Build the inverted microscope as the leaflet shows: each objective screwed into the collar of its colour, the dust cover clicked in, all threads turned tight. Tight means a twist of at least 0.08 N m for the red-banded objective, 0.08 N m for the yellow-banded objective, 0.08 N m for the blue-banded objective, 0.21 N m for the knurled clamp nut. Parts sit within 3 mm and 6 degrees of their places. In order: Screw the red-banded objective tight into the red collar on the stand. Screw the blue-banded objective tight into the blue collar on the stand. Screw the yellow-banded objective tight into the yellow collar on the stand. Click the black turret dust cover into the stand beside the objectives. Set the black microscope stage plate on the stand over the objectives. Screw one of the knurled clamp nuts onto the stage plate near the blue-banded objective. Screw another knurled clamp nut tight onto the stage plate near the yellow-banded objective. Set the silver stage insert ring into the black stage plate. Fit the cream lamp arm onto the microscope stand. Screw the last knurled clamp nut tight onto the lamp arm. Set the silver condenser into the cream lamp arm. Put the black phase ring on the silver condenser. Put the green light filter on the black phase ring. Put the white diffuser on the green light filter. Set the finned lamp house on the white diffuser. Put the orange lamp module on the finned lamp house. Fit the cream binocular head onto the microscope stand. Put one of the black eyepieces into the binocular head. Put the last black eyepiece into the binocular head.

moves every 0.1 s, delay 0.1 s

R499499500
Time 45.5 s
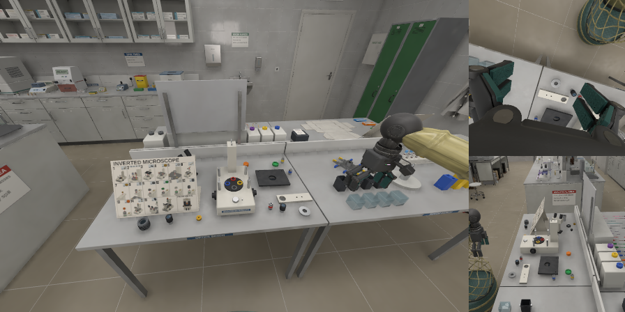C535 R616609357500600500401500488112e678579258

B502500504
B507500514
B515500528
R497501503 B522501542
B528501554
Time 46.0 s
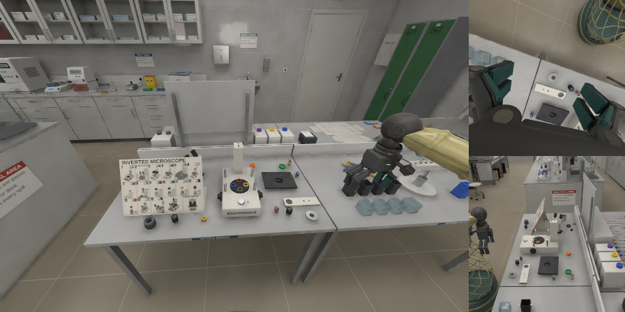C534 R615609357500600500401500488112e677579258

R496500502 B533502563
B537502570
R494498501 B538503573
B539503574
R492498500 B538503571
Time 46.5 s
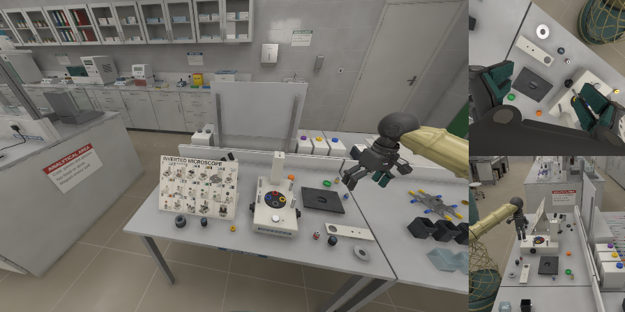C535 R611610356499600500401499488112e672579259

B536502566
B532502558
R493497497 B526501549
B519501537
B512501523
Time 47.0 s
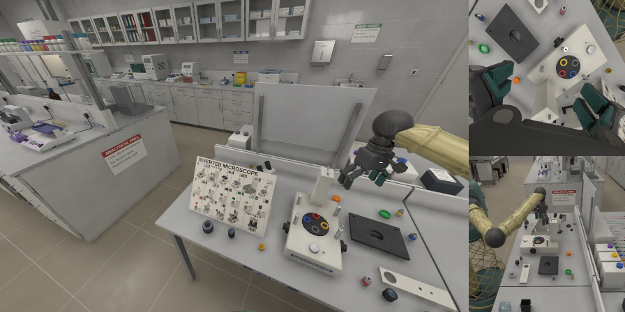C535 R607610356500600500401500488112e668578260

R499499497 B506501509
R503500497 B501500494
B499500481
R508503499 B500500468
R511505500 B500500455
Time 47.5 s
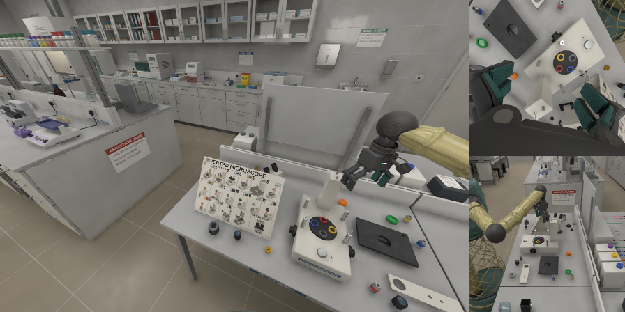C535 R614608357501600500401501488112e680579260

B500500444
R508503499 B500500436
B500500429
R493496498 B499500425
B499500424
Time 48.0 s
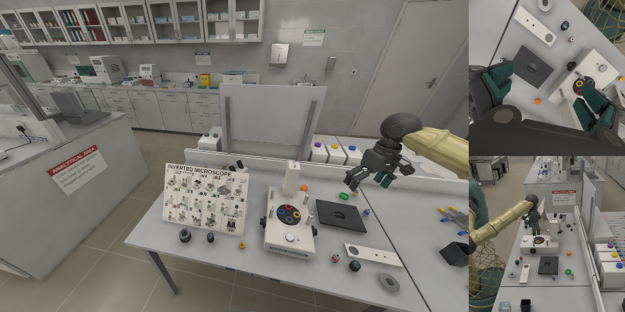C535 R613610356499600500401499488112e672579258

B500500425
B500500427
B500500433
B500500441
B500500451
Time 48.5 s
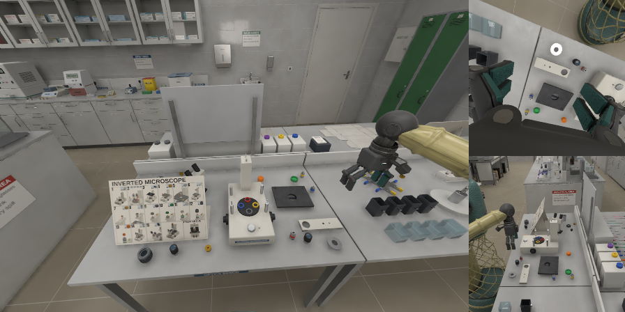C535 R608609355500600500401500488112e669578260

R496500501 B500500462
B500500475
R498501502 B500500488
R499502503
hold
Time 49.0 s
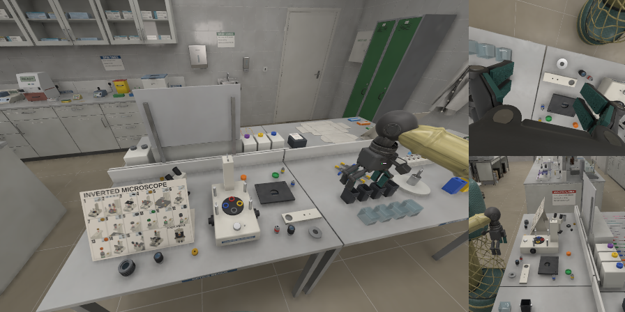C535 R610609356500600500401500488112e673578260

hold
hold
hold
hold
hold
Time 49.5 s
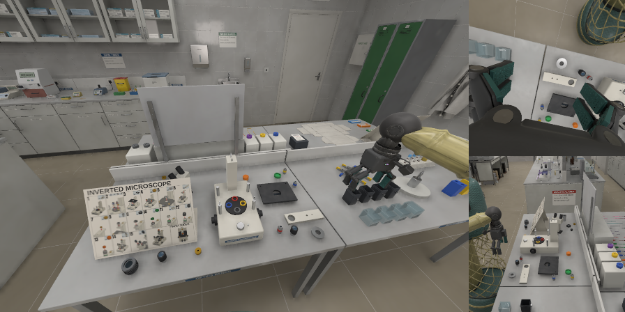C535 R616609357500600500401500488112e678579258

hold
hold
R490502499500498500500
R483507500500496500460
R473513500500493499460
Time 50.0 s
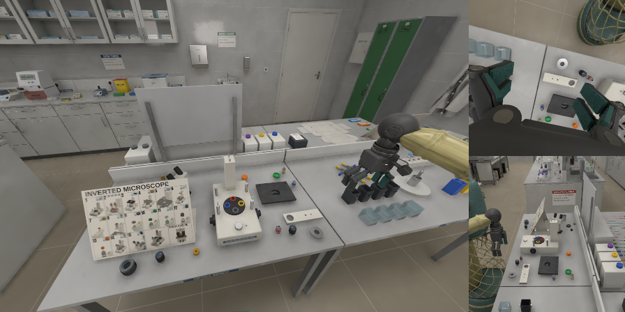C535 R611611357499600500401499485111e675579259

R464519500500489499460
R454526500500485500460
R447531500500483500467
R444533501500482500500
R444534501501482500500
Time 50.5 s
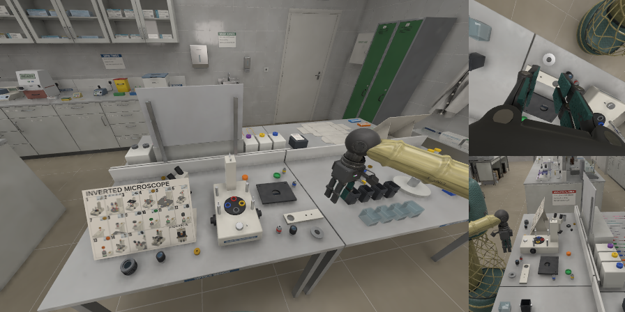C535 R588625357501600500409501459038e674576274

R446535501500482501500
R447536500500481501500e482499545
R446535501500482501500e480503547
R445535500501483501500
R452536500501485501500
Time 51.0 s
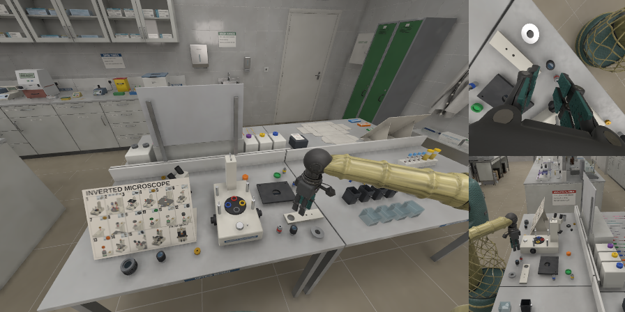C535 R560644357501600500427500432038e664575299

R463537500500488500500
R477535501500492500500
R486531501501496501500
R493522500501498501500
R498514499e499509502
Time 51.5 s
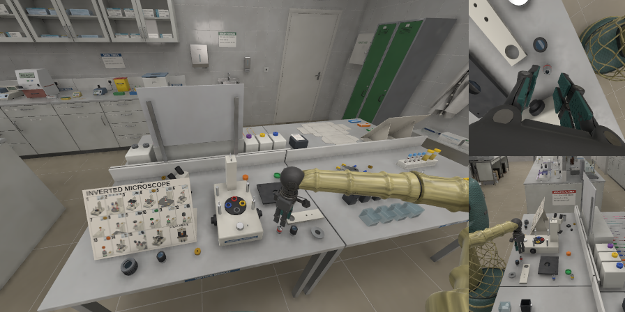C535 R548661357501600500437500422038e656579312

hold
R500502500
R500500500
hold
R500499500
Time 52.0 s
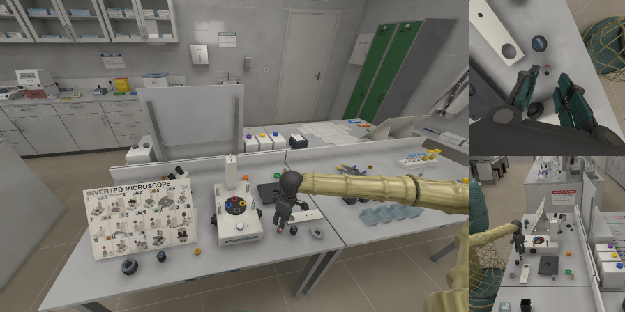C535 R548663357500600500437500422038e656581312

R500495500
R500492500
R500493499
R500496499
R500500500
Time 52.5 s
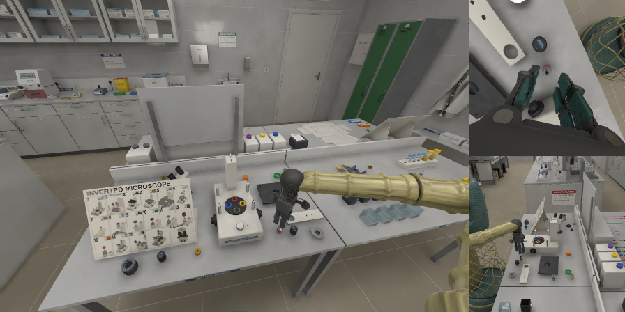C535 R548660357500600501437501422038e657580311

R500504500
R500509499
R500512499
R500511500
R500509500
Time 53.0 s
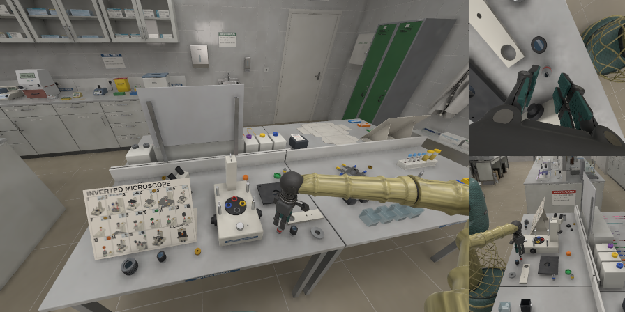C535 R548665357500600500437500422038e657581311

hold
hold
R499500500
hold
hold
hold
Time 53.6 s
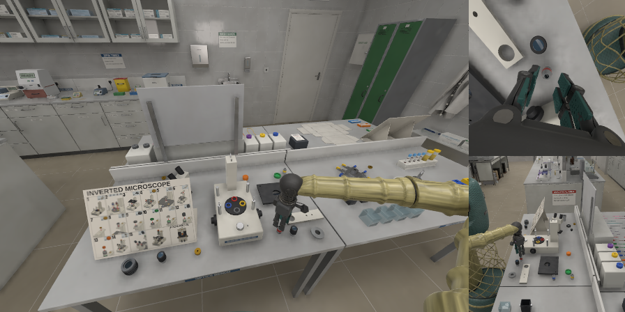C535 R548666357500600500437500422038e656581312

R500503499
R500508499499500500500
R500515500
R500519501
R500520500
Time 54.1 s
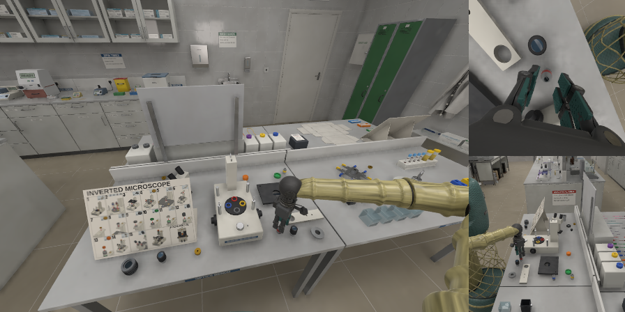C535 R549672357500600499437500422038e656583313

R499519499e500510501
R499514499
R500508500
R500503500
hold
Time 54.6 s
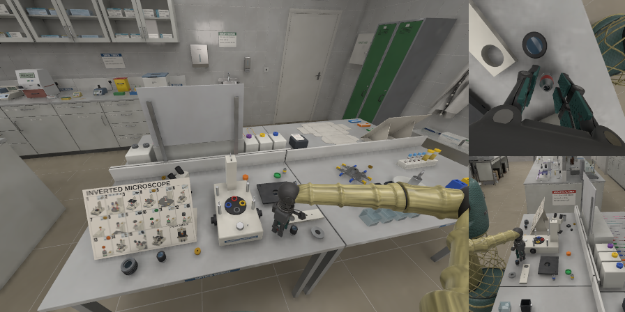C535 R549678356500600499437500422038e655586313

hold
R500500500500500500462
hold
hold
hold
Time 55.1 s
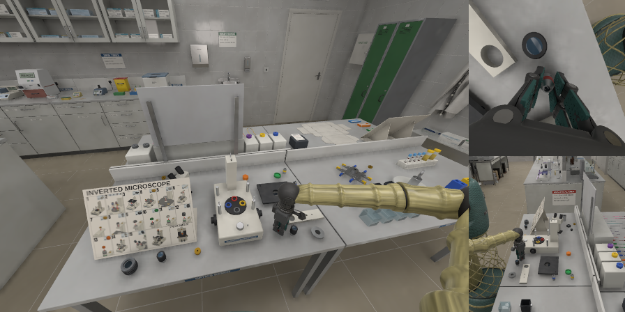C535 R549678356500600499437500422021e655586313

hold
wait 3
R499495500
R499489500
R499479500
R499471499
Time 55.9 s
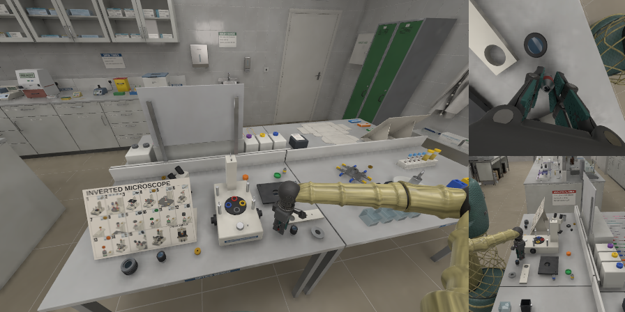C535 R549674357500600500437500422021e656584313

R497464499
R493461500
R484464502e494491509
R473471503500499500500e485493520
R460482504500498500500
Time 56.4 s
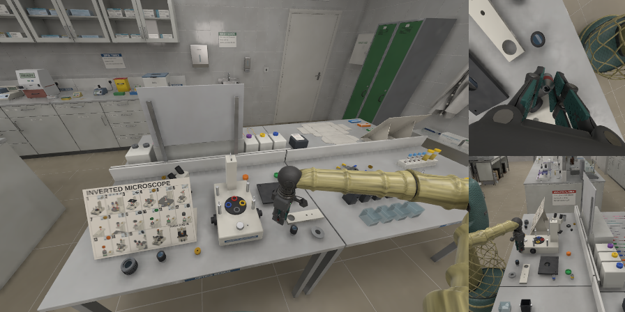C535 R542655357500600500438500422021e653577316

R450489506500498500500
R445495510500498500500
R445496516500498501500e454500543
R449498524500498501500
R454499532500498501500
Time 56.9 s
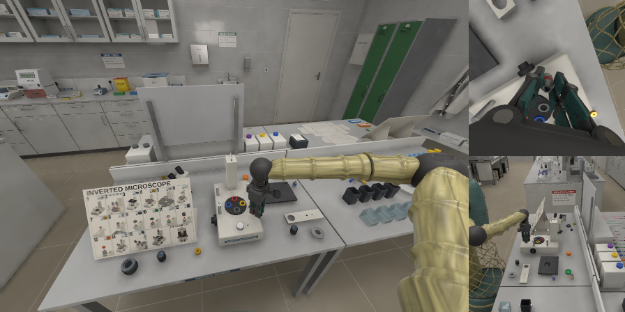C535 R515652365500600499441500420021e631575339

R460499540
R465499544501498500500e462501525
R471499541501498500500e467502520
R477499534e474503515
R485499524501499501500e483501509
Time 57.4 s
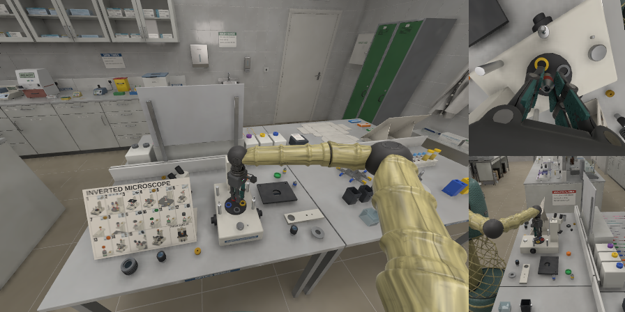C535 R497652385500600499443499418021e611575352

R491499515e490499505
R496500507e496500502
R500499503e498501501
hold
hold
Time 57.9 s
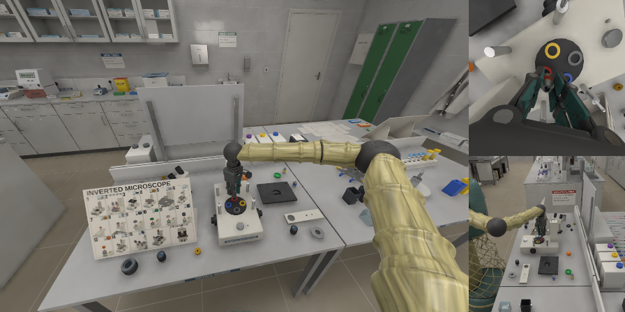C535 R495653389500600499443499418021e608576353

R501502500
R501504501
R501507501
R501508501
R501508500
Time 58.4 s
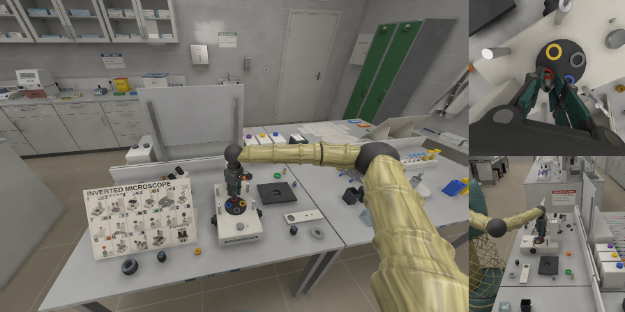C535 R495656390499600499443499418021e608577353

R500507500
R500505500
R500503500
hold
hold
R500501500500521500500
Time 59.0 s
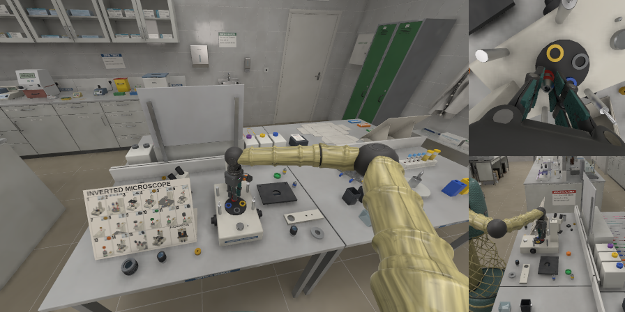C535 R496658390500600499443499418021e608578353

R500501500500542500500e500503500
R500501500500550500500
R500501500500551500500
R499501500500551499500e498502501
R499501500500550500500
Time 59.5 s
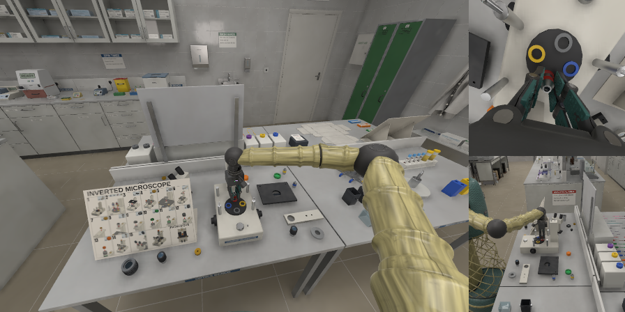C535 R496658390500600500401500489021e608578354

R500501500500550500500
R500501500500551500500e500501500
R500501500500551500500
R500501500500550500500e500503500
R500501500500550500500
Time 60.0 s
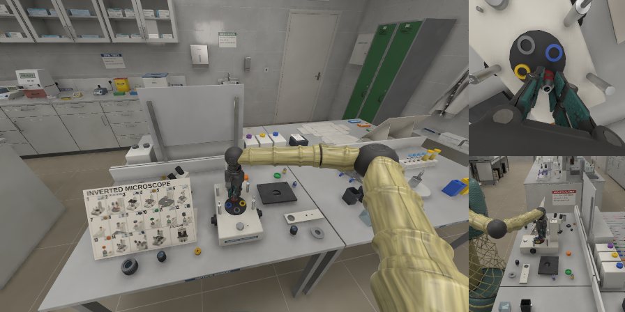C535 R496657390500600500433500574021e608579353

R500501500500551500500
R500501500500551500500e500503500
R500501500500551500500
R500501500500550500500
R500501500500550500500e500502500
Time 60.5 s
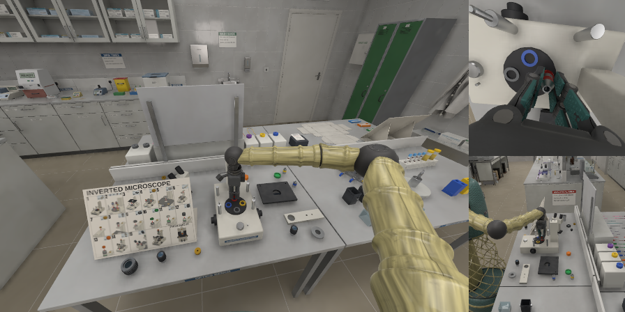C535 R495657390500600500520500598021e608578353

R500501500500551500500
R500501500500547500500e500503500
R500501500500530500500
hold
hold
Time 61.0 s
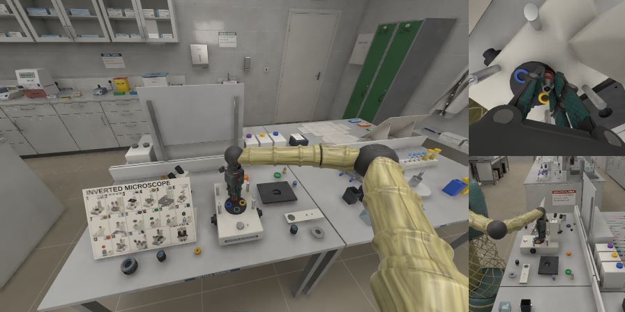C535 R496657390500600500575500566021e608579353

hold
R500501500500500500510
hold
hold
hold
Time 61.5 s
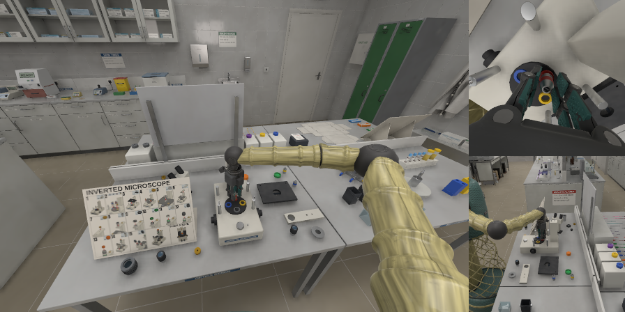C535 R496657390500600500575500566031e608579353

R499500499500488500500
R499500500500467500500
R499500500500452500500
R500499500500448500500e500501500
R500499499500448500500
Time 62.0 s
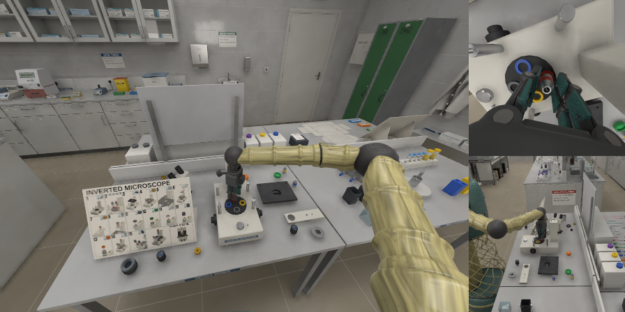C535 R495657390500600500524500597031e608578353

R500500500500448500500e500501500
R500500500500447500500
R500500500500447500500
R499500500500448500500e500499500
R499500499500448500500
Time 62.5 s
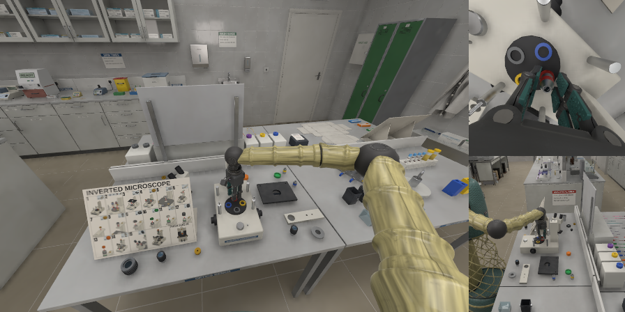C535 R496657390500600500433500574031e608578353

R500499500500447500500e500500500
R500498500500447500500
R500500500500448500500e500499500
R499501500500448500500
R499500500500448500500e500501501
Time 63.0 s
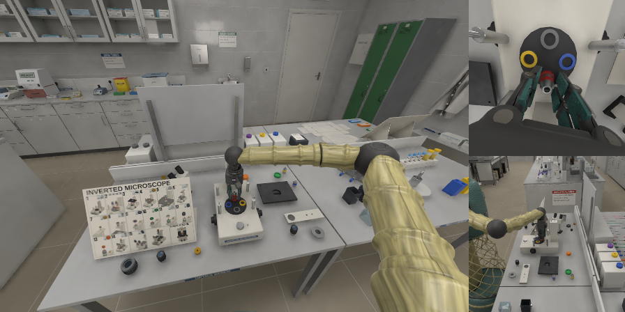C535 R496657390500600499401500486031e608577353

R499499500501447500500
R500500499501448500500e499500500
R500501499500459499500
R500499500500475500500
R499498501500488500500
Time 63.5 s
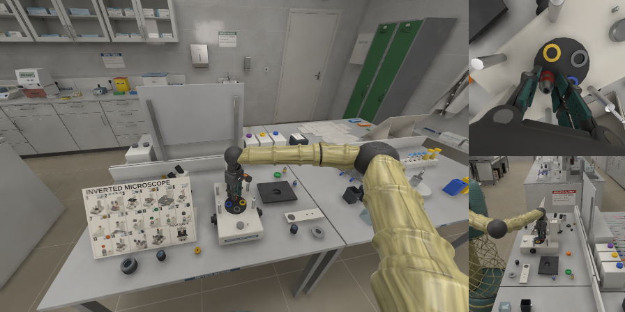C535 R495656390500600500440500420031e608576353

hold
R499500499500499500500
R500500500500500500469
hold
hold
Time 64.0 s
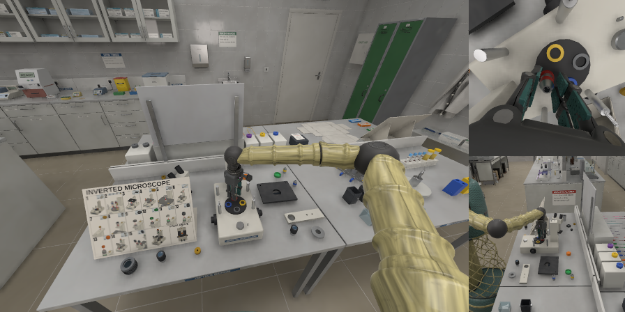C535 R495657390500600500444500417021e608576353

hold
hold
R500499500500515500500
R500499500500535500500e500501500
R500499499500547500500
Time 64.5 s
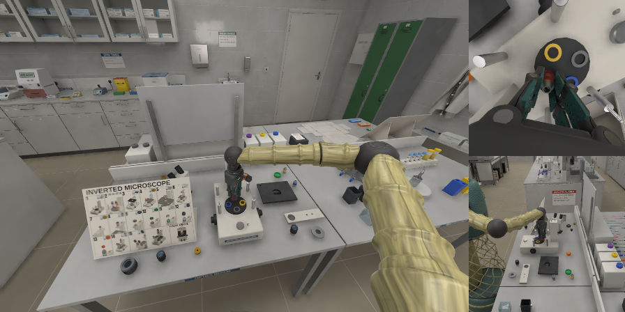C535 R496657390500600500425500434020e608577353

R500499499500550500500e500502500
R499499500500551500500
R499499500500551500500
R499499499500550500500e500502500
R500499499500550500500
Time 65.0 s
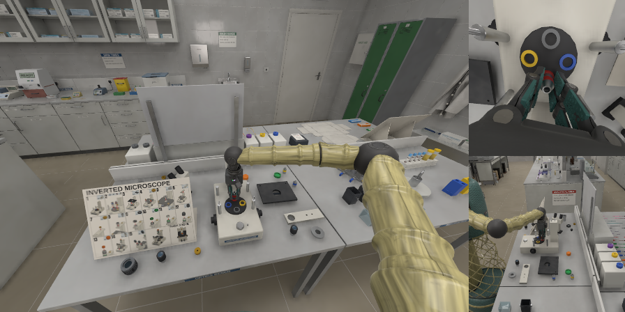C535 R496657390500600500402500521020e608577353

R500499499500551500500
R500499499500551500500e500502500
R499499500500550500500
R499499500501550500500e501504500
R499499499501551500500
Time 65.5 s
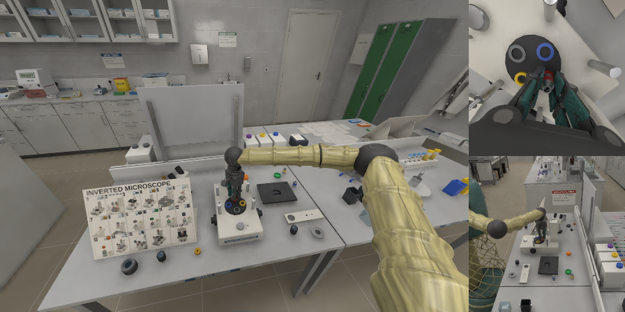C535 R495658390500600500459500591020e608580353

R499499500500551500500
R500499500500551500500
R500499500501550500500e500502500
R499499500500550500500
R499499500500550500500
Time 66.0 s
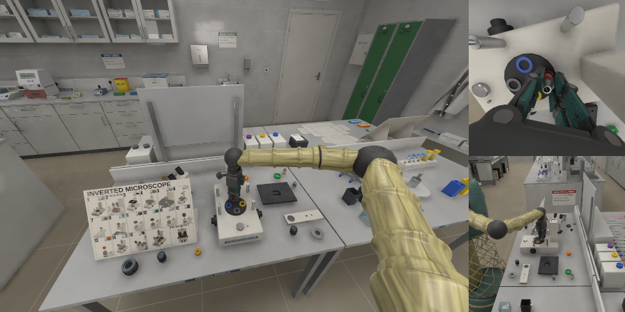C535 R496659390500600500550500587020e608580353

R499499500501536500500
R499499500501516500500e500503500
hold
hold
R500499500500499500510
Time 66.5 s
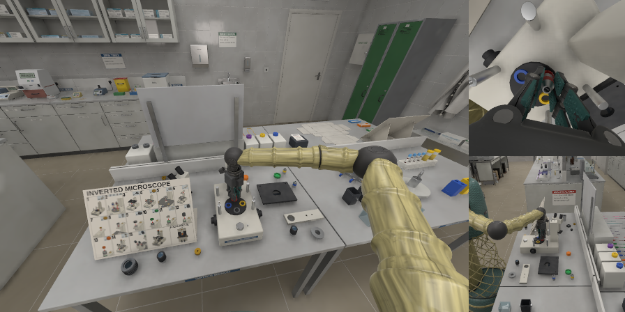C535 R495658390500600500575500566020e608581353

hold
hold
hold
hold
R499500499500485500500
R499500499500463500500
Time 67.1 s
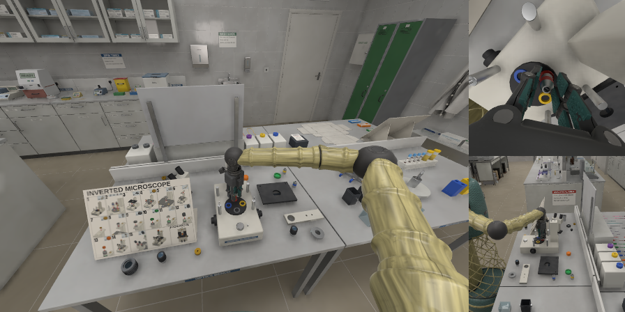C535 R496658390500600500573500568031e608580353

R500499500500451500500e500500500
R500499500500448500500
R500500500500447500500
R499500500500447500500e500498500
R499500499500448500500
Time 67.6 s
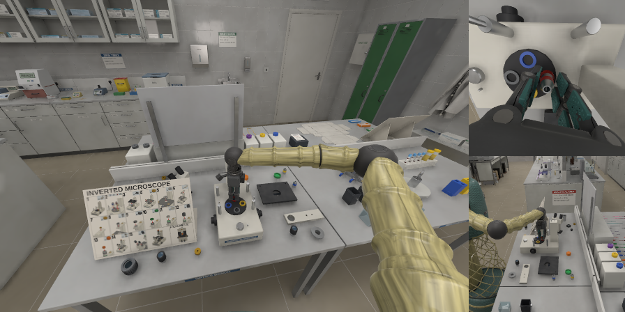C535 R495658390500600500491500600031e608579353

R500500499500448500500
R500499500500448500500e500500500
R500500500500447500500
R500500500500447500500
R500500500500448500500e500500500
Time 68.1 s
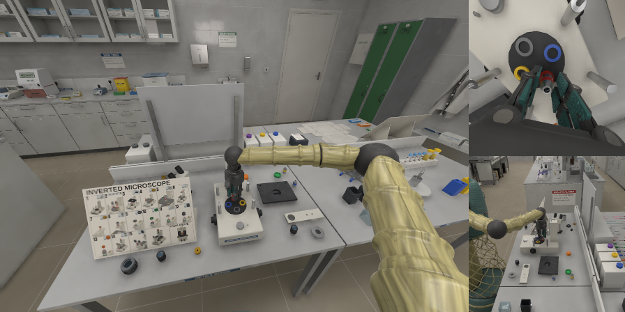C535 R496657390500600500412500548031e608577353

R499499500500448500500
R499500500500447500500
R500500500500447500500e500501500
R500499500500448500500
R500499500500450500500
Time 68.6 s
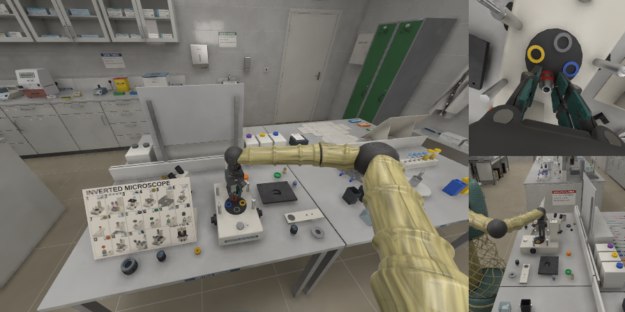C535 R496657390500600499411499454031e608577353

R499500500500462500500
R499500499500477500500
R500500499501490500500
R500500500501497500500
hold
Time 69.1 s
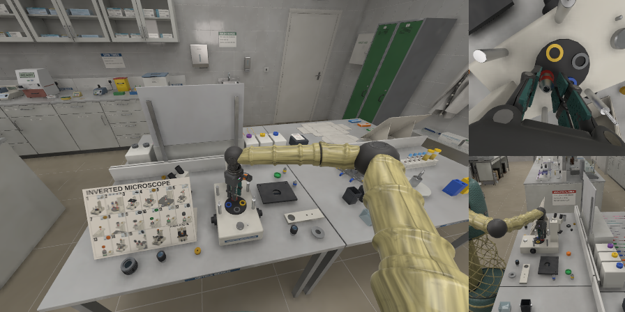C535 R496657390500600500444500417031e608576353

R500500500500500500470
hold
hold
hold
R500499500500503499500
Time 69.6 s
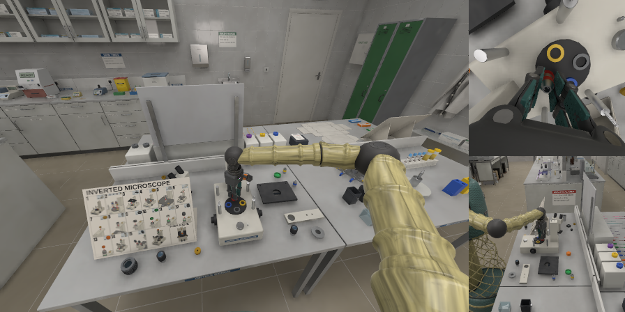C535 R496657390500600500444500417021e608576353

R500499500500519500500e500502500
R500499499500538500500
R500499499500548500500e500503500
R500499499500551500500
R499499499500551500500
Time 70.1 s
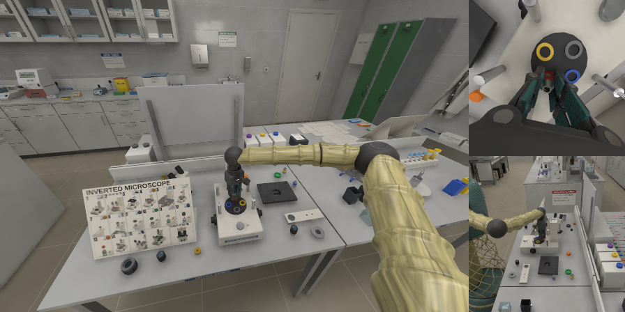C535 R496657390500600500408500460021e608577353

R499499499500551500500e501503500
R499499499500550500500
R500499499500550501500
R500499499500551501500
R499499499500551500500e500503500
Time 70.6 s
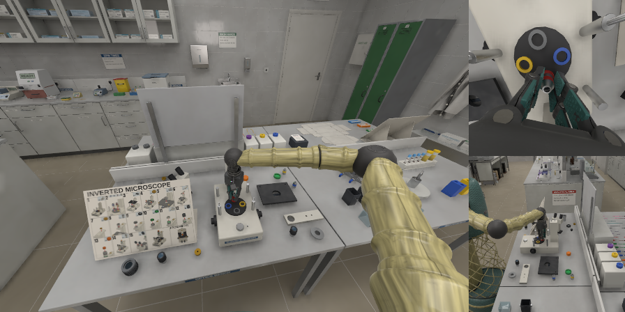C535 R496659390500600500414500551021e608579353

R499499499500550500500
R499499499500550501500
R499499500500551500500e500500500
R499499500500551500500
R499499500501551501500
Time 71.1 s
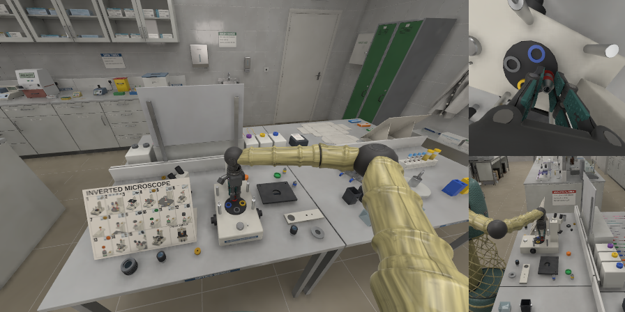C535 R496657390500600500490500600021e608578354

R499499500501550500500
R499499500501550500500e501505500
R499499500501548500500
R500499500501532500500
R499499500500513500500
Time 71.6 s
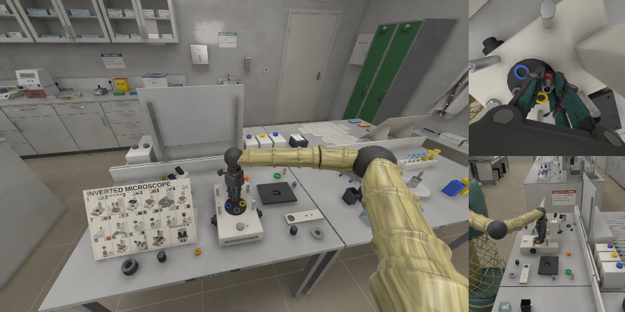C535 R495659390500600500571500570021e608581353

hold
hold
R499499500501499500510
hold
hold
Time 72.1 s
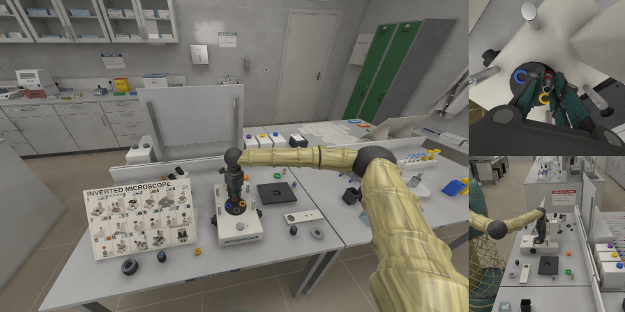C535 R495659390500600500575500566029e608580353

hold
R500500499500490500500
R500500499500470500500e501502500
R500499500500454500500
R500500500499448500500
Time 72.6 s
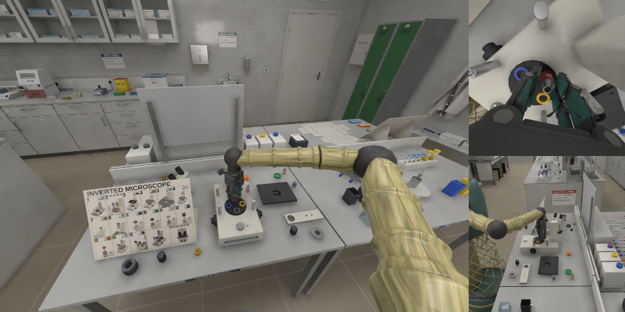C535 R495659390500600500552500585031e608580353

R500500500500448500500e500500500
R500500500500448500500
R500500500500447500500
R499499500500447500500e500499500
R499500499500448500500
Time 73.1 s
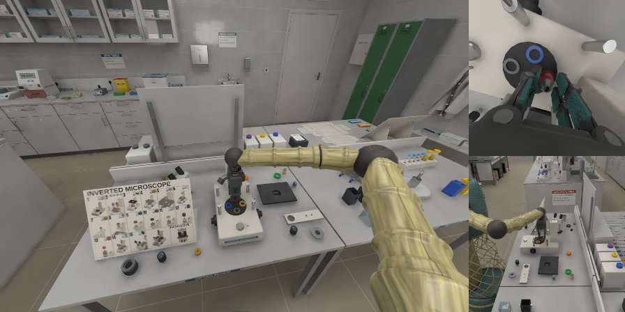C535 R495658390500600500459500591031e608579353

R500500499500448499500
R500499500500447499500e498499501
R499500500500447500500
R500500500500448500500
R500500500500448500500e500502500
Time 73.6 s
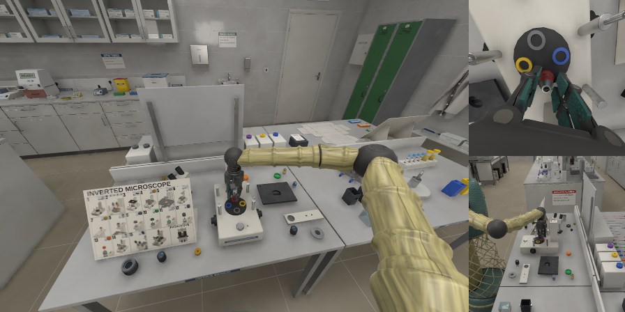C535 R495659390500600500401500517031e608578353

R500499499500447500500
R500500499500447500500
R500500500500448500500e500499500
R499500500500458499500
R499500500500473499500
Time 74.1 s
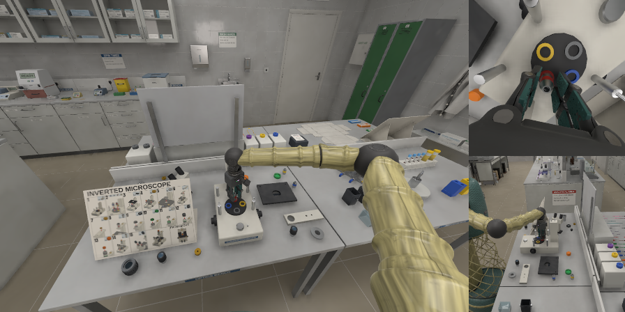C535 R496659390500600500430500429031e608579353

R499499500500487500500
R500500500500495500500
hold
R500500500500500500469
hold
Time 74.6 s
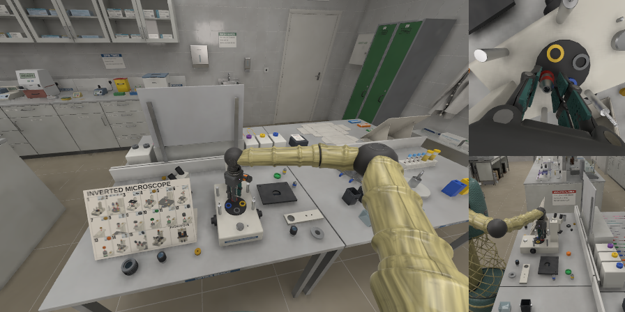C535 R495659390500600500444500417031e608578353

hold
hold
hold
R499499500500513500500
R499499500500534500500e500502500
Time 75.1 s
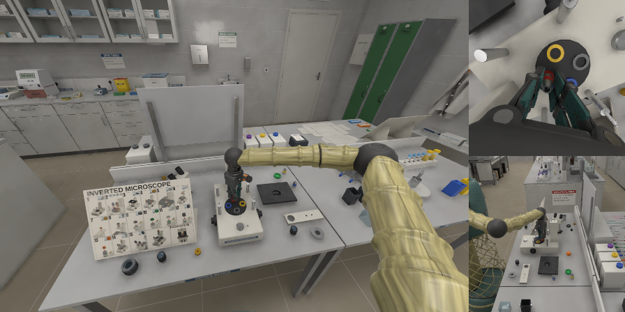C535 R495659390500600500438500422021e608578353

R499499500500547500500
R500499500500550500500e500503500
R500499500500550500500
R500499500500551500500
R499499500500551500500e500501500
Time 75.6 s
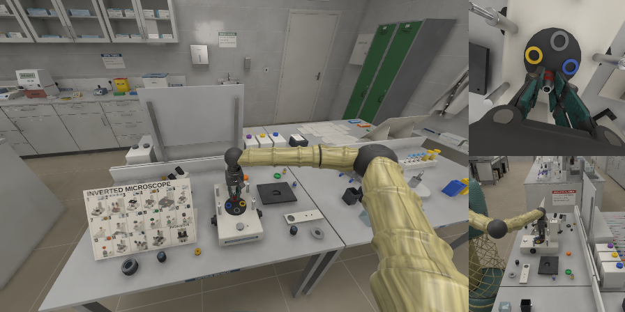C535 R496659390500600500400500501021e608579353

R499499500500550500500
R499499500501550500500e500503500
R499499500501551500500
R500499500500551500500
R500499500500550500500e500502500
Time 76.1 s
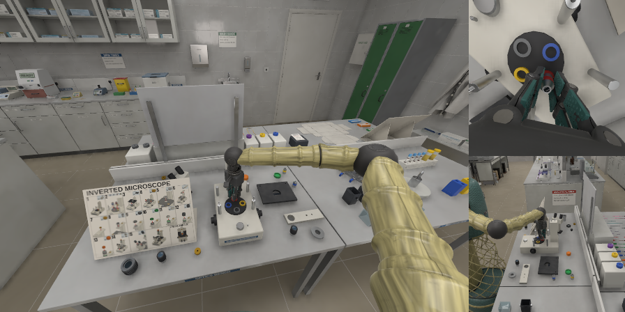C535 R495658390500600500442500581021e608578353

R500499500501550500500
R500499500501551500500
R499499500500551500500e500501500
R499499500500551500500
R499499500501550500500e500502500
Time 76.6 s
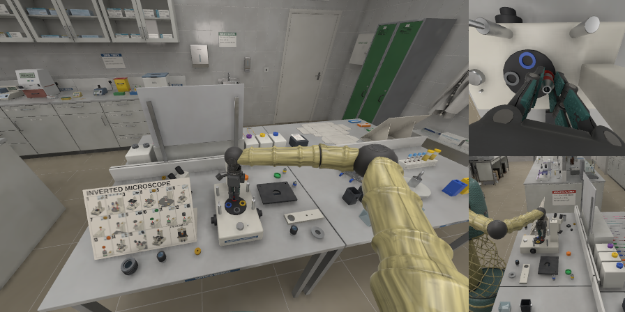C535 R495657390500600500531500595021e608579353

R500499500501550500500
R500499500501538500500
R500499500500518500500
hold
hold
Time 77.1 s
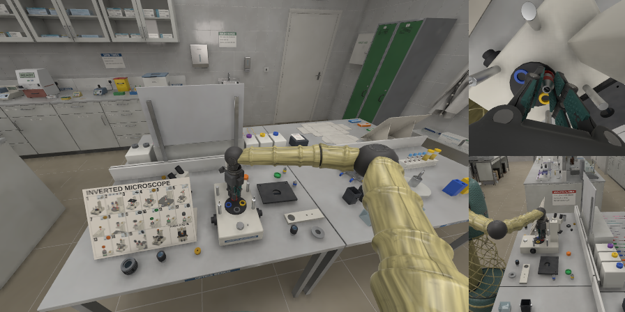C535 R496657390500600500575500566021e608579353

R499499500501499500510
hold
R500499499500500500500
R500500499
R500500500500495500500
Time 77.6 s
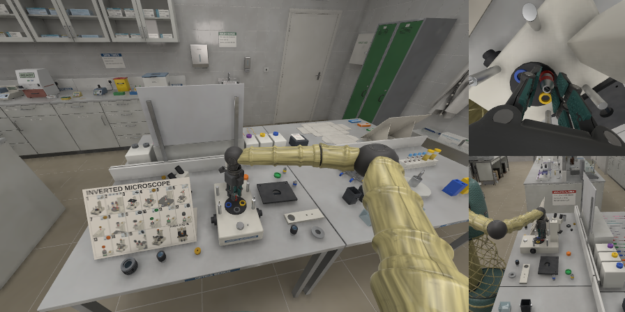C535 R496657390500600500575500566031e608578353

R499500500500476500500
R499500499500457500500e500502500
R500500499500449500500
R500500500500448499500
R500499500500448500500e500500500
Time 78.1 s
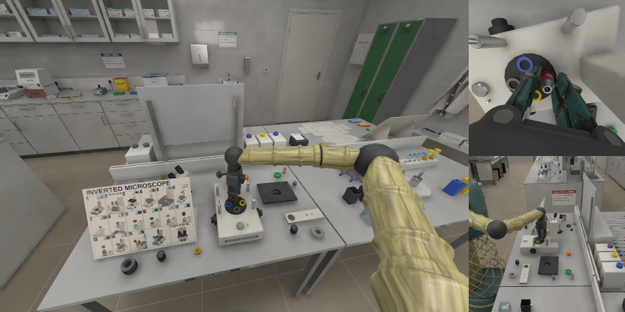C535 R495657390500600500512500599031e608578353

R499500500500447500500
R500500500500447500500
R500500500500448500500e500501500
R500500500500448500500
R500500500500447500500
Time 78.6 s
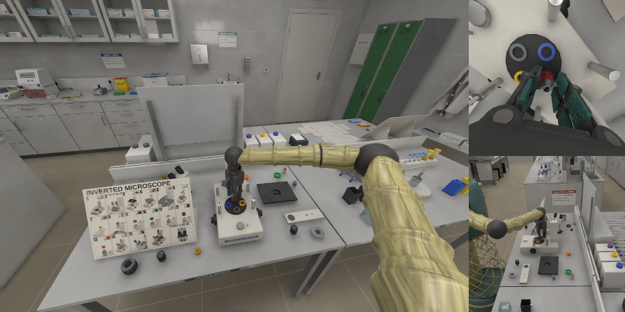C535 R496657390500600500425500566031e608578353

R499499500500447500500e498500501
R499499499500448500500
R500500499500448500500
R500501500500447500500e500499500
R500499500500447500500
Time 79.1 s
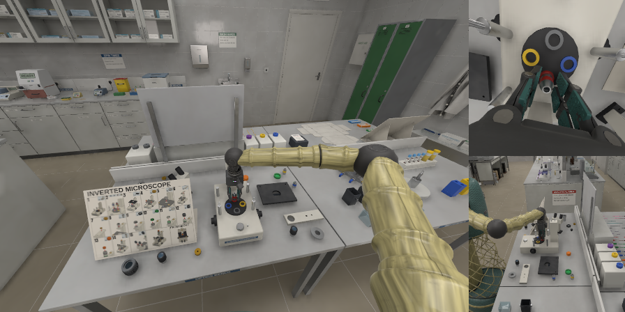C535 R495659390499600500403499474031e608579353

R500499500500448500500e500500500
R499499500501454500500
R499500500501468500500
R500500500500483499500
R500500500500493499500
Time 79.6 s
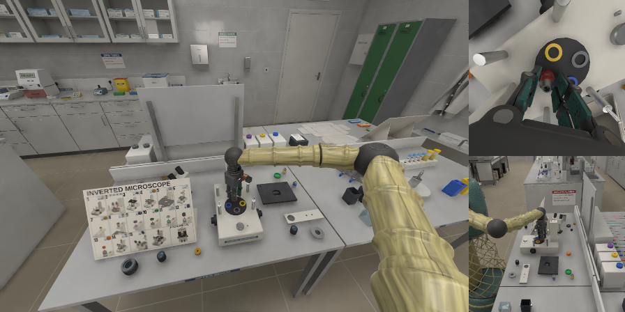C535 R496658390500600500442500418031e608577354

R499499500500498500500
hold
R500500499500501500469
hold
R500500500500500500500
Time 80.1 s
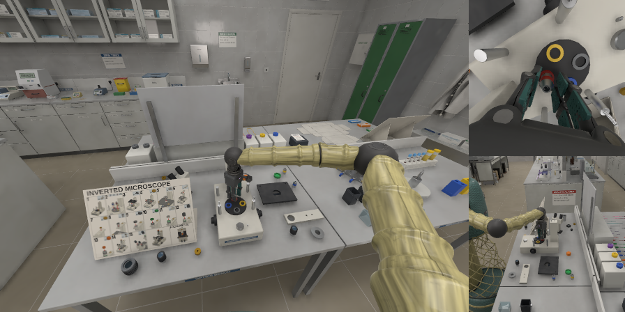C535 R496658390500600500443500418021e608577353

hold
R499499500500508500500
R499499500500527500500e500504500
R499499500500543500500
R499499500500550500500
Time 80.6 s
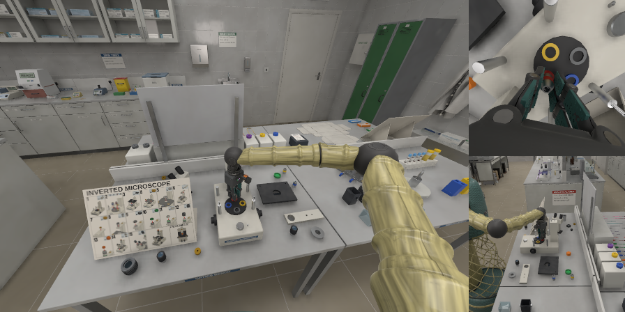C535 R495657390500600500418500442020e608577353

R499499500500551500500
R500499500500550500500e503504499
R500499500501550500500
R500499500501551500500
R499499500500551500500e500501500
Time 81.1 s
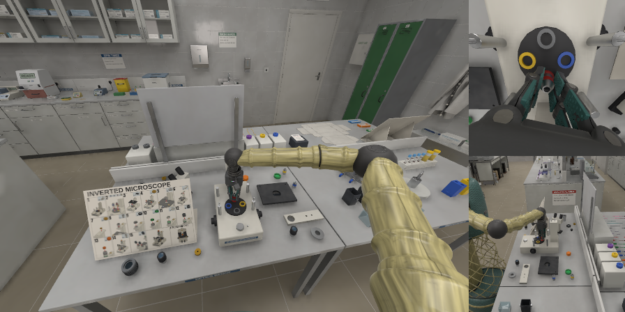C535 R495659390500600500405500532020e608579353

R499499500500550500500
R499499500501550500500e500502500
R500499500501551500500
R500499500501551500500
R500499500500551500500e500503500
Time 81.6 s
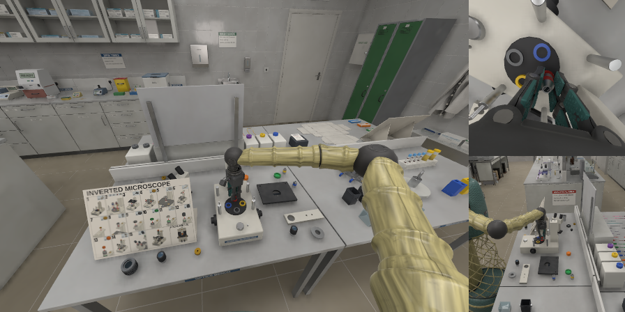C535 R496658390500600500470500595020e608579353

R500499500501550500500
R500499500501550500500
R500499500500551500500e500502500
R499499500500551500500
R500499499501543500500
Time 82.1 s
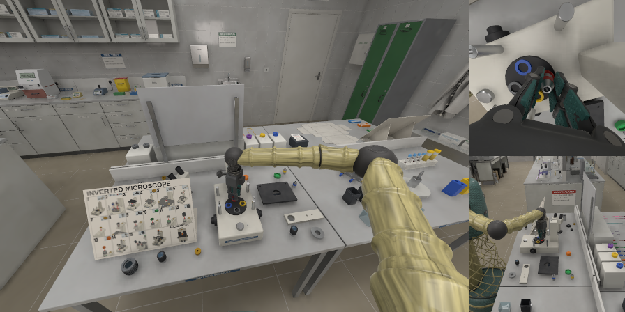C535 R496658390500600500560500580020e608580353

R500499499501523500500
R500499500500507500500
hold
hold
R499499500500500500510
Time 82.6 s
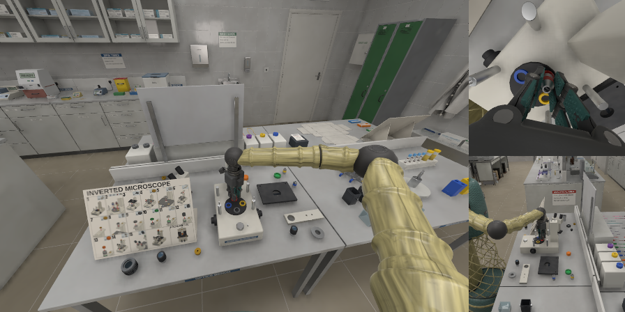C535 R496658390500600500575500566020e608580353

hold
R500499499
hold
R500500500500492500500
R499500500500472500500e500501500
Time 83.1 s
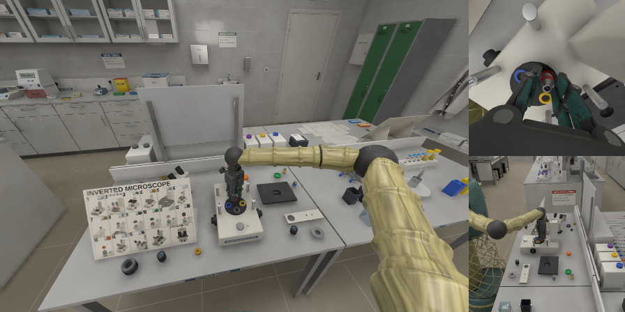C535 R496658390500600500572500569031e608579353

R499500500500455500500
R500500499500448499500e501501500
R500499500500447500500
R500501499500447500500
R500501500500448500500e500499500
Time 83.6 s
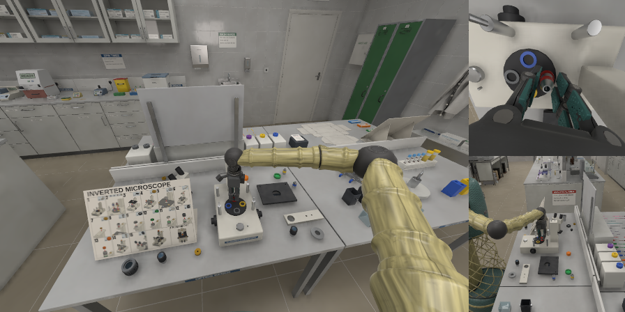C535 R496659390500600500489500599031e608580353

R499499500500448500500
R499499500500448500500e500500500
R500499500500447500500
R500500499500447500500
R500500500500448500500e500499500
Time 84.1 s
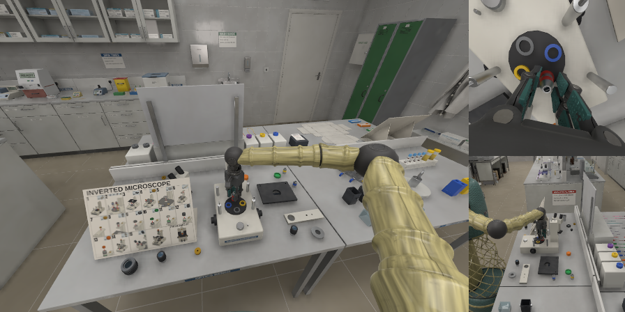C535 R495658390499600500411500546031e608578353

R499500500500448500500
R500500500500447500500e500501500
R500499500500447500500
R500500500500448500500
R499500500501448500500e500499500
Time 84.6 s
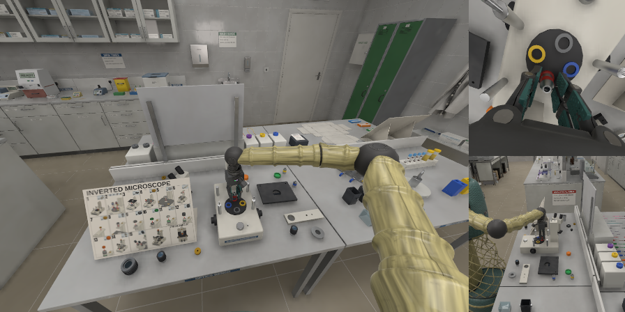C535 R496658390500600499412499453031e608577353

R499500500501456500500
R500499499500471499500
R500499500500485499500
hold
hold
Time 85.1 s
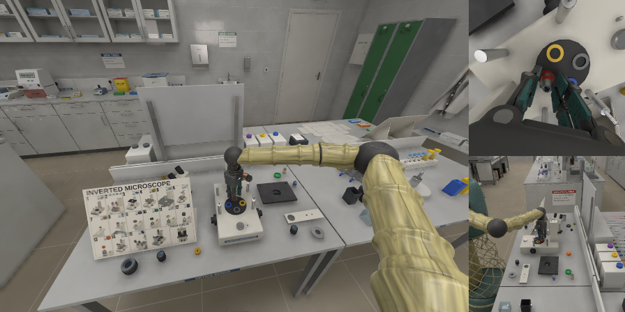C535 R496657390500600500444500417031e608577354

R500500499500500500470
hold
hold
hold
R499499500500504500500
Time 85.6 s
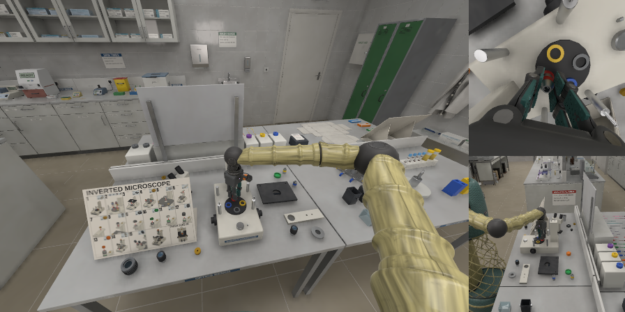C535 R496657390500600500444500417021e608577353

R499499500500521500500e500503500
R499499500500540500500
R499499500500549501500e502503500
R499499500500551500500
R499499500500550500500e500502500
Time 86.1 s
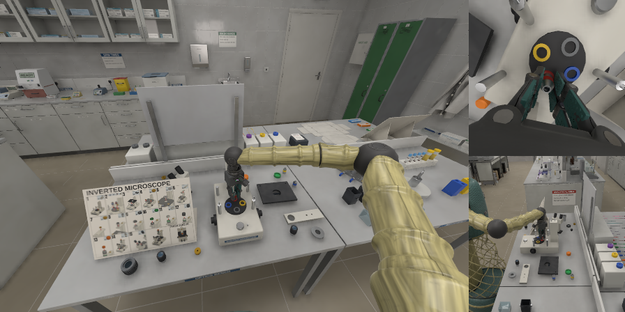C535 R495659390500600500404500471021e607579354

R500499500501550501500
R500499500501551500500
R500499500500551500500e500502500
R499499500500551500500
R499499500501550500500
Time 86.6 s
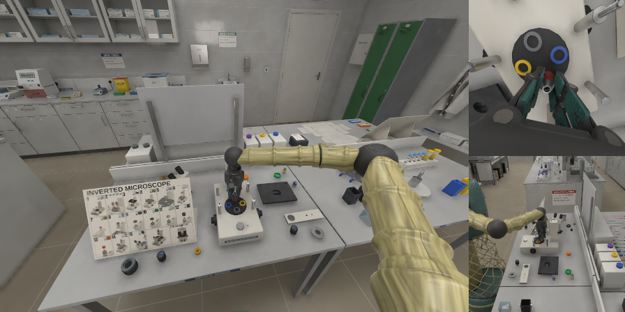C535 R495658390500600500420500560021e608579353

R500499500501550500500e500501500
R500499500500551500500
R500499500500552500500
R499499500500552500500e500501500
R499499500501552500500
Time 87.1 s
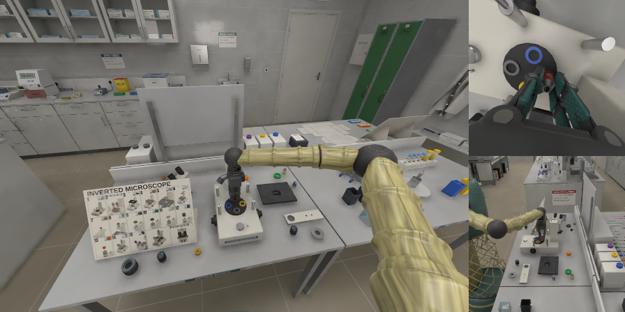C535 R496658390500600500501500600021e608579353

R500500500501551500500
R500500500500552500500
R500500500500548500500e502506500
R500500500500531500500
hold
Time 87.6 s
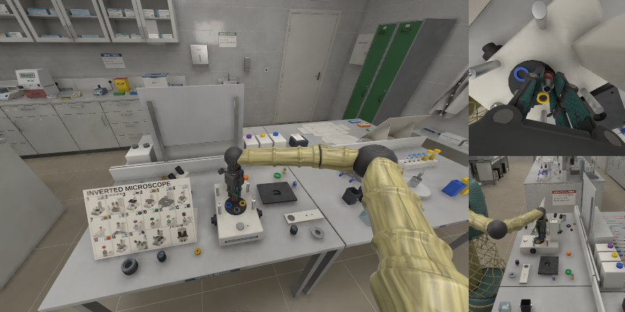C535 R495659390500600500573500568021e608581353

hold
hold
R499500500500501500510
hold
hold
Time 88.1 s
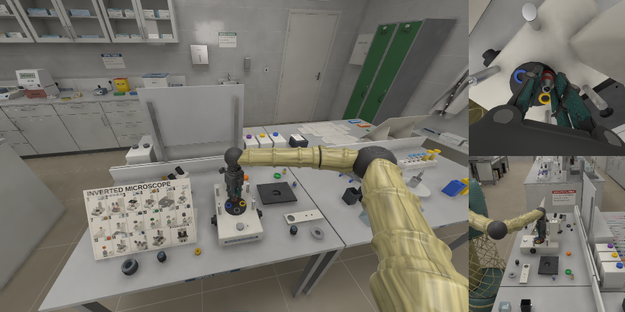C535 R495658390500600500575500566031e608581353

R500499499
hold
hold
hold
R500495500
R500489500
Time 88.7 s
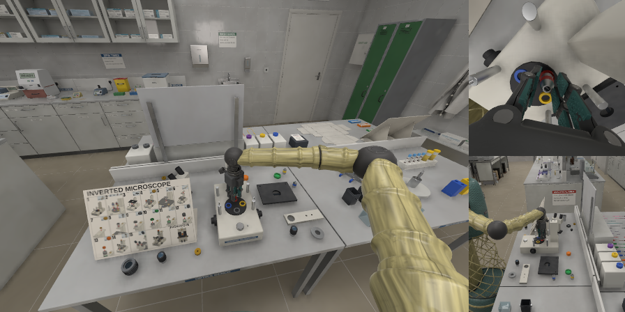C535 R496658390500600500575500566031e608580353

R500481500
R502475500500499500500
R508471504500497500500
R517471508500495500507
R528477513500491500500e521493488
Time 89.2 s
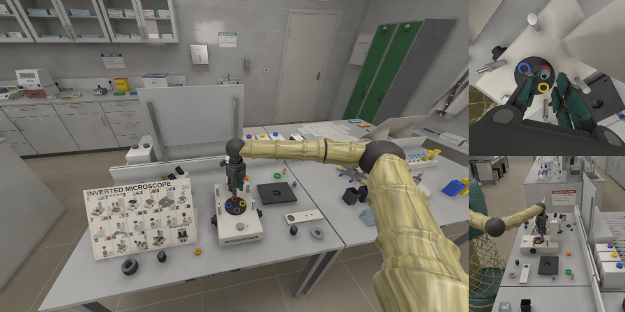C535 R499645392500600500572500569036e612573351

R538486517500488500500
R548495522500485500500
R554501525500483500500
R557506525500482500500e529507480
R557508525500482499500e529509479
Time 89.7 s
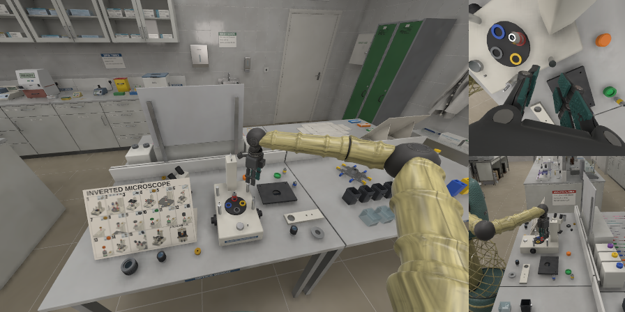C535 R525641404499600500550500587038e627573341

R557510526500482499500
R556510526500482500500
R556510526501482500500
R557510525501482499500
R556510525501482499500e515507486
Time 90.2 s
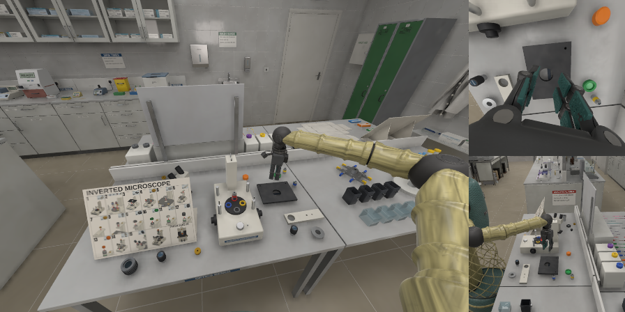C535 R556647418499600500518500598038e639575332

R556510526500482500500e512509489
R554511525500483500500e509509492
R550513523501484499500
R541520518501486499500
R532523515501489499500
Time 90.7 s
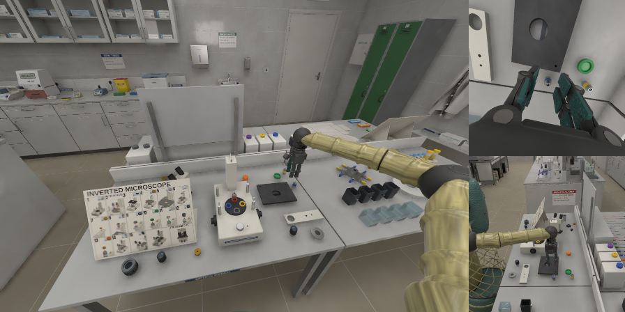C535 R583656430499600500488500599038e643581327

R520524510501493499500
R510523505
R503518501500499500500
R500512500500499500500
R499506500
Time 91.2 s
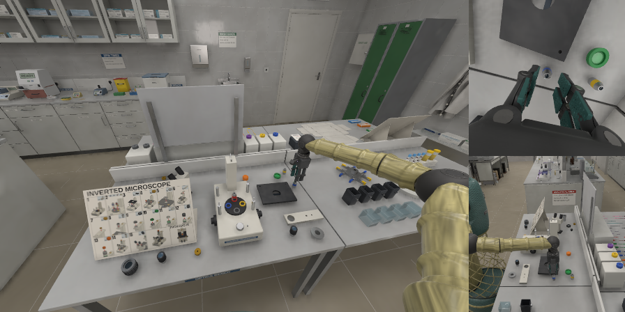C535 R590666433500600500481500598038e643585328

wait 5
R499499499
hold
hold
R499499500
hold
R499500500
R499503499
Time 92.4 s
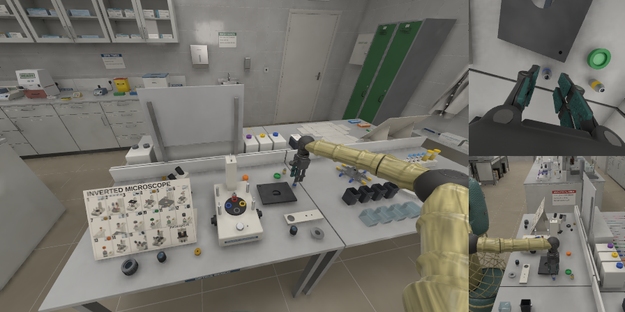C535 R590667433500600500481500598038e643585328

R500508499
R500514500
R500519501
R499521500
R499519499
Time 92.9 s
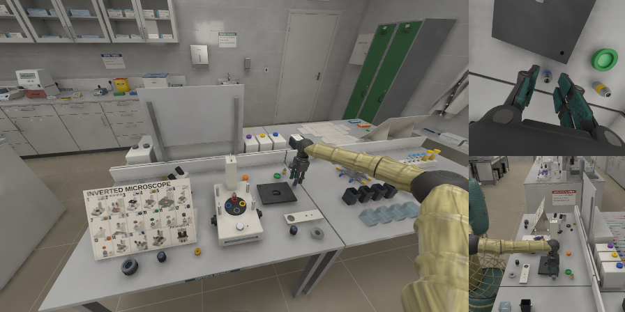C535 R590674433500600500481500598038e641587329

R500514499e500509499
R500508500
R500503500
hold
R500500499501500500462
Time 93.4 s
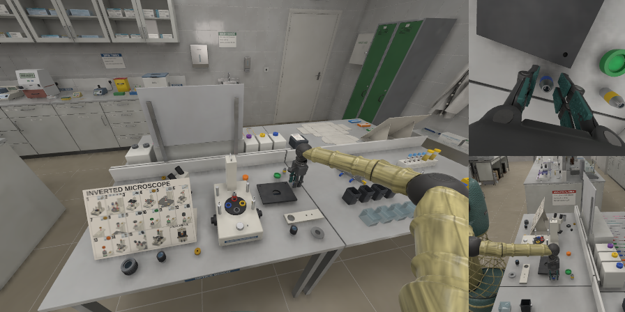C535 R590679433500600500481500598038e641589329

hold
hold
R499499500
hold
hold
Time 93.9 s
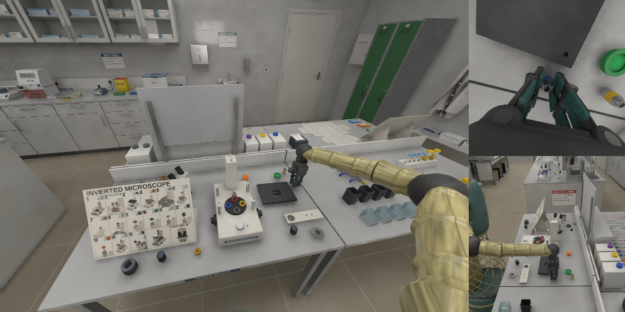C535 R590679433500600500481499598021e641589329

R499494500
R499488499
R499479499
R497471498499499499500
R491466496499496499500
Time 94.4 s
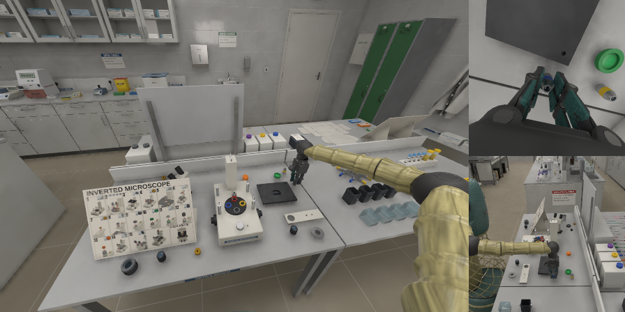C535 R589671433500600500480500598021e642586328

R483465492500491500500
R473469486500485500500
R464474481500479500500
R454480477499474500500e497495503
R448483474499471500500e495498505
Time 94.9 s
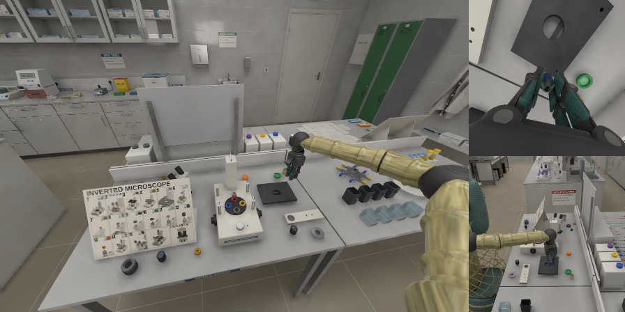C535 R574656425500600501451499587021e643580328

R445486471499469500500
R445486471500468500500
R445487471499468500500
R445486471499468500500
R444486471499469501500e483496515
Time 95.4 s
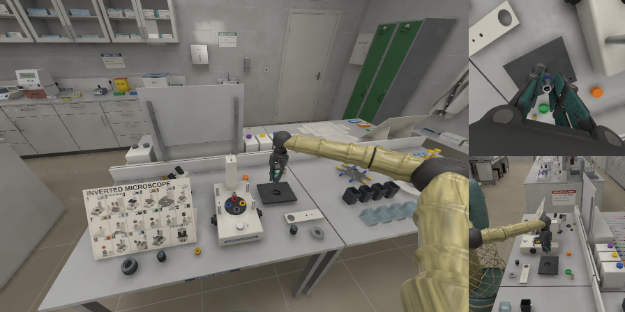C535 R545648410501600501411500545021e637576333

R445487472499469501500e480499517
R445487472500468500500
R444487472500468500500
R444489471499469500500
R445491471499469500500e469498521
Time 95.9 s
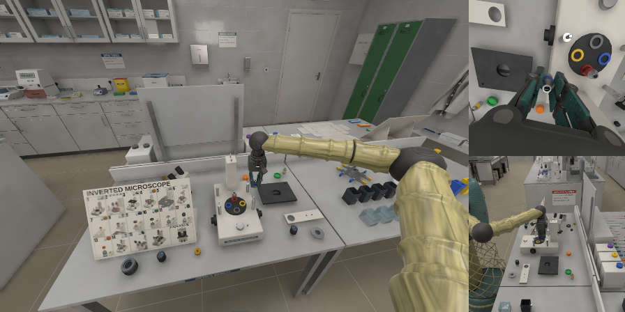C535 R516642394500600500401500488021e624573344

R447495472500470501500
R450501473500472501500
R457507478500476500500
R466516482500481500500
R478521488499487500500e484513509
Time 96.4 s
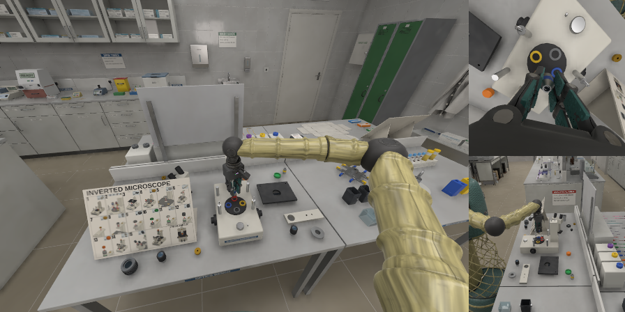C535 R492644381500600500418501443021e608573353

R488522493500493501500e491516505
R495518498500497501500
R498512499
R499506500
hold
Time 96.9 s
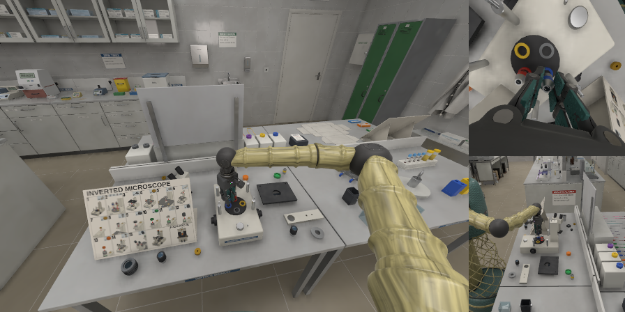C535 R488653380500600500422500438021e605579355

hold
hold
hold
R500502499
R500504499
R500506500
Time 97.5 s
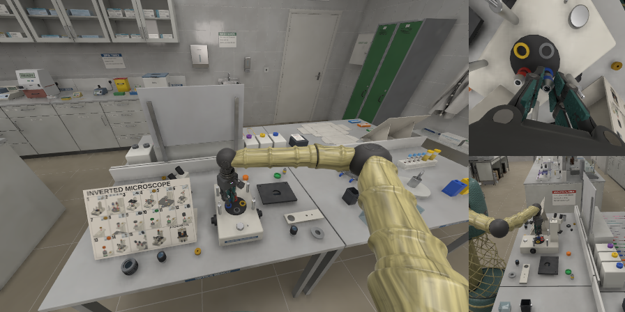C535 R488654379500600500422500438021e605579355

R500508500
R499508500
R499507500
R500505500
R500503499
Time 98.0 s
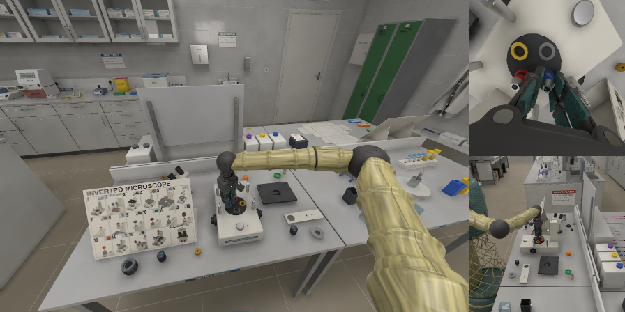C535 R488657380499600500422499438021e605581355

R499502500
hold
hold
R499502500500522500500e500503500
R499502500500543500500
R499502500500552500500e500503500
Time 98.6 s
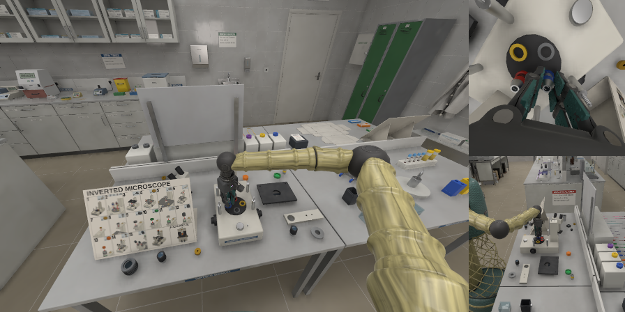C535 R488657380500600500410500456021e604581355

R499502500500553500500e500504500
R499502500500553500500
R499502500500553500500e500505500
R499502500500553500500
R499502500500553500500
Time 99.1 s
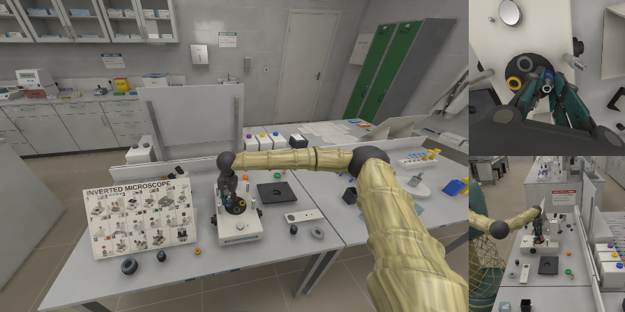C535 R488656380500600500413500549021e605582355

R499502500500553500500
R499502500500554500500
R499502500500554500500
R499502500500553500500
R499502500500553500500
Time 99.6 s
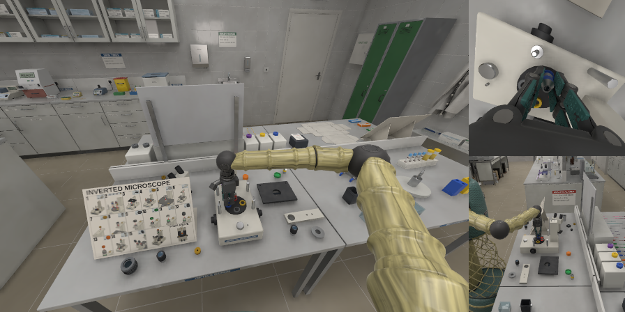C535 R488656380500600500492500600021e604580355

R499502500500553500500
R499502500500553500500
R499502499500553500500
R499502499500553500500
R499502500500553500500
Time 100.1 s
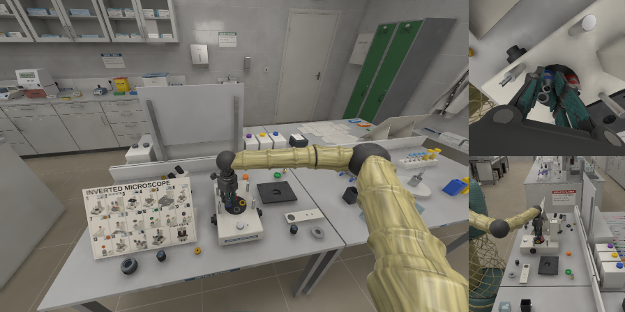C535 R488656380500600500578500563021e604578355

R499502500500553500500
R499502499501553500500
R499502499501554500500
R499502500500554500500
R499502500500553500500
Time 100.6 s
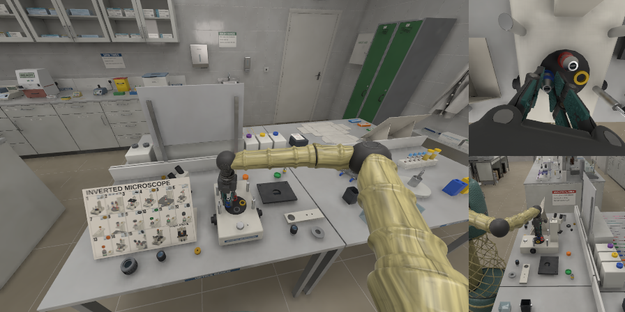C535 R488656380500600500595500470021e604577355

R499502499500553500500
R499502500500553500500
R499502499500549500500
R499502499500531500500
R499502499500512500500
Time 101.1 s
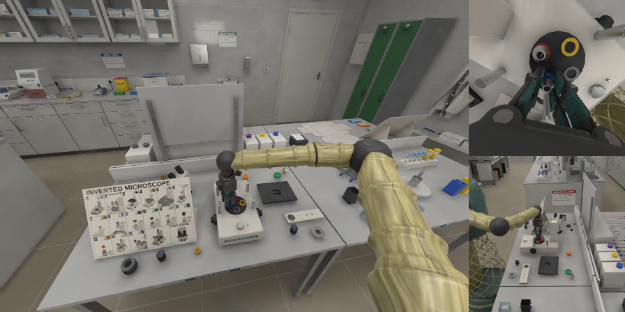C535 R488656380500600500535500406021e603575356

hold
hold
R499502499500500500510
hold
R500501500
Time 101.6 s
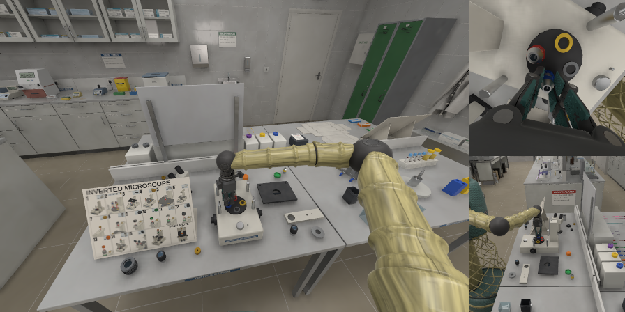C535 R488657379500600500530500405030e603575355

hold
R500500500500497500500
R500500499500479500500
R500500500500460500500
R500499500500451500500e500501500
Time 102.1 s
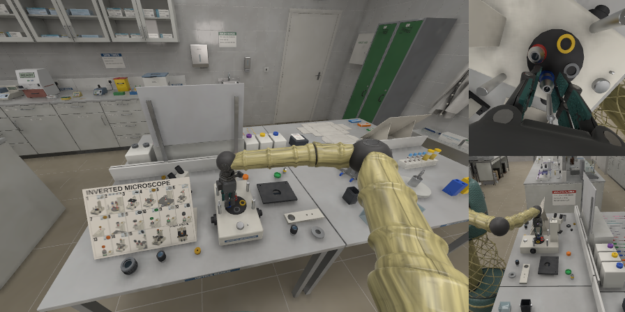C535 R488657379500600500549500413031e603575355

R499500500500450500500
R499500500500450500500
R500500500500449500500e499498500
R500500499500449500500
R500500499500450500500e500501500
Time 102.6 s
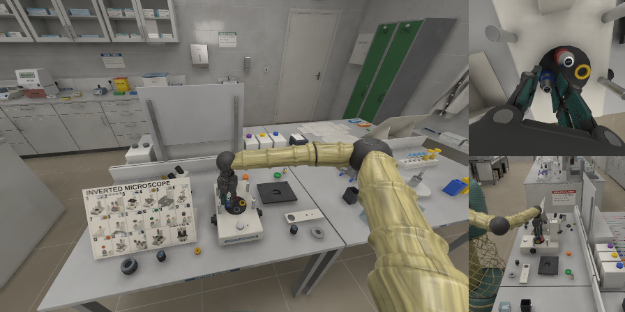C535 R488656380500600500599500488031e603574355

R499498500500450500500
R499500500500449500500
R500500500500449500500e500502500
R500499500500450500500
R500500500500450500500
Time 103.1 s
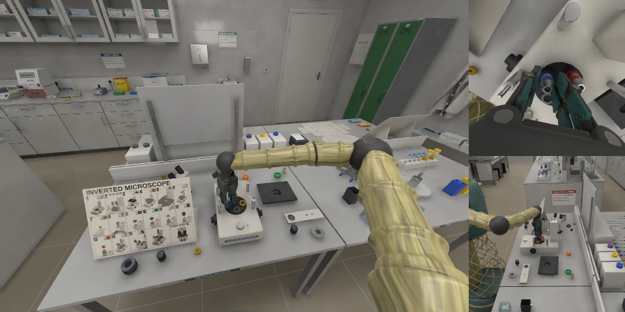C535 R488657380500600500574500567031e603575356

R500501500500449500500e499499500
R499500500500449500500
R499499500500449500500e500502500
R500499500500449500500
R500500499500450500500
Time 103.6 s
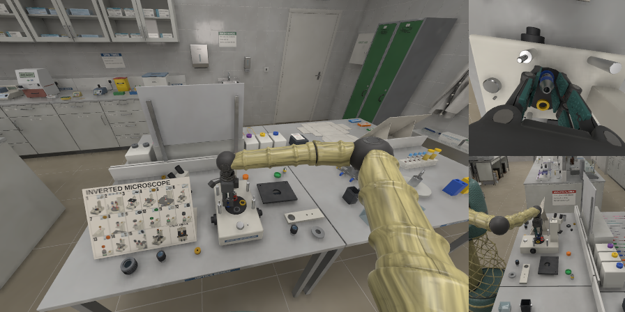C535 R488657380500600500480500598031e603574355

R500500500500450500500e500501500
R499499500500449500500
R500500500500449500500
R500500500500450500500e499499500
R500500500500450499500
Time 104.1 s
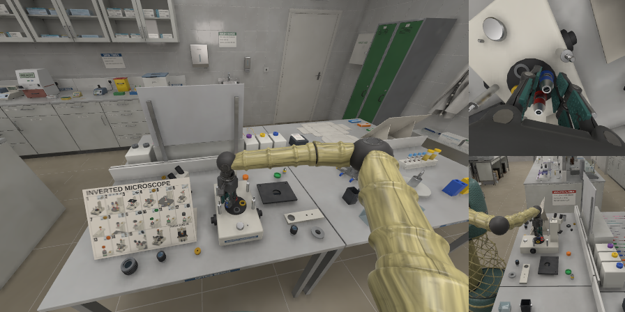C535 R488657380500600500409500542031e603574355

R500500500500449499500e501501500
R499499499500449500500
R499500499500450500500
R500500500500459500500e500501500
R500500500500473500500
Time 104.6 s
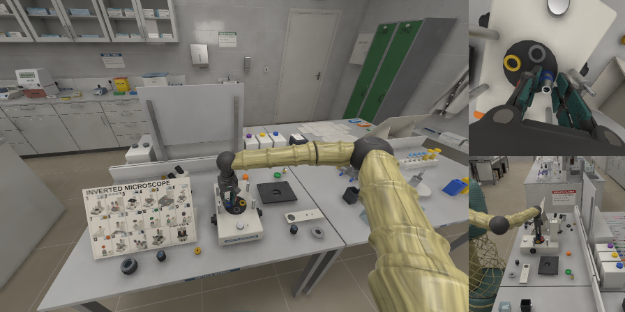C535 R488657380500600500412500453031e603573355

R500500500500487500500
hold
R499500499500499500500
R499500499500500500469
R500500500
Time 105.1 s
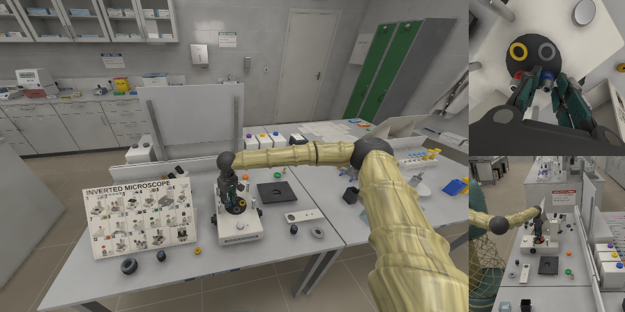C535 R488657379500600500422500438031e603574355

hold
hold
R499499499500505500500
R499499499500524500500
R499499499500542500500e500500500
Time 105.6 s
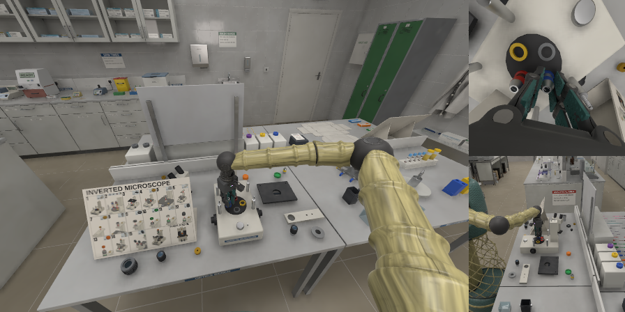C535 R488657379500600500417500444021e603573355

R500499499500551500500
R500499499500552500500e500502500
R500499499500552500500
R499499499500553500500
R499499499500553500500e501503500
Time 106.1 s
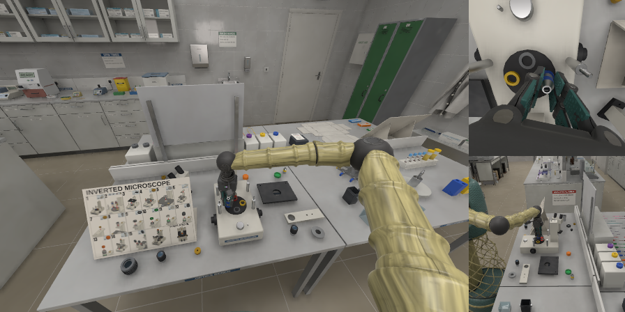C535 R488657379500600500406500533021e603573355

R499499499500552500500
R500499499500552500500
R500499499500553500500
R500499499500553500500e500503500
R500499499500552500500
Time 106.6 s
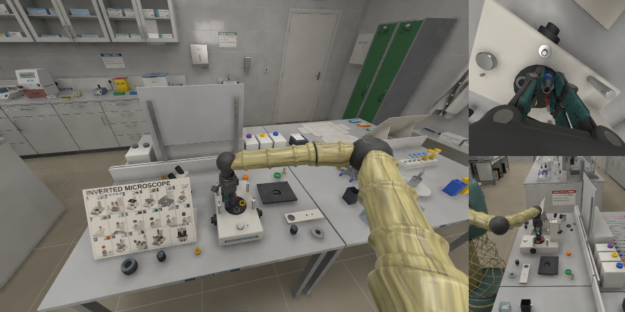C535 R488657380500600500475500597021e603574355

R500499499500552500500
R499499499501553500500e500501500
R499499499501553500500
R500499499501552500500
R500499499500552500500e500502500
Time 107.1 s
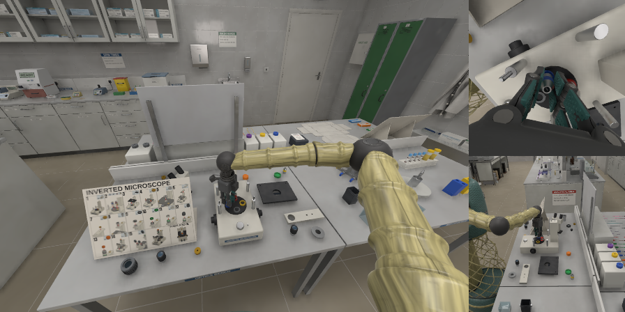C535 R488657379500600500566500575021e603574355

R500499499501553500500
R500499499501553500500
R500499499500552500500e499500500
R499499499500552500500
R500499499500553500500e500503500
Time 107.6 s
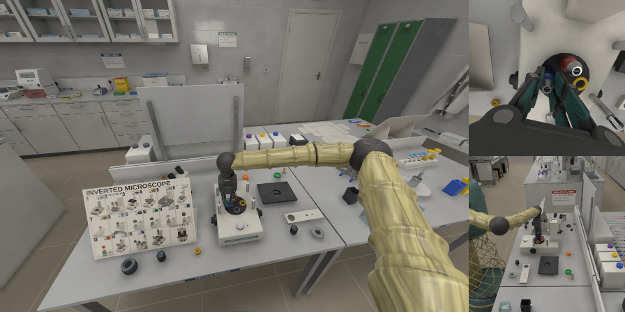C535 R488657380500600500599500487021e603574355

R500499499500553500500
R500499499500552500500
R500499499500552500500e500502500
R499499499500548500500
R500499499500529500500
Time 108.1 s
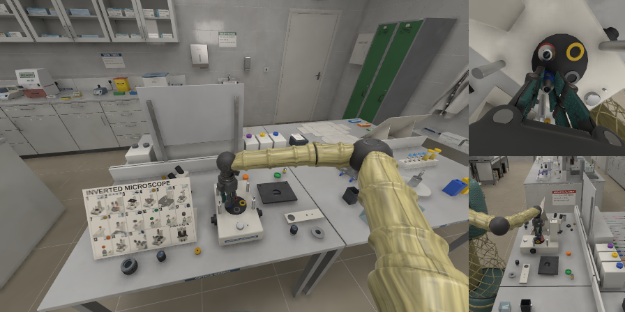C535 R488658379500600500546500411021e604576355

R500499499500510500500
hold
hold
R500499499500499500510
hold
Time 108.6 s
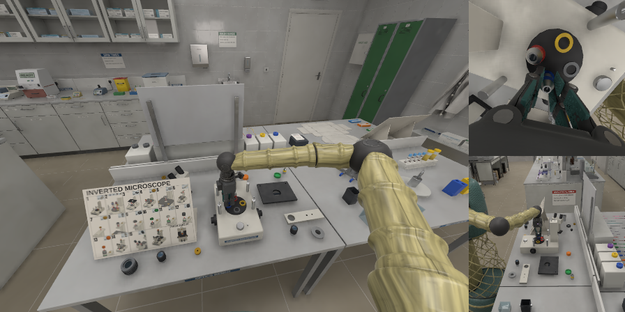C535 R488658379500600500530500405021e604576355

hold
hold
R500500500500495500500
R499500500500477500500
R499500500500459500500e500500500
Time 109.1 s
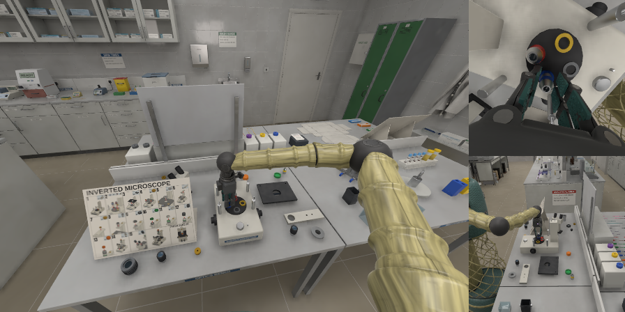C535 R488657379500600500537500407031e604575355

R500500500500451500500
R500499500500450500500e500501500
R500499500500450500500
R499500500500449500500e500499500
R499500500500449500500
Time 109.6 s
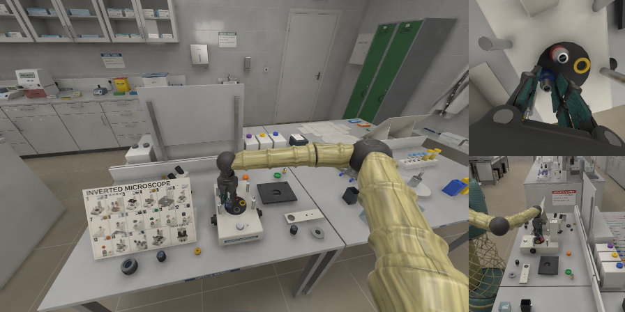C535 R488657380500600500596500472031e603575355

R500499500500450500500e500502500
R500499500500450500500
R500500499500449500500
R500501499500449500500e499499500
R499500500500449500500
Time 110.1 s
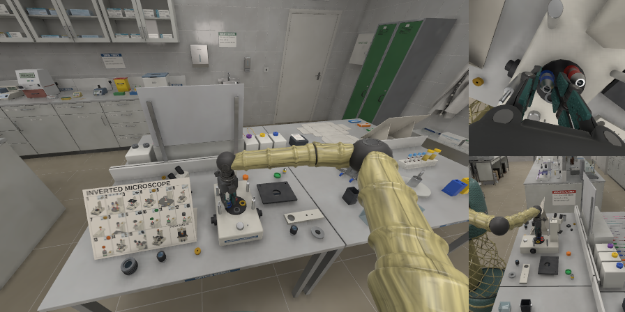C535 R488657379500600500579500561031e603575355

R500499500500449500500e500502500
R499498500500450500500
R500500500500450500500
R500501500500449500500e500501500
R500500500500449500500
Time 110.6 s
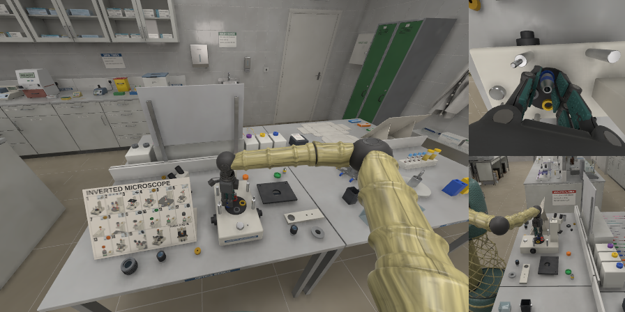C535 R488657380500600500497500600031e603574355

R500500500500450500500
R499499500500450500500e500500500
R499499499500449500500
R500500499500449500500
R500500500500450500500e500501500
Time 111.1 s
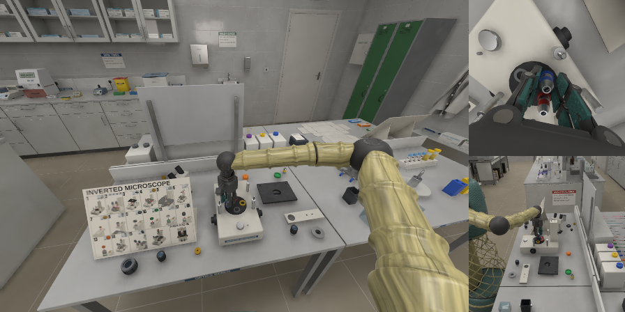C535 R488657379500600500417500556031e603574355

R499499500500450500500
R500500500500449500500
R500500500500449500500e500500500
R500500500500450500500
R500500500500460500500
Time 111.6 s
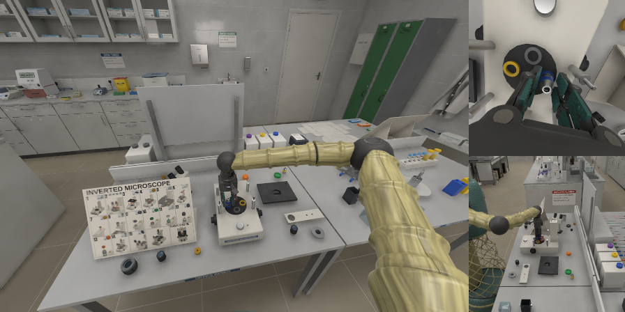C535 R488657379500600500406500467031e603574355

R499499500500475500500
R499499499500488500500
hold
hold
R500500500500500500469
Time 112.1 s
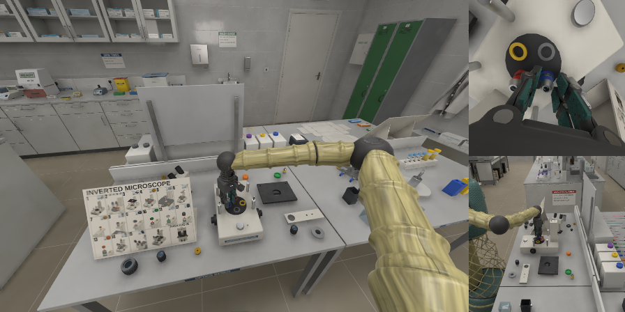C535 R488657379499600500422499438031e603573355

hold
hold
hold
R499500499500501500500
R499500499500516500500e500503500
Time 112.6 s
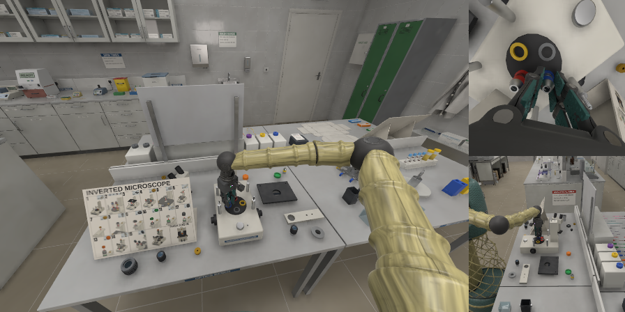C535 R488657380500600500422499438021e603573355

R499500499500536500500
R499500499500549500500e500501500
R499500499500553500500
R499500499500553500500e501503500
R499500500500553500500
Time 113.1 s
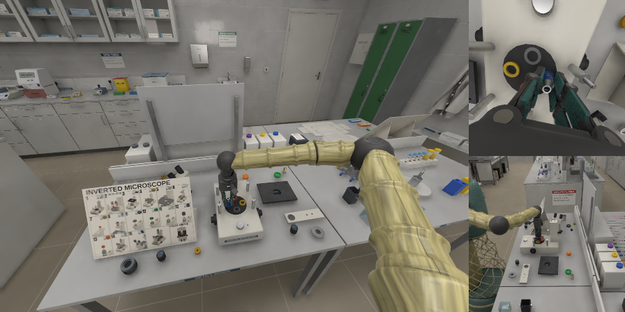C535 R488657379500600500400500506020e603573355

R500500499500553500500
R500500499500553500500e500502500
R499500499500552500500
R500500499500552500500
R500500499500552500500e500501500
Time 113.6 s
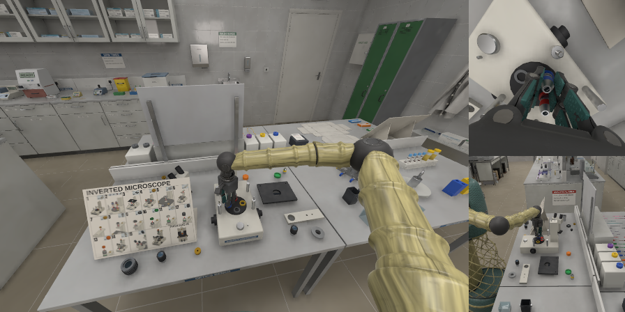C535 R488657379500600500449500586020e603574355

R499500499500553500500
R500500499500553500500e500501500
R500500499500552500500
R500500499500552500500e500503500
R500500499500553500500
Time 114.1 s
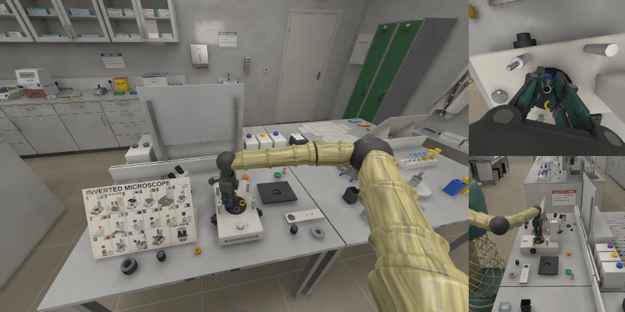C535 R488657380500600500543500590020e603574355

R500500499500553500500
R500500499500552500500e500502500
R500500499500552500500
R500500499500553500500e500501500
R500500499500553500500
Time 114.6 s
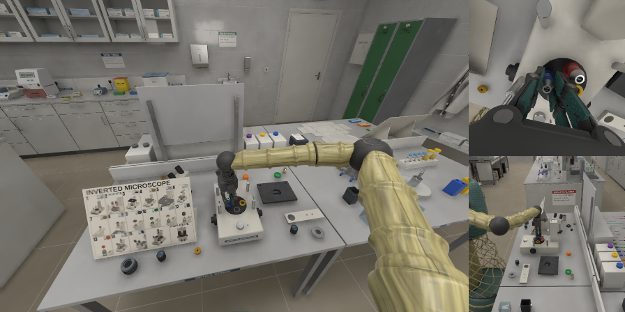C535 R488657380500600500599500515020e603574355

R500500499500552500500e500504500
R500500499500552500500
R500500499500553500500
R499500499500553500500e500500500
R499500499501552500500
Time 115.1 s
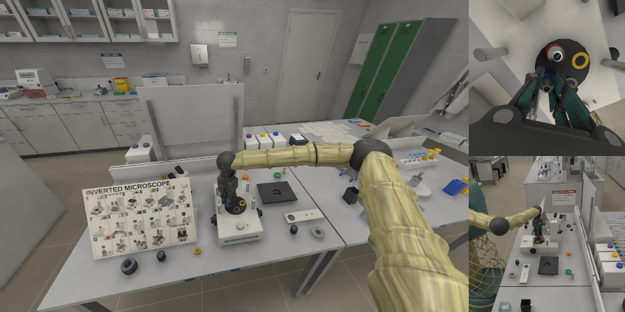C535 R488657380500600500567500426020e603575355

R500500499500537500500e500503500
R500499499500516500500
hold
hold
R499499499500500500510
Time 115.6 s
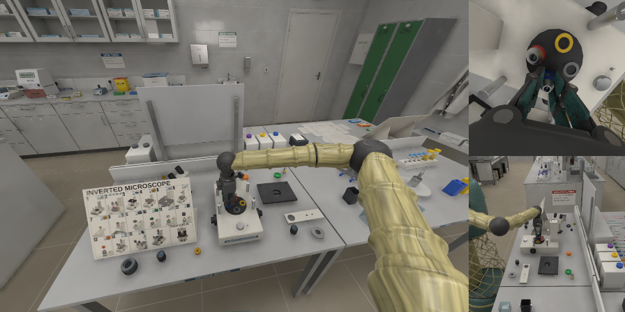C535 R488657379500600500530500405020e604576355

hold
R499499499500499500500
R500500500
R500501500500493500500
R500500500500475500500
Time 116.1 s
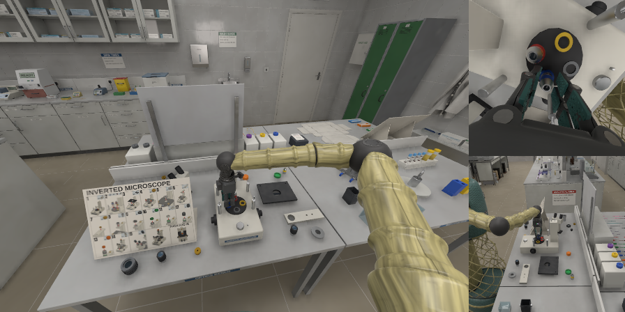C535 R488657379500600500531500405031e603576355

R500499500500458500500e499499500
R500500500500451500500
R500500500500450500500e500503500
R500499500500449500500
R500500500500449500500
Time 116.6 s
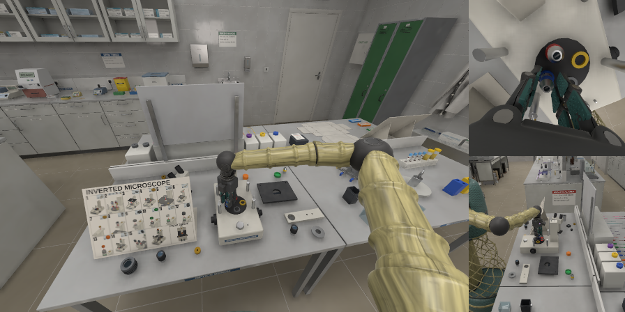C535 R488657379500600500590500456031e603575355

R499500500500449500500e500499500
R499500500500450500500
R500500500500450500500
R500499500500449500500e500501500
R499499499500449500500
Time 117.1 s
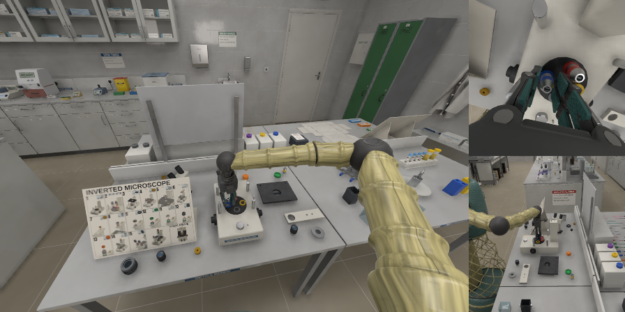C535 R488657380500600500588500547031e603574355

R500500499500449500500
R500500500500450500500e499499500
R500499500500450500500
R499499500500449500500e500500500
R499499500500449500500
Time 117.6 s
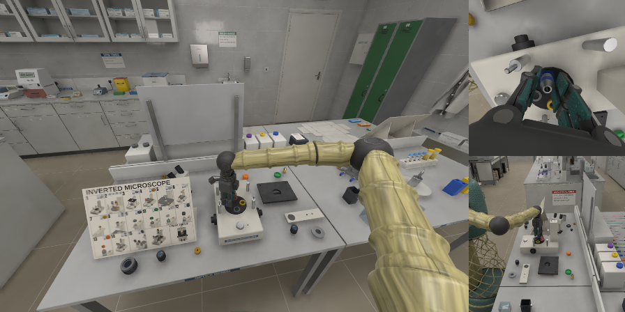C535 R488656379500600500514500599031e603573355

R500501500500450500500e500500500
R500500500500450500500
R500500500500449500500e500501500
R499499500500449500500
R500500500500450500500e500501500
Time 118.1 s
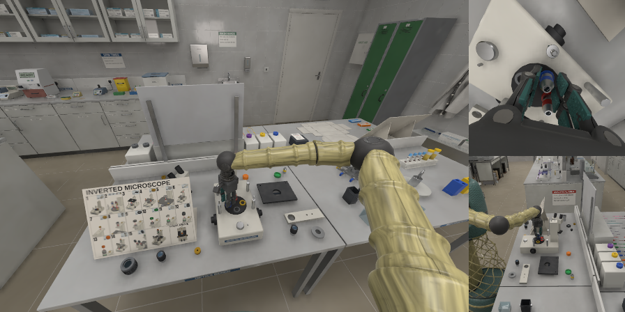C535 R488657380500600500428500569031e603573355

R500500500500450500500
R500500499500449500500e500501500
R499499499500449500500
R499500500500449500500
R500500500501450500500e499499500
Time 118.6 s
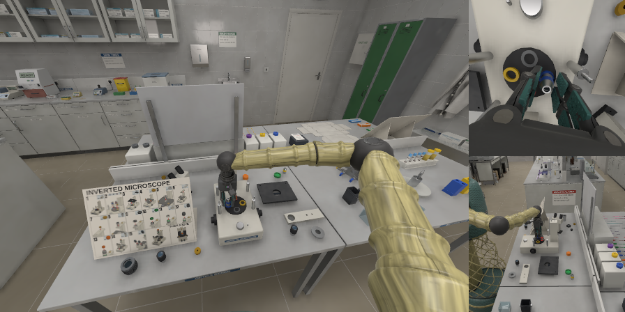C535 R488657379499600500402499483031e603573355

R500500500501462500500
R500500500500477499500
R500499500500489499500
hold
hold
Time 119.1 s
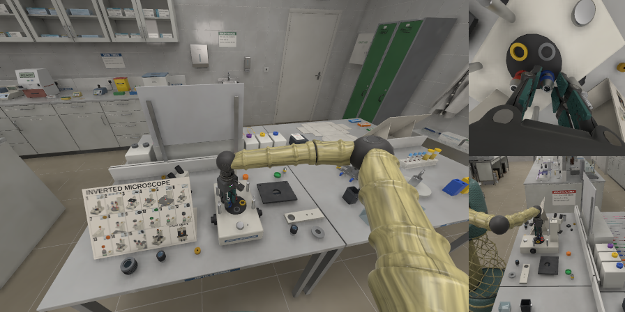C535 R488656380500600500422500437031e603572355

R500500499500500500469
hold
hold
R499500500
R499500500500502500500
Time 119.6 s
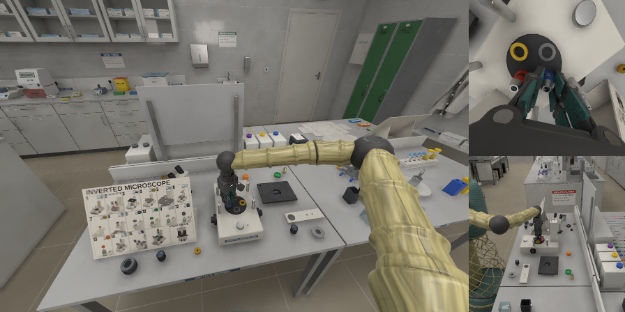C535 R488656379500600500422500437021e603572355

R499500500500518500500e501504500
R499500500500538500500
R499500500500549501500
R499500500500552501500e500503500
R499500500500553500500
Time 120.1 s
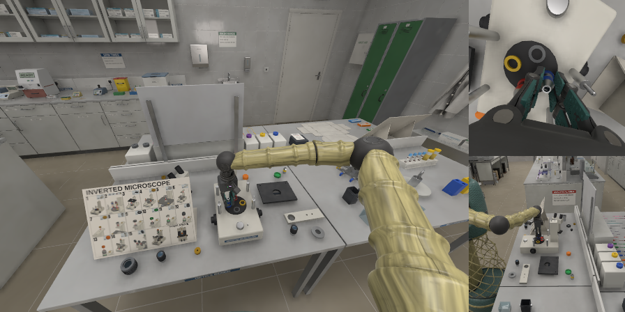C535 R488657380500600500401500489021e603573356

R500500500500553501500
R500500500500552501500e502503499
R500500500500552500500
R500500500500553500500
R500500500500553500500e500501500
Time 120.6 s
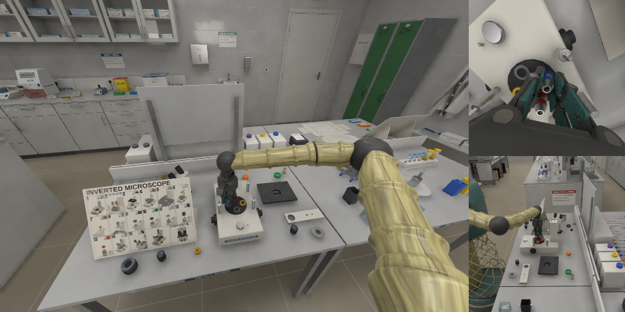C535 R488657379500600500435500576021e603573355

R500500500501552500500
R500500499501552500500e500503500
R500500499500553500500
R500500499500553500500
R500500499500552500500e500500500
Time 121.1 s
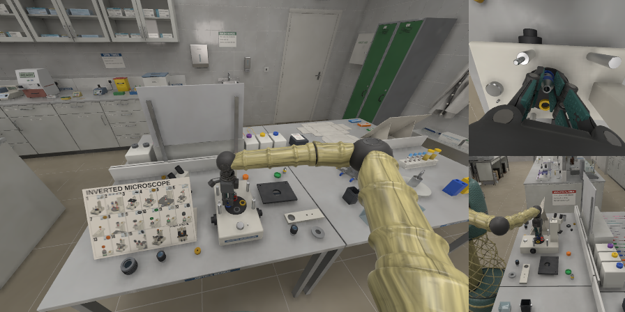C535 R488657379500600500527500596021e603574355

R500500499500552500500
R500500499500553500500e500502500
R500500499500553500500
R500500499500552500500e500503500
R500500499500552500500
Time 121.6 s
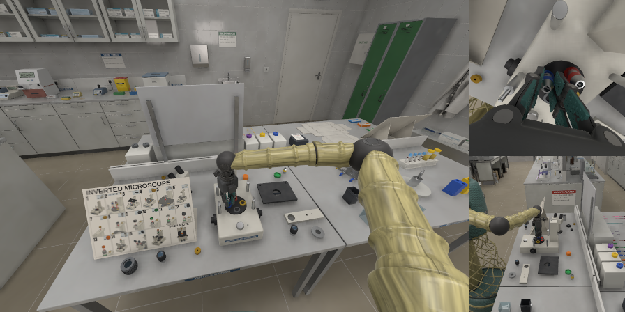C535 R488657380500600500595500532021e603575355

R500500499500553500500
R500500499500553500500e500501500
R500500499500554500500
R500500499500554500500e500502500
R499500499500554500500
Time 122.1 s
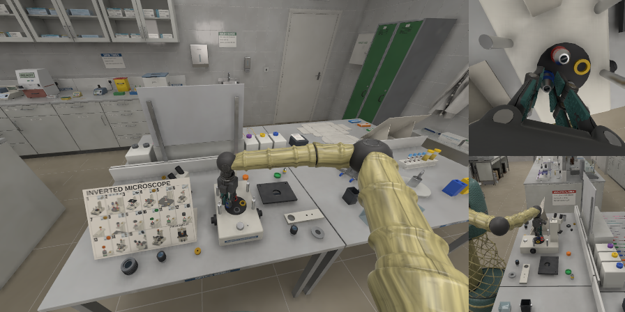C535 R488657379500600500580500440021e604575355

R499500499500552500500e500501500
R499500499500536500500
R500500499499515500500
hold
R500500499500501500500
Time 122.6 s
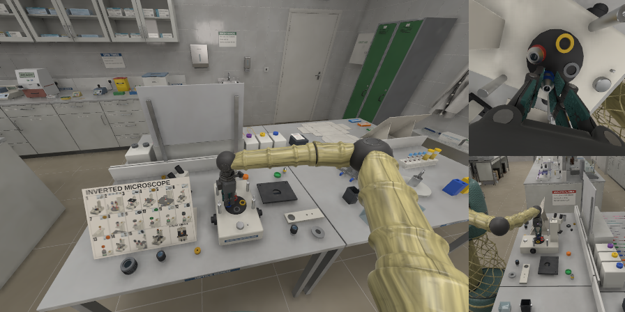C535 R488657379500600500531500405021e604575355

hold
R500500499500501500510
hold
hold
hold
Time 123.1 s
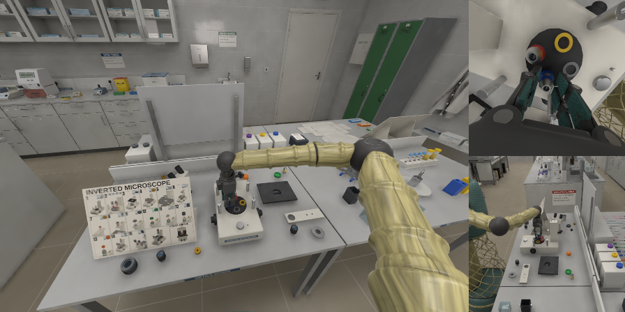C535 R488657379500600500530500405031e604575355

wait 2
R499499500
hold
R500496500
R500490500
R500481500500499500500
R501474501500498500500e503491498
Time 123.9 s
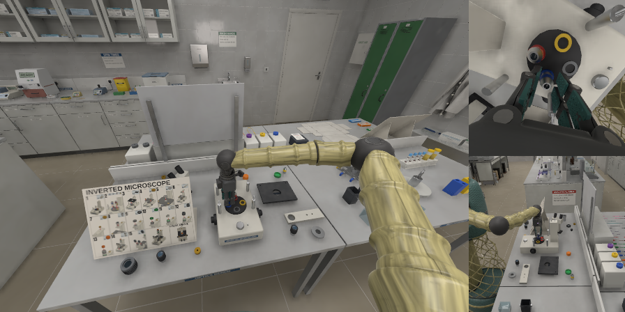C535 R488652379500600500531500405031e604572355

R506471506500494500500
R513473512500488500507
R523480520500480500500
R530488527500472500500
R536498533500466499500
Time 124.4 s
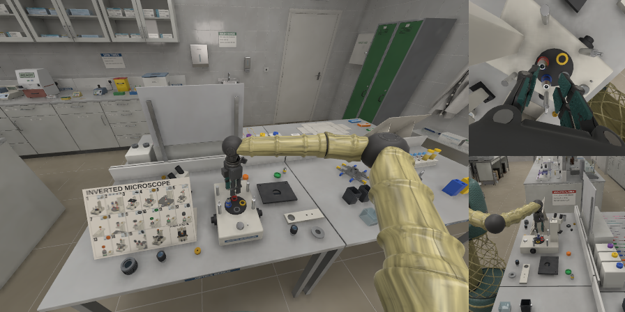C535 R498641388499600500557500418038e611568351

R540504537500463499500e521508489
R542506538500461500500e520509489
R542506538500461500500e518509490
R542505538500461500500
R541506538501461500500
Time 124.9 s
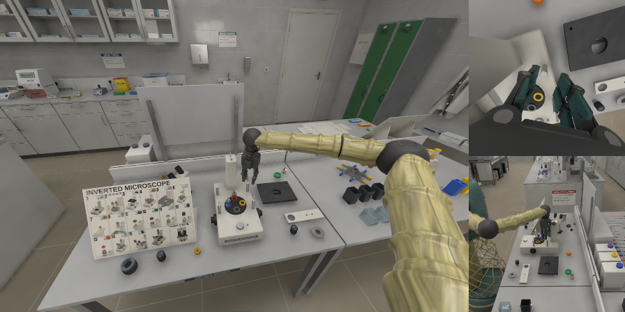C535 R520644408500600499597500475038e621572346

R541506537501461500500
R542506537501461499500
R541506537501461499500e505508497
R540506537501461500500
R539505537501462500500
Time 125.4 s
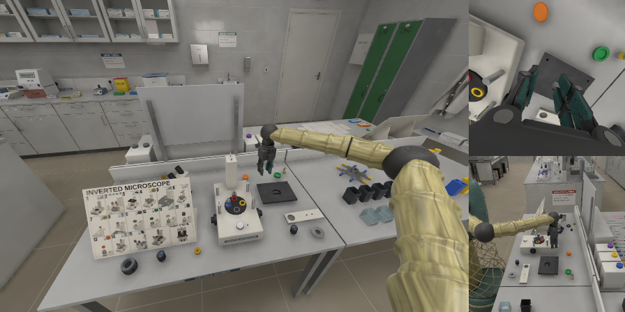C535 R542647429500600499589501545038e625575343

R539504536501463500500
R539505536501463499500
R539506536501462499500
R539506536501462500500
R538506536501463500500e490511507
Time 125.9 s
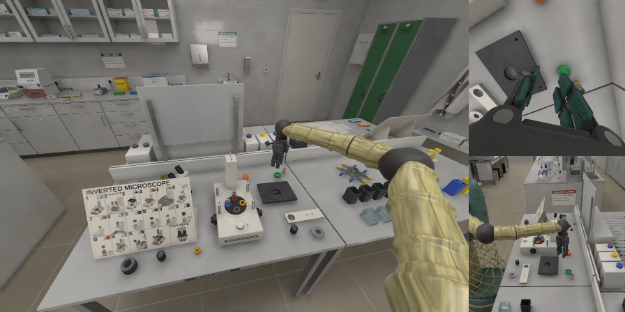C535 R564650448499600499540501592038e623577345

R538507536501463499500
R534513532501467499500
R527518527501472499500
R519523519501480499500
R511524511501488499500
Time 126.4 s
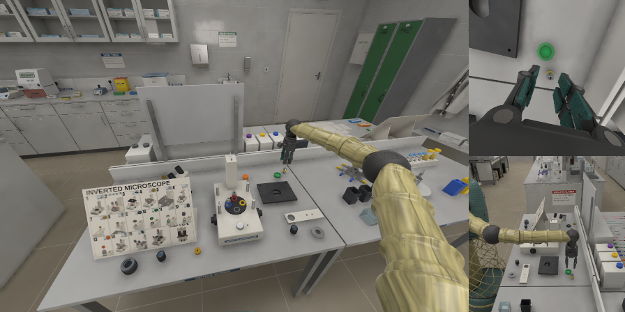C535 R581658464499600499486501599038e614584350

R505520505501494499500
R500515502
R498508500
hold
hold
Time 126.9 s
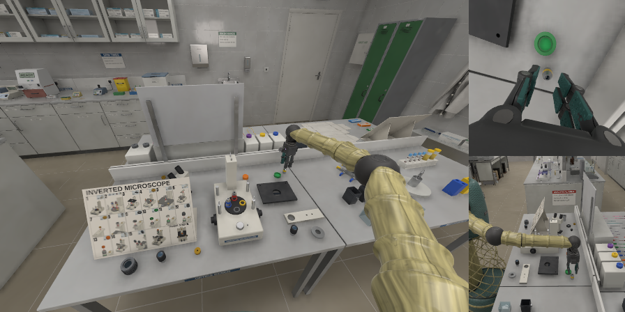C535 R582665465500600500481500598038e612587351

R500503500
R500508501
R500515501
R500520501
R500521500
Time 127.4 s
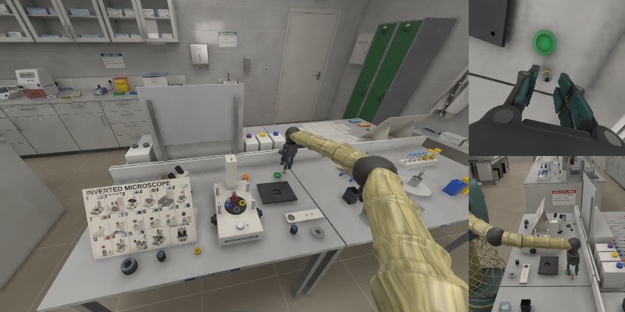C535 R582671466500600500481500598038e611590351

R500518500
R500514499
R499509499
hold
R499500500
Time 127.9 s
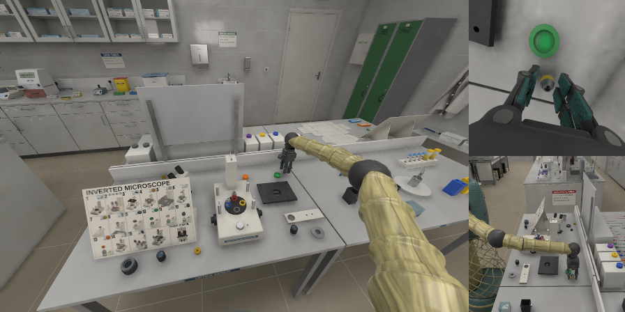C535 R583678466500600500481500598038e610594352

R499499500500500500462
hold
hold
hold
hold
hold
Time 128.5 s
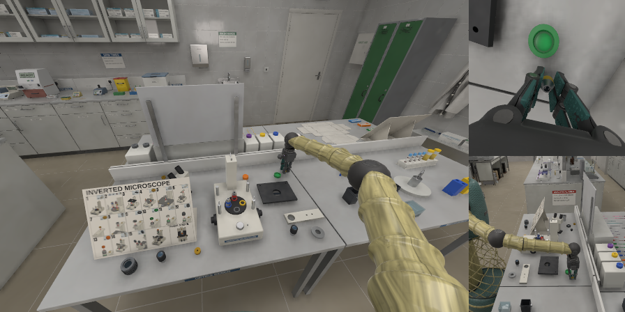C535 R582678466500600500481500598021e609594352

R499494499
R499488499
R499479499
R498472498500499500500
R494467493500495500500
R488465487500491500500
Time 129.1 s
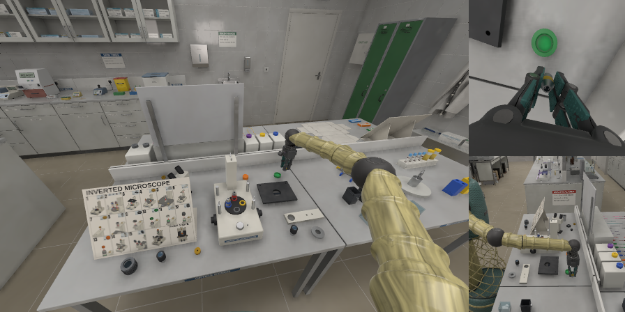C535 R582669465500600500479500598021e613587350

R481468479500486500500
R473473471500481501500e522489488
R465480463499476501500
R461484458499473500500
R458484456499471500500
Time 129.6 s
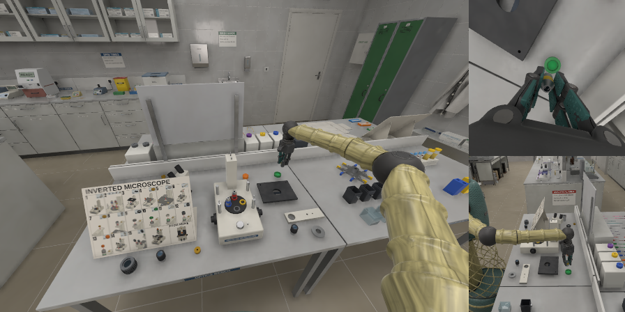C535 R568653451500600501448499585021e624579343

R457485455499470500500
R458486455499470500500
R458486455499470500500e507496495
R458486455498470501500
R457487455498470501500
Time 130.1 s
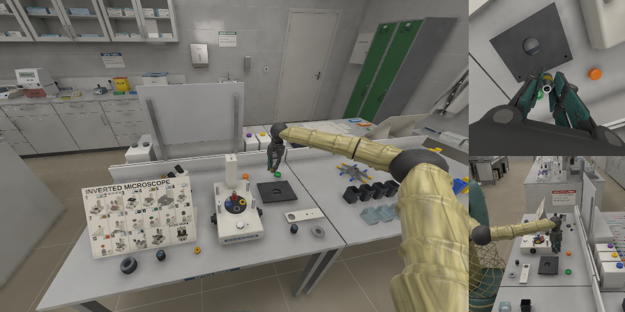C535 R547647427500600501411500546021e629576340

R457488455499470500500
R457489456499470500500
R458494456499471500500e493499505
R459501456499471500500e491504507
R460510458499471500500
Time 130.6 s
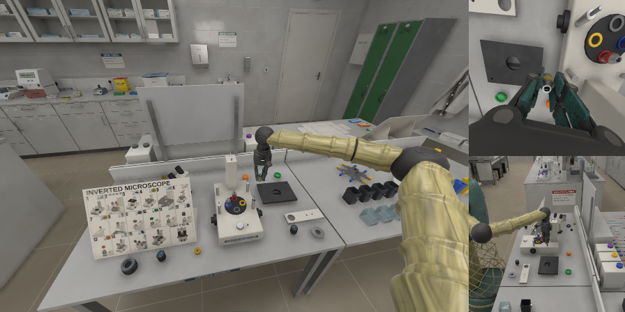C535 R525642403500600501400500493021e627574342

R461515461499471501500
R467519466499475501500
R474517472500480500500
R482513480500486500500
R488507488500492500500
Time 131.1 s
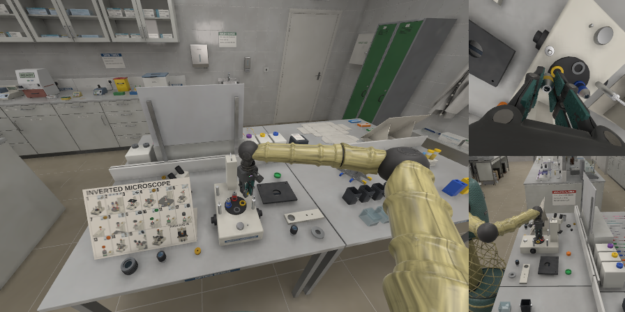C535 R508651385500600500413500450021e620577346

R494503494499496501500
hold
R500500500500500500500
hold
hold
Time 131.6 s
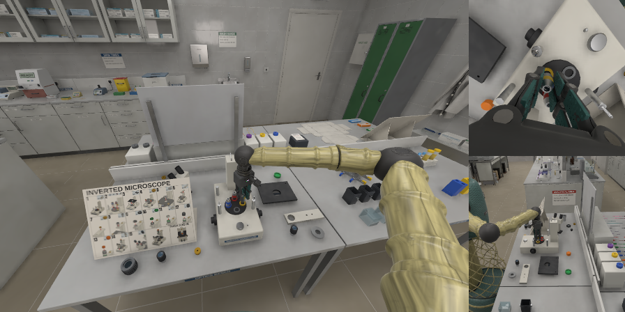C535 R506652383500600500416500445021e619578347

R500501500
R500503500
R500506500e500506500
R500508500e500507500
R500508500
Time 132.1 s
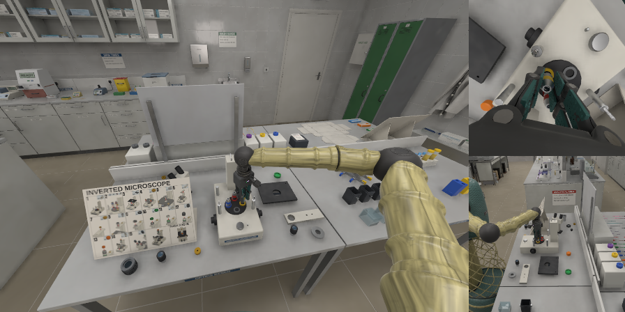C535 R506653383500600500416500445021e619579347

R500506500
R499506499
hold
R500501500501500499500
R500501500
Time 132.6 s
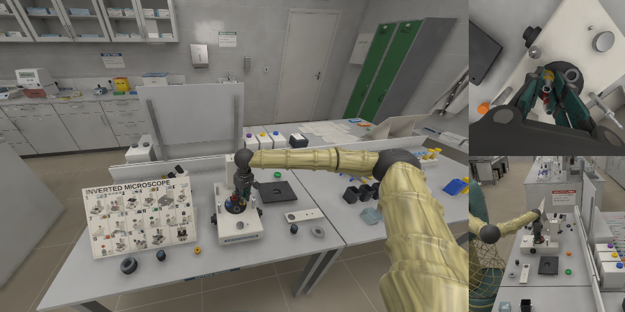C535 R506655383500600500416500446021e619579347

hold
hold
R500501500501522500500
R500501500501543500500e499503501
R500501500500552500500
R500501500500553500500e500503501
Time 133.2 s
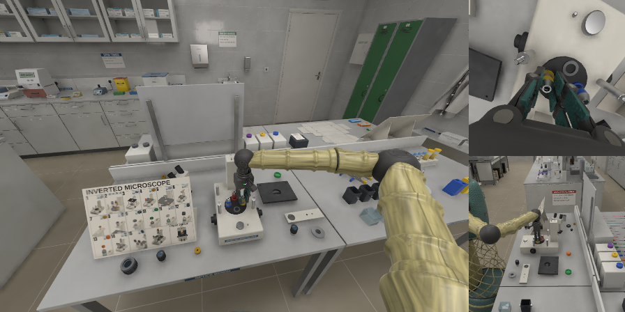C535 R506656383500600500402500483021e619580347

R500501500500553500500
R500501500500553500500
R500501500500553500500
R500501500500553500500
R500501500500553500500
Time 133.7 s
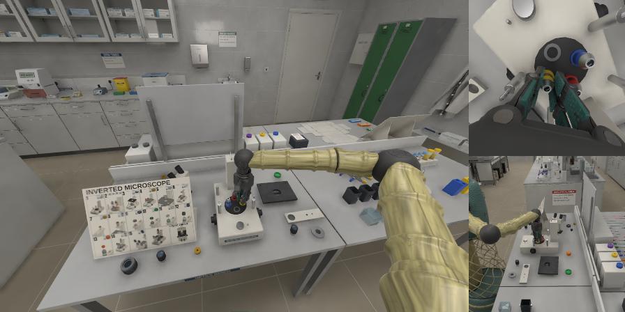C535 R506656383500600500438500578021e619580347

R500501500500553500500
R500501500500553500500
R500501500500553500500
R500501500500553500500
R500501500500553500500
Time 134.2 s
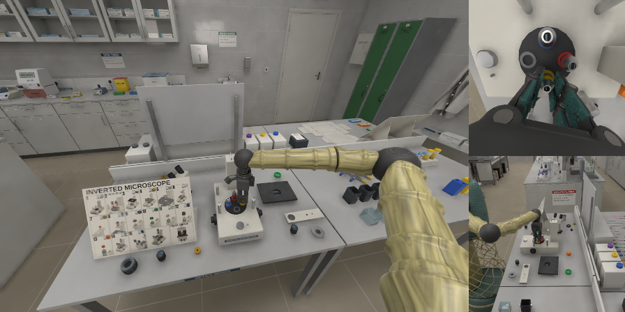C535 R506656383500600500530500595021e619578347

R500501500500553500500
R500501500500553500500
R500501500501553500500
R500501500501553500500
R500501500500553500500
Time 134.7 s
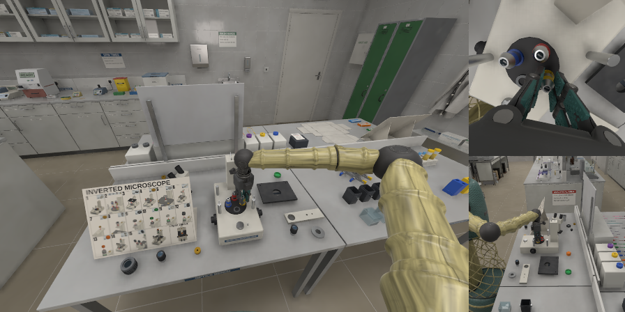C535 R506656383500600500596500528021e619576347

R500501500500553500500
R500501500501553500500
R500501500500553500500
R500501500500553500500
R500501500501553500500
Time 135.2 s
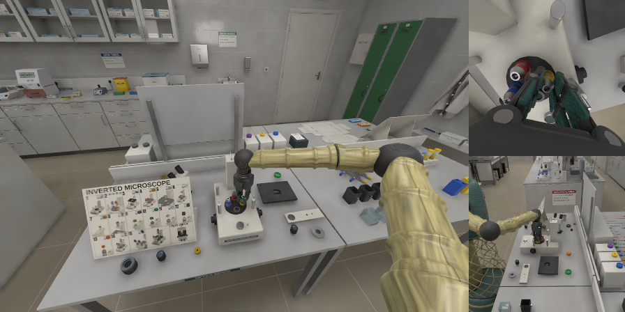C535 R506656383500600500577500436021e618574348

R500501500500553500500
R500501500500549500500
R500501500501531500500
R500501500500512500500
hold
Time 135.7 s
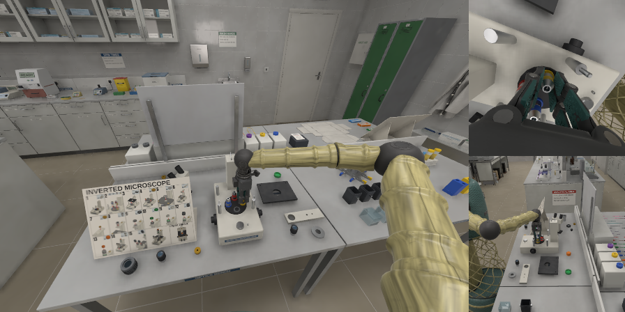C535 R506656383500600500521500402021e618573348

hold
R500501500500499500510
hold
hold
hold
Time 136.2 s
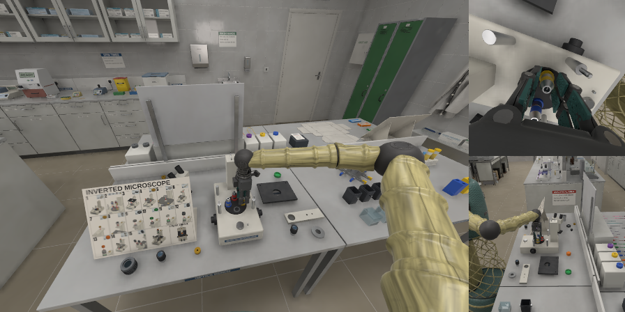C535 R506656383500600500521500402031e618573347

R499500500500497500500
R499500500500479500500
R500500500500460500500
R500499499500451500500e500501500
R500499499500450500500
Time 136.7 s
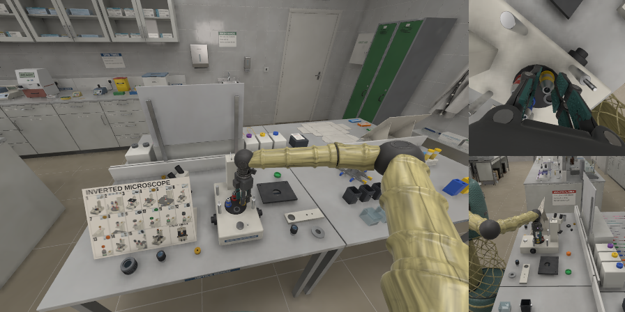C535 R506657383500600500565500424031e618573348

R499500500500450500500
R499500500500449500500e500500500
R499499500500449500500
R500500500500450500500
R500500500500450500500e500500500
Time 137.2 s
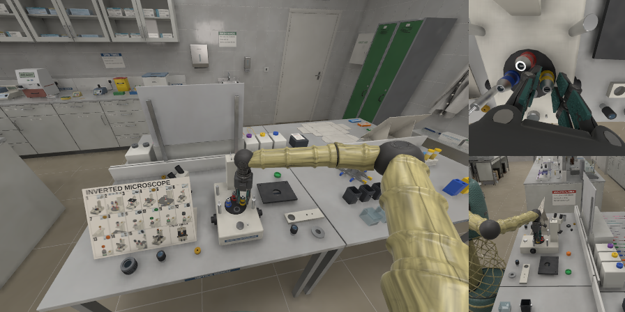C535 R506656383500600500600500507031e618572348

R500500499500449500500
R500499500500449500500
R500499500500449500500e500501500
R499500500500450500500
R499500500500450500500
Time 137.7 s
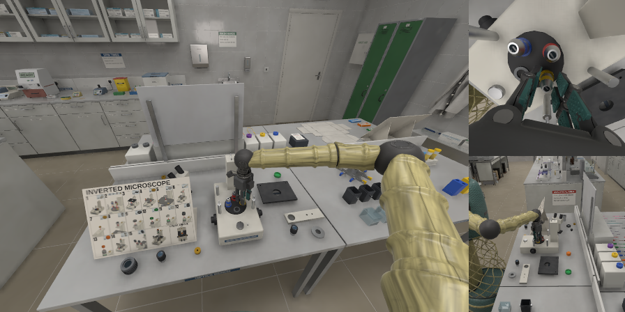C535 R506657383500600500553500585031e618573348

R500500500500449500500e500501500
R500499499500449500500
R500500499500449500500
R499500500500450500500e500500500
R499500500500450500500
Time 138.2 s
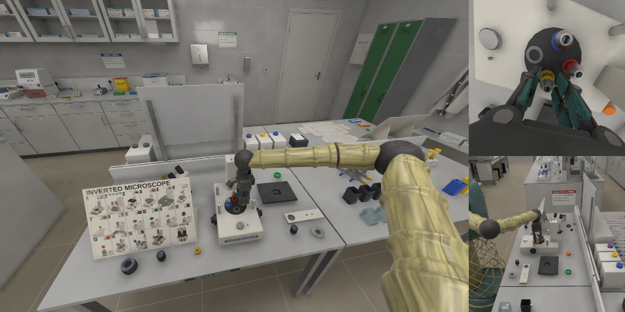C535 R506657383500600500462500593031e618572348

R500500500500449500500
R500499500500449500500e500500500
R500499500500450499500
R500500500500450499500e501502500
R499500500500449500500
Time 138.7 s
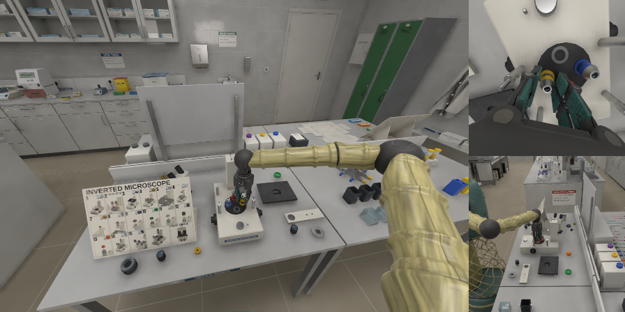C535 R506656383500600500403500524031e618572348

R499500499500449500500
R500500500500450500500
R500500500500459500500e502501499
R500499500500473500500
R500500499500487500500
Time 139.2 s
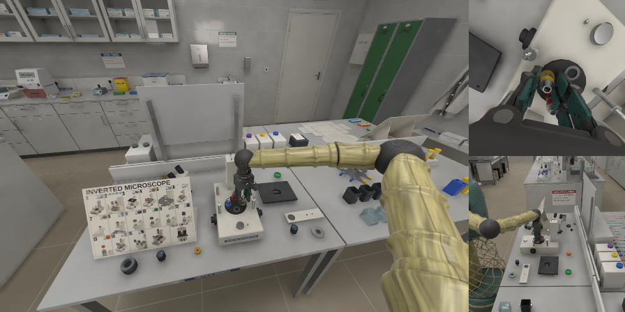C535 R506656383500600500414500449031e618572347

R499499500500496500500
hold
R500500500500500500469
hold
hold
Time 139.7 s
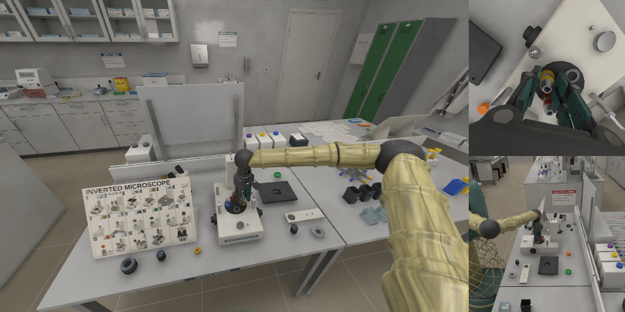C535 R506656383500600500416500445021e618572347

R500499500
hold
R500499500500513500500
R500499500500534500500e500501500
R500499500500548500500
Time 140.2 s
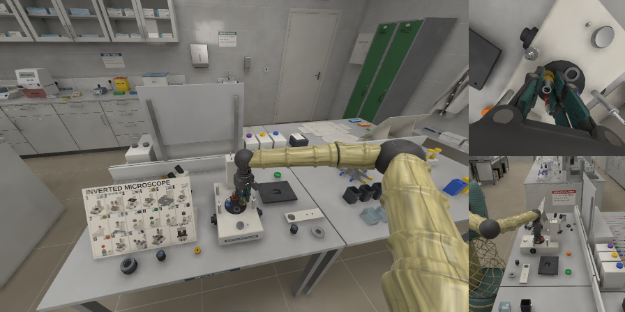C535 R506656383500600500406500466021e618572347

R500499500500553500500e500501500
R500499500500553500500
R500499500500552500500
R500499500500552500500e500501500
R500499500500553500500
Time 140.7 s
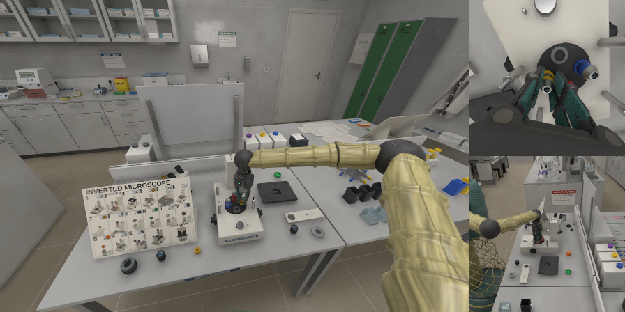C535 R506656383500600500414500551021e618572348

R500499500500553500500
R500499500500552500500e500501500
R500499500500552500500
R500499500500553500500
R500499500500553500500e500501500
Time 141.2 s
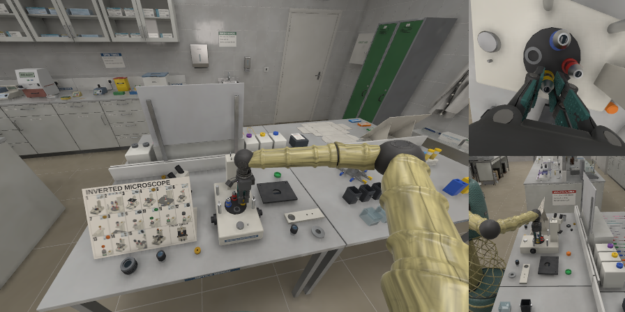C535 R506656383500600500504500600021e618572348

R500499500500552500500
R500499500500552500500
R500499500500553500500e500500500
R500499500500553500500
R500499500500552500500e500501500
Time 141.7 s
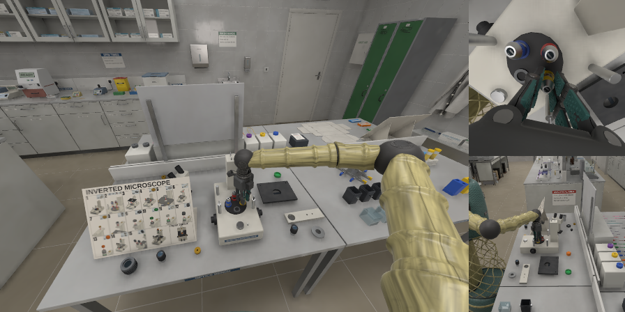C535 R506656383500600500585500553021e618572348

R500499500500552500500
R500499500501553500500e500502500
R500499500501553500500
R500499500500552500500
R500499500500552500500e500499500
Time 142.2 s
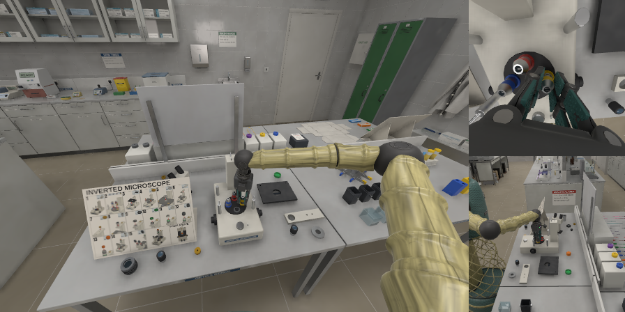C535 R506657383500600500591500459021e618573348

R500499500501552500500
R500499500500553500500e500503500
R500499500500553500500
R500499500501539500500
R500499500500518500500
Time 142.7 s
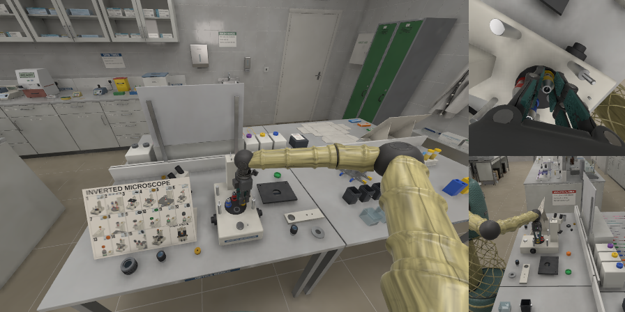C535 R506657383500600500525500403021e618573348

hold
hold
R500499500500499500510
hold
hold
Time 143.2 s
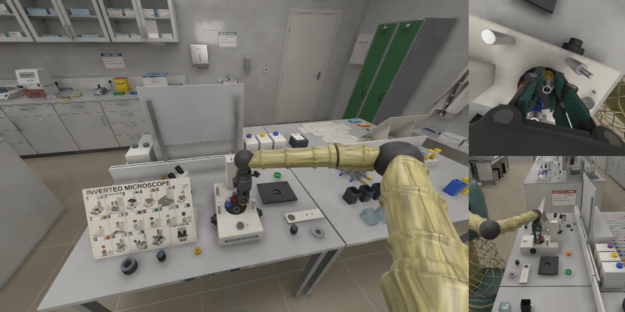C535 R506657383500600500521500402031e618573347

hold
R499500499500496500500
R499500499500477500500
R500500500500459500500e500502500
R500499500500451500500
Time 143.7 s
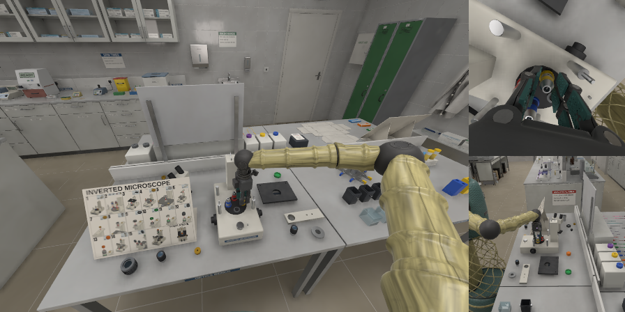C535 R506657383500600500551500414031e618573348

R500500500500450500500
R499500499501449500500e500501500
R499500499500449500500
R500499500500449500500
R500499501500449500500e499499500
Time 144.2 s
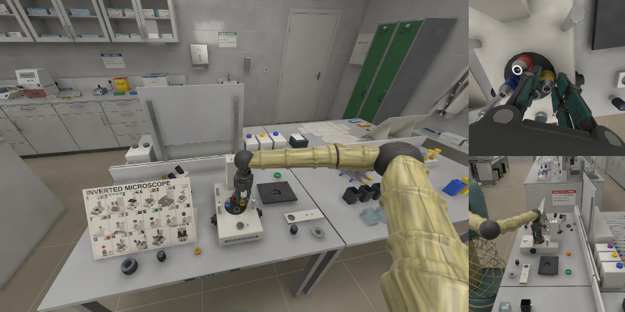C535 R506657383500600500600500491031e618573348

R500500500500450500500
R500500499500450500500
R499499500500449500500e501501500
R499499500500449500500
R500500500500450500500
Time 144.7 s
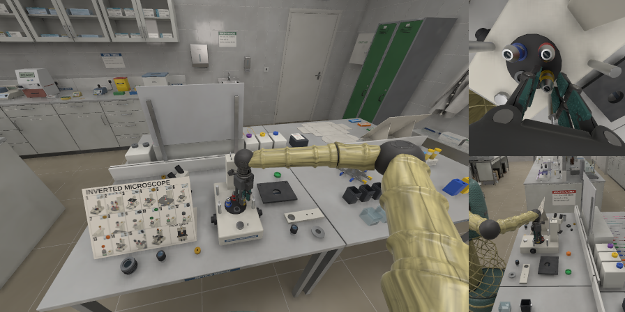C535 R506656383500600500566500575031e618573348

R500500499500450500500e500501500
R500500499500449500500
R500500500500449500500
R499500500500449500500e500501500
R499499500500450500500
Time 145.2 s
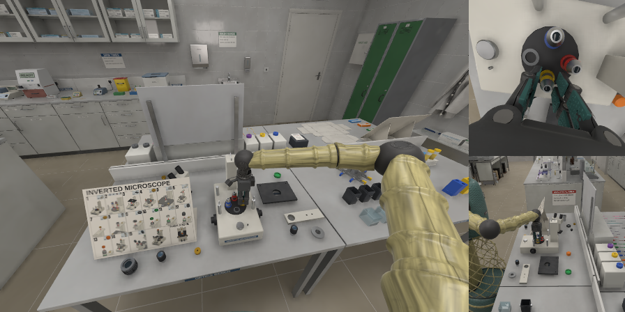C535 R506657383500600500478500598031e618573348

R500500500500450500500
R500499500500449500500e500499500
R499500499500449499500
R499500500501450500500
R499500500500450500500e500500500
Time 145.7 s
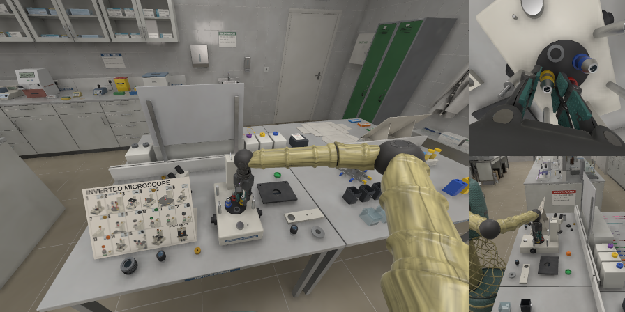C535 R506657383500600500408500540031e618572348

R500499500500449500500
R500499500500449500500e500502500
R500499500500450500500
R500500499500460499500
R500500500500475500500
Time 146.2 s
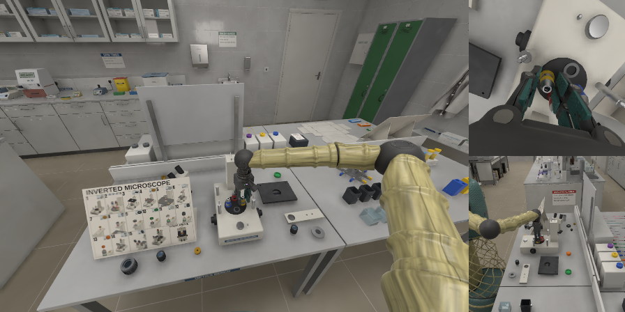C535 R506656383500600500411500454031e618572348

R499500500500488500500
hold
hold
R500500500500500500469
hold
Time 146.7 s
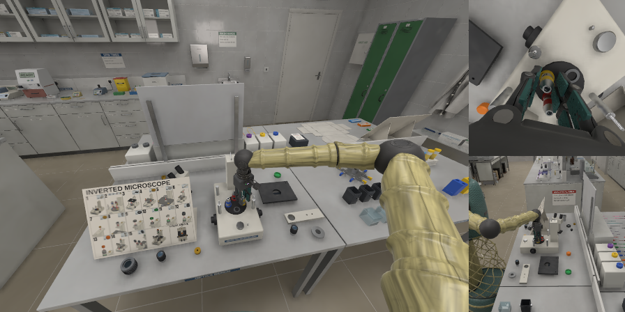C535 R506657383500600500416500445025e618572348

hold
hold
R500500500500501500500
R500500500500516500500e500503500
R500500500500536500500
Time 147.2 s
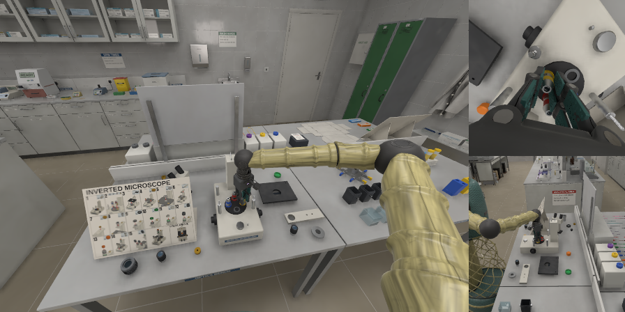C535 R506656383500600500412500453021e618572348

R500500500500549500500
R500500500500552500500e500501500
R500499500500552500500
R500499500500552500500e500502500
R500499500500553500500
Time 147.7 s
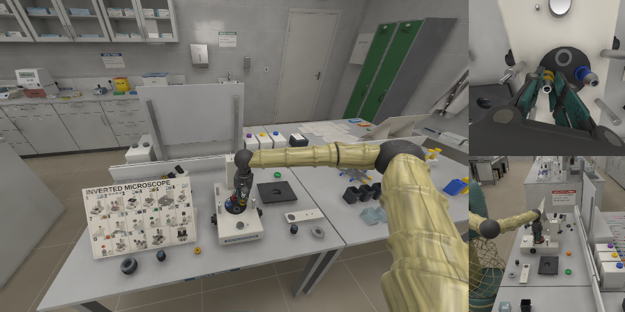C535 R506656383500600500410500543021e618572348

R500499500500553500500
R500499500500552500500e500501500
R500499500500552500500
R500499500500553500500
R500499500501553500500e500502500
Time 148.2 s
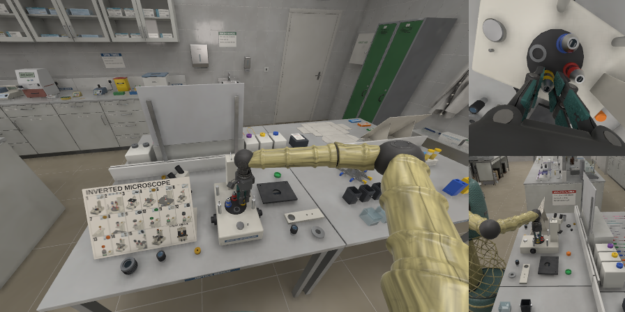C535 R506657383500600500486500599021e618572348

R500499500501552500500
R500499500500552500500
R500499500500553500500e500499500
R500499500501553500500
R500499500501552500500e502501499
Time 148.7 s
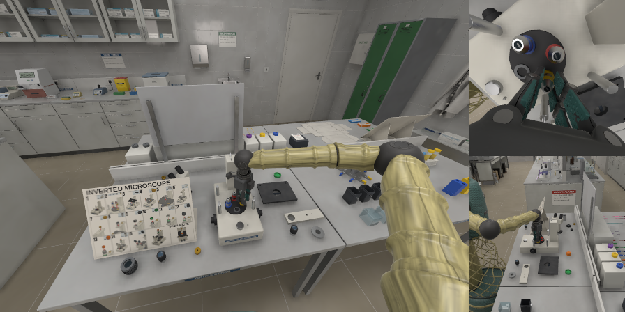C535 R506657383500600500574500567021e618573348

R500499500500552500500
R500499500500553500500
R500499500501553500500e500501500
R500499500500552500500
R500499500500552500500
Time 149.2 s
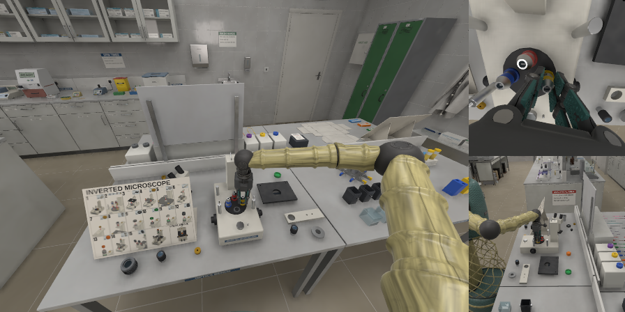C535 R506657382500600500597500476021e618573347

R500499500501553500500e499499500
R500499500500553500500
R500499500500552500500e500502500
R500499500500552500500
R500499500500537500500
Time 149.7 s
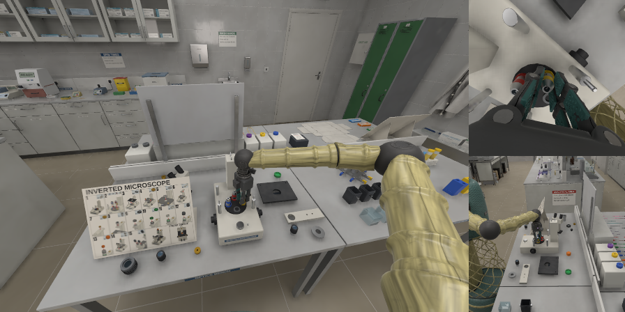C535 R506657382499600500535500406021e618573347

R500499500500516499500
hold
hold
R500499500500500500510
hold
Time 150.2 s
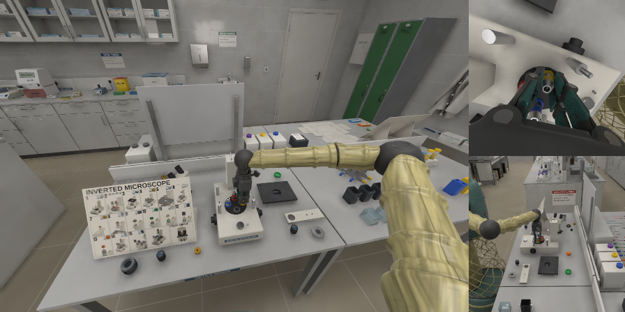C535 R506657383499600500521500402021e618573347

hold
hold
R500500499500499499500
R500500499500485500500
R499500500500465500500e500501500
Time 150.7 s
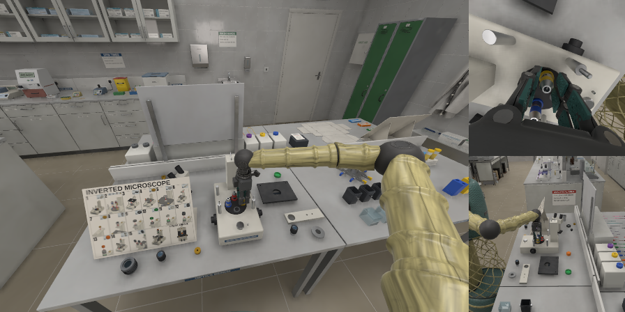C535 R506656382500600500529500404031e618572347

R499500500500453500500
R499499500500450500500e500501500
R500499500500449500500
R500500499500449500500
R500500500500449500500e500500500
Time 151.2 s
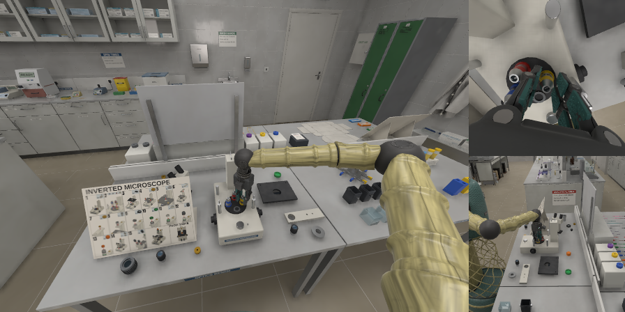C535 R506656383500600500594500465031e618572348

R499499500500449500500
R500500500500450500500e501503500
R500500500500450500500
R500500500500449500500
R499500499500449500500e500501500
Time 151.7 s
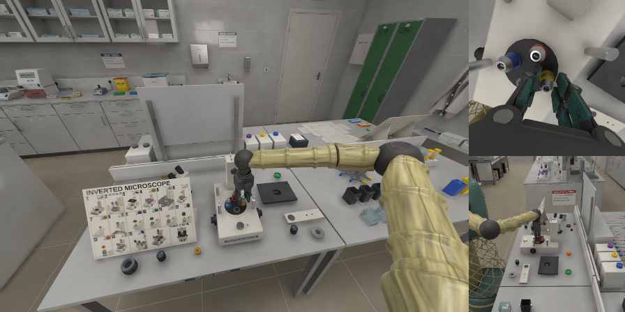C535 R506657383500600500583500555031e618573348

R499499499500450500500
R500500500500450500500
R500500500500449500500
R499500500500449500500e500501500
R499499500500449500500
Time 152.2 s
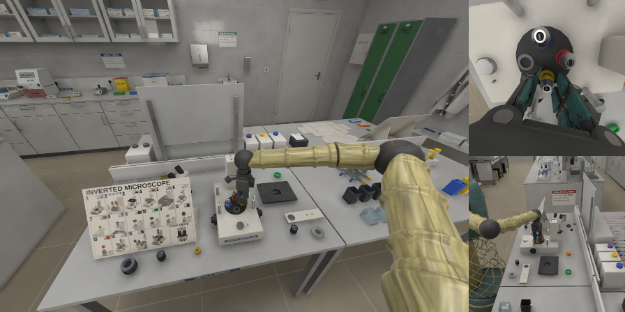C535 R506656383500600500504500600031e618572348

R500500500500450500500
R500499500500450500500e500500500
R500500499500449500500
R500500500500449500500
R500500500500450500500e500501500
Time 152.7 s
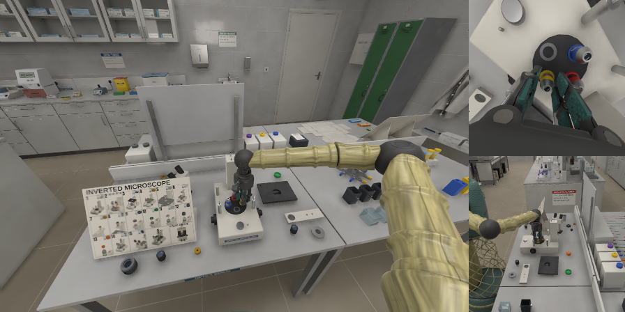C535 R506657383500600500422500562031e618572347

R499499500500450499500
R500500499500449499500
R499499500500449500500e500501500
R500500500500449500500
R500500500500455500500
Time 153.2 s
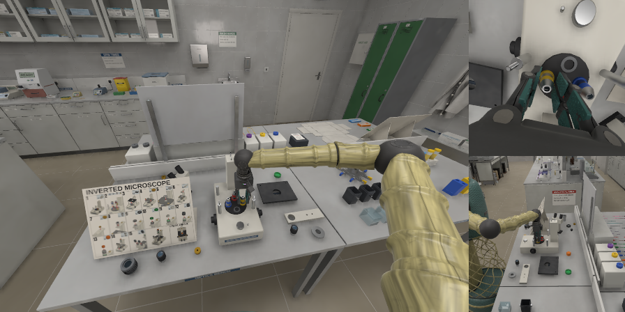C535 R506656383500600500402500482031e618572348

R499499500500469500500
R499499499500483500500
R500500499
hold
R500500500500500500469
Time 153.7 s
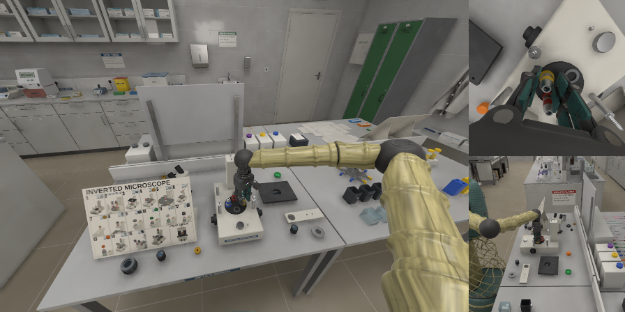C535 R506656382500600500416500445031e618571348

hold
hold
hold
R500500500500502500500e500503500
R500500500500518500500e500503500
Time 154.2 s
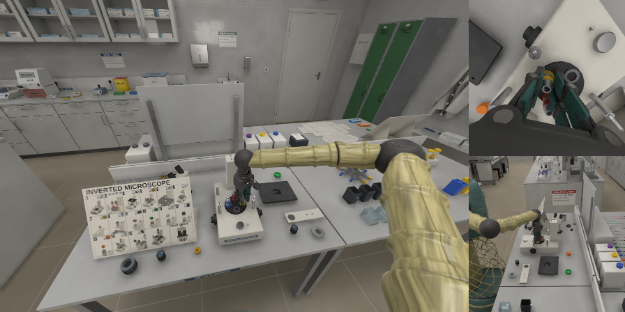C535 R506656383500600500416500446021e618571348

R500500500500538500500
R500500500500549500500e500501500
R500500500500552500500
R500500500500553500500e500501500
R500500500500553500500
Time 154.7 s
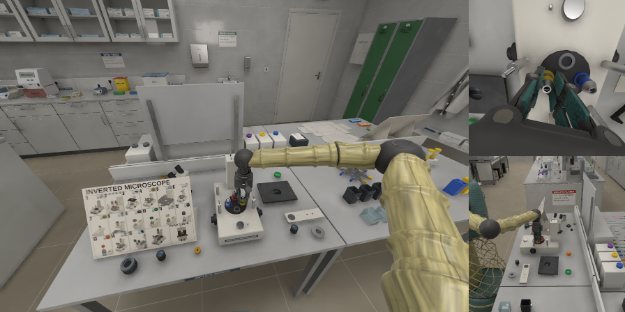C535 R506656383500600500404500527021e618571348

R500500500500552500500e500501500
R500500500500552500500
R500500500500553500500e500501500
R500500500500553500500
R500500500500552500500e500501500
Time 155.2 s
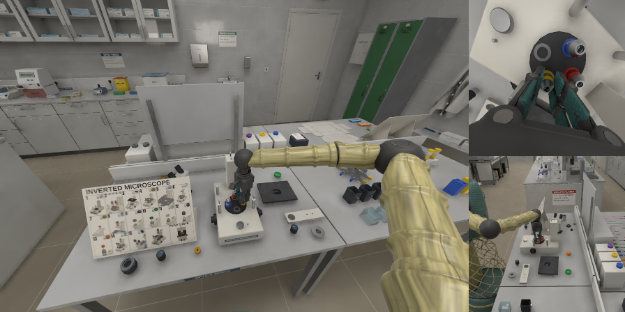C535 R506656383500600500469500595021e618571348

R500500500500552500500
R500500500501552500500e500501500
R500500500500553500500
R500500500500553500500e500501500
R500500500500552500500
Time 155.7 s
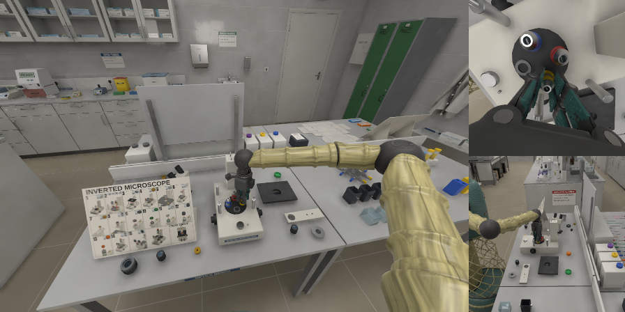C535 R506656383500600500561500579021e618572348

R500499500500552500500e500501500
R500499500500553500500
R500499500500553500500e500501500
R500499499500552500500
R500499500500553500500e500502500
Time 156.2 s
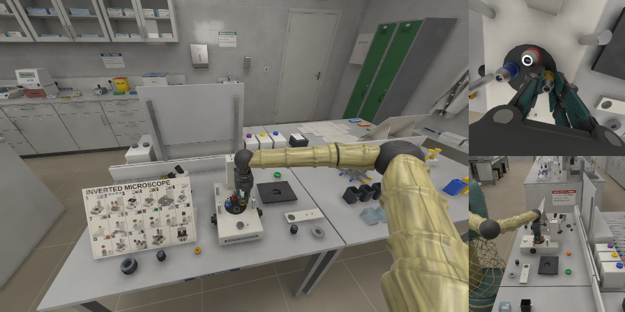C535 R506656383500600500600500495021e618572347

R500500500500554500500
R500500500500554500500
R500500500500553500500e500502500
R500500500500554499500
R500500500500552500500
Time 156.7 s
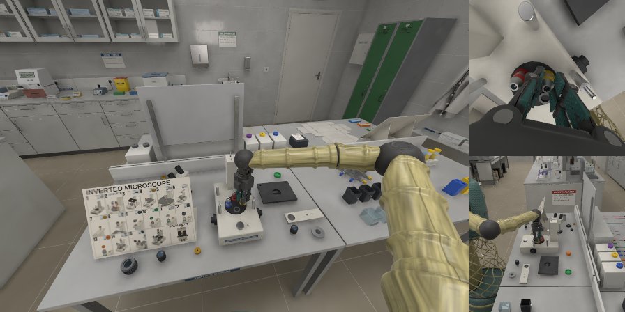C535 R506657383500600500552500414022e618573347

R500500500500536500500
R500500500500515500500
hold
hold
R500500500500501500510
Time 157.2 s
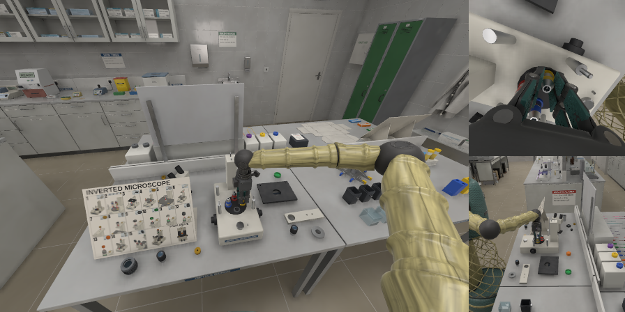C535 R506657383500600500522500403021e618573347

hold
hold
hold
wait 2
R499494499e499500500
R499488499e501498499
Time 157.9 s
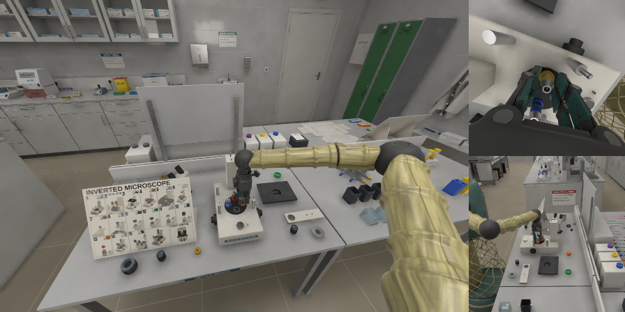C535 R506656383500600500522500402031e618573347

R499480500e500492499
R499473500500498500500e499487499
R495467501500493499500e498485500
R490465502500487500529e494486502
R483466503500479500500
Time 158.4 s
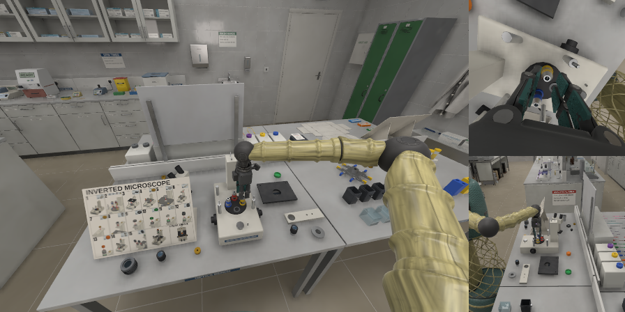C535 R504643383500600500528500404031e617566347

R477471504500473500500
R472475505500466500500
R470478506500462500500e473494513
R469479506500461500500e472496513
R469480506500460500500e473495512
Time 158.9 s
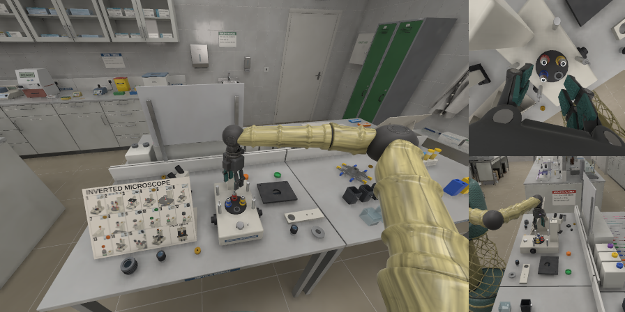C535 R491628386500600500577500436060e605561353

R468480506500460500500e470494512
R469480506500460500500e470494511
R469480506501460500500e471495510
R469479506501460500500e471495509
R469480506500460500500e469496509
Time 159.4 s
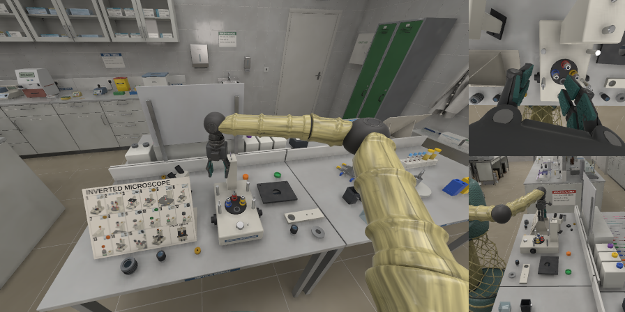C535 R475618389500600500600500505060e589558359

R468479506500460501500e469496508
R468481506500460501500e470496507
R469482506500460500500e470497506
R468485506501460500500e468498506
R466489506501460500500e466501506
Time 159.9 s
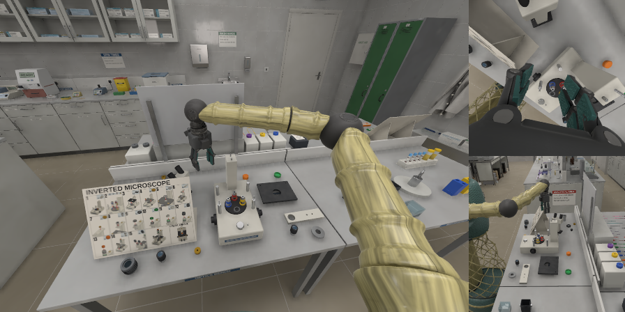C535 R458607393500600499570500572060e572556363

R465494507500460500500
R464498507500460500500
R463499507500460501500
R463499507501460501500
R464500507501460501500
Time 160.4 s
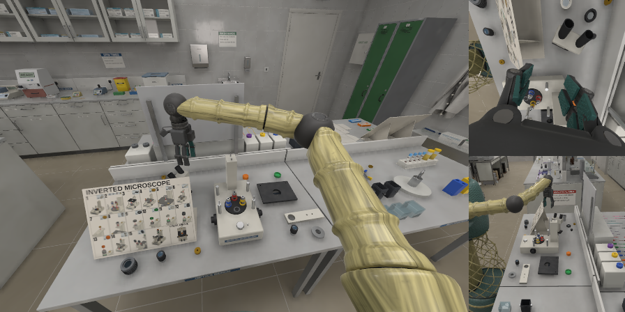C535 R439605397500600499502501600060e552558365

R464500507501460500500e462506500
R463500508501460500500e460507499
R463500507500460500500
R464500507500460501500
R465500507501462501500
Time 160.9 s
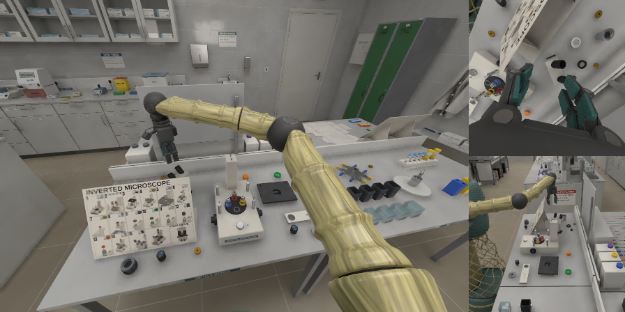C535 R419605401501600499433501575060e530560364

R470500506501467501500
R475500505501473500500
R483500504501481500500
R490500502501488500500
R496500501
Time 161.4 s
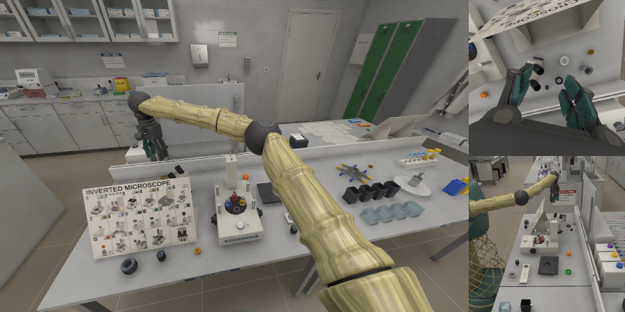C535 R406605404501600500406501533060e517561361

hold
R500499500500500501500
hold
B500500501
B500500510
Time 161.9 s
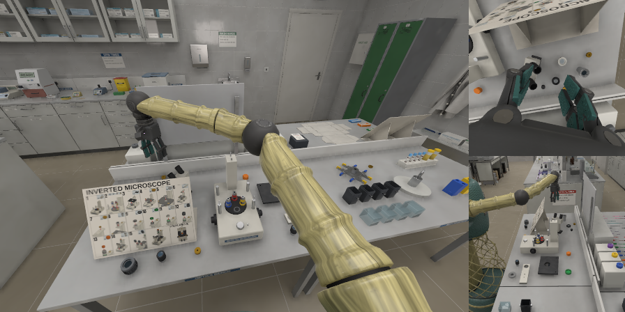C535 R405605404500600500405500530060e516561361

B500500526
R497500499 B500500544
R496501498 B500500556
B500500561
B500500559
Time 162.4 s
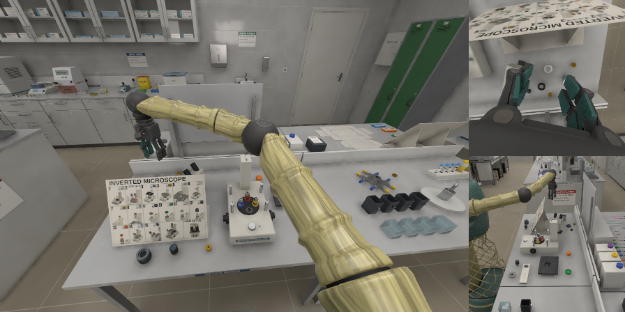C535 R404605403500600500405500530060e513561361

R501499500 B500500551
B500500536
R501499500 B500500518
R503499501
R504499501
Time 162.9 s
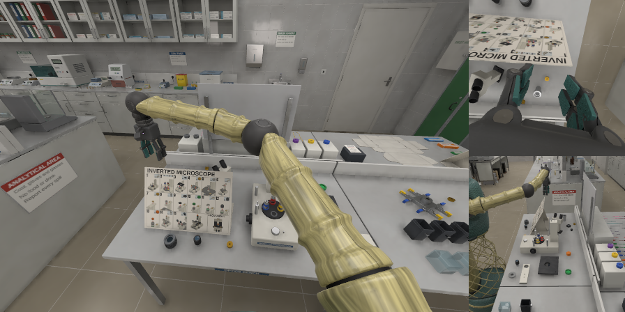C535 R405605404500600500405500530060e517561361

hold
hold
R503503503500501500500
R509507507500502500479
R516513513500503500500
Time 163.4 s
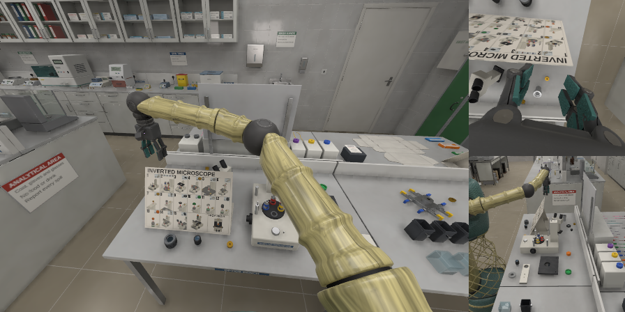C535 R406606405500600500405500531060e518562362

R522519518500504500500
R529526524500505500500
R535531529500506500500
R538534532500507500500
R539534533500507500500
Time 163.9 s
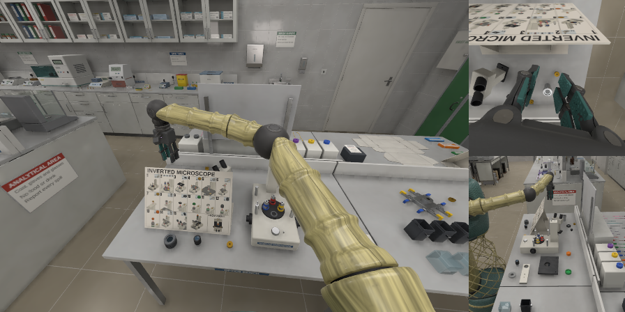C535 R420619417500600500408500540039e530569365

R539534533500507500500
R539534533500507500500
R539535532500507500500
R539534533501508500500
R539534532501508499500
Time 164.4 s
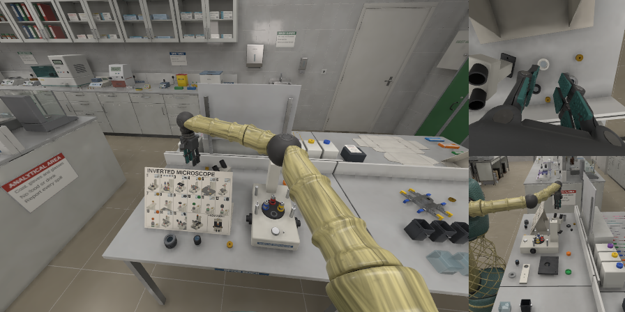C535 R441638435499600499414500552039e542579367

R540534533501507499500
R539535532500507500500e511522500
R539535532500507500500
R538534532501507500500
R536531530501507500500
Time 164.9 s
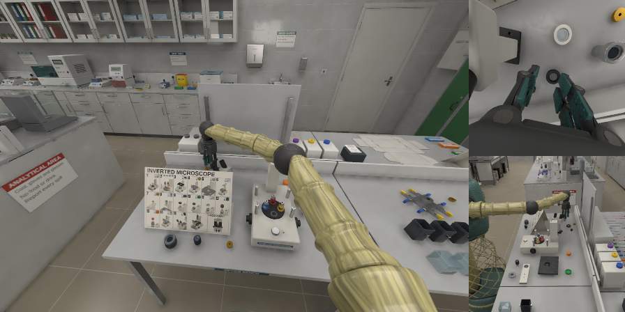C535 R463657452500600499422500563039e546589367

R531527525501506500500
R524522520501505499500
R516515514
R510509509500502500500
R505503504
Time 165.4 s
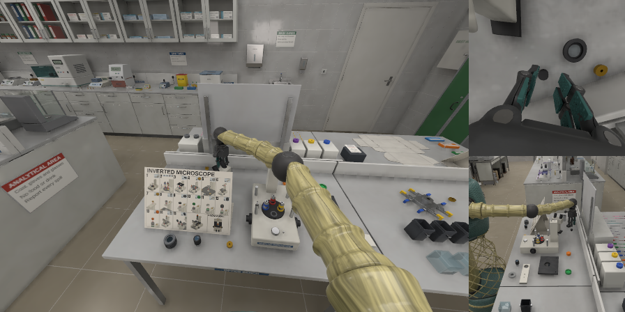C535 R476669464500600500428500569039e544595366

hold
hold
R500503499
R500507498
R501513497501500499500
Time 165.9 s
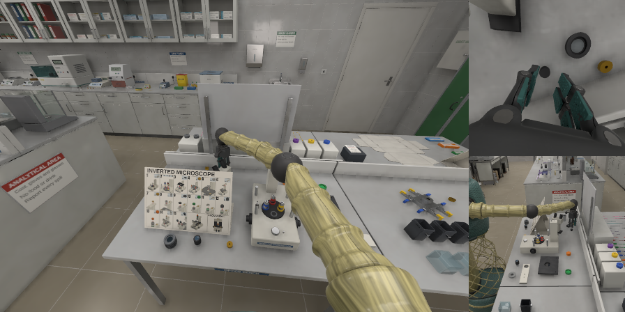C535 R477670464500600500429500570039e545596366

R501517496
R500518497
R500517498
R500512499
R500507500
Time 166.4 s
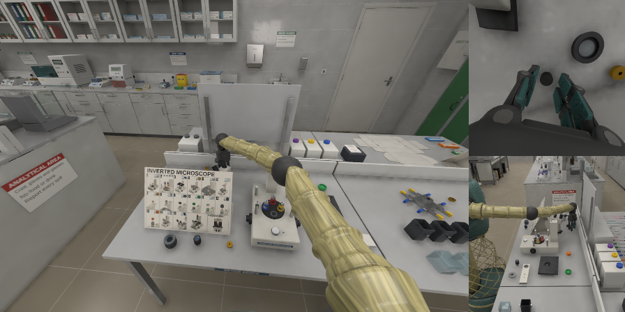C535 R478679463501600500429500570039e545600366

R500503500
hold
hold
R500499500500500500461
hold
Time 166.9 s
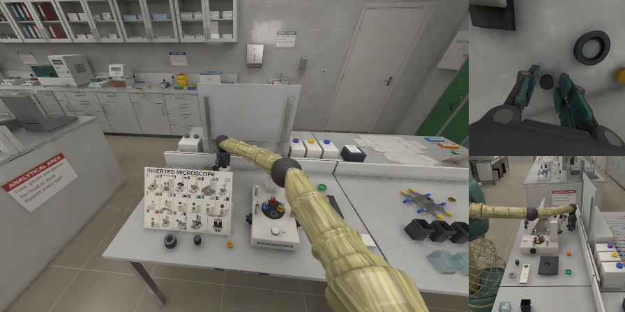C535 R478680463501600500429500570038e545600365

hold
hold
hold
hold
R499495499
R499489499
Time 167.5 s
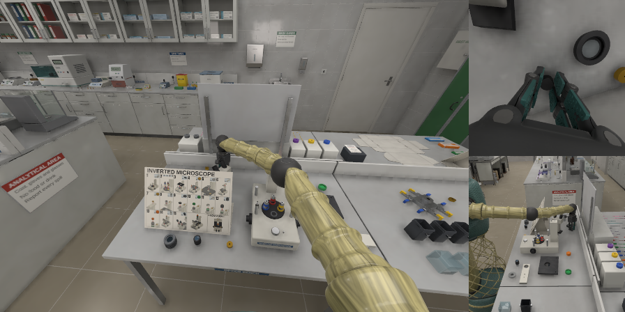C535 R478680463501600500429500570022e545600365

R500480500
R502473499
R505465494
R509461488
R516458482
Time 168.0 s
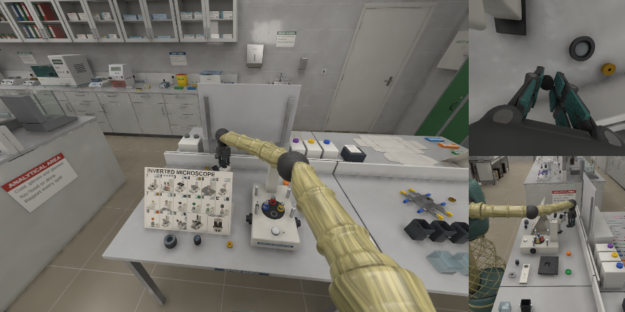C535 R480664460501600501429500570022e554591366

R521460475e549481497
R527462469
R530464464
R532464462
R532465461
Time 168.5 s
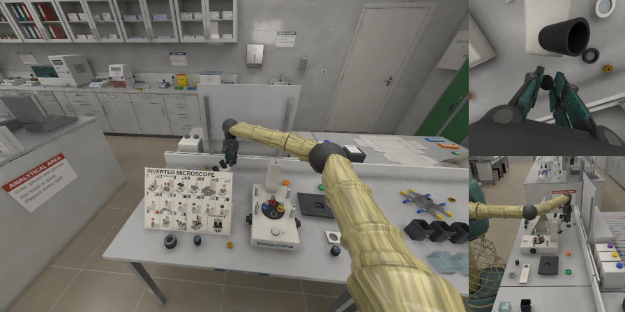C535 R494645444501600502429499570022e583581363

R532468460
R532474459e551489480
R532482457499500500500e549494479
R532490454e548497477
R531498451e546500476
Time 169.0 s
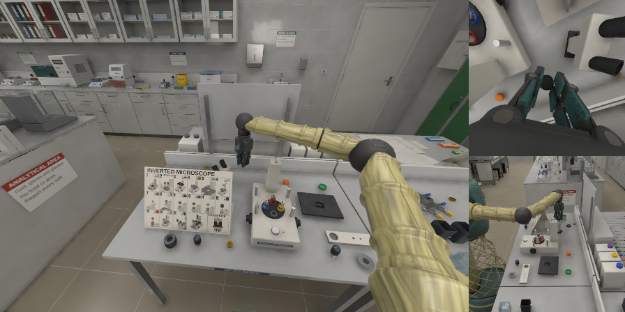C535 R511632421500600502429499570022e610574352

R531506449
R531510449
R531511448
R531511447e540506469
R530511448e538508468
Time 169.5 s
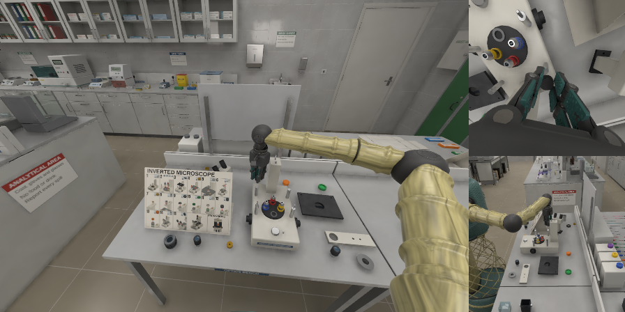C535 R527637394500600502429499570022e633577337

R529513450e536508467
R527515453e532507468
R523521460e526509472
R518524469e520508478
R512526480e512510485
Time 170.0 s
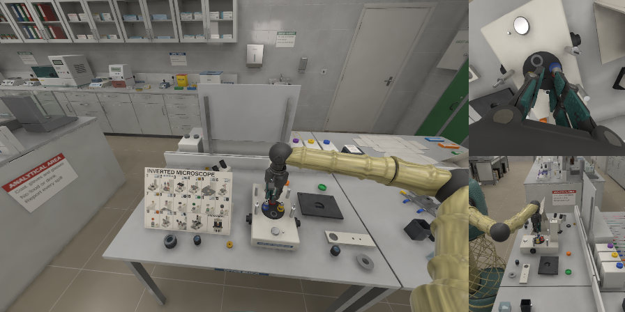C535 R540645373500600501429499570022e647580323

R507524489e506508492
R502519495e501507498
R500512498e499506500
R500506499
hold
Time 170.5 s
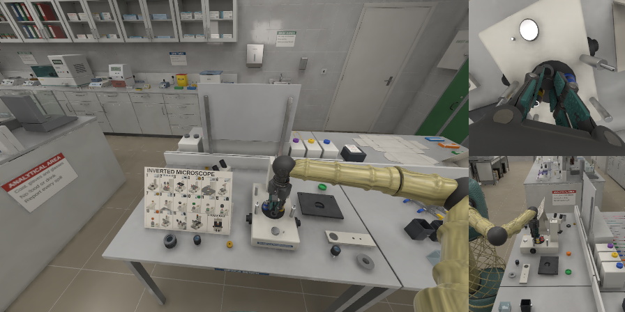C535 R543655368500600500429500570022e651584318

hold
R499500500
hold
hold
hold
R499500500
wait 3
R498500497
R497501495
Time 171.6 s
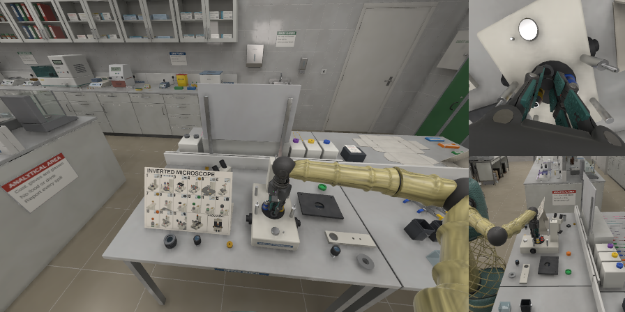C535 R542655368500600500429500570022e651584319

R497502494
R497502494
R498503497
R499504499
R499506500
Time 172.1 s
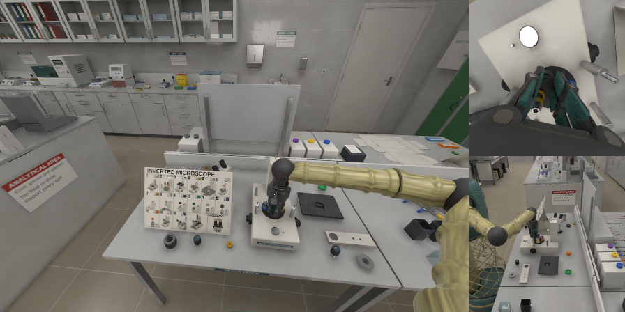C535 R541656366500600500429500570022e651585319

R499507500
R499506500
R499504500
R499503500
hold
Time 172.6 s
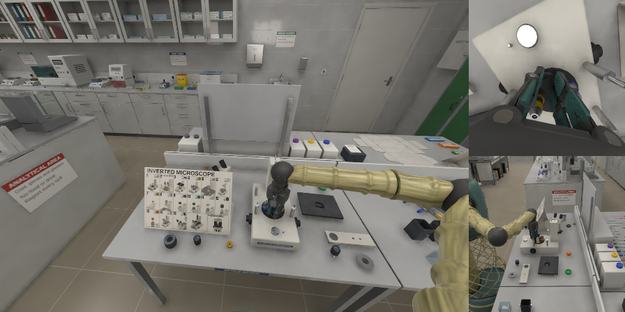C535 R541659366501600500429500570022e651585319

hold
R499503500
R499504500
R499506500
R499509500
R499511500
R499513500
R499514500
R498514500
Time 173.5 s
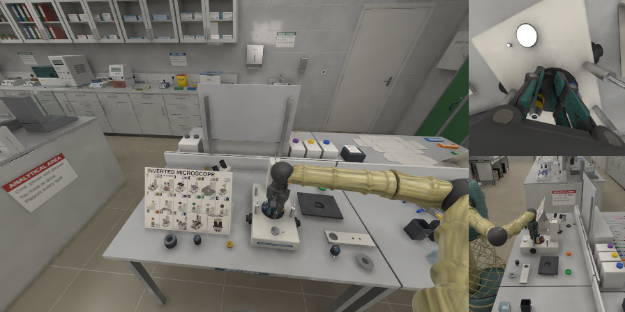C534 R541659366501600501429500570021e651585320

hold
hold
R498513500
R498511500
R498510500
R498508500
R498507500
R498506500
R499505500
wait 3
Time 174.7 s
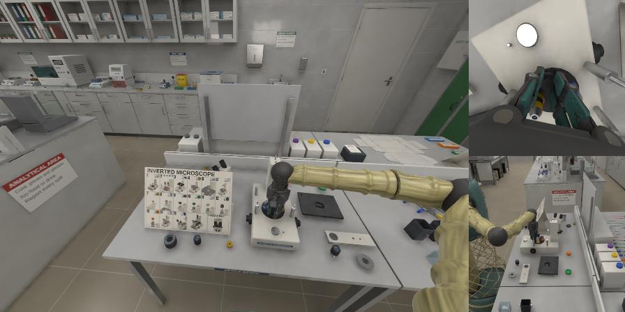C535 R541659366501600501429500570021e651585319

R498504500
R498502500
R498500500
R499499500
hold
R499498500
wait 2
R498498500500500500511
hold
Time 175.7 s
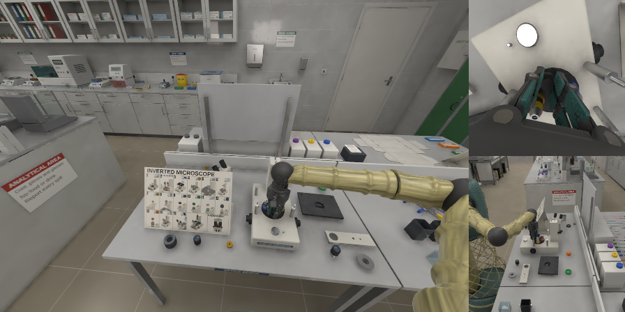C535 R541659366501600501429500570024e650585319

hold
hold
hold
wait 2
R500495499
R500489499
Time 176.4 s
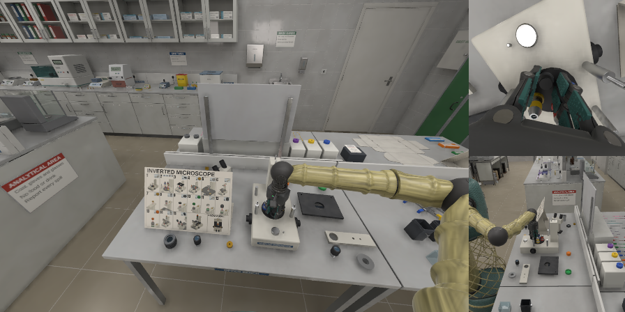C535 R541658366501600501429500570032e651585319

R500480500e502496498
R500473500500501500500e502493498
R502469501499504500500e502490498
R506468503499509499540e502488497
R511473506500517498540e503490496
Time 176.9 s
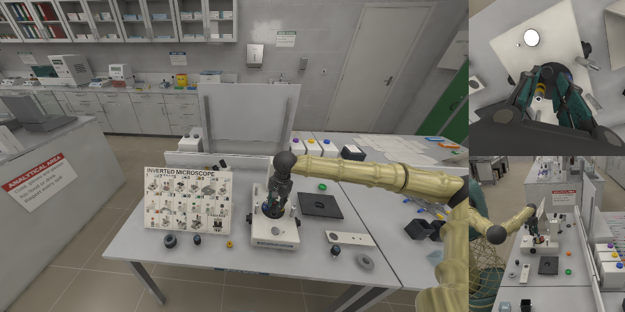C535 R543644366501600500433501575036e652580318

R516480508500524497540e505493494
R521490511500531497521e505495493
R525496513501536496500e506497492
R526498514502538496500e507499491
R527499514502539496500e507500491
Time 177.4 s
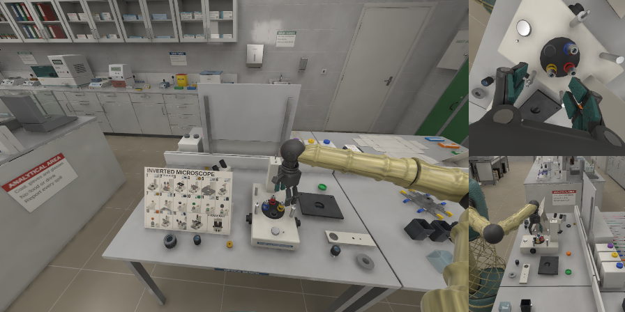C535 R554638373506600499486502599077e655577314

R527500514503539495500e504500494
R527500514503539495500e504498494
R526500514504539495500e503500495
R526500514505539495500
R527501513505539495500
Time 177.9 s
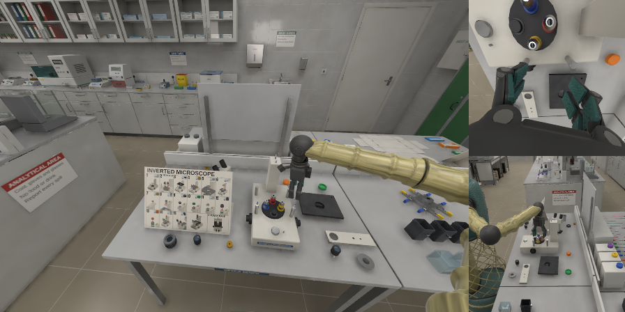C535 R569638380514599498556494583077e657577310

R526502513506539495500
R525506513506539495500
R524509513507539495500
R523512512508539494500e502507498
R522514511508538494500e501509499
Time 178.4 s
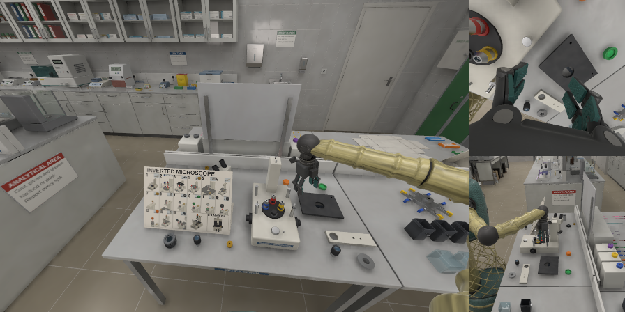C535 R583642388521598497595481523077e659578308

R522516511508538495500e501507499
R522517511509538495500e501506499
R522517511510538494500e500505499
R522517511511538494500e500505500
R521516511511538494500e499506501
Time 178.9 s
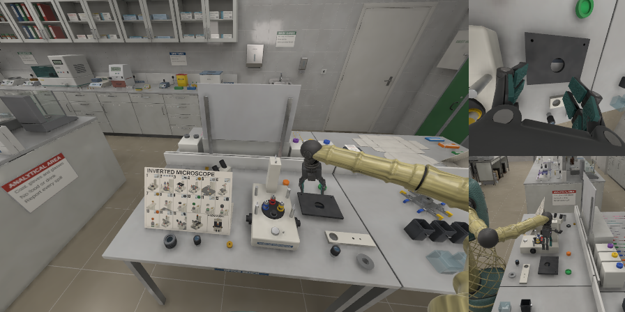C535 R595652394527596496583474451077e659581308

R522517511511538494500e499508501
R522517511512537494500
R521517511513537494500
R521516511513536494500
R520515511513535494500
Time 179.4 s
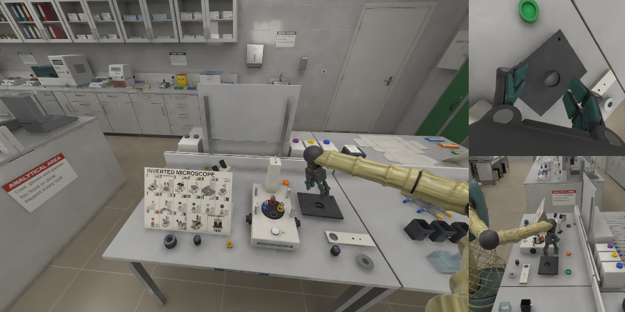C535 R607662400534594495529484405077e658585309

R517513509512530495500
R514510507510524496500
R510507505507517497500e499506501
R506504503504511498500e499506501
R502502502502505499500
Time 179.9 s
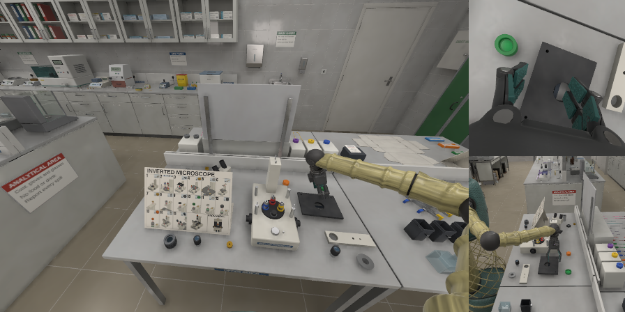C535 R614667404538592494488499401077e658588309

R500500500
hold
hold
hold
hold
R499504500
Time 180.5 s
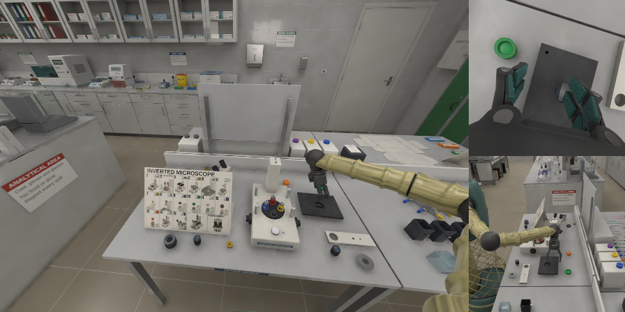C535 R614667404538592495487500401077e658588309

R499509500
R499514500500500499500
R500517501
R500517500
R500514499
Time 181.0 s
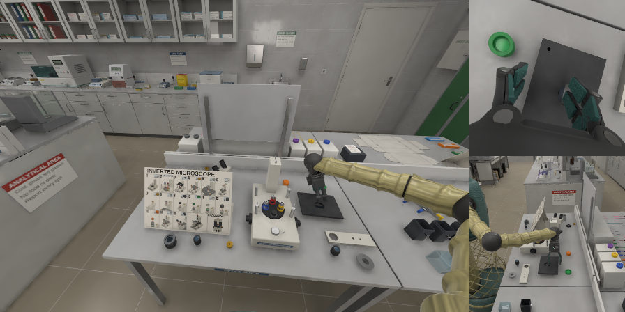C535 R614675404539592494486500401077e656590311

R499510499
R499506500
hold
R499500500
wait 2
R499499500500500500460
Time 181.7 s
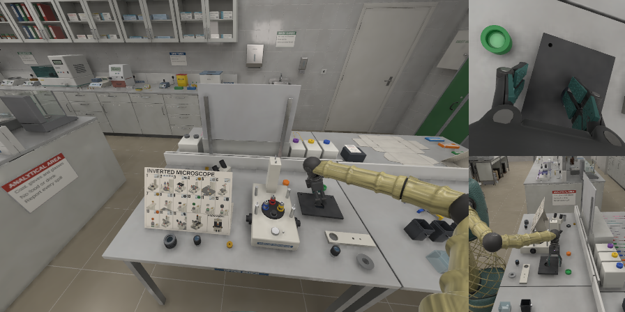C535 R614678404539592494487500401077e656591311

R500499500500500500460
R500499499500500500460
R499499499500500500460
R499499500501500500490
R499499500501500500490
R499500500500500500490
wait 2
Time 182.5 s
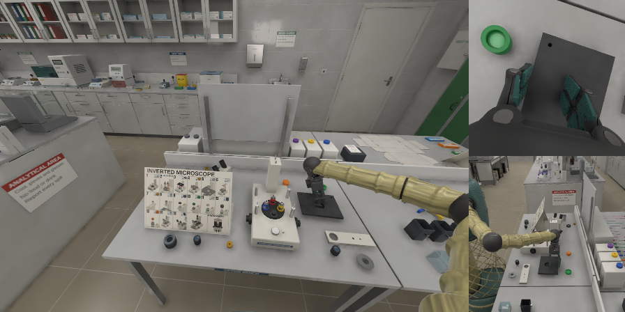C535 R614678404538592494487500401061e656591311

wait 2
R499496499
R499492499500499500500
R498485497500497500500
R495479494500493500500
R491473489499488500500
R487473485498482500500
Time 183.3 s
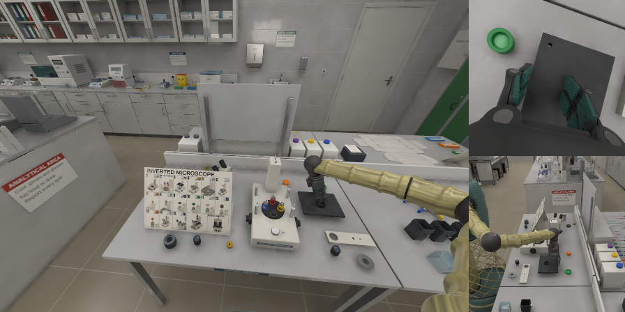C535 R613672402539592499495501400061e659588307

R484475481499476500500
R482478477499471500500e515496475
R480478475499469500500
R479479475498469500500
R479479476498469500500
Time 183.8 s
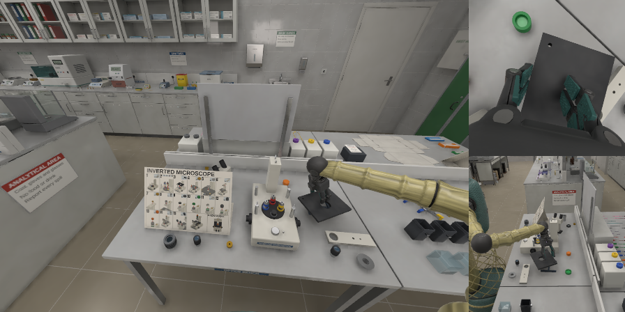C535 R604661391535592518544501410061e666584294

R480480475498469500500
R480480474499469500500
R480480474499469500500
R479479475499469500500
R479479475498469500500
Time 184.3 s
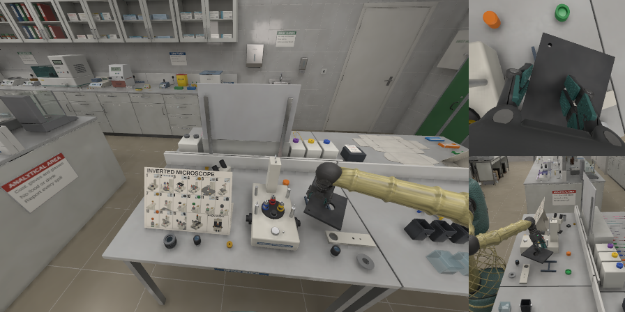C535 R593651378519592535587501451061e673582278

R479479474499468500500
R480480474499468499500
R480479474499469499500
R479479475499469499500
R479479475500469499500
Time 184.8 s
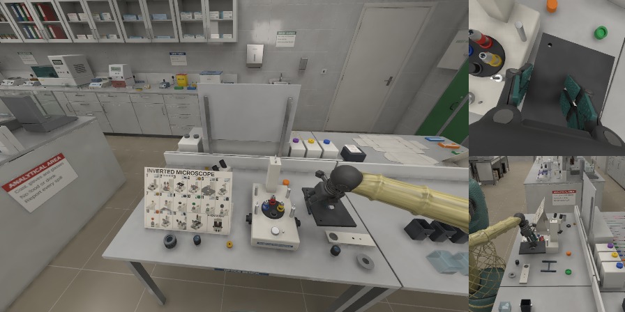C535 R582641364496592539600501509061e677581264

R479480475500468500500
R479482480499468500500
R478484486499468499500
R475487496500469499500
R473490505500469499500
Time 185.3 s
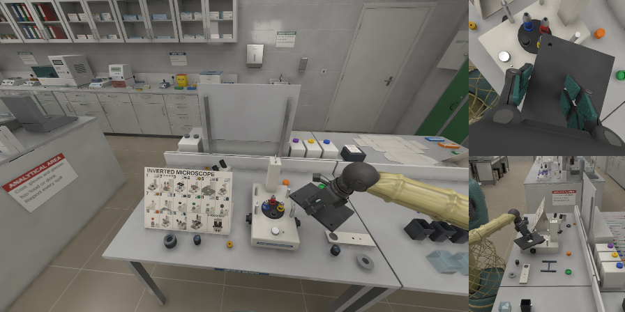C535 R571632354474592529577501564061e678580261

R472494514500468499500
R471497520501469499500
R473500521501471500500e487498545
R475503519501475500500e486502541
R481507514501480499500
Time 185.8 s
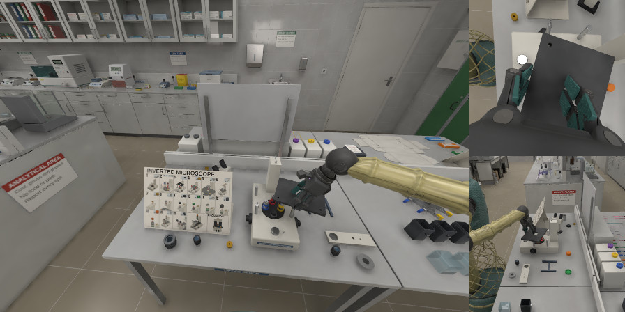C535 R557632362462592510529501596061e672579282

R486508511501486499500
R491508506501492500500
R496507502
R499503500502499499500
hold
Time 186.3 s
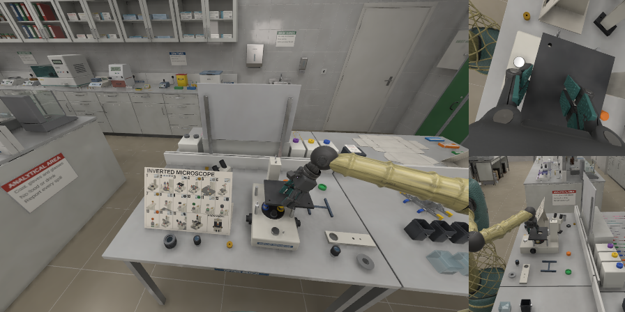C535 R551638366461592503510501599061e668579290

hold
R500497499
hold
R501497499502501500500
R498497501
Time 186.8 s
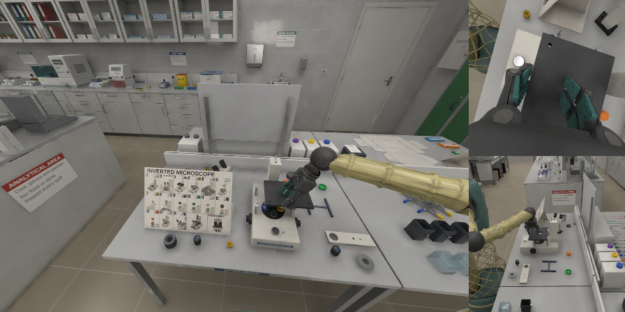C535 R551638366461592503510501600061e669579290

R495497501
R489498503
R483499505
R479500507502500499500
R479499507
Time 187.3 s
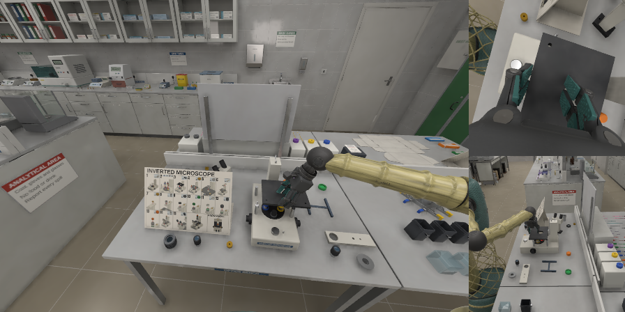C535 R546638367461592504510500599061e665579296

R482499506502500500500
R488498504
R494499501
R497500500
R498502500
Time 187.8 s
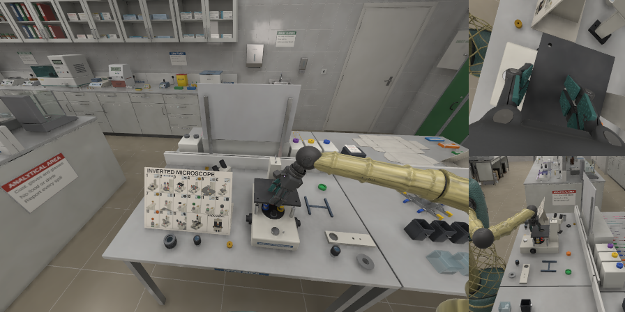C535 R540639370461592505511499599061e662579302

R499504500
R500504499
R500503499
R500501499
hold
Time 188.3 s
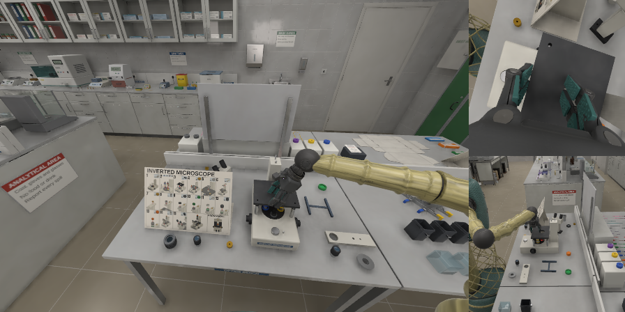C535 R539642370461592505511499599061e662580302

hold
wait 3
R500496499
hold
hold
hold
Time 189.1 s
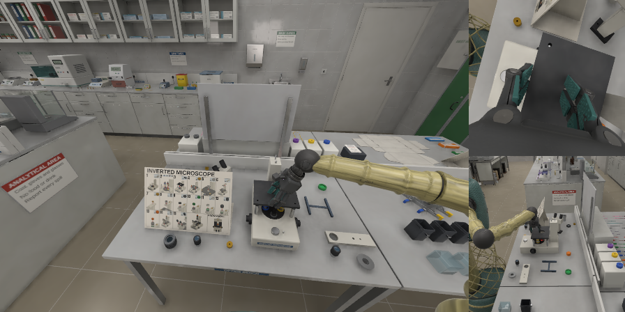C535 R539642370461592505511499599061e662580302

R500501500
R500504500
R500507499
R500509499
R499507499e501505500
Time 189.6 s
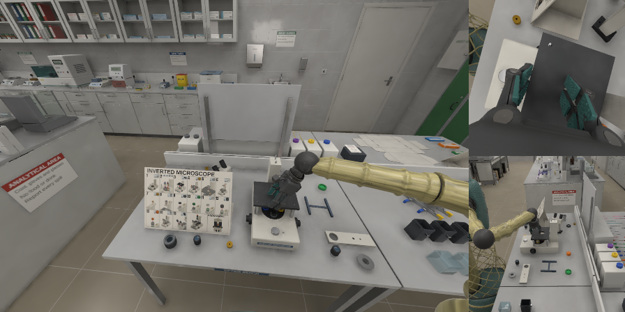C535 R540646370461592505510499599061e662580302

R499503500e500504499
Re499503499
hold
hold
R500499499
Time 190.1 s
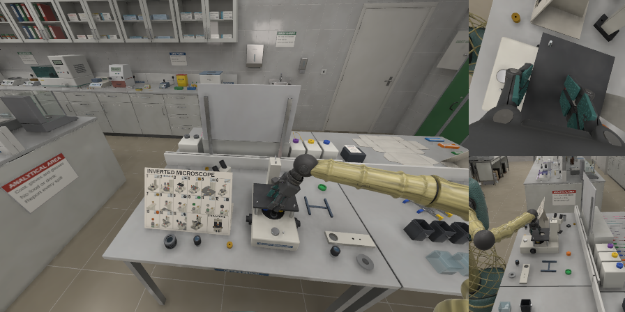C535 R539647370461592505510499599061e662582302

R499501499500500500515
hold
hold
R500500500
hold
hold
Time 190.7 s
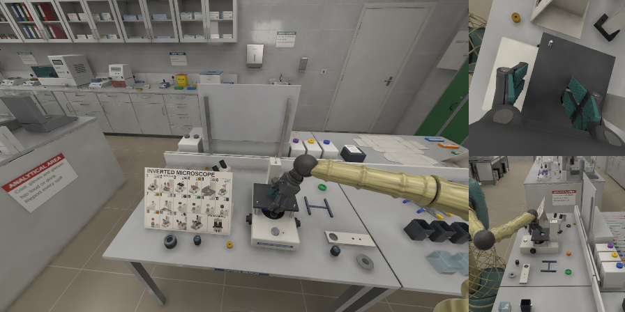C535 R540648370461592505510499599076e662582302

hold
R499495499
R499489499
R499481500
R499472500
R500461500
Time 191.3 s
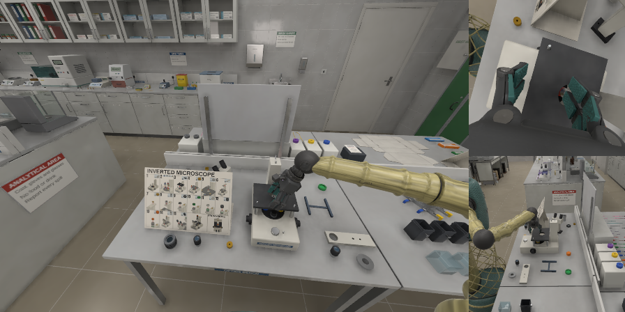C535 R539640370461592505510499599076e663580302

R499452500
R499448499
R499447499500500500500
R499453500e498489502
R499462500e498494503
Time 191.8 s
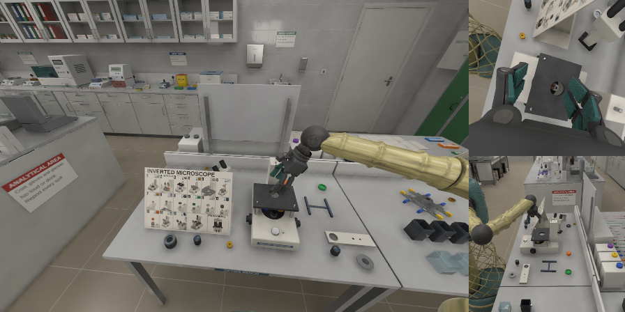C535 R540614370461592505511499599076e662572302

R499474500e499495502
R499483500
R499493500
R499498500
hold
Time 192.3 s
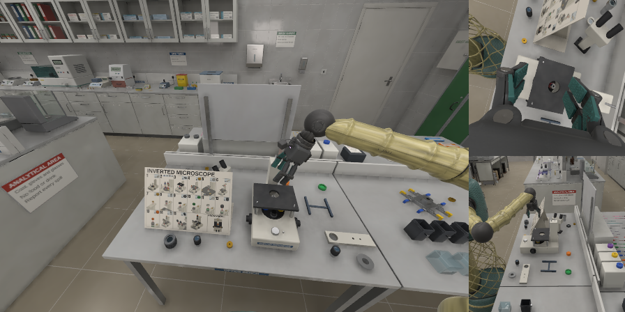C535 R539606370461592505511499599076e662570303

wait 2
B500500501
B500500509
B500500524
B500500540
R497500501 B500500553
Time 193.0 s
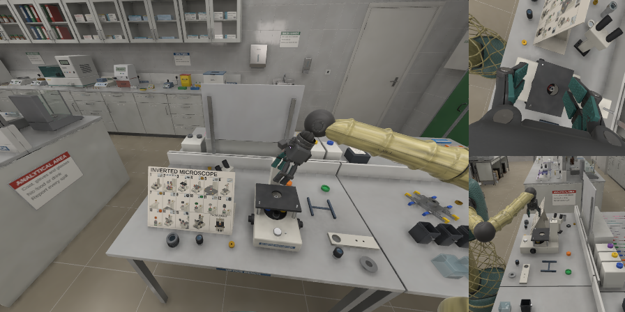C535 R539606370461592505511499599076e660570306

R497500500 B500500563
B500500569
R498500500 B500500570
B500500566
B500500558
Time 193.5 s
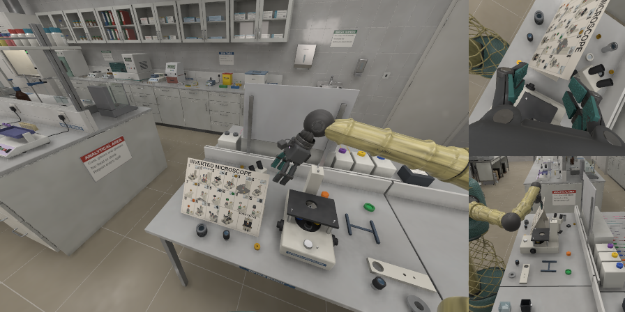C535 R539606370461592505511499599076e659570307

B500500547
R501499499 B500500533
R501499499 B500500516
R502499498
R502499498
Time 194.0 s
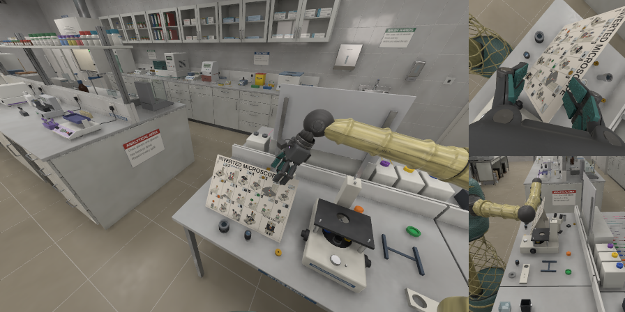C535 R539606370461592505511499599076e662570302

hold
hold
hold
hold
hold
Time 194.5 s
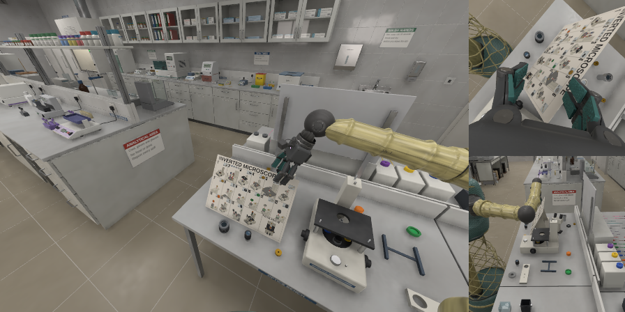C535 R540606370461592505511499599076e662570302

Re500495499
Re500490498
Re500486497
Re500486497
Re499484497
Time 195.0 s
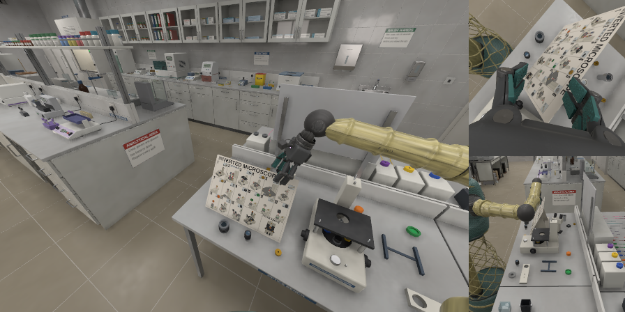C535 R540606370461592505511499599076e662565301

Re499484497
Re499486497
Re499486497
Re498484497
R499499500e498483497
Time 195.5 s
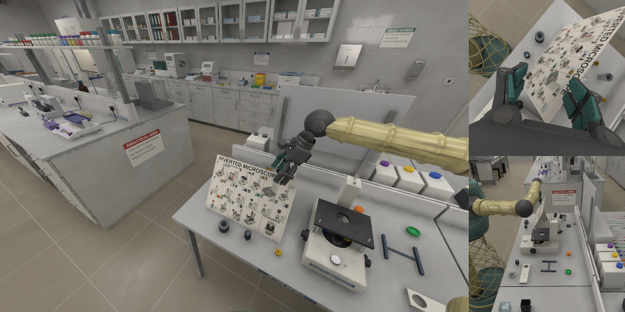C535 R540606370461592505511499599076e661557300

Re498484497
Re498482496
Re498483496
Re497483497
Re497482496
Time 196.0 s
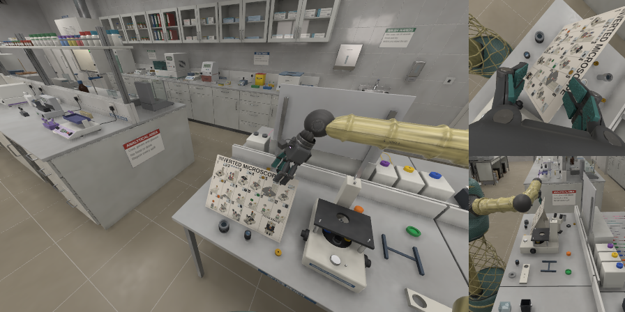C535 R539606370461592505511499599076e660548298

Re496481496
Re495482497
Re495480496
Re494479496
Re494479496
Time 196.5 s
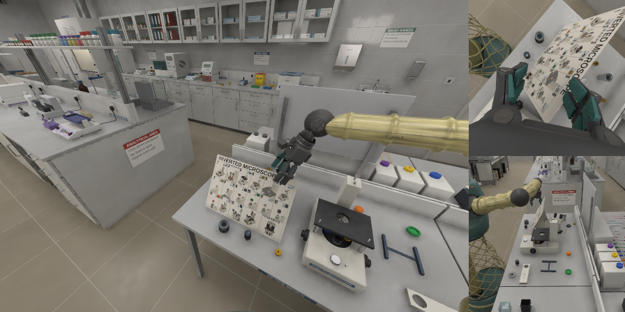C535 R540606370461592505511499599076e657537296

Re493479496
R499499500e492478496
Re491477496
hold
hold
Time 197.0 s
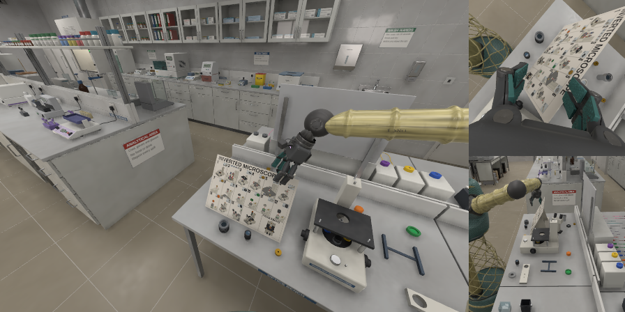C535 R540606370461592505511499599076e654527294

hold
R501500506501498499500
R501500514502496498466
R502500526502494497500
R504499537503492497500e483492521
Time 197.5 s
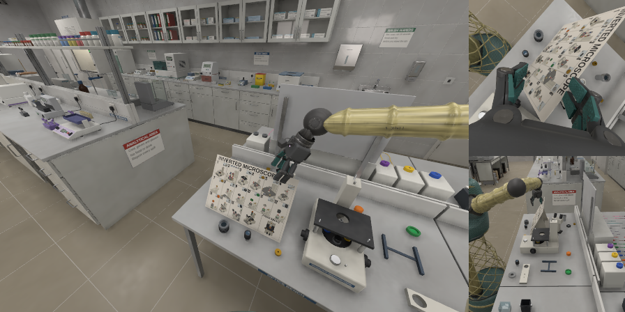C535 R540606374463593505507497600065e651526298

R506500549504489495500
R507500557505486494500
R507501562505485494500
R507502563505485494500
R507507560505484494500
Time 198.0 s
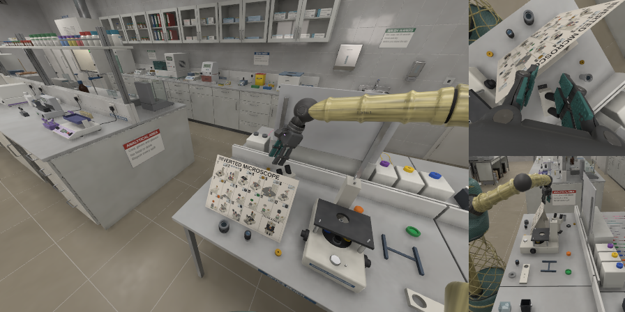C535 R544606403470595503483491598042e637525315

R507515556504484494500
R507526552504484493500
R506534549504484493500
R506542544504485494500
R505548542504485494500
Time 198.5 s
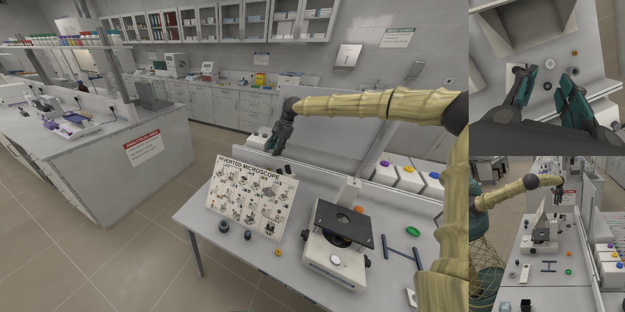C535 R548619432480598501453490588042e622534335

R505551540504484494500e469527532
R505551540503484494500
R505551540502484493500
R506550540502483493500
R506550540502484494500
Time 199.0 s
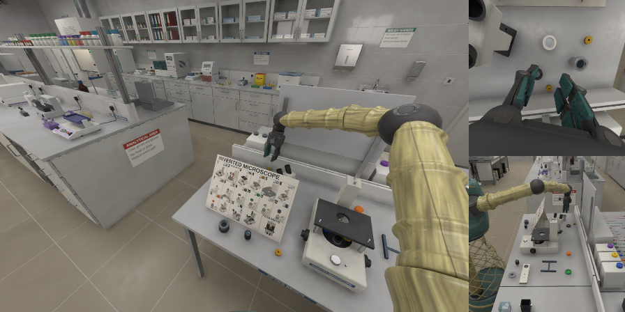C535 R551645453490600500428493569042e603552352

R505548538502485495500
R504543532502486495500
R503535526502489495500
R502523519501492496500
R502514512501495498500
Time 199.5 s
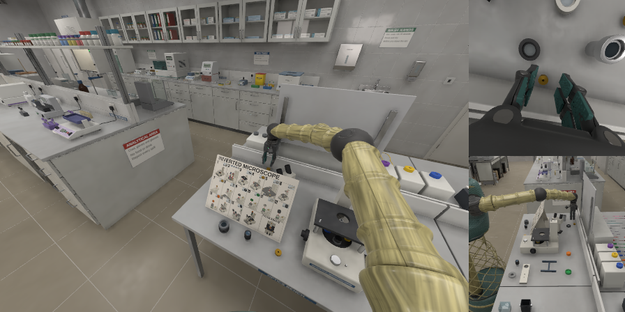C535 R553667471499600500413499549042e585573362

R501506506
hold
hold
hold
R501503500
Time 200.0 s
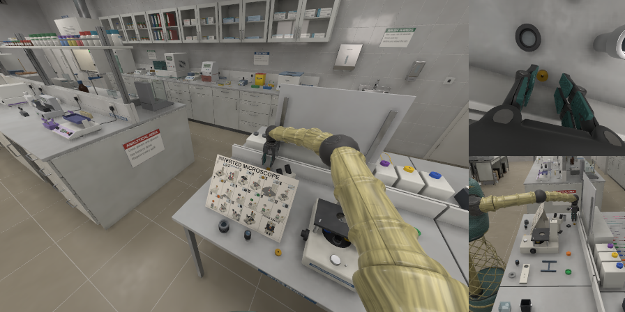C535 R554670473499600500411499547042e583575363

R503507500500500499500
R505513501
R505516501
R505517501
R503516500
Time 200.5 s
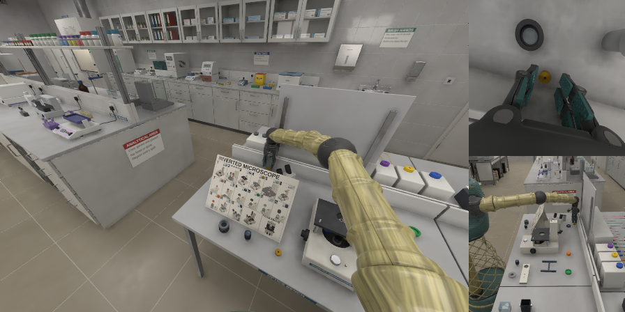C535 R556676474500600500412500547042e582580363

R501513500
R500510500
R499507500
R499505500
hold
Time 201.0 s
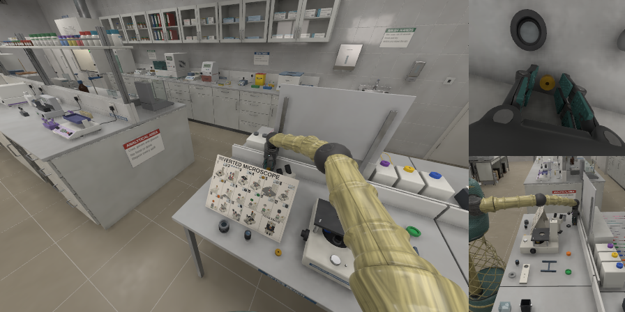C535 R556682474500600500412500547042e581584363

hold
hold
R500499499500500500460
R500499500500500500460
R500499500500500500461
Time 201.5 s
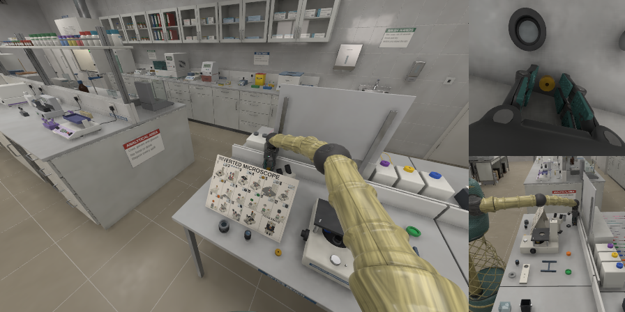C535 R556683474500600500411500547039e581584363

hold
hold
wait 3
R499495500
R499489499
R502480495500499500500
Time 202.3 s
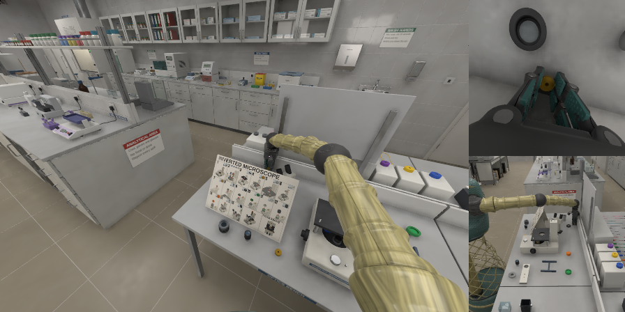C535 R556681474500600500411500547023e581582363

R506474490500498500500e518472495
R512469483500497500500
R516466475500495500500
R523468465499492500500
R528470458499491500500
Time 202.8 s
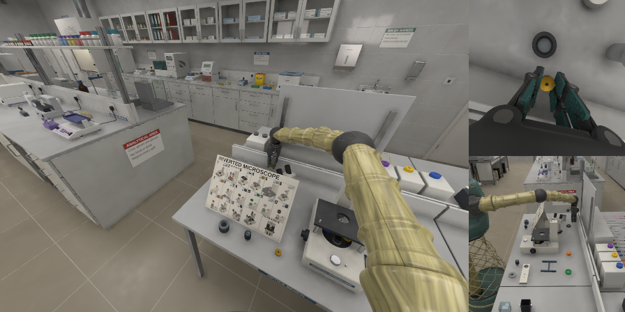C535 R562667465501600501409500541023e600564356

R530472454499490500500
R531472452499490500500
R531473451499490500500
R531473451499490500500
R531473451498490500500
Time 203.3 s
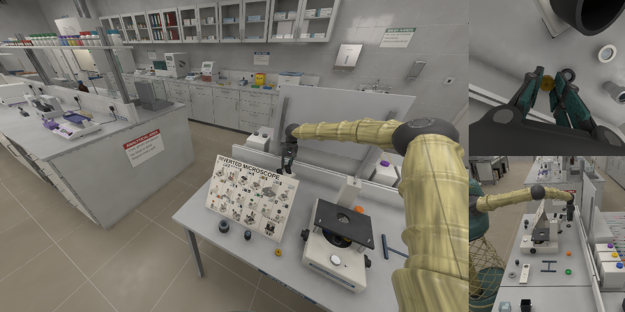C535 R578652440501600502403500523023e628549336

R530474451498490500500
R524475450499490500500e540489456
R518478448499490500500
R510481445499489499500
R503484442498489499500
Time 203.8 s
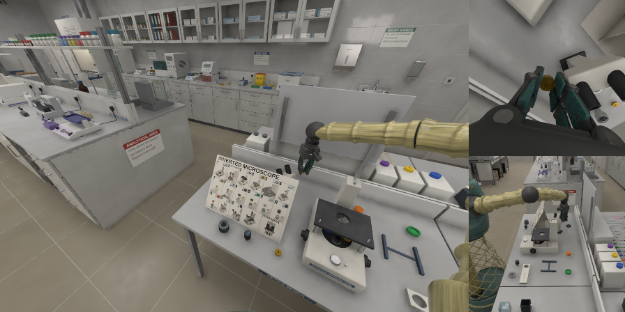C535 R591639413500600502400500505023e650545311

R497486440498490500500
R493487439499490500500
R492488438499490500500
R491488438499490500500
R491489439498490500500
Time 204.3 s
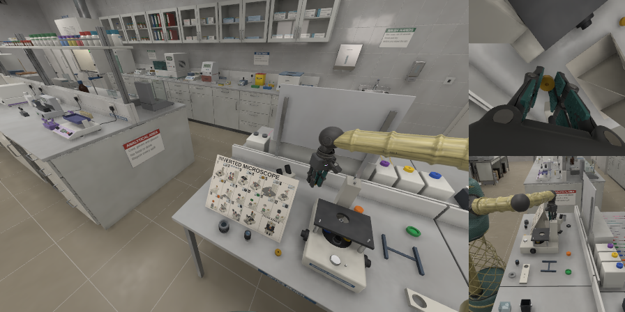C535 R588632381500600502401500486023e666552288

R491490440498490500500
R492493444499490500500
R493497450499491500500
R495502461498494499500
R496506472498496499500
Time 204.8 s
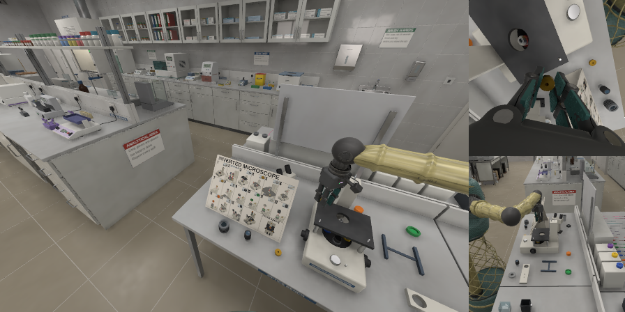C535 R584628352500600502405500469023e674566271

R497508484499497500500
R499508493
R500505498
hold
hold
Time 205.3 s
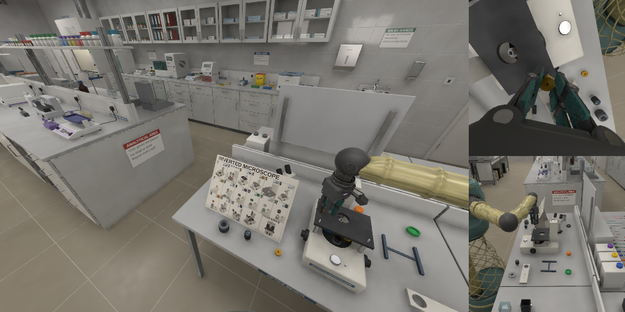C535 R583632346500600500406500466023e675569269

hold
R499503500
R498508500
R497515500
R496519500
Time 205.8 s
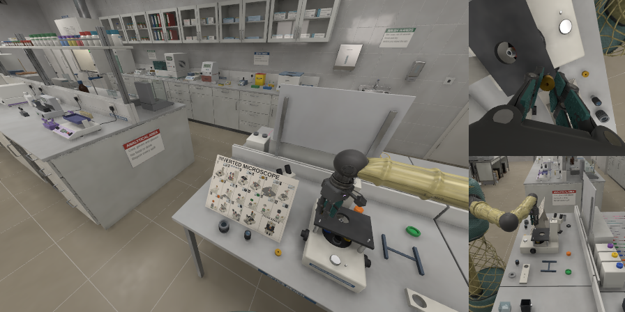C535 R583635346500600500406500466023e675569269

R497519500
R498515500
R499512500
R499510500
R499507500
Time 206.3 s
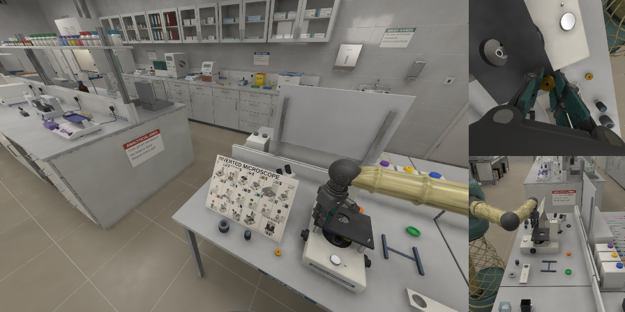C535 R582644346500600500406500466023e675569271

R499504500
hold
hold
R500502500500522500500
R500502500500544500500
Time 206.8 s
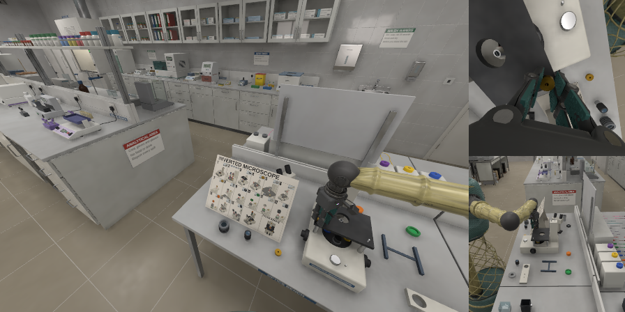C535 R582644346500600500403500477023e675569272

R499502500500552500500
R499502500500553500500
R499502500500553500500
R499502500500553500500
R499502500500553500500e500504501
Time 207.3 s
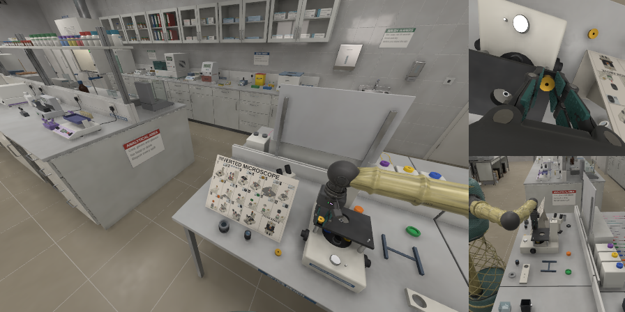C535 R582644346500600500426500567023e675568272

R499502500500554500500
R499502500500554500500
R499502500500553500500
R499502500500553500500
R499502500500554500500
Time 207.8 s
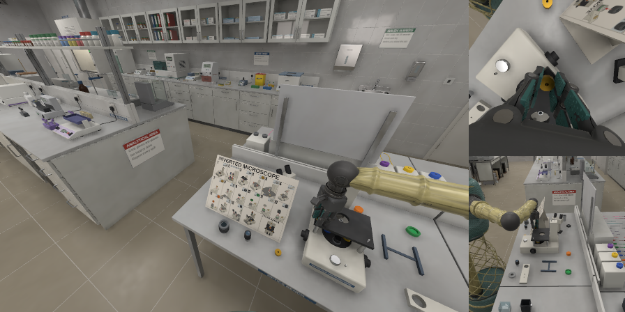C535 R582644346500600499515501599023e675569272

R499502500501554500500
R499502500501553500500
R499502500500553500500
R499502500500553500500
R499502500500553500500
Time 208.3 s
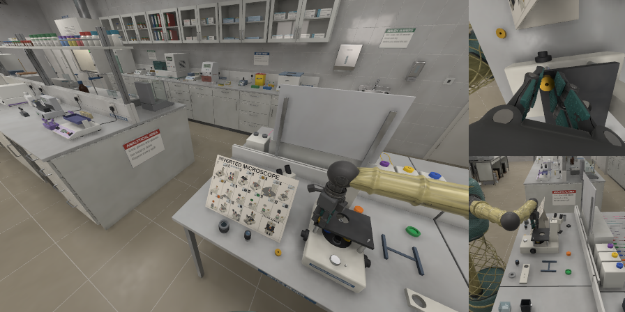C535 R582644346500600500590500543023e675569272

R499502501500554500500
R499502501501554500500
R499502501501553500500
R499502500500553500500
R499502500500553500500
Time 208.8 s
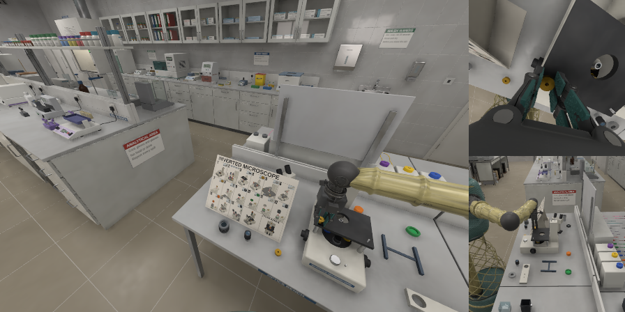C535 R582645346500600500586500449023e675569272

R499502500501554500500
R499502501500554500500
R499502501500553500500
R499501500501551500500
R500501500501539500500
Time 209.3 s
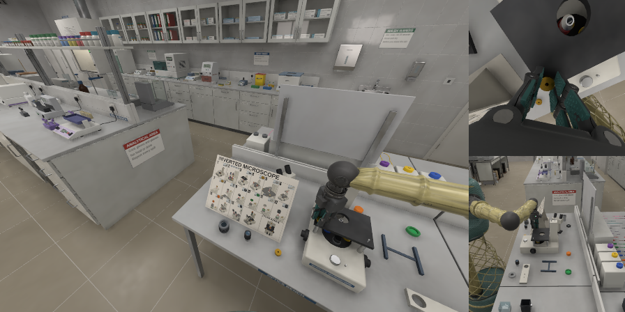C535 R582645346500600500506500400023e675569272

R500500500500526500500
R499500500500513500500
hold
hold
R499500500500500500513
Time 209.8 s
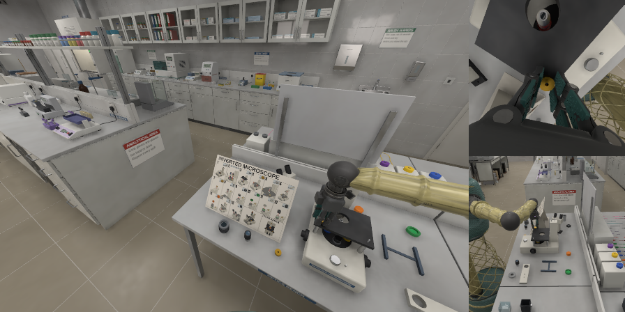C535 R582645346500600500483500401023e675568272

hold
hold
R500500500
R500500500501497500500
R499499500500480500500
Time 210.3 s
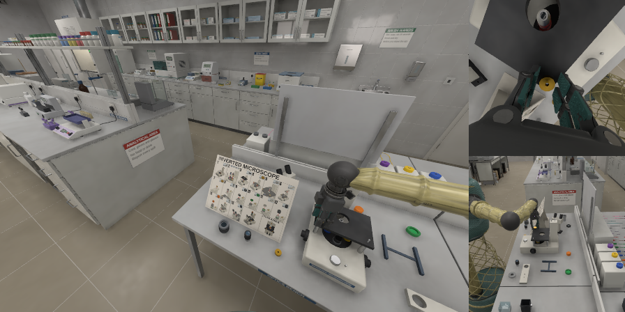C535 R582645346500600500485500401036e675569271

R499499500500461500500
R499500500500451500500e500504500
R500500499500449500500
R500500500500449500500
R499499500500450500500
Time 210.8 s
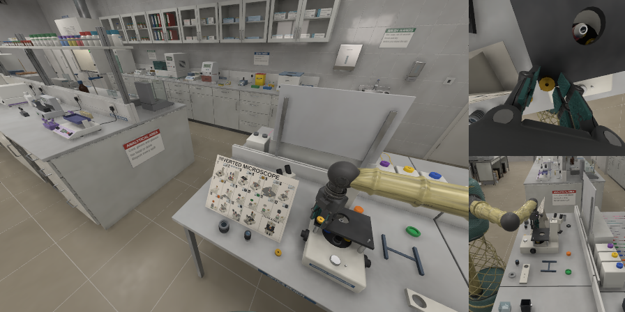C535 R582645346499600500564500423036e675570271

R499500500500450500500
R499500500500449500500
R500500500500449500500
R500499500500450500500
R499499500500450500500
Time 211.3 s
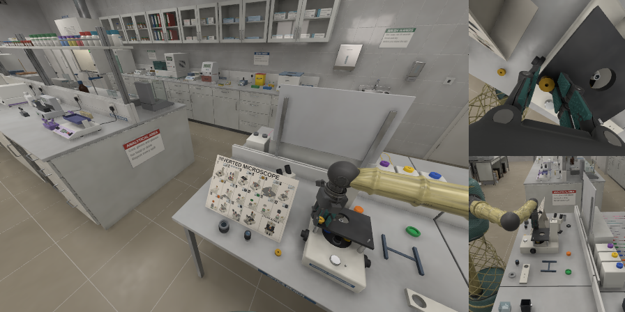C535 R582645346499600500600501506036e675569271

R499499499500449499500
R499500499500449499500
R499500500500450500500
R500499500500450500500
R500499500500449500500
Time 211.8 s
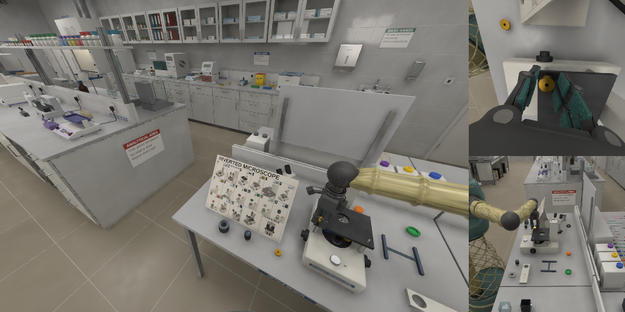C535 R582645346500600500554500584036e675569272

R499500500500449500500
R499500500499450500500
R499500500499450500500
R500500500500450500500
R500500499500449500500
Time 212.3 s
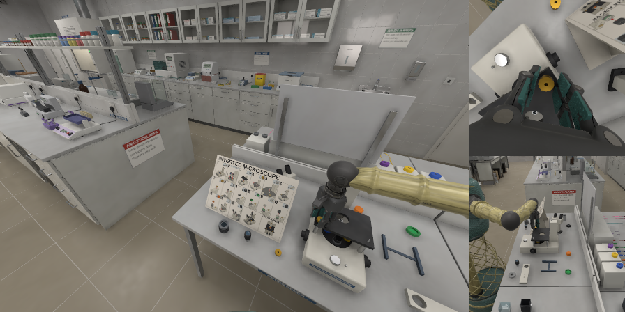C535 R582645346500600500464500593036e675568272

R499499499500449500500
R499499500500450500500e500503500
R499500500500450500500
R500500500500449500500
R500499500500449500500
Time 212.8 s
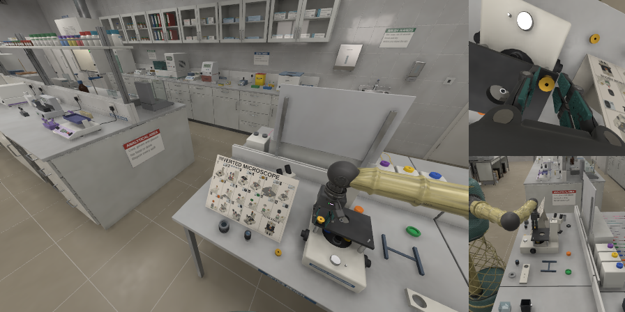C535 R582645346500600500403500525036e675569272

R499499500500450499500
R499500500500461499500
R499500500500476500500
R499500499500488500500
hold
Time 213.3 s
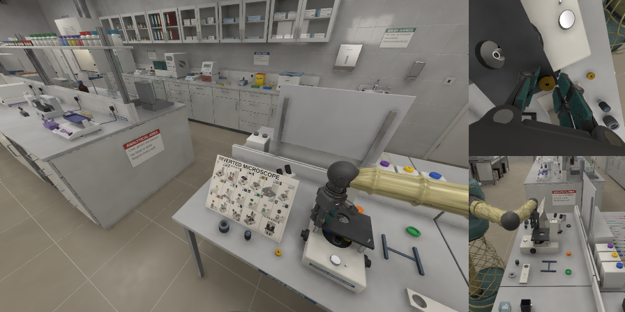C535 R582645346500600500406500466036e675569272

hold
R500499500500501500464
R500499500
hold
hold
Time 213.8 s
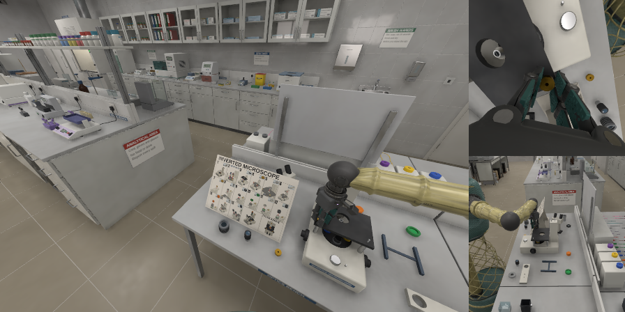C535 R582644346500600500406500466024e675569272

hold
R499500500500515500500
R499500500500536500500
R499500500500548500500
R499500500501551500500
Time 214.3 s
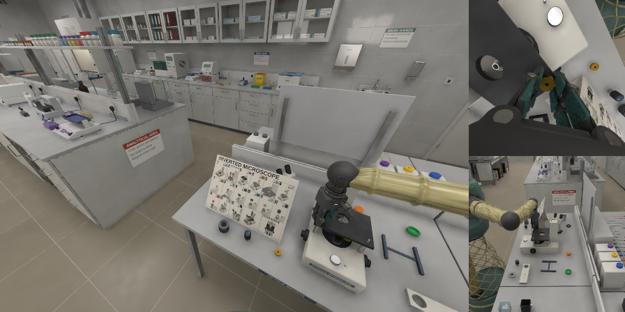C535 R582644346500600500400501509024e674568272

R499500500501551500500
R499500500500552500500
R499500500500552500500
R499500500501552500500
R499500500501551500500
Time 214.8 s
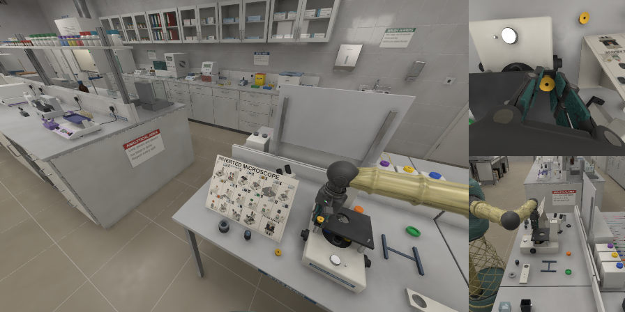C535 R582644346501600500451501587024e674568272

R499500500501551500500
R499500500501552500500
R499500500501552500500e502505497
R499500500501551500500
R499500500501551500500
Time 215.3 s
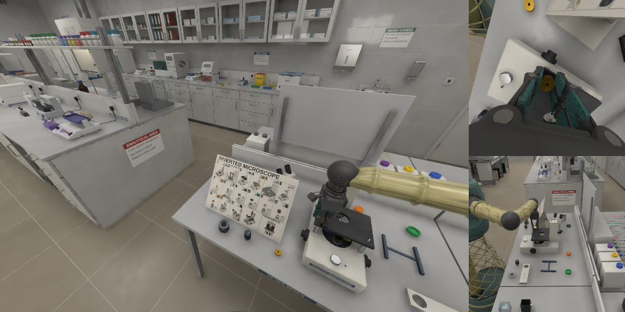C535 R582644346500600499542501591024e674568272

R499500500501552500500
R499500500501552500500
R499499500501551500500
R499499500501551500500
R499499500500552500500
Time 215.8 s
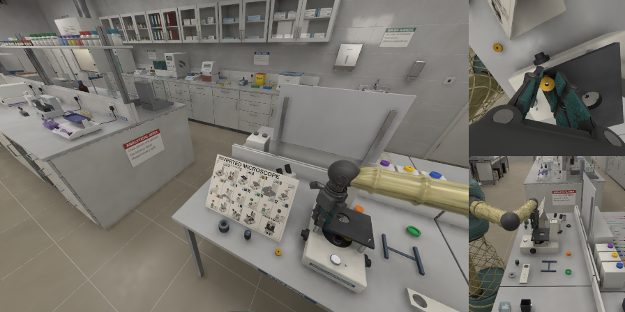C535 R582644346500600500598501518024e675568271

R499499500500552500500
R499499500500552500500
R499499500500551500500
R499499500500551500500
R499499500500552500500
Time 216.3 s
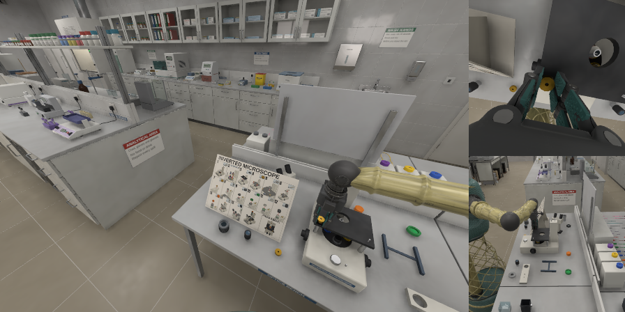C535 R582644346499600500571500430024e675568271

R499499500500552500500
R499499500500552500500
R499499500500551500500
R499499500500542500500
R499499500500522500500
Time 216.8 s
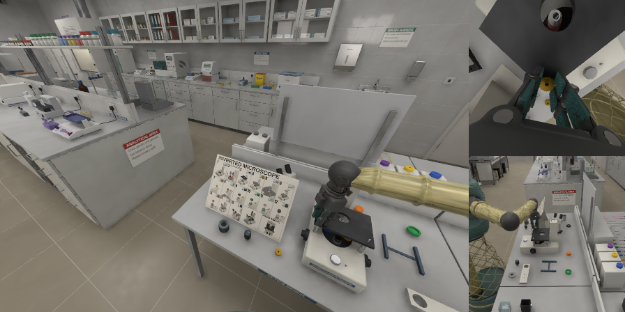C535 R582644346499600500488500401024e675568271

hold
hold
R499499500500500500512
hold
hold
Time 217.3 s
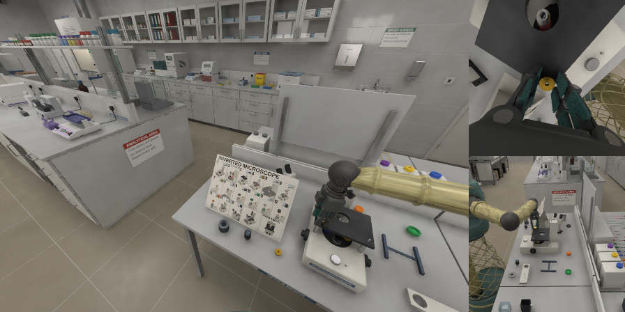C535 R582644346499600500482500402036e675568271

hold
R500500500500498500500
R500500500500481499500e501503500
R499500500500461499500
R499500500500450500500
R499499500500448500500
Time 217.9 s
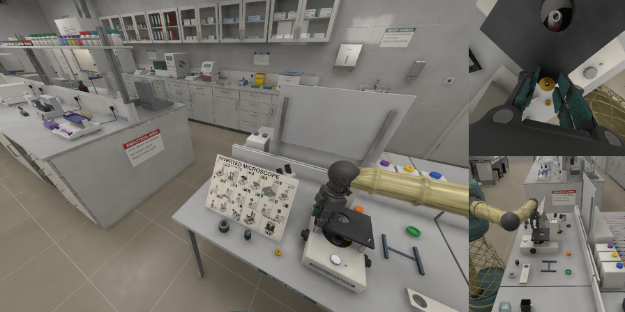C535 R582644346500600500511500401036e675569272

R499499499500449500500
R499499499500449500500
R500500500500448500500
R500500500500448500500
R499500500500448500500
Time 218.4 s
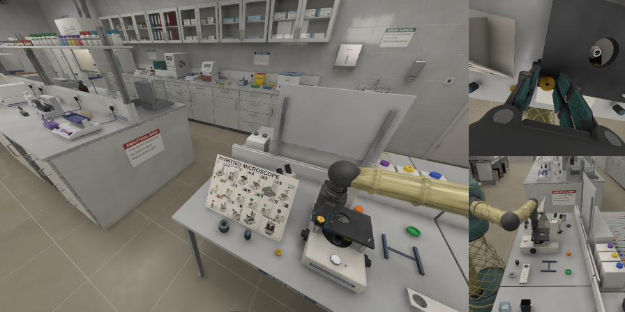C535 R582644346500600500592500461036e675569271

R499499500500448500500
R499499500500449499500
R500500500500449499500
R499500500500448500500
R499499500499448500500
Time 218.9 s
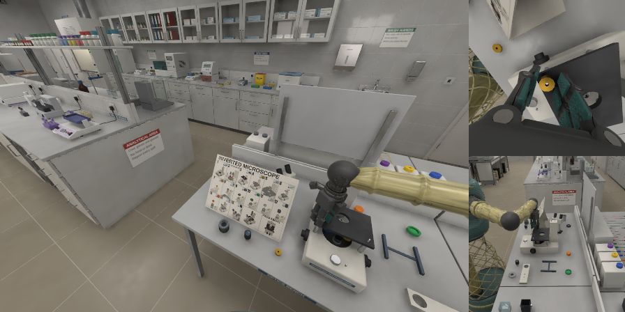C535 R582644346500600500585500553036e675568272

R500499499500449500500
R500499500500449500500
R499500500500448500500
R499500500500448500500
R499500500500448500500
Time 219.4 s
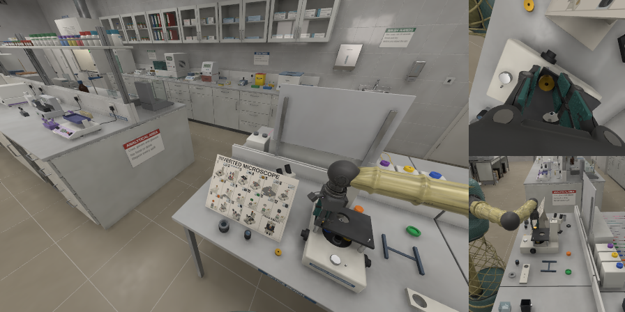C535 R582644346500600500505500600036e675568272

R500499499500449499500
R500499499500449499500e500502500
R499500500499448500500
R499500500499448500500
R499499500500450500500
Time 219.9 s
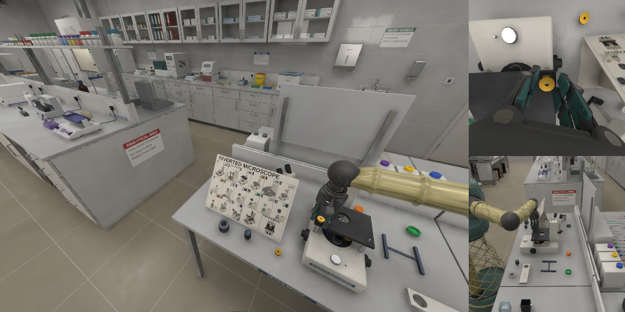C535 R582644346500600500421500561036e674568272

R499499500500463500500
R500500500500478500500
R500500500500490500500
hold
hold
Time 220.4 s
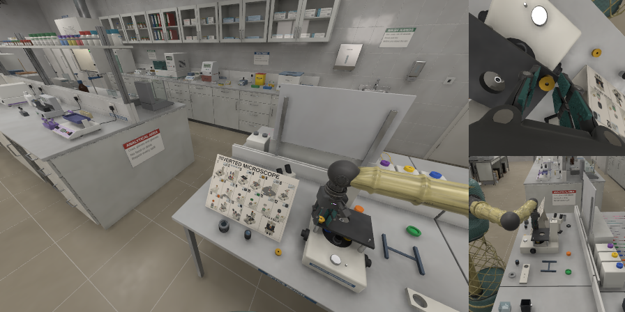C535 R582644346500600500401500517036e675568272

R499500500500501500464
hold
hold
R499499500
R499499500500502500500
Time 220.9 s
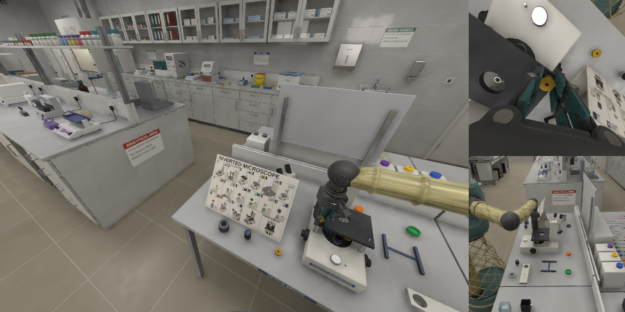C535 R582644346500600500402500518023e675568272

R499499500501519500500
R499499500501540500500
R499499500500551500500
R499499500500553500500
R499499500500553500500
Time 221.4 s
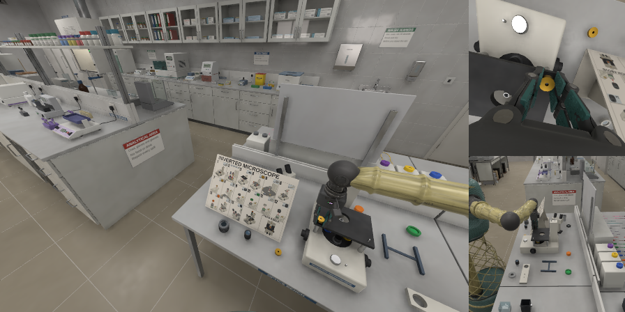C535 R582644346500600500428500569023e674568272

R499499500500552500500
R499499500500552500500
R499499500500553500500
R499499500500553500500e500503501
R499499500500553500500
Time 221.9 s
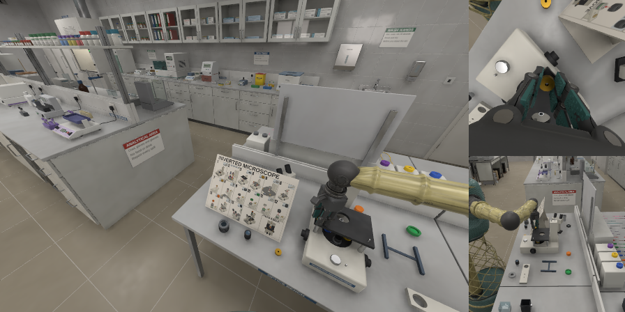C535 R582644346500600500517500599023e675568272

R499499500500553500500
R499499500500553500500
R499499500500553500500
R499499500501553500500
R499499500501553500500
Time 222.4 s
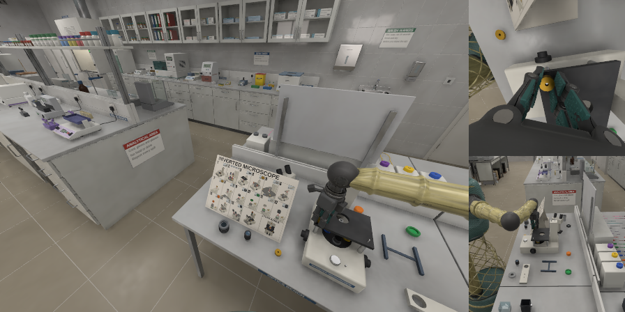C535 R582645346500600499592501540023e675569272

R499499500500553500500
R499499500500552500500
R499499500500552500500
R499499500500553500500
R499499500500553500500
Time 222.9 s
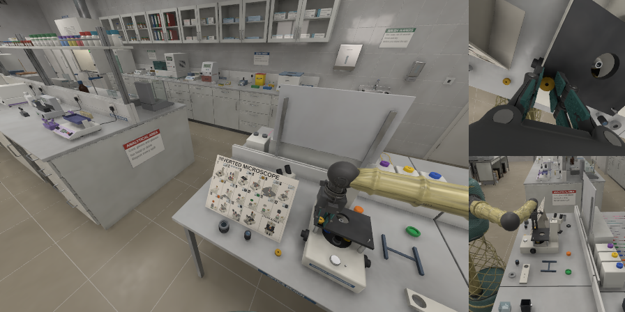C535 R582645346500600500585500447023e675569272

R499499500500553500500
R499499500500553500500
R499499500500553500500
R499498500500550500500
R499498500500533500500
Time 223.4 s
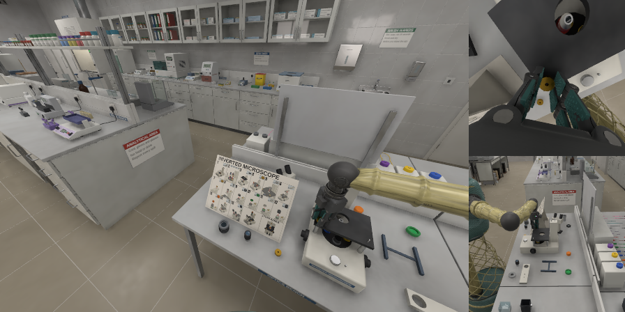C535 R582645346500600500503500400023e675569271

R499498500500513500500
hold
hold
R499498500500500500513
hold
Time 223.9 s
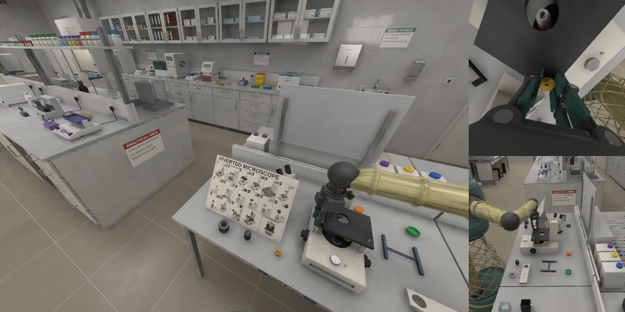C535 R582645346500600500482500402024e675569271

hold
hold
R500501500500498500500
R500500500500481500500
R499500500500461500500
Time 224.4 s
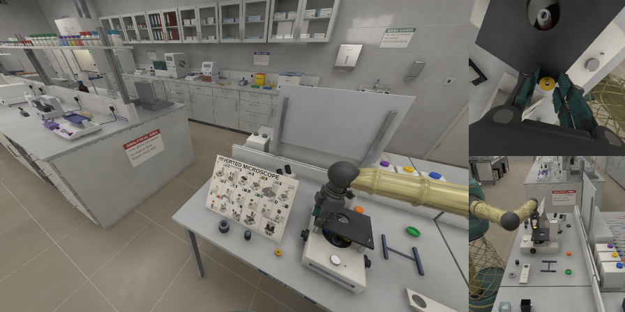C535 R582645346499600500494500400036e675569271

R499500499500450499500e500503501
R499500499500448499500
R500499500500448500500
R500499500500449500500
R499500500500449500500
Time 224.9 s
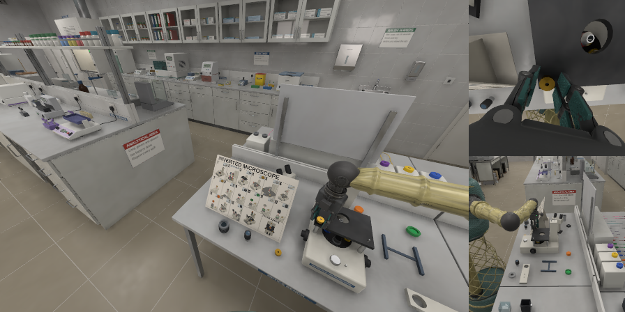C535 R582645346500600500577500436036e675569271

R499500500500448500500
R499499500500448500500
R499499500500448500500
R499499500500448500500
R500500500500449500500
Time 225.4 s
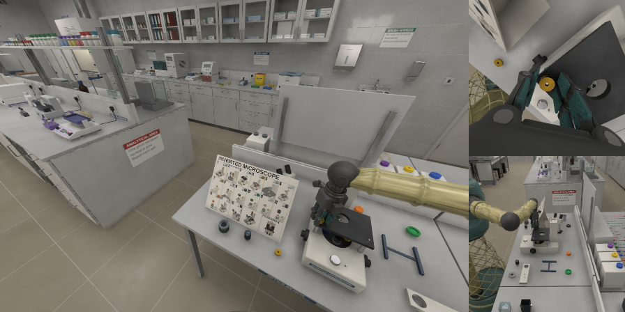C535 R582644346500600500596500527036e675569272

R500500499500449500500
R499499499500448500500
R499499500500448499500
R499500500500449499500
R499500500499449500500
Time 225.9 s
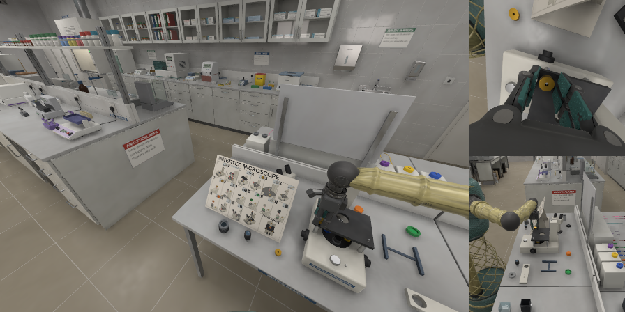C535 R582645346500600500533500594036e675568272

R500499500499448500500
R500499500500448500500
R499500499500448500500
R499500499500449500500
R499500500500449500500
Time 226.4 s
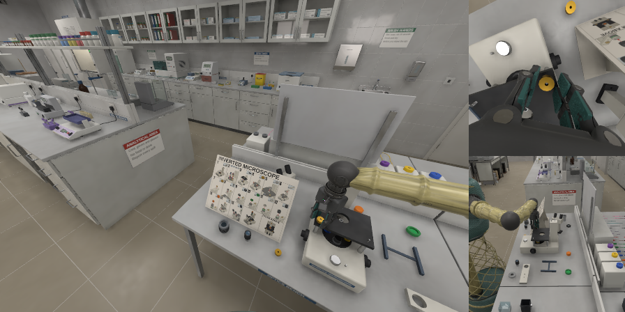C535 R582644346500600500442500581036e675568272

R500500500500448500500
R500499500500450500500
R499499500500463500500
R499499500500478499500e501502500
R499500500500490499500
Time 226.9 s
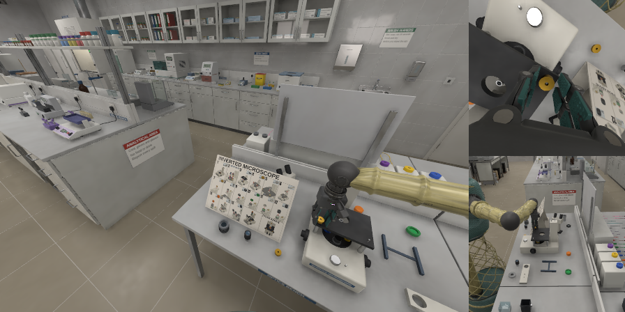C535 R582644346500600500402500520036e675568272

hold
hold
R500499500500501500464
hold
hold
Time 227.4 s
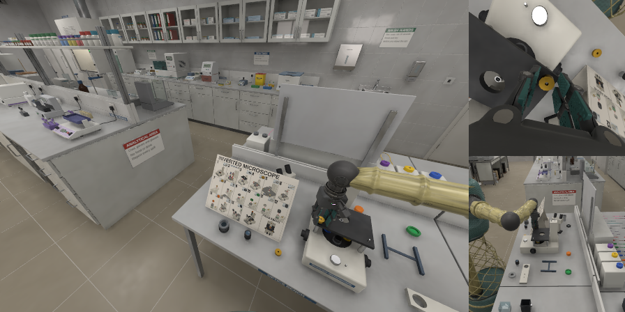C535 R582644346500600500402500518024e675568272

hold
R499500500500502500500
R499500500500519500500
R499500500500540500500
R499500500500551500500
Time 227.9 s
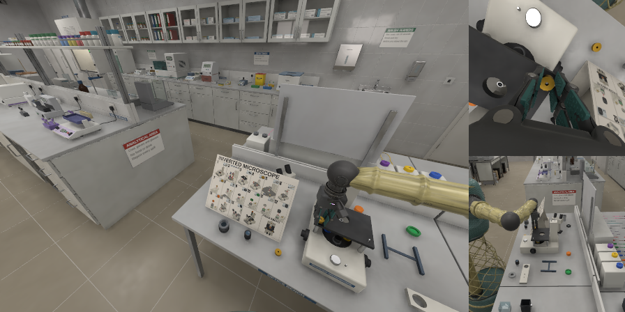C535 R582644346501600500411501545023e674568272

R499500500501552500500
R499500500501553500500
R499500500501553500500
R499500500500553500500
R499500500501553500500
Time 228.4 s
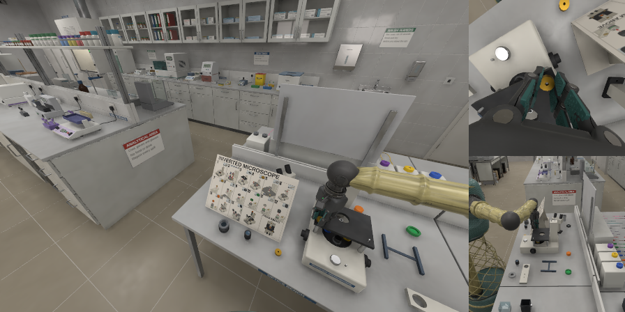C535 R582644346501600499488501599023e674568272

R499500500501553500500
R499500500501552500500
R499500500501552500500
R499500500501553500500
R499500500501553500500
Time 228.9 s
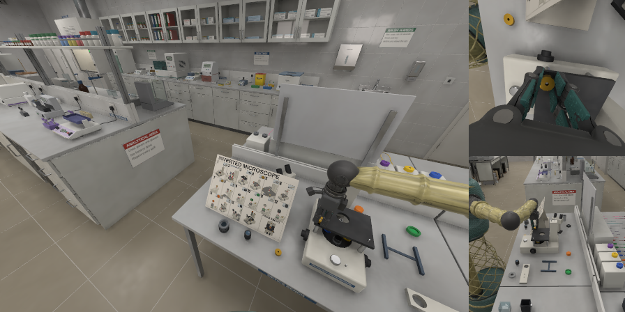C535 R582644346500600499576501565023e674568272

R499500500501553500500
R499500500501553500500
R499500500501553500500
R499499500500553500500
R499499500500553500500
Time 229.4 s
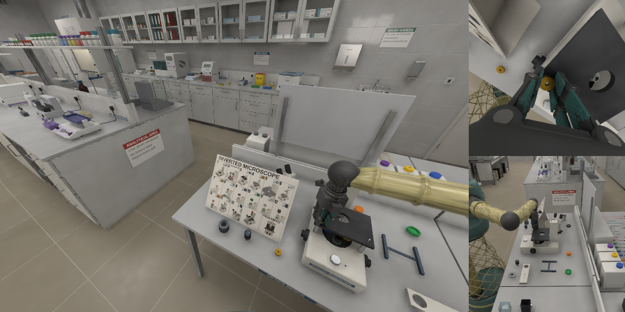C535 R582644346500600500596500473023e675568272

R499499500500553500500e501503499
R499499500500553500500
R499499500501553500500
R499499500501553500500
R499499500500554500500
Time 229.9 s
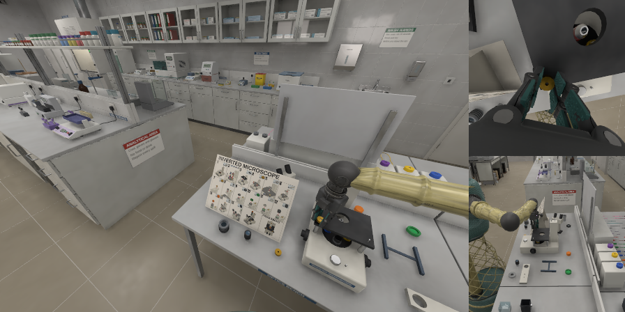C535 R582644346500600501533501406024e675569271

R499499500500552500500
R499500500500536500500
hold
hold
R499500500500502500500
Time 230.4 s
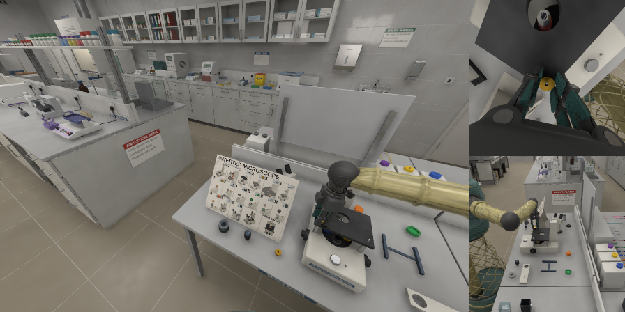C535 R582644346500600500483500402025e675568272

hold
R499500500500499500511
hold
hold
hold
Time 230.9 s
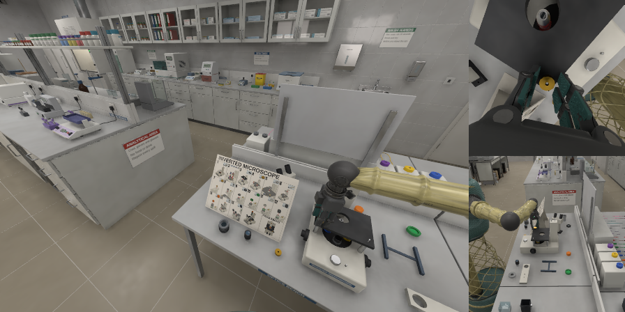C535 R582644346500600500483500402036e675568272

R500499500500498500500
R499499500500482500500
R499499500500462500500
R499500500500452500500
R500500500500451500500
R500499500500451500500
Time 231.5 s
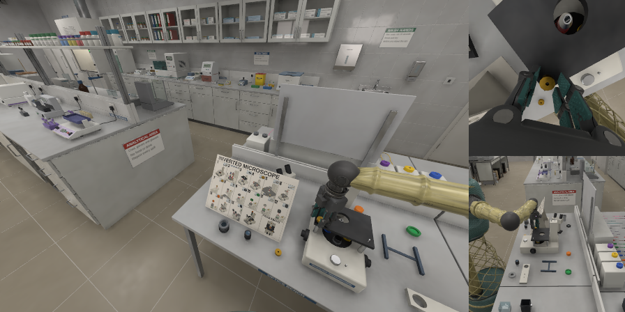C535 R582644346500600500537500407036e675568272

R499499500500450500500
R499500499500450500500
R499500499500452500500
R500499500500465500500
R500499500500479500500
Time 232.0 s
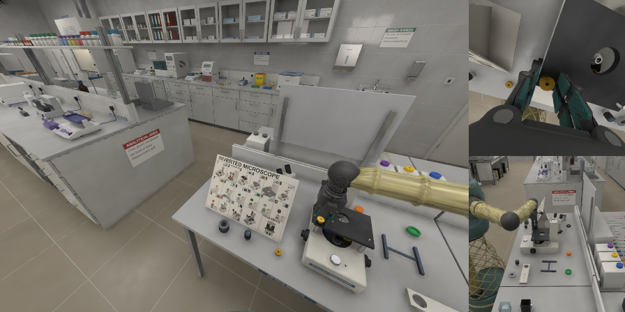C535 R582644346499600500595500470036e675568271

R499500500500491500500
hold
hold
R500499500500500500464
hold
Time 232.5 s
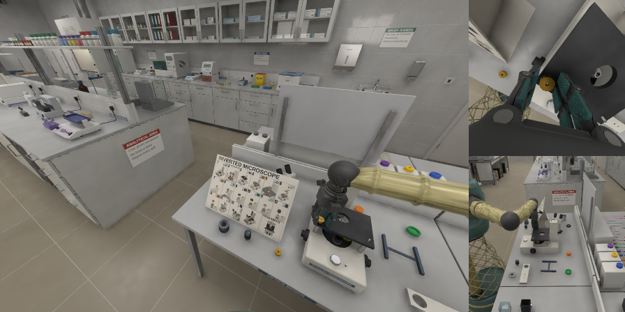C535 R582644346499600500598501482036e675568271

hold
hold
R499500499500502500500
R499500499500517500500
R499500500500533500500
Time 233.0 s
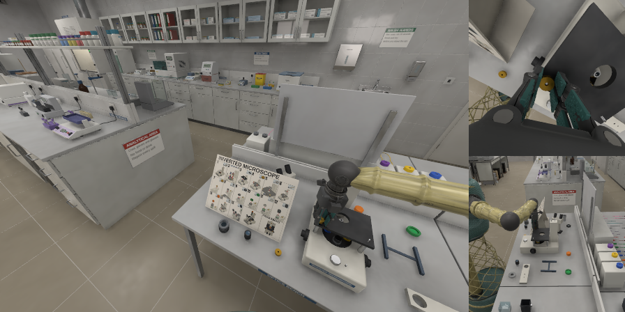C535 R582644346499600500598501478024e675568271

R499500500500527500500e499503502
R499500500500512500500
hold
hold
R499500500500520500500
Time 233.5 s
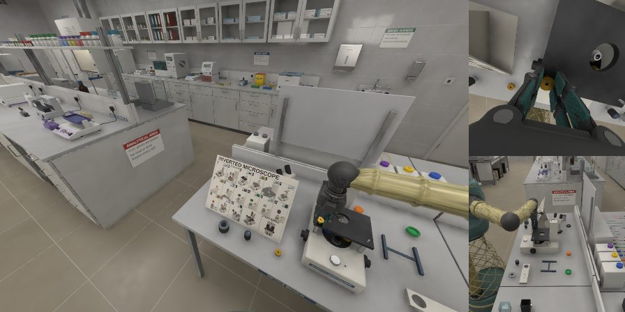C535 R582645346500600500587500450023e675570271

R499500500500536500500
R499500500500528500500
hold
hold
hold
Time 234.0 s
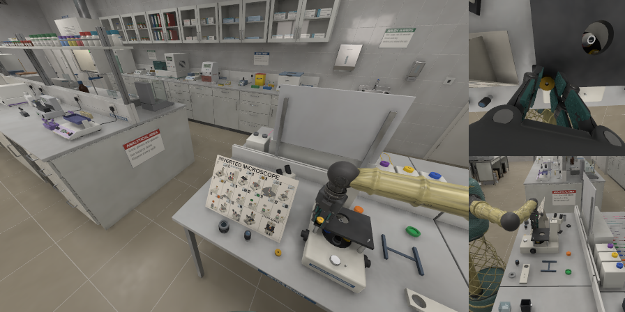C535 R582645346500600500566500424025e675570272

R499500500500502500513
hold
hold
hold
hold
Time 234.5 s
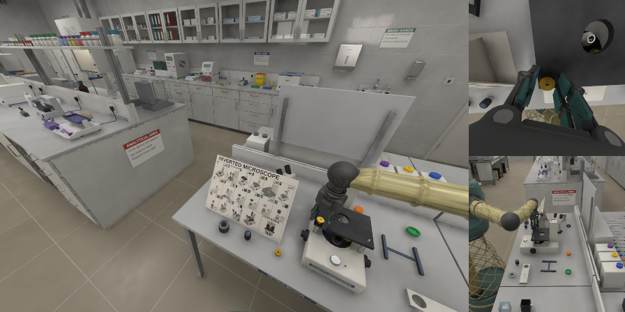C535 R582645346500600500564500423038e675569272

hold
R499494500
R499487500
R499478500
R499469500
R498460501
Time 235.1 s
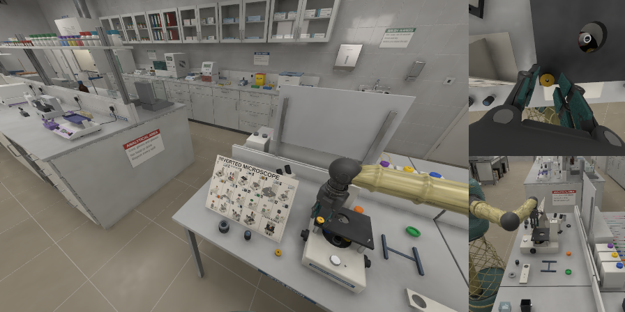C535 R582638346500600500564500423038e675569271

R497456503500499500500
R491459511500497500500
R483465520500496500504
R474473533500494500500
R467480541500492500500
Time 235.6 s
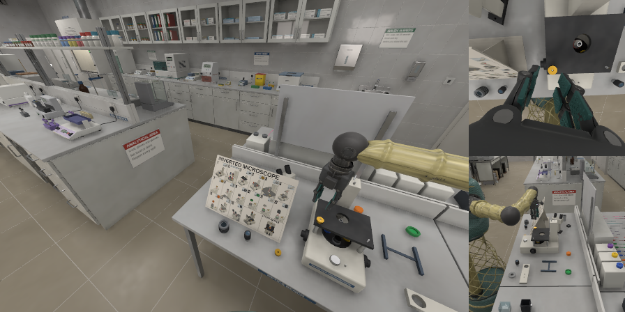C535 R577618352499600500567501426041e669553280

R462485548500490500500
R460488551500489500500
R459490553500489500500e456467552
R459491553501489500500e456477549
R460495552501489501500
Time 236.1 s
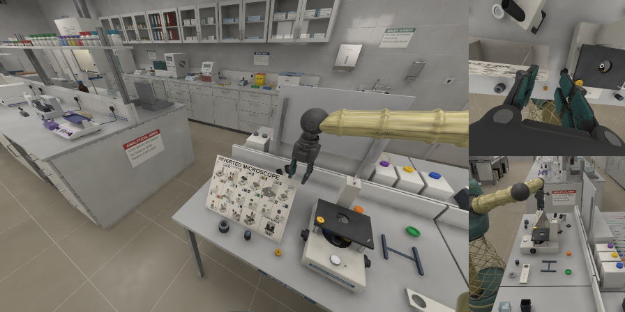C535 R557610379500600499580499440042e647531308

R461499551501489501500
R462509548501489500500
R464520546501489500500
R468532542501489501500
R471542540501489501500
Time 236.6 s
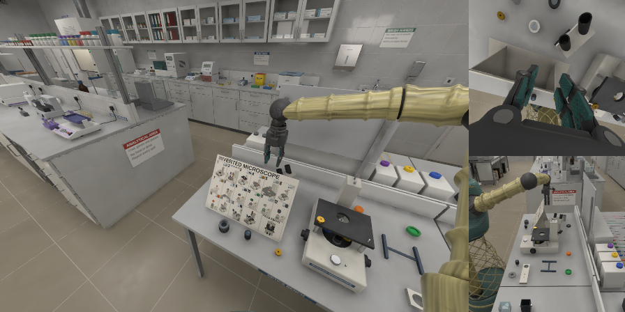C535 R537614405500600499591499458042e623529331

R472547539502489500500
R472548538502489500500
R471549538501489500500
R472549538501489501500e463536532
R472549538501489501500e462538530
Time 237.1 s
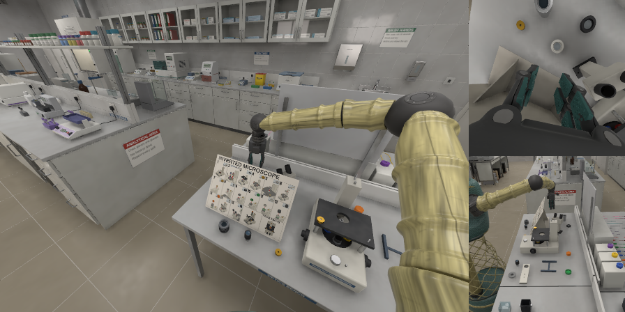C535 R521639426500600499597500477042e602543350

R473550538501489500500e459538527
R473549537502489500500e458539524
R473548535502490500500
R477541531501491500500
R482534526501492500500
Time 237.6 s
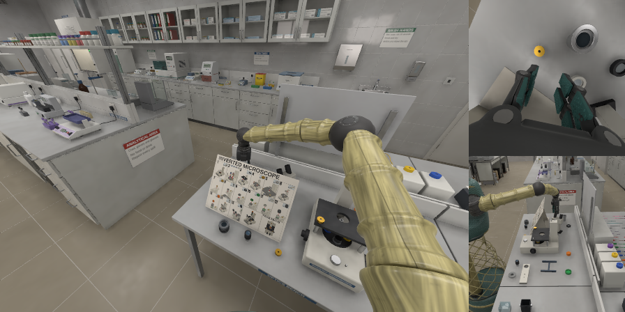C535 R506664445500600499600500496042e579564363

R488524519502495500500
R493515512502497500500
R498507505
R500503501
hold
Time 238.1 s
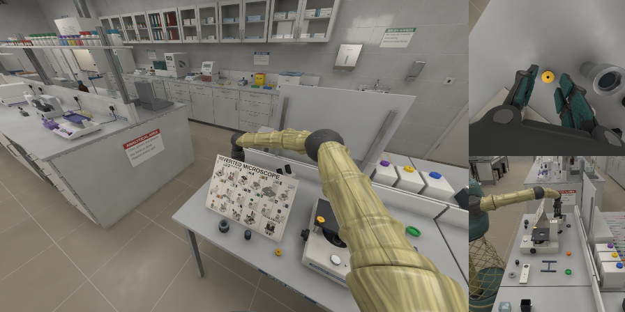C535 R501673452500600500600500504042e571571365

R501500500500500500500
hold
hold
R500504499
R501509499
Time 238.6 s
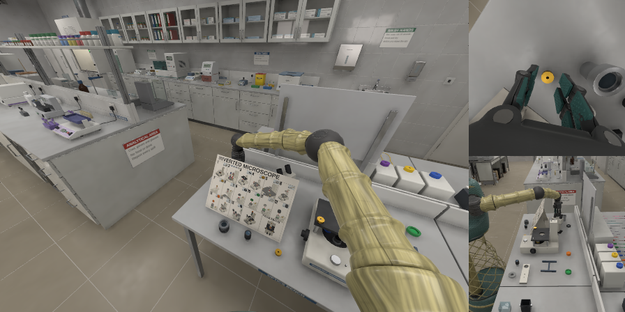C535 R501674452500600500600500504042e571572365

R501516499
R501519499
R501517499
R501511500
hold
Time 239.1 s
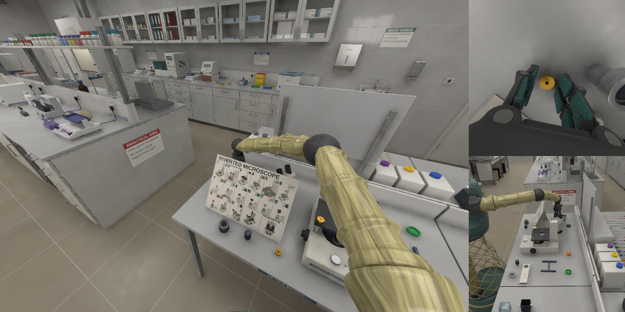C535 R502682452500600500600500504042e570576365

hold
R499500500500500500460
R500500500500500500460
R500500499500500500460
R500500499500500500470
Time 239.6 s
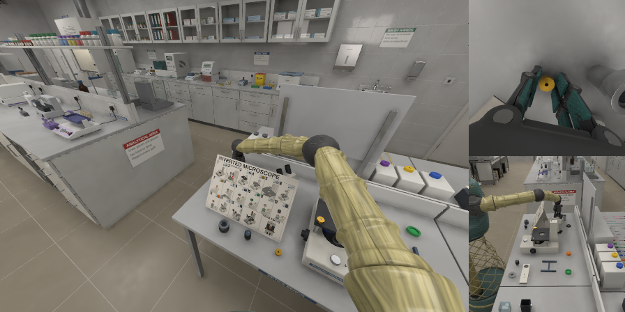C535 R502682452500600500600500504025e570577365

hold
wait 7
R500497500
R501493500500499500500
R506485497500496500500
R512478493500492500500
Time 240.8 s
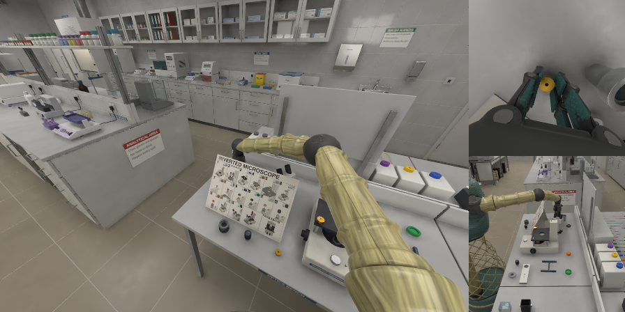C535 R503680451500600500600500506025e572575365

R520470488500486500500
R527465483500482500500
R533461480500478500500
R538460477499474500500
R541459475499472499500
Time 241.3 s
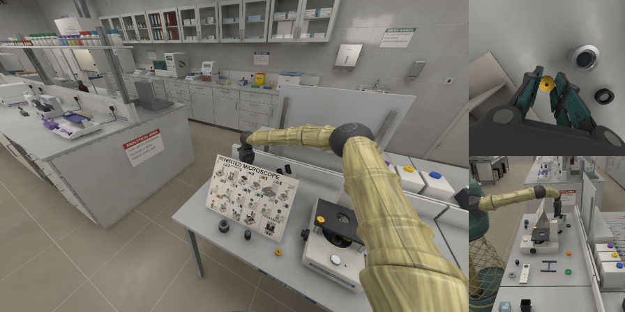C535 R518661442500600501591500541025e593561358

R541459475499472499500
R541459475499472500500
R541460475499472500500
R541460475499472499500
R541460475499472499500
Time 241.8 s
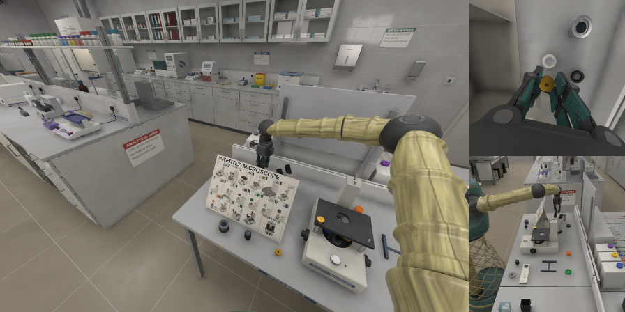C535 R540640429500600501559499581025e618550343

R540460475499472499500
R540462474499472500500
R539468470499472500500
R539476465499472499500
R537486460499472499500
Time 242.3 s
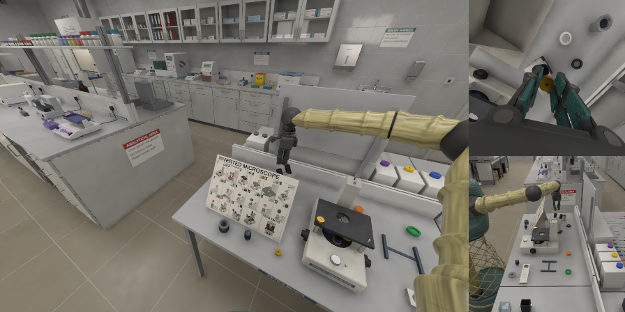C535 R561622414500600501511499599025e640547324

R535494455499472499500
R534501451499472499500
R533505448499472500500e538523455
R532507447498472500500
R532508447499472499500
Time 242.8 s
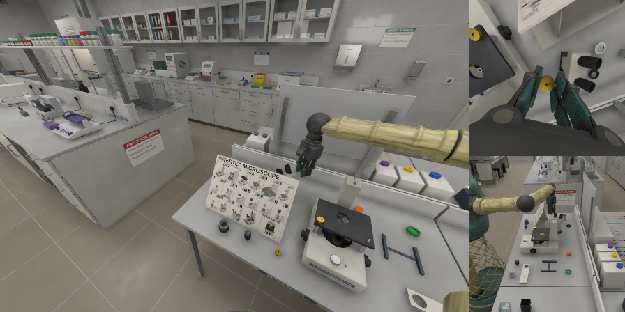C535 R579623388500600501460499592025e661556300

R533507447499472499500
R532507446499472499500
R532507446499472500500
R533508447499473500500
R533508447498473499500
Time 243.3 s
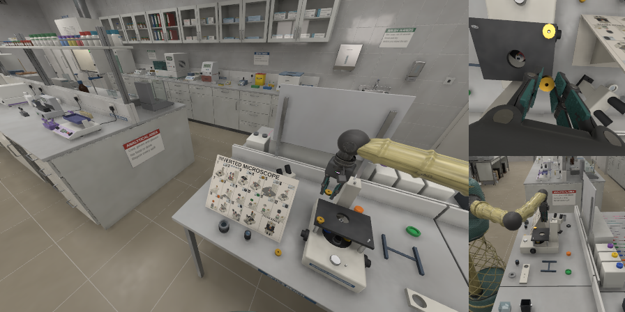C535 R597627360499600502420499560025e676574268

R533507447498472499500
R532507447499472499500
R531507449499473499500
R526506456499477499500e498537447
R521505464499482499500e496528455
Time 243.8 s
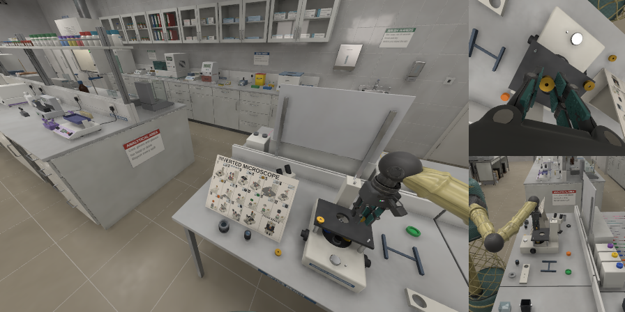C535 R613630334500600501401499516025e679598236

R515504475499487500500e495519469
R509502484499491500500e497511480
R504501492
hold
hold
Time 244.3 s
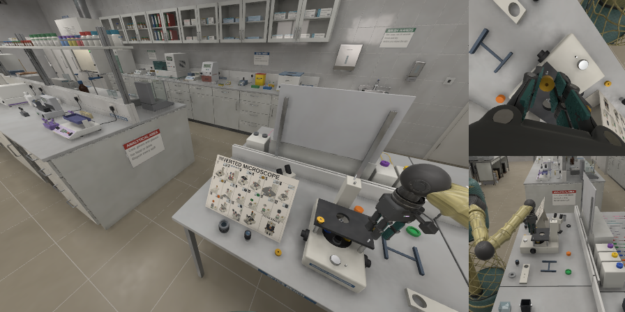C535 R618631326500600500400500502025e677604225

R500499500
hold
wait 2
R500499501
hold
hold
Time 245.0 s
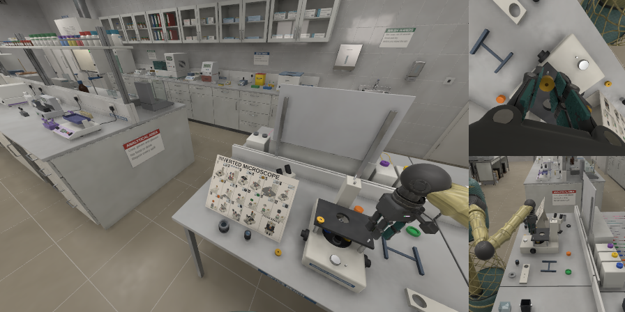C535 R618631326500600500400500502025e677604226

hold
R499503500
R498509500
R498515500
R498519500
R499519500
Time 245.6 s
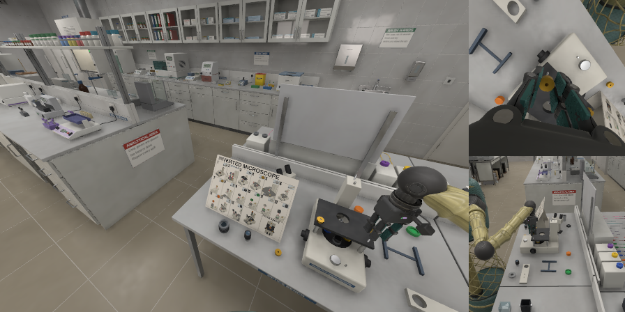C535 R617636326500600500400500502025e677604225

R499517500
R499513500
R499510500500500499500
R499508500
R500504500
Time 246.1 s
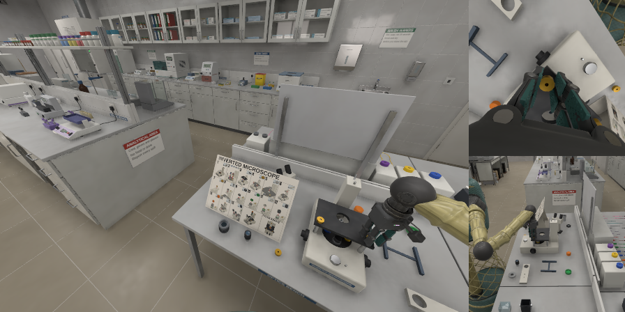C535 R617644326500600500400500502024e677604224

hold
hold
R500503501500521500500
R500503501500543500500
R500503500500552500500
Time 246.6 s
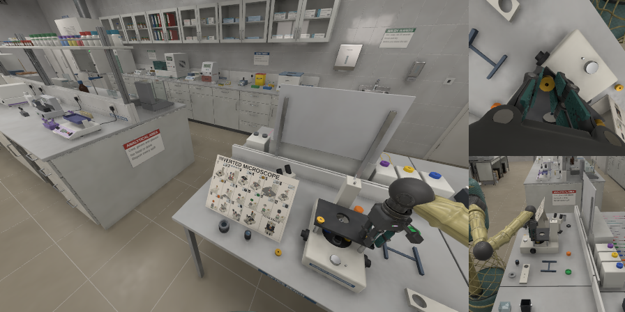C535 R617644326500600500403500523024e677604224

R500503500500553500500
R500503500500554500500
R500502500500554500500
R500502501500553500500
R500502500500553500500
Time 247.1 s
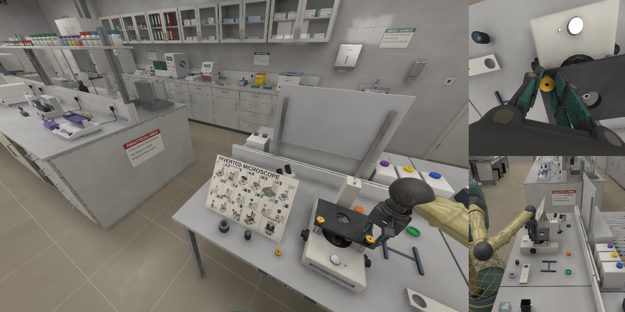C535 R617644326500600500465500593024e677606224

R500502500500554500500
R500502500500554500500
R500502500500553500500
R500502500500553500500e498506501
R500502500500554500500
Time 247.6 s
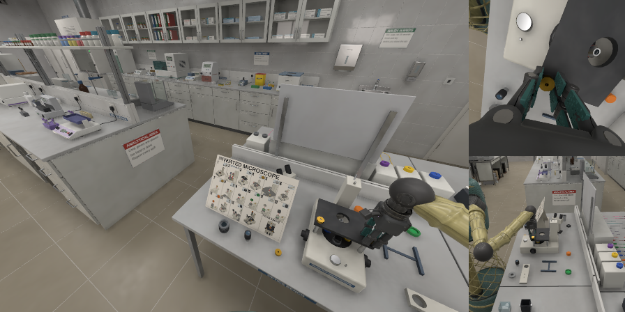C535 R617644326500600500558500582024e677607224

R500502500500554500500
R500502500500553500500
R500502500500553500500
R500502500500554500500
R500502500500554500500
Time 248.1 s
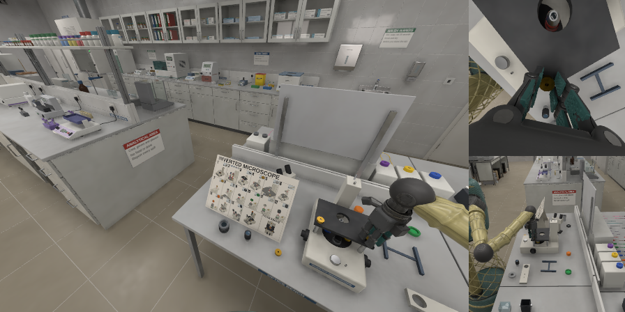C535 R617644326499600500600501498024e676609223

R500502500500553500500
R500502500500553500500
R500502501499554500500
R500502501499554500500e499505503
R500502500500553500500
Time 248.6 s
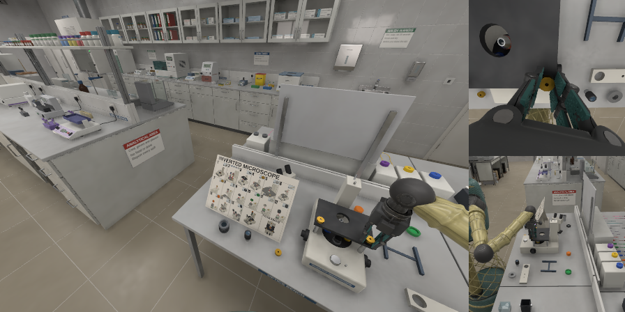C535 R617644326500600500553500415024e676610224

R500502500500553499500
R500502500500554499500
R500502500500551500500
R500501500500539500500
R500500500500526500500
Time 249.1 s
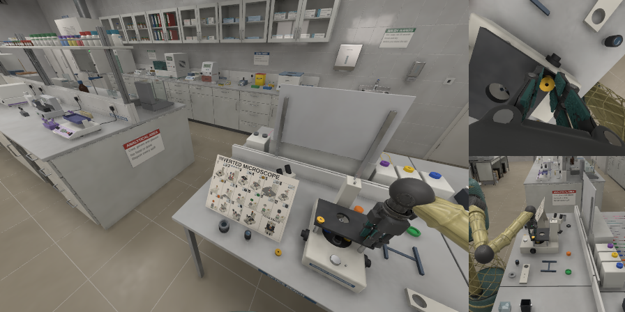C535 R617644326500600500463500407024e676612224

R500500500500513500500
hold
R500500500500501500500
hold
R500500500500500500512
hold
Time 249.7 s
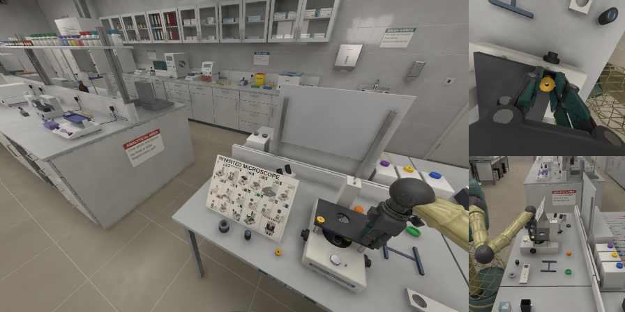C535 R617644326500600500448500414024e676612224

hold
hold
R499499500500497500500
R499499500500479500500
R499500500500461500500
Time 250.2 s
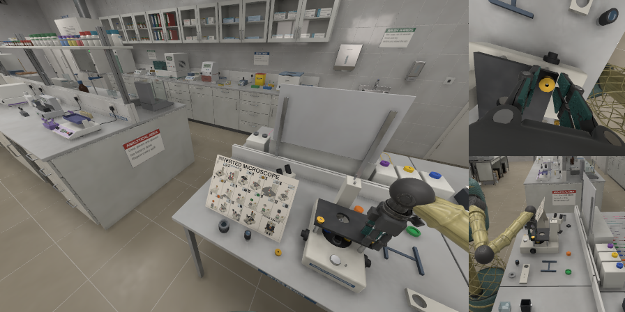C535 R617644326500600500453500412036e676612224

R499500500500452500500
R499499500500450500500
R499499500500449500500
R500500500500449500500
R500500500500449500500e500501499
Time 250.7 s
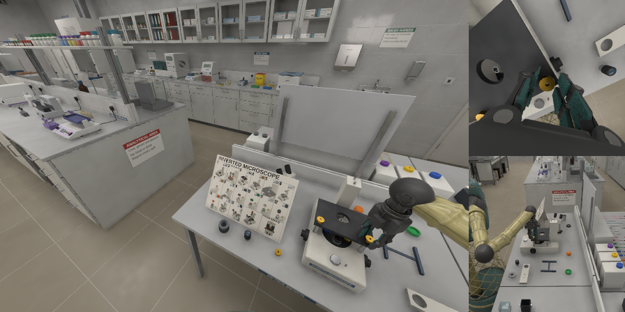C535 R617644326500600500540500408036e676610224

R500500500500450500500
R499500500500450500500
R499500500500449500500
R499499500500449500500
R500499500500450500500
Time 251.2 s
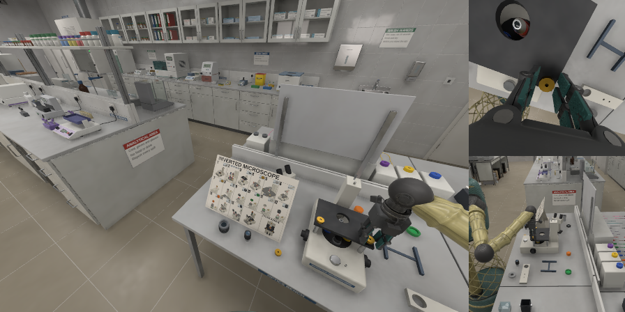C535 R617645326500600500598500479036e676609224

R500499500500450500500
R499500499500450500500
R499500499500449501500
R499500500500449501500
R500499500500450500500
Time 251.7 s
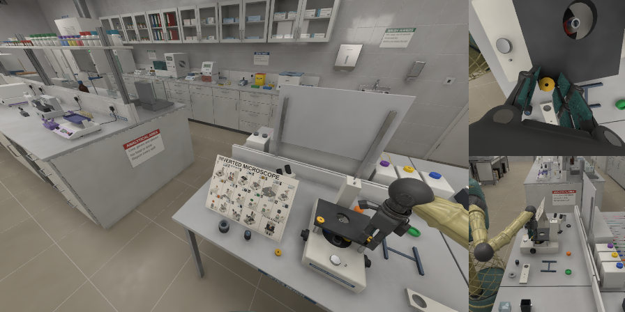C535 R617645326499600500575501566036e677607224

R500499500500450500500
R499499500500449500500
R499500500500449500500
R499500500500450500500
R499500500500450500500
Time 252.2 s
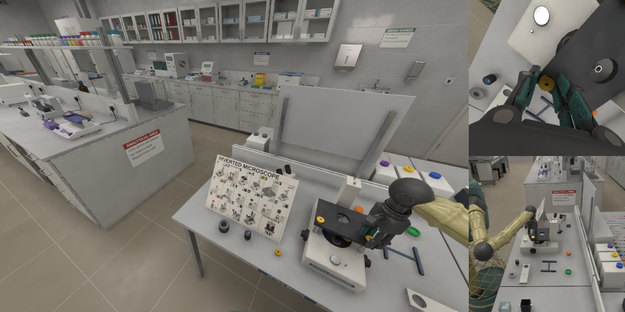C535 R617645326500600500490500600036e677606224

R499499500500449500500
R500499500500449500500e500502500
R500500500500450500500
R499500500500450500500
R499499500500450500500
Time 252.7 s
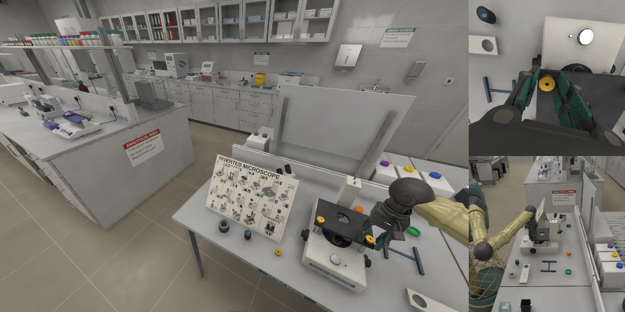C535 R617644326500600500414500551036e677605224

R499499500500460500500
R499499500500475500500
R499500500500488500500
hold
hold
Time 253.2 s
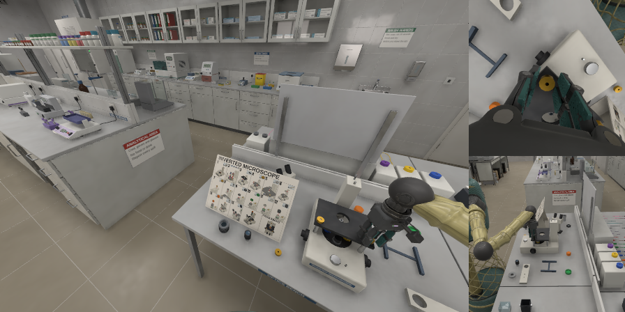C535 R617644326500600500400500502036e677604224

R500499500500501500464
hold
hold
hold
hold
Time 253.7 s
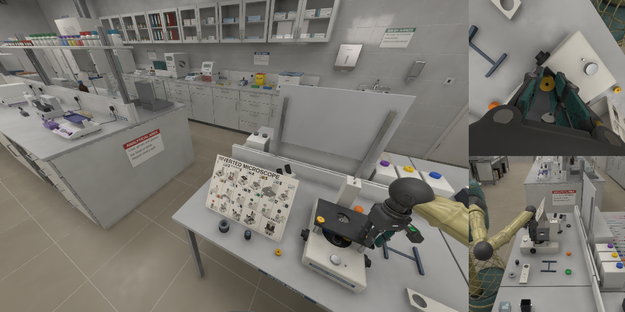C535 R617644326500600500400500502023e677604224

R500500500500515500500
R500500500500536500500
R500500500500548499500
R500500500500551499500
R499500501500552499500
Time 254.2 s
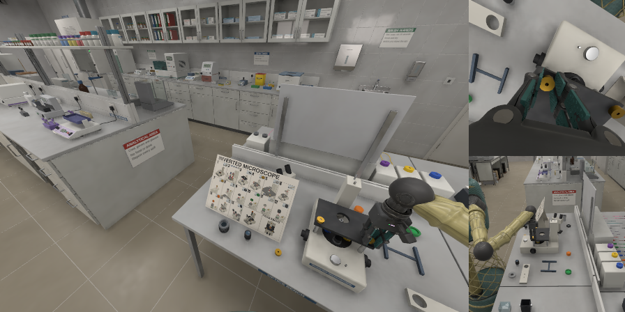C535 R617644326500600500415500553023e677605224

R499500501500552499500
R499500501500551500500
R499500500500551500500
R499500500500552500500
R499500501500552499500
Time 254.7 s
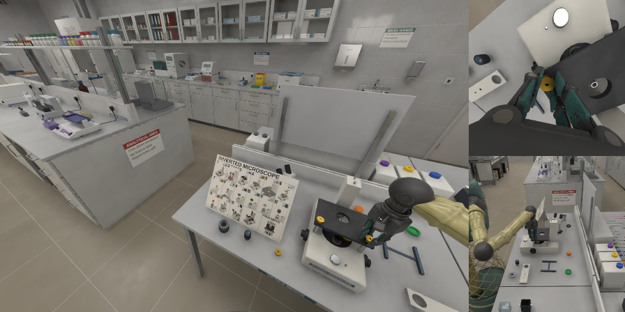C535 R617644326500600500485500599023e677606224

R499500501500551499500
R499499501500551500500
R499499501501552500500
R499499501501552500500e498506501
R499499501500551500500
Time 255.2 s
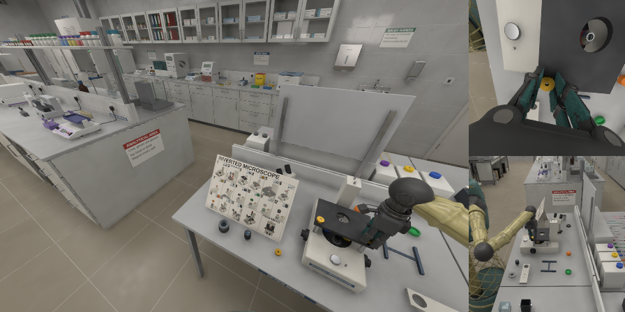C535 R617644326500600499579500562023e677607224

R499499501500551500500
R499499501501552500500
R500499501501552499500
R500499501500552499500
R500499501500552499500
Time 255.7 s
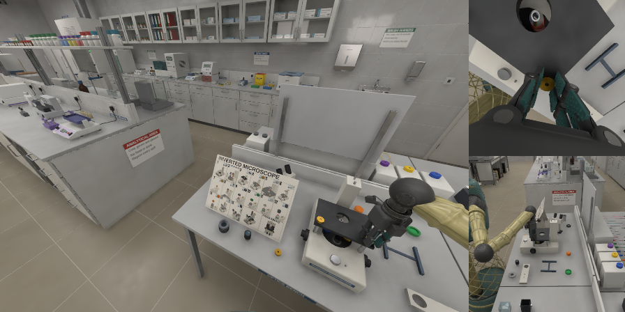C535 R617644326499600500596500471023e676609224

R500499501500551499500
R500499501500551499500
R500499501500552499500e499506501
R500499501500552499500
R500499501500551499500
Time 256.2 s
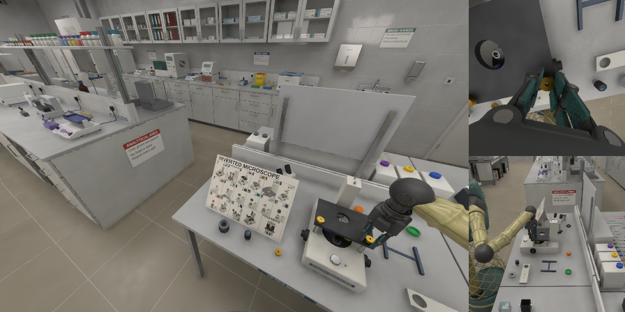C535 R617644326499600500531500405023e676611224

R500499501500551499500
R500499501500552499500
R500499501500542499500
R500499501500522499500
hold
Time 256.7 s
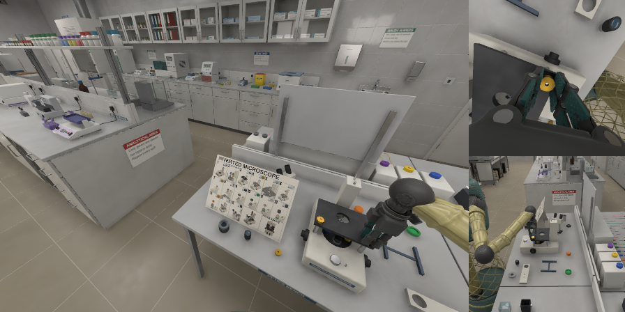C535 R617644326500600500450500414023e676612224

hold
R500499501500500500513
hold
hold
hold
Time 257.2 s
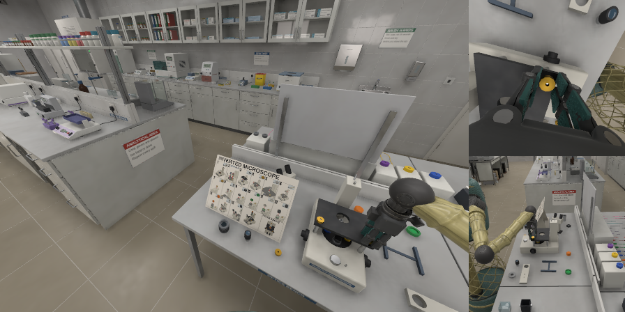C535 R617644326500600500448500415036e675612224

R499500499500497499500
R499500499500480500500
R499499500500461500500
R500499500500451500500
R499499500500448500500
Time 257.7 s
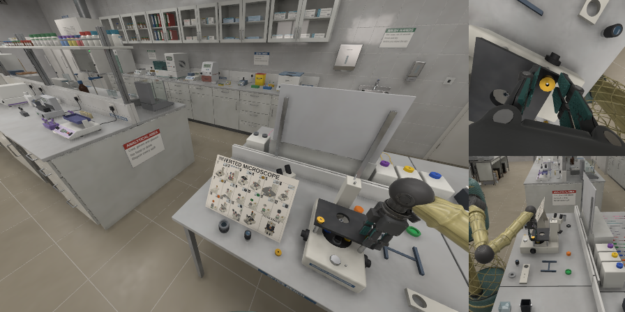C535 R617644326500600500483500401036e676611224

R499500500500448500500
R499500500500448500500
R500500500500449500500
R500499500500449500500e500501500
R499499500500448500500
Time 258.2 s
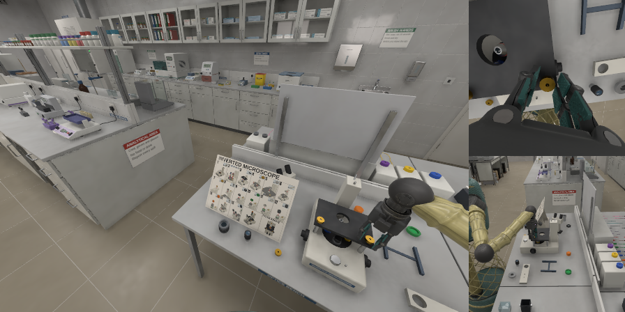C535 R617644326500600500571500430036e676609224

R499499500500448500500
R500500499500448500500
R500500499500449500500
R499500500500449500500
R499499500500448500500
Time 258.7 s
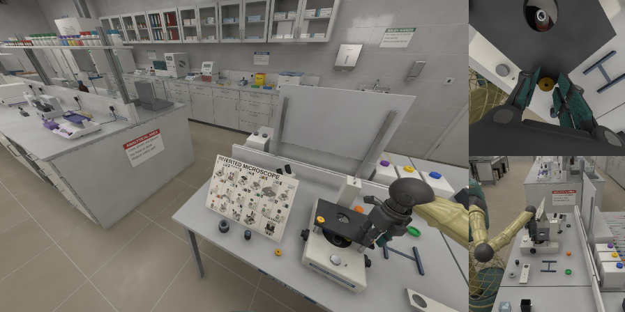C535 R617644326500600500598500519036e677608224

R499499500500448500500
R499499500500448500500
R500500500500449500500
R500500500500449500500
R499500500500448500500
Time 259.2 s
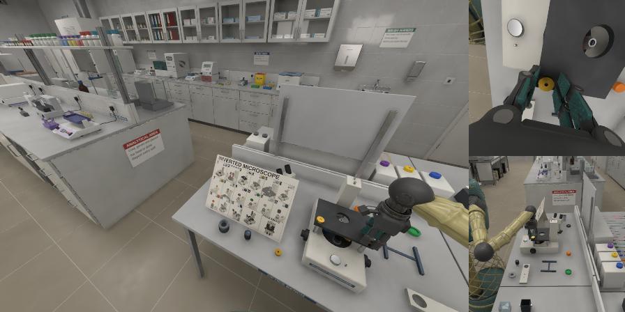C535 R617644326500600500541500591036e677606224

R499499500500448500500
R499499500500448500500
R500499500500448500500
R500500500500449500500
R499500500500451500500
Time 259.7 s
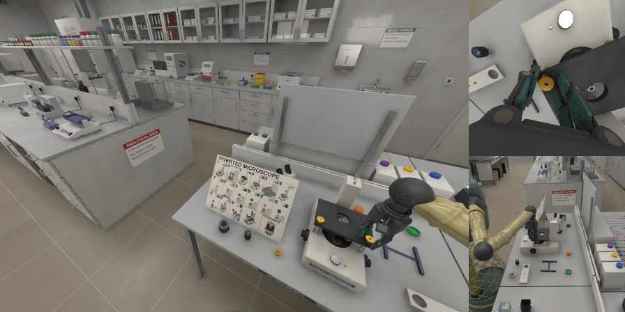C535 R617644326500600500448500586036e677605223

R499499500500463500500
R499499500500478499500
R499500500500490499500
hold
hold
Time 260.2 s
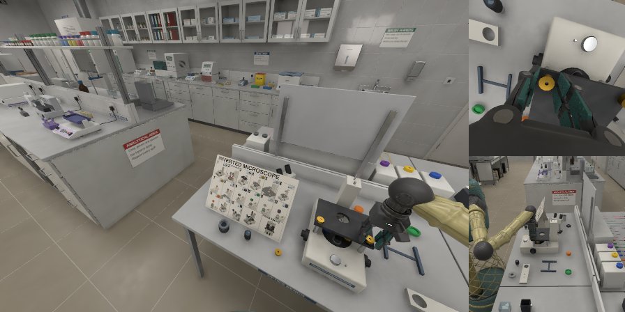C535 R617644326501600500414500552036e677604224

R500499499500500500464
hold
hold
hold
R500500501500503500500
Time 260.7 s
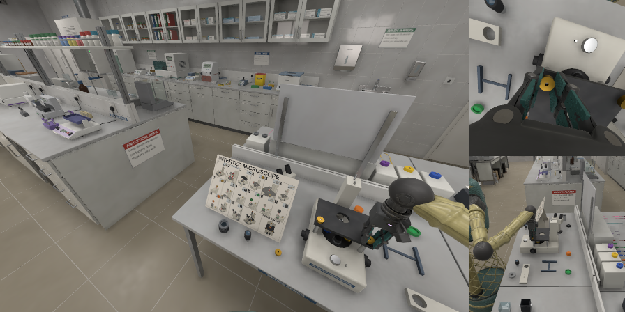C535 R617644326500600500414500552023e677604223

R500500501500520500500
R500500501500540500500
R500500501500551500500e499506501
R500500501500553500500
R499500501500553500500
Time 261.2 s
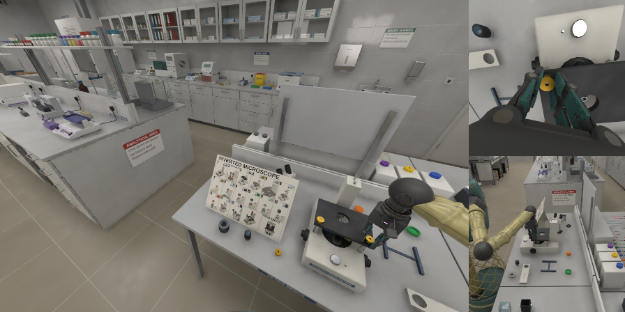C535 R617644326500600500457500590023e677606224

R499500501500554500500
R499499501500554500500
R499499501500554500500
R499499501500553500500
R499499501500553500500
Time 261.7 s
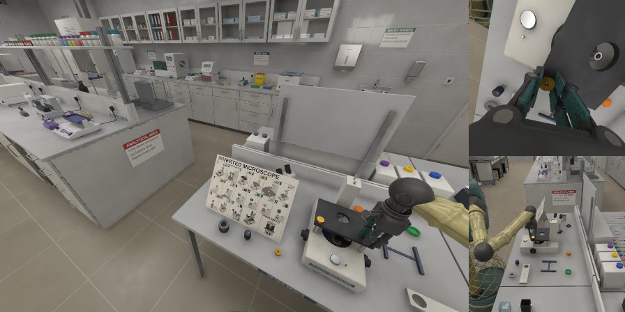C535 R617644326500600500551500586023e677607224

R499499501500554500500
R499499501500554500500
R500499501500553500500
R500499501500553499500
R500499501500554499500
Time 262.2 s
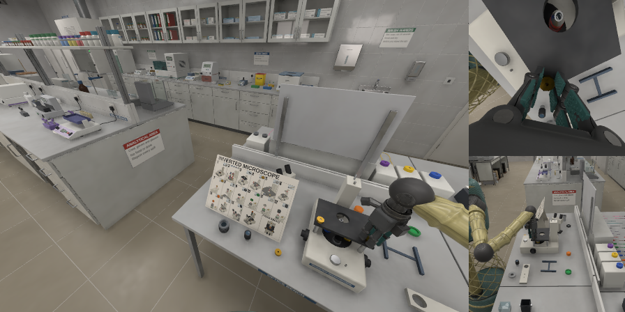C535 R617644326499600500600501506023e677608224

R500499501500554499500e499506501
R500499501501554499500
R500499501501554499500
R500499501500554499500
R500499501500553500500
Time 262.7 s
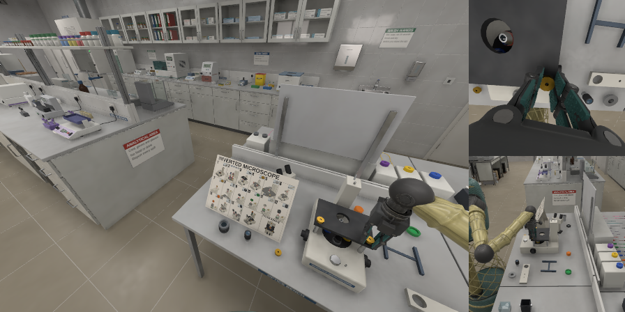C535 R617644326500600500560500420023e676611224

R500499501500553500500
R500499501500554499500
R500499501500554499500
R500499501500551499500
R500499501500534500500
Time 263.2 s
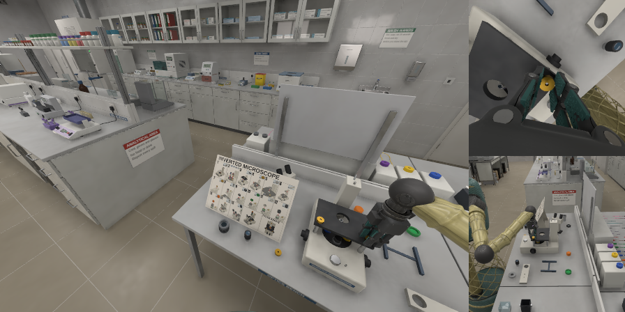C535 R617645326500600500467500406023e676612224

hold
hold
hold
R500499501500501500513
hold
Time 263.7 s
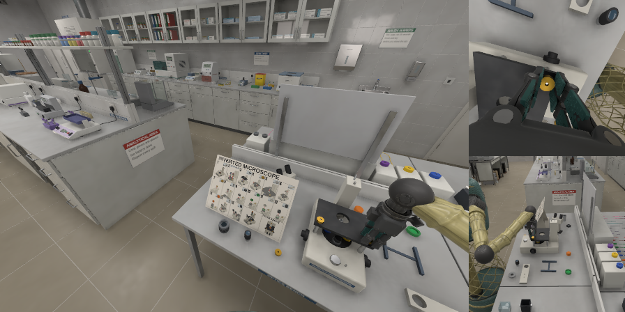C535 R617645326500600500448500414024e676612224

hold
hold
R499499499500490500500
R499499499500470500500
R499500500500455500500
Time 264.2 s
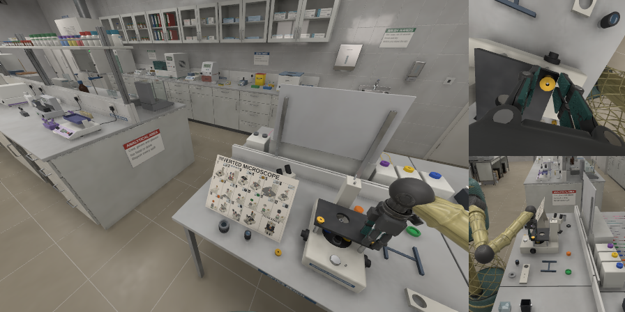C535 R617644326500600500466500406036e676611224

R499500500500449500500e500500501
R500500500500448500500
R500499500500448500500
R499499500500449500500
R499500500500449500500
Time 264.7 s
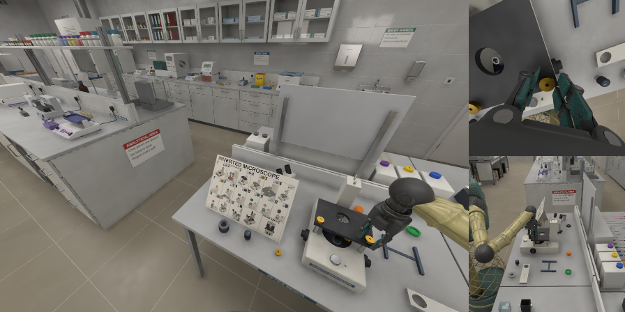C535 R617644326500600500557500418036e676610224

R499500500500448500500
R500499500500448500500
R500499500500448500500
R499500500500449500500
R499500500500449500500
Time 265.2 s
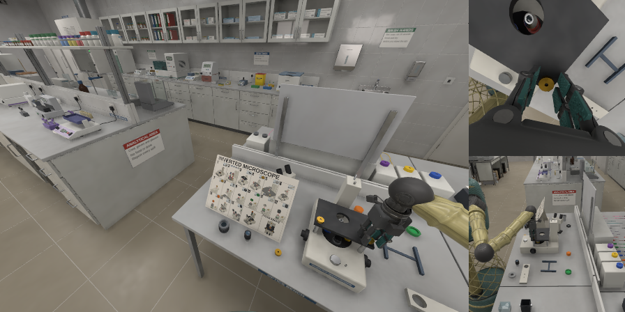C535 R617644326500600500600500500036e677608224

R499500499500448500500
R500499499500448501500
R500499500500448501500
R499499500500449500500
R499500500500449500500
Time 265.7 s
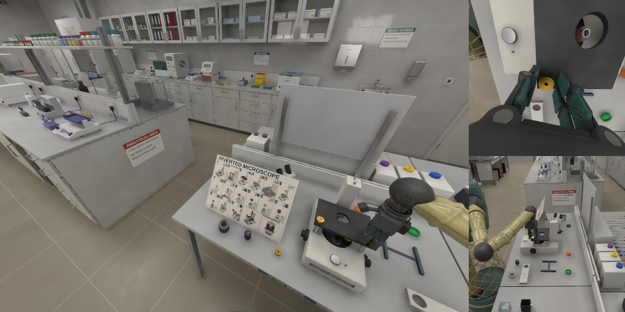C535 R617644326500600500558500582036e677606224

R499500500500448500500
R500499500500448500500
R500499500500448500500
R499500500500449500500
R499500500500449500500e500501500
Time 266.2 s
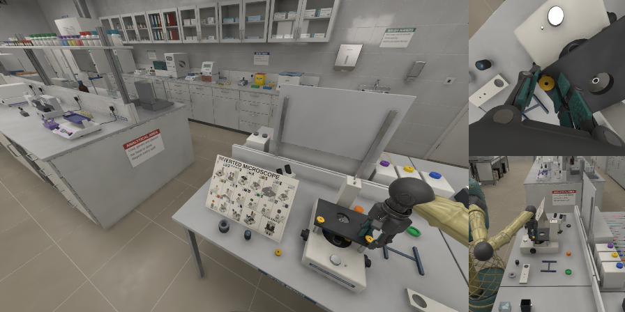C535 R617644326500600500466500594036e677605224

R499499500500448500500
R499499500500455500500
R499500500500471500500
R500500500500485500500
hold
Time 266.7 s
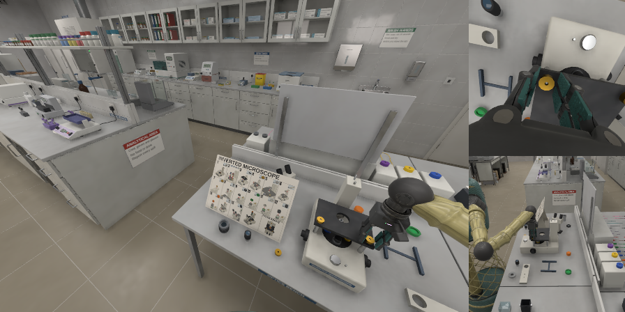C535 R617644326500600500415500553036e677605224

hold
R499499500500500500464
hold
hold
hold
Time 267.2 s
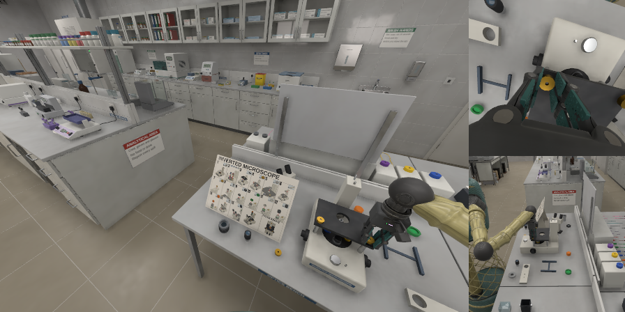C535 R617644326500600500414500552023e677605224

R500500501500503500500
R500500501500520500500
R500500501500540499500
R500500501500551499500
R499500501500553499500
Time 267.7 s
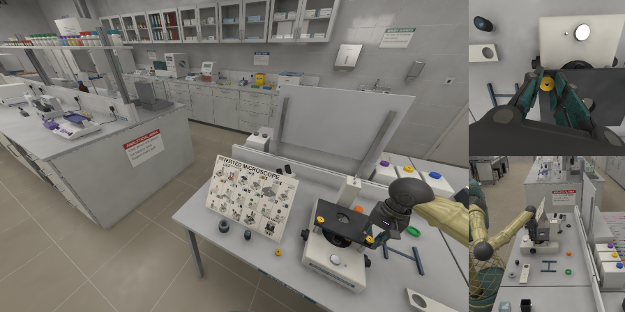C535 R617644326500600500449500586023e677605224

R499500501500553499500
R499500501500553500500
R499500501500554500500
R499500501500554500500
R499500501500554500500
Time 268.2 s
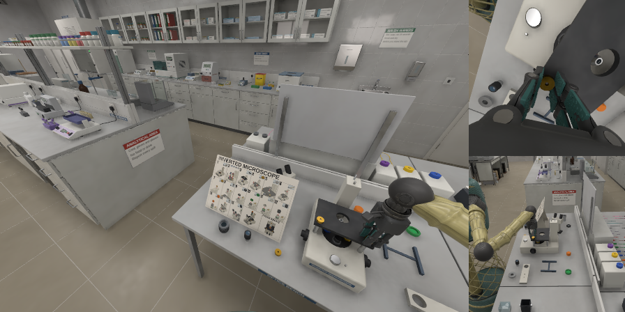C535 R617644326500600499543501591023e677606224

R499500501500553499500
R499499501500553499500e499506502
R499499501501554500500
R500499501501554500500
R500499501501554500500
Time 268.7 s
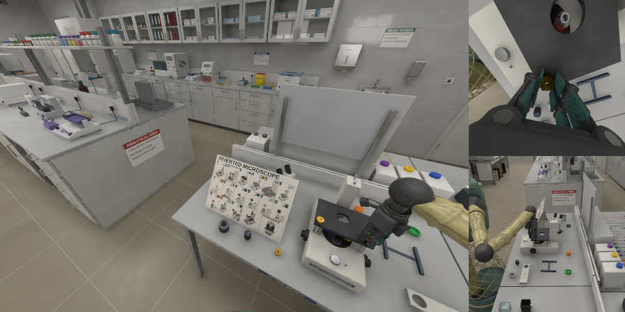C535 R617644326500600499599501515023e676609224

R500499501500554499500
R500499501500553499500
R500499501501553499500
R500499501501554499500
R500499501500554499500
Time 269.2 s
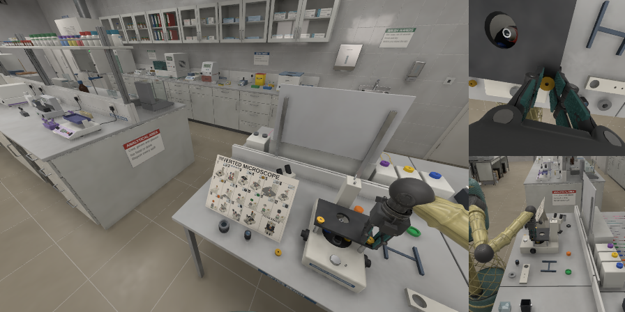C535 R617644326500600500567500426023e676610224

R500499501500554500500
R500499501500554499500
R500499501500554499500
R500499501500554500500
R500499501501552500500e498507500
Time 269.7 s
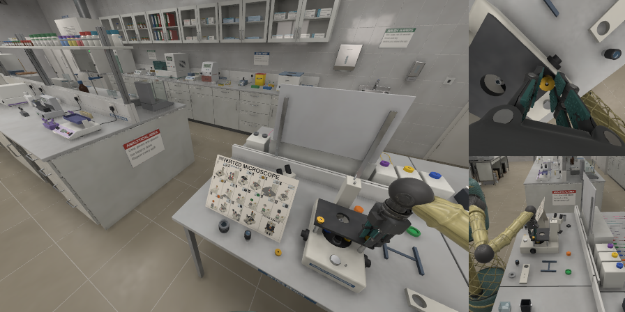C535 R617644326500600500478500403024e676611224

R500499501500536499500
R500499501500516500500
hold
hold
R500500501501503500513
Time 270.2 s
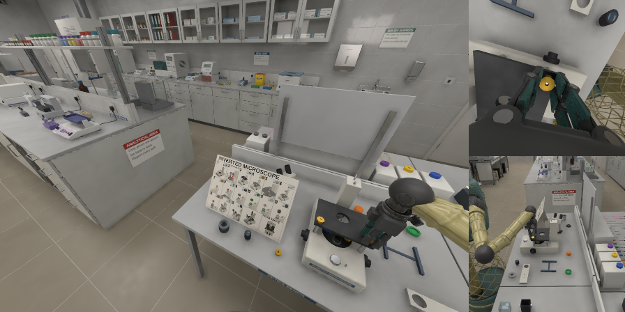C535 R617644326500600500450500413025e676612224

hold
hold
hold
hold
hold
R499496500
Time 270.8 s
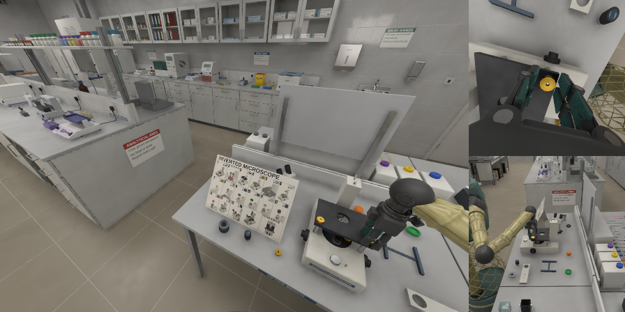C535 R617644326500600501448500415038e675613224

R499492500
R499488500500496500500
R499486500500492500500
R499485500500485499500
R499487499499479499500e504489502
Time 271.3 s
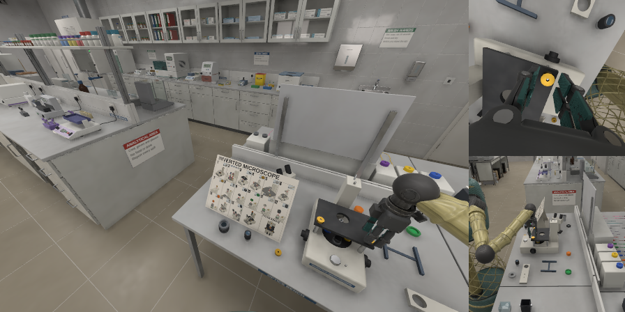C535 R617638326500600501459501409038e676611226

R499491500499474500500e504486501
R500496500500471500500e502490499
R500498500500468500500
R499498500500464500500
R499498500500461500500
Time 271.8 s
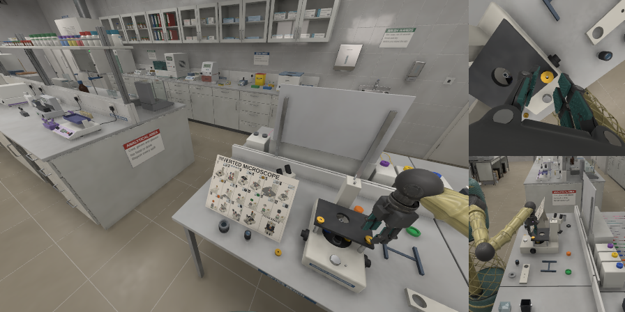C535 R617636326500600500514500401038e677607226

R499498500500460500500
R500499499500459500500
R500499500500459500500
R499499500500460500500
R499498500500460500500
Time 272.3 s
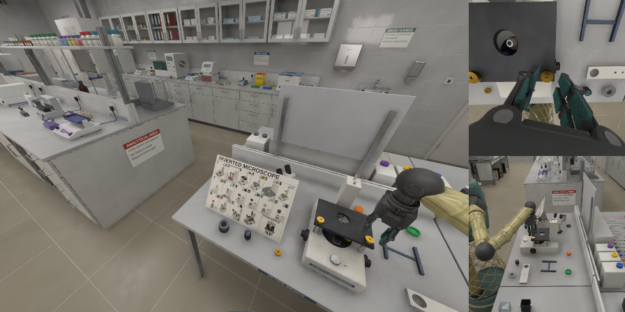C535 R617635326500600500578500438038e677606226

R499498500500463500500
R500499500500468500500
R500499500500475500500
R499499499500484500500
R499499499500491500500
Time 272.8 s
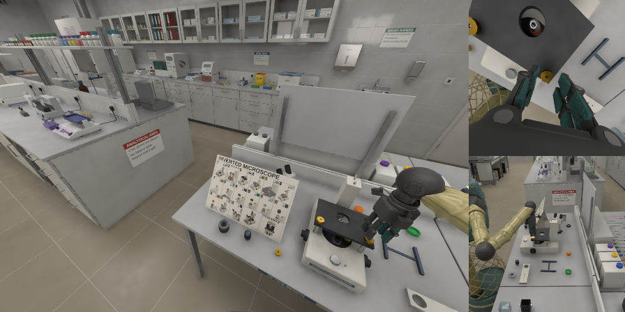C535 R617635326500600500599500486038e677606226

R499500500500496500500
hold
hold
hold
R500497500
R500492500e500494500
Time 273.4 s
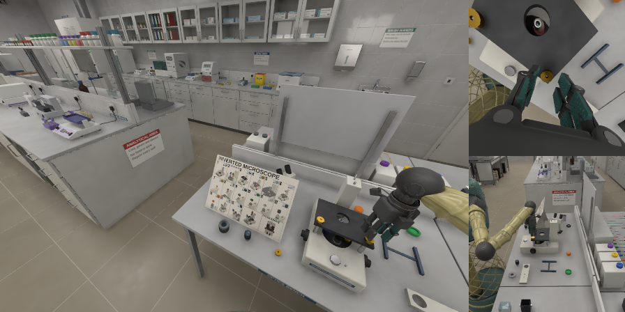C535 R617635326500600500599500489038e677606226

R499484500e500486500
R499477499e500479501
R499475499e500480501
R499477500e500481501
R499479500e500479501
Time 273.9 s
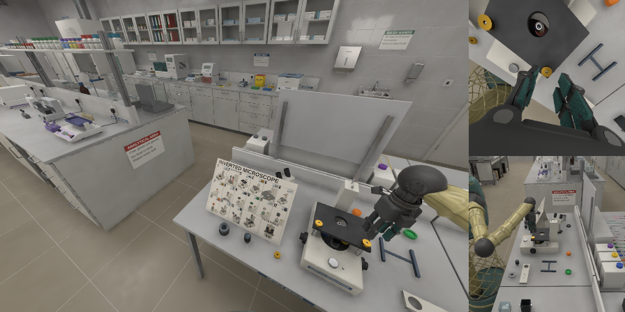C535 R617633326500600500599500489038e677605227

R499482500e500481500
R499482500e500482500
R499483500e500481499
R499487500e500481498
hold
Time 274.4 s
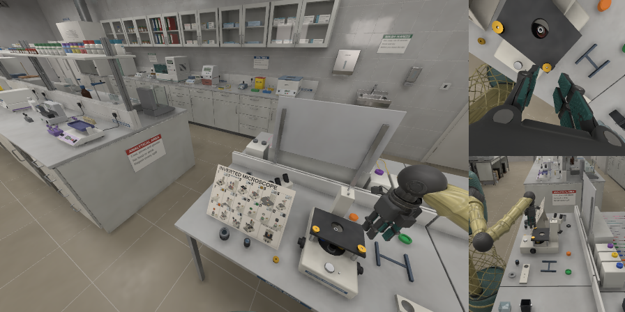C535 R617634326500600500599500489038e677605226

hold
hold
hold
hold
B500500499
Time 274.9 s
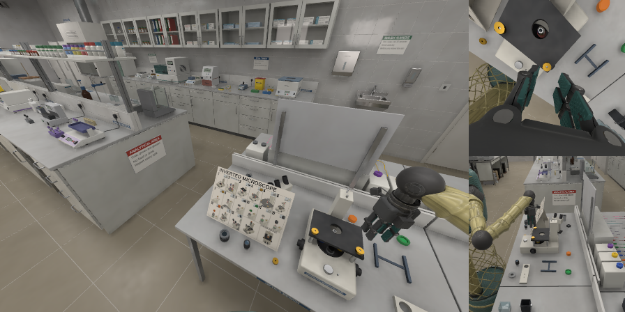C535 R617635326500600500599500489038e677606226

B500500492
B500500480
R501499498 B500500467
B500500455
B500500444
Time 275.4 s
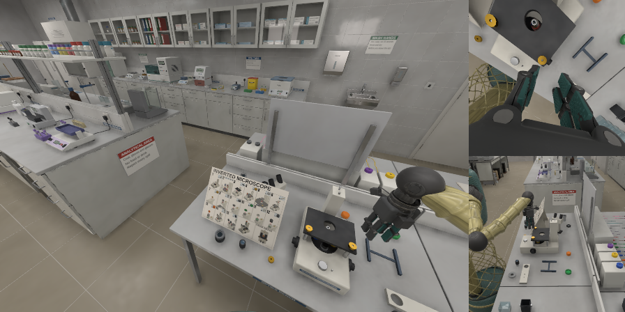C535 R617635326500600500599500489038e677606222

R500500499 B500500436
B500500430
B500500425
R499499499 B500500422
B500500423
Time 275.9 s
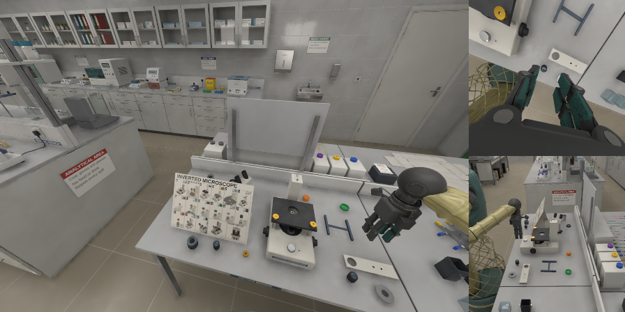C535 R618635326500600500599500489038e677606220

B500500426
B500500430
B500500437
B500500446
R498499501 B500500457
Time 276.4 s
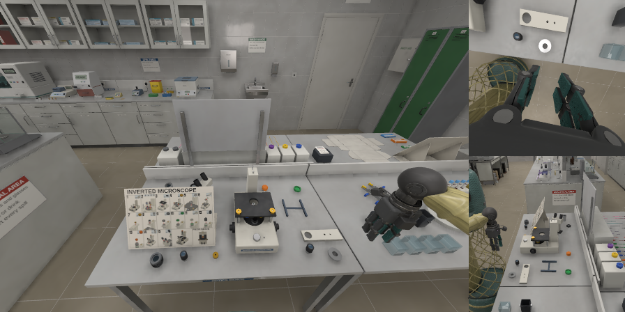C535 R618635326499600500599501489038e677606222

B500500468
B500500481
R499500501
R498500502
hold
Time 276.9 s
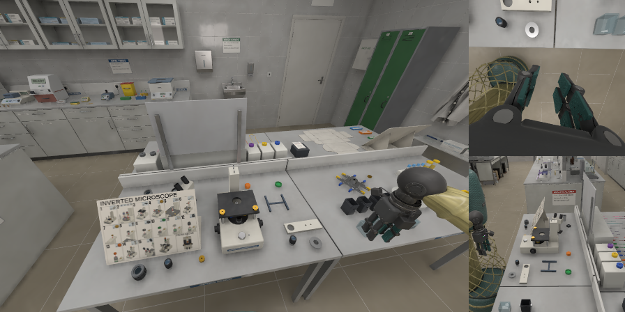C535 R617635326499600500599501489038e677606226

hold
hold
R498505502500501500500
R495512506500502500533
R492522512500503500500
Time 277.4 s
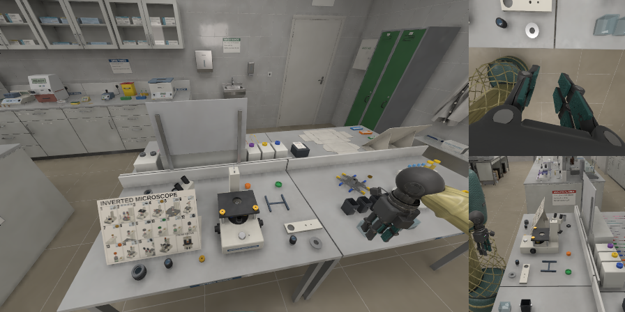C535 R617636327500600500599500488038e677605227

R489531516500504500500
R486541521500505500500
R483549525501506499500
R481554527501507499500
R481555527501507500500
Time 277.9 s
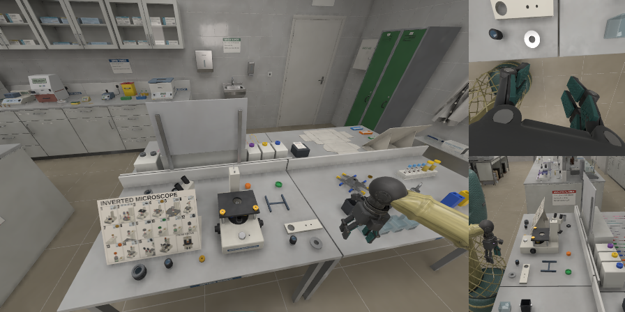C535 R610657337500600499598499479071e679594243

R482554527501507500500
R483551526501507500500
R484544523501506500500
R486536519502504501500
R490525513502503501500
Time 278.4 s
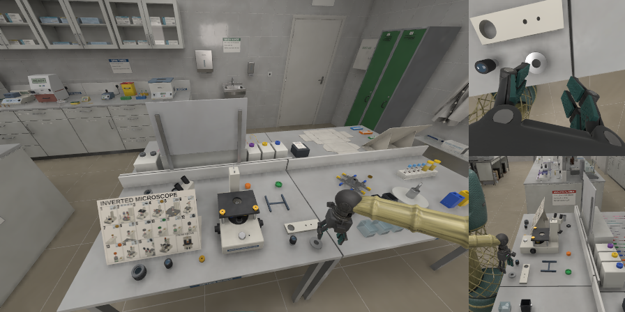C535 R601684350501600499595499468071e675578272

R494515507501502500500
R496506504
R498502501
hold
hold
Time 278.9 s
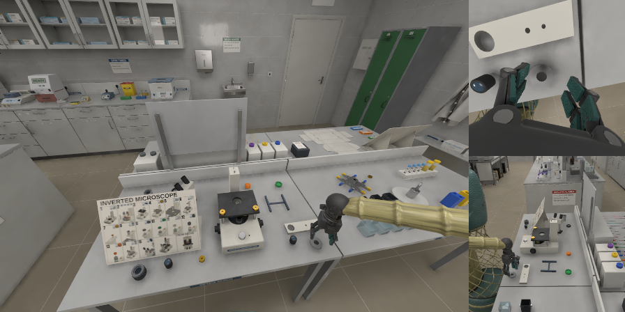C535 R599690353500600500594499466071e673576278

hold
hold
hold
R500499499
hold
R500500499
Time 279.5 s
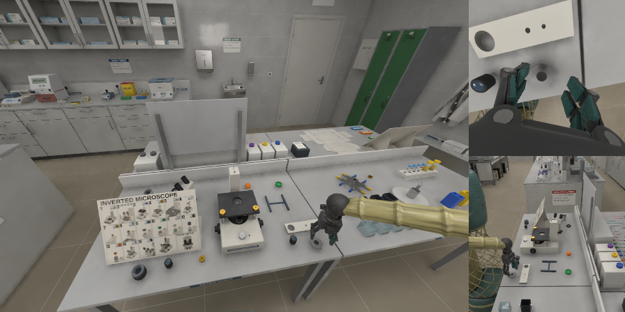C535 R599690353500600500594500466071e674577277

hold
hold
R498502499
R495506499
R493512499
R492516499
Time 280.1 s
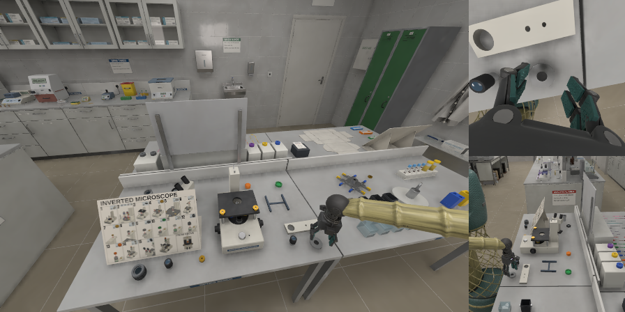C535 R598692353500600500594500466071e672576280

R494518498
R496517499
R498512499
R499507500
hold
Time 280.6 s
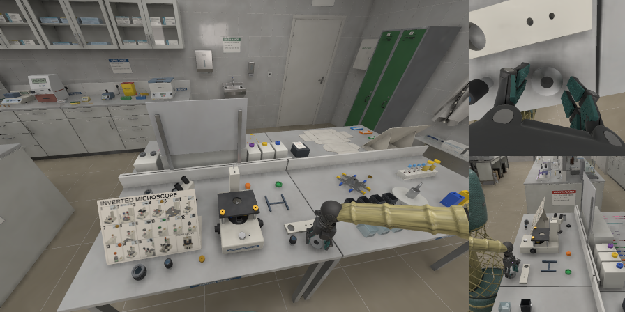C535 R596701352500600500594499466071e670576286

hold
R499500499500500500460
R499500499500500500460
R500500500500500500460
R500499500500500500490
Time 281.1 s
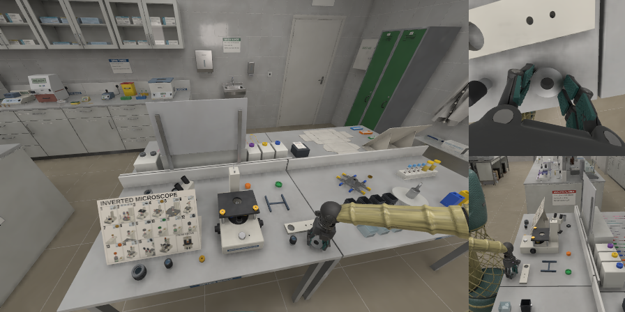C535 R596701352500600500594500466054e670576286

R500499500500500500490
R499499500500500500490
hold
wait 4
R499496499
R498492500
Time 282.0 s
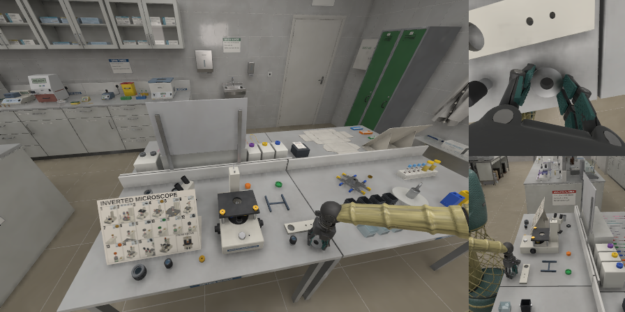C535 R596701352500600500594500466053e670576286

R493485502500501500500
R485479505
R476471509500501500500
R468466512500502500500e491490518
R461463514500502500500e487485526
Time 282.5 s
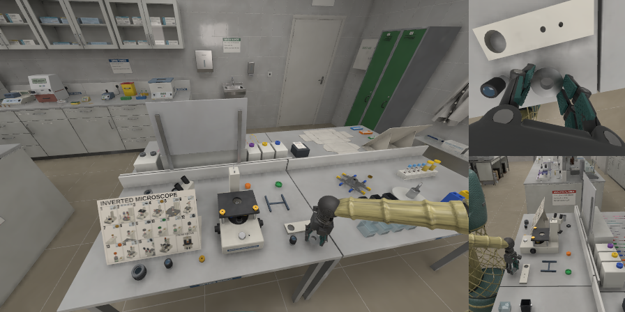C535 R589690355500600500593500464053e668572290

R456462516500502500500
R453462518500503500500
R452463517500503501500
R453462517500502501500
R452463517500502500500
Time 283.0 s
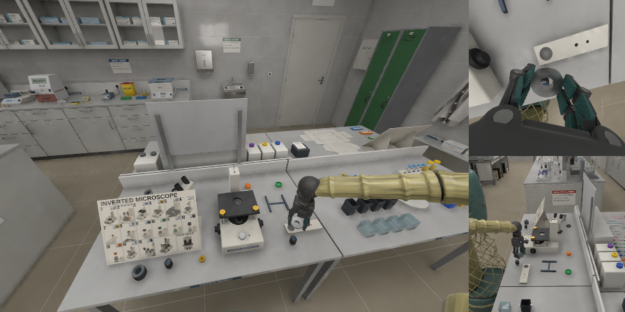C535 R565671364500600500591500459053e656560309

R450467518500503500500
R448473519500503501500
R447481520500502501500e461485537
R446487520500502500500e456489539
R444494521500503500500e452492540
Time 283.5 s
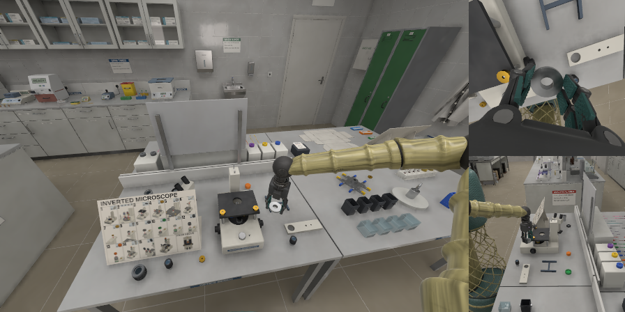C535 R538656374500600500590500455053e635549330

R442497521501503501500
R442500520501503501500
R444500520
R452500518500502501500
R461500515
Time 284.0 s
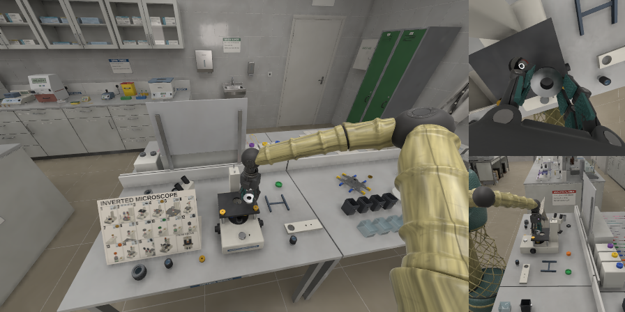C535 R508655385500600499587499451053e608546348

R474500510501501500500
R484499506501501500500e487503507
R493499502
hold
R500500500
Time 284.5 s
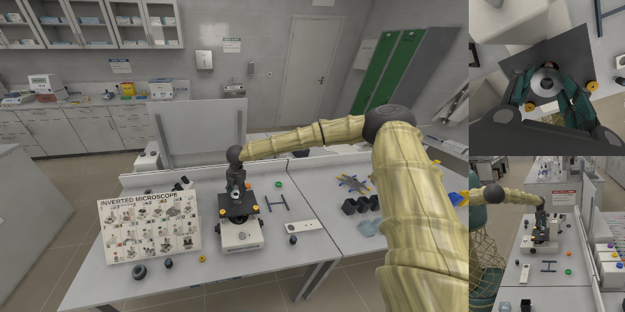C535 R498655389500600500586500450053e600547352

hold
R500500500
R501503500
R502507501
R503511501
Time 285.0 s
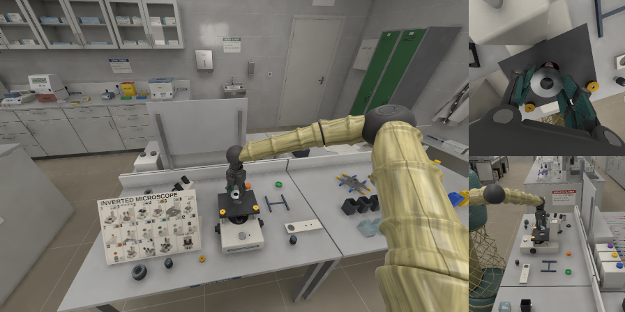C535 R498656389500600500586500450053e600548352

R503513502
R502512501
R501509500
R501506500
R500505500
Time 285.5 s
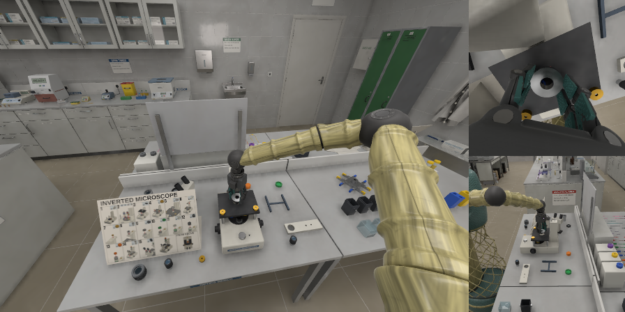C535 R499662390500600500586500450053e600551353

R499507500
R499509499
R499508499
R500505500
R500502500
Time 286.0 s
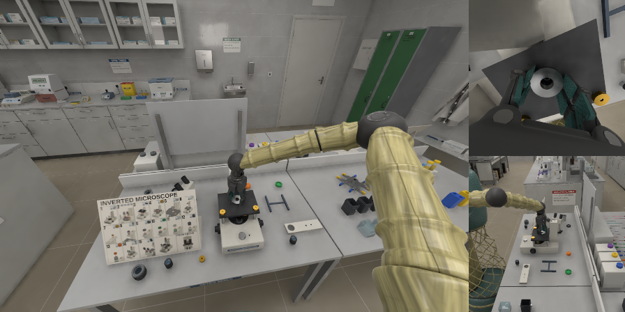C535 R499666390500600500586500450053e599552354

hold
hold
R500502500500500500518
hold
hold
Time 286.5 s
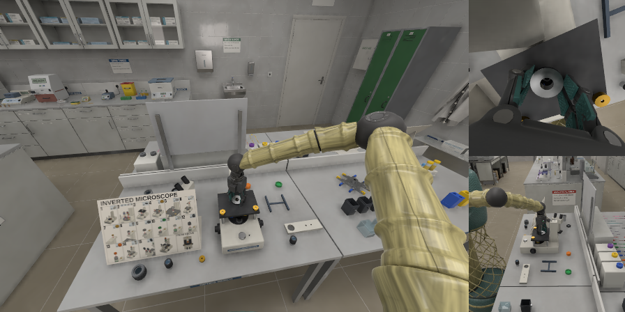C535 R499667390500600500586499450072e599553354

hold
hold
hold
R499497499
R501492499
R506486499500502500500
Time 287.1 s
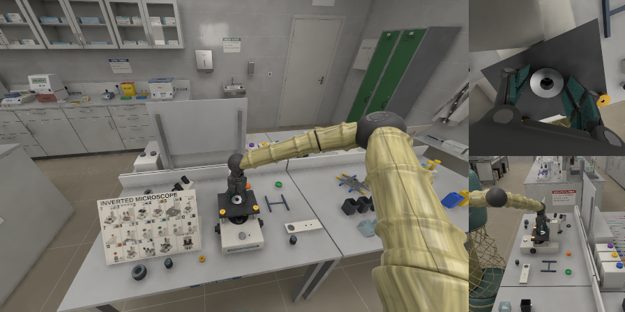C535 R499665390500600500586500450071e600552354

R512480498500504500497
R522474496500506500500
R532473494500509500500
R541479493500512500500e541492475
R549489492500514500500
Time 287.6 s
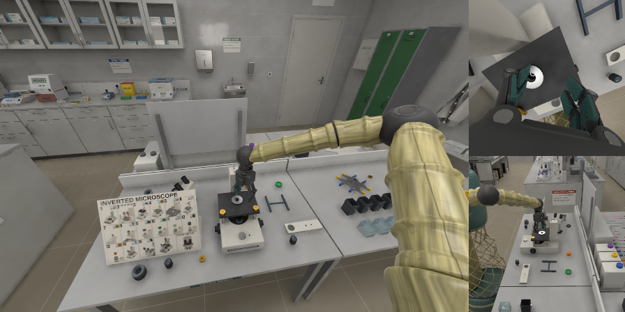C535 R513653388500600500579500438068e614545345

R553503491500515500500
R553515491500515500500
R553526491499515499500
R553532492499515499500
R554535491500515500500e537522473
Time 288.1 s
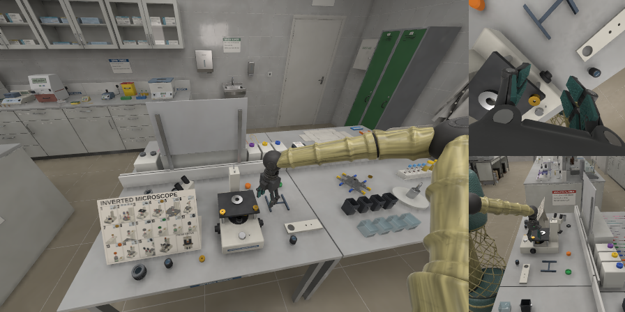C535 R542662383500600500558500419068e635550330

R555536490500515500500e535522472
R554535490500516499500e532522472
R553534491500516499500
R552534491500515499500
R550533491500514500500
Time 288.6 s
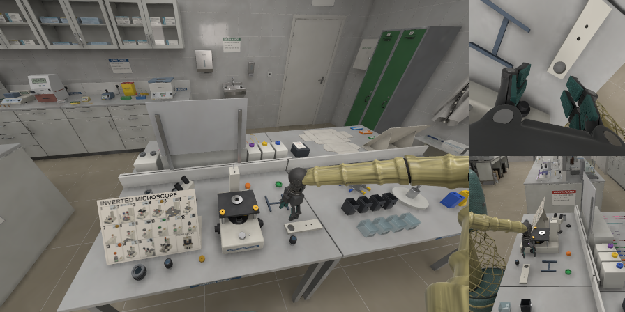C535 R571681378500600500532500405068e653562314

R543529493500512500500
R536523494500510499500
R524516495500507499500
R514509497501505499500
R507504499
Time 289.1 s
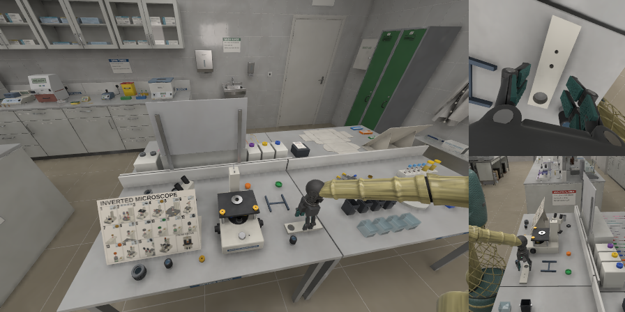C535 R587693375500600500516500401068e660568305

hold
hold
hold
hold
R499502500
R499506500
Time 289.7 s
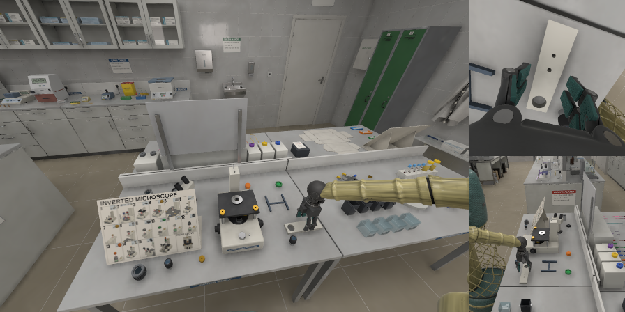C535 R588693375500600500516500401068e660568306

R499511500
R499514500
R500516499499499500500
R500515499
R499510500
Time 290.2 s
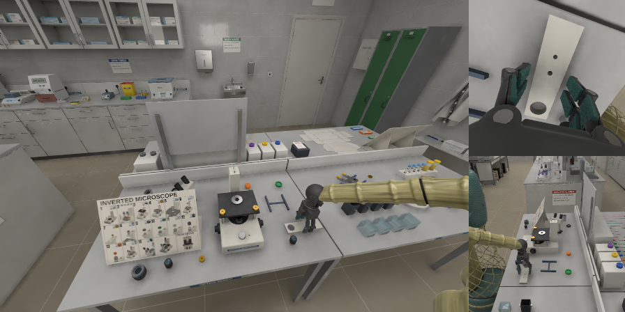C535 R588700375500600499516499401068e657570309

R499506500
hold
hold
R499499499501500500460
R499499499501500500460
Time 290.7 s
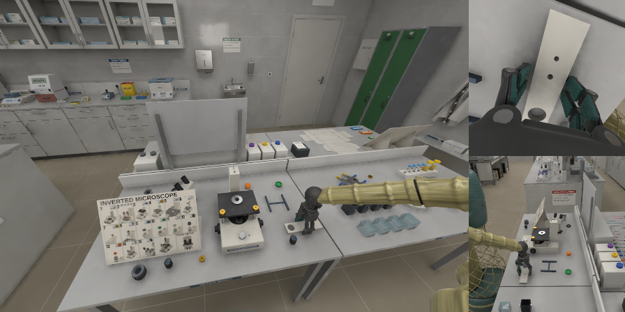C535 R588703375500600499516499401068e657571310

R500500500500500500460
R500500500500500500490
R500499500500500500490
R499499500500500500490
hold
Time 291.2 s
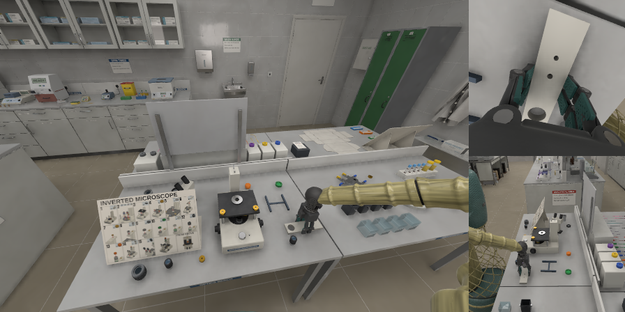C535 R588703375500600500516500401054e657571310

hold
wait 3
R500495500
R499489500
R496481501500499500500
R492474502500496500500
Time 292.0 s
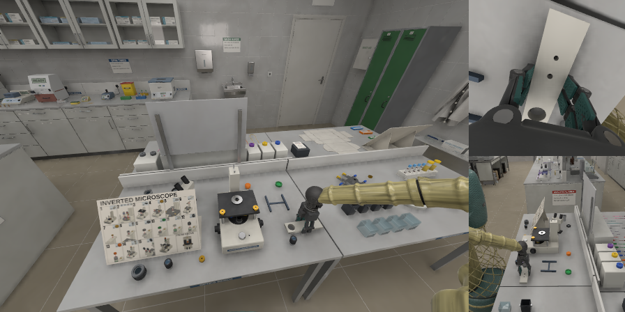C535 R588700375500600500517500401054e658570308

R485465505500492500500e500491498
R477461507499488500500
R469460511500483499500
R462461514500479499500
R457461516500477500500
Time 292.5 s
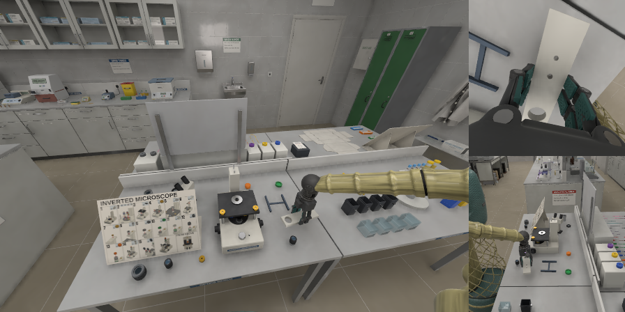C535 R576682379500600500538500408054e654562313

R455461516500476500500
R455461516500475500500
R455462516500475500500e474483524
R454462517500475500500
R454462517500476500500
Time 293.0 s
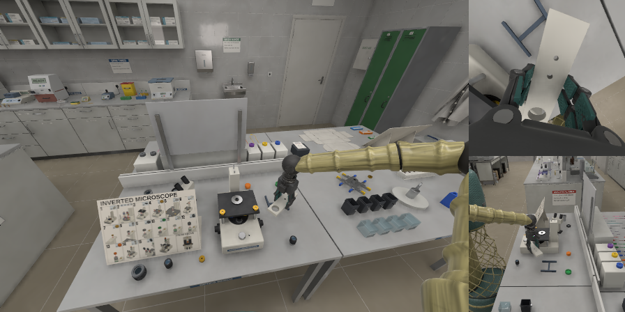C535 R553662388500600500575500434054e640551326

R455462517500476500500
R455462516500475500500
R455462516500475500500
R455462516501476501500
R456463515501476501500
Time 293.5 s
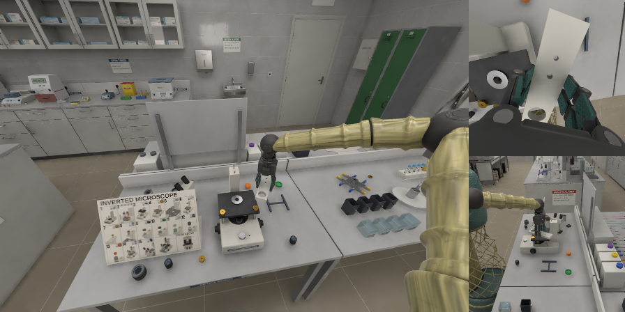C535 R529642397501600499597499475054e622542338

R459465515500477500500e470490516
R465469513500481500500e473493514
R471475510500485500500e478495511
R480483507501489500500e485496507
R487489504501493500500e491497504
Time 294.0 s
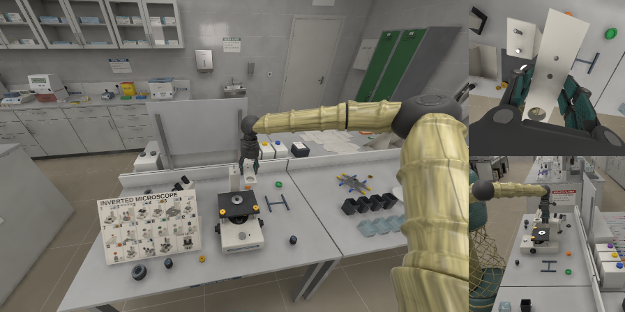C535 R511626404501600499599500511054e609538344

R494494501e496498501
R498497500500499501500e499499500
hold
hold
hold
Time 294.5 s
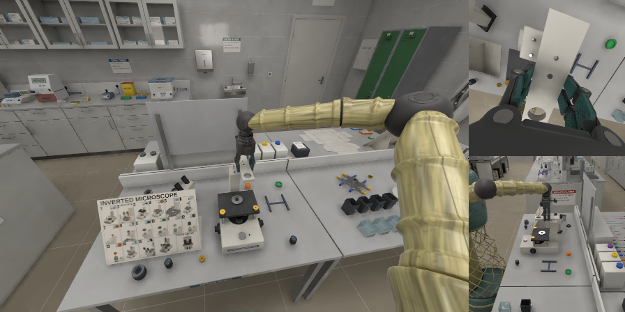C535 R508625405500600500599500516054e608537345

hold
R495499500
R489500501501500500500
R480501503
R475501504501500499500
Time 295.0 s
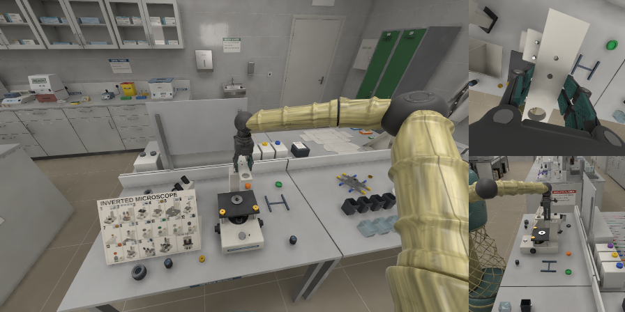C535 R504626406500600500599500516054e604537347

R477501503
R484500502
R493500500501500501500
R498502500
R500504499
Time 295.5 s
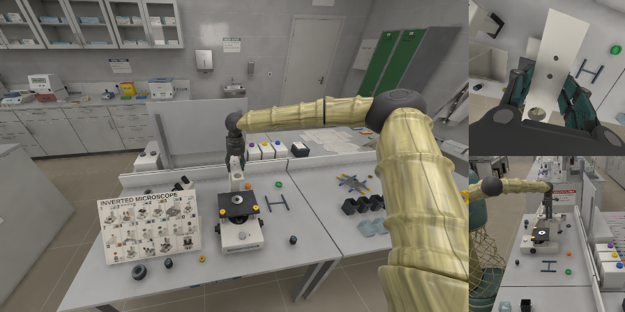C535 R497627407500600501599500516054e598537350

R499506499
R499505499
R499503499
hold
hold
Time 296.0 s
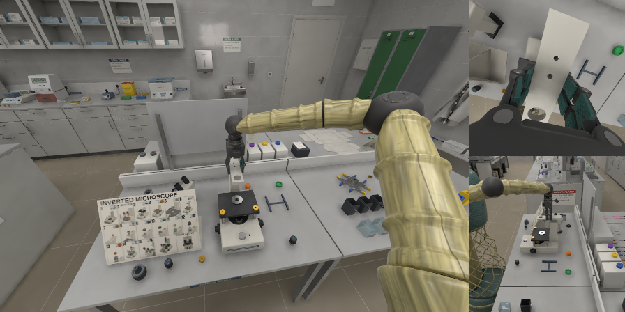C535 R497630407500600501599500516054e598538350

R500499500
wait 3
R499500499
R499503499
R500507499
R500509500
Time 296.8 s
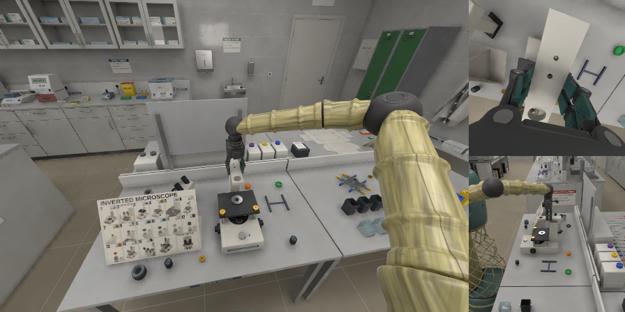C535 R497632407500600501599500516054e598539351

R500509500
R500508500
R499505499
R499502499
hold
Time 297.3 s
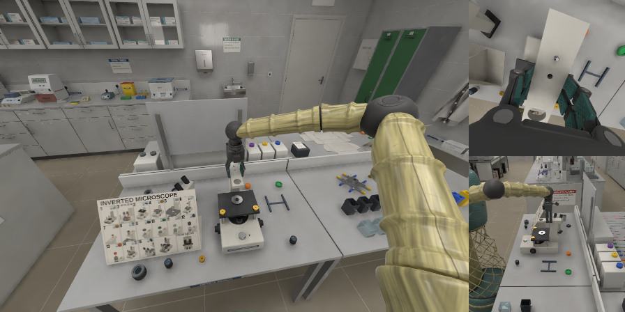C535 R497636407500600501599500516054e597541351

hold
R500501500500500499515
hold
hold
hold
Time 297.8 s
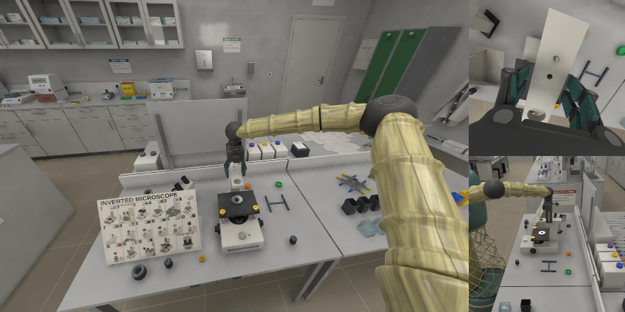C535 R497636407501600501599499515069e597541352

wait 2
R499495499
R499490499
R498482498500499500500
R496477496500498500500
R490475489500494500500
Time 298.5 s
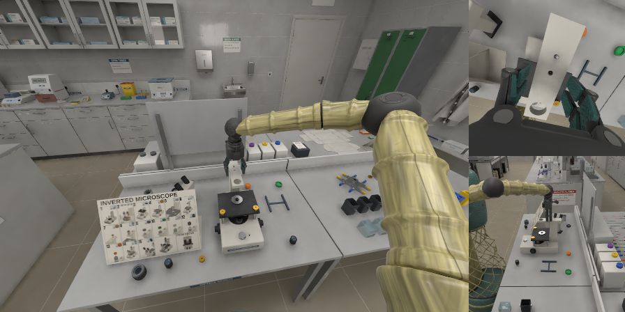C535 R496629406500600501599499517069e597538350

R482477482500490500473
R473482473500485500500e490493501
R466489466499480499500e485496504
R464500461499477499500
R464508459500476500500
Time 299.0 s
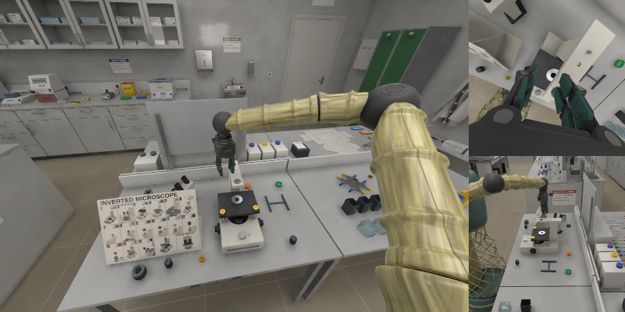C535 R482622391501600501589499546042e591533351

R468518459500475500500
R474527461499474500500
R480538464499474500500
R485546465499474500500
R489550466500475500500e488526512
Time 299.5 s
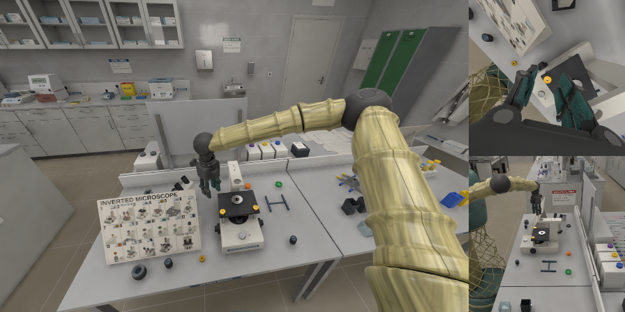C535 R469638371501600501557499582042e581540357

R490551466500475500500e487528512
R490551466499474500500e484529512
R491551466499474500500e482529511
R491552466500475500500e478528510
R490551466500475500500e478530510
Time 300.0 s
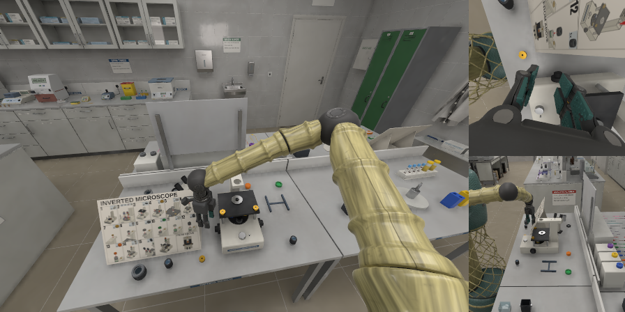C535 R464666352501600501513499599042e571555363

R490550467500475500500
R491548468500476501500
R493542472500479500500
R494533478500484500500
R496522485500489500500
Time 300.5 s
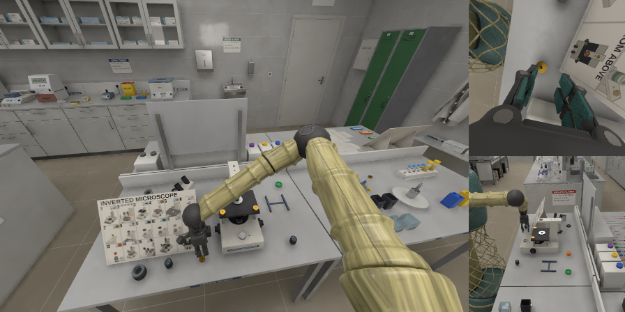C535 R459690337500600501473499596042e558570366

R498514490500493500500
R499506495500496500500
hold
hold
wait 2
R500500501
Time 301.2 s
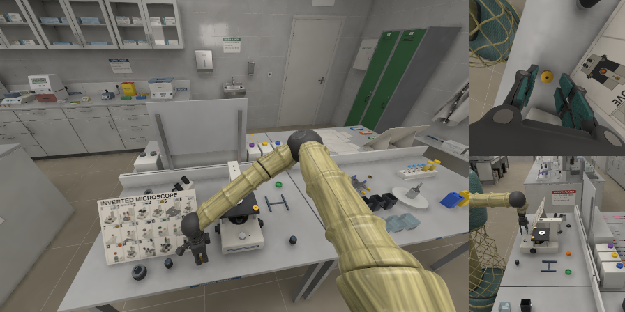C535 R459694334500600501466500594042e555572367

hold
hold
hold
R500504500
R500509500
R500515500
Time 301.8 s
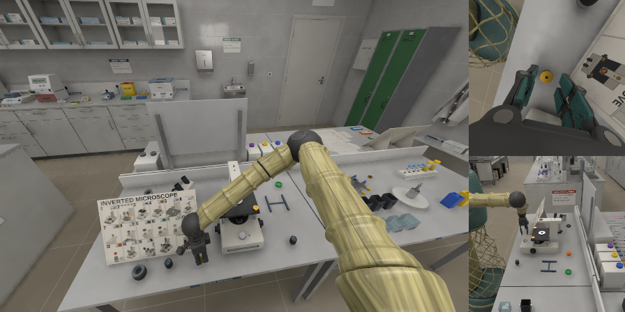C535 R459696334500600501466500594042e555573367

R500518500
R500516499e501514501
R500510500e501512500
R500505500e500506500
R500501500500500500460e500501500
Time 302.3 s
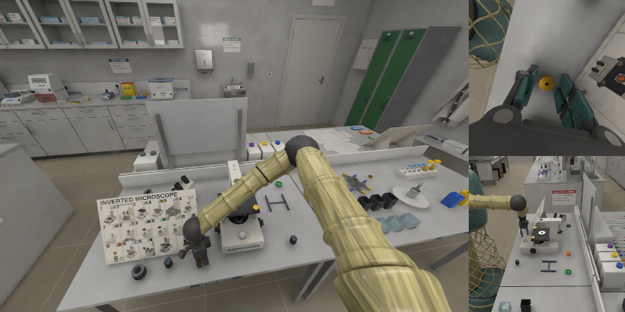C535 R459701334500600500466500594042e554578367

R500499500500500501460e501499501
R500501499499500500463
hold
R500500500500500500500
hold
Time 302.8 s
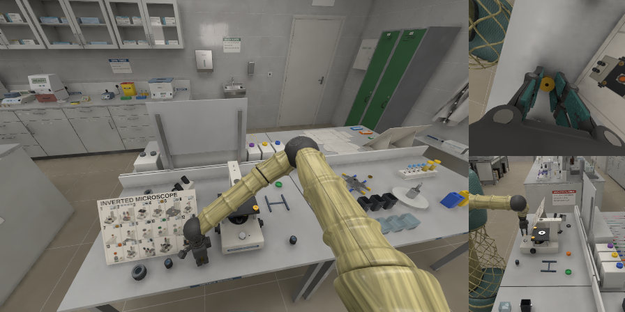C535 R459702334500600500466500594023e554579367

hold
hold
R499494500
R499488501
R500479505500498500500
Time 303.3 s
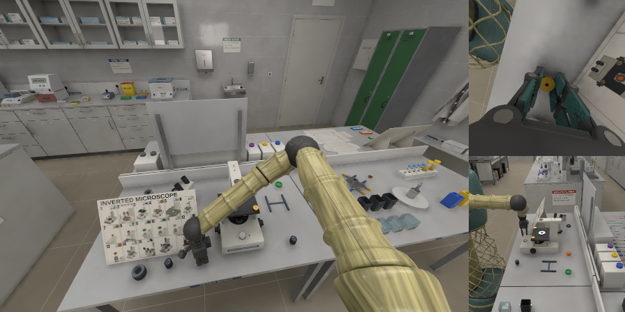C535 R459700334500600500466500594023e555577367

R501472510500495500500
R502464520500490500500
R502460529500485500500
R502458539500481500500e520472495
R503460547500477499500e522478495
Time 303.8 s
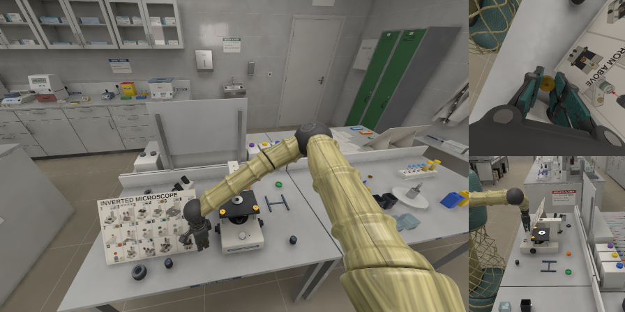C535 R460681347499600500446499584023e562562365

R504461551500475499500e519479494
R504461551500474499500e517483495
R504460551500474500500e516485495
R507461550500474500500e515487495
R512462548500474500500e519489494
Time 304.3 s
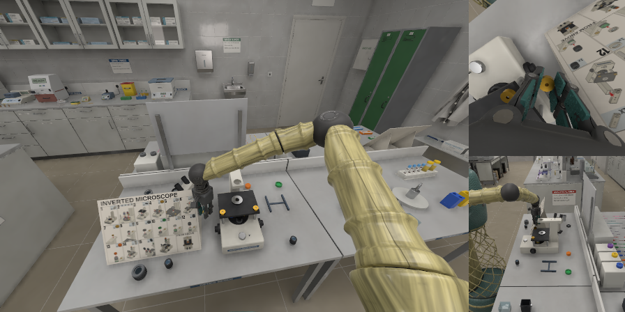C535 R463660375500600499414500550023e572554362

R518461546500474500500e520491494
R524461543501474500500
R528461540501474500500
R532460538501474499500
R534461537500474499500
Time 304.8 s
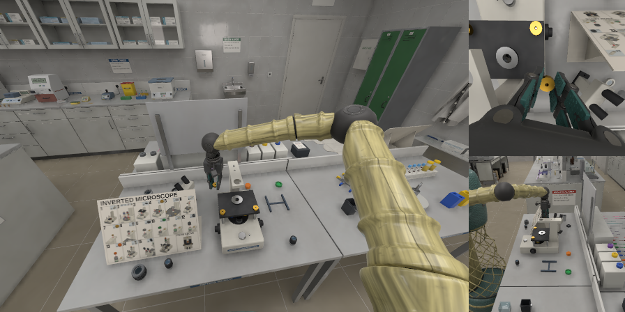C535 R476639398500600500400500504023e585549358

R534461537500475500500
R533463536500476500500
R529467532501478499500
R524473525501482499500
R517481517500487499500
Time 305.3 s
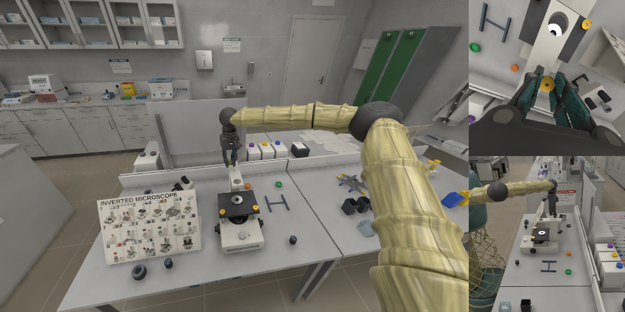C535 R492621416500600500407500464023e594546354

R511488511500492500500
R504494506
hold
hold
hold
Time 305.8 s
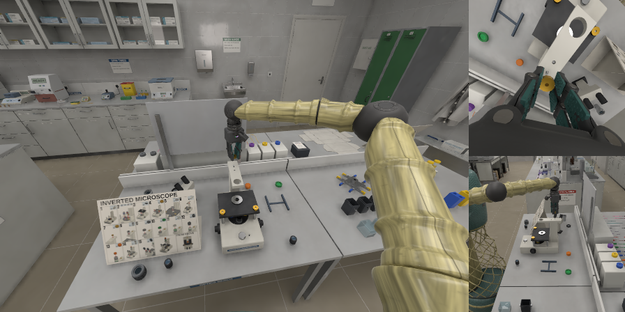C535 R495617419500600500410500457023e595545354

R499500499500499500500
hold
R499504500
R499509500
R500515500
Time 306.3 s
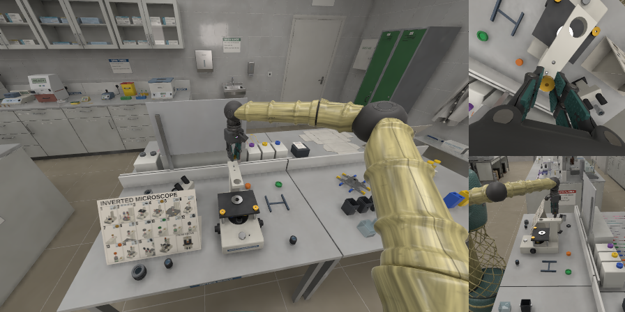C535 R495619419500600500410500456023e595546354

R500520500
R500520500
R500517500
R500513500
R500510499
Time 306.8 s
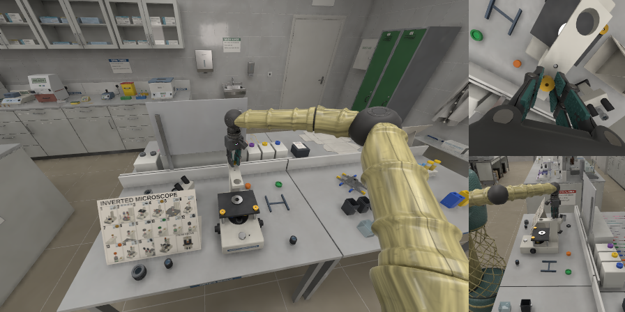C535 R495629419500600500410499456023e595550355

R500507499
R500504500
R500502500
hold
hold
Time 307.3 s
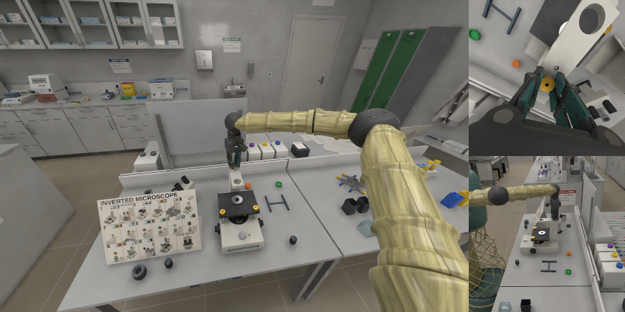C535 R495631419499600500410499456023e595551355

R501501500500522499500
R501501500500544499500
R501501500500553500500
R501501500500553500500
R501501500500553500500
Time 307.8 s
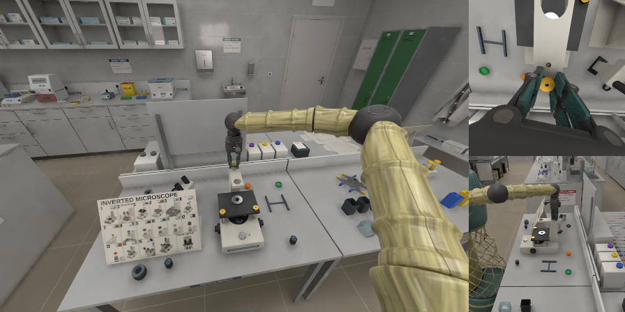C535 R495631419500600500403500525023e594547355

R500501500500553500500
R500501500499553500500
R500501500499553500500e496492499
R500501500500553500500
R500501500500553500500
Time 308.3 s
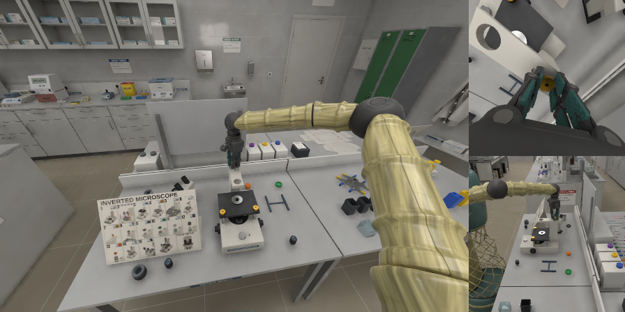C535 R495631419500600500467500594023e591542354

R500501500500553500500
R499501500500553500500
R499501500500553500500
R499500500500553500500
R499500500500552501500
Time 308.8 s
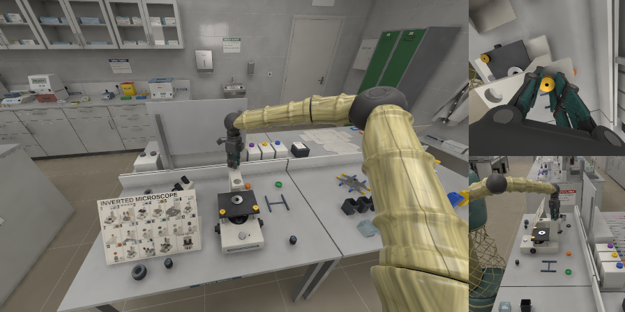C535 R495631419500600500560500580023e587535353

R499500500500552501500
R499500500500553501500
R499500500500553500500
R499500500500552501500
R499500500500552501500
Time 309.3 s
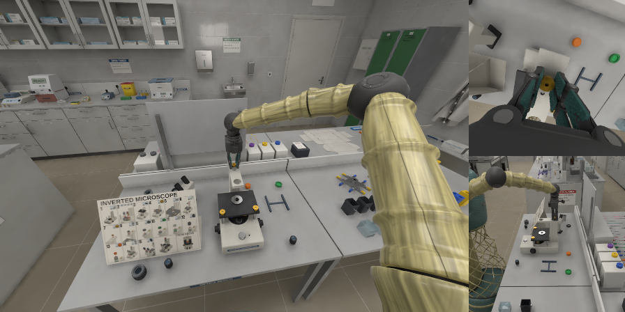C535 R495631419500600500600500495023e582526351

R499500500500553501500
R498500500500553501500
R498500500500552501500
R498500500500552500500
R498500500500553500500e477479492
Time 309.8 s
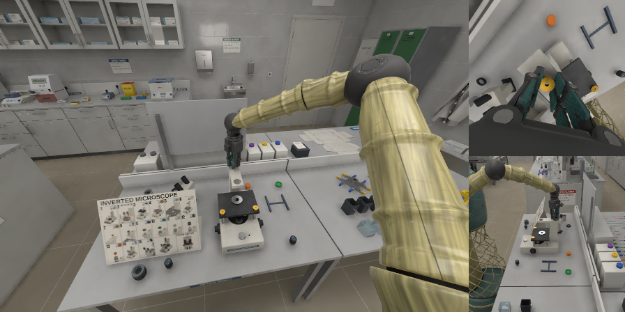C535 R495631419500600500552500414023e574517348

R498499500500551501500
R498499500500538500500
R498499500500524500500
R498499500500512500500
hold
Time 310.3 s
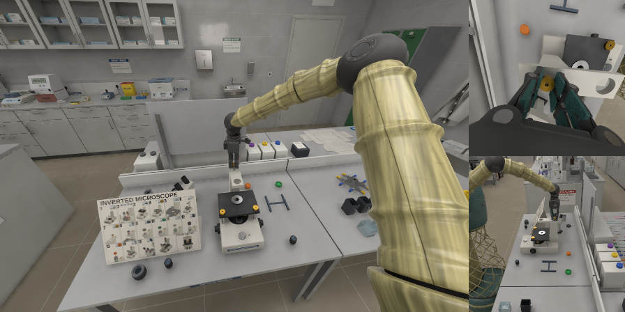C535 R495631419500600500493500400023e566510345

hold
R498499500500500500513
hold
hold
hold
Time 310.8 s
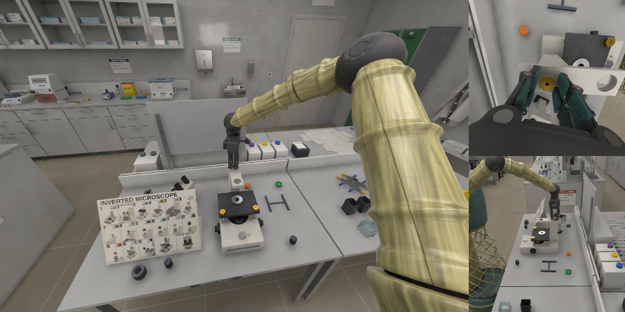C535 R495631419500600500492500400036e566510345

R501499499500496500500
R502500500500478500500
R501500500500458500500
R501500500500449500500
R500500500500447500500
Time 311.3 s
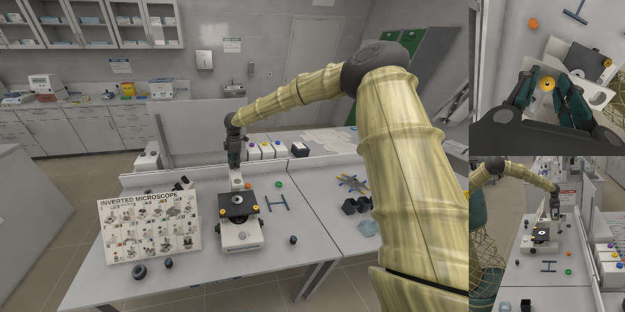C535 R495631419500600500542500409036e573515347

R499500500500447500500
R499500500500447500500
R500501499500447500500
R501500500500447500500
R500500500500447500500
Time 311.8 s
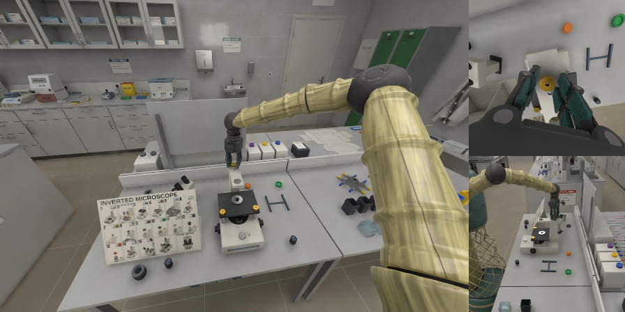C535 R495631419500600500599500486036e582526350

R499500500500447500500
R499501499500447500500
R500500500500447500500
R500500499500447500500
R499500499500448500500
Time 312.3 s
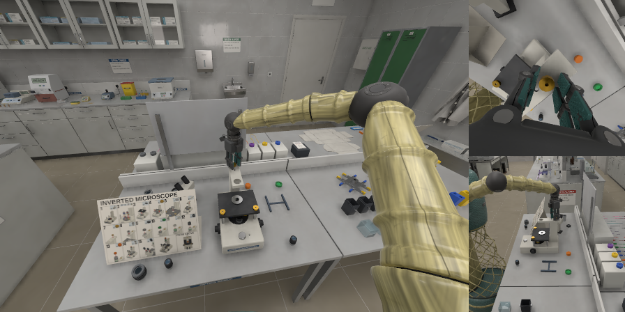C535 R495631419500600500566500575036e588535353

R500500500500447500500
R499500500500447500500
R500501500500447500500
R500500500500447500500
R500500499500447500500
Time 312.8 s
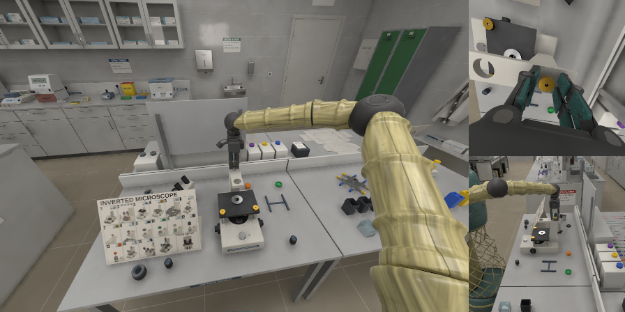C535 R495631419500600500474500597036e592542354

R499500499500447500500
R499500500501447500500
R500500500500447500500
R500499500500447500500
R500500500500447500500
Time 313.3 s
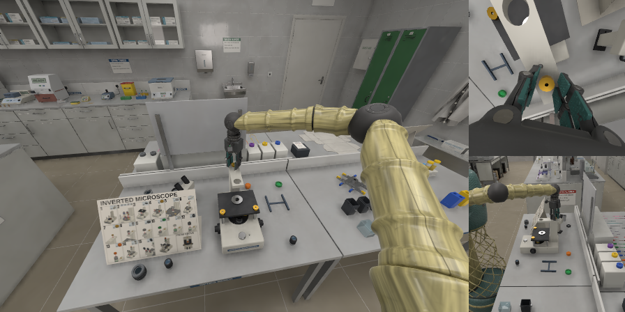C535 R495631419500600500405500531036e594548355

R500500499500447500500
R500500499500450500500
R499500500501464500500
R499501500500479499500
R499500500500491499500
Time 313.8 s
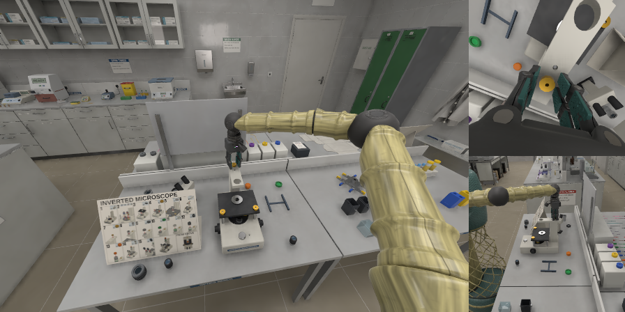C535 R495631419500600500409500459036e595552356

hold
hold
R500499499500500500464
hold
hold
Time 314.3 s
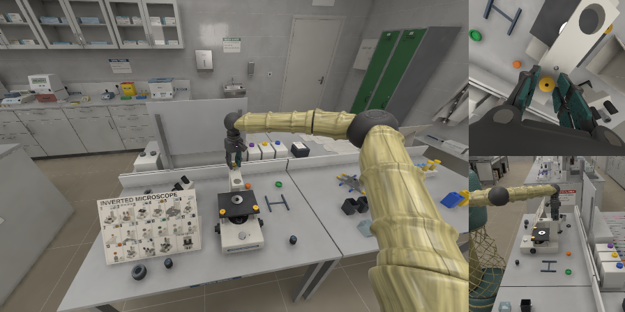C535 R495631419500600500410500456024e595552356

hold
R499500500500504500500
R499500500500521500500
R499500500500540500500
R499500500500550500500
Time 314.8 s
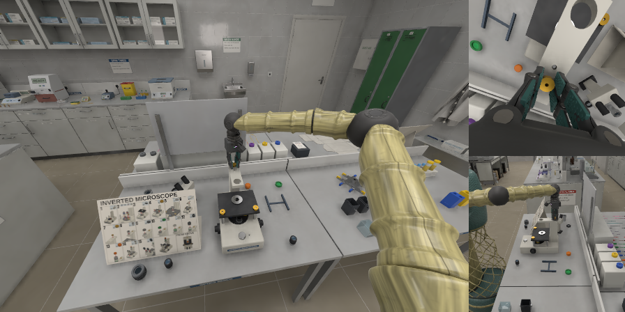C535 R495631419500600500401500485023e594550356

R499500500500552500500
R499500500500551500500
R499499500500551500500
R499499500501552500500
R499499500501552500500
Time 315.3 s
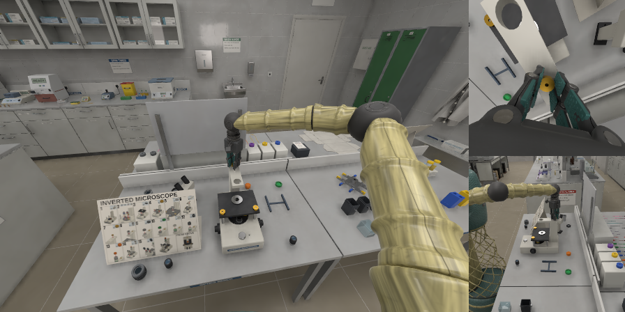C535 R495631419500600500431500573023e592545355

R499499500500551500500
R499499500500551500500
R499499500500552500500
R499499500501553500500
R499499500501554500500
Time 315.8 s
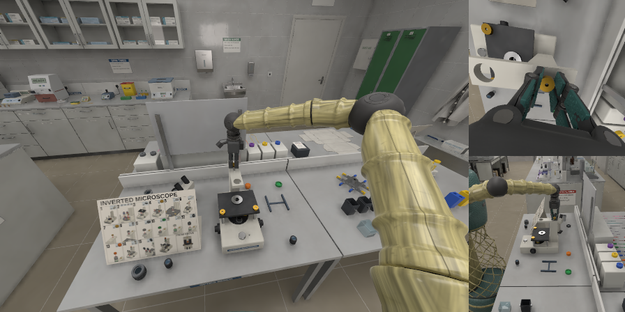C535 R495631419500600500521500598023e589538353

R499499500500554500500
R499499500500554500500
R499499500501554500500
R499499500500554500500
R498499500500554500500
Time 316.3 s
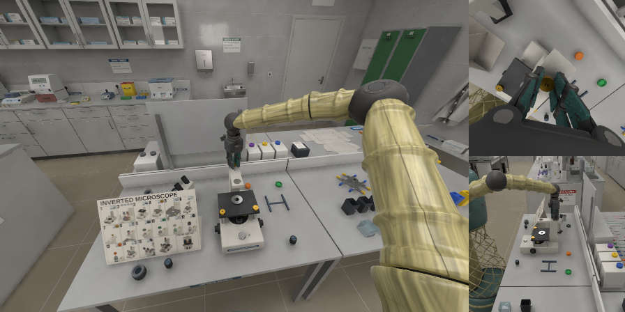C535 R495631419500600500594500535023e585530352

R498498500500554500500
R498498500500554500500
R498498500500554500500
R498498500500554500500
R498498500500554500500
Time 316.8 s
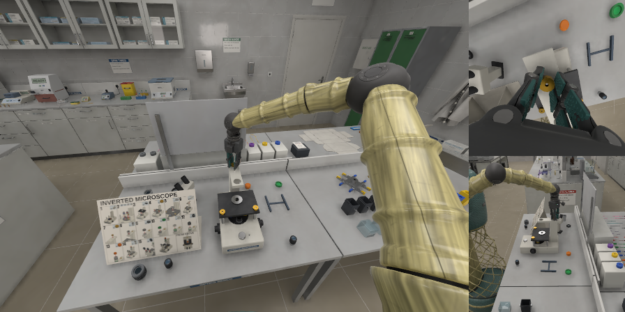C535 R495631419500600500579500439023e578521349

R498498500500554500500
R497498500500554500500
R497498500500554500500
R497498500500543500500
R497498500500521500500
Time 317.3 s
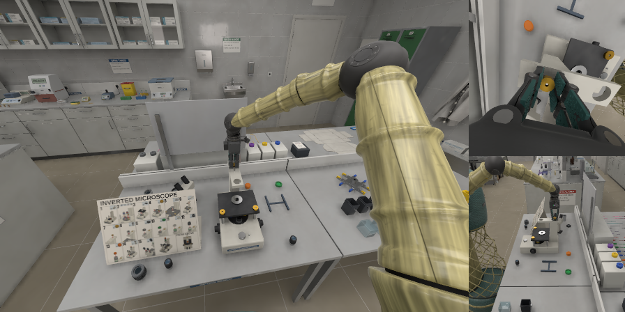C535 R495631419500600500497500400023e568512346

hold
hold
R497498500501500500513
hold
R497498500500499500500
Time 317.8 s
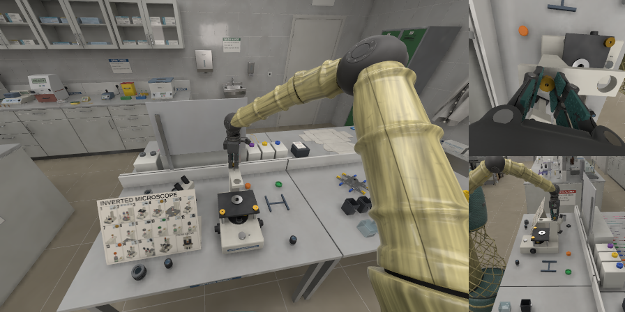C535 R495631419500600500492500400036e567511345

R500499500
R502500500500496500500
R502500500500479500500
R501500499500460500500
R500500500500450500500
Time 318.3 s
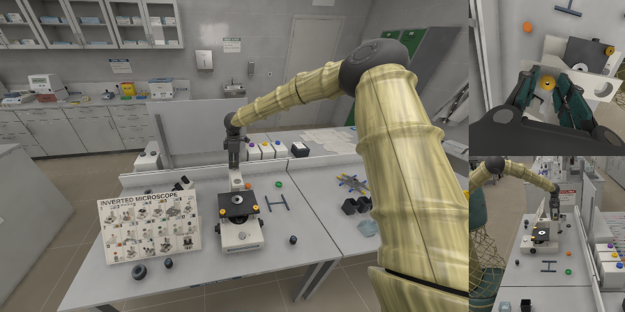C535 R495631419500600500523500403036e572514347

R500500500500448500500
R500501500500448500500
R499500500500449500500
R500500500500449500500
R499500499500448500500
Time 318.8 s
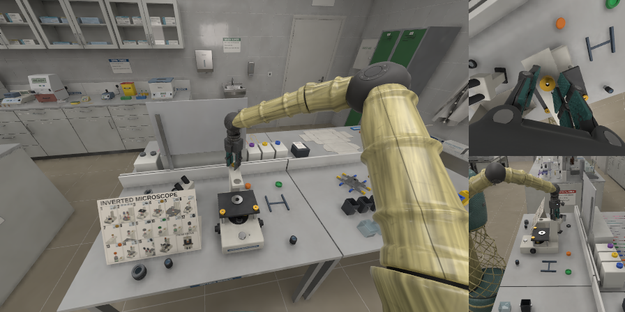C535 R495631419500600500593500463036e581525350

R499500499500448500500
R499500500500449500500
R500500500500449500500
R500500500500448500500
R500500499500448500500
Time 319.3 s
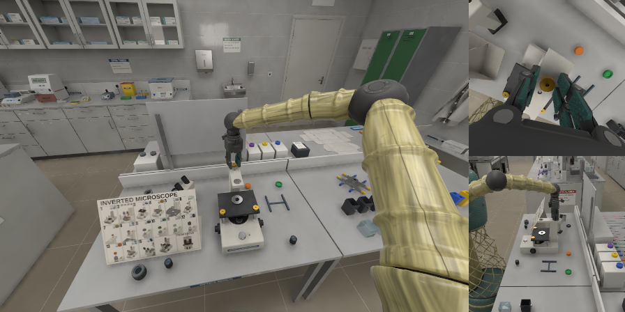C535 R495631419500600500583500555036e587534352

R500500499500449500500
R500500500500449500500
R499500500500448500500
R500501500500448500500
R500500500500449500500
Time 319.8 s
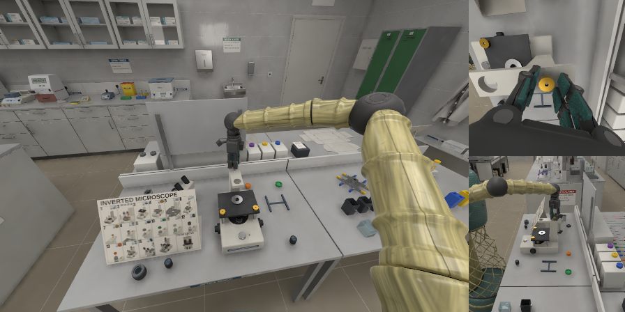C535 R495631419500600500502500600036e591541354

R500500499500449500500
R499499499500448500500
R499500500500448500500
R500501500500449500500
R500500500500449500500
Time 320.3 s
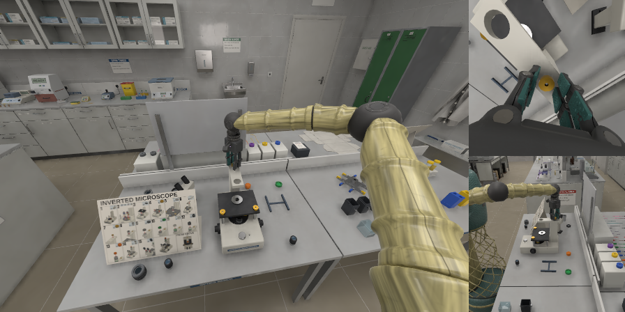C535 R495631419500600500420500559036e593547355

R500500499500451500500
R500500499500464500500
R500500500501480500500
R499499500501491500500
hold
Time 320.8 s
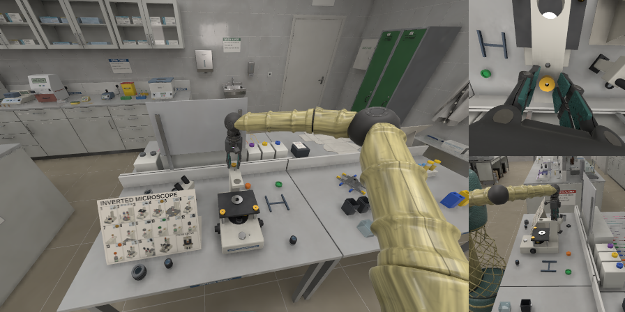C535 R495631419500600500400500507036e594550355

hold
R500500500500501500464
hold
hold
hold
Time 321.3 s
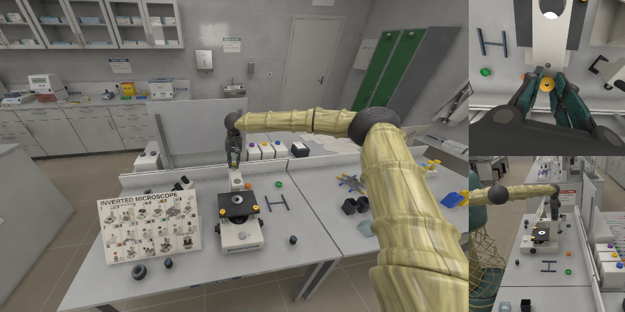C535 R495631419500600500400500508023e594550355

R499500500500503500500
R499500500500521500500
R499500500500541500500
R499499500500551500500
R499499500500553500500
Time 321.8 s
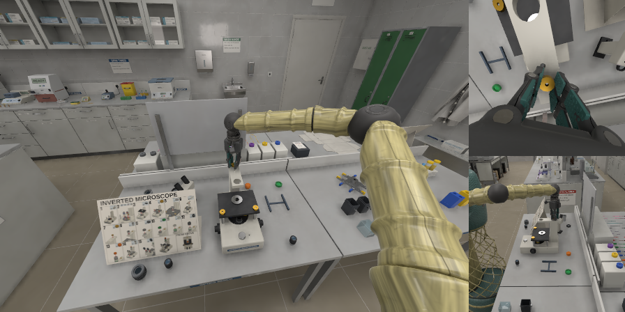C535 R495631419500600500416500555023e593547355

R499499500500553500500
R499499500500553501500
R499499500500553501500
R499499500500553500500
R499499500500552500500
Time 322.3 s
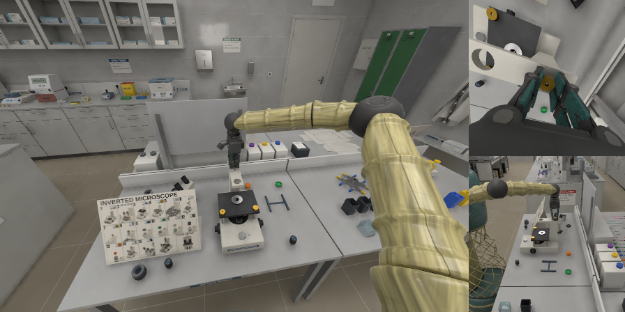C535 R495631419500600500500500600023e590541354

R499499500500552500500
R499499500500553500500
R499499500500553500500
R498499500500553501500
R498499500500553501500
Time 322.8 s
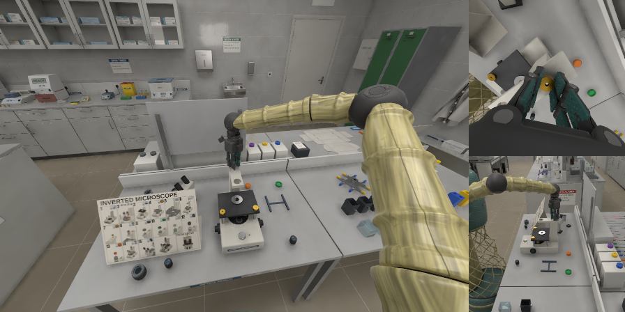C535 R495631419500600500583500556023e587533352

R498499500500553500500
R498499500500552500500
R498498500500552500500
R498498500500553500500
R498498500501553500500
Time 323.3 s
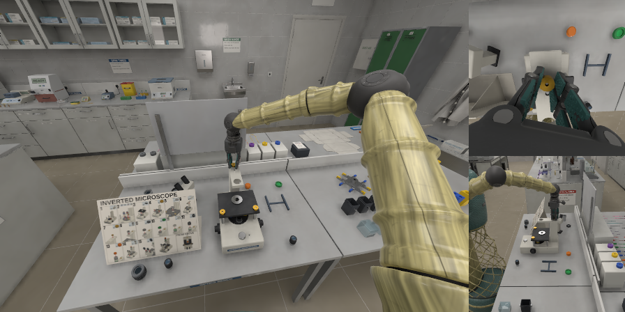C535 R495631419500600500593500462023e581525350

R498498500501553500500
R498498500500553500500
R498498500500552501500e480478493
R497498500500552500500
R497498500501549500500
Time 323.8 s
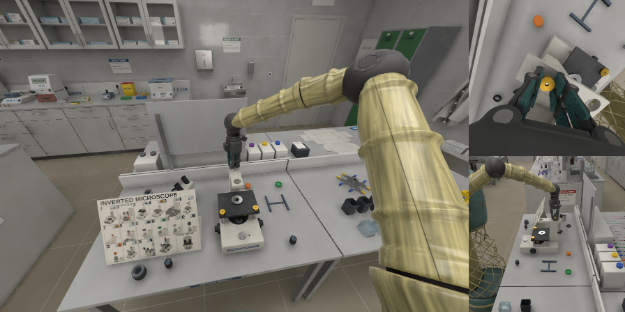C535 R495632419500600499520499402023e571515347

R497498500501531500500
R498498500500512500500
hold
hold
R497498500500499500513
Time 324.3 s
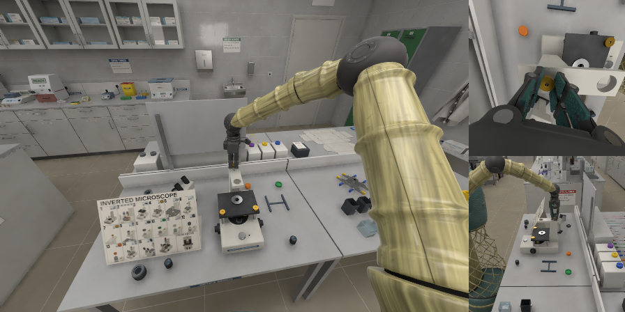C535 R495632419500600500492500400023e567512346

hold
hold
R501500500
R502500500500496500500
R502500499500479500500
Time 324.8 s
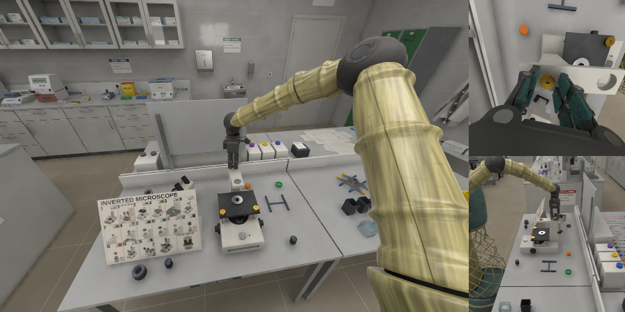C535 R495631419500600500494500400036e568512346

R500500499500460500500
R500501500500450500500
R500500501500448500500
R500500500500448500500
R499499499500449500500
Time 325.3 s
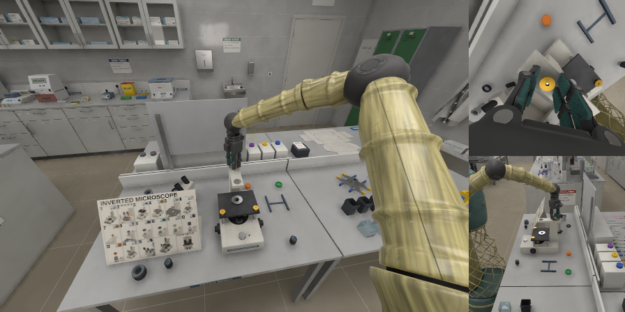C535 R495631419500600500572500431036e578521349

R500500499500449500500
R500500500500448500500
R499501500500448500500
R498500500500448500500
R499500499500449500500
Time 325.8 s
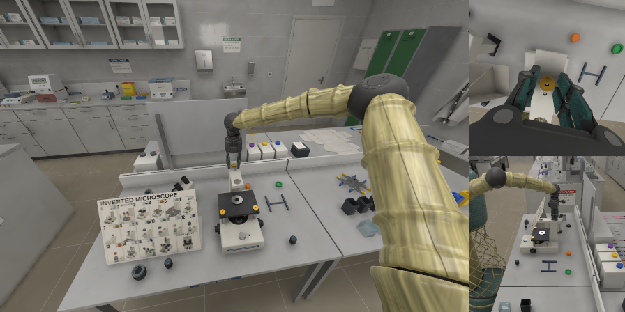C535 R495631419500600500598500520036e585530352

R500500499500449500500
R500500500500448500500
R500500500500448500500
R500500500500449500500
R500500499500449500500
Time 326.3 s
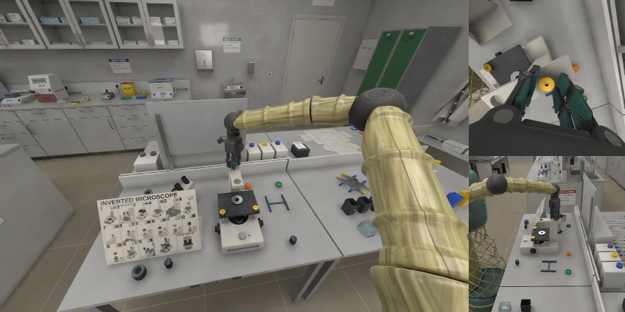C535 R495631419500600500540500592036e590538353

R500500499500449500500
R499500500500448500500
R500501500500448500500
R500500500500449500500
R500500500500449500500
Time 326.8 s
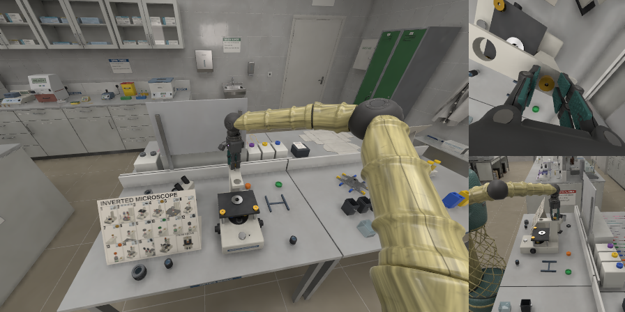C535 R495631419500600500448500585036e593545354

R500500499500448500500
R499499500500448500500
R499500500500451500500
R500500500500465500500
R500500500500480500500
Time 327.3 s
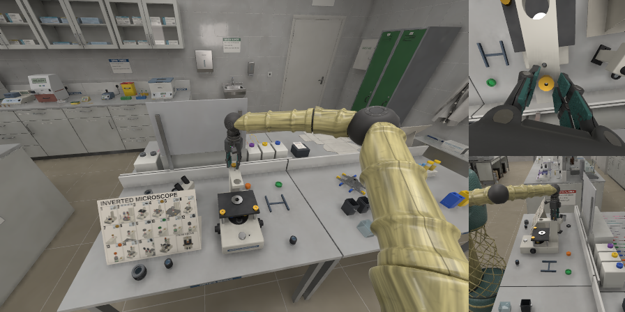C535 R495631419500600499401500515036e594550355

R500500499501491500500
R499500499
hold
R499499500500500500464
hold
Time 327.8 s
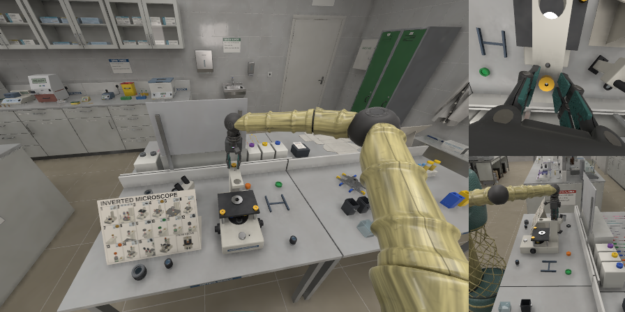C535 R495631419500600500400500507036e594550355

hold
hold
R499500500500504500500
R499500500500522500500
R499500500500542500500
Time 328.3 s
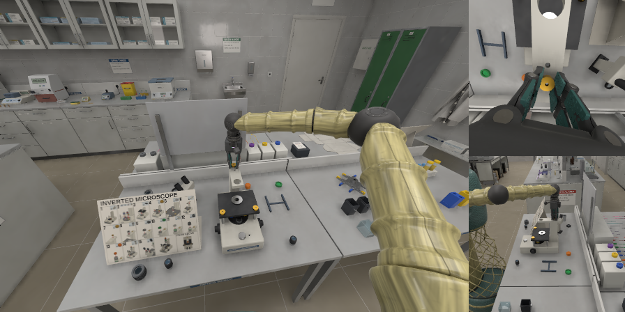C535 R495631419500600500402500520023e594549355

R499500500499551500500
R499500500499552500500
R499499500500553500500
R499499500500553500500
R499499500500553500500
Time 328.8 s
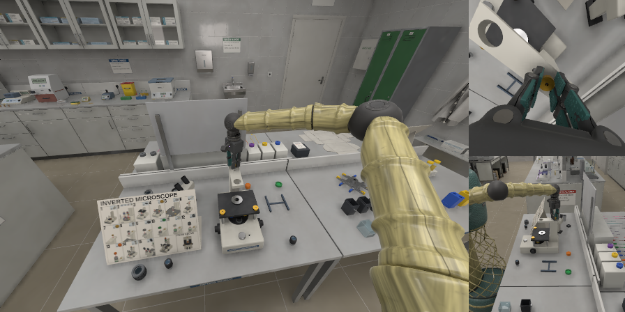C535 R495631419500600500461500592023e592544354

R499499500500553500500
R499499500500553500500
R499499500500552500500
R499499500500552500500
R499499500500553500500
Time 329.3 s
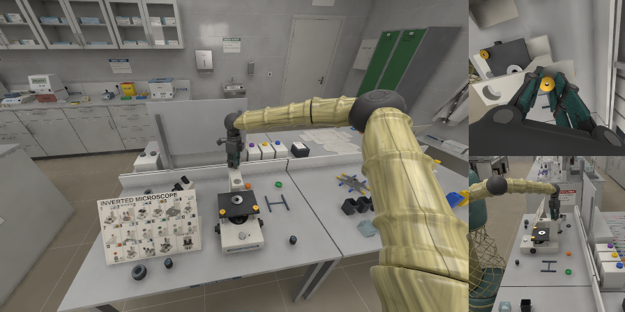C535 R495631419500600500555500584023e589537353

R498499500500553500500
R498499500500553500500
R498499500500553501500
R498499500500553501500
R498499500500552500500
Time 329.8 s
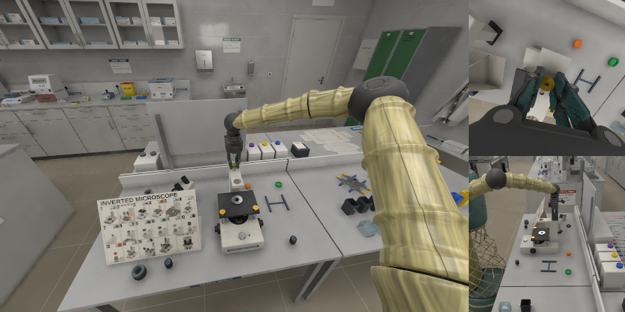C535 R495631419500600500600500500023e583529351

R498498500500552500500
R498498500500553500500
R498498500501553500500
R498498500501553500500
R498498500500553500500
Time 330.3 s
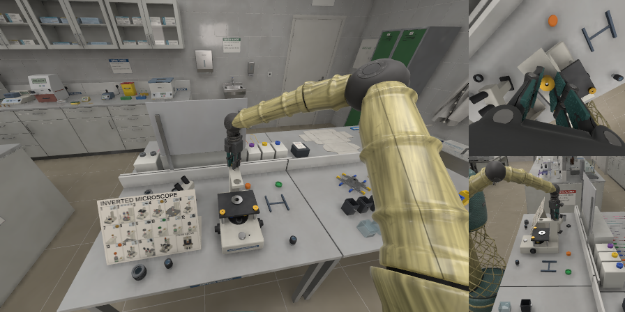C535 R495631419500600500557500418023e576519349

R498498500500554501500
R497498500500551501500
R497498500500533500500
hold
hold
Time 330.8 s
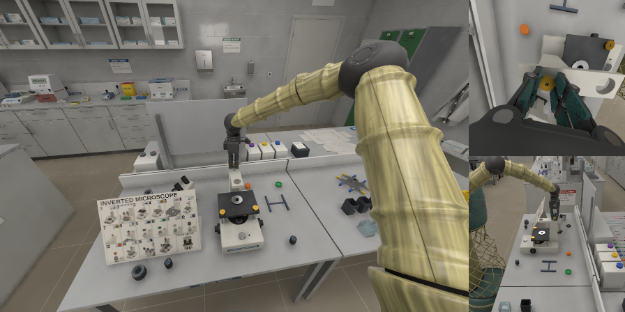C535 R495631419500600500495500400025e569513346

hold
R498498500501502500513
hold
hold
hold
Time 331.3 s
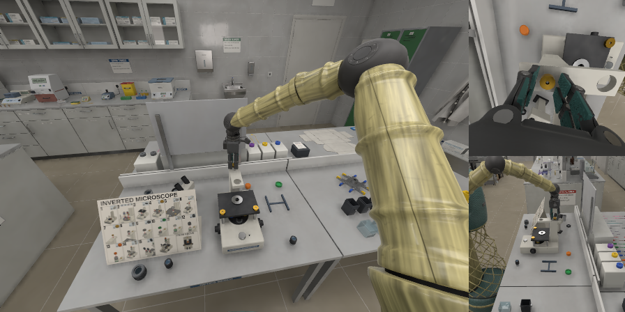C535 R495631419500600500493500400038e569512346

R501501500
hold
hold
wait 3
R499500499
hold
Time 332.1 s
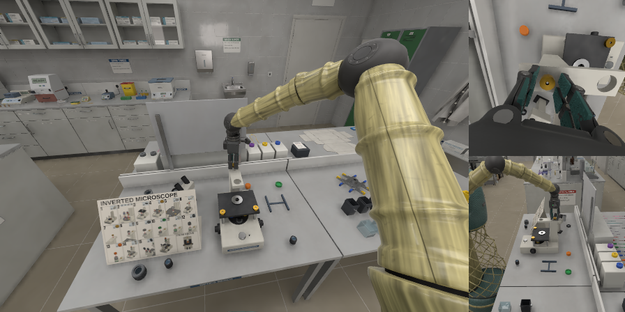C535 R495631419500600500493500400038e569512346

R498499499
hold
hold
R500497500
R500494500
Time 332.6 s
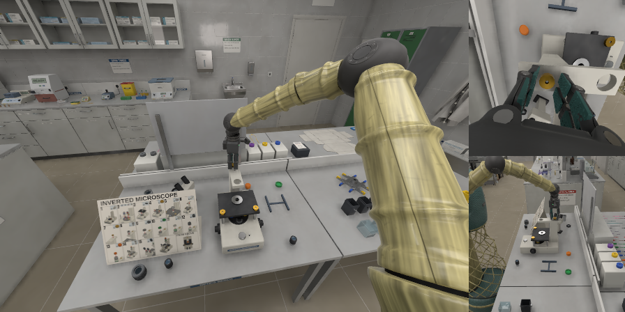C535 R495631419500600500493500400038e569512346

R500489500500498500500
R500487499500494500500
R500486499500488500500
R500487500500482500500
R500490500500474500500
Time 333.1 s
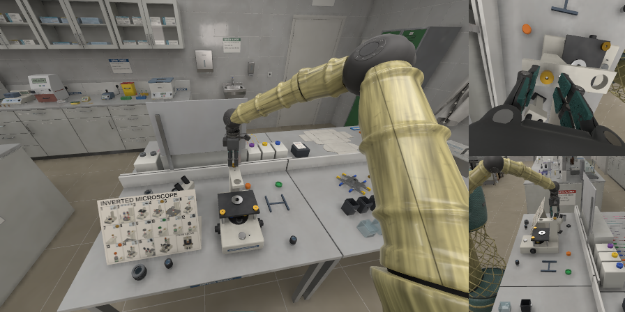C535 R495625419500600501506501400038e572511345

R500494500499468500500
R500498500499465500500
R500499500500463500500
R500499499501462500500
R500499499500462500500
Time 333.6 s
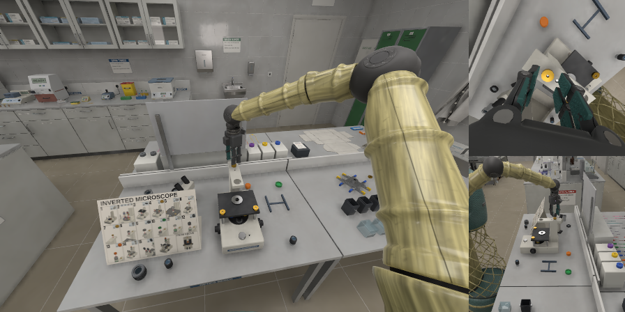C535 R495622419500600500563500423038e579517347

R500499500500462500500
R500499501500462500500
R500500500500463500500
R499499499500465500500
R500499499500470500500
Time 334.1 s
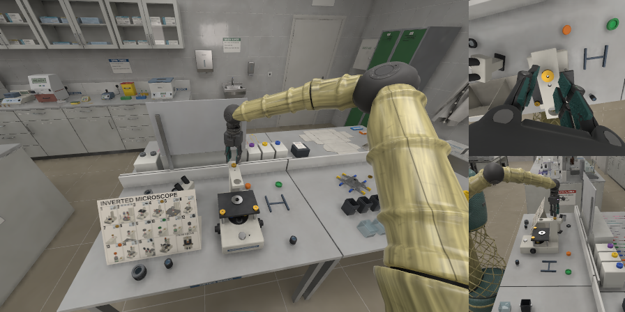C535 R495622419500600500598500482038e584524349

R500499500500476500500
R499499500500483500500
R499500499500489500500
hold
hold
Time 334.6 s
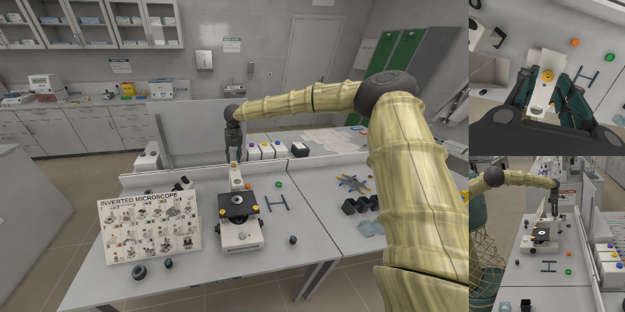C535 R495622419500600500599500516038e586527350

R500499500
hold
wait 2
B500500502
B500500511
B500500525
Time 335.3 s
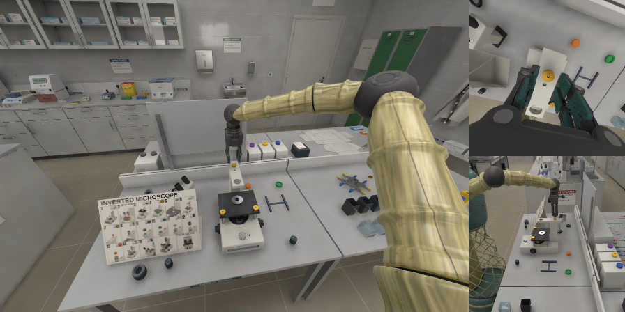C535 R495622419499600500599501516038e586527350

R497500500500499499500 B500500538
R496501500 B500500550
B500500559
R498500499 B500500567
R498499500 B500500573
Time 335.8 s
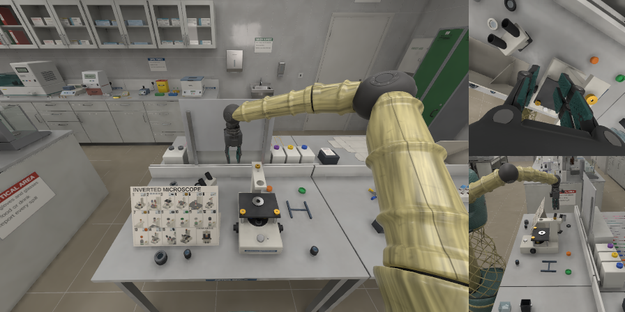C535 R494622419500600500599500517038e585527350

B500500576
B500500577
B500500575
B500500571
B500500564
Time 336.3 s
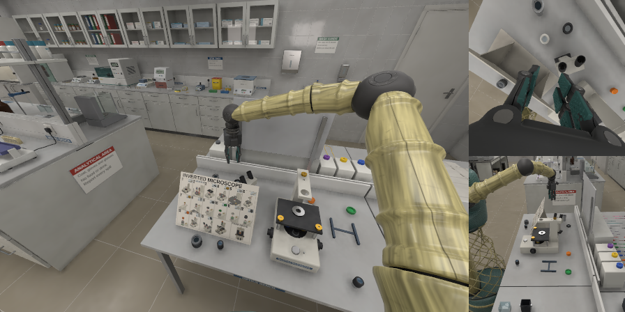C535 R494622419500600500599500517038e585527350

B500500556
R501500499 B500500546
B500500534
R502499499 B500500521
hold
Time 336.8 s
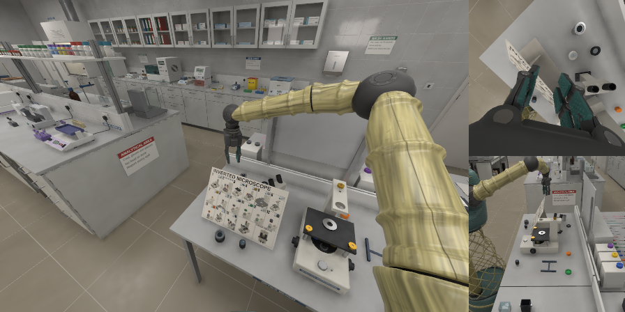C535 R494622419501600500599500517038e586527350

R503499500
hold
hold
hold
R501504503
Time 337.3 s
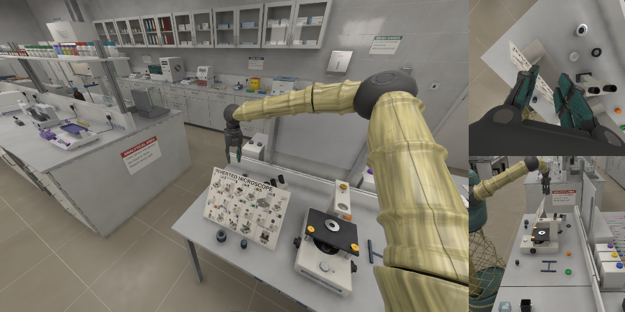C535 R495622419500600500599500517038e586527350

R503509508500500500523
R506518514
R508526521
R511535527
R513541532
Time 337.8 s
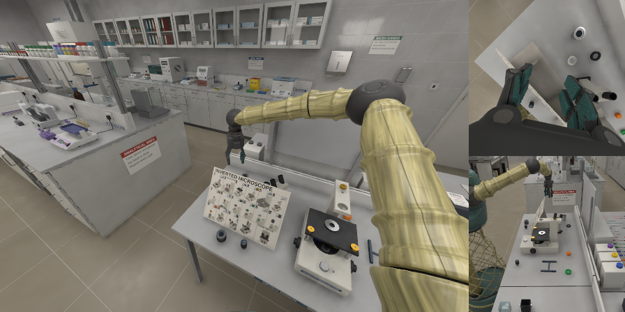C535 R498633428500600499599500517061e584535354

R514545535
R515546537
R515546537
R515546537
R514545536
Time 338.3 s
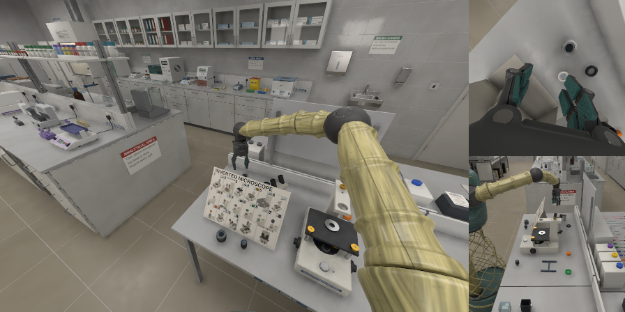C535 R506657447500600499599500517061e577555362

R513543534
R511537529
R510530524
R507520517
R504512510
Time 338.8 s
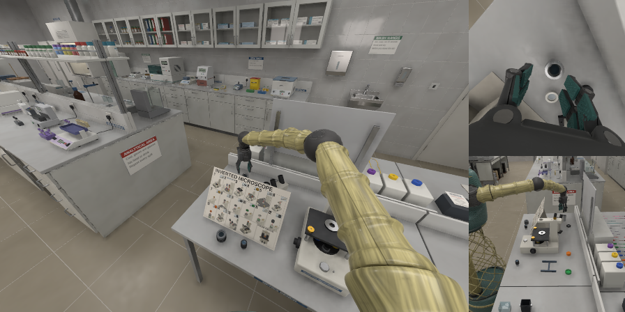C535 R512676461500600499599500517061e569574365

R501505505
hold
R499498500
hold
R499499500
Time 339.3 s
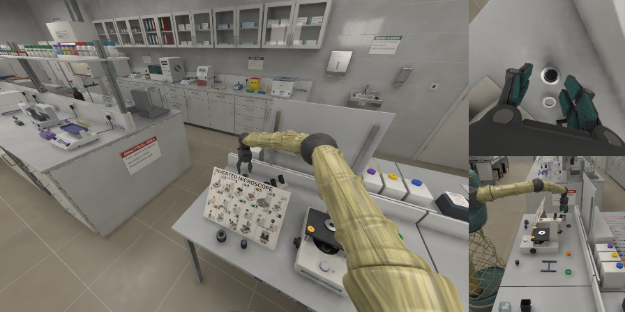C535 R512677463500600500599500517061e568575366

R501500500
R501502500
R503506500
R503513500
R505519501
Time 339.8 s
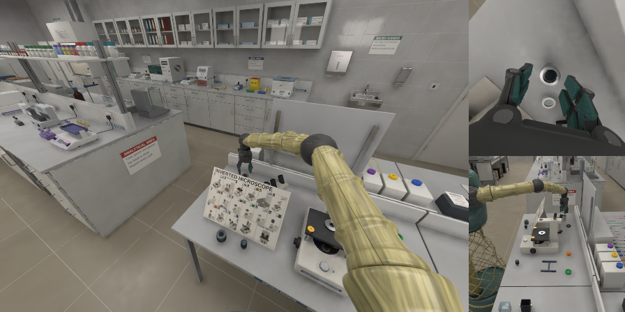C535 R513679463500600500599500517061e568576366

R505523500
R503523500
R501518500
R500512500
R500506499
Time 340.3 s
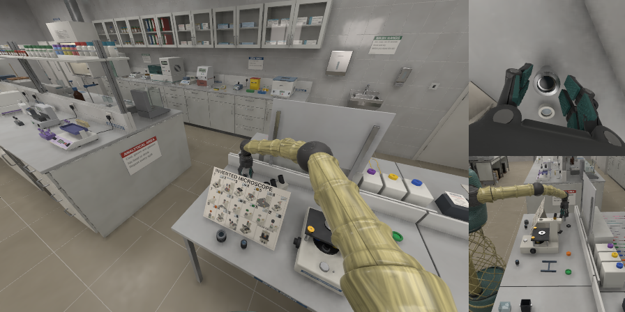C535 R515690463500600500599500517061e566584366

hold
hold
hold
R500500500500500500460
R500500500500500500460
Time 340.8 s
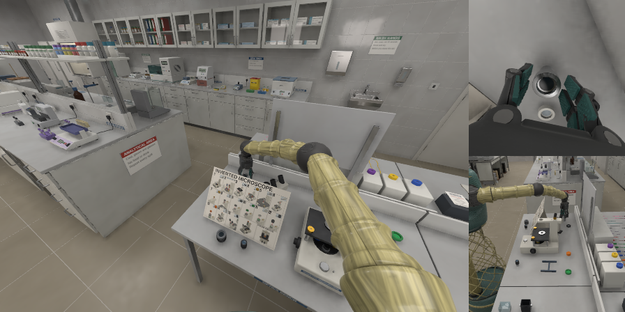C535 R515691463500600500599500517060e566584366

R500500500500500500460
R500499500500500500460
R500499500500500500490
R500499500500500500490
R499499500500500500490
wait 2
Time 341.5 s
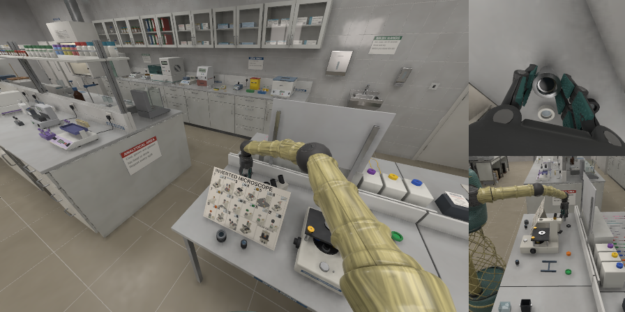C535 R515691463500600500599500517046e566584366

R500499499
hold
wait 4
R499499500
hold
hold
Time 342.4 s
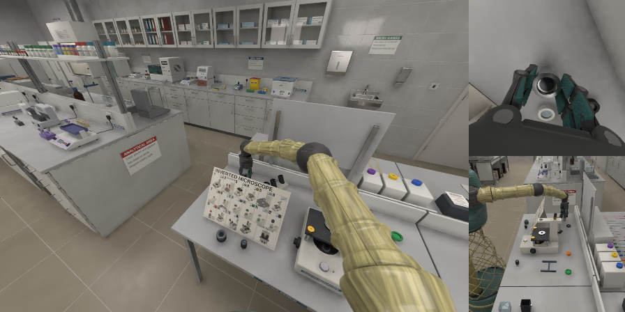C535 R515691463500600500599500517046e566584366

hold
R500495499
R501491498
R504483495
R508476490
R513467484
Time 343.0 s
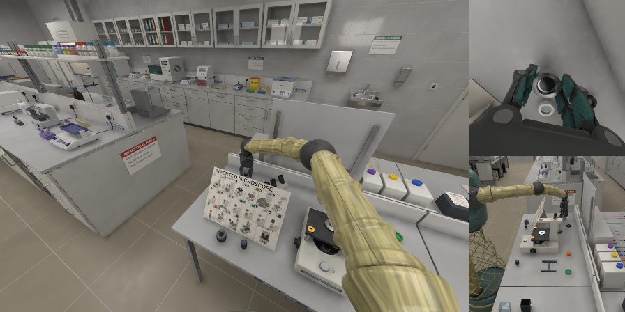C535 R517685461500600500599500517046e571578365

R517461478
R522456472
R525454468e544455482
R528454466
R528454465
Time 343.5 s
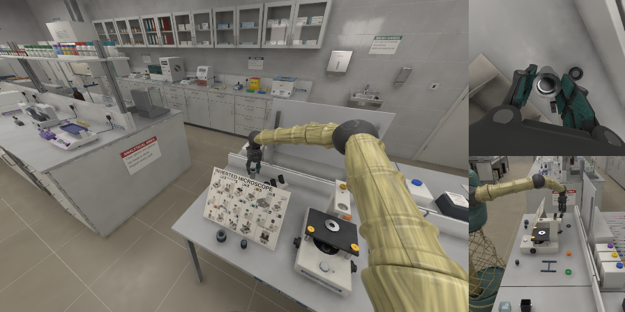C535 R529663446500600501599500517046e593556357

R529454465
R529454466
R528455466
R528454466
R528454465
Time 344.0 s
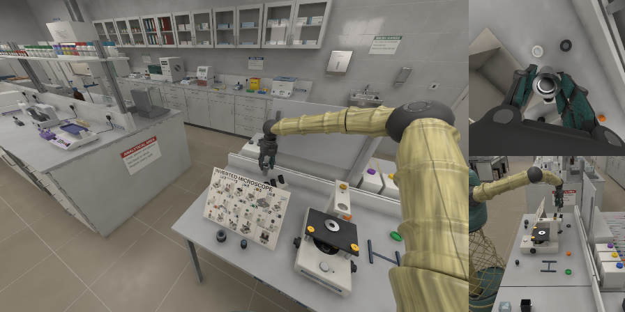C535 R544639428500600501599500517046e616539341

R528454465
R528457465
R529460464
R531467462
R533474460
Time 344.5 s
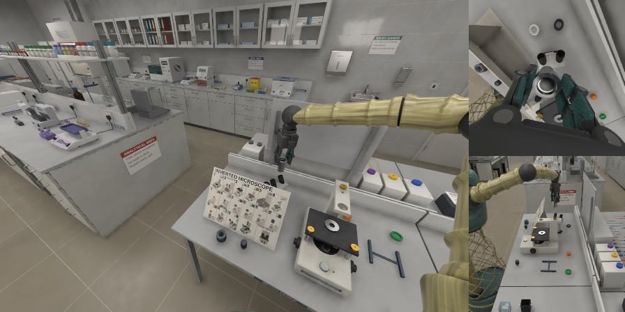C535 R560618409500600501599500517046e636531320

R536483457
R538491454
R538496453
R539499452
R540499451
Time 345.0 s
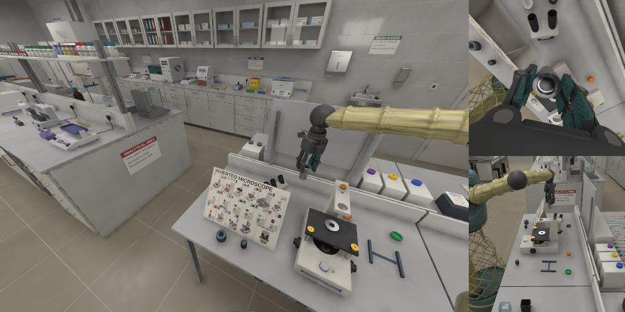C535 R580613385499600501599500517046e658539295

R540500451
R539500453
R537500455
R532500461
R526500467
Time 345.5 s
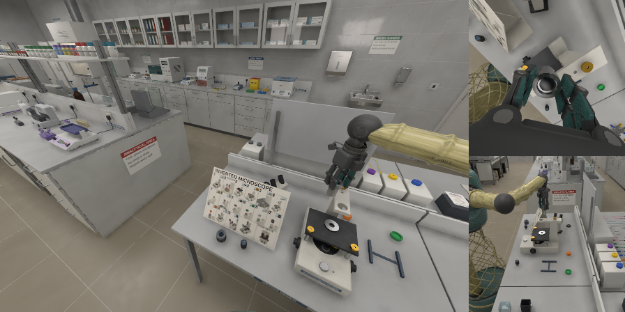C535 R599613361499600501598501517046e675566268

R519499476
R512499484
R506499492
hold
hold
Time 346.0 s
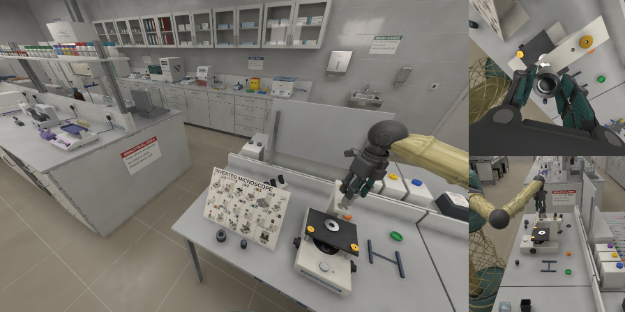C535 R606613354500600500599500517046e678579260

R497502500
R496506499
R496508499500500499500
R496507500
R496505501
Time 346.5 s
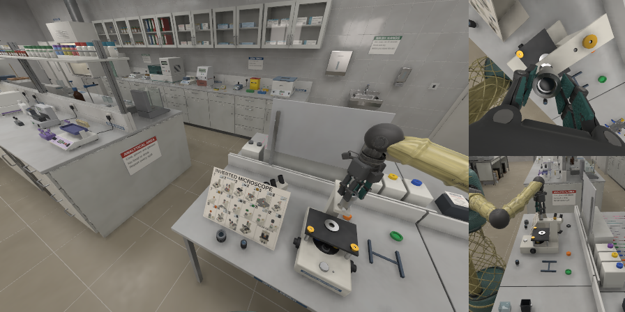C535 R604617354501600500599499517046e678578261

R497504500
R499505500
R500506500
R500505500
R499503499
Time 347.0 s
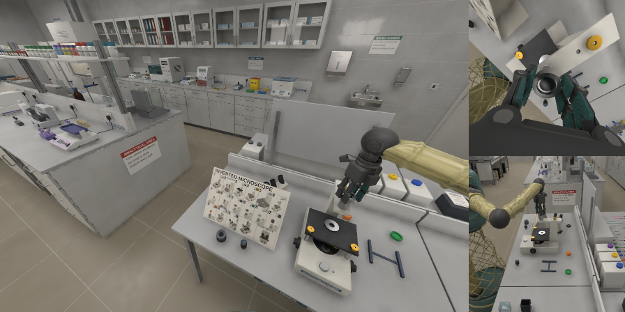C535 R604620354501600500599499517046e678579260

hold
R499500499
hold
hold
R499501500
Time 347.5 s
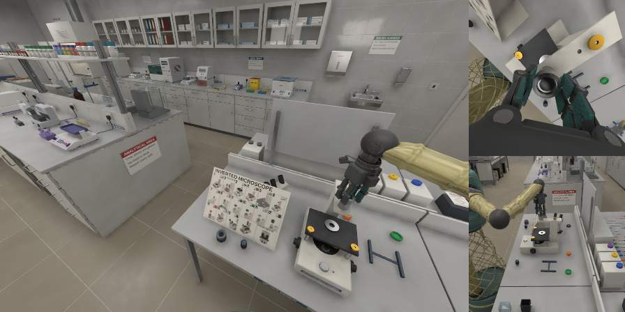C535 R604621354501600500599499517046e678579260

R499504500
R499509499
R499513499
R500516500
R500516500
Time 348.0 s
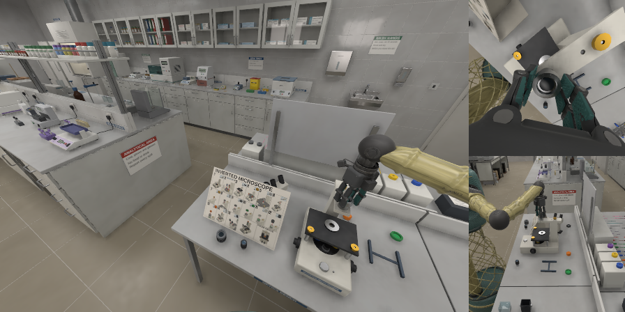C535 R604627354501600500599499517046e678581260

R499514500
R499511499
R499507499
hold
R499501500
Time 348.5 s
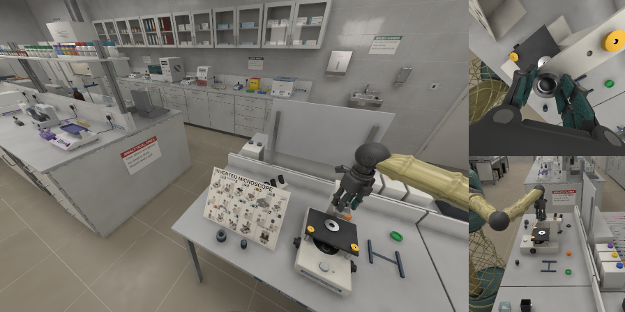C535 R604632354501600500599499517046e678582259

hold
hold
R499502500500500500515
hold
hold
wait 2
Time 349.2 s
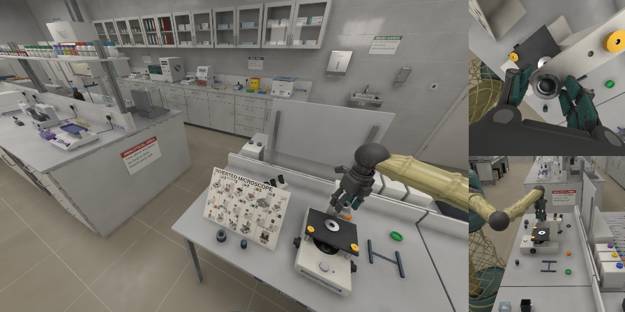C535 R604632354500600500599500517061e678582259

hold
R499494500
R499488500
R498481501
R496477504
R492478514
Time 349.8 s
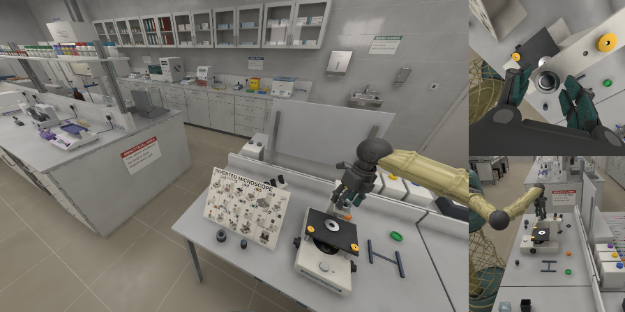C535 R604625355500600500599500517061e678579261

R487484524
R481497536e486450537
R476510545
R472519552
R471523555
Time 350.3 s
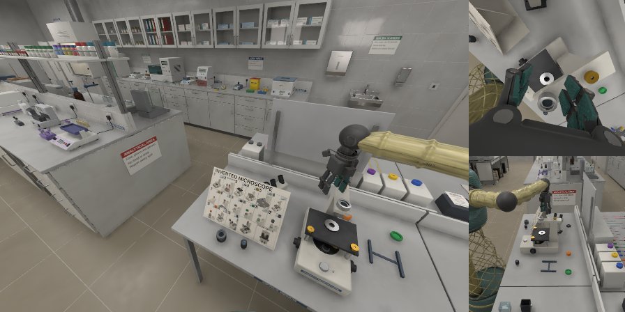C535 R594626375501600499599499517061e668552283

R471524556
R470524556
R469525555
R470525556e459497555
R471525556
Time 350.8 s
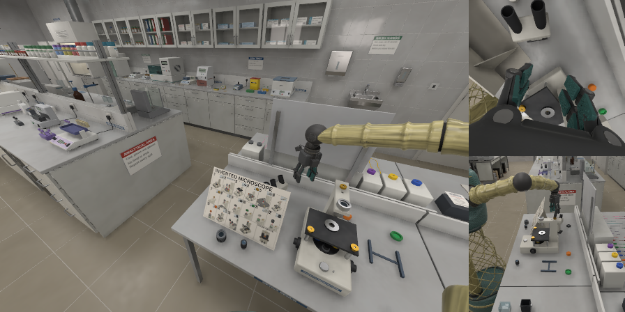C535 R578639404501600498599499517061e646540315

R471525555
R470525555
R471525555
R472525555
R473525554
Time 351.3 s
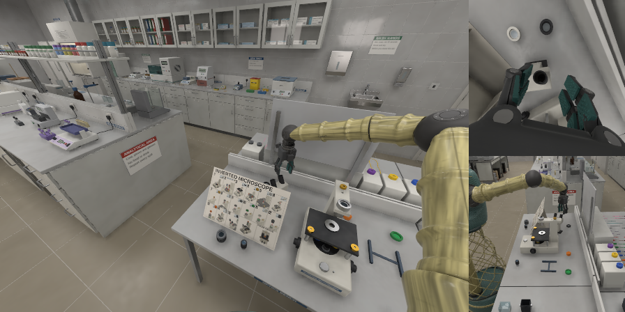C535 R563653434501600498599500517061e621547341

R475527550
R478531543
R483536532
R489540522
R495545512
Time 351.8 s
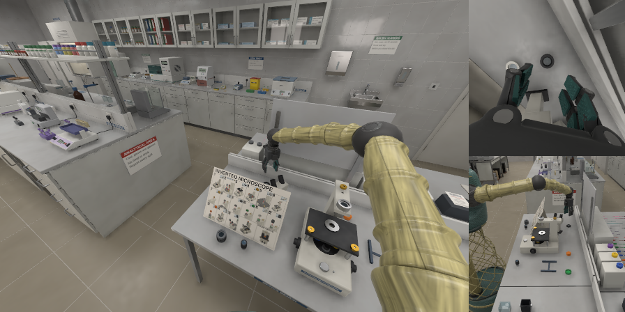C535 R552670455501600498599500517061e599564356

R498547505
R500543501
R501535500
R501524499
R502515499
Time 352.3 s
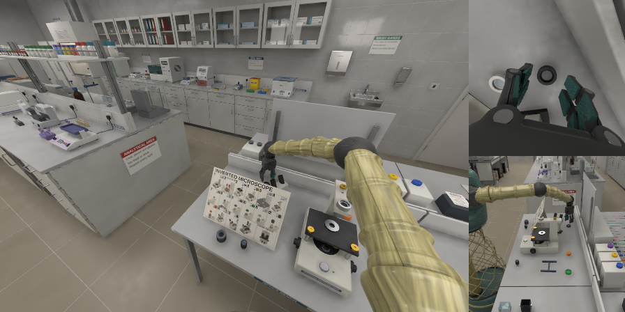C535 R551691456501600499599500517061e594577359

R501506499
hold
hold
R500500500
hold
R500502499
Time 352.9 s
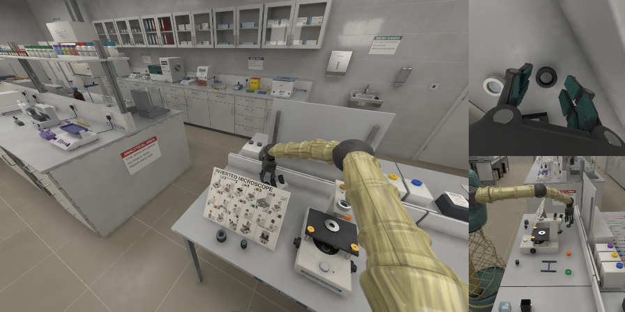C535 R552693456501600500599499517061e594578359

R500505498
R500511497
R500514497
R500516497
R500514498
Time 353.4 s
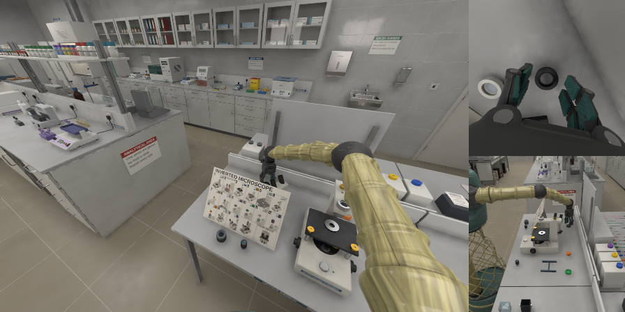C535 R552698455501600499599500517061e594581359

R500510499
R499506500
hold
hold
R500499500500500500460
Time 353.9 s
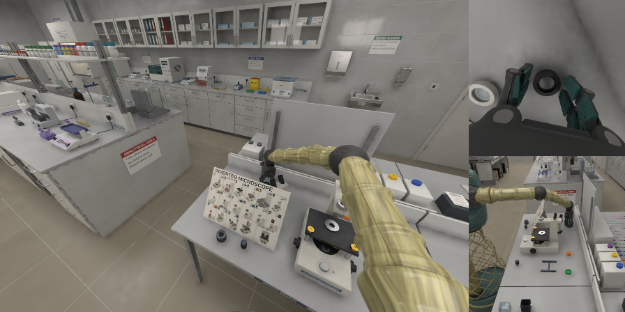C535 R552702455501600499599500517061e593583360

R500500499500500500460
R499500499500500500460
R499500500500500500460
R499500500500500500490
R500500500500500500490
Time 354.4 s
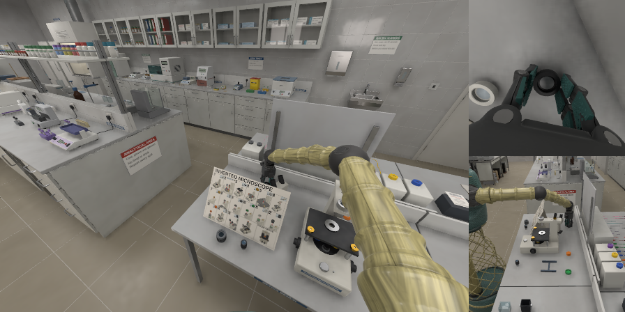C535 R552702455500600499599500517045e593583360

R500500500500500500490
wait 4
R499494499
R500488499
R500478499
R502471498
R507462496
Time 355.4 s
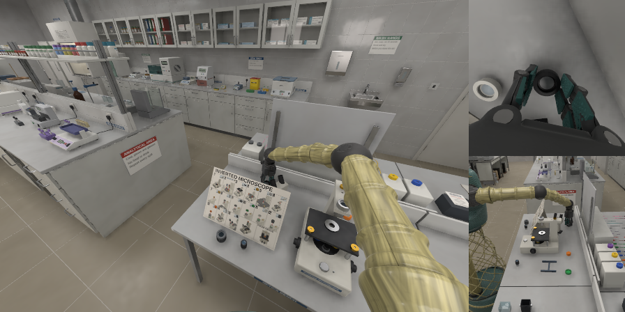C535 R552696454500600500599500517045e596578359

R514458491
R523456485
R530458480
R535460475
R538462470
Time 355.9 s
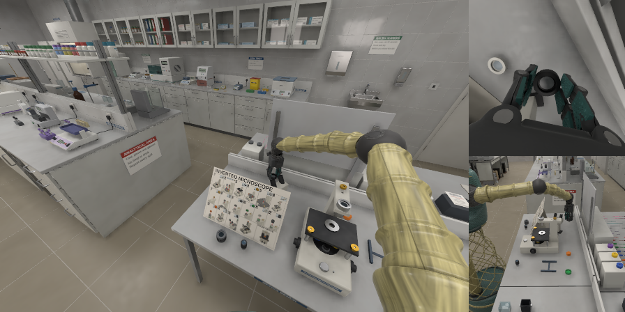C535 R563674447500600500599500517045e613561349

R536464464
R531465458
R527467453
R522469449
R519470446
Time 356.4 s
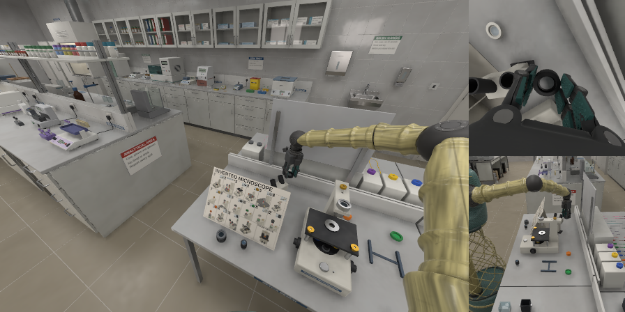C535 R580655426500600501599500517045e637548328

R518470446
R518470445
R518470445
R518470445
R517470446
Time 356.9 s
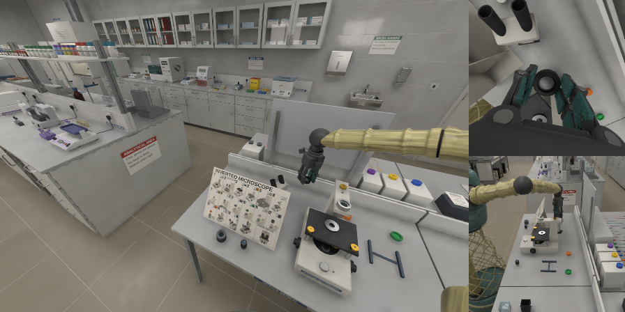C535 R590639397500600501599500517045e658546300

R517470446
R517470446
R517471446
R517472448
R515476454
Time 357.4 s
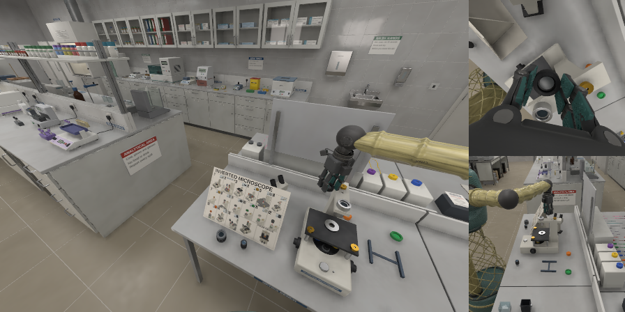C535 R599623369500600501599500517045e674563271

R512480463
R508486474
R505491483
R502496491
hold
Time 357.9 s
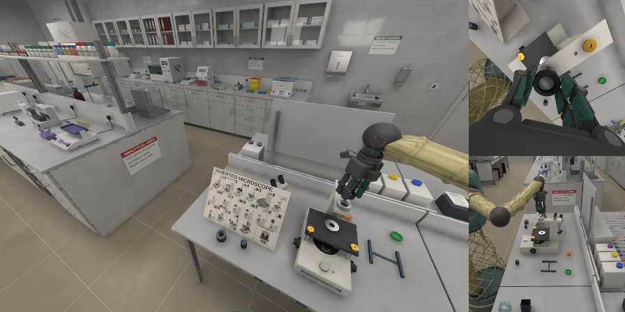C535 R604615354500600500599500517045e678578261

hold
hold
hold
R500503500
R500507500
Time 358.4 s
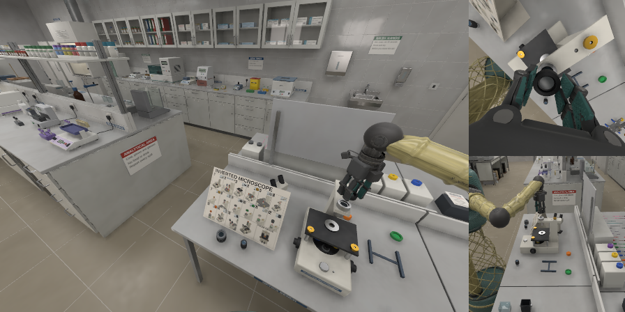C535 R604616354500600500599500517045e678578261

R499513500
R499517500
R499517500
R499515500
R499512500
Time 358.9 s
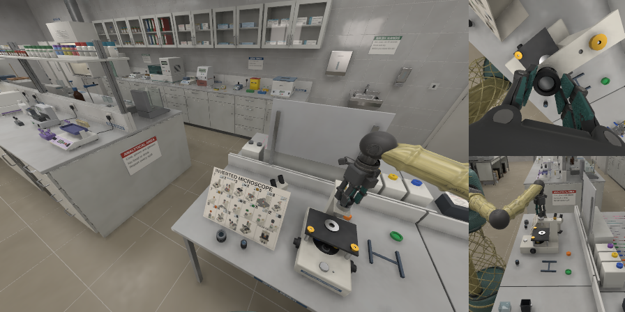C535 R604624354500600500599500517045e678580260

R500509500
R500506499
R500503499
hold
R499501500
hold
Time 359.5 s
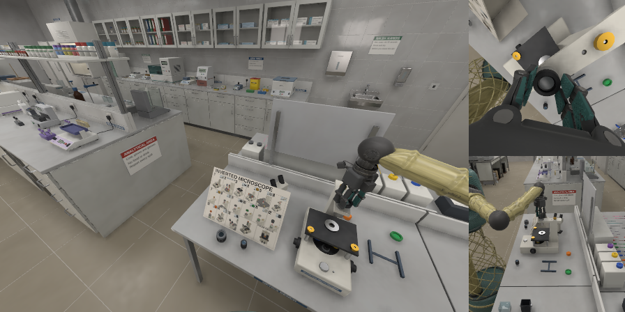C535 R604627354500600500599500517045e678581260

hold
hold
R499500500500500500516
hold
hold
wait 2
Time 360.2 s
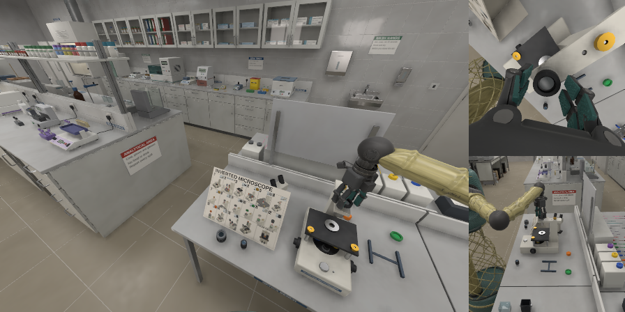C535 R604627354500600500598500517062e678581260

hold
R499495500
R499491500
R499483499
R499476499
R500472500
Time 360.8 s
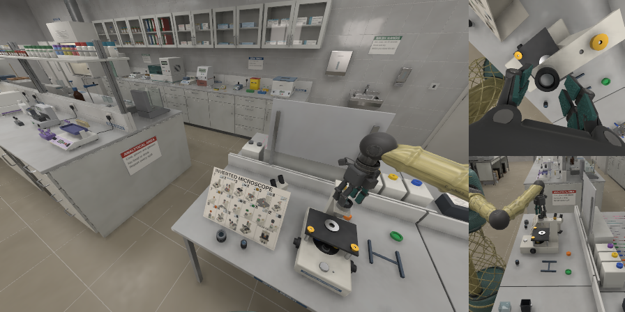C535 R604620354500600500599500517062e678579260

R499472500
R499476500
R499483500
R499491499
R499497499
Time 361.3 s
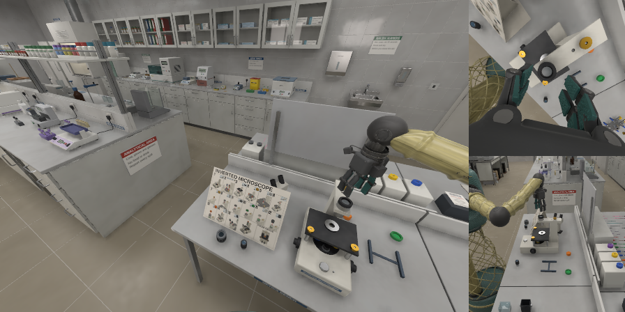C535 R604610354500600500599500517061e678576262

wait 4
R499500500
hold
hold
hold
B500500497
B500500485
B500500469
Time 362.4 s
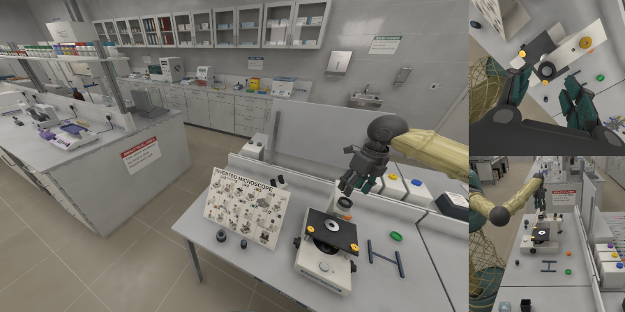C535 R604610354500600499599500517062e678575260

R501499498 B500500454
B500500442
R501499498 B500500434
B500500430
R499500499500501500500 B500500431
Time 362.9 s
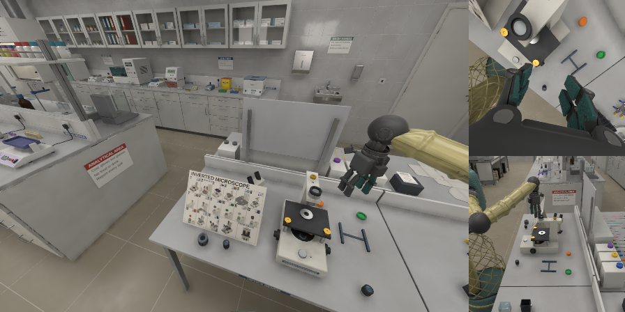C535 R605610353500600499599500517062e679576256

B500500436
R498499500500500500500 B500500445
R498499501 B500500458
B500500473
R497500501
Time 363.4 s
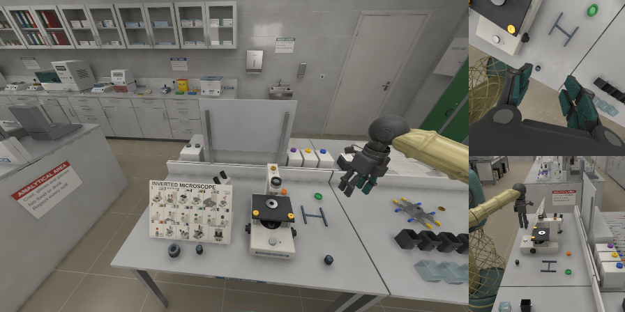C535 R605610354500600500599500517062e677576260

R496500502
hold
hold
hold
R500499499
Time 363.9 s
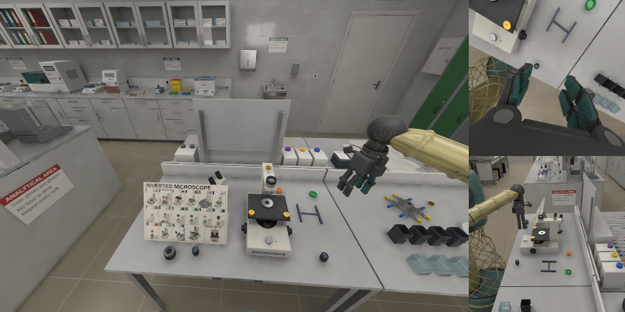C535 R604610354500600500599500517062e678575262

hold
hold
hold
hold
R500503503
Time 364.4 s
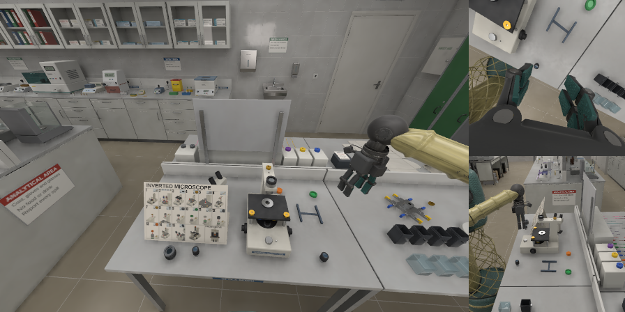C535 R604610354500600500599500517062e677575262

R502509509
R504517517
R506523524
R508531531
R510537537
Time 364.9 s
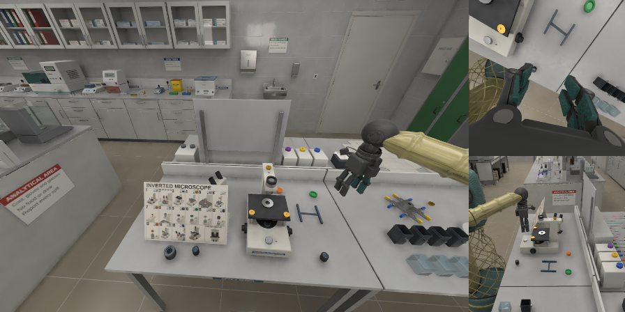C535 R607618362500600499599500517062e676569266

R511541541
R511543543
R511543543
R511542543
R511542543
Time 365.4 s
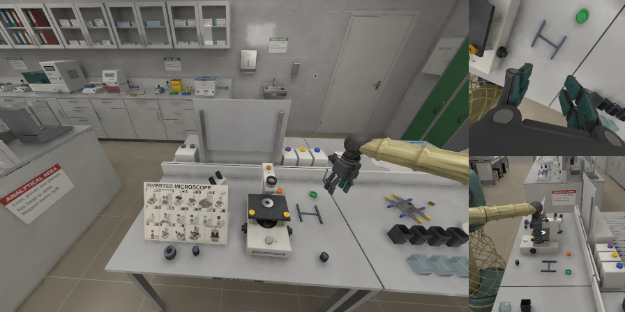C535 R613641384500600498599501517062e668556285

R511543543
R511543543502500499500
R511542543
R511542543
R511542542
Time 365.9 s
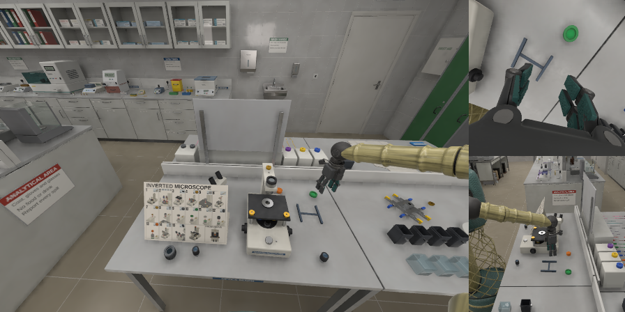C535 R619664407500600498599500517062e655555309

R511542542
R511540540
R509534534
R506527527
R504518519
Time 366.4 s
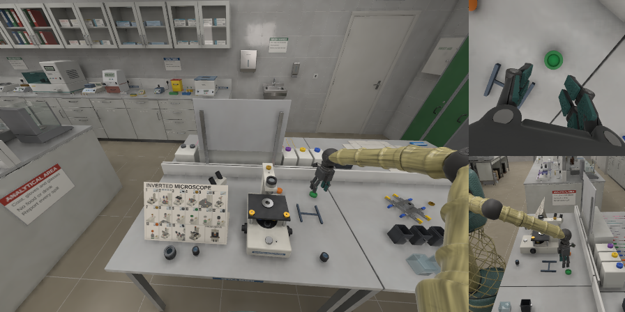C535 R625685427500600498599500517062e642566327

R503511512
R501504506
hold
R499499499
hold
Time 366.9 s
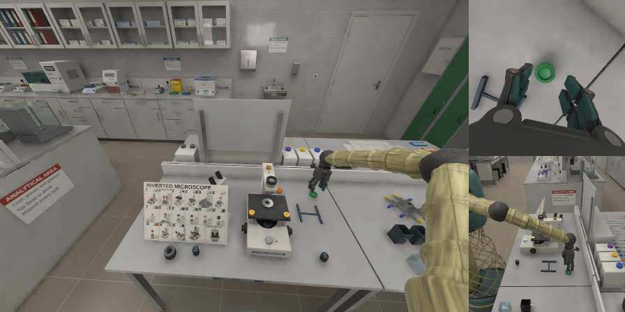C535 R626690432500600499599500517062e639569330

hold
hold
R500499500
R501498499
hold
hold
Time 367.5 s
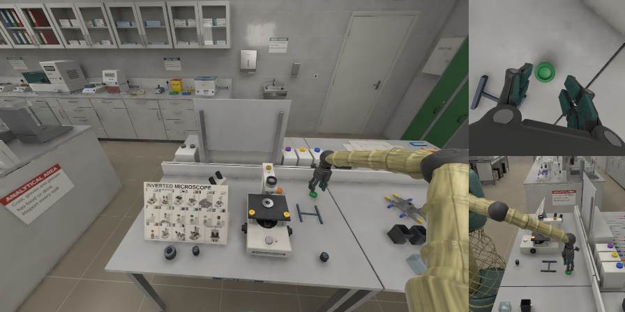C535 R626689432500600500599500517062e640569330

R499500500
hold
R499501500
R498505500
R497511500
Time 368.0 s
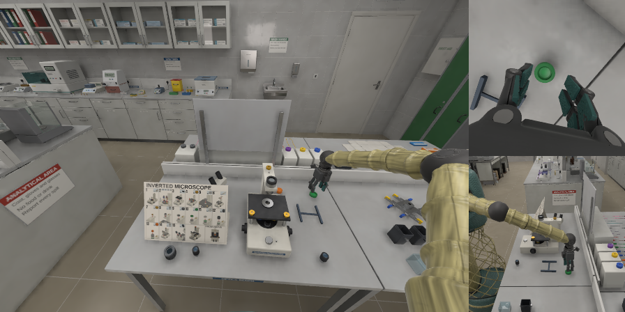C535 R626691432500600500599500516062e639570331

R496517500
R496520500
R497520500
R498516500
R499511499
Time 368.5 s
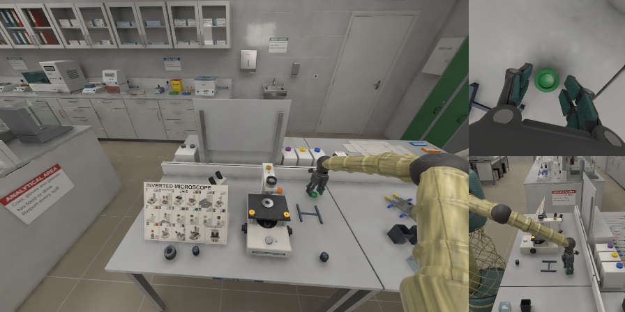C535 R625701432500600499599500517062e637575334

R500505499
hold
hold
R499499500500500500460
R499500500500500500460
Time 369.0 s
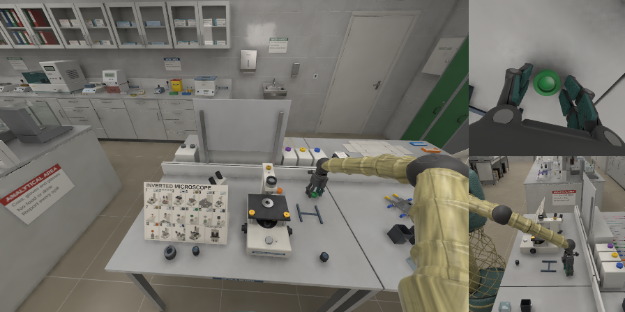C535 R625702432500600500599500516057e636576334

R499500499500500500460
R500500499501500500490
R500500499500500500490
R500500500500500500490
R499500500
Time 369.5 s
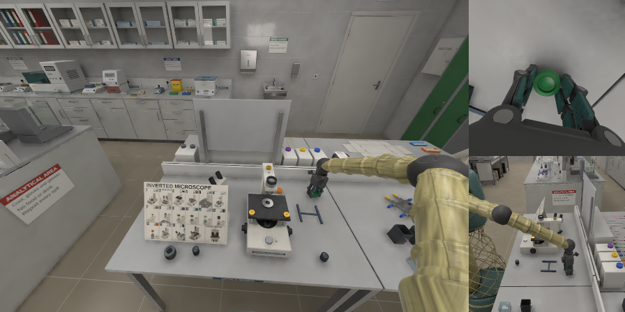C535 R625702432500600500599500516045e637576334

hold
hold
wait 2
R499496500
R497492499
R492483498
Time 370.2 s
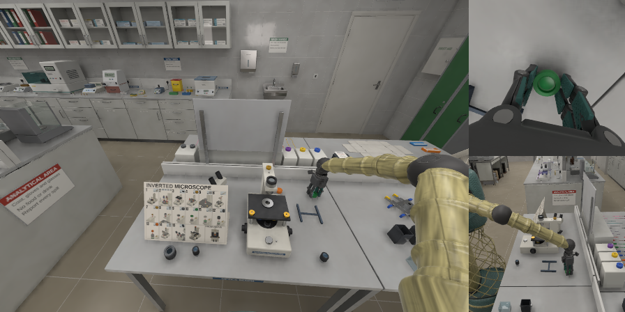C535 R625701432500600500599500517045e637575333

R486476496
R478467494
R469461493
R462457491
R457457489
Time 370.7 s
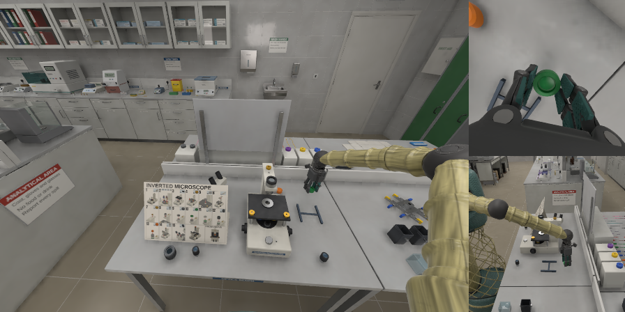C535 R612684429500600501599500516045e639562329

R455456488
R454455488
R454455489
R454455489
R454456489
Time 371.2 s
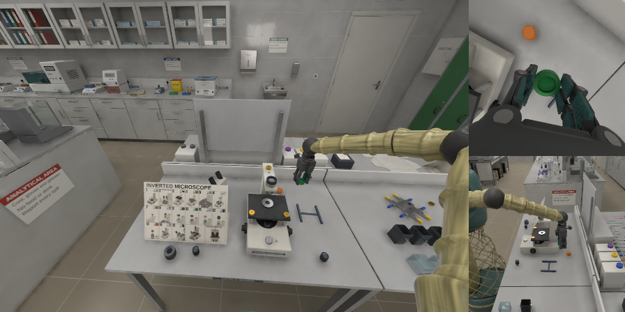C535 R588660422500600501599499517045e637547327

R454456488
R454456486
R455457483
R457460477
R459462472
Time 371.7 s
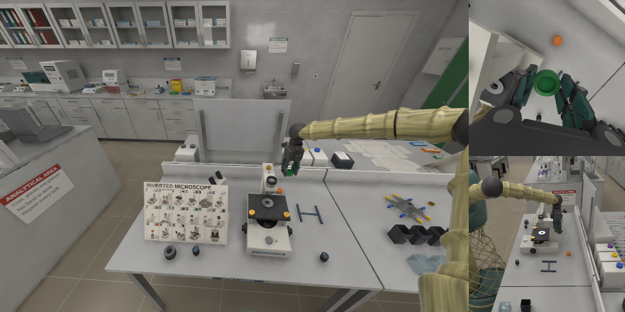C535 R565638414501600501599499516045e633533326

R462464467
R463465462
R463466460
R464468461e498483490
R469473466e498486492
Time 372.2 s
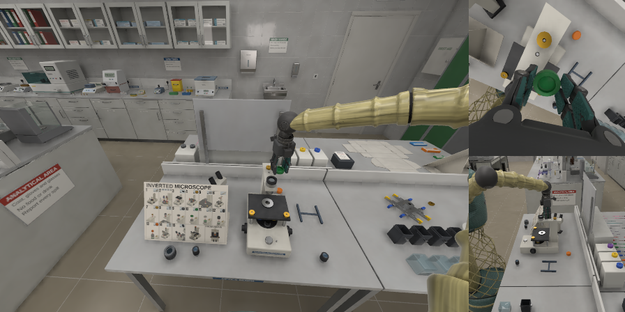C535 R546619394501600501599499516045e631521320

R475478473e497487494
R483484481e497489496
R489490488e498493497
R494495494
hold
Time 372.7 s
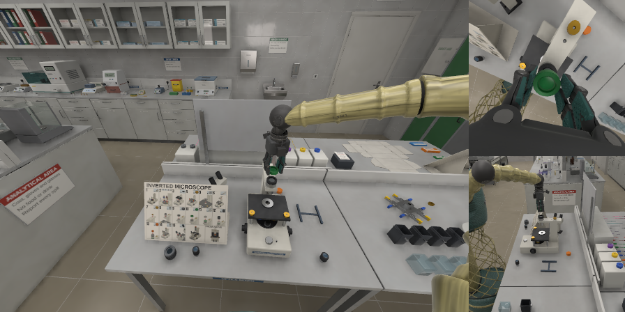C535 R538612385501600500599499516045e630517318

hold
hold
R500503500
R500508500
R501514500
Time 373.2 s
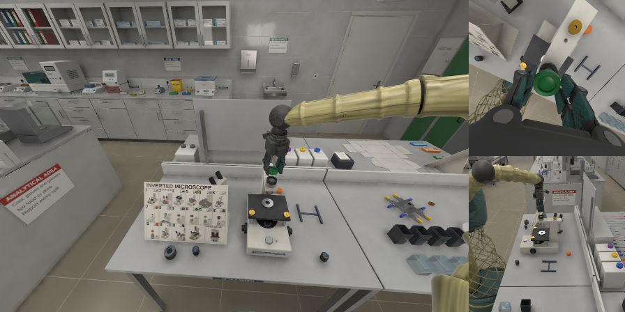C535 R538613385500600500599500516045e630517318

R502518501
R502518501500500501500
R501516500
R500512500
R499509500
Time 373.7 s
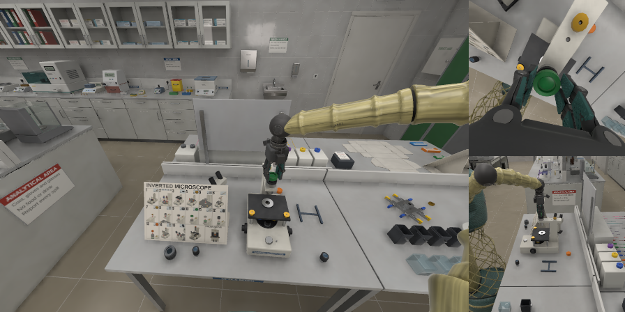C535 R538622385499600500599501516045e630521320

R499506500
R500504499
hold
hold
R500501500
R500500500500500500516
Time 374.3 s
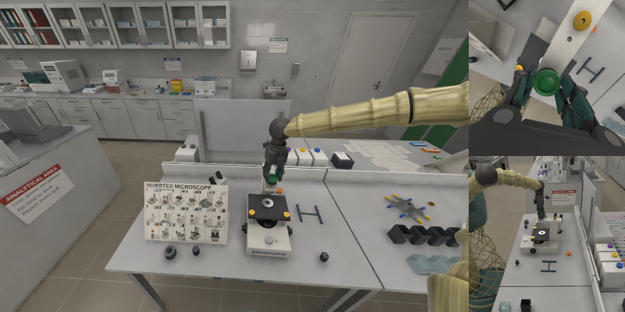C535 R538624385500600500599500517045e630521321

hold
hold
hold
hold
hold
R499494500
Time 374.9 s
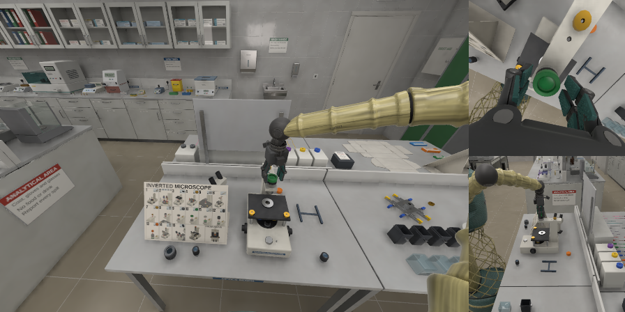C535 R539624385500600500599500517061e630521321

R499488500
R496482500
R492480502
R483482506
R473488511
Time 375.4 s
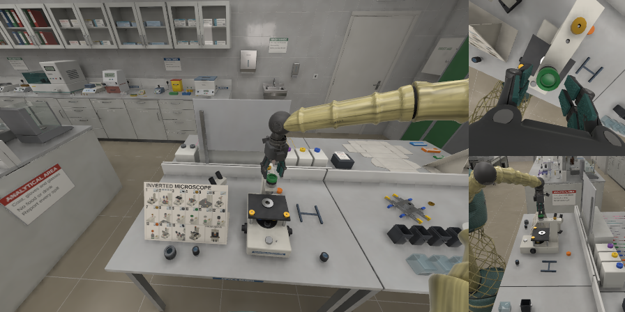C535 R536616386500600500599500516061e627517320

R461500516
R452511519
R447519522
R444522523
R442524523
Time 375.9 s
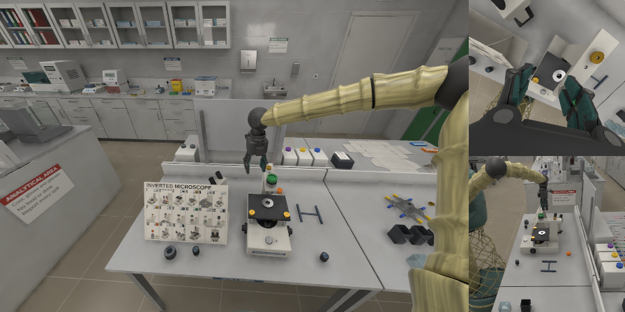C535 R514620396500600500599500517061e603517337

R442524523
R443524523
R443524523
R443524523
R443524523
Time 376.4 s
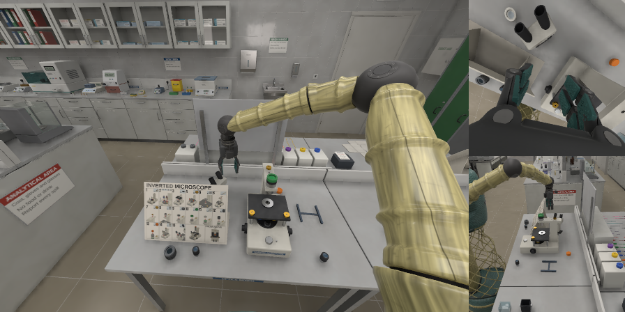C535 R483632408500600499599500517061e573526353

R442524523
R442524523
R443524523
R445524523
R450527521
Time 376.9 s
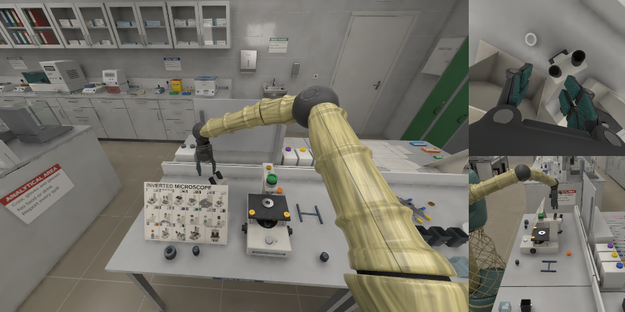C535 R453645421500600499599500517061e542543361

R456531518
R467536514
R478540510
R489544506
R497548503
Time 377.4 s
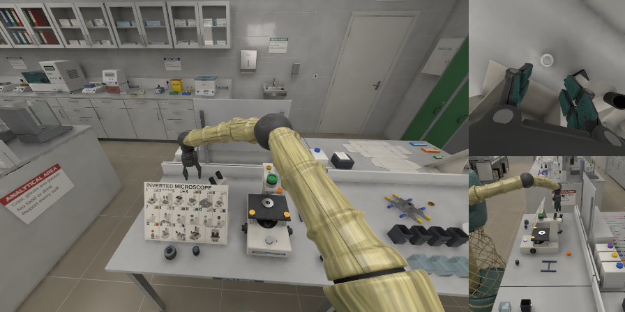C535 R434663429500600499599500517061e523562363

R500550501
R501548500
R501541500
R500533500
R500523500
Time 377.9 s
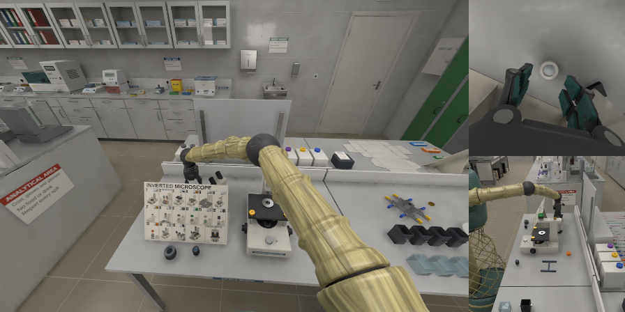C535 R434687429500600500599500517061e519578363

R500515500500500500500
R501507500
hold
hold
hold
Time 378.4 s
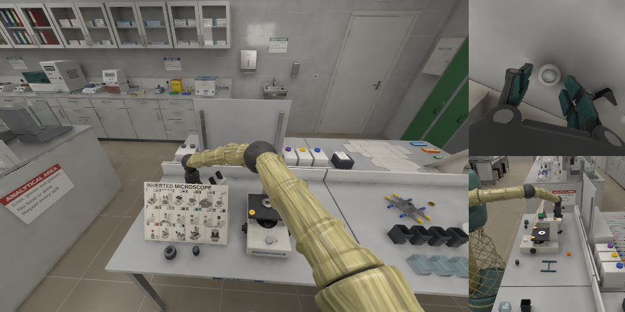C535 R434693429500600500599500517061e519581363

R500504501
R501510502
R502516502
R502519501
R501516501
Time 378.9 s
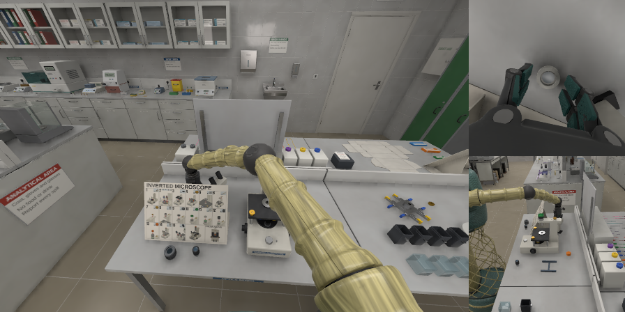C535 R434698430500600500599500517061e518586363

R500511500
hold
R500501500
R500499500500500500460
R500500500500500500460
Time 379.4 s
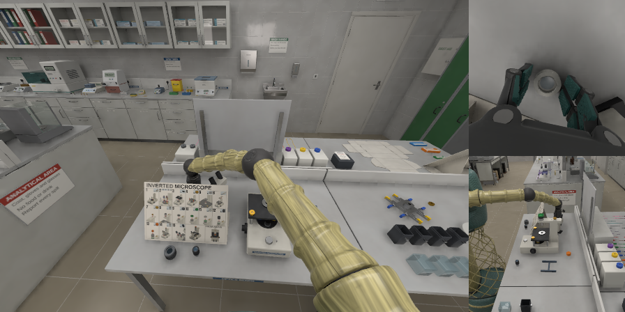C535 R434702430500600500599500517061e517589363

R500499500500500500460
R500500499500500500460
R500500499500500500490
R500500500500500500490
R500500500500500500490
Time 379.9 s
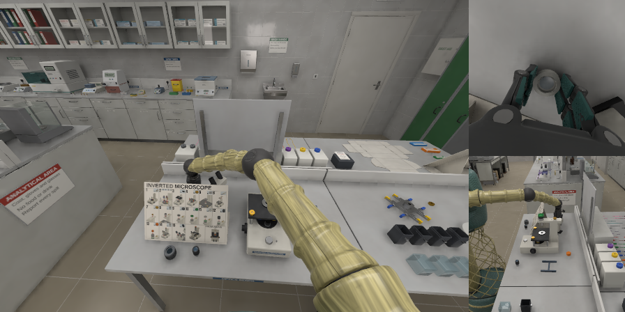C535 R434702430500600500599500517045e517588363

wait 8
R500496500e499492499
R500490500e501489500
R500480500
R500472499
R500462500
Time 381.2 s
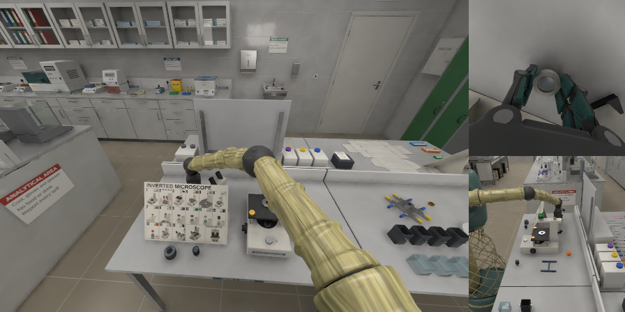C535 R434697430500600500599500517045e518582363

R500456500
R500452500
R500452499
R502452499
R506454498
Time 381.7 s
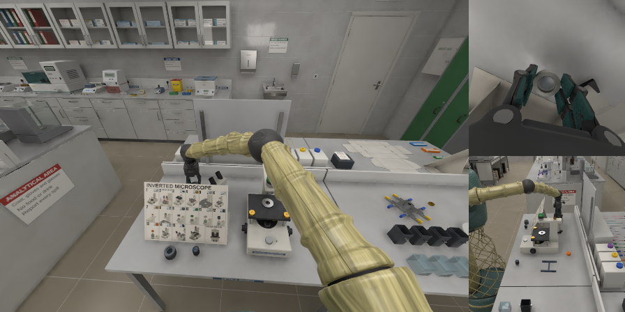C535 R435673430500600500599500517045e524565363

R514458494e521464497
R522462490
R533466486
R542471482
R549474480
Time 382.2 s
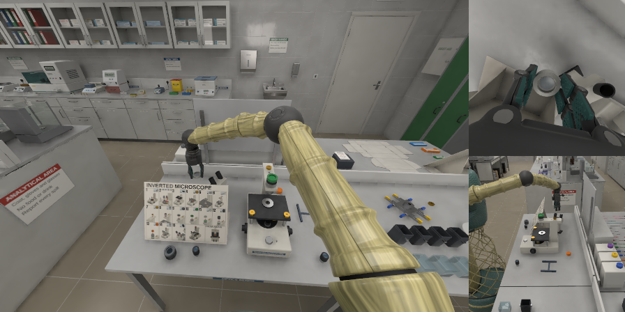C535 R446652425500600501599500517045e541545362

R552476478
R553476477
R553476477
R553476478
R553476478
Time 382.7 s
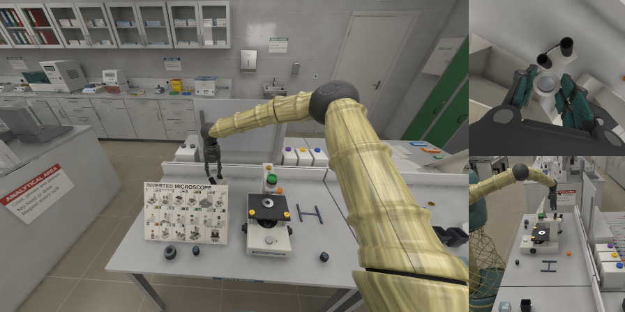C535 R471640414499600500599500517045e565532357

R553476478
R553477477
R553477477e550480472
R553476478
R553476478
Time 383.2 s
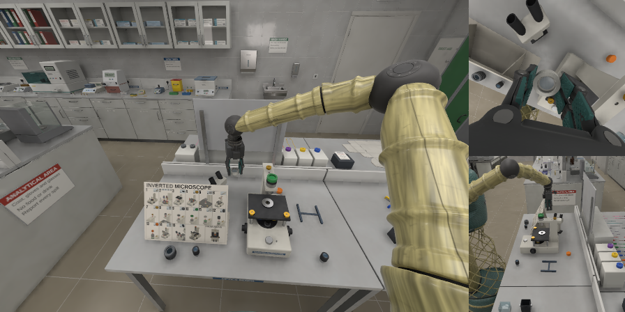C535 R502626401499600500599501516045e598518340

R553477477
R552477478
R550477479
R543481481
R535485485
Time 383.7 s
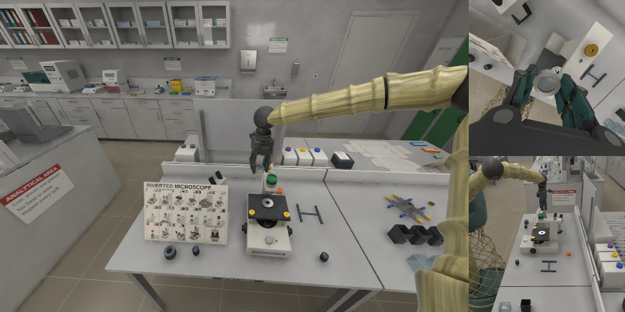C535 R529613389499600500599501516045e624515322

R524489490
R515493494
R507497497500500499500
hold
hold
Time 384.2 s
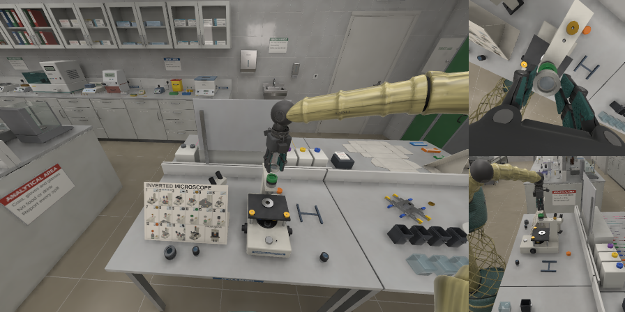C535 R538609385500600500599500517045e630516316

hold
R500503500
R500507500
R500513501
R499517501
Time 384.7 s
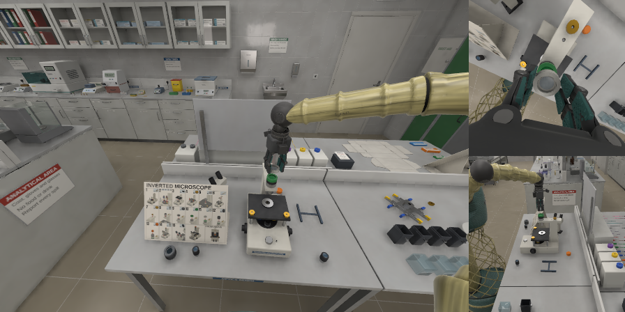C535 R538611385500600500599500517045e630517317

R499518501
R500516500
R500512500
R500509499
R499506499
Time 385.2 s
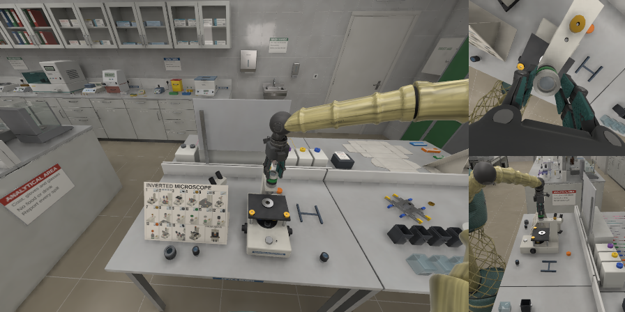C535 R539619385500600500599500517045e629519319

R499503500
hold
hold
hold
R500501500500500500516
hold
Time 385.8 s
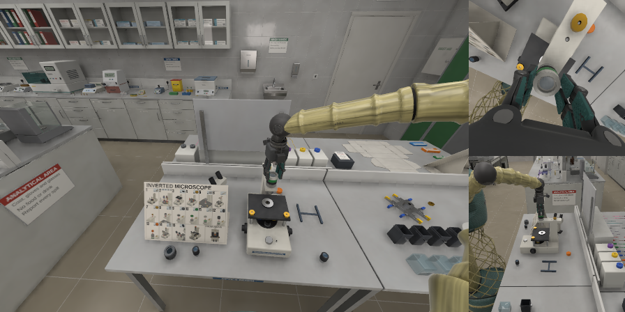C535 R539620385500600500599500517046e629519320

hold
R499499500
hold
hold
hold
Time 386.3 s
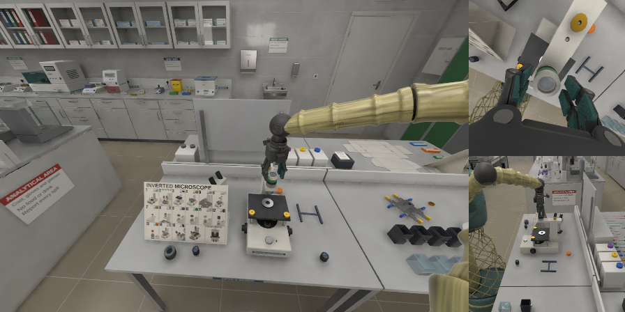C535 R539620385500600500599500517062e629519320

R499496500
R499492499
R495486498
R490481495
R480477492
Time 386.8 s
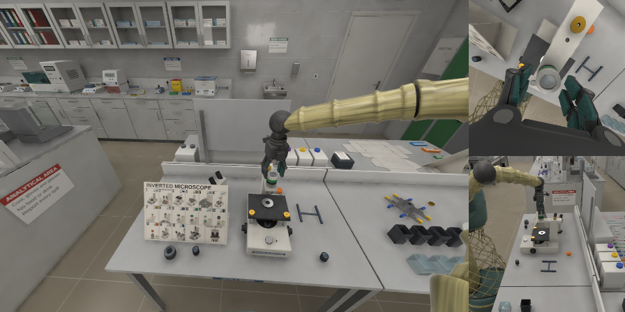C535 R537615385500600500599500516062e628517318

R470474488
R459475484
R452481481
R448494480e467486515
R449506481
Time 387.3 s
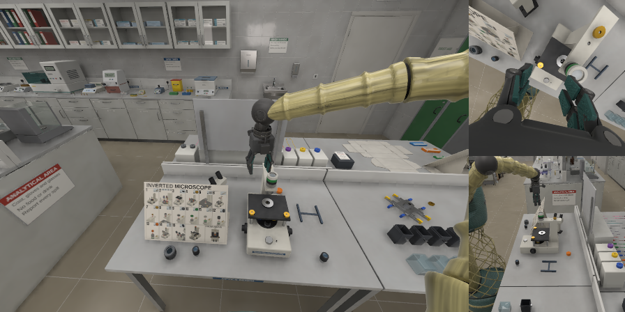C535 R515605376501600500599499516062e615507323

R451521482
R453531482
R453539482
R454542482
R455544482
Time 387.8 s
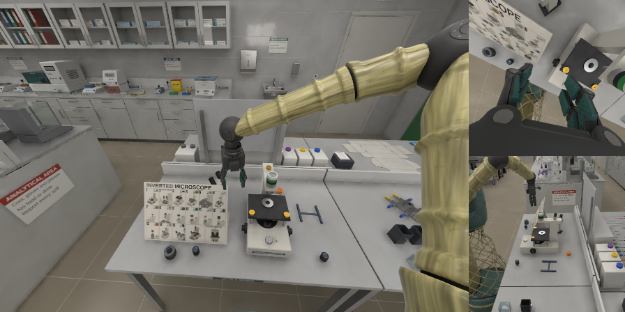C535 R490621366501600500599499516062e591506336

R455544482
R454544482
R454544482
R454544482
R455543482
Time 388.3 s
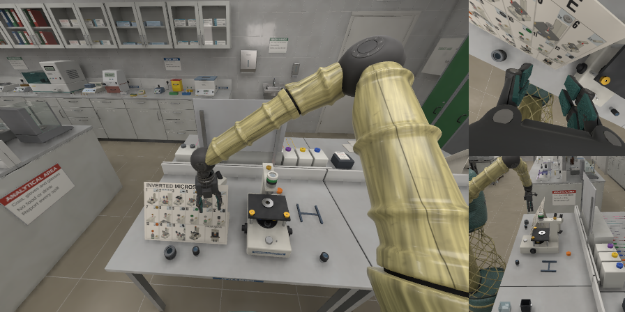C535 R466644357501600499599499516062e560513348

R455543483
R455544483
R454544482
R454544482
R455543482
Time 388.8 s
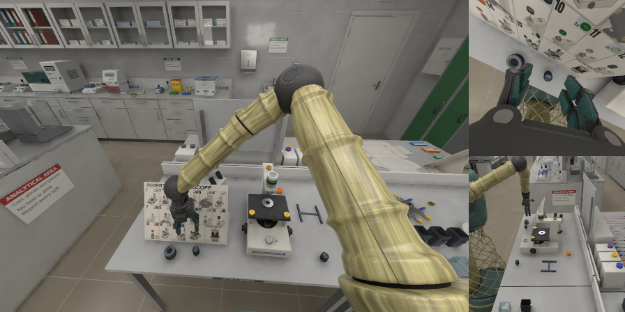C535 R441667347501600499599499516062e529527354

R458541484
R463535486
R470529489
R479520492
R487513495
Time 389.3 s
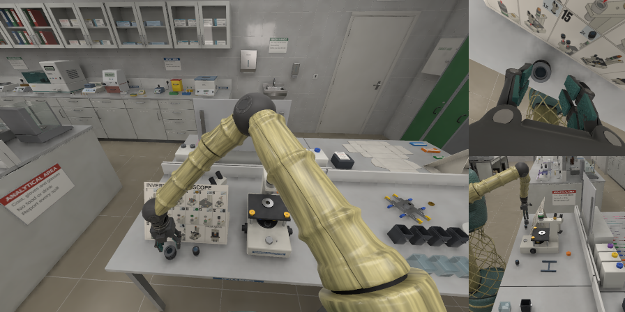C535 R424685340501600499599499517062e507542353

R494506498
hold
hold
hold
R500503500
R500507501
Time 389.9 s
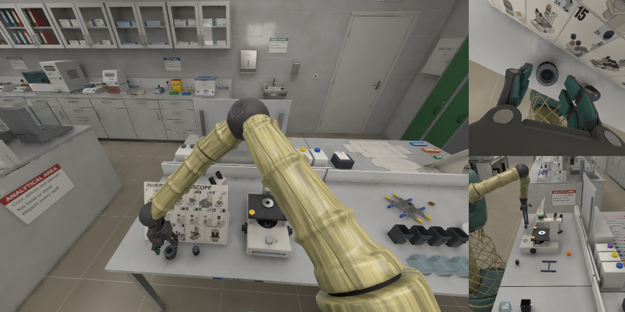C535 R422686339500600500599500516062e505543353

R500513501
R500518501
R500519500
R500517500
R500512500
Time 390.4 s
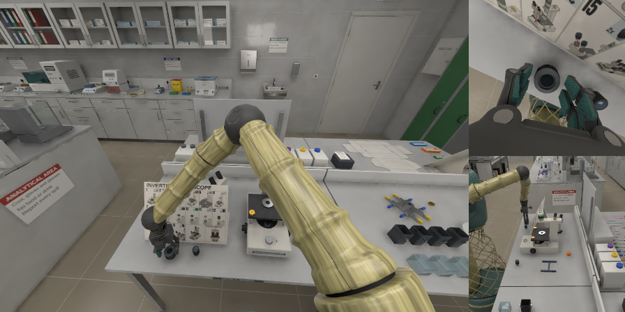C535 R422694340500600499599500517062e503550354

R500508500
hold
hold
hold
R500500500500500500460
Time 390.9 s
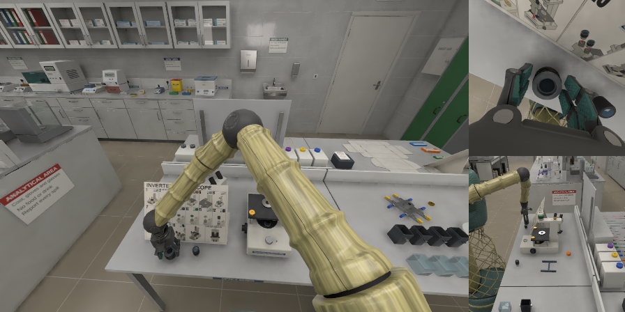C535 R422697340500600500599500516062e502551354

R500500500500500500460
R500500500500500500460
R500500500500500500460
R500500500500500500490
R500500500500500500490
R500500500500500500490
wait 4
R500496500
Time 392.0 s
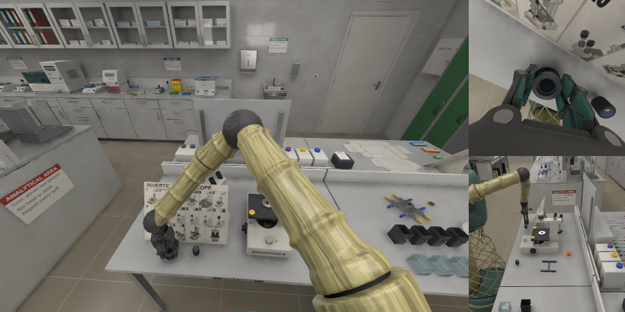C535 R422697340500600500599500516046e502551354

R502492500
R507485501
R514479502
R524471504
R533466504500500500500
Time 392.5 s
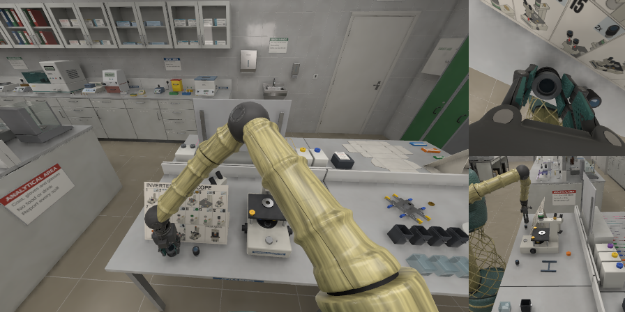C535 R428689341500600500599500516046e509543355

R541462506
R546461507
R548460507
R549461507
R549461507
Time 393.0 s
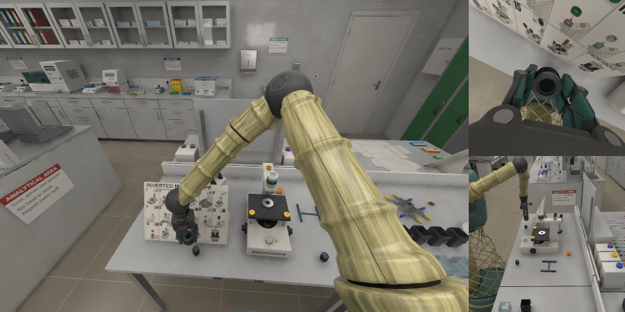C535 R452668344499600500599501516046e536524353

R549461507
R549461508
R550461508e560473481
R550461507
R549461507
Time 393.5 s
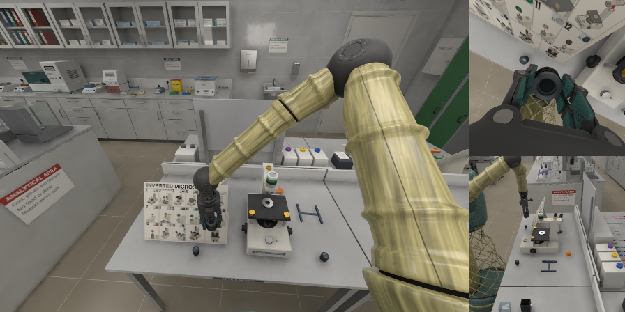C535 R478647348499600500599501517046e568509344

R549461508
R549461510
R548463514
R546464519
R544466526
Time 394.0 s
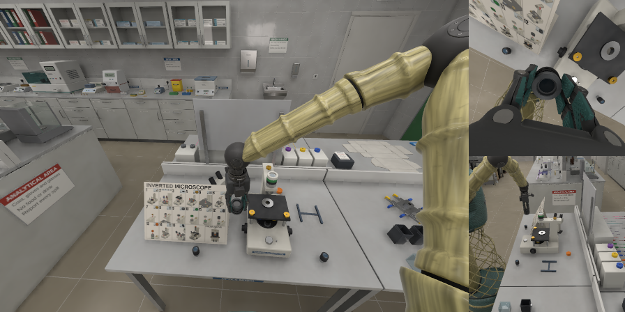C535 R503627354499600500599501517046e601504329

R542467532
R541468535
R541469537
R540469537
R538471536
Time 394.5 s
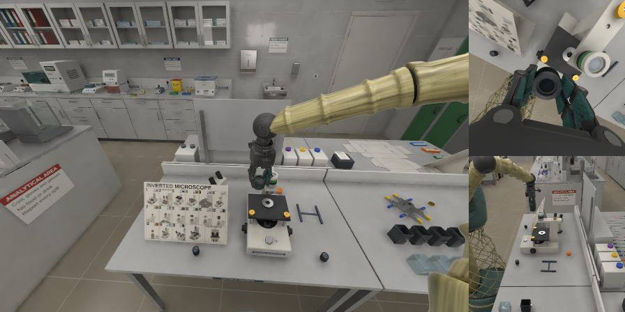C535 R525611372499600500599501517046e622507317

R533474532
R527479526
R519485518
R512490511
R505495505
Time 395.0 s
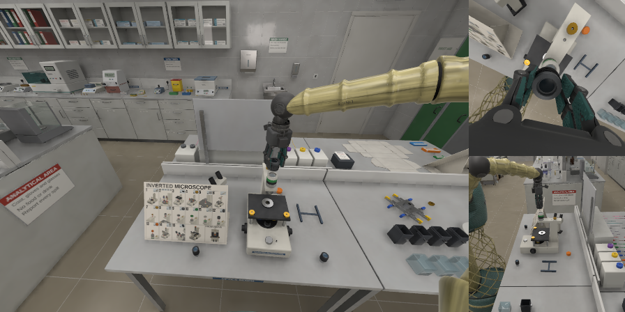C535 R538601384500600500599500517046e628509312

R501498502
hold
hold
R500503500
R500507500
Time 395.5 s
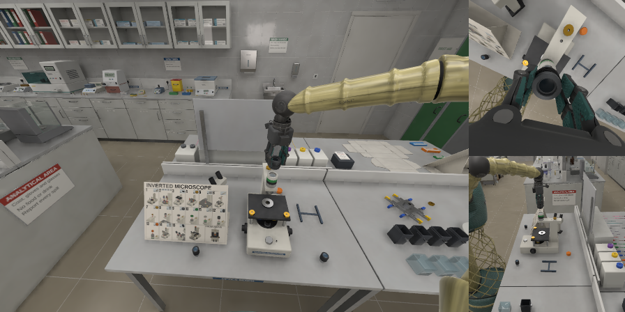C535 R539601385500600500599500516046e628509312

R499513500
R499517500
R500518500
R500515500
R500512500
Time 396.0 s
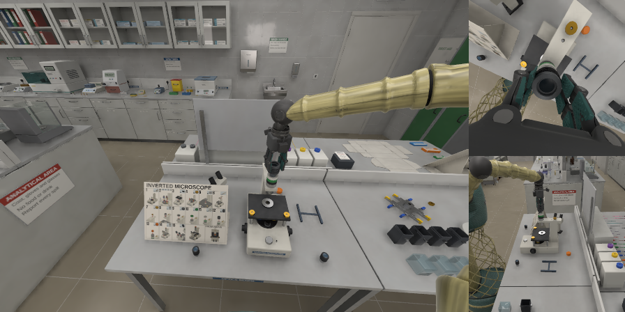C535 R539610385500600500599500516046e628511315

R499509499
R499506499
R499503500
hold
hold
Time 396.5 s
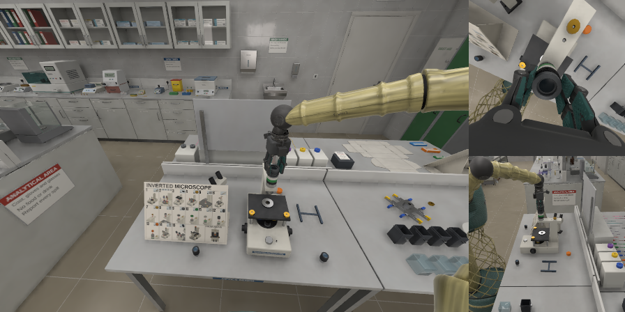C535 R539612385500600500599500516046e627512316

hold
R499500500500500500516
hold
hold
hold
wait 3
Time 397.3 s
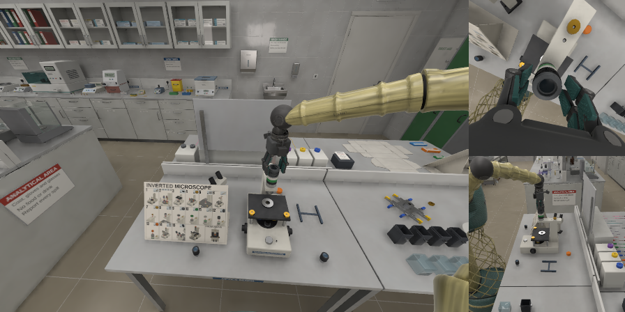C535 R538612385500600500599500516062e627512316

R500495499
R500489499
R500481500
R501475503
R505472510
R511473518500500500492
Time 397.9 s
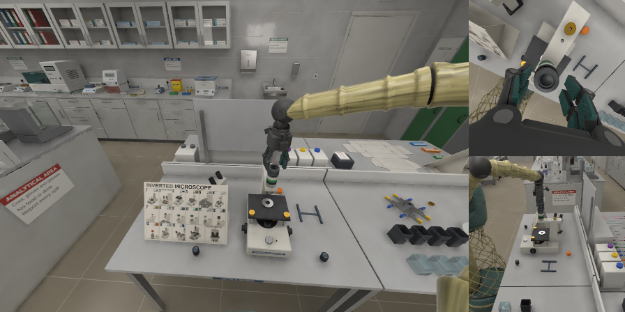C535 R539603386500600500599500517062e628510313

R517480529
R522488538
R525501543
R526512545
R523525540
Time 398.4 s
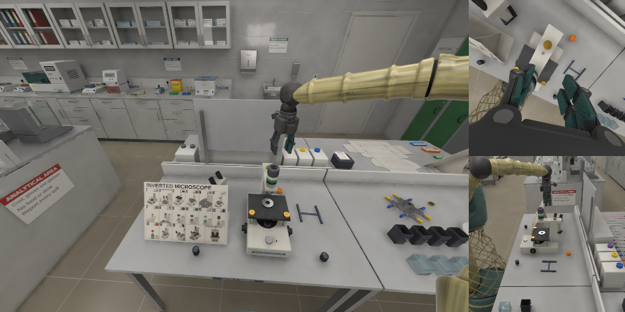C535 R550597405500600500599501517054e627513317

R520536534
R516547527
R513554523
R511559521
R510560519
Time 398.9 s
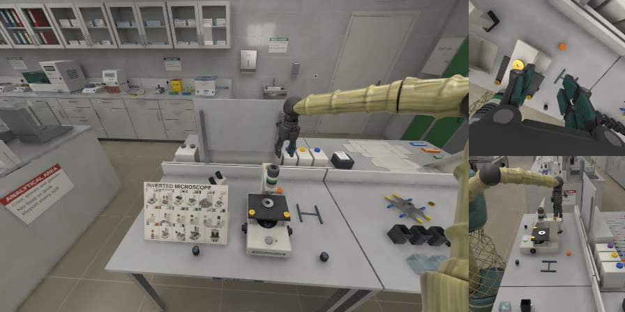C535 R560620421500600499599500516054e624526328

R510560519
R511560519
R511561519
R511561518
R510560518
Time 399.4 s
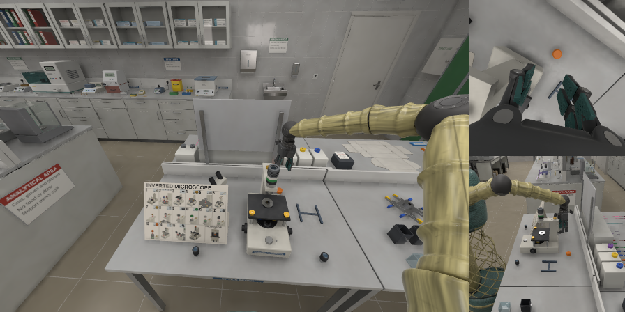C535 R566652431500600499599501516054e620543340

R509559517
R507557514
R506553511
R503544507
R501534503
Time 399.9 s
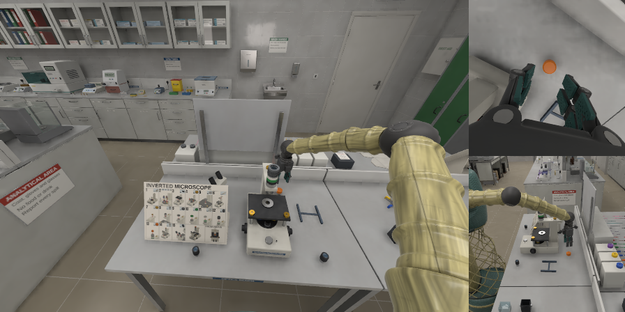C535 R571682439500600499599500516054e614561348

R500523501
R499514500
R498506500
R499502499
hold
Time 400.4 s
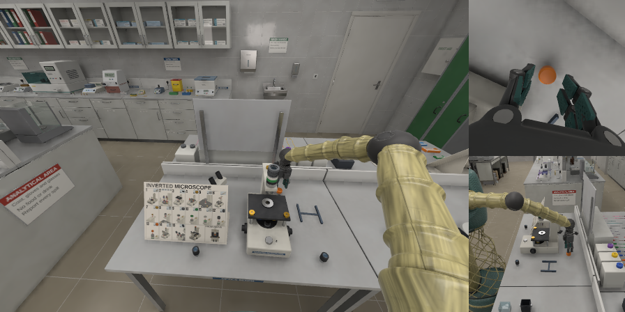C535 R571691440500600500599500517054e613565350

hold
R499499500
hold
R499499500
R498498500
hold
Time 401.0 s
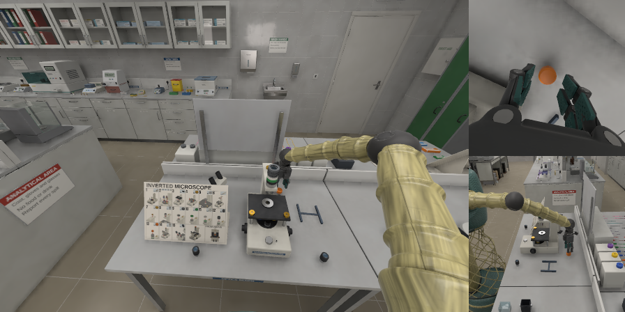C535 R571691440500600500599500517054e613565350

hold
hold
R500503499
R501508499
R501513500
R500516501
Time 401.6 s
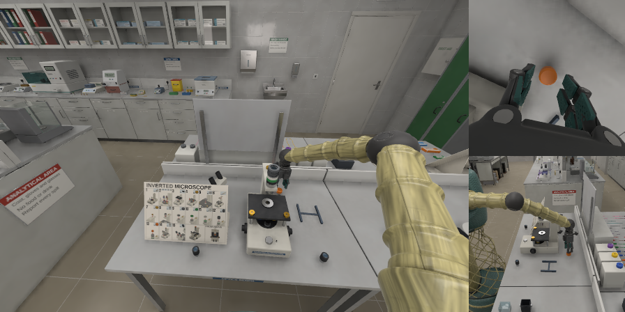C535 R571693440500600500599500517054e612567350

R500518500
R500517499
R500512499
R500507499
R500503500
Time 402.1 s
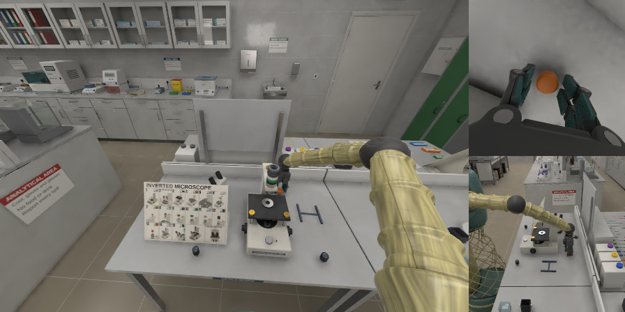C535 R571701440500600500599500517054e610572352

hold
hold
R499499499500500499460
R499499499500500499460
R499499500500500500460
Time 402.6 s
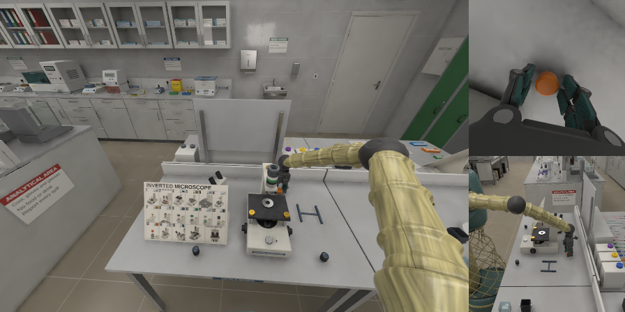C535 R571702440500600500599500517051e610572352

R500499500500500500460
R500499500500500500490
R499499500500500500490
R499499500500500500490
hold
hold
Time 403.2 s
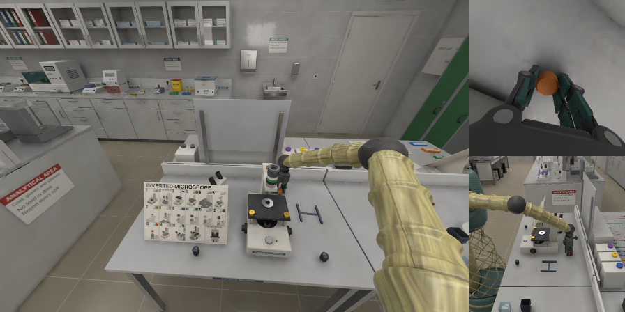C535 R571702440500600500599500517037e610572352

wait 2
R500495499
R499489499
R499480499
R499472499
R497463496
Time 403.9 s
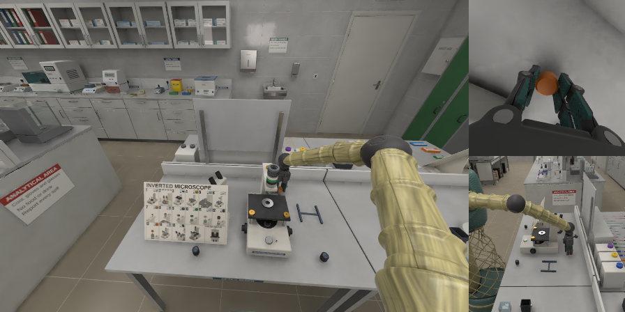C535 R571696440500600500599500517037e612567350

R495456492
R492451487
R489448483
R487447479
R485447476
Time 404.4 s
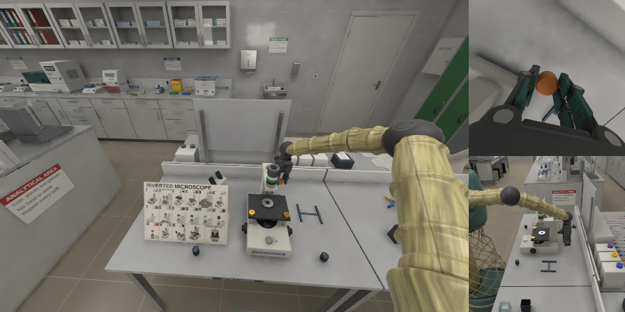C535 R567671434500600501599500517037e619549343

R485447474
R484447474
R484447474
R484447473e506468480
R484447473
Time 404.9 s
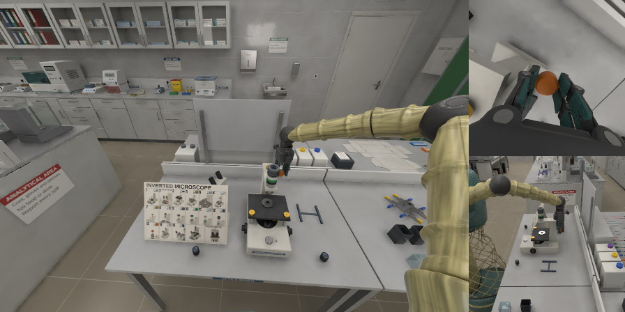C535 R559643420500600501599500517037e624532331

R483446474
R483446474
R483447474
R483449473
R483451472
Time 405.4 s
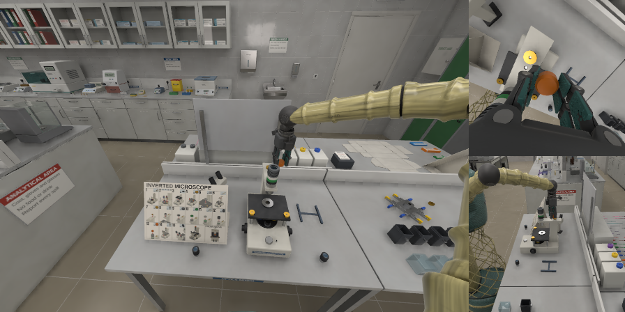C535 R551615406500600501599499517037e627517320

R481458469
R480466467
R481477469
R483486473
R487494480
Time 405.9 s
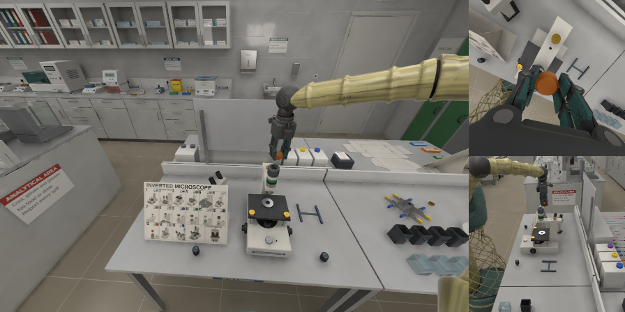C535 R542597390501600501599499517037e628508312

R491498486
R495500493
hold
hold
hold
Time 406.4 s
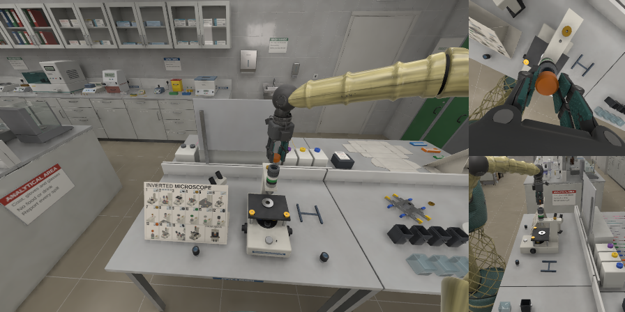C535 R538596385500600500599500517037e628507311

R500503500
R500506500
R499511500
R499515500
R500516500
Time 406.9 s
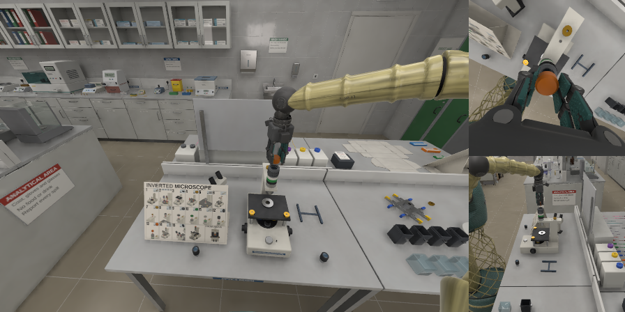C535 R538600385501600500599500517037e627508313

R500514500
R500511500
R499508500
R499505500
R500503500
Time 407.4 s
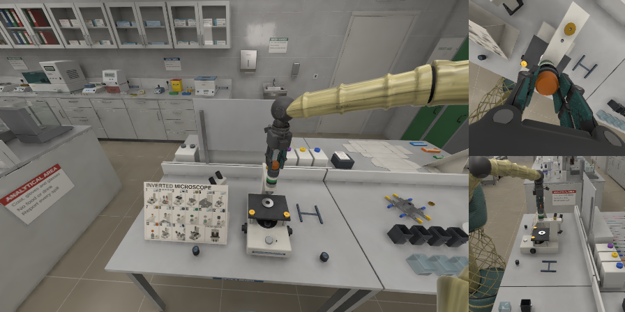C535 R538606385500600500599500517037e627510314

hold
hold
R500501500
R500500500500500501517
hold
R500500500500500500500
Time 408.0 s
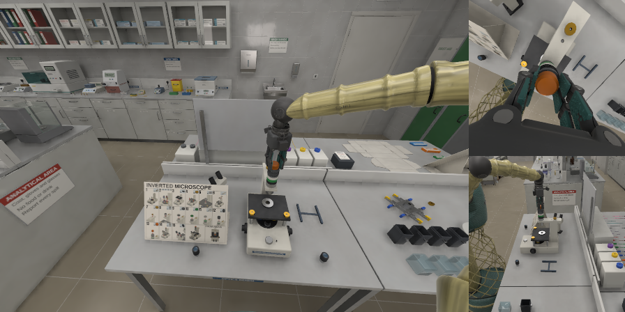C535 R539606385500600500599500517045e628510314

hold
hold
R499499499
hold
hold
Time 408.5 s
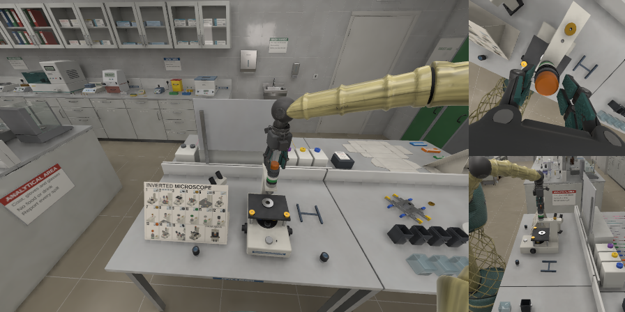C535 R539606385500600500599500517054e628510314

hold
R499495500
R498490500
R494486502500498500500
R489484506500497500540
R480486512500494500540
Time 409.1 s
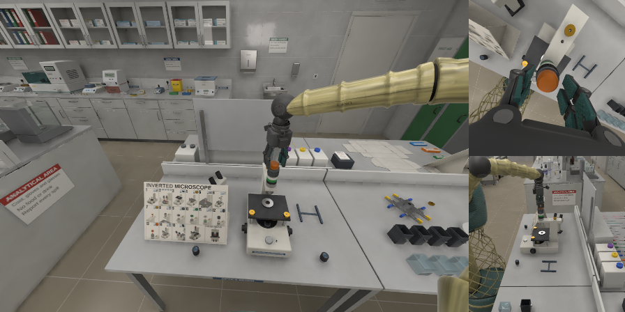C535 R537602386500600500598500518054e626508314

R471491516500491500540
R464502520500489500533
R459514523500487500500
R458527524500485500500
R459535524500485500500
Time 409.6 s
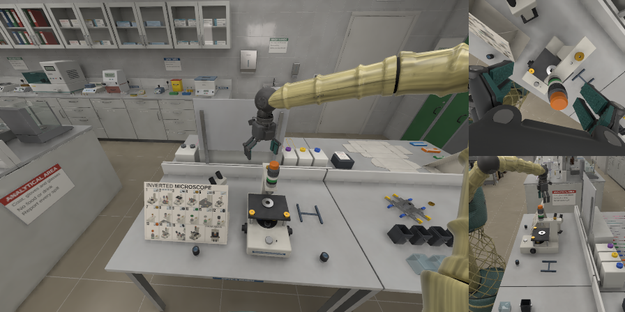C535 R520602396500600499593500537112e609510329

R460541523501485500500
R461543522501484500500
R462544522501484501500
R462544522501485501500
R462544522501485501500
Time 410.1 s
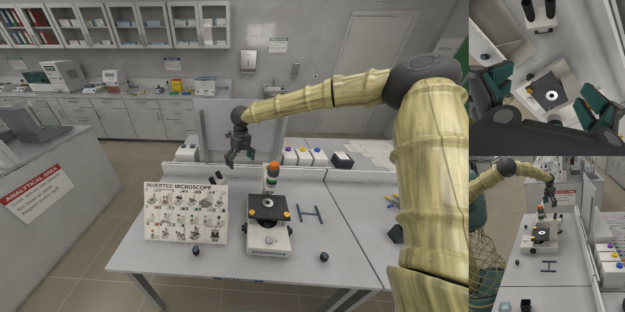C535 R499624409501600499578500562112e588523347

R462544522501485500500
R463543522501485500500
R465541521501485501500
R470535517501487501500
R476528514501490501500
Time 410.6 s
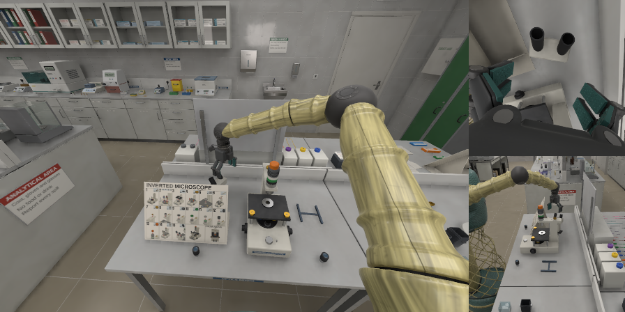C535 R480647420501600499559501581112e569541359

R483519510501493500500
R490513506501496500500
R495506503
hold
hold
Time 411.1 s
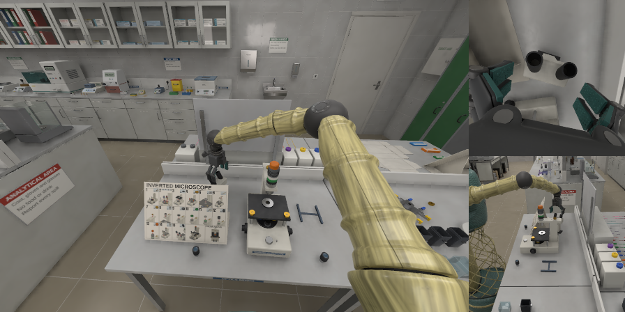C535 R473655424501600499551500586112e563547362

hold
hold
hold
hold
R501500499
hold
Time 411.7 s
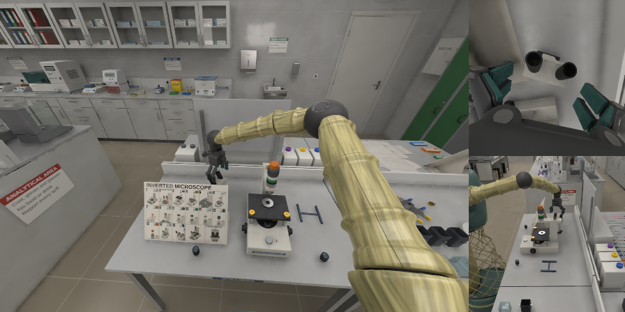C535 R473655424500600500551500586112e563547362

hold
hold
R500505500
R500511500
R499519500
R499524500
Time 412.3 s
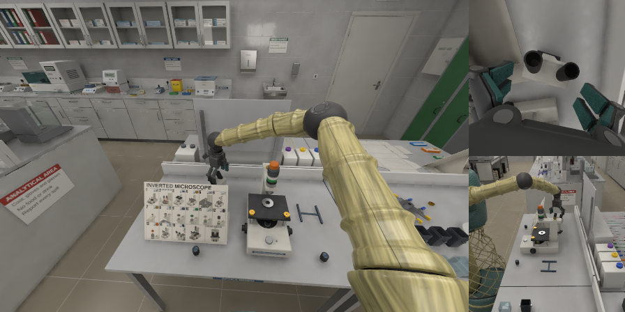C535 R473659424500600499551500586112e562549363

R499524500
R500521500
R500516500
R500514499
R499510499
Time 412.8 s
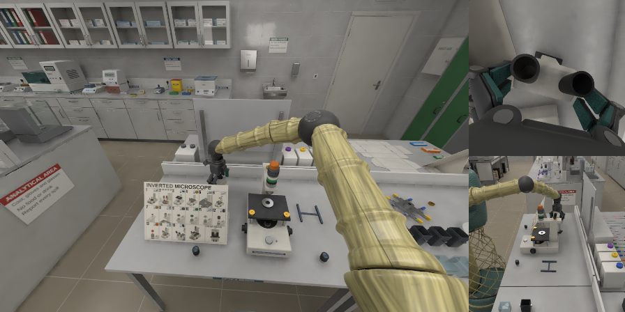C535 R473670424500600499551500586112e561556364

R499507500
hold
hold
hold
R500500499501500500460
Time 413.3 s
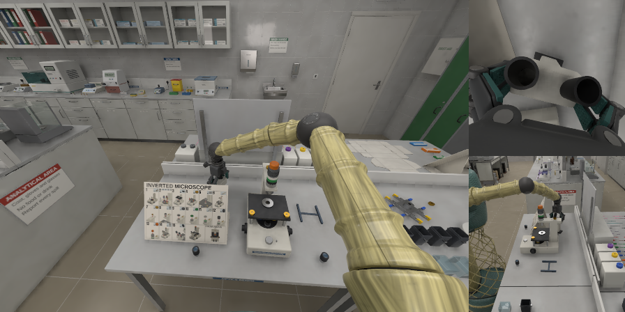C535 R473672424500600500551500586112e560557364

R500500500500500500460
R500500500500500500460
R500500500500500500490
R500500500500500500490
R500500500500500500490
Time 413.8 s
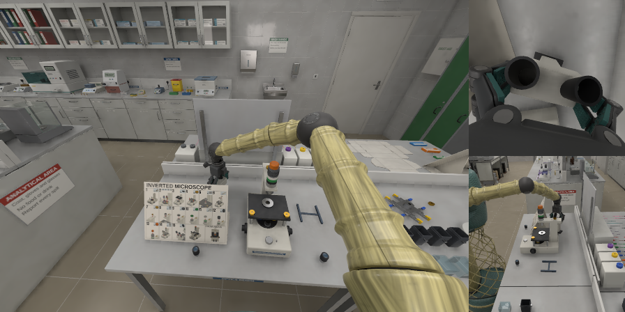C535 R473672424500600500551500586108e560556364

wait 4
R500496500
R501491499500499500500
R505481498500495500500
R509470495500491500500
R515457491500485500500
R521451489500480500500
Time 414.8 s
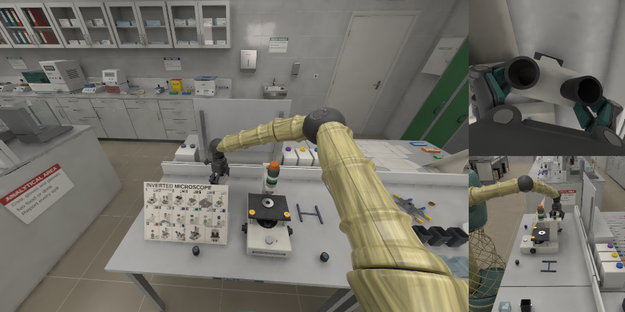C535 R477661422501600500539500592108e567550362

R526446487500475501500
R529446484500472501500
R531447482500471500500
R531451479499470499500
R531459473499470500500
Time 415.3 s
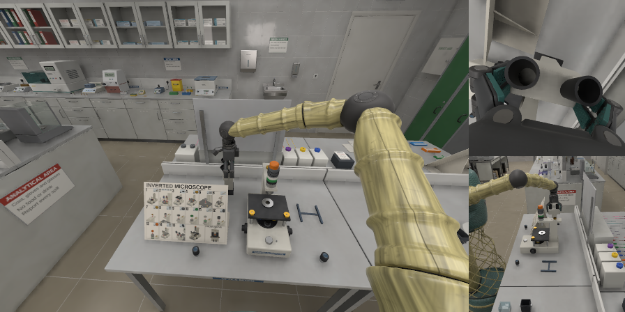C535 R492634413500600500488500599108e589537353

R531469466500470500500
R533480458500470500500
R533489452499470500500
R533495447499470500500
R533497446499470499500
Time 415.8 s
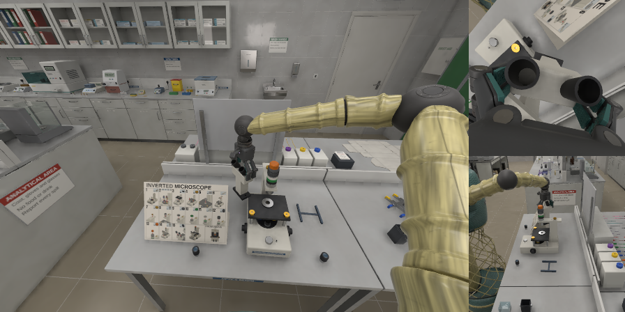C535 R510626391500600501437499578108e614534340

R533498445499470499500
R533498444499470500500
R533498445499470500500
R532500446499471499500
R529506452499474499500
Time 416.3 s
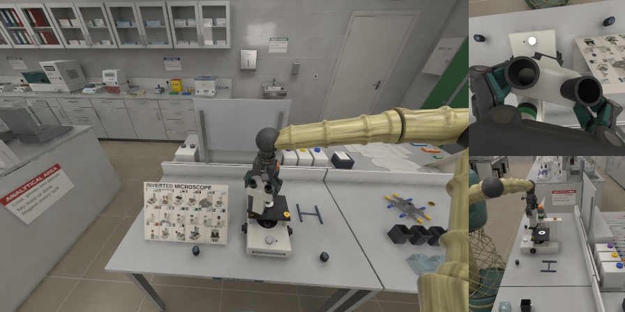C535 R527626362500600501406500533108e637537323

R523513459499478500500
R517521471499484500500
R511528480499489500500
R505531490
R501529496499498499500
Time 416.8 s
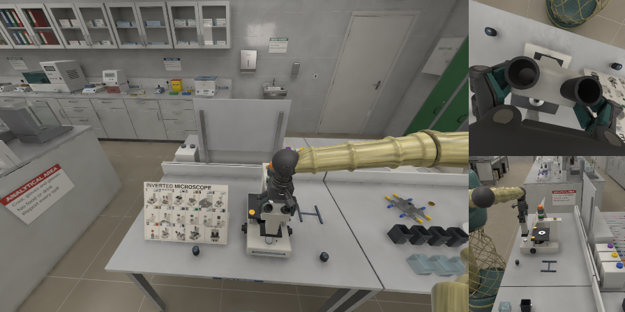C535 R536638348499600500400499507108e647546316

R500521499
R499512499
R500504499
hold
hold
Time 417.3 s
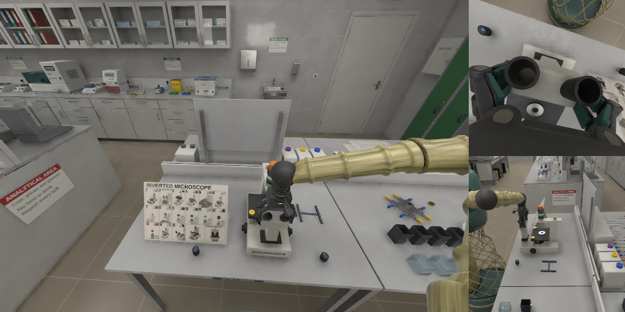C535 R536646348500600500400500507108e646548319

hold
hold
R499497499
R498497499
hold
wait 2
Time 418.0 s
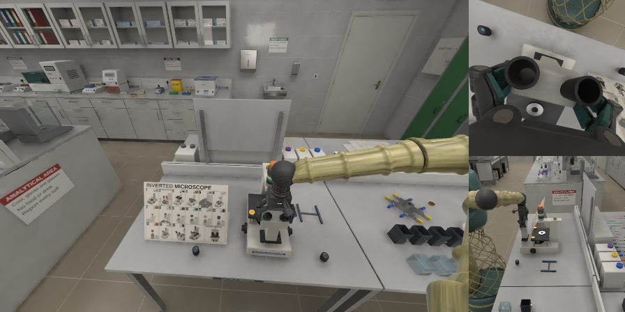C535 R536646348500600500400500507108e645548319

R499499499
R499502499
R498505499500501500500
R498507499
R498507499
R499507499
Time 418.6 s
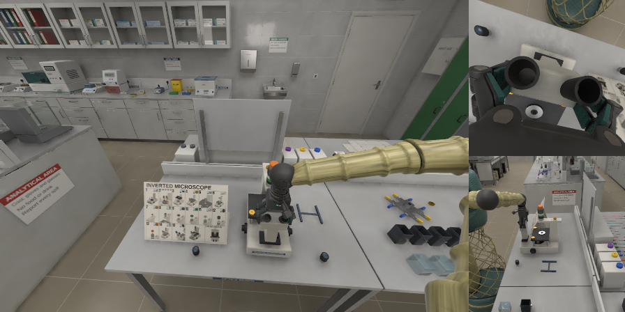C535 R535649348500600500400500508108e644549320

R500506499
R500505499e501507501
R499503500e502506501
R499501500e500503501
R499501500
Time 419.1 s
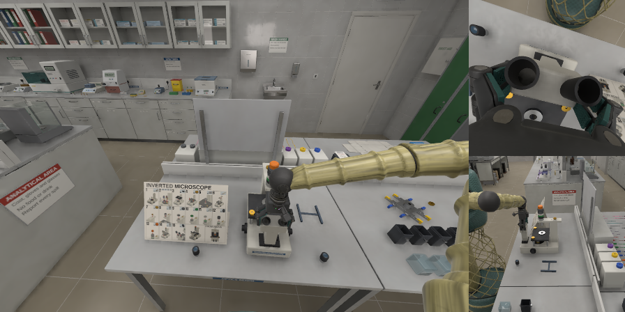C535 R535653348500600499400500507108e644552321

hold
hold
R499503500501500500510
hold
hold
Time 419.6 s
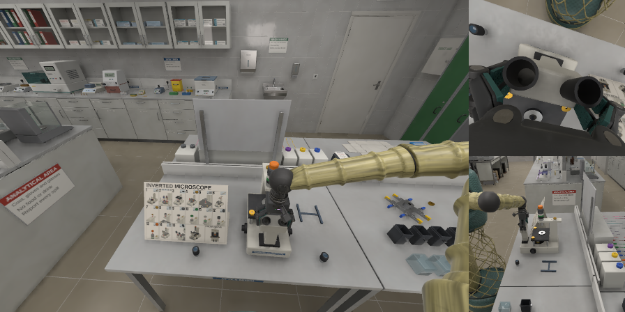C535 R535653348500600500400500507112e644552322

hold
R500499499
hold
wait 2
R499495500
R499489500
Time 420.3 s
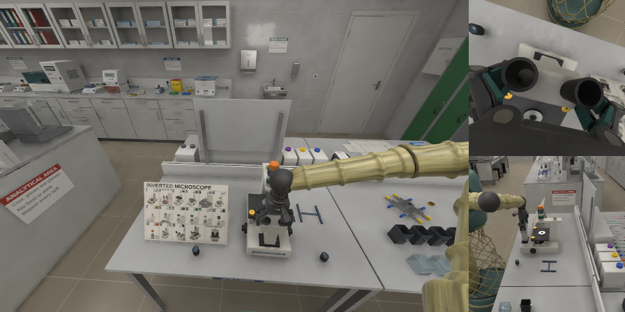C535 R535653348500600500400500507112e645552321

R499481499
R500473499
R500463500
R499457500
R499459499
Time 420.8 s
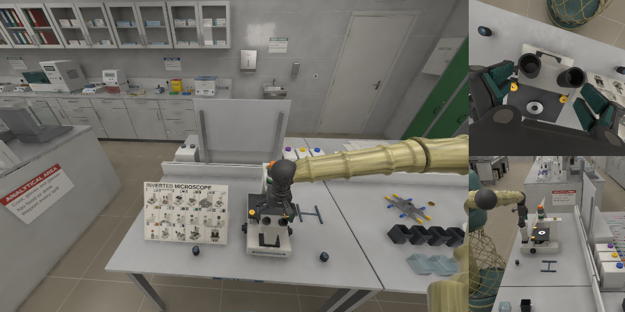C535 R535639348500600501400500507112e647545316

R499466499499500500500
R500475500
R500483500
R499492500
hold
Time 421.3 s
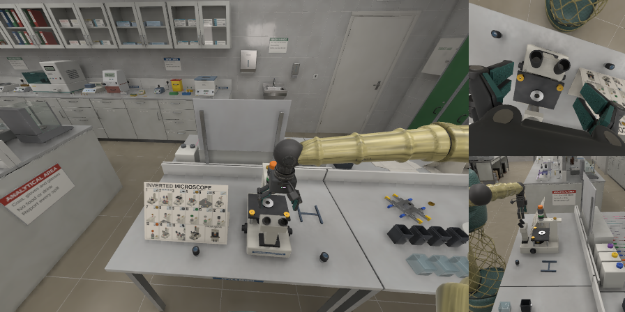C535 R535625347499600500400499508112e648540313

R499500500
hold
hold
hold
B500500497
B500500487
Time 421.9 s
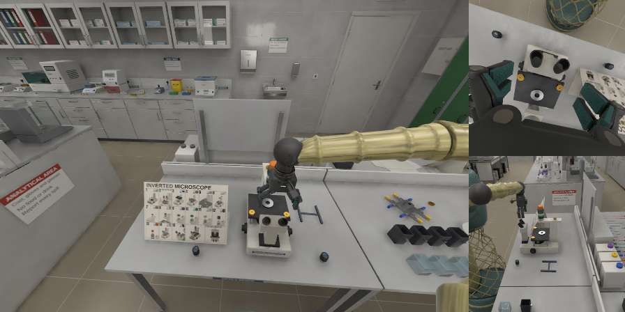C535 R535625348500600500400500507112e648540313

B500500472
R502499499 B500500458
R502499498 B500500447
B500500437
R500500499 B500500430
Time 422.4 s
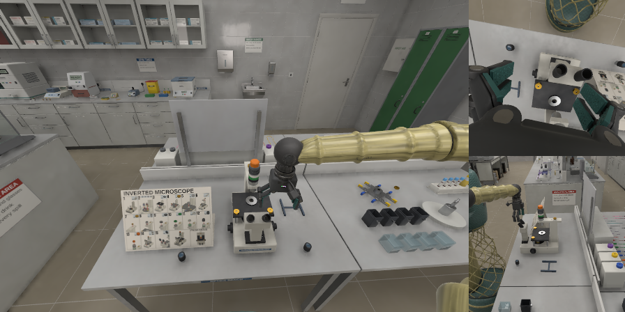C535 R536624347500600500400500507112e648540312

B500500427
B500500427
B500500429
B500500434
B500500442
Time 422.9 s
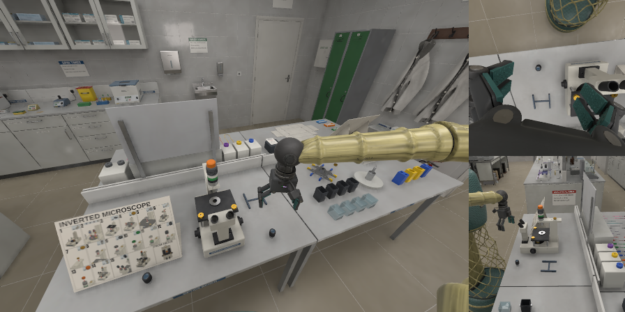C535 R536625347499600500400499507112e648540312

B500500454
B500500467
R498500501 B500500481
R497500501
hold
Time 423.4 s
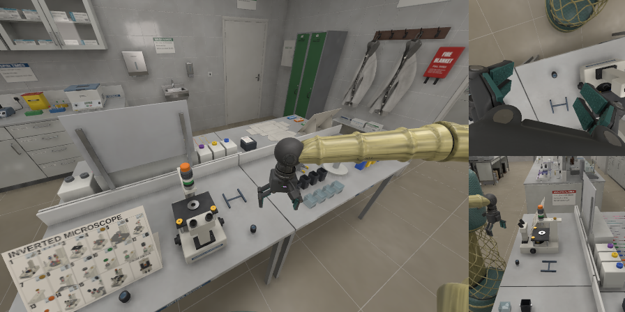C535 R535625348499600500400499507112e648540313

hold
hold
hold
R500501500
R499505500e500505500
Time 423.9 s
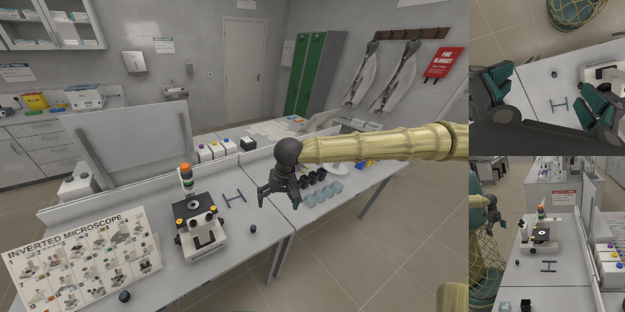C535 R535625348500600500400500507112e648540313

R499512500e500512500
R500518500e500519500
R500523500e500521500
R499527500e500524501
R499526500e500524501
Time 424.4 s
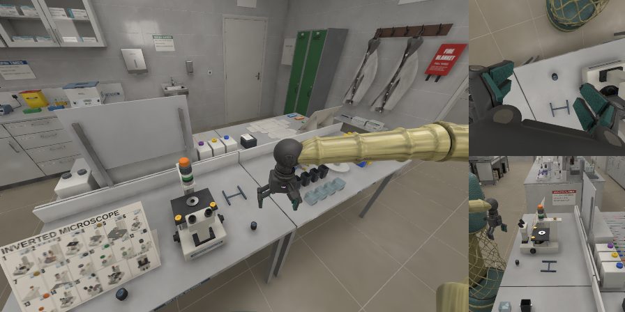C535 R535626348500600500400500507112e647541313

R499522500e500522500
R500520499e500522499
R500522499e501523500
R500520500e500521500
R499519500e500519500
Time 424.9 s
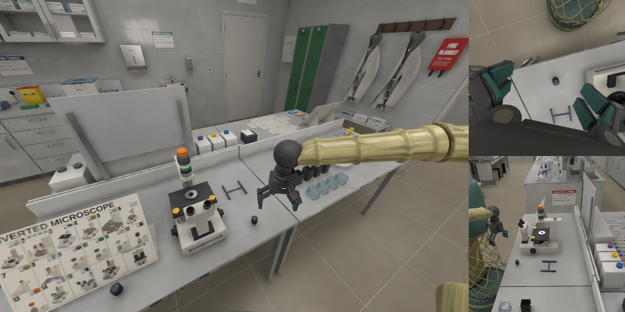C535 R535626347500600500400500507112e647541313

R499520500e500520500
R499521500e500521500
R500521500e500522500
R500519500e500521499
R500518499e500520499
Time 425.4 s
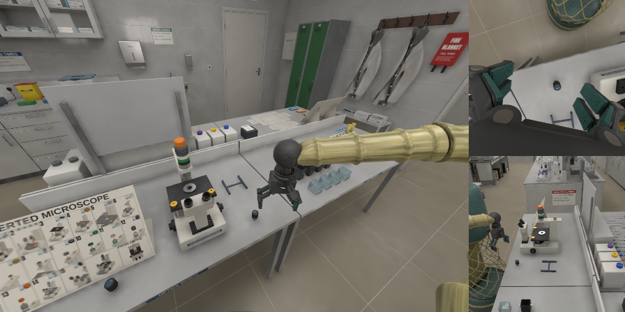C535 R535626348500600500400500507112e647541313

R499514499e500519498
R499508500e500512499
hold
hold
hold
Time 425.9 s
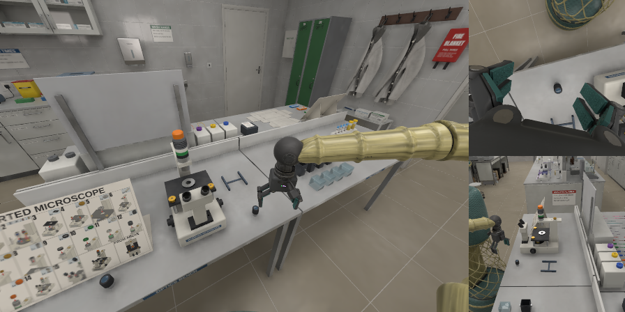C535 R535624348500600500400500507112e648540313

hold
hold
R497504503
R494508508500500500460
R490514516500500500460
R488520522500500500460
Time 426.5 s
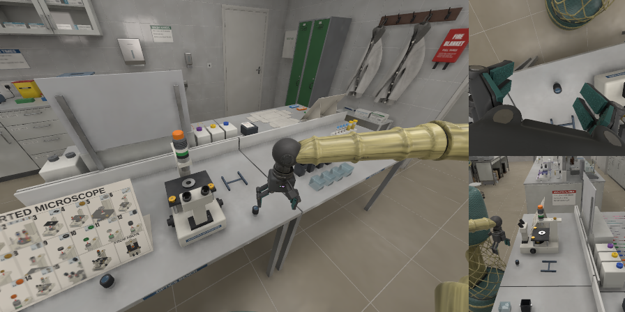C535 R534627350500600500400500507101e645540317

R484526527500500500460
R481528531501500500477
R482527529
R485523524
R488516517
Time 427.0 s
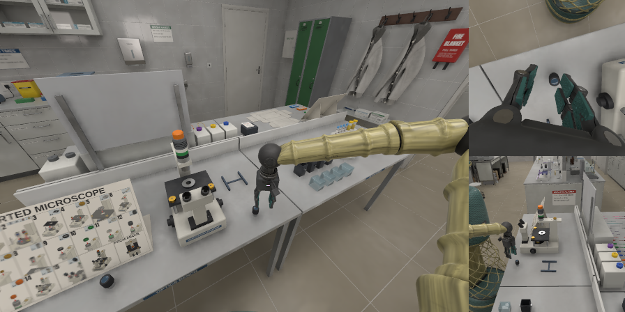C535 R525640364500600500400500507045e632543330

R492509512
R496504506500500500500
hold
hold
hold
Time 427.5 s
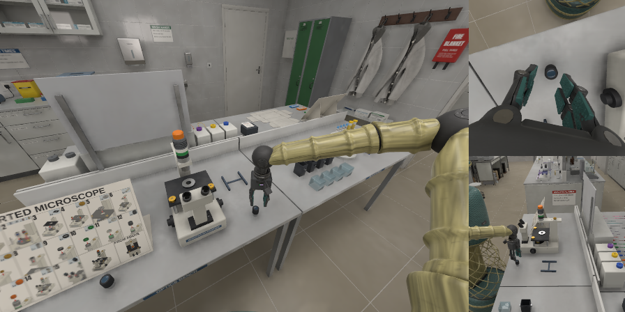C535 R523644369500600499400500507045e629543333

hold
hold
R500500499
R501500499
R501500500
hold
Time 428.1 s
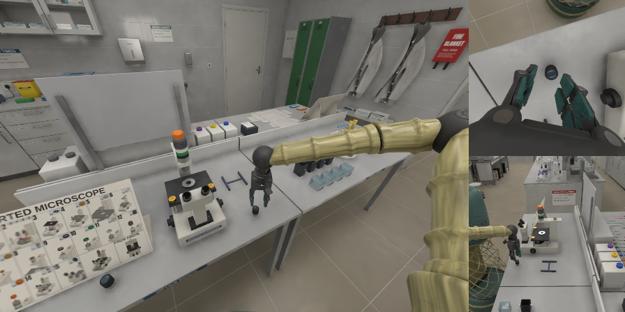C535 R523644369500600500400500507045e629543333

hold
hold
R498505499
R496511498
R493518497
R493523497e493511510
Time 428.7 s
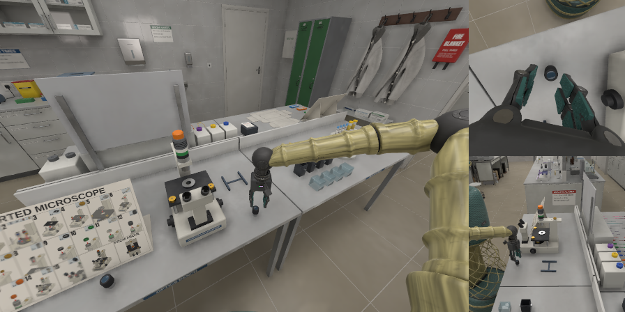C535 R522647368500600500400500507045e627545335

R495525498501500500500e494513509
R498522499e495512507
R499516499
R499510500
hold
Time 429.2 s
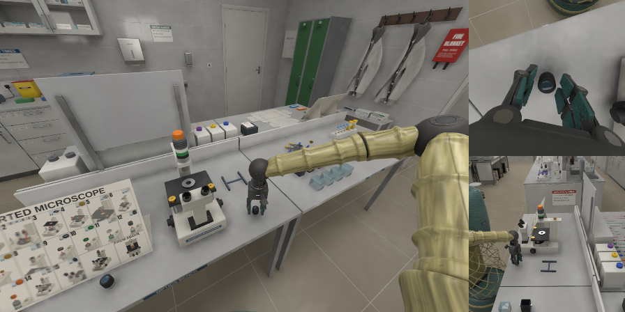C535 R520658368500600500400500507045e625550339

R500502499
R500500499500500500460
R500500500500500500460
R500499500500500500460
R500500500500500500471
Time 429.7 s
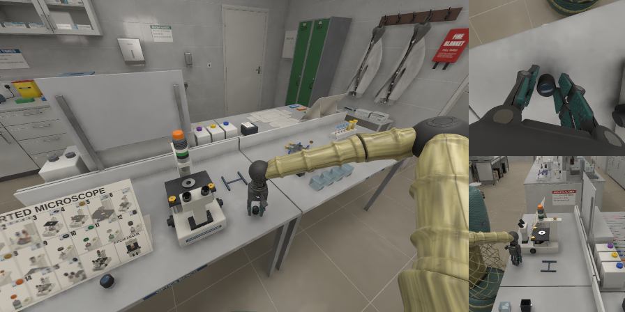C535 R520659368500600500400500507028e625550339

hold
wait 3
R499496500
R499491499
R498482497501500500500
R496473494502500501500
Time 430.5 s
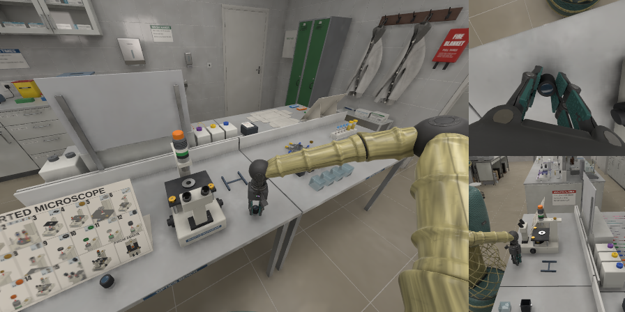C535 R520657367500600501400500507028e626548337

R493461491503500502500
R492452489505500502500
R490446486506500502500e510477483
R488442483506500503500
R488441482506500504500
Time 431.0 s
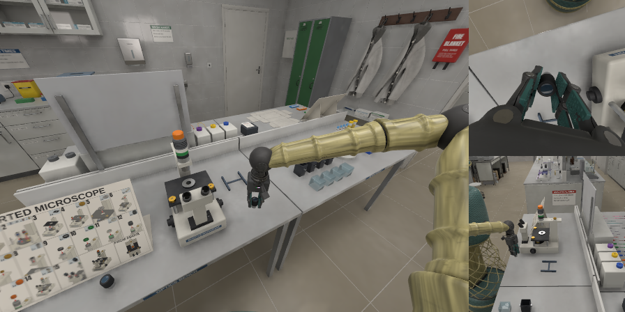C535 R516633362496599509400495507028e630536329

R488441483506500504500
R488441483507500503500
R486443482507500503500e502476484
R482449481506500504500
R476457481506500504500
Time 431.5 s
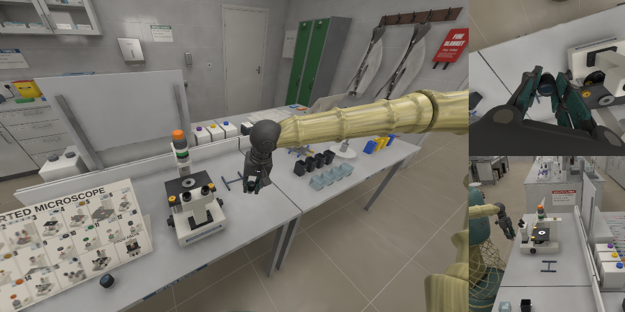C535 R510602352490597522401488506028e632523320

R467468480507500503500
R458477479507500503500
R450488478507500504500
R445496477507500504500
R443499477507499504500e441473518
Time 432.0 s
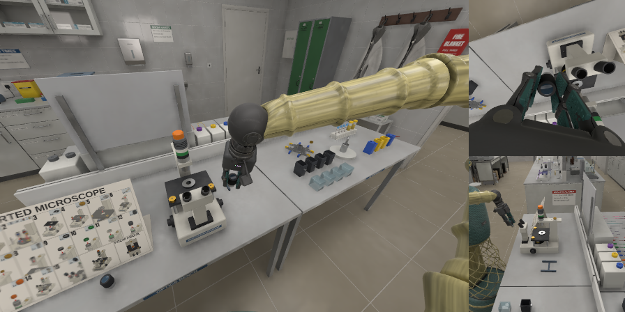C535 R489589341484592535402481505028e612506324

R444500477506499504500
R451500480505500504500
R460500483505500503500
R472500488503499503500
R483500493502499502500
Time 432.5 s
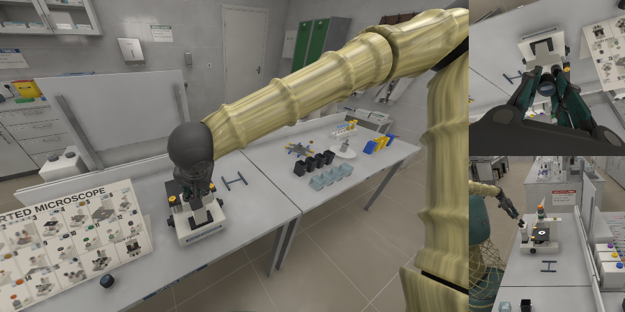C535 R464589330479587544403476502028e584495328

R493499498
hold
hold
R500500500
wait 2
R499502502
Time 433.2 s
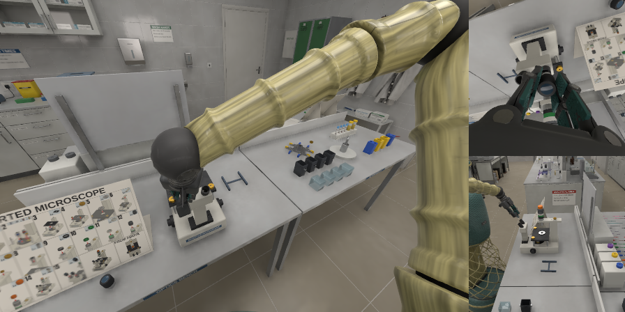C535 R461589329478587545403474501028e582494329

R500505504
R500508507
R499510508
R498510507
R497508504
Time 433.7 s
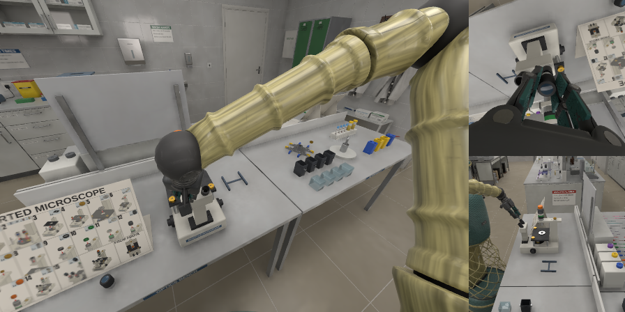C535 R460593332478587545403475501028e581496331

R498505503
R499503501
hold
hold
hold
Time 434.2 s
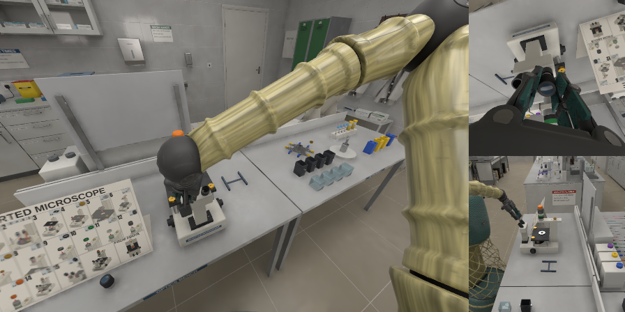C535 R460595334478586545403474501028e580497332

R499502501
R498505503
R497508504e497507507
R497509504
R498507503
R499504502
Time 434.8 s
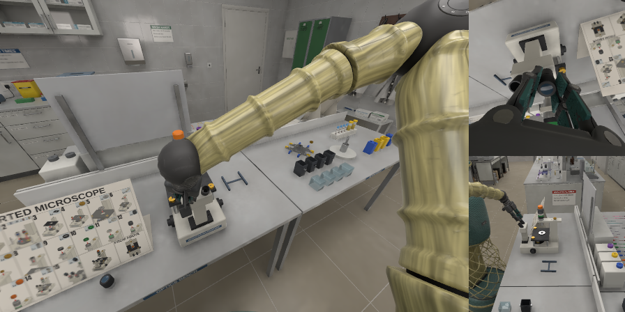C535 R459598335478587545403475501028e578499334

hold
hold
R499502501500500500514
hold
hold
hold
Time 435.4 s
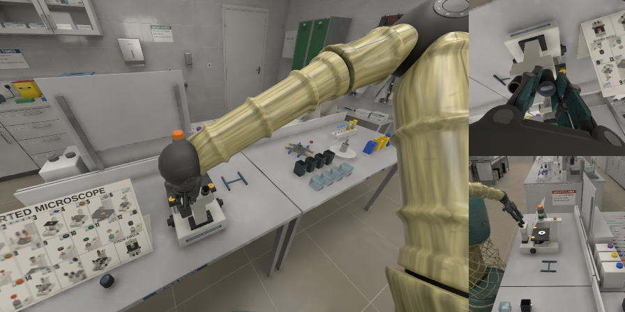C535 R459598336478587545403475501028e578499335

hold
hold
hold
hold
R500500500
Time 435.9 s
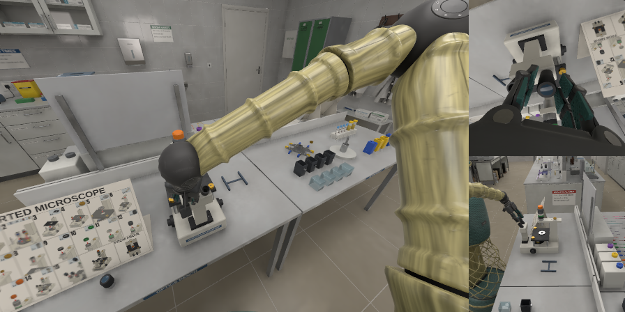C535 R459599336478587545403474501042e578500335

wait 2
R501496498
R502491495
R503484491
R502478488
R497475485499500499500
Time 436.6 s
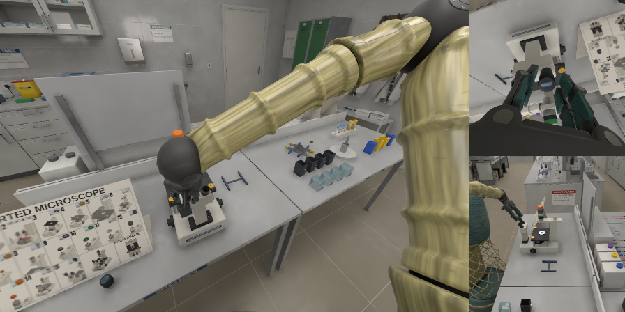C535 R460594333478586545403474501042e580498333

R489476483497500499503
R478484481496500498500
R469495481495500497500
R461510481493500497500
R457522481492500497500
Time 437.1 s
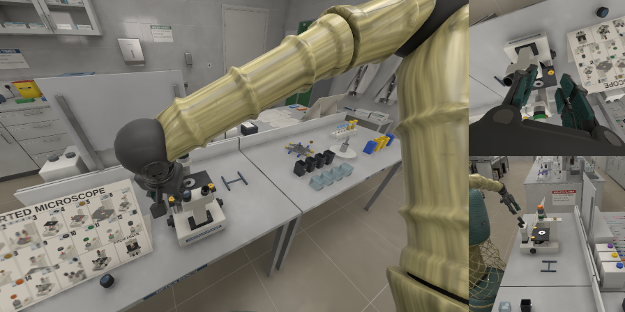C535 R447587323481591538402479503045e566491330

R457534482492500496500
R459541482492500496500
R460544483492500496500
R461545483492500497500
R461546483492500497500
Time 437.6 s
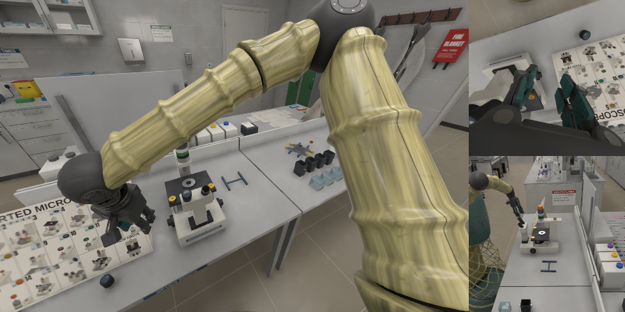C535 R425608313489596524401487506045e533501338

R461546483492499497500
R461546483492499497500
R462545483492500497500
R463544484492500497500
R465543485493500497500
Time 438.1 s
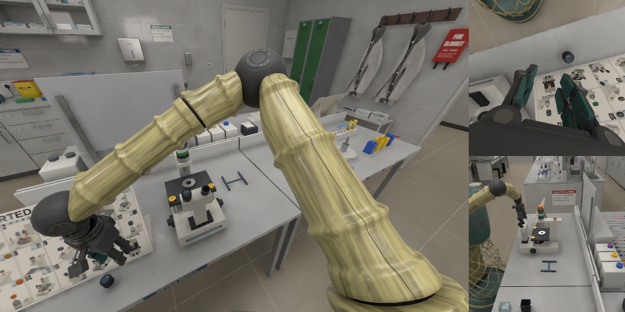C535 R405633304496600509400495507045e504521343

R470537487494500497500
R475529489495500498500
R483520493496500499500
R490513496
hold
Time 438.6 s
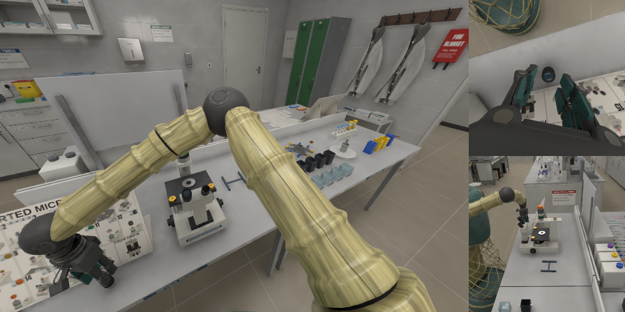C535 R393647299501600501400500508045e490536343

R499501499
hold
hold
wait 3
R501500501
hold
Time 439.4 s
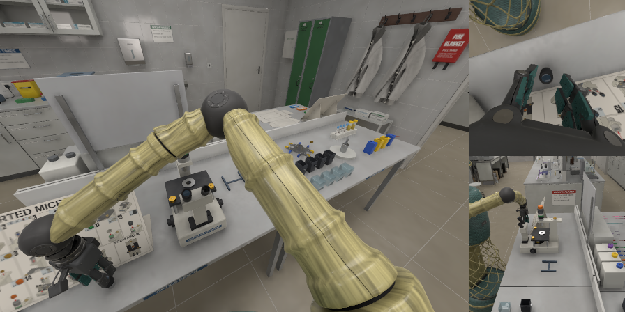C535 R392647299500600501400500508045e490536343

R500500501
hold
hold
R500503500
R500508500499500500500
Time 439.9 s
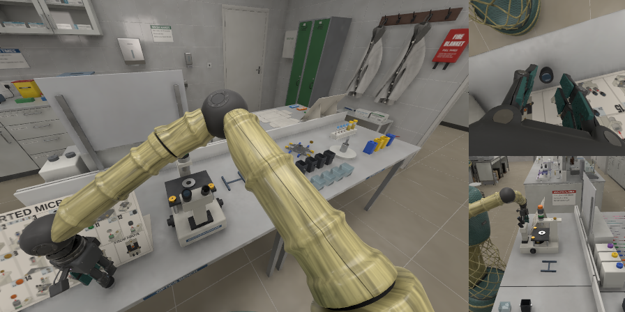C535 R392648299500600501400500508045e490536344

R500514501
R500518501
R500520500
R500518500
R500513500
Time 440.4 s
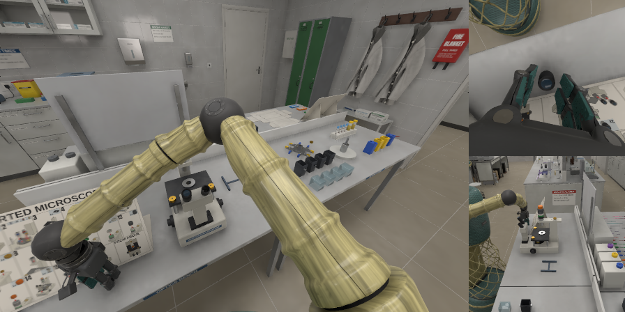C535 R392657299500600500400500507045e488542345

R500508500
R500504500
hold
hold
R500499500500500500460
R500499500500500500460
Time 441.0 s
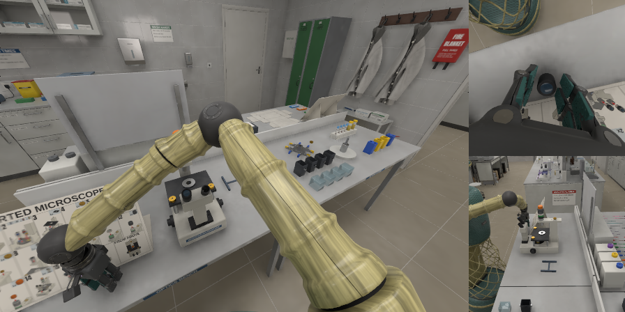C535 R392659299500600500400500507045e487543345

R500500500500500500460
R500500500500500500467
hold
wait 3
R500495500
R501490500
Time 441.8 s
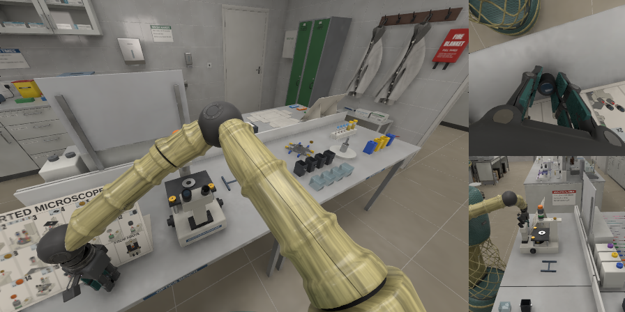C535 R392659299500600500400500507028e488543345

R504481500501500500500
R509474501e512479499
R518468502502499501500
R528464502504498502500
R538463504505497502500
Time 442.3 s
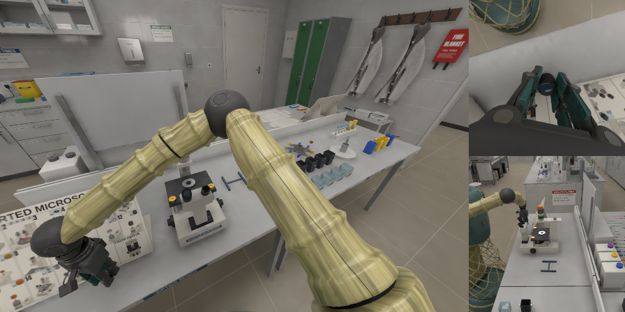C535 R398646300498600503400498507028e497530345

R545464505506497502500
R550466506507497502500
R552466506507497502500
R552466505507498502500
R552466506507498502500
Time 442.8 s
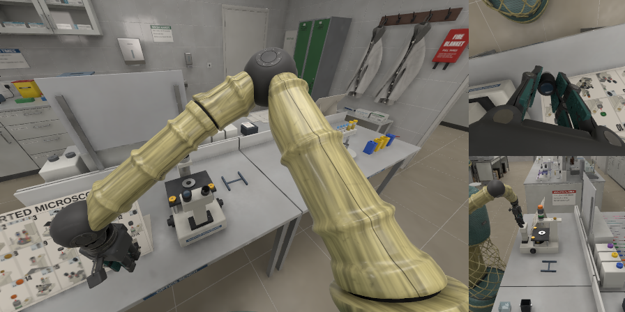C535 R423627303492599514400492500028e523510343

R552467506507497502500
R553467507507497502500
R552466509507497502500
R549466512507497502500
R544467518508498502500
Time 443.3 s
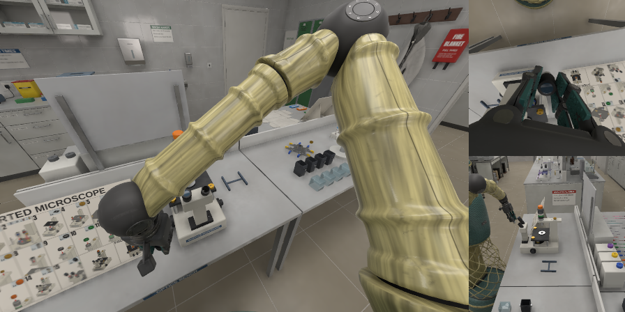C535 R451609307486595527401487493028e558497336

R539468526508498502500
R534468535508498501500
R531469542507498501500
R526474543507498501500
R521480541507498502500
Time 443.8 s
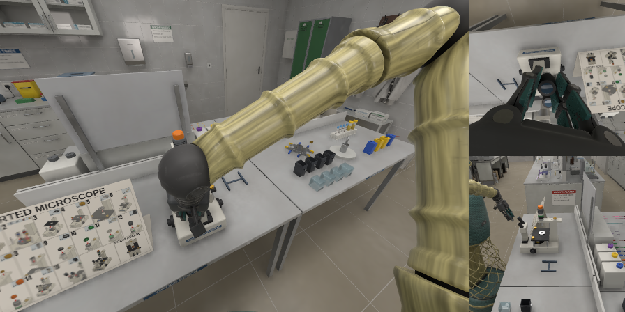C535 R470593323480590538402484487028e592497327

R514488535506499501500
R509495527504499500500
R503501517
R500504510501500500500
R499503504
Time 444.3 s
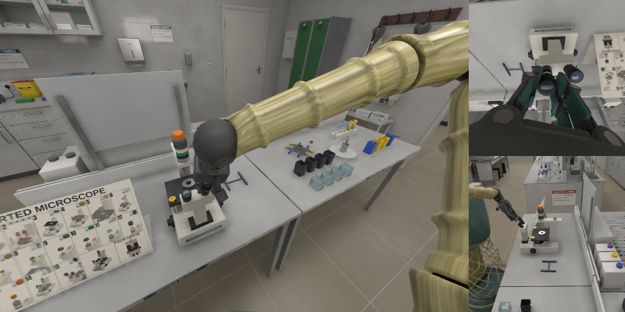C535 R476589338478587544403484483028e601501326

R499501501
hold
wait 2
R499502501
R498504502
R497506503
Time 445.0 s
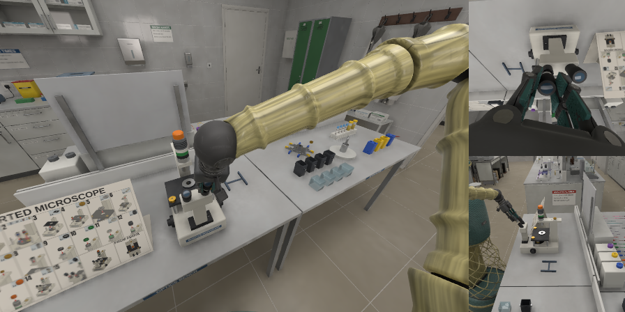C535 R475590339478587544403484483028e601501327

R497507503
R498507503
R498506503501500501500
R498505503
hold
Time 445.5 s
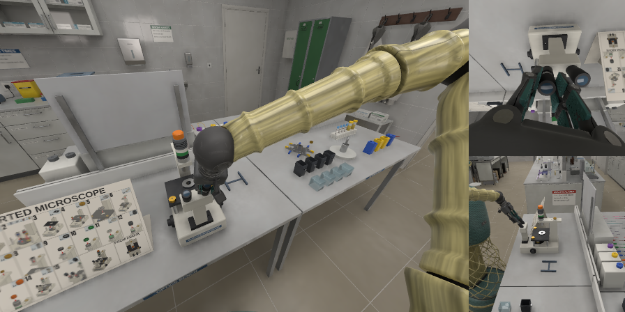C535 R474594340477586545403483483028e599503329

R499501500
hold
hold
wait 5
R499502501
R498505502
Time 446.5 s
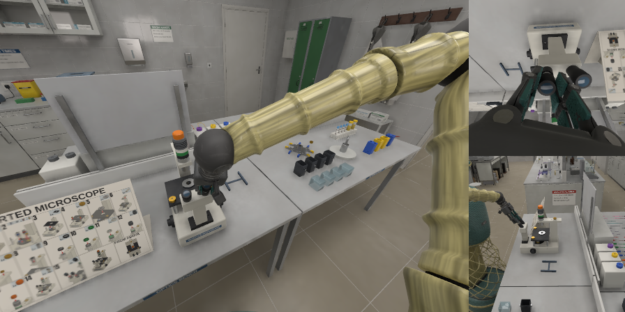C535 R474595341477586545403483483028e599503329

R497508504
R497509504
R498507503
R499504502
hold
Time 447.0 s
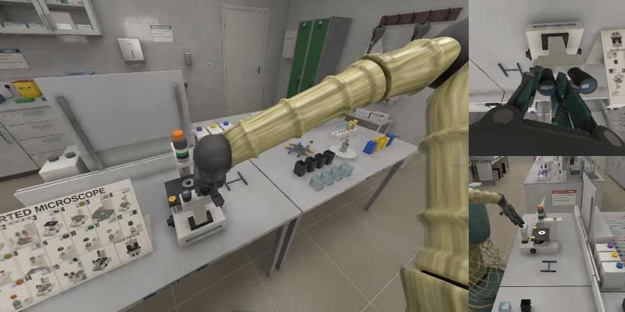C535 R473598342477586545403483483028e597504332

hold
R499502501500500500514
hold
hold
hold
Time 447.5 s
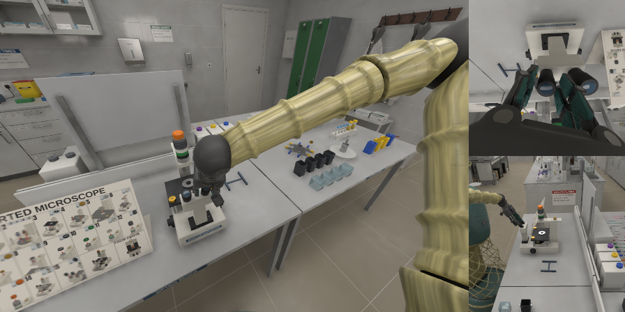C535 R473599343477586545403483483042e596505332

R500499499
R501499499
hold
R500500500
R499500500
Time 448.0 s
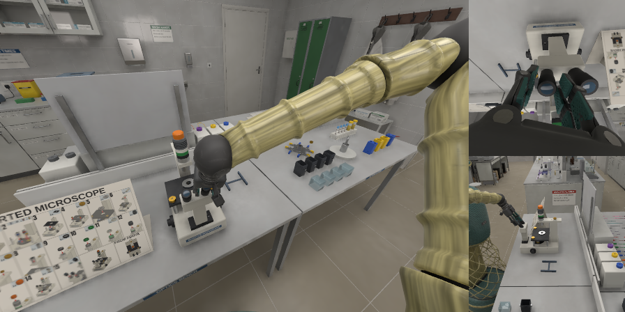C535 R473599342477586545403483483042e597505332

R499498499
R501493496
R504485492e508496493
R506477487e512493487
R509468482e516488480
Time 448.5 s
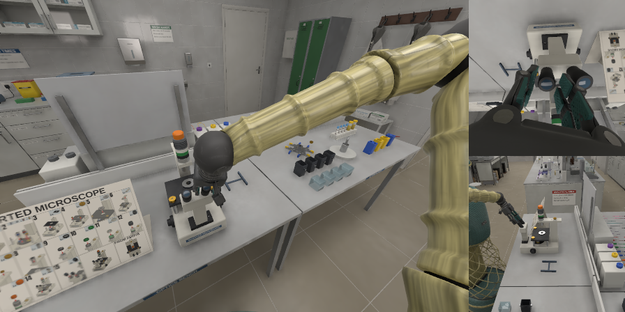C535 R474593339477586545403483483042e600502328

R512460476
R513457474
R512461475
R509470481
R506479487
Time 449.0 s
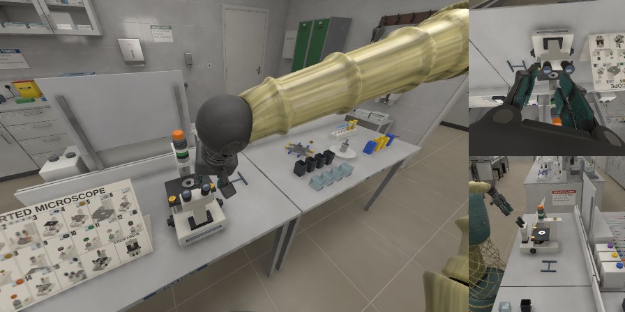C535 R481573328477586546403483483042e610495315

R503488493
hold
R500500500
hold
hold
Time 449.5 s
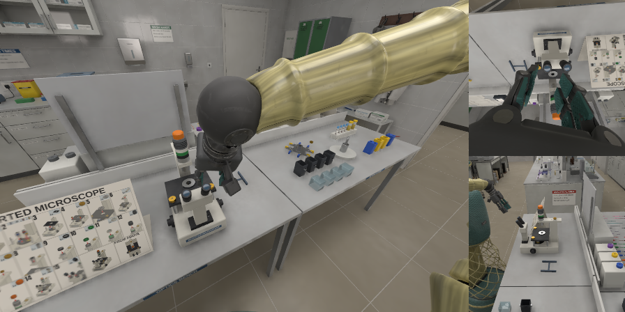C535 R482570326477586545403483483042e611494312

hold
R499500500
hold
hold
hold
hold
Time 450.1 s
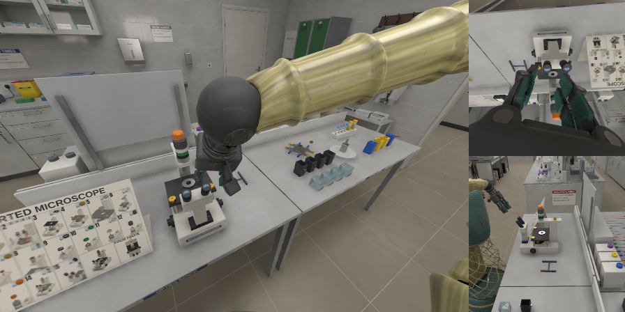C535 R482570326477586545403483483042e611494312

hold
hold
hold
hold
hold
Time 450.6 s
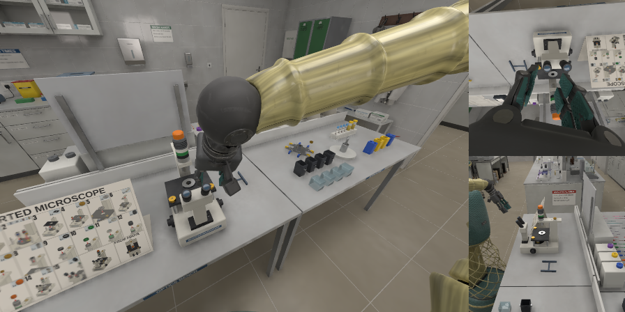C535 R482570326477586545403483483042e611494312

done
